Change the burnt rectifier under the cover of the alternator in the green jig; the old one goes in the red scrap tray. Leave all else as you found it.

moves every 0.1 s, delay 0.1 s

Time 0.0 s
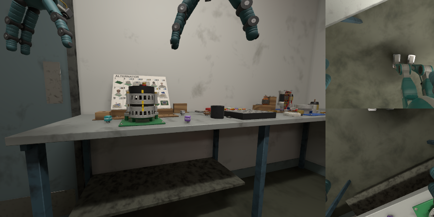C506 R522463311500600501402500520126t500425646i512574647m488574647e583414269 L426464320500600499598500480126t500575645i512426647m488426647e375431272 E511505

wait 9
Rt500501500i500499500m500499500 L500500499
Rt500509500i500491500m500491500 L498502494
Rt500512500i500488500m500488500 L494505488
Rt500511500i500489500m500489500 L490509479
Rt500508499i500490499m500490499 L487512471
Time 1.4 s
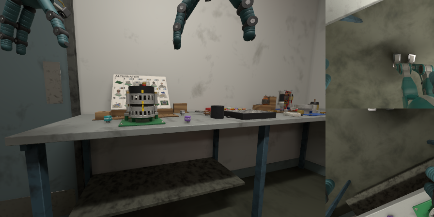C506 R522463311500600501402500520116t500433646i512566647m488566647e583414269 L425465317500600499598500480126t500575645i512426647m488426647e373432270 E511505

Rt500507500i500489500m500489500 L485514467
Rt500506500i500489500m500489500 L485513468
Rt500506500i500488500m500488500 L489510475e489516480
Rt500507500i500489500m500489500 L493507483e493508485
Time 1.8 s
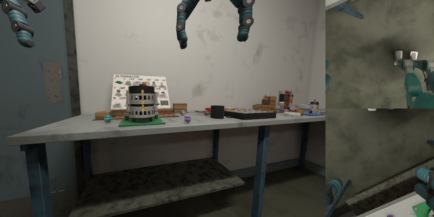C506 R522463311500600501402500520094t500442646i512553647m488553647e583414269 L419470304500600500598500480126t500575645i512426647m488426647e366442262 E511505

Rt500508500i500489500m500489500 L496504492
Rt500508500i500488500m500488500 L499501498
Rt500509500i500488500m500488500
Rt500509500i500488500m500488500
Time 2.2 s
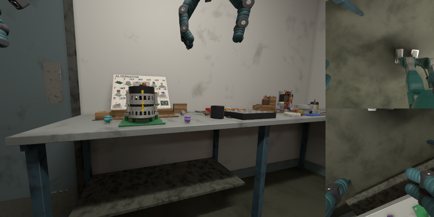C506 R522464311500600501402500520072t500451646i512540647m488540647e583414269 L417472300500600499598500480126t500575645i512426647m488426647e363445257 E511505

Rt500509500i500488500m500488500
Rt500510500i500488500m500488500
Rt500512500i500487500m500487500
Rt500512500i500494500m500494500
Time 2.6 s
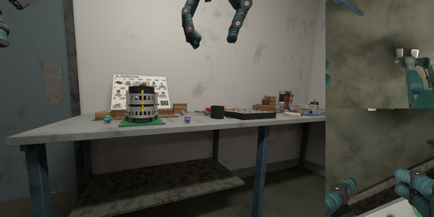C506 R522464311500600501402500520047t500461646i512526647m488526647e583414269 L417472300500600499598500480126t500575645i512426647m488426647e364445258 E511505

R500497500t500513500i500494500m500494500 L500497499
R500490499501500500500t500513500e500496500 L500490499501500500500e500487494
R499480497t500504499i500495499m500495499e500488499 L500481498e500474489
R499471497501500500500t500515494i500487495m500487495e498481496 L500475498501500500500e501465488
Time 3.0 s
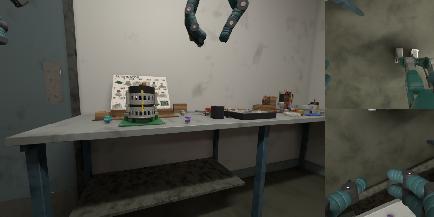C506 R523463311500600501402500520024t500476646i512518647m488518647e583414269 L416471299500600500598500480126t500575645i512426647m488426647e364444257 E511505

R500471498501500500500t500503499i500498499m500498499e496479495 L500472499501500500500e501467491
R500475499501500500500t500513496i500492497m500492497e496480494 L500475499e501471494
R500479500t500517492i500489495m500489495e495480493 L500480499e500473494
R500480500t500497502i500505502m500505502e494480492 L500480500500500500500e500474495
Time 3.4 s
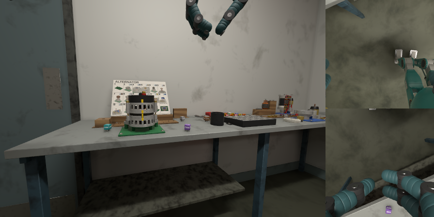C506 R522461308500600503402500520008t500486643i512511645m488511645e582417265 L416471297500600502598500480126t500575645i512426647m488426647e364441252 E511505

R500483501e492482491 L500481501e500477498
R500490502499500500500e491487493 L500488502499500500500e501483501
R501502505497500500500e493496497 L500499504498500500500e501492505
R501506505e496502500 L500504504498500500500
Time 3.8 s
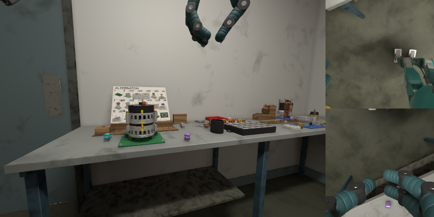C506 R522466308500600503402500520012t500484645i512514646m488514646e578421261 L416475296500600501598500480126t500575645i512426647m488426647e364444250 E511505

hold
hold
hold
hold
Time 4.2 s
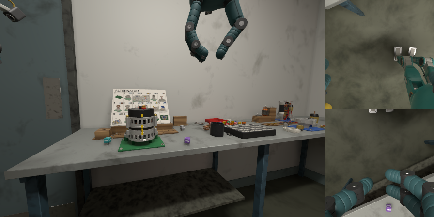C506 R522472309500600500402500520015t500483645i512515646m488515646e577426261 L416480297500600499598500480126t500575645i512426647m488426647e364447251 E511505

R499498499
R498500500500499501500 L500499500
R496501500500497503500
R494502499500496505500e502500500
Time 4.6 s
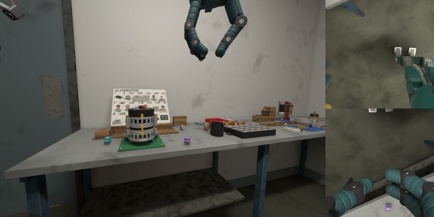C506 R522471309500600501402500519015t500483645i512515647m488515647e577425261 L416480297500600499598500480126t500575645i512426647m488426647e364447251 E511505

R491503499499494507500e502498498
R488504500499493508500e502500499
R485504500500492510500e503500499
R483505500500491512500e505502499
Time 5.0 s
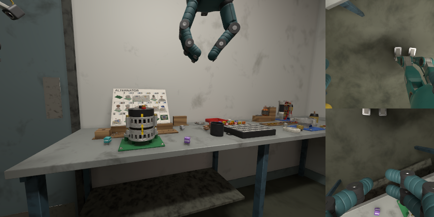C506 R518473309490600499401491511016t500483645i512515647m488515647e578426260 L416479297500600499598500480126t500575645i512426647m488426647e364446251 E511505

R482504501501490514500e506502499
R480503502502489516500e506502498
R478503502503489518500e506501498
R477499504504490519500e507502498
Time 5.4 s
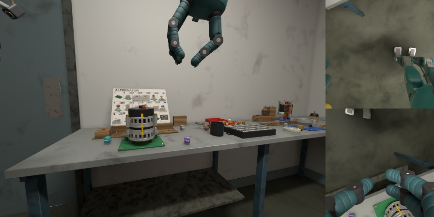C506 R509475309471596497404471496016t500483645i512515647m488515647e580426260 L416479297500600499598500480126t500575645i512426647m488426647e364446251 E511505

R477500507505491520500e508506500
R477496509508492521500e508503498
R479493512510494522500e508502497
R481491515511496523500e509504498
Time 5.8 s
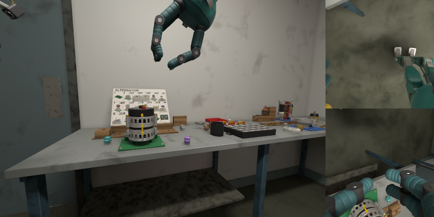C506 R498474312445584499418446480016t500483645i512515647m488515647e583427259 L416479297500600499598500480126t500575645i512426647m488426647e364446251 E511505

R483487519513499523500e510504497
R486486523515502522500e509505498
R490482526517505522500e510505497
R494480527517507520500e509505498
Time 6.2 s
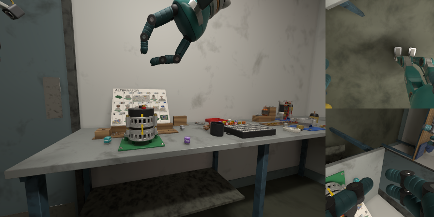C506 R490468320421560511440428465016t500483645i512515647m488515647e587429259 L416479297500600499598500480126t500575645i512426647m488426647e364446251 E511505

R497481527515510518500e508506499
R499480525513512516500e508506499
R501479520510513514500e507504498
R501483516507512512500e506505499
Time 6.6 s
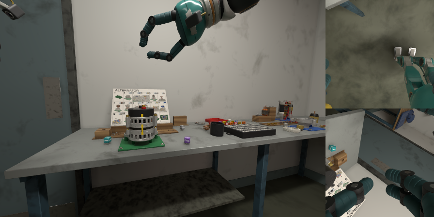C506 R488461330411535530454423456016t500483645i512515647m488515647e590431258 L416479297500600499598500480126t500575645i512426647m488426647e364446251 E511505

R501483513505512510500e505504499
R503486511502512508500e505505500
R505490510500512506500e506505499
R508494509498513503500
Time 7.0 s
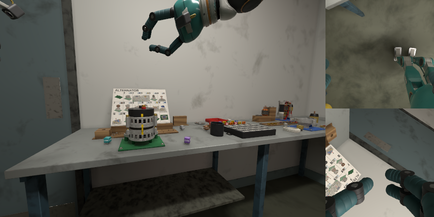C506 R489452338415516551459419457016t500483645i512515647m488515647e592433257 L416479297500600499598500480126t500575645i512426647m488426647e364446251 E511505

R511499507496513500500e506504498
R514506505494512497500e506504498
R517513503492511493500e506503497
R520518500489511490500e507502496
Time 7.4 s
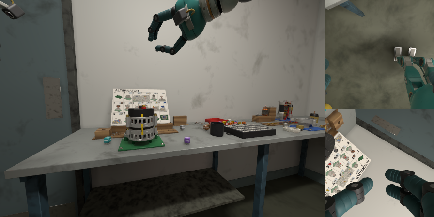C506 R494451342426519565453417470016t500483645i512515647m488515647e594434257 L416479297500600499598500480126t500575645i512426647m488426647e364446251 E511505

R524524495487509487500e508502495
R529528489485507483500e509502494
R533527483484504481500e510500491
R537528479483502480500e510500491
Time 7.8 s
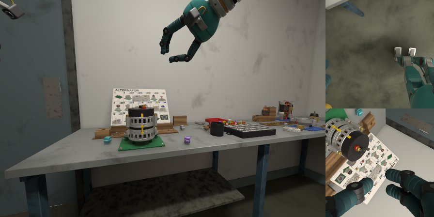C506 R505461340441543568435424492016t500483645i512515647m488515647e598435254 L416479297500600499598500480126t500575645i512426647m488426647e364446251 E511505

R540525478483501481500e510500491
R542521477484500481500e510500491
R543515477485500482500e509499490
R544511476485500484500
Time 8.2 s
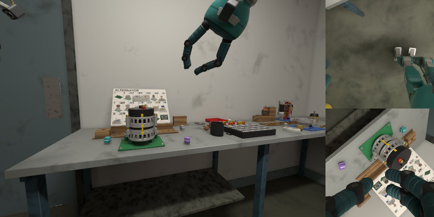C506 R522473330459573555416446510016t500483645i512515647m488515647e603436250 L416479297500600499598500480126t500575645i512426647m488426647e364446251 E511505

R543508475485499485500
R542507475485499486500
R539503476487499487500
R536500476487498489500e507501492
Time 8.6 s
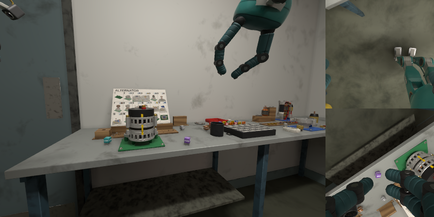C506 R541478319477590537407469518016t500483645i512515647m488515647e607435245 L416480297500600499598500480126t500575645i512426647m488426647e364447251 E511505

R534499475488498490500e507502493
R530498476488498491500
R526497478489498493500
R523495480490498494500
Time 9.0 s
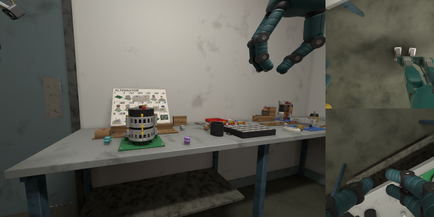C506 R556478308490598519403486519016t500483645i512515647m488515647e610435241 L416479297500600499598500480126t500575645i512426647m488426647e364446251 E511505

R520496482491498495500
R517497484492498496500
R514497486494498497500
R511497489495499497500
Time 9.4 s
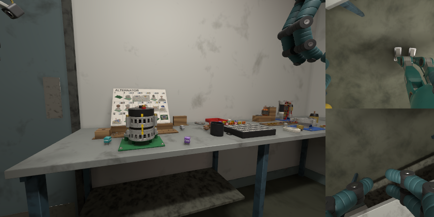C506 R565476299497600506402496518016t500483645i512515647m488515647e611434239 L416479297500600499598500480126t500575645i512426647m488426647e364446251 E511505

R507497492496499498500
R504499495
R502500498499500499500
R501500499
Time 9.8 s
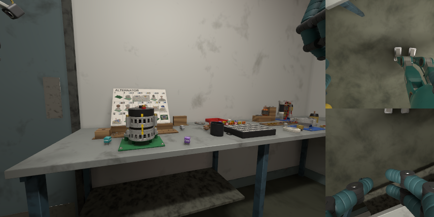C506 R569475295499600501401499516016t500483645i512515647m488515647e612434237 L416479297500600499598500480126t500575645i512426647m488426647e364446251 E511505

hold
hold
E491502
E467506
E435512
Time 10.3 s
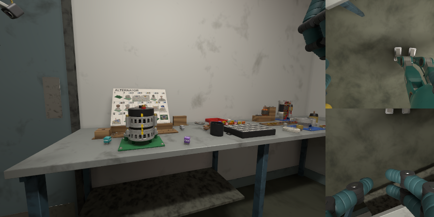C506 R569475295500600500401500516016t500483645i512515647m488515647e612434237 L416479297500600499598500480126t500575645i512426647m488426647e364446251 E511505

E406518
E394520
E403518
E432513
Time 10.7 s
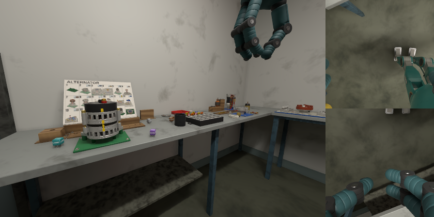C509 R543474315500600500402500483016t500483645i512515647m488515647e603433275 L398478267500600499599500514126t500575645i512426647m488426647e364445205 E492509

hold
hold
hold
hold
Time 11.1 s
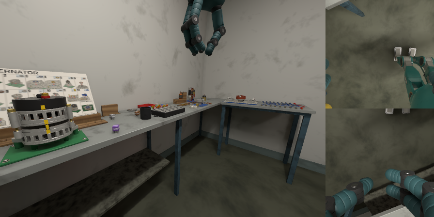C512 R522473324500600500408500460016t500483645i512515647m488515647e589432298 L392477243501600500593500536126t500575645i512426647m488426647e373444176 E478512

hold
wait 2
B502502502
B507506506
B513511511
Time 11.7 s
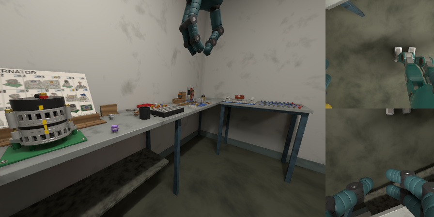C512 R522473324500600500408500460016t500483645i512515647m488515647e589432299 L392477242500600500593500537126t500575645i512426647m488426647e373444175 E478512

B520517516
B525522521
B530526525
B535530529
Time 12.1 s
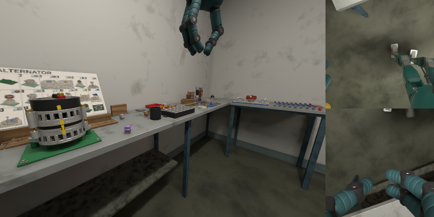C512 R521473324500600500408500460016t500483645i512515647m488515647e589432299 L392477242500600500593500537126t500575645i512426647m488426647e373444175 E478512

B538533532
B540536534
B542538536
B543538537
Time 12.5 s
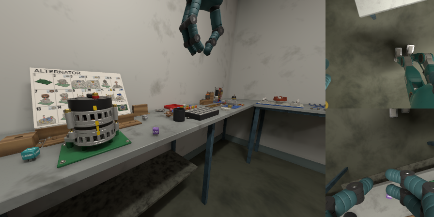C512 R521473324500600500408500460016t500483645i512515647m488515647e593432296 L392477242500600500593500537126t500575645i512426647m488426647e376444175 E478512

B543538536
B542537535
B541536534
B538534532
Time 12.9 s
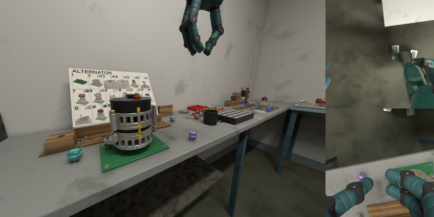C512 R521473324500600500408500460016t500483645i512515647m488515647e593432296 L392477242501600500593500537126t500575645i512426647m488426647e376444175 E478512

B534530529
B530526525
B525521521
B519517516
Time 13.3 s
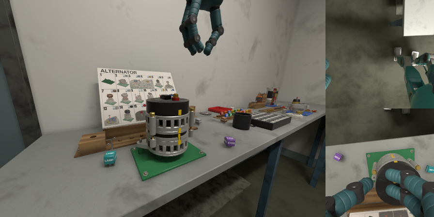C512 R521473324500600500408500460016t500483645i512515647m488515647e592432297 L392477242501600500593500537126t500575645i512426647m488426647e375444175 E478512

B513512512
B507506506
hold
hold
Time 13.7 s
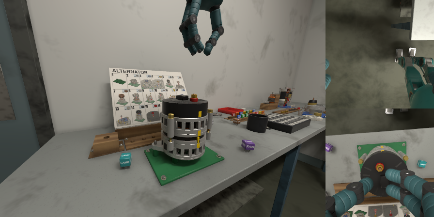C512 R521473324500600500408500460016t500483645i512515647m488515647e590432299 L392477242501600499593499537126t500575645i512426647m488426647e374444175 E478512

hold
hold
hold
hold
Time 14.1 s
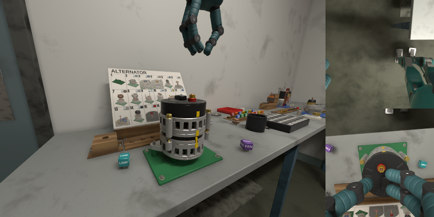C512 R521473324500600500408500460016t500483645i512515647m488515647e589432299 L392477242501600500593500537126t500575645i512426647m488426647e374444175 E478512

hold
hold
hold
hold
R497502503500524499500
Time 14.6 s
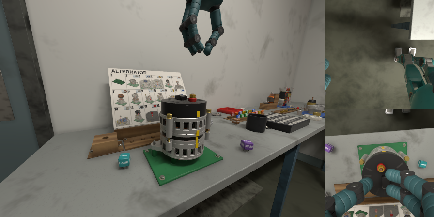C512 R521473324500600500408500460016t500483645i512515647m488515647e589432299 L392477242501600500593500537126t500575645i512426647m488426647e374444175 E478512

R495503506501547499500
R495505506501557499500e495494499
R497507505500557499500e496495499
R497508504500558500500e498495498
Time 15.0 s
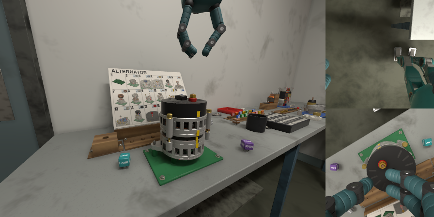C512 R520474326501600501400501503016t500483645i512515647m488515647e587431299 L392477242501600499593500537126t500575645i512426647m488426647e374444175 E478512

R497509503500558500500e498495498
R498510502500557499500e499496498
R498511502500557499500e499496498
R498512502500557500500
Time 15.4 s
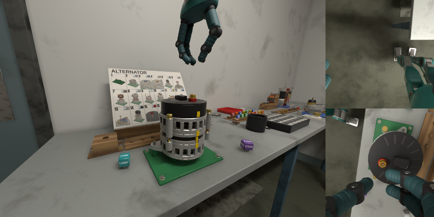C512 R519478327501600499445501584016t500483645i512515647m488515647e586429298 L392477242500600500593500537126t500575645i512426647m488426647e374444175 E478512

R499511501500558500500
R500512501500558499500
R499512501500557499500e499496498
R499512501500558500500e500495497
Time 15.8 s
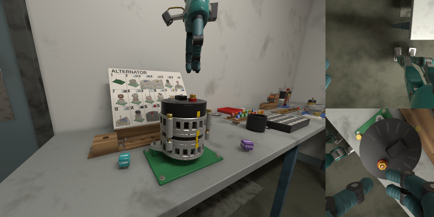C512 R518483328501600499526501596016t500483645i512515647m488515647e586428298 L392477242501600499593500537126t500575645i512426647m488426647e374444175 E478512

R499512501501558500500e500495497
R500513501500558499500e498494497
R500512501500553500500e500497498
R500507500500534500500e499498499
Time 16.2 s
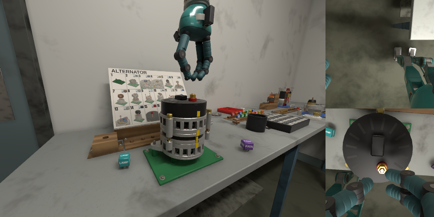C512 R518489328500600499590501544016t500483645i512515647m488515647e585426297 L392477242501600499593500537126t500575645i512426647m488426647e374444175 E478512

R500503500500513500500
hold
hold
R501511500501504499500
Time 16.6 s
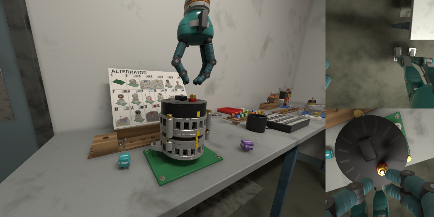C512 R518491328499600499599501515016t500483645i512515647m488515647e585425297 L392477242501600499593500537126t500575645i512426647m488426647e374444175 E478512

R501521501502507498500
R501523501501505499500
R500518501
R500510500
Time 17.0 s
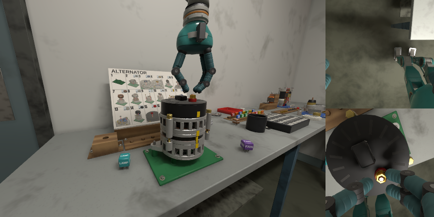C512 R518497328500600501600499508016t500483645i512515647m488515647e585427298 L392477242501600499593500537126t500575645i512426647m488426647e374444175 E478512

R500504500
hold
hold
Rt500504500i500496500m500496500
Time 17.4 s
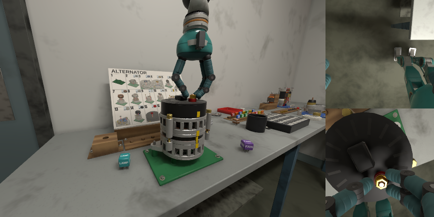C512 R518500329500600501600500508016t500483645i512515647m488515647e585428298 L392477242501600500593500537126t500575645i512426647m488426647e374444175 E478512

Ri500495500m500495500
Rt500504500i500495500m500495500
Rt500499500i500495500m500500499
Rt500501500i500499500m500498500
Rt500507498i500496498m500494498
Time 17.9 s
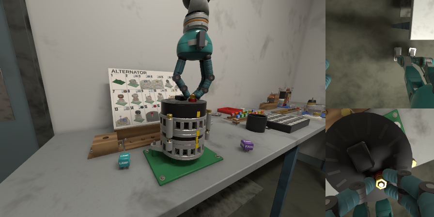C512 R518500329500600501600500508010t500485646i512511647m488513647e585428298 L392477242500600500593500537126t500575645i512426647m488426647e374444175 E478512

Rt500512495i500493496m500490496
Ri500492496m500490496
R500499500500496500500t500511495i500491496m500490496
R500499499500476500500i500491497
R500499498500455500500e504504501
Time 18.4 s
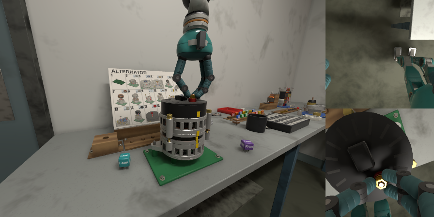C512 R518500328501600501599499515008t500487645i512511646m488512647e585428298 L392477242501600499593500537126t500575645i512426647m488426647e374444175 E478512

R500499498500445501500
R501499498500442501500
R502499498500441501500e505506501
R502500498500441500500t500512495m500490496
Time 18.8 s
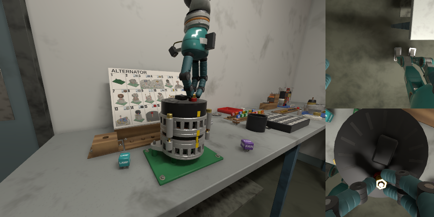C512 R518500328499600501558499582007t500487645i512510646m488512647e587431299 L392477242501600500593500537126t500575645i512426647m488426647e374444175 E478512

R502500499500442500500t500513495i500491496m500489496
R502500499499443500500t500515494i500489495m500487495
R503500500499442500500t500515493m500486494e503506502
R503500500499442501500
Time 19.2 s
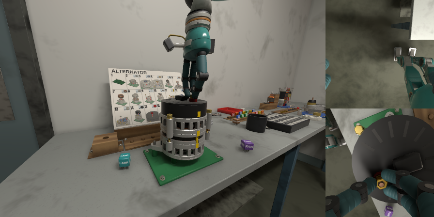C512 R519500328499600501476499597006t500488645i512510647m488512647e588434300 L392477242501600499593500537126t500575645i512426647m488426647e374444175 E478512

R503500500500441501500
R503500501500441500500e503505501
R502500501500442500500
R502500502500442500500
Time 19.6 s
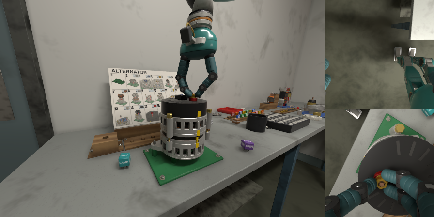C512 R519500328499600500411499545006t500488645i512510647m488512647e590437301 L392477242500600500593500537126t500575645i512426647m488426647e374444175 E478512

R501500502500442500500e499506503
R501500502500442500500t500512494m500487495
R500500502500442500500t500514493i500488494m500486494
R500500502500442500500e497504503
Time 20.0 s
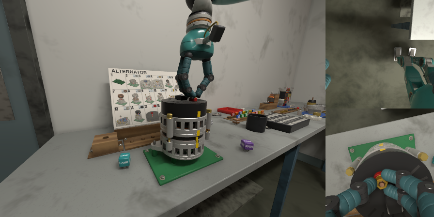C512 R520500329499600499407499462006t500488645i512510647m488512647e590439302 L392477242501600500593500537126t500575645i512426647m488426647e374444175 E478512

R500500502500441500500t500512495i500490496m500488495
R499499502501442500500t500509496i500492497m500489496
R498500501501442500500e498504502
R498500501500442500500t500510495i500491496m500488495
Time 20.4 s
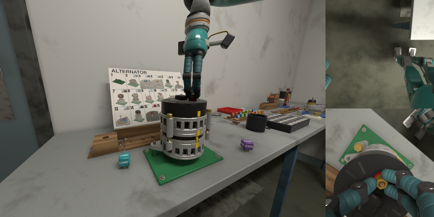C512 R519499329501600499468499405006t500488645i512510646m488513647e589442304 L392477242501600500593500537126t500575645i512426647m488426647e374444175 E478512

R498500500500442501500t500509496i500492497m500489496
R498500500500442501500e500504502
R498500499501441501500t500511495i500491496m500488495
R498500499500445501500i500492496
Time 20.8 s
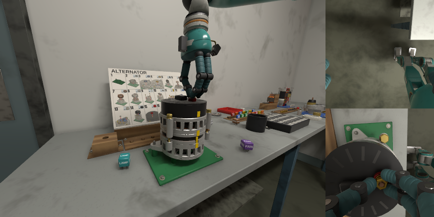C512 R519499329501600500551499414006t500487645i512510646m488512647e588444305 L392477242501600499593500537126t500575645i512426647m488426647e373444175 E478512

R498500499500466500500t500512495i500491496m500488495
R499500499500488500500t500514494i500490495m500487494
Rt500515493i500489495m500486494
hold
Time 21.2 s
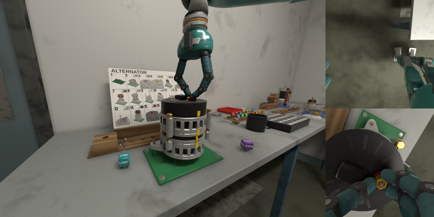C512 R519499329501600500581499442006t500487645i512510646m488512647e588446305 L392477242500600500593500537126t500575645i512426647m488426647e374444175 E478512

R499499500t500511496i500492497m500489496
R499496500t500504499i500497499m500496499
R499493499501504501500t500499500i500501500m500501500
R500493500501523500500t500498500i500502500m500502500e500492497
R501496500500545500500t500496500i500503500m500503500e499491497
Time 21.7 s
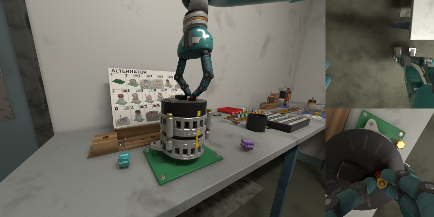C512 R518498329501600500580499440008t500487645i512510646m488513647e588445305 L392477242501600499593500537126t500575645i512426647m488426647e374444175 E478512

R501500501499556499500t500497500i500504500m500504500e500494498
R502501501500558499500i500504500m500502499
R502500501500558499500t500499500i500503500
R502500500500557500500e502494497
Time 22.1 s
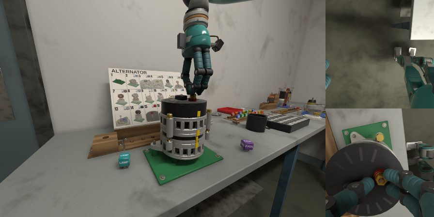C512 R519497329501600500529499404013t500484645i512513646m488516647e588442304 L392477242501600499593500537126t500575645i512426647m488426647e374444175 E478512

R502500499500557500500
R501500498500558499500i500501500
R501500499500558499500e501492496
R501500499500558499500
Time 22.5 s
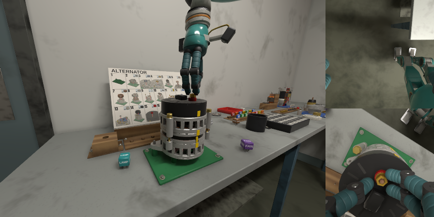C512 R520497329500600499438500421015t500483645i512515646m488516646e589440303 L392477242501600500593500537126t500575645i512426647m488426647e374444175 E478512

R501499498500557500500
R501501498500557500500
R500500499500558499500e500493497
R499500499500558499500
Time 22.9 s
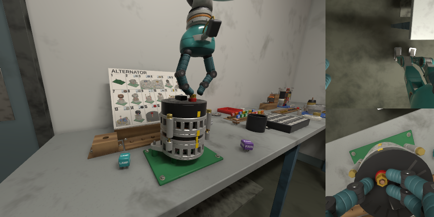C512 R520498328499600499400499495015t500483645i512516646m488516646e589438302 L392477242501600499593500537126t500575645i512426647m488426647e374444175 E478512

R499500499500558500500
R499500498500558500500e499493497
R499500499500558500500
R498499499500558499500
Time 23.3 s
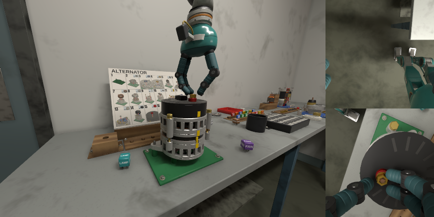C512 R520498328499600500423499564015t500483645i512516646m488516646e589435301 L392477242501600499593500537126t500575645i512426647m488426647e374444175 E478512

R498500500500558499500e497491497
R498500500500557500500
R499500500500558500500
R499500501500558500500e496492497
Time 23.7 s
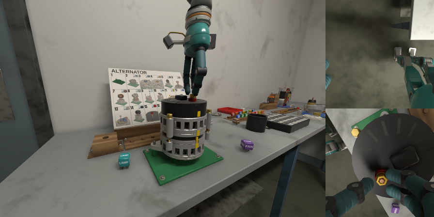C512 R519498328499600501509499600015t500483645i512516646m488516646e588432299 L392477242501600499593500537126t500575645i512426647m488426647e374444175 E478512

R498500502500558500500
R499500501500558499500
R499501501500558499500
R499500502500554500500e495491497
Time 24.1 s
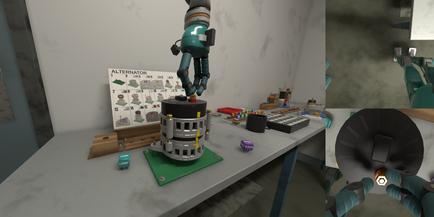C512 R518498328500600501574500567015t500483645i512516646m488516646e586429299 L392477242500600500593500537126t500575645i512426647m488426647e374444175 E478512

R500503501500534500500
R500506500
R500504500
R501502500500500500500
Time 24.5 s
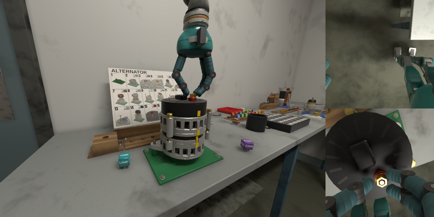C512 R518499328500600501599500511015t500483645i512516646m488516646e585426298 L392477242501600500593500537126t500575645i512426647m488426647e374444175 E478512

hold
R500500500
Rt500504500i500496500m500497500
Rm500496500
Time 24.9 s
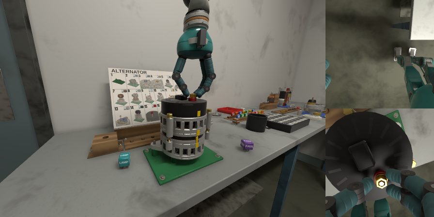C512 R518499328500600501599500511015t500483645i512516646m488516646e585427298 L392477242500600500593500537126t500575645i512426647m488426647e374444175 E478512

Rt500505500i500496500m500496500
Rt500499500i500495500m500496500
Rt500501500i500499500m500499500
Rt500505498i500497499m500497499
Rt500510496i500495497m500495497
Rt500512495i500493497m500492497
R500500500500496500500
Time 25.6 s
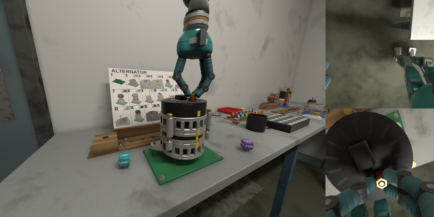C512 R518499328500600501599500511008t500487645i512512646m488513646e585427298 L392477242501600499593500537126t500575645i512426647m488426647e374444175 E478512

R500500499500476500500i500493497
R501500499500455500500m500492497
R501500498500445501500e505507502
R501500498500442501500
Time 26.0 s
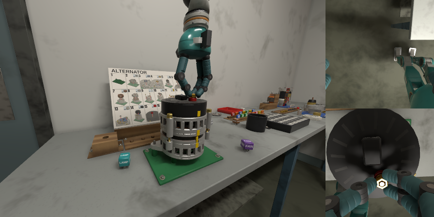C512 R518499328500600501585499553007t500488645i512511646m488512646e585429299 L392477242501600500593500537126t500575645i512426647m488426647e374444175 E478512

R502500499500441500500
R502500499500442500500e504507502
R502500499500442501500
R502500499500442501500
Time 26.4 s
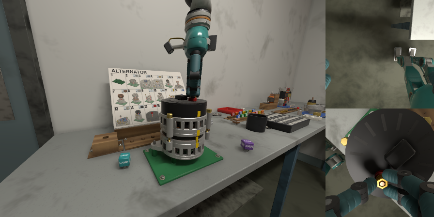C512 R519499328499600501516499599007t500488645i512512646m488512646e587432300 L392477242501600500593500537126t500575645i512426647m488426647e374444175 E478512

R502500500500442500500e502506502
R502500500500442500500
R502500501500442500500
R502500501499442500500e501505502
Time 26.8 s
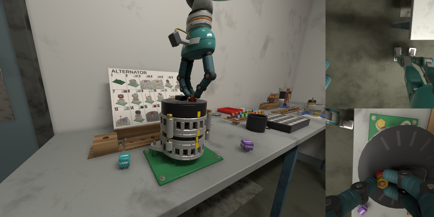C512 R519500328499600500435499576007t500488645i512512646m488512646e589435301 L392477242501600500593500537126t500575645i512426647m488426647e374444175 E478512

R501500501500442500500
R501500501500441501500
R500500501500441501500e500506503
R500500501500442500500
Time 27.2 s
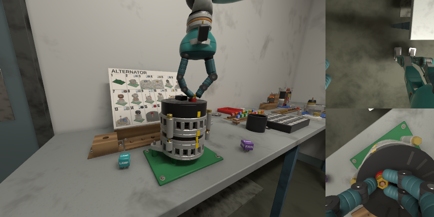C512 R520499328499600499400499501007t500489645i512512646m488512646e589438302 L392477242501600499593500537126t500575645i512426647m488426647e374444175 E478512

R500500501500442500500
R499500501500442501500e498504502
R499500501500441501500
R499500501500441500500
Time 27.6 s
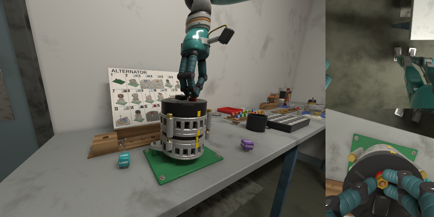C512 R520499329500600499434499425007t500488645i512512646m488512646e589440303 L392477242500600500593500537126t500575645i512426647m488426647e374444175 E478512

R498500500500442500500e497505503
R498500500500442500500
R498500499500441501500
R498500499500442501500e500505502
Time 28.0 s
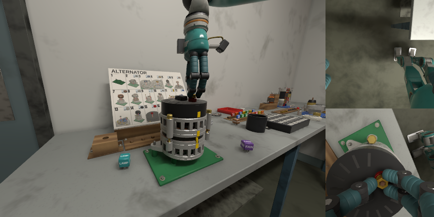C512 R519500329501600500514499401006t500488645i512512646m488512646e588443304 L392477242500600500593500537126t500575645i512426647m488426647e374444175 E478512

R499500499500442501500
R499500498500446500500
R499500499500466500500
R500500499500487500500
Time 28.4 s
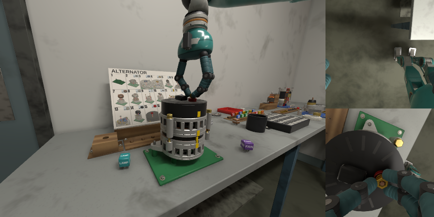C512 R518499329501600500580499441006t500488645i512512646m488512646e588445305 L392477242501600499593500537126t500575645i512426647m488426647e374444175 E478512

hold
hold
R500497499t500507497i500495498m500494498e501495498
R500494500500504500500t500502499i500498499m500498499
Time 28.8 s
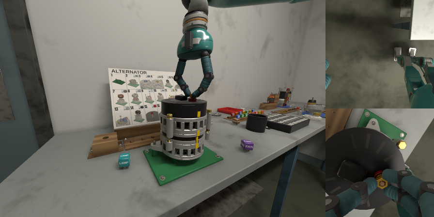C512 R518499329501600500583499445007t500488645i512511646m488512646e588446305 L392477242501600499593500537126t500575645i512426647m488426647e374444175 E478512

R501494500500524500500t500499500i500501500m500501500
R501496500500546500500t500498500i500502500m500502500
R502500501500556499500t500497500i500503500m500503500e500494498
R502501502500558499500t500497500
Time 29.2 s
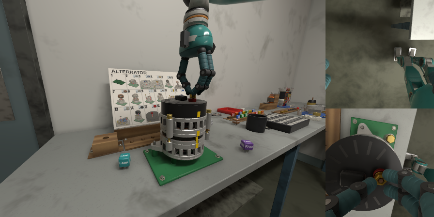C512 R519498329501600500551499414009t500487645i512512646m488513646e588444305 L392477242500600500593500537126t500575645i512426647m488426647e374444175 E478512

R501500501500558499500
R502500500500559500500t500498500i500502500m500501500e501493497
R502499499500559500500i500502501
R501499499500558499500m500501501
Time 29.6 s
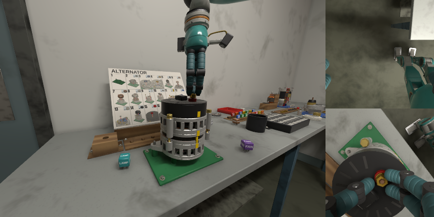C512 R519498329500600499468499405013t500484645i512514646m488515646e588441304 L392477242501600499593500537126t500575645i512426647m488426647e374444175 E478512

R501500499500557499500t500499501
R501501499500558499500e501493497
R501500498500558499500
R500499498500558500500
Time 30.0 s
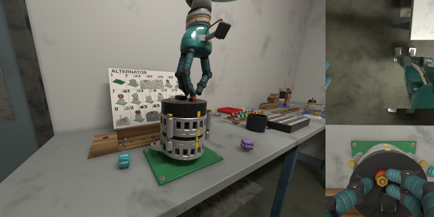C512 R520498329500600499407500462016t500483646i512516647m488516647e589439302 L392477242501600499593500537126t500575645i512426647m488426647e374444175 E478512

R500499498500558500500e501493496
R500500498500558499500
R499500499500558499500
R499502499500558500500e500493497
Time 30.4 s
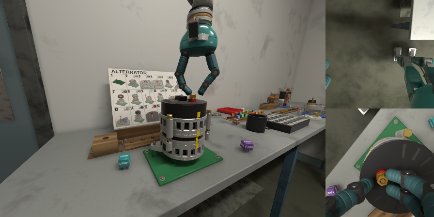C512 R520498328499600500411500545016t500483646i512516647m488516647e589436301 L392477242500600500593500537126t500575645i512426647m488426647e374444175 E478512

R498500499500558500500
R499499499500559499500
R498499500500558499500e497492497
R498500500500558500500
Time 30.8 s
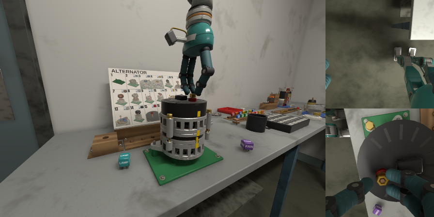C512 R519498328499600500476500597016t500483646i512516647m488516647e588433300 L392477242500600500593500537126t500575645i512426647m488426647e374444175 E478512

R498500500500558500500
R499501501500558499500e495492498
R499500502500558499500
R499499501500558500500
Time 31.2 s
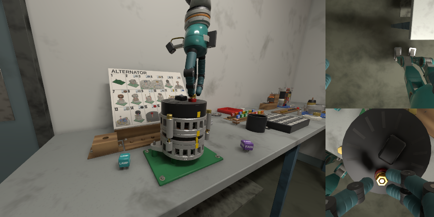C512 R518498328500600501549500587016t500483646i512516647m488516647e587430299 L392477242501600499593500537126t500575645i512426647m488426647e374444175 E478512

R499499501500559500500e496492497
R500501502500554499500
R500503502501534499500
R500505500501513500500
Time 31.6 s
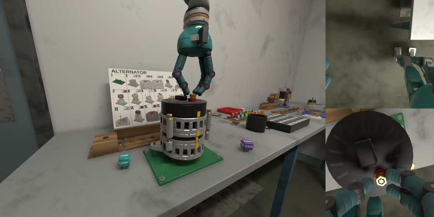C512 R518498329501600501599499515016t500483646i512516647m488516647e585427298 L392477242501600499593500537126t500575645i512426647m488426647e374444175 E478512

R499504500
R500502500
hold
hold
Rt500505500i500496500m500495500
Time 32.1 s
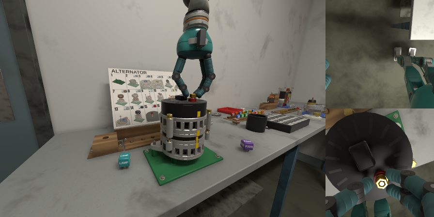C512 R518499328500600501599499511016t500483646i512516647m488516647e585427298 L392477242501600500593500537126t500575645i512426647m488426647e374444175 E478512

Rt500506500i500495500m500494500
Rt500506500i500495500m500494500
Rt500501499i500495500m500499499
Rt500504498i500498499m500496498
Rt500508496i500495498m500493497
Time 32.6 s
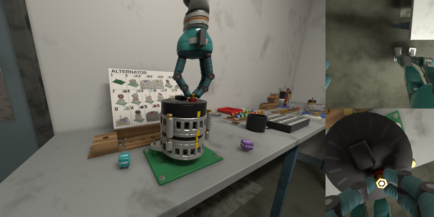C512 R518499328500600501599499511009t500487646i512512647m488513648e585427298 L392477242500600500593500537126t500575645i512426647m488426647e374444175 E478512

R500500500500496500500t500509496i500495497m500492497
R500500499500476500500e501501500
R500500499500455500500t500508497
R501499498499445500500
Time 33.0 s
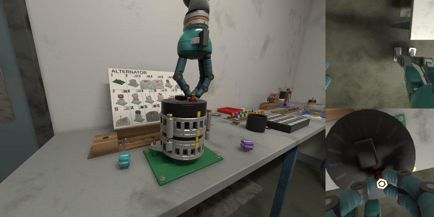C512 R518499328500600502594499534007t500488645i512511646m488512647e585428298 L392477242500600500593500537126t500575645i512426647m488426647e374444175 E478512

R501499498499442501500e505507502
R501500499500442501500t500509497i500495498m500492497
R502500499500442501500t500510496i500494498m500491497
R502500499500441500500e504507502
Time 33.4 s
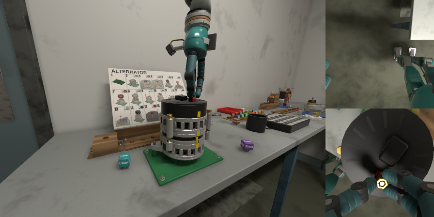C512 R518499328499600501537499593007t500488645i512511646m488512647e587431299 L392477242501600499593500537126t500575645i512426647m488426647e374444175 E478512

R502500499500442500500t500510495i500493497m500490496
R502500500500442500500
R502500500500441501500t500510496e503506502
R502499501500442501500
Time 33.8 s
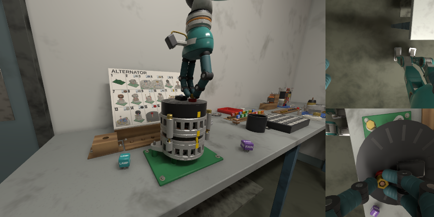C512 R519499328499600500453499588006t500489645i512511646m488512647e588434300 L392477242501600499593500537126t500575645i512426647m488426647e374444175 E478512

R501499501500442500500
R501500501500442500500e499506503
R501500501500442500500
R501500501500442500500
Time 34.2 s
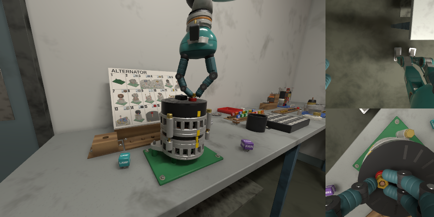C512 R520499328499600500405499533006t500489645i512511646m488512647e589437301 L392477242500600500593500537126t500575645i512426647m488426647e374444175 E478512

R500500501500441500500e499505503
R500499501499442501500
R499500501499442501500
R499500501500442500500e498504502
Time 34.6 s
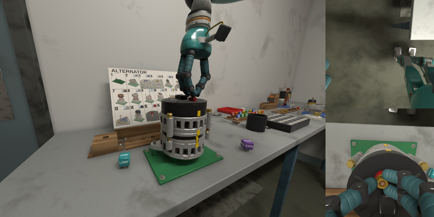C512 R520499329500600499419499441006t500489645i512511646m488512647e589439303 L392477242501600499593500537126t500575645i512426647m488426647e374444175 E478512

R499500500501441500500
R499500500500442501500
R499500500500442501500e500505502
R498500500500442500500
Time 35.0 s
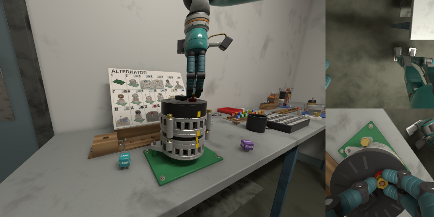C512 R519499329501600499481500402006t500488645i512511646m488512647e589442304 L392477242501600499593500537126t500575645i512426647m488426647e374444175 E478512

R498500499500442500500
R499500499500442501500e501504501
R499500499500445501500
R499500499500465500500
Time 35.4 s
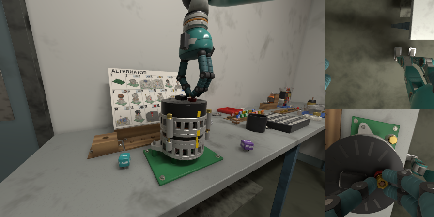C512 R518499329501600500570500428006t500488645i512511646m488512647e588444305 L392477242501600499593500537126t500575645i512426647m488426647e374444175 E478512

hold
R500500499500498500500t500507497i500496499m500493497
hold
R500499500t500506498i500497499m500495498
R500497500t500502499i500499499m500498499
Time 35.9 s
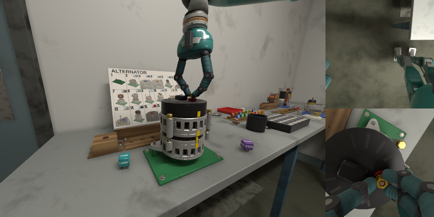C512 R518499329501600500583499444006t500488645i512511646m488512647e588445305 L392477242501600499593500537126t500575645i512426647m488426647e374444175 E478512

R500495500500504500500t500499500i500501500m500501500
R501495500500524500500t500498500i500502500m500502500
R501497500500545500500t500497500i500503500m500503500e499493498
R502501501500556499500
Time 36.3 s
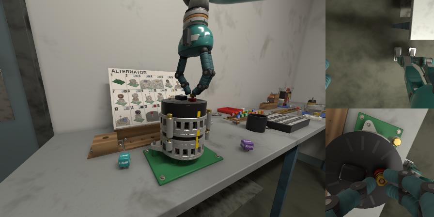C512 R518497329501600500568500426010t500486646i512513646m488514647e588444305 L392477242500600500593500537126t500575645i512426647m488426647e374444175 E478512

R502500501500558499500i500501500
R502500501500558499500t500498500e501494497
R501500500500559500500i500501501
R501499499500559500500
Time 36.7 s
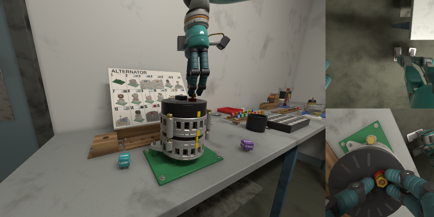C512 R519498329501600499500499400014t500484646i512515646m488516647e588442304 L392477242501600499593500537126t500575645i512426647m488426647e374444175 E478512

R502501499500558499500e500494498
R501500499500558499500
R501500498500558499500
R501499498500558500500e501492496
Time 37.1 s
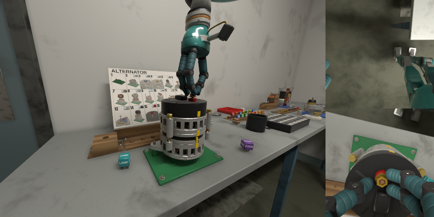C512 R520498329500600499418500443016t500483646i512516647m488516647e589439303 L392477242501600499593500537126t500575645i512426647m488426647e374444175 E478512

R501500499500558500500
R500500499500558499500
R499501498500558499500
R499499498500558500500e498492497
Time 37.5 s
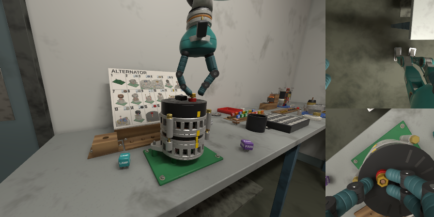C512 R520498328500600499401500515016t500483646i512516647m488516647e589437301 L392477242500600500593500537126t500575645i512426647m488426647e374444175 E478512

R499499499500558500500
R499500499500558500500
R499501499500558499500e498492497
R498500500500558499500
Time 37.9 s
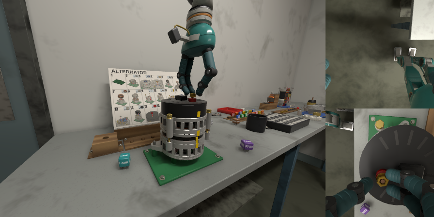C512 R519498328499600500456499590016t500483646i512516647m488516647e589434300 L392477242501600500593500537126t500575645i512426647m488426647e374444175 E478512

R498499500500558500500
R498500500500558500500e497492497
R499500501500558500500
R499500502500559499500
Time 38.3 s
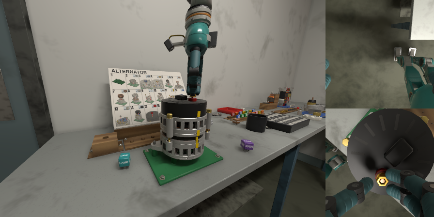C512 R518498328499600501539500592016t500483646i512516647m488516647e587430299 L392477242501600499593500537126t500575645i512426647m488426647e374444175 E478512

R499500502500558499500e494491497
R499500501500558500500
R499499501500554500500
R500503501500534500500
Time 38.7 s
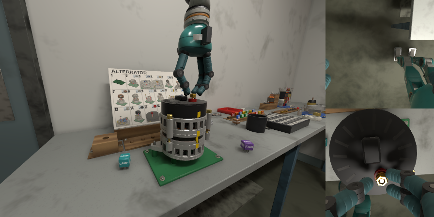C512 R518498328500600501595500531016t500483646i512516647m488516647e585427298 L392477242500600500593500537126t500575645i512426647m488426647e374444175 E478512

R500504501500513500500
R500503500
hold
hold
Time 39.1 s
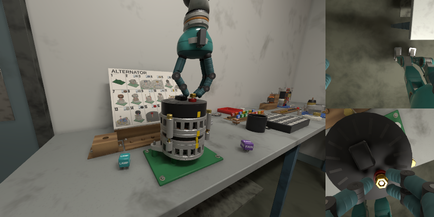C512 R518499328500600501599500510016t500483646i512516647m488516647e585427298 L392477242501600499593500537126t500575645i512426647m488426647e374444175 E478512

Rt500505500i500495500m500495500
Rt500506500i500494500m500494500
Rt500506500i500494500m500494500
Rt500502499i500498499m500498499
Rt500505498i500496498m500496498
Rt500509495i500493496m500493496
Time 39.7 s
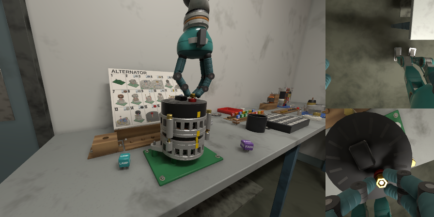C512 R518499328500600501599500511009t500486646i512512647m488513647e585427298 L392477242500600500593500537126t500575645i512426647m488426647e374444175 E478512

R500500500500496500500t500512495i500491496m500491496
R500500499500476500500t500511495e502501500
R500500499500455500500
R501500498500444500500
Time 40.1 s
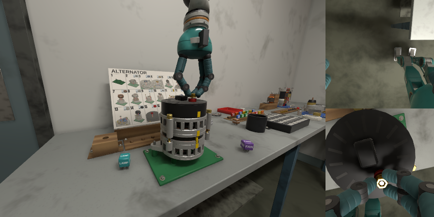C512 R518499328500600501594500534007t500488645i512511646m488512646e585427298 L392477242501600499593500537126t500575645i512426647m488426647e374444175 E478512

R501500498500442501500e505507502
R501500499500442501500
R502500499500442501500
R502500499500442501500e504507502
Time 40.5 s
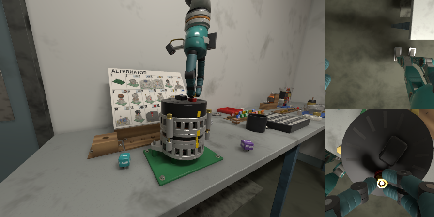C512 R518499328499600501537500593007t500488645i512511646m488512646e587430299 L392477242501600500593500537126t500575645i512426647m488426647e374444175 E478512

R502500499500442500500
R502500499500442500500
R502500500500442500500e502506502
R502500500500441501500
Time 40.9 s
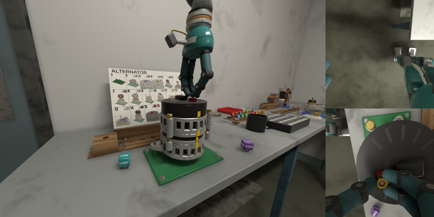C512 R519499328499600500454499589006t500488645i512511646m488512646e589434300 L392477242501600500593500537126t500575645i512426647m488426647e374444175 E478512

R501500501500441501500
R501500501500442500500e500506503
R501500501500442500500
R501500501500442500500e499504502
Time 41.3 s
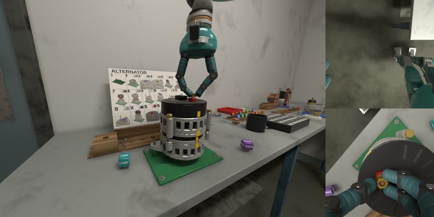C512 R520499328499600500402499522006t500488645i512511646m488512646e589437301 L392477242501600499593500537126t500575645i512426647m488426647e374444175 E478512

R500500501500442500500
R500500501500442500500
R500500501500442500500e499506503
R499500501500442501500
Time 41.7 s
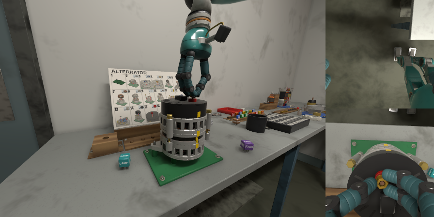C512 R520499329500600499419500441006t500488645i512511646m488512646e589440302 L392477242501600499593500537126t500575645i512426647m488426647e374444175 E478512

R499500501500442501500
R499500500500442500500e498504503
R498500500500441500500
R498500500500441500500e498504502
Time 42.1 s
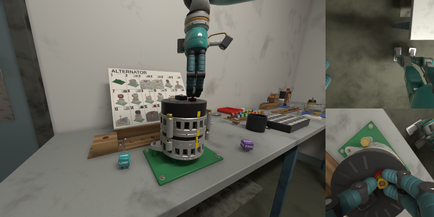C512 R519499329500600500481500402006t500488645i512511646m488512646e588442304 L392477242501600500593500537126t500575645i512426647m488426647e374444175 E478512

R499500499500442501500
R499500499500442501500
R499500499500446500500e499504502
R499500499500465500500
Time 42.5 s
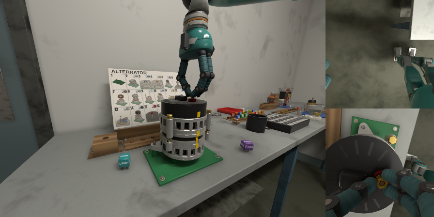C512 R518499329501600500570499428006t500488645i512511646m488512646e588444305 L392477242501600499593500537126t500575645i512426647m488426647e374444175 E478512

hold
hold
hold
R500498500t500508497i500494498m500493498
R500496500500504500500t500503499i500498499m500498499
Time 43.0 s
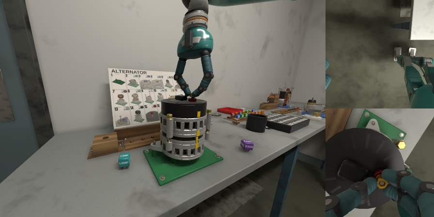C512 R518499329501600500583499444006t500488645i512511646m488512646e588445305 L392477242501600499593500537126t500575645i512426647m488426647e374444175 E478512

R500496500500524500500t500499500i500501500m500501500
R501497500500545500500t500498500i500502500m500502500
R501499500500556499500t500497500i500503500m500502500e500492497
R501500501500558499500m500502500
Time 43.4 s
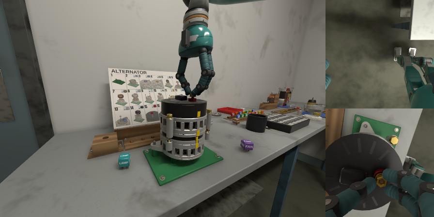C512 R519498329501600500560500420009t500486645i512512646m488513647e588444305 L392477242500600500593500537126t500575645i512426647m488426647e374444175 E478512

R502500501500558499500
R503501500500558499500i500501500
R502500500500558500500t500499500i500501500e502493497
R501500499500558500500i500501500
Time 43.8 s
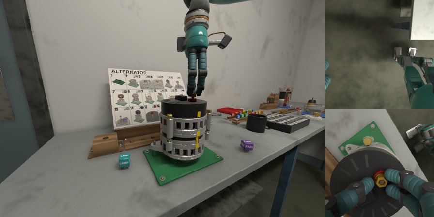C512 R519498329501600499479499402014t500484646i512514646m488515647e588442304 L392477242501600499593500537126t500575645i512426647m488426647e374444175 E478512

R501500498500558499500i500501500
R501499498500558499500e501492496
R501500499500559499500
R501499499500559499500
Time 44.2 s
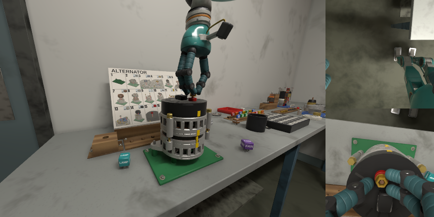C512 R520498329500600499412499452015t500483646i512515647m488515647e589438302 L392477242500600500593500537126t500575645i512426647m488426647e374444175 E478512

R500500498500558500500e501494497
R499500498500558500500
R499500499500558499500
R499500499500558499500e498492497
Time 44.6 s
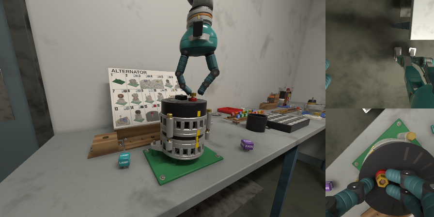C512 R520497328499600499407499536015t500483646i512515647m488516647e589436301 L392477242501600499593500537126t500575645i512426647m488426647e374444175 E478512

R499500499500558500500
R499500499500559500500
R498500500500558499500e497492497
R498500500500558499500
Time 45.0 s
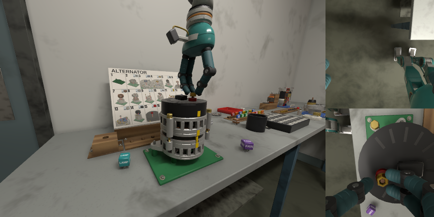C512 R519497328499600500466499594015t500483646i512515647m488516647e589433300 L392477242500600500593500537126t500575645i512426647m488426647e374444175 E478512

R498499500500558500500
R498501501500558500500e497492497
R499500502500558499500
R499499501500559499500
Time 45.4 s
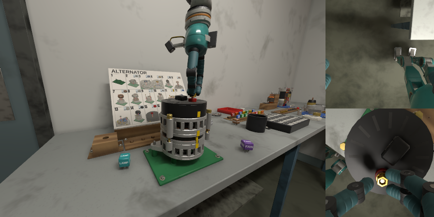C512 R518498328499600501549500587015t500483646i512515647m488516647e587430299 L392477242501600499593500537126t500575645i512426647m488426647e374444175 E478512

R499500501500559500500e494491497
R500500502501554500500
R500502501500534500500
R500503500500513500500
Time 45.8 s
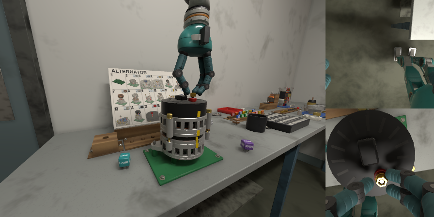C512 R518498328500600501598500522015t500483646i512515647m488516647e585426297 L392477242501600499593500537126t500575645i512426647m488426647e374444175 E478512

R500503500
R500501500
hold
hold
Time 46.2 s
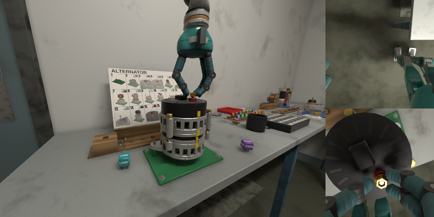C512 R518499328500600501600500510015t500483646i512515647m488516647e584426297 L392477242501600500593500537126t500575645i512426647m488426647e374444175 E478512

Rt500505500i500495500m500495500
hold
Rt500505500i500495500m500495500
Rt500501499i500499499m500498499
Rt500505497i500497498m500496498
Rt500509496i500494497m500493497
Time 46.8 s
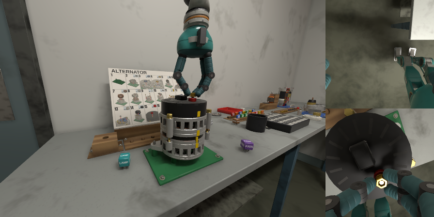C512 R518499328500600501599500510009t500486645i512513646m488513647e584426297 L392477242501600500593500537126t500575645i512426647m488426647e374444175 E478512

Rt500511495i500492497m500491496
hold
R500500500500487500500t500510496m500492497
R500499499500464500500
R501499499500448500500e504506502
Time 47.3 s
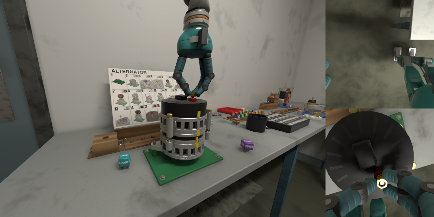C512 R518499328500600501597500524006t500488645i512511646m488512646e585426298 L392477242501600500593500537126t500575645i512426647m488426647e374444175 E478512

R501500498500443500500
R501500498500442500500
R502500499500442501500e504507502
R502500499499442501500
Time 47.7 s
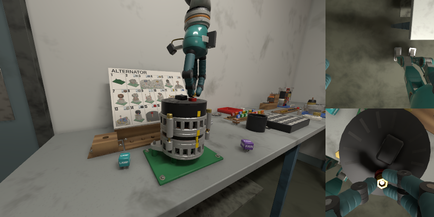C512 R518499328500600501546499589006t500488645i512511646m488512646e587430299 L392477242501600500593500537126t500575645i512426647m488426647e374444175 E478512

R502500499500442500500
R502500500500442500500e503506502
R502500500500442500500
R502500500500441501500
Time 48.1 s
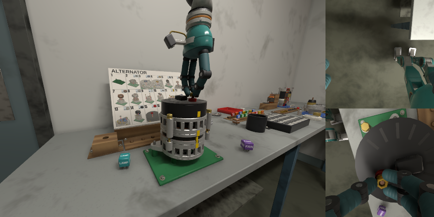C512 R519499328499600500464499593006t500488645i512511646m488512646e588433300 L392477242501600499593500537126t500575645i512426647m488426647e374444175 E478512

R502500501500442501500e502506502
R501500501500442500500
R501500501500441500500
R501500501500442500500
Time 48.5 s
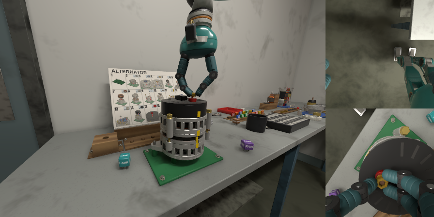C512 R520499328499600500406499533006t500488645i512511646m488512646e589436301 L392477242501600500593500537126t500575645i512426647m488426647e374444175 E478512

R500500501500442500500e499505503
R500500501500442500500
R500500501500441500500
R499500501500442501500e498504502
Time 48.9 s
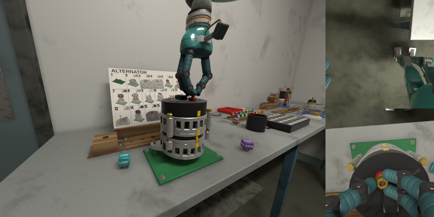C512 R520498329500600499413500450006t500488645i512511646m488512646e589438302 L392477242501600499593500537126t500575645i512426647m488426647e374444175 E478512

R499500501500442501500
R499500501500442500500
R498501500500442500500e498505503
R498500500500442500500
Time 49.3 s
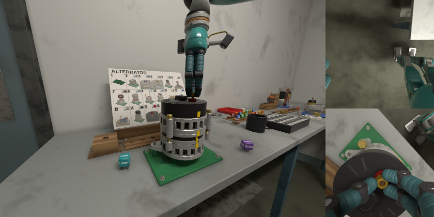C512 R519499329501600499471500404006t500488645i512511646m488512646e588441303 L392477242500600499593500537126t500575645i512426647m488426647e374444175 E478512

R498500500500442501500
R498500499500442501500e500505502
R499500499500442501500
R499499499500454500500
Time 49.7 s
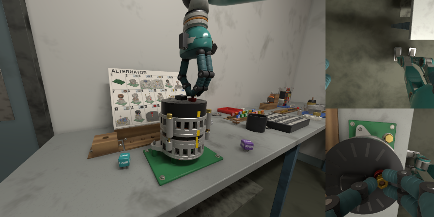C512 R518498329501600500553500415006t500488645i512511646m488512646e588443304 L392477242501600500593500537126t500575645i512426647m488426647e374444175 E478512

R500497499500477500500
R500495500
R500492500
R509490500500508500500
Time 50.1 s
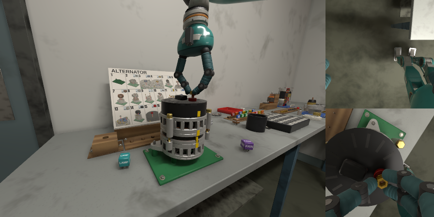C512 R518497329501600500583499444006t500488645i512511646m488512646e588444305 L392477242500600500593500537126t500575645i512426647m488426647e374444175 E478512

R524489501500521500500e520492488
R542491502500532500500e532492481
R556496503500539500500e542495474
R562507503500544499500
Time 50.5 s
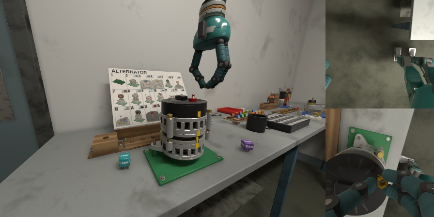C512 R531493329501600500559500419006t500488645i512511646m488512646e596442300 L392477242501600500593500537126t500575645i512426647m488426647e374444175 E478512

R561517503500549499500
R553531502499553499500
R540545502499555500500
R525555501500552499500
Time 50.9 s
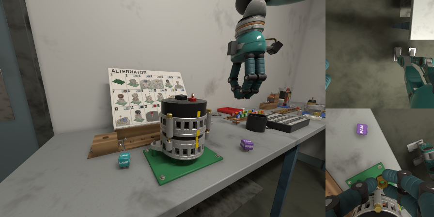C512 R553500330501600499499499400006t500488645i512511646m488512646e613444288 L392477242501600500593500537126t500575645i512426647m488426647e374444175 E478512

R512561500500548499500
R504563500500544499500e498512507
R501563500500542499500e494513511
R500554500500535500500
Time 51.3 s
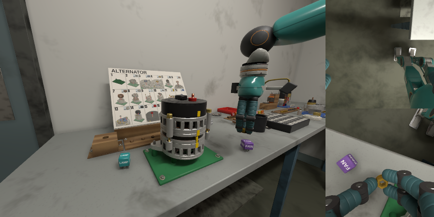C512 R560529330501600499428499431006t500488645i512511646m488512646e617449286 L392477242501600499593500537126t500575645i512426647m488426647e374444175 E478512

R501542500501525500500
R501531500501515500500
R499523500
R499514500500501500500
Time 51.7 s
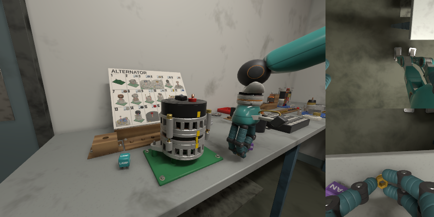C512 R560546330500600499409499458006t500488645i512511646m488512646e615456290 L392477242501600499593500537126t500575645i512426647m488426647e374444175 E478512

R500506499
hold
hold
Rt500507497i500495498m500494497
Rt500502499i500498499m500498499
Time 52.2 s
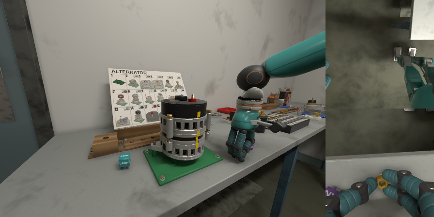C512 R560549330500600499409500458006t500488645i512511646m488512646e614457291 L392477242501600500593500537126t500575645i512426647m488426647e374444175 E478512

Rt500499500i500501500m500501500
Rt500498500i500502500m500502500
Rt500496500i500503500m500503500
Rt500495500i500504500m500504500
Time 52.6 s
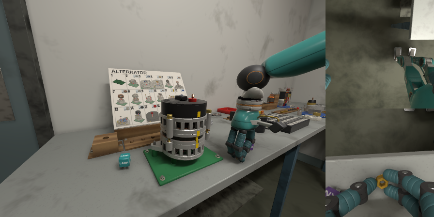C512 R560549330500600499409500458008t500488645i512513646m488513646e614457291 L392477242501600499593500537126t500575645i512426647m488426647e374444175 E478512

Rt500488501i500511500m500511501
Rt500487501i500512500m500512501
Rt500487501i500512500m500512501
Rt500490502i500504501m500510501
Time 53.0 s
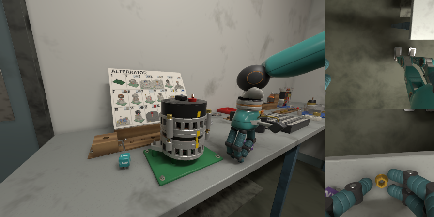C512 R560549330500600499409500458023t500480644i512521646m488519646e614457291 L392477242501600500593500537126t500575645i512426647m488426647e374444175 E478512

R501499500t500492502i500499501
R501490500t500504499i500495499m500496499
R500478500t500519494i500487496m500484496
R499465500500499500500t500531487i500480492m500474492
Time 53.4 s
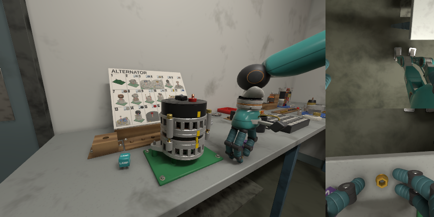C512 R561547330500600499409500458037t500472646i512524647m488527647e614456291 L392477242501600499593500537126t500575645i512426647m488426647e374444175 E478512

R500457500500498500500t500527488i500481493m500478492
R500448501500497500500t500487505i500509503m500509503
R499441500499496500500i500515506
R497438500499496500500e502483492
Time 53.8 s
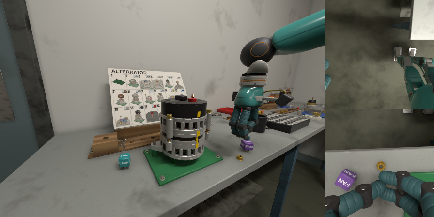C512 R560529330500600500410500456000t500497637i512508641m488507641e617451287 L392477242500600500593500537126t500575645i512426647m488426647e374444175 E478512

R494439500500496500500e497482496
R484443499500495500500m500503501
R471448499499495500500
R457463498499495499500
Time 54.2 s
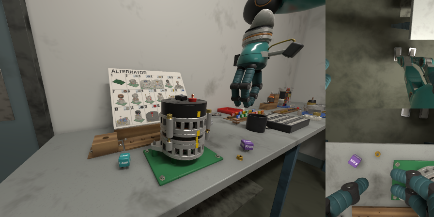C512 R557503330500600500413500450029t500476645i512522646m488522646e616444285 L392477242500600500593500537126t500575645i512426647m488426647e374444175 E478512

R446476498500495499500
R441488497500496500500
R441495497500496500500e457492525
R451500498500497500500
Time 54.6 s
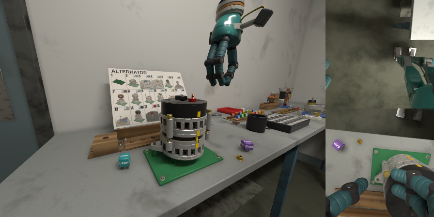C512 R536491329500600499417500444030t500476645i512522646m488523647e601440296 L392477242500600499593500537126t500575645i512426647m488426647e374444175 E478512

R464501498500498500500
R481500499
hold
hold
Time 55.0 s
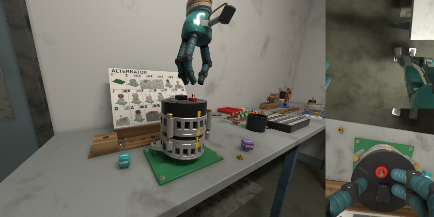C512 R520490329501600499419500441030t500476645i512523646m488523647e588438303 L392477242500600500593500537126t500575645i512426647m488426647e374444175 E478512

hold
R499510500501500501500
R499519501502500501500
R500520501
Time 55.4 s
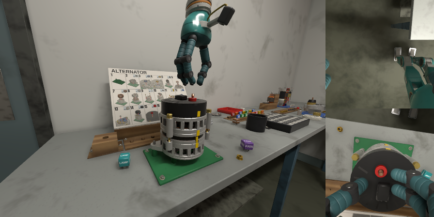C512 R519492329500600500419500441030t500476645i512523646m488523647e589439303 L392477242500600500593500537126t500575645i512426647m488426647e374444175 E478512

R500517500
R500515500
R500514500
R500509500
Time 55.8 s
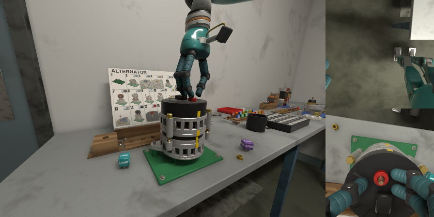C512 R519500329500600501419500441030t500476645i512523646m488523647e589442303 L392477242501600500593500537126t500575645i512426647m488426647e374444175 E478512

hold
hold
Rt500504500i500496500m500496500
Rm500495500
Rt500505500i500495500
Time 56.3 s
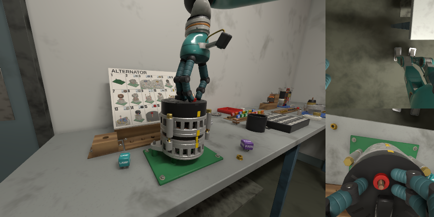C512 R519502329500600501419500441029t500476645i512522646m488523647e589443304 L392477242501600500593500537126t500575645i512426647m488426647e374444175 E478512

Rt500505500i500495500m500495500
Ri500496500m500495500
Rt500505500i500495500m500495500
Rt500505500i500495500m500495500
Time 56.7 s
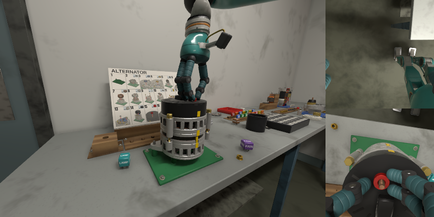C512 R519502329500600501419500441019t500480646i512516646m488517647e589443304 L392477242501600499593500537126t500575645i512426647m488426647e374444175 E478512

Rt500505500i500501500m500499500
Rt500506500i500501500
Rt500503499i500497499m500497499
Rt500504498i500494498m500495498
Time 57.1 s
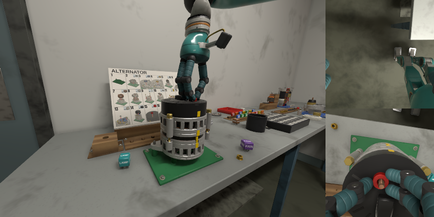C512 R519501329500600501419501441016t500483646i512516647m488515647e589443304 L392477242501600499593500537126t500575645i512426647m488426647e374444175 E478512

R500500499t500503498
R500498499t500504499m500495499
R500494500
R500490500t500505498i500496499
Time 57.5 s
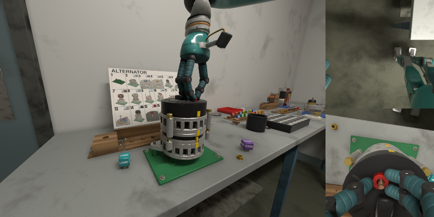C512 R519501329500600501419500441014t500483646i512514646m488514646e589443304 L392477242501600499593500537126t500575645i512426647m488426647e374444175 E478512

R500483500
R499477500
R490476498e490488499
R477479495500501500500e479487503
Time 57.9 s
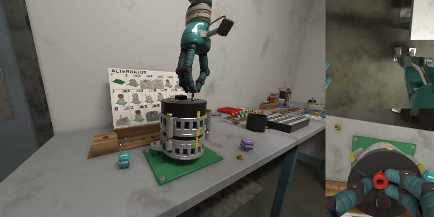C512 R519496329500600501419500441014t500483646i512514646m488513647e589440303 L392477242500600500593500537126t500575645i512426647m488426647e374444175 E478512

R460488491500502500500e465491508
R446497489500503499500e453495511
R440499488500503500500e447495509
R440502487500503500500e445498506
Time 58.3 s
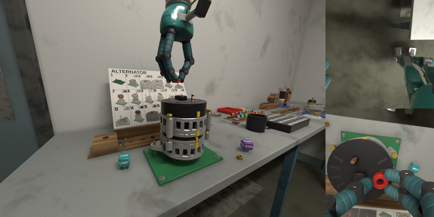C512 R507489326500600501418500443014t500483645i512514647m488513647e575436306 L392477242500600499593500537126t500575645i512426647m488426647e374444175 E478512

R441500487500503500500e444499502
R440500487501503500500e443499497
R441507487500503500500e443503494
R442512487500503501500
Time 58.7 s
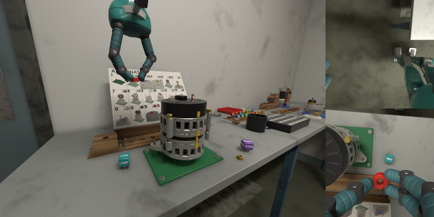C512 R481489321500600500415500447014t500483645i512514647m488513647e550436307 L392477242500600500593500537126t500575645i512426647m488426647e374444175 E478512

R450524489501503501500
R458538491501503501500
R472550495500503500500e473525498
R484557497500503500500e485527502
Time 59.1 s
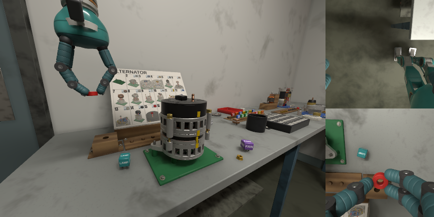C512 R458496316500600501413501451014t500483645i512514647m488513647e529442304 L392477242500600499593500537126t500575645i512426647m488426647e374444175 E478512

R494561500501503501500e494529505
R499560500501503501500e498530505
R501559500500503501500e497531504
R501557500500502500500e496531503
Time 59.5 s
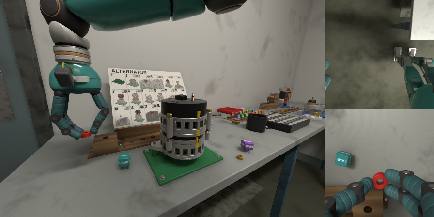C512 R451521315500600501411500455014t500483645i512514647m488513647e524454305 L392477242500600500593500537126t500575645i512426647m488426647e374444175 E478512

R500545500500502500500e496525501
R500532500e497518500
R500522500
R500518500
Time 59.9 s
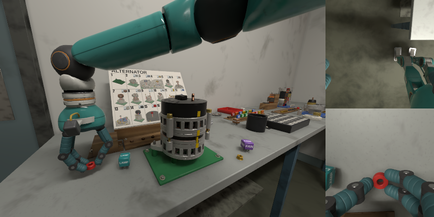C512 R451544315500600501409500458014t500483645i512514647m488513647e522465306 L392477242501600500593500537126t500575645i512426647m488426647e374444175 E478512

R500510500
hold
hold
Rt500502499i500498499m500498499
Rt500500501i500499500m500499500
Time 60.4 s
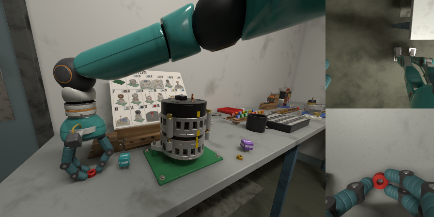C512 R451548315500600501409500458014t500483645i512514646m488513647e522468305 L392477242501600499593500537126t500575645i512426647m488426647e374444175 E478512

Rt500498500i500502500m500502500
Rt500497500i500503500m500503500
Rt500495500i500504500m500504500
Rt500491500i500509500m500511500
Rt500489500i500511500m500513500
Rt500490500i500511500m500513500
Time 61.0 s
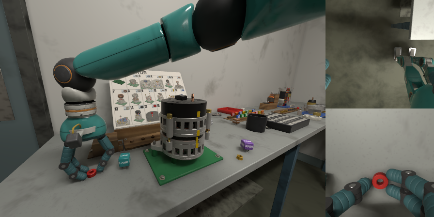C512 R451548315500600501409500458021t500479645i512518646m488517646e522468305 L392477242501600499593500537126t500575645i512426647m488426647e374444175 E478512

Rt500493500i500509500m500510500
Rt500496500m500507500
R500495500t500502500i500499500m500499500
R500484500t500518495i500487497m500486497
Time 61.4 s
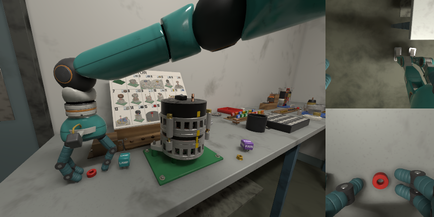C512 R451548315500600501409500458042t500469645i512528646m488529646e522468305 L392477242501600500593500537126t500575645i512426647m488426647e374444175 E478512

R500470500t500532488i500475493m500474493
R500461500t500537481i500470488m500470488
R500453500t500489504i500508503m500508503e504471499
R500445500e504467497
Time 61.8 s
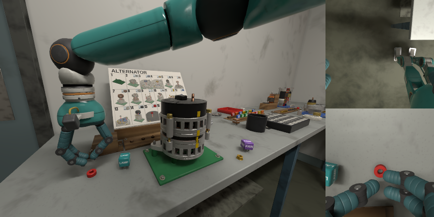C512 R451540315500600501409500458004t500491638i512512642m488512642e523462306 L392477242501600500593500537126t500575645i512426647m488426647e374444175 E478512

R501439500e505467496
R503438500e506469495
R510441503e511470496
R520445507m500501500e520472499
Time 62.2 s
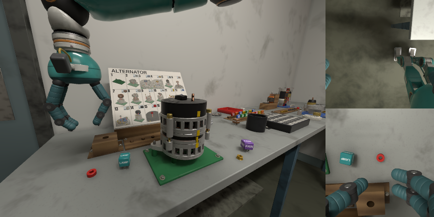C512 R451516315500600501409500458031t500476645i512523646m488523646e525448304 L392477242501600500593500537126t500575645i512426647m488426647e374444175 E478512

R534455511e532476504
R546469516e543483508
R553482519e551490509
R557492519e554496508
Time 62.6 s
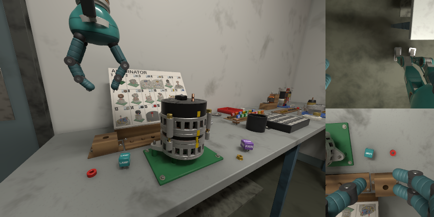C512 R465493320500600501409500458034t500474645i512525646m488525647e539438306 L392477242501600499593500537126t500575645i512426647m488426647e374444175 E478512

R559498519e555500505
R558500520e553500501
R557500520
R556501519499500500500
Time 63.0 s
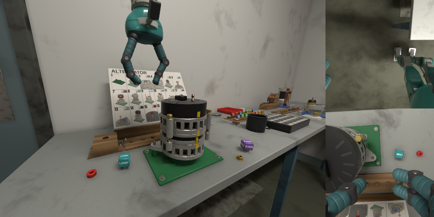C512 R487491327499600501409500458034t500474645i512525646m488525647e562437308 L392477242501600500593500537126t500575645i512426647m488426647e374444175 E478512

R549499516
R536500512
R521500507
hold
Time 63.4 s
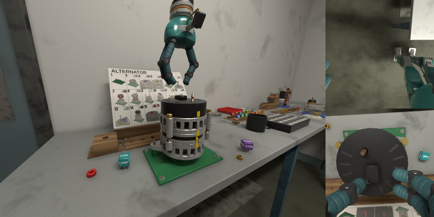C512 R510491334499600501409500458034t500474645i512525646m488525647e580439306 L392477242501600500593500537126t500575645i512426647m488426647e374444175 E478512

hold
hold
R500500500
R499505502
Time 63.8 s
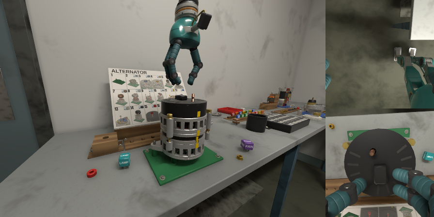C512 R513491335499600501409500458034t500474645i512525646m488525647e581439305 L392477242501600500593500537126t500575645i512426647m488426647e374444175 E478512

R498513504500500499500e496502502
R497518504
R498516502
R500516501
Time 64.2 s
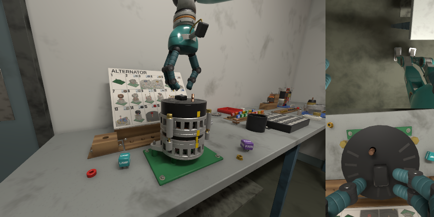C512 R512495336500600501409501458034t500474645i512525646m488525647e580440306 L392477242501600500593500537126t500575645i512426647m488426647e374444175 E478512

R500515500
R500511500
R500505500
hold
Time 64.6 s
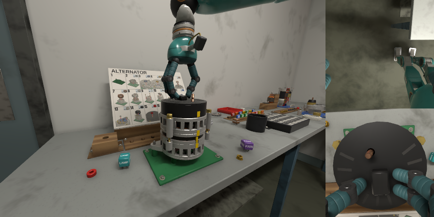C512 R512501336501600501409501458034t500474645i512525646m488525647e580443307 L392477242500600500593500537126t500575645i512426647m488426647e374444175 E478512

hold
hold
Rt500504500i500495500m500495500
hold
Rt500504500i500495500m500495500
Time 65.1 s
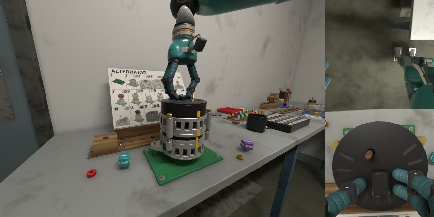C512 R512502336500600501409501458033t500474645i512524647m488524647e580443307 L392477242501600500593500537126t500575645i512426647m488426647e374444175 E478512

Rt500504500i500495500m500495500
Rt500504500i500495500m500495500
Rt500504500i500495500m500495500
Rt500500501i500499500m500499500
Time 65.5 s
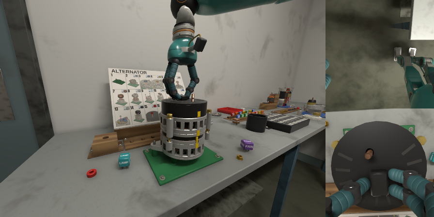C512 R512502336500600501409501458022t500479645i512519647m488519647e581443307 L392477242501600500593500537126t500575645i512426647m488426647e374444175 E478512

Rt500508498i500494498m500494498
Rt500516493i500488495m500488495
Rt500521490i500484493m500484493
R500499500
R500497500t500520491i500483494m500483494
R500494500
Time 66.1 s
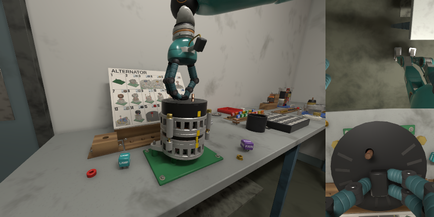C512 R512501336500600501409501458018t500482645i512517646m488517646e580443307 L392477242501600499593500537126t500575645i512426647m488426647e374444175 E478512

R500493500
R500488500
R500479500
R500473500
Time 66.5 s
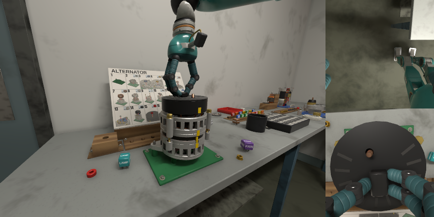C512 R512499336500600501409501458018t500482645i512517647m488517646e580442307 L392477242501600500593500537126t500575645i512426647m488426647e374444175 E478512

R499471500e495486496
R495473497
R487475493
R473483486
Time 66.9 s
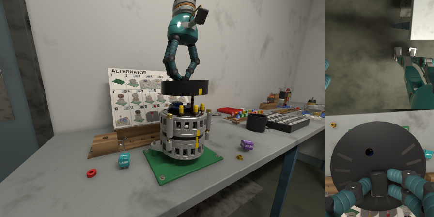C512 R512486336500600501409501458018t500482645i512517647m488517646e579436305 L392477242501600499593500537126t500575645i512426647m488426647e374444175 E478512

R457492478
R448499473e459493502
R445500472e454492500
R445499471e452494498
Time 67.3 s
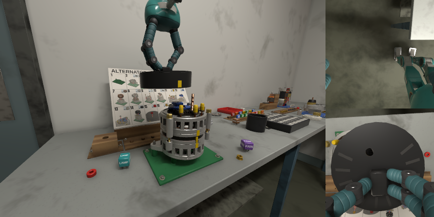C512 R495482328501600501409501458018t500482645i512517647m488517647e565434306 L392477242500600499593500537126t500575645i512426647m488426647e374444175 E478512

R446501471e451497496
R446499472e450497492
R446500472e449498488
R446502471e448501485
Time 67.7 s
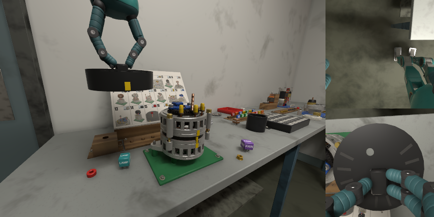C512 R472482316501600501409501458018t500482645i512516646m488516646e544431304 L392477242500600499593500537126t500575645i512426647m488426647e374444175 E478512

R446504472e448503481
R449514474
R454527476501500500500
R464540481
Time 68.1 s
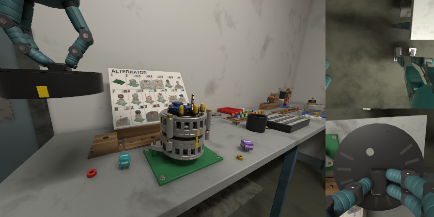C512 R449485304501600500409501458018t500482645i512516646m488516646e522433297 L392477242500600499593500537126t500575645i512426647m488426647e374444175 E478512

R476550488e479524496
R488557494e489526503
R496560498e495528507
R499560500e498529507
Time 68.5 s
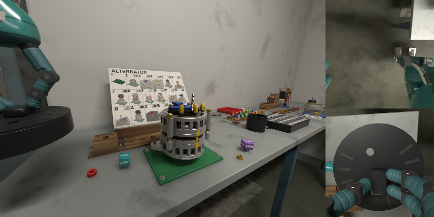C512 R437502298501600501409501458018t500482645i512516646m488516646e511444294 L392477242501600499593500537126t500575645i512426647m488426647e374444175 E478512

R500560500e497531506
R500551500e497527504
R500538500e498521502
R500525500e499514501
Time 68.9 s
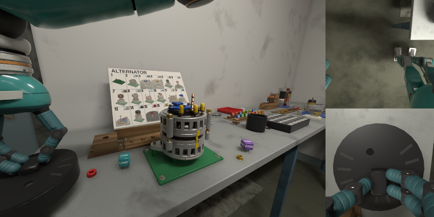C512 R437530298501600501409501458018t500482645i512516646m488516646e509456296 L392477242501600499593500537126t500575645i512426647m488426647e374444175 E478512

R501519500e499511500
R501514500e499508500
R500506500
hold
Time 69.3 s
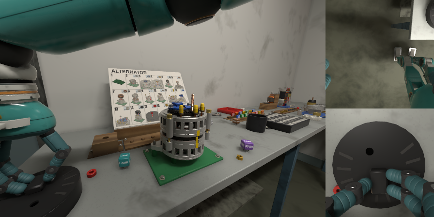C512 R437538298500600501409501458018t500482645i512516646m488516647e508461296 L392477242500600500593500537126t500575645i512426647m488426647e374444175 E478512

R500505500
hold
Rt500510496i500492497m500492497
Rt500501500i500500501m500500501
Rt500499500i500501500m500502500
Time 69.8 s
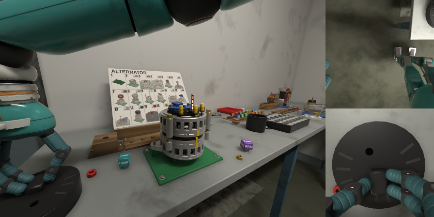C512 R436538298500600501409501458018t500481645i512516646m488516646e508461296 L392477242501600499593500537126t500575645i512426647m488426647e373444175 E478512

Rt500498500i500503500m500503500
Rt500498500
Rm500502500
R501494500i500501500
R500483500t500501499
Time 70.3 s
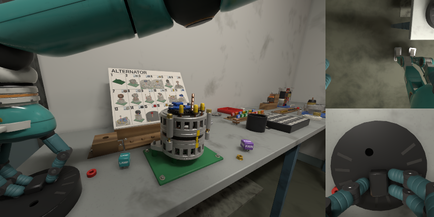C512 R437539298500600501409501458024t500478645i512519646m488519646e508462296 L392477242501600500593500537126t500575645i512426647m488426647e374444175 E478512

R500471500500502500500t500501500
R500463500500504500500i500502500m500502500
R500455500500507500500t500500501e504474497
R501446500500509500500t500499500e504469495
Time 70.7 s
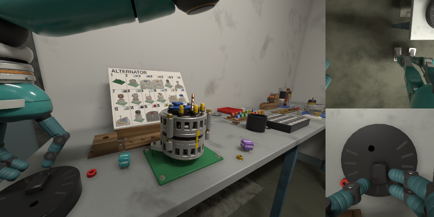C512 R437529298500600501408501460024t500479645i512520646m488520646e510456297 L392477242500600500593500537126t500575645i512426647m488426647e374444175 E478512

R506442503500511500500t500499500e508467497
R514443508499513500500t500499500e515468501
R526452514499514500500e525472507
R538462520500514500500e537475512
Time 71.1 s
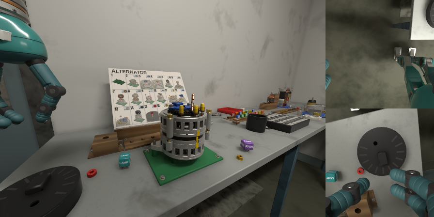C512 R439508299500600501404501473026t500478645i512521646m488521647e514443296 L392477242501600499593500537126t500575645i512426647m488426647e374444175 E478512

R547476525500513499500e545482516
R552489527499512499500e549490518
R553497528499512499500e551495517
R554498529500511500500e552496513
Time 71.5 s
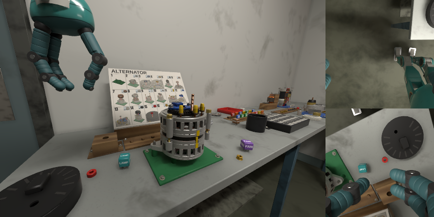C512 R456494308500600501400500493027t500478645i512521646m488521647e532434302 L392477242501600499593500537126t500575645i512426647m488426647e374444175 E478512

R554500529500510500500e550499510
R554499529500511499500e549500506
R554501529499511499500e546502503
R553501529500510500500e546502500
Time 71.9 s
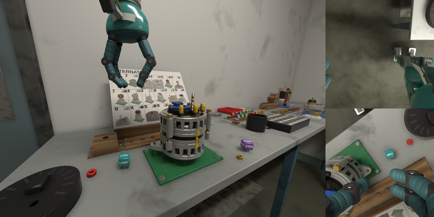C512 R482493321500600501401500511027t500478645i512521646m488521647e555433306 L392477242501600500593500537126t500575645i512426647m488426647e374444175 E478512

R548502525500510500500e539502498
R538509519500509499500
R522507512500506499500
R509505506
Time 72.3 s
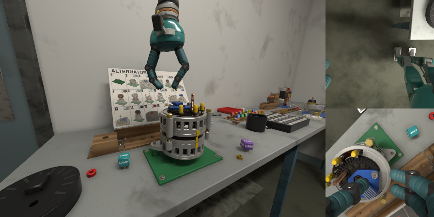C512 R501494331500600500403500525027t500478645i512521646m488521647e572435306 L392477242501600499593500537126t500575645i512426647m488426647e373444175 E478512

hold
R500500500
hold
R500500500500512500500t500504500i500496500m500495500
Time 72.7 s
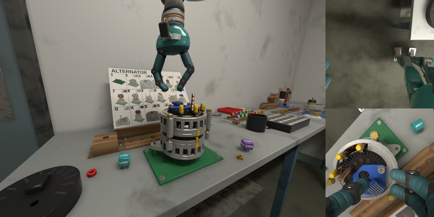C512 R505495333501600500404501528027t500478645i512521646m488521647e573435306 L392477242501600500593500537126t500575645i512426647m488426647e374444175 E478512

R499502500501533501500
R499504499501548500500t500504500i500496500e499494497
R499504499501553500500t500504500i500496500m500495500e497492497
R498504499500554500500t500504500i500496500m500495500e496492497
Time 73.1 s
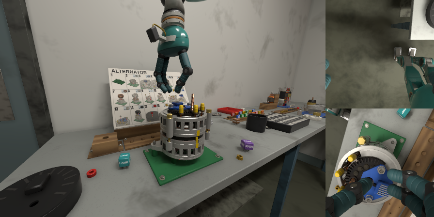C512 R505497333501600501430500571019t500482645i512517646m488517647e573435305 L392477242500600500593500537126t500575645i512426647m488426647e374444175 E478512

R498506500500554500500t500504500i500496500m500495500e496494498
R498503501500554500500t500504500i500496500m500495500e496494498
R499504500500553500500t500504500i500496500m500495500
R499504500500553499500t500504500i500496500m500495500
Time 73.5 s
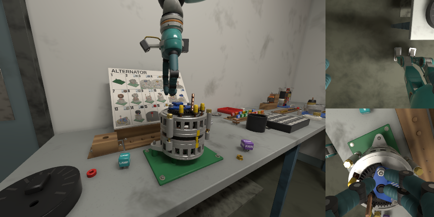C512 R504498333501600500502500600009t500486645i512513646m488511647e572431304 L392477242501600499593500537126t500575645i512426647m488426647e374444175 E478512

R499503501500553499500t500504500i500496500m500495500e496492496
R499504501500554500500t500504500i500496500m500495500
R499504501500554500500t500504500i500496500
R500505501500554500500t500504500i500496500e495493497
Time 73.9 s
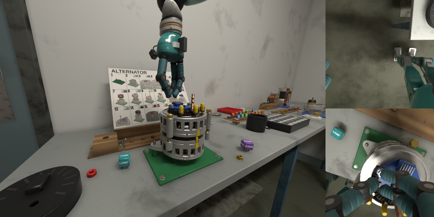C512 R503500333501600499573500569000t500491645i512509646m488506647e570429303 L392477242500600500593500537126t500575645i512426647m488426647e374444175 E478512

R500504502500553500500t500501500i500499500e494491496
R500505501500541500500t500504499i500497499m500496499
R500509500500521500500t500507497i500495498m500493497
R500512500t500508497i500494498m500493497
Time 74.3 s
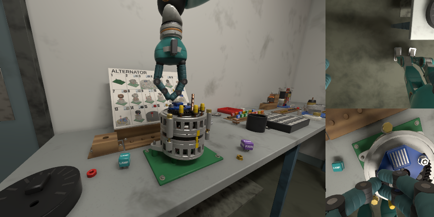C512 R503503333500600499600500510000t500494645i512506646m488504647e568426302 L392477242501600499593500537126t500575645i512426647m488426647e374444175 E478512

R500514500t500504498i500497499m500496498
R500512500500487500500t500501499i500499500m500498499
R500510499500464500500m500499500
R500509499500447499500t500503499m500499501e503510505
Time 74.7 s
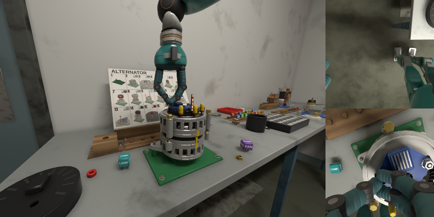C512 R503506333500600499598500521000t500495644i512504646m488502645e568428303 L392477242500600500593500537126t500575645i512426647m488426647e373444175 E478512

R501507500500442500500t500506498i500496499m500496499e503508504
R501507500500441500500t500507497i500495498
R501507500500441500500
R501507500499441500500
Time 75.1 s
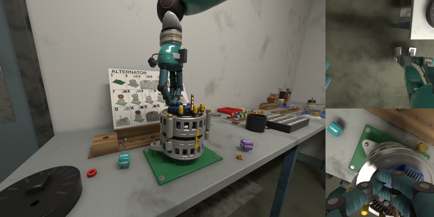C512 R503506333501600500559500581000t500495644i512504646m488502645e570431305 L392477242501600499593500537126t500575645i512426647m488426647e373444175 E478512

R501507501499441500500e504510504
R501507501500440500500e504508503
R501507501500440500500e504509503
R500507501499441500500e504511504
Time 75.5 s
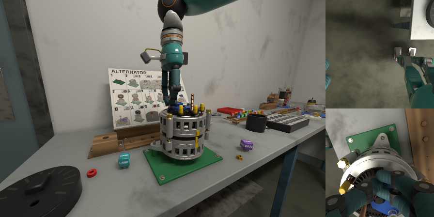C512 R504506333501600501467499594000t500495644i512503645m488501645e572435306 L392477242501600499593500537126t500575645i512426647m488426647e373444175 E478512

R500507501499441500500m500496499e504511504
R500507501499441501500e504511504
R500507501499440501500e504510503
R499507501500440500500e502510503
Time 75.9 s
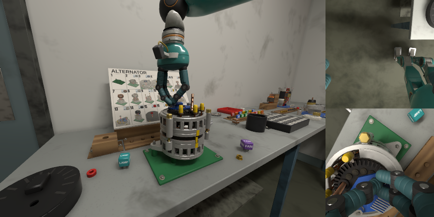C512 R505506333500600501407499537000t500495644i512503645m488501645e574438307 L392477242501600500593500537126t500575645i512426647m488426647e373444175 E478512

R499507501500441500500e501510504
R499507501499441500500i500497499e501510504
R499507501499441500500e501511504
R498507501499440500500e500510503
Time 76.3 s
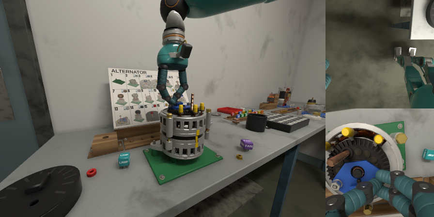C512 R505505334499600501411500455000t500495644i512503645m488501645e575441308 L392477242501600499593500537126t500575645i512426647m488426647e373444175 E478512

R498507500499440500500e499510503
R498507500499441500500e499510503
R498507500499441500500e499510503
R498507499499441500500e499509503
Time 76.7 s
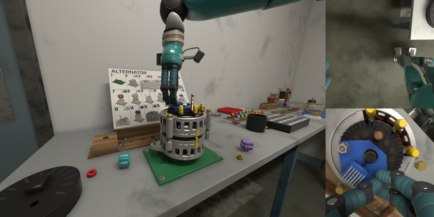C512 R504506334499600500476500403000t500495644i512503645m488501645e575444309 L392477242500600500593500537126t500575645i512426647m488426647e374444175 E478512

R498507499499441500500e499509503
R498507499499441500500e499509503
R498507499500441501500e499509503
R498507499500453500500e499507502
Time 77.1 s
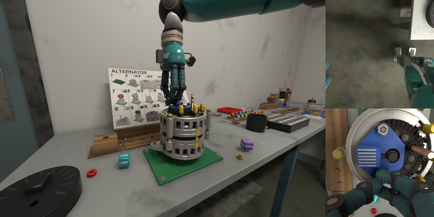C512 R504506334499600500558500418000t500495644i512503645m488501645e574447310 L392477242501600500593500537126t500575645i512426647m488426647e374444175 E478512

R499507499499476500500
hold
hold
hold
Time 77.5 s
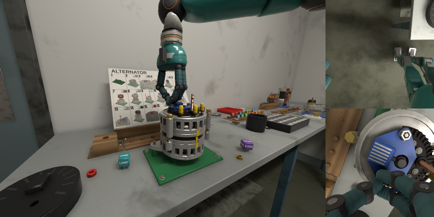C512 R504506334499600499580500440000t500496644i512503645m488501645e574448310 L392477242500600500593500537126t500575645i512426647m488426647e374444175 E478512

R500501499t500505498i500497499m500497498
R500495499500503500500t500504499i500498499m500498499
R500494500500523500500t500503499
R501495500500545499500t500502500i500499500m500499500
R502500500499555499500t500502499i500499500e500492497
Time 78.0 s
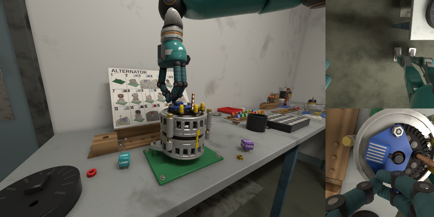C512 R504504334499600500564500423000t500495644i512504645m488502646e574447310 L392476242500600500593500537126t500575645i512426647m488426647e374444175 E478512

R501501500500557500500
R501500501500558500500t500502499i500499500m500498499
R502502500499558499500e500494498
R501501500500558499500
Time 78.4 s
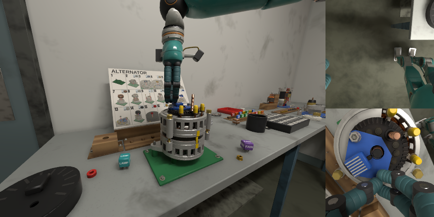C512 R504504334499600500485500401000t500495645i512504646m488503646e575445309 L392477242500600500593500537126t500575645i512426647m488426647e374444175 E478512

R501500499500558499500m500499499
R501501499500557500500e500493498
R501501499500558500500
R500501499500558500500
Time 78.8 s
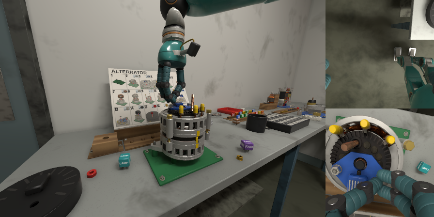C512 R505504334499600501416500446000t500495645i512504646m488503646e575441308 L392477242501600500593500537126t500575645i512426647m488426647e374444175 E478512

R500500498500558499500e498492497
R500500498499558499500
R499500499500558500500e497491497
R499501500500558500500
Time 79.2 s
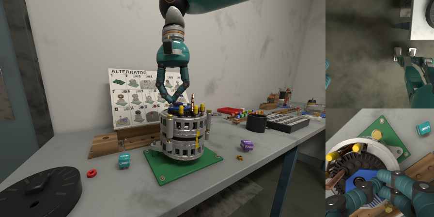C512 R505504333500600501404500529000t500495645i512504646m488503646e574438307 L392477242500600500593500537126t500575645i512426647m488426647e374444175 E478512

R499501499500558500500
R499501499500558500500e495491497
R499500500500558499500
R498499500500558499500
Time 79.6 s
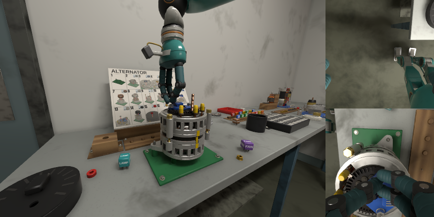C512 R504504333501600501450500586000t500495645i512504646m488503646e573435306 L392477242500600500593500537126t500575645i512426647m488426647e374444175 E478512

R498501500500558500500e495492497
R499501501500558500500
R499500501500558500500
R499500501500558500500e495492497
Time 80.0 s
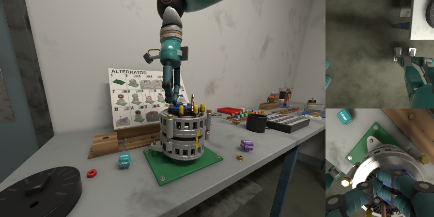C512 R504504333501600500543500590000t500495645i512504646m488503646e570431304 L392477242500600500593500537126t500575645i512426647m488426647e374444175 E478512

R499500502500557500500
R500500502500558500500e494489495
R500501501500554499500
R500506501500534499500
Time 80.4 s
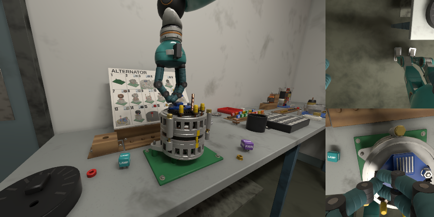C512 R503504333500600499596500528000t500495645i512504646m488503646e568428303 L392477242500600500593500537126t500575645i512426647m488426647e374444175 E478512

R500513500500509500500
R500510500500478500500
R500509499500454500500e503510505
R501508498499443500500e504510505
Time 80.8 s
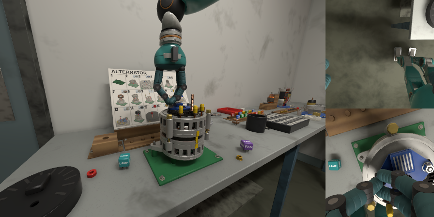C512 R503506334500600500598500522000t500495645i512504646m488502644e568428303 L392477242500600500593500537126t500575645i512426647m488426647e373444175 E478512

R502508498499440500500e505511505
R503507499500440500500e506512506
R504506499500440500500m500501502e507511505
R505506500500440500500e506511505
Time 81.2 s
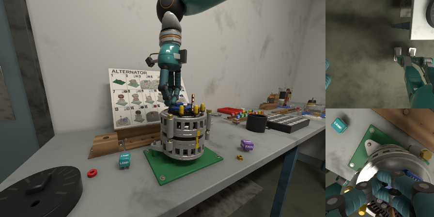C512 R503506333500600500540500592000t500494645i512504646m488499643e569431305 L392477242501600499593500537126t500575645i512426647m488426647e374444175 E478512

R505506501500440500500t500503499e506509503
R504506502500441500500
R504506502501441500500
R503506503500440500500
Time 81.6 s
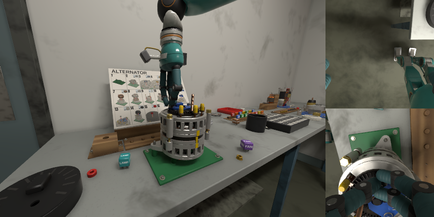C512 R504506332500600500456500590000t500493645i512504646m488498643e572435306 L392477242500600500593500537126t500575645i512426647m488426647e374444175 E478512

R503506504500440500500e504511504
R502506504500440500500e504509503
R501506504500441500500m500503503e503508503
R500506504500440501500e503509503
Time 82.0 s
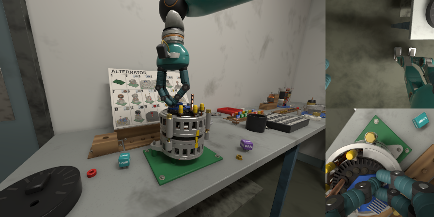C512 R505506333500600501403500525000t500493645i512504646m488498643e574438307 L392477242501600500593500537126t500575645i512426647m488426647e373444175 E478512

R499506504500440501500e503510503
R498506502500440500500e501510503
R498507501499439500500e500509503
R498507501499440500500
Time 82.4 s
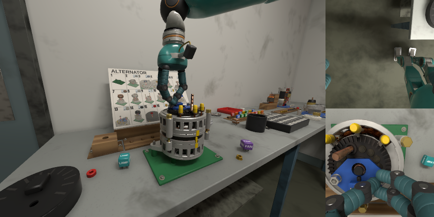C512 R505506334499600501418500442000t500492645i512503646m488498644e575441308 L392477242500600500593500537126t500575645i512426647m488426647e373444175 E478512

R497507501499441500500
R497507500500440500500
R497507500499439501500e499508503
R497507499499439500500e498507502
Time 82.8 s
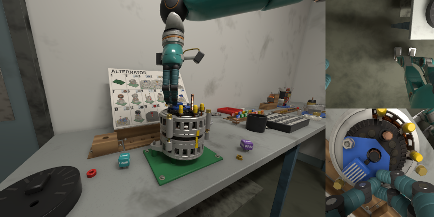C512 R504506335499600501490501401000t500492645i512503646m488498644e575445309 L392477242500600499593500537126t500575645i512426647m488426647e373444175 E478512

R497507498500440500500e498508503
R498507498500440500500e498509503
R498507498499444500500e498509503
R499507498499464500500
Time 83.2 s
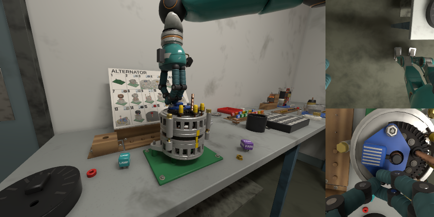C512 R504505335499600500561501421000t500493645i512504646m488498644e574447310 L392477242501600499593500537126t500575645i512426647m488426647e373444175 E478512

R500507498499485500500
hold
hold
R500500499
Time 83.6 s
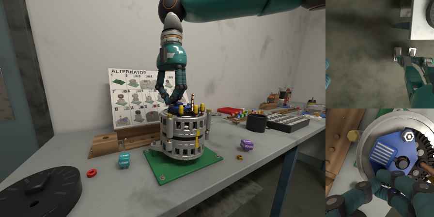C512 R503506334499600499583500444000t500493645i512504646m488499645e574448310 L392477242500600500593500537126t500575645i512426647m488426647e374444175 E478512

R500495499500503499500
R501494499500523499500
R501496499500545500500m500501500e502493497
R502499500500556500500e502492497
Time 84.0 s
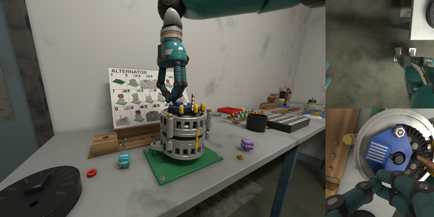C512 R504504334500600499568500427000t500494645i512504646m488501646e574447310 L392477242500600500593500537126t500575645i512426647m488426647e374444175 E478512

R502500501500559499500
R501502501500559499500
R501501500500559500500e501493498
R501500499500559500500
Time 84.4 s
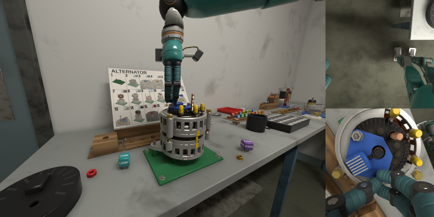C512 R504504334499600500488500401000t500494645i512504646m488502646e574444309 L392477242500600500593500537126t500575645i512426647m488426647e374444175 E478512

R501500499500558500500
R501500500500558499500e499492497
R501501499500558499500
R500501499500559500500e499491497
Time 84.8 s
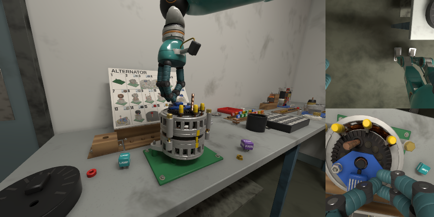C512 R505503334500600501417500444000t500494645i512504646m488502646e575441308 L392477242500600500593500537126t500575645i512426647m488426647e374444175 E478512

R501502499499559500500
R500500499500558500500
R500500499500558499500e497492497
R499500499500558499500
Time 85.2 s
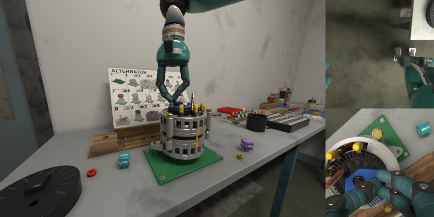C512 R505503333500600501401500517000t500494645i512504646m488502646e574438307 L392476242500600500593500537126t500575645i512426647m488426647e374444175 E478512

R498500499500558500500e495490496
R498501499500559500500
R499500500500559500500t500502499
R499501500500558500500e495493498
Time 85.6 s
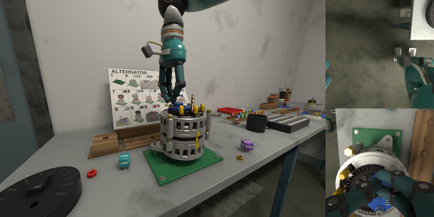C512 R504504333501600501448500586000t500494645i512504646m488502646e572434305 L392477242500600500593500537126t500575645i512426647m488426647e374444175 E478512

R499500500500558500500
R499500501500558499500e494490496
R498500501500559500500
R498500501500558500500
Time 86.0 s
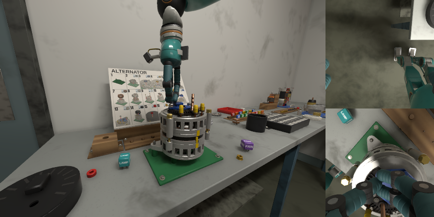C512 R504504333501600500531500595000t500494645i512504646m488502646e570430304 L392477242501600500593500537126t500575645i512426647m488426647e374444175 E478512

R499501501500558500500e494491496
R500500502500559499500
R500501502500555499500
R500507501500534500500
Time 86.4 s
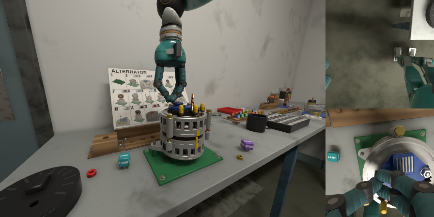C512 R503504333501600499596500528000t500494645i512504646m488502646e568427302 L392477242500600500593500537126t500575645i512426647m488426647e374444175 E478512

R500513500500509500500t500501499e497501501
R500511499500478500500m500501500e500505503
R500509498500454500500t500502499e503509505
R502508499500443500500m500501502e506512506
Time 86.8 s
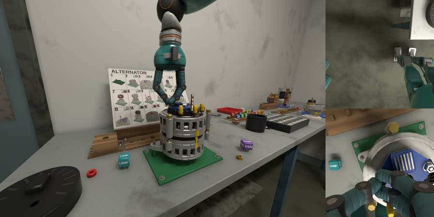C512 R503506334500600499598500521000t500494645i512504646m488500644e567426302 L392477242500600500593500537126t500575645i512426647m488426647e373444175 E478512

R503507499500440500500e506512506
R504506500500440500500t500504499m500502502e506511505
R504506500500440499500e506512505
R504506501500441499500m500503503e506512505
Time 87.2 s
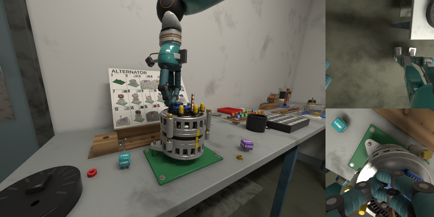C512 R503506333500600500540500592000t500492645i512504646m488497643e569430304 L392477242501600499593500537126t500575645i512426647m488426647e374444175 E478512

R504506502500440500500e506510504
R504506503500441500500e507510504
R504506503500440500500e506511504
R503506504500440500500e506511504
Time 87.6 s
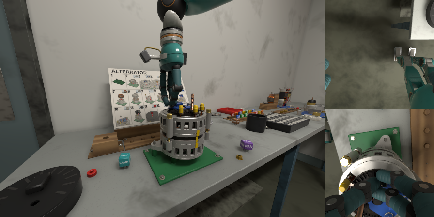C512 R504506332501600501466500594000t500492646i512504646m488496643e571434306 L392477242501600500593500537126t500575645i512426647m488426647e374444175 E478512

R502506504500440500500e505510503
R501506504500440501500e504511504
R500506504500440501500e504511504
R499506503500440500500e502511504
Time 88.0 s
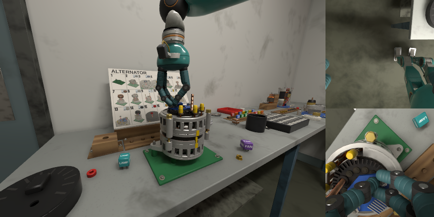C512 R505506333500600501406500535000t500491646i512503646m488496643e574437307 L392477242500600500593500537126t500575645i512426647m488426647e373444175 E478512

R499506503499440500500e501511504
R498506503499440500500e501510503
R497506502500440501500e500510504
R496506502500441501500e499511504
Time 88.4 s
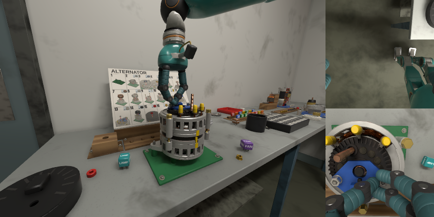C512 R506506333500600501418500443000t500491646i512503646m488495643e575441308 L392477242500600500593500537126t500575645i512426647m488426647e373444175 E478512

R494506504500440501500m500507503e498511504
R493506504499439500500m500505503e498509503
R495507501499439500500e497509504
R497506498499439500500e498510504
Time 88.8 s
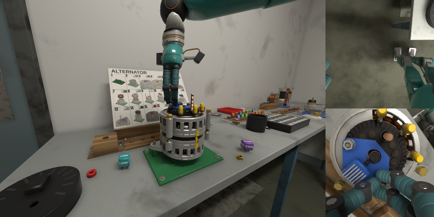C512 R505506335499600500489500401000t500492646i512503646m488497643e575443308 L392477242501600499593500537126t500575645i512426647m488426647e374444175 E478512

R497506497499440500500e498509503
R497507497499440500500e498509502
R498507497499444500500e499508502
R499507497499464500500
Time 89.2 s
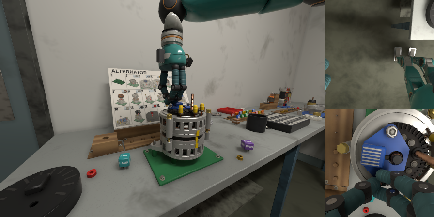C512 R504506335499600500568500427000t500492646i512503646m488497643e574446310 L392477242500600500593500537126t500575645i512426647m488426647e374444175 E478512

R500507497499485500500
hold
hold
R501499497
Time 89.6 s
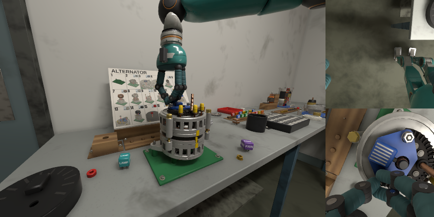C512 R503506335499600500583501444000t500492646i512503646m488497643e574447310 L392477242501600499593500537126t500575645i512426647m488426647e374444175 E478512

R501493497499503499500
R501493498500523499500
R501496500500545499500t500503499m500503501
R502500501500556499500e501492497
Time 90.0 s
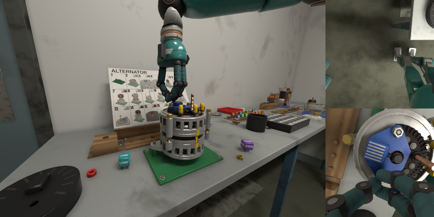C512 R504503334499600499568500426000t500494645i512504646m488499645e574446310 L392477242500600500593500537126t500575645i512426647m488426647e374444175 E478512

R502501501500559500500
R501500500500559500500
R501501500500558499500e500493498
R501501500500558499500
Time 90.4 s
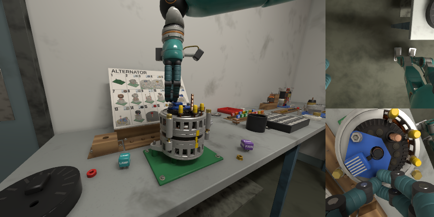C512 R504503334499600500499500400000t500494646i512504646m488501645e575444309 L392477242500600500593500537126t500575645i512426647m488426647e374444175 E478512

R501501499500559500500e500492497
R501500499500559500500
R501500499500558500500
R501502499499558499500e498493498
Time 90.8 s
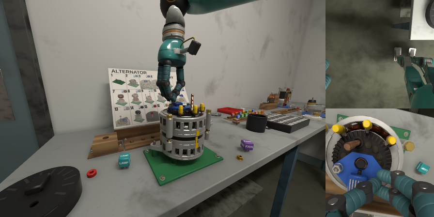C512 R505503334499600501417500444000t500494646i512504646m488501645e575440307 L392477242500600500593500537126t500575645i512426647m488426647e374444175 E478512

R500501499500559500500
R499500499500559500500
R500500498500558500500t500502499m500502501e496491497
R499500499500558499500
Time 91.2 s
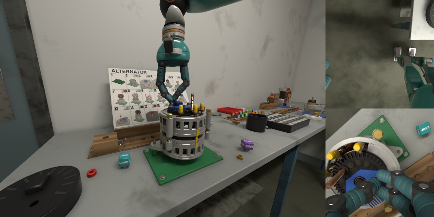C512 R505503333500600501404500527000t500494646i512504646m488501645e574437307 L392477242500600500593500537126t500575645i512426647m488426647e374444175 E478512

R499500499500558499500
R499501499500559500500t500501499e495491497
R499500500500559500500
R498500500500559500500
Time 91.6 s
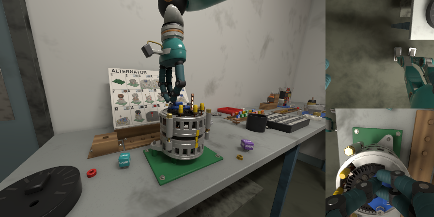C512 R504503333501600501458500591000t500494645i512504646m488501645e572433305 L392477242501600499593500537126t500575645i512426647m488426647e374444175 E478512

R498500501500558500500m500502500e494491496
R499500501500558500500
R499500501500558500500t500502499
R499503501500559500500e493490496
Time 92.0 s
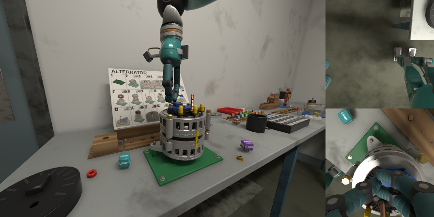C512 R504504333501600500542500591000t500494645i512504646m488501645e570430303 L392477242500600500593500537126t500575645i512426647m488426647e374444175 E478512

R499500502500558499500m500502501
R500499501500558499500
R500500501500554500500
R500507501500535500500
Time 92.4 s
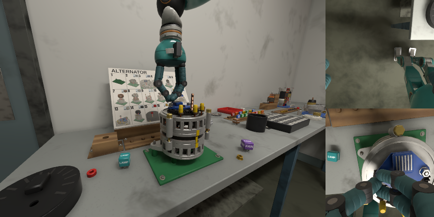C512 R504503333501600499596499529000t500494645i512504646m488501645e567425302 L392477242501600500593500537126t500575645i512426647m488426647e374444175 E478512

R500513501500510500500t500501499m500502501e496501501
R500511500500478500500e500505503
R501508499500454500500t500501499e504510505
R502507499500443500500e506513507
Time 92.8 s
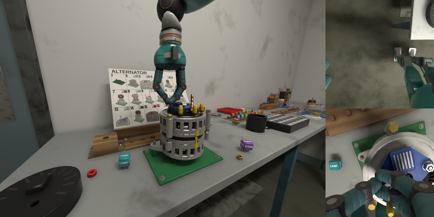C512 R503506334500600499595500530000t500494645i512504646m488500643e566425302 L392477242501600500593500537126t500575645i512426647m488426647e374444175 E478512

R503507499500440500500m500501502e506512506
R503507499500440499500e506512506
R504506499500441499500t500503500e506511505
R504506500500441500500e506511505
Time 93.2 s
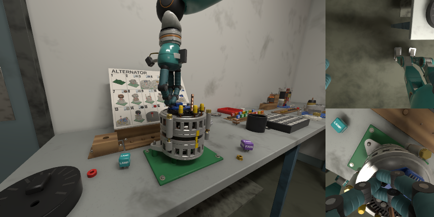C512 R503506333501600500539499592000t500492645i512504646m488497642e569429304 L392477242501600499593500537126t500575645i512426647m488426647e374444175 E478512

R505506501500440500500t500505499m500503503e507511504
R505506502500440500500m500503503e506511504
R504506502500440500500e506511504
R503506503500441500500e505511505
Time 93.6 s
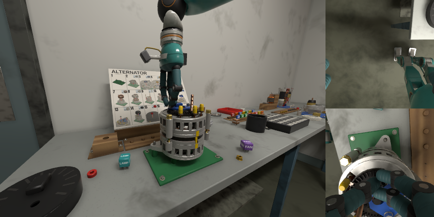C512 R504506332500600501456499590000t500492646i512504646m488497643e571433305 L392477242500600500593500537126t500575645i512426647m488426647e374444175 E478512

R503506503500441500500e505511504
R502506504500440500500e504511504
R502506504500440500500e503510504
R500506503500440500500e503511504
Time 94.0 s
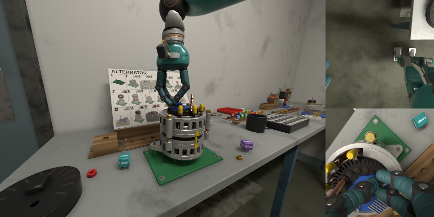C512 R505506333500600501406499535000t500492646i512504646m488497643e573437306 L392477242500600500593500537126t500575645i512426647m488426647e374444175 E478512

R499506503500441500500e502511504
R499506502499440500500e501510503
R498506502499440500500e501511504
R498506501500440500500e500510504
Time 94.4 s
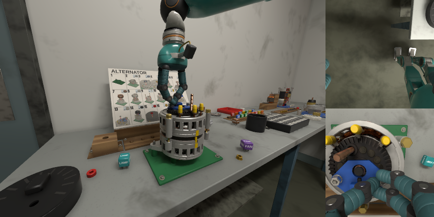C512 R505506334499600501418500443000t500492646i512503646m488497643e574440308 L392477242500600500593500537126t500575645i512426647m488426647e373444175 E478512

R497506501499440501500e500510504
R497506500499440500500e499509503
R497506499500440500500e498509503
R497506498500440500500e498509503
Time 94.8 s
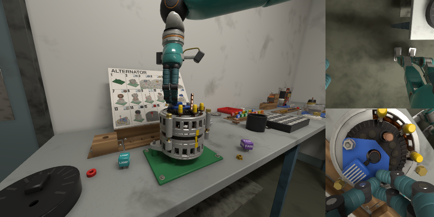C512 R504505335499600501490500401000t500492646i512503646m488497643e575443309 L392477242500600500593500537126t500575645i512426647m488426647e373444175 E478512

R497506498499440500500e498510503
R498506497499440500500e498509503
R498506497499444500500e499508503
R499506497499464500500
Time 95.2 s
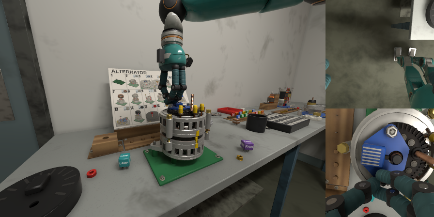C512 R504506335499600500569501427000t500492646i512503646m488497643e574446309 L392477242500600499593500537126t500575645i512426647m488426647e374444175 E478512

hold
hold
hold
R501499497
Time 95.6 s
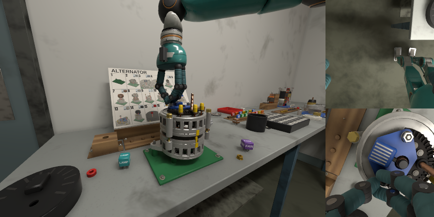C512 R503505335499600499582501443000t500492646i512503646m488497643e574447310 L392477242500600500593500537126t500575645i512426647m488426647e374444175 E478512

R501493497499502499500
R501493498500523499500
R501496500500545499500m500503501e501492497
R502500501500557499500t500503499e501492497
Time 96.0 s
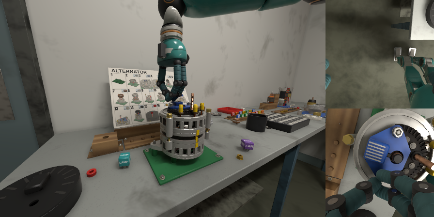C512 R504503334499600499574500432000t500494645i512504646m488500645e574445310 L392476242500600500593500537126t500575645i512426647m488426647e374444175 E478512

R502500501500559500500
R502501500500559500500m500501500
R501501500500559499500e500492497
R501501500500559499500
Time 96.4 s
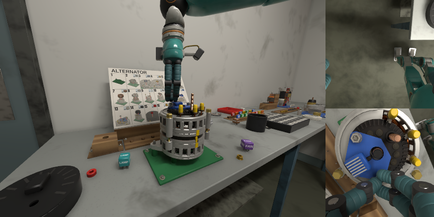C512 R504503334499600500487500401000t500494646i512504646m488501645e575443309 L392476242500600500593500537126t500575645i512426647m488426647e374444175 E478512

R501500499500559499500
R501501499500559500500e500492497
R500500499500559500500
R501500499500559500500
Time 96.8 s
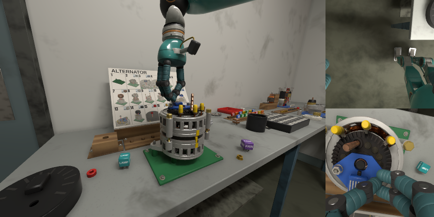C512 R505503334499600501422500437000t500494646i512504646m488501645e575439307 L392477242500600500593500537126t500575645i512426647m488426647e374444175 E478512

R500501498500559500500m500501501e497491497
R500501499500559500500t500502499
R499500499500558499500
R499500499499559499500e495491497
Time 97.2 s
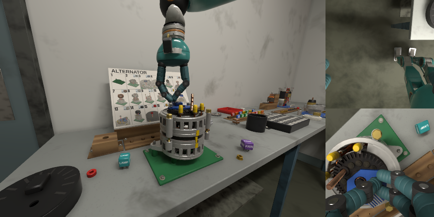C512 R505503333500600502402499520000t500494646i512504646m488501645e574436306 L392477242500600500593500537126t500575645i512426647m488426647e374444175 E478512

R499500499500559500500t500501499m500502501
R499500500500559500500
R499502499500555500500e495492497
R499508500500535500500m500501500
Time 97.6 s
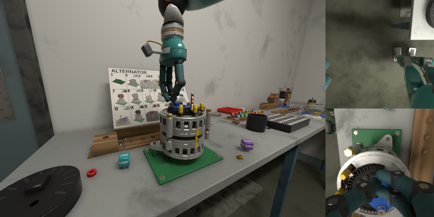C512 R504503333501600500461500592000t500494645i512504646m488501645e572432305 L392477242500600500593500537126t500575645i512426647m488426647e374444175 E478512

R499513500500509500500
R501511500500478500500
R501508500500453500500t500502499e503510504
R502508501499442500500e504510504
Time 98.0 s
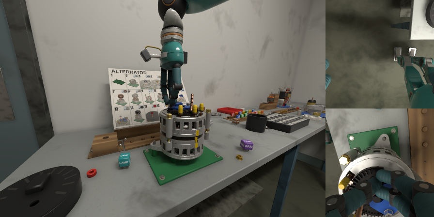C512 R504505333500600501459499591000t500494645i512504645m488501644e571432305 L392477242500600500593500537126t500575645i512426647m488426647e373444175 E478512

R502507501499440500500t500503499e504511504
R501507501500440500500e504512505
R501507501500440500500e503511504
R501507501500439499500e502512505
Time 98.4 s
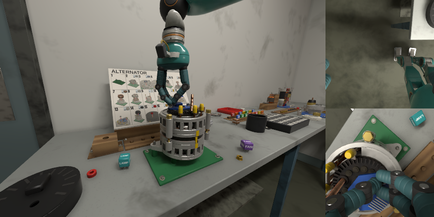C512 R505505333499600501408499539000t500494645i512503645m488501644e573436306 L392477242501600500593500537126t500575645i512426647m488426647e374444175 E478512

R500507501500439500500e502511504
R500508501499439500500e501511504
R500508501499440500500e501510504
R499508501500440500500e500511504
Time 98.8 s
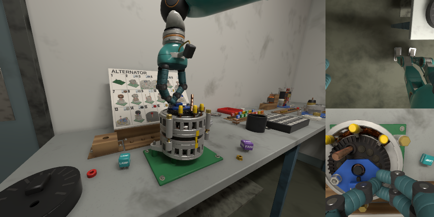C512 R505505334499600501417499444000t500494645i512503645m488501644e574439307 L392477242500600500593500537126t500575645i512426647m488426647e374444175 E478512

R499508500500439500500e500511504
R499508500500440500500e500510503
R499508500499439500500e499511504
R499508499500439500500e499510504
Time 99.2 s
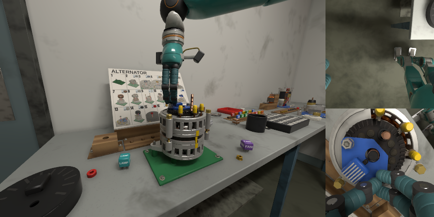C512 R504505334498600500489500401000t500494645i512503645m488501644e575442308 L392477242501600499593500537126t500575645i512426647m488426647e374444175 E478512

R499508499500439500500e499510504
R499508499500440500500e499509503
R499508498499443500500e498509503
R500508499499464500500
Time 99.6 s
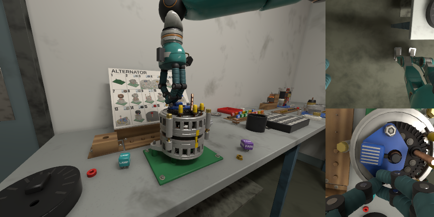C512 R504505334499600500561501421000t500494645i512503645m488501645e574445309 L392477242501600500593500537126t500575645i512426647m488426647e374444175 E478512

R500508499499486499500
hold
hold
R501504499499499500500t500502500i500501500
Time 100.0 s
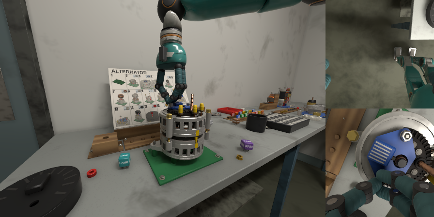C512 R503505334500600500582500443000t500494645i512504645m488501645e573446310 L392477242501600500593500537126t500575645i512426647m488426647e374444175 E478512

R501500499t500497501i500504501m500506502
Rt500492501i500509501m500511502
R501500499500499500500t500491500i500510501m500512501
R500495499t500491501i500509501
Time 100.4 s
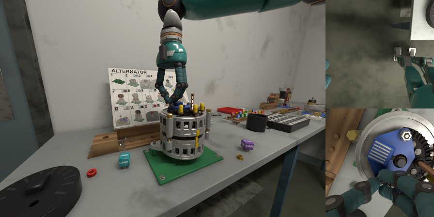C512 R504505334500600499583500444001t500490645i512508646m488508646e574446310 L392477242501600500593500537126t500575645i512426647m488426647e374444175 E478512

R500491500t500495500i500504500
R500493501t500499500i500501500
Rm500501501
R500501500
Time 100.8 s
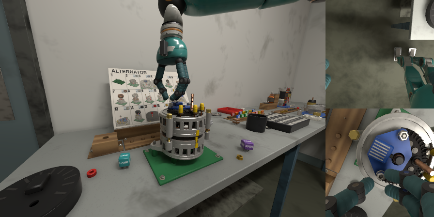C512 R504502334499600499583500444013t500484645i512514646m488514646e574445309 L392477242500600500593500537126t500575645i512426647m488426647e374444175 E478512

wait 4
R500502500
hold
hold
hold
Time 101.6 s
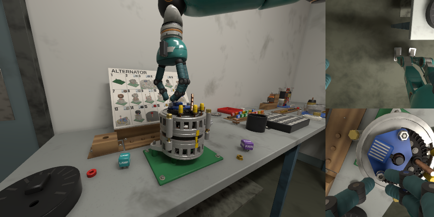C512 R504502334500600499583500444012t500485645i512514646m488514647e574445309 L392477242500600500593500537126t500575645i512426647m488426647e374444175 E478512

R500500501500524500500t500505500i500496500m500494499
R501500501500548499500e501494498
R502500501500557499500t500505500i500496500m500494500
R501501500500557500500t500505500i500495500m500496500
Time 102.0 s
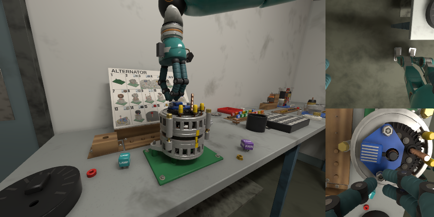C512 R504502334499600499560500420006t500488645i512512646m488511646e574444309 L392477242501600500593500537126t500575645i512426647m488426647e374444175 E478512

R501501500500557500500t500505500m500496500e501492497
R502500500500558499500t500504500i500495500m500496500
R501499500500558499500t500501500i500499500m500499500
R501501499500558500500t500504498i500497499m500496499e500493497
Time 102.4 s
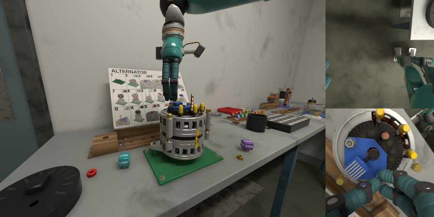C512 R504502334499600500468500405000t500494645i512506647m488506647e574441308 L392477242500600500593500537126t500575645i512426647m488426647e374444175 E478512

R501501499500558500500t500507497i500494498m500494498
R501500499500558500500t500508496i500494497m500493497
R500501499499558499500t500505498i500497498m500496498e497491497
R500500499500557499500t500501500i500499500m500499500
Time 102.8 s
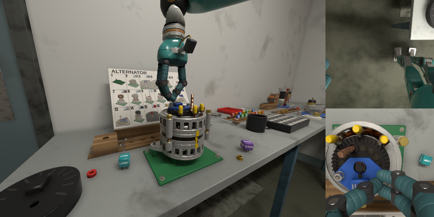C512 R505503334499600501408500462000t500496644i512504646m488504646e575439307 L392477242501600499593500537126t500575645i512426647m488426647e374444175 E478512

R500499499500558499500m500499500
R500500498500558500500i500499500e497492497
R499500499500558500500t500502499m500498499
R499500499500558500500
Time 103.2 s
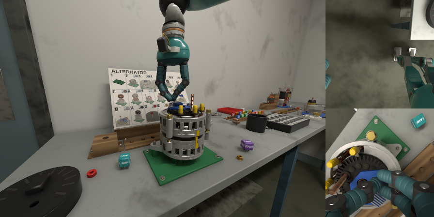C512 R505503333500600501410500544000t500495645i512505646m488504647e573435305 L392477242500600500593500537126t500575645i512426647m488426647e374444175 E478512

R499501500500558500500e495491497
R498500500500557499500m500498499
R498500500500558499500
R499499500500554500500e495491496
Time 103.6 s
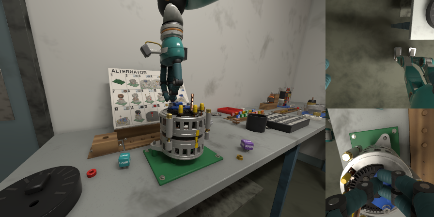C512 R504502333501600500475500597000t500495645i512505646m488504646e571431304 L392477242501600499593500537126t500575645i512426647m488426647e374444175 E478512

R500502500500534500500
R500504500
R500511500500502500500
R500514500500496500500
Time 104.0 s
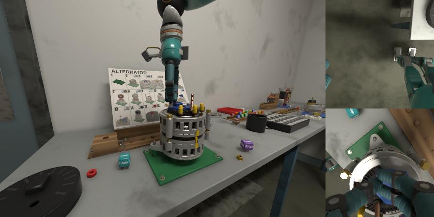C512 R504504333501600500516500599000t500495645i512505646m488504646e569429303 L392477242500600500593500537126t500575645i512426647m488426647e374444175 E478512

R501511500500478500500t500502499
R502510501500458500500t500504498i500496498m500495498e503508504
R502510501500447500500t500506498i500494498m500493498
R502510501500445500500
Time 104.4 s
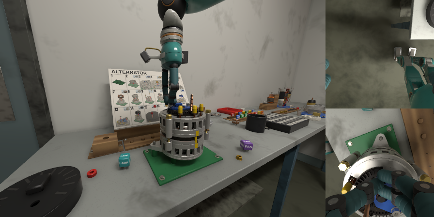C512 R504505333500600501476499597000t500497643i512505646m488504646e570431304 L392477242501600499593500537126t500575645i512426647m488426647e373444175 E478512

R502509501499445500500m500494498e504512505
R501510501499445499500t500506498i500495498e503510504
R501510501500445500500e503510504
R501510501500445500500e504512505
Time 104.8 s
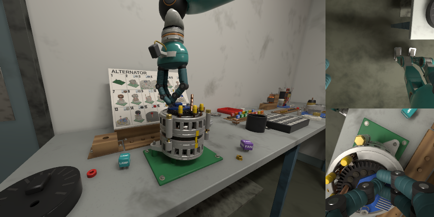C512 R505505333500600501414499550000t500497643i512504646m488503646e572434306 L392477242501600499593500537126t500575645i512426647m488426647e374444175 E478512

R500510501499444500500e503512505
R500510501499445500500e502512505
R500510501499445500500e502511504
R500510501500444500500e501511504
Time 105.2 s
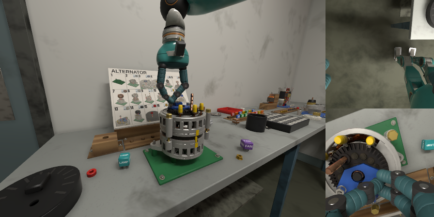C512 R505505334499600501404499473000t500497643i512504646m488503646e574437307 L392477242501600499593500537126t500575645i512426647m488426647e373444175 E478512

R499510501500444500500e500511504
R499510500499445500500e500511504
R499510500499445499500e499511504
R499510500499445499500e499511504
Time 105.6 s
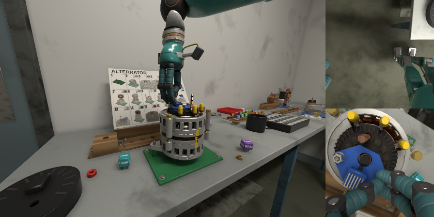C512 R504505334498600501453500412000t500497643i512504646m488503646e574440308 L392477242500600500593500537126t500575645i512426647m488426647e373444175 E478512

R499510499499445500500e500510504
R499509499499449500500e500509503
R500504499499467500500
R500499499499487499500
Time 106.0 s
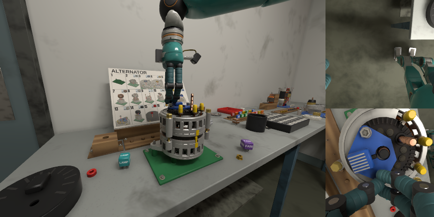C512 R504505334499600500524500403000t500497643i512504646m488503646e574443309 L392477242501600500593500537126t500575645i512426647m488426647e373444175 E478512

R500499499
R500499499500499500500
Rt500504499i500497499m500497499
Rt500502499i500499499m500498499
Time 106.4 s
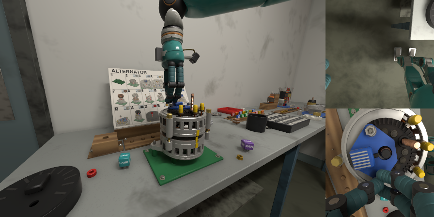C512 R504504334499600499529500404000t500497644i512504646m488503646e574443309 L392477242500600500593500537126t500575645i512426647m488426647e374444175 E478512

Rt500502499
Rt500498500i500502500m500502500
Rt500491501i500508501m500508500
Rt500486501i500512501m500512500
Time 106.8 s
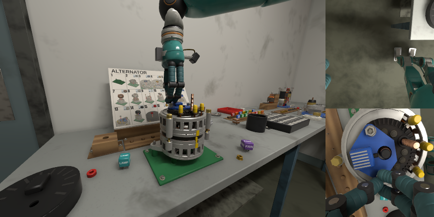C512 R504504334499600500529500404000t500496644i512505646m488504646e574443309 L392477242500600500593500537126t500575645i512426647m488426647e374444175 E478512

Rm500511500
hold
hold
hold
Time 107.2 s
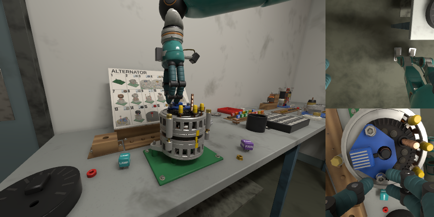C512 R504504334499600499529500404017t500482645i512516647m488516646e574443309 L392477242500600500593500537126t500575645i512426647m488426647e374444175 E478512

hold
R500505501
R500509502
hold
hold
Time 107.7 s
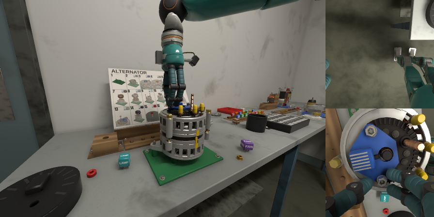C512 R504506334499600499529500404017t500482645i512517647m488517646e574444309 L392477242500600500593500537126t500575645i512426647m488426647e374444175 E478512

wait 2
R500501500
Rt500505500i500494499m500496500
hold
Rt500505500i500494500m500496500
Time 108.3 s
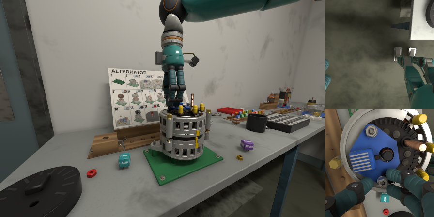C512 R504506334499600499529500404014t500484645i512515647m488515646e574444309 L392477242500600500593500537126t500575645i512426647m488426647e374444175 E478512

Rt500505500i500495500m500495500
Rt500505500i500496500
Rt500505500i500495500m500495500
Rt500502499i500498499m500499499
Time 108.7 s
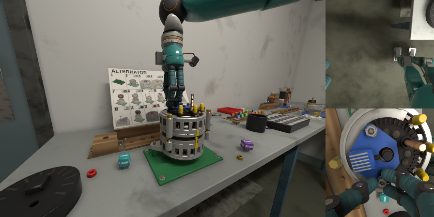C512 R504506334499600499529500404005t500489646i512510647m488511647e574444309 L392477242500600500593500537126t500575645i512426647m488426647e374444175 E478512

Rt500505497i500496498m500497498
R499500500500489500500m500497498
R499500500500470500500t500506497i500495498m500495498
R499499500500467500500t500505498m500495499e499502501
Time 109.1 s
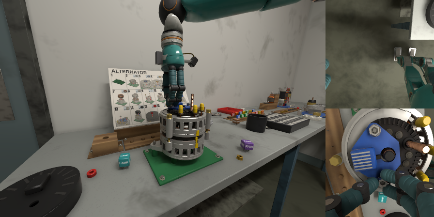C512 R504506334499600499535500406003t500490645i512509647m488511646e574445309 L392477242501600500593500537126t500575645i512426647m488426647e374444175 E478512

R499497500500482500500
R499495500500495500500
R500493500
R500492500
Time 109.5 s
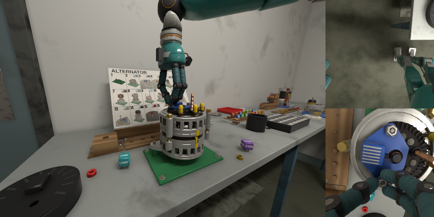C512 R503505334500600499562500421003t500490645i512509647m488510647e573445309 L392477242501600500593500537126t500575645i512426647m488426647e374444175 E478512

R500491500
R500493500
hold
hold
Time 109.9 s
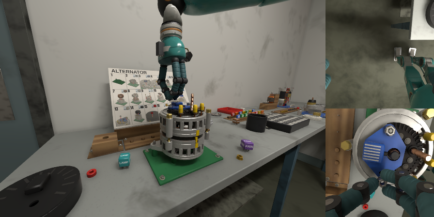C512 R503501334500600499561500421003t500490645i512509647m488510647e573443309 L392477242500600500593500537126t500575645i512426647m488426647e374444175 E478512

hold
R495485493500512500500
R488471483500524500500
R477475468500529500500e486479494
R468491456500530499500e479483496
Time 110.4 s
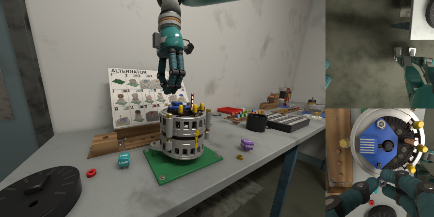C512 R501495331499600499547500412003t500490645i512509646m488510647e572440308 L392477242500600499593500537126t500575645i512426647m488426647e374444175 E478512

R464500450500532499500e473486497
R464506450500533499500e470488497
R466514452500536500500e468490496
R470526456500539500500e467495497
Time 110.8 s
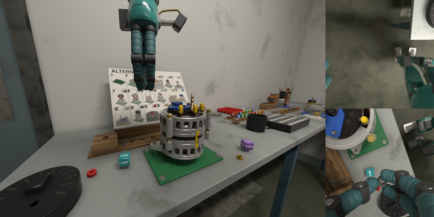C512 R488494314500600500509500400003t500490645i512509646m488510647e561433306 L392477242501600499593500537126t500575645i512426647m488426647e374444175 E478512

R477541467500540500500e470503499
R484553478500539500500e474512502
R492558489500536501500e481518505
R498561496500533501500e484523507
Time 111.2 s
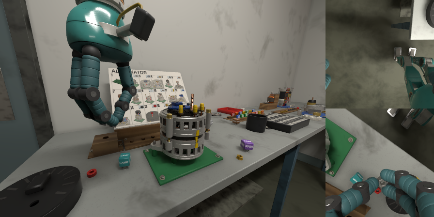C512 R476507297500600501454501411002t500490645i512509646m488510647e547434306 L392477242501600500593500537126t500575645i512426647m488426647e374444175 E478512

R500562499500531500500e485526507
R500557500500529500500e485525505
R500546500500522500500
R501534500500513501500
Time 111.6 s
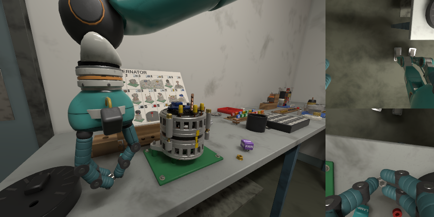C512 R475533295500600501418500443002t500490645i512509646m488510647e540444308 L392477242500600500593500537126t500575645i512426647m488426647e374444175 E478512

R500523501501506501500
R501518501
R500510500
hold
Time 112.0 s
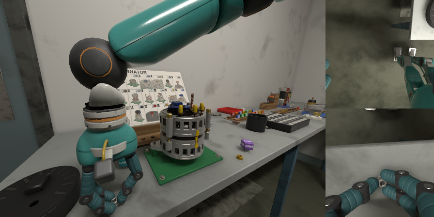C512 R475548295499600501409500458002t500490645i512509646m488510647e537451310 L392477242500600500593500537126t500575645i512426647m488426647e374444175 E478512

hold
Rt500503499i500498499m500498499
Rt500501500i500500501m500500501
Rt500498500i500502500m500502500
Rt500497500i500503500m500503500
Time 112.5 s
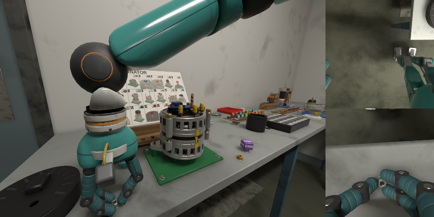C512 R475548295499600501409500458003t500490645i512509646m488510646e537452310 L392477242501600499593500537126t500575645i512426647m488426647e374444175 E478512

R500502500t500496500i500505500m500505500
Rt500493500i500508500m500507500
Rt500492501i500509501m500507501
Rt500492501i500508501m500507501
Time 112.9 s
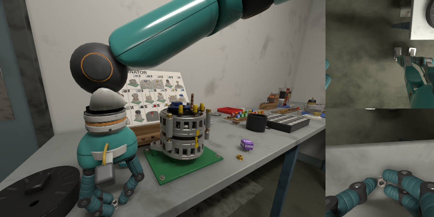C512 R475548295499600501409500458011t500486644i512513646m488514646e537452310 L392477242501600499593500537126t500575645i512426647m488426647e374444175 E478512

Rt500493501i500507501m500506501
Rm500505501
R500495500m500503501
R500485500t500506499i500496499m500496499
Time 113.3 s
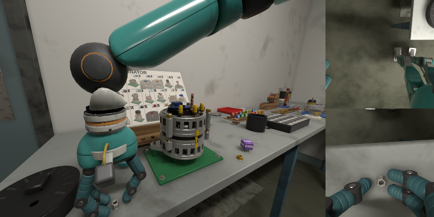C512 R475548295499600501409500458022t500480645i512519646m488518646e537452310 L392477242501600499593500537126t500575645i512426647m488426647e374444175 E478512

R500472500500501500500t500517494i500487496m500487496
R500464500500503500500t500526488i500479492m500479492e508476495
R500457499500506500500t500500501i500500501m500499500e509472493
R500448499500509500500t500488505i500508503m500509503e511470492
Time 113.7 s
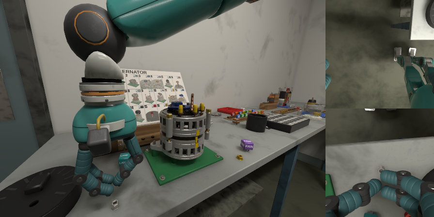C512 R475536295499600501408500461000t500497638i512506642m488505642e540445309 L392477242500600500593500537126t500575645i512426647m488426647e374444175 E478512

R501442501499510499500i500511504e513469491
R502441502499511499500t500492503i500506502e514470490
R506443507500512500500e518473490
R514447514500513500500e524477491
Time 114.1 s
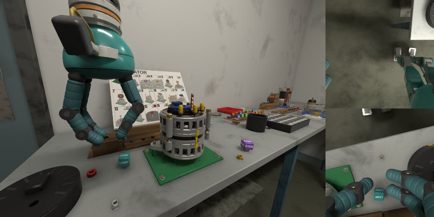C512 R476511296499600501403500476017t500482645i512516646m488516646e546432305 L392477242501600500593500537126t500575645i512426647m488426647e374444175 E478512

R523456523500513500500e530482493
R531468532500514500500e535490496
R537482538499513500500e537499499
R540490542500512500500e537503499
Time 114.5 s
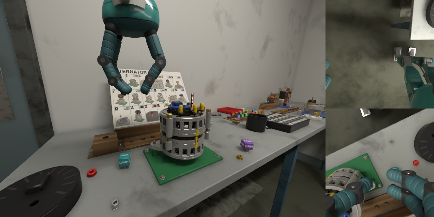C512 R485495305499600501400499493018t500482646i512517646m488517646e558424302 L392477242501600499593500537126t500575645i512426647m488426647e374444175 E478512

R542497543500511499500e534507500
R541501542500510499500e531507499
R540501543500510500500
R541500543501510500500
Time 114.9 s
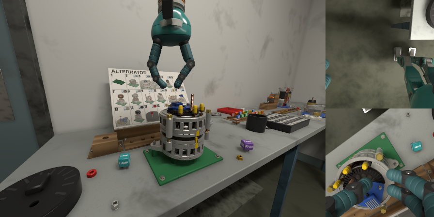C512 R502493323500600501401500510018t500482646i512517646m488517646e573427301 L392477242501600499593500537126t500575645i512426647m488426647e374444175 E478512

R537503537500510499500
R528507528500508499500
R517508518501506500500
R507504508
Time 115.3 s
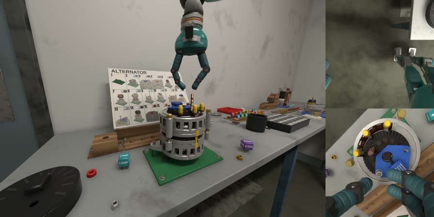C512 R519495339500600500403500525018t500482646i512517646m488517646e582431301 L392477242500600500593500537126t500575645i512426647m488426647e374444175 E478512

hold
hold
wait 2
R499500500
hold
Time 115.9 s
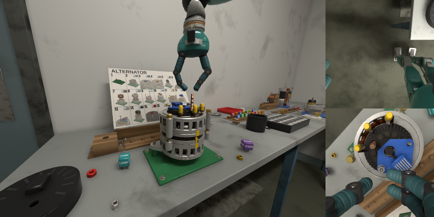C512 R520495340500600501404499526018t500482646i512517646m488517646e584432301 L392477242501600500593500537126t500575645i512426647m488426647e374444175 E478512

hold
hold
R499501499499523499500t500505500i500495500m500496500e496494498
R498503499499547499500
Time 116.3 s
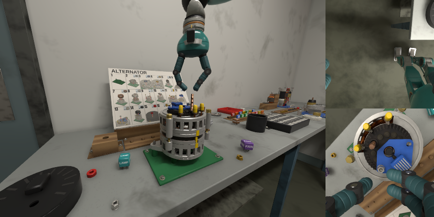C512 R520495340500600501405500530018t500482646i512517646m488517646e583432301 L392477242501600500593500537126t500575645i512426647m488426647e374444175 E478512

R498504499499557500500t500505500i500495500
R499505499500557500500t500505500i500495500m500496500e496494498
R499504500500557500500t500505500i500495500m500496500e495491497
R498504500500557500500t500505500i500495500m500496500e494491497
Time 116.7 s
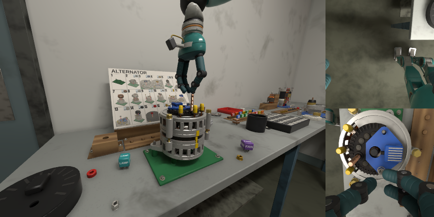C512 R519497340501600500457500590006t500488646i512511647m488512646e581430301 L392477242500600500593500537126t500575645i512426647m488426647e374444175 E478512

R499505500500558499500t500505500i500495500m500496500e495494498
R499502500500558500500t500504500i500495500m500496500e496493497
R499505501500558500500m500496500
R499505501500557500500t500501500i500499500m500498500e493493498
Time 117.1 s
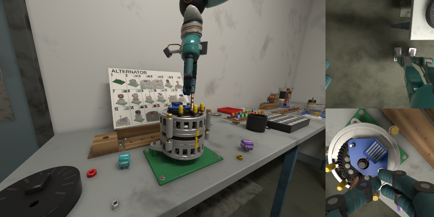C512 R518499340500600500540500592000t500494646i512505647m488508646e579426299 L392477242500600500593500537126t500575645i512426647m488426647e374444175 E478512

R499503502500557500500t500504498i500497498m500498499e493491496
R500504501500557500500t500508496i500494497m500496498
R500504501500557500500t500509496i500493497m500495498
R500507501500554500500t500506498i500496499m500497499e491493498
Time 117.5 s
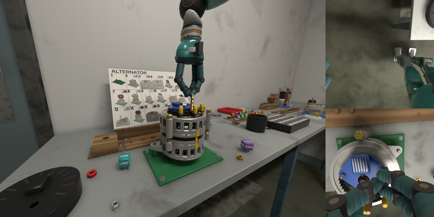C512 R518501340500600500595501531000t500496645i512504646m488505646e577423298 L392477242500600500593500537126t500575645i512426647m488426647e374444175 E478512

R500507502500534500500t500502499i500498499m500499500
R500509500500512500500i500498499m500499500
R500513500t500501499m500499500
R501514500500496499500t500502499
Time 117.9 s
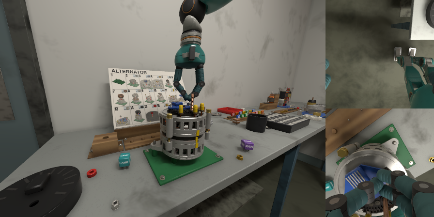C512 R518504341499600500600501491000t500496645i512504646m488506646e574421298 L392477242501600500593500537126t500575645i512426647m488426647e374444175 E478512

R500510500500476500500
R500509499500455500500t500504499i500496499e506510505
R501508499499444500500t500507497i500494498m500498500e506510505
R501508498499441499500t500508496i500493497m500498500e506512506
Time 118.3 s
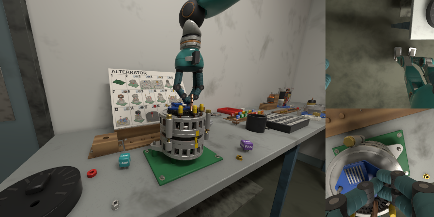C512 R518506341499600500597501524000t500496645i512504646m488503644e575424299 L392477242501600499593500537126t500575645i512426647m488426647e374444175 E478512

R502508498500441499500e507513506
R503507498500441500500t500507497e508511504
R504507498500441500500e507510504
R505507499500441500500e507510504
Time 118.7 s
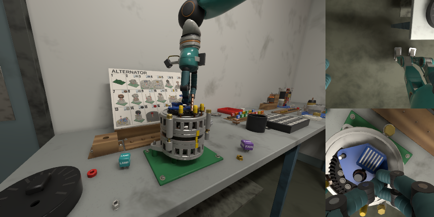C512 R518506340500600500536500593000t500497644i512503646m488502643e578428301 L392477242501600500593500537126t500575645i512426647m488426647e374444175 E478512

R504507500499441500500t500506498i500495498m500500502e506511504
R504507501500441499500t500505498i500496498m500501502e506511504
R504507502500441500500t500506497i500495498e504510504
R503508501499441500500t500507497i500494498m500499500e505511504
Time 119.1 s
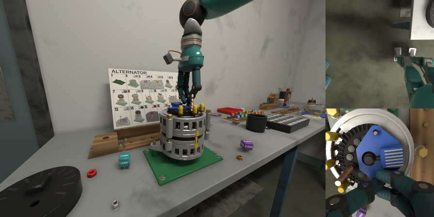C512 R518506340500600501453499588000t500496644i512503646m488502644e580431302 L392477242501600500593500537126t500575645i512426647m488426647e374444175 E478512

R503508502500441500500t500507497e505511504
R502508503500441500500e504511504
R502508504500441500500e503510504
R501508504500441500500e502509503
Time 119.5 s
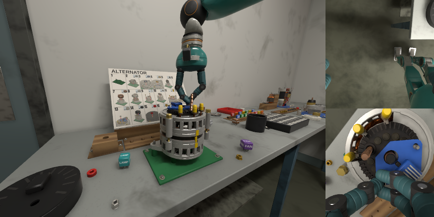C512 R519506340500600501403500522000t500496644i512503646m488502644e582434303 L392477242501600500593500537126t500575645i512426647m488426647e373444176 E478512

R500508504500441500500e502510504
R499508504500441500500e501510504
R498508503499440500500e501510504
R498508503499441501500e501509503
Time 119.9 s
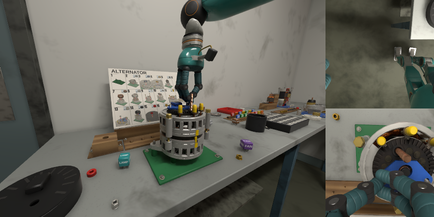C512 R520505341500600501419501441000t500496644i512503646m488502644e583437304 L392477242501600500593500537126t500575645i512426647m488426647e373444176 E478512

R497508502499441501500e500509504
R497508501500441500500e499509504
R497509500500441500500e500510504
R497508500499441500500e500509503
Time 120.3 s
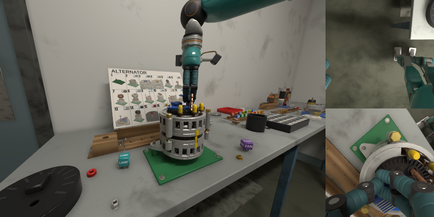C512 R519505341500600501481501402000t500496644i512503646m488502644e584440305 L392477242501600499593500537126t500575645i512426647m488426647e373444175 E478512

R497508499499441500500e499509504
R497508499499444500500e499508503
R498508499499464500500
R499508499499486500500
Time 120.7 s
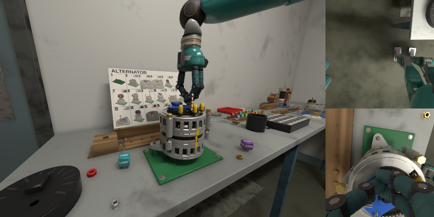C512 R519505342499600501560501420000t500497644i512503646m488504645e584442306 L392477242501600499593500537126t500575645i512426647m488426647e373444175 E478512

Ri500494497
hold
R500507499
R500501499t500504499i500496498m500499500
R500496499499503500500t500503499i500496499
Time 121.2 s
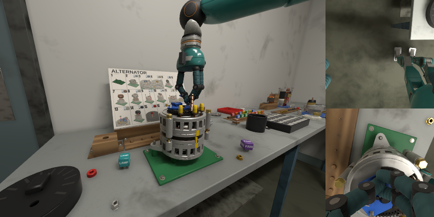C512 R518505342499600500569501427000t500498644i512503646m488504645e584443306 L392477242501600500593500537126t500575645i512426647m488426647e374444175 E478512

R500495499500523500500t500503499i500497499
R500496499500545499500t500502499i500498499m500501500e500493497
R501499500500556499500e499492497
R501501501500558500500t500502499
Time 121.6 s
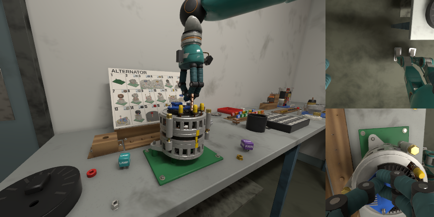C512 R519504341500600500531500405000t500497645i512504646m488505645e584441305 L392477242500600500593500537126t500575645i512426647m488426647e374444175 E478512

R502501501500557500500i500497499e500494498
R502501500499557499500
R501501499499558499500
R501500499500558500500e499492497
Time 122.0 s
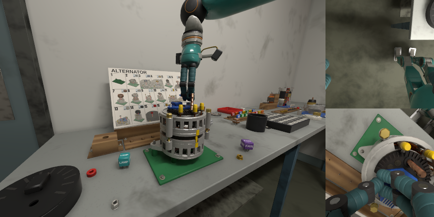C512 R519504341500600501459500409000t500497645i512504646m488505645e584438304 L392477242501600499593500537126t500575645i512426647m488426647e374444175 E478512

R501501499500558500500
R500501499500558500500
R500501498500558499500i500498499e497494498
R500501498499558499500
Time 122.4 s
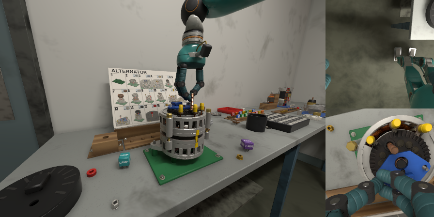C512 R519504341500600501402500482000t500497645i512504647m488505645e584436303 L392476242500600500593500537126t500575645i512426647m488426647e374444175 E478512

R499500499500558500500e496491497
R499502500500558500500
R499500499500558500500e495492498
R499500499500558500500
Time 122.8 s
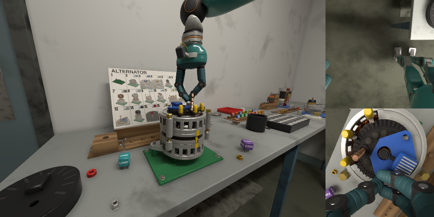C512 R519504340500600500422500563000t500497645i512504647m488505645e582433302 L392477242501600500593500537126t500575645i512426647m488426647e374444175 E478512

R499500499500557500500t500501499e495493498
R499501500499558500500
R499500501500558500500e493491497
R499501501500558499500
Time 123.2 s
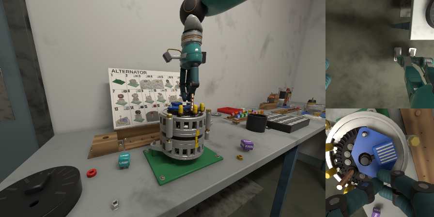C512 R519504340500600500486500599000t500496645i512504646m488505645e580430301 L392477242500600500593500537126t500575645i512426647m488426647e374444175 E478512

R498500501500558499500e493490496
R499501501500558500500
R499500501500558500500e493490496
R500500501500558500500
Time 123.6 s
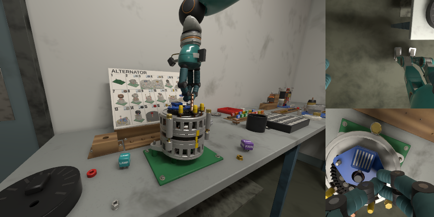C512 R518504340500600500573500568000t500496644i512504646m488505645e577426300 L392477242501600499593500537126t500575645i512426647m488426647e374444175 E478512

R500500502500558500500e499498499
R500501502500554500500
R500508501500535500500
R500512500500509500500
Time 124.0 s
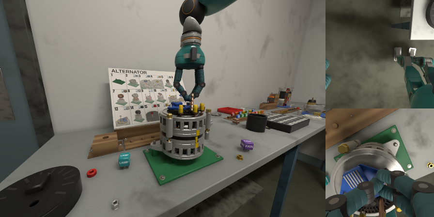C512 R518504341499600500600501495000t500496644i512504646m488505645e576424299 L392477242501600500593500537126t500575645i512426647m488426647e374444175 E478512

R500511499500478500500
R500509498499454500500e504510505
R501509498499443499500m500501502e504510505
R502508498500440499500e505512506
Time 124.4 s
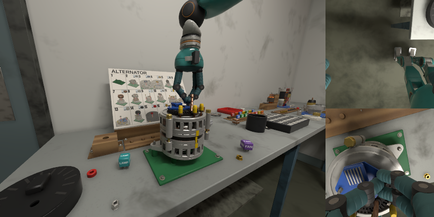C512 R518506341499600500594501534000t500497644i512504646m488503643e577426300 L392477242501600500593500537126t500575645i512426647m488426647e374444175 E478512

R503508498500440499500t500502500e507512505
R504508498499440500500e507511504
R504508498499440500500e506510504
R504508499500440500500e506511504
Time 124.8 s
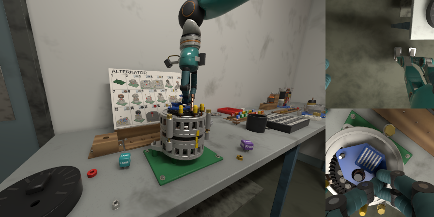C512 R518506340500600500535500594000t500496645i512504646m488501643e579429302 L392477242501600500593500537126t500575645i512426647m488426647e374444175 E478512

R505508500500440499500e506511504
R505508501500440499500e506510503
R504508502500440500500e505511504
R503509502499440500500i500497499e505510503
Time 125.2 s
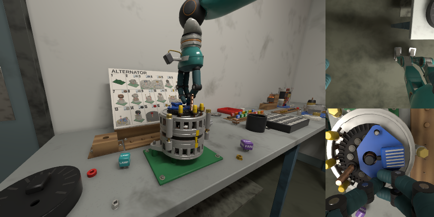C512 R519506340500600501451500587000t500496645i512504646m488502643e581433303 L392477242501600500593500537126t500575645i512426647m488426647e374444175 E478512

R503509502500441500500e504511504
R502509503500440500500e505510503
R501509504500440500500e503511504
R501509504500440500500e502510504
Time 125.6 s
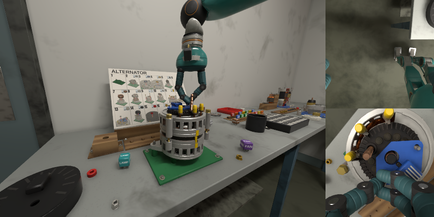C512 R519505340500600501402500520000t500496645i512504646m488501643e583436304 L392477242501600500593500537126t500575645i512426647m488426647e373444175 E478512

R500509504500440500500e502509503
R499509504499440500500e501510504
R498509504499440500500e500510504
R497509503499440500500e500510504
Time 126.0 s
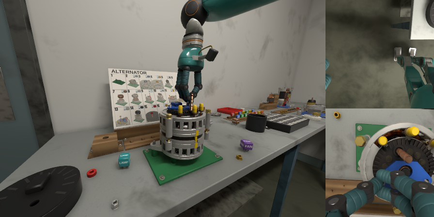C512 R520505341500600501421500439000t500496644i512504646m488502643e584438304 L392477242501600500593500537126t500575645i512426647m488426647e373444175 E478512

R498509501500440500500e500509503
R498509501500440500500e500509503
R498509500499440500500e500509503
R497509500499440500500e500510504
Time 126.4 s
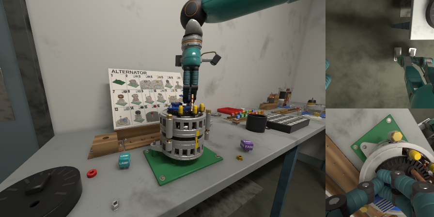C512 R519506342500600501495501400000t500497644i512504646m488504645e584441305 L392477242500600500593500537126t500575645i512426647m488426647e374444175 E478512

R497509499499440500500e500508503
R498509499499443500500e500508503
R498509499499463500500
hold
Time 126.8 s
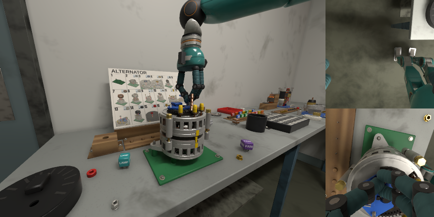C512 R519505342499600501569501427000t500497644i512505646m488504645e584443306 L392477242500600500593500537126t500575645i512426647m488426647e374444175 E478512

hold
hold
R499502499
R499496499499503500500
R500495499500523500500
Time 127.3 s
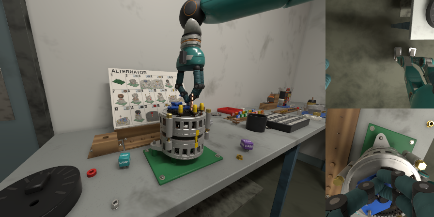C512 R519505341500600500572500430000t500497645i512504646m488505645e584443306 L392477242501600499593500537126t500575645i512426647m488426647e374444175 E478512

R500496499500545500500e500493497
R501499500500555500500e499493497
R502500501500558499500
R502502500499559499500
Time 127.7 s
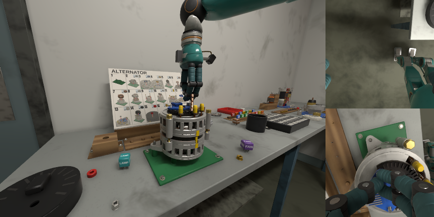C512 R519504341499600501515501401000t500496645i512504646m488505645e584442305 L392477242500600500593500537126t500575645i512426647m488426647e374444175 E478512

R501502500499559500500e500494498
R501501499500559500500
R501500499500558499500
R501500499500558500500e498493498
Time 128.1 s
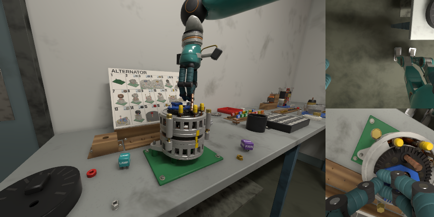C512 R519504341500600501443500418000t500496645i512504646m488505645e584439304 L392477242501600500593500537126t500575645i512426647m488426647e374444175 E478512

R500501499500558500500
R500501499499558500500e496492498
R500501499499558499500
R500501499500558499500
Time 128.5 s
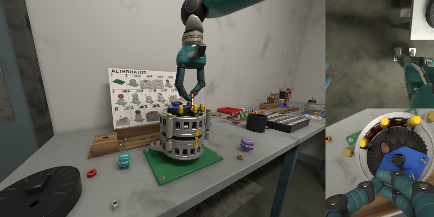C512 R519504340500600500400500500000t500496645i512504646m488505645e583436303 L392477242500600500593500537126t500575645i512426647m488426647e374444175 E478512

R499501499500559499500e496493498
R499501499500559500500
R499500499500559500500
R499501499500559500500e496492497
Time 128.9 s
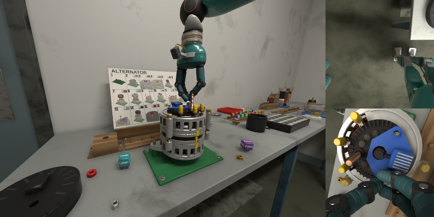C512 R519504340501600500427500569000t500496645i512504646m488505645e582433302 L392477242500600500593500537126t500575645i512426647m488426647e374444175 E478512

R498500500500558500500
R498500500500558500500
R499502501500558499500e494492498
R499501501500559499500
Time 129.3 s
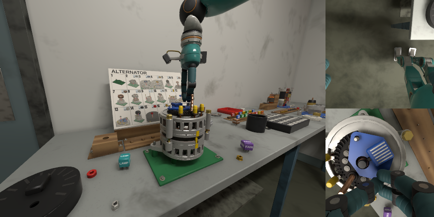C512 R519504340500600500516500599000t500496645i512504646m488505645e580431301 L392477242501600500593500537126t500575645i512426647m488426647e374444175 E478512

R499500501500559500500e493491497
R499498501500559500500
R500499502500559500500
R500502502500558500500e494491496
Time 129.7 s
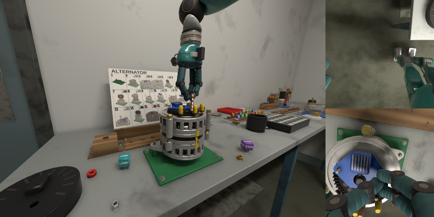C512 R518504340500600499586500551000t500496645i512504646m488505645e578426300 L392477242500600500593500537126t500575645i512426647m488426647e374444175 E478512

R500502502500554500500
R500507501500535500500
R500513500500509500500
R500511499500478500500e500506504
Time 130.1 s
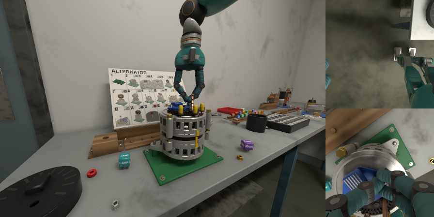C512 R518505341499600500600501492000t500496645i512504646m488504645e576424299 L392477242501600500593500537126t500575645i512426647m488426647e374444175 E478512

R500510498500454499500e503509505
R501509498499443499500e505512506
R502509498499440499500e507513506
R503509498499440500500e507512505
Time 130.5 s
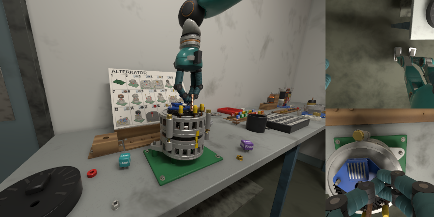C512 R518506341500600500585500553000t500497644i512504647m488503644e577426300 L392477242501600499593500537126t500575645i512426647m488426647e374444175 E478512

R504509498500439500500e506511505
R504508499500440500500e506510504
R504508499500441499500e506512505
R505508500500440499500e506511504
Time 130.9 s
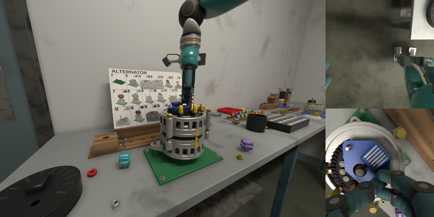C512 R518505340500600500514500599000t500496645i512504646m488501643e579429302 L392477242501600499593500537126t500575645i512426647m488426647e374444175 E478512

R505508501499440500500e506510503
R504508502499440500500e505511504
R503509502500440500500e505511504
R503509502500440500500e505511504
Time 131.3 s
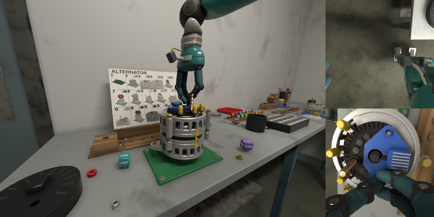C512 R519505340500600500442500581000t500496645i512504646m488502643e581433303 L392477242501600500593500537126t500575645i512426647m488426647e374444175 E478512

R502509503500440500500e504510503
R501509504500441500500e502511504
R501509504500440500500e502510504
R500509504500440500500e502510504
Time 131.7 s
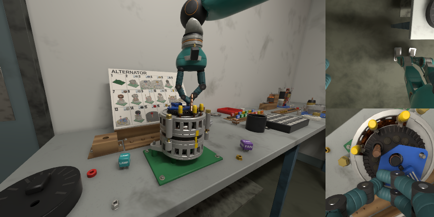C512 R519505340500600501400500499000t500496645i512504646m488502643e583436304 L392477242500600500593500537126t500575645i512426647m488426647e374444175 E478512

R499509504500440500500e502511504
R499509504499439500500e501509503
R498509503499440500500e500510504
R497509502499440500500e500510504
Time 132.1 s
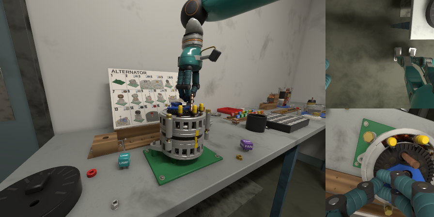C512 R520505341500600501429501430000t500496645i512504646m488502644e584439305 L392477242500600500593500537126t500575645i512426647m488426647e373444175 E478512

R497509502499439501500e500510504
R497509501499439501500e500509503
R497509500500440500500e500509503
R497509499500440500500e499509503
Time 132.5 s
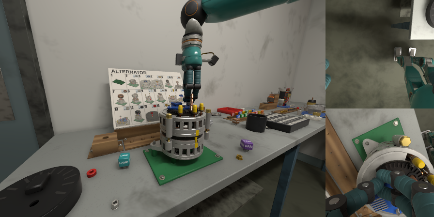C512 R519505342499600501518501402000t500497644i512504646m488503644e584441305 L392477242500600500593500537126t500575645i512426647m488426647e373444175 E478512

R498509499499443500500e499509504
R498509499499464500500
R499509499499486500500
hold
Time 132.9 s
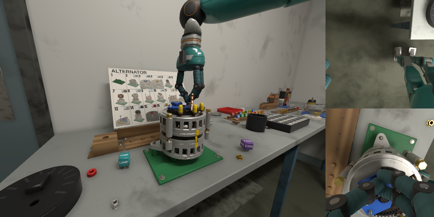C512 R518505342499600500572501431000t500498644i512505646m488505645e584443306 L392477242501600499593500537126t500575645i512426647m488426647e373444175 E478512

hold
R499502499
R499496499499503499500
R500495499500523499500
R500496499500544500500e500493497
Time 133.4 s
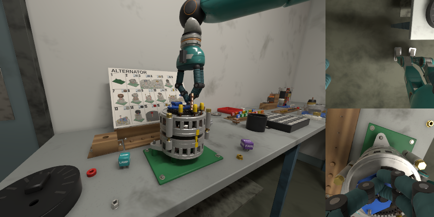C512 R518504341500600500571500430000t500497645i512504647m488505645e584443306 L392476242501600499593500537126t500575645i512426647m488426647e374444175 E478512

R502499500500555500500e500493497
R502500501500558500500
R502502501500559499500e499495498
R501502500499559499500
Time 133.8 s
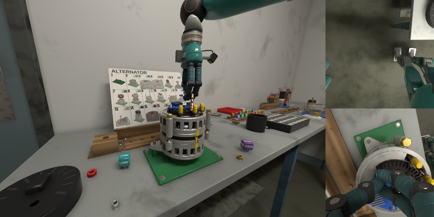C512 R519503341499600501505501400000t500496645i512504647m488505645e584441305 L392477242500600500593500537126t500575645i512426647m488426647e374444175 E478512

R501500499500559500500e499493498
R501502499500559500500
R501501499500559500500e498493498
R501500499499558500500
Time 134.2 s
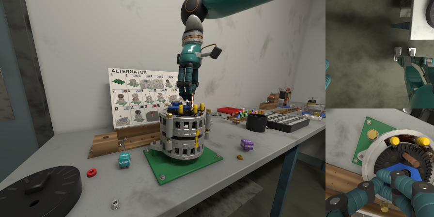C512 R519503341500600501427500432000t500496645i512504647m488505645e584438304 L392477242501600499593500537126t500575645i512426647m488426647e374444175 E478512

R500500498499558499500
R500502498499559499500e496493498
R499501499500559499500
R499500499500558500500
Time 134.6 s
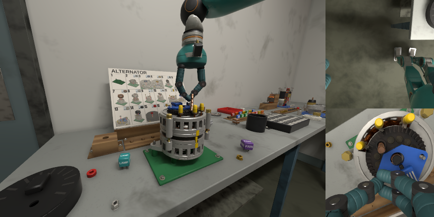C512 R520504340500600500401500511000t500496645i512504647m488505645e583435303 L392477242500600500593500537126t500575645i512426647m488426647e374444175 E478512

R499502499500558500500e496493498
R499500500500559500500
R499500500500558499500
R499501500500558499500e494492498
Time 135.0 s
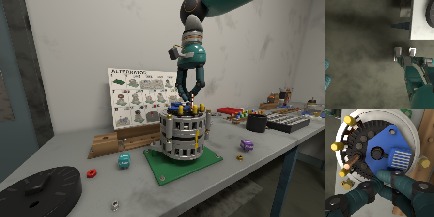C512 R519504340500600500444500583000t500496645i512504647m488505645e582432302 L392477242500600500593500537126t500575645i512426647m488426647e374444175 E478512

R498501500500558500500
R498500500500559500500e494491497
R499500501500559500500
R499500501500558500500e494490496
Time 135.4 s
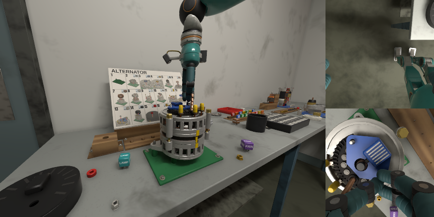C512 R518504340500600500527500596000t500496645i512504647m488505645e579429301 L392477242501600500593500537126t500575645i512426647m488426647e374444175 E478512

R500501501500559500500
R500500502500559499500
R500500502500559499500e491490496
R500501502500554500500
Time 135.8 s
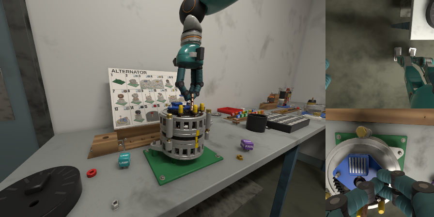C512 R518504340500600500591500542000t500496645i512504647m488505645e577425299 L392477242501600500593500537126t500575645i512426647m488426647e374444175 E478512

R500507501500534500500
R500514500500509500500
R500511500500478500500
R500509499500454500500e503510506
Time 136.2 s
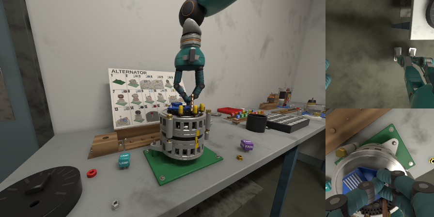C512 R518505341500600500600500493000t500497645i512504647m488504644e575423299 L392477242500600500593500537126t500575645i512426647m488426647e374444175 E478512

R501509498499443499500e505510505
R502509498499440499500e506512506
R503509498499440500500e508512505
R504508498500441500500e508512505
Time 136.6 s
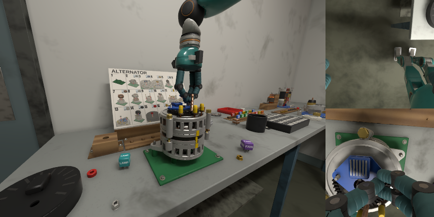C512 R518505340500600500578500563000t500497644i512504647m488503643e577426300 L392477242501600499593500537126t500575645i512426647m488426647e374444175 E478512

R504508498500440500500e507511504
R504508499500440499500e506511504
R505508500500440499500e506511504
R505508501499440500500e506511504
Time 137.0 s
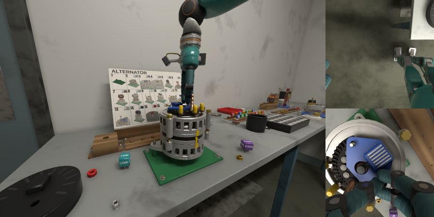C512 R518505340500600500514500599000t500497644i512504647m488502643e580430302 L392477242501600500593500537126t500575645i512426647m488426647e374444175 E478512

R504508502499440500500e505511504
R503508502500440500500e505511504
R503509503500440500500e505510503
R503509504500440500500e504510503
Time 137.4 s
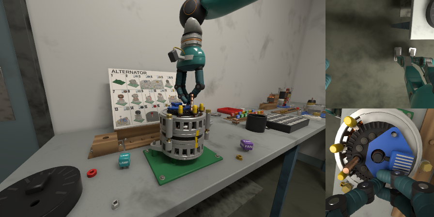C512 R519505340500600500426500567000t500496645i512504646m488501643e582433303 L392477242501600500593500537126t500575645i512426647m488426647e374444175 E478512

R502509504500440500500e503510504
R501509505500440500500e503511504
R500509505500440500500e502511504
R499509505500440501500e503510503
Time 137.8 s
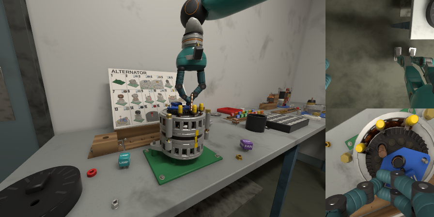C512 R520505340500600501401500488000t500496644i512504646m488501643e583436304 L392477242501600499593500537126t500575645i512426647m488426647e373444176 E478512

R499509503499439500500e501510504
R498509502499440500500e500510504
R497509502500440500500e500510504
R497509501500440500500e499509504
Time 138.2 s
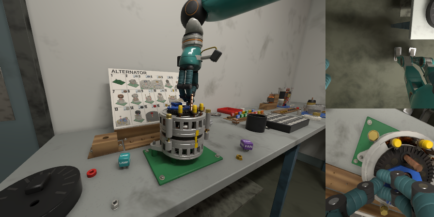C512 R520505341500600501445501416000t500496644i512504646m488502644e584439305 L392477242501600500593500537126t500575645i512426647m488426647e373444175 E478512

R497509500499440500500e499509504
R497509500499439500500e499510504
R497509500499440500500e500509503
R498509499499444500500e499508503
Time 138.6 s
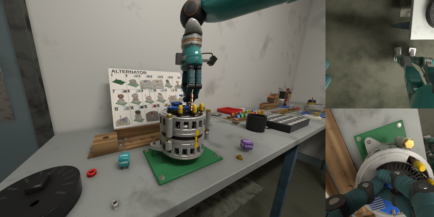C512 R519505342499600501528501404000t500497644i512504646m488504645e584442306 L392477242500600500593500537126t500575645i512426647m488426647e373444175 E478512

R498509499499464500500
R499509499499485500500
hold
hold
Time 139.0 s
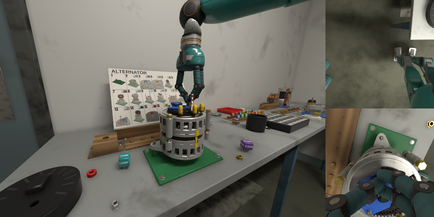C512 R518505342499600500573501431000t500498644i512505646m488504645e584443306 L392477242500600500593500537126t500575645i512426647m488426647e374444175 E478512

R499502499
R499496499499503500500
R500495499500523500500
R501496499500544500500
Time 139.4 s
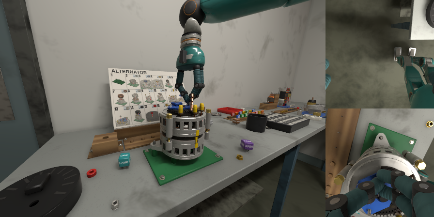C512 R518504341500600500572500430000t500497645i512505647m488505645e584443306 L392477242501600499593500537126t500575645i512426647m488426647e374444175 E478512

R501499499500554499500e499492497
R501501501500557499500
R501501501500557500500
R502502500499557500500e500494498
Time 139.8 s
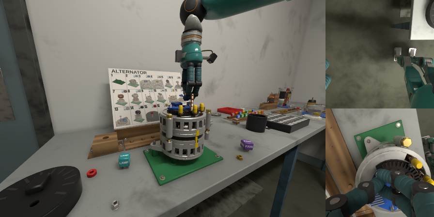C512 R519503341500600501518501402000t500497645i512504647m488504645e584440305 L392477242500600500593500537126t500575645i512426647m488426647e374444175 E478512

R502500499499556499500
R501500499500556499500
R500501499500557500500e499493497
R501501499500557500500
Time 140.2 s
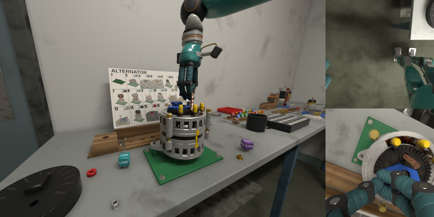C512 R519503341500600501431501428000t500497645i512504647m488504645e584438304 L392476242500600500593500537126t500575645i512426647m488426647e374444175 E478512

R501500499500557499500
R500503499499557499500e496494499
R499501499500557500500
R499500499500556500500
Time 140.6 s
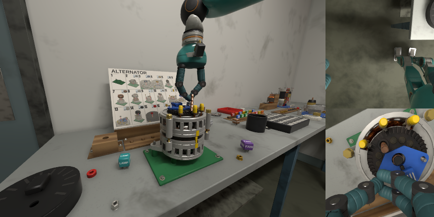C512 R520503340500600500400500504000t500497645i512504647m488504645e583435303 L392477242500600500593500537126t500575645i512426647m488426647e374444175 E478512

R499499499500557500500e496492497
R499501499500557500500
R499500500500557500500
R499502500499557500500e494492498
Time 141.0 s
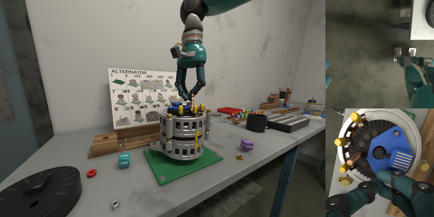C512 R519503340500600501436500577000t500497645i512504647m488504645e582432302 L392477242500600500593500537126t500575645i512426647m488426647e374444175 E478512

R499501500500557500500
R499500500500557499500
R499500500500556499500
R499500501500557500500e493491497
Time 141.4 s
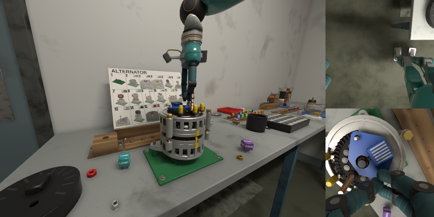C512 R519503340500600500515500599000t500497645i512504647m488504645e580429301 L392477242501600500593500537126t500575645i512426647m488426647e374444175 E478512

R499500502500557500500
R499500502500557500500
R499501501500556500500e493492497
R499501501500553500500
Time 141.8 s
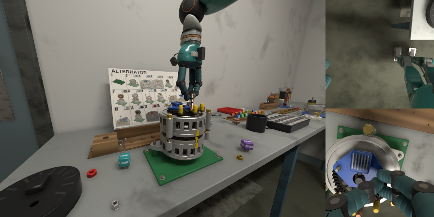C512 R518503340500600499583500555000t500497645i512504647m488504645e577425300 L392477242500600500593500537126t500575645i512426647m488426647e374444175 E478512

R500507501500534500500t500501499i500498499
R500513501500508500500
R501511500500479500500e501505503
R501509499500456500500i500497499e504508504
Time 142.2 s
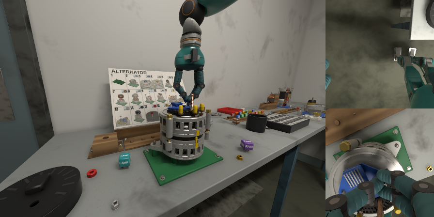C512 R518505341499600500600501510000t500496644i512504646m488504644e576424299 L392477242500600500593500537126t500575645i512426647m488426647e374444175 E478512

R501509498499444499500t500502500e504511506
R502509498499442499500e505512506
R503508498500442500500e508512505
R504508498500442500500e508511504
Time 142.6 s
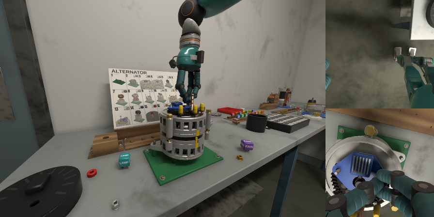C512 R518505340500600500568500573000t500496645i512504646m488502643e577427301 L392477242501600499593500537126t500575645i512426647m488426647e374444175 E478512

R505508499500442499500e507511504
R505508500500442499500e505510504
R505508501500442500500e505510504
R504508502499442500500e506511504
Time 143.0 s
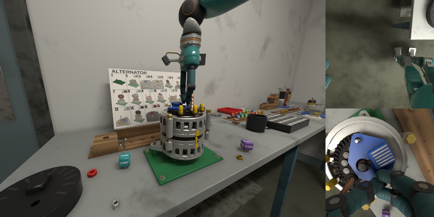C512 R518505340500600500502500600000t500496645i512504646m488501643e580430302 L392477242501600500593500537126t500575645i512426647m488426647e374444175 E478512

R504508502500442500500e505511504
R503508503500442500500e505511504
R503508504500442500500e503510504
R502508504500442500500e503510504
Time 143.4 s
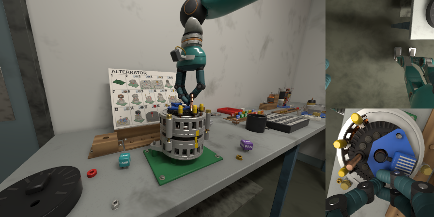C512 R519505340500600501427500568000t500496645i512504647m488501643e582433303 L392477242501600500593500537126t500575645i512426647m488426647e374444175 E478512

R501508504500443500500e503509503
R500509504500442500500e502510504
R499509504500442500500e502510504
R499509504500442500500e502511504
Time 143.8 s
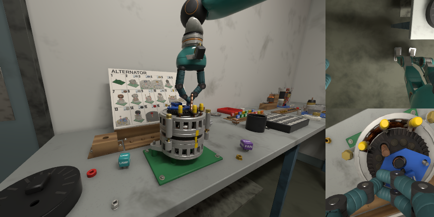C512 R519505340500600501402500481000t500496645i512504647m488502643e583436304 L392477242500600500593500537126t500575645i512426647m488426647e373444175 E478512

R498509503499442500500e502510503
R498509503499442500500e501509503
R498509502499442501500e500510504
R497509501499441500500e500510504
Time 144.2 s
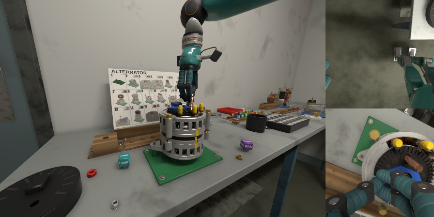C512 R519505341500600501439501421000t500496645i512504647m488502644e584439305 L392477242500600500593500537126t500575645i512426647m488426647e373444175 E478512

R497509501500442500500e499509504
R497509500500442500500e500509503
R497509499499442500500e500509503
R497509499499445500500e499508503
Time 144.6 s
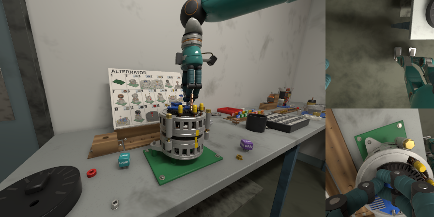C512 R519505342499600501528501404000t500497644i512504647m488503644e584442305 L392477242500600500593500537126t500575645i512426647m488426647e373444175 E478512

R498509499499464500500
hold
R499509499
hold
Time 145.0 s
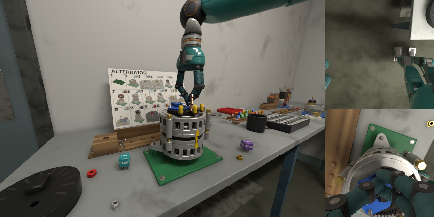C512 R519505342499600501572501431000t500497644i512504646m488504645e584443306 L392477242500600500593500537126t500575645i512426647m488426647e374444175 E478512

Rt500501500
R499505499t500498500i500500499m500503501
R499501499t500492501i500506500m500507502
R499500499t500488501i500509500m500510502
R499499499t500488502i500509501
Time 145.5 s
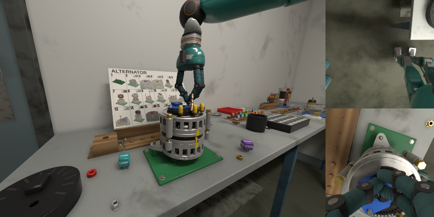C512 R518505341499600500572500431000t500494644i512506646m488507646e584443306 L392477242501600499593500537126t500575645i512426647m488426647e374444175 E478512

R500495499500499500500t500492501i500508501
R500492499t500497500
R500495500i500501500
hold
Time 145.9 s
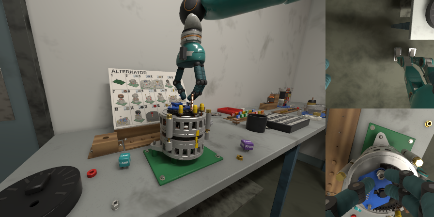C512 R518502341499600500573501431013t500484645i512514647m488514647e584442306 L392477242500600500593500537126t500575645i512426647m488426647e374444175 E478512

hold
hold
R500501500
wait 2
R501502501
hold
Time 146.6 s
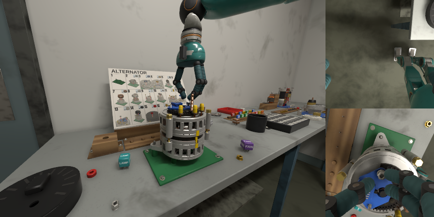C512 R518502341499600500573500431012t500485645i512514646m488514647e584442305 L392477242500600500593500537126t500575645i512426647m488426647e374444175 E478512

hold
hold
R500501500500523500500t500504500i500495500m500495500
R501501500500546500500e500494498
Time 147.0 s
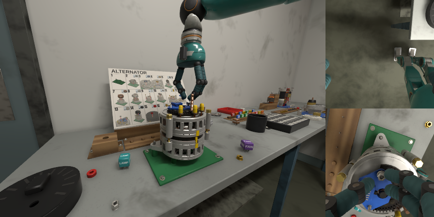C512 R519502341499600500570500429012t500485645i512514646m488514647e584442305 L392477242500600500593500537126t500575645i512426647m488426647e374444175 E478512

R501500500500555499500t500504500i500495500m500495500
R501500500500555499500t500504500i500495500m500495500
R501500500500556500500t500504500i500495500m500495500e500494498
R502500500500556500500t500504500i500495500
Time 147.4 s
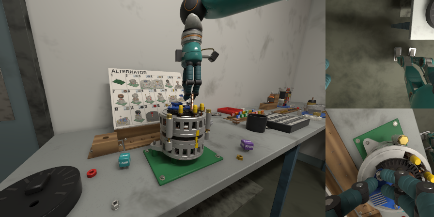C512 R519503341500600501497501400001t500490645i512508647m488508647e584440305 L392477242500600500593500537126t500575645i512426647m488426647e374444175 E478512

R502500500499555500500t500504500m500497500
R501500499499556500500t500502499i500498499m500497499e499493497
R501501499500556499500t500505498i500496498m500495498
R500500499500556499500t500508496i500493497m500493497
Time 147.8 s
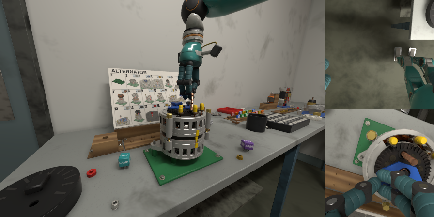C512 R520502341500600500425500434000t500493645i512504646m488504647e584438304 L392477242500600500593500537126t500575645i512426647m488426647e374444175 E478512

R500501499500556500500e498494498
R500500499500555500500t500501500i500499500m500498500
R499500498500555500500i500499500e497492497
R500501498499556499500
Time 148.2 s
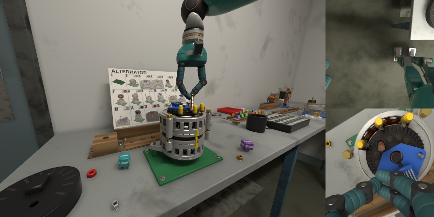C512 R520503340500600501401500510000t500494645i512503646m488503646e583435303 L392477242500600500593500537126t500575645i512426647m488426647e374444175 E478512

R499500499500556499500t500502499m500499499
R499501500500556500500e495492498
R499500500500555500500
R499499499500555500500m500498499
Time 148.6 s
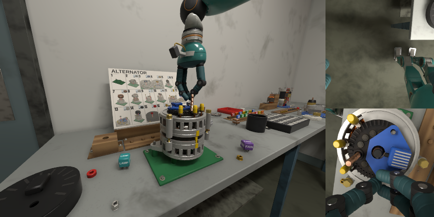C512 R519503340501600500440500580000t500494645i512503646m488503646e582432302 L392477242501600499593500537126t500575645i512426647m488426647e374444175 E478512

R499500500500556500500e496492497
R499500500500556500500
R498500501500556499500
R499500501500551499500e494492497
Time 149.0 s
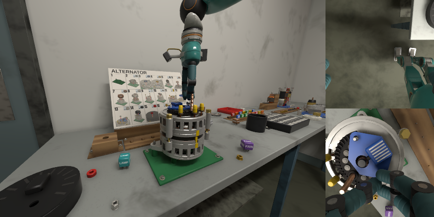C512 R519502340500600500518500598000t500494645i512503646m488503646e580428301 L392477242501600500593500537126t500575645i512426647m488426647e374444175 E478512

R500502501500533500500
R500504500
R500511500500502500500
R500514500500496500500
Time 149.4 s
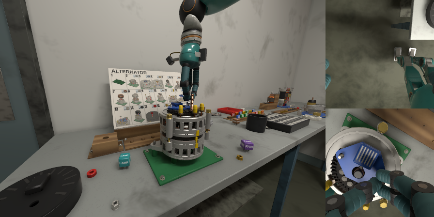C512 R519503340500600500554500584000t500494645i512503646m488503646e578427300 L392477242500600500593500537126t500575645i512426647m488426647e374444175 E478512

R500512499500476500500
R501511498499454500500t500504499i500497499m500499501e504509504
R502510499499443500500t500506497i500495497m500497500e504509504
R503510499499441499500t500508497i500494497e506511504
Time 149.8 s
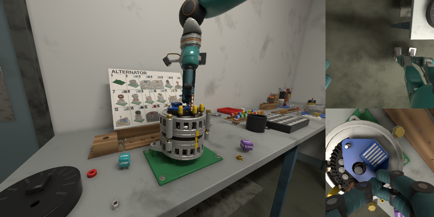C512 R518505340500600500514500599000t500494645i512503646m488500643e579429301 L392477242501600499593500537126t500575645i512426647m488426647e374444175 E478512

R504510499500440499500e507512504
R505509500500440500500t500507497e507511504
R505509502499440500500e506511504
R504509503499440500500e505511504
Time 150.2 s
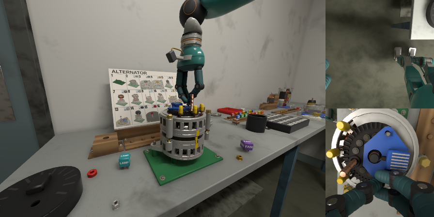C512 R519505340500600501433500574000t500495644i512502646m488499643e581432302 L392477242501600499593500537126t500575645i512426647m488426647e374444175 E478512

R504509503500441500500e505510503
R503509504500441500500e504510503
R502510504500440500500e503511504
R501510504500440500500e503511504
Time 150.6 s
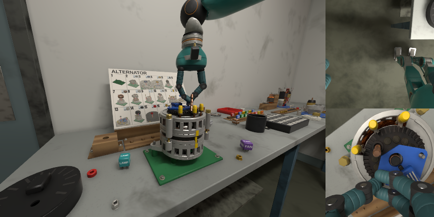C512 R519505340500600501400500509000t500494644i512502645m488499643e583435303 L392477242501600500593500537126t500575645i512426647m488426647e374444175 E478512

R500510504499441500500e502510504
R499509502499440500500e501510504
R498509500499440500500e501510504
R498509500499440500500e501509503
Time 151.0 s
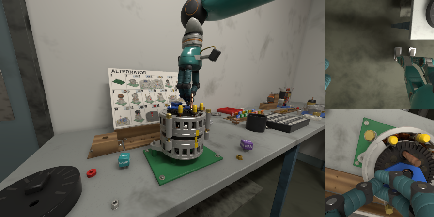C512 R520505341500600501437501422000t500495644i512502645m488500644e584438304 L392477242501600500593500537126t500575645i512426647m488426647e373444175 E478512

R498509500499440500500e500509503
R498509500499440500500e501509503
R498509499499440500500e501509503
R498508499499444500500e501509503
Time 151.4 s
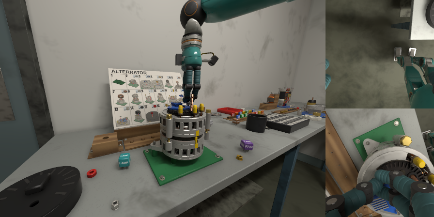C512 R519505342499600501518501402000t500495643i512502645m488501645e584440305 L392477242501600499593500537126t500575645i512426647m488426647e374444175 E478512

R499504499499464500500
R500499499
R500498499500497500500
hold
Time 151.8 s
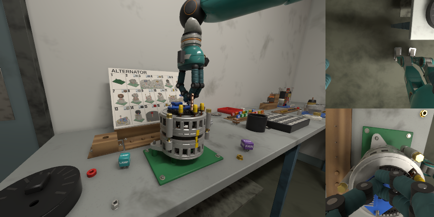C512 R519504341500600500557500418000t500495644i512502645m488501645e584442306 L392477242501600499593500537126t500575645i512426647m488426647e374444175 E478512

hold
hold
hold
hold
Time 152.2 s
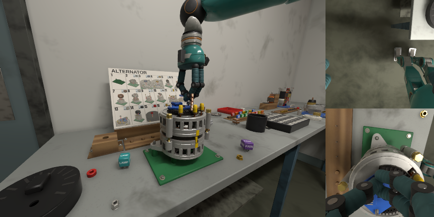C512 R519504341499600500557501418000t500495644i512502645m488501645e584442305 L392477242500600500593500537126t500575645i512426647m488426647e374444175 E478512

Rt500502499i500500499m500501500
Rt500493501i500509501m500510501
Rt500488501i500514501m500515501
Rt500488501i500513501m500514501
Rm500509501
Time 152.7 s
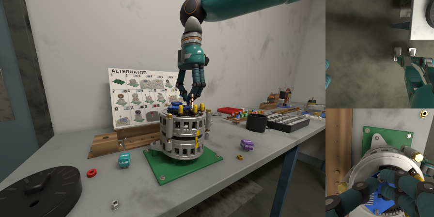C512 R519504341499600500557501418001t500490645i512508646m488508646e584442305 L392477242500600500593500537126t500575645i512426647m488426647e374444175 E478512

hold
hold
hold
R500505500
R499508501
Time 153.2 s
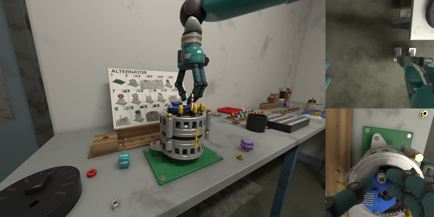C512 R519504341499600500557501418017t500482645i512517647m488516647e584442305 L392477242500600500593500537126t500575645i512426647m488426647e374444175 E478512

R499507501
hold
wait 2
Rt500505500i500495500m500495500
hold
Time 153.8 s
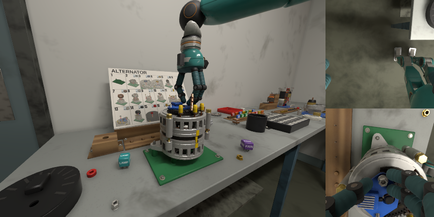C512 R518506341499600500557501418017t500482645i512517647m488516647e584443306 L392477242500600500593500537126t500575645i512426647m488426647e374444175 E478512

Ri500495500m500495500
Rt500505500i500495500m500495500
Rt500505500i500495500m500495500
R500500500i500500499m500494500
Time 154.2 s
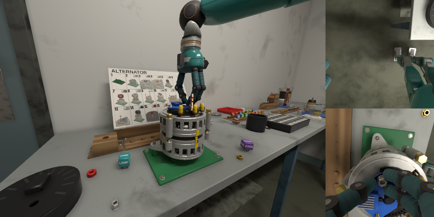C512 R518506341499600500557501418007t500488645i512512647m488511647e584443306 L392477242500600500593500537126t500575645i512426647m488426647e374444175 E478512

Rt500499500i500501500m500494500
Rt500503499i500496499m500497499
Rt500505497i500493498m500497497
Rt500505498i500494498m500499498
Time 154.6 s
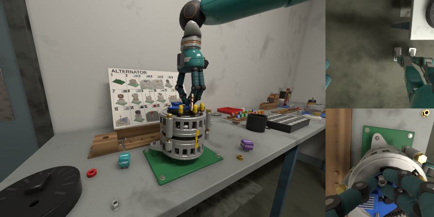C512 R518506341499600500557501418005t500489646i512512647m488508648e584443306 L392477242500600500593500537126t500575645i512426647m488426647e374444175 E478512

R500500500500493500500t500505498
R499500500500480500500m500497500
R499499500500477500500m500497499
R499498501
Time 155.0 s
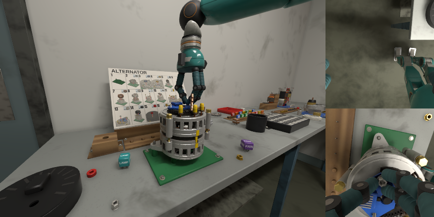C512 R518506341499600500563501423003t500490645i512511647m488509647e584443306 L392477242501600500593500537126t500575645i512426647m488426647e374444175 E478512

R499495501500497500500
R499493500
R500492500i500495499e499493498
R500491500
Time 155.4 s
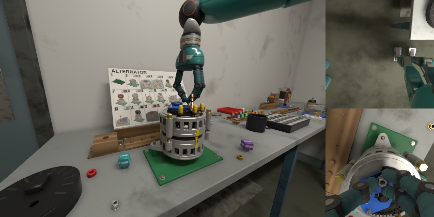C512 R518504342500600500575500434003t500490645i512511647m488509647e584443306 L392477242500600500593500537126t500575645i512426647m488426647e374444175 E478512

R500493500
Ri500494498
R500500500m500496499
R500500500
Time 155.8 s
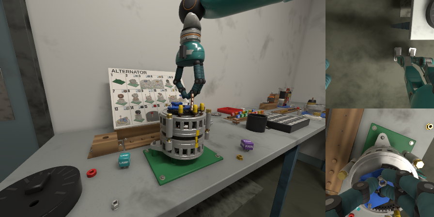C512 R518502342500600500575500434003t500490645i512511647m488509647e583441306 L392477242501600500593500537126t500575645i512426647m488426647e374444175 E478512

Rt500505498
hold
hold
R500499500
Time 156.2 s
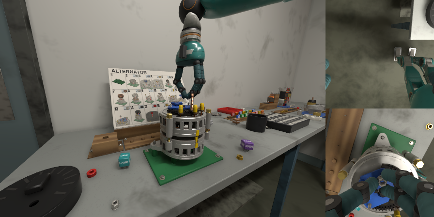C512 R518502342500600500575500434002t500490645i512510647m488508647e583441306 L392477242501600500593500537126t500575645i512426647m488426647e374444175 E478512

Rt500506498
hold
Rm500496498
hold
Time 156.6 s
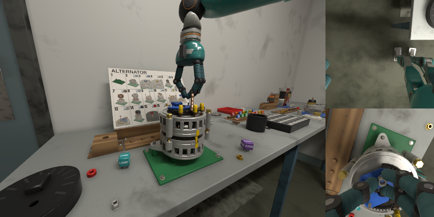C512 R518501341500600500575500434002t500490645i512510647m488508647e583441306 L392477242501600500593500537126t500575645i512426647m488426647e374444175 E478512

R501498500500502500500
R507485503500511500500
R516473508500522500500
R531477517500528500500
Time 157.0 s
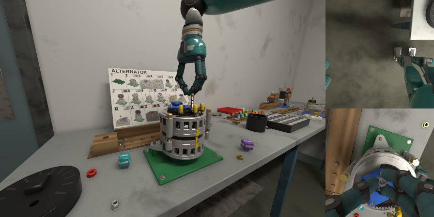C512 R520497342500600500567500426002t500490646i512510647m488508647e584440305 L392477242501600499593500537126t500575645i512426647m488426647e374444175 E478512

R545490524500530500500e521497490
R552498527499531500500e522500490
R552500528500531500500e520502491
R552505527500532499500e517505493
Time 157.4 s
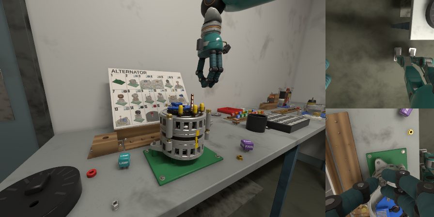C512 R539493352499600500528500404002t500490646i512510647m488508647e592439301 L392477242500600500593500537126t500575645i512426647m488426647e374444175 E478512

R550510526500534499500e514507495
R546522524500537500500e512510497
R540535521500539499500e509513499
R528546515500539499500e506515502
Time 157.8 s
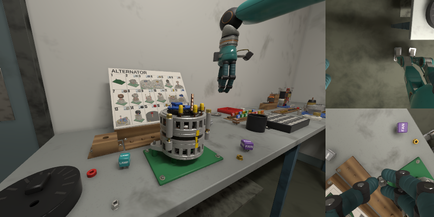C512 R560500363499600500476500403002t500490646i512510647m488508647e598442299 L392477242501600500593500537126t500575645i512426647m488426647e374444175 E478512

R516553509501537499500
R508558504500533500500i500493497m500497499
R503557501501531500500
R500557500500529500500e496518507
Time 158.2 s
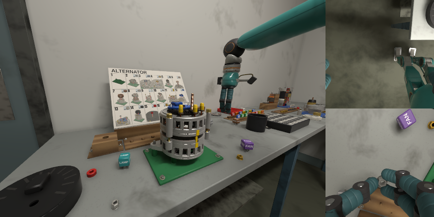C512 R567519366500600500435500424002t500490646i512510647m488508647e600449300 L392477242501600500593500537126t500575645i512426647m488426647e374444175 E478512

R499553499500527500500e493517508
R500541500500519500500
R500528500501511500500
R500521499500505500500
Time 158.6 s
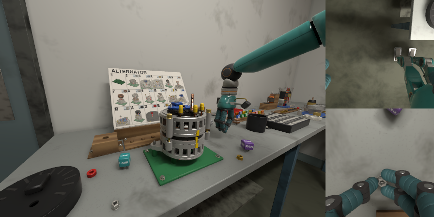C512 R567543366500600500411500455002t500490646i512510647m488508647e598457303 L392477242500600500593500537126t500575645i512426647m488426647e374444175 E478512

R500516500
R500510500
hold
hold
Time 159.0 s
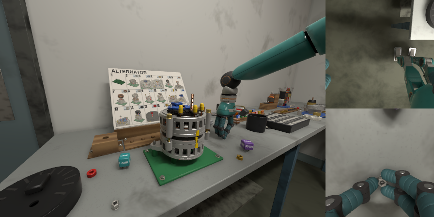C512 R567548366500600500409500458002t500490646i512510647m488508647e597461304 L392477242501600500593500537126t500575645i512426647m488426647e374444175 E478512

R500500500t500503499i500497499m500498499
Rt500501500i500500501m500499500
R500499500t500498500i500502500m500502500
R500499500t500497500i500503500m500503500
R500498500t500496500i500504500m500504500
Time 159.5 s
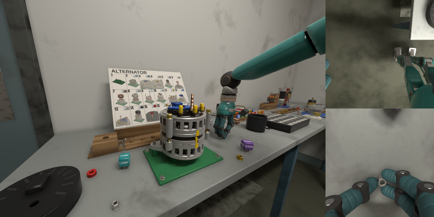C512 R567548366500600500409500457004t500489646i512511648m488509647e597461304 L392477242501600499593500537126t500575645i512426647m488426647e374444175 E478512

R500496500t500493500i500508500m500509500
R500487500t500487499i500514499m500516499
R500477500i500511499m500513499
R500466500t500492500m500509500
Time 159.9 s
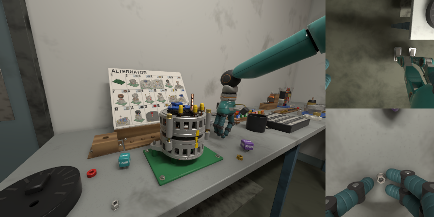C512 R567546366500600500410500457019t500481646i512518647m488517647e597459304 L392477242501600499593500537126t500575645i512426647m488426647e374444175 E478512

R499459500m500503500e503480494
R500450500e503477493
R499445500e502478493
R498442499e501479493
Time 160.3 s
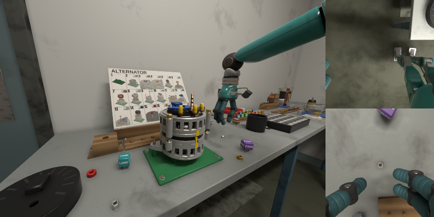C512 R567528366500600501409500458035t500474646i512525646m488525646e599452301 L392477242500600500593500537126t500575645i512426647m488426647e374444175 E478512

R494443497
R485446493
R475452488
R463464482
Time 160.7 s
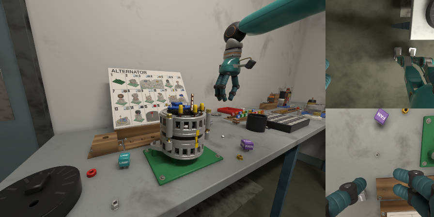C512 R564504364500600501409500458035t500474646i512526646m488525646e599443299 L392477242501600499593500537126t500575645i512426647m488426647e374444175 E478512

R454476478e487486501
R450488476e483486503
R448495475
R448499474
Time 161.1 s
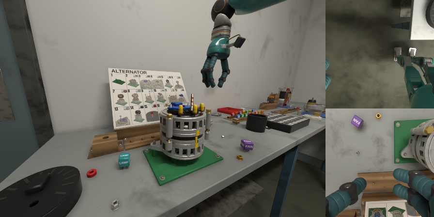C512 R545492356500600501409500458035t500474646i512526646m488525646e594437299 L392477242500600500593500537126t500575645i512426647m488426647e374444175 E478512

R448500474
R449500475
R452501477e471493507
R462500482500500500500e475492504
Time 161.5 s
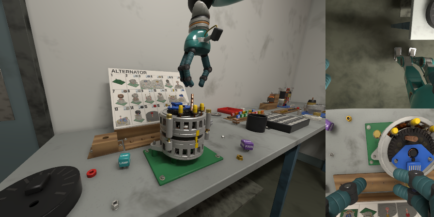C512 R523492345500600501409500458035t500474646i512526646m488525646e584435302 L392477242500600499593500537126t500575645i512426647m488426647e374444175 E478512

R475500488
R488501494
hold
hold
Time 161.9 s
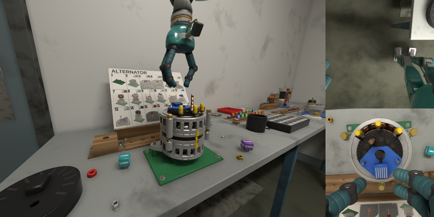C512 R511492339500600501409501458035t500474646i512526646m488525646e576433304 L392477242501600499593500537126t500575645i512426647m488426647e374444175 E478512

hold
R498509503
R496518506
R497521505
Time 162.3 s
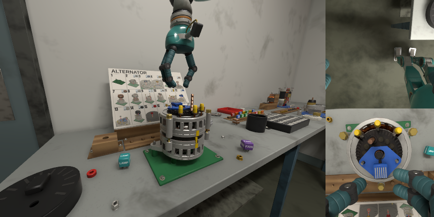C512 R510494340500600501409500458035t500474646i512526646m488525646e576433304 L392477242500600500593500537126t500575645i512426647m488426647e374444175 E478512

R499517502
R500515500
R500514500
R500515500
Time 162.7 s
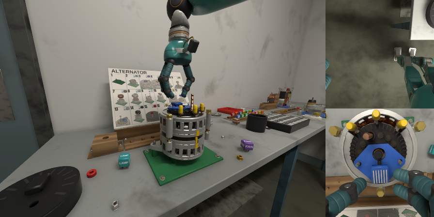C512 R510502341500600501409500458035t500474646i512526646m488525646e575437306 L392477242501600500593500537126t500575645i512426647m488426647e374444175 E478512

R500514500
R500509500
hold
hold
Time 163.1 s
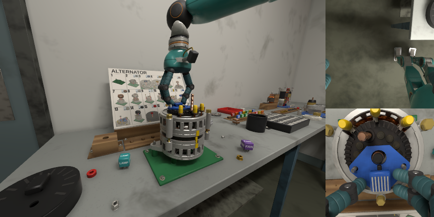C512 R510507341500600501409500458034t500474646i512525646m488525646e575439307 L392477242501600499593500537126t500575645i512426647m488426647e374444175 E478512

Rt500505500i500497501m500496501
Rt500506500i500496501
Ri500496500m500495500
Rt500506500i500495500m500494500
Rt500501500i500494500m500499500
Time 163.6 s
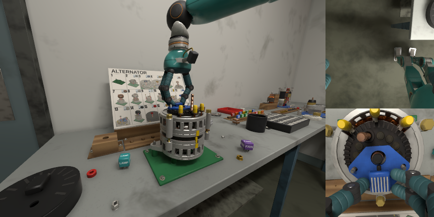C512 R509507341500600501409500458027t500478646i512521647m488523647e575439307 L392477242501600500593500537126t500575645i512426647m488426647e374444175 E478512

Rt500502499i500499500m500498499
Rt500506498i500497499m500495498
Rt500511496i500494497m500492497
Rt500509497m500494498
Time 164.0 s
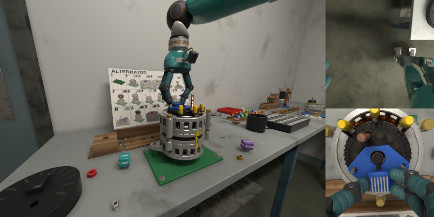C512 R509507341500600501409500458025t500479646i512520647m488521647e575439307 L392477242501600499593500537126t500575645i512426647m488426647e374444175 E478512

R500498500t500509497m500494498
R500495500
R500493500e499494498
R500491500
R500484500
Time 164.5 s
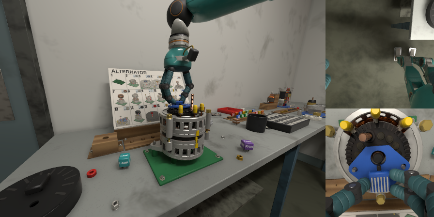C512 R510505341500600501409500457024t500480646i512520646m488521646e575438306 L392477242501600500593500537126t500575645i512426647m488426647e374444175 E478512

R500476500
R500472500
R504472502
R520480510e511493494
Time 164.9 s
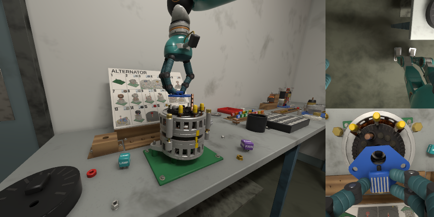C512 R510496341500600501409500458024t500480646i512520646m488521646e575435305 L392477242500600500593500537126t500575645i512426647m488426647e374444175 E478512

R539490519t500510497i500492498m500493498e522498493
R551496525t500511496m500492498e528503493
R554499527t500512496i500491497m500491498e528508494
R554501527t500508497i500493498m500494498e525508494
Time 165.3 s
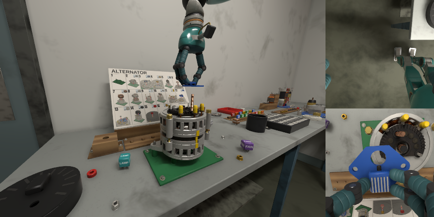C512 R524490348500600501409500458024t500480645i512520647m488521646e583434302 L392477242501600500593500537126t500575645i512426647m488426647e374444175 E478512

R554499526e522506493
R555500526e518506494
R555500526e514507496
R554504526e510508498
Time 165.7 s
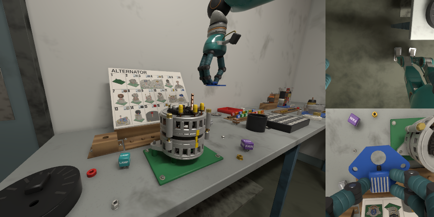C512 R545490358500600500409500458024t500480645i512520646m488521646e593437300 L392477242501600500593500537126t500575645i512426647m488426647e374444175 E478512

R553509526e507511501
R548520524e505513502
R541533521e504517503
R530545515t500509497m500493499e504520505
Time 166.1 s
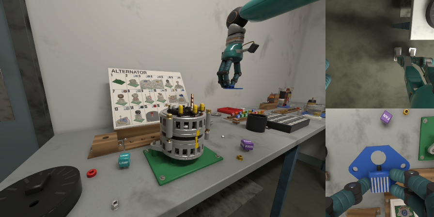C512 R570495369500600500409500458024t500480645i512520646m488521646e596442300 L392477242501600499593500537126t500575645i512426647m488426647e374444175 E478512

R518554509t500511496i500492497m500492498e505521503
R508559505t500512496i500491497e504522503
R502560502e501523505
R500558500e500522505
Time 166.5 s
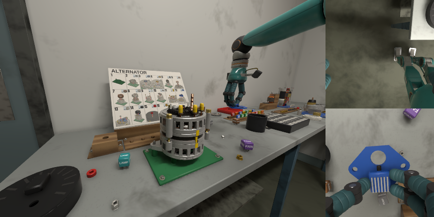C512 R579514374500600500409500458023t500480645i512520646m488521647e597451302 L392477242501600500593500537126t500575645i512426647m488426647e374444175 E478512

R500555499e498522505
R500545499
R500530501t500510497
R500522500t500511496
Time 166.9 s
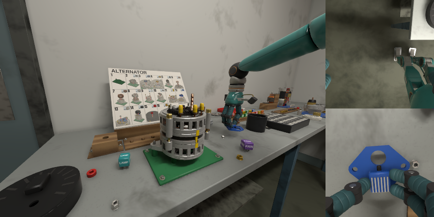C512 R580540374500600500409500458023t500480645i512520646m488521647e596460304 L392477242500600500593500537126t500575645i512426647m488426647e374444175 E478512

R499517500t500508497i500493498m500494498
R500509500
hold
R500500500
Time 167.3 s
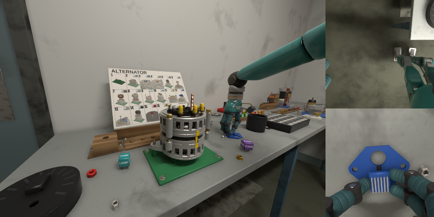C512 R580547374500600500409500457024t500480645i512520646m488521647e596464305 L392477242501600500593500537126t500575645i512426647m488426647e374444175 E478512

hold
Rt500506498i500495499m500496499
Rt500502500i500498500m500499500
Rt500499500i500501500m500501500
Rt500498500i500502500m500502500
Rt500497500i500503500m500503500
Rt500496500i500504500m500504500
Rt500496500i500504500m500504500
Rt500496500m500502500
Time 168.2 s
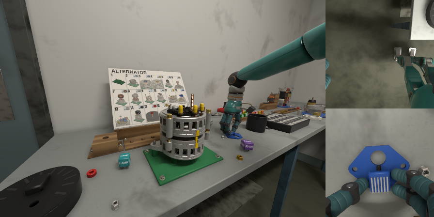C512 R580548374500600500409500458030t500476646i512523647m488524647e596464305 L392477242501600499593500537126t500575645i512426647m488426647e374444175 E478512

hold
Rt500499500
R500498500t500501500
R500489500
R500479500t500500499
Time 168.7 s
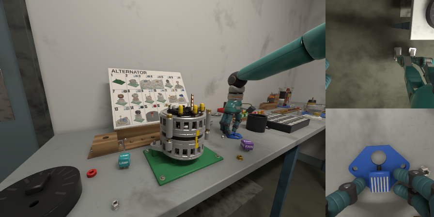C512 R580547374500600500409500457036t500473646i512526647m488526647e596464305 L392477242501600499593500537126t500575645i512426647m488426647e374444175 E478512

R500472500t500499500
R500470500t500499500
R500473500e501485497
R500478500
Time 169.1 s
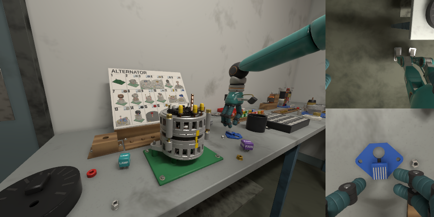C512 R580538374500600500409501458036t500473645i512526647m488526647e597459304 L392477242500600500593500537126t500575645i512426647m488426647e374444175 E478512

R499488500
R500496500
hold
hold
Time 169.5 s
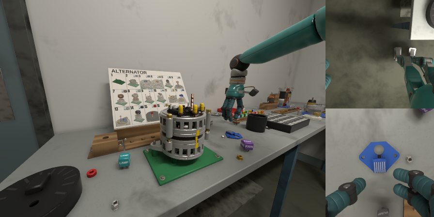C512 R580531374500600500409500458036t500473645i512526647m488526647e597456303 L392477242501600499593500537126t500575645i512426647m488426647e374444175 E478512

Rm500501500
Rt500493503i500507502m500507502
Rt500478505i500523504m500523504
Rt500464503i500538502m500538502
Rt500461498i500539498m500539498
Ri500528496m500528496
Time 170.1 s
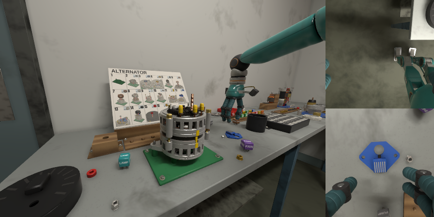C512 R580531374500600500409500458075t500453650i512546651m488546651e597456303 L392477242501600500593500537126t500575645i512426647m488426647e374444175 E478512

Rt500484495
Ri500506498m500506498
Rt500497499
R500497500500499500500t500504500i500497500m500497500
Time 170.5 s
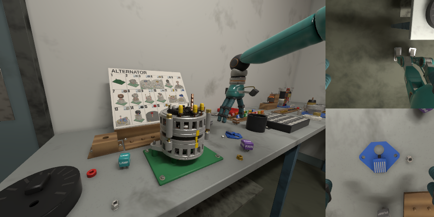C512 R580531374500600500409500458126t500427646i512572647m488573647e597456303 L392477242501600500593500537126t500575645i512426647m488426647e374444175 E478512

R500482500500494500500t500513500i500488500m500488500
R499464500500489500500
R498449499500483501500t500510499i500490499m500490499
R495442496500479500500t500507499i500490499m500490499e499477494
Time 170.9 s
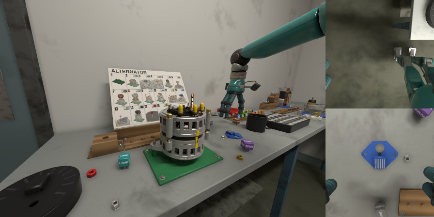C512 R579523374500600500413500450111t500436646i512563647m488564647e598453302 L392477242501600499593500537126t500575645i512426647m488426647e374444175 E478512

R486443488500475500500t500506500i500489500m500489500e502475491
R476449479500473500500t500505500i500488500m500488500e505477489
R467464470500473500500t500506500i500487498m500488499e509483488
R458475464500475500500t500507500i500488494m500489495e508486489
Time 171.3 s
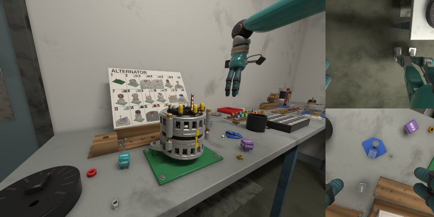C512 R574499369500600501436500423091t500443645i512551647m488552647e599444299 L392477242501600499593500537126t500575645i512426647m488426647e374444175 E478512

R454491460499477500500t500508500i500487488m500488489e505491493
R453496459499478500500t500509499i500488486m500487485
R452499458499479500500t500509496i500489490m500489489
R452500457499480500500t500509492i500490495m500490494
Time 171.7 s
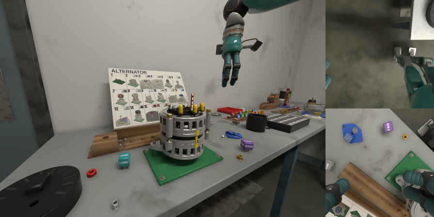C512 R554493353500600501468501405066t500452645i512534636m488535637e602439295 L392477242501600499593500537126t500575645i512426647m488426647e374444175 E478512

R452501458499480501500t500510488i500490498m500490498e489493504
R454502460499480501500t500512487i500489499m500488499e486492505
R463508468499482500500t500510492i500495500m500494500
R475513478500485500500t500508496i500495500m500495500
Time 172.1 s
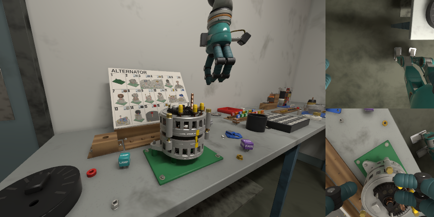C512 R534493335500600501497501400040t500466634i512522631m488523631e598436297 L392477242501600499593500537126t500575645i512426647m488426647e374444175 E478512

R487511489499491501500t500506499i500497500m500497500
Rt500505500
R500500500t500508500
R500500500500500500500t500506500
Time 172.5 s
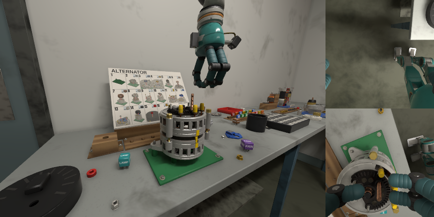C512 R527497329500600500512500401026t500474629i512518631m488518631e595437299 L392477242501600499593500537126t500575645i512426647m488426647e374444175 E478512

Rt500505500
Rt500501499i500498499m500498499
Rt500502500i500499500m500499500
Rt500502499i500498499m500497499
Rt500501500i500501500m500501500
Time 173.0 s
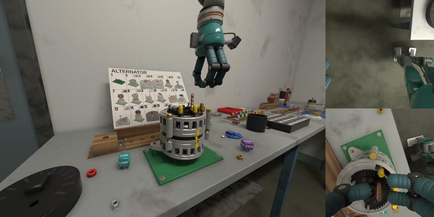C512 R527497329500600500512500401018t500481629i512516630m488516630e595437299 L392477242501600500593500537126t500575645i512426647m488426647e374444175 E478512

Rt500501500
R500501500i500501501
R501509500501500500500
R501518500
R501520500
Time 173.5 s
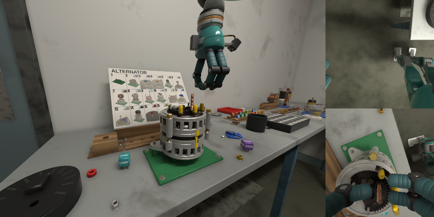C512 R527499329500600501512501401018t500482629i512517631m488517630e595437299 L392477242501600500593500537126t500575645i512426647m488426647e374444175 E478512

R501518500
R501516500
R500516499
R500516500
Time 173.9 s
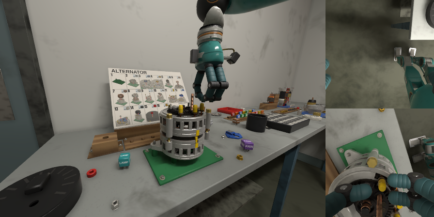C512 R527506329500600501512501401018t500482629i512517631m488517630e595440300 L392477242501600500593500537126t500575645i512426647m488426647e374444175 E478512

R500516500e498502502
R500510500
hold
hold
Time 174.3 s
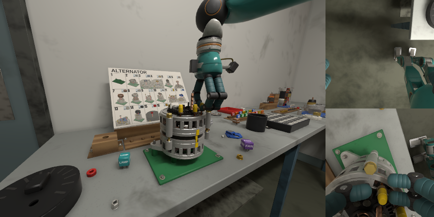C512 R527512329500600501512501401018t500482629i512517631m488517630e595441301 L392477242501600499593500537126t500575645i512426647m488426647e374444175 E478512

R500500500
Rt500503500i500496500m500497500
Rt500505500i500495500m500495500
Ri500495500
Rt500504500i500495500m500498500
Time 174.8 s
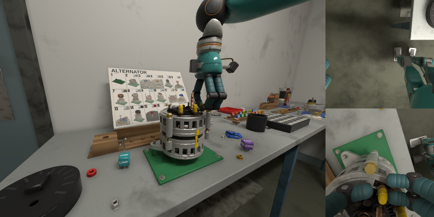C512 R527512329500600501512501401015t500483629i512515631m488516630e595441301 L392476242500600500593500537126t500575645i512426647m488426647e374444175 E478512

Rt500503500i500495500m500501500
Rt500503500i500495500
Rt500503500i500495500
Rt500504500i500495500
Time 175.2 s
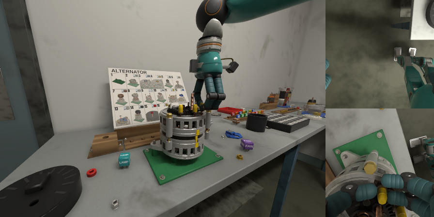C512 R527512329500600501512501401006t500488629i512509631m488515631e595441301 L392477242501600500593500537126t500575645i512426647m488426647e374444175 E478512

Rt500504500
Rt500504500
Rt500502498i500497498m500497499
Rt500509492i500492494m500490495
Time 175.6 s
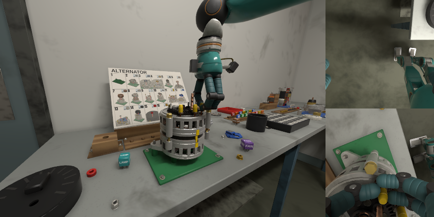C512 R527512329500600501512501401001t500492630i512504631m488515631e595441301 L392477242501600500593500537126t500575645i512426647m488426647e374444175 E478512

Rt500515487i500486490m500484491
Rt500517486i500487491m500484491
hold
Rt500518484i500489491m500482489
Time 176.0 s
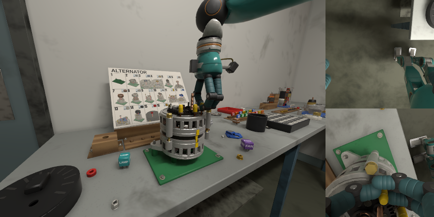C512 R527512329500600501512501401000t500493629i512499628m488515630e595441300 L392477242501600499593500537126t500575645i512426647m488426647e374444175 E478512

Rt500519483i500488490m500481488
Rt500521482i500487490m500479488
Ri500487490
hold
R500498499t500521482i500487490m500478487
R500496499
hold
R500496499
Rt500522481i500487489m500477486
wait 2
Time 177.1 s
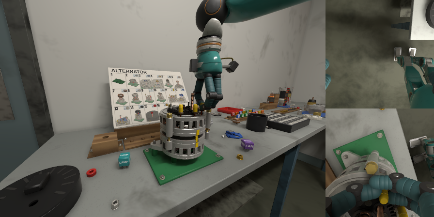C512 R527512329500600501512501401000t500494630i512497629m488515632e595441300 L392476242500600500593500537126t500575645i512426647m488426647e374444175 E478512

R500495499
R500494499
hold
Rt500523479i500486488m500476484
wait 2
R500493499
hold
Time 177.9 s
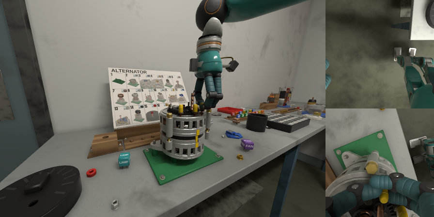C512 R527511329500600501512501401000t500494630i512497629m488515632e595441300 L392476242500600500593500537126t500575645i512426647m488426647e374444175 E478512

R500495499500500500500
hold
hold
hold
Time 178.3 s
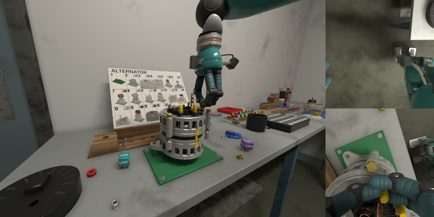C512 R527510329500600501512501401000t500494630i512496629m488515632e595441300 L392477242501600499593500537126t500575645i512426647m488426647e374444175 E478512

hold
hold
R499488499t500520483i500488490m500478486
R499475499t500517486i500490492m500480488
R500469500501501500500t500514490i500493495m500483490
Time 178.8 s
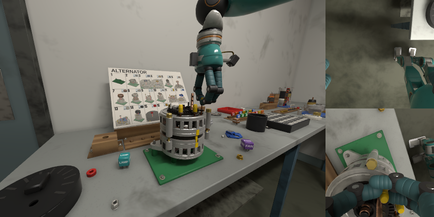C512 R527506329500600501512501401000t500494630i512496629m488515632e595440300 L392477242501600499593500537126t500575645i512426647m488426647e374444175 E478512

R504470502500505500500t500510492i500496496m500486492
R518474513500513500500t500507495i500498498m500489494
R533481525500520500500t500503498i500501500m500492496e514495489
R544492532500524500500t500502498m500493496
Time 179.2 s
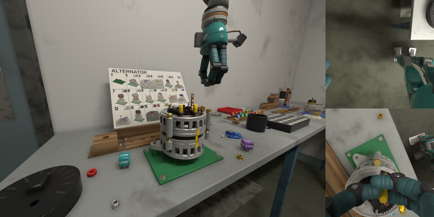C512 R532494333500600501499501400000t500494630i512498630m488514632e597437298 L392477242501600499593500537126t500575645i512426647m488426647e374444175 E478512

R549504535500526500500t500503498m500494498
R547521534500528499500m500494498
R541533530500530499500m500495498
R529546521500530499500
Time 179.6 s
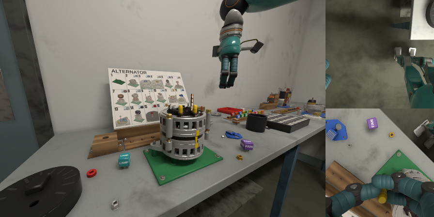C512 R552499347501600500460501408000t500492631i512499630m488513632e604440294 L392477242501600499593500537126t500575645i512426647m488426647e374444175 E478512

R518555513501529500500e503513503
R508561506501526500500e499514506
R503562501501524500500e497516508
R500563499500523499500
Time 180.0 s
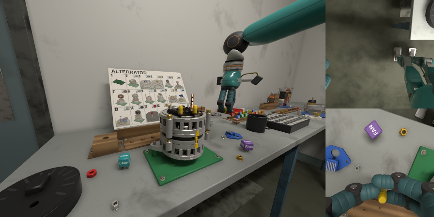C512 R559523352501600500426501432000t500492631i512499630m488513632e605446296 L392477242500600500593500537126t500575645i512426647m488426647e374444175 E478512

R500559500500522500500m500494497
R500547500501516500500
R501535500501511500500t500505497
R500524500t500504498
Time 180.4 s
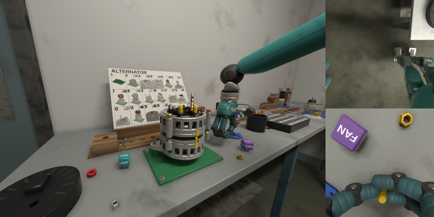C512 R559544351501600500411501454000t500492631i512499630m488513632e602455300 L392477242501600499593500537126t500575645i512426647m488426647e374444175 E478512

R500518500m500495497
R499510500
hold
hold
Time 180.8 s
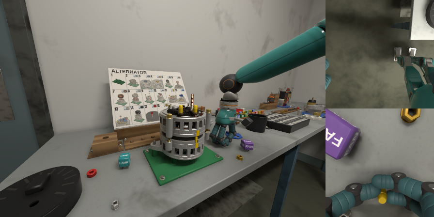C512 R559552351501600500409501458000t500493631i512499630m488513631e601458302 L392477242500600500593500537126t500575645i512426647m488426647e374444175 E478512

Rt500503499m500496499
Rt500501500i500499500m500499500
Rt500499500i500501500m500501500
Rt500498500i500502500m500502500
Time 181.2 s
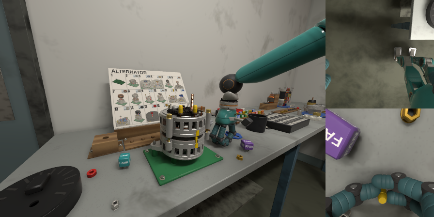C512 R559552351501600500409501458000t500492631i512499630m488514632e601458302 L392477242501600499593500537126t500575645i512426647m488426647e374444175 E478512

Rt500496500i500504500m500503500
Rt500495500i500505500m500504500
Rt500488501i500517501m500512500
Rt500488501i500517501m500513499
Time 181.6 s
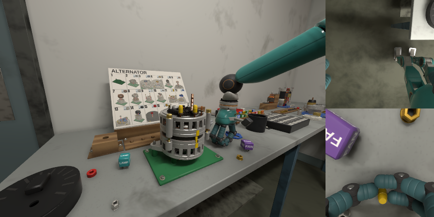C512 R559552351501600500409501457005t500489630i512503630m488517631e601458302 L392477242501600499593500537126t500575645i512426647m488426647e374444175 E478512

Rt500489500m500512498
Rt500493499m500505499
R501499500m500497500e499496500
R500488500t500500499m500492501
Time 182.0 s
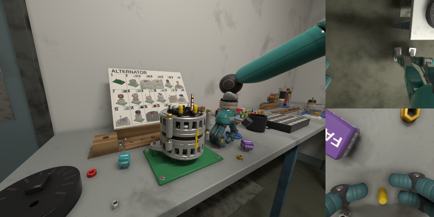C512 R559553351501600500409501457030t500477630i512519631m488529630e601458302 L392477242501600499593500537126t500575645i512426647m488426647e374444175 E478512

R499474501500499500500t500503500m500491501
R500463500500494500500
R500455500500488500500
R500445500500483500500
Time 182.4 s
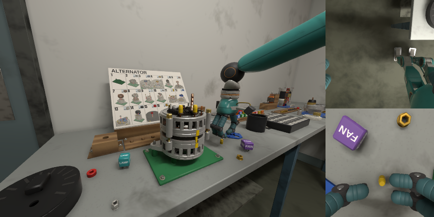C512 R559540351501600501412501452024t500479629i512519631m488520631e603454300 L392477242500600500593500537126t500575645i512426647m488426647e374444175 E478512

R499439500500480500500t500501500e506478489
R497436499499477500500e503478490
R494437496499476500500e500481493
R484441491500474500500e497483495
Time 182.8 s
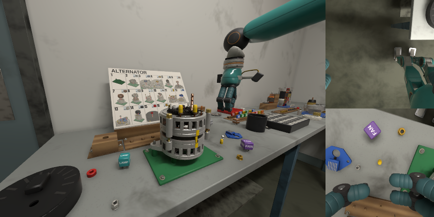C512 R559518351501600501428501431022t500480630i512519631m488519631e605445295 L392477242501600499593500537126t500575645i512426647m488426647e374444175 E478512

R473448483500472500500e492484499
R461461476500471500500e487486503
R452477470499472500500e482488507
R447489467499475500500
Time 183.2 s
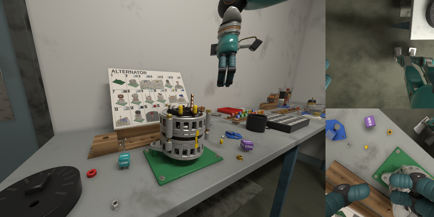C512 R545495343500600501466501406022t500480630i512519631m488519631e603439294 L392477242501600499593500537126t500575645i512426647m488426647e374444175 E478512

R446497465500478500500
R446500465500478500500
R448501467500479500500e469493512
R458508473499481500500e472497511
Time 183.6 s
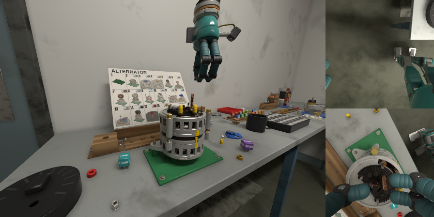C512 R522493328501600501500501400022t500480630i512519631m488519631e592435299 L392477242500600499593500537126t500575645i512426647m488426647e374444175 E478512

R471514481499484500500e480502509
R485511491499490501500e490503505
R495504497
hold
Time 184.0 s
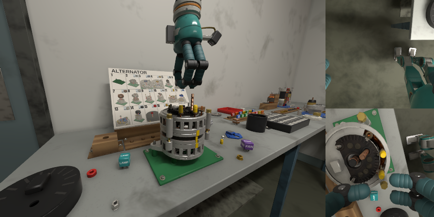C512 R511497322500600501519501402022t500480630i512519631m488519631e583435303 L392477242500600500593500537126t500575645i512426647m488426647e374444175 E478512

hold
R500510501
R500519500500501500500
R500521500
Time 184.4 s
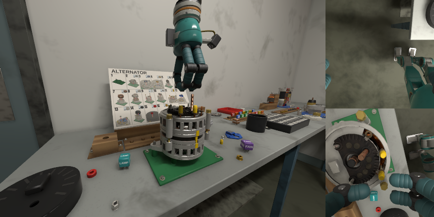C512 R511498322500600501519501402022t500480630i512519631m488519631e583436303 L392477242501600500593500537126t500575645i512426647m488426647e374444175 E478512

R500517500
R500516500
R500516500
R500516500
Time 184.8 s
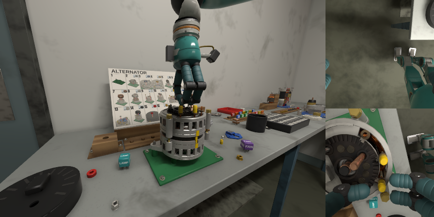C512 R511507322500600501519501402022t500480630i512519631m488519631e583439305 L392477242501600500593500537126t500575645i512426647m488426647e374444175 E478512

R500515500
R500509500
hold
hold
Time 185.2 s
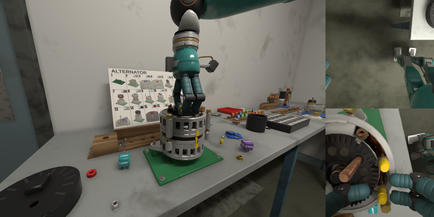C512 R511512322500600501519501402022t500480629i512519631m488519631e583442306 L392477242500600500593500537126t500575645i512426647m488426647e374444175 E478512

Rt500504500i500495500m500495500
hold
Rt500504500i500495500m500494500
Rt500503500i500495499m500494499
Rt500503500i500495499m500494499
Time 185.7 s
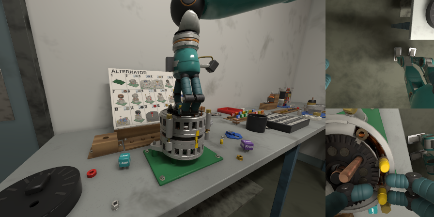C512 R511512322500600501519501402013t500484629i512514631m488514631e583442306 L392477242501600500593500537126t500575645i512426647m488426647e374444175 E478512

Rt500503500i500495500m500500499
R500500501t500503500i500495500
Rt500504500i500495500
Rt500504500i500495500
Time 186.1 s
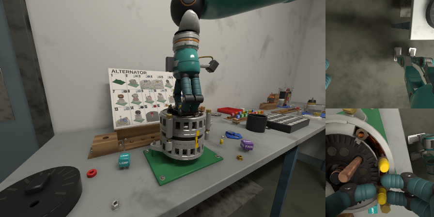C512 R511512322500600501519501402007t500487629i512509631m488514631e583442306 L392477242501600500593500537126t500575645i512426647m488426647e374444175 E478512

Rt500504500i500496500
Rt500504500
Rt500504500
Rt500503497i500497498m500496498
Rt500511491i500490493m500489494
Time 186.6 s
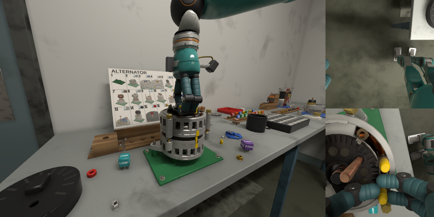C512 R511512322500600501519501402001t500492630i512504631m488515631e583442306 L392477242501600500593500537126t500575645i512426647m488426647e374444175 E478512

Rt500518484i500484488m500482489
Rt500520482i500484488m500480488
Rt500521483i500486490m500479488
Ri500487490
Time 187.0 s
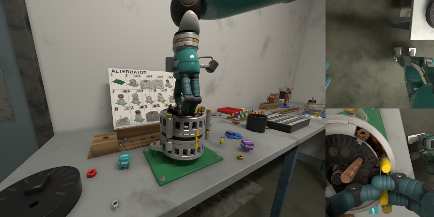C512 R511513322500600501519501402000t500493628i512498627m488514630e583442306 L392477242501600499593500537126t500575645i512426647m488426647e374444175 E478512

Rm500479488
Ri500487490m500478487
Rt500521482
hold
R500497498
R500496498
R500495499
R500496499500500500500e500494498
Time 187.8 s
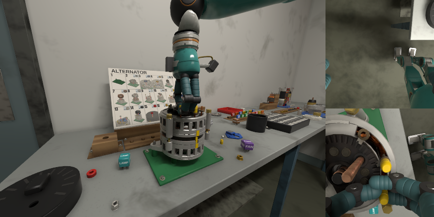C512 R511512322500600501518501402000t500494629i512496628m488514631e583442306 L392477242501600499593500537126t500575645i512426647m488426647e374444175 E478512

R500498499
hold
R499498499t500520483i500488491m500481490
R499488499t500517487i500490493m500483492
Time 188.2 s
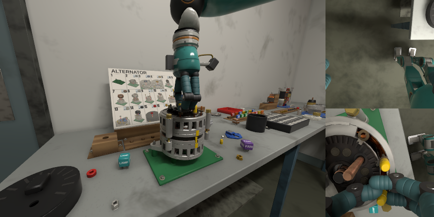C512 R511511322500600501518501402000t500494629i512496628m488513629e582440305 L392477242501600499593500537126t500575645i512426647m488426647e374444175 E478512

R499478499t500514489i500493495m500486494
R499472499t500511492i500496497m500489496
R499472499500501500500t500508494i500498498m500491497
R491471496500508500500t500506496i500499499m500493498
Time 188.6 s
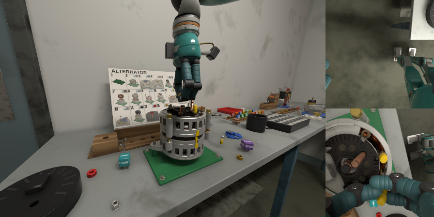C512 R511504322500600501518501402000t500494629i512497628m488513630e583437304 L392477242500600500593500537126t500575645i512426647m488426647e374444175 E478512

R479473491500516500500t500505496i500499499m500494498
R463483484500521499500t500503498i500501500m500495499e466484501
R451495478500523499500t500502499i500501501m500496499e454485502
R447506476500524500500t500502498e449491502
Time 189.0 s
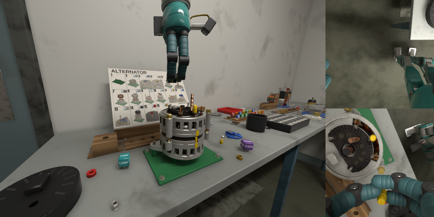C512 R502493318500600501498501400000t500493630i512499629m488513631e575432304 L392477242500600499593500537126t500575645i512426647m488426647e373444175 E478512

R448515476500527500500e449497502
R456527480500529500500t500503498e454503501
R465541484500530500500e461510502
R477549490501529500500
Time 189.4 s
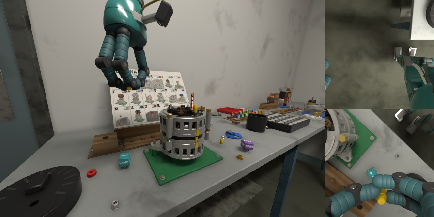C512 R480500308501600500460501408000t500492630i512500630m488513632e553430305 L392477242501600499593500537126t500575645i512426647m488426647e374444175 E478512

R488557494501527500500
R496559498501525501500i500499500e485523507
R499559500500523501500t500504497e488524506
R501558500500522501500e487526506
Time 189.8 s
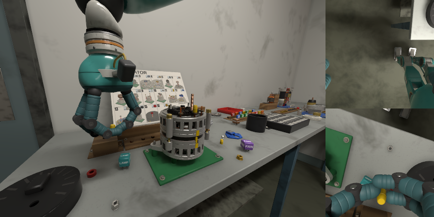C512 R474523305502600501428502431000t500492630i512500630m488513632e542438307 L392477242501600499593500537126t500575645i512426647m488426647e374444175 E478512

R501554500500521500500e487526505
R501544500500515500500t500504498
R500529501501509501500t500503498
R500521500
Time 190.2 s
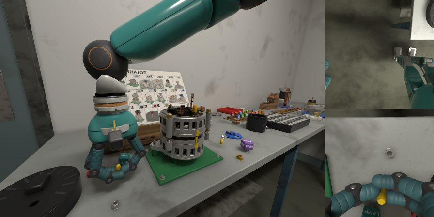C512 R474545305502600500411501455000t500492630i512500630m488513632e537449309 L392477242501600499593500537126t500575645i512426647m488426647e374444175 E478512

R500517500500501500500i500501500
R500510500
hold
hold
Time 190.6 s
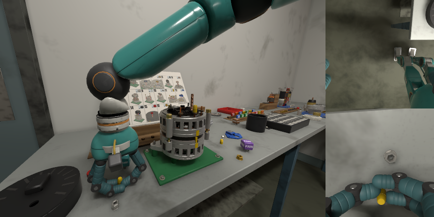C512 R474552305501600500409501458000t500492630i512500630m488513631e535454310 L392477242500600500593500537126t500575645i512426647m488426647e374444175 E478512

Rt500502499m500497499
Rt500501500m500499500
Rt500499500i500501500m500501500
Rt500498500i500502500m500502500
Rt500496500i500504500m500504500
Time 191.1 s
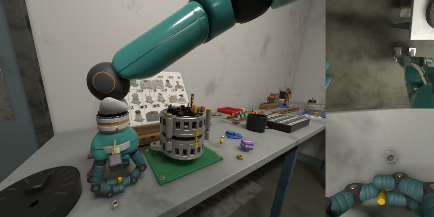C512 R474552305501600500409501458000t500492630i512500630m488514631e536454310 L392477242501600499593500537126t500575645i512426647m488426647e374444175 E478512

Rt500495500i500505500m500505500
Rt500487501i500517501m500512500
Rt500487500m500512499
Rt500488500m500511499
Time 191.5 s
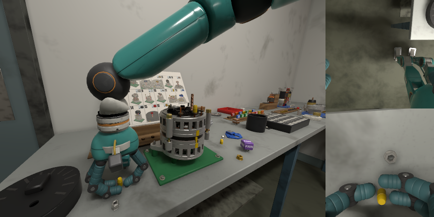C512 R474553305501600500409501458015t500484630i512510630m488521631e536454310 L392477242501600499593500537126t500575645i512426647m488426647e374444175 E478512

Rt500492499m500504500
R500499500t500496499m500497500
R500489500t500501499m500493500
R500476500500499500500t500504500m500492500
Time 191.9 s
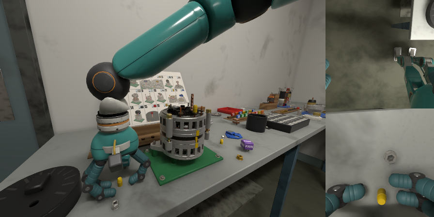C512 R474552305501600500409501458031t500474629i512519631m488526630e536454310 L392477242501600499593500537126t500575645i512426647m488426647e374444175 E478512

R500466500500492500500t500505500e507478497
R500460500500483500500t500504501e509476496
R499450500500474500500e513475496
R500442500500468500500e515475495
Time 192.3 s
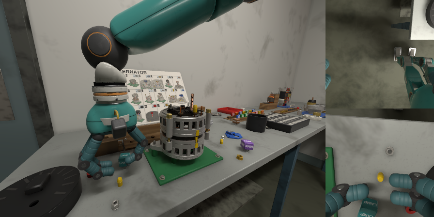C512 R474536305501600501418501443023t500479629i512519631m488519630e539446309 L392477242501600500593500537126t500575645i512426647m488426647e374444175 E478512

R501440500499465500500e515476494
R503439502499463500500e515477494
R510443505499460500500e521482496
R520447508500456500500e528487498
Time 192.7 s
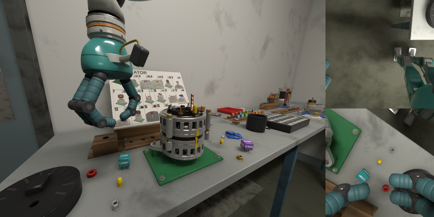C512 R475510305500600501458501409022t500480630i512519631m488519630e546435306 L392477242501600499593500537126t500575645i512426647m488426647e374444175 E478512

R534456514500454500500e539491498
R545470518499454500500e546498500
R552483522499457500500e551505500
R555494523500461500500e552510498
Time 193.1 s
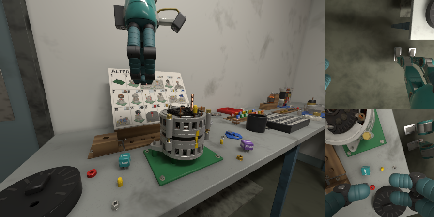C512 R490494312499600501523501403022t500480630i512519631m488519630e562431305 L392477242501600500593500537126t500575645i512426647m488426647e374444175 E478512

R555497523501463500500e552509493
R553501521500465500500e547511491
R542509517500469500500e536513493
R529514512500474500500e524511495
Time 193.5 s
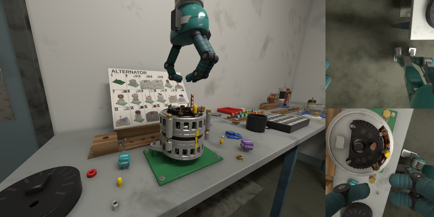C512 R514494321499600501569501428022t500480630i512519631m488519630e584436303 L392477242501600500593500537126t500575645i512426647m488426647e374444175 E478512

R514512506500484499500
hold
R499499500500499500500
hold
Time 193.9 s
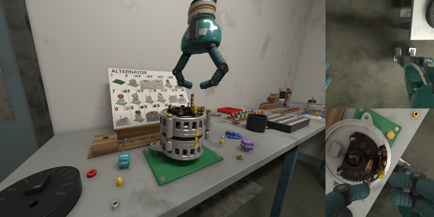C512 R519497323500600501582501443022t500480630i512519631m488519630e591439301 L392477242501600500593500537126t500575645i512426647m488426647e374444175 E478512

R500500500
R500502500
R500510500500500499500
R500518499
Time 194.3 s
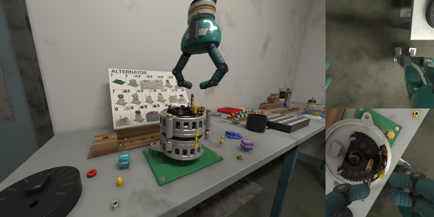C512 R519498323499600501582501443022t500480630i512519631m488519630e591439301 L392477242500600500593500537126t500575645i512426647m488426647e374444175 E478512

R500520500
R500518500
R500516500
R500516500
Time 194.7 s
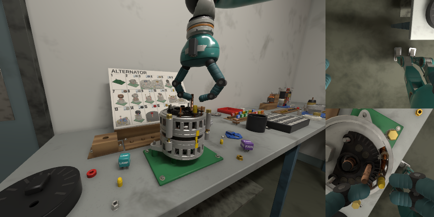C512 R519506323500600501582500443022t500480630i512519631m488519630e591442303 L392477242501600499593500537126t500575645i512426647m488426647e374444175 E478512

R500516500
R500515500
R500509500
hold
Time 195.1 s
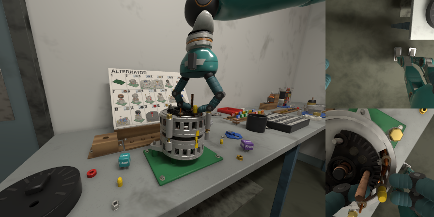C512 R519512323500600501582500443022t500480630i512519631m488519630e590445304 L392477242501600499593500537126t500575645i512426647m488426647e374444175 E478512

hold
Rt500503500i500496500m500496500
Ri500495500
Rt500504500i500495500m500495500
Rt500504500i500495500m500495500
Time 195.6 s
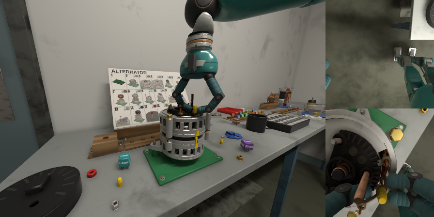C512 R519512323500600501582500443016t500482630i512515631m488516630e590445304 L392477242501600500593500537126t500575645i512426647m488426647e374444175 E478512

Ri500495500m500495500
Rt500503500i500495500m500495500
Rt500504500i500495500m500501500
Rt500504500i500495500
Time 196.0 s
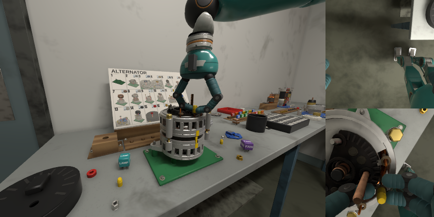C512 R519512323500600501582500443009t500486630i512511631m488513631e591445304 L392477242501600500593500537126t500575645i512426647m488426647e374444175 E478512

Rt500504500i500495500
Rt500504500
Rt500504500
Rt500502500
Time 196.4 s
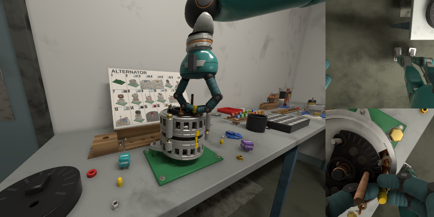C512 R519512323500600501582500443002t500491630i512505631m488515631e591445304 L392477242501600499593500537126t500575645i512426647m488426647e374444175 E478512

Rt500507494i500493496m500492496
Rt500515488i500487491m500485492
Rt500521481i500483487m500480488
Rt500520482
Rt500521482i500486490m500479488
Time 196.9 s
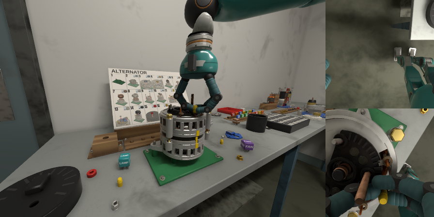C512 R519512323500600501582500443000t500492629i512499628m488514630e590445304 L392477242501600499593500537126t500575645i512426647m488426647e374444175 E478512

hold
Rt500522481m500478487
Ri500487489
R501498499m500477487
R501496499
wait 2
R501495500
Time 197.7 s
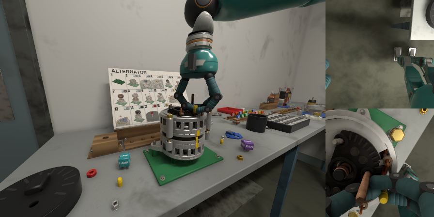C512 R519512323500600500582500443000t500493630i512497628m488514631e590445304 L392477242501600499593500537126t500575645i512426647m488426647e374444175 E478512

R501494500
R500496499t500522481i500487489m500476485
Rt500521483i500488490m500478486
Rt500522481i500487489m500476485
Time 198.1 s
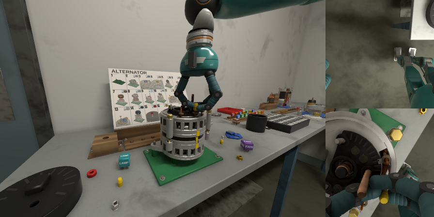C512 R519511323500600501582500443000t500493630i512497628m488515632e591445304 L392477242501600500593500537126t500575645i512426647m488426647e374444175 E478512

Rt500521482m500477485
R500498500t500518485i500490492m500480488
R500488500t500515488i500492494m500482490e499493498
R500476500t500512492i500495496m500485492e500488496
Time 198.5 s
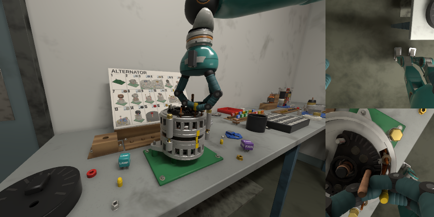C512 R519510323500600501582500443000t500493630i512497629m488515632e591444304 L392477242501600499593500537126t500575645i512426647m488426647e374444175 E478512

R500469500500502500500t500508494i500498498m500488494e500487495
R502469503500506500500t500505497i500501500m500491496e500488495
R512473516500517500500t500503498i500501500m500493497
R524480532500529499500i500501500
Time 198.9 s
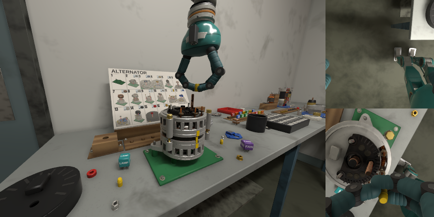C512 R520497324500600501578501437000t500492630i512499630m488514632e591439302 L392477242500600500593500537126t500575645i512426647m488426647e374444175 E478512

R533488544500534500500m500494497
R536496550500535500500t500503498
R539502552500536499500e503504500
R538506551500537499500e499504502
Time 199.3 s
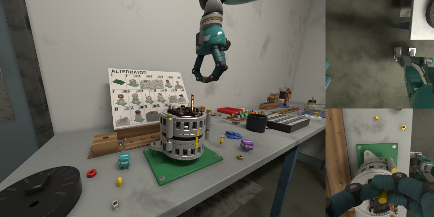C512 R534493343500600500537500407000t500492630i512500630m488514632e594440300 L392477242501600499593500537126t500575645i512426647m488426647e374444175 E478512

R535517548501540499500e497509505
R531531543501543499500e495514508
R524546532501544499500t500504498e496518508
R515556520501543500500m500494497e498520507
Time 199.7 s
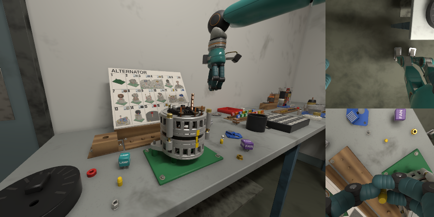C512 R549502363501600499477499403000t500492630i512500630m488514632e593443302 L392477242501600499593500537126t500575645i512426647m488426647e374444175 E478512

R507562509501539500500e499522507
R502564503500536500500e498523507
R500565500500535499500e496524507
R500560500501532499500t500503498e495523507
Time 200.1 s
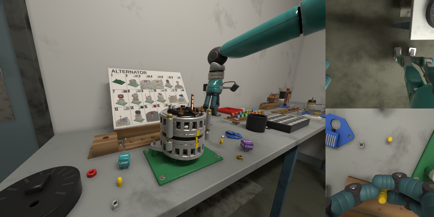C512 R552526366501600499433500426000t500492631i512500630m488514632e591453306 L392477242501600499593500537126t500575645i512426647m488426647e374444175 E478512

R500549499501524500500e495520505
R500536499500516501500t500504498
R500524500501508500500
R500521500t500503498
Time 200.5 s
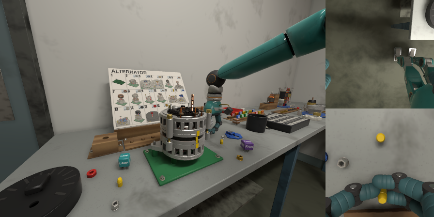C512 R552547366500600499410500456000t500492631i512500630m488514632e589462308 L392477242500600500593500537126t500575645i512426647m488426647e374444175 E478512

R500511500500500500500
hold
hold
hold
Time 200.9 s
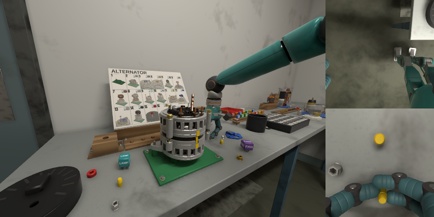C512 R552553366501600499409500458000t500492630i512500630m488513631e588465309 L392477242501600500593500537126t500575645i512426647m488426647e374444175 E478512

Rt500502499m500497499
Rt500500501m500499500
Rt500498500i500502500m500502500
Rt500497500i500503500m500503500
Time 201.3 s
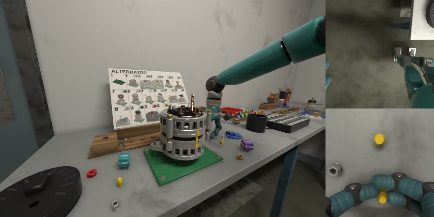C512 R552553366501600499409500458000t500492631i512500630m488514632e588465309 L392477242501600500593500537126t500575645i512426647m488426647e374444175 E478512

Rt500495500i500505500m500504500
Rt500492500i500513500m500508499
Rt500488501i500516501m500511499
Rt500489500i500514501m500508499
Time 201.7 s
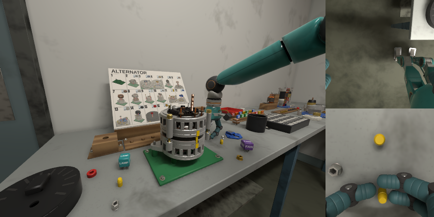C512 R552553366501600499409500458007t500487630i512505629m488518631e588465309 L392477242501600499593500537126t500575645i512426647m488426647e374444175 E478512

Rt500491499m500501500
Rm500496500
R500493501t500500499m500494500
R500479500t500503500m500496500
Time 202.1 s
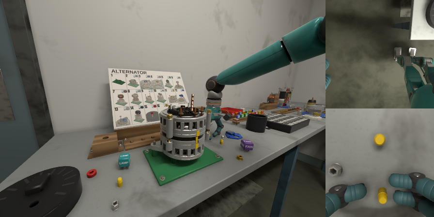C512 R552553366501600499409500458028t500476629i512519631m488522631e588465309 L392477242501600499593500537126t500575645i512426647m488426647e374444175 E478512

R500467500t500504500
R499462500
R499463500e503481496
R500468500e502482496
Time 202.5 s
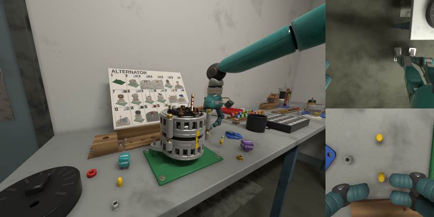C512 R552539366500600500409500458023t500479629i512519631m488519631e590459307 L392477242500600500593500537126t500575645i512426647m488426647e374444175 E478512

R500478500
R500489500
hold
hold
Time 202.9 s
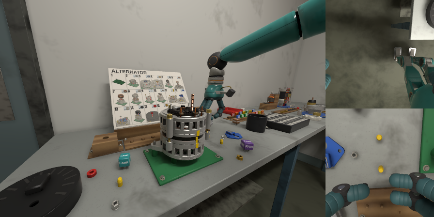C512 R552531366501600499409500458023t500479629i512519631m488519631e591454306 L392477242501600499593500537126t500575645i512426647m488426647e374444175 E478512

hold
Rt500494507i500506506m500506506
Rt500478516i500523515m500523515
Rt500463517i500543517m500542517
Rt500455510i500547510m500547510
Rt500466502
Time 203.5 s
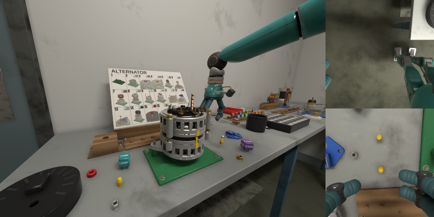C512 R552531366501600499409500458063t500460644i512540645m488540645e591454306 L392477242501600500593500537126t500575645i512426647m488426647e374444175 E478512

Rt500480498i500517498m500517498
Rm500505498
hold
R500498500500499500500t500503499i500496499m500496499
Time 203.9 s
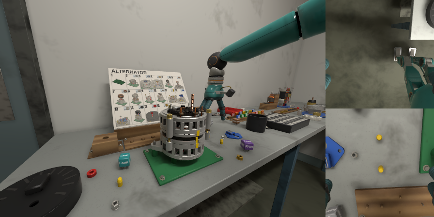C512 R552531366501600499409500458126t500427646i512573647m488573647e591454306 L392477242501600500593500537126t500575645i512426647m488426647e374444175 E478512

R500485500500494500500t500511500i500488500m500489500
R500469500500487500500t500511500m500488500
R499454499500480500500t500510500i500490500m500489500
R498447497500475500500t500507499i500490499m500489499
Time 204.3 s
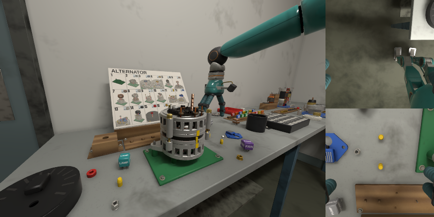C512 R552526366501600499412500452116t500433646i512566647m488566647e592452305 L392477242501600499593500537126t500575645i512426647m488426647e374444175 E478512

R492446492500471500500t500506499i500490499m500489499e499478494
R484450485500468500500t500506500i500489500m500490500
R474459475500467500500t500507500i500495500
R467470467500468500500t500507500i500496500
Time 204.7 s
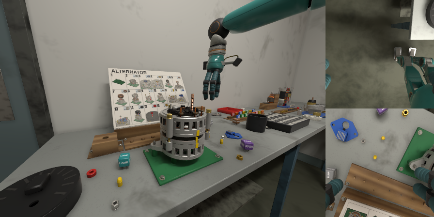C512 R550504364501600500437500422094t500442646i512553646m488552646e592443303 L392477242501600499593500537126t500575645i512426647m488426647e374444175 E478512

R463483463499470500500t500501500i500496500m500495500
R460493461499472500500t500515500i500484499m500485499e492491500
R459498460499474500500t500503500i500499500m500501500e490492501
R461500460499476500500t500512499i500493500m500495500e488494503
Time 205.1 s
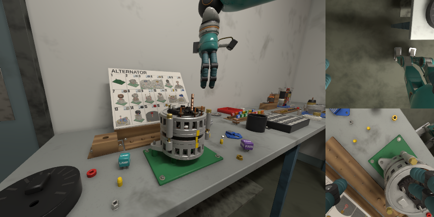C512 R533493347501600500484501401078t500449646i512545647m488544646e590439301 L392477242500600499593500537126t500575645i512426647m488426647e374444175 E478512

R467502466499479500500t500496499i500507500m500508500e488497504
R475504476500484500500t500496500m500505500e490498503
R486502487500491501500t500494500i500506500
hold
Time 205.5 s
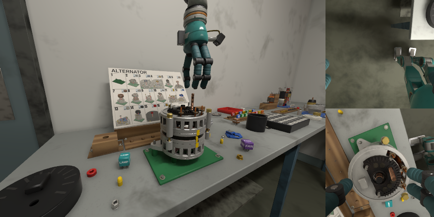C512 R519493333501600501515500401075t500454645i512545647m488545647e586436303 L392477242501600500593500537126t500575645i512426647m488426647e374444175 E478512

R500501500
hold
hold
hold
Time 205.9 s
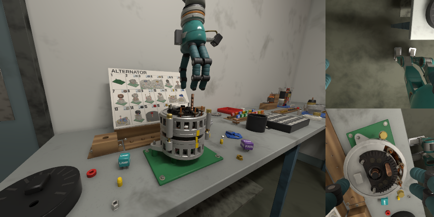C512 R517494332501600500517500402080t500451645i512547647m488548647e585437303 L392477242501600499593500537126t500575645i512426647m488426647e374444175 E478512

R500512500
R501523499501499501500
R501526499
R500521500
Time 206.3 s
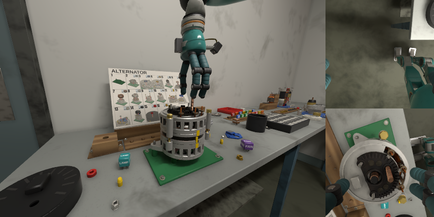C512 R517500332500600501518501402080t500451645i512548647m488548647e586439304 L392477242501600499593500537126t500575645i512426647m488426647e374444175 E478512

R500518500
R500516500
R500516500
R500515500
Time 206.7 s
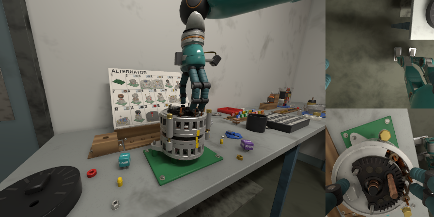C512 R517508332500600501518501402080t500451645i512548647m488548647e586442305 L392477242501600500593500537126t500575645i512426647m488426647e374444175 E478512

R500510500
hold
hold
Rt500506500i500495500
hold
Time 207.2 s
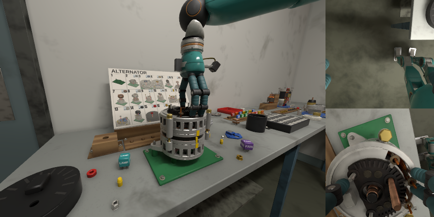C512 R517511332500600501518501402080t500451645i512548646m488549646e586444305 L392477242500600500593500537126t500575645i512426647m488426647e374444175 E478512

hold
Ri500494500
Rt500504500i500499500
hold
Rt500502500i500497500m500497500
Rt500507499i500493500m500493500
Rt500512499i500489500m500489500
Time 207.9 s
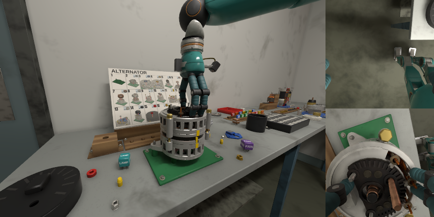C512 R517511332500600501518501402073t500457645i512547646m488549646e586444305 L392477242501600499593500537126t500575645i512426647m488426647e374444175 E478512

Rt500513499i500488500m500488500
R500500501t500514499i500487500m500487500
R500498501t500514498i500488500m500486500
R501495499t500515497m500485499
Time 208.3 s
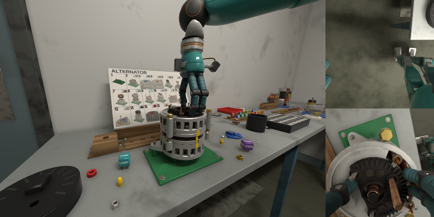C512 R517511332500600501518501402062t500462646i512537646m488545646e586444305 L392477242501600499593500537126t500575645i512426647m488426647e374444175 E478512

R501492499m500484499
R501486500i500494499e499491497
R500478500
R500471499
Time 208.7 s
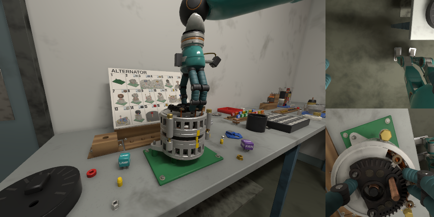C512 R517506332500600501518501402062t500462645i512537647m488545647e586442305 L392477242500600500593500537126t500575645i512426647m488426647e374444175 E478512

R500470500
R500472500499505500500
R500475500500514500500
R500480500500528499500e497488496
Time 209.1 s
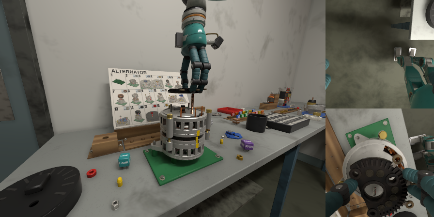C512 R517494332500600501513501401062t500462645i512537646m488545647e586438303 L392477242500600500593500537126t500575645i512426647m488426647e374444175 E478512

R500486500500544499500e496488496
R500491499500554500500e498490496
R500491499500558500500e499490495
R501492499499559500500e498491496
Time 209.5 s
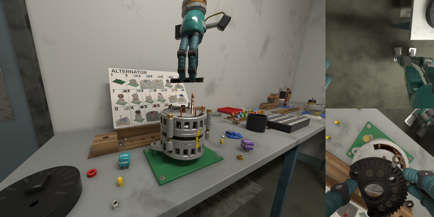C512 R518489332501600501458501409062t500462645i512537646m488545647e585433301 L392477242501600500593500537126t500575645i512426647m488426647e374444175 E478512

R500491500500558499500e496490496
R500493500500558499500e497489495
R499492500500558500500
R500493500500546500500
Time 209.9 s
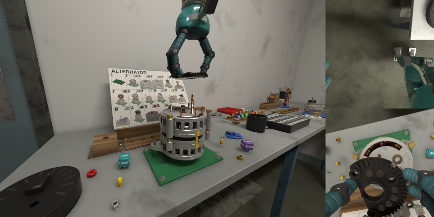C512 R518485332501600500401501483062t500462645i512537646m488545647e584429299 L392477242501600499593500537126t500575645i512426647m488426647e374444175 E478512

R500496499500523500500
hold
hold
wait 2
B500498501
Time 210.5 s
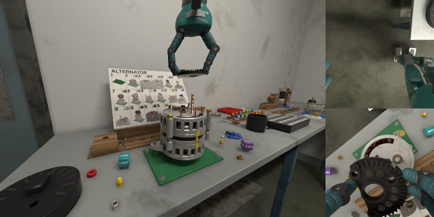C512 R518484332501600500401501514062t500462645i512537646m488545647e584427299 L392477242501600500593500537126t500575645i512426647m488426647e374444175 E478512

B499496502
B499493504
B498491505
B498489506
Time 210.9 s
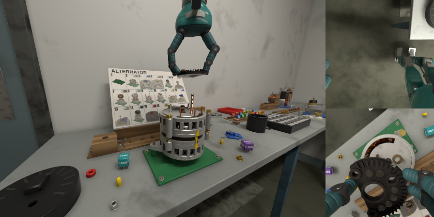C512 R518484332501600500401501514062t500462645i512537646m488545647e584427299 L392477242501600500593500537126t500575645i512426647m488426647e374444175 E478512

B498487507
B498485509
B497483510
B497481511
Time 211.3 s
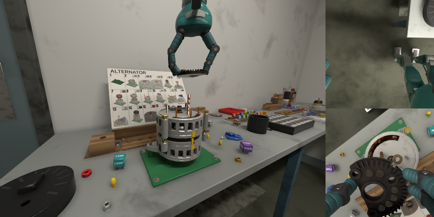C512 R518484332501600500401501514062t500462645i512537646m488545647e584427299 L392477242501600500593500537126t500575645i512426647m488426647e375444175 E478512

B496479512
B496477513
B496476514
B496474516
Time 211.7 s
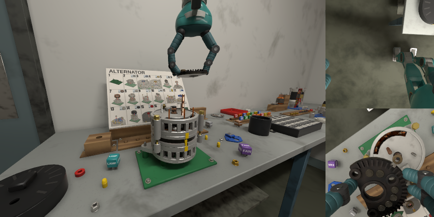C512 R518484332501600500401501514062t500462645i512537646m488545647e584427299 L392477242501600500593500537126t500575645i512426647m488426647e374444175 E478512

B496472517
B495470517
B495469517
B495468519
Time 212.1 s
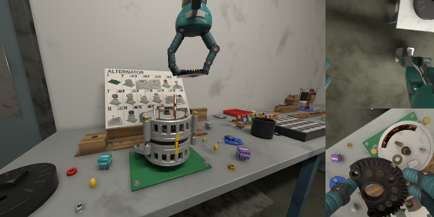C512 R518484332501600500401501514062t500462645i512537646m488545647e584427299 L392477242501600500593500537126t500575645i512426647m488426647e374444175 E478512

B495466520
B494465520
B494464520
B494463521
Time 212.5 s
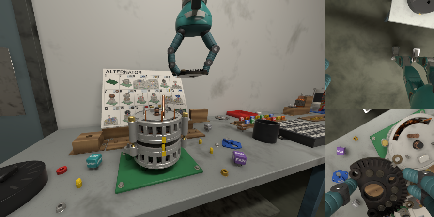C512 R518484332501600500401501514062t500462645i512537646m488545647e585427299 L392477242501600500593500537126t500575645i512426647m488426647e376444174 E478512

B494462522
B494461523
B494461523
B494460523
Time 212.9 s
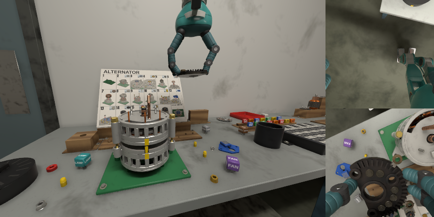C512 R518484332501600500401501514062t500462645i512537646m488545647e584427299 L392477242501600500593500537126t500575645i512426647m488426647e374444175 E478512

B494459524
B494459524
B494459523
B494459523
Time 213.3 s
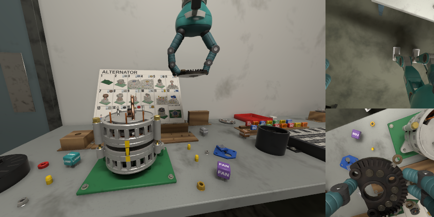C512 R518484332501600500401501514062t500462645i512537646m488545647e584427299 L392477242501600500593500537126t500575645i512426647m488426647e374444175 E478512

B493459524
B493459524
B494460523
B494460523
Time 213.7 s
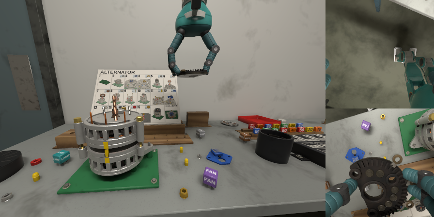C512 R518484332501600500401501514062t500462645i512537646m488545647e585427300 L392477242501600500593500537126t500575645i512426647m488426647e376444174 E478512

B494460523
Ri500493499m500486499 B494461523
B494462522
B494463522
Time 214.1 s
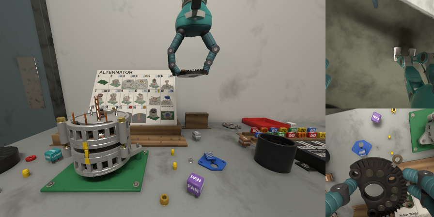C512 R518484332501600500401501514062t500462645i512537646m488545647e584427299 L392477242501600500593500537126t500575645i512426647m488426647e374444175 E478512

B494463521
B494464520
B495465520
B495467519
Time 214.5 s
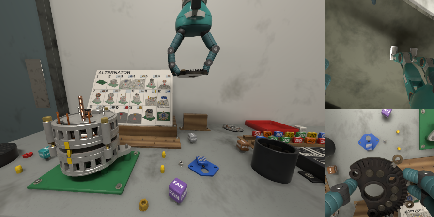C512 R518484332501600500401501514062t500462645i512537646m488545647e584427299 L392477242501600500593500537126t500575645i512426647m488426647e374444175 E478512

B495469518
B495470517
B496472517
B496473516
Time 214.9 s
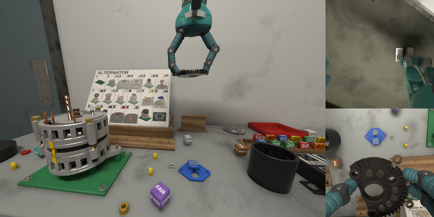C512 R518484332501600500401501514062t500462645i512537646m488545647e585427299 L392477242501600500593500537126t500575645i512426647m488426647e375444174 E478512

B496475515
B496477513
B496479512
B496480511
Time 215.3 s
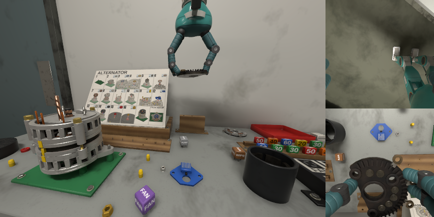C512 R518484332501600500401501514062t500462645i512537646m488545647e583427298 L392477242500600500593500537126t500575645i512426647m488426647e373444175 E478512

B497482510
B498484509
B498487508
B498489507
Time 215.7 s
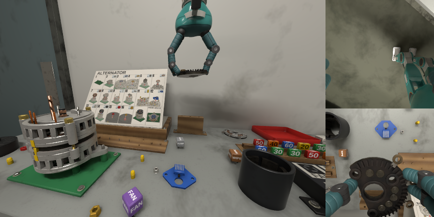C512 R518484332501600500401501514062t500462645i512537646m488545647e583427299 L392477242500600500593500537126t500575645i512426647m488426647e373444175 E478512

B498491506
B499493504
B499495503
hold
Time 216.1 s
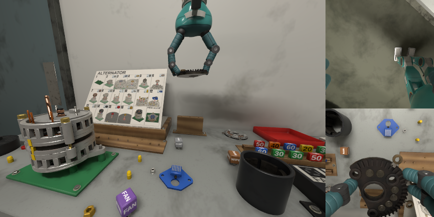C512 R518484332501600500401501514062t500462645i512537646m488545647e584427299 L392477242500600500593500537126t500575645i512426647m488426647e374444175 E478512

hold
hold
R511499501
R526500504501500500500
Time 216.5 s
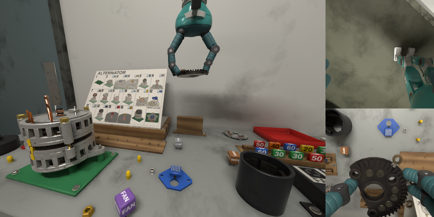C512 R518484332501600500401501514062t500462645i512537646m488545647e584427299 L392477242501600500593500537126t500575645i512426647m488426647e374444175 E478512

R543500507
R554499509
R560499509e541509480
R561500509500501500500e538509478
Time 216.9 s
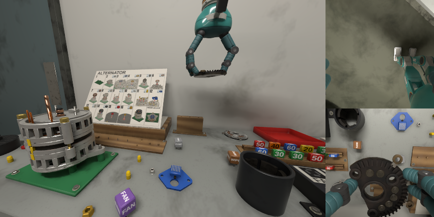C512 R534484334501600501401500514062t500462645i512537646m488545647e596430294 L392477242501600500593500537126t500575645i512426647m488426647e374444175 E478512

R562500510e535511478
R562499510e531512479
R562500510e527513480
R562499510e523510480
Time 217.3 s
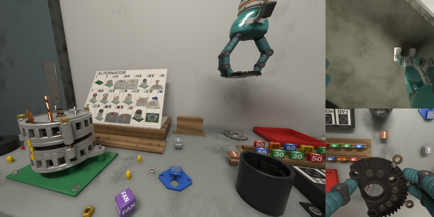C512 R561484338500600501401500515062t500462645i512537646m488545647e612435285 L392477242501600500593500537126t500575645i512426647m488426647e374444175 E478512

R562500510
R562498510
R562501510500501500500
R562501510
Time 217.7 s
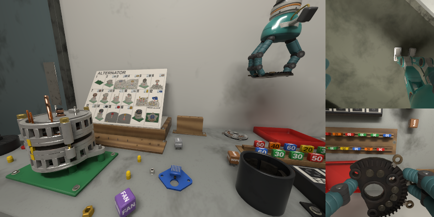C512 R584484341500600500401500515062t500462645i512537646m488545647e621440277 L392477242500600500593500537126t500575645i512426647m488426647e374444175 E478512

R560507510
R558516510501500499500
R548531508501501499500
R538544506
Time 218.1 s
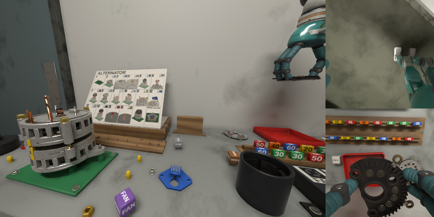C512 R614488346500600500401500516062t500462645i512537646m488545647e624443273 L392477242501600500593500537126t500575645i512426647m488426647e374444175 E478512

R523548504
R511544502
R502526501
R500508500
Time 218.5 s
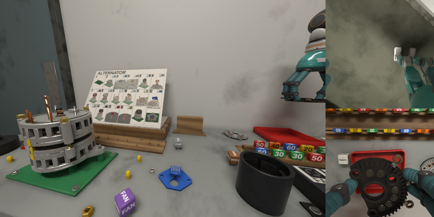C512 R625507348500600500401500517062t500462645i512537646m488545647e625446273 L392477242501600499593500537126t500575645i512426647m488426647e374444175 E478512

hold
hold
R501511504
R502522508
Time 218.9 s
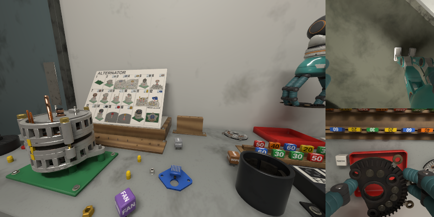C512 R626509348501600500401501517062t500462645i512537646m488545647e625446273 L392477242500600500593500537126t500575645i512426647m488426647e374444175 E478512

R503528510500501500500e491501512
R504528510
R503527511
R504529510
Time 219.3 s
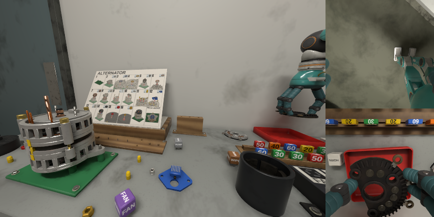C512 R627520352500600500402500517062t500462645i512538646m488545647e622447278 L392477242500600500593500537126t500575645i512426647m488426647e374444175 E478512

R503528511501500499500
R503528510
R502526506
R502523503
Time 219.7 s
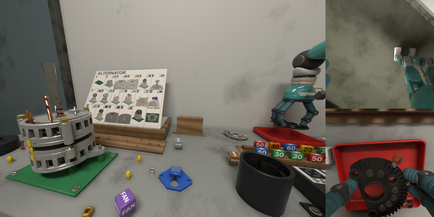C512 R628533356501600500402501517062t500462645i512538646m488545647e618452285 L392477242501600499593500537126t500575645i512426647m488426647e374444175 E478512

R501521501
R500520501
R500520500e495506508
R500518500
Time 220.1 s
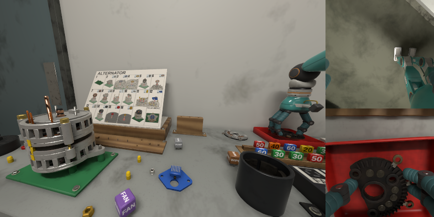C512 R629543357501600501402501517062t500462645i512538646m488545647e617456288 L392477242500600500593500537126t500575645i512426647m488426647e374444175 E478512

R500510500
hold
hold
R500501500
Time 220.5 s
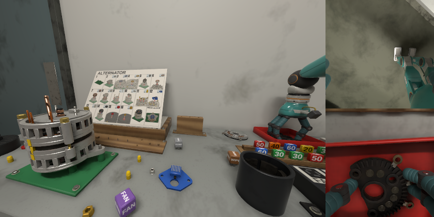C512 R629548357501600501402501517062t500462645i512537646m488545647e615457290 L392477242501600500593500537126t500575645i512426647m488426647e374444175 E478512

Rt500492500i500499500m500507500
Rt500487500i500499500m500510499
Rt500486500i500501500
Rt500491500i500501500m500510499
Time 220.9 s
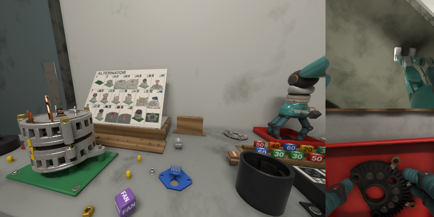C512 R629548357501600501402501517069t500457645i512537646m488548647e615457290 L392477242501600500593500537126t500575645i512426647m488426647e374444175 E478512

Rt500501500m500507499
Rt500506500m500501500
Rm500496501
Rt500504500m500495501
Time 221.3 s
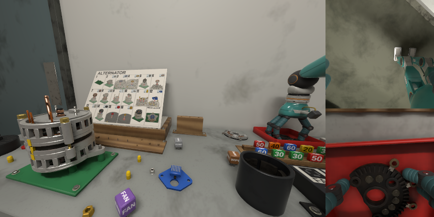C512 R629548357501600501402501517077t500453645i512537646m488557646e615457290 L392477242501600499593500537126t500575645i512426647m488426647e374444175 E478512

Rm500495501
hold
Rm500497500
Rm500496500
Rm500494501
R500499500m500496501
R500489500i500500501m500499500
R500477500t500499500i500501500m500502500
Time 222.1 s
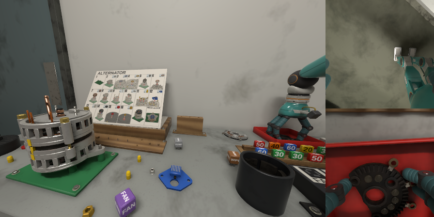C512 R629548357501600501402501517073t500455645i512537646m488551647e615457290 L392477242501600499593500537126t500575645i512426647m488426647e374444175 E478512

R500470500t500497500i500503500m500505500
R500468500t500494500i500512500m500506500
R500461500500497500500m500502499
R498453500500494500500m500498499
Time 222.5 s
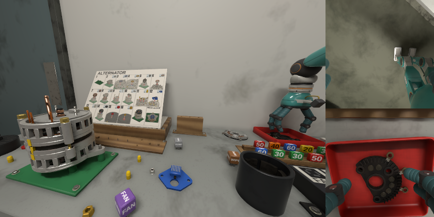C512 R629536357501600501402501517078t500452646i512541647m488554647e617453287 L392477242500600500593500537126t500575645i512426647m488426647e374444175 E478512

R493445501500492501500m500495500
R484442502499490500500m500496500
R469449505499489500500e494484501
R455462507499488500500e489485506
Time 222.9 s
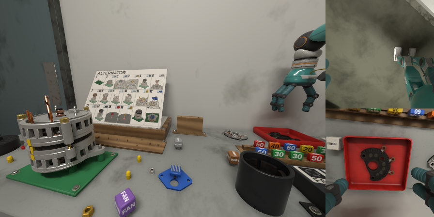C512 R625513357501600501400501506084t500449645i512549647m488552647e619447283 L392477242500600500593500537126t500575645i512426647m488426647e374444175 E478512

R444478509500489500500e487489509
R439493509500490500500e484493514
R440511509499489500500e481497517
R446527508499489500500
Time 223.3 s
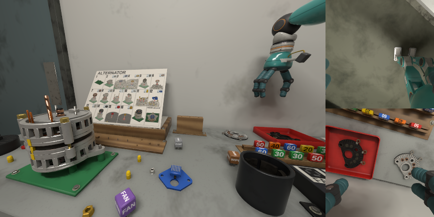C512 R603503361501600501401501490084t500449645i512549647m488551647e613442287 L392477242500600499593500537126t500575645i512426647m488426647e374444175 E478512

R459544506500489500500
R474553504501489501500
R488552502500491501500
R496542501500494501500
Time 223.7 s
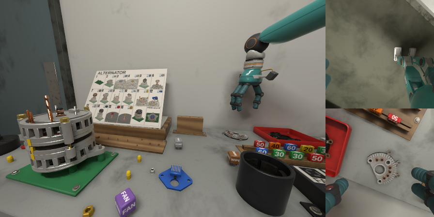C512 R585519364501600501404501473084t500449645i512549647m488551647e607446294 L392477242501600499593500537126t500575645i512426647m488426647e374444175 E478512

R499523500e497505504
R500508500501499500500
hold
hold
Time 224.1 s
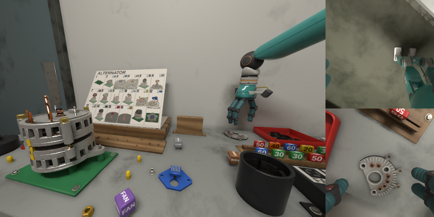C512 R584531364500600501405501468084t500449645i512549647m488551647e606449296 L392477242500600500593500537126t500575645i512426647m488426647e374444175 E478512

R499510505499500500500
R498519509
R498522508
R500519505
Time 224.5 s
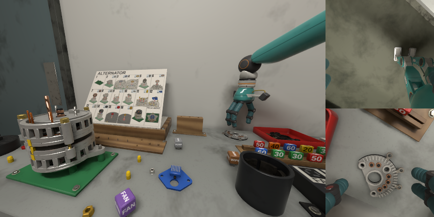C512 R583535366500600500405500467084t500449645i512549647m488551647e603451299 L392477242500600500593500537126t500575645i512426647m488426647e374444175 E478512

R500517502
R500516500
R500515500
R500515501
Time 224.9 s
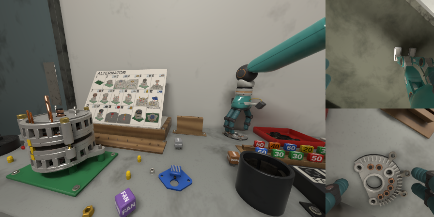C512 R583543367500600500405500467084t500449645i512549647m488551647e601455301 L392477242500600500593500537126t500575645i512426647m488426647e374444175 E478512

R500515500
R500514500
R500508500
R500503500
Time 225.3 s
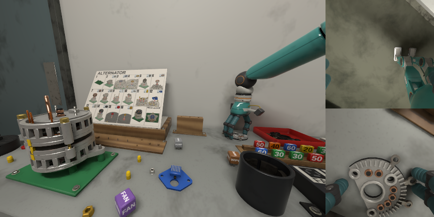C512 R583548367500600500405500468084t500449645i512549647m488551647e601459302 L392477242501600500593500537126t500575645i512426647m488426647e374444175 E478512

Rm500499500
hold
Rt500504500i500495500m500495500
Rt500505500i500494500m500494500
hold
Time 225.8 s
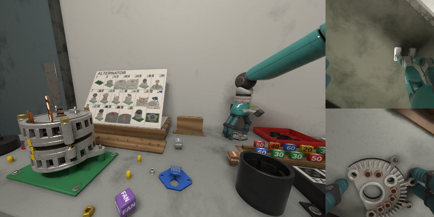C512 R583549367500600500405500467083t500449645i512549646m488549646e601459302 L392477242501600499593500537126t500575645i512426647m488426647e374444175 E478512

Ri500494500m500500501
Rt500503500i500494500
Rt500503500m500501500
Rt500498500i500494500
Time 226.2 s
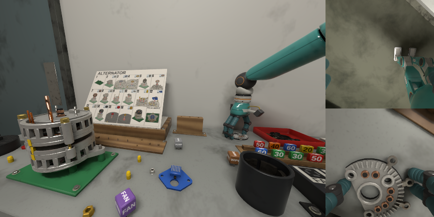C512 R583549367500600500405500467076t500453645i512544646m488548647e601459302 L392477242501600499593500537126t500575645i512426647m488426647e374444175 E478512

Rt500497500i500495500
hold
Ri500494500
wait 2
Ri500495500
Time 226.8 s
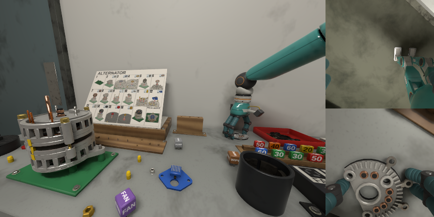C512 R583549367500600500405500468076t500451645i512540646m488548646e601459302 L392477242501600500593500537126t500575645i512426647m488426647e374444175 E478512

Ri500495501
hold
Ri500495500
Ri500495500
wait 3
Ri500500501
Rt500507500i500497500m500495500
Rt500512500i500493500m500491501
Rt500516499i500489499m500488500
Ri500489499
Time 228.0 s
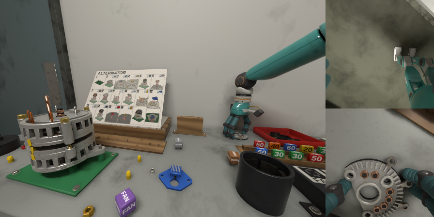C512 R583549367500600500405500468069t500455645i512535646m488546646e601459302 L392477242501600500593500537126t500575645i512426647m488426647e374444175 E478512

R501501499t500514499i500490499m500486500
R501499499t500514499i500489499
R501496500m500486499
R501491500t500514498m500487499e499492499
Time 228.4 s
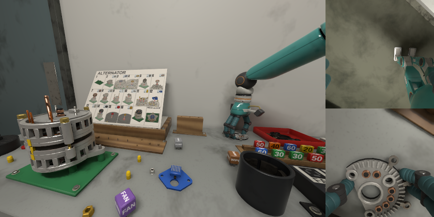C512 R583549367500600500405500468065t500457645i512533646m488545647e601459302 L392477242501600499593500537126t500575645i512426647m488426647e374444175 E478512

R500481500500499499500m500491499
R500471500500497499500
R500458500500491500500
R500447500500486500500
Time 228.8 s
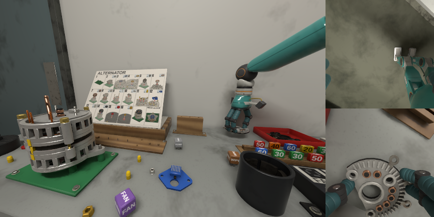C512 R583539367501600500407501464063t500458645i512534647m488542647e601455301 L392477242500600500593500537126t500575645i512426647m488426647e374444175 E478512

R500441500500483500500e505478490
R499439500500481500500e502479492
R498438499500481500500e501481492
R495438498500481500500e498482494
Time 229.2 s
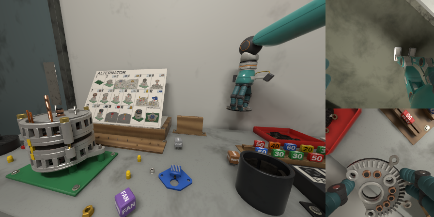C512 R583513367501600501419501441063t500458645i512534647m488542647e604446296 L392477242501600499593500537126t500575645i512426647m488426647e374444175 E478512

R487443493499479500500e495482495
R477448487499476500500e495483496
R464459480500475500500e497485495
R455472474500477500500e498488495
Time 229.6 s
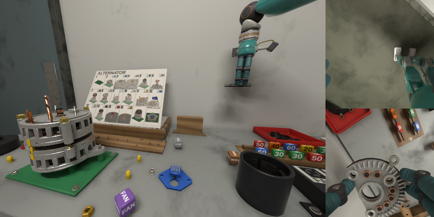C512 R576490363500600501443501418063t500458645i512534647m488542647e603438294 L392477242501600499593500537126t500575645i512426647m488426647e374444175 E478512

R450484471500479500500e496489497
R448496470499480500500e493493501
R446500470499481500500e489492503
R446500469500482500500e486492505
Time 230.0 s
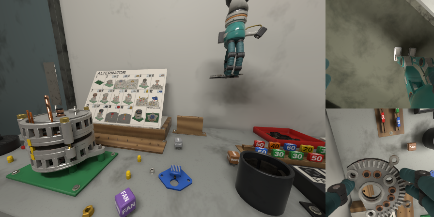C512 R554484351500600501471501404063t500458645i512534647m488542647e601433293 L392477242501600499593500537126t500575645i512426647m488426647e374444175 E478512

R446500468500482500500e483492506
R446499469499482501500e479493508
R448499470499482501500e476493509
R453501472499484500500e475494509
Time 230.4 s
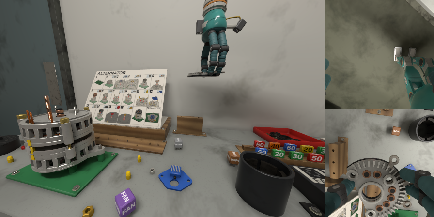C512 R533484339500600501495501400063t500458645i512534647m488542647e594430295 L392477242500600500593500537126t500575645i512426647m488426647e374444175 E478512

R464501479500488500500e479494506
R476498487500492501500
R488499493
hold
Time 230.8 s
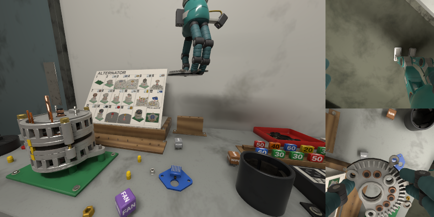C512 R517484330500600501514501401063t500458645i512534647m488542647e585427298 L392477242500600500593500537126t500575645i512426647m488426647e374444175 E478512

hold
hold
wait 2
R500500500500499500500 B500503498
B501506497
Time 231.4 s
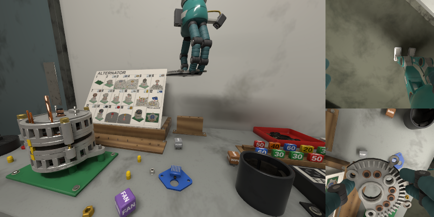C512 R516484330500600501514501401063t500458645i512534647m488542647e584428298 L392477242501600500593500537126t500575645i512426647m488426647e374444175 E478512

R499499500500500500500 B502508495
B502510494
B502512493
B502514492
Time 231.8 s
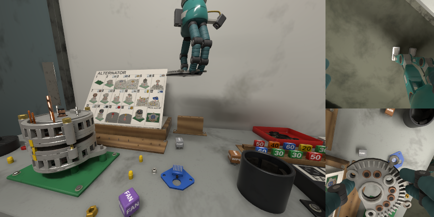C512 R516484330500600501515501401063t500458645i512534647m488542647e584428298 L392477242500600500593500537126t500575645i512426647m488426647e374444175 E478512

B503516490
B503518488
R499500500 B504520488
B504523487
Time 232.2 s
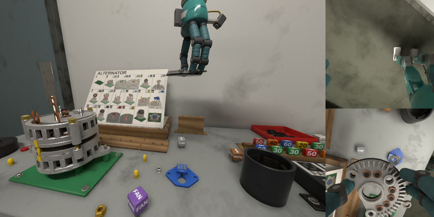C512 R516484330500600501515501401063t500458645i512534647m488542647e584428299 L392477242500600500593500537126t500575645i512426647m488426647e374444175 E478512

B504524486
B505526484
B505528483
B506529482
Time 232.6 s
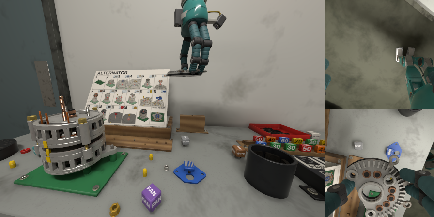C512 R516484330500600501515501401063t500458645i512534647m488542647e584428299 L392477242500600500593500537126t500575645i512426647m488426647e374444175 E478512

B506530481
B506532481
B506534480
B506535479
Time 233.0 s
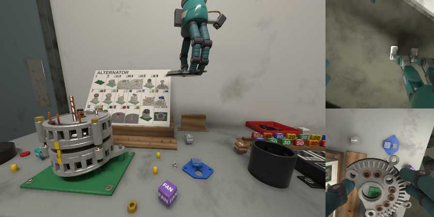C512 R516485330500600501515501401063t500458645i512534647m488542647e584428298 L392477242500600499593500537126t500575645i512426647m488426647e374444175 E478512

B507536478
B507536478
B507538477
B507538477
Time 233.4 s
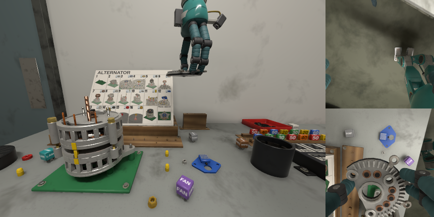C512 R516484330500600501515501401063t500458645i512534647m488542647e584428299 L392477242500600499593500537126t500575645i512426647m488426647e374444175 E478512

B508539476
B508540476
B508541476
B508541476
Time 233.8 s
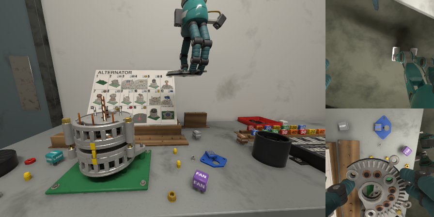C512 R516484330500600501515501401063t500458645i512534647m488542647e583428297 L392477242500600500593500537126t500575645i512426647m488426647e371444176 E478512

B508541475
B507540475
B507540475
B508541476
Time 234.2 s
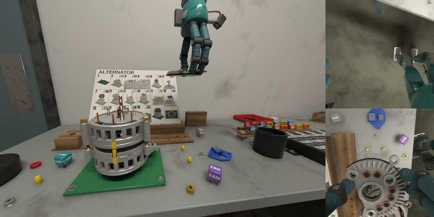C512 R516484330500600501515501401063t500458645i512534647m488542647e584428298 L392477242501600499593500537126t500575645i512426647m488426647e374444175 E478512

B508541476
B508540476
B508539476
B507538476
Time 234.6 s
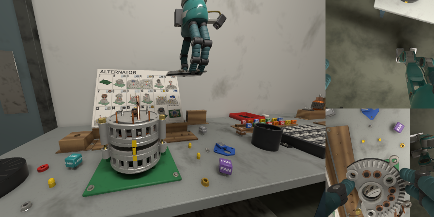C512 R516484330500600501515501401063t500458645i512534647m488542647e584428299 L392477242501600499593500537126t500575645i512426647m488426647e374444175 E478512

B507537477
B507537478
B507536479
Rt500513499i500488497 B506535479
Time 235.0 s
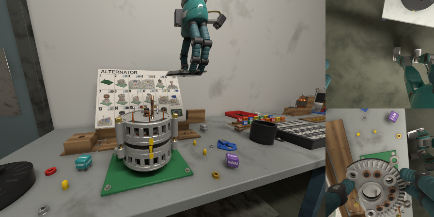C512 R516484330500600501515501401063t500458645i512534647m488542647e584428299 L392477242500600499593500537126t500575645i512426647m488426647e374444175 E478512

B506533480
B506532480
B506531481
B505529482
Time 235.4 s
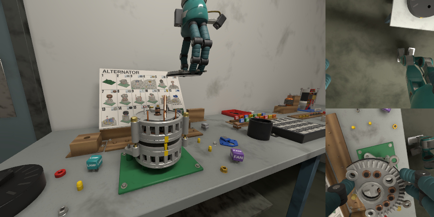C512 R516484330500600501515501401063t500458646i512533646m488542647e584428299 L392477242500600499593500537126t500575645i512426647m488426647e374444175 E478512

B505527484
B505526485
B505524486
B504522486
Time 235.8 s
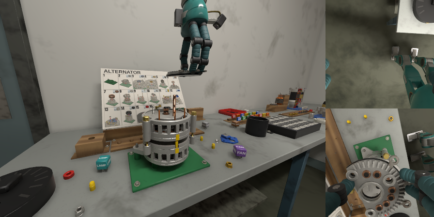C512 R516484330500600501515501401063t500458646i512533646m488542647e583428298 L392477242501600499593500537126t500575645i512426647m488426647e372444175 E478512

B503520487
B503519489
B503517491
B503514492
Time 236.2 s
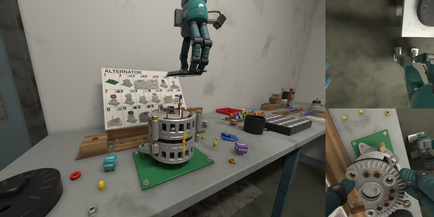C512 R516484330500600501515501401063t500458646i512533646m488542647e584428299 L392477242501600499593500537126t500575645i512426647m488426647e374444175 E478512

B502512493
B502510494
B501507495
B501505496
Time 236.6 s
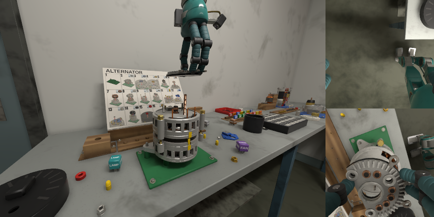C512 R516485330500600501515501401063t500458646i512533646m488542647e584428298 L392477242501600499593500537126t500575645i512426647m488426647e374444175 E478512

B500503498
hold
hold
hold
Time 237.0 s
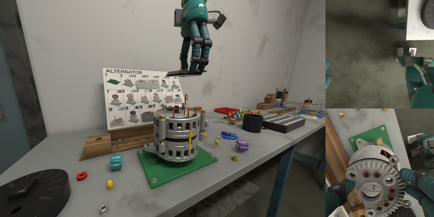C512 R516484330500600501515501401063t500458646i512533646m488542647e584428298 L392477242501600499593500537126t500575645i512426647m488426647e374444175 E478512

hold
hold
R492506501500499500500
R486512502500498500500
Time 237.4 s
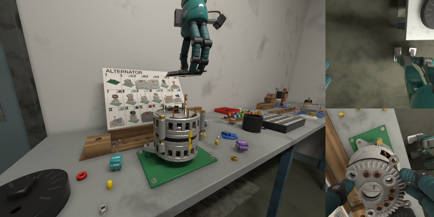C512 R516484330500600501515501401063t500458646i512533646m488542647e584428298 L392477242501600499593500537126t500575645i512426647m488426647e374444175 E478512

R488518502500497500500
R494519502
R499512501500499500500
hold
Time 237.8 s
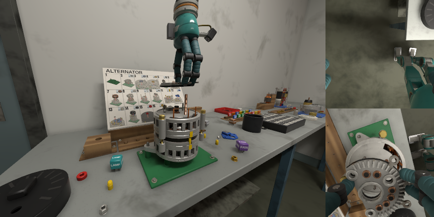C512 R512491331500600501518501402063t500458646i512533646m488542647e581430301 L392477242501600499593500537126t500575645i512426647m488426647e374444175 E478512

R500499499
hold
R500502500
R501509499
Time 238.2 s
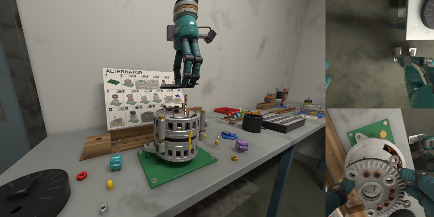C512 R512492331500600501518500402063t500458646i512533646m488542647e580431302 L392477242501600500593500537126t500575645i512426647m488426647e374444175 E478512

R502516498
R502518498
R501516500501500500500e500502501
R500515500
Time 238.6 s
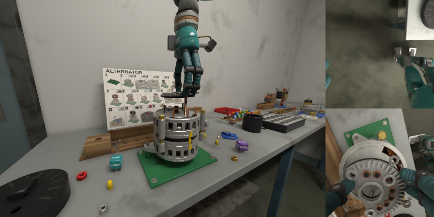C512 R512499330500600501518501402063t500458646i512533646m488542647e581433302 L392477242501600499593500537126t500575645i512426647m488426647e374444175 E478512

R499515500
R500516500
R500515500
R500515500
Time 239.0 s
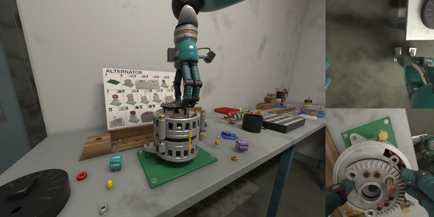C512 R512506330500600501519501402063t500458646i512533646m488542647e581435303 L392477242501600499593500537126t500575645i512426647m488426647e374444175 E478512

R500514500
R500508500
hold
R500500499
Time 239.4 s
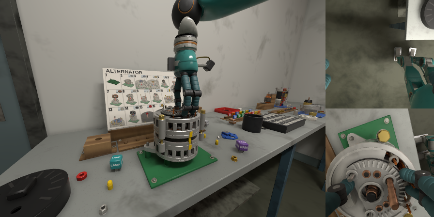C512 R512511330500600501519501402063t500458646i512533646m488542647e581437304 L392477242501600499593500537126t500575645i512426647m488426647e374444175 E478512

hold
R500500500t500510499i500491498m500494499
Rt500503500i500497500m500498500
Rt500499500i500501500m500501500
Rt500498500i500502500m500502500
Rt500497500i500504500m500503500
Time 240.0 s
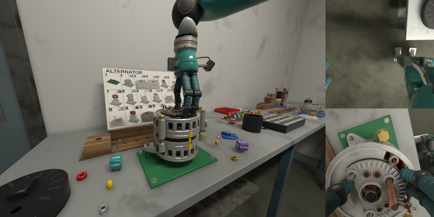C512 R512511330500600501519501402064t500457646i512534646m488543647e581437304 L392477242501600499593500537126t500575645i512426647m488426647e374444175 E478512

Rt500496500i500505500m500504500
Rt500490500i500520500m500512500
Rt500493500i500523500m500513500
Rt500495500i500525499m500513500
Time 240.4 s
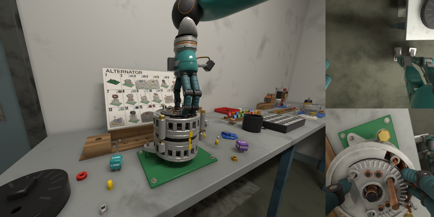C512 R512511330500600501518501402073t500452646i512536646m488547647e581437304 L392477242501600499593500537126t500575645i512426647m488426647e374444175 E478512

Ri500518498m500505500
R500498500i500501500m500497500
R500489500i500494501m500494500
R500478500i500492501e500489495
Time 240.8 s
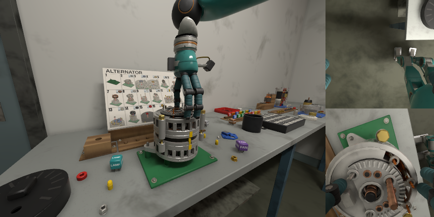C512 R512511330500600501519501402095t500447646i512561646m488557647e581437304 L392477242501600499593500537126t500575645i512426647m488426647e374444175 E478512

R500472500
R500474500i500497500
R500485500
hold
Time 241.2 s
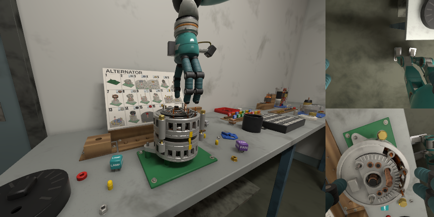C512 R512500330500600501519501402089t500447646i512553647m488553647e581433302 L392477242500600500593500537126t500575645i512426647m488426647e374444175 E478512

hold
hold
R506488507500508500500t500503500i500496500m500497500
R515478516500516500500t500511500i500488500m500489500
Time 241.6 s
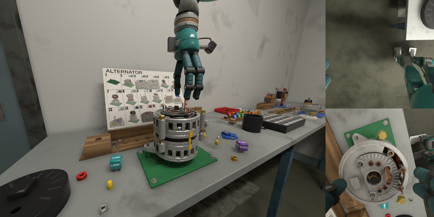C512 R512499330500600501519501402088t500447646i512552647m488552647e581433302 L392477242501600499593500537126t500575645i512426647m488426647e374444175 E478512

R526482528500520500500m500489500
R535495538500521500500t500509500i500488500m500489500e511502497
R540501543500522500500t500505500i500488500m500488500e510505499
R539502542500522500500t500504500i500488500m500488500e507507501
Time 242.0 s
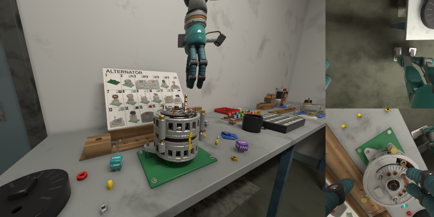C512 R523493341500600501491501400067t500457646i512541647m488542647e585432301 L392477242501600500593500537126t500575645i512426647m488426647e374444175 E478512

R538510541500524499500t500505500i500488500m500488500e504510503
R535518539501526499500t500511500i500488500m500488500e501512505
R530531533501528500500t500512500i500488500m500487500e500515507
R523543525500529500500t500512500i500495500m500489500e499518508
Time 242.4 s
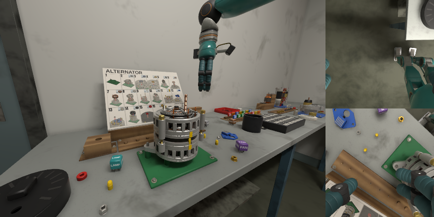C512 R539497358501600500457501410047t500463646i512527647m488528647e587436302 L392477242501600500593500537126t500575645i512426647m488426647e374444175 E478512

R515552516500527499500t500513500i500494500m500494500e498520509
R507556508501525499500t500505499i500495499m500496499e498520508
R502556503501523500500t500517494i500484495m500486495e498520507
R501553500501520500500t500504499i500498499m500497499e497520507
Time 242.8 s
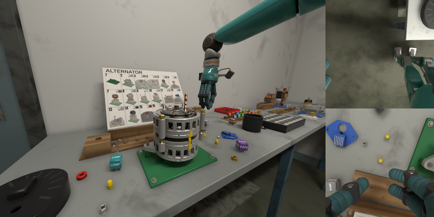C512 R546518366501600500425501434024t500478646i512519647m488519647e586444305 L392477242501600499593500537126t500575645i512426647m488426647e374444175 E478512

R501545499500516500500t500514495i500492497m500490497e496518507
R499531500500512500500t500496502i500506502m500506502
R499515500t500496502i500505502
R500506499500502500500
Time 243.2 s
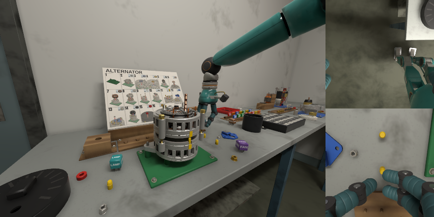C512 R547537366501600500411501455006t500488642i512512644m488510644e584452308 L392477242501600499593500537126t500575645i512426647m488426647e374444175 E478512

R500500500
hold
R500501500
R499509500501500501500
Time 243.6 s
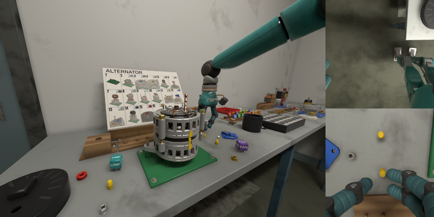C512 R547538366501600500410501457018t500482645i512517646m488517646e584453308 L392477242500600500593500537126t500575645i512426647m488426647e374444175 E478512

R499517501
R500518501501499501500
R500515501
R500513500
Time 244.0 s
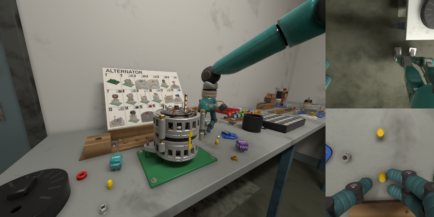C512 R546544366500600501410500456018t500482645i512517646m488517646e584455309 L392477242501600499593500537126t500575645i512426647m488426647e374444175 E478512

R499512500
R500507500
hold
R500500500
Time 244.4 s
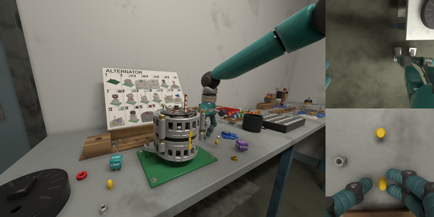C512 R546549366500600501410500456018t500482645i512517646m488517646e584458310 L392477242501600500593500537126t500575645i512426647m488426647e374444175 E478512

hold
Rt500503500i500496500m500497500
Rt500504500m500496500
Ri500495500m500496500
Rt500504500i500495500m500496500
Rt500504500i500495500m500496500
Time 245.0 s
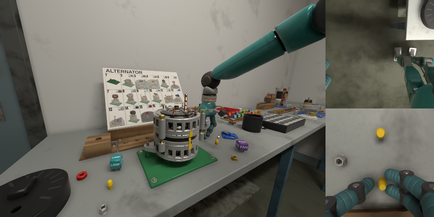C512 R546549366500600501410500456012t500485645i512514646m488514646e584458310 L392477242501600500593500537126t500575645i512426647m488426647e374444175 E478512

Rt500504500i500495500m500496500
Rt500504500i500495500m500496500
Rt500504500i500495500m500495500
Rt500499500i500501500m500499500
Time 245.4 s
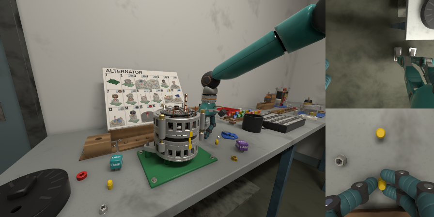C512 R546549366500600501410500456003t500489645i512508646m488510647e584458310 L392477242501600500593500537126t500575645i512426647m488426647e374444175 E478512

Rt500503499i500499499m500497499
Rt500503498m500497498
R500498500t500505498i500497499
R500496500
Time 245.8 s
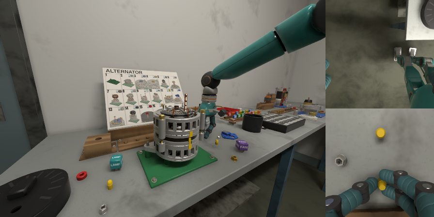C512 R546549366500600501410500456001t500490645i512507646m488509647e584458310 L392477242501600499593500537126t500575645i512426647m488426647e374444175 E478512

R500494500t500503499m500497499
R500491500
R500483500e500489498
R500474500
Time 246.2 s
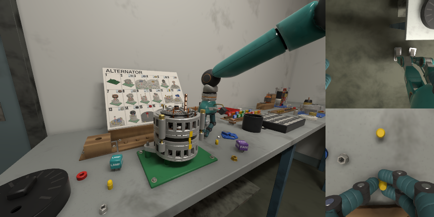C512 R546546366500600501410500456000t500491645i512506646m488509646e584457309 L392477242501600500593500537126t500575645i512426647m488426647e374444175 E478512

R500462500
R500453499
R500445500e504475492
R499443499e501475492
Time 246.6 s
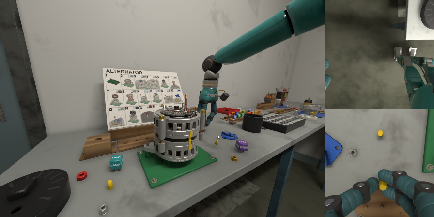C512 R546531366500600502410500456000t500491645i512506646m488509646e587449307 L392477242501600499593500537126t500575645i512426647m488426647e374444175 E478512

R497442495e501475491
R493443489
R486452479
R479460469
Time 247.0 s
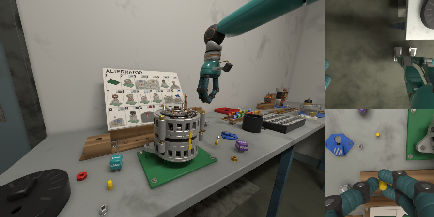C512 R545506364500600502410500456000t500491645i512506646m488509646e588439303 L392477242501600499593500537126t500575645i512426647m488426647e374444175 E478512

R473473460
R470484454499500500500e503485491
R468493451e499486493
R467498451e496488495
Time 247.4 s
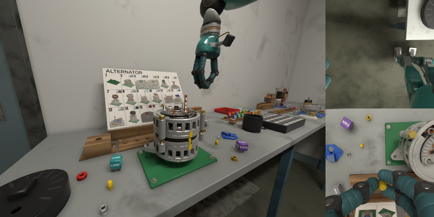C512 R534493348500600502410501456000t500491645i512506646m488509646e590431298 L392477242501600499593500537126t500575645i512426647m488426647e374444175 E478512

R468500452e493488496
R470500455
R476501464499500500500
R483500475
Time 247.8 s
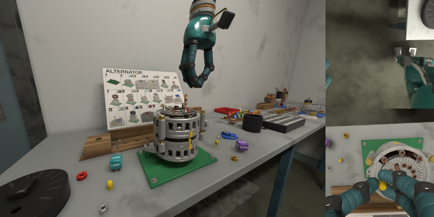C512 R520493328500600502410501456000t500491645i512506646m488509646e587426296 L392477242501600499593500537126t500575645i512426647m488426647e374444175 E478512

R491500487
hold
hold
hold
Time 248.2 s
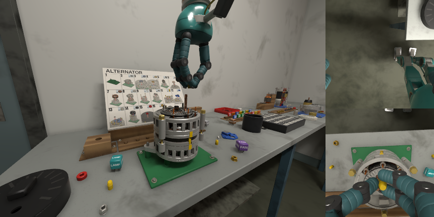C512 R515493320500600501410500456000t500491645i512506646m488509646e585425296 L392477242501600499593500537126t500575645i512426647m488426647e374444175 E478512

hold
R499511499500501500500
R499522498
R499523498
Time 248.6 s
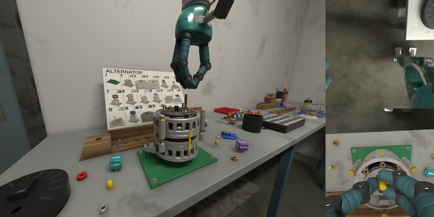C512 R515493321500600501410500456000t500491645i512506646m488509646e585425297 L392477242501600500593500537126t500575645i512426647m488426647e374444175 E478512

R500518500
R500515500
R500514500e495501502
R500514500500500499500e496501502
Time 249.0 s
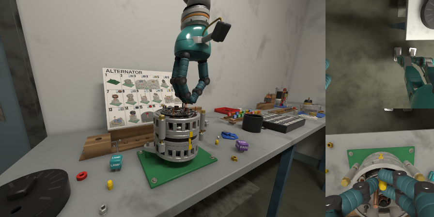C512 R515503320500600501410500457000t500491645i512506646m488509646e585428299 L392477242501600500593500537126t500575645i512426647m488426647e374444175 E478512

R500513500
R500509500
hold
hold
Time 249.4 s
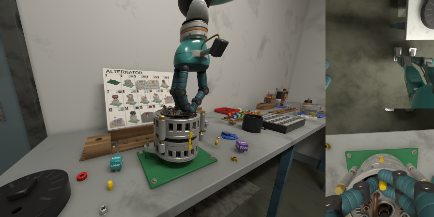C512 R515508320501600501410501456000t500491645i512506646m488509646e583429300 L392477242501600499593500537126t500575645i512426647m488426647e374444175 E478512

Ri500499500
Rt500501500i500499500m500499500
Rt500499500i500501500m500501500
Rt500498500i500502500m500502500
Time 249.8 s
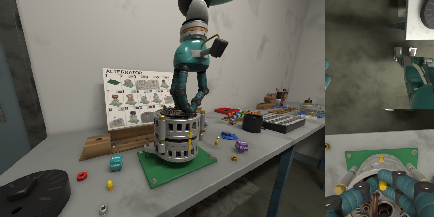C512 R515508320500600501410501456000t500491645i512506646m488509646e583429300 L392477242501600499593500537126t500575645i512426647m488426647e374444175 E478512

Rt500496500i500504500m500504500
R500501500t500495500i500505500m500505500
Rt500494500i500511500m500508500
Rt500495500i500511500m500507500
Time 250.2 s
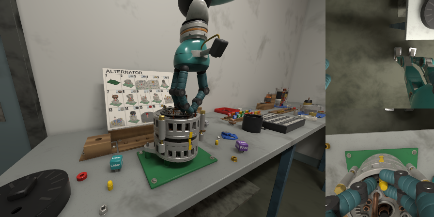C512 R515508320500600501410501456006t500487645i512508646m488512646e583429300 L392477242501600499593500537126t500575645i512426647m488426647e374444175 E478512

Ri500507500
Ri500503501m500504501
R500498500i500500501
R500488500
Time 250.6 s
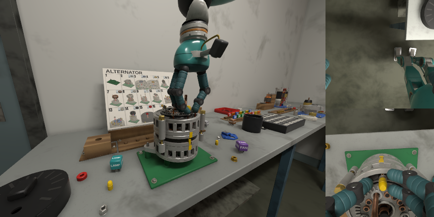C512 R515509320500600501410501456019t500482645i512518646m488518646e583429300 L392477242501600500593500537126t500575645i512426647m488426647e374444175 E478512

R500477500t500499500m500499500
R500471500
R497471499
R483476494e486487497
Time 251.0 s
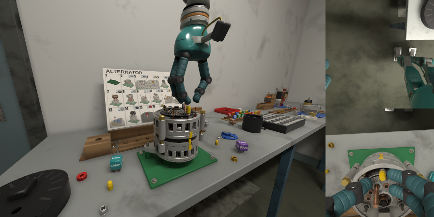C512 R515500320500600501410501457020t500482645i512518647m488519647e584427298 L392477242501600500593500537126t500575645i512426647m488426647e374444175 E478512

R466483489m500499500e471486501
R451492484e457488504
R443498481e448492505
R440503480e445497504
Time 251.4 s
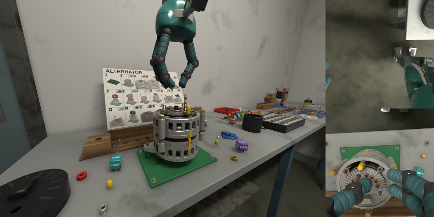C512 R505493317500600501410501457019t500481645i512517647m488518647e573422298 L392477242500600499593500537126t500575645i512426647m488426647e373444175 E478512

R441511480e444503503
R448524482e448509502
R456539485e453515503
R471552490e465522506
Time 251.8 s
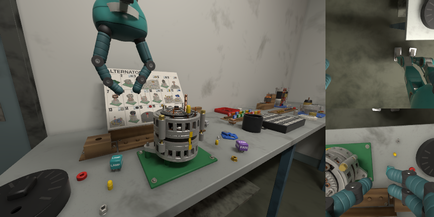C512 R477498308501600501410501456019t500481645i512517647m488518647e549423300 L392477242500600500593500537126t500575645i512426647m488426647e374444175 E478512

R484560495e475527509
R493561498e483528509
R500562500e486530510
R501550501
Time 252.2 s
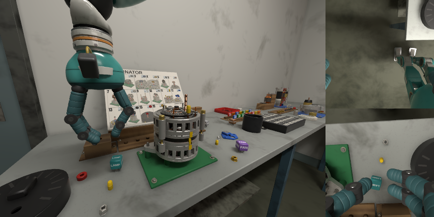C512 R468522305501600500410501456019t500481645i512517647m488518647e536434303 L392477242500600499593500537126t500575645i512426647m488426647e374444175 E478512

R501536500
R500519500
hold
hold
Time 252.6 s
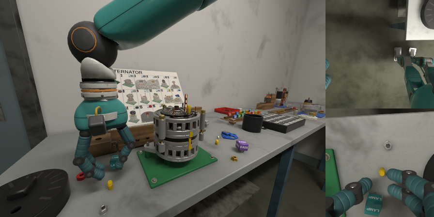C512 R469538304500600500410501456019t500481645i512517647m488518647e533442305 L392477242500600500593500537126t500575645i512426647m488426647e374444175 E478512

hold
R500509501501501500500
R500518501
R500520500
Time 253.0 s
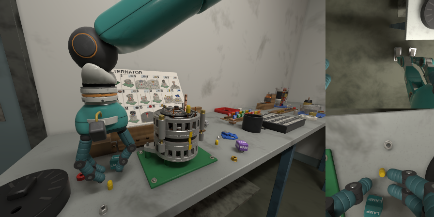C512 R468541305500600501410501457019t500481645i512517647m488518647e532443305 L392477242500600500593500537126t500575645i512426647m488426647e374444175 E478512

R499515500
R500514500e495506500
R500512500
R500507500
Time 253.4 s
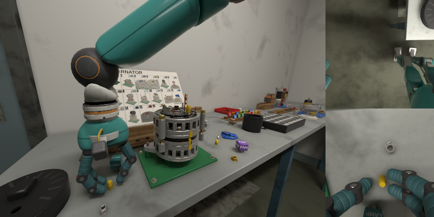C512 R468548305500600501410501457019t500481645i512517647m488518647e530447306 L392477242501600499593500537126t500575645i512426647m488426647e374444175 E478512

hold
hold
Rt500503500i500496500m500496500
Rt500504500i500495500m500495500
Rm500495500
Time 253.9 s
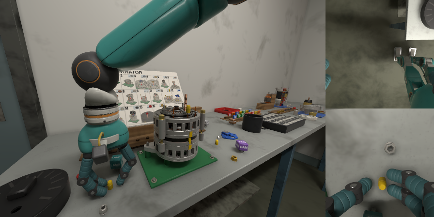C512 R468549305500600501410501457018t500482645i512517647m488517647e530448306 L392477242500600500593500537126t500575645i512426647m488426647e374444175 E478512

Rt500504500i500495500m500495500
Rt500504500i500495500m500495500
Ri500495500m500495500
Rt500504500i500495500m500495500
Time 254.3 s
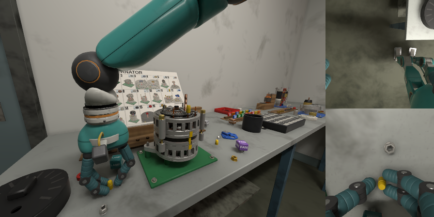C512 R468549305500600501410500457007t500487645i512511646m488511647e530448306 L392477242501600499593500537126t500575645i512426647m488426647e374444175 E478512

Rt500504500i500495500m500495500
Rt500499500i500499500m500499500
Rt500502499i500498499m500498499
Rt500503498m500498498
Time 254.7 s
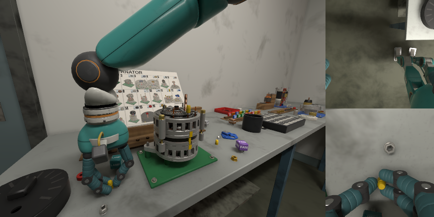C512 R468548305500600501410501457001t500489646i512507647m488507647e530448306 L392477242501600500593500537126t500575645i512426647m488426647e374444175 E478512

R500500500t500505499i500497499m500496499
R500497500t500504499m500497499
R500494500
R500490500t500504499i500497499
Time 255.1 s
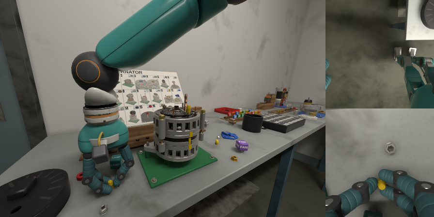C512 R468548305500600501410501457000t500490645i512507646m488507647e530448306 L392477242501600499593500537126t500575645i512426647m488426647e374444175 E478512

R500482500500502500500m500496499
R500471500500506500500
R500457500500518500500e508471492
R500445500500530500500e509463488
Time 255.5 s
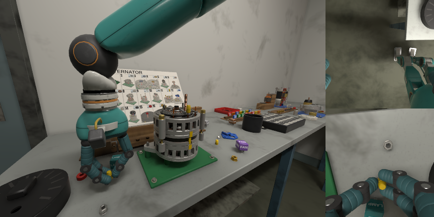C512 R468542305500600501409501459000t500490645i512506646m488507647e532443305 L392477242501600500593500537126t500575645i512426647m488426647e374444175 E478512

R500438500500536500500e511460485
R502438500499539500500e512463485
R509437503500544500500e518462483
R520443507500547500500e524465483
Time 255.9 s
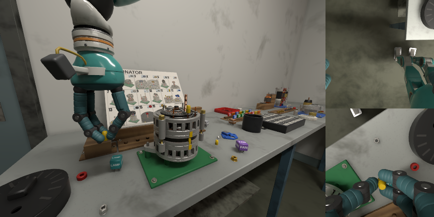C512 R469515305500600501401500510000t500490645i512506646m488507647e537427299 L392477242501600500593500537126t500575645i512426647m488426647e374444175 E478512

R535453513500549500500e534468484
R547467517499550500500t500503498m500497498e541476488
R556483520499546499500t500502499i500498499m500497499e546483491
R557492521500540499500e549495497
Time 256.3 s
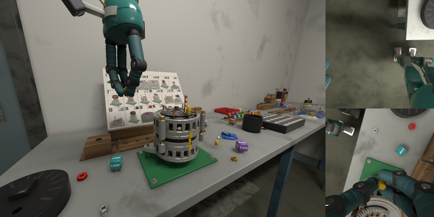C512 R483495310501600500432500573000t500490645i512506646m488507647e551414293 L392478242501600500593500537126t500575645i512426647m488426647e374444175 E478512

R548499518500532499500e544503501
R535497513500523500500t500503499
R520502507499513499500m500497498
hold
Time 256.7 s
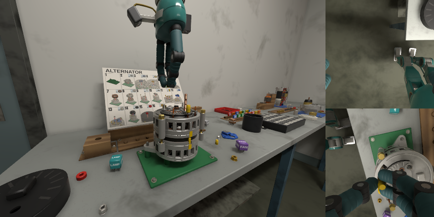C512 R501492316501600500471500596000t500490645i512506646m488507647e569412292 L392477242500600500593500537126t500575645i512426647m488426647e373444175 E478512

hold
hold
R499512500501500500500
R499522501502500501500
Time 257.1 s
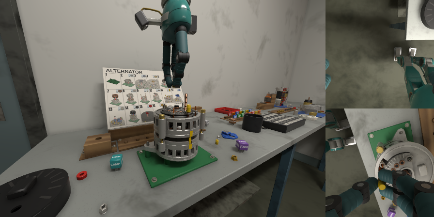C512 R505492318501600499478501598000t500490645i512506646m488507646e570412291 L392477242501600500593500537126t500575645i512426647m488426647e374444175 E478512

R500523501
R499517501
R500516500
R500515500
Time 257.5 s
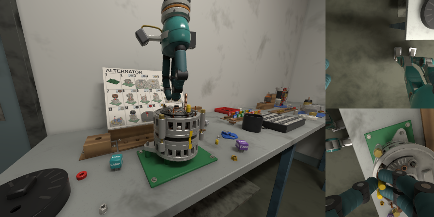C512 R504501318500600501478499598000t500490645i512506646m488507646e569415294 L392477242501600499593500537126t500575645i512426647m488426647e374444175 E478512

R500514500
R500514500e495502502
hold
R500502500
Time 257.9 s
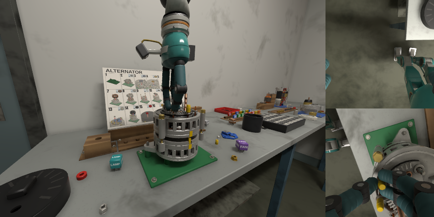C512 R504507318500600501478499598000t500490645i512506646m488507646e568417296 L392477242500600499593500537126t500575645i512426647m488426647e374444175 E478512

hold
R500501500
Rt500502499
Rt500500499i500502500m500501500
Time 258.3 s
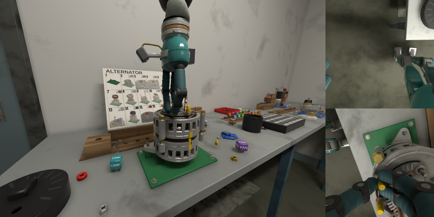C512 R504508318500600501478499598000t500490645i512506646m488506646e567417295 L392477242501600499593500537126t500575645i512426647m488426647e374444175 E478512

Rt500495500i500507500m500507500
Rt500492500i500511500m500510500
Rt500492501i500511501m500510501
hold
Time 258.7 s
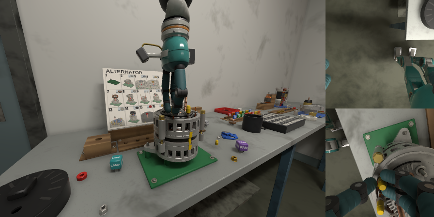C512 R504509318500600501478499598008t500486645i512511646m488511646e567417296 L392477242501600499593500537126t500575645i512426647m488426647e374444175 E478512

Rt500498500i500503500
Ri500501500m500503500
R500498500
R500488500
R500477500
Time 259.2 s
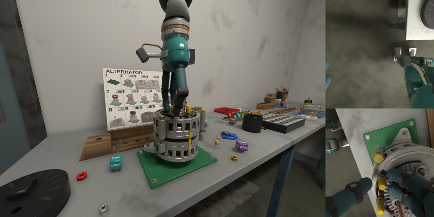C512 R504508318500600501478499598019t500481645i512517646m488517646e567417295 L392477242501600500593500537126t500575645i512426647m488426647e374444175 E478512

R500472500m500499500
R502472501500498500500m500499500
R512477509500489500500
R525483519500480500500e524503497
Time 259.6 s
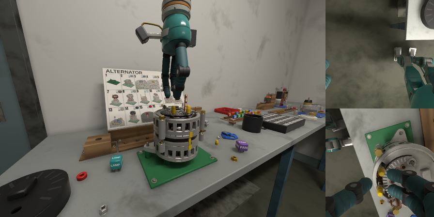C512 R505499318500600501478499597019t500481645i512518646m488518646e570414293 L392477242500600500593500537126t500575645i512426647m488426647e374444175 E478512

R539491528500474500500e533511499
R548497533500471500500e536518501
R551500536500470500500e536518499
R550501536500469500500
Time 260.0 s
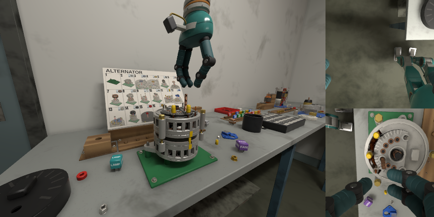C512 R520492329500600501445499583019t500481645i512518646m488518646e584418292 L392477242501600499593500537126t500575645i512426647m488426647e374444175 E478512

R550506536500467500500
R548514535501464500500
R542527531501461500500e516521504
R534540525501460500500e510520506
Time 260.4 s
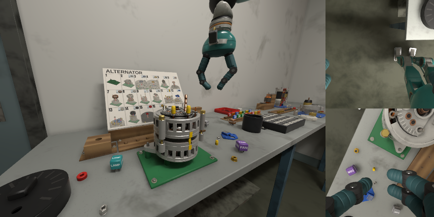C512 R539495342499600501416499554019t500481645i512518646m488517646e596428293 L392477242501600500593500537126t500575645i512426647m488426647e374444175 E478512

R523552516501462500500e505521509
R512557509501464500500e501522511
R504559504501467500500e497522512
R501559501501470500500e494521513
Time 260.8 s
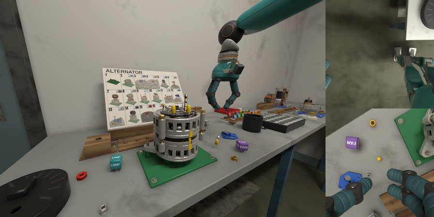C512 R552516351498600500400498494019t500481645i512518646m488517646e599437296 L392477242500600500593500537126t500575645i512426647m488426647e374444175 E478512

R500548500500476500500
R500536500500483500500
R500517501501491500500
hold
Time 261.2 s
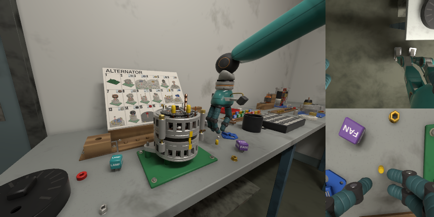C512 R553537352499600499409499459019t500481645i512518646m488517646e596445301 L392477242501600500593500537126t500575645i512426647m488426647e374444175 E478512

R500500499
hold
R500502500
R500509500500501499500
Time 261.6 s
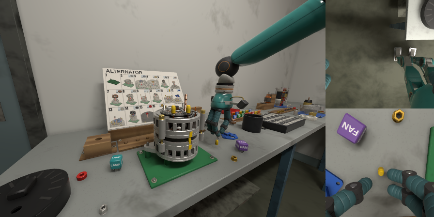C512 R553538352499600500410499456019t500481645i512518646m488517646e596446301 L392477242500600500593500537126t500575645i512426647m488426647e374444175 E478512

R500516499
R500517499501500499500
R500515500
R500514500
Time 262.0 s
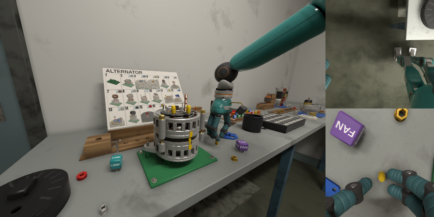C512 R553543352500600500410500457019t500481645i512518646m488517646e595448303 L392477242501600499593500537126t500575645i512426647m488426647e374444175 E478512

R500512500
R500508500
hold
hold
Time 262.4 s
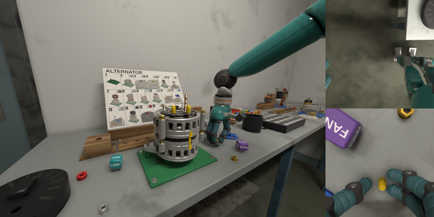C512 R553549352500600501410500457019t500481645i512517646m488517646e594450304 L392477242501600500593500537126t500575645i512426647m488426647e374444175 E478512

Rt500504500i500496500m500496500
hold
Rt500504500i500496500m500496500
Rt500504500i500496500m500495500
Rt500504500i500496500
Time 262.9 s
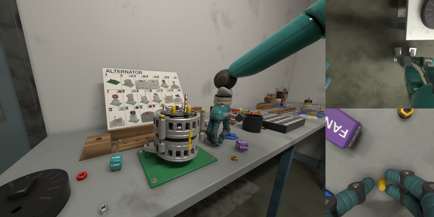C512 R553549352500600501410500457012t500485645i512514646m488514646e594450304 L392477242501600500593500537126t500575645i512426647m488426647e374444175 E478512

Rt500504500i500496500m500495500
Rt500504500i500496500m500495500
Rt500504500i500496500m500495500
Rt500499500i500496500m500499500
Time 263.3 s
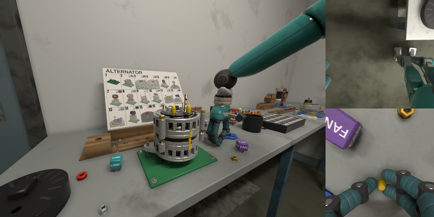C512 R553549352500600501410501457004t500489645i512510646m488510647e594450304 L392477242501600499593500537126t500575645i512426647m488426647e374444175 E478512

Ri500495500
Rt500503499i500499500m500497499
Rt500506498i500499499m500496498
hold
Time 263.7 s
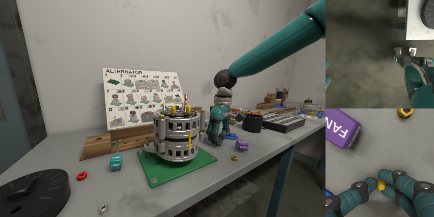C512 R553549352500600501410500457002t500488645i512506647m488509647e594450304 L392477242501600499593500537126t500575645i512426647m488426647e374444175 E478512

R500499500t500504499m500496499
R500496500
R500493501
R500491500
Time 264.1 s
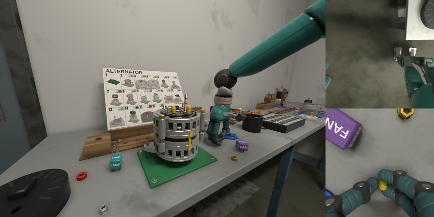C512 R553548351500600501410501457000t500491645i512507646m488509647e594450303 L392477242501600499593500537126t500575645i512426647m488426647e374444175 E478512

R500484500500499500500e501491497
R500475500500496500500t500504498e503487494
R499463500500488500500m500495498e506485492
R499454500500479500500e508484490
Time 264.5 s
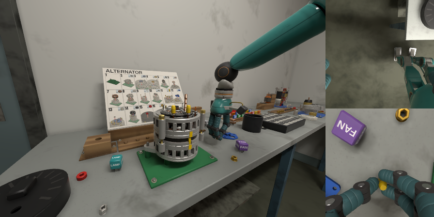C512 R553541352500600501411501454000t500491645i512507646m488509647e595446302 L392477242500600500593500537126t500575645i512426647m488426647e374444175 E478512

R500448500499473500500i500498499e508483489
R499443500499470500500
R496443497500468500500
R491444494500466500500
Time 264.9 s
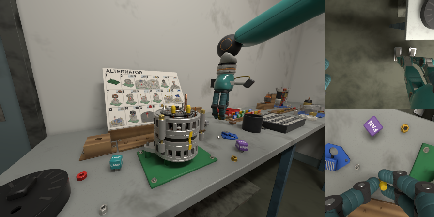C512 R553522352500600501429500429000t500492645i512506646m488509647e599439297 L392477242501600500593500537126t500575645i512426647m488426647e374444175 E478512

R481451486500462500500
R472459479500460500500e493484496
R464471473500461500500
R458482469499464500500
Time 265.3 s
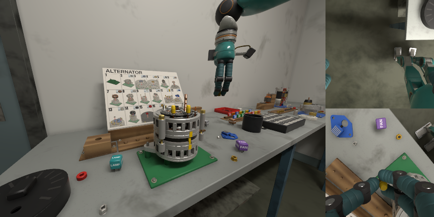C512 R545498346499600501482501402000t500492645i512506646m488509647e599433294 L392477242500600499593500537126t500575645i512426647m488426647e374444175 E478512

R455493467499467500500
R456498467500471500500e480491506
R465500473500477500500
R475500480500483500500
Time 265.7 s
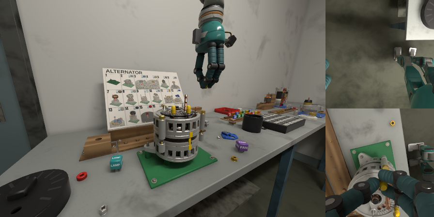C512 R527493332499600500532501405000t500492645i512506646m488509647e592430296 L392477242501600499593500537126t500575645i512426647m488426647e374444175 E478512

R487500490
R496501497499497501500
hold
hold
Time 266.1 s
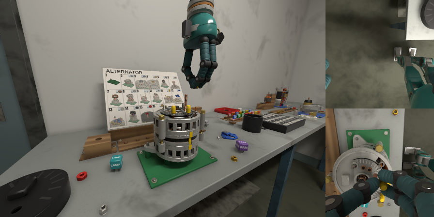C512 R520493327499600500547500411000t500492645i512506646m488509647e588429297 L392477242501600500593500537126t500575645i512426647m488426647e374444175 E478512

R501510501501501499500
R503521502
R503522502
R501517501
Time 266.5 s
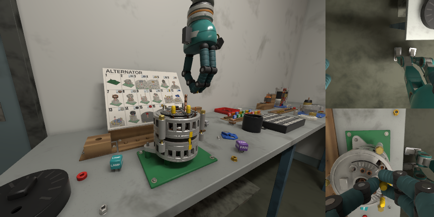C512 R520498328500600501546501411000t500492645i512506646m488509647e588430298 L392477242501600500593500537126t500575645i512426647m488426647e374444175 E478512

R500515500
R500515500e498502502
R500514500
R500513500
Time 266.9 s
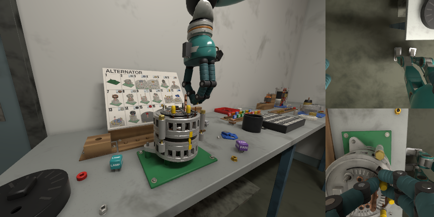C512 R520504328500600501546501411000t500492645i512506646m488509647e588432299 L392477242501600500593500537126t500575645i512426647m488426647e374444175 E478512

R500508500
hold
Rt500502499i500500501m500496498
hold
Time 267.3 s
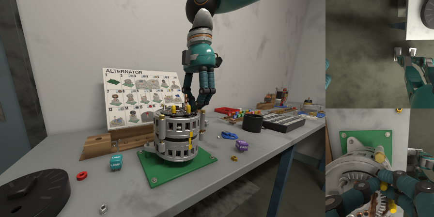C512 R520508328500600501546501411000t500492645i512506645m488509647e588433300 L392477242501600500593500537126t500575645i512426647m488426647e374444175 E478512

Rm500496499
Ri500500499
R501500501
hold
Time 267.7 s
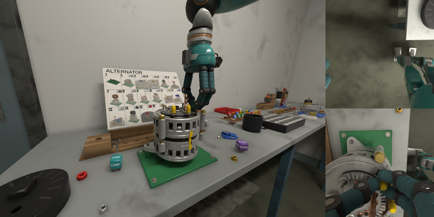C512 R520508328500600501546501411000t500491645i512506646m488509647e588433300 L392477242501600500593500537126t500575645i512426647m488426647e374444175 E478512

hold
hold
Rt500499500i500502501m500499499
Rt500495500i500507501m500504499
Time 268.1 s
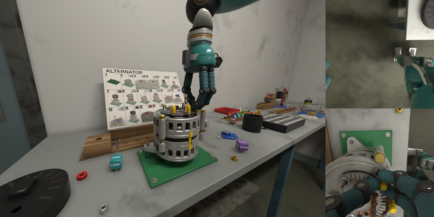C512 R521508328500600501546501411000t500491645i512506645m488509647e588433300 L392477242501600500593500537126t500575645i512426647m488426647e374444175 E478512

Rt500492500i500509501m500507499
Rt500493501i500509501m500507500
Ri500505500m500506500
R500499500m500503500
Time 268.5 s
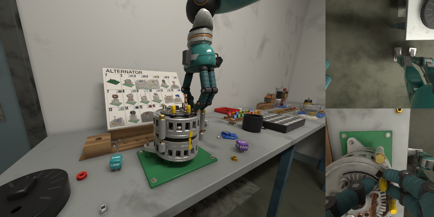C512 R521508328500600501546501411014t500484645i512515647m488515646e588433300 L392477242501600499593500537126t500575645i512426647m488426647e374444175 E478512

R499493500m500501500
R499485500m500499500
R500482500
R500485500
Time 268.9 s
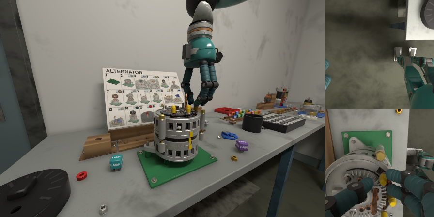C512 R521504328500600501546501411016t500483646i512516646m488517646e588432300 L392477242501600500593500537126t500575645i512426647m488426647e374444175 E478512

R500491500
hold
hold
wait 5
R501503496500504500500t500506499i500496500m500495500
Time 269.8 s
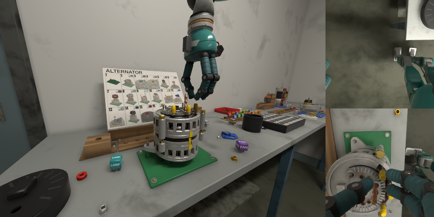C512 R521501328500600501546501411016t500483646i512516646m488516646e588431299 L392477242501600500593500537126t500575645i512426647m488426647e374444175 E478512

R502505493500507500500
R502504495500505500500t500505500i500496500m500495500
Rt500504500i500496500m500495500
Rt500504500i500496500m500495500
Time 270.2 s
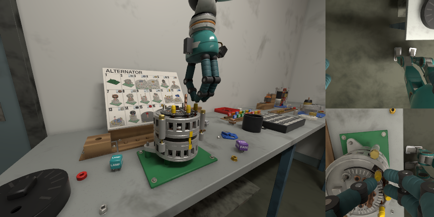C512 R521502326500600501540501408007t500488645i512513646m488512647e589431298 L392477242501600500593500537126t500575645i512426647m488426647e374444175 E478512

Rt500505500i500496500m500495500
Rt500504500i500496500m500495500
Rt500503500i500496500
Rt500501500i500500501m500499500
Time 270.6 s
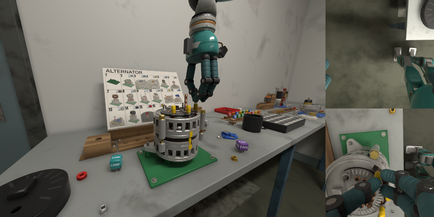C512 R521502326500600501540501408000t500493645i512508646m488506647e589431298 L392477242501600500593500537126t500575645i512426647m488426647e374444175 E478512

Rt500504499i500498499m500497499
Rt500507497i500495498m500494498
Rm500494497
Rt500504498i500497499m500496498
Rt500502499i500499500m500498499
hold
R500501500
R500504500
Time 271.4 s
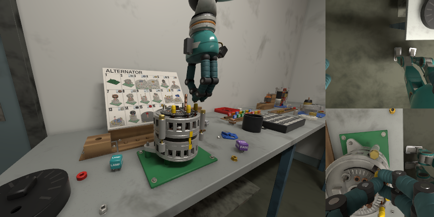C512 R521502326500600501540501408000t500496645i512506646m488504646e589431298 L392477242501600500593500537126t500575645i512426647m488426647e374444175 E478512

R500508500e497498500
R500508500e497500501
R500509500t500503499i500498499m500496499e498502502
R501511500t500505498i500495498m500494498
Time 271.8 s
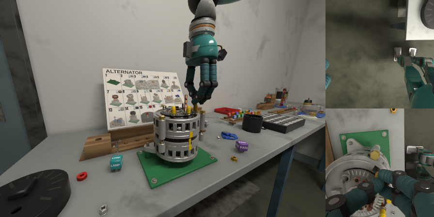C512 R521504326500600501540501408000t500497644i512506646m488505647e589431298 L392477242500600500593500537126t500575645i512426647m488426647e374444175 E478512

R501511499
R501511498499500499500m500494497
hold
hold
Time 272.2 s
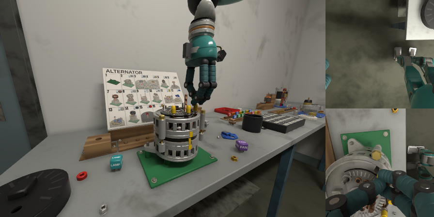C512 R521504327500600502540502408000t500499642i512506646m488504647e589431299 L392477242501600499593500537126t500575645i512426647m488426647e374444175 E478512

R502502498499524499500
R502494497499548499500t500502500
R499490496499557499500i500496498m500495498e496488495
R494488494500557500500t500499500i500500499m500498499e491484494
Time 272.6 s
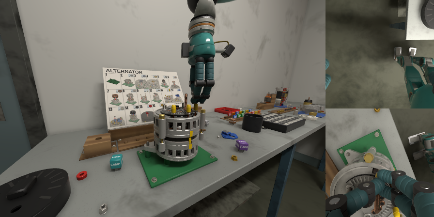C512 R521502326501600501497501400000t500498644i512505646m488504646e588430298 L392477242501600499593500537126t500575645i512426647m488426647e374444175 E478512

R489492491500557500500e490485495
R486497488500557500500m500499500e487487497
R487505489499551499500i500499500e485491500
R488508491500543500500e487493500
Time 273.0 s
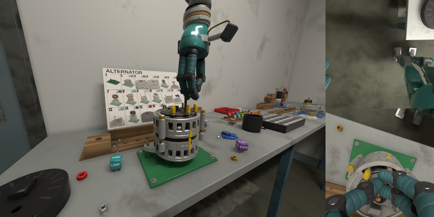C512 R516500322501600500424501435000t500497644i512506646m488505647e584424297 L392477242501600499593500537126t500575645i512426647m488426647e374444175 E478512

R493509494500526500500m500498499
R498509497
R501509500500502500500
R500508501
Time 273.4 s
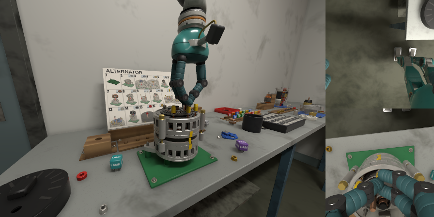C512 R514503320501600500408501462000t500497644i512506646m488504647e580423297 L392477242500600500593500537126t500575645i512426647m488426647e374444175 E478512

R500509501t500503499i500496498m500496498
R500510501t500504499i500495498m500495498
R500511501
Rt500503500
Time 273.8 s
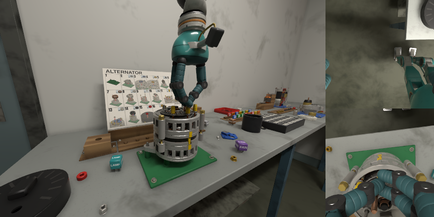C512 R514504320501600500407501462000t500498642i512505646m488504646e580423297 L392477242500600500593500537126t500575645i512426647m488426647e373444175 E478512

R499510500499499500500t500502500
hold
R499508500499501500500
R497497500499509500500m500496498
R495487500500517500500
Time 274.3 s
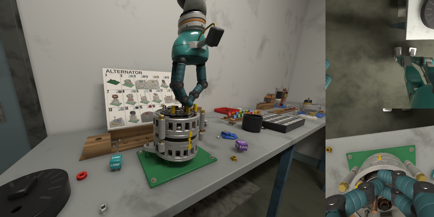C512 R514504320501600500407501463000t500498642i512505646m488504646e580423297 L392477242501600499593500537126t500575645i512426647m488426647e373444175 E478512

R487485499501520500500t500501500i500499499m500498499e489488495
R481492498500518500500t500499501i500501500m500500499e481491499
R480503498500515500500i500501500m500500499e478495502
R483508499500512500500t500499500i500499500m500499500
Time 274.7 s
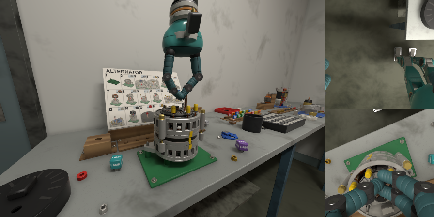C512 R508500319501600499400501491000t500497643i512506646m488505646e576420296 L392477242500600500593500537126t500575645i512426647m488426647e374444175 E478512

R490510500m500499500
R497509500
R500508500500500501500
R501508500
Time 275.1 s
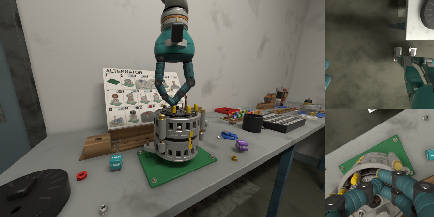C512 R504504319501600500400501499000t500497643i512505646m488505646e570420298 L392477242500600500593500537126t500575645i512426647m488426647e374444175 E478512

R501510500t500501500i500498499m500498499
R500511500t500504499i500496498m500495498
hold
Rt500503500
hold
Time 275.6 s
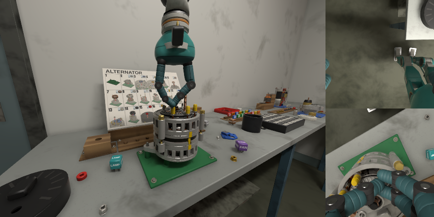C512 R505505319500600500400500499000t500498642i512505646m488504646e571421298 L392477242500600500593500537126t500575645i512426647m488426647e373444175 E478512

Rt500502500
R499508500m500497498
R499498500t500495502i500502500m500503500
R499487500t500483503i500513501m500515501
R499476500t500476503i500520501m500522501
R502471501t500479502i500518501m500520501e504489491
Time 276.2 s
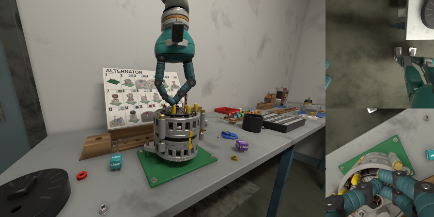C512 R505502319501600499400501499000t500493643i512507646m488507646e571420297 L392477242501600499593500537126t500575645i512426647m488426647e374444175 E478512

R515478510500497500500m500512500e513495493
R530487521500495500500e524503496
R541494530500495500500t500499500e529508497
R547500534499494499500e529514500
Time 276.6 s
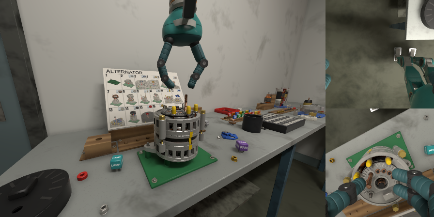C512 R511492324500600500400500495036t500473645i512525647m488526647e578418295 L392477242500600500593500537126t500575645i512426647m488426647e374444175 E478512

R548499536500494500500t500501500m500499500e530513497
R549503535500494500500e526514498
R548500535501494500500e521512498
R548500535500494499500e517511498
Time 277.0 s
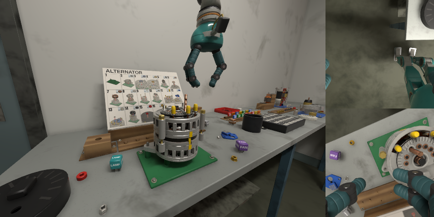C512 R531492338500600499401500487036t500473645i512525647m488526647e590424294 L392477242501600500593500537126t500575645i512426647m488426647e374444175 E478512

R548501535500494499500e512511500
R549501536500494500500e509510501
R548503536501493500500
R548510534500493499500
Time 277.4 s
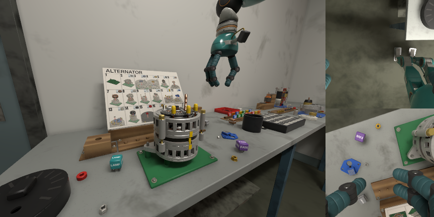C512 R552492353500600499402500478035t500473645i512525647m488525647e596429293 L392477242500600500593500537126t500575645i512426647m488426647e374444175 E478512

R543518532501493500500
R537531528501492500500
R527545521501492499500e498521511
R517553514501492499500e498520509
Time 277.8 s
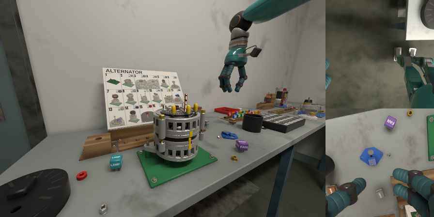C512 R571500366500600499405500468035t500473645i512525647m488525647e597436297 L392477242500600500593500537126t500575645i512426647m488426647e374444175 E478512

R508557507501493500500e499521509
R503558502500494500500e499522509
R501548500500496500500e498518507
R500534500500497500500
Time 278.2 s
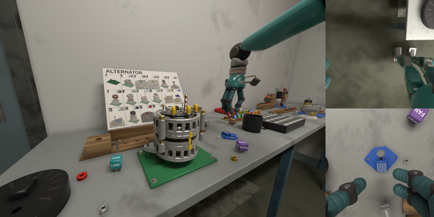C512 R576524370501600499409500458035t500473645i512525647m488525647e596446302 L392477242501600500593500537126t500575645i512426647m488426647e374444175 E478512

R499516500501498500500
R499507499
hold
hold
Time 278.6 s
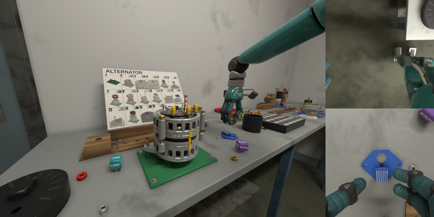C512 R576533370501600500411501455035t500473645i512525647m488525647e595450303 L392477242500600500593500537126t500575645i512426647m488426647e374444175 E478512

R497512504501501501500
R494523507
R495527507
R496522505501501500500
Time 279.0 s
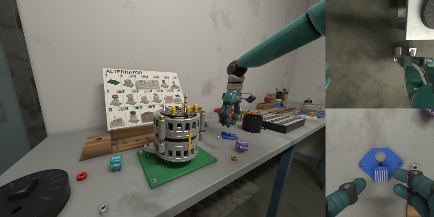C512 R575538372500600500410500456035t500473645i512525647m488525647e594453305 L392477242500600500593500537126t500575645i512426647m488426647e374444175 E478512

R498519502
R499516500
R501510500
R500504500
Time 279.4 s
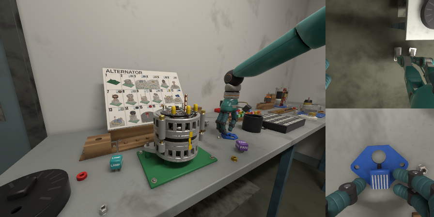C512 R574547373500600501410501457035t500473645i512525647m488525647e591458306 L392477242500600500593500537126t500575645i512426647m488426647e374444175 E478512

hold
hold
Rt500504500i500495500m500495500
Rt500505500
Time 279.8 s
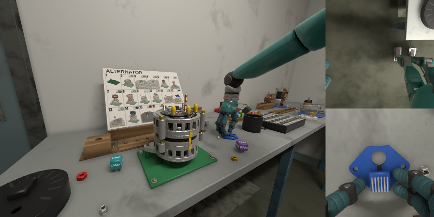C512 R574548373500600501410501457035t500473645i512525647m488525647e591458307 L392477242500600500593500537126t500575645i512426647m488426647e374444175 E478512

Ri500495500m500495500
Rt500505500i500494500m500495500
Rt500500501i500494500m500495500
Rt500501500i500499500m500499500
Rt500506498i500497498m500497498
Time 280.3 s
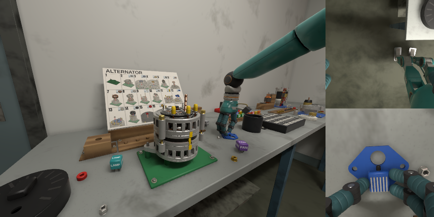C512 R574547373500600501410501457025t500477646i512520647m488520647e591458307 L392477242501600500593500537126t500575645i512426647m488426647e374444175 E478512

Rt500511496i500495497m500494497
Rt500512496i500492497m500492497
R500498500
R500496500i500491498m500492498
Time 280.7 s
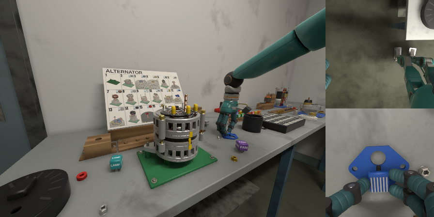C512 R574548373500600501410501457024t500479645i512519646m488519646e591458306 L392477242501600499593500537126t500575645i512426647m488426647e374444175 E478512

R500493500
R500491500e499493499
R500483500e500489498
R500472500e503485496
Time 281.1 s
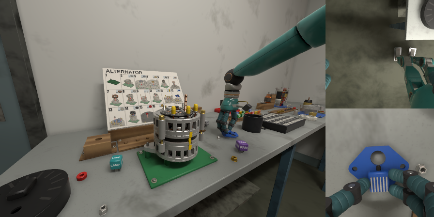C512 R574544373500600501410501457023t500479645i512519647m488519646e592457306 L392477242500600500593500537126t500575645i512426647m488426647e374444175 E478512

R501459499e506481494
R500449499499500500500e504477492
R499441500e502476492
R498440499e500477492
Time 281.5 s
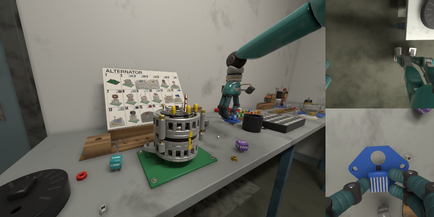C512 R574525373500600501410501457023t500479645i512519647m488519647e593448303 L392477242500600500593500537126t500575645i512426647m488426647e374444175 E478512

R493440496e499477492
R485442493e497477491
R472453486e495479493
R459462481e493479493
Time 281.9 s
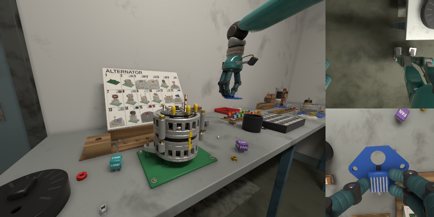C512 R571503371500600501410500457023t500479645i512519647m488519647e593438300 L392477242500600499593500537126t500575645i512426647m488426647e374444175 E478512

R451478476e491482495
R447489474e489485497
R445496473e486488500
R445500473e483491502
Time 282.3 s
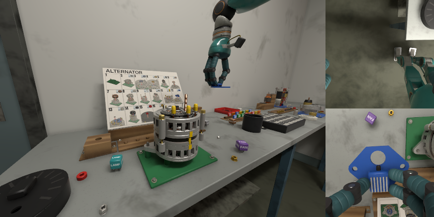C512 R548491360500600501410501457022t500479645i512519647m488519646e590430298 L392477242501600499593500537126t500575645i512426647m488426647e374444175 E478512

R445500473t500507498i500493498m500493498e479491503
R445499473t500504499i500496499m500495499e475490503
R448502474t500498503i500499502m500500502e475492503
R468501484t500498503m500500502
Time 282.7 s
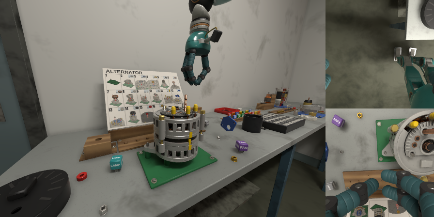C512 R524492349500600501410501457002t500490642i512509644m488510644e581426299 L392477242500600499593500537126t500575645i512426647m488426647e374444175 E478512

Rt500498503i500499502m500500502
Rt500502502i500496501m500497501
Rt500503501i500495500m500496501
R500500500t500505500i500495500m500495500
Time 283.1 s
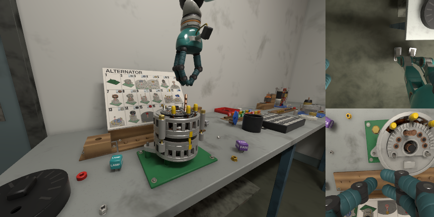C512 R519492346500600501410501457003t500489646i512508647m488510647e576425299 L392477242500600500593500537126t500575645i512426647m488426647e374444175 E478512

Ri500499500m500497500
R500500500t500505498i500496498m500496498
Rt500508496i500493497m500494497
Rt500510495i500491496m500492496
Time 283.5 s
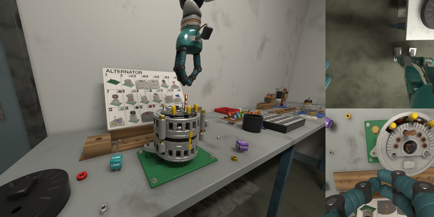C512 R519491346500600501410500457000t500494645i512504646m488505646e577425299 L392477242501600500593500537126t500575645i512426647m488426647e374444175 E478512

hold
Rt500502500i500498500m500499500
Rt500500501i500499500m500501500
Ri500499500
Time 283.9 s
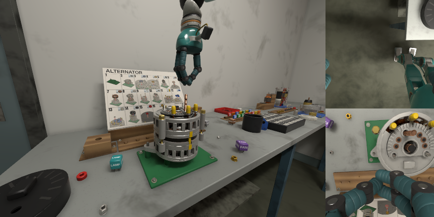C512 R519492346500600501410500457000t500495644i512503646m488504645e577425299 L392477242501600500593500537126t500575645i512426647m488426647e374444175 E478512

Rt500501499m500499500
Rt500502499
hold
B500496500
B501489500
B502481500
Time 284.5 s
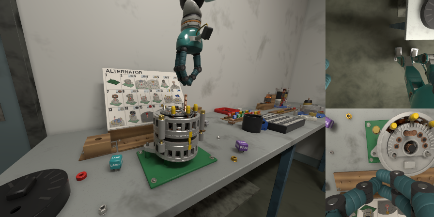C512 R519491346500600501410501457000t500495645i512503646m488504646e577425299 L392477242501600500593500537126t500575645i512426647m488426647e374444175 E478512

B502474499
B502470499
B502469499
B502471500
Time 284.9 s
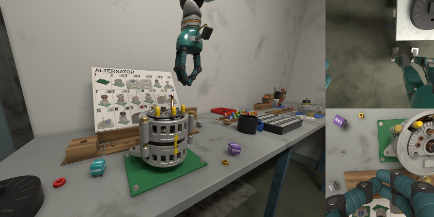C512 R519492346500600501410501457000t500495645i512503646m488504646e577425299 L392477242501600499593500537126t500575645i512426647m488426647e374444175 E478512

B502475500
B502481500
B501489500
hold
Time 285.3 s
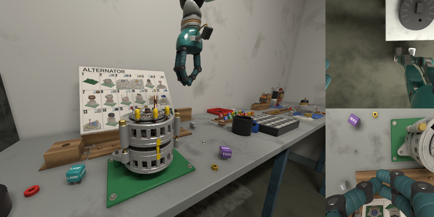C512 R519492346500600501410500457000t500495645i512503646m488504646e576425299 L392477242500600499593500537126t500575645i512426647m488426647e373444174 E478512

hold
hold
hold
hold
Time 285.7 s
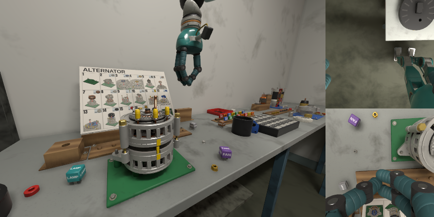C512 R519491346500600501410501457000t500495645i512503646m488504646e577425299 L392477242501600500593500537126t500575645i512426647m488426647e374444175 E478512

hold
hold
hold
R511502502499504501500t500501499i500499499m500500499
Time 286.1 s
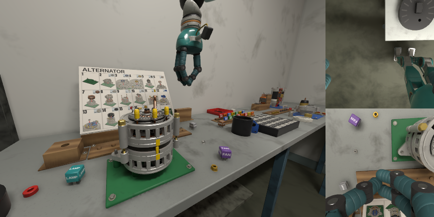C512 R519491346500600501410500457000t500495645i512503646m488504646e577425299 L392477242501600500593500537126t500575645i512426647m488426647e374444175 E478512

R522503505497509503500t500496500i500504500m500504500
R531505507496513505500t500490501i500510501m500510501
R536506508496515505500t500488501i500513501m500512501
R540507508495517505500e529507491
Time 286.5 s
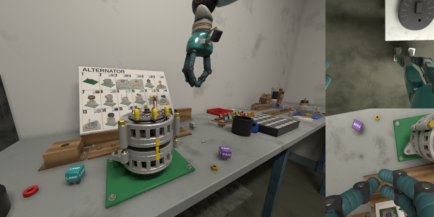C512 R529493348495600497405494470003t500489645i512509647m488510646e583427298 L392477242501600500593500537126t500575645i512426647m488426647e374444175 E478512

R543507509495519506500i500506500
R546507510494521507500
R550509511494523508500
R552510511493525509500e529515489
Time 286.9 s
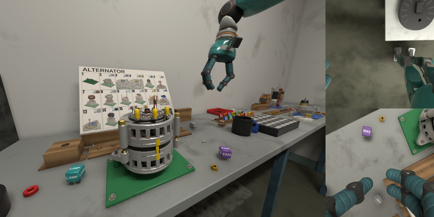C512 R548496352484598492401484500017t500482646i512517647m488517647e596431295 L392477242501600500593500537126t500575645i512426647m488426647e374444175 E478512

R553511511492526509500e524513489
R552512511492527509500e522516491
R552513512492528510500e520519493
R551514511492530510500
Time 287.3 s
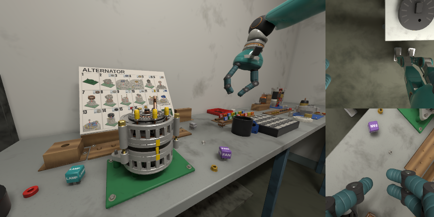C512 R570501356467594491413473540018t500482646i512517647m488517647e607438290 L392477242501600499593500537126t500575645i512426647m488426647e374444175 E478512

R550512511492531510500
R547514510492530510500
R544515510491531510500e510520498
R541515510491531510500e510522498
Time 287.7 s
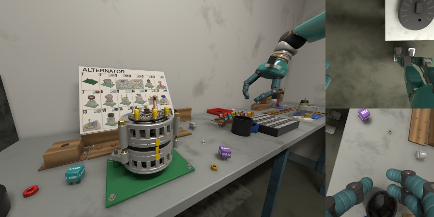C512 R590507361450587499445469577018t500482646i512517647m488517647e614445288 L392477242501600500593500537126t500575645i512426647m488426647e374444175 E478512

R538516509492531511500e512523496
R534515507492530511500e511520495
R531515506492529510500e511519494
R526515506492528509500e510515492
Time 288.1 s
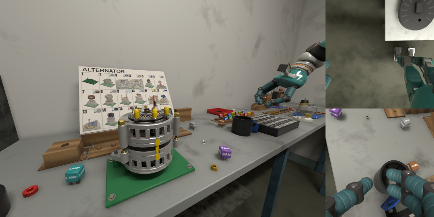C512 R606513364439578514490475596018t500482646i512517647m488517647e618455286 L392477242501600499593500537126t500575645i512426647m488426647e374444175 E478512

R523515505492527509500e511514490
R519515505493526509500e513515489
R517514504493524508500e512512487
R514511503494522507500e512508486
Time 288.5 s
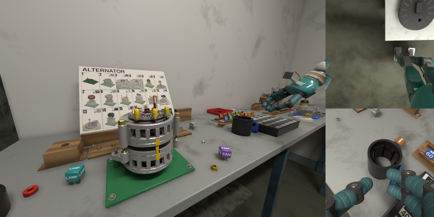C512 R615519367438573530531487594018t500482646i512517647m488517647e623462283 L392477242501600500593500537126t500575645i512426647m488426647e374444175 E478512

R511512502494520507500e511509487
R509509502495518506500e510506487
R507510502495516505500e507503489
R505507502496513505500e505501491
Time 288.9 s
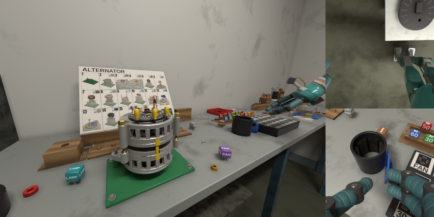C512 R620523368442570541557499582018t500482646i512517647m488517647e627465277 L392477242501600500593500537126t500575645i512426647m488426647e374444175 E478512

R503507501497510504500e504502493
R502504501499506502500e503501495
Re502502498
R500500500
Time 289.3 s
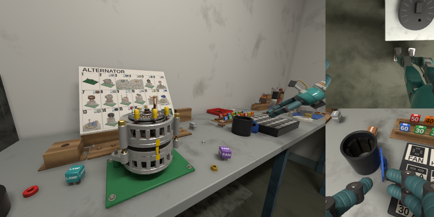C512 R621525369444569547567504574018t500482646i512517647m488517647e629466274 L392477242500600500593500537126t500575645i512426647m488426647e374444175 E478512

hold
hold
R498503502499499499500
R496506505498499499500
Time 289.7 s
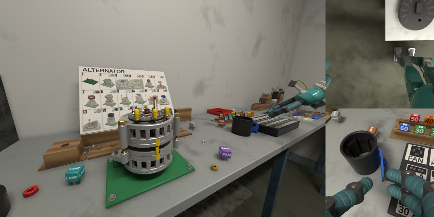C512 R621525369444569546567504574018t500482646i512517647m488517647e629466274 L392477242501600499593500537126t500575645i512426647m488426647e374444175 E478512

R493510507497499499500
R492512508497498498500e494518510
R492513509497497497500e491519513
R492514509496497497500e488518515
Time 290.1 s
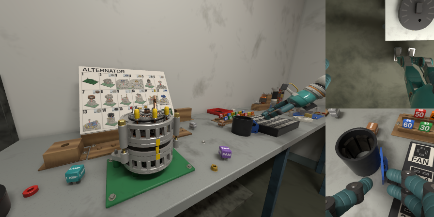C512 R618530372445572542565506576018t500482646i512517647m488517647e627471278 L392477242501600499593500537126t500575645i512426647m488426647e374444175 E478512

R491512510497498497500e487511514
R490514508498499498500e490510512
R492510507
R493512505
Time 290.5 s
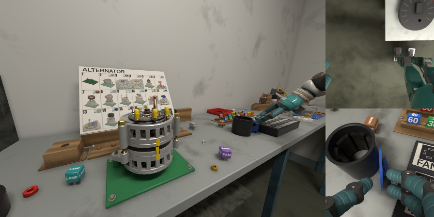C512 R615535376446575538563506577018t500482646i512517647m488517647e623477284 L392477242500600500593500537126t500575645i512426647m488426647e374444175 E478512

R495507505
R496506503
R498503502
hold
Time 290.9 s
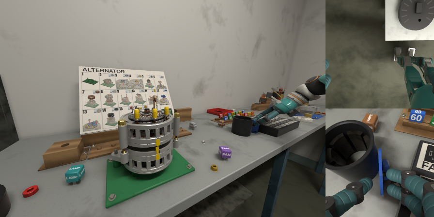C512 R613538377446575538563506577018t500482646i512517647m488517647e621480286 L392477242501600499593500537126t500575645i512426647m488426647e374444175 E478512

R500500500
hold
Rt500504500i500495500m500496500
R500500501t500505500i500494500m500495500
R500501501t500505500m500495500
R500501501t500505500i500494500m500495500
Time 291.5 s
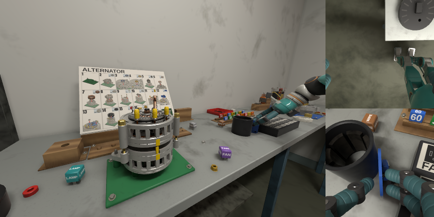C512 R613539378446575538564506577012t500485646i512514647m488514647e620480286 L392477242501600500593500537126t500575645i512426647m488426647e374444175 E478512

Rt500505500i500494500m500495500
Rt500505500i500494500m500495500
Rt500505500i500495500m500495500
Rt500502499i500497499m500499499
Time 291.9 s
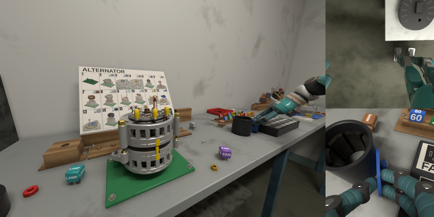C512 R613539378446575538563506577003t500490646i512509647m488510647e620481287 L392477242501600500593500537126t500575645i512426647m488426647e374444175 E478512

Rt500507497i500494497m500495498
Rt500512493i500489494m500491495
Rt500516492i500488494m500489495
Rt500515492
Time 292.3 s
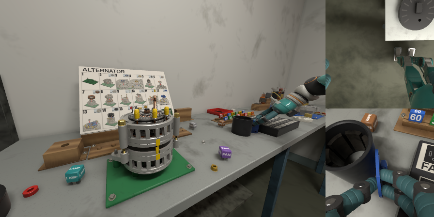C512 R613539378446575538564506577000t500491646i512507647m488508646e620481287 L392477242501600499593500537126t500575645i512426647m488426647e374444175 E478512

R501498500i500488495m500490496
R501495501
R500492501
R500490500
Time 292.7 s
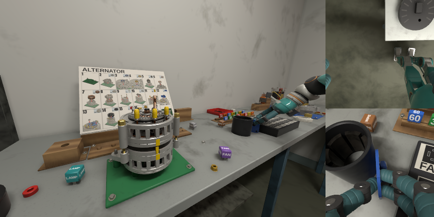C512 R613538378446575538564506577000t500492645i512507647m488507646e620480287 L392477242500600499593500537126t500575645i512426647m488426647e374444175 E478512

R500485500
R500482500
R499482499
R499484499
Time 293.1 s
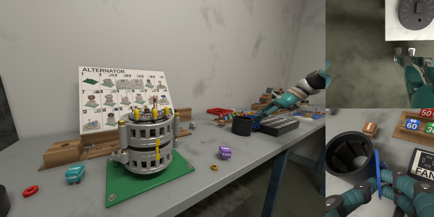C512 R613532379447575538564506577000t500492645i512507647m488507646e620477286 L392477242500600500593500537126t500575645i512426647m488426647e374444175 E478512

R499484499
R498482499
R496480498
R495479497
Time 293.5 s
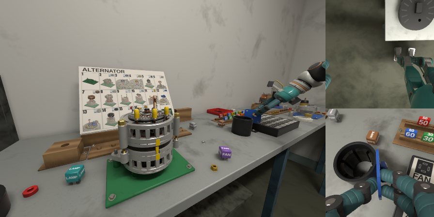C512 R613525378447575538564506577000t500492645i512507647m488507646e622473285 L392477242500600499593500537126t500575645i512426647m488426647e374444175 E478512

R493480496
R491480495500498500500
R488481494504495495500
R485483493510492489500t500509496i500492496m500493497
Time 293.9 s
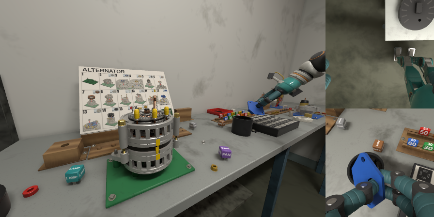C512 R610516377447576538563506577000t500497643i512502645m488504645e624468282 L392477242500600499593500537126t500575645i512426647m488426647e374444175 E478512

R482485491512490486500m500493497
R479487489513488485500
R475490489513488484500t500507497i500493497m500494498
R472493487513488484500t500503499i500496498m500497499
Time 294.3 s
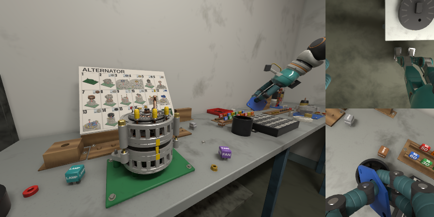C512 R602510373456578543550481585000t500497643i512502645m488504645e628457274 L392477242500600499593500537126t500575645i512426647m488426647e374444175 E478512

R470496486513488484500t500501500i500497499m500498500
R469499485513488484500t500502499m500498499
R467502485513488484500
R467506485513487484500t500504498i500496498m500496498
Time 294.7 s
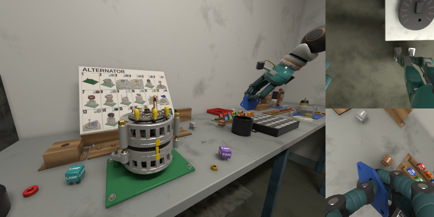C512 R590508368467579552526455585000t500496644i512503646m488504646e629447267 L392477242500600499593500537126t500575645i512426647m488426647e374444175 E478512

R467510486513487485500i500496498
R469512486513488485500t500505498i500495498
R472515487512489485500m500496498
R474517489511489486500
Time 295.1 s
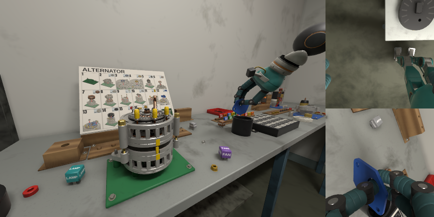C512 R576511362474574562498436577000t500496644i512502646m488504645e629445266 L392477242500600499593500537126t500575645i512426647m488426647e374444175 E478512

R478520491510491488500t500503499i500496499m500498500
R482522493508493490500
R486522494505496494500i500496498
R489522495m500497499e500518510
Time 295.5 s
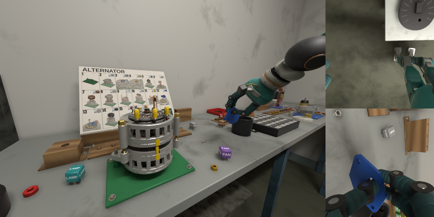C512 R566520358478569569476428565000t500496644i512502646m488504646e629453270 L392477242501600499593500537126t500575645i512426647m488426647e374444175 E478512

R492522497
R494520498t500504498i500496498
R498521498
R499517499
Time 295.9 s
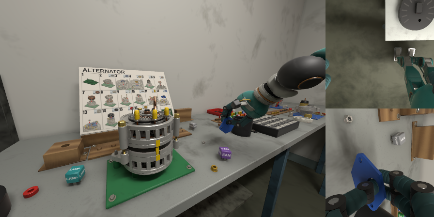C512 R562529356479568570474427563000t500496644i512502646m488503646e629461274 L392478242500600499593500537126t500575645i512426647m488426647e374444175 E478512

R500509500
R500503500
hold
R500500500
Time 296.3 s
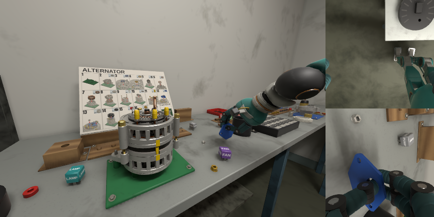C512 R562534356478568570474427563000t500496644i512502646m488503646e629464274 L392477242501600500593500537126t500575645i512426647m488426647e374444175 E478512

hold
R499501503
R497502506
R495504510
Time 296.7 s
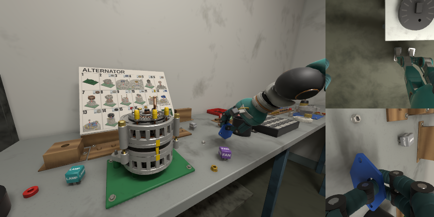C512 R561534357478568570474427563000t500496644i512502646m488503646e629465275 L392477242500600500593500537126t500575645i512426647m488426647e374444175 E478512

R493505512
R492506514
R492506514500499499500
R493506512
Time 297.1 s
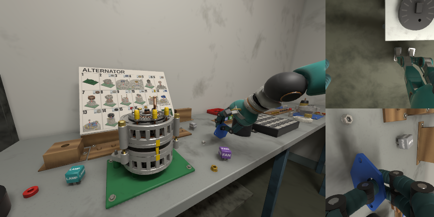C512 R559536361479568570474427563000t500496644i512502646m488503646e627471278 L392477242501600499593500537126t500575645i512426647m488426647e374444175 E478512

R495507510
R497506506
R499506502501501500500
R502506498502501501500t500505498m500497498
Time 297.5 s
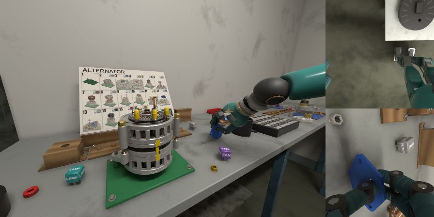C512 R557539366478568570473427563000t500496644i512502646m488503646e625476281 L392477242500600500593500537126t500575645i512426647m488426647e374444175 E478512

R503505495504500502500t500506498i500495498m500495498
R505503492505500503500t500507497i500493497m500494497
R504503491505500503500t500508496i500492496m500493497
R504503492505500502500t500507496i500492496
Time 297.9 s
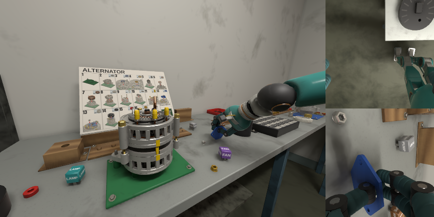C512 R558540365477564573476423559000t500498644i512503646m488504646e626477279 L392477242501600500593500537126t500575645i512426647m488426647e374444175 E478512

R504504492505500503500t500508496m500492497
R504504493505500503500i500491496
R503504493505500502500t500501500i500496499m500498499
R503504493505500502500t500497501i500499500m500500499
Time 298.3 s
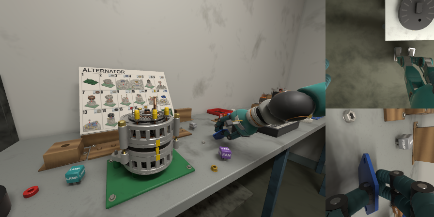C512 R559541361475558578479418553000t500499643i512503646m488503646e629478275 L392478242501600499593500537126t500575645i512426647m488426647e374444175 E478512

R503505494504500503500t500499500i500497499m500498499
R502504496502500502500t500505497i500492496m500494497
Rt500508494i500489494m500490495
R501503499500500500500t500508495
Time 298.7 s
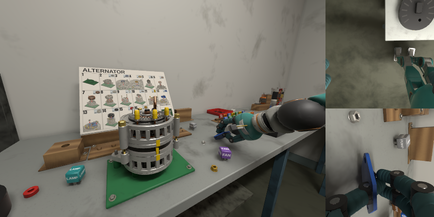C512 R560542360473552581481414548000t500499643i512504647m488505646e631481272 L392478242501600500593500537126t500575645i512426647m488426647e374444175 E478512

R500502499t500507495m500491496
Rt500507496
Ri500506500m500507501
Rt500504498m500506500
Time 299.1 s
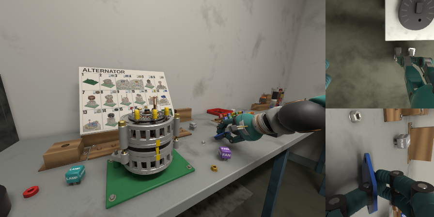C512 R560542359473551581481414548000t500500642i512502646m488503645e631481272 L392477242501600499593500537126t500575645i512426647m488426647e374444175 E478512

Rt500504498m500506500
Ri500506500m500507501
Rt500503499i500507501m500508502
Ri500507501m500508502
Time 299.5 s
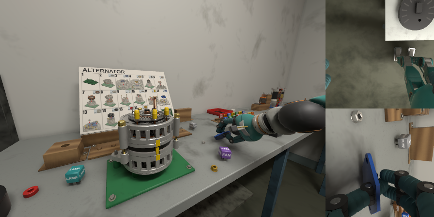C512 R560542359473552581481414548000t500502640i512509646m488510645e631481272 L392477242501600500593500537126t500575645i512426647m488426647e374444175 E478512

Ri500508501m500508501
Ri500508501m500507501
Ri500508501m500507501
Ri500508501m500508500
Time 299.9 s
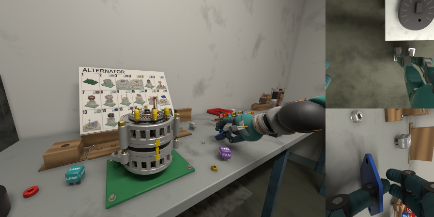C512 R560542359473552581481414548000t500505640i512518647m488520647e631481272 L392477242500600500593500537126t500575645i512426647m488426647e374444175 E478512

Ri500508501m500507500
Ri500508500m500507500
Ri500507500m500508500
R500500500501500500500i500507500m500508500
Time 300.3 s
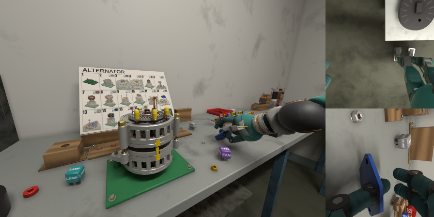C512 R560542359473552581481414548004t500505640i512526648m488527648e631481272 L392477242500600500593500537126t500575645i512426647m488426647e374444175 E478512

R501500500504500501500i500508500m500508500
R501501499507500502500i500508500m500508500
R501501497508500503500i500508499m500508499e503516491
R501501496508500503500i500507499m500507499
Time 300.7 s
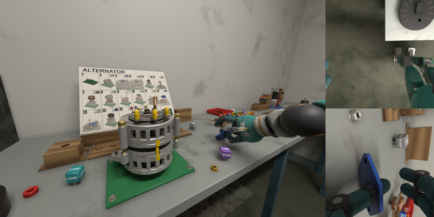C512 R560542359472547584482412543014t500505640i512535648m488537648e631484270 L392477242501600500593500537126t500575645i512426647m488426647e374444175 E478512

R501501494506500502500i500507499m500505499
R502499494
R503501492
R503502492
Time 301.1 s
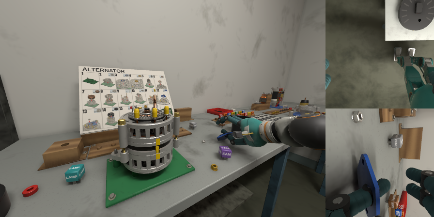C512 R561541357471539587485408536021t500505640i512542647m488543647e633488266 L392477242501600500593500537126t500575645i512426647m488426647e374444175 E478512

R502502493
R502501494
R501501496
hold
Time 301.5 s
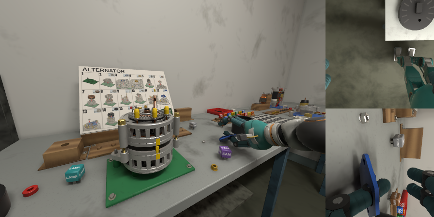C512 R562542354471539587485408536022t500505640i512544647m488544647e634487264 L392477242501600500593500537126t500575645i512426647m488426647e374444175 E478512

hold
hold
R500499502497500499500
R499498504495500498500
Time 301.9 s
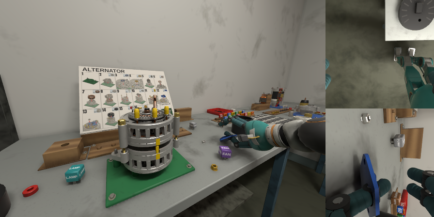C512 R562542353471539587485408536022t500505639i512544647m488544647e634488264 L392477242501600500593500537126t500575645i512426647m488426647e374444175 E478512

R498497506493500497500
R498497506491500497500
R498497506490500497500
R497497506490500497500
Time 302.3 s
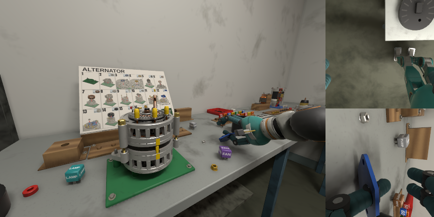C512 R561541355472548583482413545022t500505639i512544647m488544647e633481269 L392477242500600499593500537126t500575645i512426647m488426647e374444175 E478512

R497497507491500497500
R497498507491500496500
R498500506492500497500
R498500505493500498500
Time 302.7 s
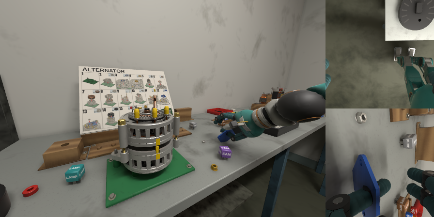C512 R560541358475561576478421556022t500505639i512544647m488544647e630475274 L392477242500600499593500537126t500575645i512426647m488426647e374444175 E478512

hold
hold
hold
hold
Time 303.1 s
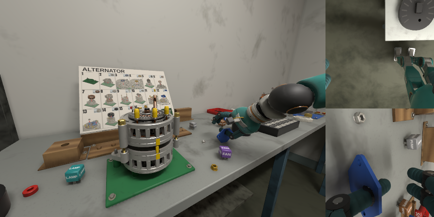C512 R560541359477566572476425561022t500505639i512544647m488544647e628474276 L392477242501600499593500537126t500575645i512426647m488426647e374444175 E478512

hold
R500500499
R500500498
R501500497
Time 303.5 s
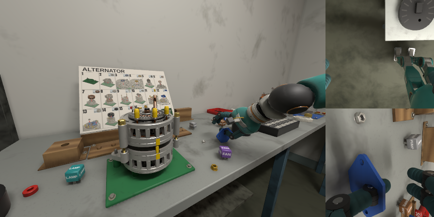C512 R560541359477566572476425561022t500505639i512544647m488544647e629474276 L392477242501600500593500537126t500575645i512426647m488426647e374444175 E478512

R501500496
R502500495
R502500494
R502500495
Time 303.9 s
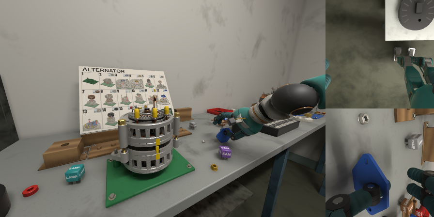C512 R560541357477566572476425561022t500505639i512544647m488544647e629473275 L392477242501600500593500537126t500575645i512426647m488426647e374444175 E478512

R502500495
R502500494
R502500494
R502500495
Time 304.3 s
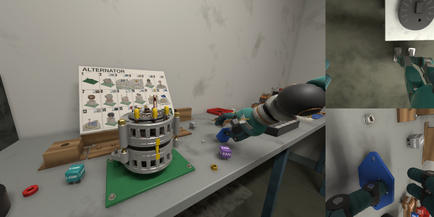C512 R561541355477566572476425561022t500505639i512544647m488544647e630471274 L392477242501600500593500537126t500575645i512426647m488426647e374444175 E478512

R502500495
R502500495
R502500495
R501500495
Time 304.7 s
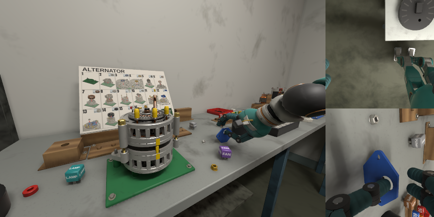C512 R562541353477566572476425561022t500505639i512544647m488544647e630469273 L392477242501600500593500537126t500575645i512426647m488426647e374444175 E478512

R501500496
hold
hold
hold
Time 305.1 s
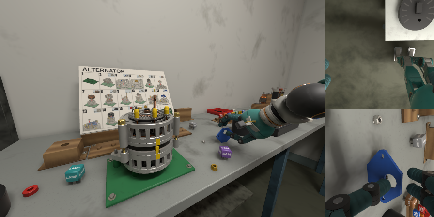C512 R562541351477566572476425561022t500505639i512544647m488544647e631468272 L392477242501600500593500537126t500575645i512426647m488426647e374444175 E478512

R503502501
R506505501
R507506501
R508505501
R506503498
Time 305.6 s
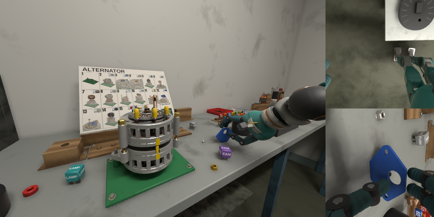C512 R564543351476566572476425561022t500505639i512544647m488544647e631468272 L392477242501600500593500537126t500575645i512426647m488426647e374444175 E478512

R503502495
R502501493
R503501492
R503501492
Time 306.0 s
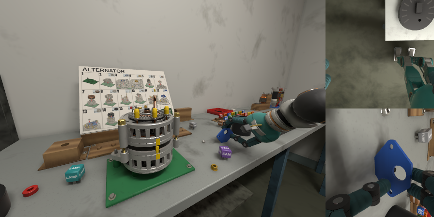C512 R566544350476566572476425561022t500505639i512544647m488544647e632467270 L392477242501600500593500537126t500575645i512426647m488426647e374444175 E478512

R503501493
R502502493499500499500
R502502493498500499500
R503503493497500499500
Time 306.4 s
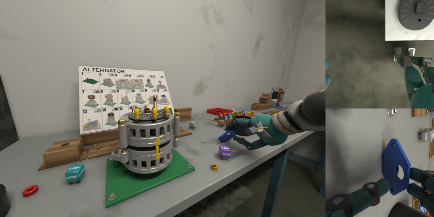C512 R567544346477566571476425562022t500505639i512544647m488544647e632465269 L392477242501600500593500537126t500575645i512426647m488426647e374444175 E478512

R503505494497500499500
R502506494497500499500
R501506494497500499500
R502506494497500499500
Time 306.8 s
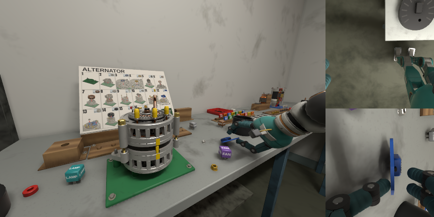C512 R568546344478569568475428565022t500505640i512544647m488544647e632463269 L392477242501600500593500537126t500575645i512426647m488426647e374444175 E478512

R502506494497500499500
R502504493
R503502492
R503501492
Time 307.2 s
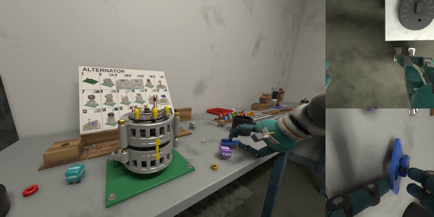C512 R569548341479572566474431567022t500505640i512544647m488544647e632463269 L392477242501600499593500537126t500575645i512426647m488426647e374444175 E478512

R503500492
R503500491
R503500492
R502500495
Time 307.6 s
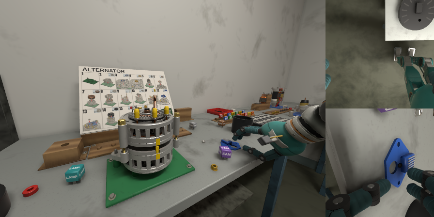C512 R570549338479572566474431567022t500505640i512544647m488544647e632460268 L392477242501600500593500537126t500575645i512426647m488426647e374444175 E478512

hold
hold
hold
R500492500t500469506i500481500m500482500
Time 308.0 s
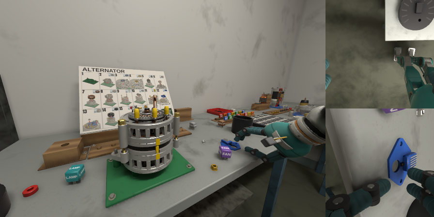C512 R571549336479572566474431567022t500505640i512544647m488544647e632459267 L392477242501600499593500537126t500575645i512426647m488426647e374444175 E478512

R501485500t500468506
R500484501499496498500m500484500
R500486501498491496500t500489501
R500486502497488494500
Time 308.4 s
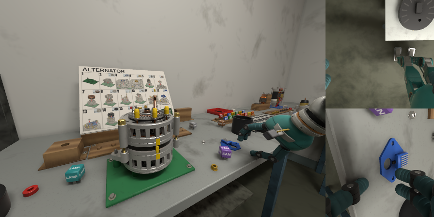C512 R571543336477573564470432567035t500475646i512527647m488527647e631453267 L392477242500600500593500537126t500575645i512426647m488426647e374444175 E478512

R500485503496485492500e495481496
R499485505496484492500e495484497
R498485505496483492500e494485499
R497487506496483492500e493488502
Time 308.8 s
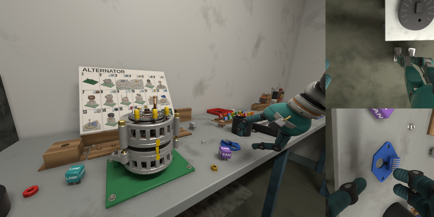C512 R571538337474579556451439563035t500474646i512526647m488526647e628444266 L392477242500600500593500537126t500575645i512426647m488426647e374444175 E478512

R496488507496483492500e495493504
R496490507496483492500e501506503
R495491507495481491500e512529502
R493491509494477489500e518557506
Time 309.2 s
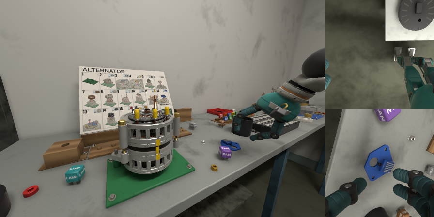C512 R570533340472585544430450551035t500474646i512525647m488526647e627442267 L392477242500600500593500537126t500575645i512426647m488426647e374444175 E478512

R491492510493474488500e511569517
R490495511492472487500e495562527
R490498511493472486500
R491498511494473486500
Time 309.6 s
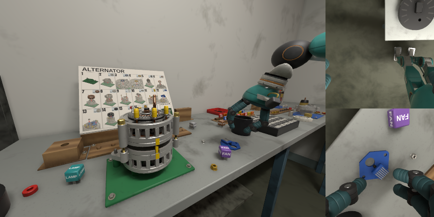C512 R567530344474593525409468526035t500474646i512525647m488525647e630467273 L392477242501600499593500537126t500575645i512426647m488426647e373444175 E478512

R493504508494475487500
R494503508495477488500
R496504506495479489500
R497504504496482491500
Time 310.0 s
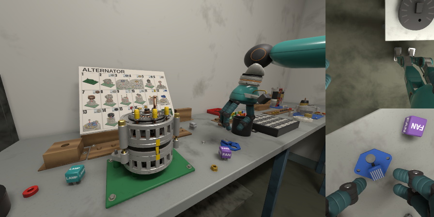C512 R564531348486599509401487492035t500474646i512525647m488525647e620478286 L392477242500600499593500537126t500575645i512426647m488426647e374444175 E478512

R498505503496485492500
R499505502497488493500
R499504501498491496500
hold
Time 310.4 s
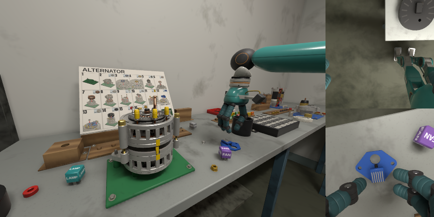C512 R563533349498600501405498468035t500474646i512525647m488525647e614481293 L392477242500600499593500537126t500575645i512426647m488426647e374444175 E478512

R500500500500499499500
hold
hold
R500512506500499500500
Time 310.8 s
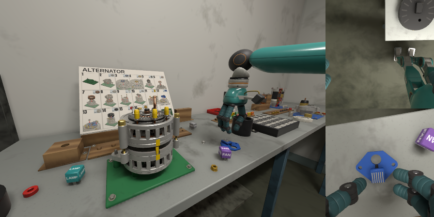C512 R563533349499600500406500466035t500474646i512525647m488525647e613482294 L392477242500600500593500537126t500575645i512426647m488426647e374444175 E478512

R500523511501498500500
R499527510501498499500
R499522507501498500500
R500520503
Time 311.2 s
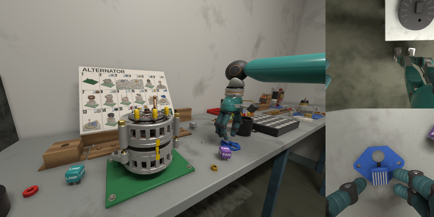C512 R563542353500600501407500464035t500474646i512525647m488525647e610486295 L392477242501600499593500537126t500575645i512426647m488426647e374444175 E478512

R500517501
R500510500
R500503500
hold
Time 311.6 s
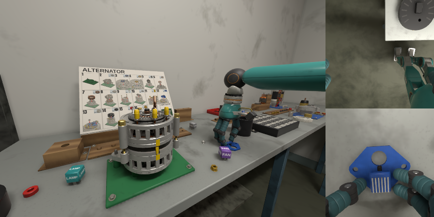C512 R563547353500600501407500463034t500474645i512525647m488525647e610489295 L392477242500600500593500537126t500575645i512426647m488426647e374444175 E478512

hold
Rt500504500i500496500m500496500
R500501500t500505500i500495500m500495500
Ri500495500m500495500
Rt500505500i500495500m500500499
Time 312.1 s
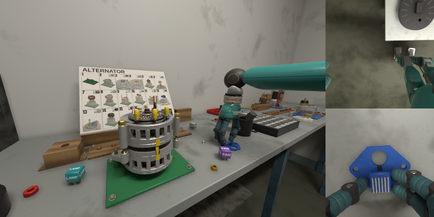C512 R563547353500600501407500463029t500477645i512522647m488524647e610489295 L392477242501600499593500537126t500575645i512426647m488426647e374444175 E478512

Rt500501500i500499500m500498499
Rt500505499i500496499m500495499
Rt500506498i500495498m500494499
Rt500507498i500493498m500494499
R500499500t500508497i500493498m500493498
R500496500t500508497i500492498m500493498
R500493500t500509497m500492498
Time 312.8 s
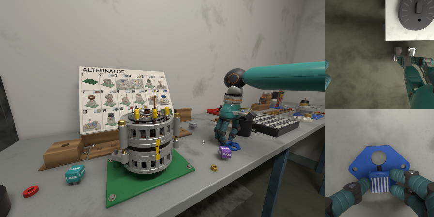C512 R563547353500600501407500463024t500479645i512520646m488521646e610489295 L392477242501600499593500537126t500575645i512426647m488426647e374444175 E478512

R500489500m500493498
R500479500
R500465500
R500450500500499500500
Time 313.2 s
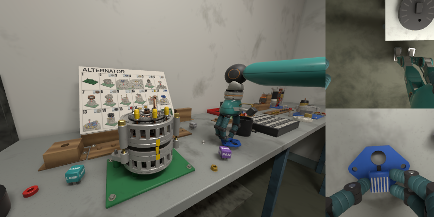C512 R563542353500600501407500463024t500480645i512520646m488520646e610486295 L392477242500600500593500537126t500575645i512426647m488426647e374444175 E478512

R500440500
R499437500499498500500t500510497i500492498m500493498
R497437500t500511496i500491497m500491497e494464507
R488439498500499499500t500512496i500490497e491456507
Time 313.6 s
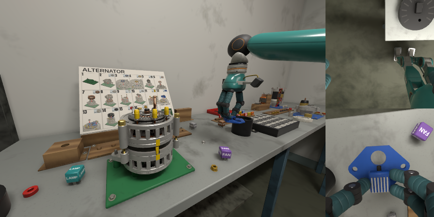C512 R563518353499600501408500462024t500480645i512520647m488520646e609477297 L392477242500600500593500537126t500575645i512426647m488426647e374444175 E478512

R477442495500499499500e485456508
R462454492e477462510
R450469490500499500500e471470513
R442482489e467481515
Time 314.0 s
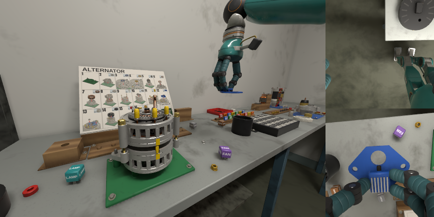C512 R553494351500600501408500460023t500480645i512520646m488520646e603458301 L392477242500600500593500537126t500575645i512426647m488426647e374444175 E478512

R438493488500499500500t500510497i500492498m500492498e463488516
R437497487t500508497i500493498m500494498e460489515
R440499487500499500500e459493513
R452501490e465498511
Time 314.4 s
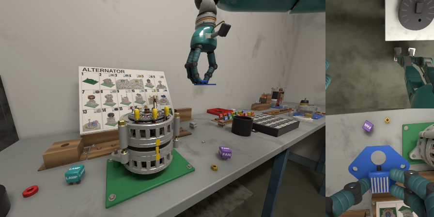C512 R527489346500600501409501459023t500480645i512520647m488520646e587451307 L392477242500600499593500537126t500575645i512426647m488426647e374444175 E478512

R466500493500499501500
R483501496
R495499499
hold
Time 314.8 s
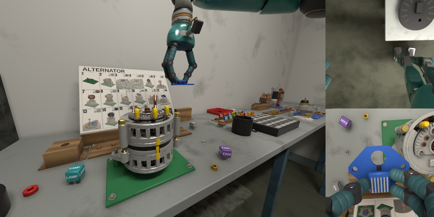C512 R512489343500600501409500458024t500479645i512520647m488520646e576451310 L392477242501600499593500537126t500575645i512426647m488426647e374444175 E478512

hold
hold
B500504500
B499511501
B497519502
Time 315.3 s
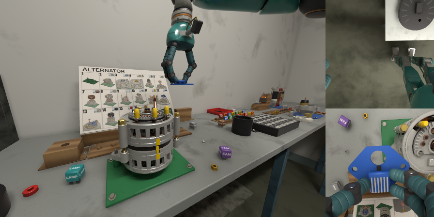C512 R512489343499600501409500458024t500479645i512520647m488520646e576451310 L392477242500600499593500537126t500575645i512426647m488426647e373444175 E478512

B497525502
B496530502
B496533502
B496533503
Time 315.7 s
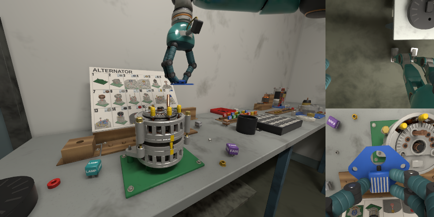C512 R512489343499600501409500458024t500479645i512520647m488520646e576451310 L392477242500600500593500537126t500575645i512426647m488426647e374444175 E478512

B496530503
B497526502
B498521501
B498514501
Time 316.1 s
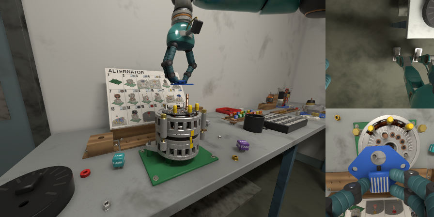C512 R512489343500600501409500458024t500479645i512520647m488520646e576451311 L392477242501600500593500537126t500575645i512426647m488426647e374444175 E478512

B499506501
hold
hold
hold
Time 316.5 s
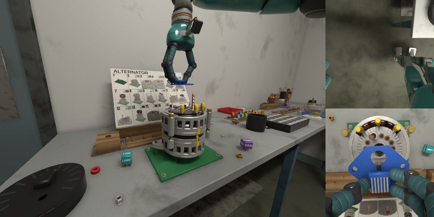C512 R512489343500600501409500458024t500479645i512520647m488520646e576451311 L392477242501600500593500537126t500575645i512426647m488426647e374444175 E478512

hold
hold
hold
hold
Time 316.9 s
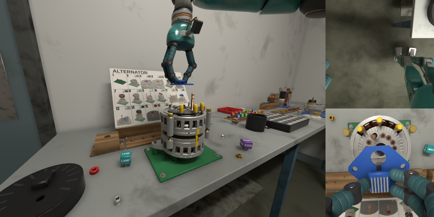C512 R512489343500600501409500458024t500479645i512520647m488520646e576451311 L392477242501600500593500537126t500575645i512426647m488426647e374444175 E478512

R498510500
R496519500
R497521500500500499500
R499516500
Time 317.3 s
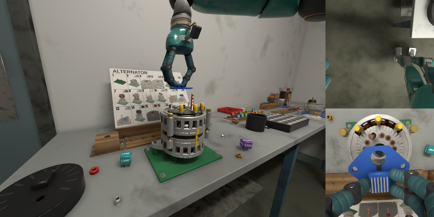C512 R511493343500600501409500458024t500479645i512520647m488520646e576453311 L392477242501600500593500537126t500575645i512426647m488426647e374444175 E478512

R501514500
R501514500
R500514500
R500514500
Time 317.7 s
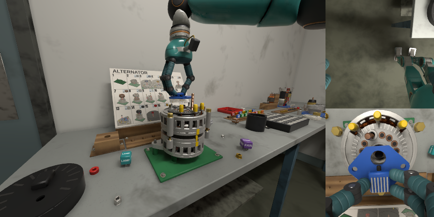C512 R511500343500600501409501458024t500479645i512520647m488520646e576456311 L392477242501600500593500537126t500575645i512426647m488426647e374444175 E478512

R500514500
R500513500
R500508500
hold
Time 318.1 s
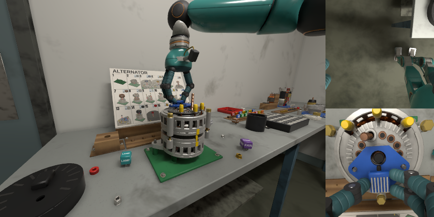C512 R511506343500600501409501458024t500479645i512520647m488520646e577459312 L392477242501600500593500537126t500575645i512426647m488426647e374444175 E478512

hold
Rt500506499i500495499m500495499
Rt500502500i500498500m500498500
Rt500499500i500501500m500501500
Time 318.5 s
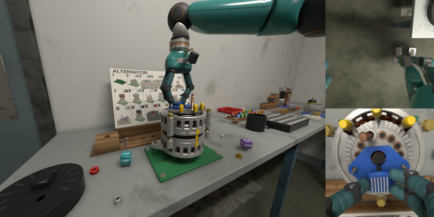C512 R511507343500600501409501458024t500479645i512520647m488520646e577459312 L392477242501600500593500537126t500575645i512426647m488426647e374444175 E478512

Rt500498500i500502500m500502500
R500501500t500497500i500504500m500504500
Rt500496500i500504500m500504500
Ri500504500
Ri500504500
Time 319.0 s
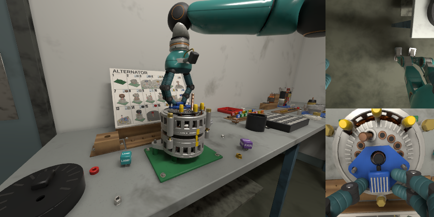C512 R511507343500600501409501458031t500475646i512523647m488524646e577459312 L392477242501600500593500537126t500575645i512426647m488426647e374444175 E478512

Rt500498499i500504500
hold
R500498500i500504500
R500487499
R500476499t500501501
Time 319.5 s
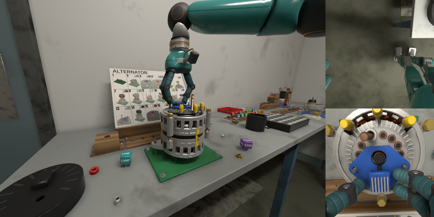C512 R511506343500600501409501458036t500473645i512526646m488525646e577459312 L392477242501600499593500537126t500575645i512426647m488426647e374444175 E478512

R500472500
R500475500t500500501i500500501m500501500
R499485500i500499500
R500495500t500499500e499494499
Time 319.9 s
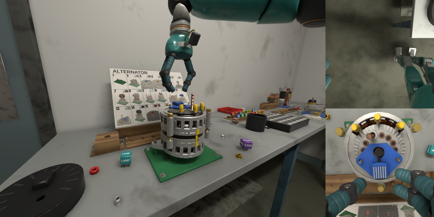C512 R511496343500600501409501458036t500473646i512528646m488525646e576455311 L392477242500600500593500537126t500575645i512426647m488426647e374444175 E478512

Ri500499500
hold
Rm500501500
Rt500493502i500506502m500507502
Rt500478504i500522504m500522504
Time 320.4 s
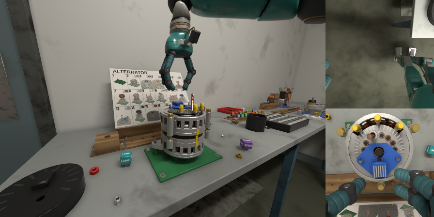C512 R511495343500600501409501458037t500473646i512527647m488526646e576453311 L392477242501600499593500537126t500575645i512426647m488426647e374444175 E478512

Rt500462502i500535502m500535502
Rt500463499i500536499m500536499
Rt500472496i500529496m500529496
Rt500485496
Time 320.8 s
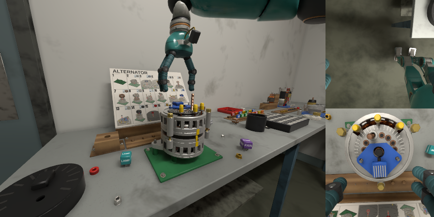C512 R511495343500600501409501458101t500439649i512558650m488557650e576453311 L392477242501600499593500537126t500575645i512426647m488426647e374444175 E478512

hold
hold
R513496506500502500500t500504500i500496500m500496500
R528493513500503500500t500513500i500488500m500488500
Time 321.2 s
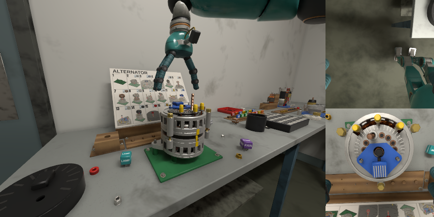C512 R511495343500600501409501458126t500425646i512574647m488573647e576453311 L392477242501600500593500537126t500575645i512426647m488426647e374444175 E478512

R542495519500504500500m500488500
R549499521500504500500t500510499i500490499m500489499
R553500523500504500500t500507499i500490499m500489499
R553500523500505500500t500505500i500489500m500489500e526498489
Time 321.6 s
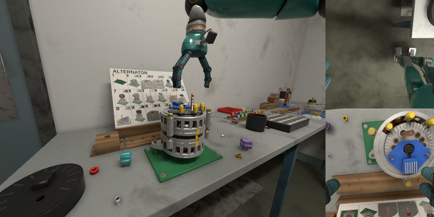C512 R524493349500600501407501462108t500437646i512562647m488562647e586453308 L392477242501600500593500537126t500575645i512426647m488426647e374444175 E478512

R552501523500505500500t500505500i500488500m500488500e523498489
R552504523500505500500t500506500i500488498m500487496e520500490
R550514522500505500500t500508500i500488494m500488493
R545523520501505500500t500508500i500487488m500487486
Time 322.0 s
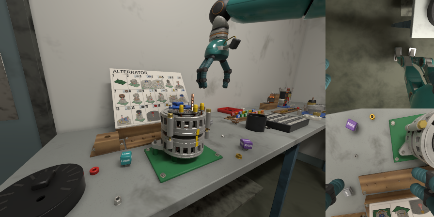C512 R550494360500600500405500470085t500445645i512548646m488546646e596453304 L392477242501600500593500537126t500575645i512426647m488426647e374444175 E478512

R536537516500506500500t500509499i500487486m500488487
R526547512500506500500t500509495i500489489m500489491
R515554507500505499500t500509492i500490495m500490497
R507556503501505499500t500510488i500490498m500489499
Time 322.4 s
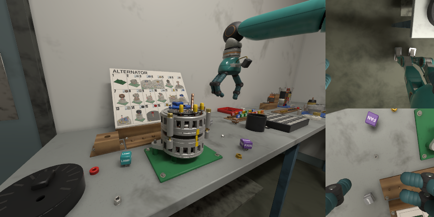C512 R566508367500600500403500477058t500455644i512531632m488530631e601459302 L392477242501600500593500537126t500575645i512426647m488426647e374444175 E478512

R501556500501505500500t500512488i500495500m500495500e503518500
R500554499500504500500t500510492i500495500m500495500e501517501
R499543500500503500500t500508496i500496500
R500532500500503500500t500506499
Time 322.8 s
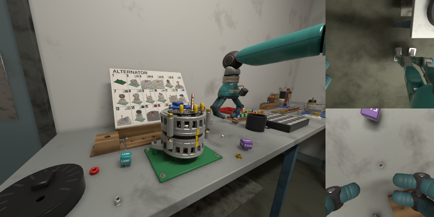C512 R568529367500600501401500483038t500468632i512523631m488522631e603467302 L392477242500600500593500537126t500575645i512426647m488426647e374444175 E478512

R500514501t500505500
Ri500500499
Rt500506498i500497499m500496498
R500500500t500503500i500499500m500499500
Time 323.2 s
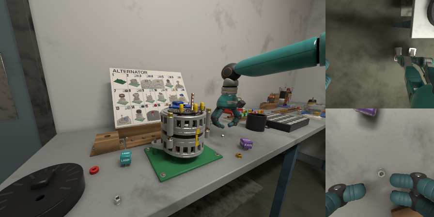C512 R568540367500600500401500486027t500475630i512520630m488520631e602471302 L392476242500600500593500537126t500575645i512426647m488426647e374444175 E478512

Rt500504499i500497500m500497499
Rt500501501i500501501m500501501
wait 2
Rm500501500
R500501500
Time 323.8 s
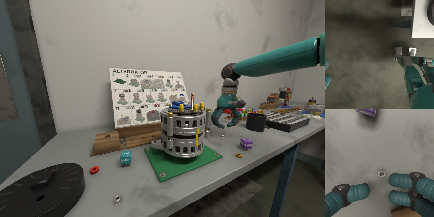C512 R568540367500600500401500486022t500479629i512519631m488518631e602471302 L392477242501600500593500537126t500575645i512426647m488426647e374444175 E478512

R500509500
R499519500501499500500
R500522500
R500519500
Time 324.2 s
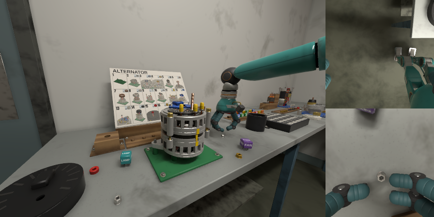C512 R568546367500600501401501486022t500479630i512519631m488519631e602472302 L392477242501600499593500537126t500575645i512426647m488426647e374444175 E478512

R500516500
R500515500
R500509500
hold
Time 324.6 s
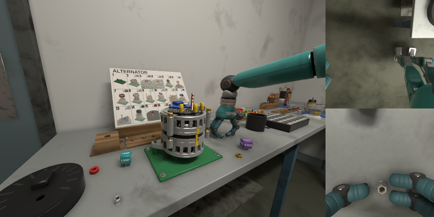C512 R568552367500600501401501486022t500480629i512519631m488519631e601476303 L392476242501600500593500537126t500575645i512426647m488426647e374444175 E478512

hold
Rt500505500i500495500m500495500
hold
Rt500505500m500495500
Rt500503500i500495500m500495500
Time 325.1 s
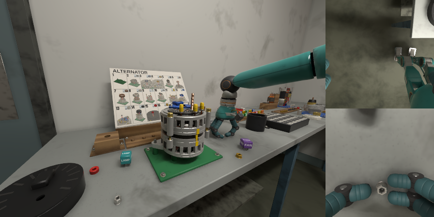C512 R568552367500600501401501486016t500483629i512516630m488516630e601476303 L392477242501600499593500537126t500575645i512426647m488426647e374444175 E478512

Rt500503500i500495500m500495500
Rm500495500
Rt500503500i500495500m500495500
R500501500t500501500i500496500m500495500
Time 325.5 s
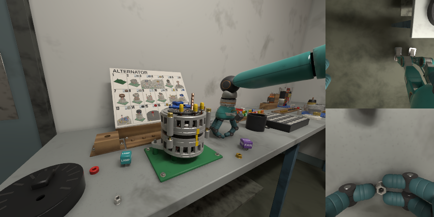C512 R568552367500600501401501486007t500486629i512511630m488510630e601476303 L392477242501600499593500537126t500575645i512426647m488426647e374444175 E478512

Rt500499500i500495500m500501500
Rt500501499i500500499m500500499
Rt500503499m500499499
Rt500503499i500501500
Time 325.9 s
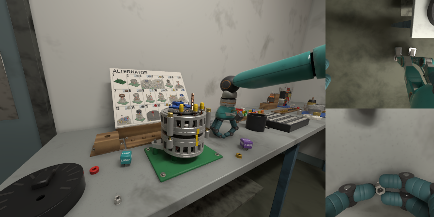C512 R568552367500600501401500486005t500486629i512507630m488509630e601476303 L392477242501600499593500537126t500575645i512426647m488426647e374444175 E478512

R500500500
R500497500i500499500m500498500
R500494500
R500491501i500498499m500497499
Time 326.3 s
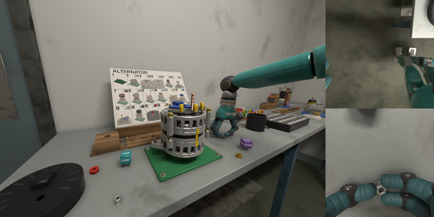C512 R568552367500600501401501485004t500487629i512509630m488509630e601476303 L392477242501600499593500537126t500575645i512426647m488426647e374444175 E478512

R500485500500504500500
R500475500500512500500
R500464500500521500500
R500452500499528500500e502477498
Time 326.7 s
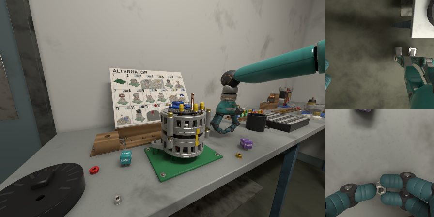C512 R568545367500600502400501493004t500487629i512508630m488508631e602473302 L392476242500600500593500537126t500575645i512426647m488426647e374444175 E478512

R499444500499533500500e500473498
R499441499499535500500
R498442498499536500500
R494443497499538500500
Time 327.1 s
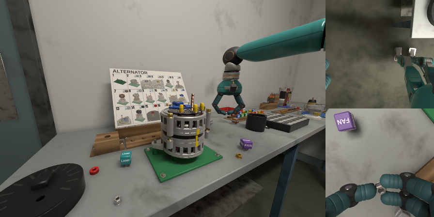C512 R567523367500600501408500539004t500487629i512508630m488508631e603463301 L392477242500600500593500537126t500575645i512426647m488426647e374444175 E478512

R485445493500542499500
R474452486499546499500
R464463480499547499500
R456476475499545500500e488487504
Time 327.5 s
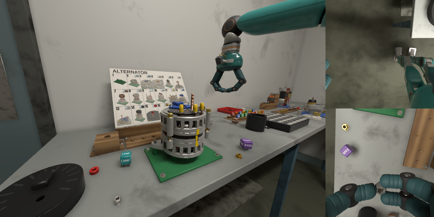C512 R561500364501600501447500585004t500487629i512508630m488508631e600455302 L392477242500600499593500537126t500575645i512426647m488426647e374444175 E478512

R451488472499541500500e487490505
R449495471499539499500
R449499471499537499500
R449500472500536500500
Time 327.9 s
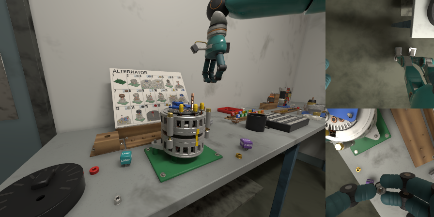C512 R541492353501600499506500600004t500487629i512508630m488508631e594451304 L392477242501600499593500537126t500575645i512426647m488426647e373444175 E478512

R455504475500534500500
R467513481500530500500
R481515489500523500500
R492509496499512500500
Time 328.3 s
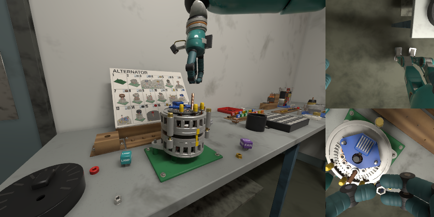C512 R522495342501600500553500585004t500487629i512508630m488508631e585451308 L392477242500600500593500537126t500575645i512426647m488426647e374444175 E478512

hold
hold
R500513502501500501500
R500524504502500502500e506507499
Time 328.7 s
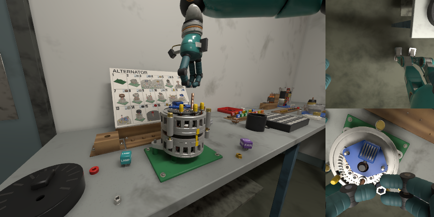C512 R520497341501600499561500579004t500487629i512508630m488508631e584452309 L392477242500600500593500537126t500575645i512426647m488426647e374444175 E478512

R501525503502500501500
R501518502
R500516500
R500514500
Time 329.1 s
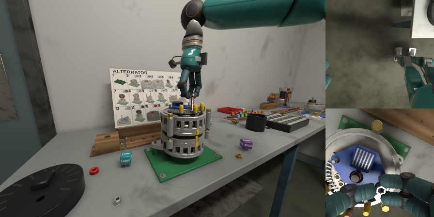C512 R520506342500600501561499579004t500487629i512508630m488508631e586455308 L392477242500600500593500537126t500575645i512426647m488426647e374444175 E478512

R500509500
hold
hold
Rt500502500i500499500
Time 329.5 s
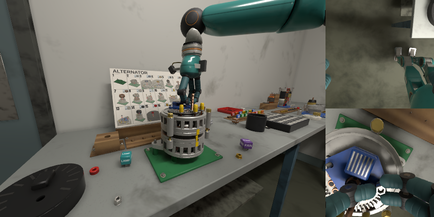C512 R520510342500600501561499579004t500487629i512508630m488508631e586457309 L392477242501600500593500537126t500575645i512426647m488426647e374444175 E478512

Rt500501500m500499500
Rt500499500i500501500m500501500
Rt500498500i500502500m500502500
Rt500496500i500504500m500504500
Rt500495500i500505500m500505500
Rt500494500i500510500m500510500
Rt500496500i500508500m500508500
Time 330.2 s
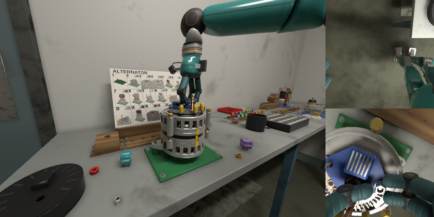C512 R520510342500600501561499579013t500483630i512512630m488512630e586457309 L392477242501600499593500537126t500575645i512426647m488426647e374444175 E478512

Rt500498500i500505500
hold
R500498500
R500489500
R500478500
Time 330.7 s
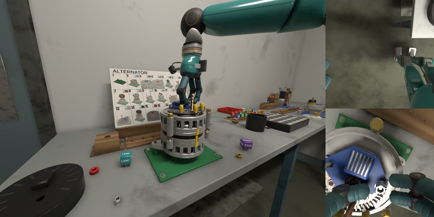C512 R520510342500600501561499579022t500480629i512519630m488519631e586457309 L392477242501600499593500537126t500575645i512426647m488426647e374444175 E478512

R499473500
R498473499500498500500
R491473492500487500500
R483475482500475500500
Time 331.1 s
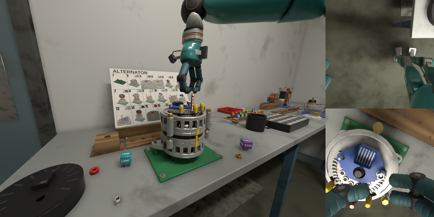C512 R520501342500600501561499579022t500480630i512519630m488519631e585453308 L392477242500600500593500537126t500575645i512426647m488426647e374444175 E478512

R472485470500468500500e484492503
R463495461500465500500e478495505
R459500456500464500500e473498506
R460500457499465500500
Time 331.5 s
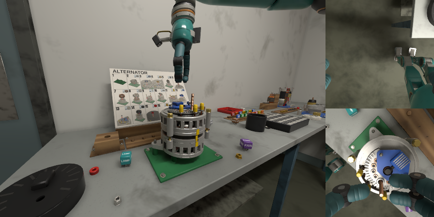C512 R508493330499600501521499598022t500480630i512519630m488519631e578450310 L392477242500600499593500537126t500575645i512426647m488426647e374444175 E478512

R460500457499464500500
R460504458500463500500
R461512459500460501500
R464521462499457501500
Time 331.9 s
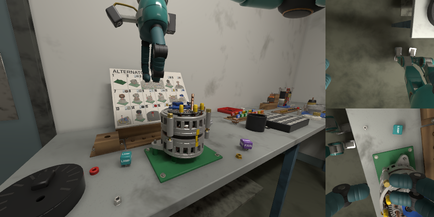C512 R491494312500600501467499594022t500480630i512519630m488519631e563450312 L392477242500600499593500537126t500575645i512426647m488426647e374444175 E478512

R471535469499455500500e470520503
R479546477499454501500e477526503
R488554487499457501500e488532503
R495557495500461501500
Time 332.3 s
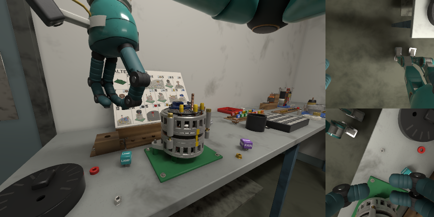C512 R478507298499600499416500554022t500480630i512519630m488519631e550458313 L392477242501600499593500537126t500575645i512426647m488426647e374444175 E478512

R499558499500463501500
R500556500500466501500
R500545500500473500500
R500532500500480500500
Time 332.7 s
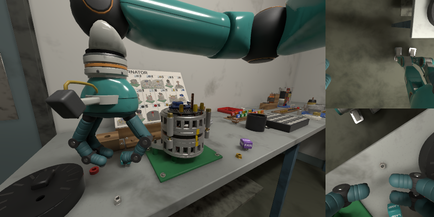C512 R476532297499600499400499502022t500480630i512519630m488519631e549473314 L392477242500600500593500537126t500575645i512426647m488426647e374444175 E478512

R500517500500489500500
hold
hold
hold
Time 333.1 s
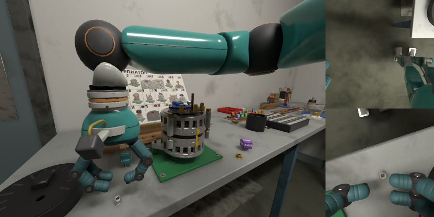C512 R476541297500600499401500483022t500480630i512519630m488519631e549478313 L392477242500600500593500537126t500575645i512426647m488426647e374444175 E478512

R499510501501502500500
R498521502502503500500
R498523502
R499518501
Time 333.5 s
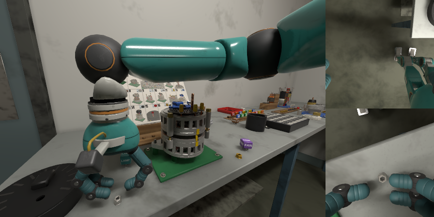C512 R476546297500600500401500486022t500480630i512519630m488519631e548480313 L392477242501600499593500537126t500575645i512426647m488426647e374444175 E478512

R500515500
R500514500
R499509500
hold
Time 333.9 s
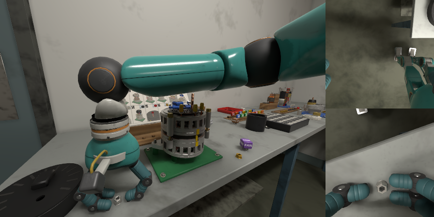C512 R475552298500600501401500486022t500480629i512519630m488519630e548484312 L392477242500600500593500537126t500575645i512426647m488426647e374444175 E478512

hold
Rt500505501i500497501m500496501
Ri500496501
Rt500505500i500496500m500496500
Rt500504500i500495500m500495500
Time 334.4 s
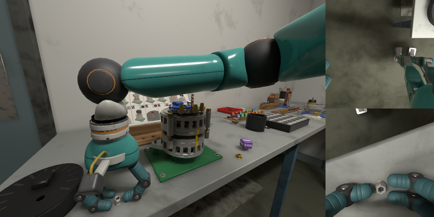C512 R475552298500600501401500486017t500483630i512517630m488516630e547485312 L392477242501600499593500537126t500575645i512426647m488426647e374444175 E478512

Ri500495500m500495500
Rt500502500
Rt500503500i500495500m500495500
R501501500t500503500i500495500m500496500
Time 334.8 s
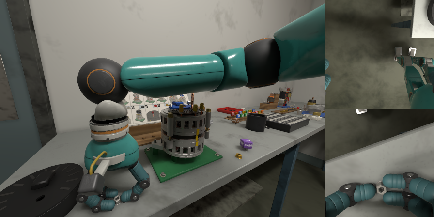C512 R475552298500600501401500486008t500487629i512511630m488511630e547485312 L392477242501600499593500537126t500575645i512426647m488426647e374444175 E478512

Rt500499500i500500501m500496500
Rt500500499i500500499m500500499
Rt500501499i500499499m500500499
R501498500e500495501
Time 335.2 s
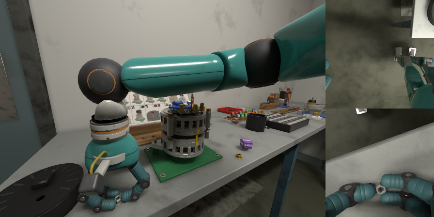C512 R475552298500600501401500486005t500487629i512510630m488508630e547485312 L392477242501600499593500537126t500575645i512426647m488426647e374444175 E478512

R501495500t500503499i500498500
R500492500m500499500
R500489500
R500478500500501500500
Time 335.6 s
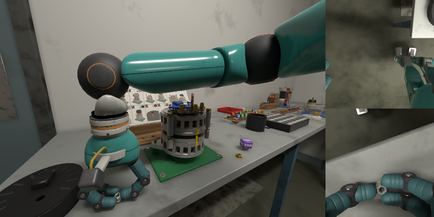C512 R475550298500600501401500486004t500488629i512510631m488509630e548483313 L392477242501600500593500537126t500575645i512426647m488426647e374444175 E478512

R500465500i500497499m500498500
R499450500
R499441499
R500437500
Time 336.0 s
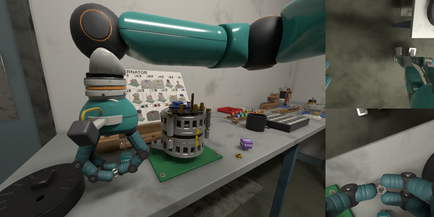C512 R475536298500600501401500486004t500488629i512509631m488509630e548475314 L392477242500600500593500537126t500575645i512426647m488426647e374444175 E478512

R501437502e500463499
R505438508e505463498
R511441515500501500500
R521453527
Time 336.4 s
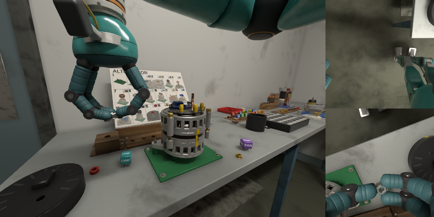C512 R477506300499600501401500487004t500488629i512509631m488508631e549460313 L392477242501600500593500537126t500575645i512426647m488426647e374444175 E478512

R529465539e530477498
R534480546e535481497
R536490549e535491497
R538497551500501500500e532501498
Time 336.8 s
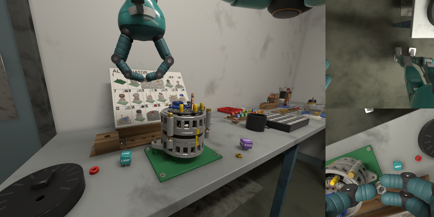C512 R490493317500600501401500487004t500488629i512509631m488508631e561450312 L392477242501600500593500537126t500575645i512426647m488426647e374444175 E478512

R537502549e527505498
R529509539
R519515526
R509513513
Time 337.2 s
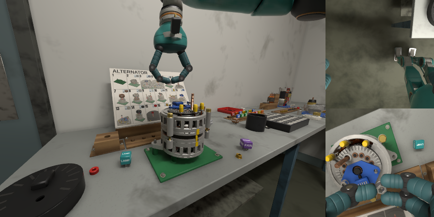C512 R504495335500600500401500488004t500488629i512509631m488508631e572452311 L392477242500600500593500537126t500575645i512426647m488426647e374444175 E478512

hold
R500500500t500501500
hold
R500502499
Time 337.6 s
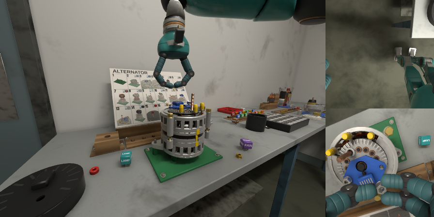C512 R506497337500600501401500488004t500488629i512509631m488508631e574453311 L392477242501600500593500537126t500575645i512426647m488426647e374444175 E478512

R499512497t500501500i500498498
R499522496
R499524497
R499519498
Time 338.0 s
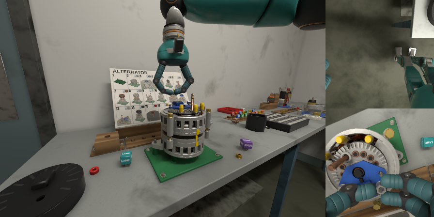C512 R505503336500600501401500488004t500488630i512509630m488508630e575456312 L392477242501600499593500537126t500575645i512426647m488426647e374444175 E478512

R499516499
R500514500
R501509500
R500503500
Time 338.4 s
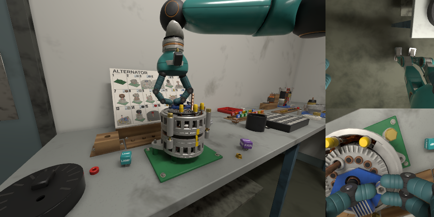C512 R505510336500600501401500488004t500488630i512509630m488508630e575459312 L392477242501600500593500537126t500575645i512426647m488426647e374444175 E478512

hold
hold
Ri500499500
Rt500501500i500500501m500500501
Rt500498500i500502500m500502500
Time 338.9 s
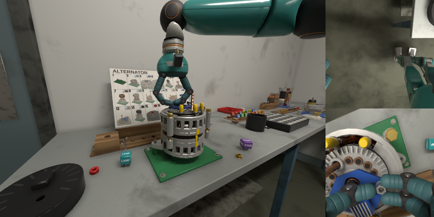C512 R505510336500600501401500488004t500487630i512509630m488508631e575460312 L392477242500600500593500537126t500575645i512426647m488426647e374444175 E478512

Rt500497500i500503500m500503500
Rt500495500i500504500m500505500
Rt500494500i500506500m500508500
hold
Ri500504500m500504500
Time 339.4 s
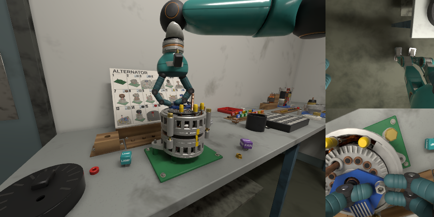C512 R505510336500600501401500488013t500483630i512513630m488513631e575460312 L392477242501600499593500537126t500575645i512426647m488426647e374444175 E478512

Rt500499500
hold
R500495500t500502500
R500485500
R500476500
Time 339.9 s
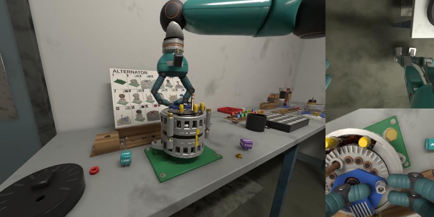C512 R505509336500600501401500488019t500480630i512517630m488517631e575459312 L392477242501600499593500537126t500575645i512426647m488426647e374444175 E478512

R500473500e498485498
R500474500e497485498
R500477500e497488498
R500485500
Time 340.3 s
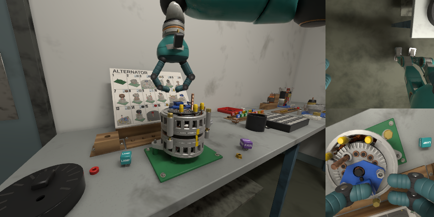C512 R505499336500600501401500488018t500482630i512517630m488517631e574454311 L392477242501600499593500537126t500575645i512426647m488426647e374444175 E478512

R500493500
R500499500
hold
hold
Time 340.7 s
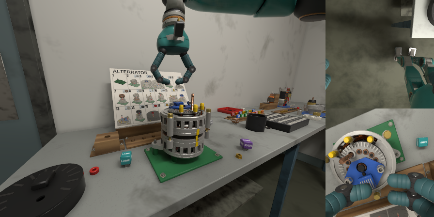C512 R505495336500600501401500488018t500482630i512517630m488517631e574452311 L392477242501600499593500537126t500575645i512426647m488426647e374444175 E478512

Rt500498502i500502502m500502502
Rt500486511i500514511m500514511
Rt500468517i500535518m500535517
Rt500451514i500545515m500545514
Rt500460506i500540506m500540506
Rt500472499
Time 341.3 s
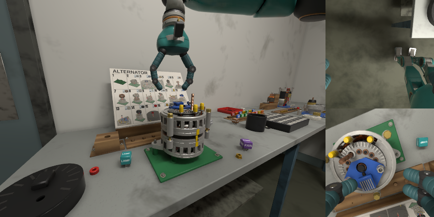C512 R505495336500600501401500488076t500453647i512547648m488547648e574452311 L392477242501600500593500537126t500575645i512426647m488426647e374444175 E478512

Ri500514498m500514498
Ri500507498
hold
Rt500508500i500495500m500493500
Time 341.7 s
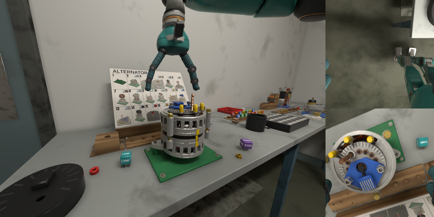C512 R505495336500600501401500488126t500426646i512573647m488572647e574452311 L392477242501600500593500537126t500575645i512426647m488426647e374444175 E478512

Rt500519505i500479505m500478505
Rt500535507i500469506m500469506
Rt500536505i500469504m500469503
Ri500469500m500469500
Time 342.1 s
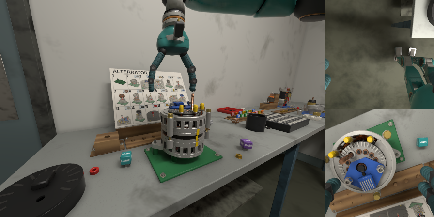C512 R505495336500600501401500488107t500437649i512562649m488561650e574452311 L392477242501600500593500537126t500575645i512426647m488426647e374444175 E478512

Rt500516499i500475498m500476498
Rt500510497i500481496m500481496
Rt500511495i500486495m500487495
Rt500512494
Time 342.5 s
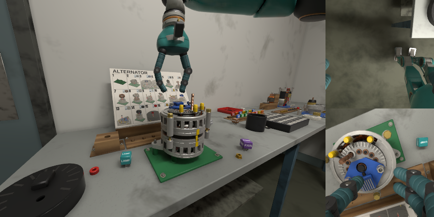C512 R505495336500600501401500488036t500471652i512524650m488524650e574452311 L392477242501600500593500537126t500575645i512426647m488426647e374444175 E478512

hold
hold
hold
hold
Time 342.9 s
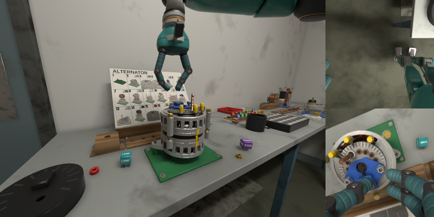C512 R505495336500600501401500488017t500482646i512516646m488516646e574452311 L392477242501600500593500537126t500575645i512426647m488426647e374444175 E478512

R500501499500512500500
R500501499500525500500
R500501499500531500500
R500501499500529500500
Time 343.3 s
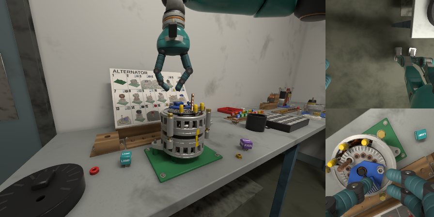C512 R505495335500600501400500506017t500483646i512516646m488516646e574452311 L392477242501600500593500537126t500575645i512426647m488426647e374444175 E478512

R500501499500518500500
hold
hold
R500501501499477500500t500505500i500496500m500496500
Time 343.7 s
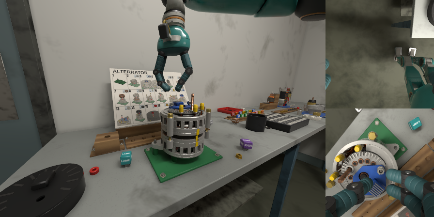C512 R505495335500600501406500533017t500483646i512516646m488516646e574452311 L392477242501600500593500537126t500575645i512426647m488426647e374444175 E478512

R500503502499454500500i500495500e499503501
R500505502500445500500t500505500m500495500
R500504501501445501500t500505500i500495500m500495500
R500504501500444501500t500505500i500495500m500495500
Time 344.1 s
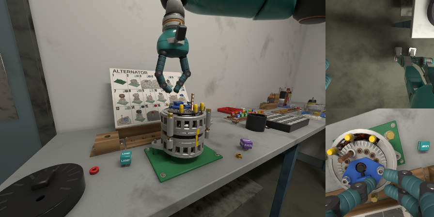C512 R505497336500600501404500471007t500488646i512512646m488512646e574453311 L392477242501600499593500537126t500575645i512426647m488426647e374444175 E478512

R500504501500444500500t500505500i500495500m500495500e499504501
R499504501500444500500t500505500i500495500m500495500e499502501
R499504501500444501500t500501500i500499500m500499500e499504501
R499505501500444501500t500505498i500497499m500497499e499506501
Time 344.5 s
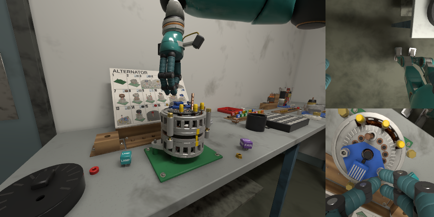C512 R505498336500600501448500415000t500493646i512507647m488507647e574455312 L392477242501600500593500537126t500575645i512426647m488426647e374444175 E478512

R499504500500444501500t500508497i500494498m500494498e499505501
R498505499500444500500t500509496i500493497m500493497e498505501
R498504500500444501500t500505498i500496499m500496499e498505501
R498503500500444501500t500501500i500499500m500499500e499504500
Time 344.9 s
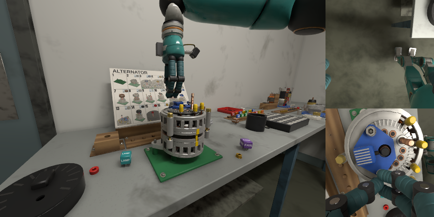C512 R505500336500600500527500404000t500497645i512505646m488505646e573458312 L392477242501600499593500537126t500575645i512426647m488426647e374444175 E478512

R500505499500448500500
R500506499500467500500i500498499
R500507500500488500500i500498499
R500510500
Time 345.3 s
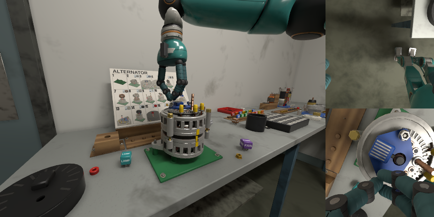C512 R504503336500600499583500444000t500496645i512505646m488505647e573460313 L392477242501600499593500537126t500575645i512426647m488426647e374444175 E478512

R500513500500504500500
R500511501500524500500t500502499m500498499
R500510501500545500500t500504498i500498500m500497499
R501510501499556499500t500506497i500496500m500494498
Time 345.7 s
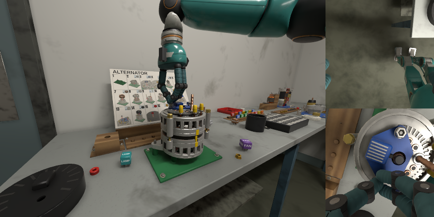C512 R504505336499600501569501427000t500496645i512503644m488505646e573461313 L392477242500600500593500537126t500575645i512426647m488426647e374444175 E478512

R502509501499559499500t500507497i500496499m500493497e503499500
R503509501499560499500i500496500e504498500
R503509500499559499500e504500500
R503509499499559499500e503501500
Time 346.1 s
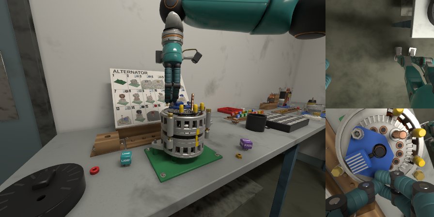C512 R504504337499600501501501400000t500497644i512502644m488504646e574460313 L392477242501600499593500537126t500575645i512426647m488426647e374444175 E478512

R503509498499559499500e503501499
R503509498499559499500e502501499
R502509497499559499500e502501500
R501509497499559499500e501501500
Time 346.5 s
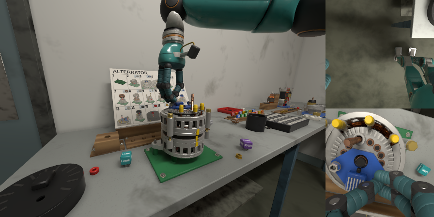C512 R505504336499600502426501433000t500497644i512501644m488504646e575459312 L392477242500600500593500537126t500575645i512426647m488426647e374444175 E478512

R501509496498559499500e501501500
R500509496498559500500e501500500
R499509497499559499500e501500500
R499509497499559499500
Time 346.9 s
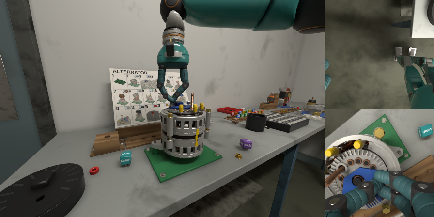C512 R505504336500600501401500513000t500496645i512501644m488504646e575457312 L392477242501600499593500537126t500575645i512426647m488426647e373444175 E478512

R498509497499559499500
R498509498499559500500
R497509498499559500500
R497509498499559499500e499498500
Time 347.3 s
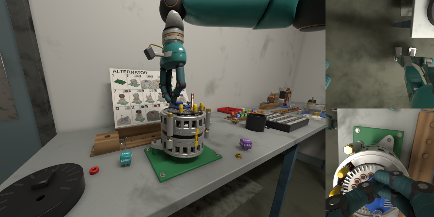C512 R505504335500600500454500589000t500496645i512501644m488504646e574456312 L392477242500600500593500537126t500575645i512426647m488426647e373444175 E478512

R497509499499559499500e498497500
R497508501500559499500e499498500
R498508502500559499500e499499500
R498508502500558499500e499499500
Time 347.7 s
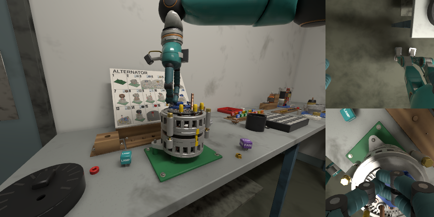C512 R504504335500600500537500593000t500498644i512503646m488504646e574454312 L392477242500600500593500537126t500575645i512426647m488426647e373444175 E478512

R498508502500559499500e501499499
R499508503500559499500e500499500
R500508503500556499500e500499500
R500508502499536500500
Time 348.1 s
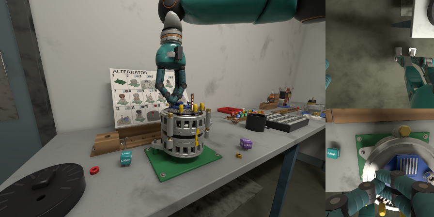C512 R504504335500600500594500534000t500498644i512503646m488504646e574453312 L392477242501600500593500537126t500575645i512426647m488426647e374444175 E478512

hold
hold
R500508501500501499500
hold
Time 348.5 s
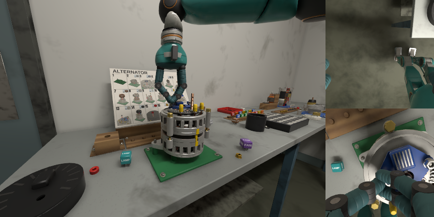C512 R504504336499600500599501513000t500498644i512503646m488504646e574452312 L392477242500600500593500537126t500575645i512426647m488426647e374444175 E478512

hold
R501501501t500505498i500496498m500495498
R501495501499496499500t500503499m500496499
R500495500500476500500t500503499i500497499m500497499
R499496499500455501500t500501499i500499500m500498499
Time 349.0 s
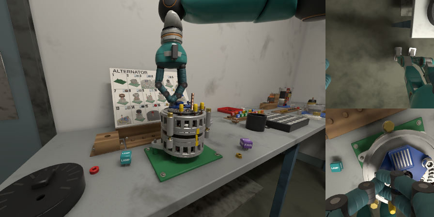C512 R504504336500600499599500513000t500497644i512503646m488504646e574452312 L392477242501600499593500537126t500575645i512426647m488426647e374444175 E478512

R501500498500445500500t500501499m500499499
R501501499500443500500i500499500e500502500
R501502500500442501500m500498499
R501501500500442501500
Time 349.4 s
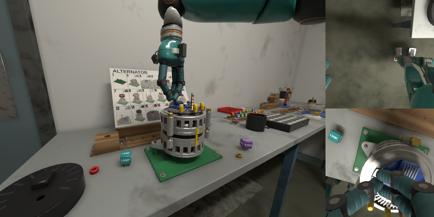C512 R504503335500600500571500571000t500496645i512503646m488504646e574453312 L392476242500600500593500537126t500575645i512426647m488426647e374444175 E478512

R501502499500442500500
R501501499499442500500e500503500
R501501500499442500500
R501500501500442501500
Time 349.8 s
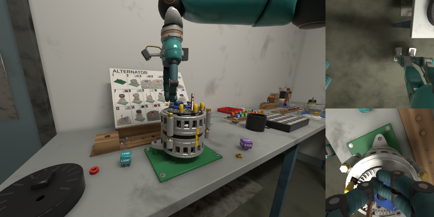C512 R505503335501600500482500598000t500496645i512503646m488504646e574455312 L392477242500600500593500537126t500575645i512426647m488426647e374444175 E478512

R501502501500442501500
R502501501500441500500e501502500
R501501501500442500500
R500500501500442501500
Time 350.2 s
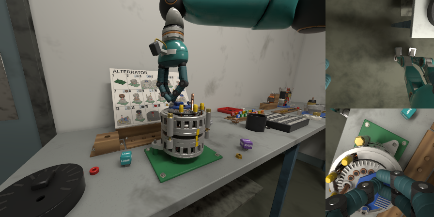C512 R505503335501600500414500551000t500496645i512503646m488504646e574457312 L392477242500600500593500537126t500575645i512426647m488426647e374444175 E478512

R500501501499442501500
R500501502500442500500e500502501
R500501502500442500500
R500500501500442501500m500499500
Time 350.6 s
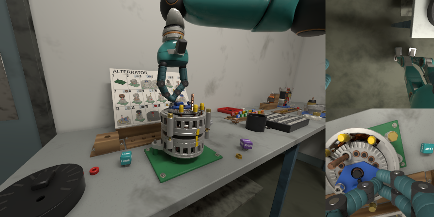C512 R505503336500600501405500468000t500496645i512503646m488504646e574458312 L392477242501600500593500537126t500575645i512426647m488426647e374444175 E478512

R499500501500442501500
R499501501500442500500t500501499i500500499e499501500
R498501501500442500500
R498500500500442501500m500498499
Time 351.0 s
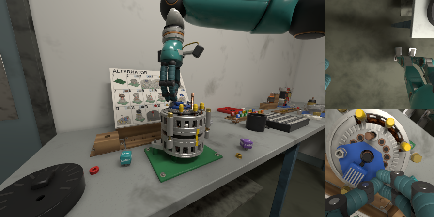C512 R505503336500600501452500412000t500496645i512503646m488505647e574459313 L392476242500600500593500537126t500575645i512426647m488426647e374444175 E478512

R499501500500443501500t500502499
R499500500500442501500i500499500e499501500
R499500500500442500500
R499501499500446500500
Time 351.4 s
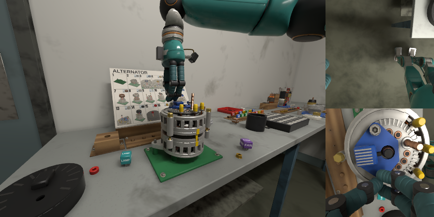C512 R504503336499600500545500411000t500496644i512504645m488504646e573461313 L392477242500600500593500537126t500575645i512426647m488426647e374444175 E478512

R499508499500466500500
R500513500500491501500
R501510501500522500500
R501509501499546499500i500501501e502500500
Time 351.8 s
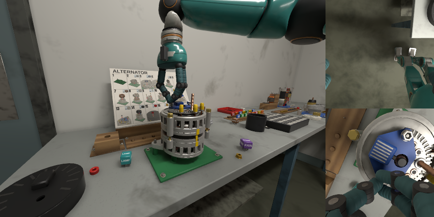C512 R504504336500600500583500444000t500496644i512503645m488504646e573462313 L392477242501600500593500537126t500575645i512426647m488426647e374444175 E478512

R501509502499556499500i500501502
R502509501499559499500
R503508500499560499500t500502500i500501502
R503508500499560499500
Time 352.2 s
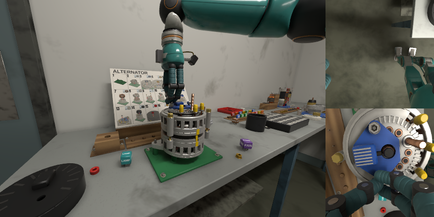C512 R504505336499600501523501403000t500496644i512501643m488504646e574461313 L392477242501600499593500537126t500575645i512426647m488426647e374444175 E478512

R503508499499559499500e503499499
R503509498499559499500e503498499
R502509498499559499500
R502509497499559499500
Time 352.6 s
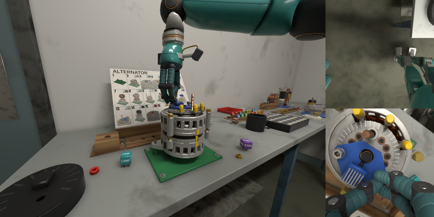C512 R505505337499600502441501419000t500496644i512501644m488504646e574460312 L392477242501600500593500537126t500575645i512426647m488426647e374444175 E478512

R501509497499559499500
R500509496499559499500
R500509496499560499500e501499500
R499509497499560500500e501498500
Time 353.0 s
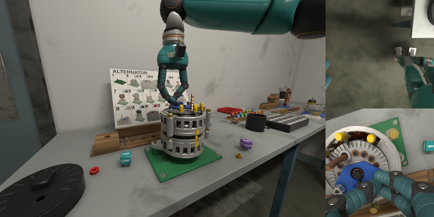C512 R505505336500600502400500491000t500496644i512501644m488504646e574460312 L392477242501600499593500537126t500575645i512426647m488426647e373444175 E478512

R498508498499559500500
R498508499499559500500
R497508499499559499500
R497508499499559499500
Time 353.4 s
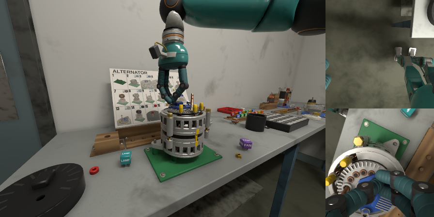C512 R505505335501600501429500570000t500496644i512503645m488504646e574458312 L392477242500600500593500537126t500575645i512426647m488426647e373444175 E478512

R497508500500559500500e500498500
R497508500500559500500e500497499
R497508501500559500500e500499500
R498508502500560499500e499500500
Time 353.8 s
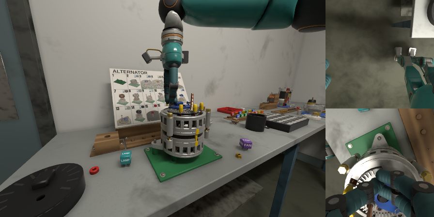C512 R505505335500600500506500600000t500497644i512503646m488504646e574457312 L392477242500600500593500537126t500575645i512426647m488426647e373444175 E478512

R498508502499560499500e499500500
R498508502500559499500e500499500
R499508502500559499500e501499500
R500508502500556500500
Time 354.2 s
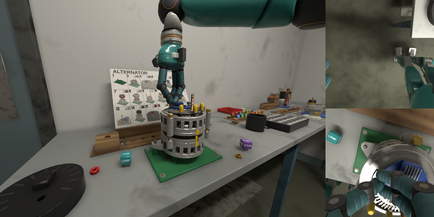C512 R504505335500600499572500569000t500497644i512503646m488505646e574455312 L392477242500600500593500537126t500575645i512426647m488426647e374444175 E478512

R500508502500536500500
hold
hold
hold
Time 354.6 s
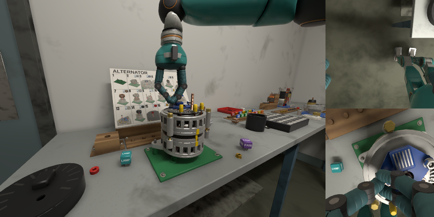C512 R504505336499600500599501513000t500497644i512504646m488505646e574454312 L392477242500600500593500537126t500575645i512426647m488426647e374444175 E478512

R500501501
R500496501499497499500
R500495500500477500500
R500496499500455501500
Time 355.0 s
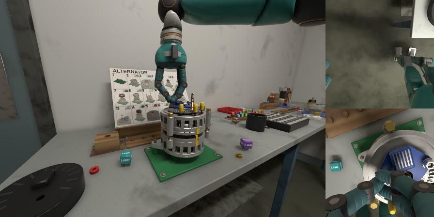C512 R504504335500600499599500515000t500496645i512504646m488505646e574454312 L392477242501600499593500537126t500575645i512426647m488426647e374444175 E478512

R501499499500445501500
R501501499500443500500e500502500
R501501499500442500500
R501501499500441501500
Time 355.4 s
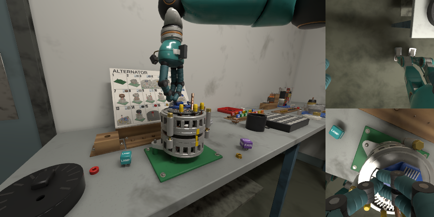C512 R504503335500600500555500584000t500496645i512503646m488505646e574455312 L392476242500600500593500537126t500575645i512426647m488426647e374444175 E478512

R501502499499442501500
R502501500500442500500e500502500
R501501500500442500500
R501501500500442501500
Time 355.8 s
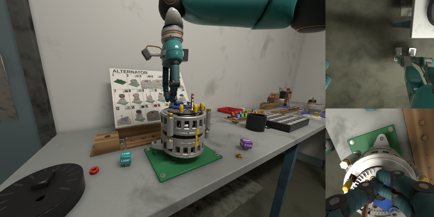C512 R505503335501600500483500599000t500496645i512503646m488505646e574457312 L392477242500600500593500537126t500575645i512426647m488426647e374444175 E478512

R501502501499442500500
R501500502500442500500e500501500
R501501501500442501500
R501501501500442501500t500501499
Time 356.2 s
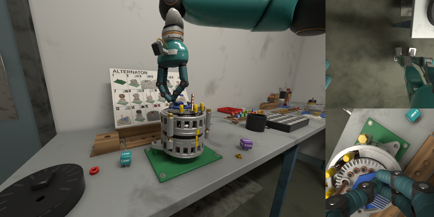C512 R505503335501600501409500542000t500496645i512503646m488505646e574458312 L392477242500600500593500537126t500575645i512426647m488426647e374444175 E478512

R501501501500442500500
R500500502500442500500e499501501
R499501502500442501500
R499501501500442501500
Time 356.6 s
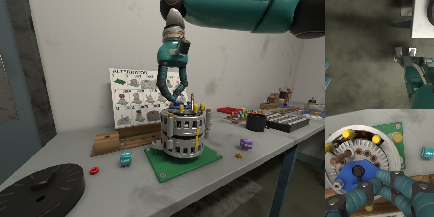C512 R505503336500600501405501469000t500496644i512503646m488504646e574460312 L392477242500600500593500537126t500575645i512426647m488426647e374444175 E478512

R499500500500441500500
R499500501500441500500e498501500
R499501501500442501500i500501500
R499500501500442501500i500501500
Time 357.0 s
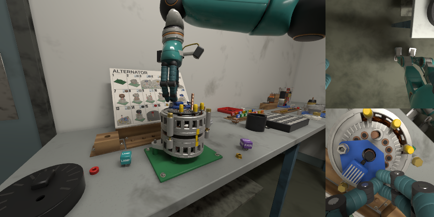C512 R505503336500600501472500404000t500496644i512503646m488504646e574461313 L392477242500600500593500537126t500575645i512426647m488426647e374444175 E478512

R499501500500442500500i500501500
R498500500500442500500i500499500e498500501
R498500499500443501500i500499500
R499501499500446501500
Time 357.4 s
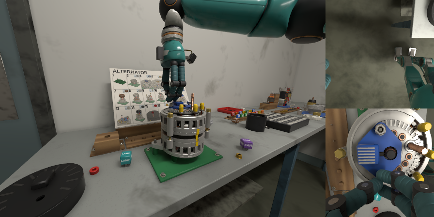C512 R504503336500600500554500416000t500496644i512504646m488504646e573462313 L392477242501600499593500537126t500575645i512426647m488426647e374444175 E478512

R500507500500466500500
R500513500500491500500
R500510500500521500500i500501500
R501508500499545499500i500499500e502500499
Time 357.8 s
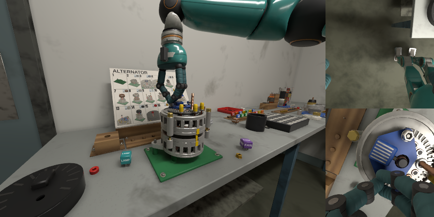C512 R504505336499600500582501443000t500497644i512503646m488504646e573463313 L392476242500600500593500537126t500575645i512426647m488426647e374444175 E478512

R502508500499557499500
R502508499499559499500
R501508499499559499500t500502500
R501508499499559499500
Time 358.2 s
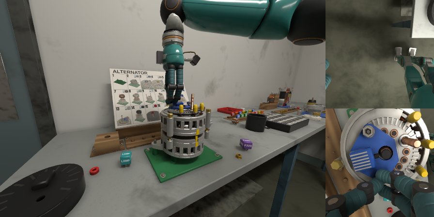C512 R505505337499600501512501401000t500496644i512503645m488504646e574463313 L392477242501600499593500537126t500575645i512426647m488426647e374444175 E478512

R501508498499559499500e502499500
R500508498499559499500
R500508498499559499500
R500508497499559499500
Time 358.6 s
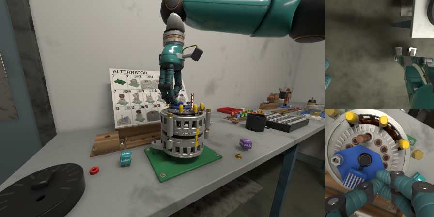C512 R505505337499600501441501419000t500496644i512503646m488504646e574461313 L392477242501600499593500537126t500575645i512426647m488426647e373444175 E478512

R499508497499560499500
R498508497499559499500
R498508498499559500500e500499500
R498508498499559500500e501498500
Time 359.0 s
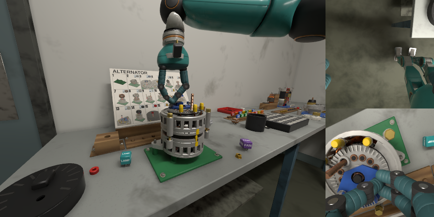C512 R506505336501600501400501492000t500496644i512503646m488504646e574461313 L392477242501600499593500537126t500575645i512426647m488426647e373444175 E478512

R497508498499559500500e500499500
R497508499500559499500
R497508499500559499500
R497508500500560500500
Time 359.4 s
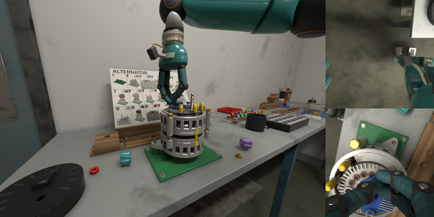C512 R505505335501600501428500570000t500496644i512503646m488504646e574459313 L392477242500600500593500537126t500575645i512426647m488426647e373444175 E478512

R497508500499560500500
R497508501499559500500
R497508501500559499500e499498500
R497508502500559499500e499497500
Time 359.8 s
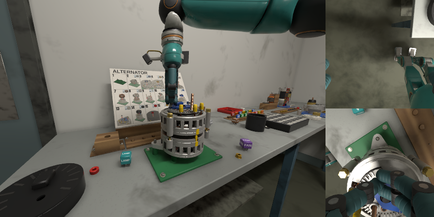C512 R505505335500600500517500599000t500497644i512503646m488504646e574459313 L392477242500600500593500537126t500575645i512426647m488426647e373444175 E478512

R498508502500559499500e500499500
R499508503500559500500
R499508503500560500500
R500508503499556499500
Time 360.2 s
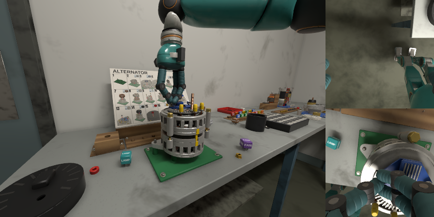C512 R504505335499600500585501552000t500497644i512504646m488504646e574457313 L392477242501600500593500537126t500575645i512426647m488426647e374444175 E478512

R500508502499536499500
R500508501500514499500
hold
hold
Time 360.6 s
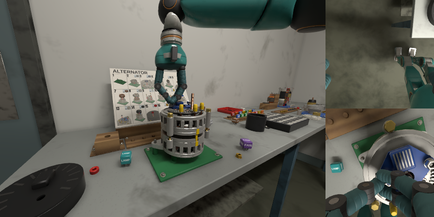C512 R504505336499600500599501513000t500497644i512504646m488505646e574457312 L392477242500600500593500537126t500575645i512426647m488426647e374444175 E478512

R501501501
R501495501499497500500
R500495500500477500500e500496499
R500497499500455501500e499497499
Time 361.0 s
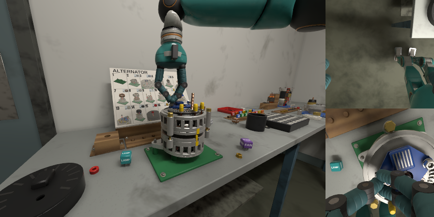C512 R504503335500600499598501519000t500496644i512504646m488505646e574456312 L392476242501600499593500537126t500575645i512426647m488426647e374444175 E478512

R501500498500445500500
R501501499500443500500
R501501499500442501500
R501501499499441501500
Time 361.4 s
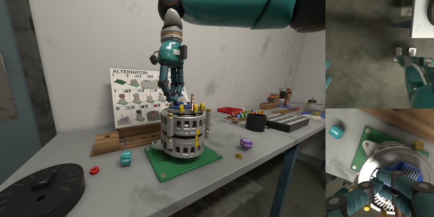C512 R504503335500600500555500583000t500496644i512504646m488505646e573457312 L392477242500600500593500537126t500575645i512426647m488426647e374444175 E478512

R501501500500441500500e500502500
R501501500500442500500
R501501500500442501500
R501502500499443501500
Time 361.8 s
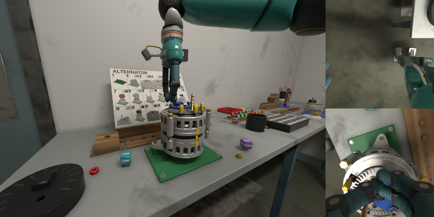C512 R505503335501600500472500596000t500496644i512504646m488505646e574458312 L392477242500600500593500537126t500575645i512426647m488426647e374444175 E478512

R501501501500442500500e501502500
R501500501500441500500
R501500501500442501500
R500501501500442501500
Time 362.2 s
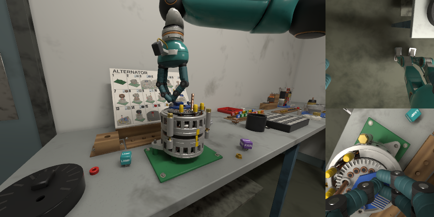C512 R505503335501600501409500542000t500496644i512504646m488505646e574460312 L392477242500600500593500537126t500575645i512426647m488426647e374444175 E478512

R501501502500442500500e500501500
R500501501500441500500
R500500501500442501500t500501499
R499501501500442501500
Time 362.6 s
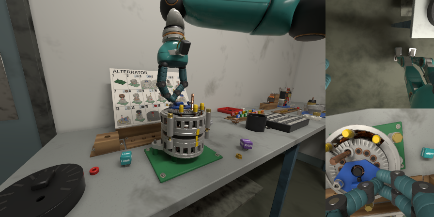C512 R505503336500600501409500458000t500496644i512504646m488505646e574461312 L392477242500600500593500537126t500575645i512426647m488426647e374444175 E478512

R499501502500442500500e498501501
R499501501500442500500
R499500501500442500500t500502500
R499500500500442501500
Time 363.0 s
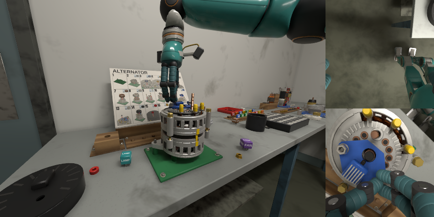C512 R505504336500600501461500408000t500496644i512503646m488504646e574462313 L392477242501600499593500537126t500575645i512426647m488426647e374444175 E478512

R499500500500443501500e499500500
R499501500500442501500t500501499i500500499
R498500500500442501500i500500499
R498503499500445500500i500499500
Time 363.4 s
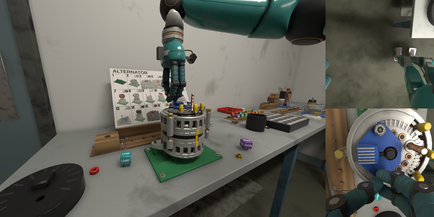C512 R504503336499600500554501416000t500496645i512504646m488504646e573463313 L392477242500600500593500537126t500575645i512426647m488426647e374444175 E478512

R499507500500466500500i500499500
R500512500500491500500
R501510500500522500500e503501500
R501510501500545499500i500501501
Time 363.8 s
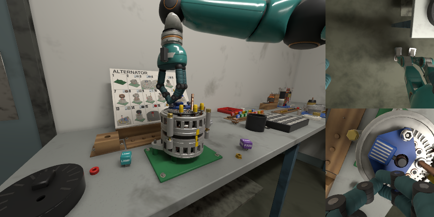C512 R504505336499600500580501440000t500495644i512502644m488504646e573465313 L392477242500600500593500537126t500575645i512426647m488426647e374444175 E478512

R501509502499556499500
R502509501499559499500t500502500i500502502
R503508500499560499500
R503508500499560499500i500501502
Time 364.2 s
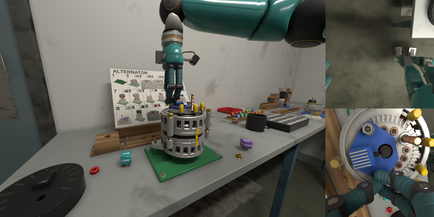C512 R504505336499600501513501401000t500496644i512501643m488504646e573464313 L392477242501600499593500537126t500575645i512426647m488426647e374444175 E478512

R503508499499559499500e503499499
R503508498499559499500e503498499
R503509497499559499500e503500500
R502509497499559499500e502502500
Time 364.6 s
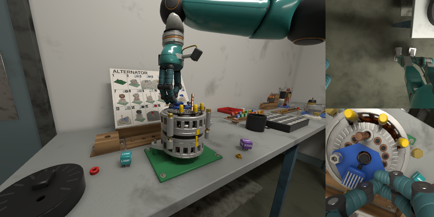C512 R505505337499600502433501426000t500495644i512501644m488504646e574463313 L392477242501600499593500537126t500575645i512426647m488426647e374444175 E478512

R501509497498560499500e501502500
R500509496498559499500
R500509496499559499500
R499509497499559499500
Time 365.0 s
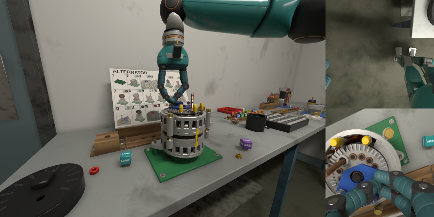C512 R505505336500600501400500502000t500496644i512501644m488504646e574462313 L392477242500600499593500537126t500575645i512426647m488426647e373444175 E478512

R498508498500559500500
R498508498500559500500
R497508499499560500500e500499500
R497508499499559500500
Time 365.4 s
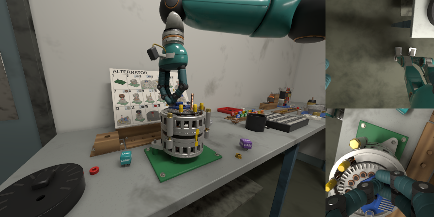C512 R505505335501600501428500570000t500496644i512503645m488504646e574462313 L392477242501600499593500537126t500575645i512426647m488426647e373444175 E478512

R497508500499559499500
R497508500499559499500
R497508501500560499500
R497508501500559499500
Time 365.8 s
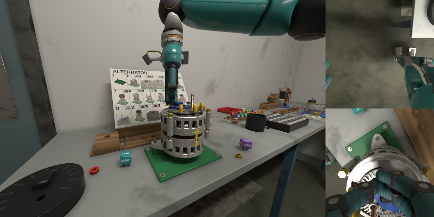C512 R505505335501600500516500599000t500496644i512503645m488504646e573460313 L392477242500600500593500537126t500575645i512426647m488426647e373444175 E478512

R498508502500559500500e500498500
R498508502500559500500e501497499
R499508502500559499500
R499508502499556499500
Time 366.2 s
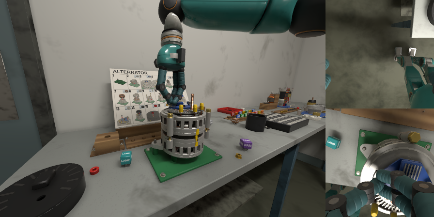C512 R504505335500600500585500552000t500497644i512503646m488505646e574459313 L392477242500600500593500537126t500575645i512426647m488426647e374444175 E478512

R500508502499536499500
hold
hold
hold
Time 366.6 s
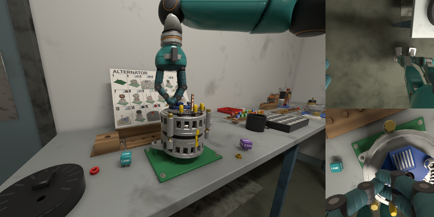C512 R504506336499600499599501513000t500497644i512504646m488505646e573459313 L392477242501600500593500537126t500575645i512426647m488426647e374444175 E478512

R500501501t500504499i500497499m500496498
R500495501500497500500t500506498i500495498m500494498
R500495500500477500500
R501496499500456501500t500505498m500495498
R501500498500445501500i500496499e500501500
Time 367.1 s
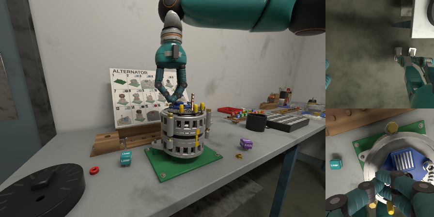C512 R504504335500600499596500527000t500497644i512503645m488504646e573458312 L392477242500600500593500537126t500575645i512426647m488426647e374444175 E478512

R501501499500442501500i500497499m500496498
R501501499500442500500t500504498
R501502499500442500500
R501501500500442501500e501501500
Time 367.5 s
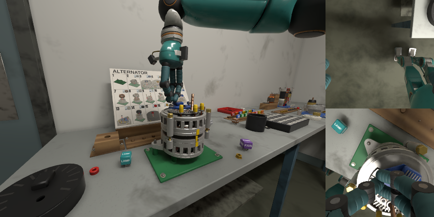C512 R504504335500600499545500589000t500497645i512503646m488504646e573459312 L392477242500600500593500537126t500575645i512426647m488426647e374444175 E478512

R501501500500442501500t500502499i500498499m500498499
R501501500500442501500t500501500i500500501m500499500
R501501500500442500500t500500499i500501500
R501501501500442500500t500500499m500499500
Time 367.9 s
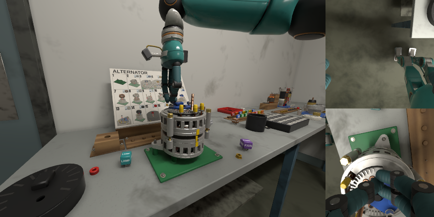C512 R505504335500600500462500593000t500496645i512503646m488504646e574460313 L392477242500600500593500537126t500575645i512426647m488426647e374444175 E478512

R501501501500442500500e501501500
R501501501500442500500t500502500i500499500m500498499
R501500501500442501500t500502500
R500500501499442501500
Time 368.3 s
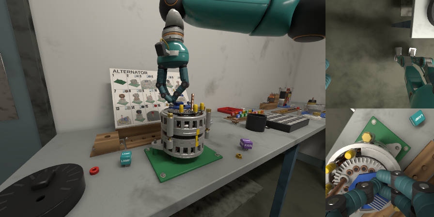C512 R505504335501600501405500532000t500496644i512504646m488504647e574461313 L392477242501600500593500537126t500575645i512426647m488426647e374444175 E478512

R500501502499442500500t500501499i500500499m500499499e500501500
R500501502500442500500t500500499i500501500
R500500501500442501500i500501500
R499500501500441501500t500502499i500499500m500498499
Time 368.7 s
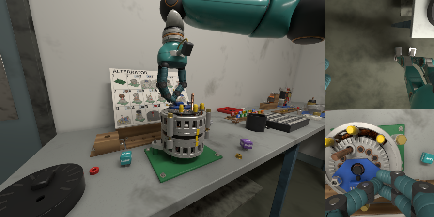C512 R505504336500600501414500450000t500496645i512504646m488504646e574462313 L392477242501600500593500537126t500575645i512426647m488426647e374444175 E478512

R499501501500442501500
R498501501500442500500e499500500
R498501501500442500500
R498500500500442501500e500493499
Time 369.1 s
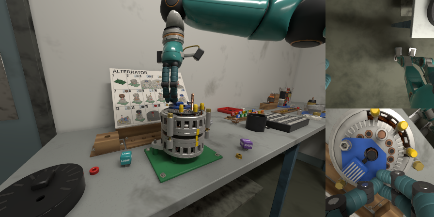C512 R505504336500600500482500402000t500496644i512504646m488504646e573463313 L392477242500600500593500537126t500575645i512426647m488426647e374444175 E478512

R499500500500442501500e502491499
R499499500500442501500
R499503499500446501500
R499507500500466501500
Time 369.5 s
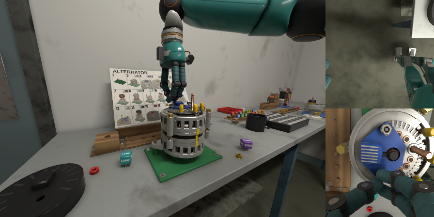C512 R504504336499600500554500416000t500496644i512504646m488504646e573461313 L392477242500600500593500537126t500575645i512426647m488426647e374444175 E478512

R500512500500491500500t500501500
R501510500500521499500
R502508500500544499500t500504499i500497499m500496499e503499499
R502508500499555499500t500507497i500495498m500494498e503499500
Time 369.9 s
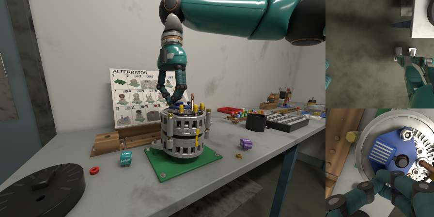C512 R504505336499600500580501440000t500496644i512504646m488504646e573463313 L392477242500600500593500537126t500575645i512426647m488426647e374444175 E478512

R502508499499557499500e502500500
R501508499499557499500e502501500
R501508498499557499500
R501508498499557499500
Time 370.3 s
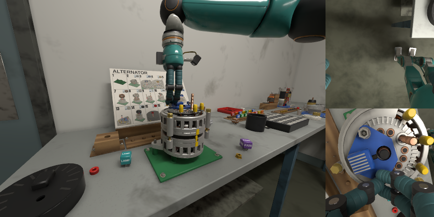C512 R505505337499600501504501400000t500497644i512503646m488504646e574461313 L392477242501600499593500537126t500575645i512426647m488426647e374444175 E478512

R500508498499557499500
R500508498499558499500
R500508497499558499500e501499500
R499508497499557499500e501498500
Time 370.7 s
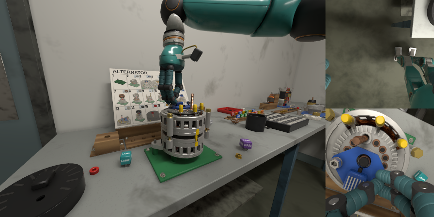C512 R505505336500600501429501430000t500497644i512503646m488503646e574461313 L392477242501600499593500537126t500575645i512426647m488426647e373444175 E478512

R499508498499558499500
R498508498499558500500
R498508498499558500500
R498508498499559500500
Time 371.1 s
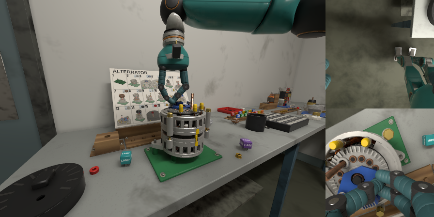C512 R506505336500600501400500506000t500497644i512503645m488503646e575459313 L392477242501600500593500537126t500575645i512426647m488426647e373444175 E478512

R497509499499560499500e499498500
R497509499499561499500
R497509499500561499500
R497509500500562499500
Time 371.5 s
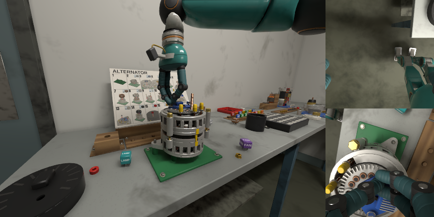C512 R505505335501600500439500579000t500497644i512503645m488503646e574458313 L392477242500600500593500537126t500575645i512426647m488426647e373444175 E478512

R497509501500561500500
R497509501499561500500
R497509502499561500500e499498499
R498509502500562499500
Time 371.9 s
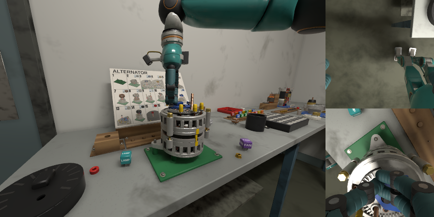C512 R504505335500600500523500597000t500497644i512503645m488503646e574457313 L392477242500600500593500537126t500575645i512426647m488426647e373444175 E478512

R498509502500561499500
R499509502500561499500
R499507503500557499500
R500500502500537499500
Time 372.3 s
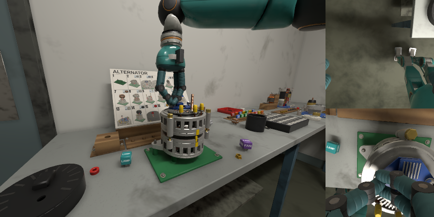C512 R504506335500600500590500544000t500498643i512502645m488503646e574456312 L392477242501600500593500537126t500575645i512426647m488426647e374444175 E478512

R501493501500515500500
R501492501
R500494500t500506498
Rm500495498
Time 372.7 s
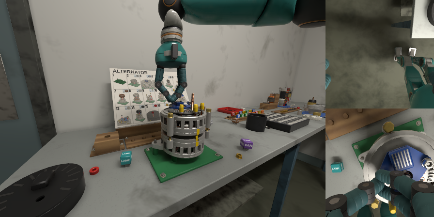C512 R504504335500600500599500513000t500497644i512503646m488503646e574454311 L392477242501600500593500537126t500575645i512426647m488426647e374444175 E478512

Rt500505498i500496499m500496498
Rt500503498i500497499m500497498
Rt500503499i500498499m500497499
R500502500
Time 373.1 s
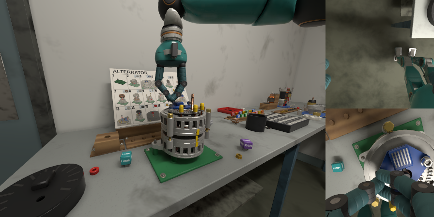C512 R504503335500600500599500512000t500497644i512503646m488504646e574454312 L392477242500600500593500537126t500575645i512426647m488426647e374444175 E478512

R500502501t500501500i500499500m500499500
R500502501t500499500i500499500m500499500
Ri500499500
Rt500499500i500500499m500500499
Rm500499499
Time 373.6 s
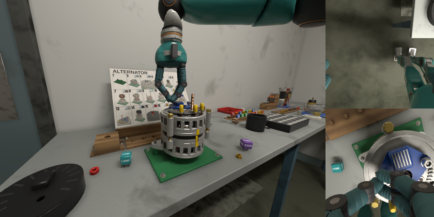C512 R504504336500600500599500512000t500496645i512504646m488504646e574455312 L392477242500600500593500537126t500575645i512426647m488426647e374444175 E478512

Rt500501500
Rt500501499i500499500m500498499
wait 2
R501493500499478500500e500495500
R502486500499456500500t500498500i500502500m500501500e500493499
R504483501500447501500t500492501i500508500m500507500
R505484502500446501500t500487501i500512500m500511500
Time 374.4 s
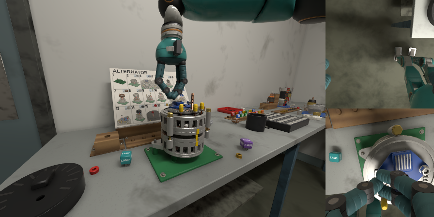C512 R504501336500600499594500533000t500496644i512504646m488504646e573453312 L392477242501600499593500537126t500575645i512426647m488426647e374444175 E478512

R508490503500446500500t500488501i500511501m500511501
R509491504500446500500t500493501
R511492505500446501500e507499498
R513494505500446501500i500501500m500501500e509499498
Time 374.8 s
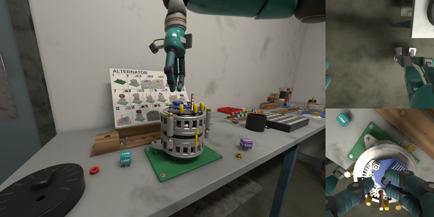C512 R507495337501600500533500594015t500483645i512515647m488515647e575453311 L392477242501600500593500537126t500575645i512426647m488426647e374444175 E478512

R515496506500446501500e510501498
R516499507500446500500e511503498
R518499508500446500500
R518501508500446500500
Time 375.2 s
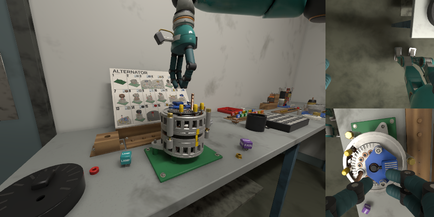C512 R513493339500600500465500594016t500482646i512516647m488516647e579453310 L392477242501600500593500537126t500575645i512426647m488426647e374444175 E478512

R514505507500447501500
R510509505500450501500
R505507502500468500500
hold
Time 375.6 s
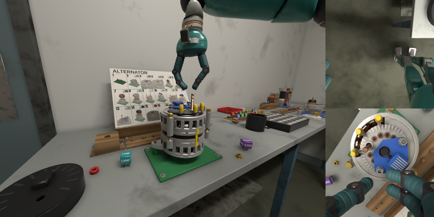C512 R520495342500600500406500533016t500483646i512516647m488516647e584456309 L392477242501600500593500537126t500575645i512426647m488426647e374444175 E478512

R499500500500498500500
hold
hold
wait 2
R500499500
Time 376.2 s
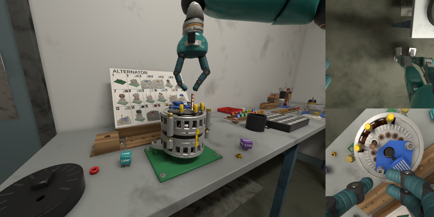C512 R520495342500600500403500523016t500483646i512516647m488516647e584457309 L392477242500600500593500537126t500575645i512426647m488426647e374444175 E478512

hold
hold
hold
R500502500500476500500t500506500i500495500m500495500e502499499
R501504501501451501500
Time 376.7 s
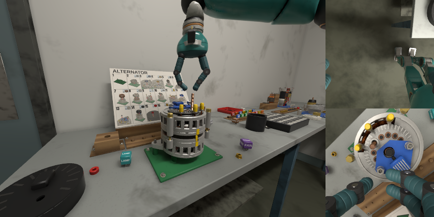C512 R520495342500600500403500523016t500483646i512516647m488516647e584456309 L392477242501600500593500537126t500575645i512426647m488426647e374444175 E478512

R501505502500441501500t500506500i500495500m500495500
R501506502500441501500t500506500i500495500m500494500
R499506501500441501500t500506500i500495500m500495500e500504500
R499505501500440501500t500506500i500495500m500494500e500502500
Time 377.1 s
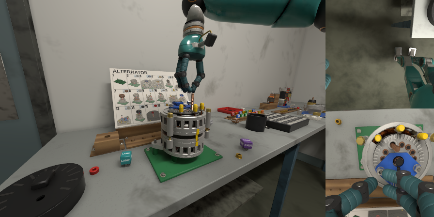C512 R521497343499600501415500448004t500489646i512511647m488510647e584458310 L392477242501600500593500537126t500575645i512426647m488426647e374444175 E478512

R499505501500440500500t500502499i500499499m500498499e499503501
R499507501500440500500t500505497i500496498m500496498e499506502
R498505500501440501500t500508496i500494497m500494497e499505501
R498504500501440501500t500509497i500493498m500493498e499504500
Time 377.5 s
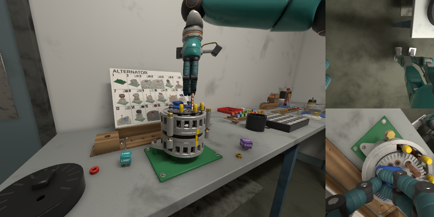C512 R520499343500600500486500401000t500494645i512506646m488506646e584460310 L392477242501600499593500537126t500575645i512426647m488426647e374444175 E478512

R499504499500440501500t500505498i500496499m500496499e498504500
R499506499500445500500t500501500i500499500m500498500e499505501
R499506500500465500500
R499507500
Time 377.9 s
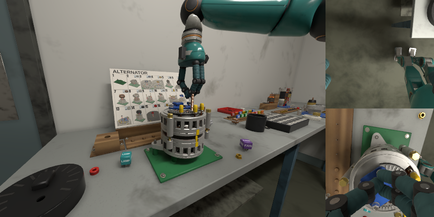C512 R520501343499600499559500419000t500497645i512505646m488504646e583462310 L392477242500600500593500537126t500575645i512426647m488426647e374444175 E478512

R500510500m500498499
R501513500500504500500
R501511500500524500500
R501510501499545500500t500505497i500497500m500496498
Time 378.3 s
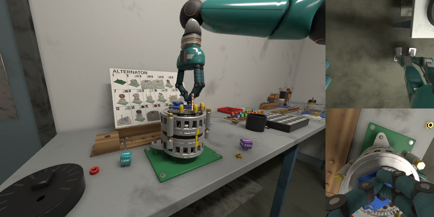C512 R519504343500600500573500432000t500496645i512504645m488505646e584463310 L392477242500600500593500537126t500575645i512426647m488426647e374444175 E478512

R502510501499556499500t500508496i500496499m500494497
R503510501499558499500t500507497
R503509500499559499500t500506498m500494498e504499499
R503509500499560499500t500507497
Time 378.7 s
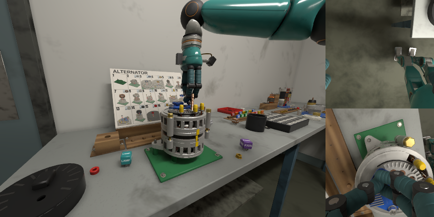C512 R519504343499600501509501400000t500497644i512502644m488508647e584464310 L392477242501600499593500537126t500575645i512426647m488426647e374444175 E478512

R502509500499560499500m500488495
R501510500499559499500m500485494
R499510501499560499500i500497499
R497508503500560500500
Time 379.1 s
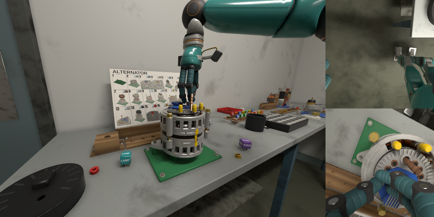C512 R521505343500600501431500428000t500496644i512503645m488513649e585463310 L392477242500600500593500537126t500575645i512426647m488426647e373444176 E478512

R497508504500560499500e500498500
R498509502499560499500t500506498i500497499m500488496
R499509500499560499500t500507497i500496499
R499509499499559499500
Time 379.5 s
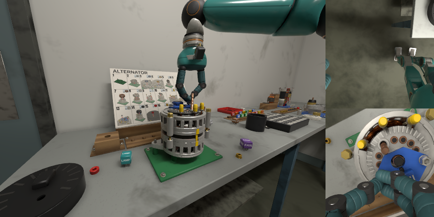C512 R521504343500600501400500506000t500497644i512503645m488507647e586461310 L392477242501600499593500537126t500575645i512426647m488426647e374444175 E478512

R498509499500559499500
R498509499500559499500
R498509499499559500500e500499499
R498509500499559500500e500498499
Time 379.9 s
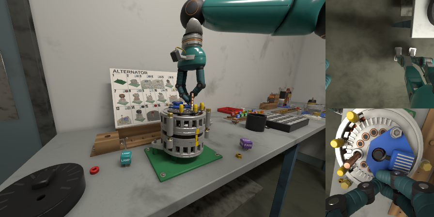C512 R520504342501600502439499579000t500497644i512503645m488507647e585461310 L392477242501600500593500537126t500575645i512426647m488426647e374444175 E478512

R498509500499559500500
R498509500499559499500
R499508500499559499500
R499508501499559499500
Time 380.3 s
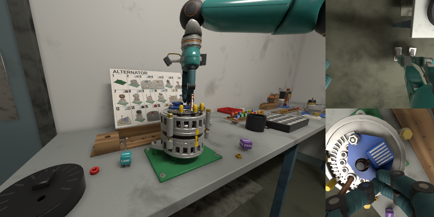C512 R519505342501600501520499598000t500497643i512503645m488507647e584460310 L392477242501600500593500537126t500575645i512426647m488426647e374444175 E478512

R499508501499559499500
R499508501499559499500e501499500
R500508501499559499500e502498499
R501508502500555499500e502499499
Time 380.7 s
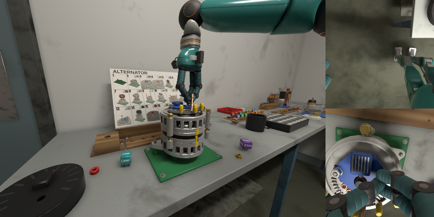C512 R519505342500600500587500549000t500498643i512503646m488506647e584459310 L392477242501600500593500537126t500575645i512426647m488426647e374444175 E478512

R501508501500535499500
R501508500499514500500
hold
hold
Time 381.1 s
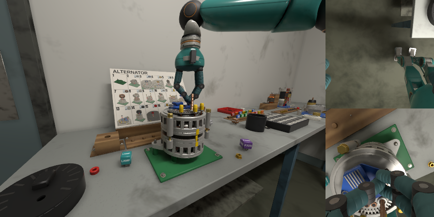C512 R519505343499600500600500499000t500498643i512503646m488505646e584458310 L392477242501600500593500537126t500575645i512426647m488426647e374444175 E478512

R501501500t500504499i500497499m500494498
R501496500500497499500t500503499i500498499m500495498
R500495499500477500500t500503499m500496498
R500496498500455501500t500503499i500499499
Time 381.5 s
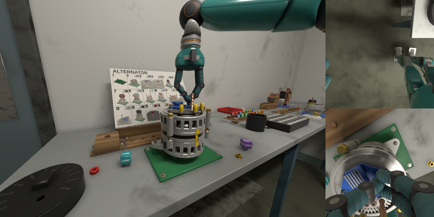C512 R519504343500600499600500499000t500497644i512503646m488505647e584458310 L392477242501600499593500537126t500575645i512426647m488426647e374444175 E478512

R500500498500444500500t500502500i500499500m500497499
R501501499500442500500
R501501500500442501500i500499500m500498499e501500500
R501502500500442501500t500501500i500499500
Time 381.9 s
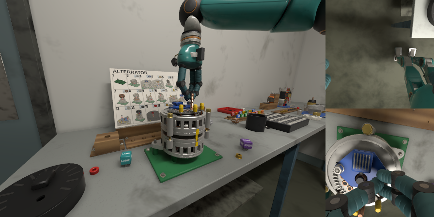C512 R519503342501600500573500568000t500497645i512504646m488505647e584459310 L392477242500600500593500537126t500575645i512426647m488426647e374444175 E478512

R501501499500442500500m500498499
R501500499500442500500t500500499
R501501500500443501500i500499500
R501502500500442501500e502501499
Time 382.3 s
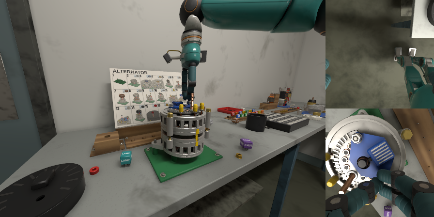C512 R520503342501600500496500600000t500496645i512504646m488505647e584460310 L392476242500600500593500537126t500575645i512426647m488426647e374444175 E478512

R502501501500442500500t500502500m500497499
R501500501500442500500
R501502501500442500500
R501501501500442501500t500500499m500498499
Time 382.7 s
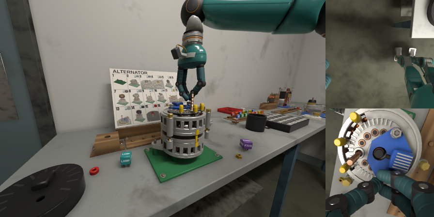C512 R520503342501600501422500563000t500496645i512504646m488505647e585461310 L392477242500600500593500537126t500575645i512426647m488426647e374444175 E478512

R501501501500442501500t500500499e501500500
R500500501500442500500
R500500501500442500500t500502499i500499499m500497499
R499501502500442501500
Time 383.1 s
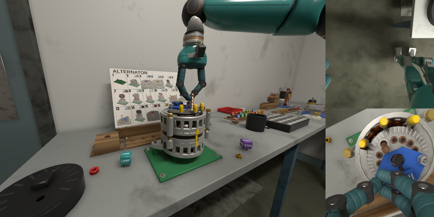C512 R521503343500600501402500483000t500496645i512504646m488505647e585461310 L392477242500600500593500537126t500575645i512426647m488426647e374444175 E478512

R499501502500442501500
R499501501500442500500i500499500e498500501
R499500501500442500500
R499500501500442501500
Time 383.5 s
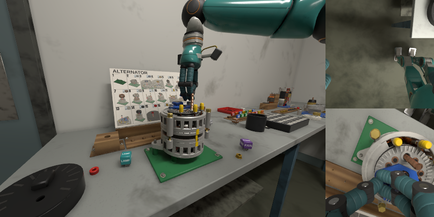C512 R520503343499600500449500414000t500496645i512504646m488504647e585463310 L392477242500600500593500537126t500575645i512426647m488426647e374444175 E478512

R499500500500442501500
R499501500500442501500e498500500
R498501500500442501500t500502500
R498501500501446501500
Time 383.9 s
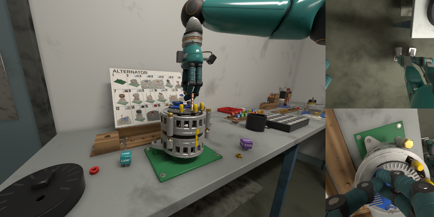C512 R520503343499600499532500405000t500496645i512504646m488504647e584463310 L392477242500600500593500537126t500575645i512426647m488426647e374444175 E478512

R499508499500466500500
R500512500500491500500t500501500i500499500m500498499
R501511500500521499500
R501511501500545499500
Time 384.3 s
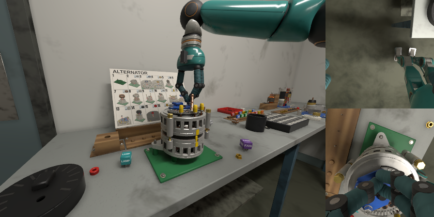C512 R519505343499600500573501432000t500496645i512503645m488505647e584465310 L392477242500600500593500537126t500575645i512426647m488426647e374444175 E478512

R502510501499557499500i500501501e504501500
R502510501498559499500e504500500
R503510500498559499500t500501500
R503510499499560499500t500503499i500501501m500497498
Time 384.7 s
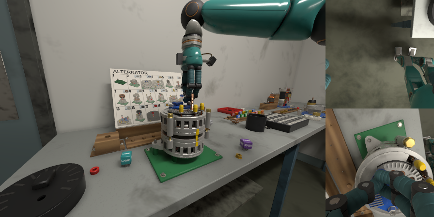C512 R519504344499600501519501402000t500496645i512502644m488505647e584464310 L392477242501600499593500537126t500575645i512426647m488426647e374444175 E478512

R503510499499560499500
R503510498499560499500
R502510497499559499500m500497499
R502510497498559499500e502500499
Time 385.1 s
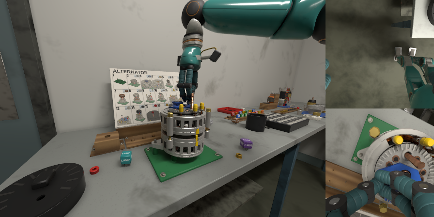C512 R520504344499600502430501429000t500496645i512502644m488505646e585463310 L392477242501600499593500537126t500575645i512426647m488426647e374444175 E478512

R501510497498560499500e502499499
R500510496499560499500
R500510496499559499500
R499510497499559500500
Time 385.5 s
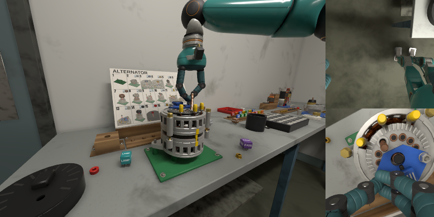C512 R520504343500600502400500507000t500496645i512502644m488505647e585462310 L392477242501600499593500537126t500575645i512426647m488426647e374444175 E478512

R499510497499559500500
R498510497499559499500
R498510498498559499500e499500500
R497510498499559499500e499499500
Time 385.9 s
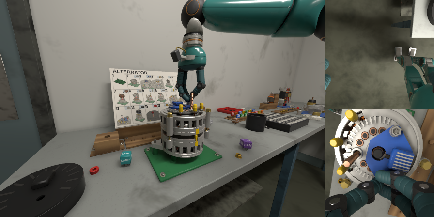C512 R520504343501600502440499580000t500497644i512503644m488505647e585462310 L392477242501600500593500537126t500575645i512426647m488426647e373444175 E478512

R497510499499559499500e499501500
R497510499499559500500e499502501
R497510500499559500500
R497510501499559499500
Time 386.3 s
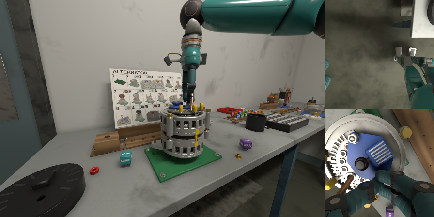C512 R520505342501600500510500599000t500497644i512503644m488505647e585461310 L392477242500600500593500537126t500575645i512426647m488426647e373444175 E478512

R497509501499560499500
R498509502499559499500
R499509502499559499500
R499509502499555499500t500501500e500499500
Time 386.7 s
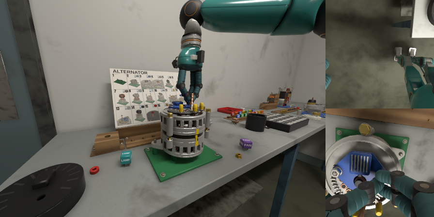C512 R519504342500600500587500549000t500497644i512503644m488505647e584460310 L392477242501600500593500537126t500575645i512426647m488426647e373444175 E478512

R500509502499536499500
R500509501499515499500
hold
hold
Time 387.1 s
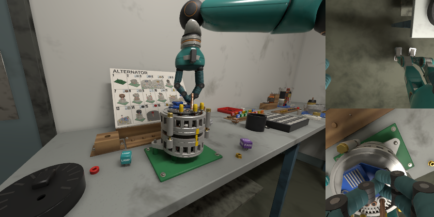C512 R519504343500600500600500498000t500497644i512502644m488505647e584459310 L392477242501600500593500537126t500575645i512426647m488426647e374444175 E478512

R500503501
R500497501499497500500
R500496500500477500500
R501497499500455500500t500501499m500498499
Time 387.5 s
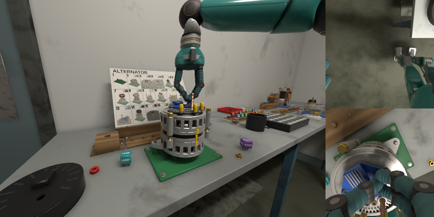C512 R519504343500600499600500500000t500496645i512503645m488505647e584459310 L392476242501600499593500537126t500575645i512426647m488426647e374444175 E478512

R501500498500444500500
R500501499500443501500e500501499
R500502499500442501500i500499500m500497499
R501501499500441501500t500502499
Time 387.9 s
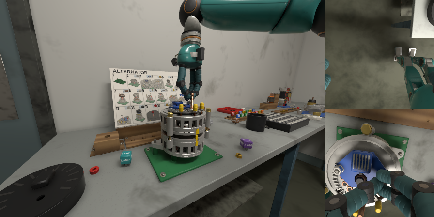C512 R519503342501600500574500567000t500496645i512503646m488504647e584460310 L392476242500600500593500537126t500575645i512426647m488426647e374444175 E478512

R502503499500442500500
R502501500500442500500
R501501500500442500500m500498499e501500500
R501501500500442501500
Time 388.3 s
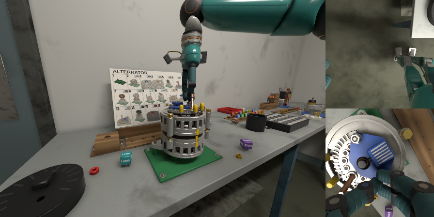C512 R520503342501600501497500600000t500496645i512503646m488504647e584461310 L392477242500600500593500537126t500575645i512426647m488426647e374444175 E478512

R501501501500442501500
R501501501500442500500
R501501501500442500500
R501500501499442501500e501500500
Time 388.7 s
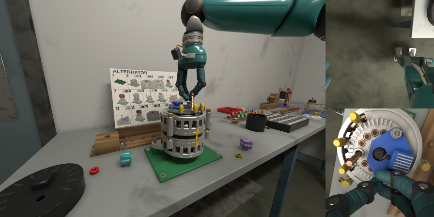C512 R520503342500600501430499571000t500496645i512503646m488504647e585462310 L392477242500600500593500537126t500575645i512426647m488426647e374444175 E478512

R501501502499442500500
R500501502500442500500
R499501501500442501500t500501500
R500501501500442501500i500499500e500500500
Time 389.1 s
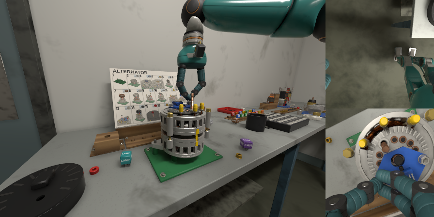C512 R520503343500600501401500483000t500496645i512503646m488504647e585462310 L392477242500600500593500537126t500575645i512426647m488426647e374444175 E478512

R500501501500442501500i500501500
R499500501500442501500
R498501501500441501500
R499500501501442501500
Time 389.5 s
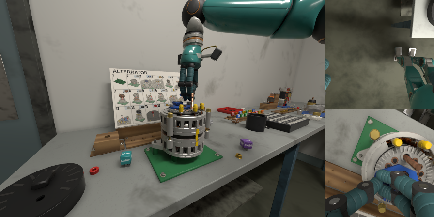C512 R520503343499600500449500414000t500496645i512504646m488504647e585463310 L392477242500600500593500537126t500575645i512426647m488426647e374444175 E478512

R499500501501442500500t500501499e499499500
R499500500500442500500i500499500
R498500500500442501500
R498502499500446501500t500502499
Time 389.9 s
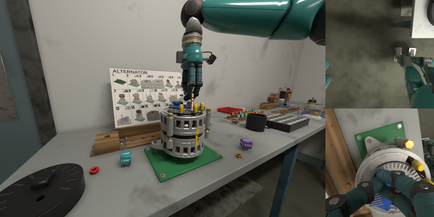C512 R520503343499600500531500405000t500496645i512504646m488504647e584464310 L392477242500600500593500537126t500575645i512426647m488426647e374444175 E478512

R499507500500466500500
R500512500500491500500
R501511500500521500500
R501510501499545500500m500497499e503501499
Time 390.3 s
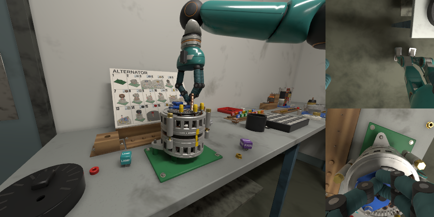C512 R519505343499600500573500432000t500496645i512503645m488504647e583465311 L392477242500600500593500537126t500575645i512426647m488426647e374444175 E478512

R502510501499557499500e503500499
R503509501499560499500t500503500i500501502e503501500
R503509500499559499500e503502500
R503510499498559499500e503502500
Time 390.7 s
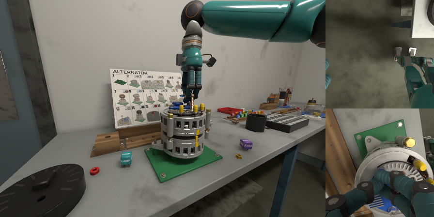C512 R519505343499600501519501402000t500496644i512501644m488504647e585465310 L392477242501600499593500537126t500575645i512426647m488426647e374444175 E478512

R503510499498560499500
R503510498498560499500
R502510497499559499500
R502510497499559499500
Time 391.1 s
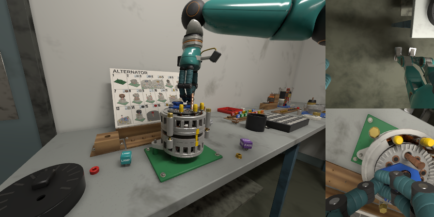C512 R520504344499600501438500421000t500496645i512501644m488504647e585464310 L392477242501600499593500537126t500575645i512426647m488426647e374444175 E478512

R501510497498559499500
R501510496498559499500
R500510496499559499500e501500499
R499510497499559499500e501499499
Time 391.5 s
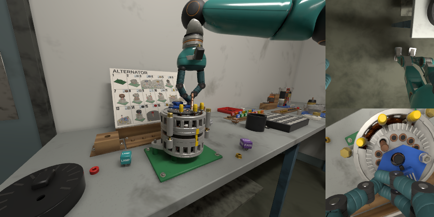C512 R520504343500600502400500506000t500496645i512502644m488504647e585464310 L392477242501600499593500537126t500575645i512426647m488426647e374444175 E478512

R499510497499559500500
R498510497499560500500
R498510498498560499500
R497510498498559499500
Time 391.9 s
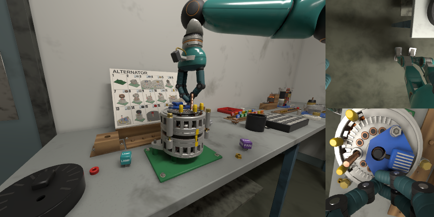C512 R520505343500600502439499580000t500496645i512502645m488504647e585463310 L392477242501600499593500537126t500575645i512426647m488426647e373444175 E478512

R497510499499559499500
R497510499499559499500e500500500
R497510500499559499500
R497510500499559499500t500501500m500498499
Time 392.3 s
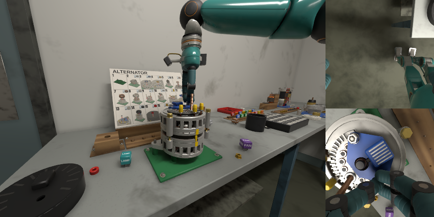C512 R520505342501600500520500598000t500497645i512502645m488504647e584462310 L392477242500600500593500537126t500575645i512426647m488426647e373444175 E478512

R498510501499559499500
R499509502499559499500
R500509502500559499500
R500509502500555499500i500499500
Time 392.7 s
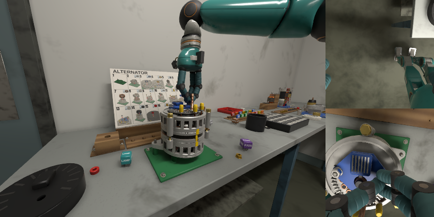C512 R519505342500600499581500558000t500498644i512504646m488505647e584462310 L392477242501600500593500537126t500575645i512426647m488426647e374444175 E478512

R501509501499535499500e501499500
R501509500499514499500
R501509500
hold
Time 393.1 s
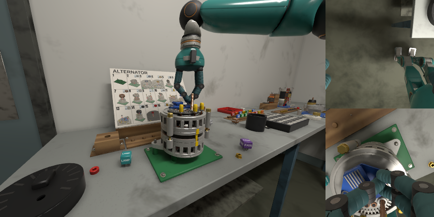C512 R519505343499600500600501500000t500498644i512504646m488505647e584461310 L392477242501600500593500537126t500575645i512426647m488426647e374444175 E478512

R501508500
R501502500
R501497500499497499500
R500496499499477500500t500499500
R500497498500456501500i500500501m500498499
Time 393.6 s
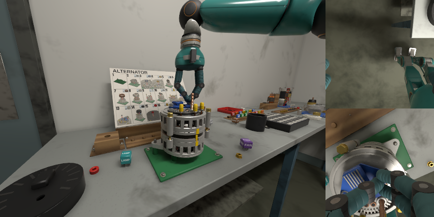C512 R519504343500600499600500500000t500497645i512504646m488505647e584460310 L392477242501600499593500537126t500575645i512426647m488426647e374444175 E478512

R501500498500445501500i500501500
R501501499500442501500i500500499
R501501500500442500500i500500499m500498499e500500500
R501502500500442500500t500502499i500499500
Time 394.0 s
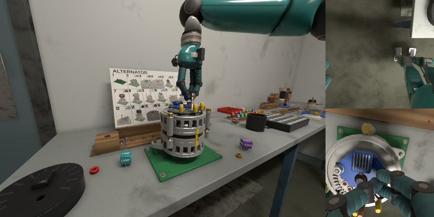C512 R519503342500600499573500568000t500496645i512504646m488504647e584462310 L392476242500600500593500537126t500575645i512426647m488426647e374444175 E478512

R501501499500442501500m500497499
R501501499500442501500
R501501500500442501500m500498499e501500499
R501501500500442500500
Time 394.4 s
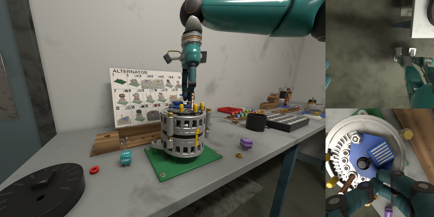C512 R520503342501600500507500600000t500496645i512503646m488504647e584462310 L392476242500600500593500537126t500575645i512426647m488426647e374444175 E478512

R501501501500442500500
R501502501500442501500
R501501501500442501500
R502501501500442500500
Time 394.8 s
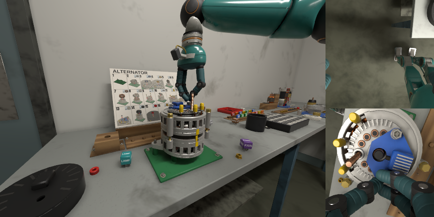C512 R520504342501600501429500571000t500496645i512503646m488504647e585463310 L392477242500600500593500537126t500575645i512426647m488426647e374444175 E478512

R501501501500442500500e500499500
R500501502500442501500
R500500502500442501500t500501500i500500499
R499500501500442500500i500501500
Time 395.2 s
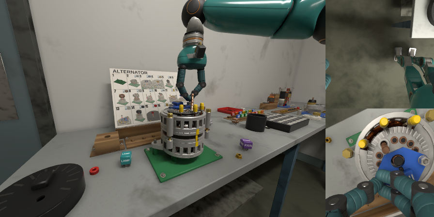C512 R521504342500600501400500493000t500496645i512503646m488504647e585463310 L392477242500600500593500537126t500575645i512426647m488426647e374444175 E478512

R499501501500442500500i500501500
R499501501500442501500t500501499i500500501e499500500
R499501501500442501500
R499500501500442501500i500499500e500492500
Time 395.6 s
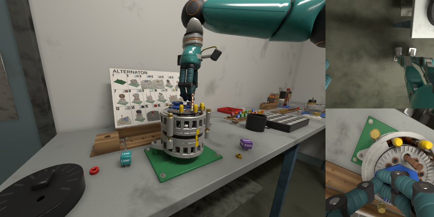C512 R520504343499600500449500414000t500496645i512504646m488504647e584465310 L392477242500600500593500537126t500575645i512426647m488426647e374444175 E478512

R499501500500442500500
R499500500501443501500e499496500
R498499500500442501500t500502499m500498499
R499501500500446501500
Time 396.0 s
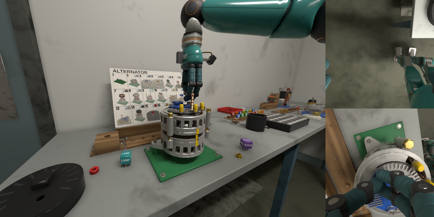C512 R520504343499600500531500405000t500495645i512503646m488504646e584462310 L392477242501600500593500537126t500575645i512426647m488426647e374444175 E478512

R499509499500466500500
R500513500500491500500
R500511501500521500500
R500510501500545499500e503501500
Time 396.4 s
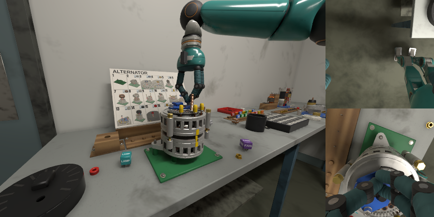C512 R519505343499600500573500432000t500496645i512502645m488504646e584464310 L392477242500600500593500537126t500575645i512426647m488426647e374444175 E478512

R501510501499557499500t500503500e503500500
R502509501499559499500e503501500
R503509500499560499500t500503500i500501502e503502499
R503509499499559499500e503502499
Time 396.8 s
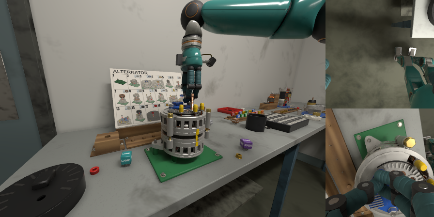C512 R519505344499600501519501402000t500496644i512501644m488504646e585463310 L392477242501600499593500537126t500575645i512426647m488426647e374444175 E478512

R502510499499559500500e503502499
R502510498498559499500m500497499e503502499
R502510498498560499500e502502500
R501510498498560499500e502502500
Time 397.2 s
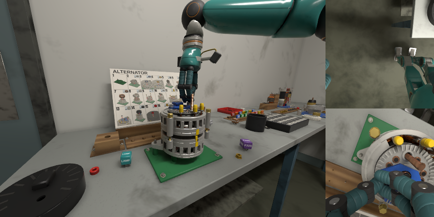C512 R520505344499600502430501428000t500496645i512501644m488504647e585462310 L392477242501600499593500537126t500575645i512426647m488426647e374444175 E478512

R501510497499559499500e502502500
R500510497499559499500e502502499
R500510497499559499500e501502500
R499510497499559499500e501502500
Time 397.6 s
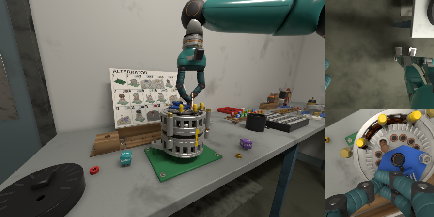C512 R520505343500600502400500495000t500496645i512501644m488504647e585461310 L392477242501600499593500537126t500575645i512426647m488426647e374444175 E478512

R499510497499559499500e500502500
R498510497499560500500e500502500
R498510498499559500500e500502500
R498510499499559499500e499502501
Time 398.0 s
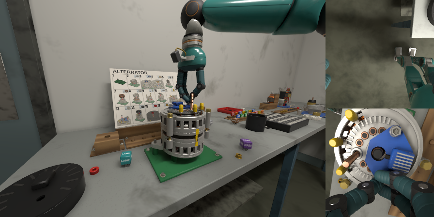C512 R520505342500600501440499580000t500496645i512502645m488504647e585460310 L392477242500600500593500537126t500575645i512426647m488426647e374444175 E478512

R498509500499559499500e498501501
R498509500499559499500e499501500
R498509501499559499500
R498509501500559499500
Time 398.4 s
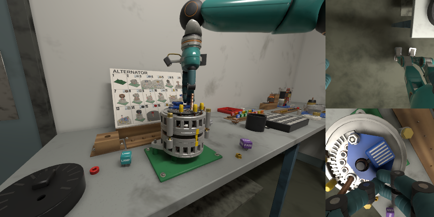C512 R520505342501600500521500598000t500498644i512504646m488505647e585459310 L392477242500600500593500537126t500575645i512426647m488426647e374444175 E478512

R499509502500559499500
R499509502499559500500
R500509502499560500500
R500509502499556499500e501498500
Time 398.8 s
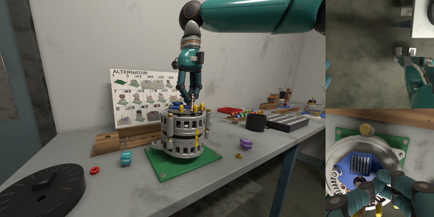C512 R519505343500600500587500549000t500498644i512504646m488505647e584459310 L392477242501600500593500537126t500575645i512426647m488426647e374444175 E478512

R500509501499536499500
hold
R501509500
hold
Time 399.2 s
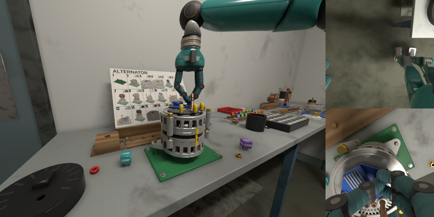C512 R519505343499600500600501499000t500498644i512504646m488505647e585458310 L392477242501600500593500537126t500575645i512426647m488426647e374444175 E478512

R501508500499501499500t500502499i500497499m500496498
R501502500t500505498i500495498m500493497
R501496500500497499500t500506498i500494498
R500495499500477500500t500507497m500493497
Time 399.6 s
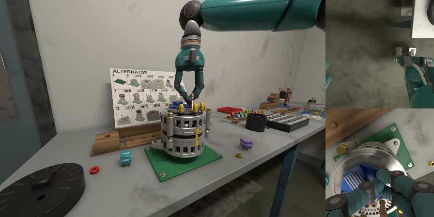C512 R519505343500600499600500499000t500498644i512503646m488504646e584457310 L392477242501600499593500537126t500575645i512426647m488426647e374444175 E478512

R500497499500456501500t500502499i500498499m500497499
R500501499500445500500t500501499i500499499
R501501499500442500500
R501501499500442501500t500503498i500498499m500496498e501501499
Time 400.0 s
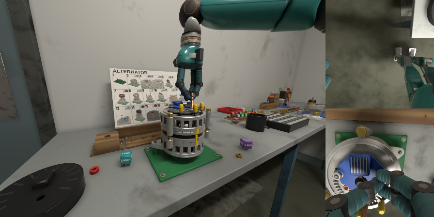C512 R519503342501600500580500560000t500496645i512503646m488504647e584458310 L392476242500600500593500537126t500575645i512426647m488426647e374444175 E478512

R501501499500442501500t500505498i500497499m500495498
R501501499500442500500
R501503499500442500500t500505498
R501501500500442501500t500501500i500500501m500499499e502501500
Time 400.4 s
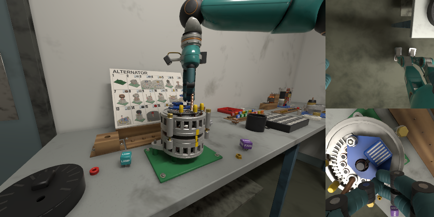C512 R520504342501600500518500598000t500497645i512503646m488504646e584460310 L392477242500600500593500537126t500575645i512426647m488426647e374444175 E478512

R501500501500442501500t500499500
R501501500500442500500i500501500m500499500
R501501500500442500500m500499500
R501501501500442500500
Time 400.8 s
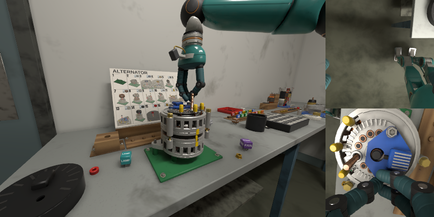C512 R520504342501600501429500571000t500496645i512503646m488504647e585460310 L392477242500600500593500537126t500575645i512426647m488426647e374444175 E478512

R501501502500442501500t500501499m500498499e501500500
R501501502500442501500i500499500
R501500502500442500500
R500501501500442500500t500502500m500498499
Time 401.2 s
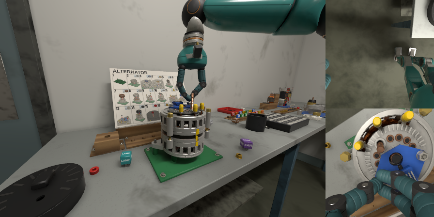C512 R521504343500600501400500493000t500496644i512504646m488504647e586461309 L392477242500600500593500537126t500575645i512426647m488426647e374444175 E478512

R499501501500442500500
R499501501500442501500t500502499e499500500
R499500501500442501500t500500499i500501500
R499500501500442501500
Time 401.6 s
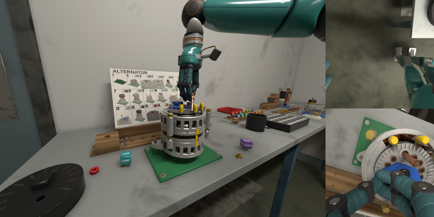C512 R520504343499600501432500427000t500496645i512503646m488504647e585462310 L392477242500600500593500537126t500575645i512426647m488426647e374444175 E478512

R499502501500442500500t500501499
R499501501500442500500i500500499m500498499
R498500500500442501500i500499500e498499501
R498500499500442501500t500502500
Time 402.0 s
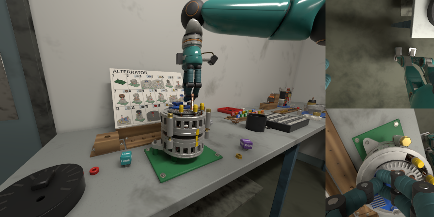C512 R520504343499600500510500401000t500495644i512504646m488504646e584464310 L392477242501600500593500537126t500575645i512426647m488426647e374444175 E478512

R499501499501446501500
R499507500500466500500
R500512500500491500500
R501511501500521500500t500501499i500501500
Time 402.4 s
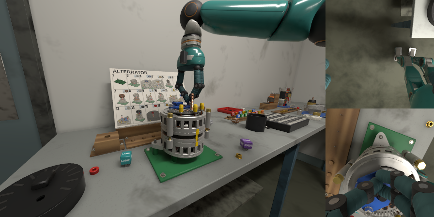C512 R519505343499600499574500433000t500496645i512503645m488504646e584464311 L392477242500600500593500537126t500575645i512426647m488426647e374444175 E478512

R501510501500544499500i500501501
R501510501499555499500t500504498i500499500m500496498e503501500
R502510501499557499500t500508497i500497500m500494497e503500499
R503509500499558499500e503501499
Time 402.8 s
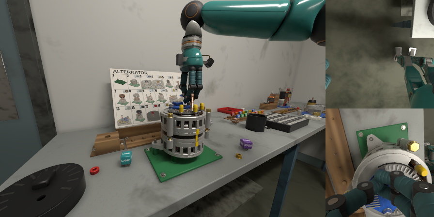C512 R519505343499600501521501402000t500496644i512501644m488504646e584464310 L392477242501600499593500537126t500575645i512426647m488426647e374444175 E478512

R503509500499559499500e503502499
R503510499498558499500t500508497e503502500
R503510498498558499500
R502510498499558499500
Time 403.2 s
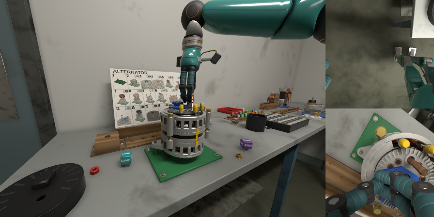C512 R520505344499600501442501419000t500496644i512501644m488503646e585463310 L392477242501600499593500537126t500575645i512426647m488426647e374444175 E478512

R502510497499558499500
R501510497499558499500
R501510497498558499500
R500510496499557500500e501500499
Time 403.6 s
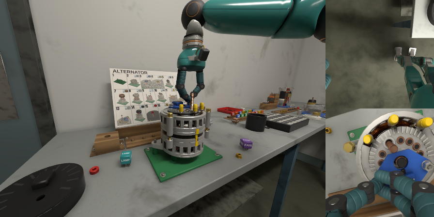C512 R520505343500600502401500489000t500497644i512502644m488503646e585463310 L392477242501600499593500537126t500575645i512426647m488426647e374444175 E478512

R499510496499557500500e501499499
R499510497499559499500
R498510497498560499500
R497511498499561499500
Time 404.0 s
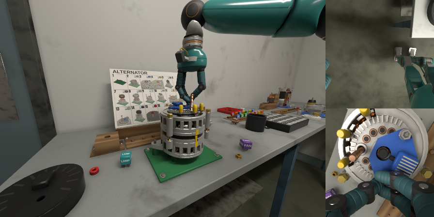C512 R520505343501600502426499567000t500497644i512502644m488503646e585462310 L392477242501600499593500537126t500575645i512426647m488426647e373444175 E478512

R497511498499561500500
R497511499499561500500
R497511499499561499500e499500501
R496511500499561499500e498499501
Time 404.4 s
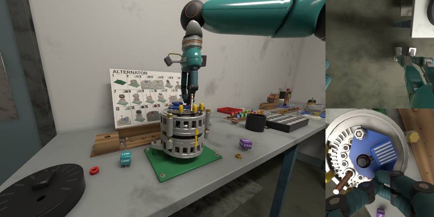C512 R520505342500600500505500600000t500497644i512502644m488503646e585462310 L392477242500600500593500537126t500575645i512426647m488426647e373444175 E478512

R497511501499561499500e499501501
R499510502499561499500i500496499e499501500
R499510503499562499500
R500510503499562499500
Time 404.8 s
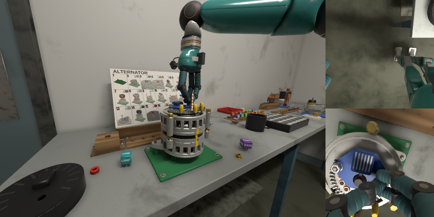C512 R519505342500600500573500568000t500499643i512503645m488504646e584460310 L392477242501600500593500537126t500575645i512426647m488426647e374444175 E478512

R501508502499558499500
R501501502499537499500
R501493501500515499500
R501492500t500505498
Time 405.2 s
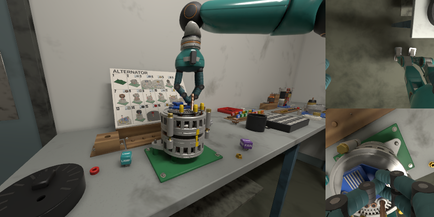C512 R519505343500600499600500499000t500498644i512503645m488504646e584460310 L392477242501600499593500537126t500575645i512426647m488426647e374444175 E478512

Rt500504498i500497499m500495498
hold
hold
hold
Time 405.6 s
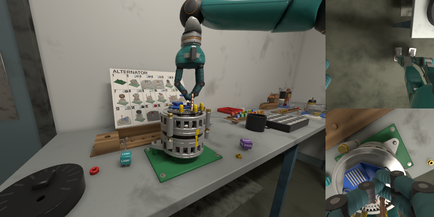C512 R519503343500600500600500497000t500497644i512503646m488504646e584459310 L392477242500600500593500537126t500575645i512426647m488426647e374444175 E478512

hold
R500502500
Rt500501500i500500501m500499500
Ri500500501
Rt500499500
Rt500499500i500501500m500499500
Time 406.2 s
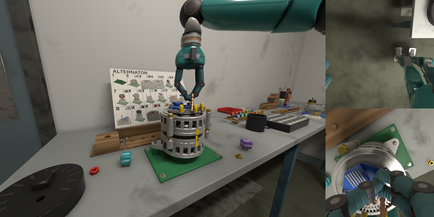C512 R519504343500600500600500497000t500496645i512503646m488504647e584459310 L392477242500600500593500537126t500575645i512426647m488426647e374444175 E478512

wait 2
Rm500499499
hold
Rt500501499
R500501500
Ri500500499m500498500
Rm500498499
R500500500499499500500
R496487497499486500500t500497500i500504501m500502500
R489471493500468500500t500487501i500513502m500512501
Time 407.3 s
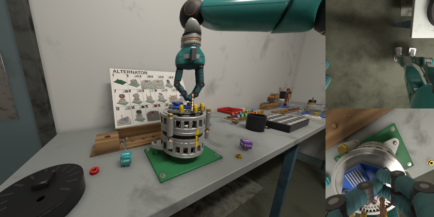C512 R519503343500600499600500500000t500496644i512504645m488504646e584459310 L392477242500600500593500537126t500575645i512426647m488426647e374444175 E478512

R474471484501456500500t500479501i500521501m500520500e480480503
R459482475500450500500t500480501i500519501m500519500e471481504
R450493469500449500500t500488500i500512500e463491506
R447497468500451501500e458499505
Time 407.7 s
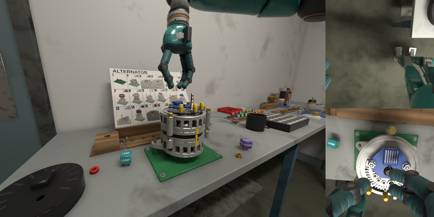C512 R509493336501600499585500553024t500478645i512520647m488519646e576452311 L392477242501600499593500537126t500575645i512426647m488426647e373444175 E478512

R447501467500452501500t500499500i500501500e456495502
R447500467500452501500e455490499
R447501466500451500500e452495497
R447501467499452500500e449500495
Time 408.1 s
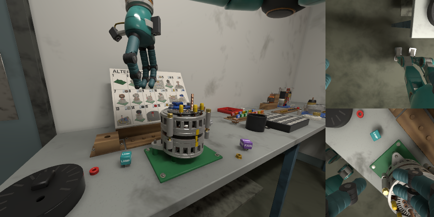C512 R483493321501600500519500598034t500474645i512525647m488525647e557450312 L392477242500600499593500537126t500575645i512426647m488426647e374444175 E478512

R447500468499452501500e449500491
R448502468500452501500
R449505468500449501500
R451511470500447501500
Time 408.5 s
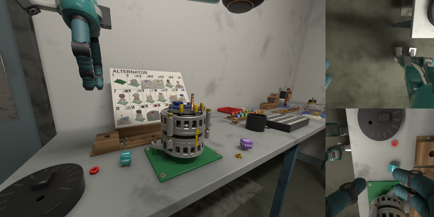C512 R460493307501600501449500586034t500474645i512525647m488525647e535450308 L392477242500600499593500537126t500575645i512426647m488426647e374444175 E478512

R457522474500444501500
R466532480500443501500e470517487
R477544487500444501500e481523492
R486553492499446501500e489529497
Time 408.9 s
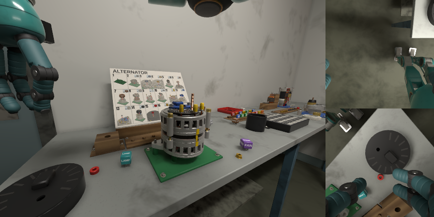C512 R443504297501600501402500521034t500474645i512525647m488525647e517455302 L392477242500600499593500537126t500575645i512426647m488426647e374444175 E478512

R493550496499454501500
R498542499500465501500
R500523500500480501500
R500509500500493500500
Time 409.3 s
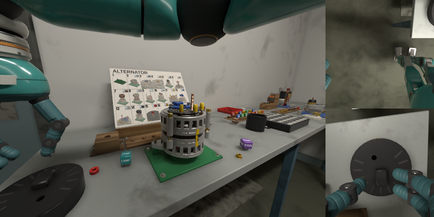C512 R440524295500600501408500461034t500474645i512525647m488525647e514467301 L392477242501600499593500537126t500575645i512426647m488426647e374444175 E478512

hold
R500500500500500500500
hold
R498508506
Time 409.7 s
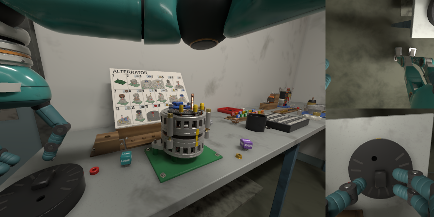C512 R440525295500600501409500458034t500474645i512525647m488525647e514468301 L392477242500600500593500537126t500575645i512426647m488426647e374444175 E478512

R494519512
R493525512
R495524509
R497521506501500500500
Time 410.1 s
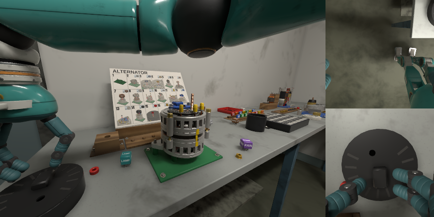C512 R438532299500600500409500458034t500474645i512525647m488525647e512472300 L392477242501600499593500537126t500575645i512426647m488426647e374444175 E478512

R499518502
R500512500
hold
hold
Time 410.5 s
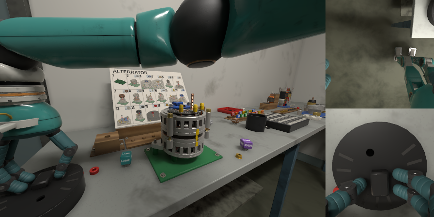C512 R437539300500600501409500458034t500474645i512525647m488525647e511476299 L392477242500600500593500537126t500575645i512426647m488426647e374444175 E478512

R500500500
hold
hold
hold
R500499500
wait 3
Rt500505500i500495500m500495500
hold
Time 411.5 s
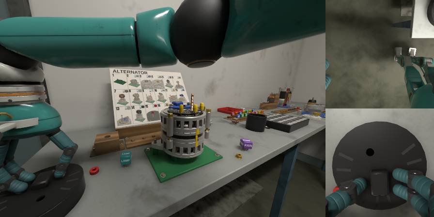C512 R437539300500600501409500458034t500474645i512525647m488525647e512476299 L392477242501600500593500537126t500575645i512426647m488426647e374444175 E478512

Rt500505500i500494500m500495500
Rt500505500i500494500m500495500
Rt500505500i500494500m500495500
Rt500505500i500497500m500495500
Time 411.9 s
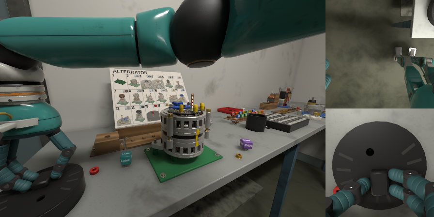C512 R437539300500600501409500458022t500480646i512519647m488519647e512476299 L392477242501600500593500537126t500575645i512426647m488426647e374444175 E478512

Rt500503499i500497499m500498499
Rt500511495i500491496m500492497
Rt500518491i500485493m500486494
Rt500521490i500483493m500484494
R500499500
R500497500i500483494
R500495500
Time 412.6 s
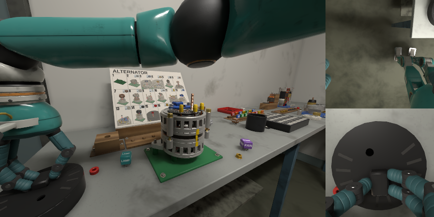C512 R437539300500600501409500458018t500482645i512517646m488517646e512476299 L392477242501600499593500537126t500575645i512426647m488426647e374444175 E478512

R500493500m500484494
R500488499
R500479499e500486501
R500468500e500479501
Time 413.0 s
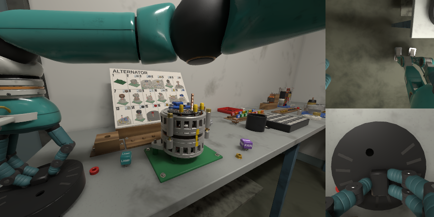C512 R437535300500600501409500458018t500482645i512517647m488517646e512475299 L392477242501600499593500537126t500575645i512426647m488426647e374444175 E478512

R500454500e499473500
R500445500e498470498
R500439500e498467496
R503438502e499466495
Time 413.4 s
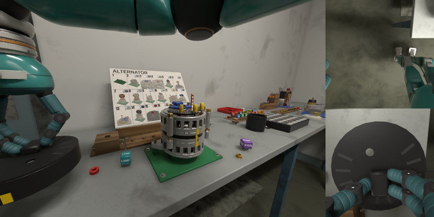C512 R437517300500600501409500458018t500482645i512517647m488517646e512464299 L392477242501600499593500537126t500575645i512426647m488426647e374444175 E478512

R511439505e506467498
R522445511e516471504
R535457518e530473512
R545470524e542477518
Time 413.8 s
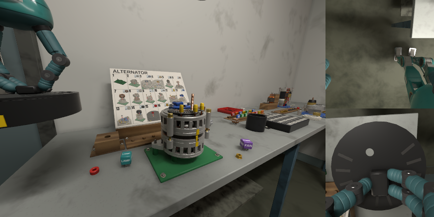C512 R442491303500600502409500458018t500482645i512517647m488517646e515450299 L392477242501600500593500537126t500575645i512426647m488426647e374444175 E478512

R552483527e551482519
R555493528e555488518
R556497529e555495515
R557501529e553503513
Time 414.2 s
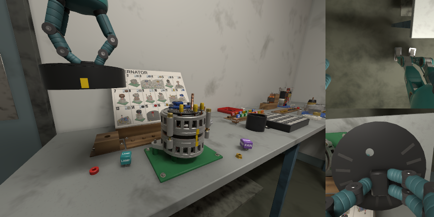C512 R463482313499600502409500458018t500482645i512517647m488517646e536441306 L392477242501600500593500537126t500575645i512426647m488426647e374444175 E478512

R556499529499500500500e552504508
R556500529e550505505
R556500529e548504501
R555501528e544504499
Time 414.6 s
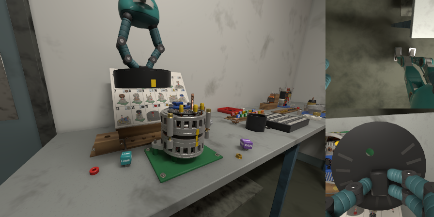C512 R485483324499600501409500458018t500482645i512517647m488517646e559443310 L392477242501600500593500537126t500575645i512426647m488426647e374444175 E478512

R553499527e541503496
R544503522e532505496
R525509513e520505497
R509517505
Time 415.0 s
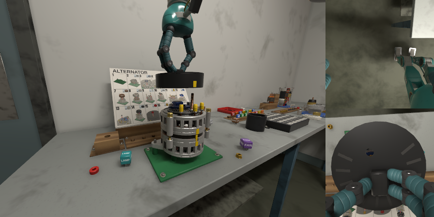C512 R508483336500600501409500459018t500482645i512517647m488517646e576445309 L392477242501600499593500537126t500575645i512426647m488426647e374444175 E478512

R502522502500501499500
R500517501
R500509500
hold
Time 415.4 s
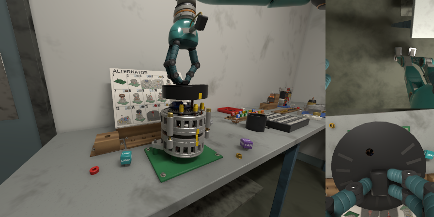C512 R513491338500600501409501459018t500482645i512517647m488517646e579448309 L392477242501600499593500537126t500575645i512426647m488426647e374444175 E478512

hold
hold
R499508501
R498515501
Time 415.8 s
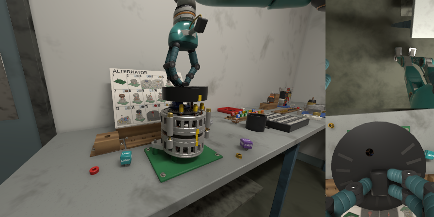C512 R513491338500600501409501459018t500482645i512517647m488518646e579449309 L392477242500600500593500537126t500575645i512426647m488426647e374444175 E478512

R499517501
R500514500
R500514500
R500513500
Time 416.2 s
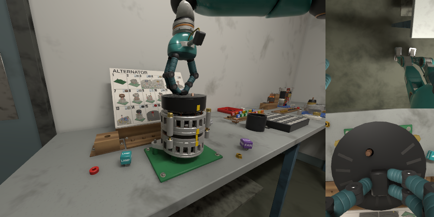C512 R512498338500600501409501459018t500482645i512517647m488518646e580452310 L392477242501600499593500537126t500575645i512426647m488426647e374444175 E478512

R500508500
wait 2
Rt500510496i500491497m500492497
Rt500501500i500499500m500499500
Rt500499500i500501500m500501500
Rt500498500i500503500m500503500
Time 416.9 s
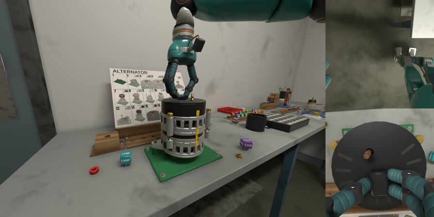C512 R512501338500600501409500459021t500480645i512518647m488519646e580453310 L392477242501600500593500537126t500575645i512426647m488426647e374444175 E478512

Rt500497500i500503500m500503500
Ri500503500m500503500
Ri500503500
Rt500499500
R500494500t500499500m500501500
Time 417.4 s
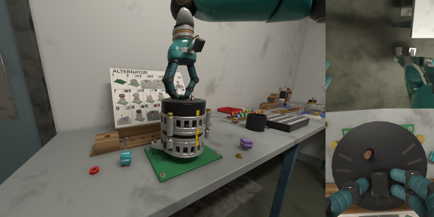C512 R512501338500600501409501459027t500478645i512522647m488522646e580453310 L392477242501600499593500537126t500575645i512426647m488426647e374444175 E478512

R500483500t500499500
R494476498t500499500
R484477494
R469484489e474490503
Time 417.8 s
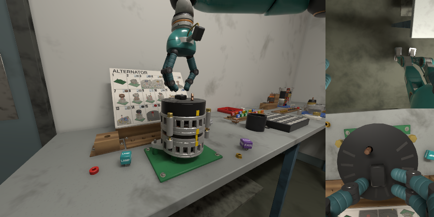C512 R511494338500600501409500459029t500477645i512523647m488523646e579451310 L392477242500600500593500537126t500575645i512426647m488426647e374444175 E478512

R455493484e462492504
R446499481e454496504
R443500480e451498502
R443501480e449498499
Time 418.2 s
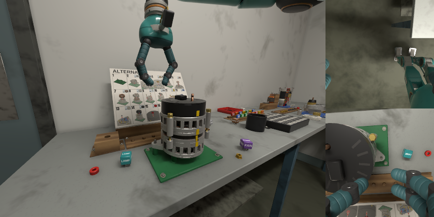C512 R494491332500600501409501459029t500476645i512523647m488523646e564448311 L392477242500600500593500537126t500575645i512426647m488426647e374444175 E478512

R444501480e449498494
R445505480e449500491
R447513481
R453527484
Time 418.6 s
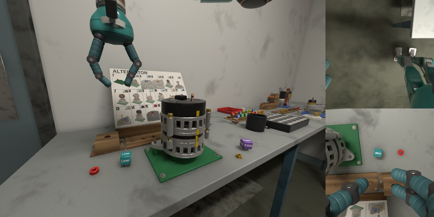C512 R467493323500600501409501459029t500476645i512523647m488523646e541447310 L392477242500600500593500537126t500575645i512426647m488426647e374444175 E478512

R462538487
R475549491
R487555495e491527500
R495558498e497528502
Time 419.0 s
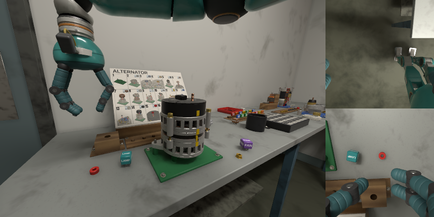C512 R452511318500600500409501459029t500476645i512523647m488523646e526456306 L392477242501600499593500537126t500575645i512426647m488426647e374444175 E478512

R499558500e500530503
R500552500500499500500e500528502
R500539500
R500523500
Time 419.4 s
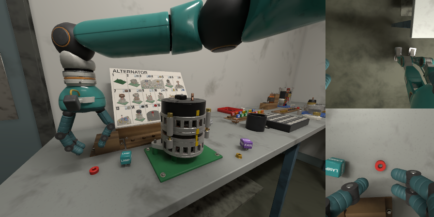C512 R451534317500600500409501458029t500476645i512523647m488523646e525468307 L392477242501600499593500537126t500575645i512426647m488426647e374444175 E478512

R500510500
hold
hold
R501509499
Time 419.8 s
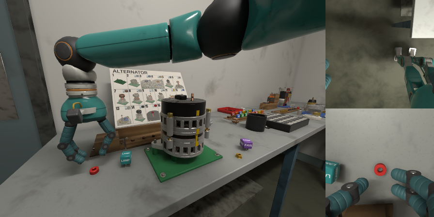C512 R451538317500600501409500458029t500476645i512523647m488523646e524471307 L392477242500600500593500537126t500575645i512426647m488426647e374444175 E478512

R502518499
R501520499501500500500
R500515500
R500513500
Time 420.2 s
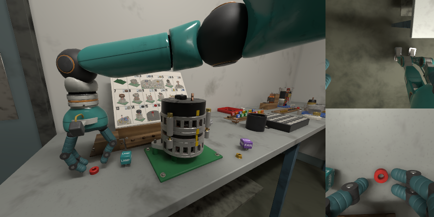C512 R452544317500600501409501458029t500476645i512523647m488523646e525475307 L392477242501600499593500537126t500575645i512426647m488426647e374444175 E478512

R500512501
R500508500
hold
hold
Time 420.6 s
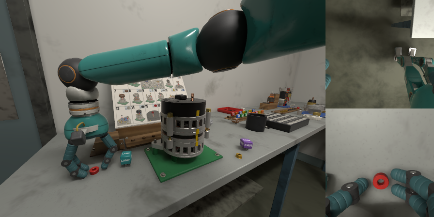C512 R452548317500600501409500458029t500476645i512522646m488523646e524477306 L392477242500600500593500537126t500575645i512426647m488426647e374444175 E478512

Rt500504500i500496500m500496500
Ri500495500m500495500
R501501500t500504500
R501501500500500500500t500504500i500495500m500495500
Rt500504500i500496500m500495500
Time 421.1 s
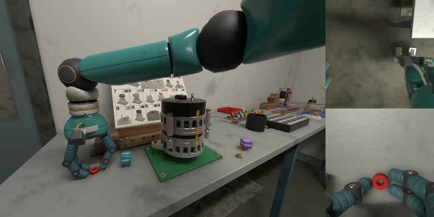C512 R452548317500600501409500458021t500480645i512518646m488518646e524477307 L392477242501600499593500537126t500575645i512426647m488426647e374444175 E478512

Rt500504500i500496500
Rt500504500i500496500m500495500
Rt500499500i500496500m500501500
Rt500502499i500499499m500499499
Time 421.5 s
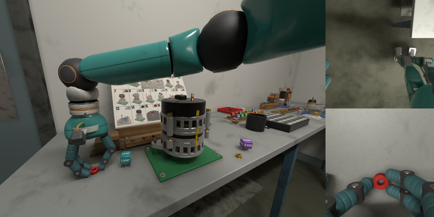C512 R452548317500600501409500458015t500483646i512515647m488515647e525477307 L392477242501600500593500537126t500575645i512426647m488426647e374444175 E478512

Rt500504498i500498499m500497499
Ri500499499
R501499500t500504499
R501497500
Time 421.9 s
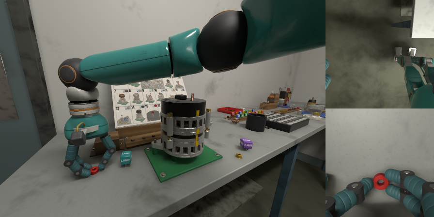C512 R452548317500600501409500458015t500483645i512515646m488515646e525477307 L392477242501600499593500537126t500575645i512426647m488426647e374444175 E478512

R500494500
R499490500
R500482500
R500472500
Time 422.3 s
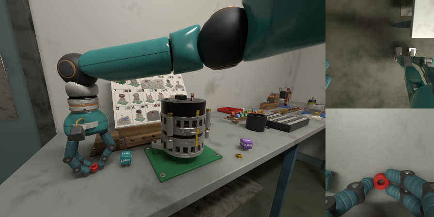C512 R452546317500600501409500458015t500483645i512515646m488515647e525476307 L392477242501600500593500537126t500575645i512426647m488426647e374444175 E478512

R500458501500499500500e501474501
R500448500499498500500e501468500
R500441500500497500500
R501440499500497499500
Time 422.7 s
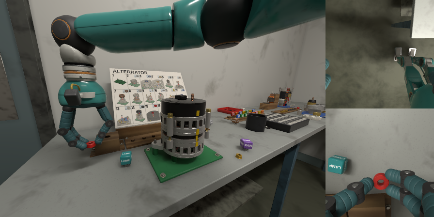C512 R452526317499600501410500457015t500483645i512515646m488515647e526466307 L392477242500600500593500537126t500575645i512426647m488426647e374444175 E478512

R503439501500497499500
R509439503499497500500
R522445505499496500500e518470502
R535453508500496500500e531474506
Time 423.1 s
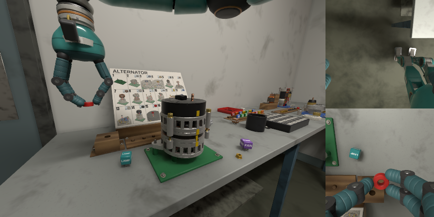C512 R455500318500600501412500453015t500483645i512515646m488515647e527453306 L392477242501600500593500537126t500575645i512426647m488426647e374444175 E478512

R547467511500496500500e543483510
R555481513500496500500e552492510
R560493514499497500500e556499509
R560497514499498500500e557502506
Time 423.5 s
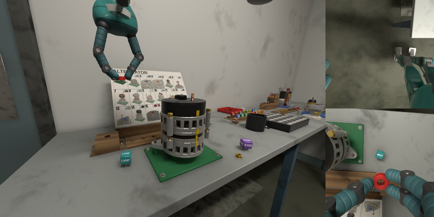C512 R476487322499600502415500447015t500483645i512515646m488515647e545446310 L392477242501600500593500537126t500575645i512426647m488426647e374444175 E478512

R560502514499497499500e556504502
R560501514500497499500
R559498513500497500500
R556501512
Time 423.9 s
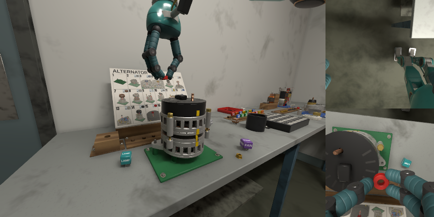C512 R502487328499600501417500444015t500483645i512515646m488515647e570446310 L392477242501600500593500537126t500575645i512426647m488426647e374444175 E478512

R543500510500498499500
R528500507
R513500503
R504500501
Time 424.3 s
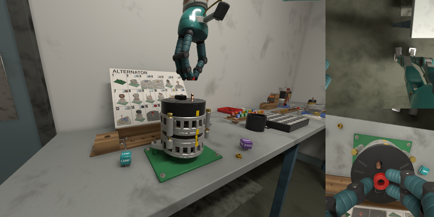C512 R519487332500600501418501442015t500483645i512515646m488515647e586448307 L392477242501600500593500537126t500575645i512426647m488426647e374444175 E478512

hold
hold
R501510499499500500500
R502520497
R502522498e506506499
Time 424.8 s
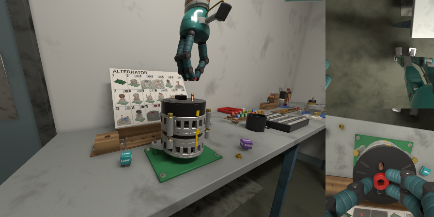C512 R519488332500600501419501442015t500483645i512515646m488515647e587449307 L392477242501600500593500537126t500575645i512426647m488426647e374444175 E478512

R501516499
R500513500
R499514500
R499514500
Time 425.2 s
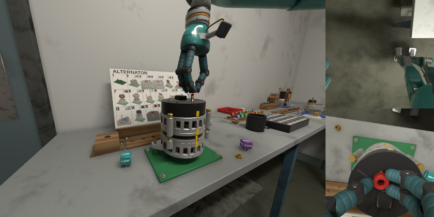C512 R520496331500600501419500442015t500483645i512515646m488515647e589451306 L392477242500600500593500537126t500575645i512426647m488426647e374444175 E478512

R500513500
hold
R500502500
hold
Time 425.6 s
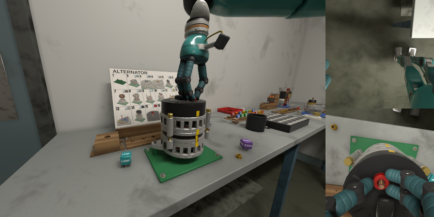C512 R520502331500600500419500442015t500483645i512515646m488515647e589454307 L392477242501600499593500537126t500575645i512426647m488426647e374444175 E478512

hold
Rt500501500i500499500m500498500
Rt500501500i500499500m500499500
Rt500499500i500502500m500502500
Rt500497500i500503500m500503500
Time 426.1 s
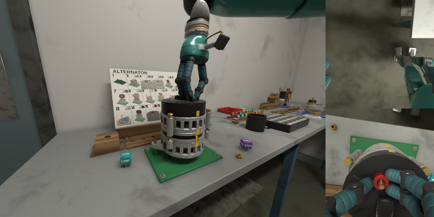C512 R520502331500600500419500442015t500483646i512515646m488515647e589454307 L392477242501600500593500537126t500575645i512426647m488426647e374444175 E478512

Rt500496500i500505500m500505500
Rt500495500i500505500m500506500
Rm500504500
hold
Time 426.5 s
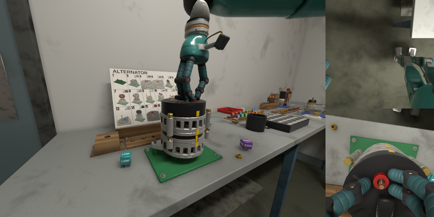C512 R520502331500600500419500442023t500479646i512520646m488520647e589454307 L392477242501600500593500537126t500575645i512426647m488426647e374444175 E478512

hold
hold
R500494500
R500482500
R505475500500501500500
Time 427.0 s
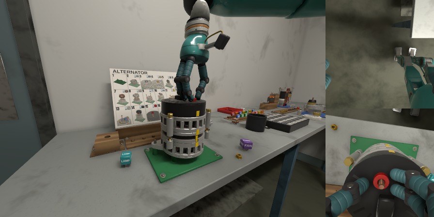C512 R520501331500600500419500442027t500477646i512521646m488522647e589453307 L392477242501600499593500537126t500575645i512426647m488426647e374444175 E478512

R515476500500503500500
R532484501500505500500
R549492502500506500500
R558502502500507500500e545496472
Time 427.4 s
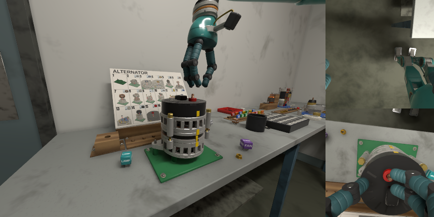C512 R527491331500600501416500445027t500477646i512522646m488522647e594450304 L392477242501600500593500537126t500575645i512426647m488426647e374444175 E478512

R561511501500509500500e546497467
R554523501500510500500
R544537501500510500500
R531550501500510500500
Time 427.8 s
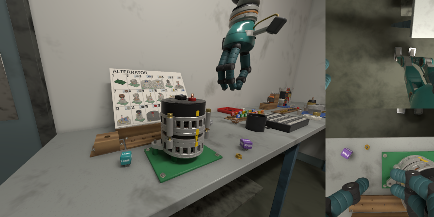C512 R551496331500600501410500456027t500477646i512522646m488522647e612449291 L392477242501600500593500537126t500575645i512426647m488426647e374444175 E478512

R518557501500509500500
R508561501500508500500
R503562500500508499500
R500554499500507499500
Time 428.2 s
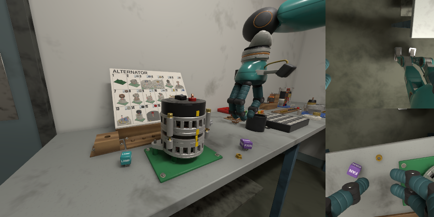C512 R560519332500600501405500469027t500477646i512522646m488522647e619454286 L392477242501600500593500537126t500575645i512426647m488426647e374444175 E478512

R500541499500505500500e497510506
R500525500500503501500
R500510501
R500502500
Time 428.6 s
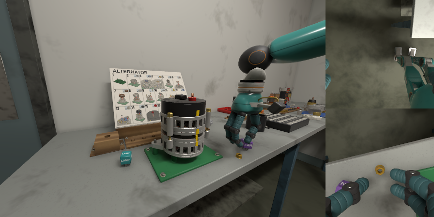C512 R560537331500600500403500476027t500477646i512521646m488522647e618459288 L392477242501600499593500537126t500575645i512426647m488426647e374444175 E478512

hold
hold
R501509501501496499500
R502517501501492499500
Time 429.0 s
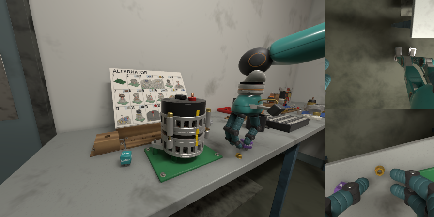C512 R560538332500600501403500476027t500477646i512521646m488522647e618459288 L392477242500600500593500537126t500575645i512426647m488426647e374444175 E478512

R501518500500493500500
R500515500500497500500
R500514500
R500513500
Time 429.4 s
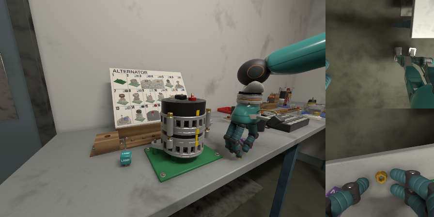C512 R561545332500600501405501468027t500477646i512522646m488522647e617462290 L392477242501600499593500537126t500575645i512426647m488426647e374444175 E478512

R501508500
hold
hold
Rt500504500i500496500m500496500
Rt500505500i500495500m500495500
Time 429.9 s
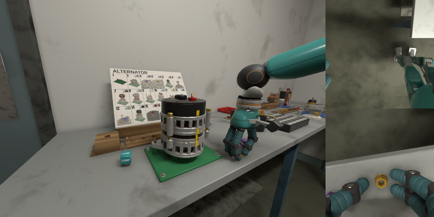C512 R561548332500600501405501468027t500477645i512521646m488522647e617463290 L392477242501600500593500537126t500575645i512426647m488426647e374444175 E478512

hold
Rt500505500i500495500m500495500
Rt500505500i500495500m500495500
Rt500505500i500495500m500495500
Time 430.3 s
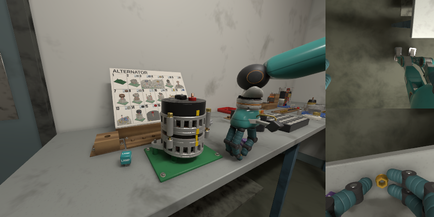C512 R561548332500600501405501468018t500482645i512517646m488517647e617463290 L392477242501600499593500537126t500575645i512426647m488426647e374444175 E478512

Rt500505500i500495500m500495500
Rt500505500i500495500m500495500
Rt500499500i500498500m500495500
Rt500503499i500498499m500498499
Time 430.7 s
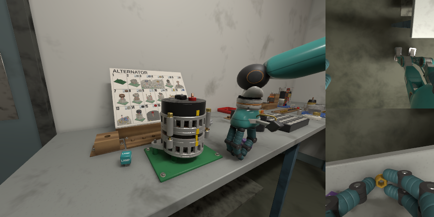C512 R561548332501600501405501468010t500486646i512512647m488513647e617463290 L392477242501600500593500537126t500575645i512426647m488426647e374444175 E478512

Rt500504498m500498498
R500500500t500506498i500497499m500498499
R500497500
R499494500m500497499
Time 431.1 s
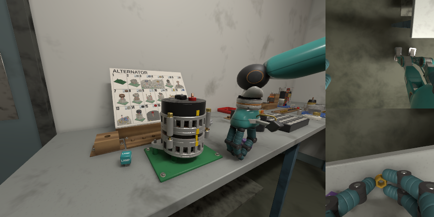C512 R561548332501600501405501468009t500486645i512512647m488512646e617463290 L392477242501600499593500537126t500575645i512426647m488426647e374444175 E478512

R500490500
R500483499500498500500
R500473500500494500500
R500459500500483500500
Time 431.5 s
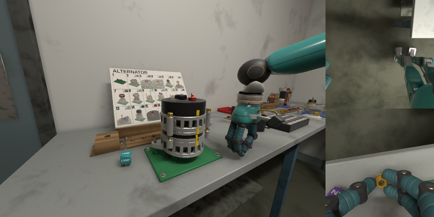C512 R561543332501600501406501467008t500487645i512512647m488512647e617461289 L392476242500600500593500537126t500575645i512426647m488426647e374444175 E478512

R500448501500471500500
R499442501500465501500
R498440500500462501500
R496439500500460500500
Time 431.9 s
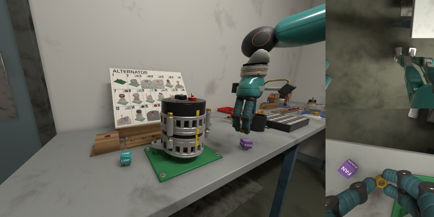C512 R561523332500600501424501436008t500487645i512512647m488512647e619455286 L392477242500600500593500537126t500575645i512426647m488426647e374444175 E478512

R491441500500457500500e492486504
R478447500500453500500e484488513
R465453499500449500500
R453468498500450500500
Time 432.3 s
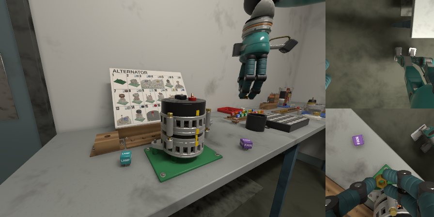C512 R558500332499600502468501405008t500487645i512512647m488512647e616449287 L392477242500600500593500537126t500575645i512426647m488426647e374444175 E478512

R444480498500453500500
R440491497500458500500
R441497497500462500500
R451500497500470500500e460502520
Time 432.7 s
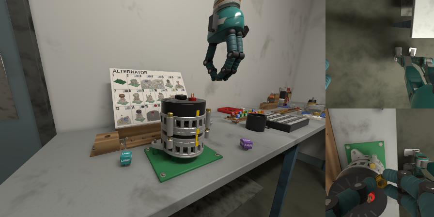C512 R534487331499600500545501410008t500487645i512512647m488512647e599449301 L392477242500600499593500537126t500575645i512426647m488426647e374444175 E478512

R465501498500479501500e471500512
R482500499500488501500
R495502500
hold
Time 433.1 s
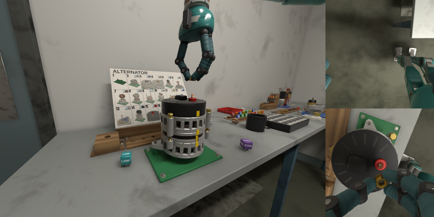C512 R518488330499600500572500431008t500487645i512512647m488512647e586450307 L392477242500600499593500537126t500575645i512426647m488426647e374444175 E478512

hold
R502509502501492500500
R504518503502484500500t500504499i500496498m500496499
R504520502501487499500
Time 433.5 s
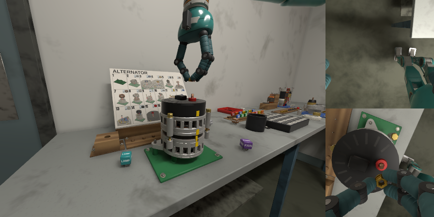C512 R518488330499600500573501432008t500487645i512512647m488512647e586451307 L392477242501600500593500537126t500575645i512426647m488426647e374444175 E478512

R502516501500494500500
R500513500
R500512500500500500500
R500507500
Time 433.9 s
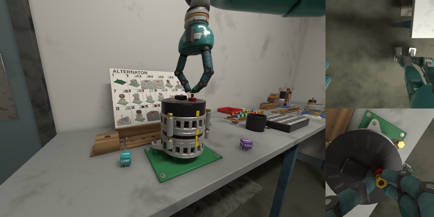C512 R519496331499600501583501444008t500486646i512511646m488512647e588455307 L392477242501600500593500537126t500575645i512426647m488426647e374444175 E478512

hold
hold
R501501501500524499500t500507498i500496499m500495498
R501501501500549499500t500507497e500494499
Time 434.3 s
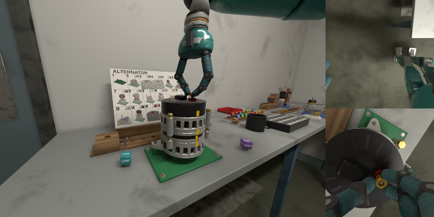C512 R519498331499600501583501444008t500486646i512511646m488512647e588456308 L392477242501600500593500537126t500575645i512426647m488426647e374444175 E478512

R501500501500559499500m500494498
R502500501500559499500
R502501501500559499500
R502500500500560500500e502494498
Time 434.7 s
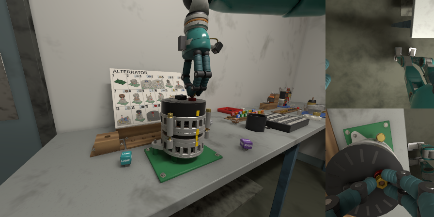C512 R519498331501600501519501402007t500487645i512510646m488513647e588454307 L392477242501600499593500537126t500575645i512426647m488426647e374444175 E478512

R502500500500560500500
R502500500500560499500
R502500499500559499500
R502500499500559499500e501493498
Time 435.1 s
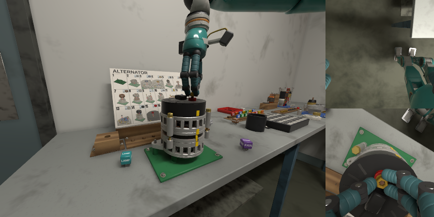C512 R520498331501600500436501423007t500488645i512511646m488513647e589452307 L392477242501600500593500537126t500575645i512426647m488426647e374444175 E478512

R502500499500560499500
R501501499500560499500
R501500499500560499500t500505498i500495498m500492497
R501500499500560499500e501493498
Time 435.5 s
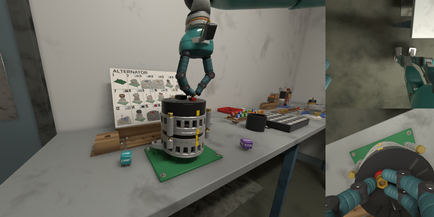C512 R520498330501600500400501499007t500488645i512511646m488513647e589449306 L392477242501600500593500537126t500575645i512426647m488426647e374444175 E478512

R501501499500560499500
R501500499500560500500
R500500500500560500500
R500500500499560499500e501493497
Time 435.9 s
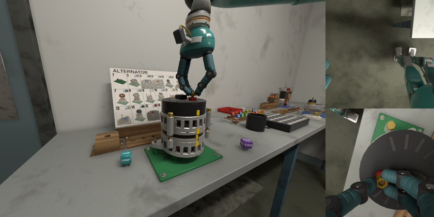C512 R520498330500600499436500577007t500488645i512511646m488513647e590447305 L392477242501600500593500537126t500575645i512426647m488426647e374444175 E478512

R500500500499559499500
R500500500500560499500
R500500500500560499500
R500500500500560499500e500493498
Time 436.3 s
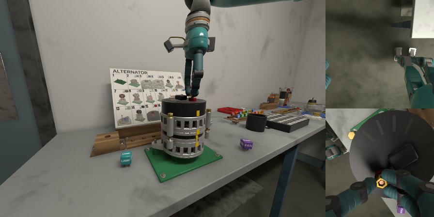C512 R519498330499600499519501598007t500487645i512510646m488512647e589445305 L392477242501600500593500537126t500575645i512426647m488426647e374444175 E478512

R500500501500560499500
R500500501500560499500
R500500501500560500500i500498499m500494498
R500500501500556500500e500493497
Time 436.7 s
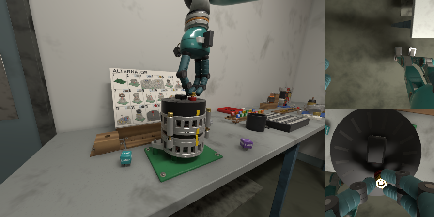C512 R519498330499600500588501548007t500487645i512510646m488511647e589442304 L392477242501600499593500537126t500575645i512426647m488426647e374444175 E478512

R500500501500535500500
hold
hold
hold
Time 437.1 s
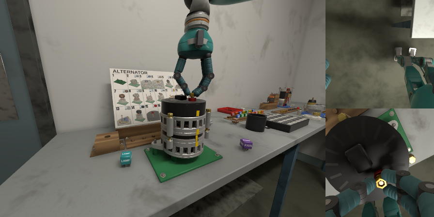C512 R519499331499600501600501497007t500487645i512510646m488512647e589441303 L392477242501600500593500537126t500575645i512426647m488426647e374444175 E478512

R500498500t500505498m500495498
R500496500500496500500t500502500i500499500m500498500
R500496499500476500500t500499500i500501500m500501500
R500497499500454500500t500498500i500502500m500502500
R500500499500443500500t500496500i500504500m500504500
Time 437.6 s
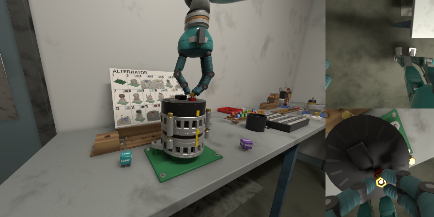C512 R519498331499600501600501503008t500486646i512510646m488512647e589441303 L392477242501600499593500537126t500575645i512426647m488426647e374444175 E478512

R501501498500441501500t500497500i500504500m500504500e501504501
R501501498500440501500i500504500
R502500499500441501500
R502501499500441500500
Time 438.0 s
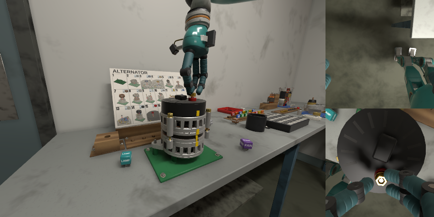C512 R519497330499600500556501583015t500483646i512514646m488516647e589443304 L392477242501600500593500537126t500575645i512426647m488426647e374444175 E478512

R501500500500441500500e501504501
R501500500500440501500
R501500500500441501500
R502500501500441500500e499505502
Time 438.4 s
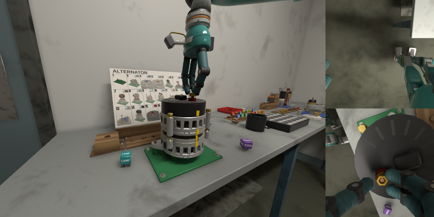C512 R520497330500600499483501599016t500483646i512516646m488516647e589446305 L392477242501600499593500537126t500575645i512426647m488426647e374444175 E478512

R501500501500440500500
R501500501500440501500
R501500502500441501500e500504501
R501500502500441501500
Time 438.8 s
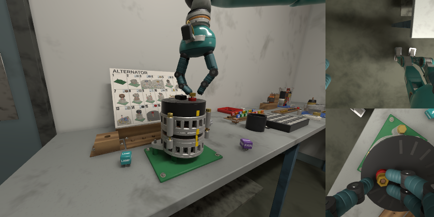C512 R520497330500600499409501540016t500483646i512516646m488516647e589449306 L392477242501600499593500537126t500575645i512426647m488426647e374444175 E478512

R500500502500441500500
R500501501500441500500e498504502
R499500501500440501500
R499500501500440501500
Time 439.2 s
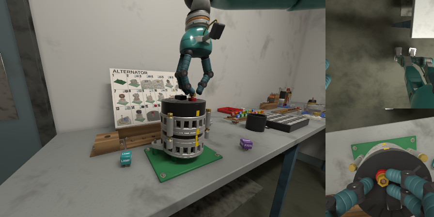C512 R520497331501600500410501456016t500483646i512516646m488516647e589450306 L392477242501600499593500537126t500575645i512426647m488426647e374444175 E478512

R499500501500440501500e500504501
R498500501500441501500
R498500501500441501500
R498501500500441500500
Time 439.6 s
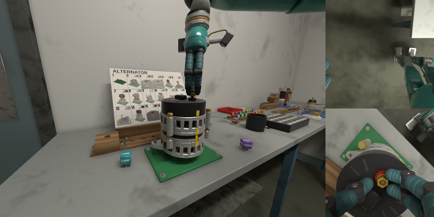C512 R520497331501600500477501403016t500483646i512516646m488516647e588452307 L392477242501600500593500537126t500575645i512426647m488426647e374444175 E478512

R499500500501441501500e499503501
R499500499500441501500
R499500499500445501500
R499502499500465500500
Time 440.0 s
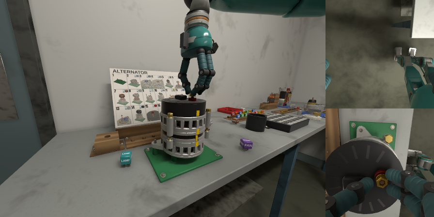C512 R519497331500600501559501420016t500483646i512516646m488516647e588454308 L392477242501600500593500537126t500575645i512426647m488426647e374444175 E478512

R499504500500487500500
hold
hold
hold
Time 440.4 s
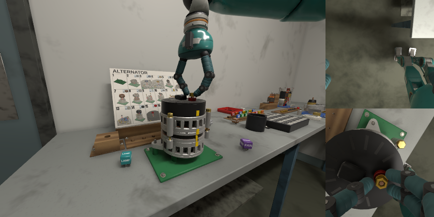C512 R519498331500600501582500442016t500483645i512516646m488516647e588456308 L392477242501600500593500537126t500575645i512426647m488426647e374444175 E478512

Rt500505500i500496501m500494500
hold
Rt500505500i500496500m500494499
Rt500500499i500494500m500499499
Ri500494500
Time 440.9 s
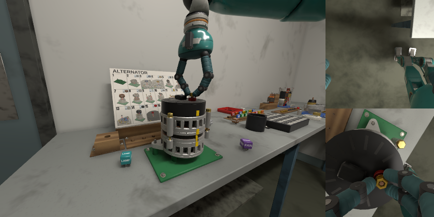C512 R519498331500600501581501442010t500486646i512513647m488514648e588456308 L392477242501600500593500537126t500575645i512426647m488426647e374444175 E478512

Rt500502499i500499499m500498499
Rt500506498i500499498m500494498
Rt500509498i500497498m500492498
R500500500500513500500i500496498e501495499
R501500500500535500500
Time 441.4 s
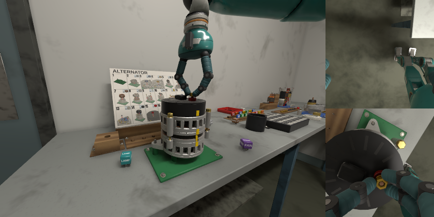C512 R519498331500600501581501442008t500487645i512510646m488513647e588456308 L392477242501600499593500537126t500575645i512426647m488426647e374444175 E478512

R502500500500552499500t500507497m500492497
R502500500500557499500
R502500500500558499500t500508497i500496499m500491497
R502500500500558499500t500509496i500495498m500491496e501493498
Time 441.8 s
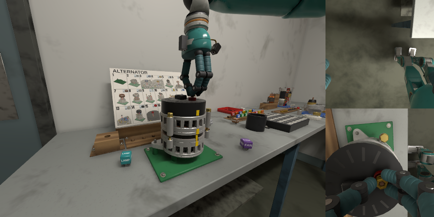C512 R519498331500600501529501404007t500488645i512510646m488513647e588454307 L392477242501600499593500537126t500575645i512426647m488426647e374444175 E478512

R502500500500558499500i500494498m500490496
R502500500500559499500
R502500500500558499500
R502500499500558499500e502494498
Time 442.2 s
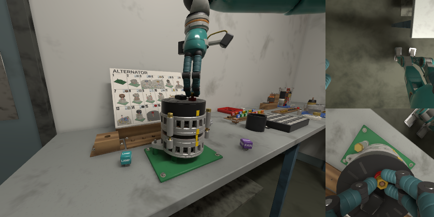C512 R520499331501600500446501416006t500488645i512510646m488513647e589452307 L392477242501600500593500537126t500575645i512426647m488426647e374444175 E478512

R502500499500558499500
R501500499500559499500
R501500499500559499500
R501500499500558499500e502493497
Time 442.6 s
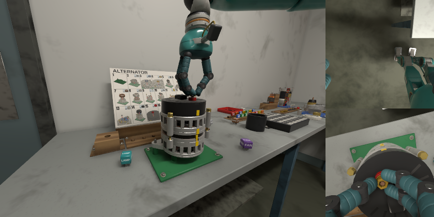C512 R520498331501600499403501475006t500488645i512510646m488514647e589450306 L392477242501600499593500537126t500575645i512426647m488426647e374444175 E478512

R501500499500558499500
R501500499500558499500
R500500500500558499500
R500500500500559499500
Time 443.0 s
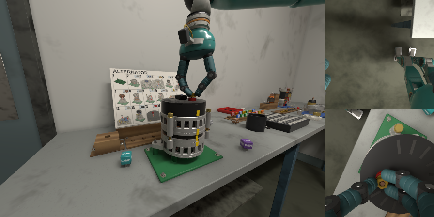C512 R520499330500600499424501565006t500488645i512510646m488513647e589448306 L392477242501600500593500537126t500575645i512426647m488426647e374444175 E478512

R500500500500558499500e502493497
R500500500500558499500
R500500500500558499500
R500500501500558499500
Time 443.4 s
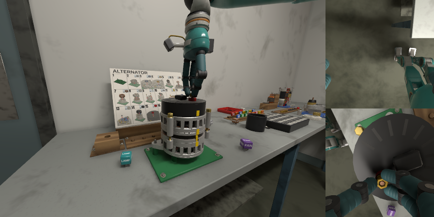C512 R519499330499600499489501599006t500488645i512510646m488513647e589446305 L392477242501600500593500537126t500575645i512426647m488426647e374444175 E478512

R500500501500559499500e500493498
R500500501500558499500
R501500501500558499500
R501499501500558500500
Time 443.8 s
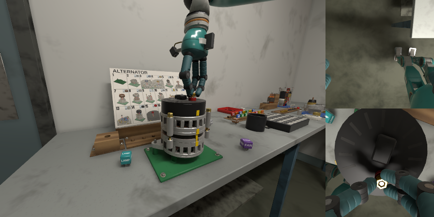C512 R519499330499600500576501565006t500488645i512509646m488512647e589443304 L392477242501600499593500537126t500575645i512426647m488426647e374444175 E478512

R501500501500546500500
R501500500500523499500
hold
hold
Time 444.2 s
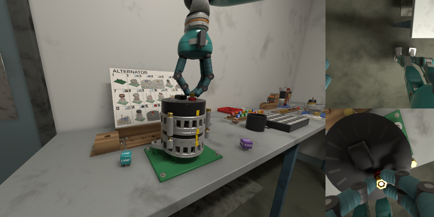C512 R519499331499600500600501508006t500487645i512509646m488512647e589442304 L392477242501600500593500537126t500575645i512426647m488426647e374444175 E478512

R500497500t500507498i500497499m500493498
R500494500500496500500t500502499i500499499m500498499e500495498
R500495499500476501500t500499500i500501500m500501500e501497498
R501496498500454501500t500498500i500502500m500502500e502502500
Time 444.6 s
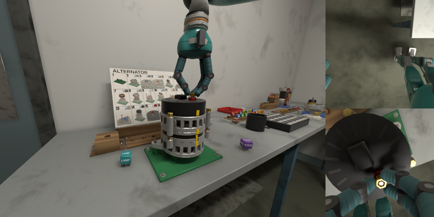C512 R519498331499600500600501510007t500487646i512509646m488512647e588442304 L392477242501600499593500537126t500575645i512426647m488426647e374444175 E478512

R501501498500444500500t500495500i500505500m500504500e501506502
R500502499500442500500i500506500m500504500
R500499499500441501500t500498500
R502501498500442501500i500503501
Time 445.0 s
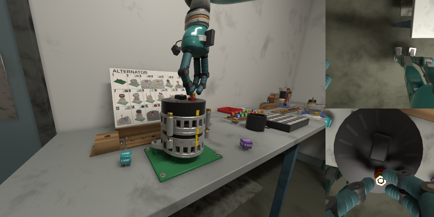C512 R519497330499600500566501575013t500484645i512512646m488515647e589443304 L392477242501600500593500537126t500575645i512426647m488426647e374444175 E478512

R502500499500442501500i500502501e501504501
R502500500500442501500
R501500500500442501500
R501500500500441500500e500504501
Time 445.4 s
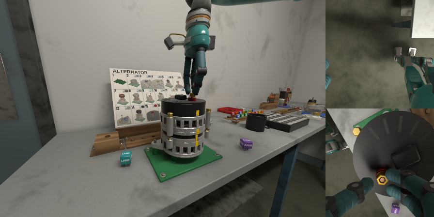C512 R520497330499600499497501600016t500483646i512515646m488516647e589446305 L392477242501600499593500537126t500575645i512426647m488426647e374444175 E478512

R501500501500441500500
R501500502500442501500
R501501502500442501500
R501500502500441501500e499503501
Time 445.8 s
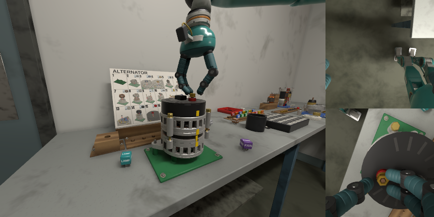C512 R520498330500600499416501554016t500483646i512516647m488516647e589448306 L392477242501600500593500537126t500575645i512426647m488426647e374444175 E478512

R501500501500441500500
R500499501500442501500
R499500501500442501500
R499500502500442501500e499503502
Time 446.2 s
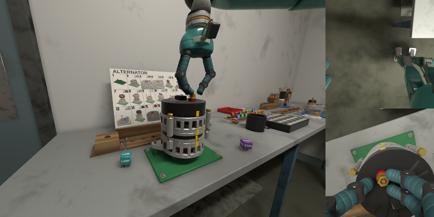C512 R520498331501600499404501471016t500483646i512516647m488516647e589451306 L392477242501600500593500537126t500575645i512426647m488426647e374444175 E478512

R499500501501442500500
R499500501501442500500
R498499500500442501500
R498501501500442501500e499503501
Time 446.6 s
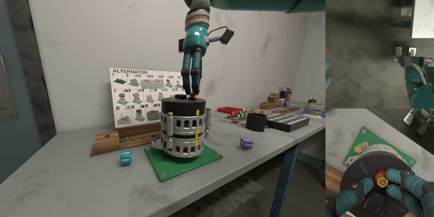C512 R520497331501600501459501409016t500483646i512516647m488516647e588452307 L392476242501600500593500537126t500575645i512426647m488426647e374444175 E478512

R499501500500441501500
R499500500500442500500
R498500499500442500500e499504501
R498500499500446501500
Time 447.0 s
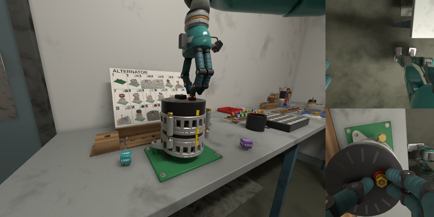C512 R519497331500600501543501410016t500483646i512516647m488516647e588454308 L392476242501600500593500537126t500575645i512426647m488426647e374444175 E478512

R499502499500466501500
R500505500500487500500
R500504500
hold
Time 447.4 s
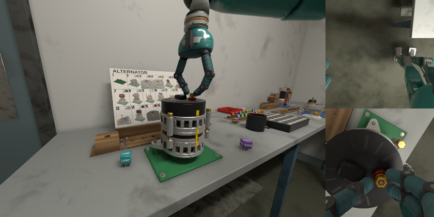C512 R519498331500600501582501443016t500483646i512516647m488516647e588456308 L392477242501600499593500537126t500575645i512426647m488426647e374444175 E478512

hold
hold
Rt500505500i500495500m500495500
hold
Rt500505500i500495500m500495500
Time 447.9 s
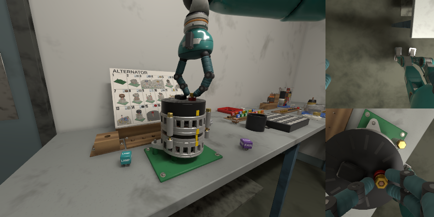C512 R519499331500600501582501443012t500485646i512514647m488515647e588456308 L392477242501600499593500537126t500575645i512426647m488426647e374444175 E478512

Rt500500499i500495500m500499500
Rt500503499i500498499m500497499
Rt500507497i500496498m500494498
Rt500510496i500495497m500493497
Rt500508497i500496498m500494498
R500500500500513500500
R501500501500536500500
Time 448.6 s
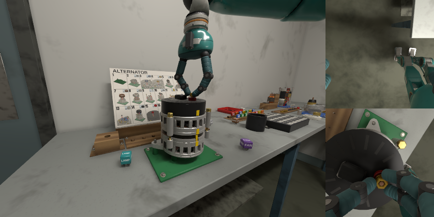C512 R519499331500600501582501443007t500487645i512511646m488512647e588456308 L392477242501600499593500537126t500575645i512426647m488426647e374444175 E478512

R502500501500552499500m500494498e501494498
R502500501500557499500
R502500501500558499500t500508497i500495498m500493497
R502500500500558499500t500509497m500492497
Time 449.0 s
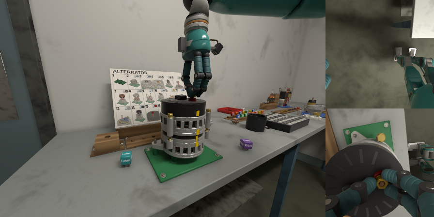C512 R519499331501600501530501405007t500487645i512511646m488513647e588455307 L392477242500600500593500537126t500575645i512426647m488426647e374444175 E478512

R502500500500558499500t500510496i500494497m500491496e502494498
R502500500500558499500t500509496
R502500499500559499500
R502500499500559500500i500493498
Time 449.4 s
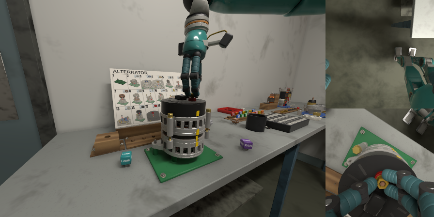C512 R520499331501600500448501415007t500488645i512511646m488513647e588453307 L392477242501600500593500537126t500575645i512426647m488426647e374444175 E478512

R502499499500558500500e504493497
R501499499500558499500
R501500499500558499500
R500500499500558499500
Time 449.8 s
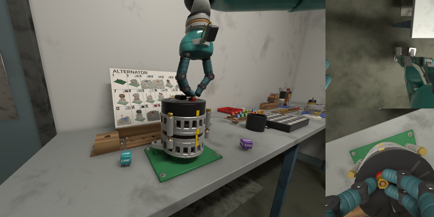C512 R520499331501600499400501495007t500489645i512511647m488513647e589450306 L392477242501600499593500537126t500575645i512426647m488426647e374444175 E478512

R500500499500559499500
R500500499500559499500e501493498
R500500499500558499500
R500500500500558499500
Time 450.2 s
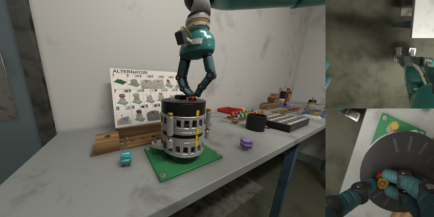C512 R520499330500600499431501572007t500488645i512511647m488513647e589449306 L392477242501600499593500537126t500575645i512426647m488426647e374444175 E478512

R500499500500559499500
R500500500500558500500e501493497
R500500500500558500500
R500499501500558499500
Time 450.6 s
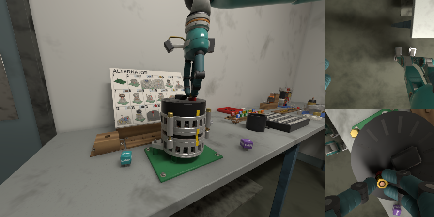C512 R519499330499600499510501599007t500488645i512511647m488512646e589447305 L392477242500600500593500537126t500575645i512426647m488426647e374444175 E478512

R500500501500558499500
R500500501500558499500e499493498
R500500501500558499500
R500500501500558500500
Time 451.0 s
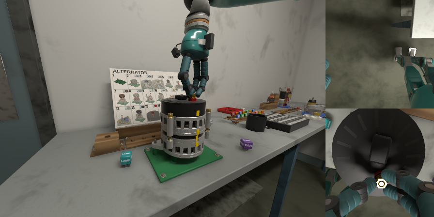C512 R519499330499600500582501557007t500487645i512510646m488512646e589444304 L392477242501600500593500537126t500575645i512426647m488426647e374444175 E478512

R500500501500546500500
R501499500500523500500
Rt500508497i500496498m500494498
Rt500507497m500495498
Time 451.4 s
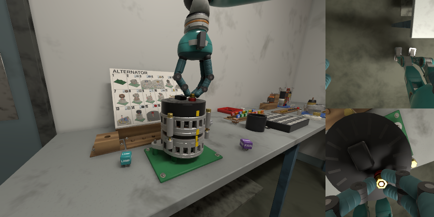C512 R519499331499600501600501509007t500487645i512510646m488512646e589443304 L392477242501600499593500537126t500575645i512426647m488426647e374444175 E478512

Rt500509497m500494498
R500498500t500504498i500498499m500497499
R500495500t500501500i500499500m500499500
R500494499500487500500t500499500i500501500m500501500
R500495499500464500500t500497500i500503500m500503500e500499500
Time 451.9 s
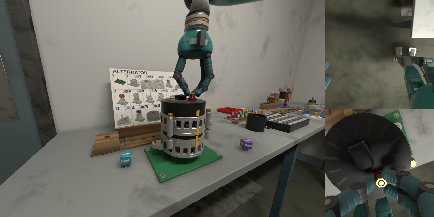C512 R519498331499600501599501511008t500487646i512510646m488512647e589443304 L392477242501600499593500537126t500575645i512426647m488426647e374444175 E478512

R500500499500448500500i500505500e500502501
R501501499500443501500i500505500m500503500
R501499498500442501500
R502500498500442500500
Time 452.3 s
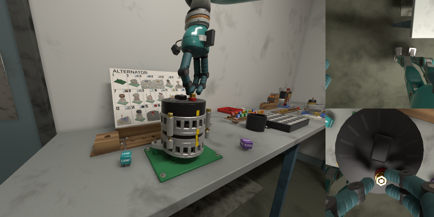C512 R519497330499600500565501576014t500484646i512515646m488515647e589444304 L392477242501600500593500537126t500575645i512426647m488426647e374444175 E478512

R501500499500442500500e500504501
R501500500500442500500
R502500500500442501500
R502501500499442501500
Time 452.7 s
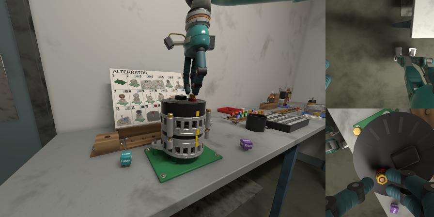C512 R519497330500600500496500600015t500483646i512516646m488516647e589446305 L392477242500600500593500537126t500575645i512426647m488426647e374444175 E478512

R502500501500441500500e499504502
R501500501500442500500
R501500501500442501500
R501500502500442501500e500503501
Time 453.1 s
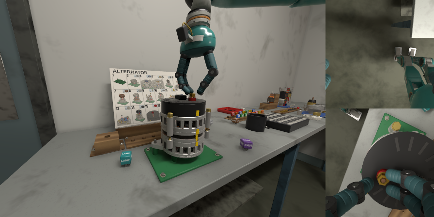C512 R520497330501600499422501562015t500483646i512516646m488516647e589448306 L392477242501600499593500537126t500575645i512426647m488426647e374444175 E478512

R501500502500442501500
R500499502500442501500
R499500501500442501500
R499501501500441500500e498503501
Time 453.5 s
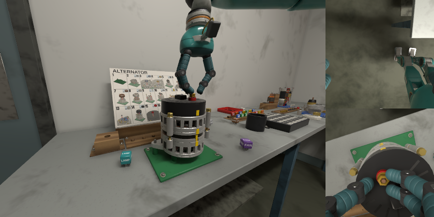C512 R520497331501600499404500471015t500483646i512516646m488516647e589450306 L392477242501600500593500537126t500575645i512426647m488426647e374444175 E478512

R499500501500441500500
R498499501500442501500
R498501501500442501500
R499501501501442501500e500503501
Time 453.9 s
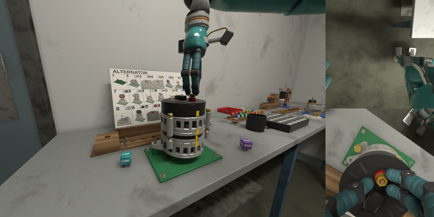C512 R520498331501600500460500408015t500483646i512516646m488516647e588453307 L392477242501600499593500537126t500575645i512426647m488426647e374444175 E478512

R499500500500442501500
R499500500500442501500
R498500499500442501500
R498500499500442500500e499502501
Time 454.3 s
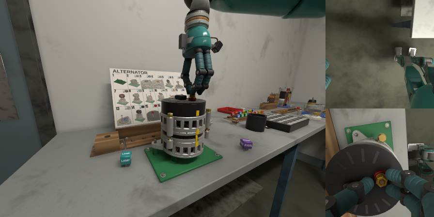C512 R519497332500600501533501406015t500483646i512516646m488516647e588455308 L392477242501600500593500537126t500575645i512426647m488426647e374444175 E478512

R499502499501455500500
R500505500500477500500
R500505500
hold
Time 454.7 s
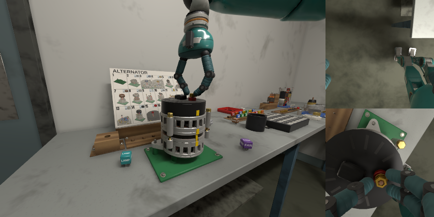C512 R519498331500600501583500444015t500483646i512516646m488516647e588456308 L392477242501600500593500537126t500575645i512426647m488426647e374444175 E478512

Rt500499500
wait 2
Rt500505500i500496500m500495500
hold
Ri500496500m500495500
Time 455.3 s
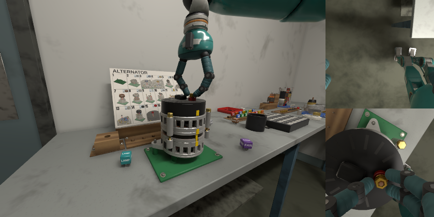C512 R519499331500600501583500444012t500485645i512514646m488514647e588456308 L392477242501600500593500537126t500575645i512426647m488426647e374444175 E478512

Rt500499500i500496500m500500499
Ri500496500m500500499
Ri500495500
Rt500505498i500499499m500496499
Rt500509497i500497498m500493498
R500500500500513500500i500497498
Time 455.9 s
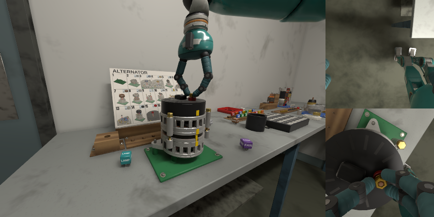C512 R519499331500600501582500443009t500485646i512510647m488513646e588456308 L392477242501600500593500537126t500575645i512426647m488426647e374444175 E478512

R501500501500536500500i500496498
R501500501500552500500
R502500501500557499500i500496498m500493498e501494498
R502500500500558499500t500507497
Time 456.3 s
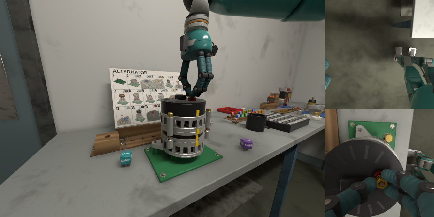C512 R519499331500600501540501409007t500487645i512510646m488513646e588456308 L392477242501600500593500537126t500575645i512426647m488426647e374444175 E478512

R502500500500558499500t500508497i500495498m500492497
R502500500500558499500t500509496m500491496
R502500500500559499500i500495498e501494499
R502500499500558499500
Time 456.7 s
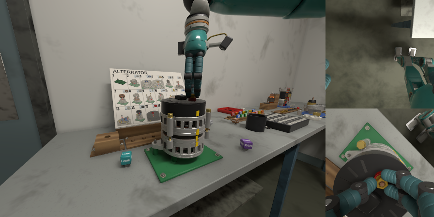C512 R520499331501600500457501410006t500488645i512510646m488513646e588454307 L392477242501600499593500537126t500575645i512426647m488426647e374444175 E478512

R502500499500558499500m500490497
R502500499500558499500
R502500499500559499500e501494498
R501500499500558499500
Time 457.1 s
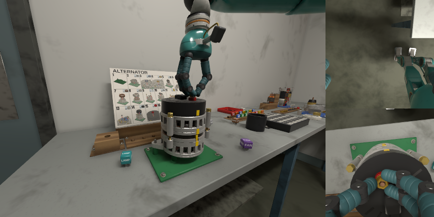C512 R520499331501600500404501473006t500488645i512510646m488513647e589452307 L392477242501600500593500537126t500575645i512426647m488426647e374444175 E478512

R501500499500558499500
R501500499500558499500
R501500499500558499500e500493498
R500500499500558499500
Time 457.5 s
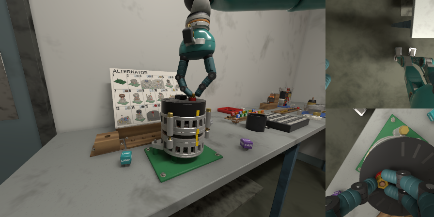C512 R520499330501600499411501546006t500488645i512510646m488513647e589450306 L392477242501600500593500537126t500575645i512426647m488426647e374444175 E478512

R500500499500559500500
R500500500500559500500
R500500500500559499500e500493498
R500500500500558499500
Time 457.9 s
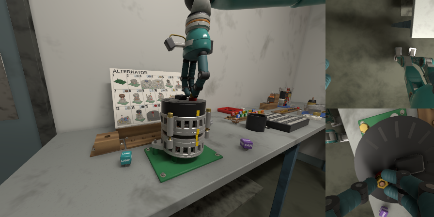C512 R519499330499600499488501599006t500488645i512510646m488513647e590448305 L392477242501600499593500537126t500575645i512426647m488426647e374444175 E478512

R500500500500558499500
R500500501500558500500
R500500501500558500500e500493498
R500500501500558500500
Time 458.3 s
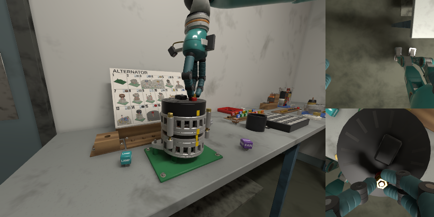C512 R519499330499600500559501581006t500488645i512510646m488512647e589446305 L392477242501600499593500537126t500575645i512426647m488426647e374444175 E478512

R500500501499558499500
R500500501499546499500
R500500500500523500500t500509497i500496499m500490496
hold
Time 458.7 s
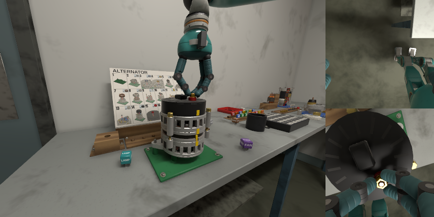C512 R519499331499600500599501511006t500487645i512509646m488512647e589443304 L392476242501600500593500537126t500575645i512426647m488426647e374444175 E478512

hold
hold
R500496500t500505498i500498499m500495498
R500493500500496500500t500499500i500500499m500499500
R500493499500476500500t500499500i500502500m500502500
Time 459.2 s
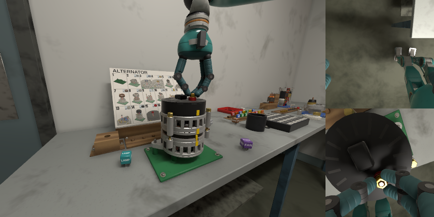C512 R519499331499600500600501510007t500487646i512510646m488512647e589443304 L392476242501600499593500537126t500575645i512426647m488426647e374444175 E478512

R500497498500455500500t500496500i500503500m500503500e500500500
R501501499500445500500t500496500i500506501m500504500
R501500499500442501500m500503500
R501501499500442501500
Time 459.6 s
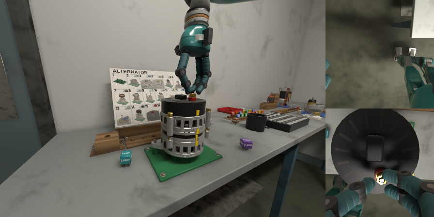C512 R519497330499600500580501560011t500485645i512512646m488514647e589443304 L392476242501600500593500537126t500575645i512426647m488426647e374444175 E478512

R501500499500442501500t500499500e500504501
R502500499500441500500i500501500
R502500499500441501500
R501501500500442501500
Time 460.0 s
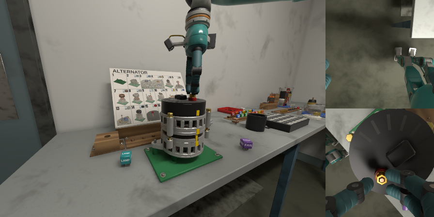C512 R519497330499600499506501600015t500483645i512515646m488516647e589446305 L392477242500600500593500537126t500575645i512426647m488426647e374444175 E478512

R501500501500443501500e499503501
R502500501500442500500
R501499501500442500500
R501501502500441501500
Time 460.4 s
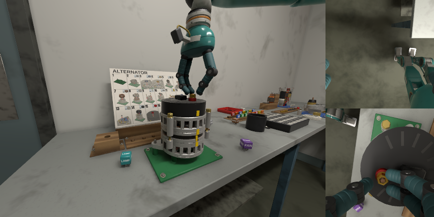C512 R520497330500600499429501570016t500483645i512516646m488516647e589449305 L392477242500600500593500537126t500575645i512426647m488426647e374444175 E478512

R501500502500442501500e500503501
R501500502500442501500
R500500501500442501500
R499500501500442500500
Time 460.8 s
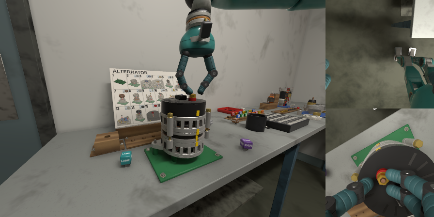C512 R520497330501600499400501502016t500483645i512516646m488516647e589451306 L392477242501600499593500537126t500575645i512426647m488426647e374444175 E478512

R499500501501442500500e498503502
R499500501500442501500
R499500501500442501500
R498500501500442501500e498503501
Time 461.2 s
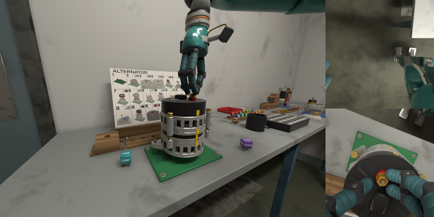C512 R520497331501600500441501419016t500483645i512516646m488516647e588453307 L392477242501600499593500537126t500575645i512426647m488426647e374444175 E478512

R498500501500442500500
R498500500500441501500
R498501499500441501500
R499500499500442501500e500502500
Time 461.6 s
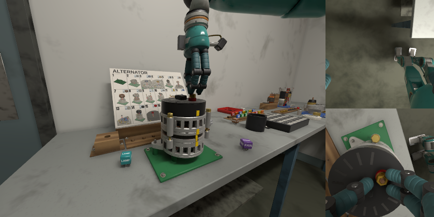C512 R519497332501600501512501401016t500483645i512516646m488516647e588455308 L392477242500600500593500537126t500575645i512426647m488426647e374444175 E478512

R499500499500446501500
R499503500501466500500
R500508500500487500500
R500505500
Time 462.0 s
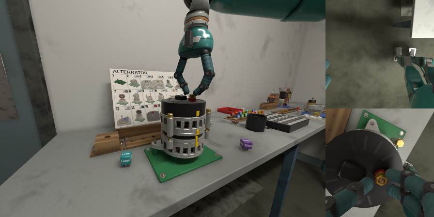C512 R519498331500600501581501442016t500483645i512516646m488516647e588457308 L392477242500600500593500537126t500575645i512426647m488426647e374444175 E478512

R500502500500500500500
hold
hold
Rt500502501i500496500m500496500
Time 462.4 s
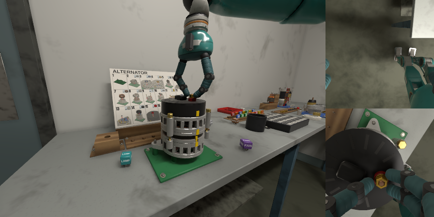C512 R519499331500600501583501444015t500484645i512516646m488516647e588457308 L392477242501600500593500537126t500575645i512426647m488426647e374444175 E478512

Rt500503501m500495500
Rt500504500i500495500m500495500
Ri500495500m500499500
Rt500503499i500498499m500497499
Rt500509496i500494497m500493497
R500500500500504500500t500510496i500494497m500492497
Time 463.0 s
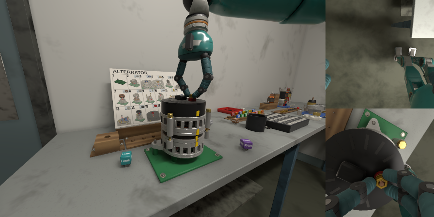C512 R519499331500600501582501443009t500487646i512512647m488513647e588457308 L392477242501600500593500537126t500575645i512426647m488426647e374444175 E478512

R501500501500524500500m500492497
R501500501500545500500i500493498m500492497
R502500501500556499500t500509496e501494499
R502500501500558499500
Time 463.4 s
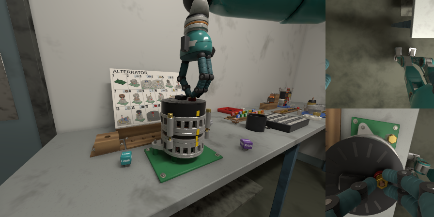C512 R519500331500600501550501413007t500488645i512511646m488512647e588457308 L392477242501600500593500537126t500575645i512426647m488426647e374444175 E478512

R502500501500558499500t500510496i500493497m500491497
R502500500500558499500t500509496i500494497
R502500500500559499500e502494498
R502500499500559499500t500510496i500493497m500490496
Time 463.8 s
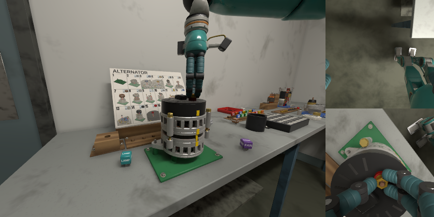C512 R520499331501600500467501406007t500488645i512511646m488513647e588455308 L392477242501600500593500537126t500575645i512426647m488426647e374444175 E478512

R502500499500558499500
R502500499500557499500t500511496i500492497m500489496
R502500499500558499500t500512494i500491496m500488495
R501500498500558499500t500512494i500490496e502493497
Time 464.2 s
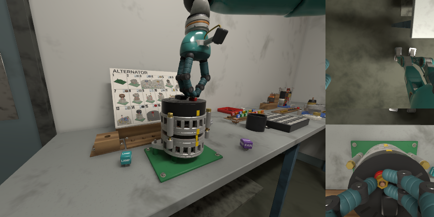C512 R520499331501600499407501463007t500488645i512511646m488513647e589453307 L392477242501600500593500537126t500575645i512426647m488426647e374444175 E478512

R501500498500558499500m500487494
R500500498500558499500
R500500499500559499500
R500499499500559499500e502493498
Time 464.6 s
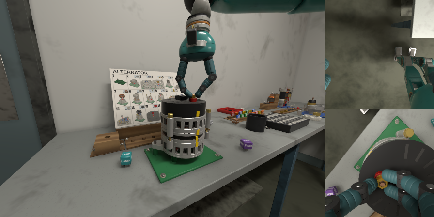C512 R520500330500600499407501536006t500489645i512511646m488513647e589451306 L392477242501600500593500537126t500575645i512426647m488426647e374444175 E478512

R500499499500558499500
R500500500500558499500
R500500500500558499500
R500500500500559499500t500512495i500493497m500486494
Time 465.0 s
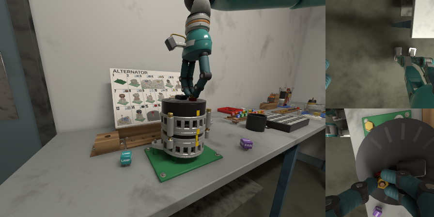C512 R519499330500600499477501597005t500489645i512509646m488513647e589449306 L392477242501600500593500537126t500575645i512426647m488426647e374444175 E478512

R500500501500559500500e500492498
R500500501500558500500i500496498m500484494
R501499501500558499500i500499500
R501499501500559499500i500502501m500483493
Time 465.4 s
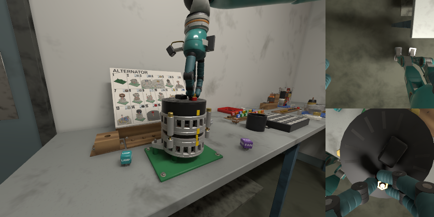C512 R518499330499600500558501581003t500489645i512504643m488515647e589446305 L392477242501600499593500537126t500575645i512426647m488426647e374444175 E478512

R502500501499559499500i500505502m500482492
R502501501499555500500e500494498
R502501501500535499500
R502501500t500512495i500508504m500482493
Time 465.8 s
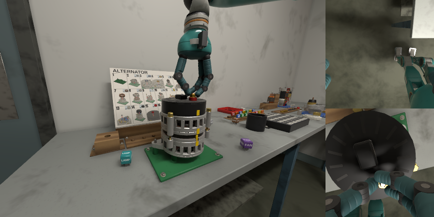C512 R518499331498600500598501521001t500490645i512501642m488514647e589444305 L392477242501600499593500537126t500575645i512426647m488426647e374444175 E478512

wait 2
Rt500509496i500505502m500486494
Rt500503499i500501501m500495498
R502502499t500499500i500501500m500501500
Rt500498500i500502500m500502500
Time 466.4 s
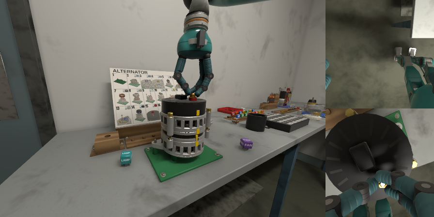C512 R518498331499600501600501510001t500490645i512502643m488514647e589443305 L392477242501600499593500537126t500575645i512426647m488426647e374444175 E478512

Rt500497499i500504500m500503499
R501501499t500496500i500506501m500504500
Rt500487500i500521503m500512499
Rt500476500i500535504m500518500
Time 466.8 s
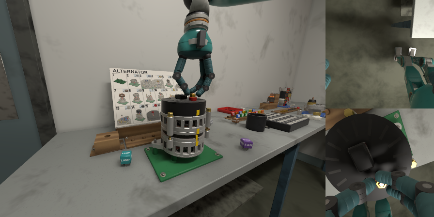C512 R519499331499600501600501509007t500486645i512503642m488517647e589443304 L392476242501600499593500537126t500575645i512426647m488426647e374444175 E478512

Rt500477500i500543502m500519500
Rt500485500i500524501
Ri500507501
Ri500497501
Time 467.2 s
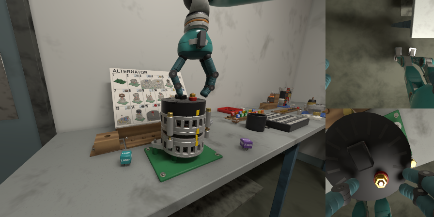C512 R519499331499600501600500510059t500462645i512541646m488535647e589443304 L392476242501600500593500537126t500575645i512426647m488426647e374444175 E478512

hold
hold
R500499500
R500498500
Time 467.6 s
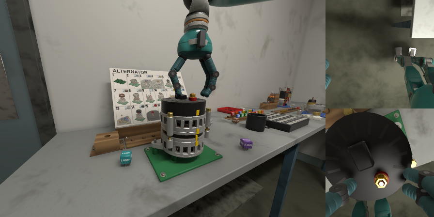C512 R519499331499600501600500510060t500461645i512539647m488538647e589443305 L392476242500600500593500537126t500575645i512426647m488426647e374444175 E478512

R500496500
R500488500500499501500
R500478500500494501500
R501474499500477500500
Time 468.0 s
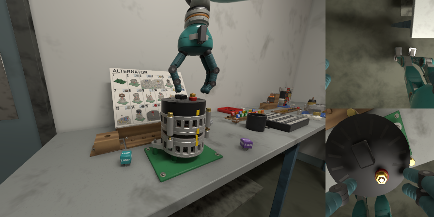C512 R519495331499600501599501512060t500461645i512538647m488538647e589443304 L392476242501600499593500537126t500575645i512426647m488426647e374444175 E478512

R501474497500458500500
R503476496500449500500e499495498
R504478495500448500500e501495497
R506480492500447501500e503496497
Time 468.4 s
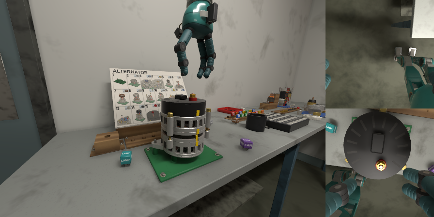C512 R520484329499600500575501566060t500461645i512538647m488538647e588441303 L392477242500600500593500537126t500575645i512426647m488426647e374444175 E478512

R508484490499447500500
R510485489500448500500
R511487487500447501500
R513490485500448501500
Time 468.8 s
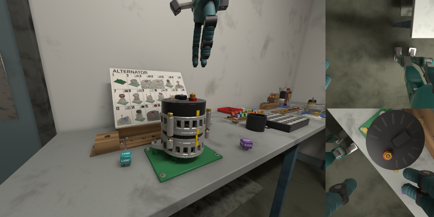C512 R523478326499600499517501599060t500461645i512538647m488538647e590440302 L392477242501600499593500537126t500575645i512426647m488426647e374444175 E478512

R514493483500448500500e513499493
R516495481500448500500
R517497480499448500500
R518499479499448500500
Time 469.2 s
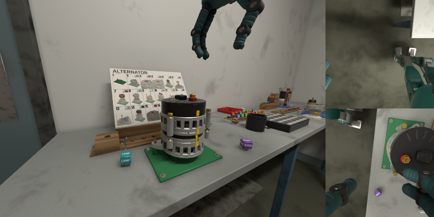C512 R529474318500600500443500582060t500461645i512538647m488538647e596440299 L392477242501600500593500537126t500575645i512426647m488426647e374444175 E478512

R519500479500448501500
R518500480500451501500
R516500482499457500500
R509500489499474500500
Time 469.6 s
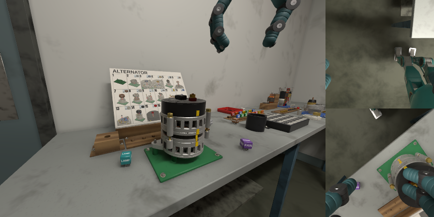C512 R537474308500600500401500513060t500461645i512538647m488538647e604443295 L392477242501600500593500537126t500575645i512426647m488426647e374444175 E478512

R503500496500490500500
hold
hold
hold
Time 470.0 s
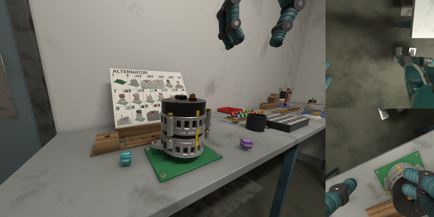C512 R539474306501600500400501497060t500461645i512538647m488538647e606443294 L392477242501600499593500537126t500575645i512426647m488426647e374444175 E478512

hold
hold
hold
hold
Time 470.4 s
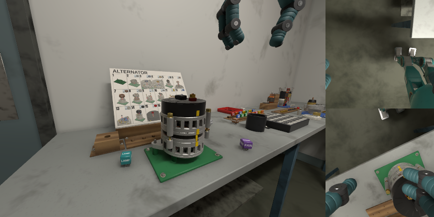C512 R539474306501600500400501497060t500461645i512538647m488538647e606443294 L392477242501600500593500537126t500575645i512426647m488426647e374444175 E478512

hold
hold
hold
hold
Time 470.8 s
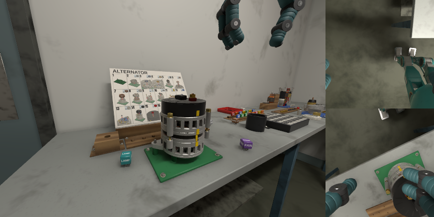C512 R539474306501600500400501497060t500461645i512538647m488538647e606443294 L392477242501600500593500537126t500575645i512426647m488426647e374444175 E478512

done
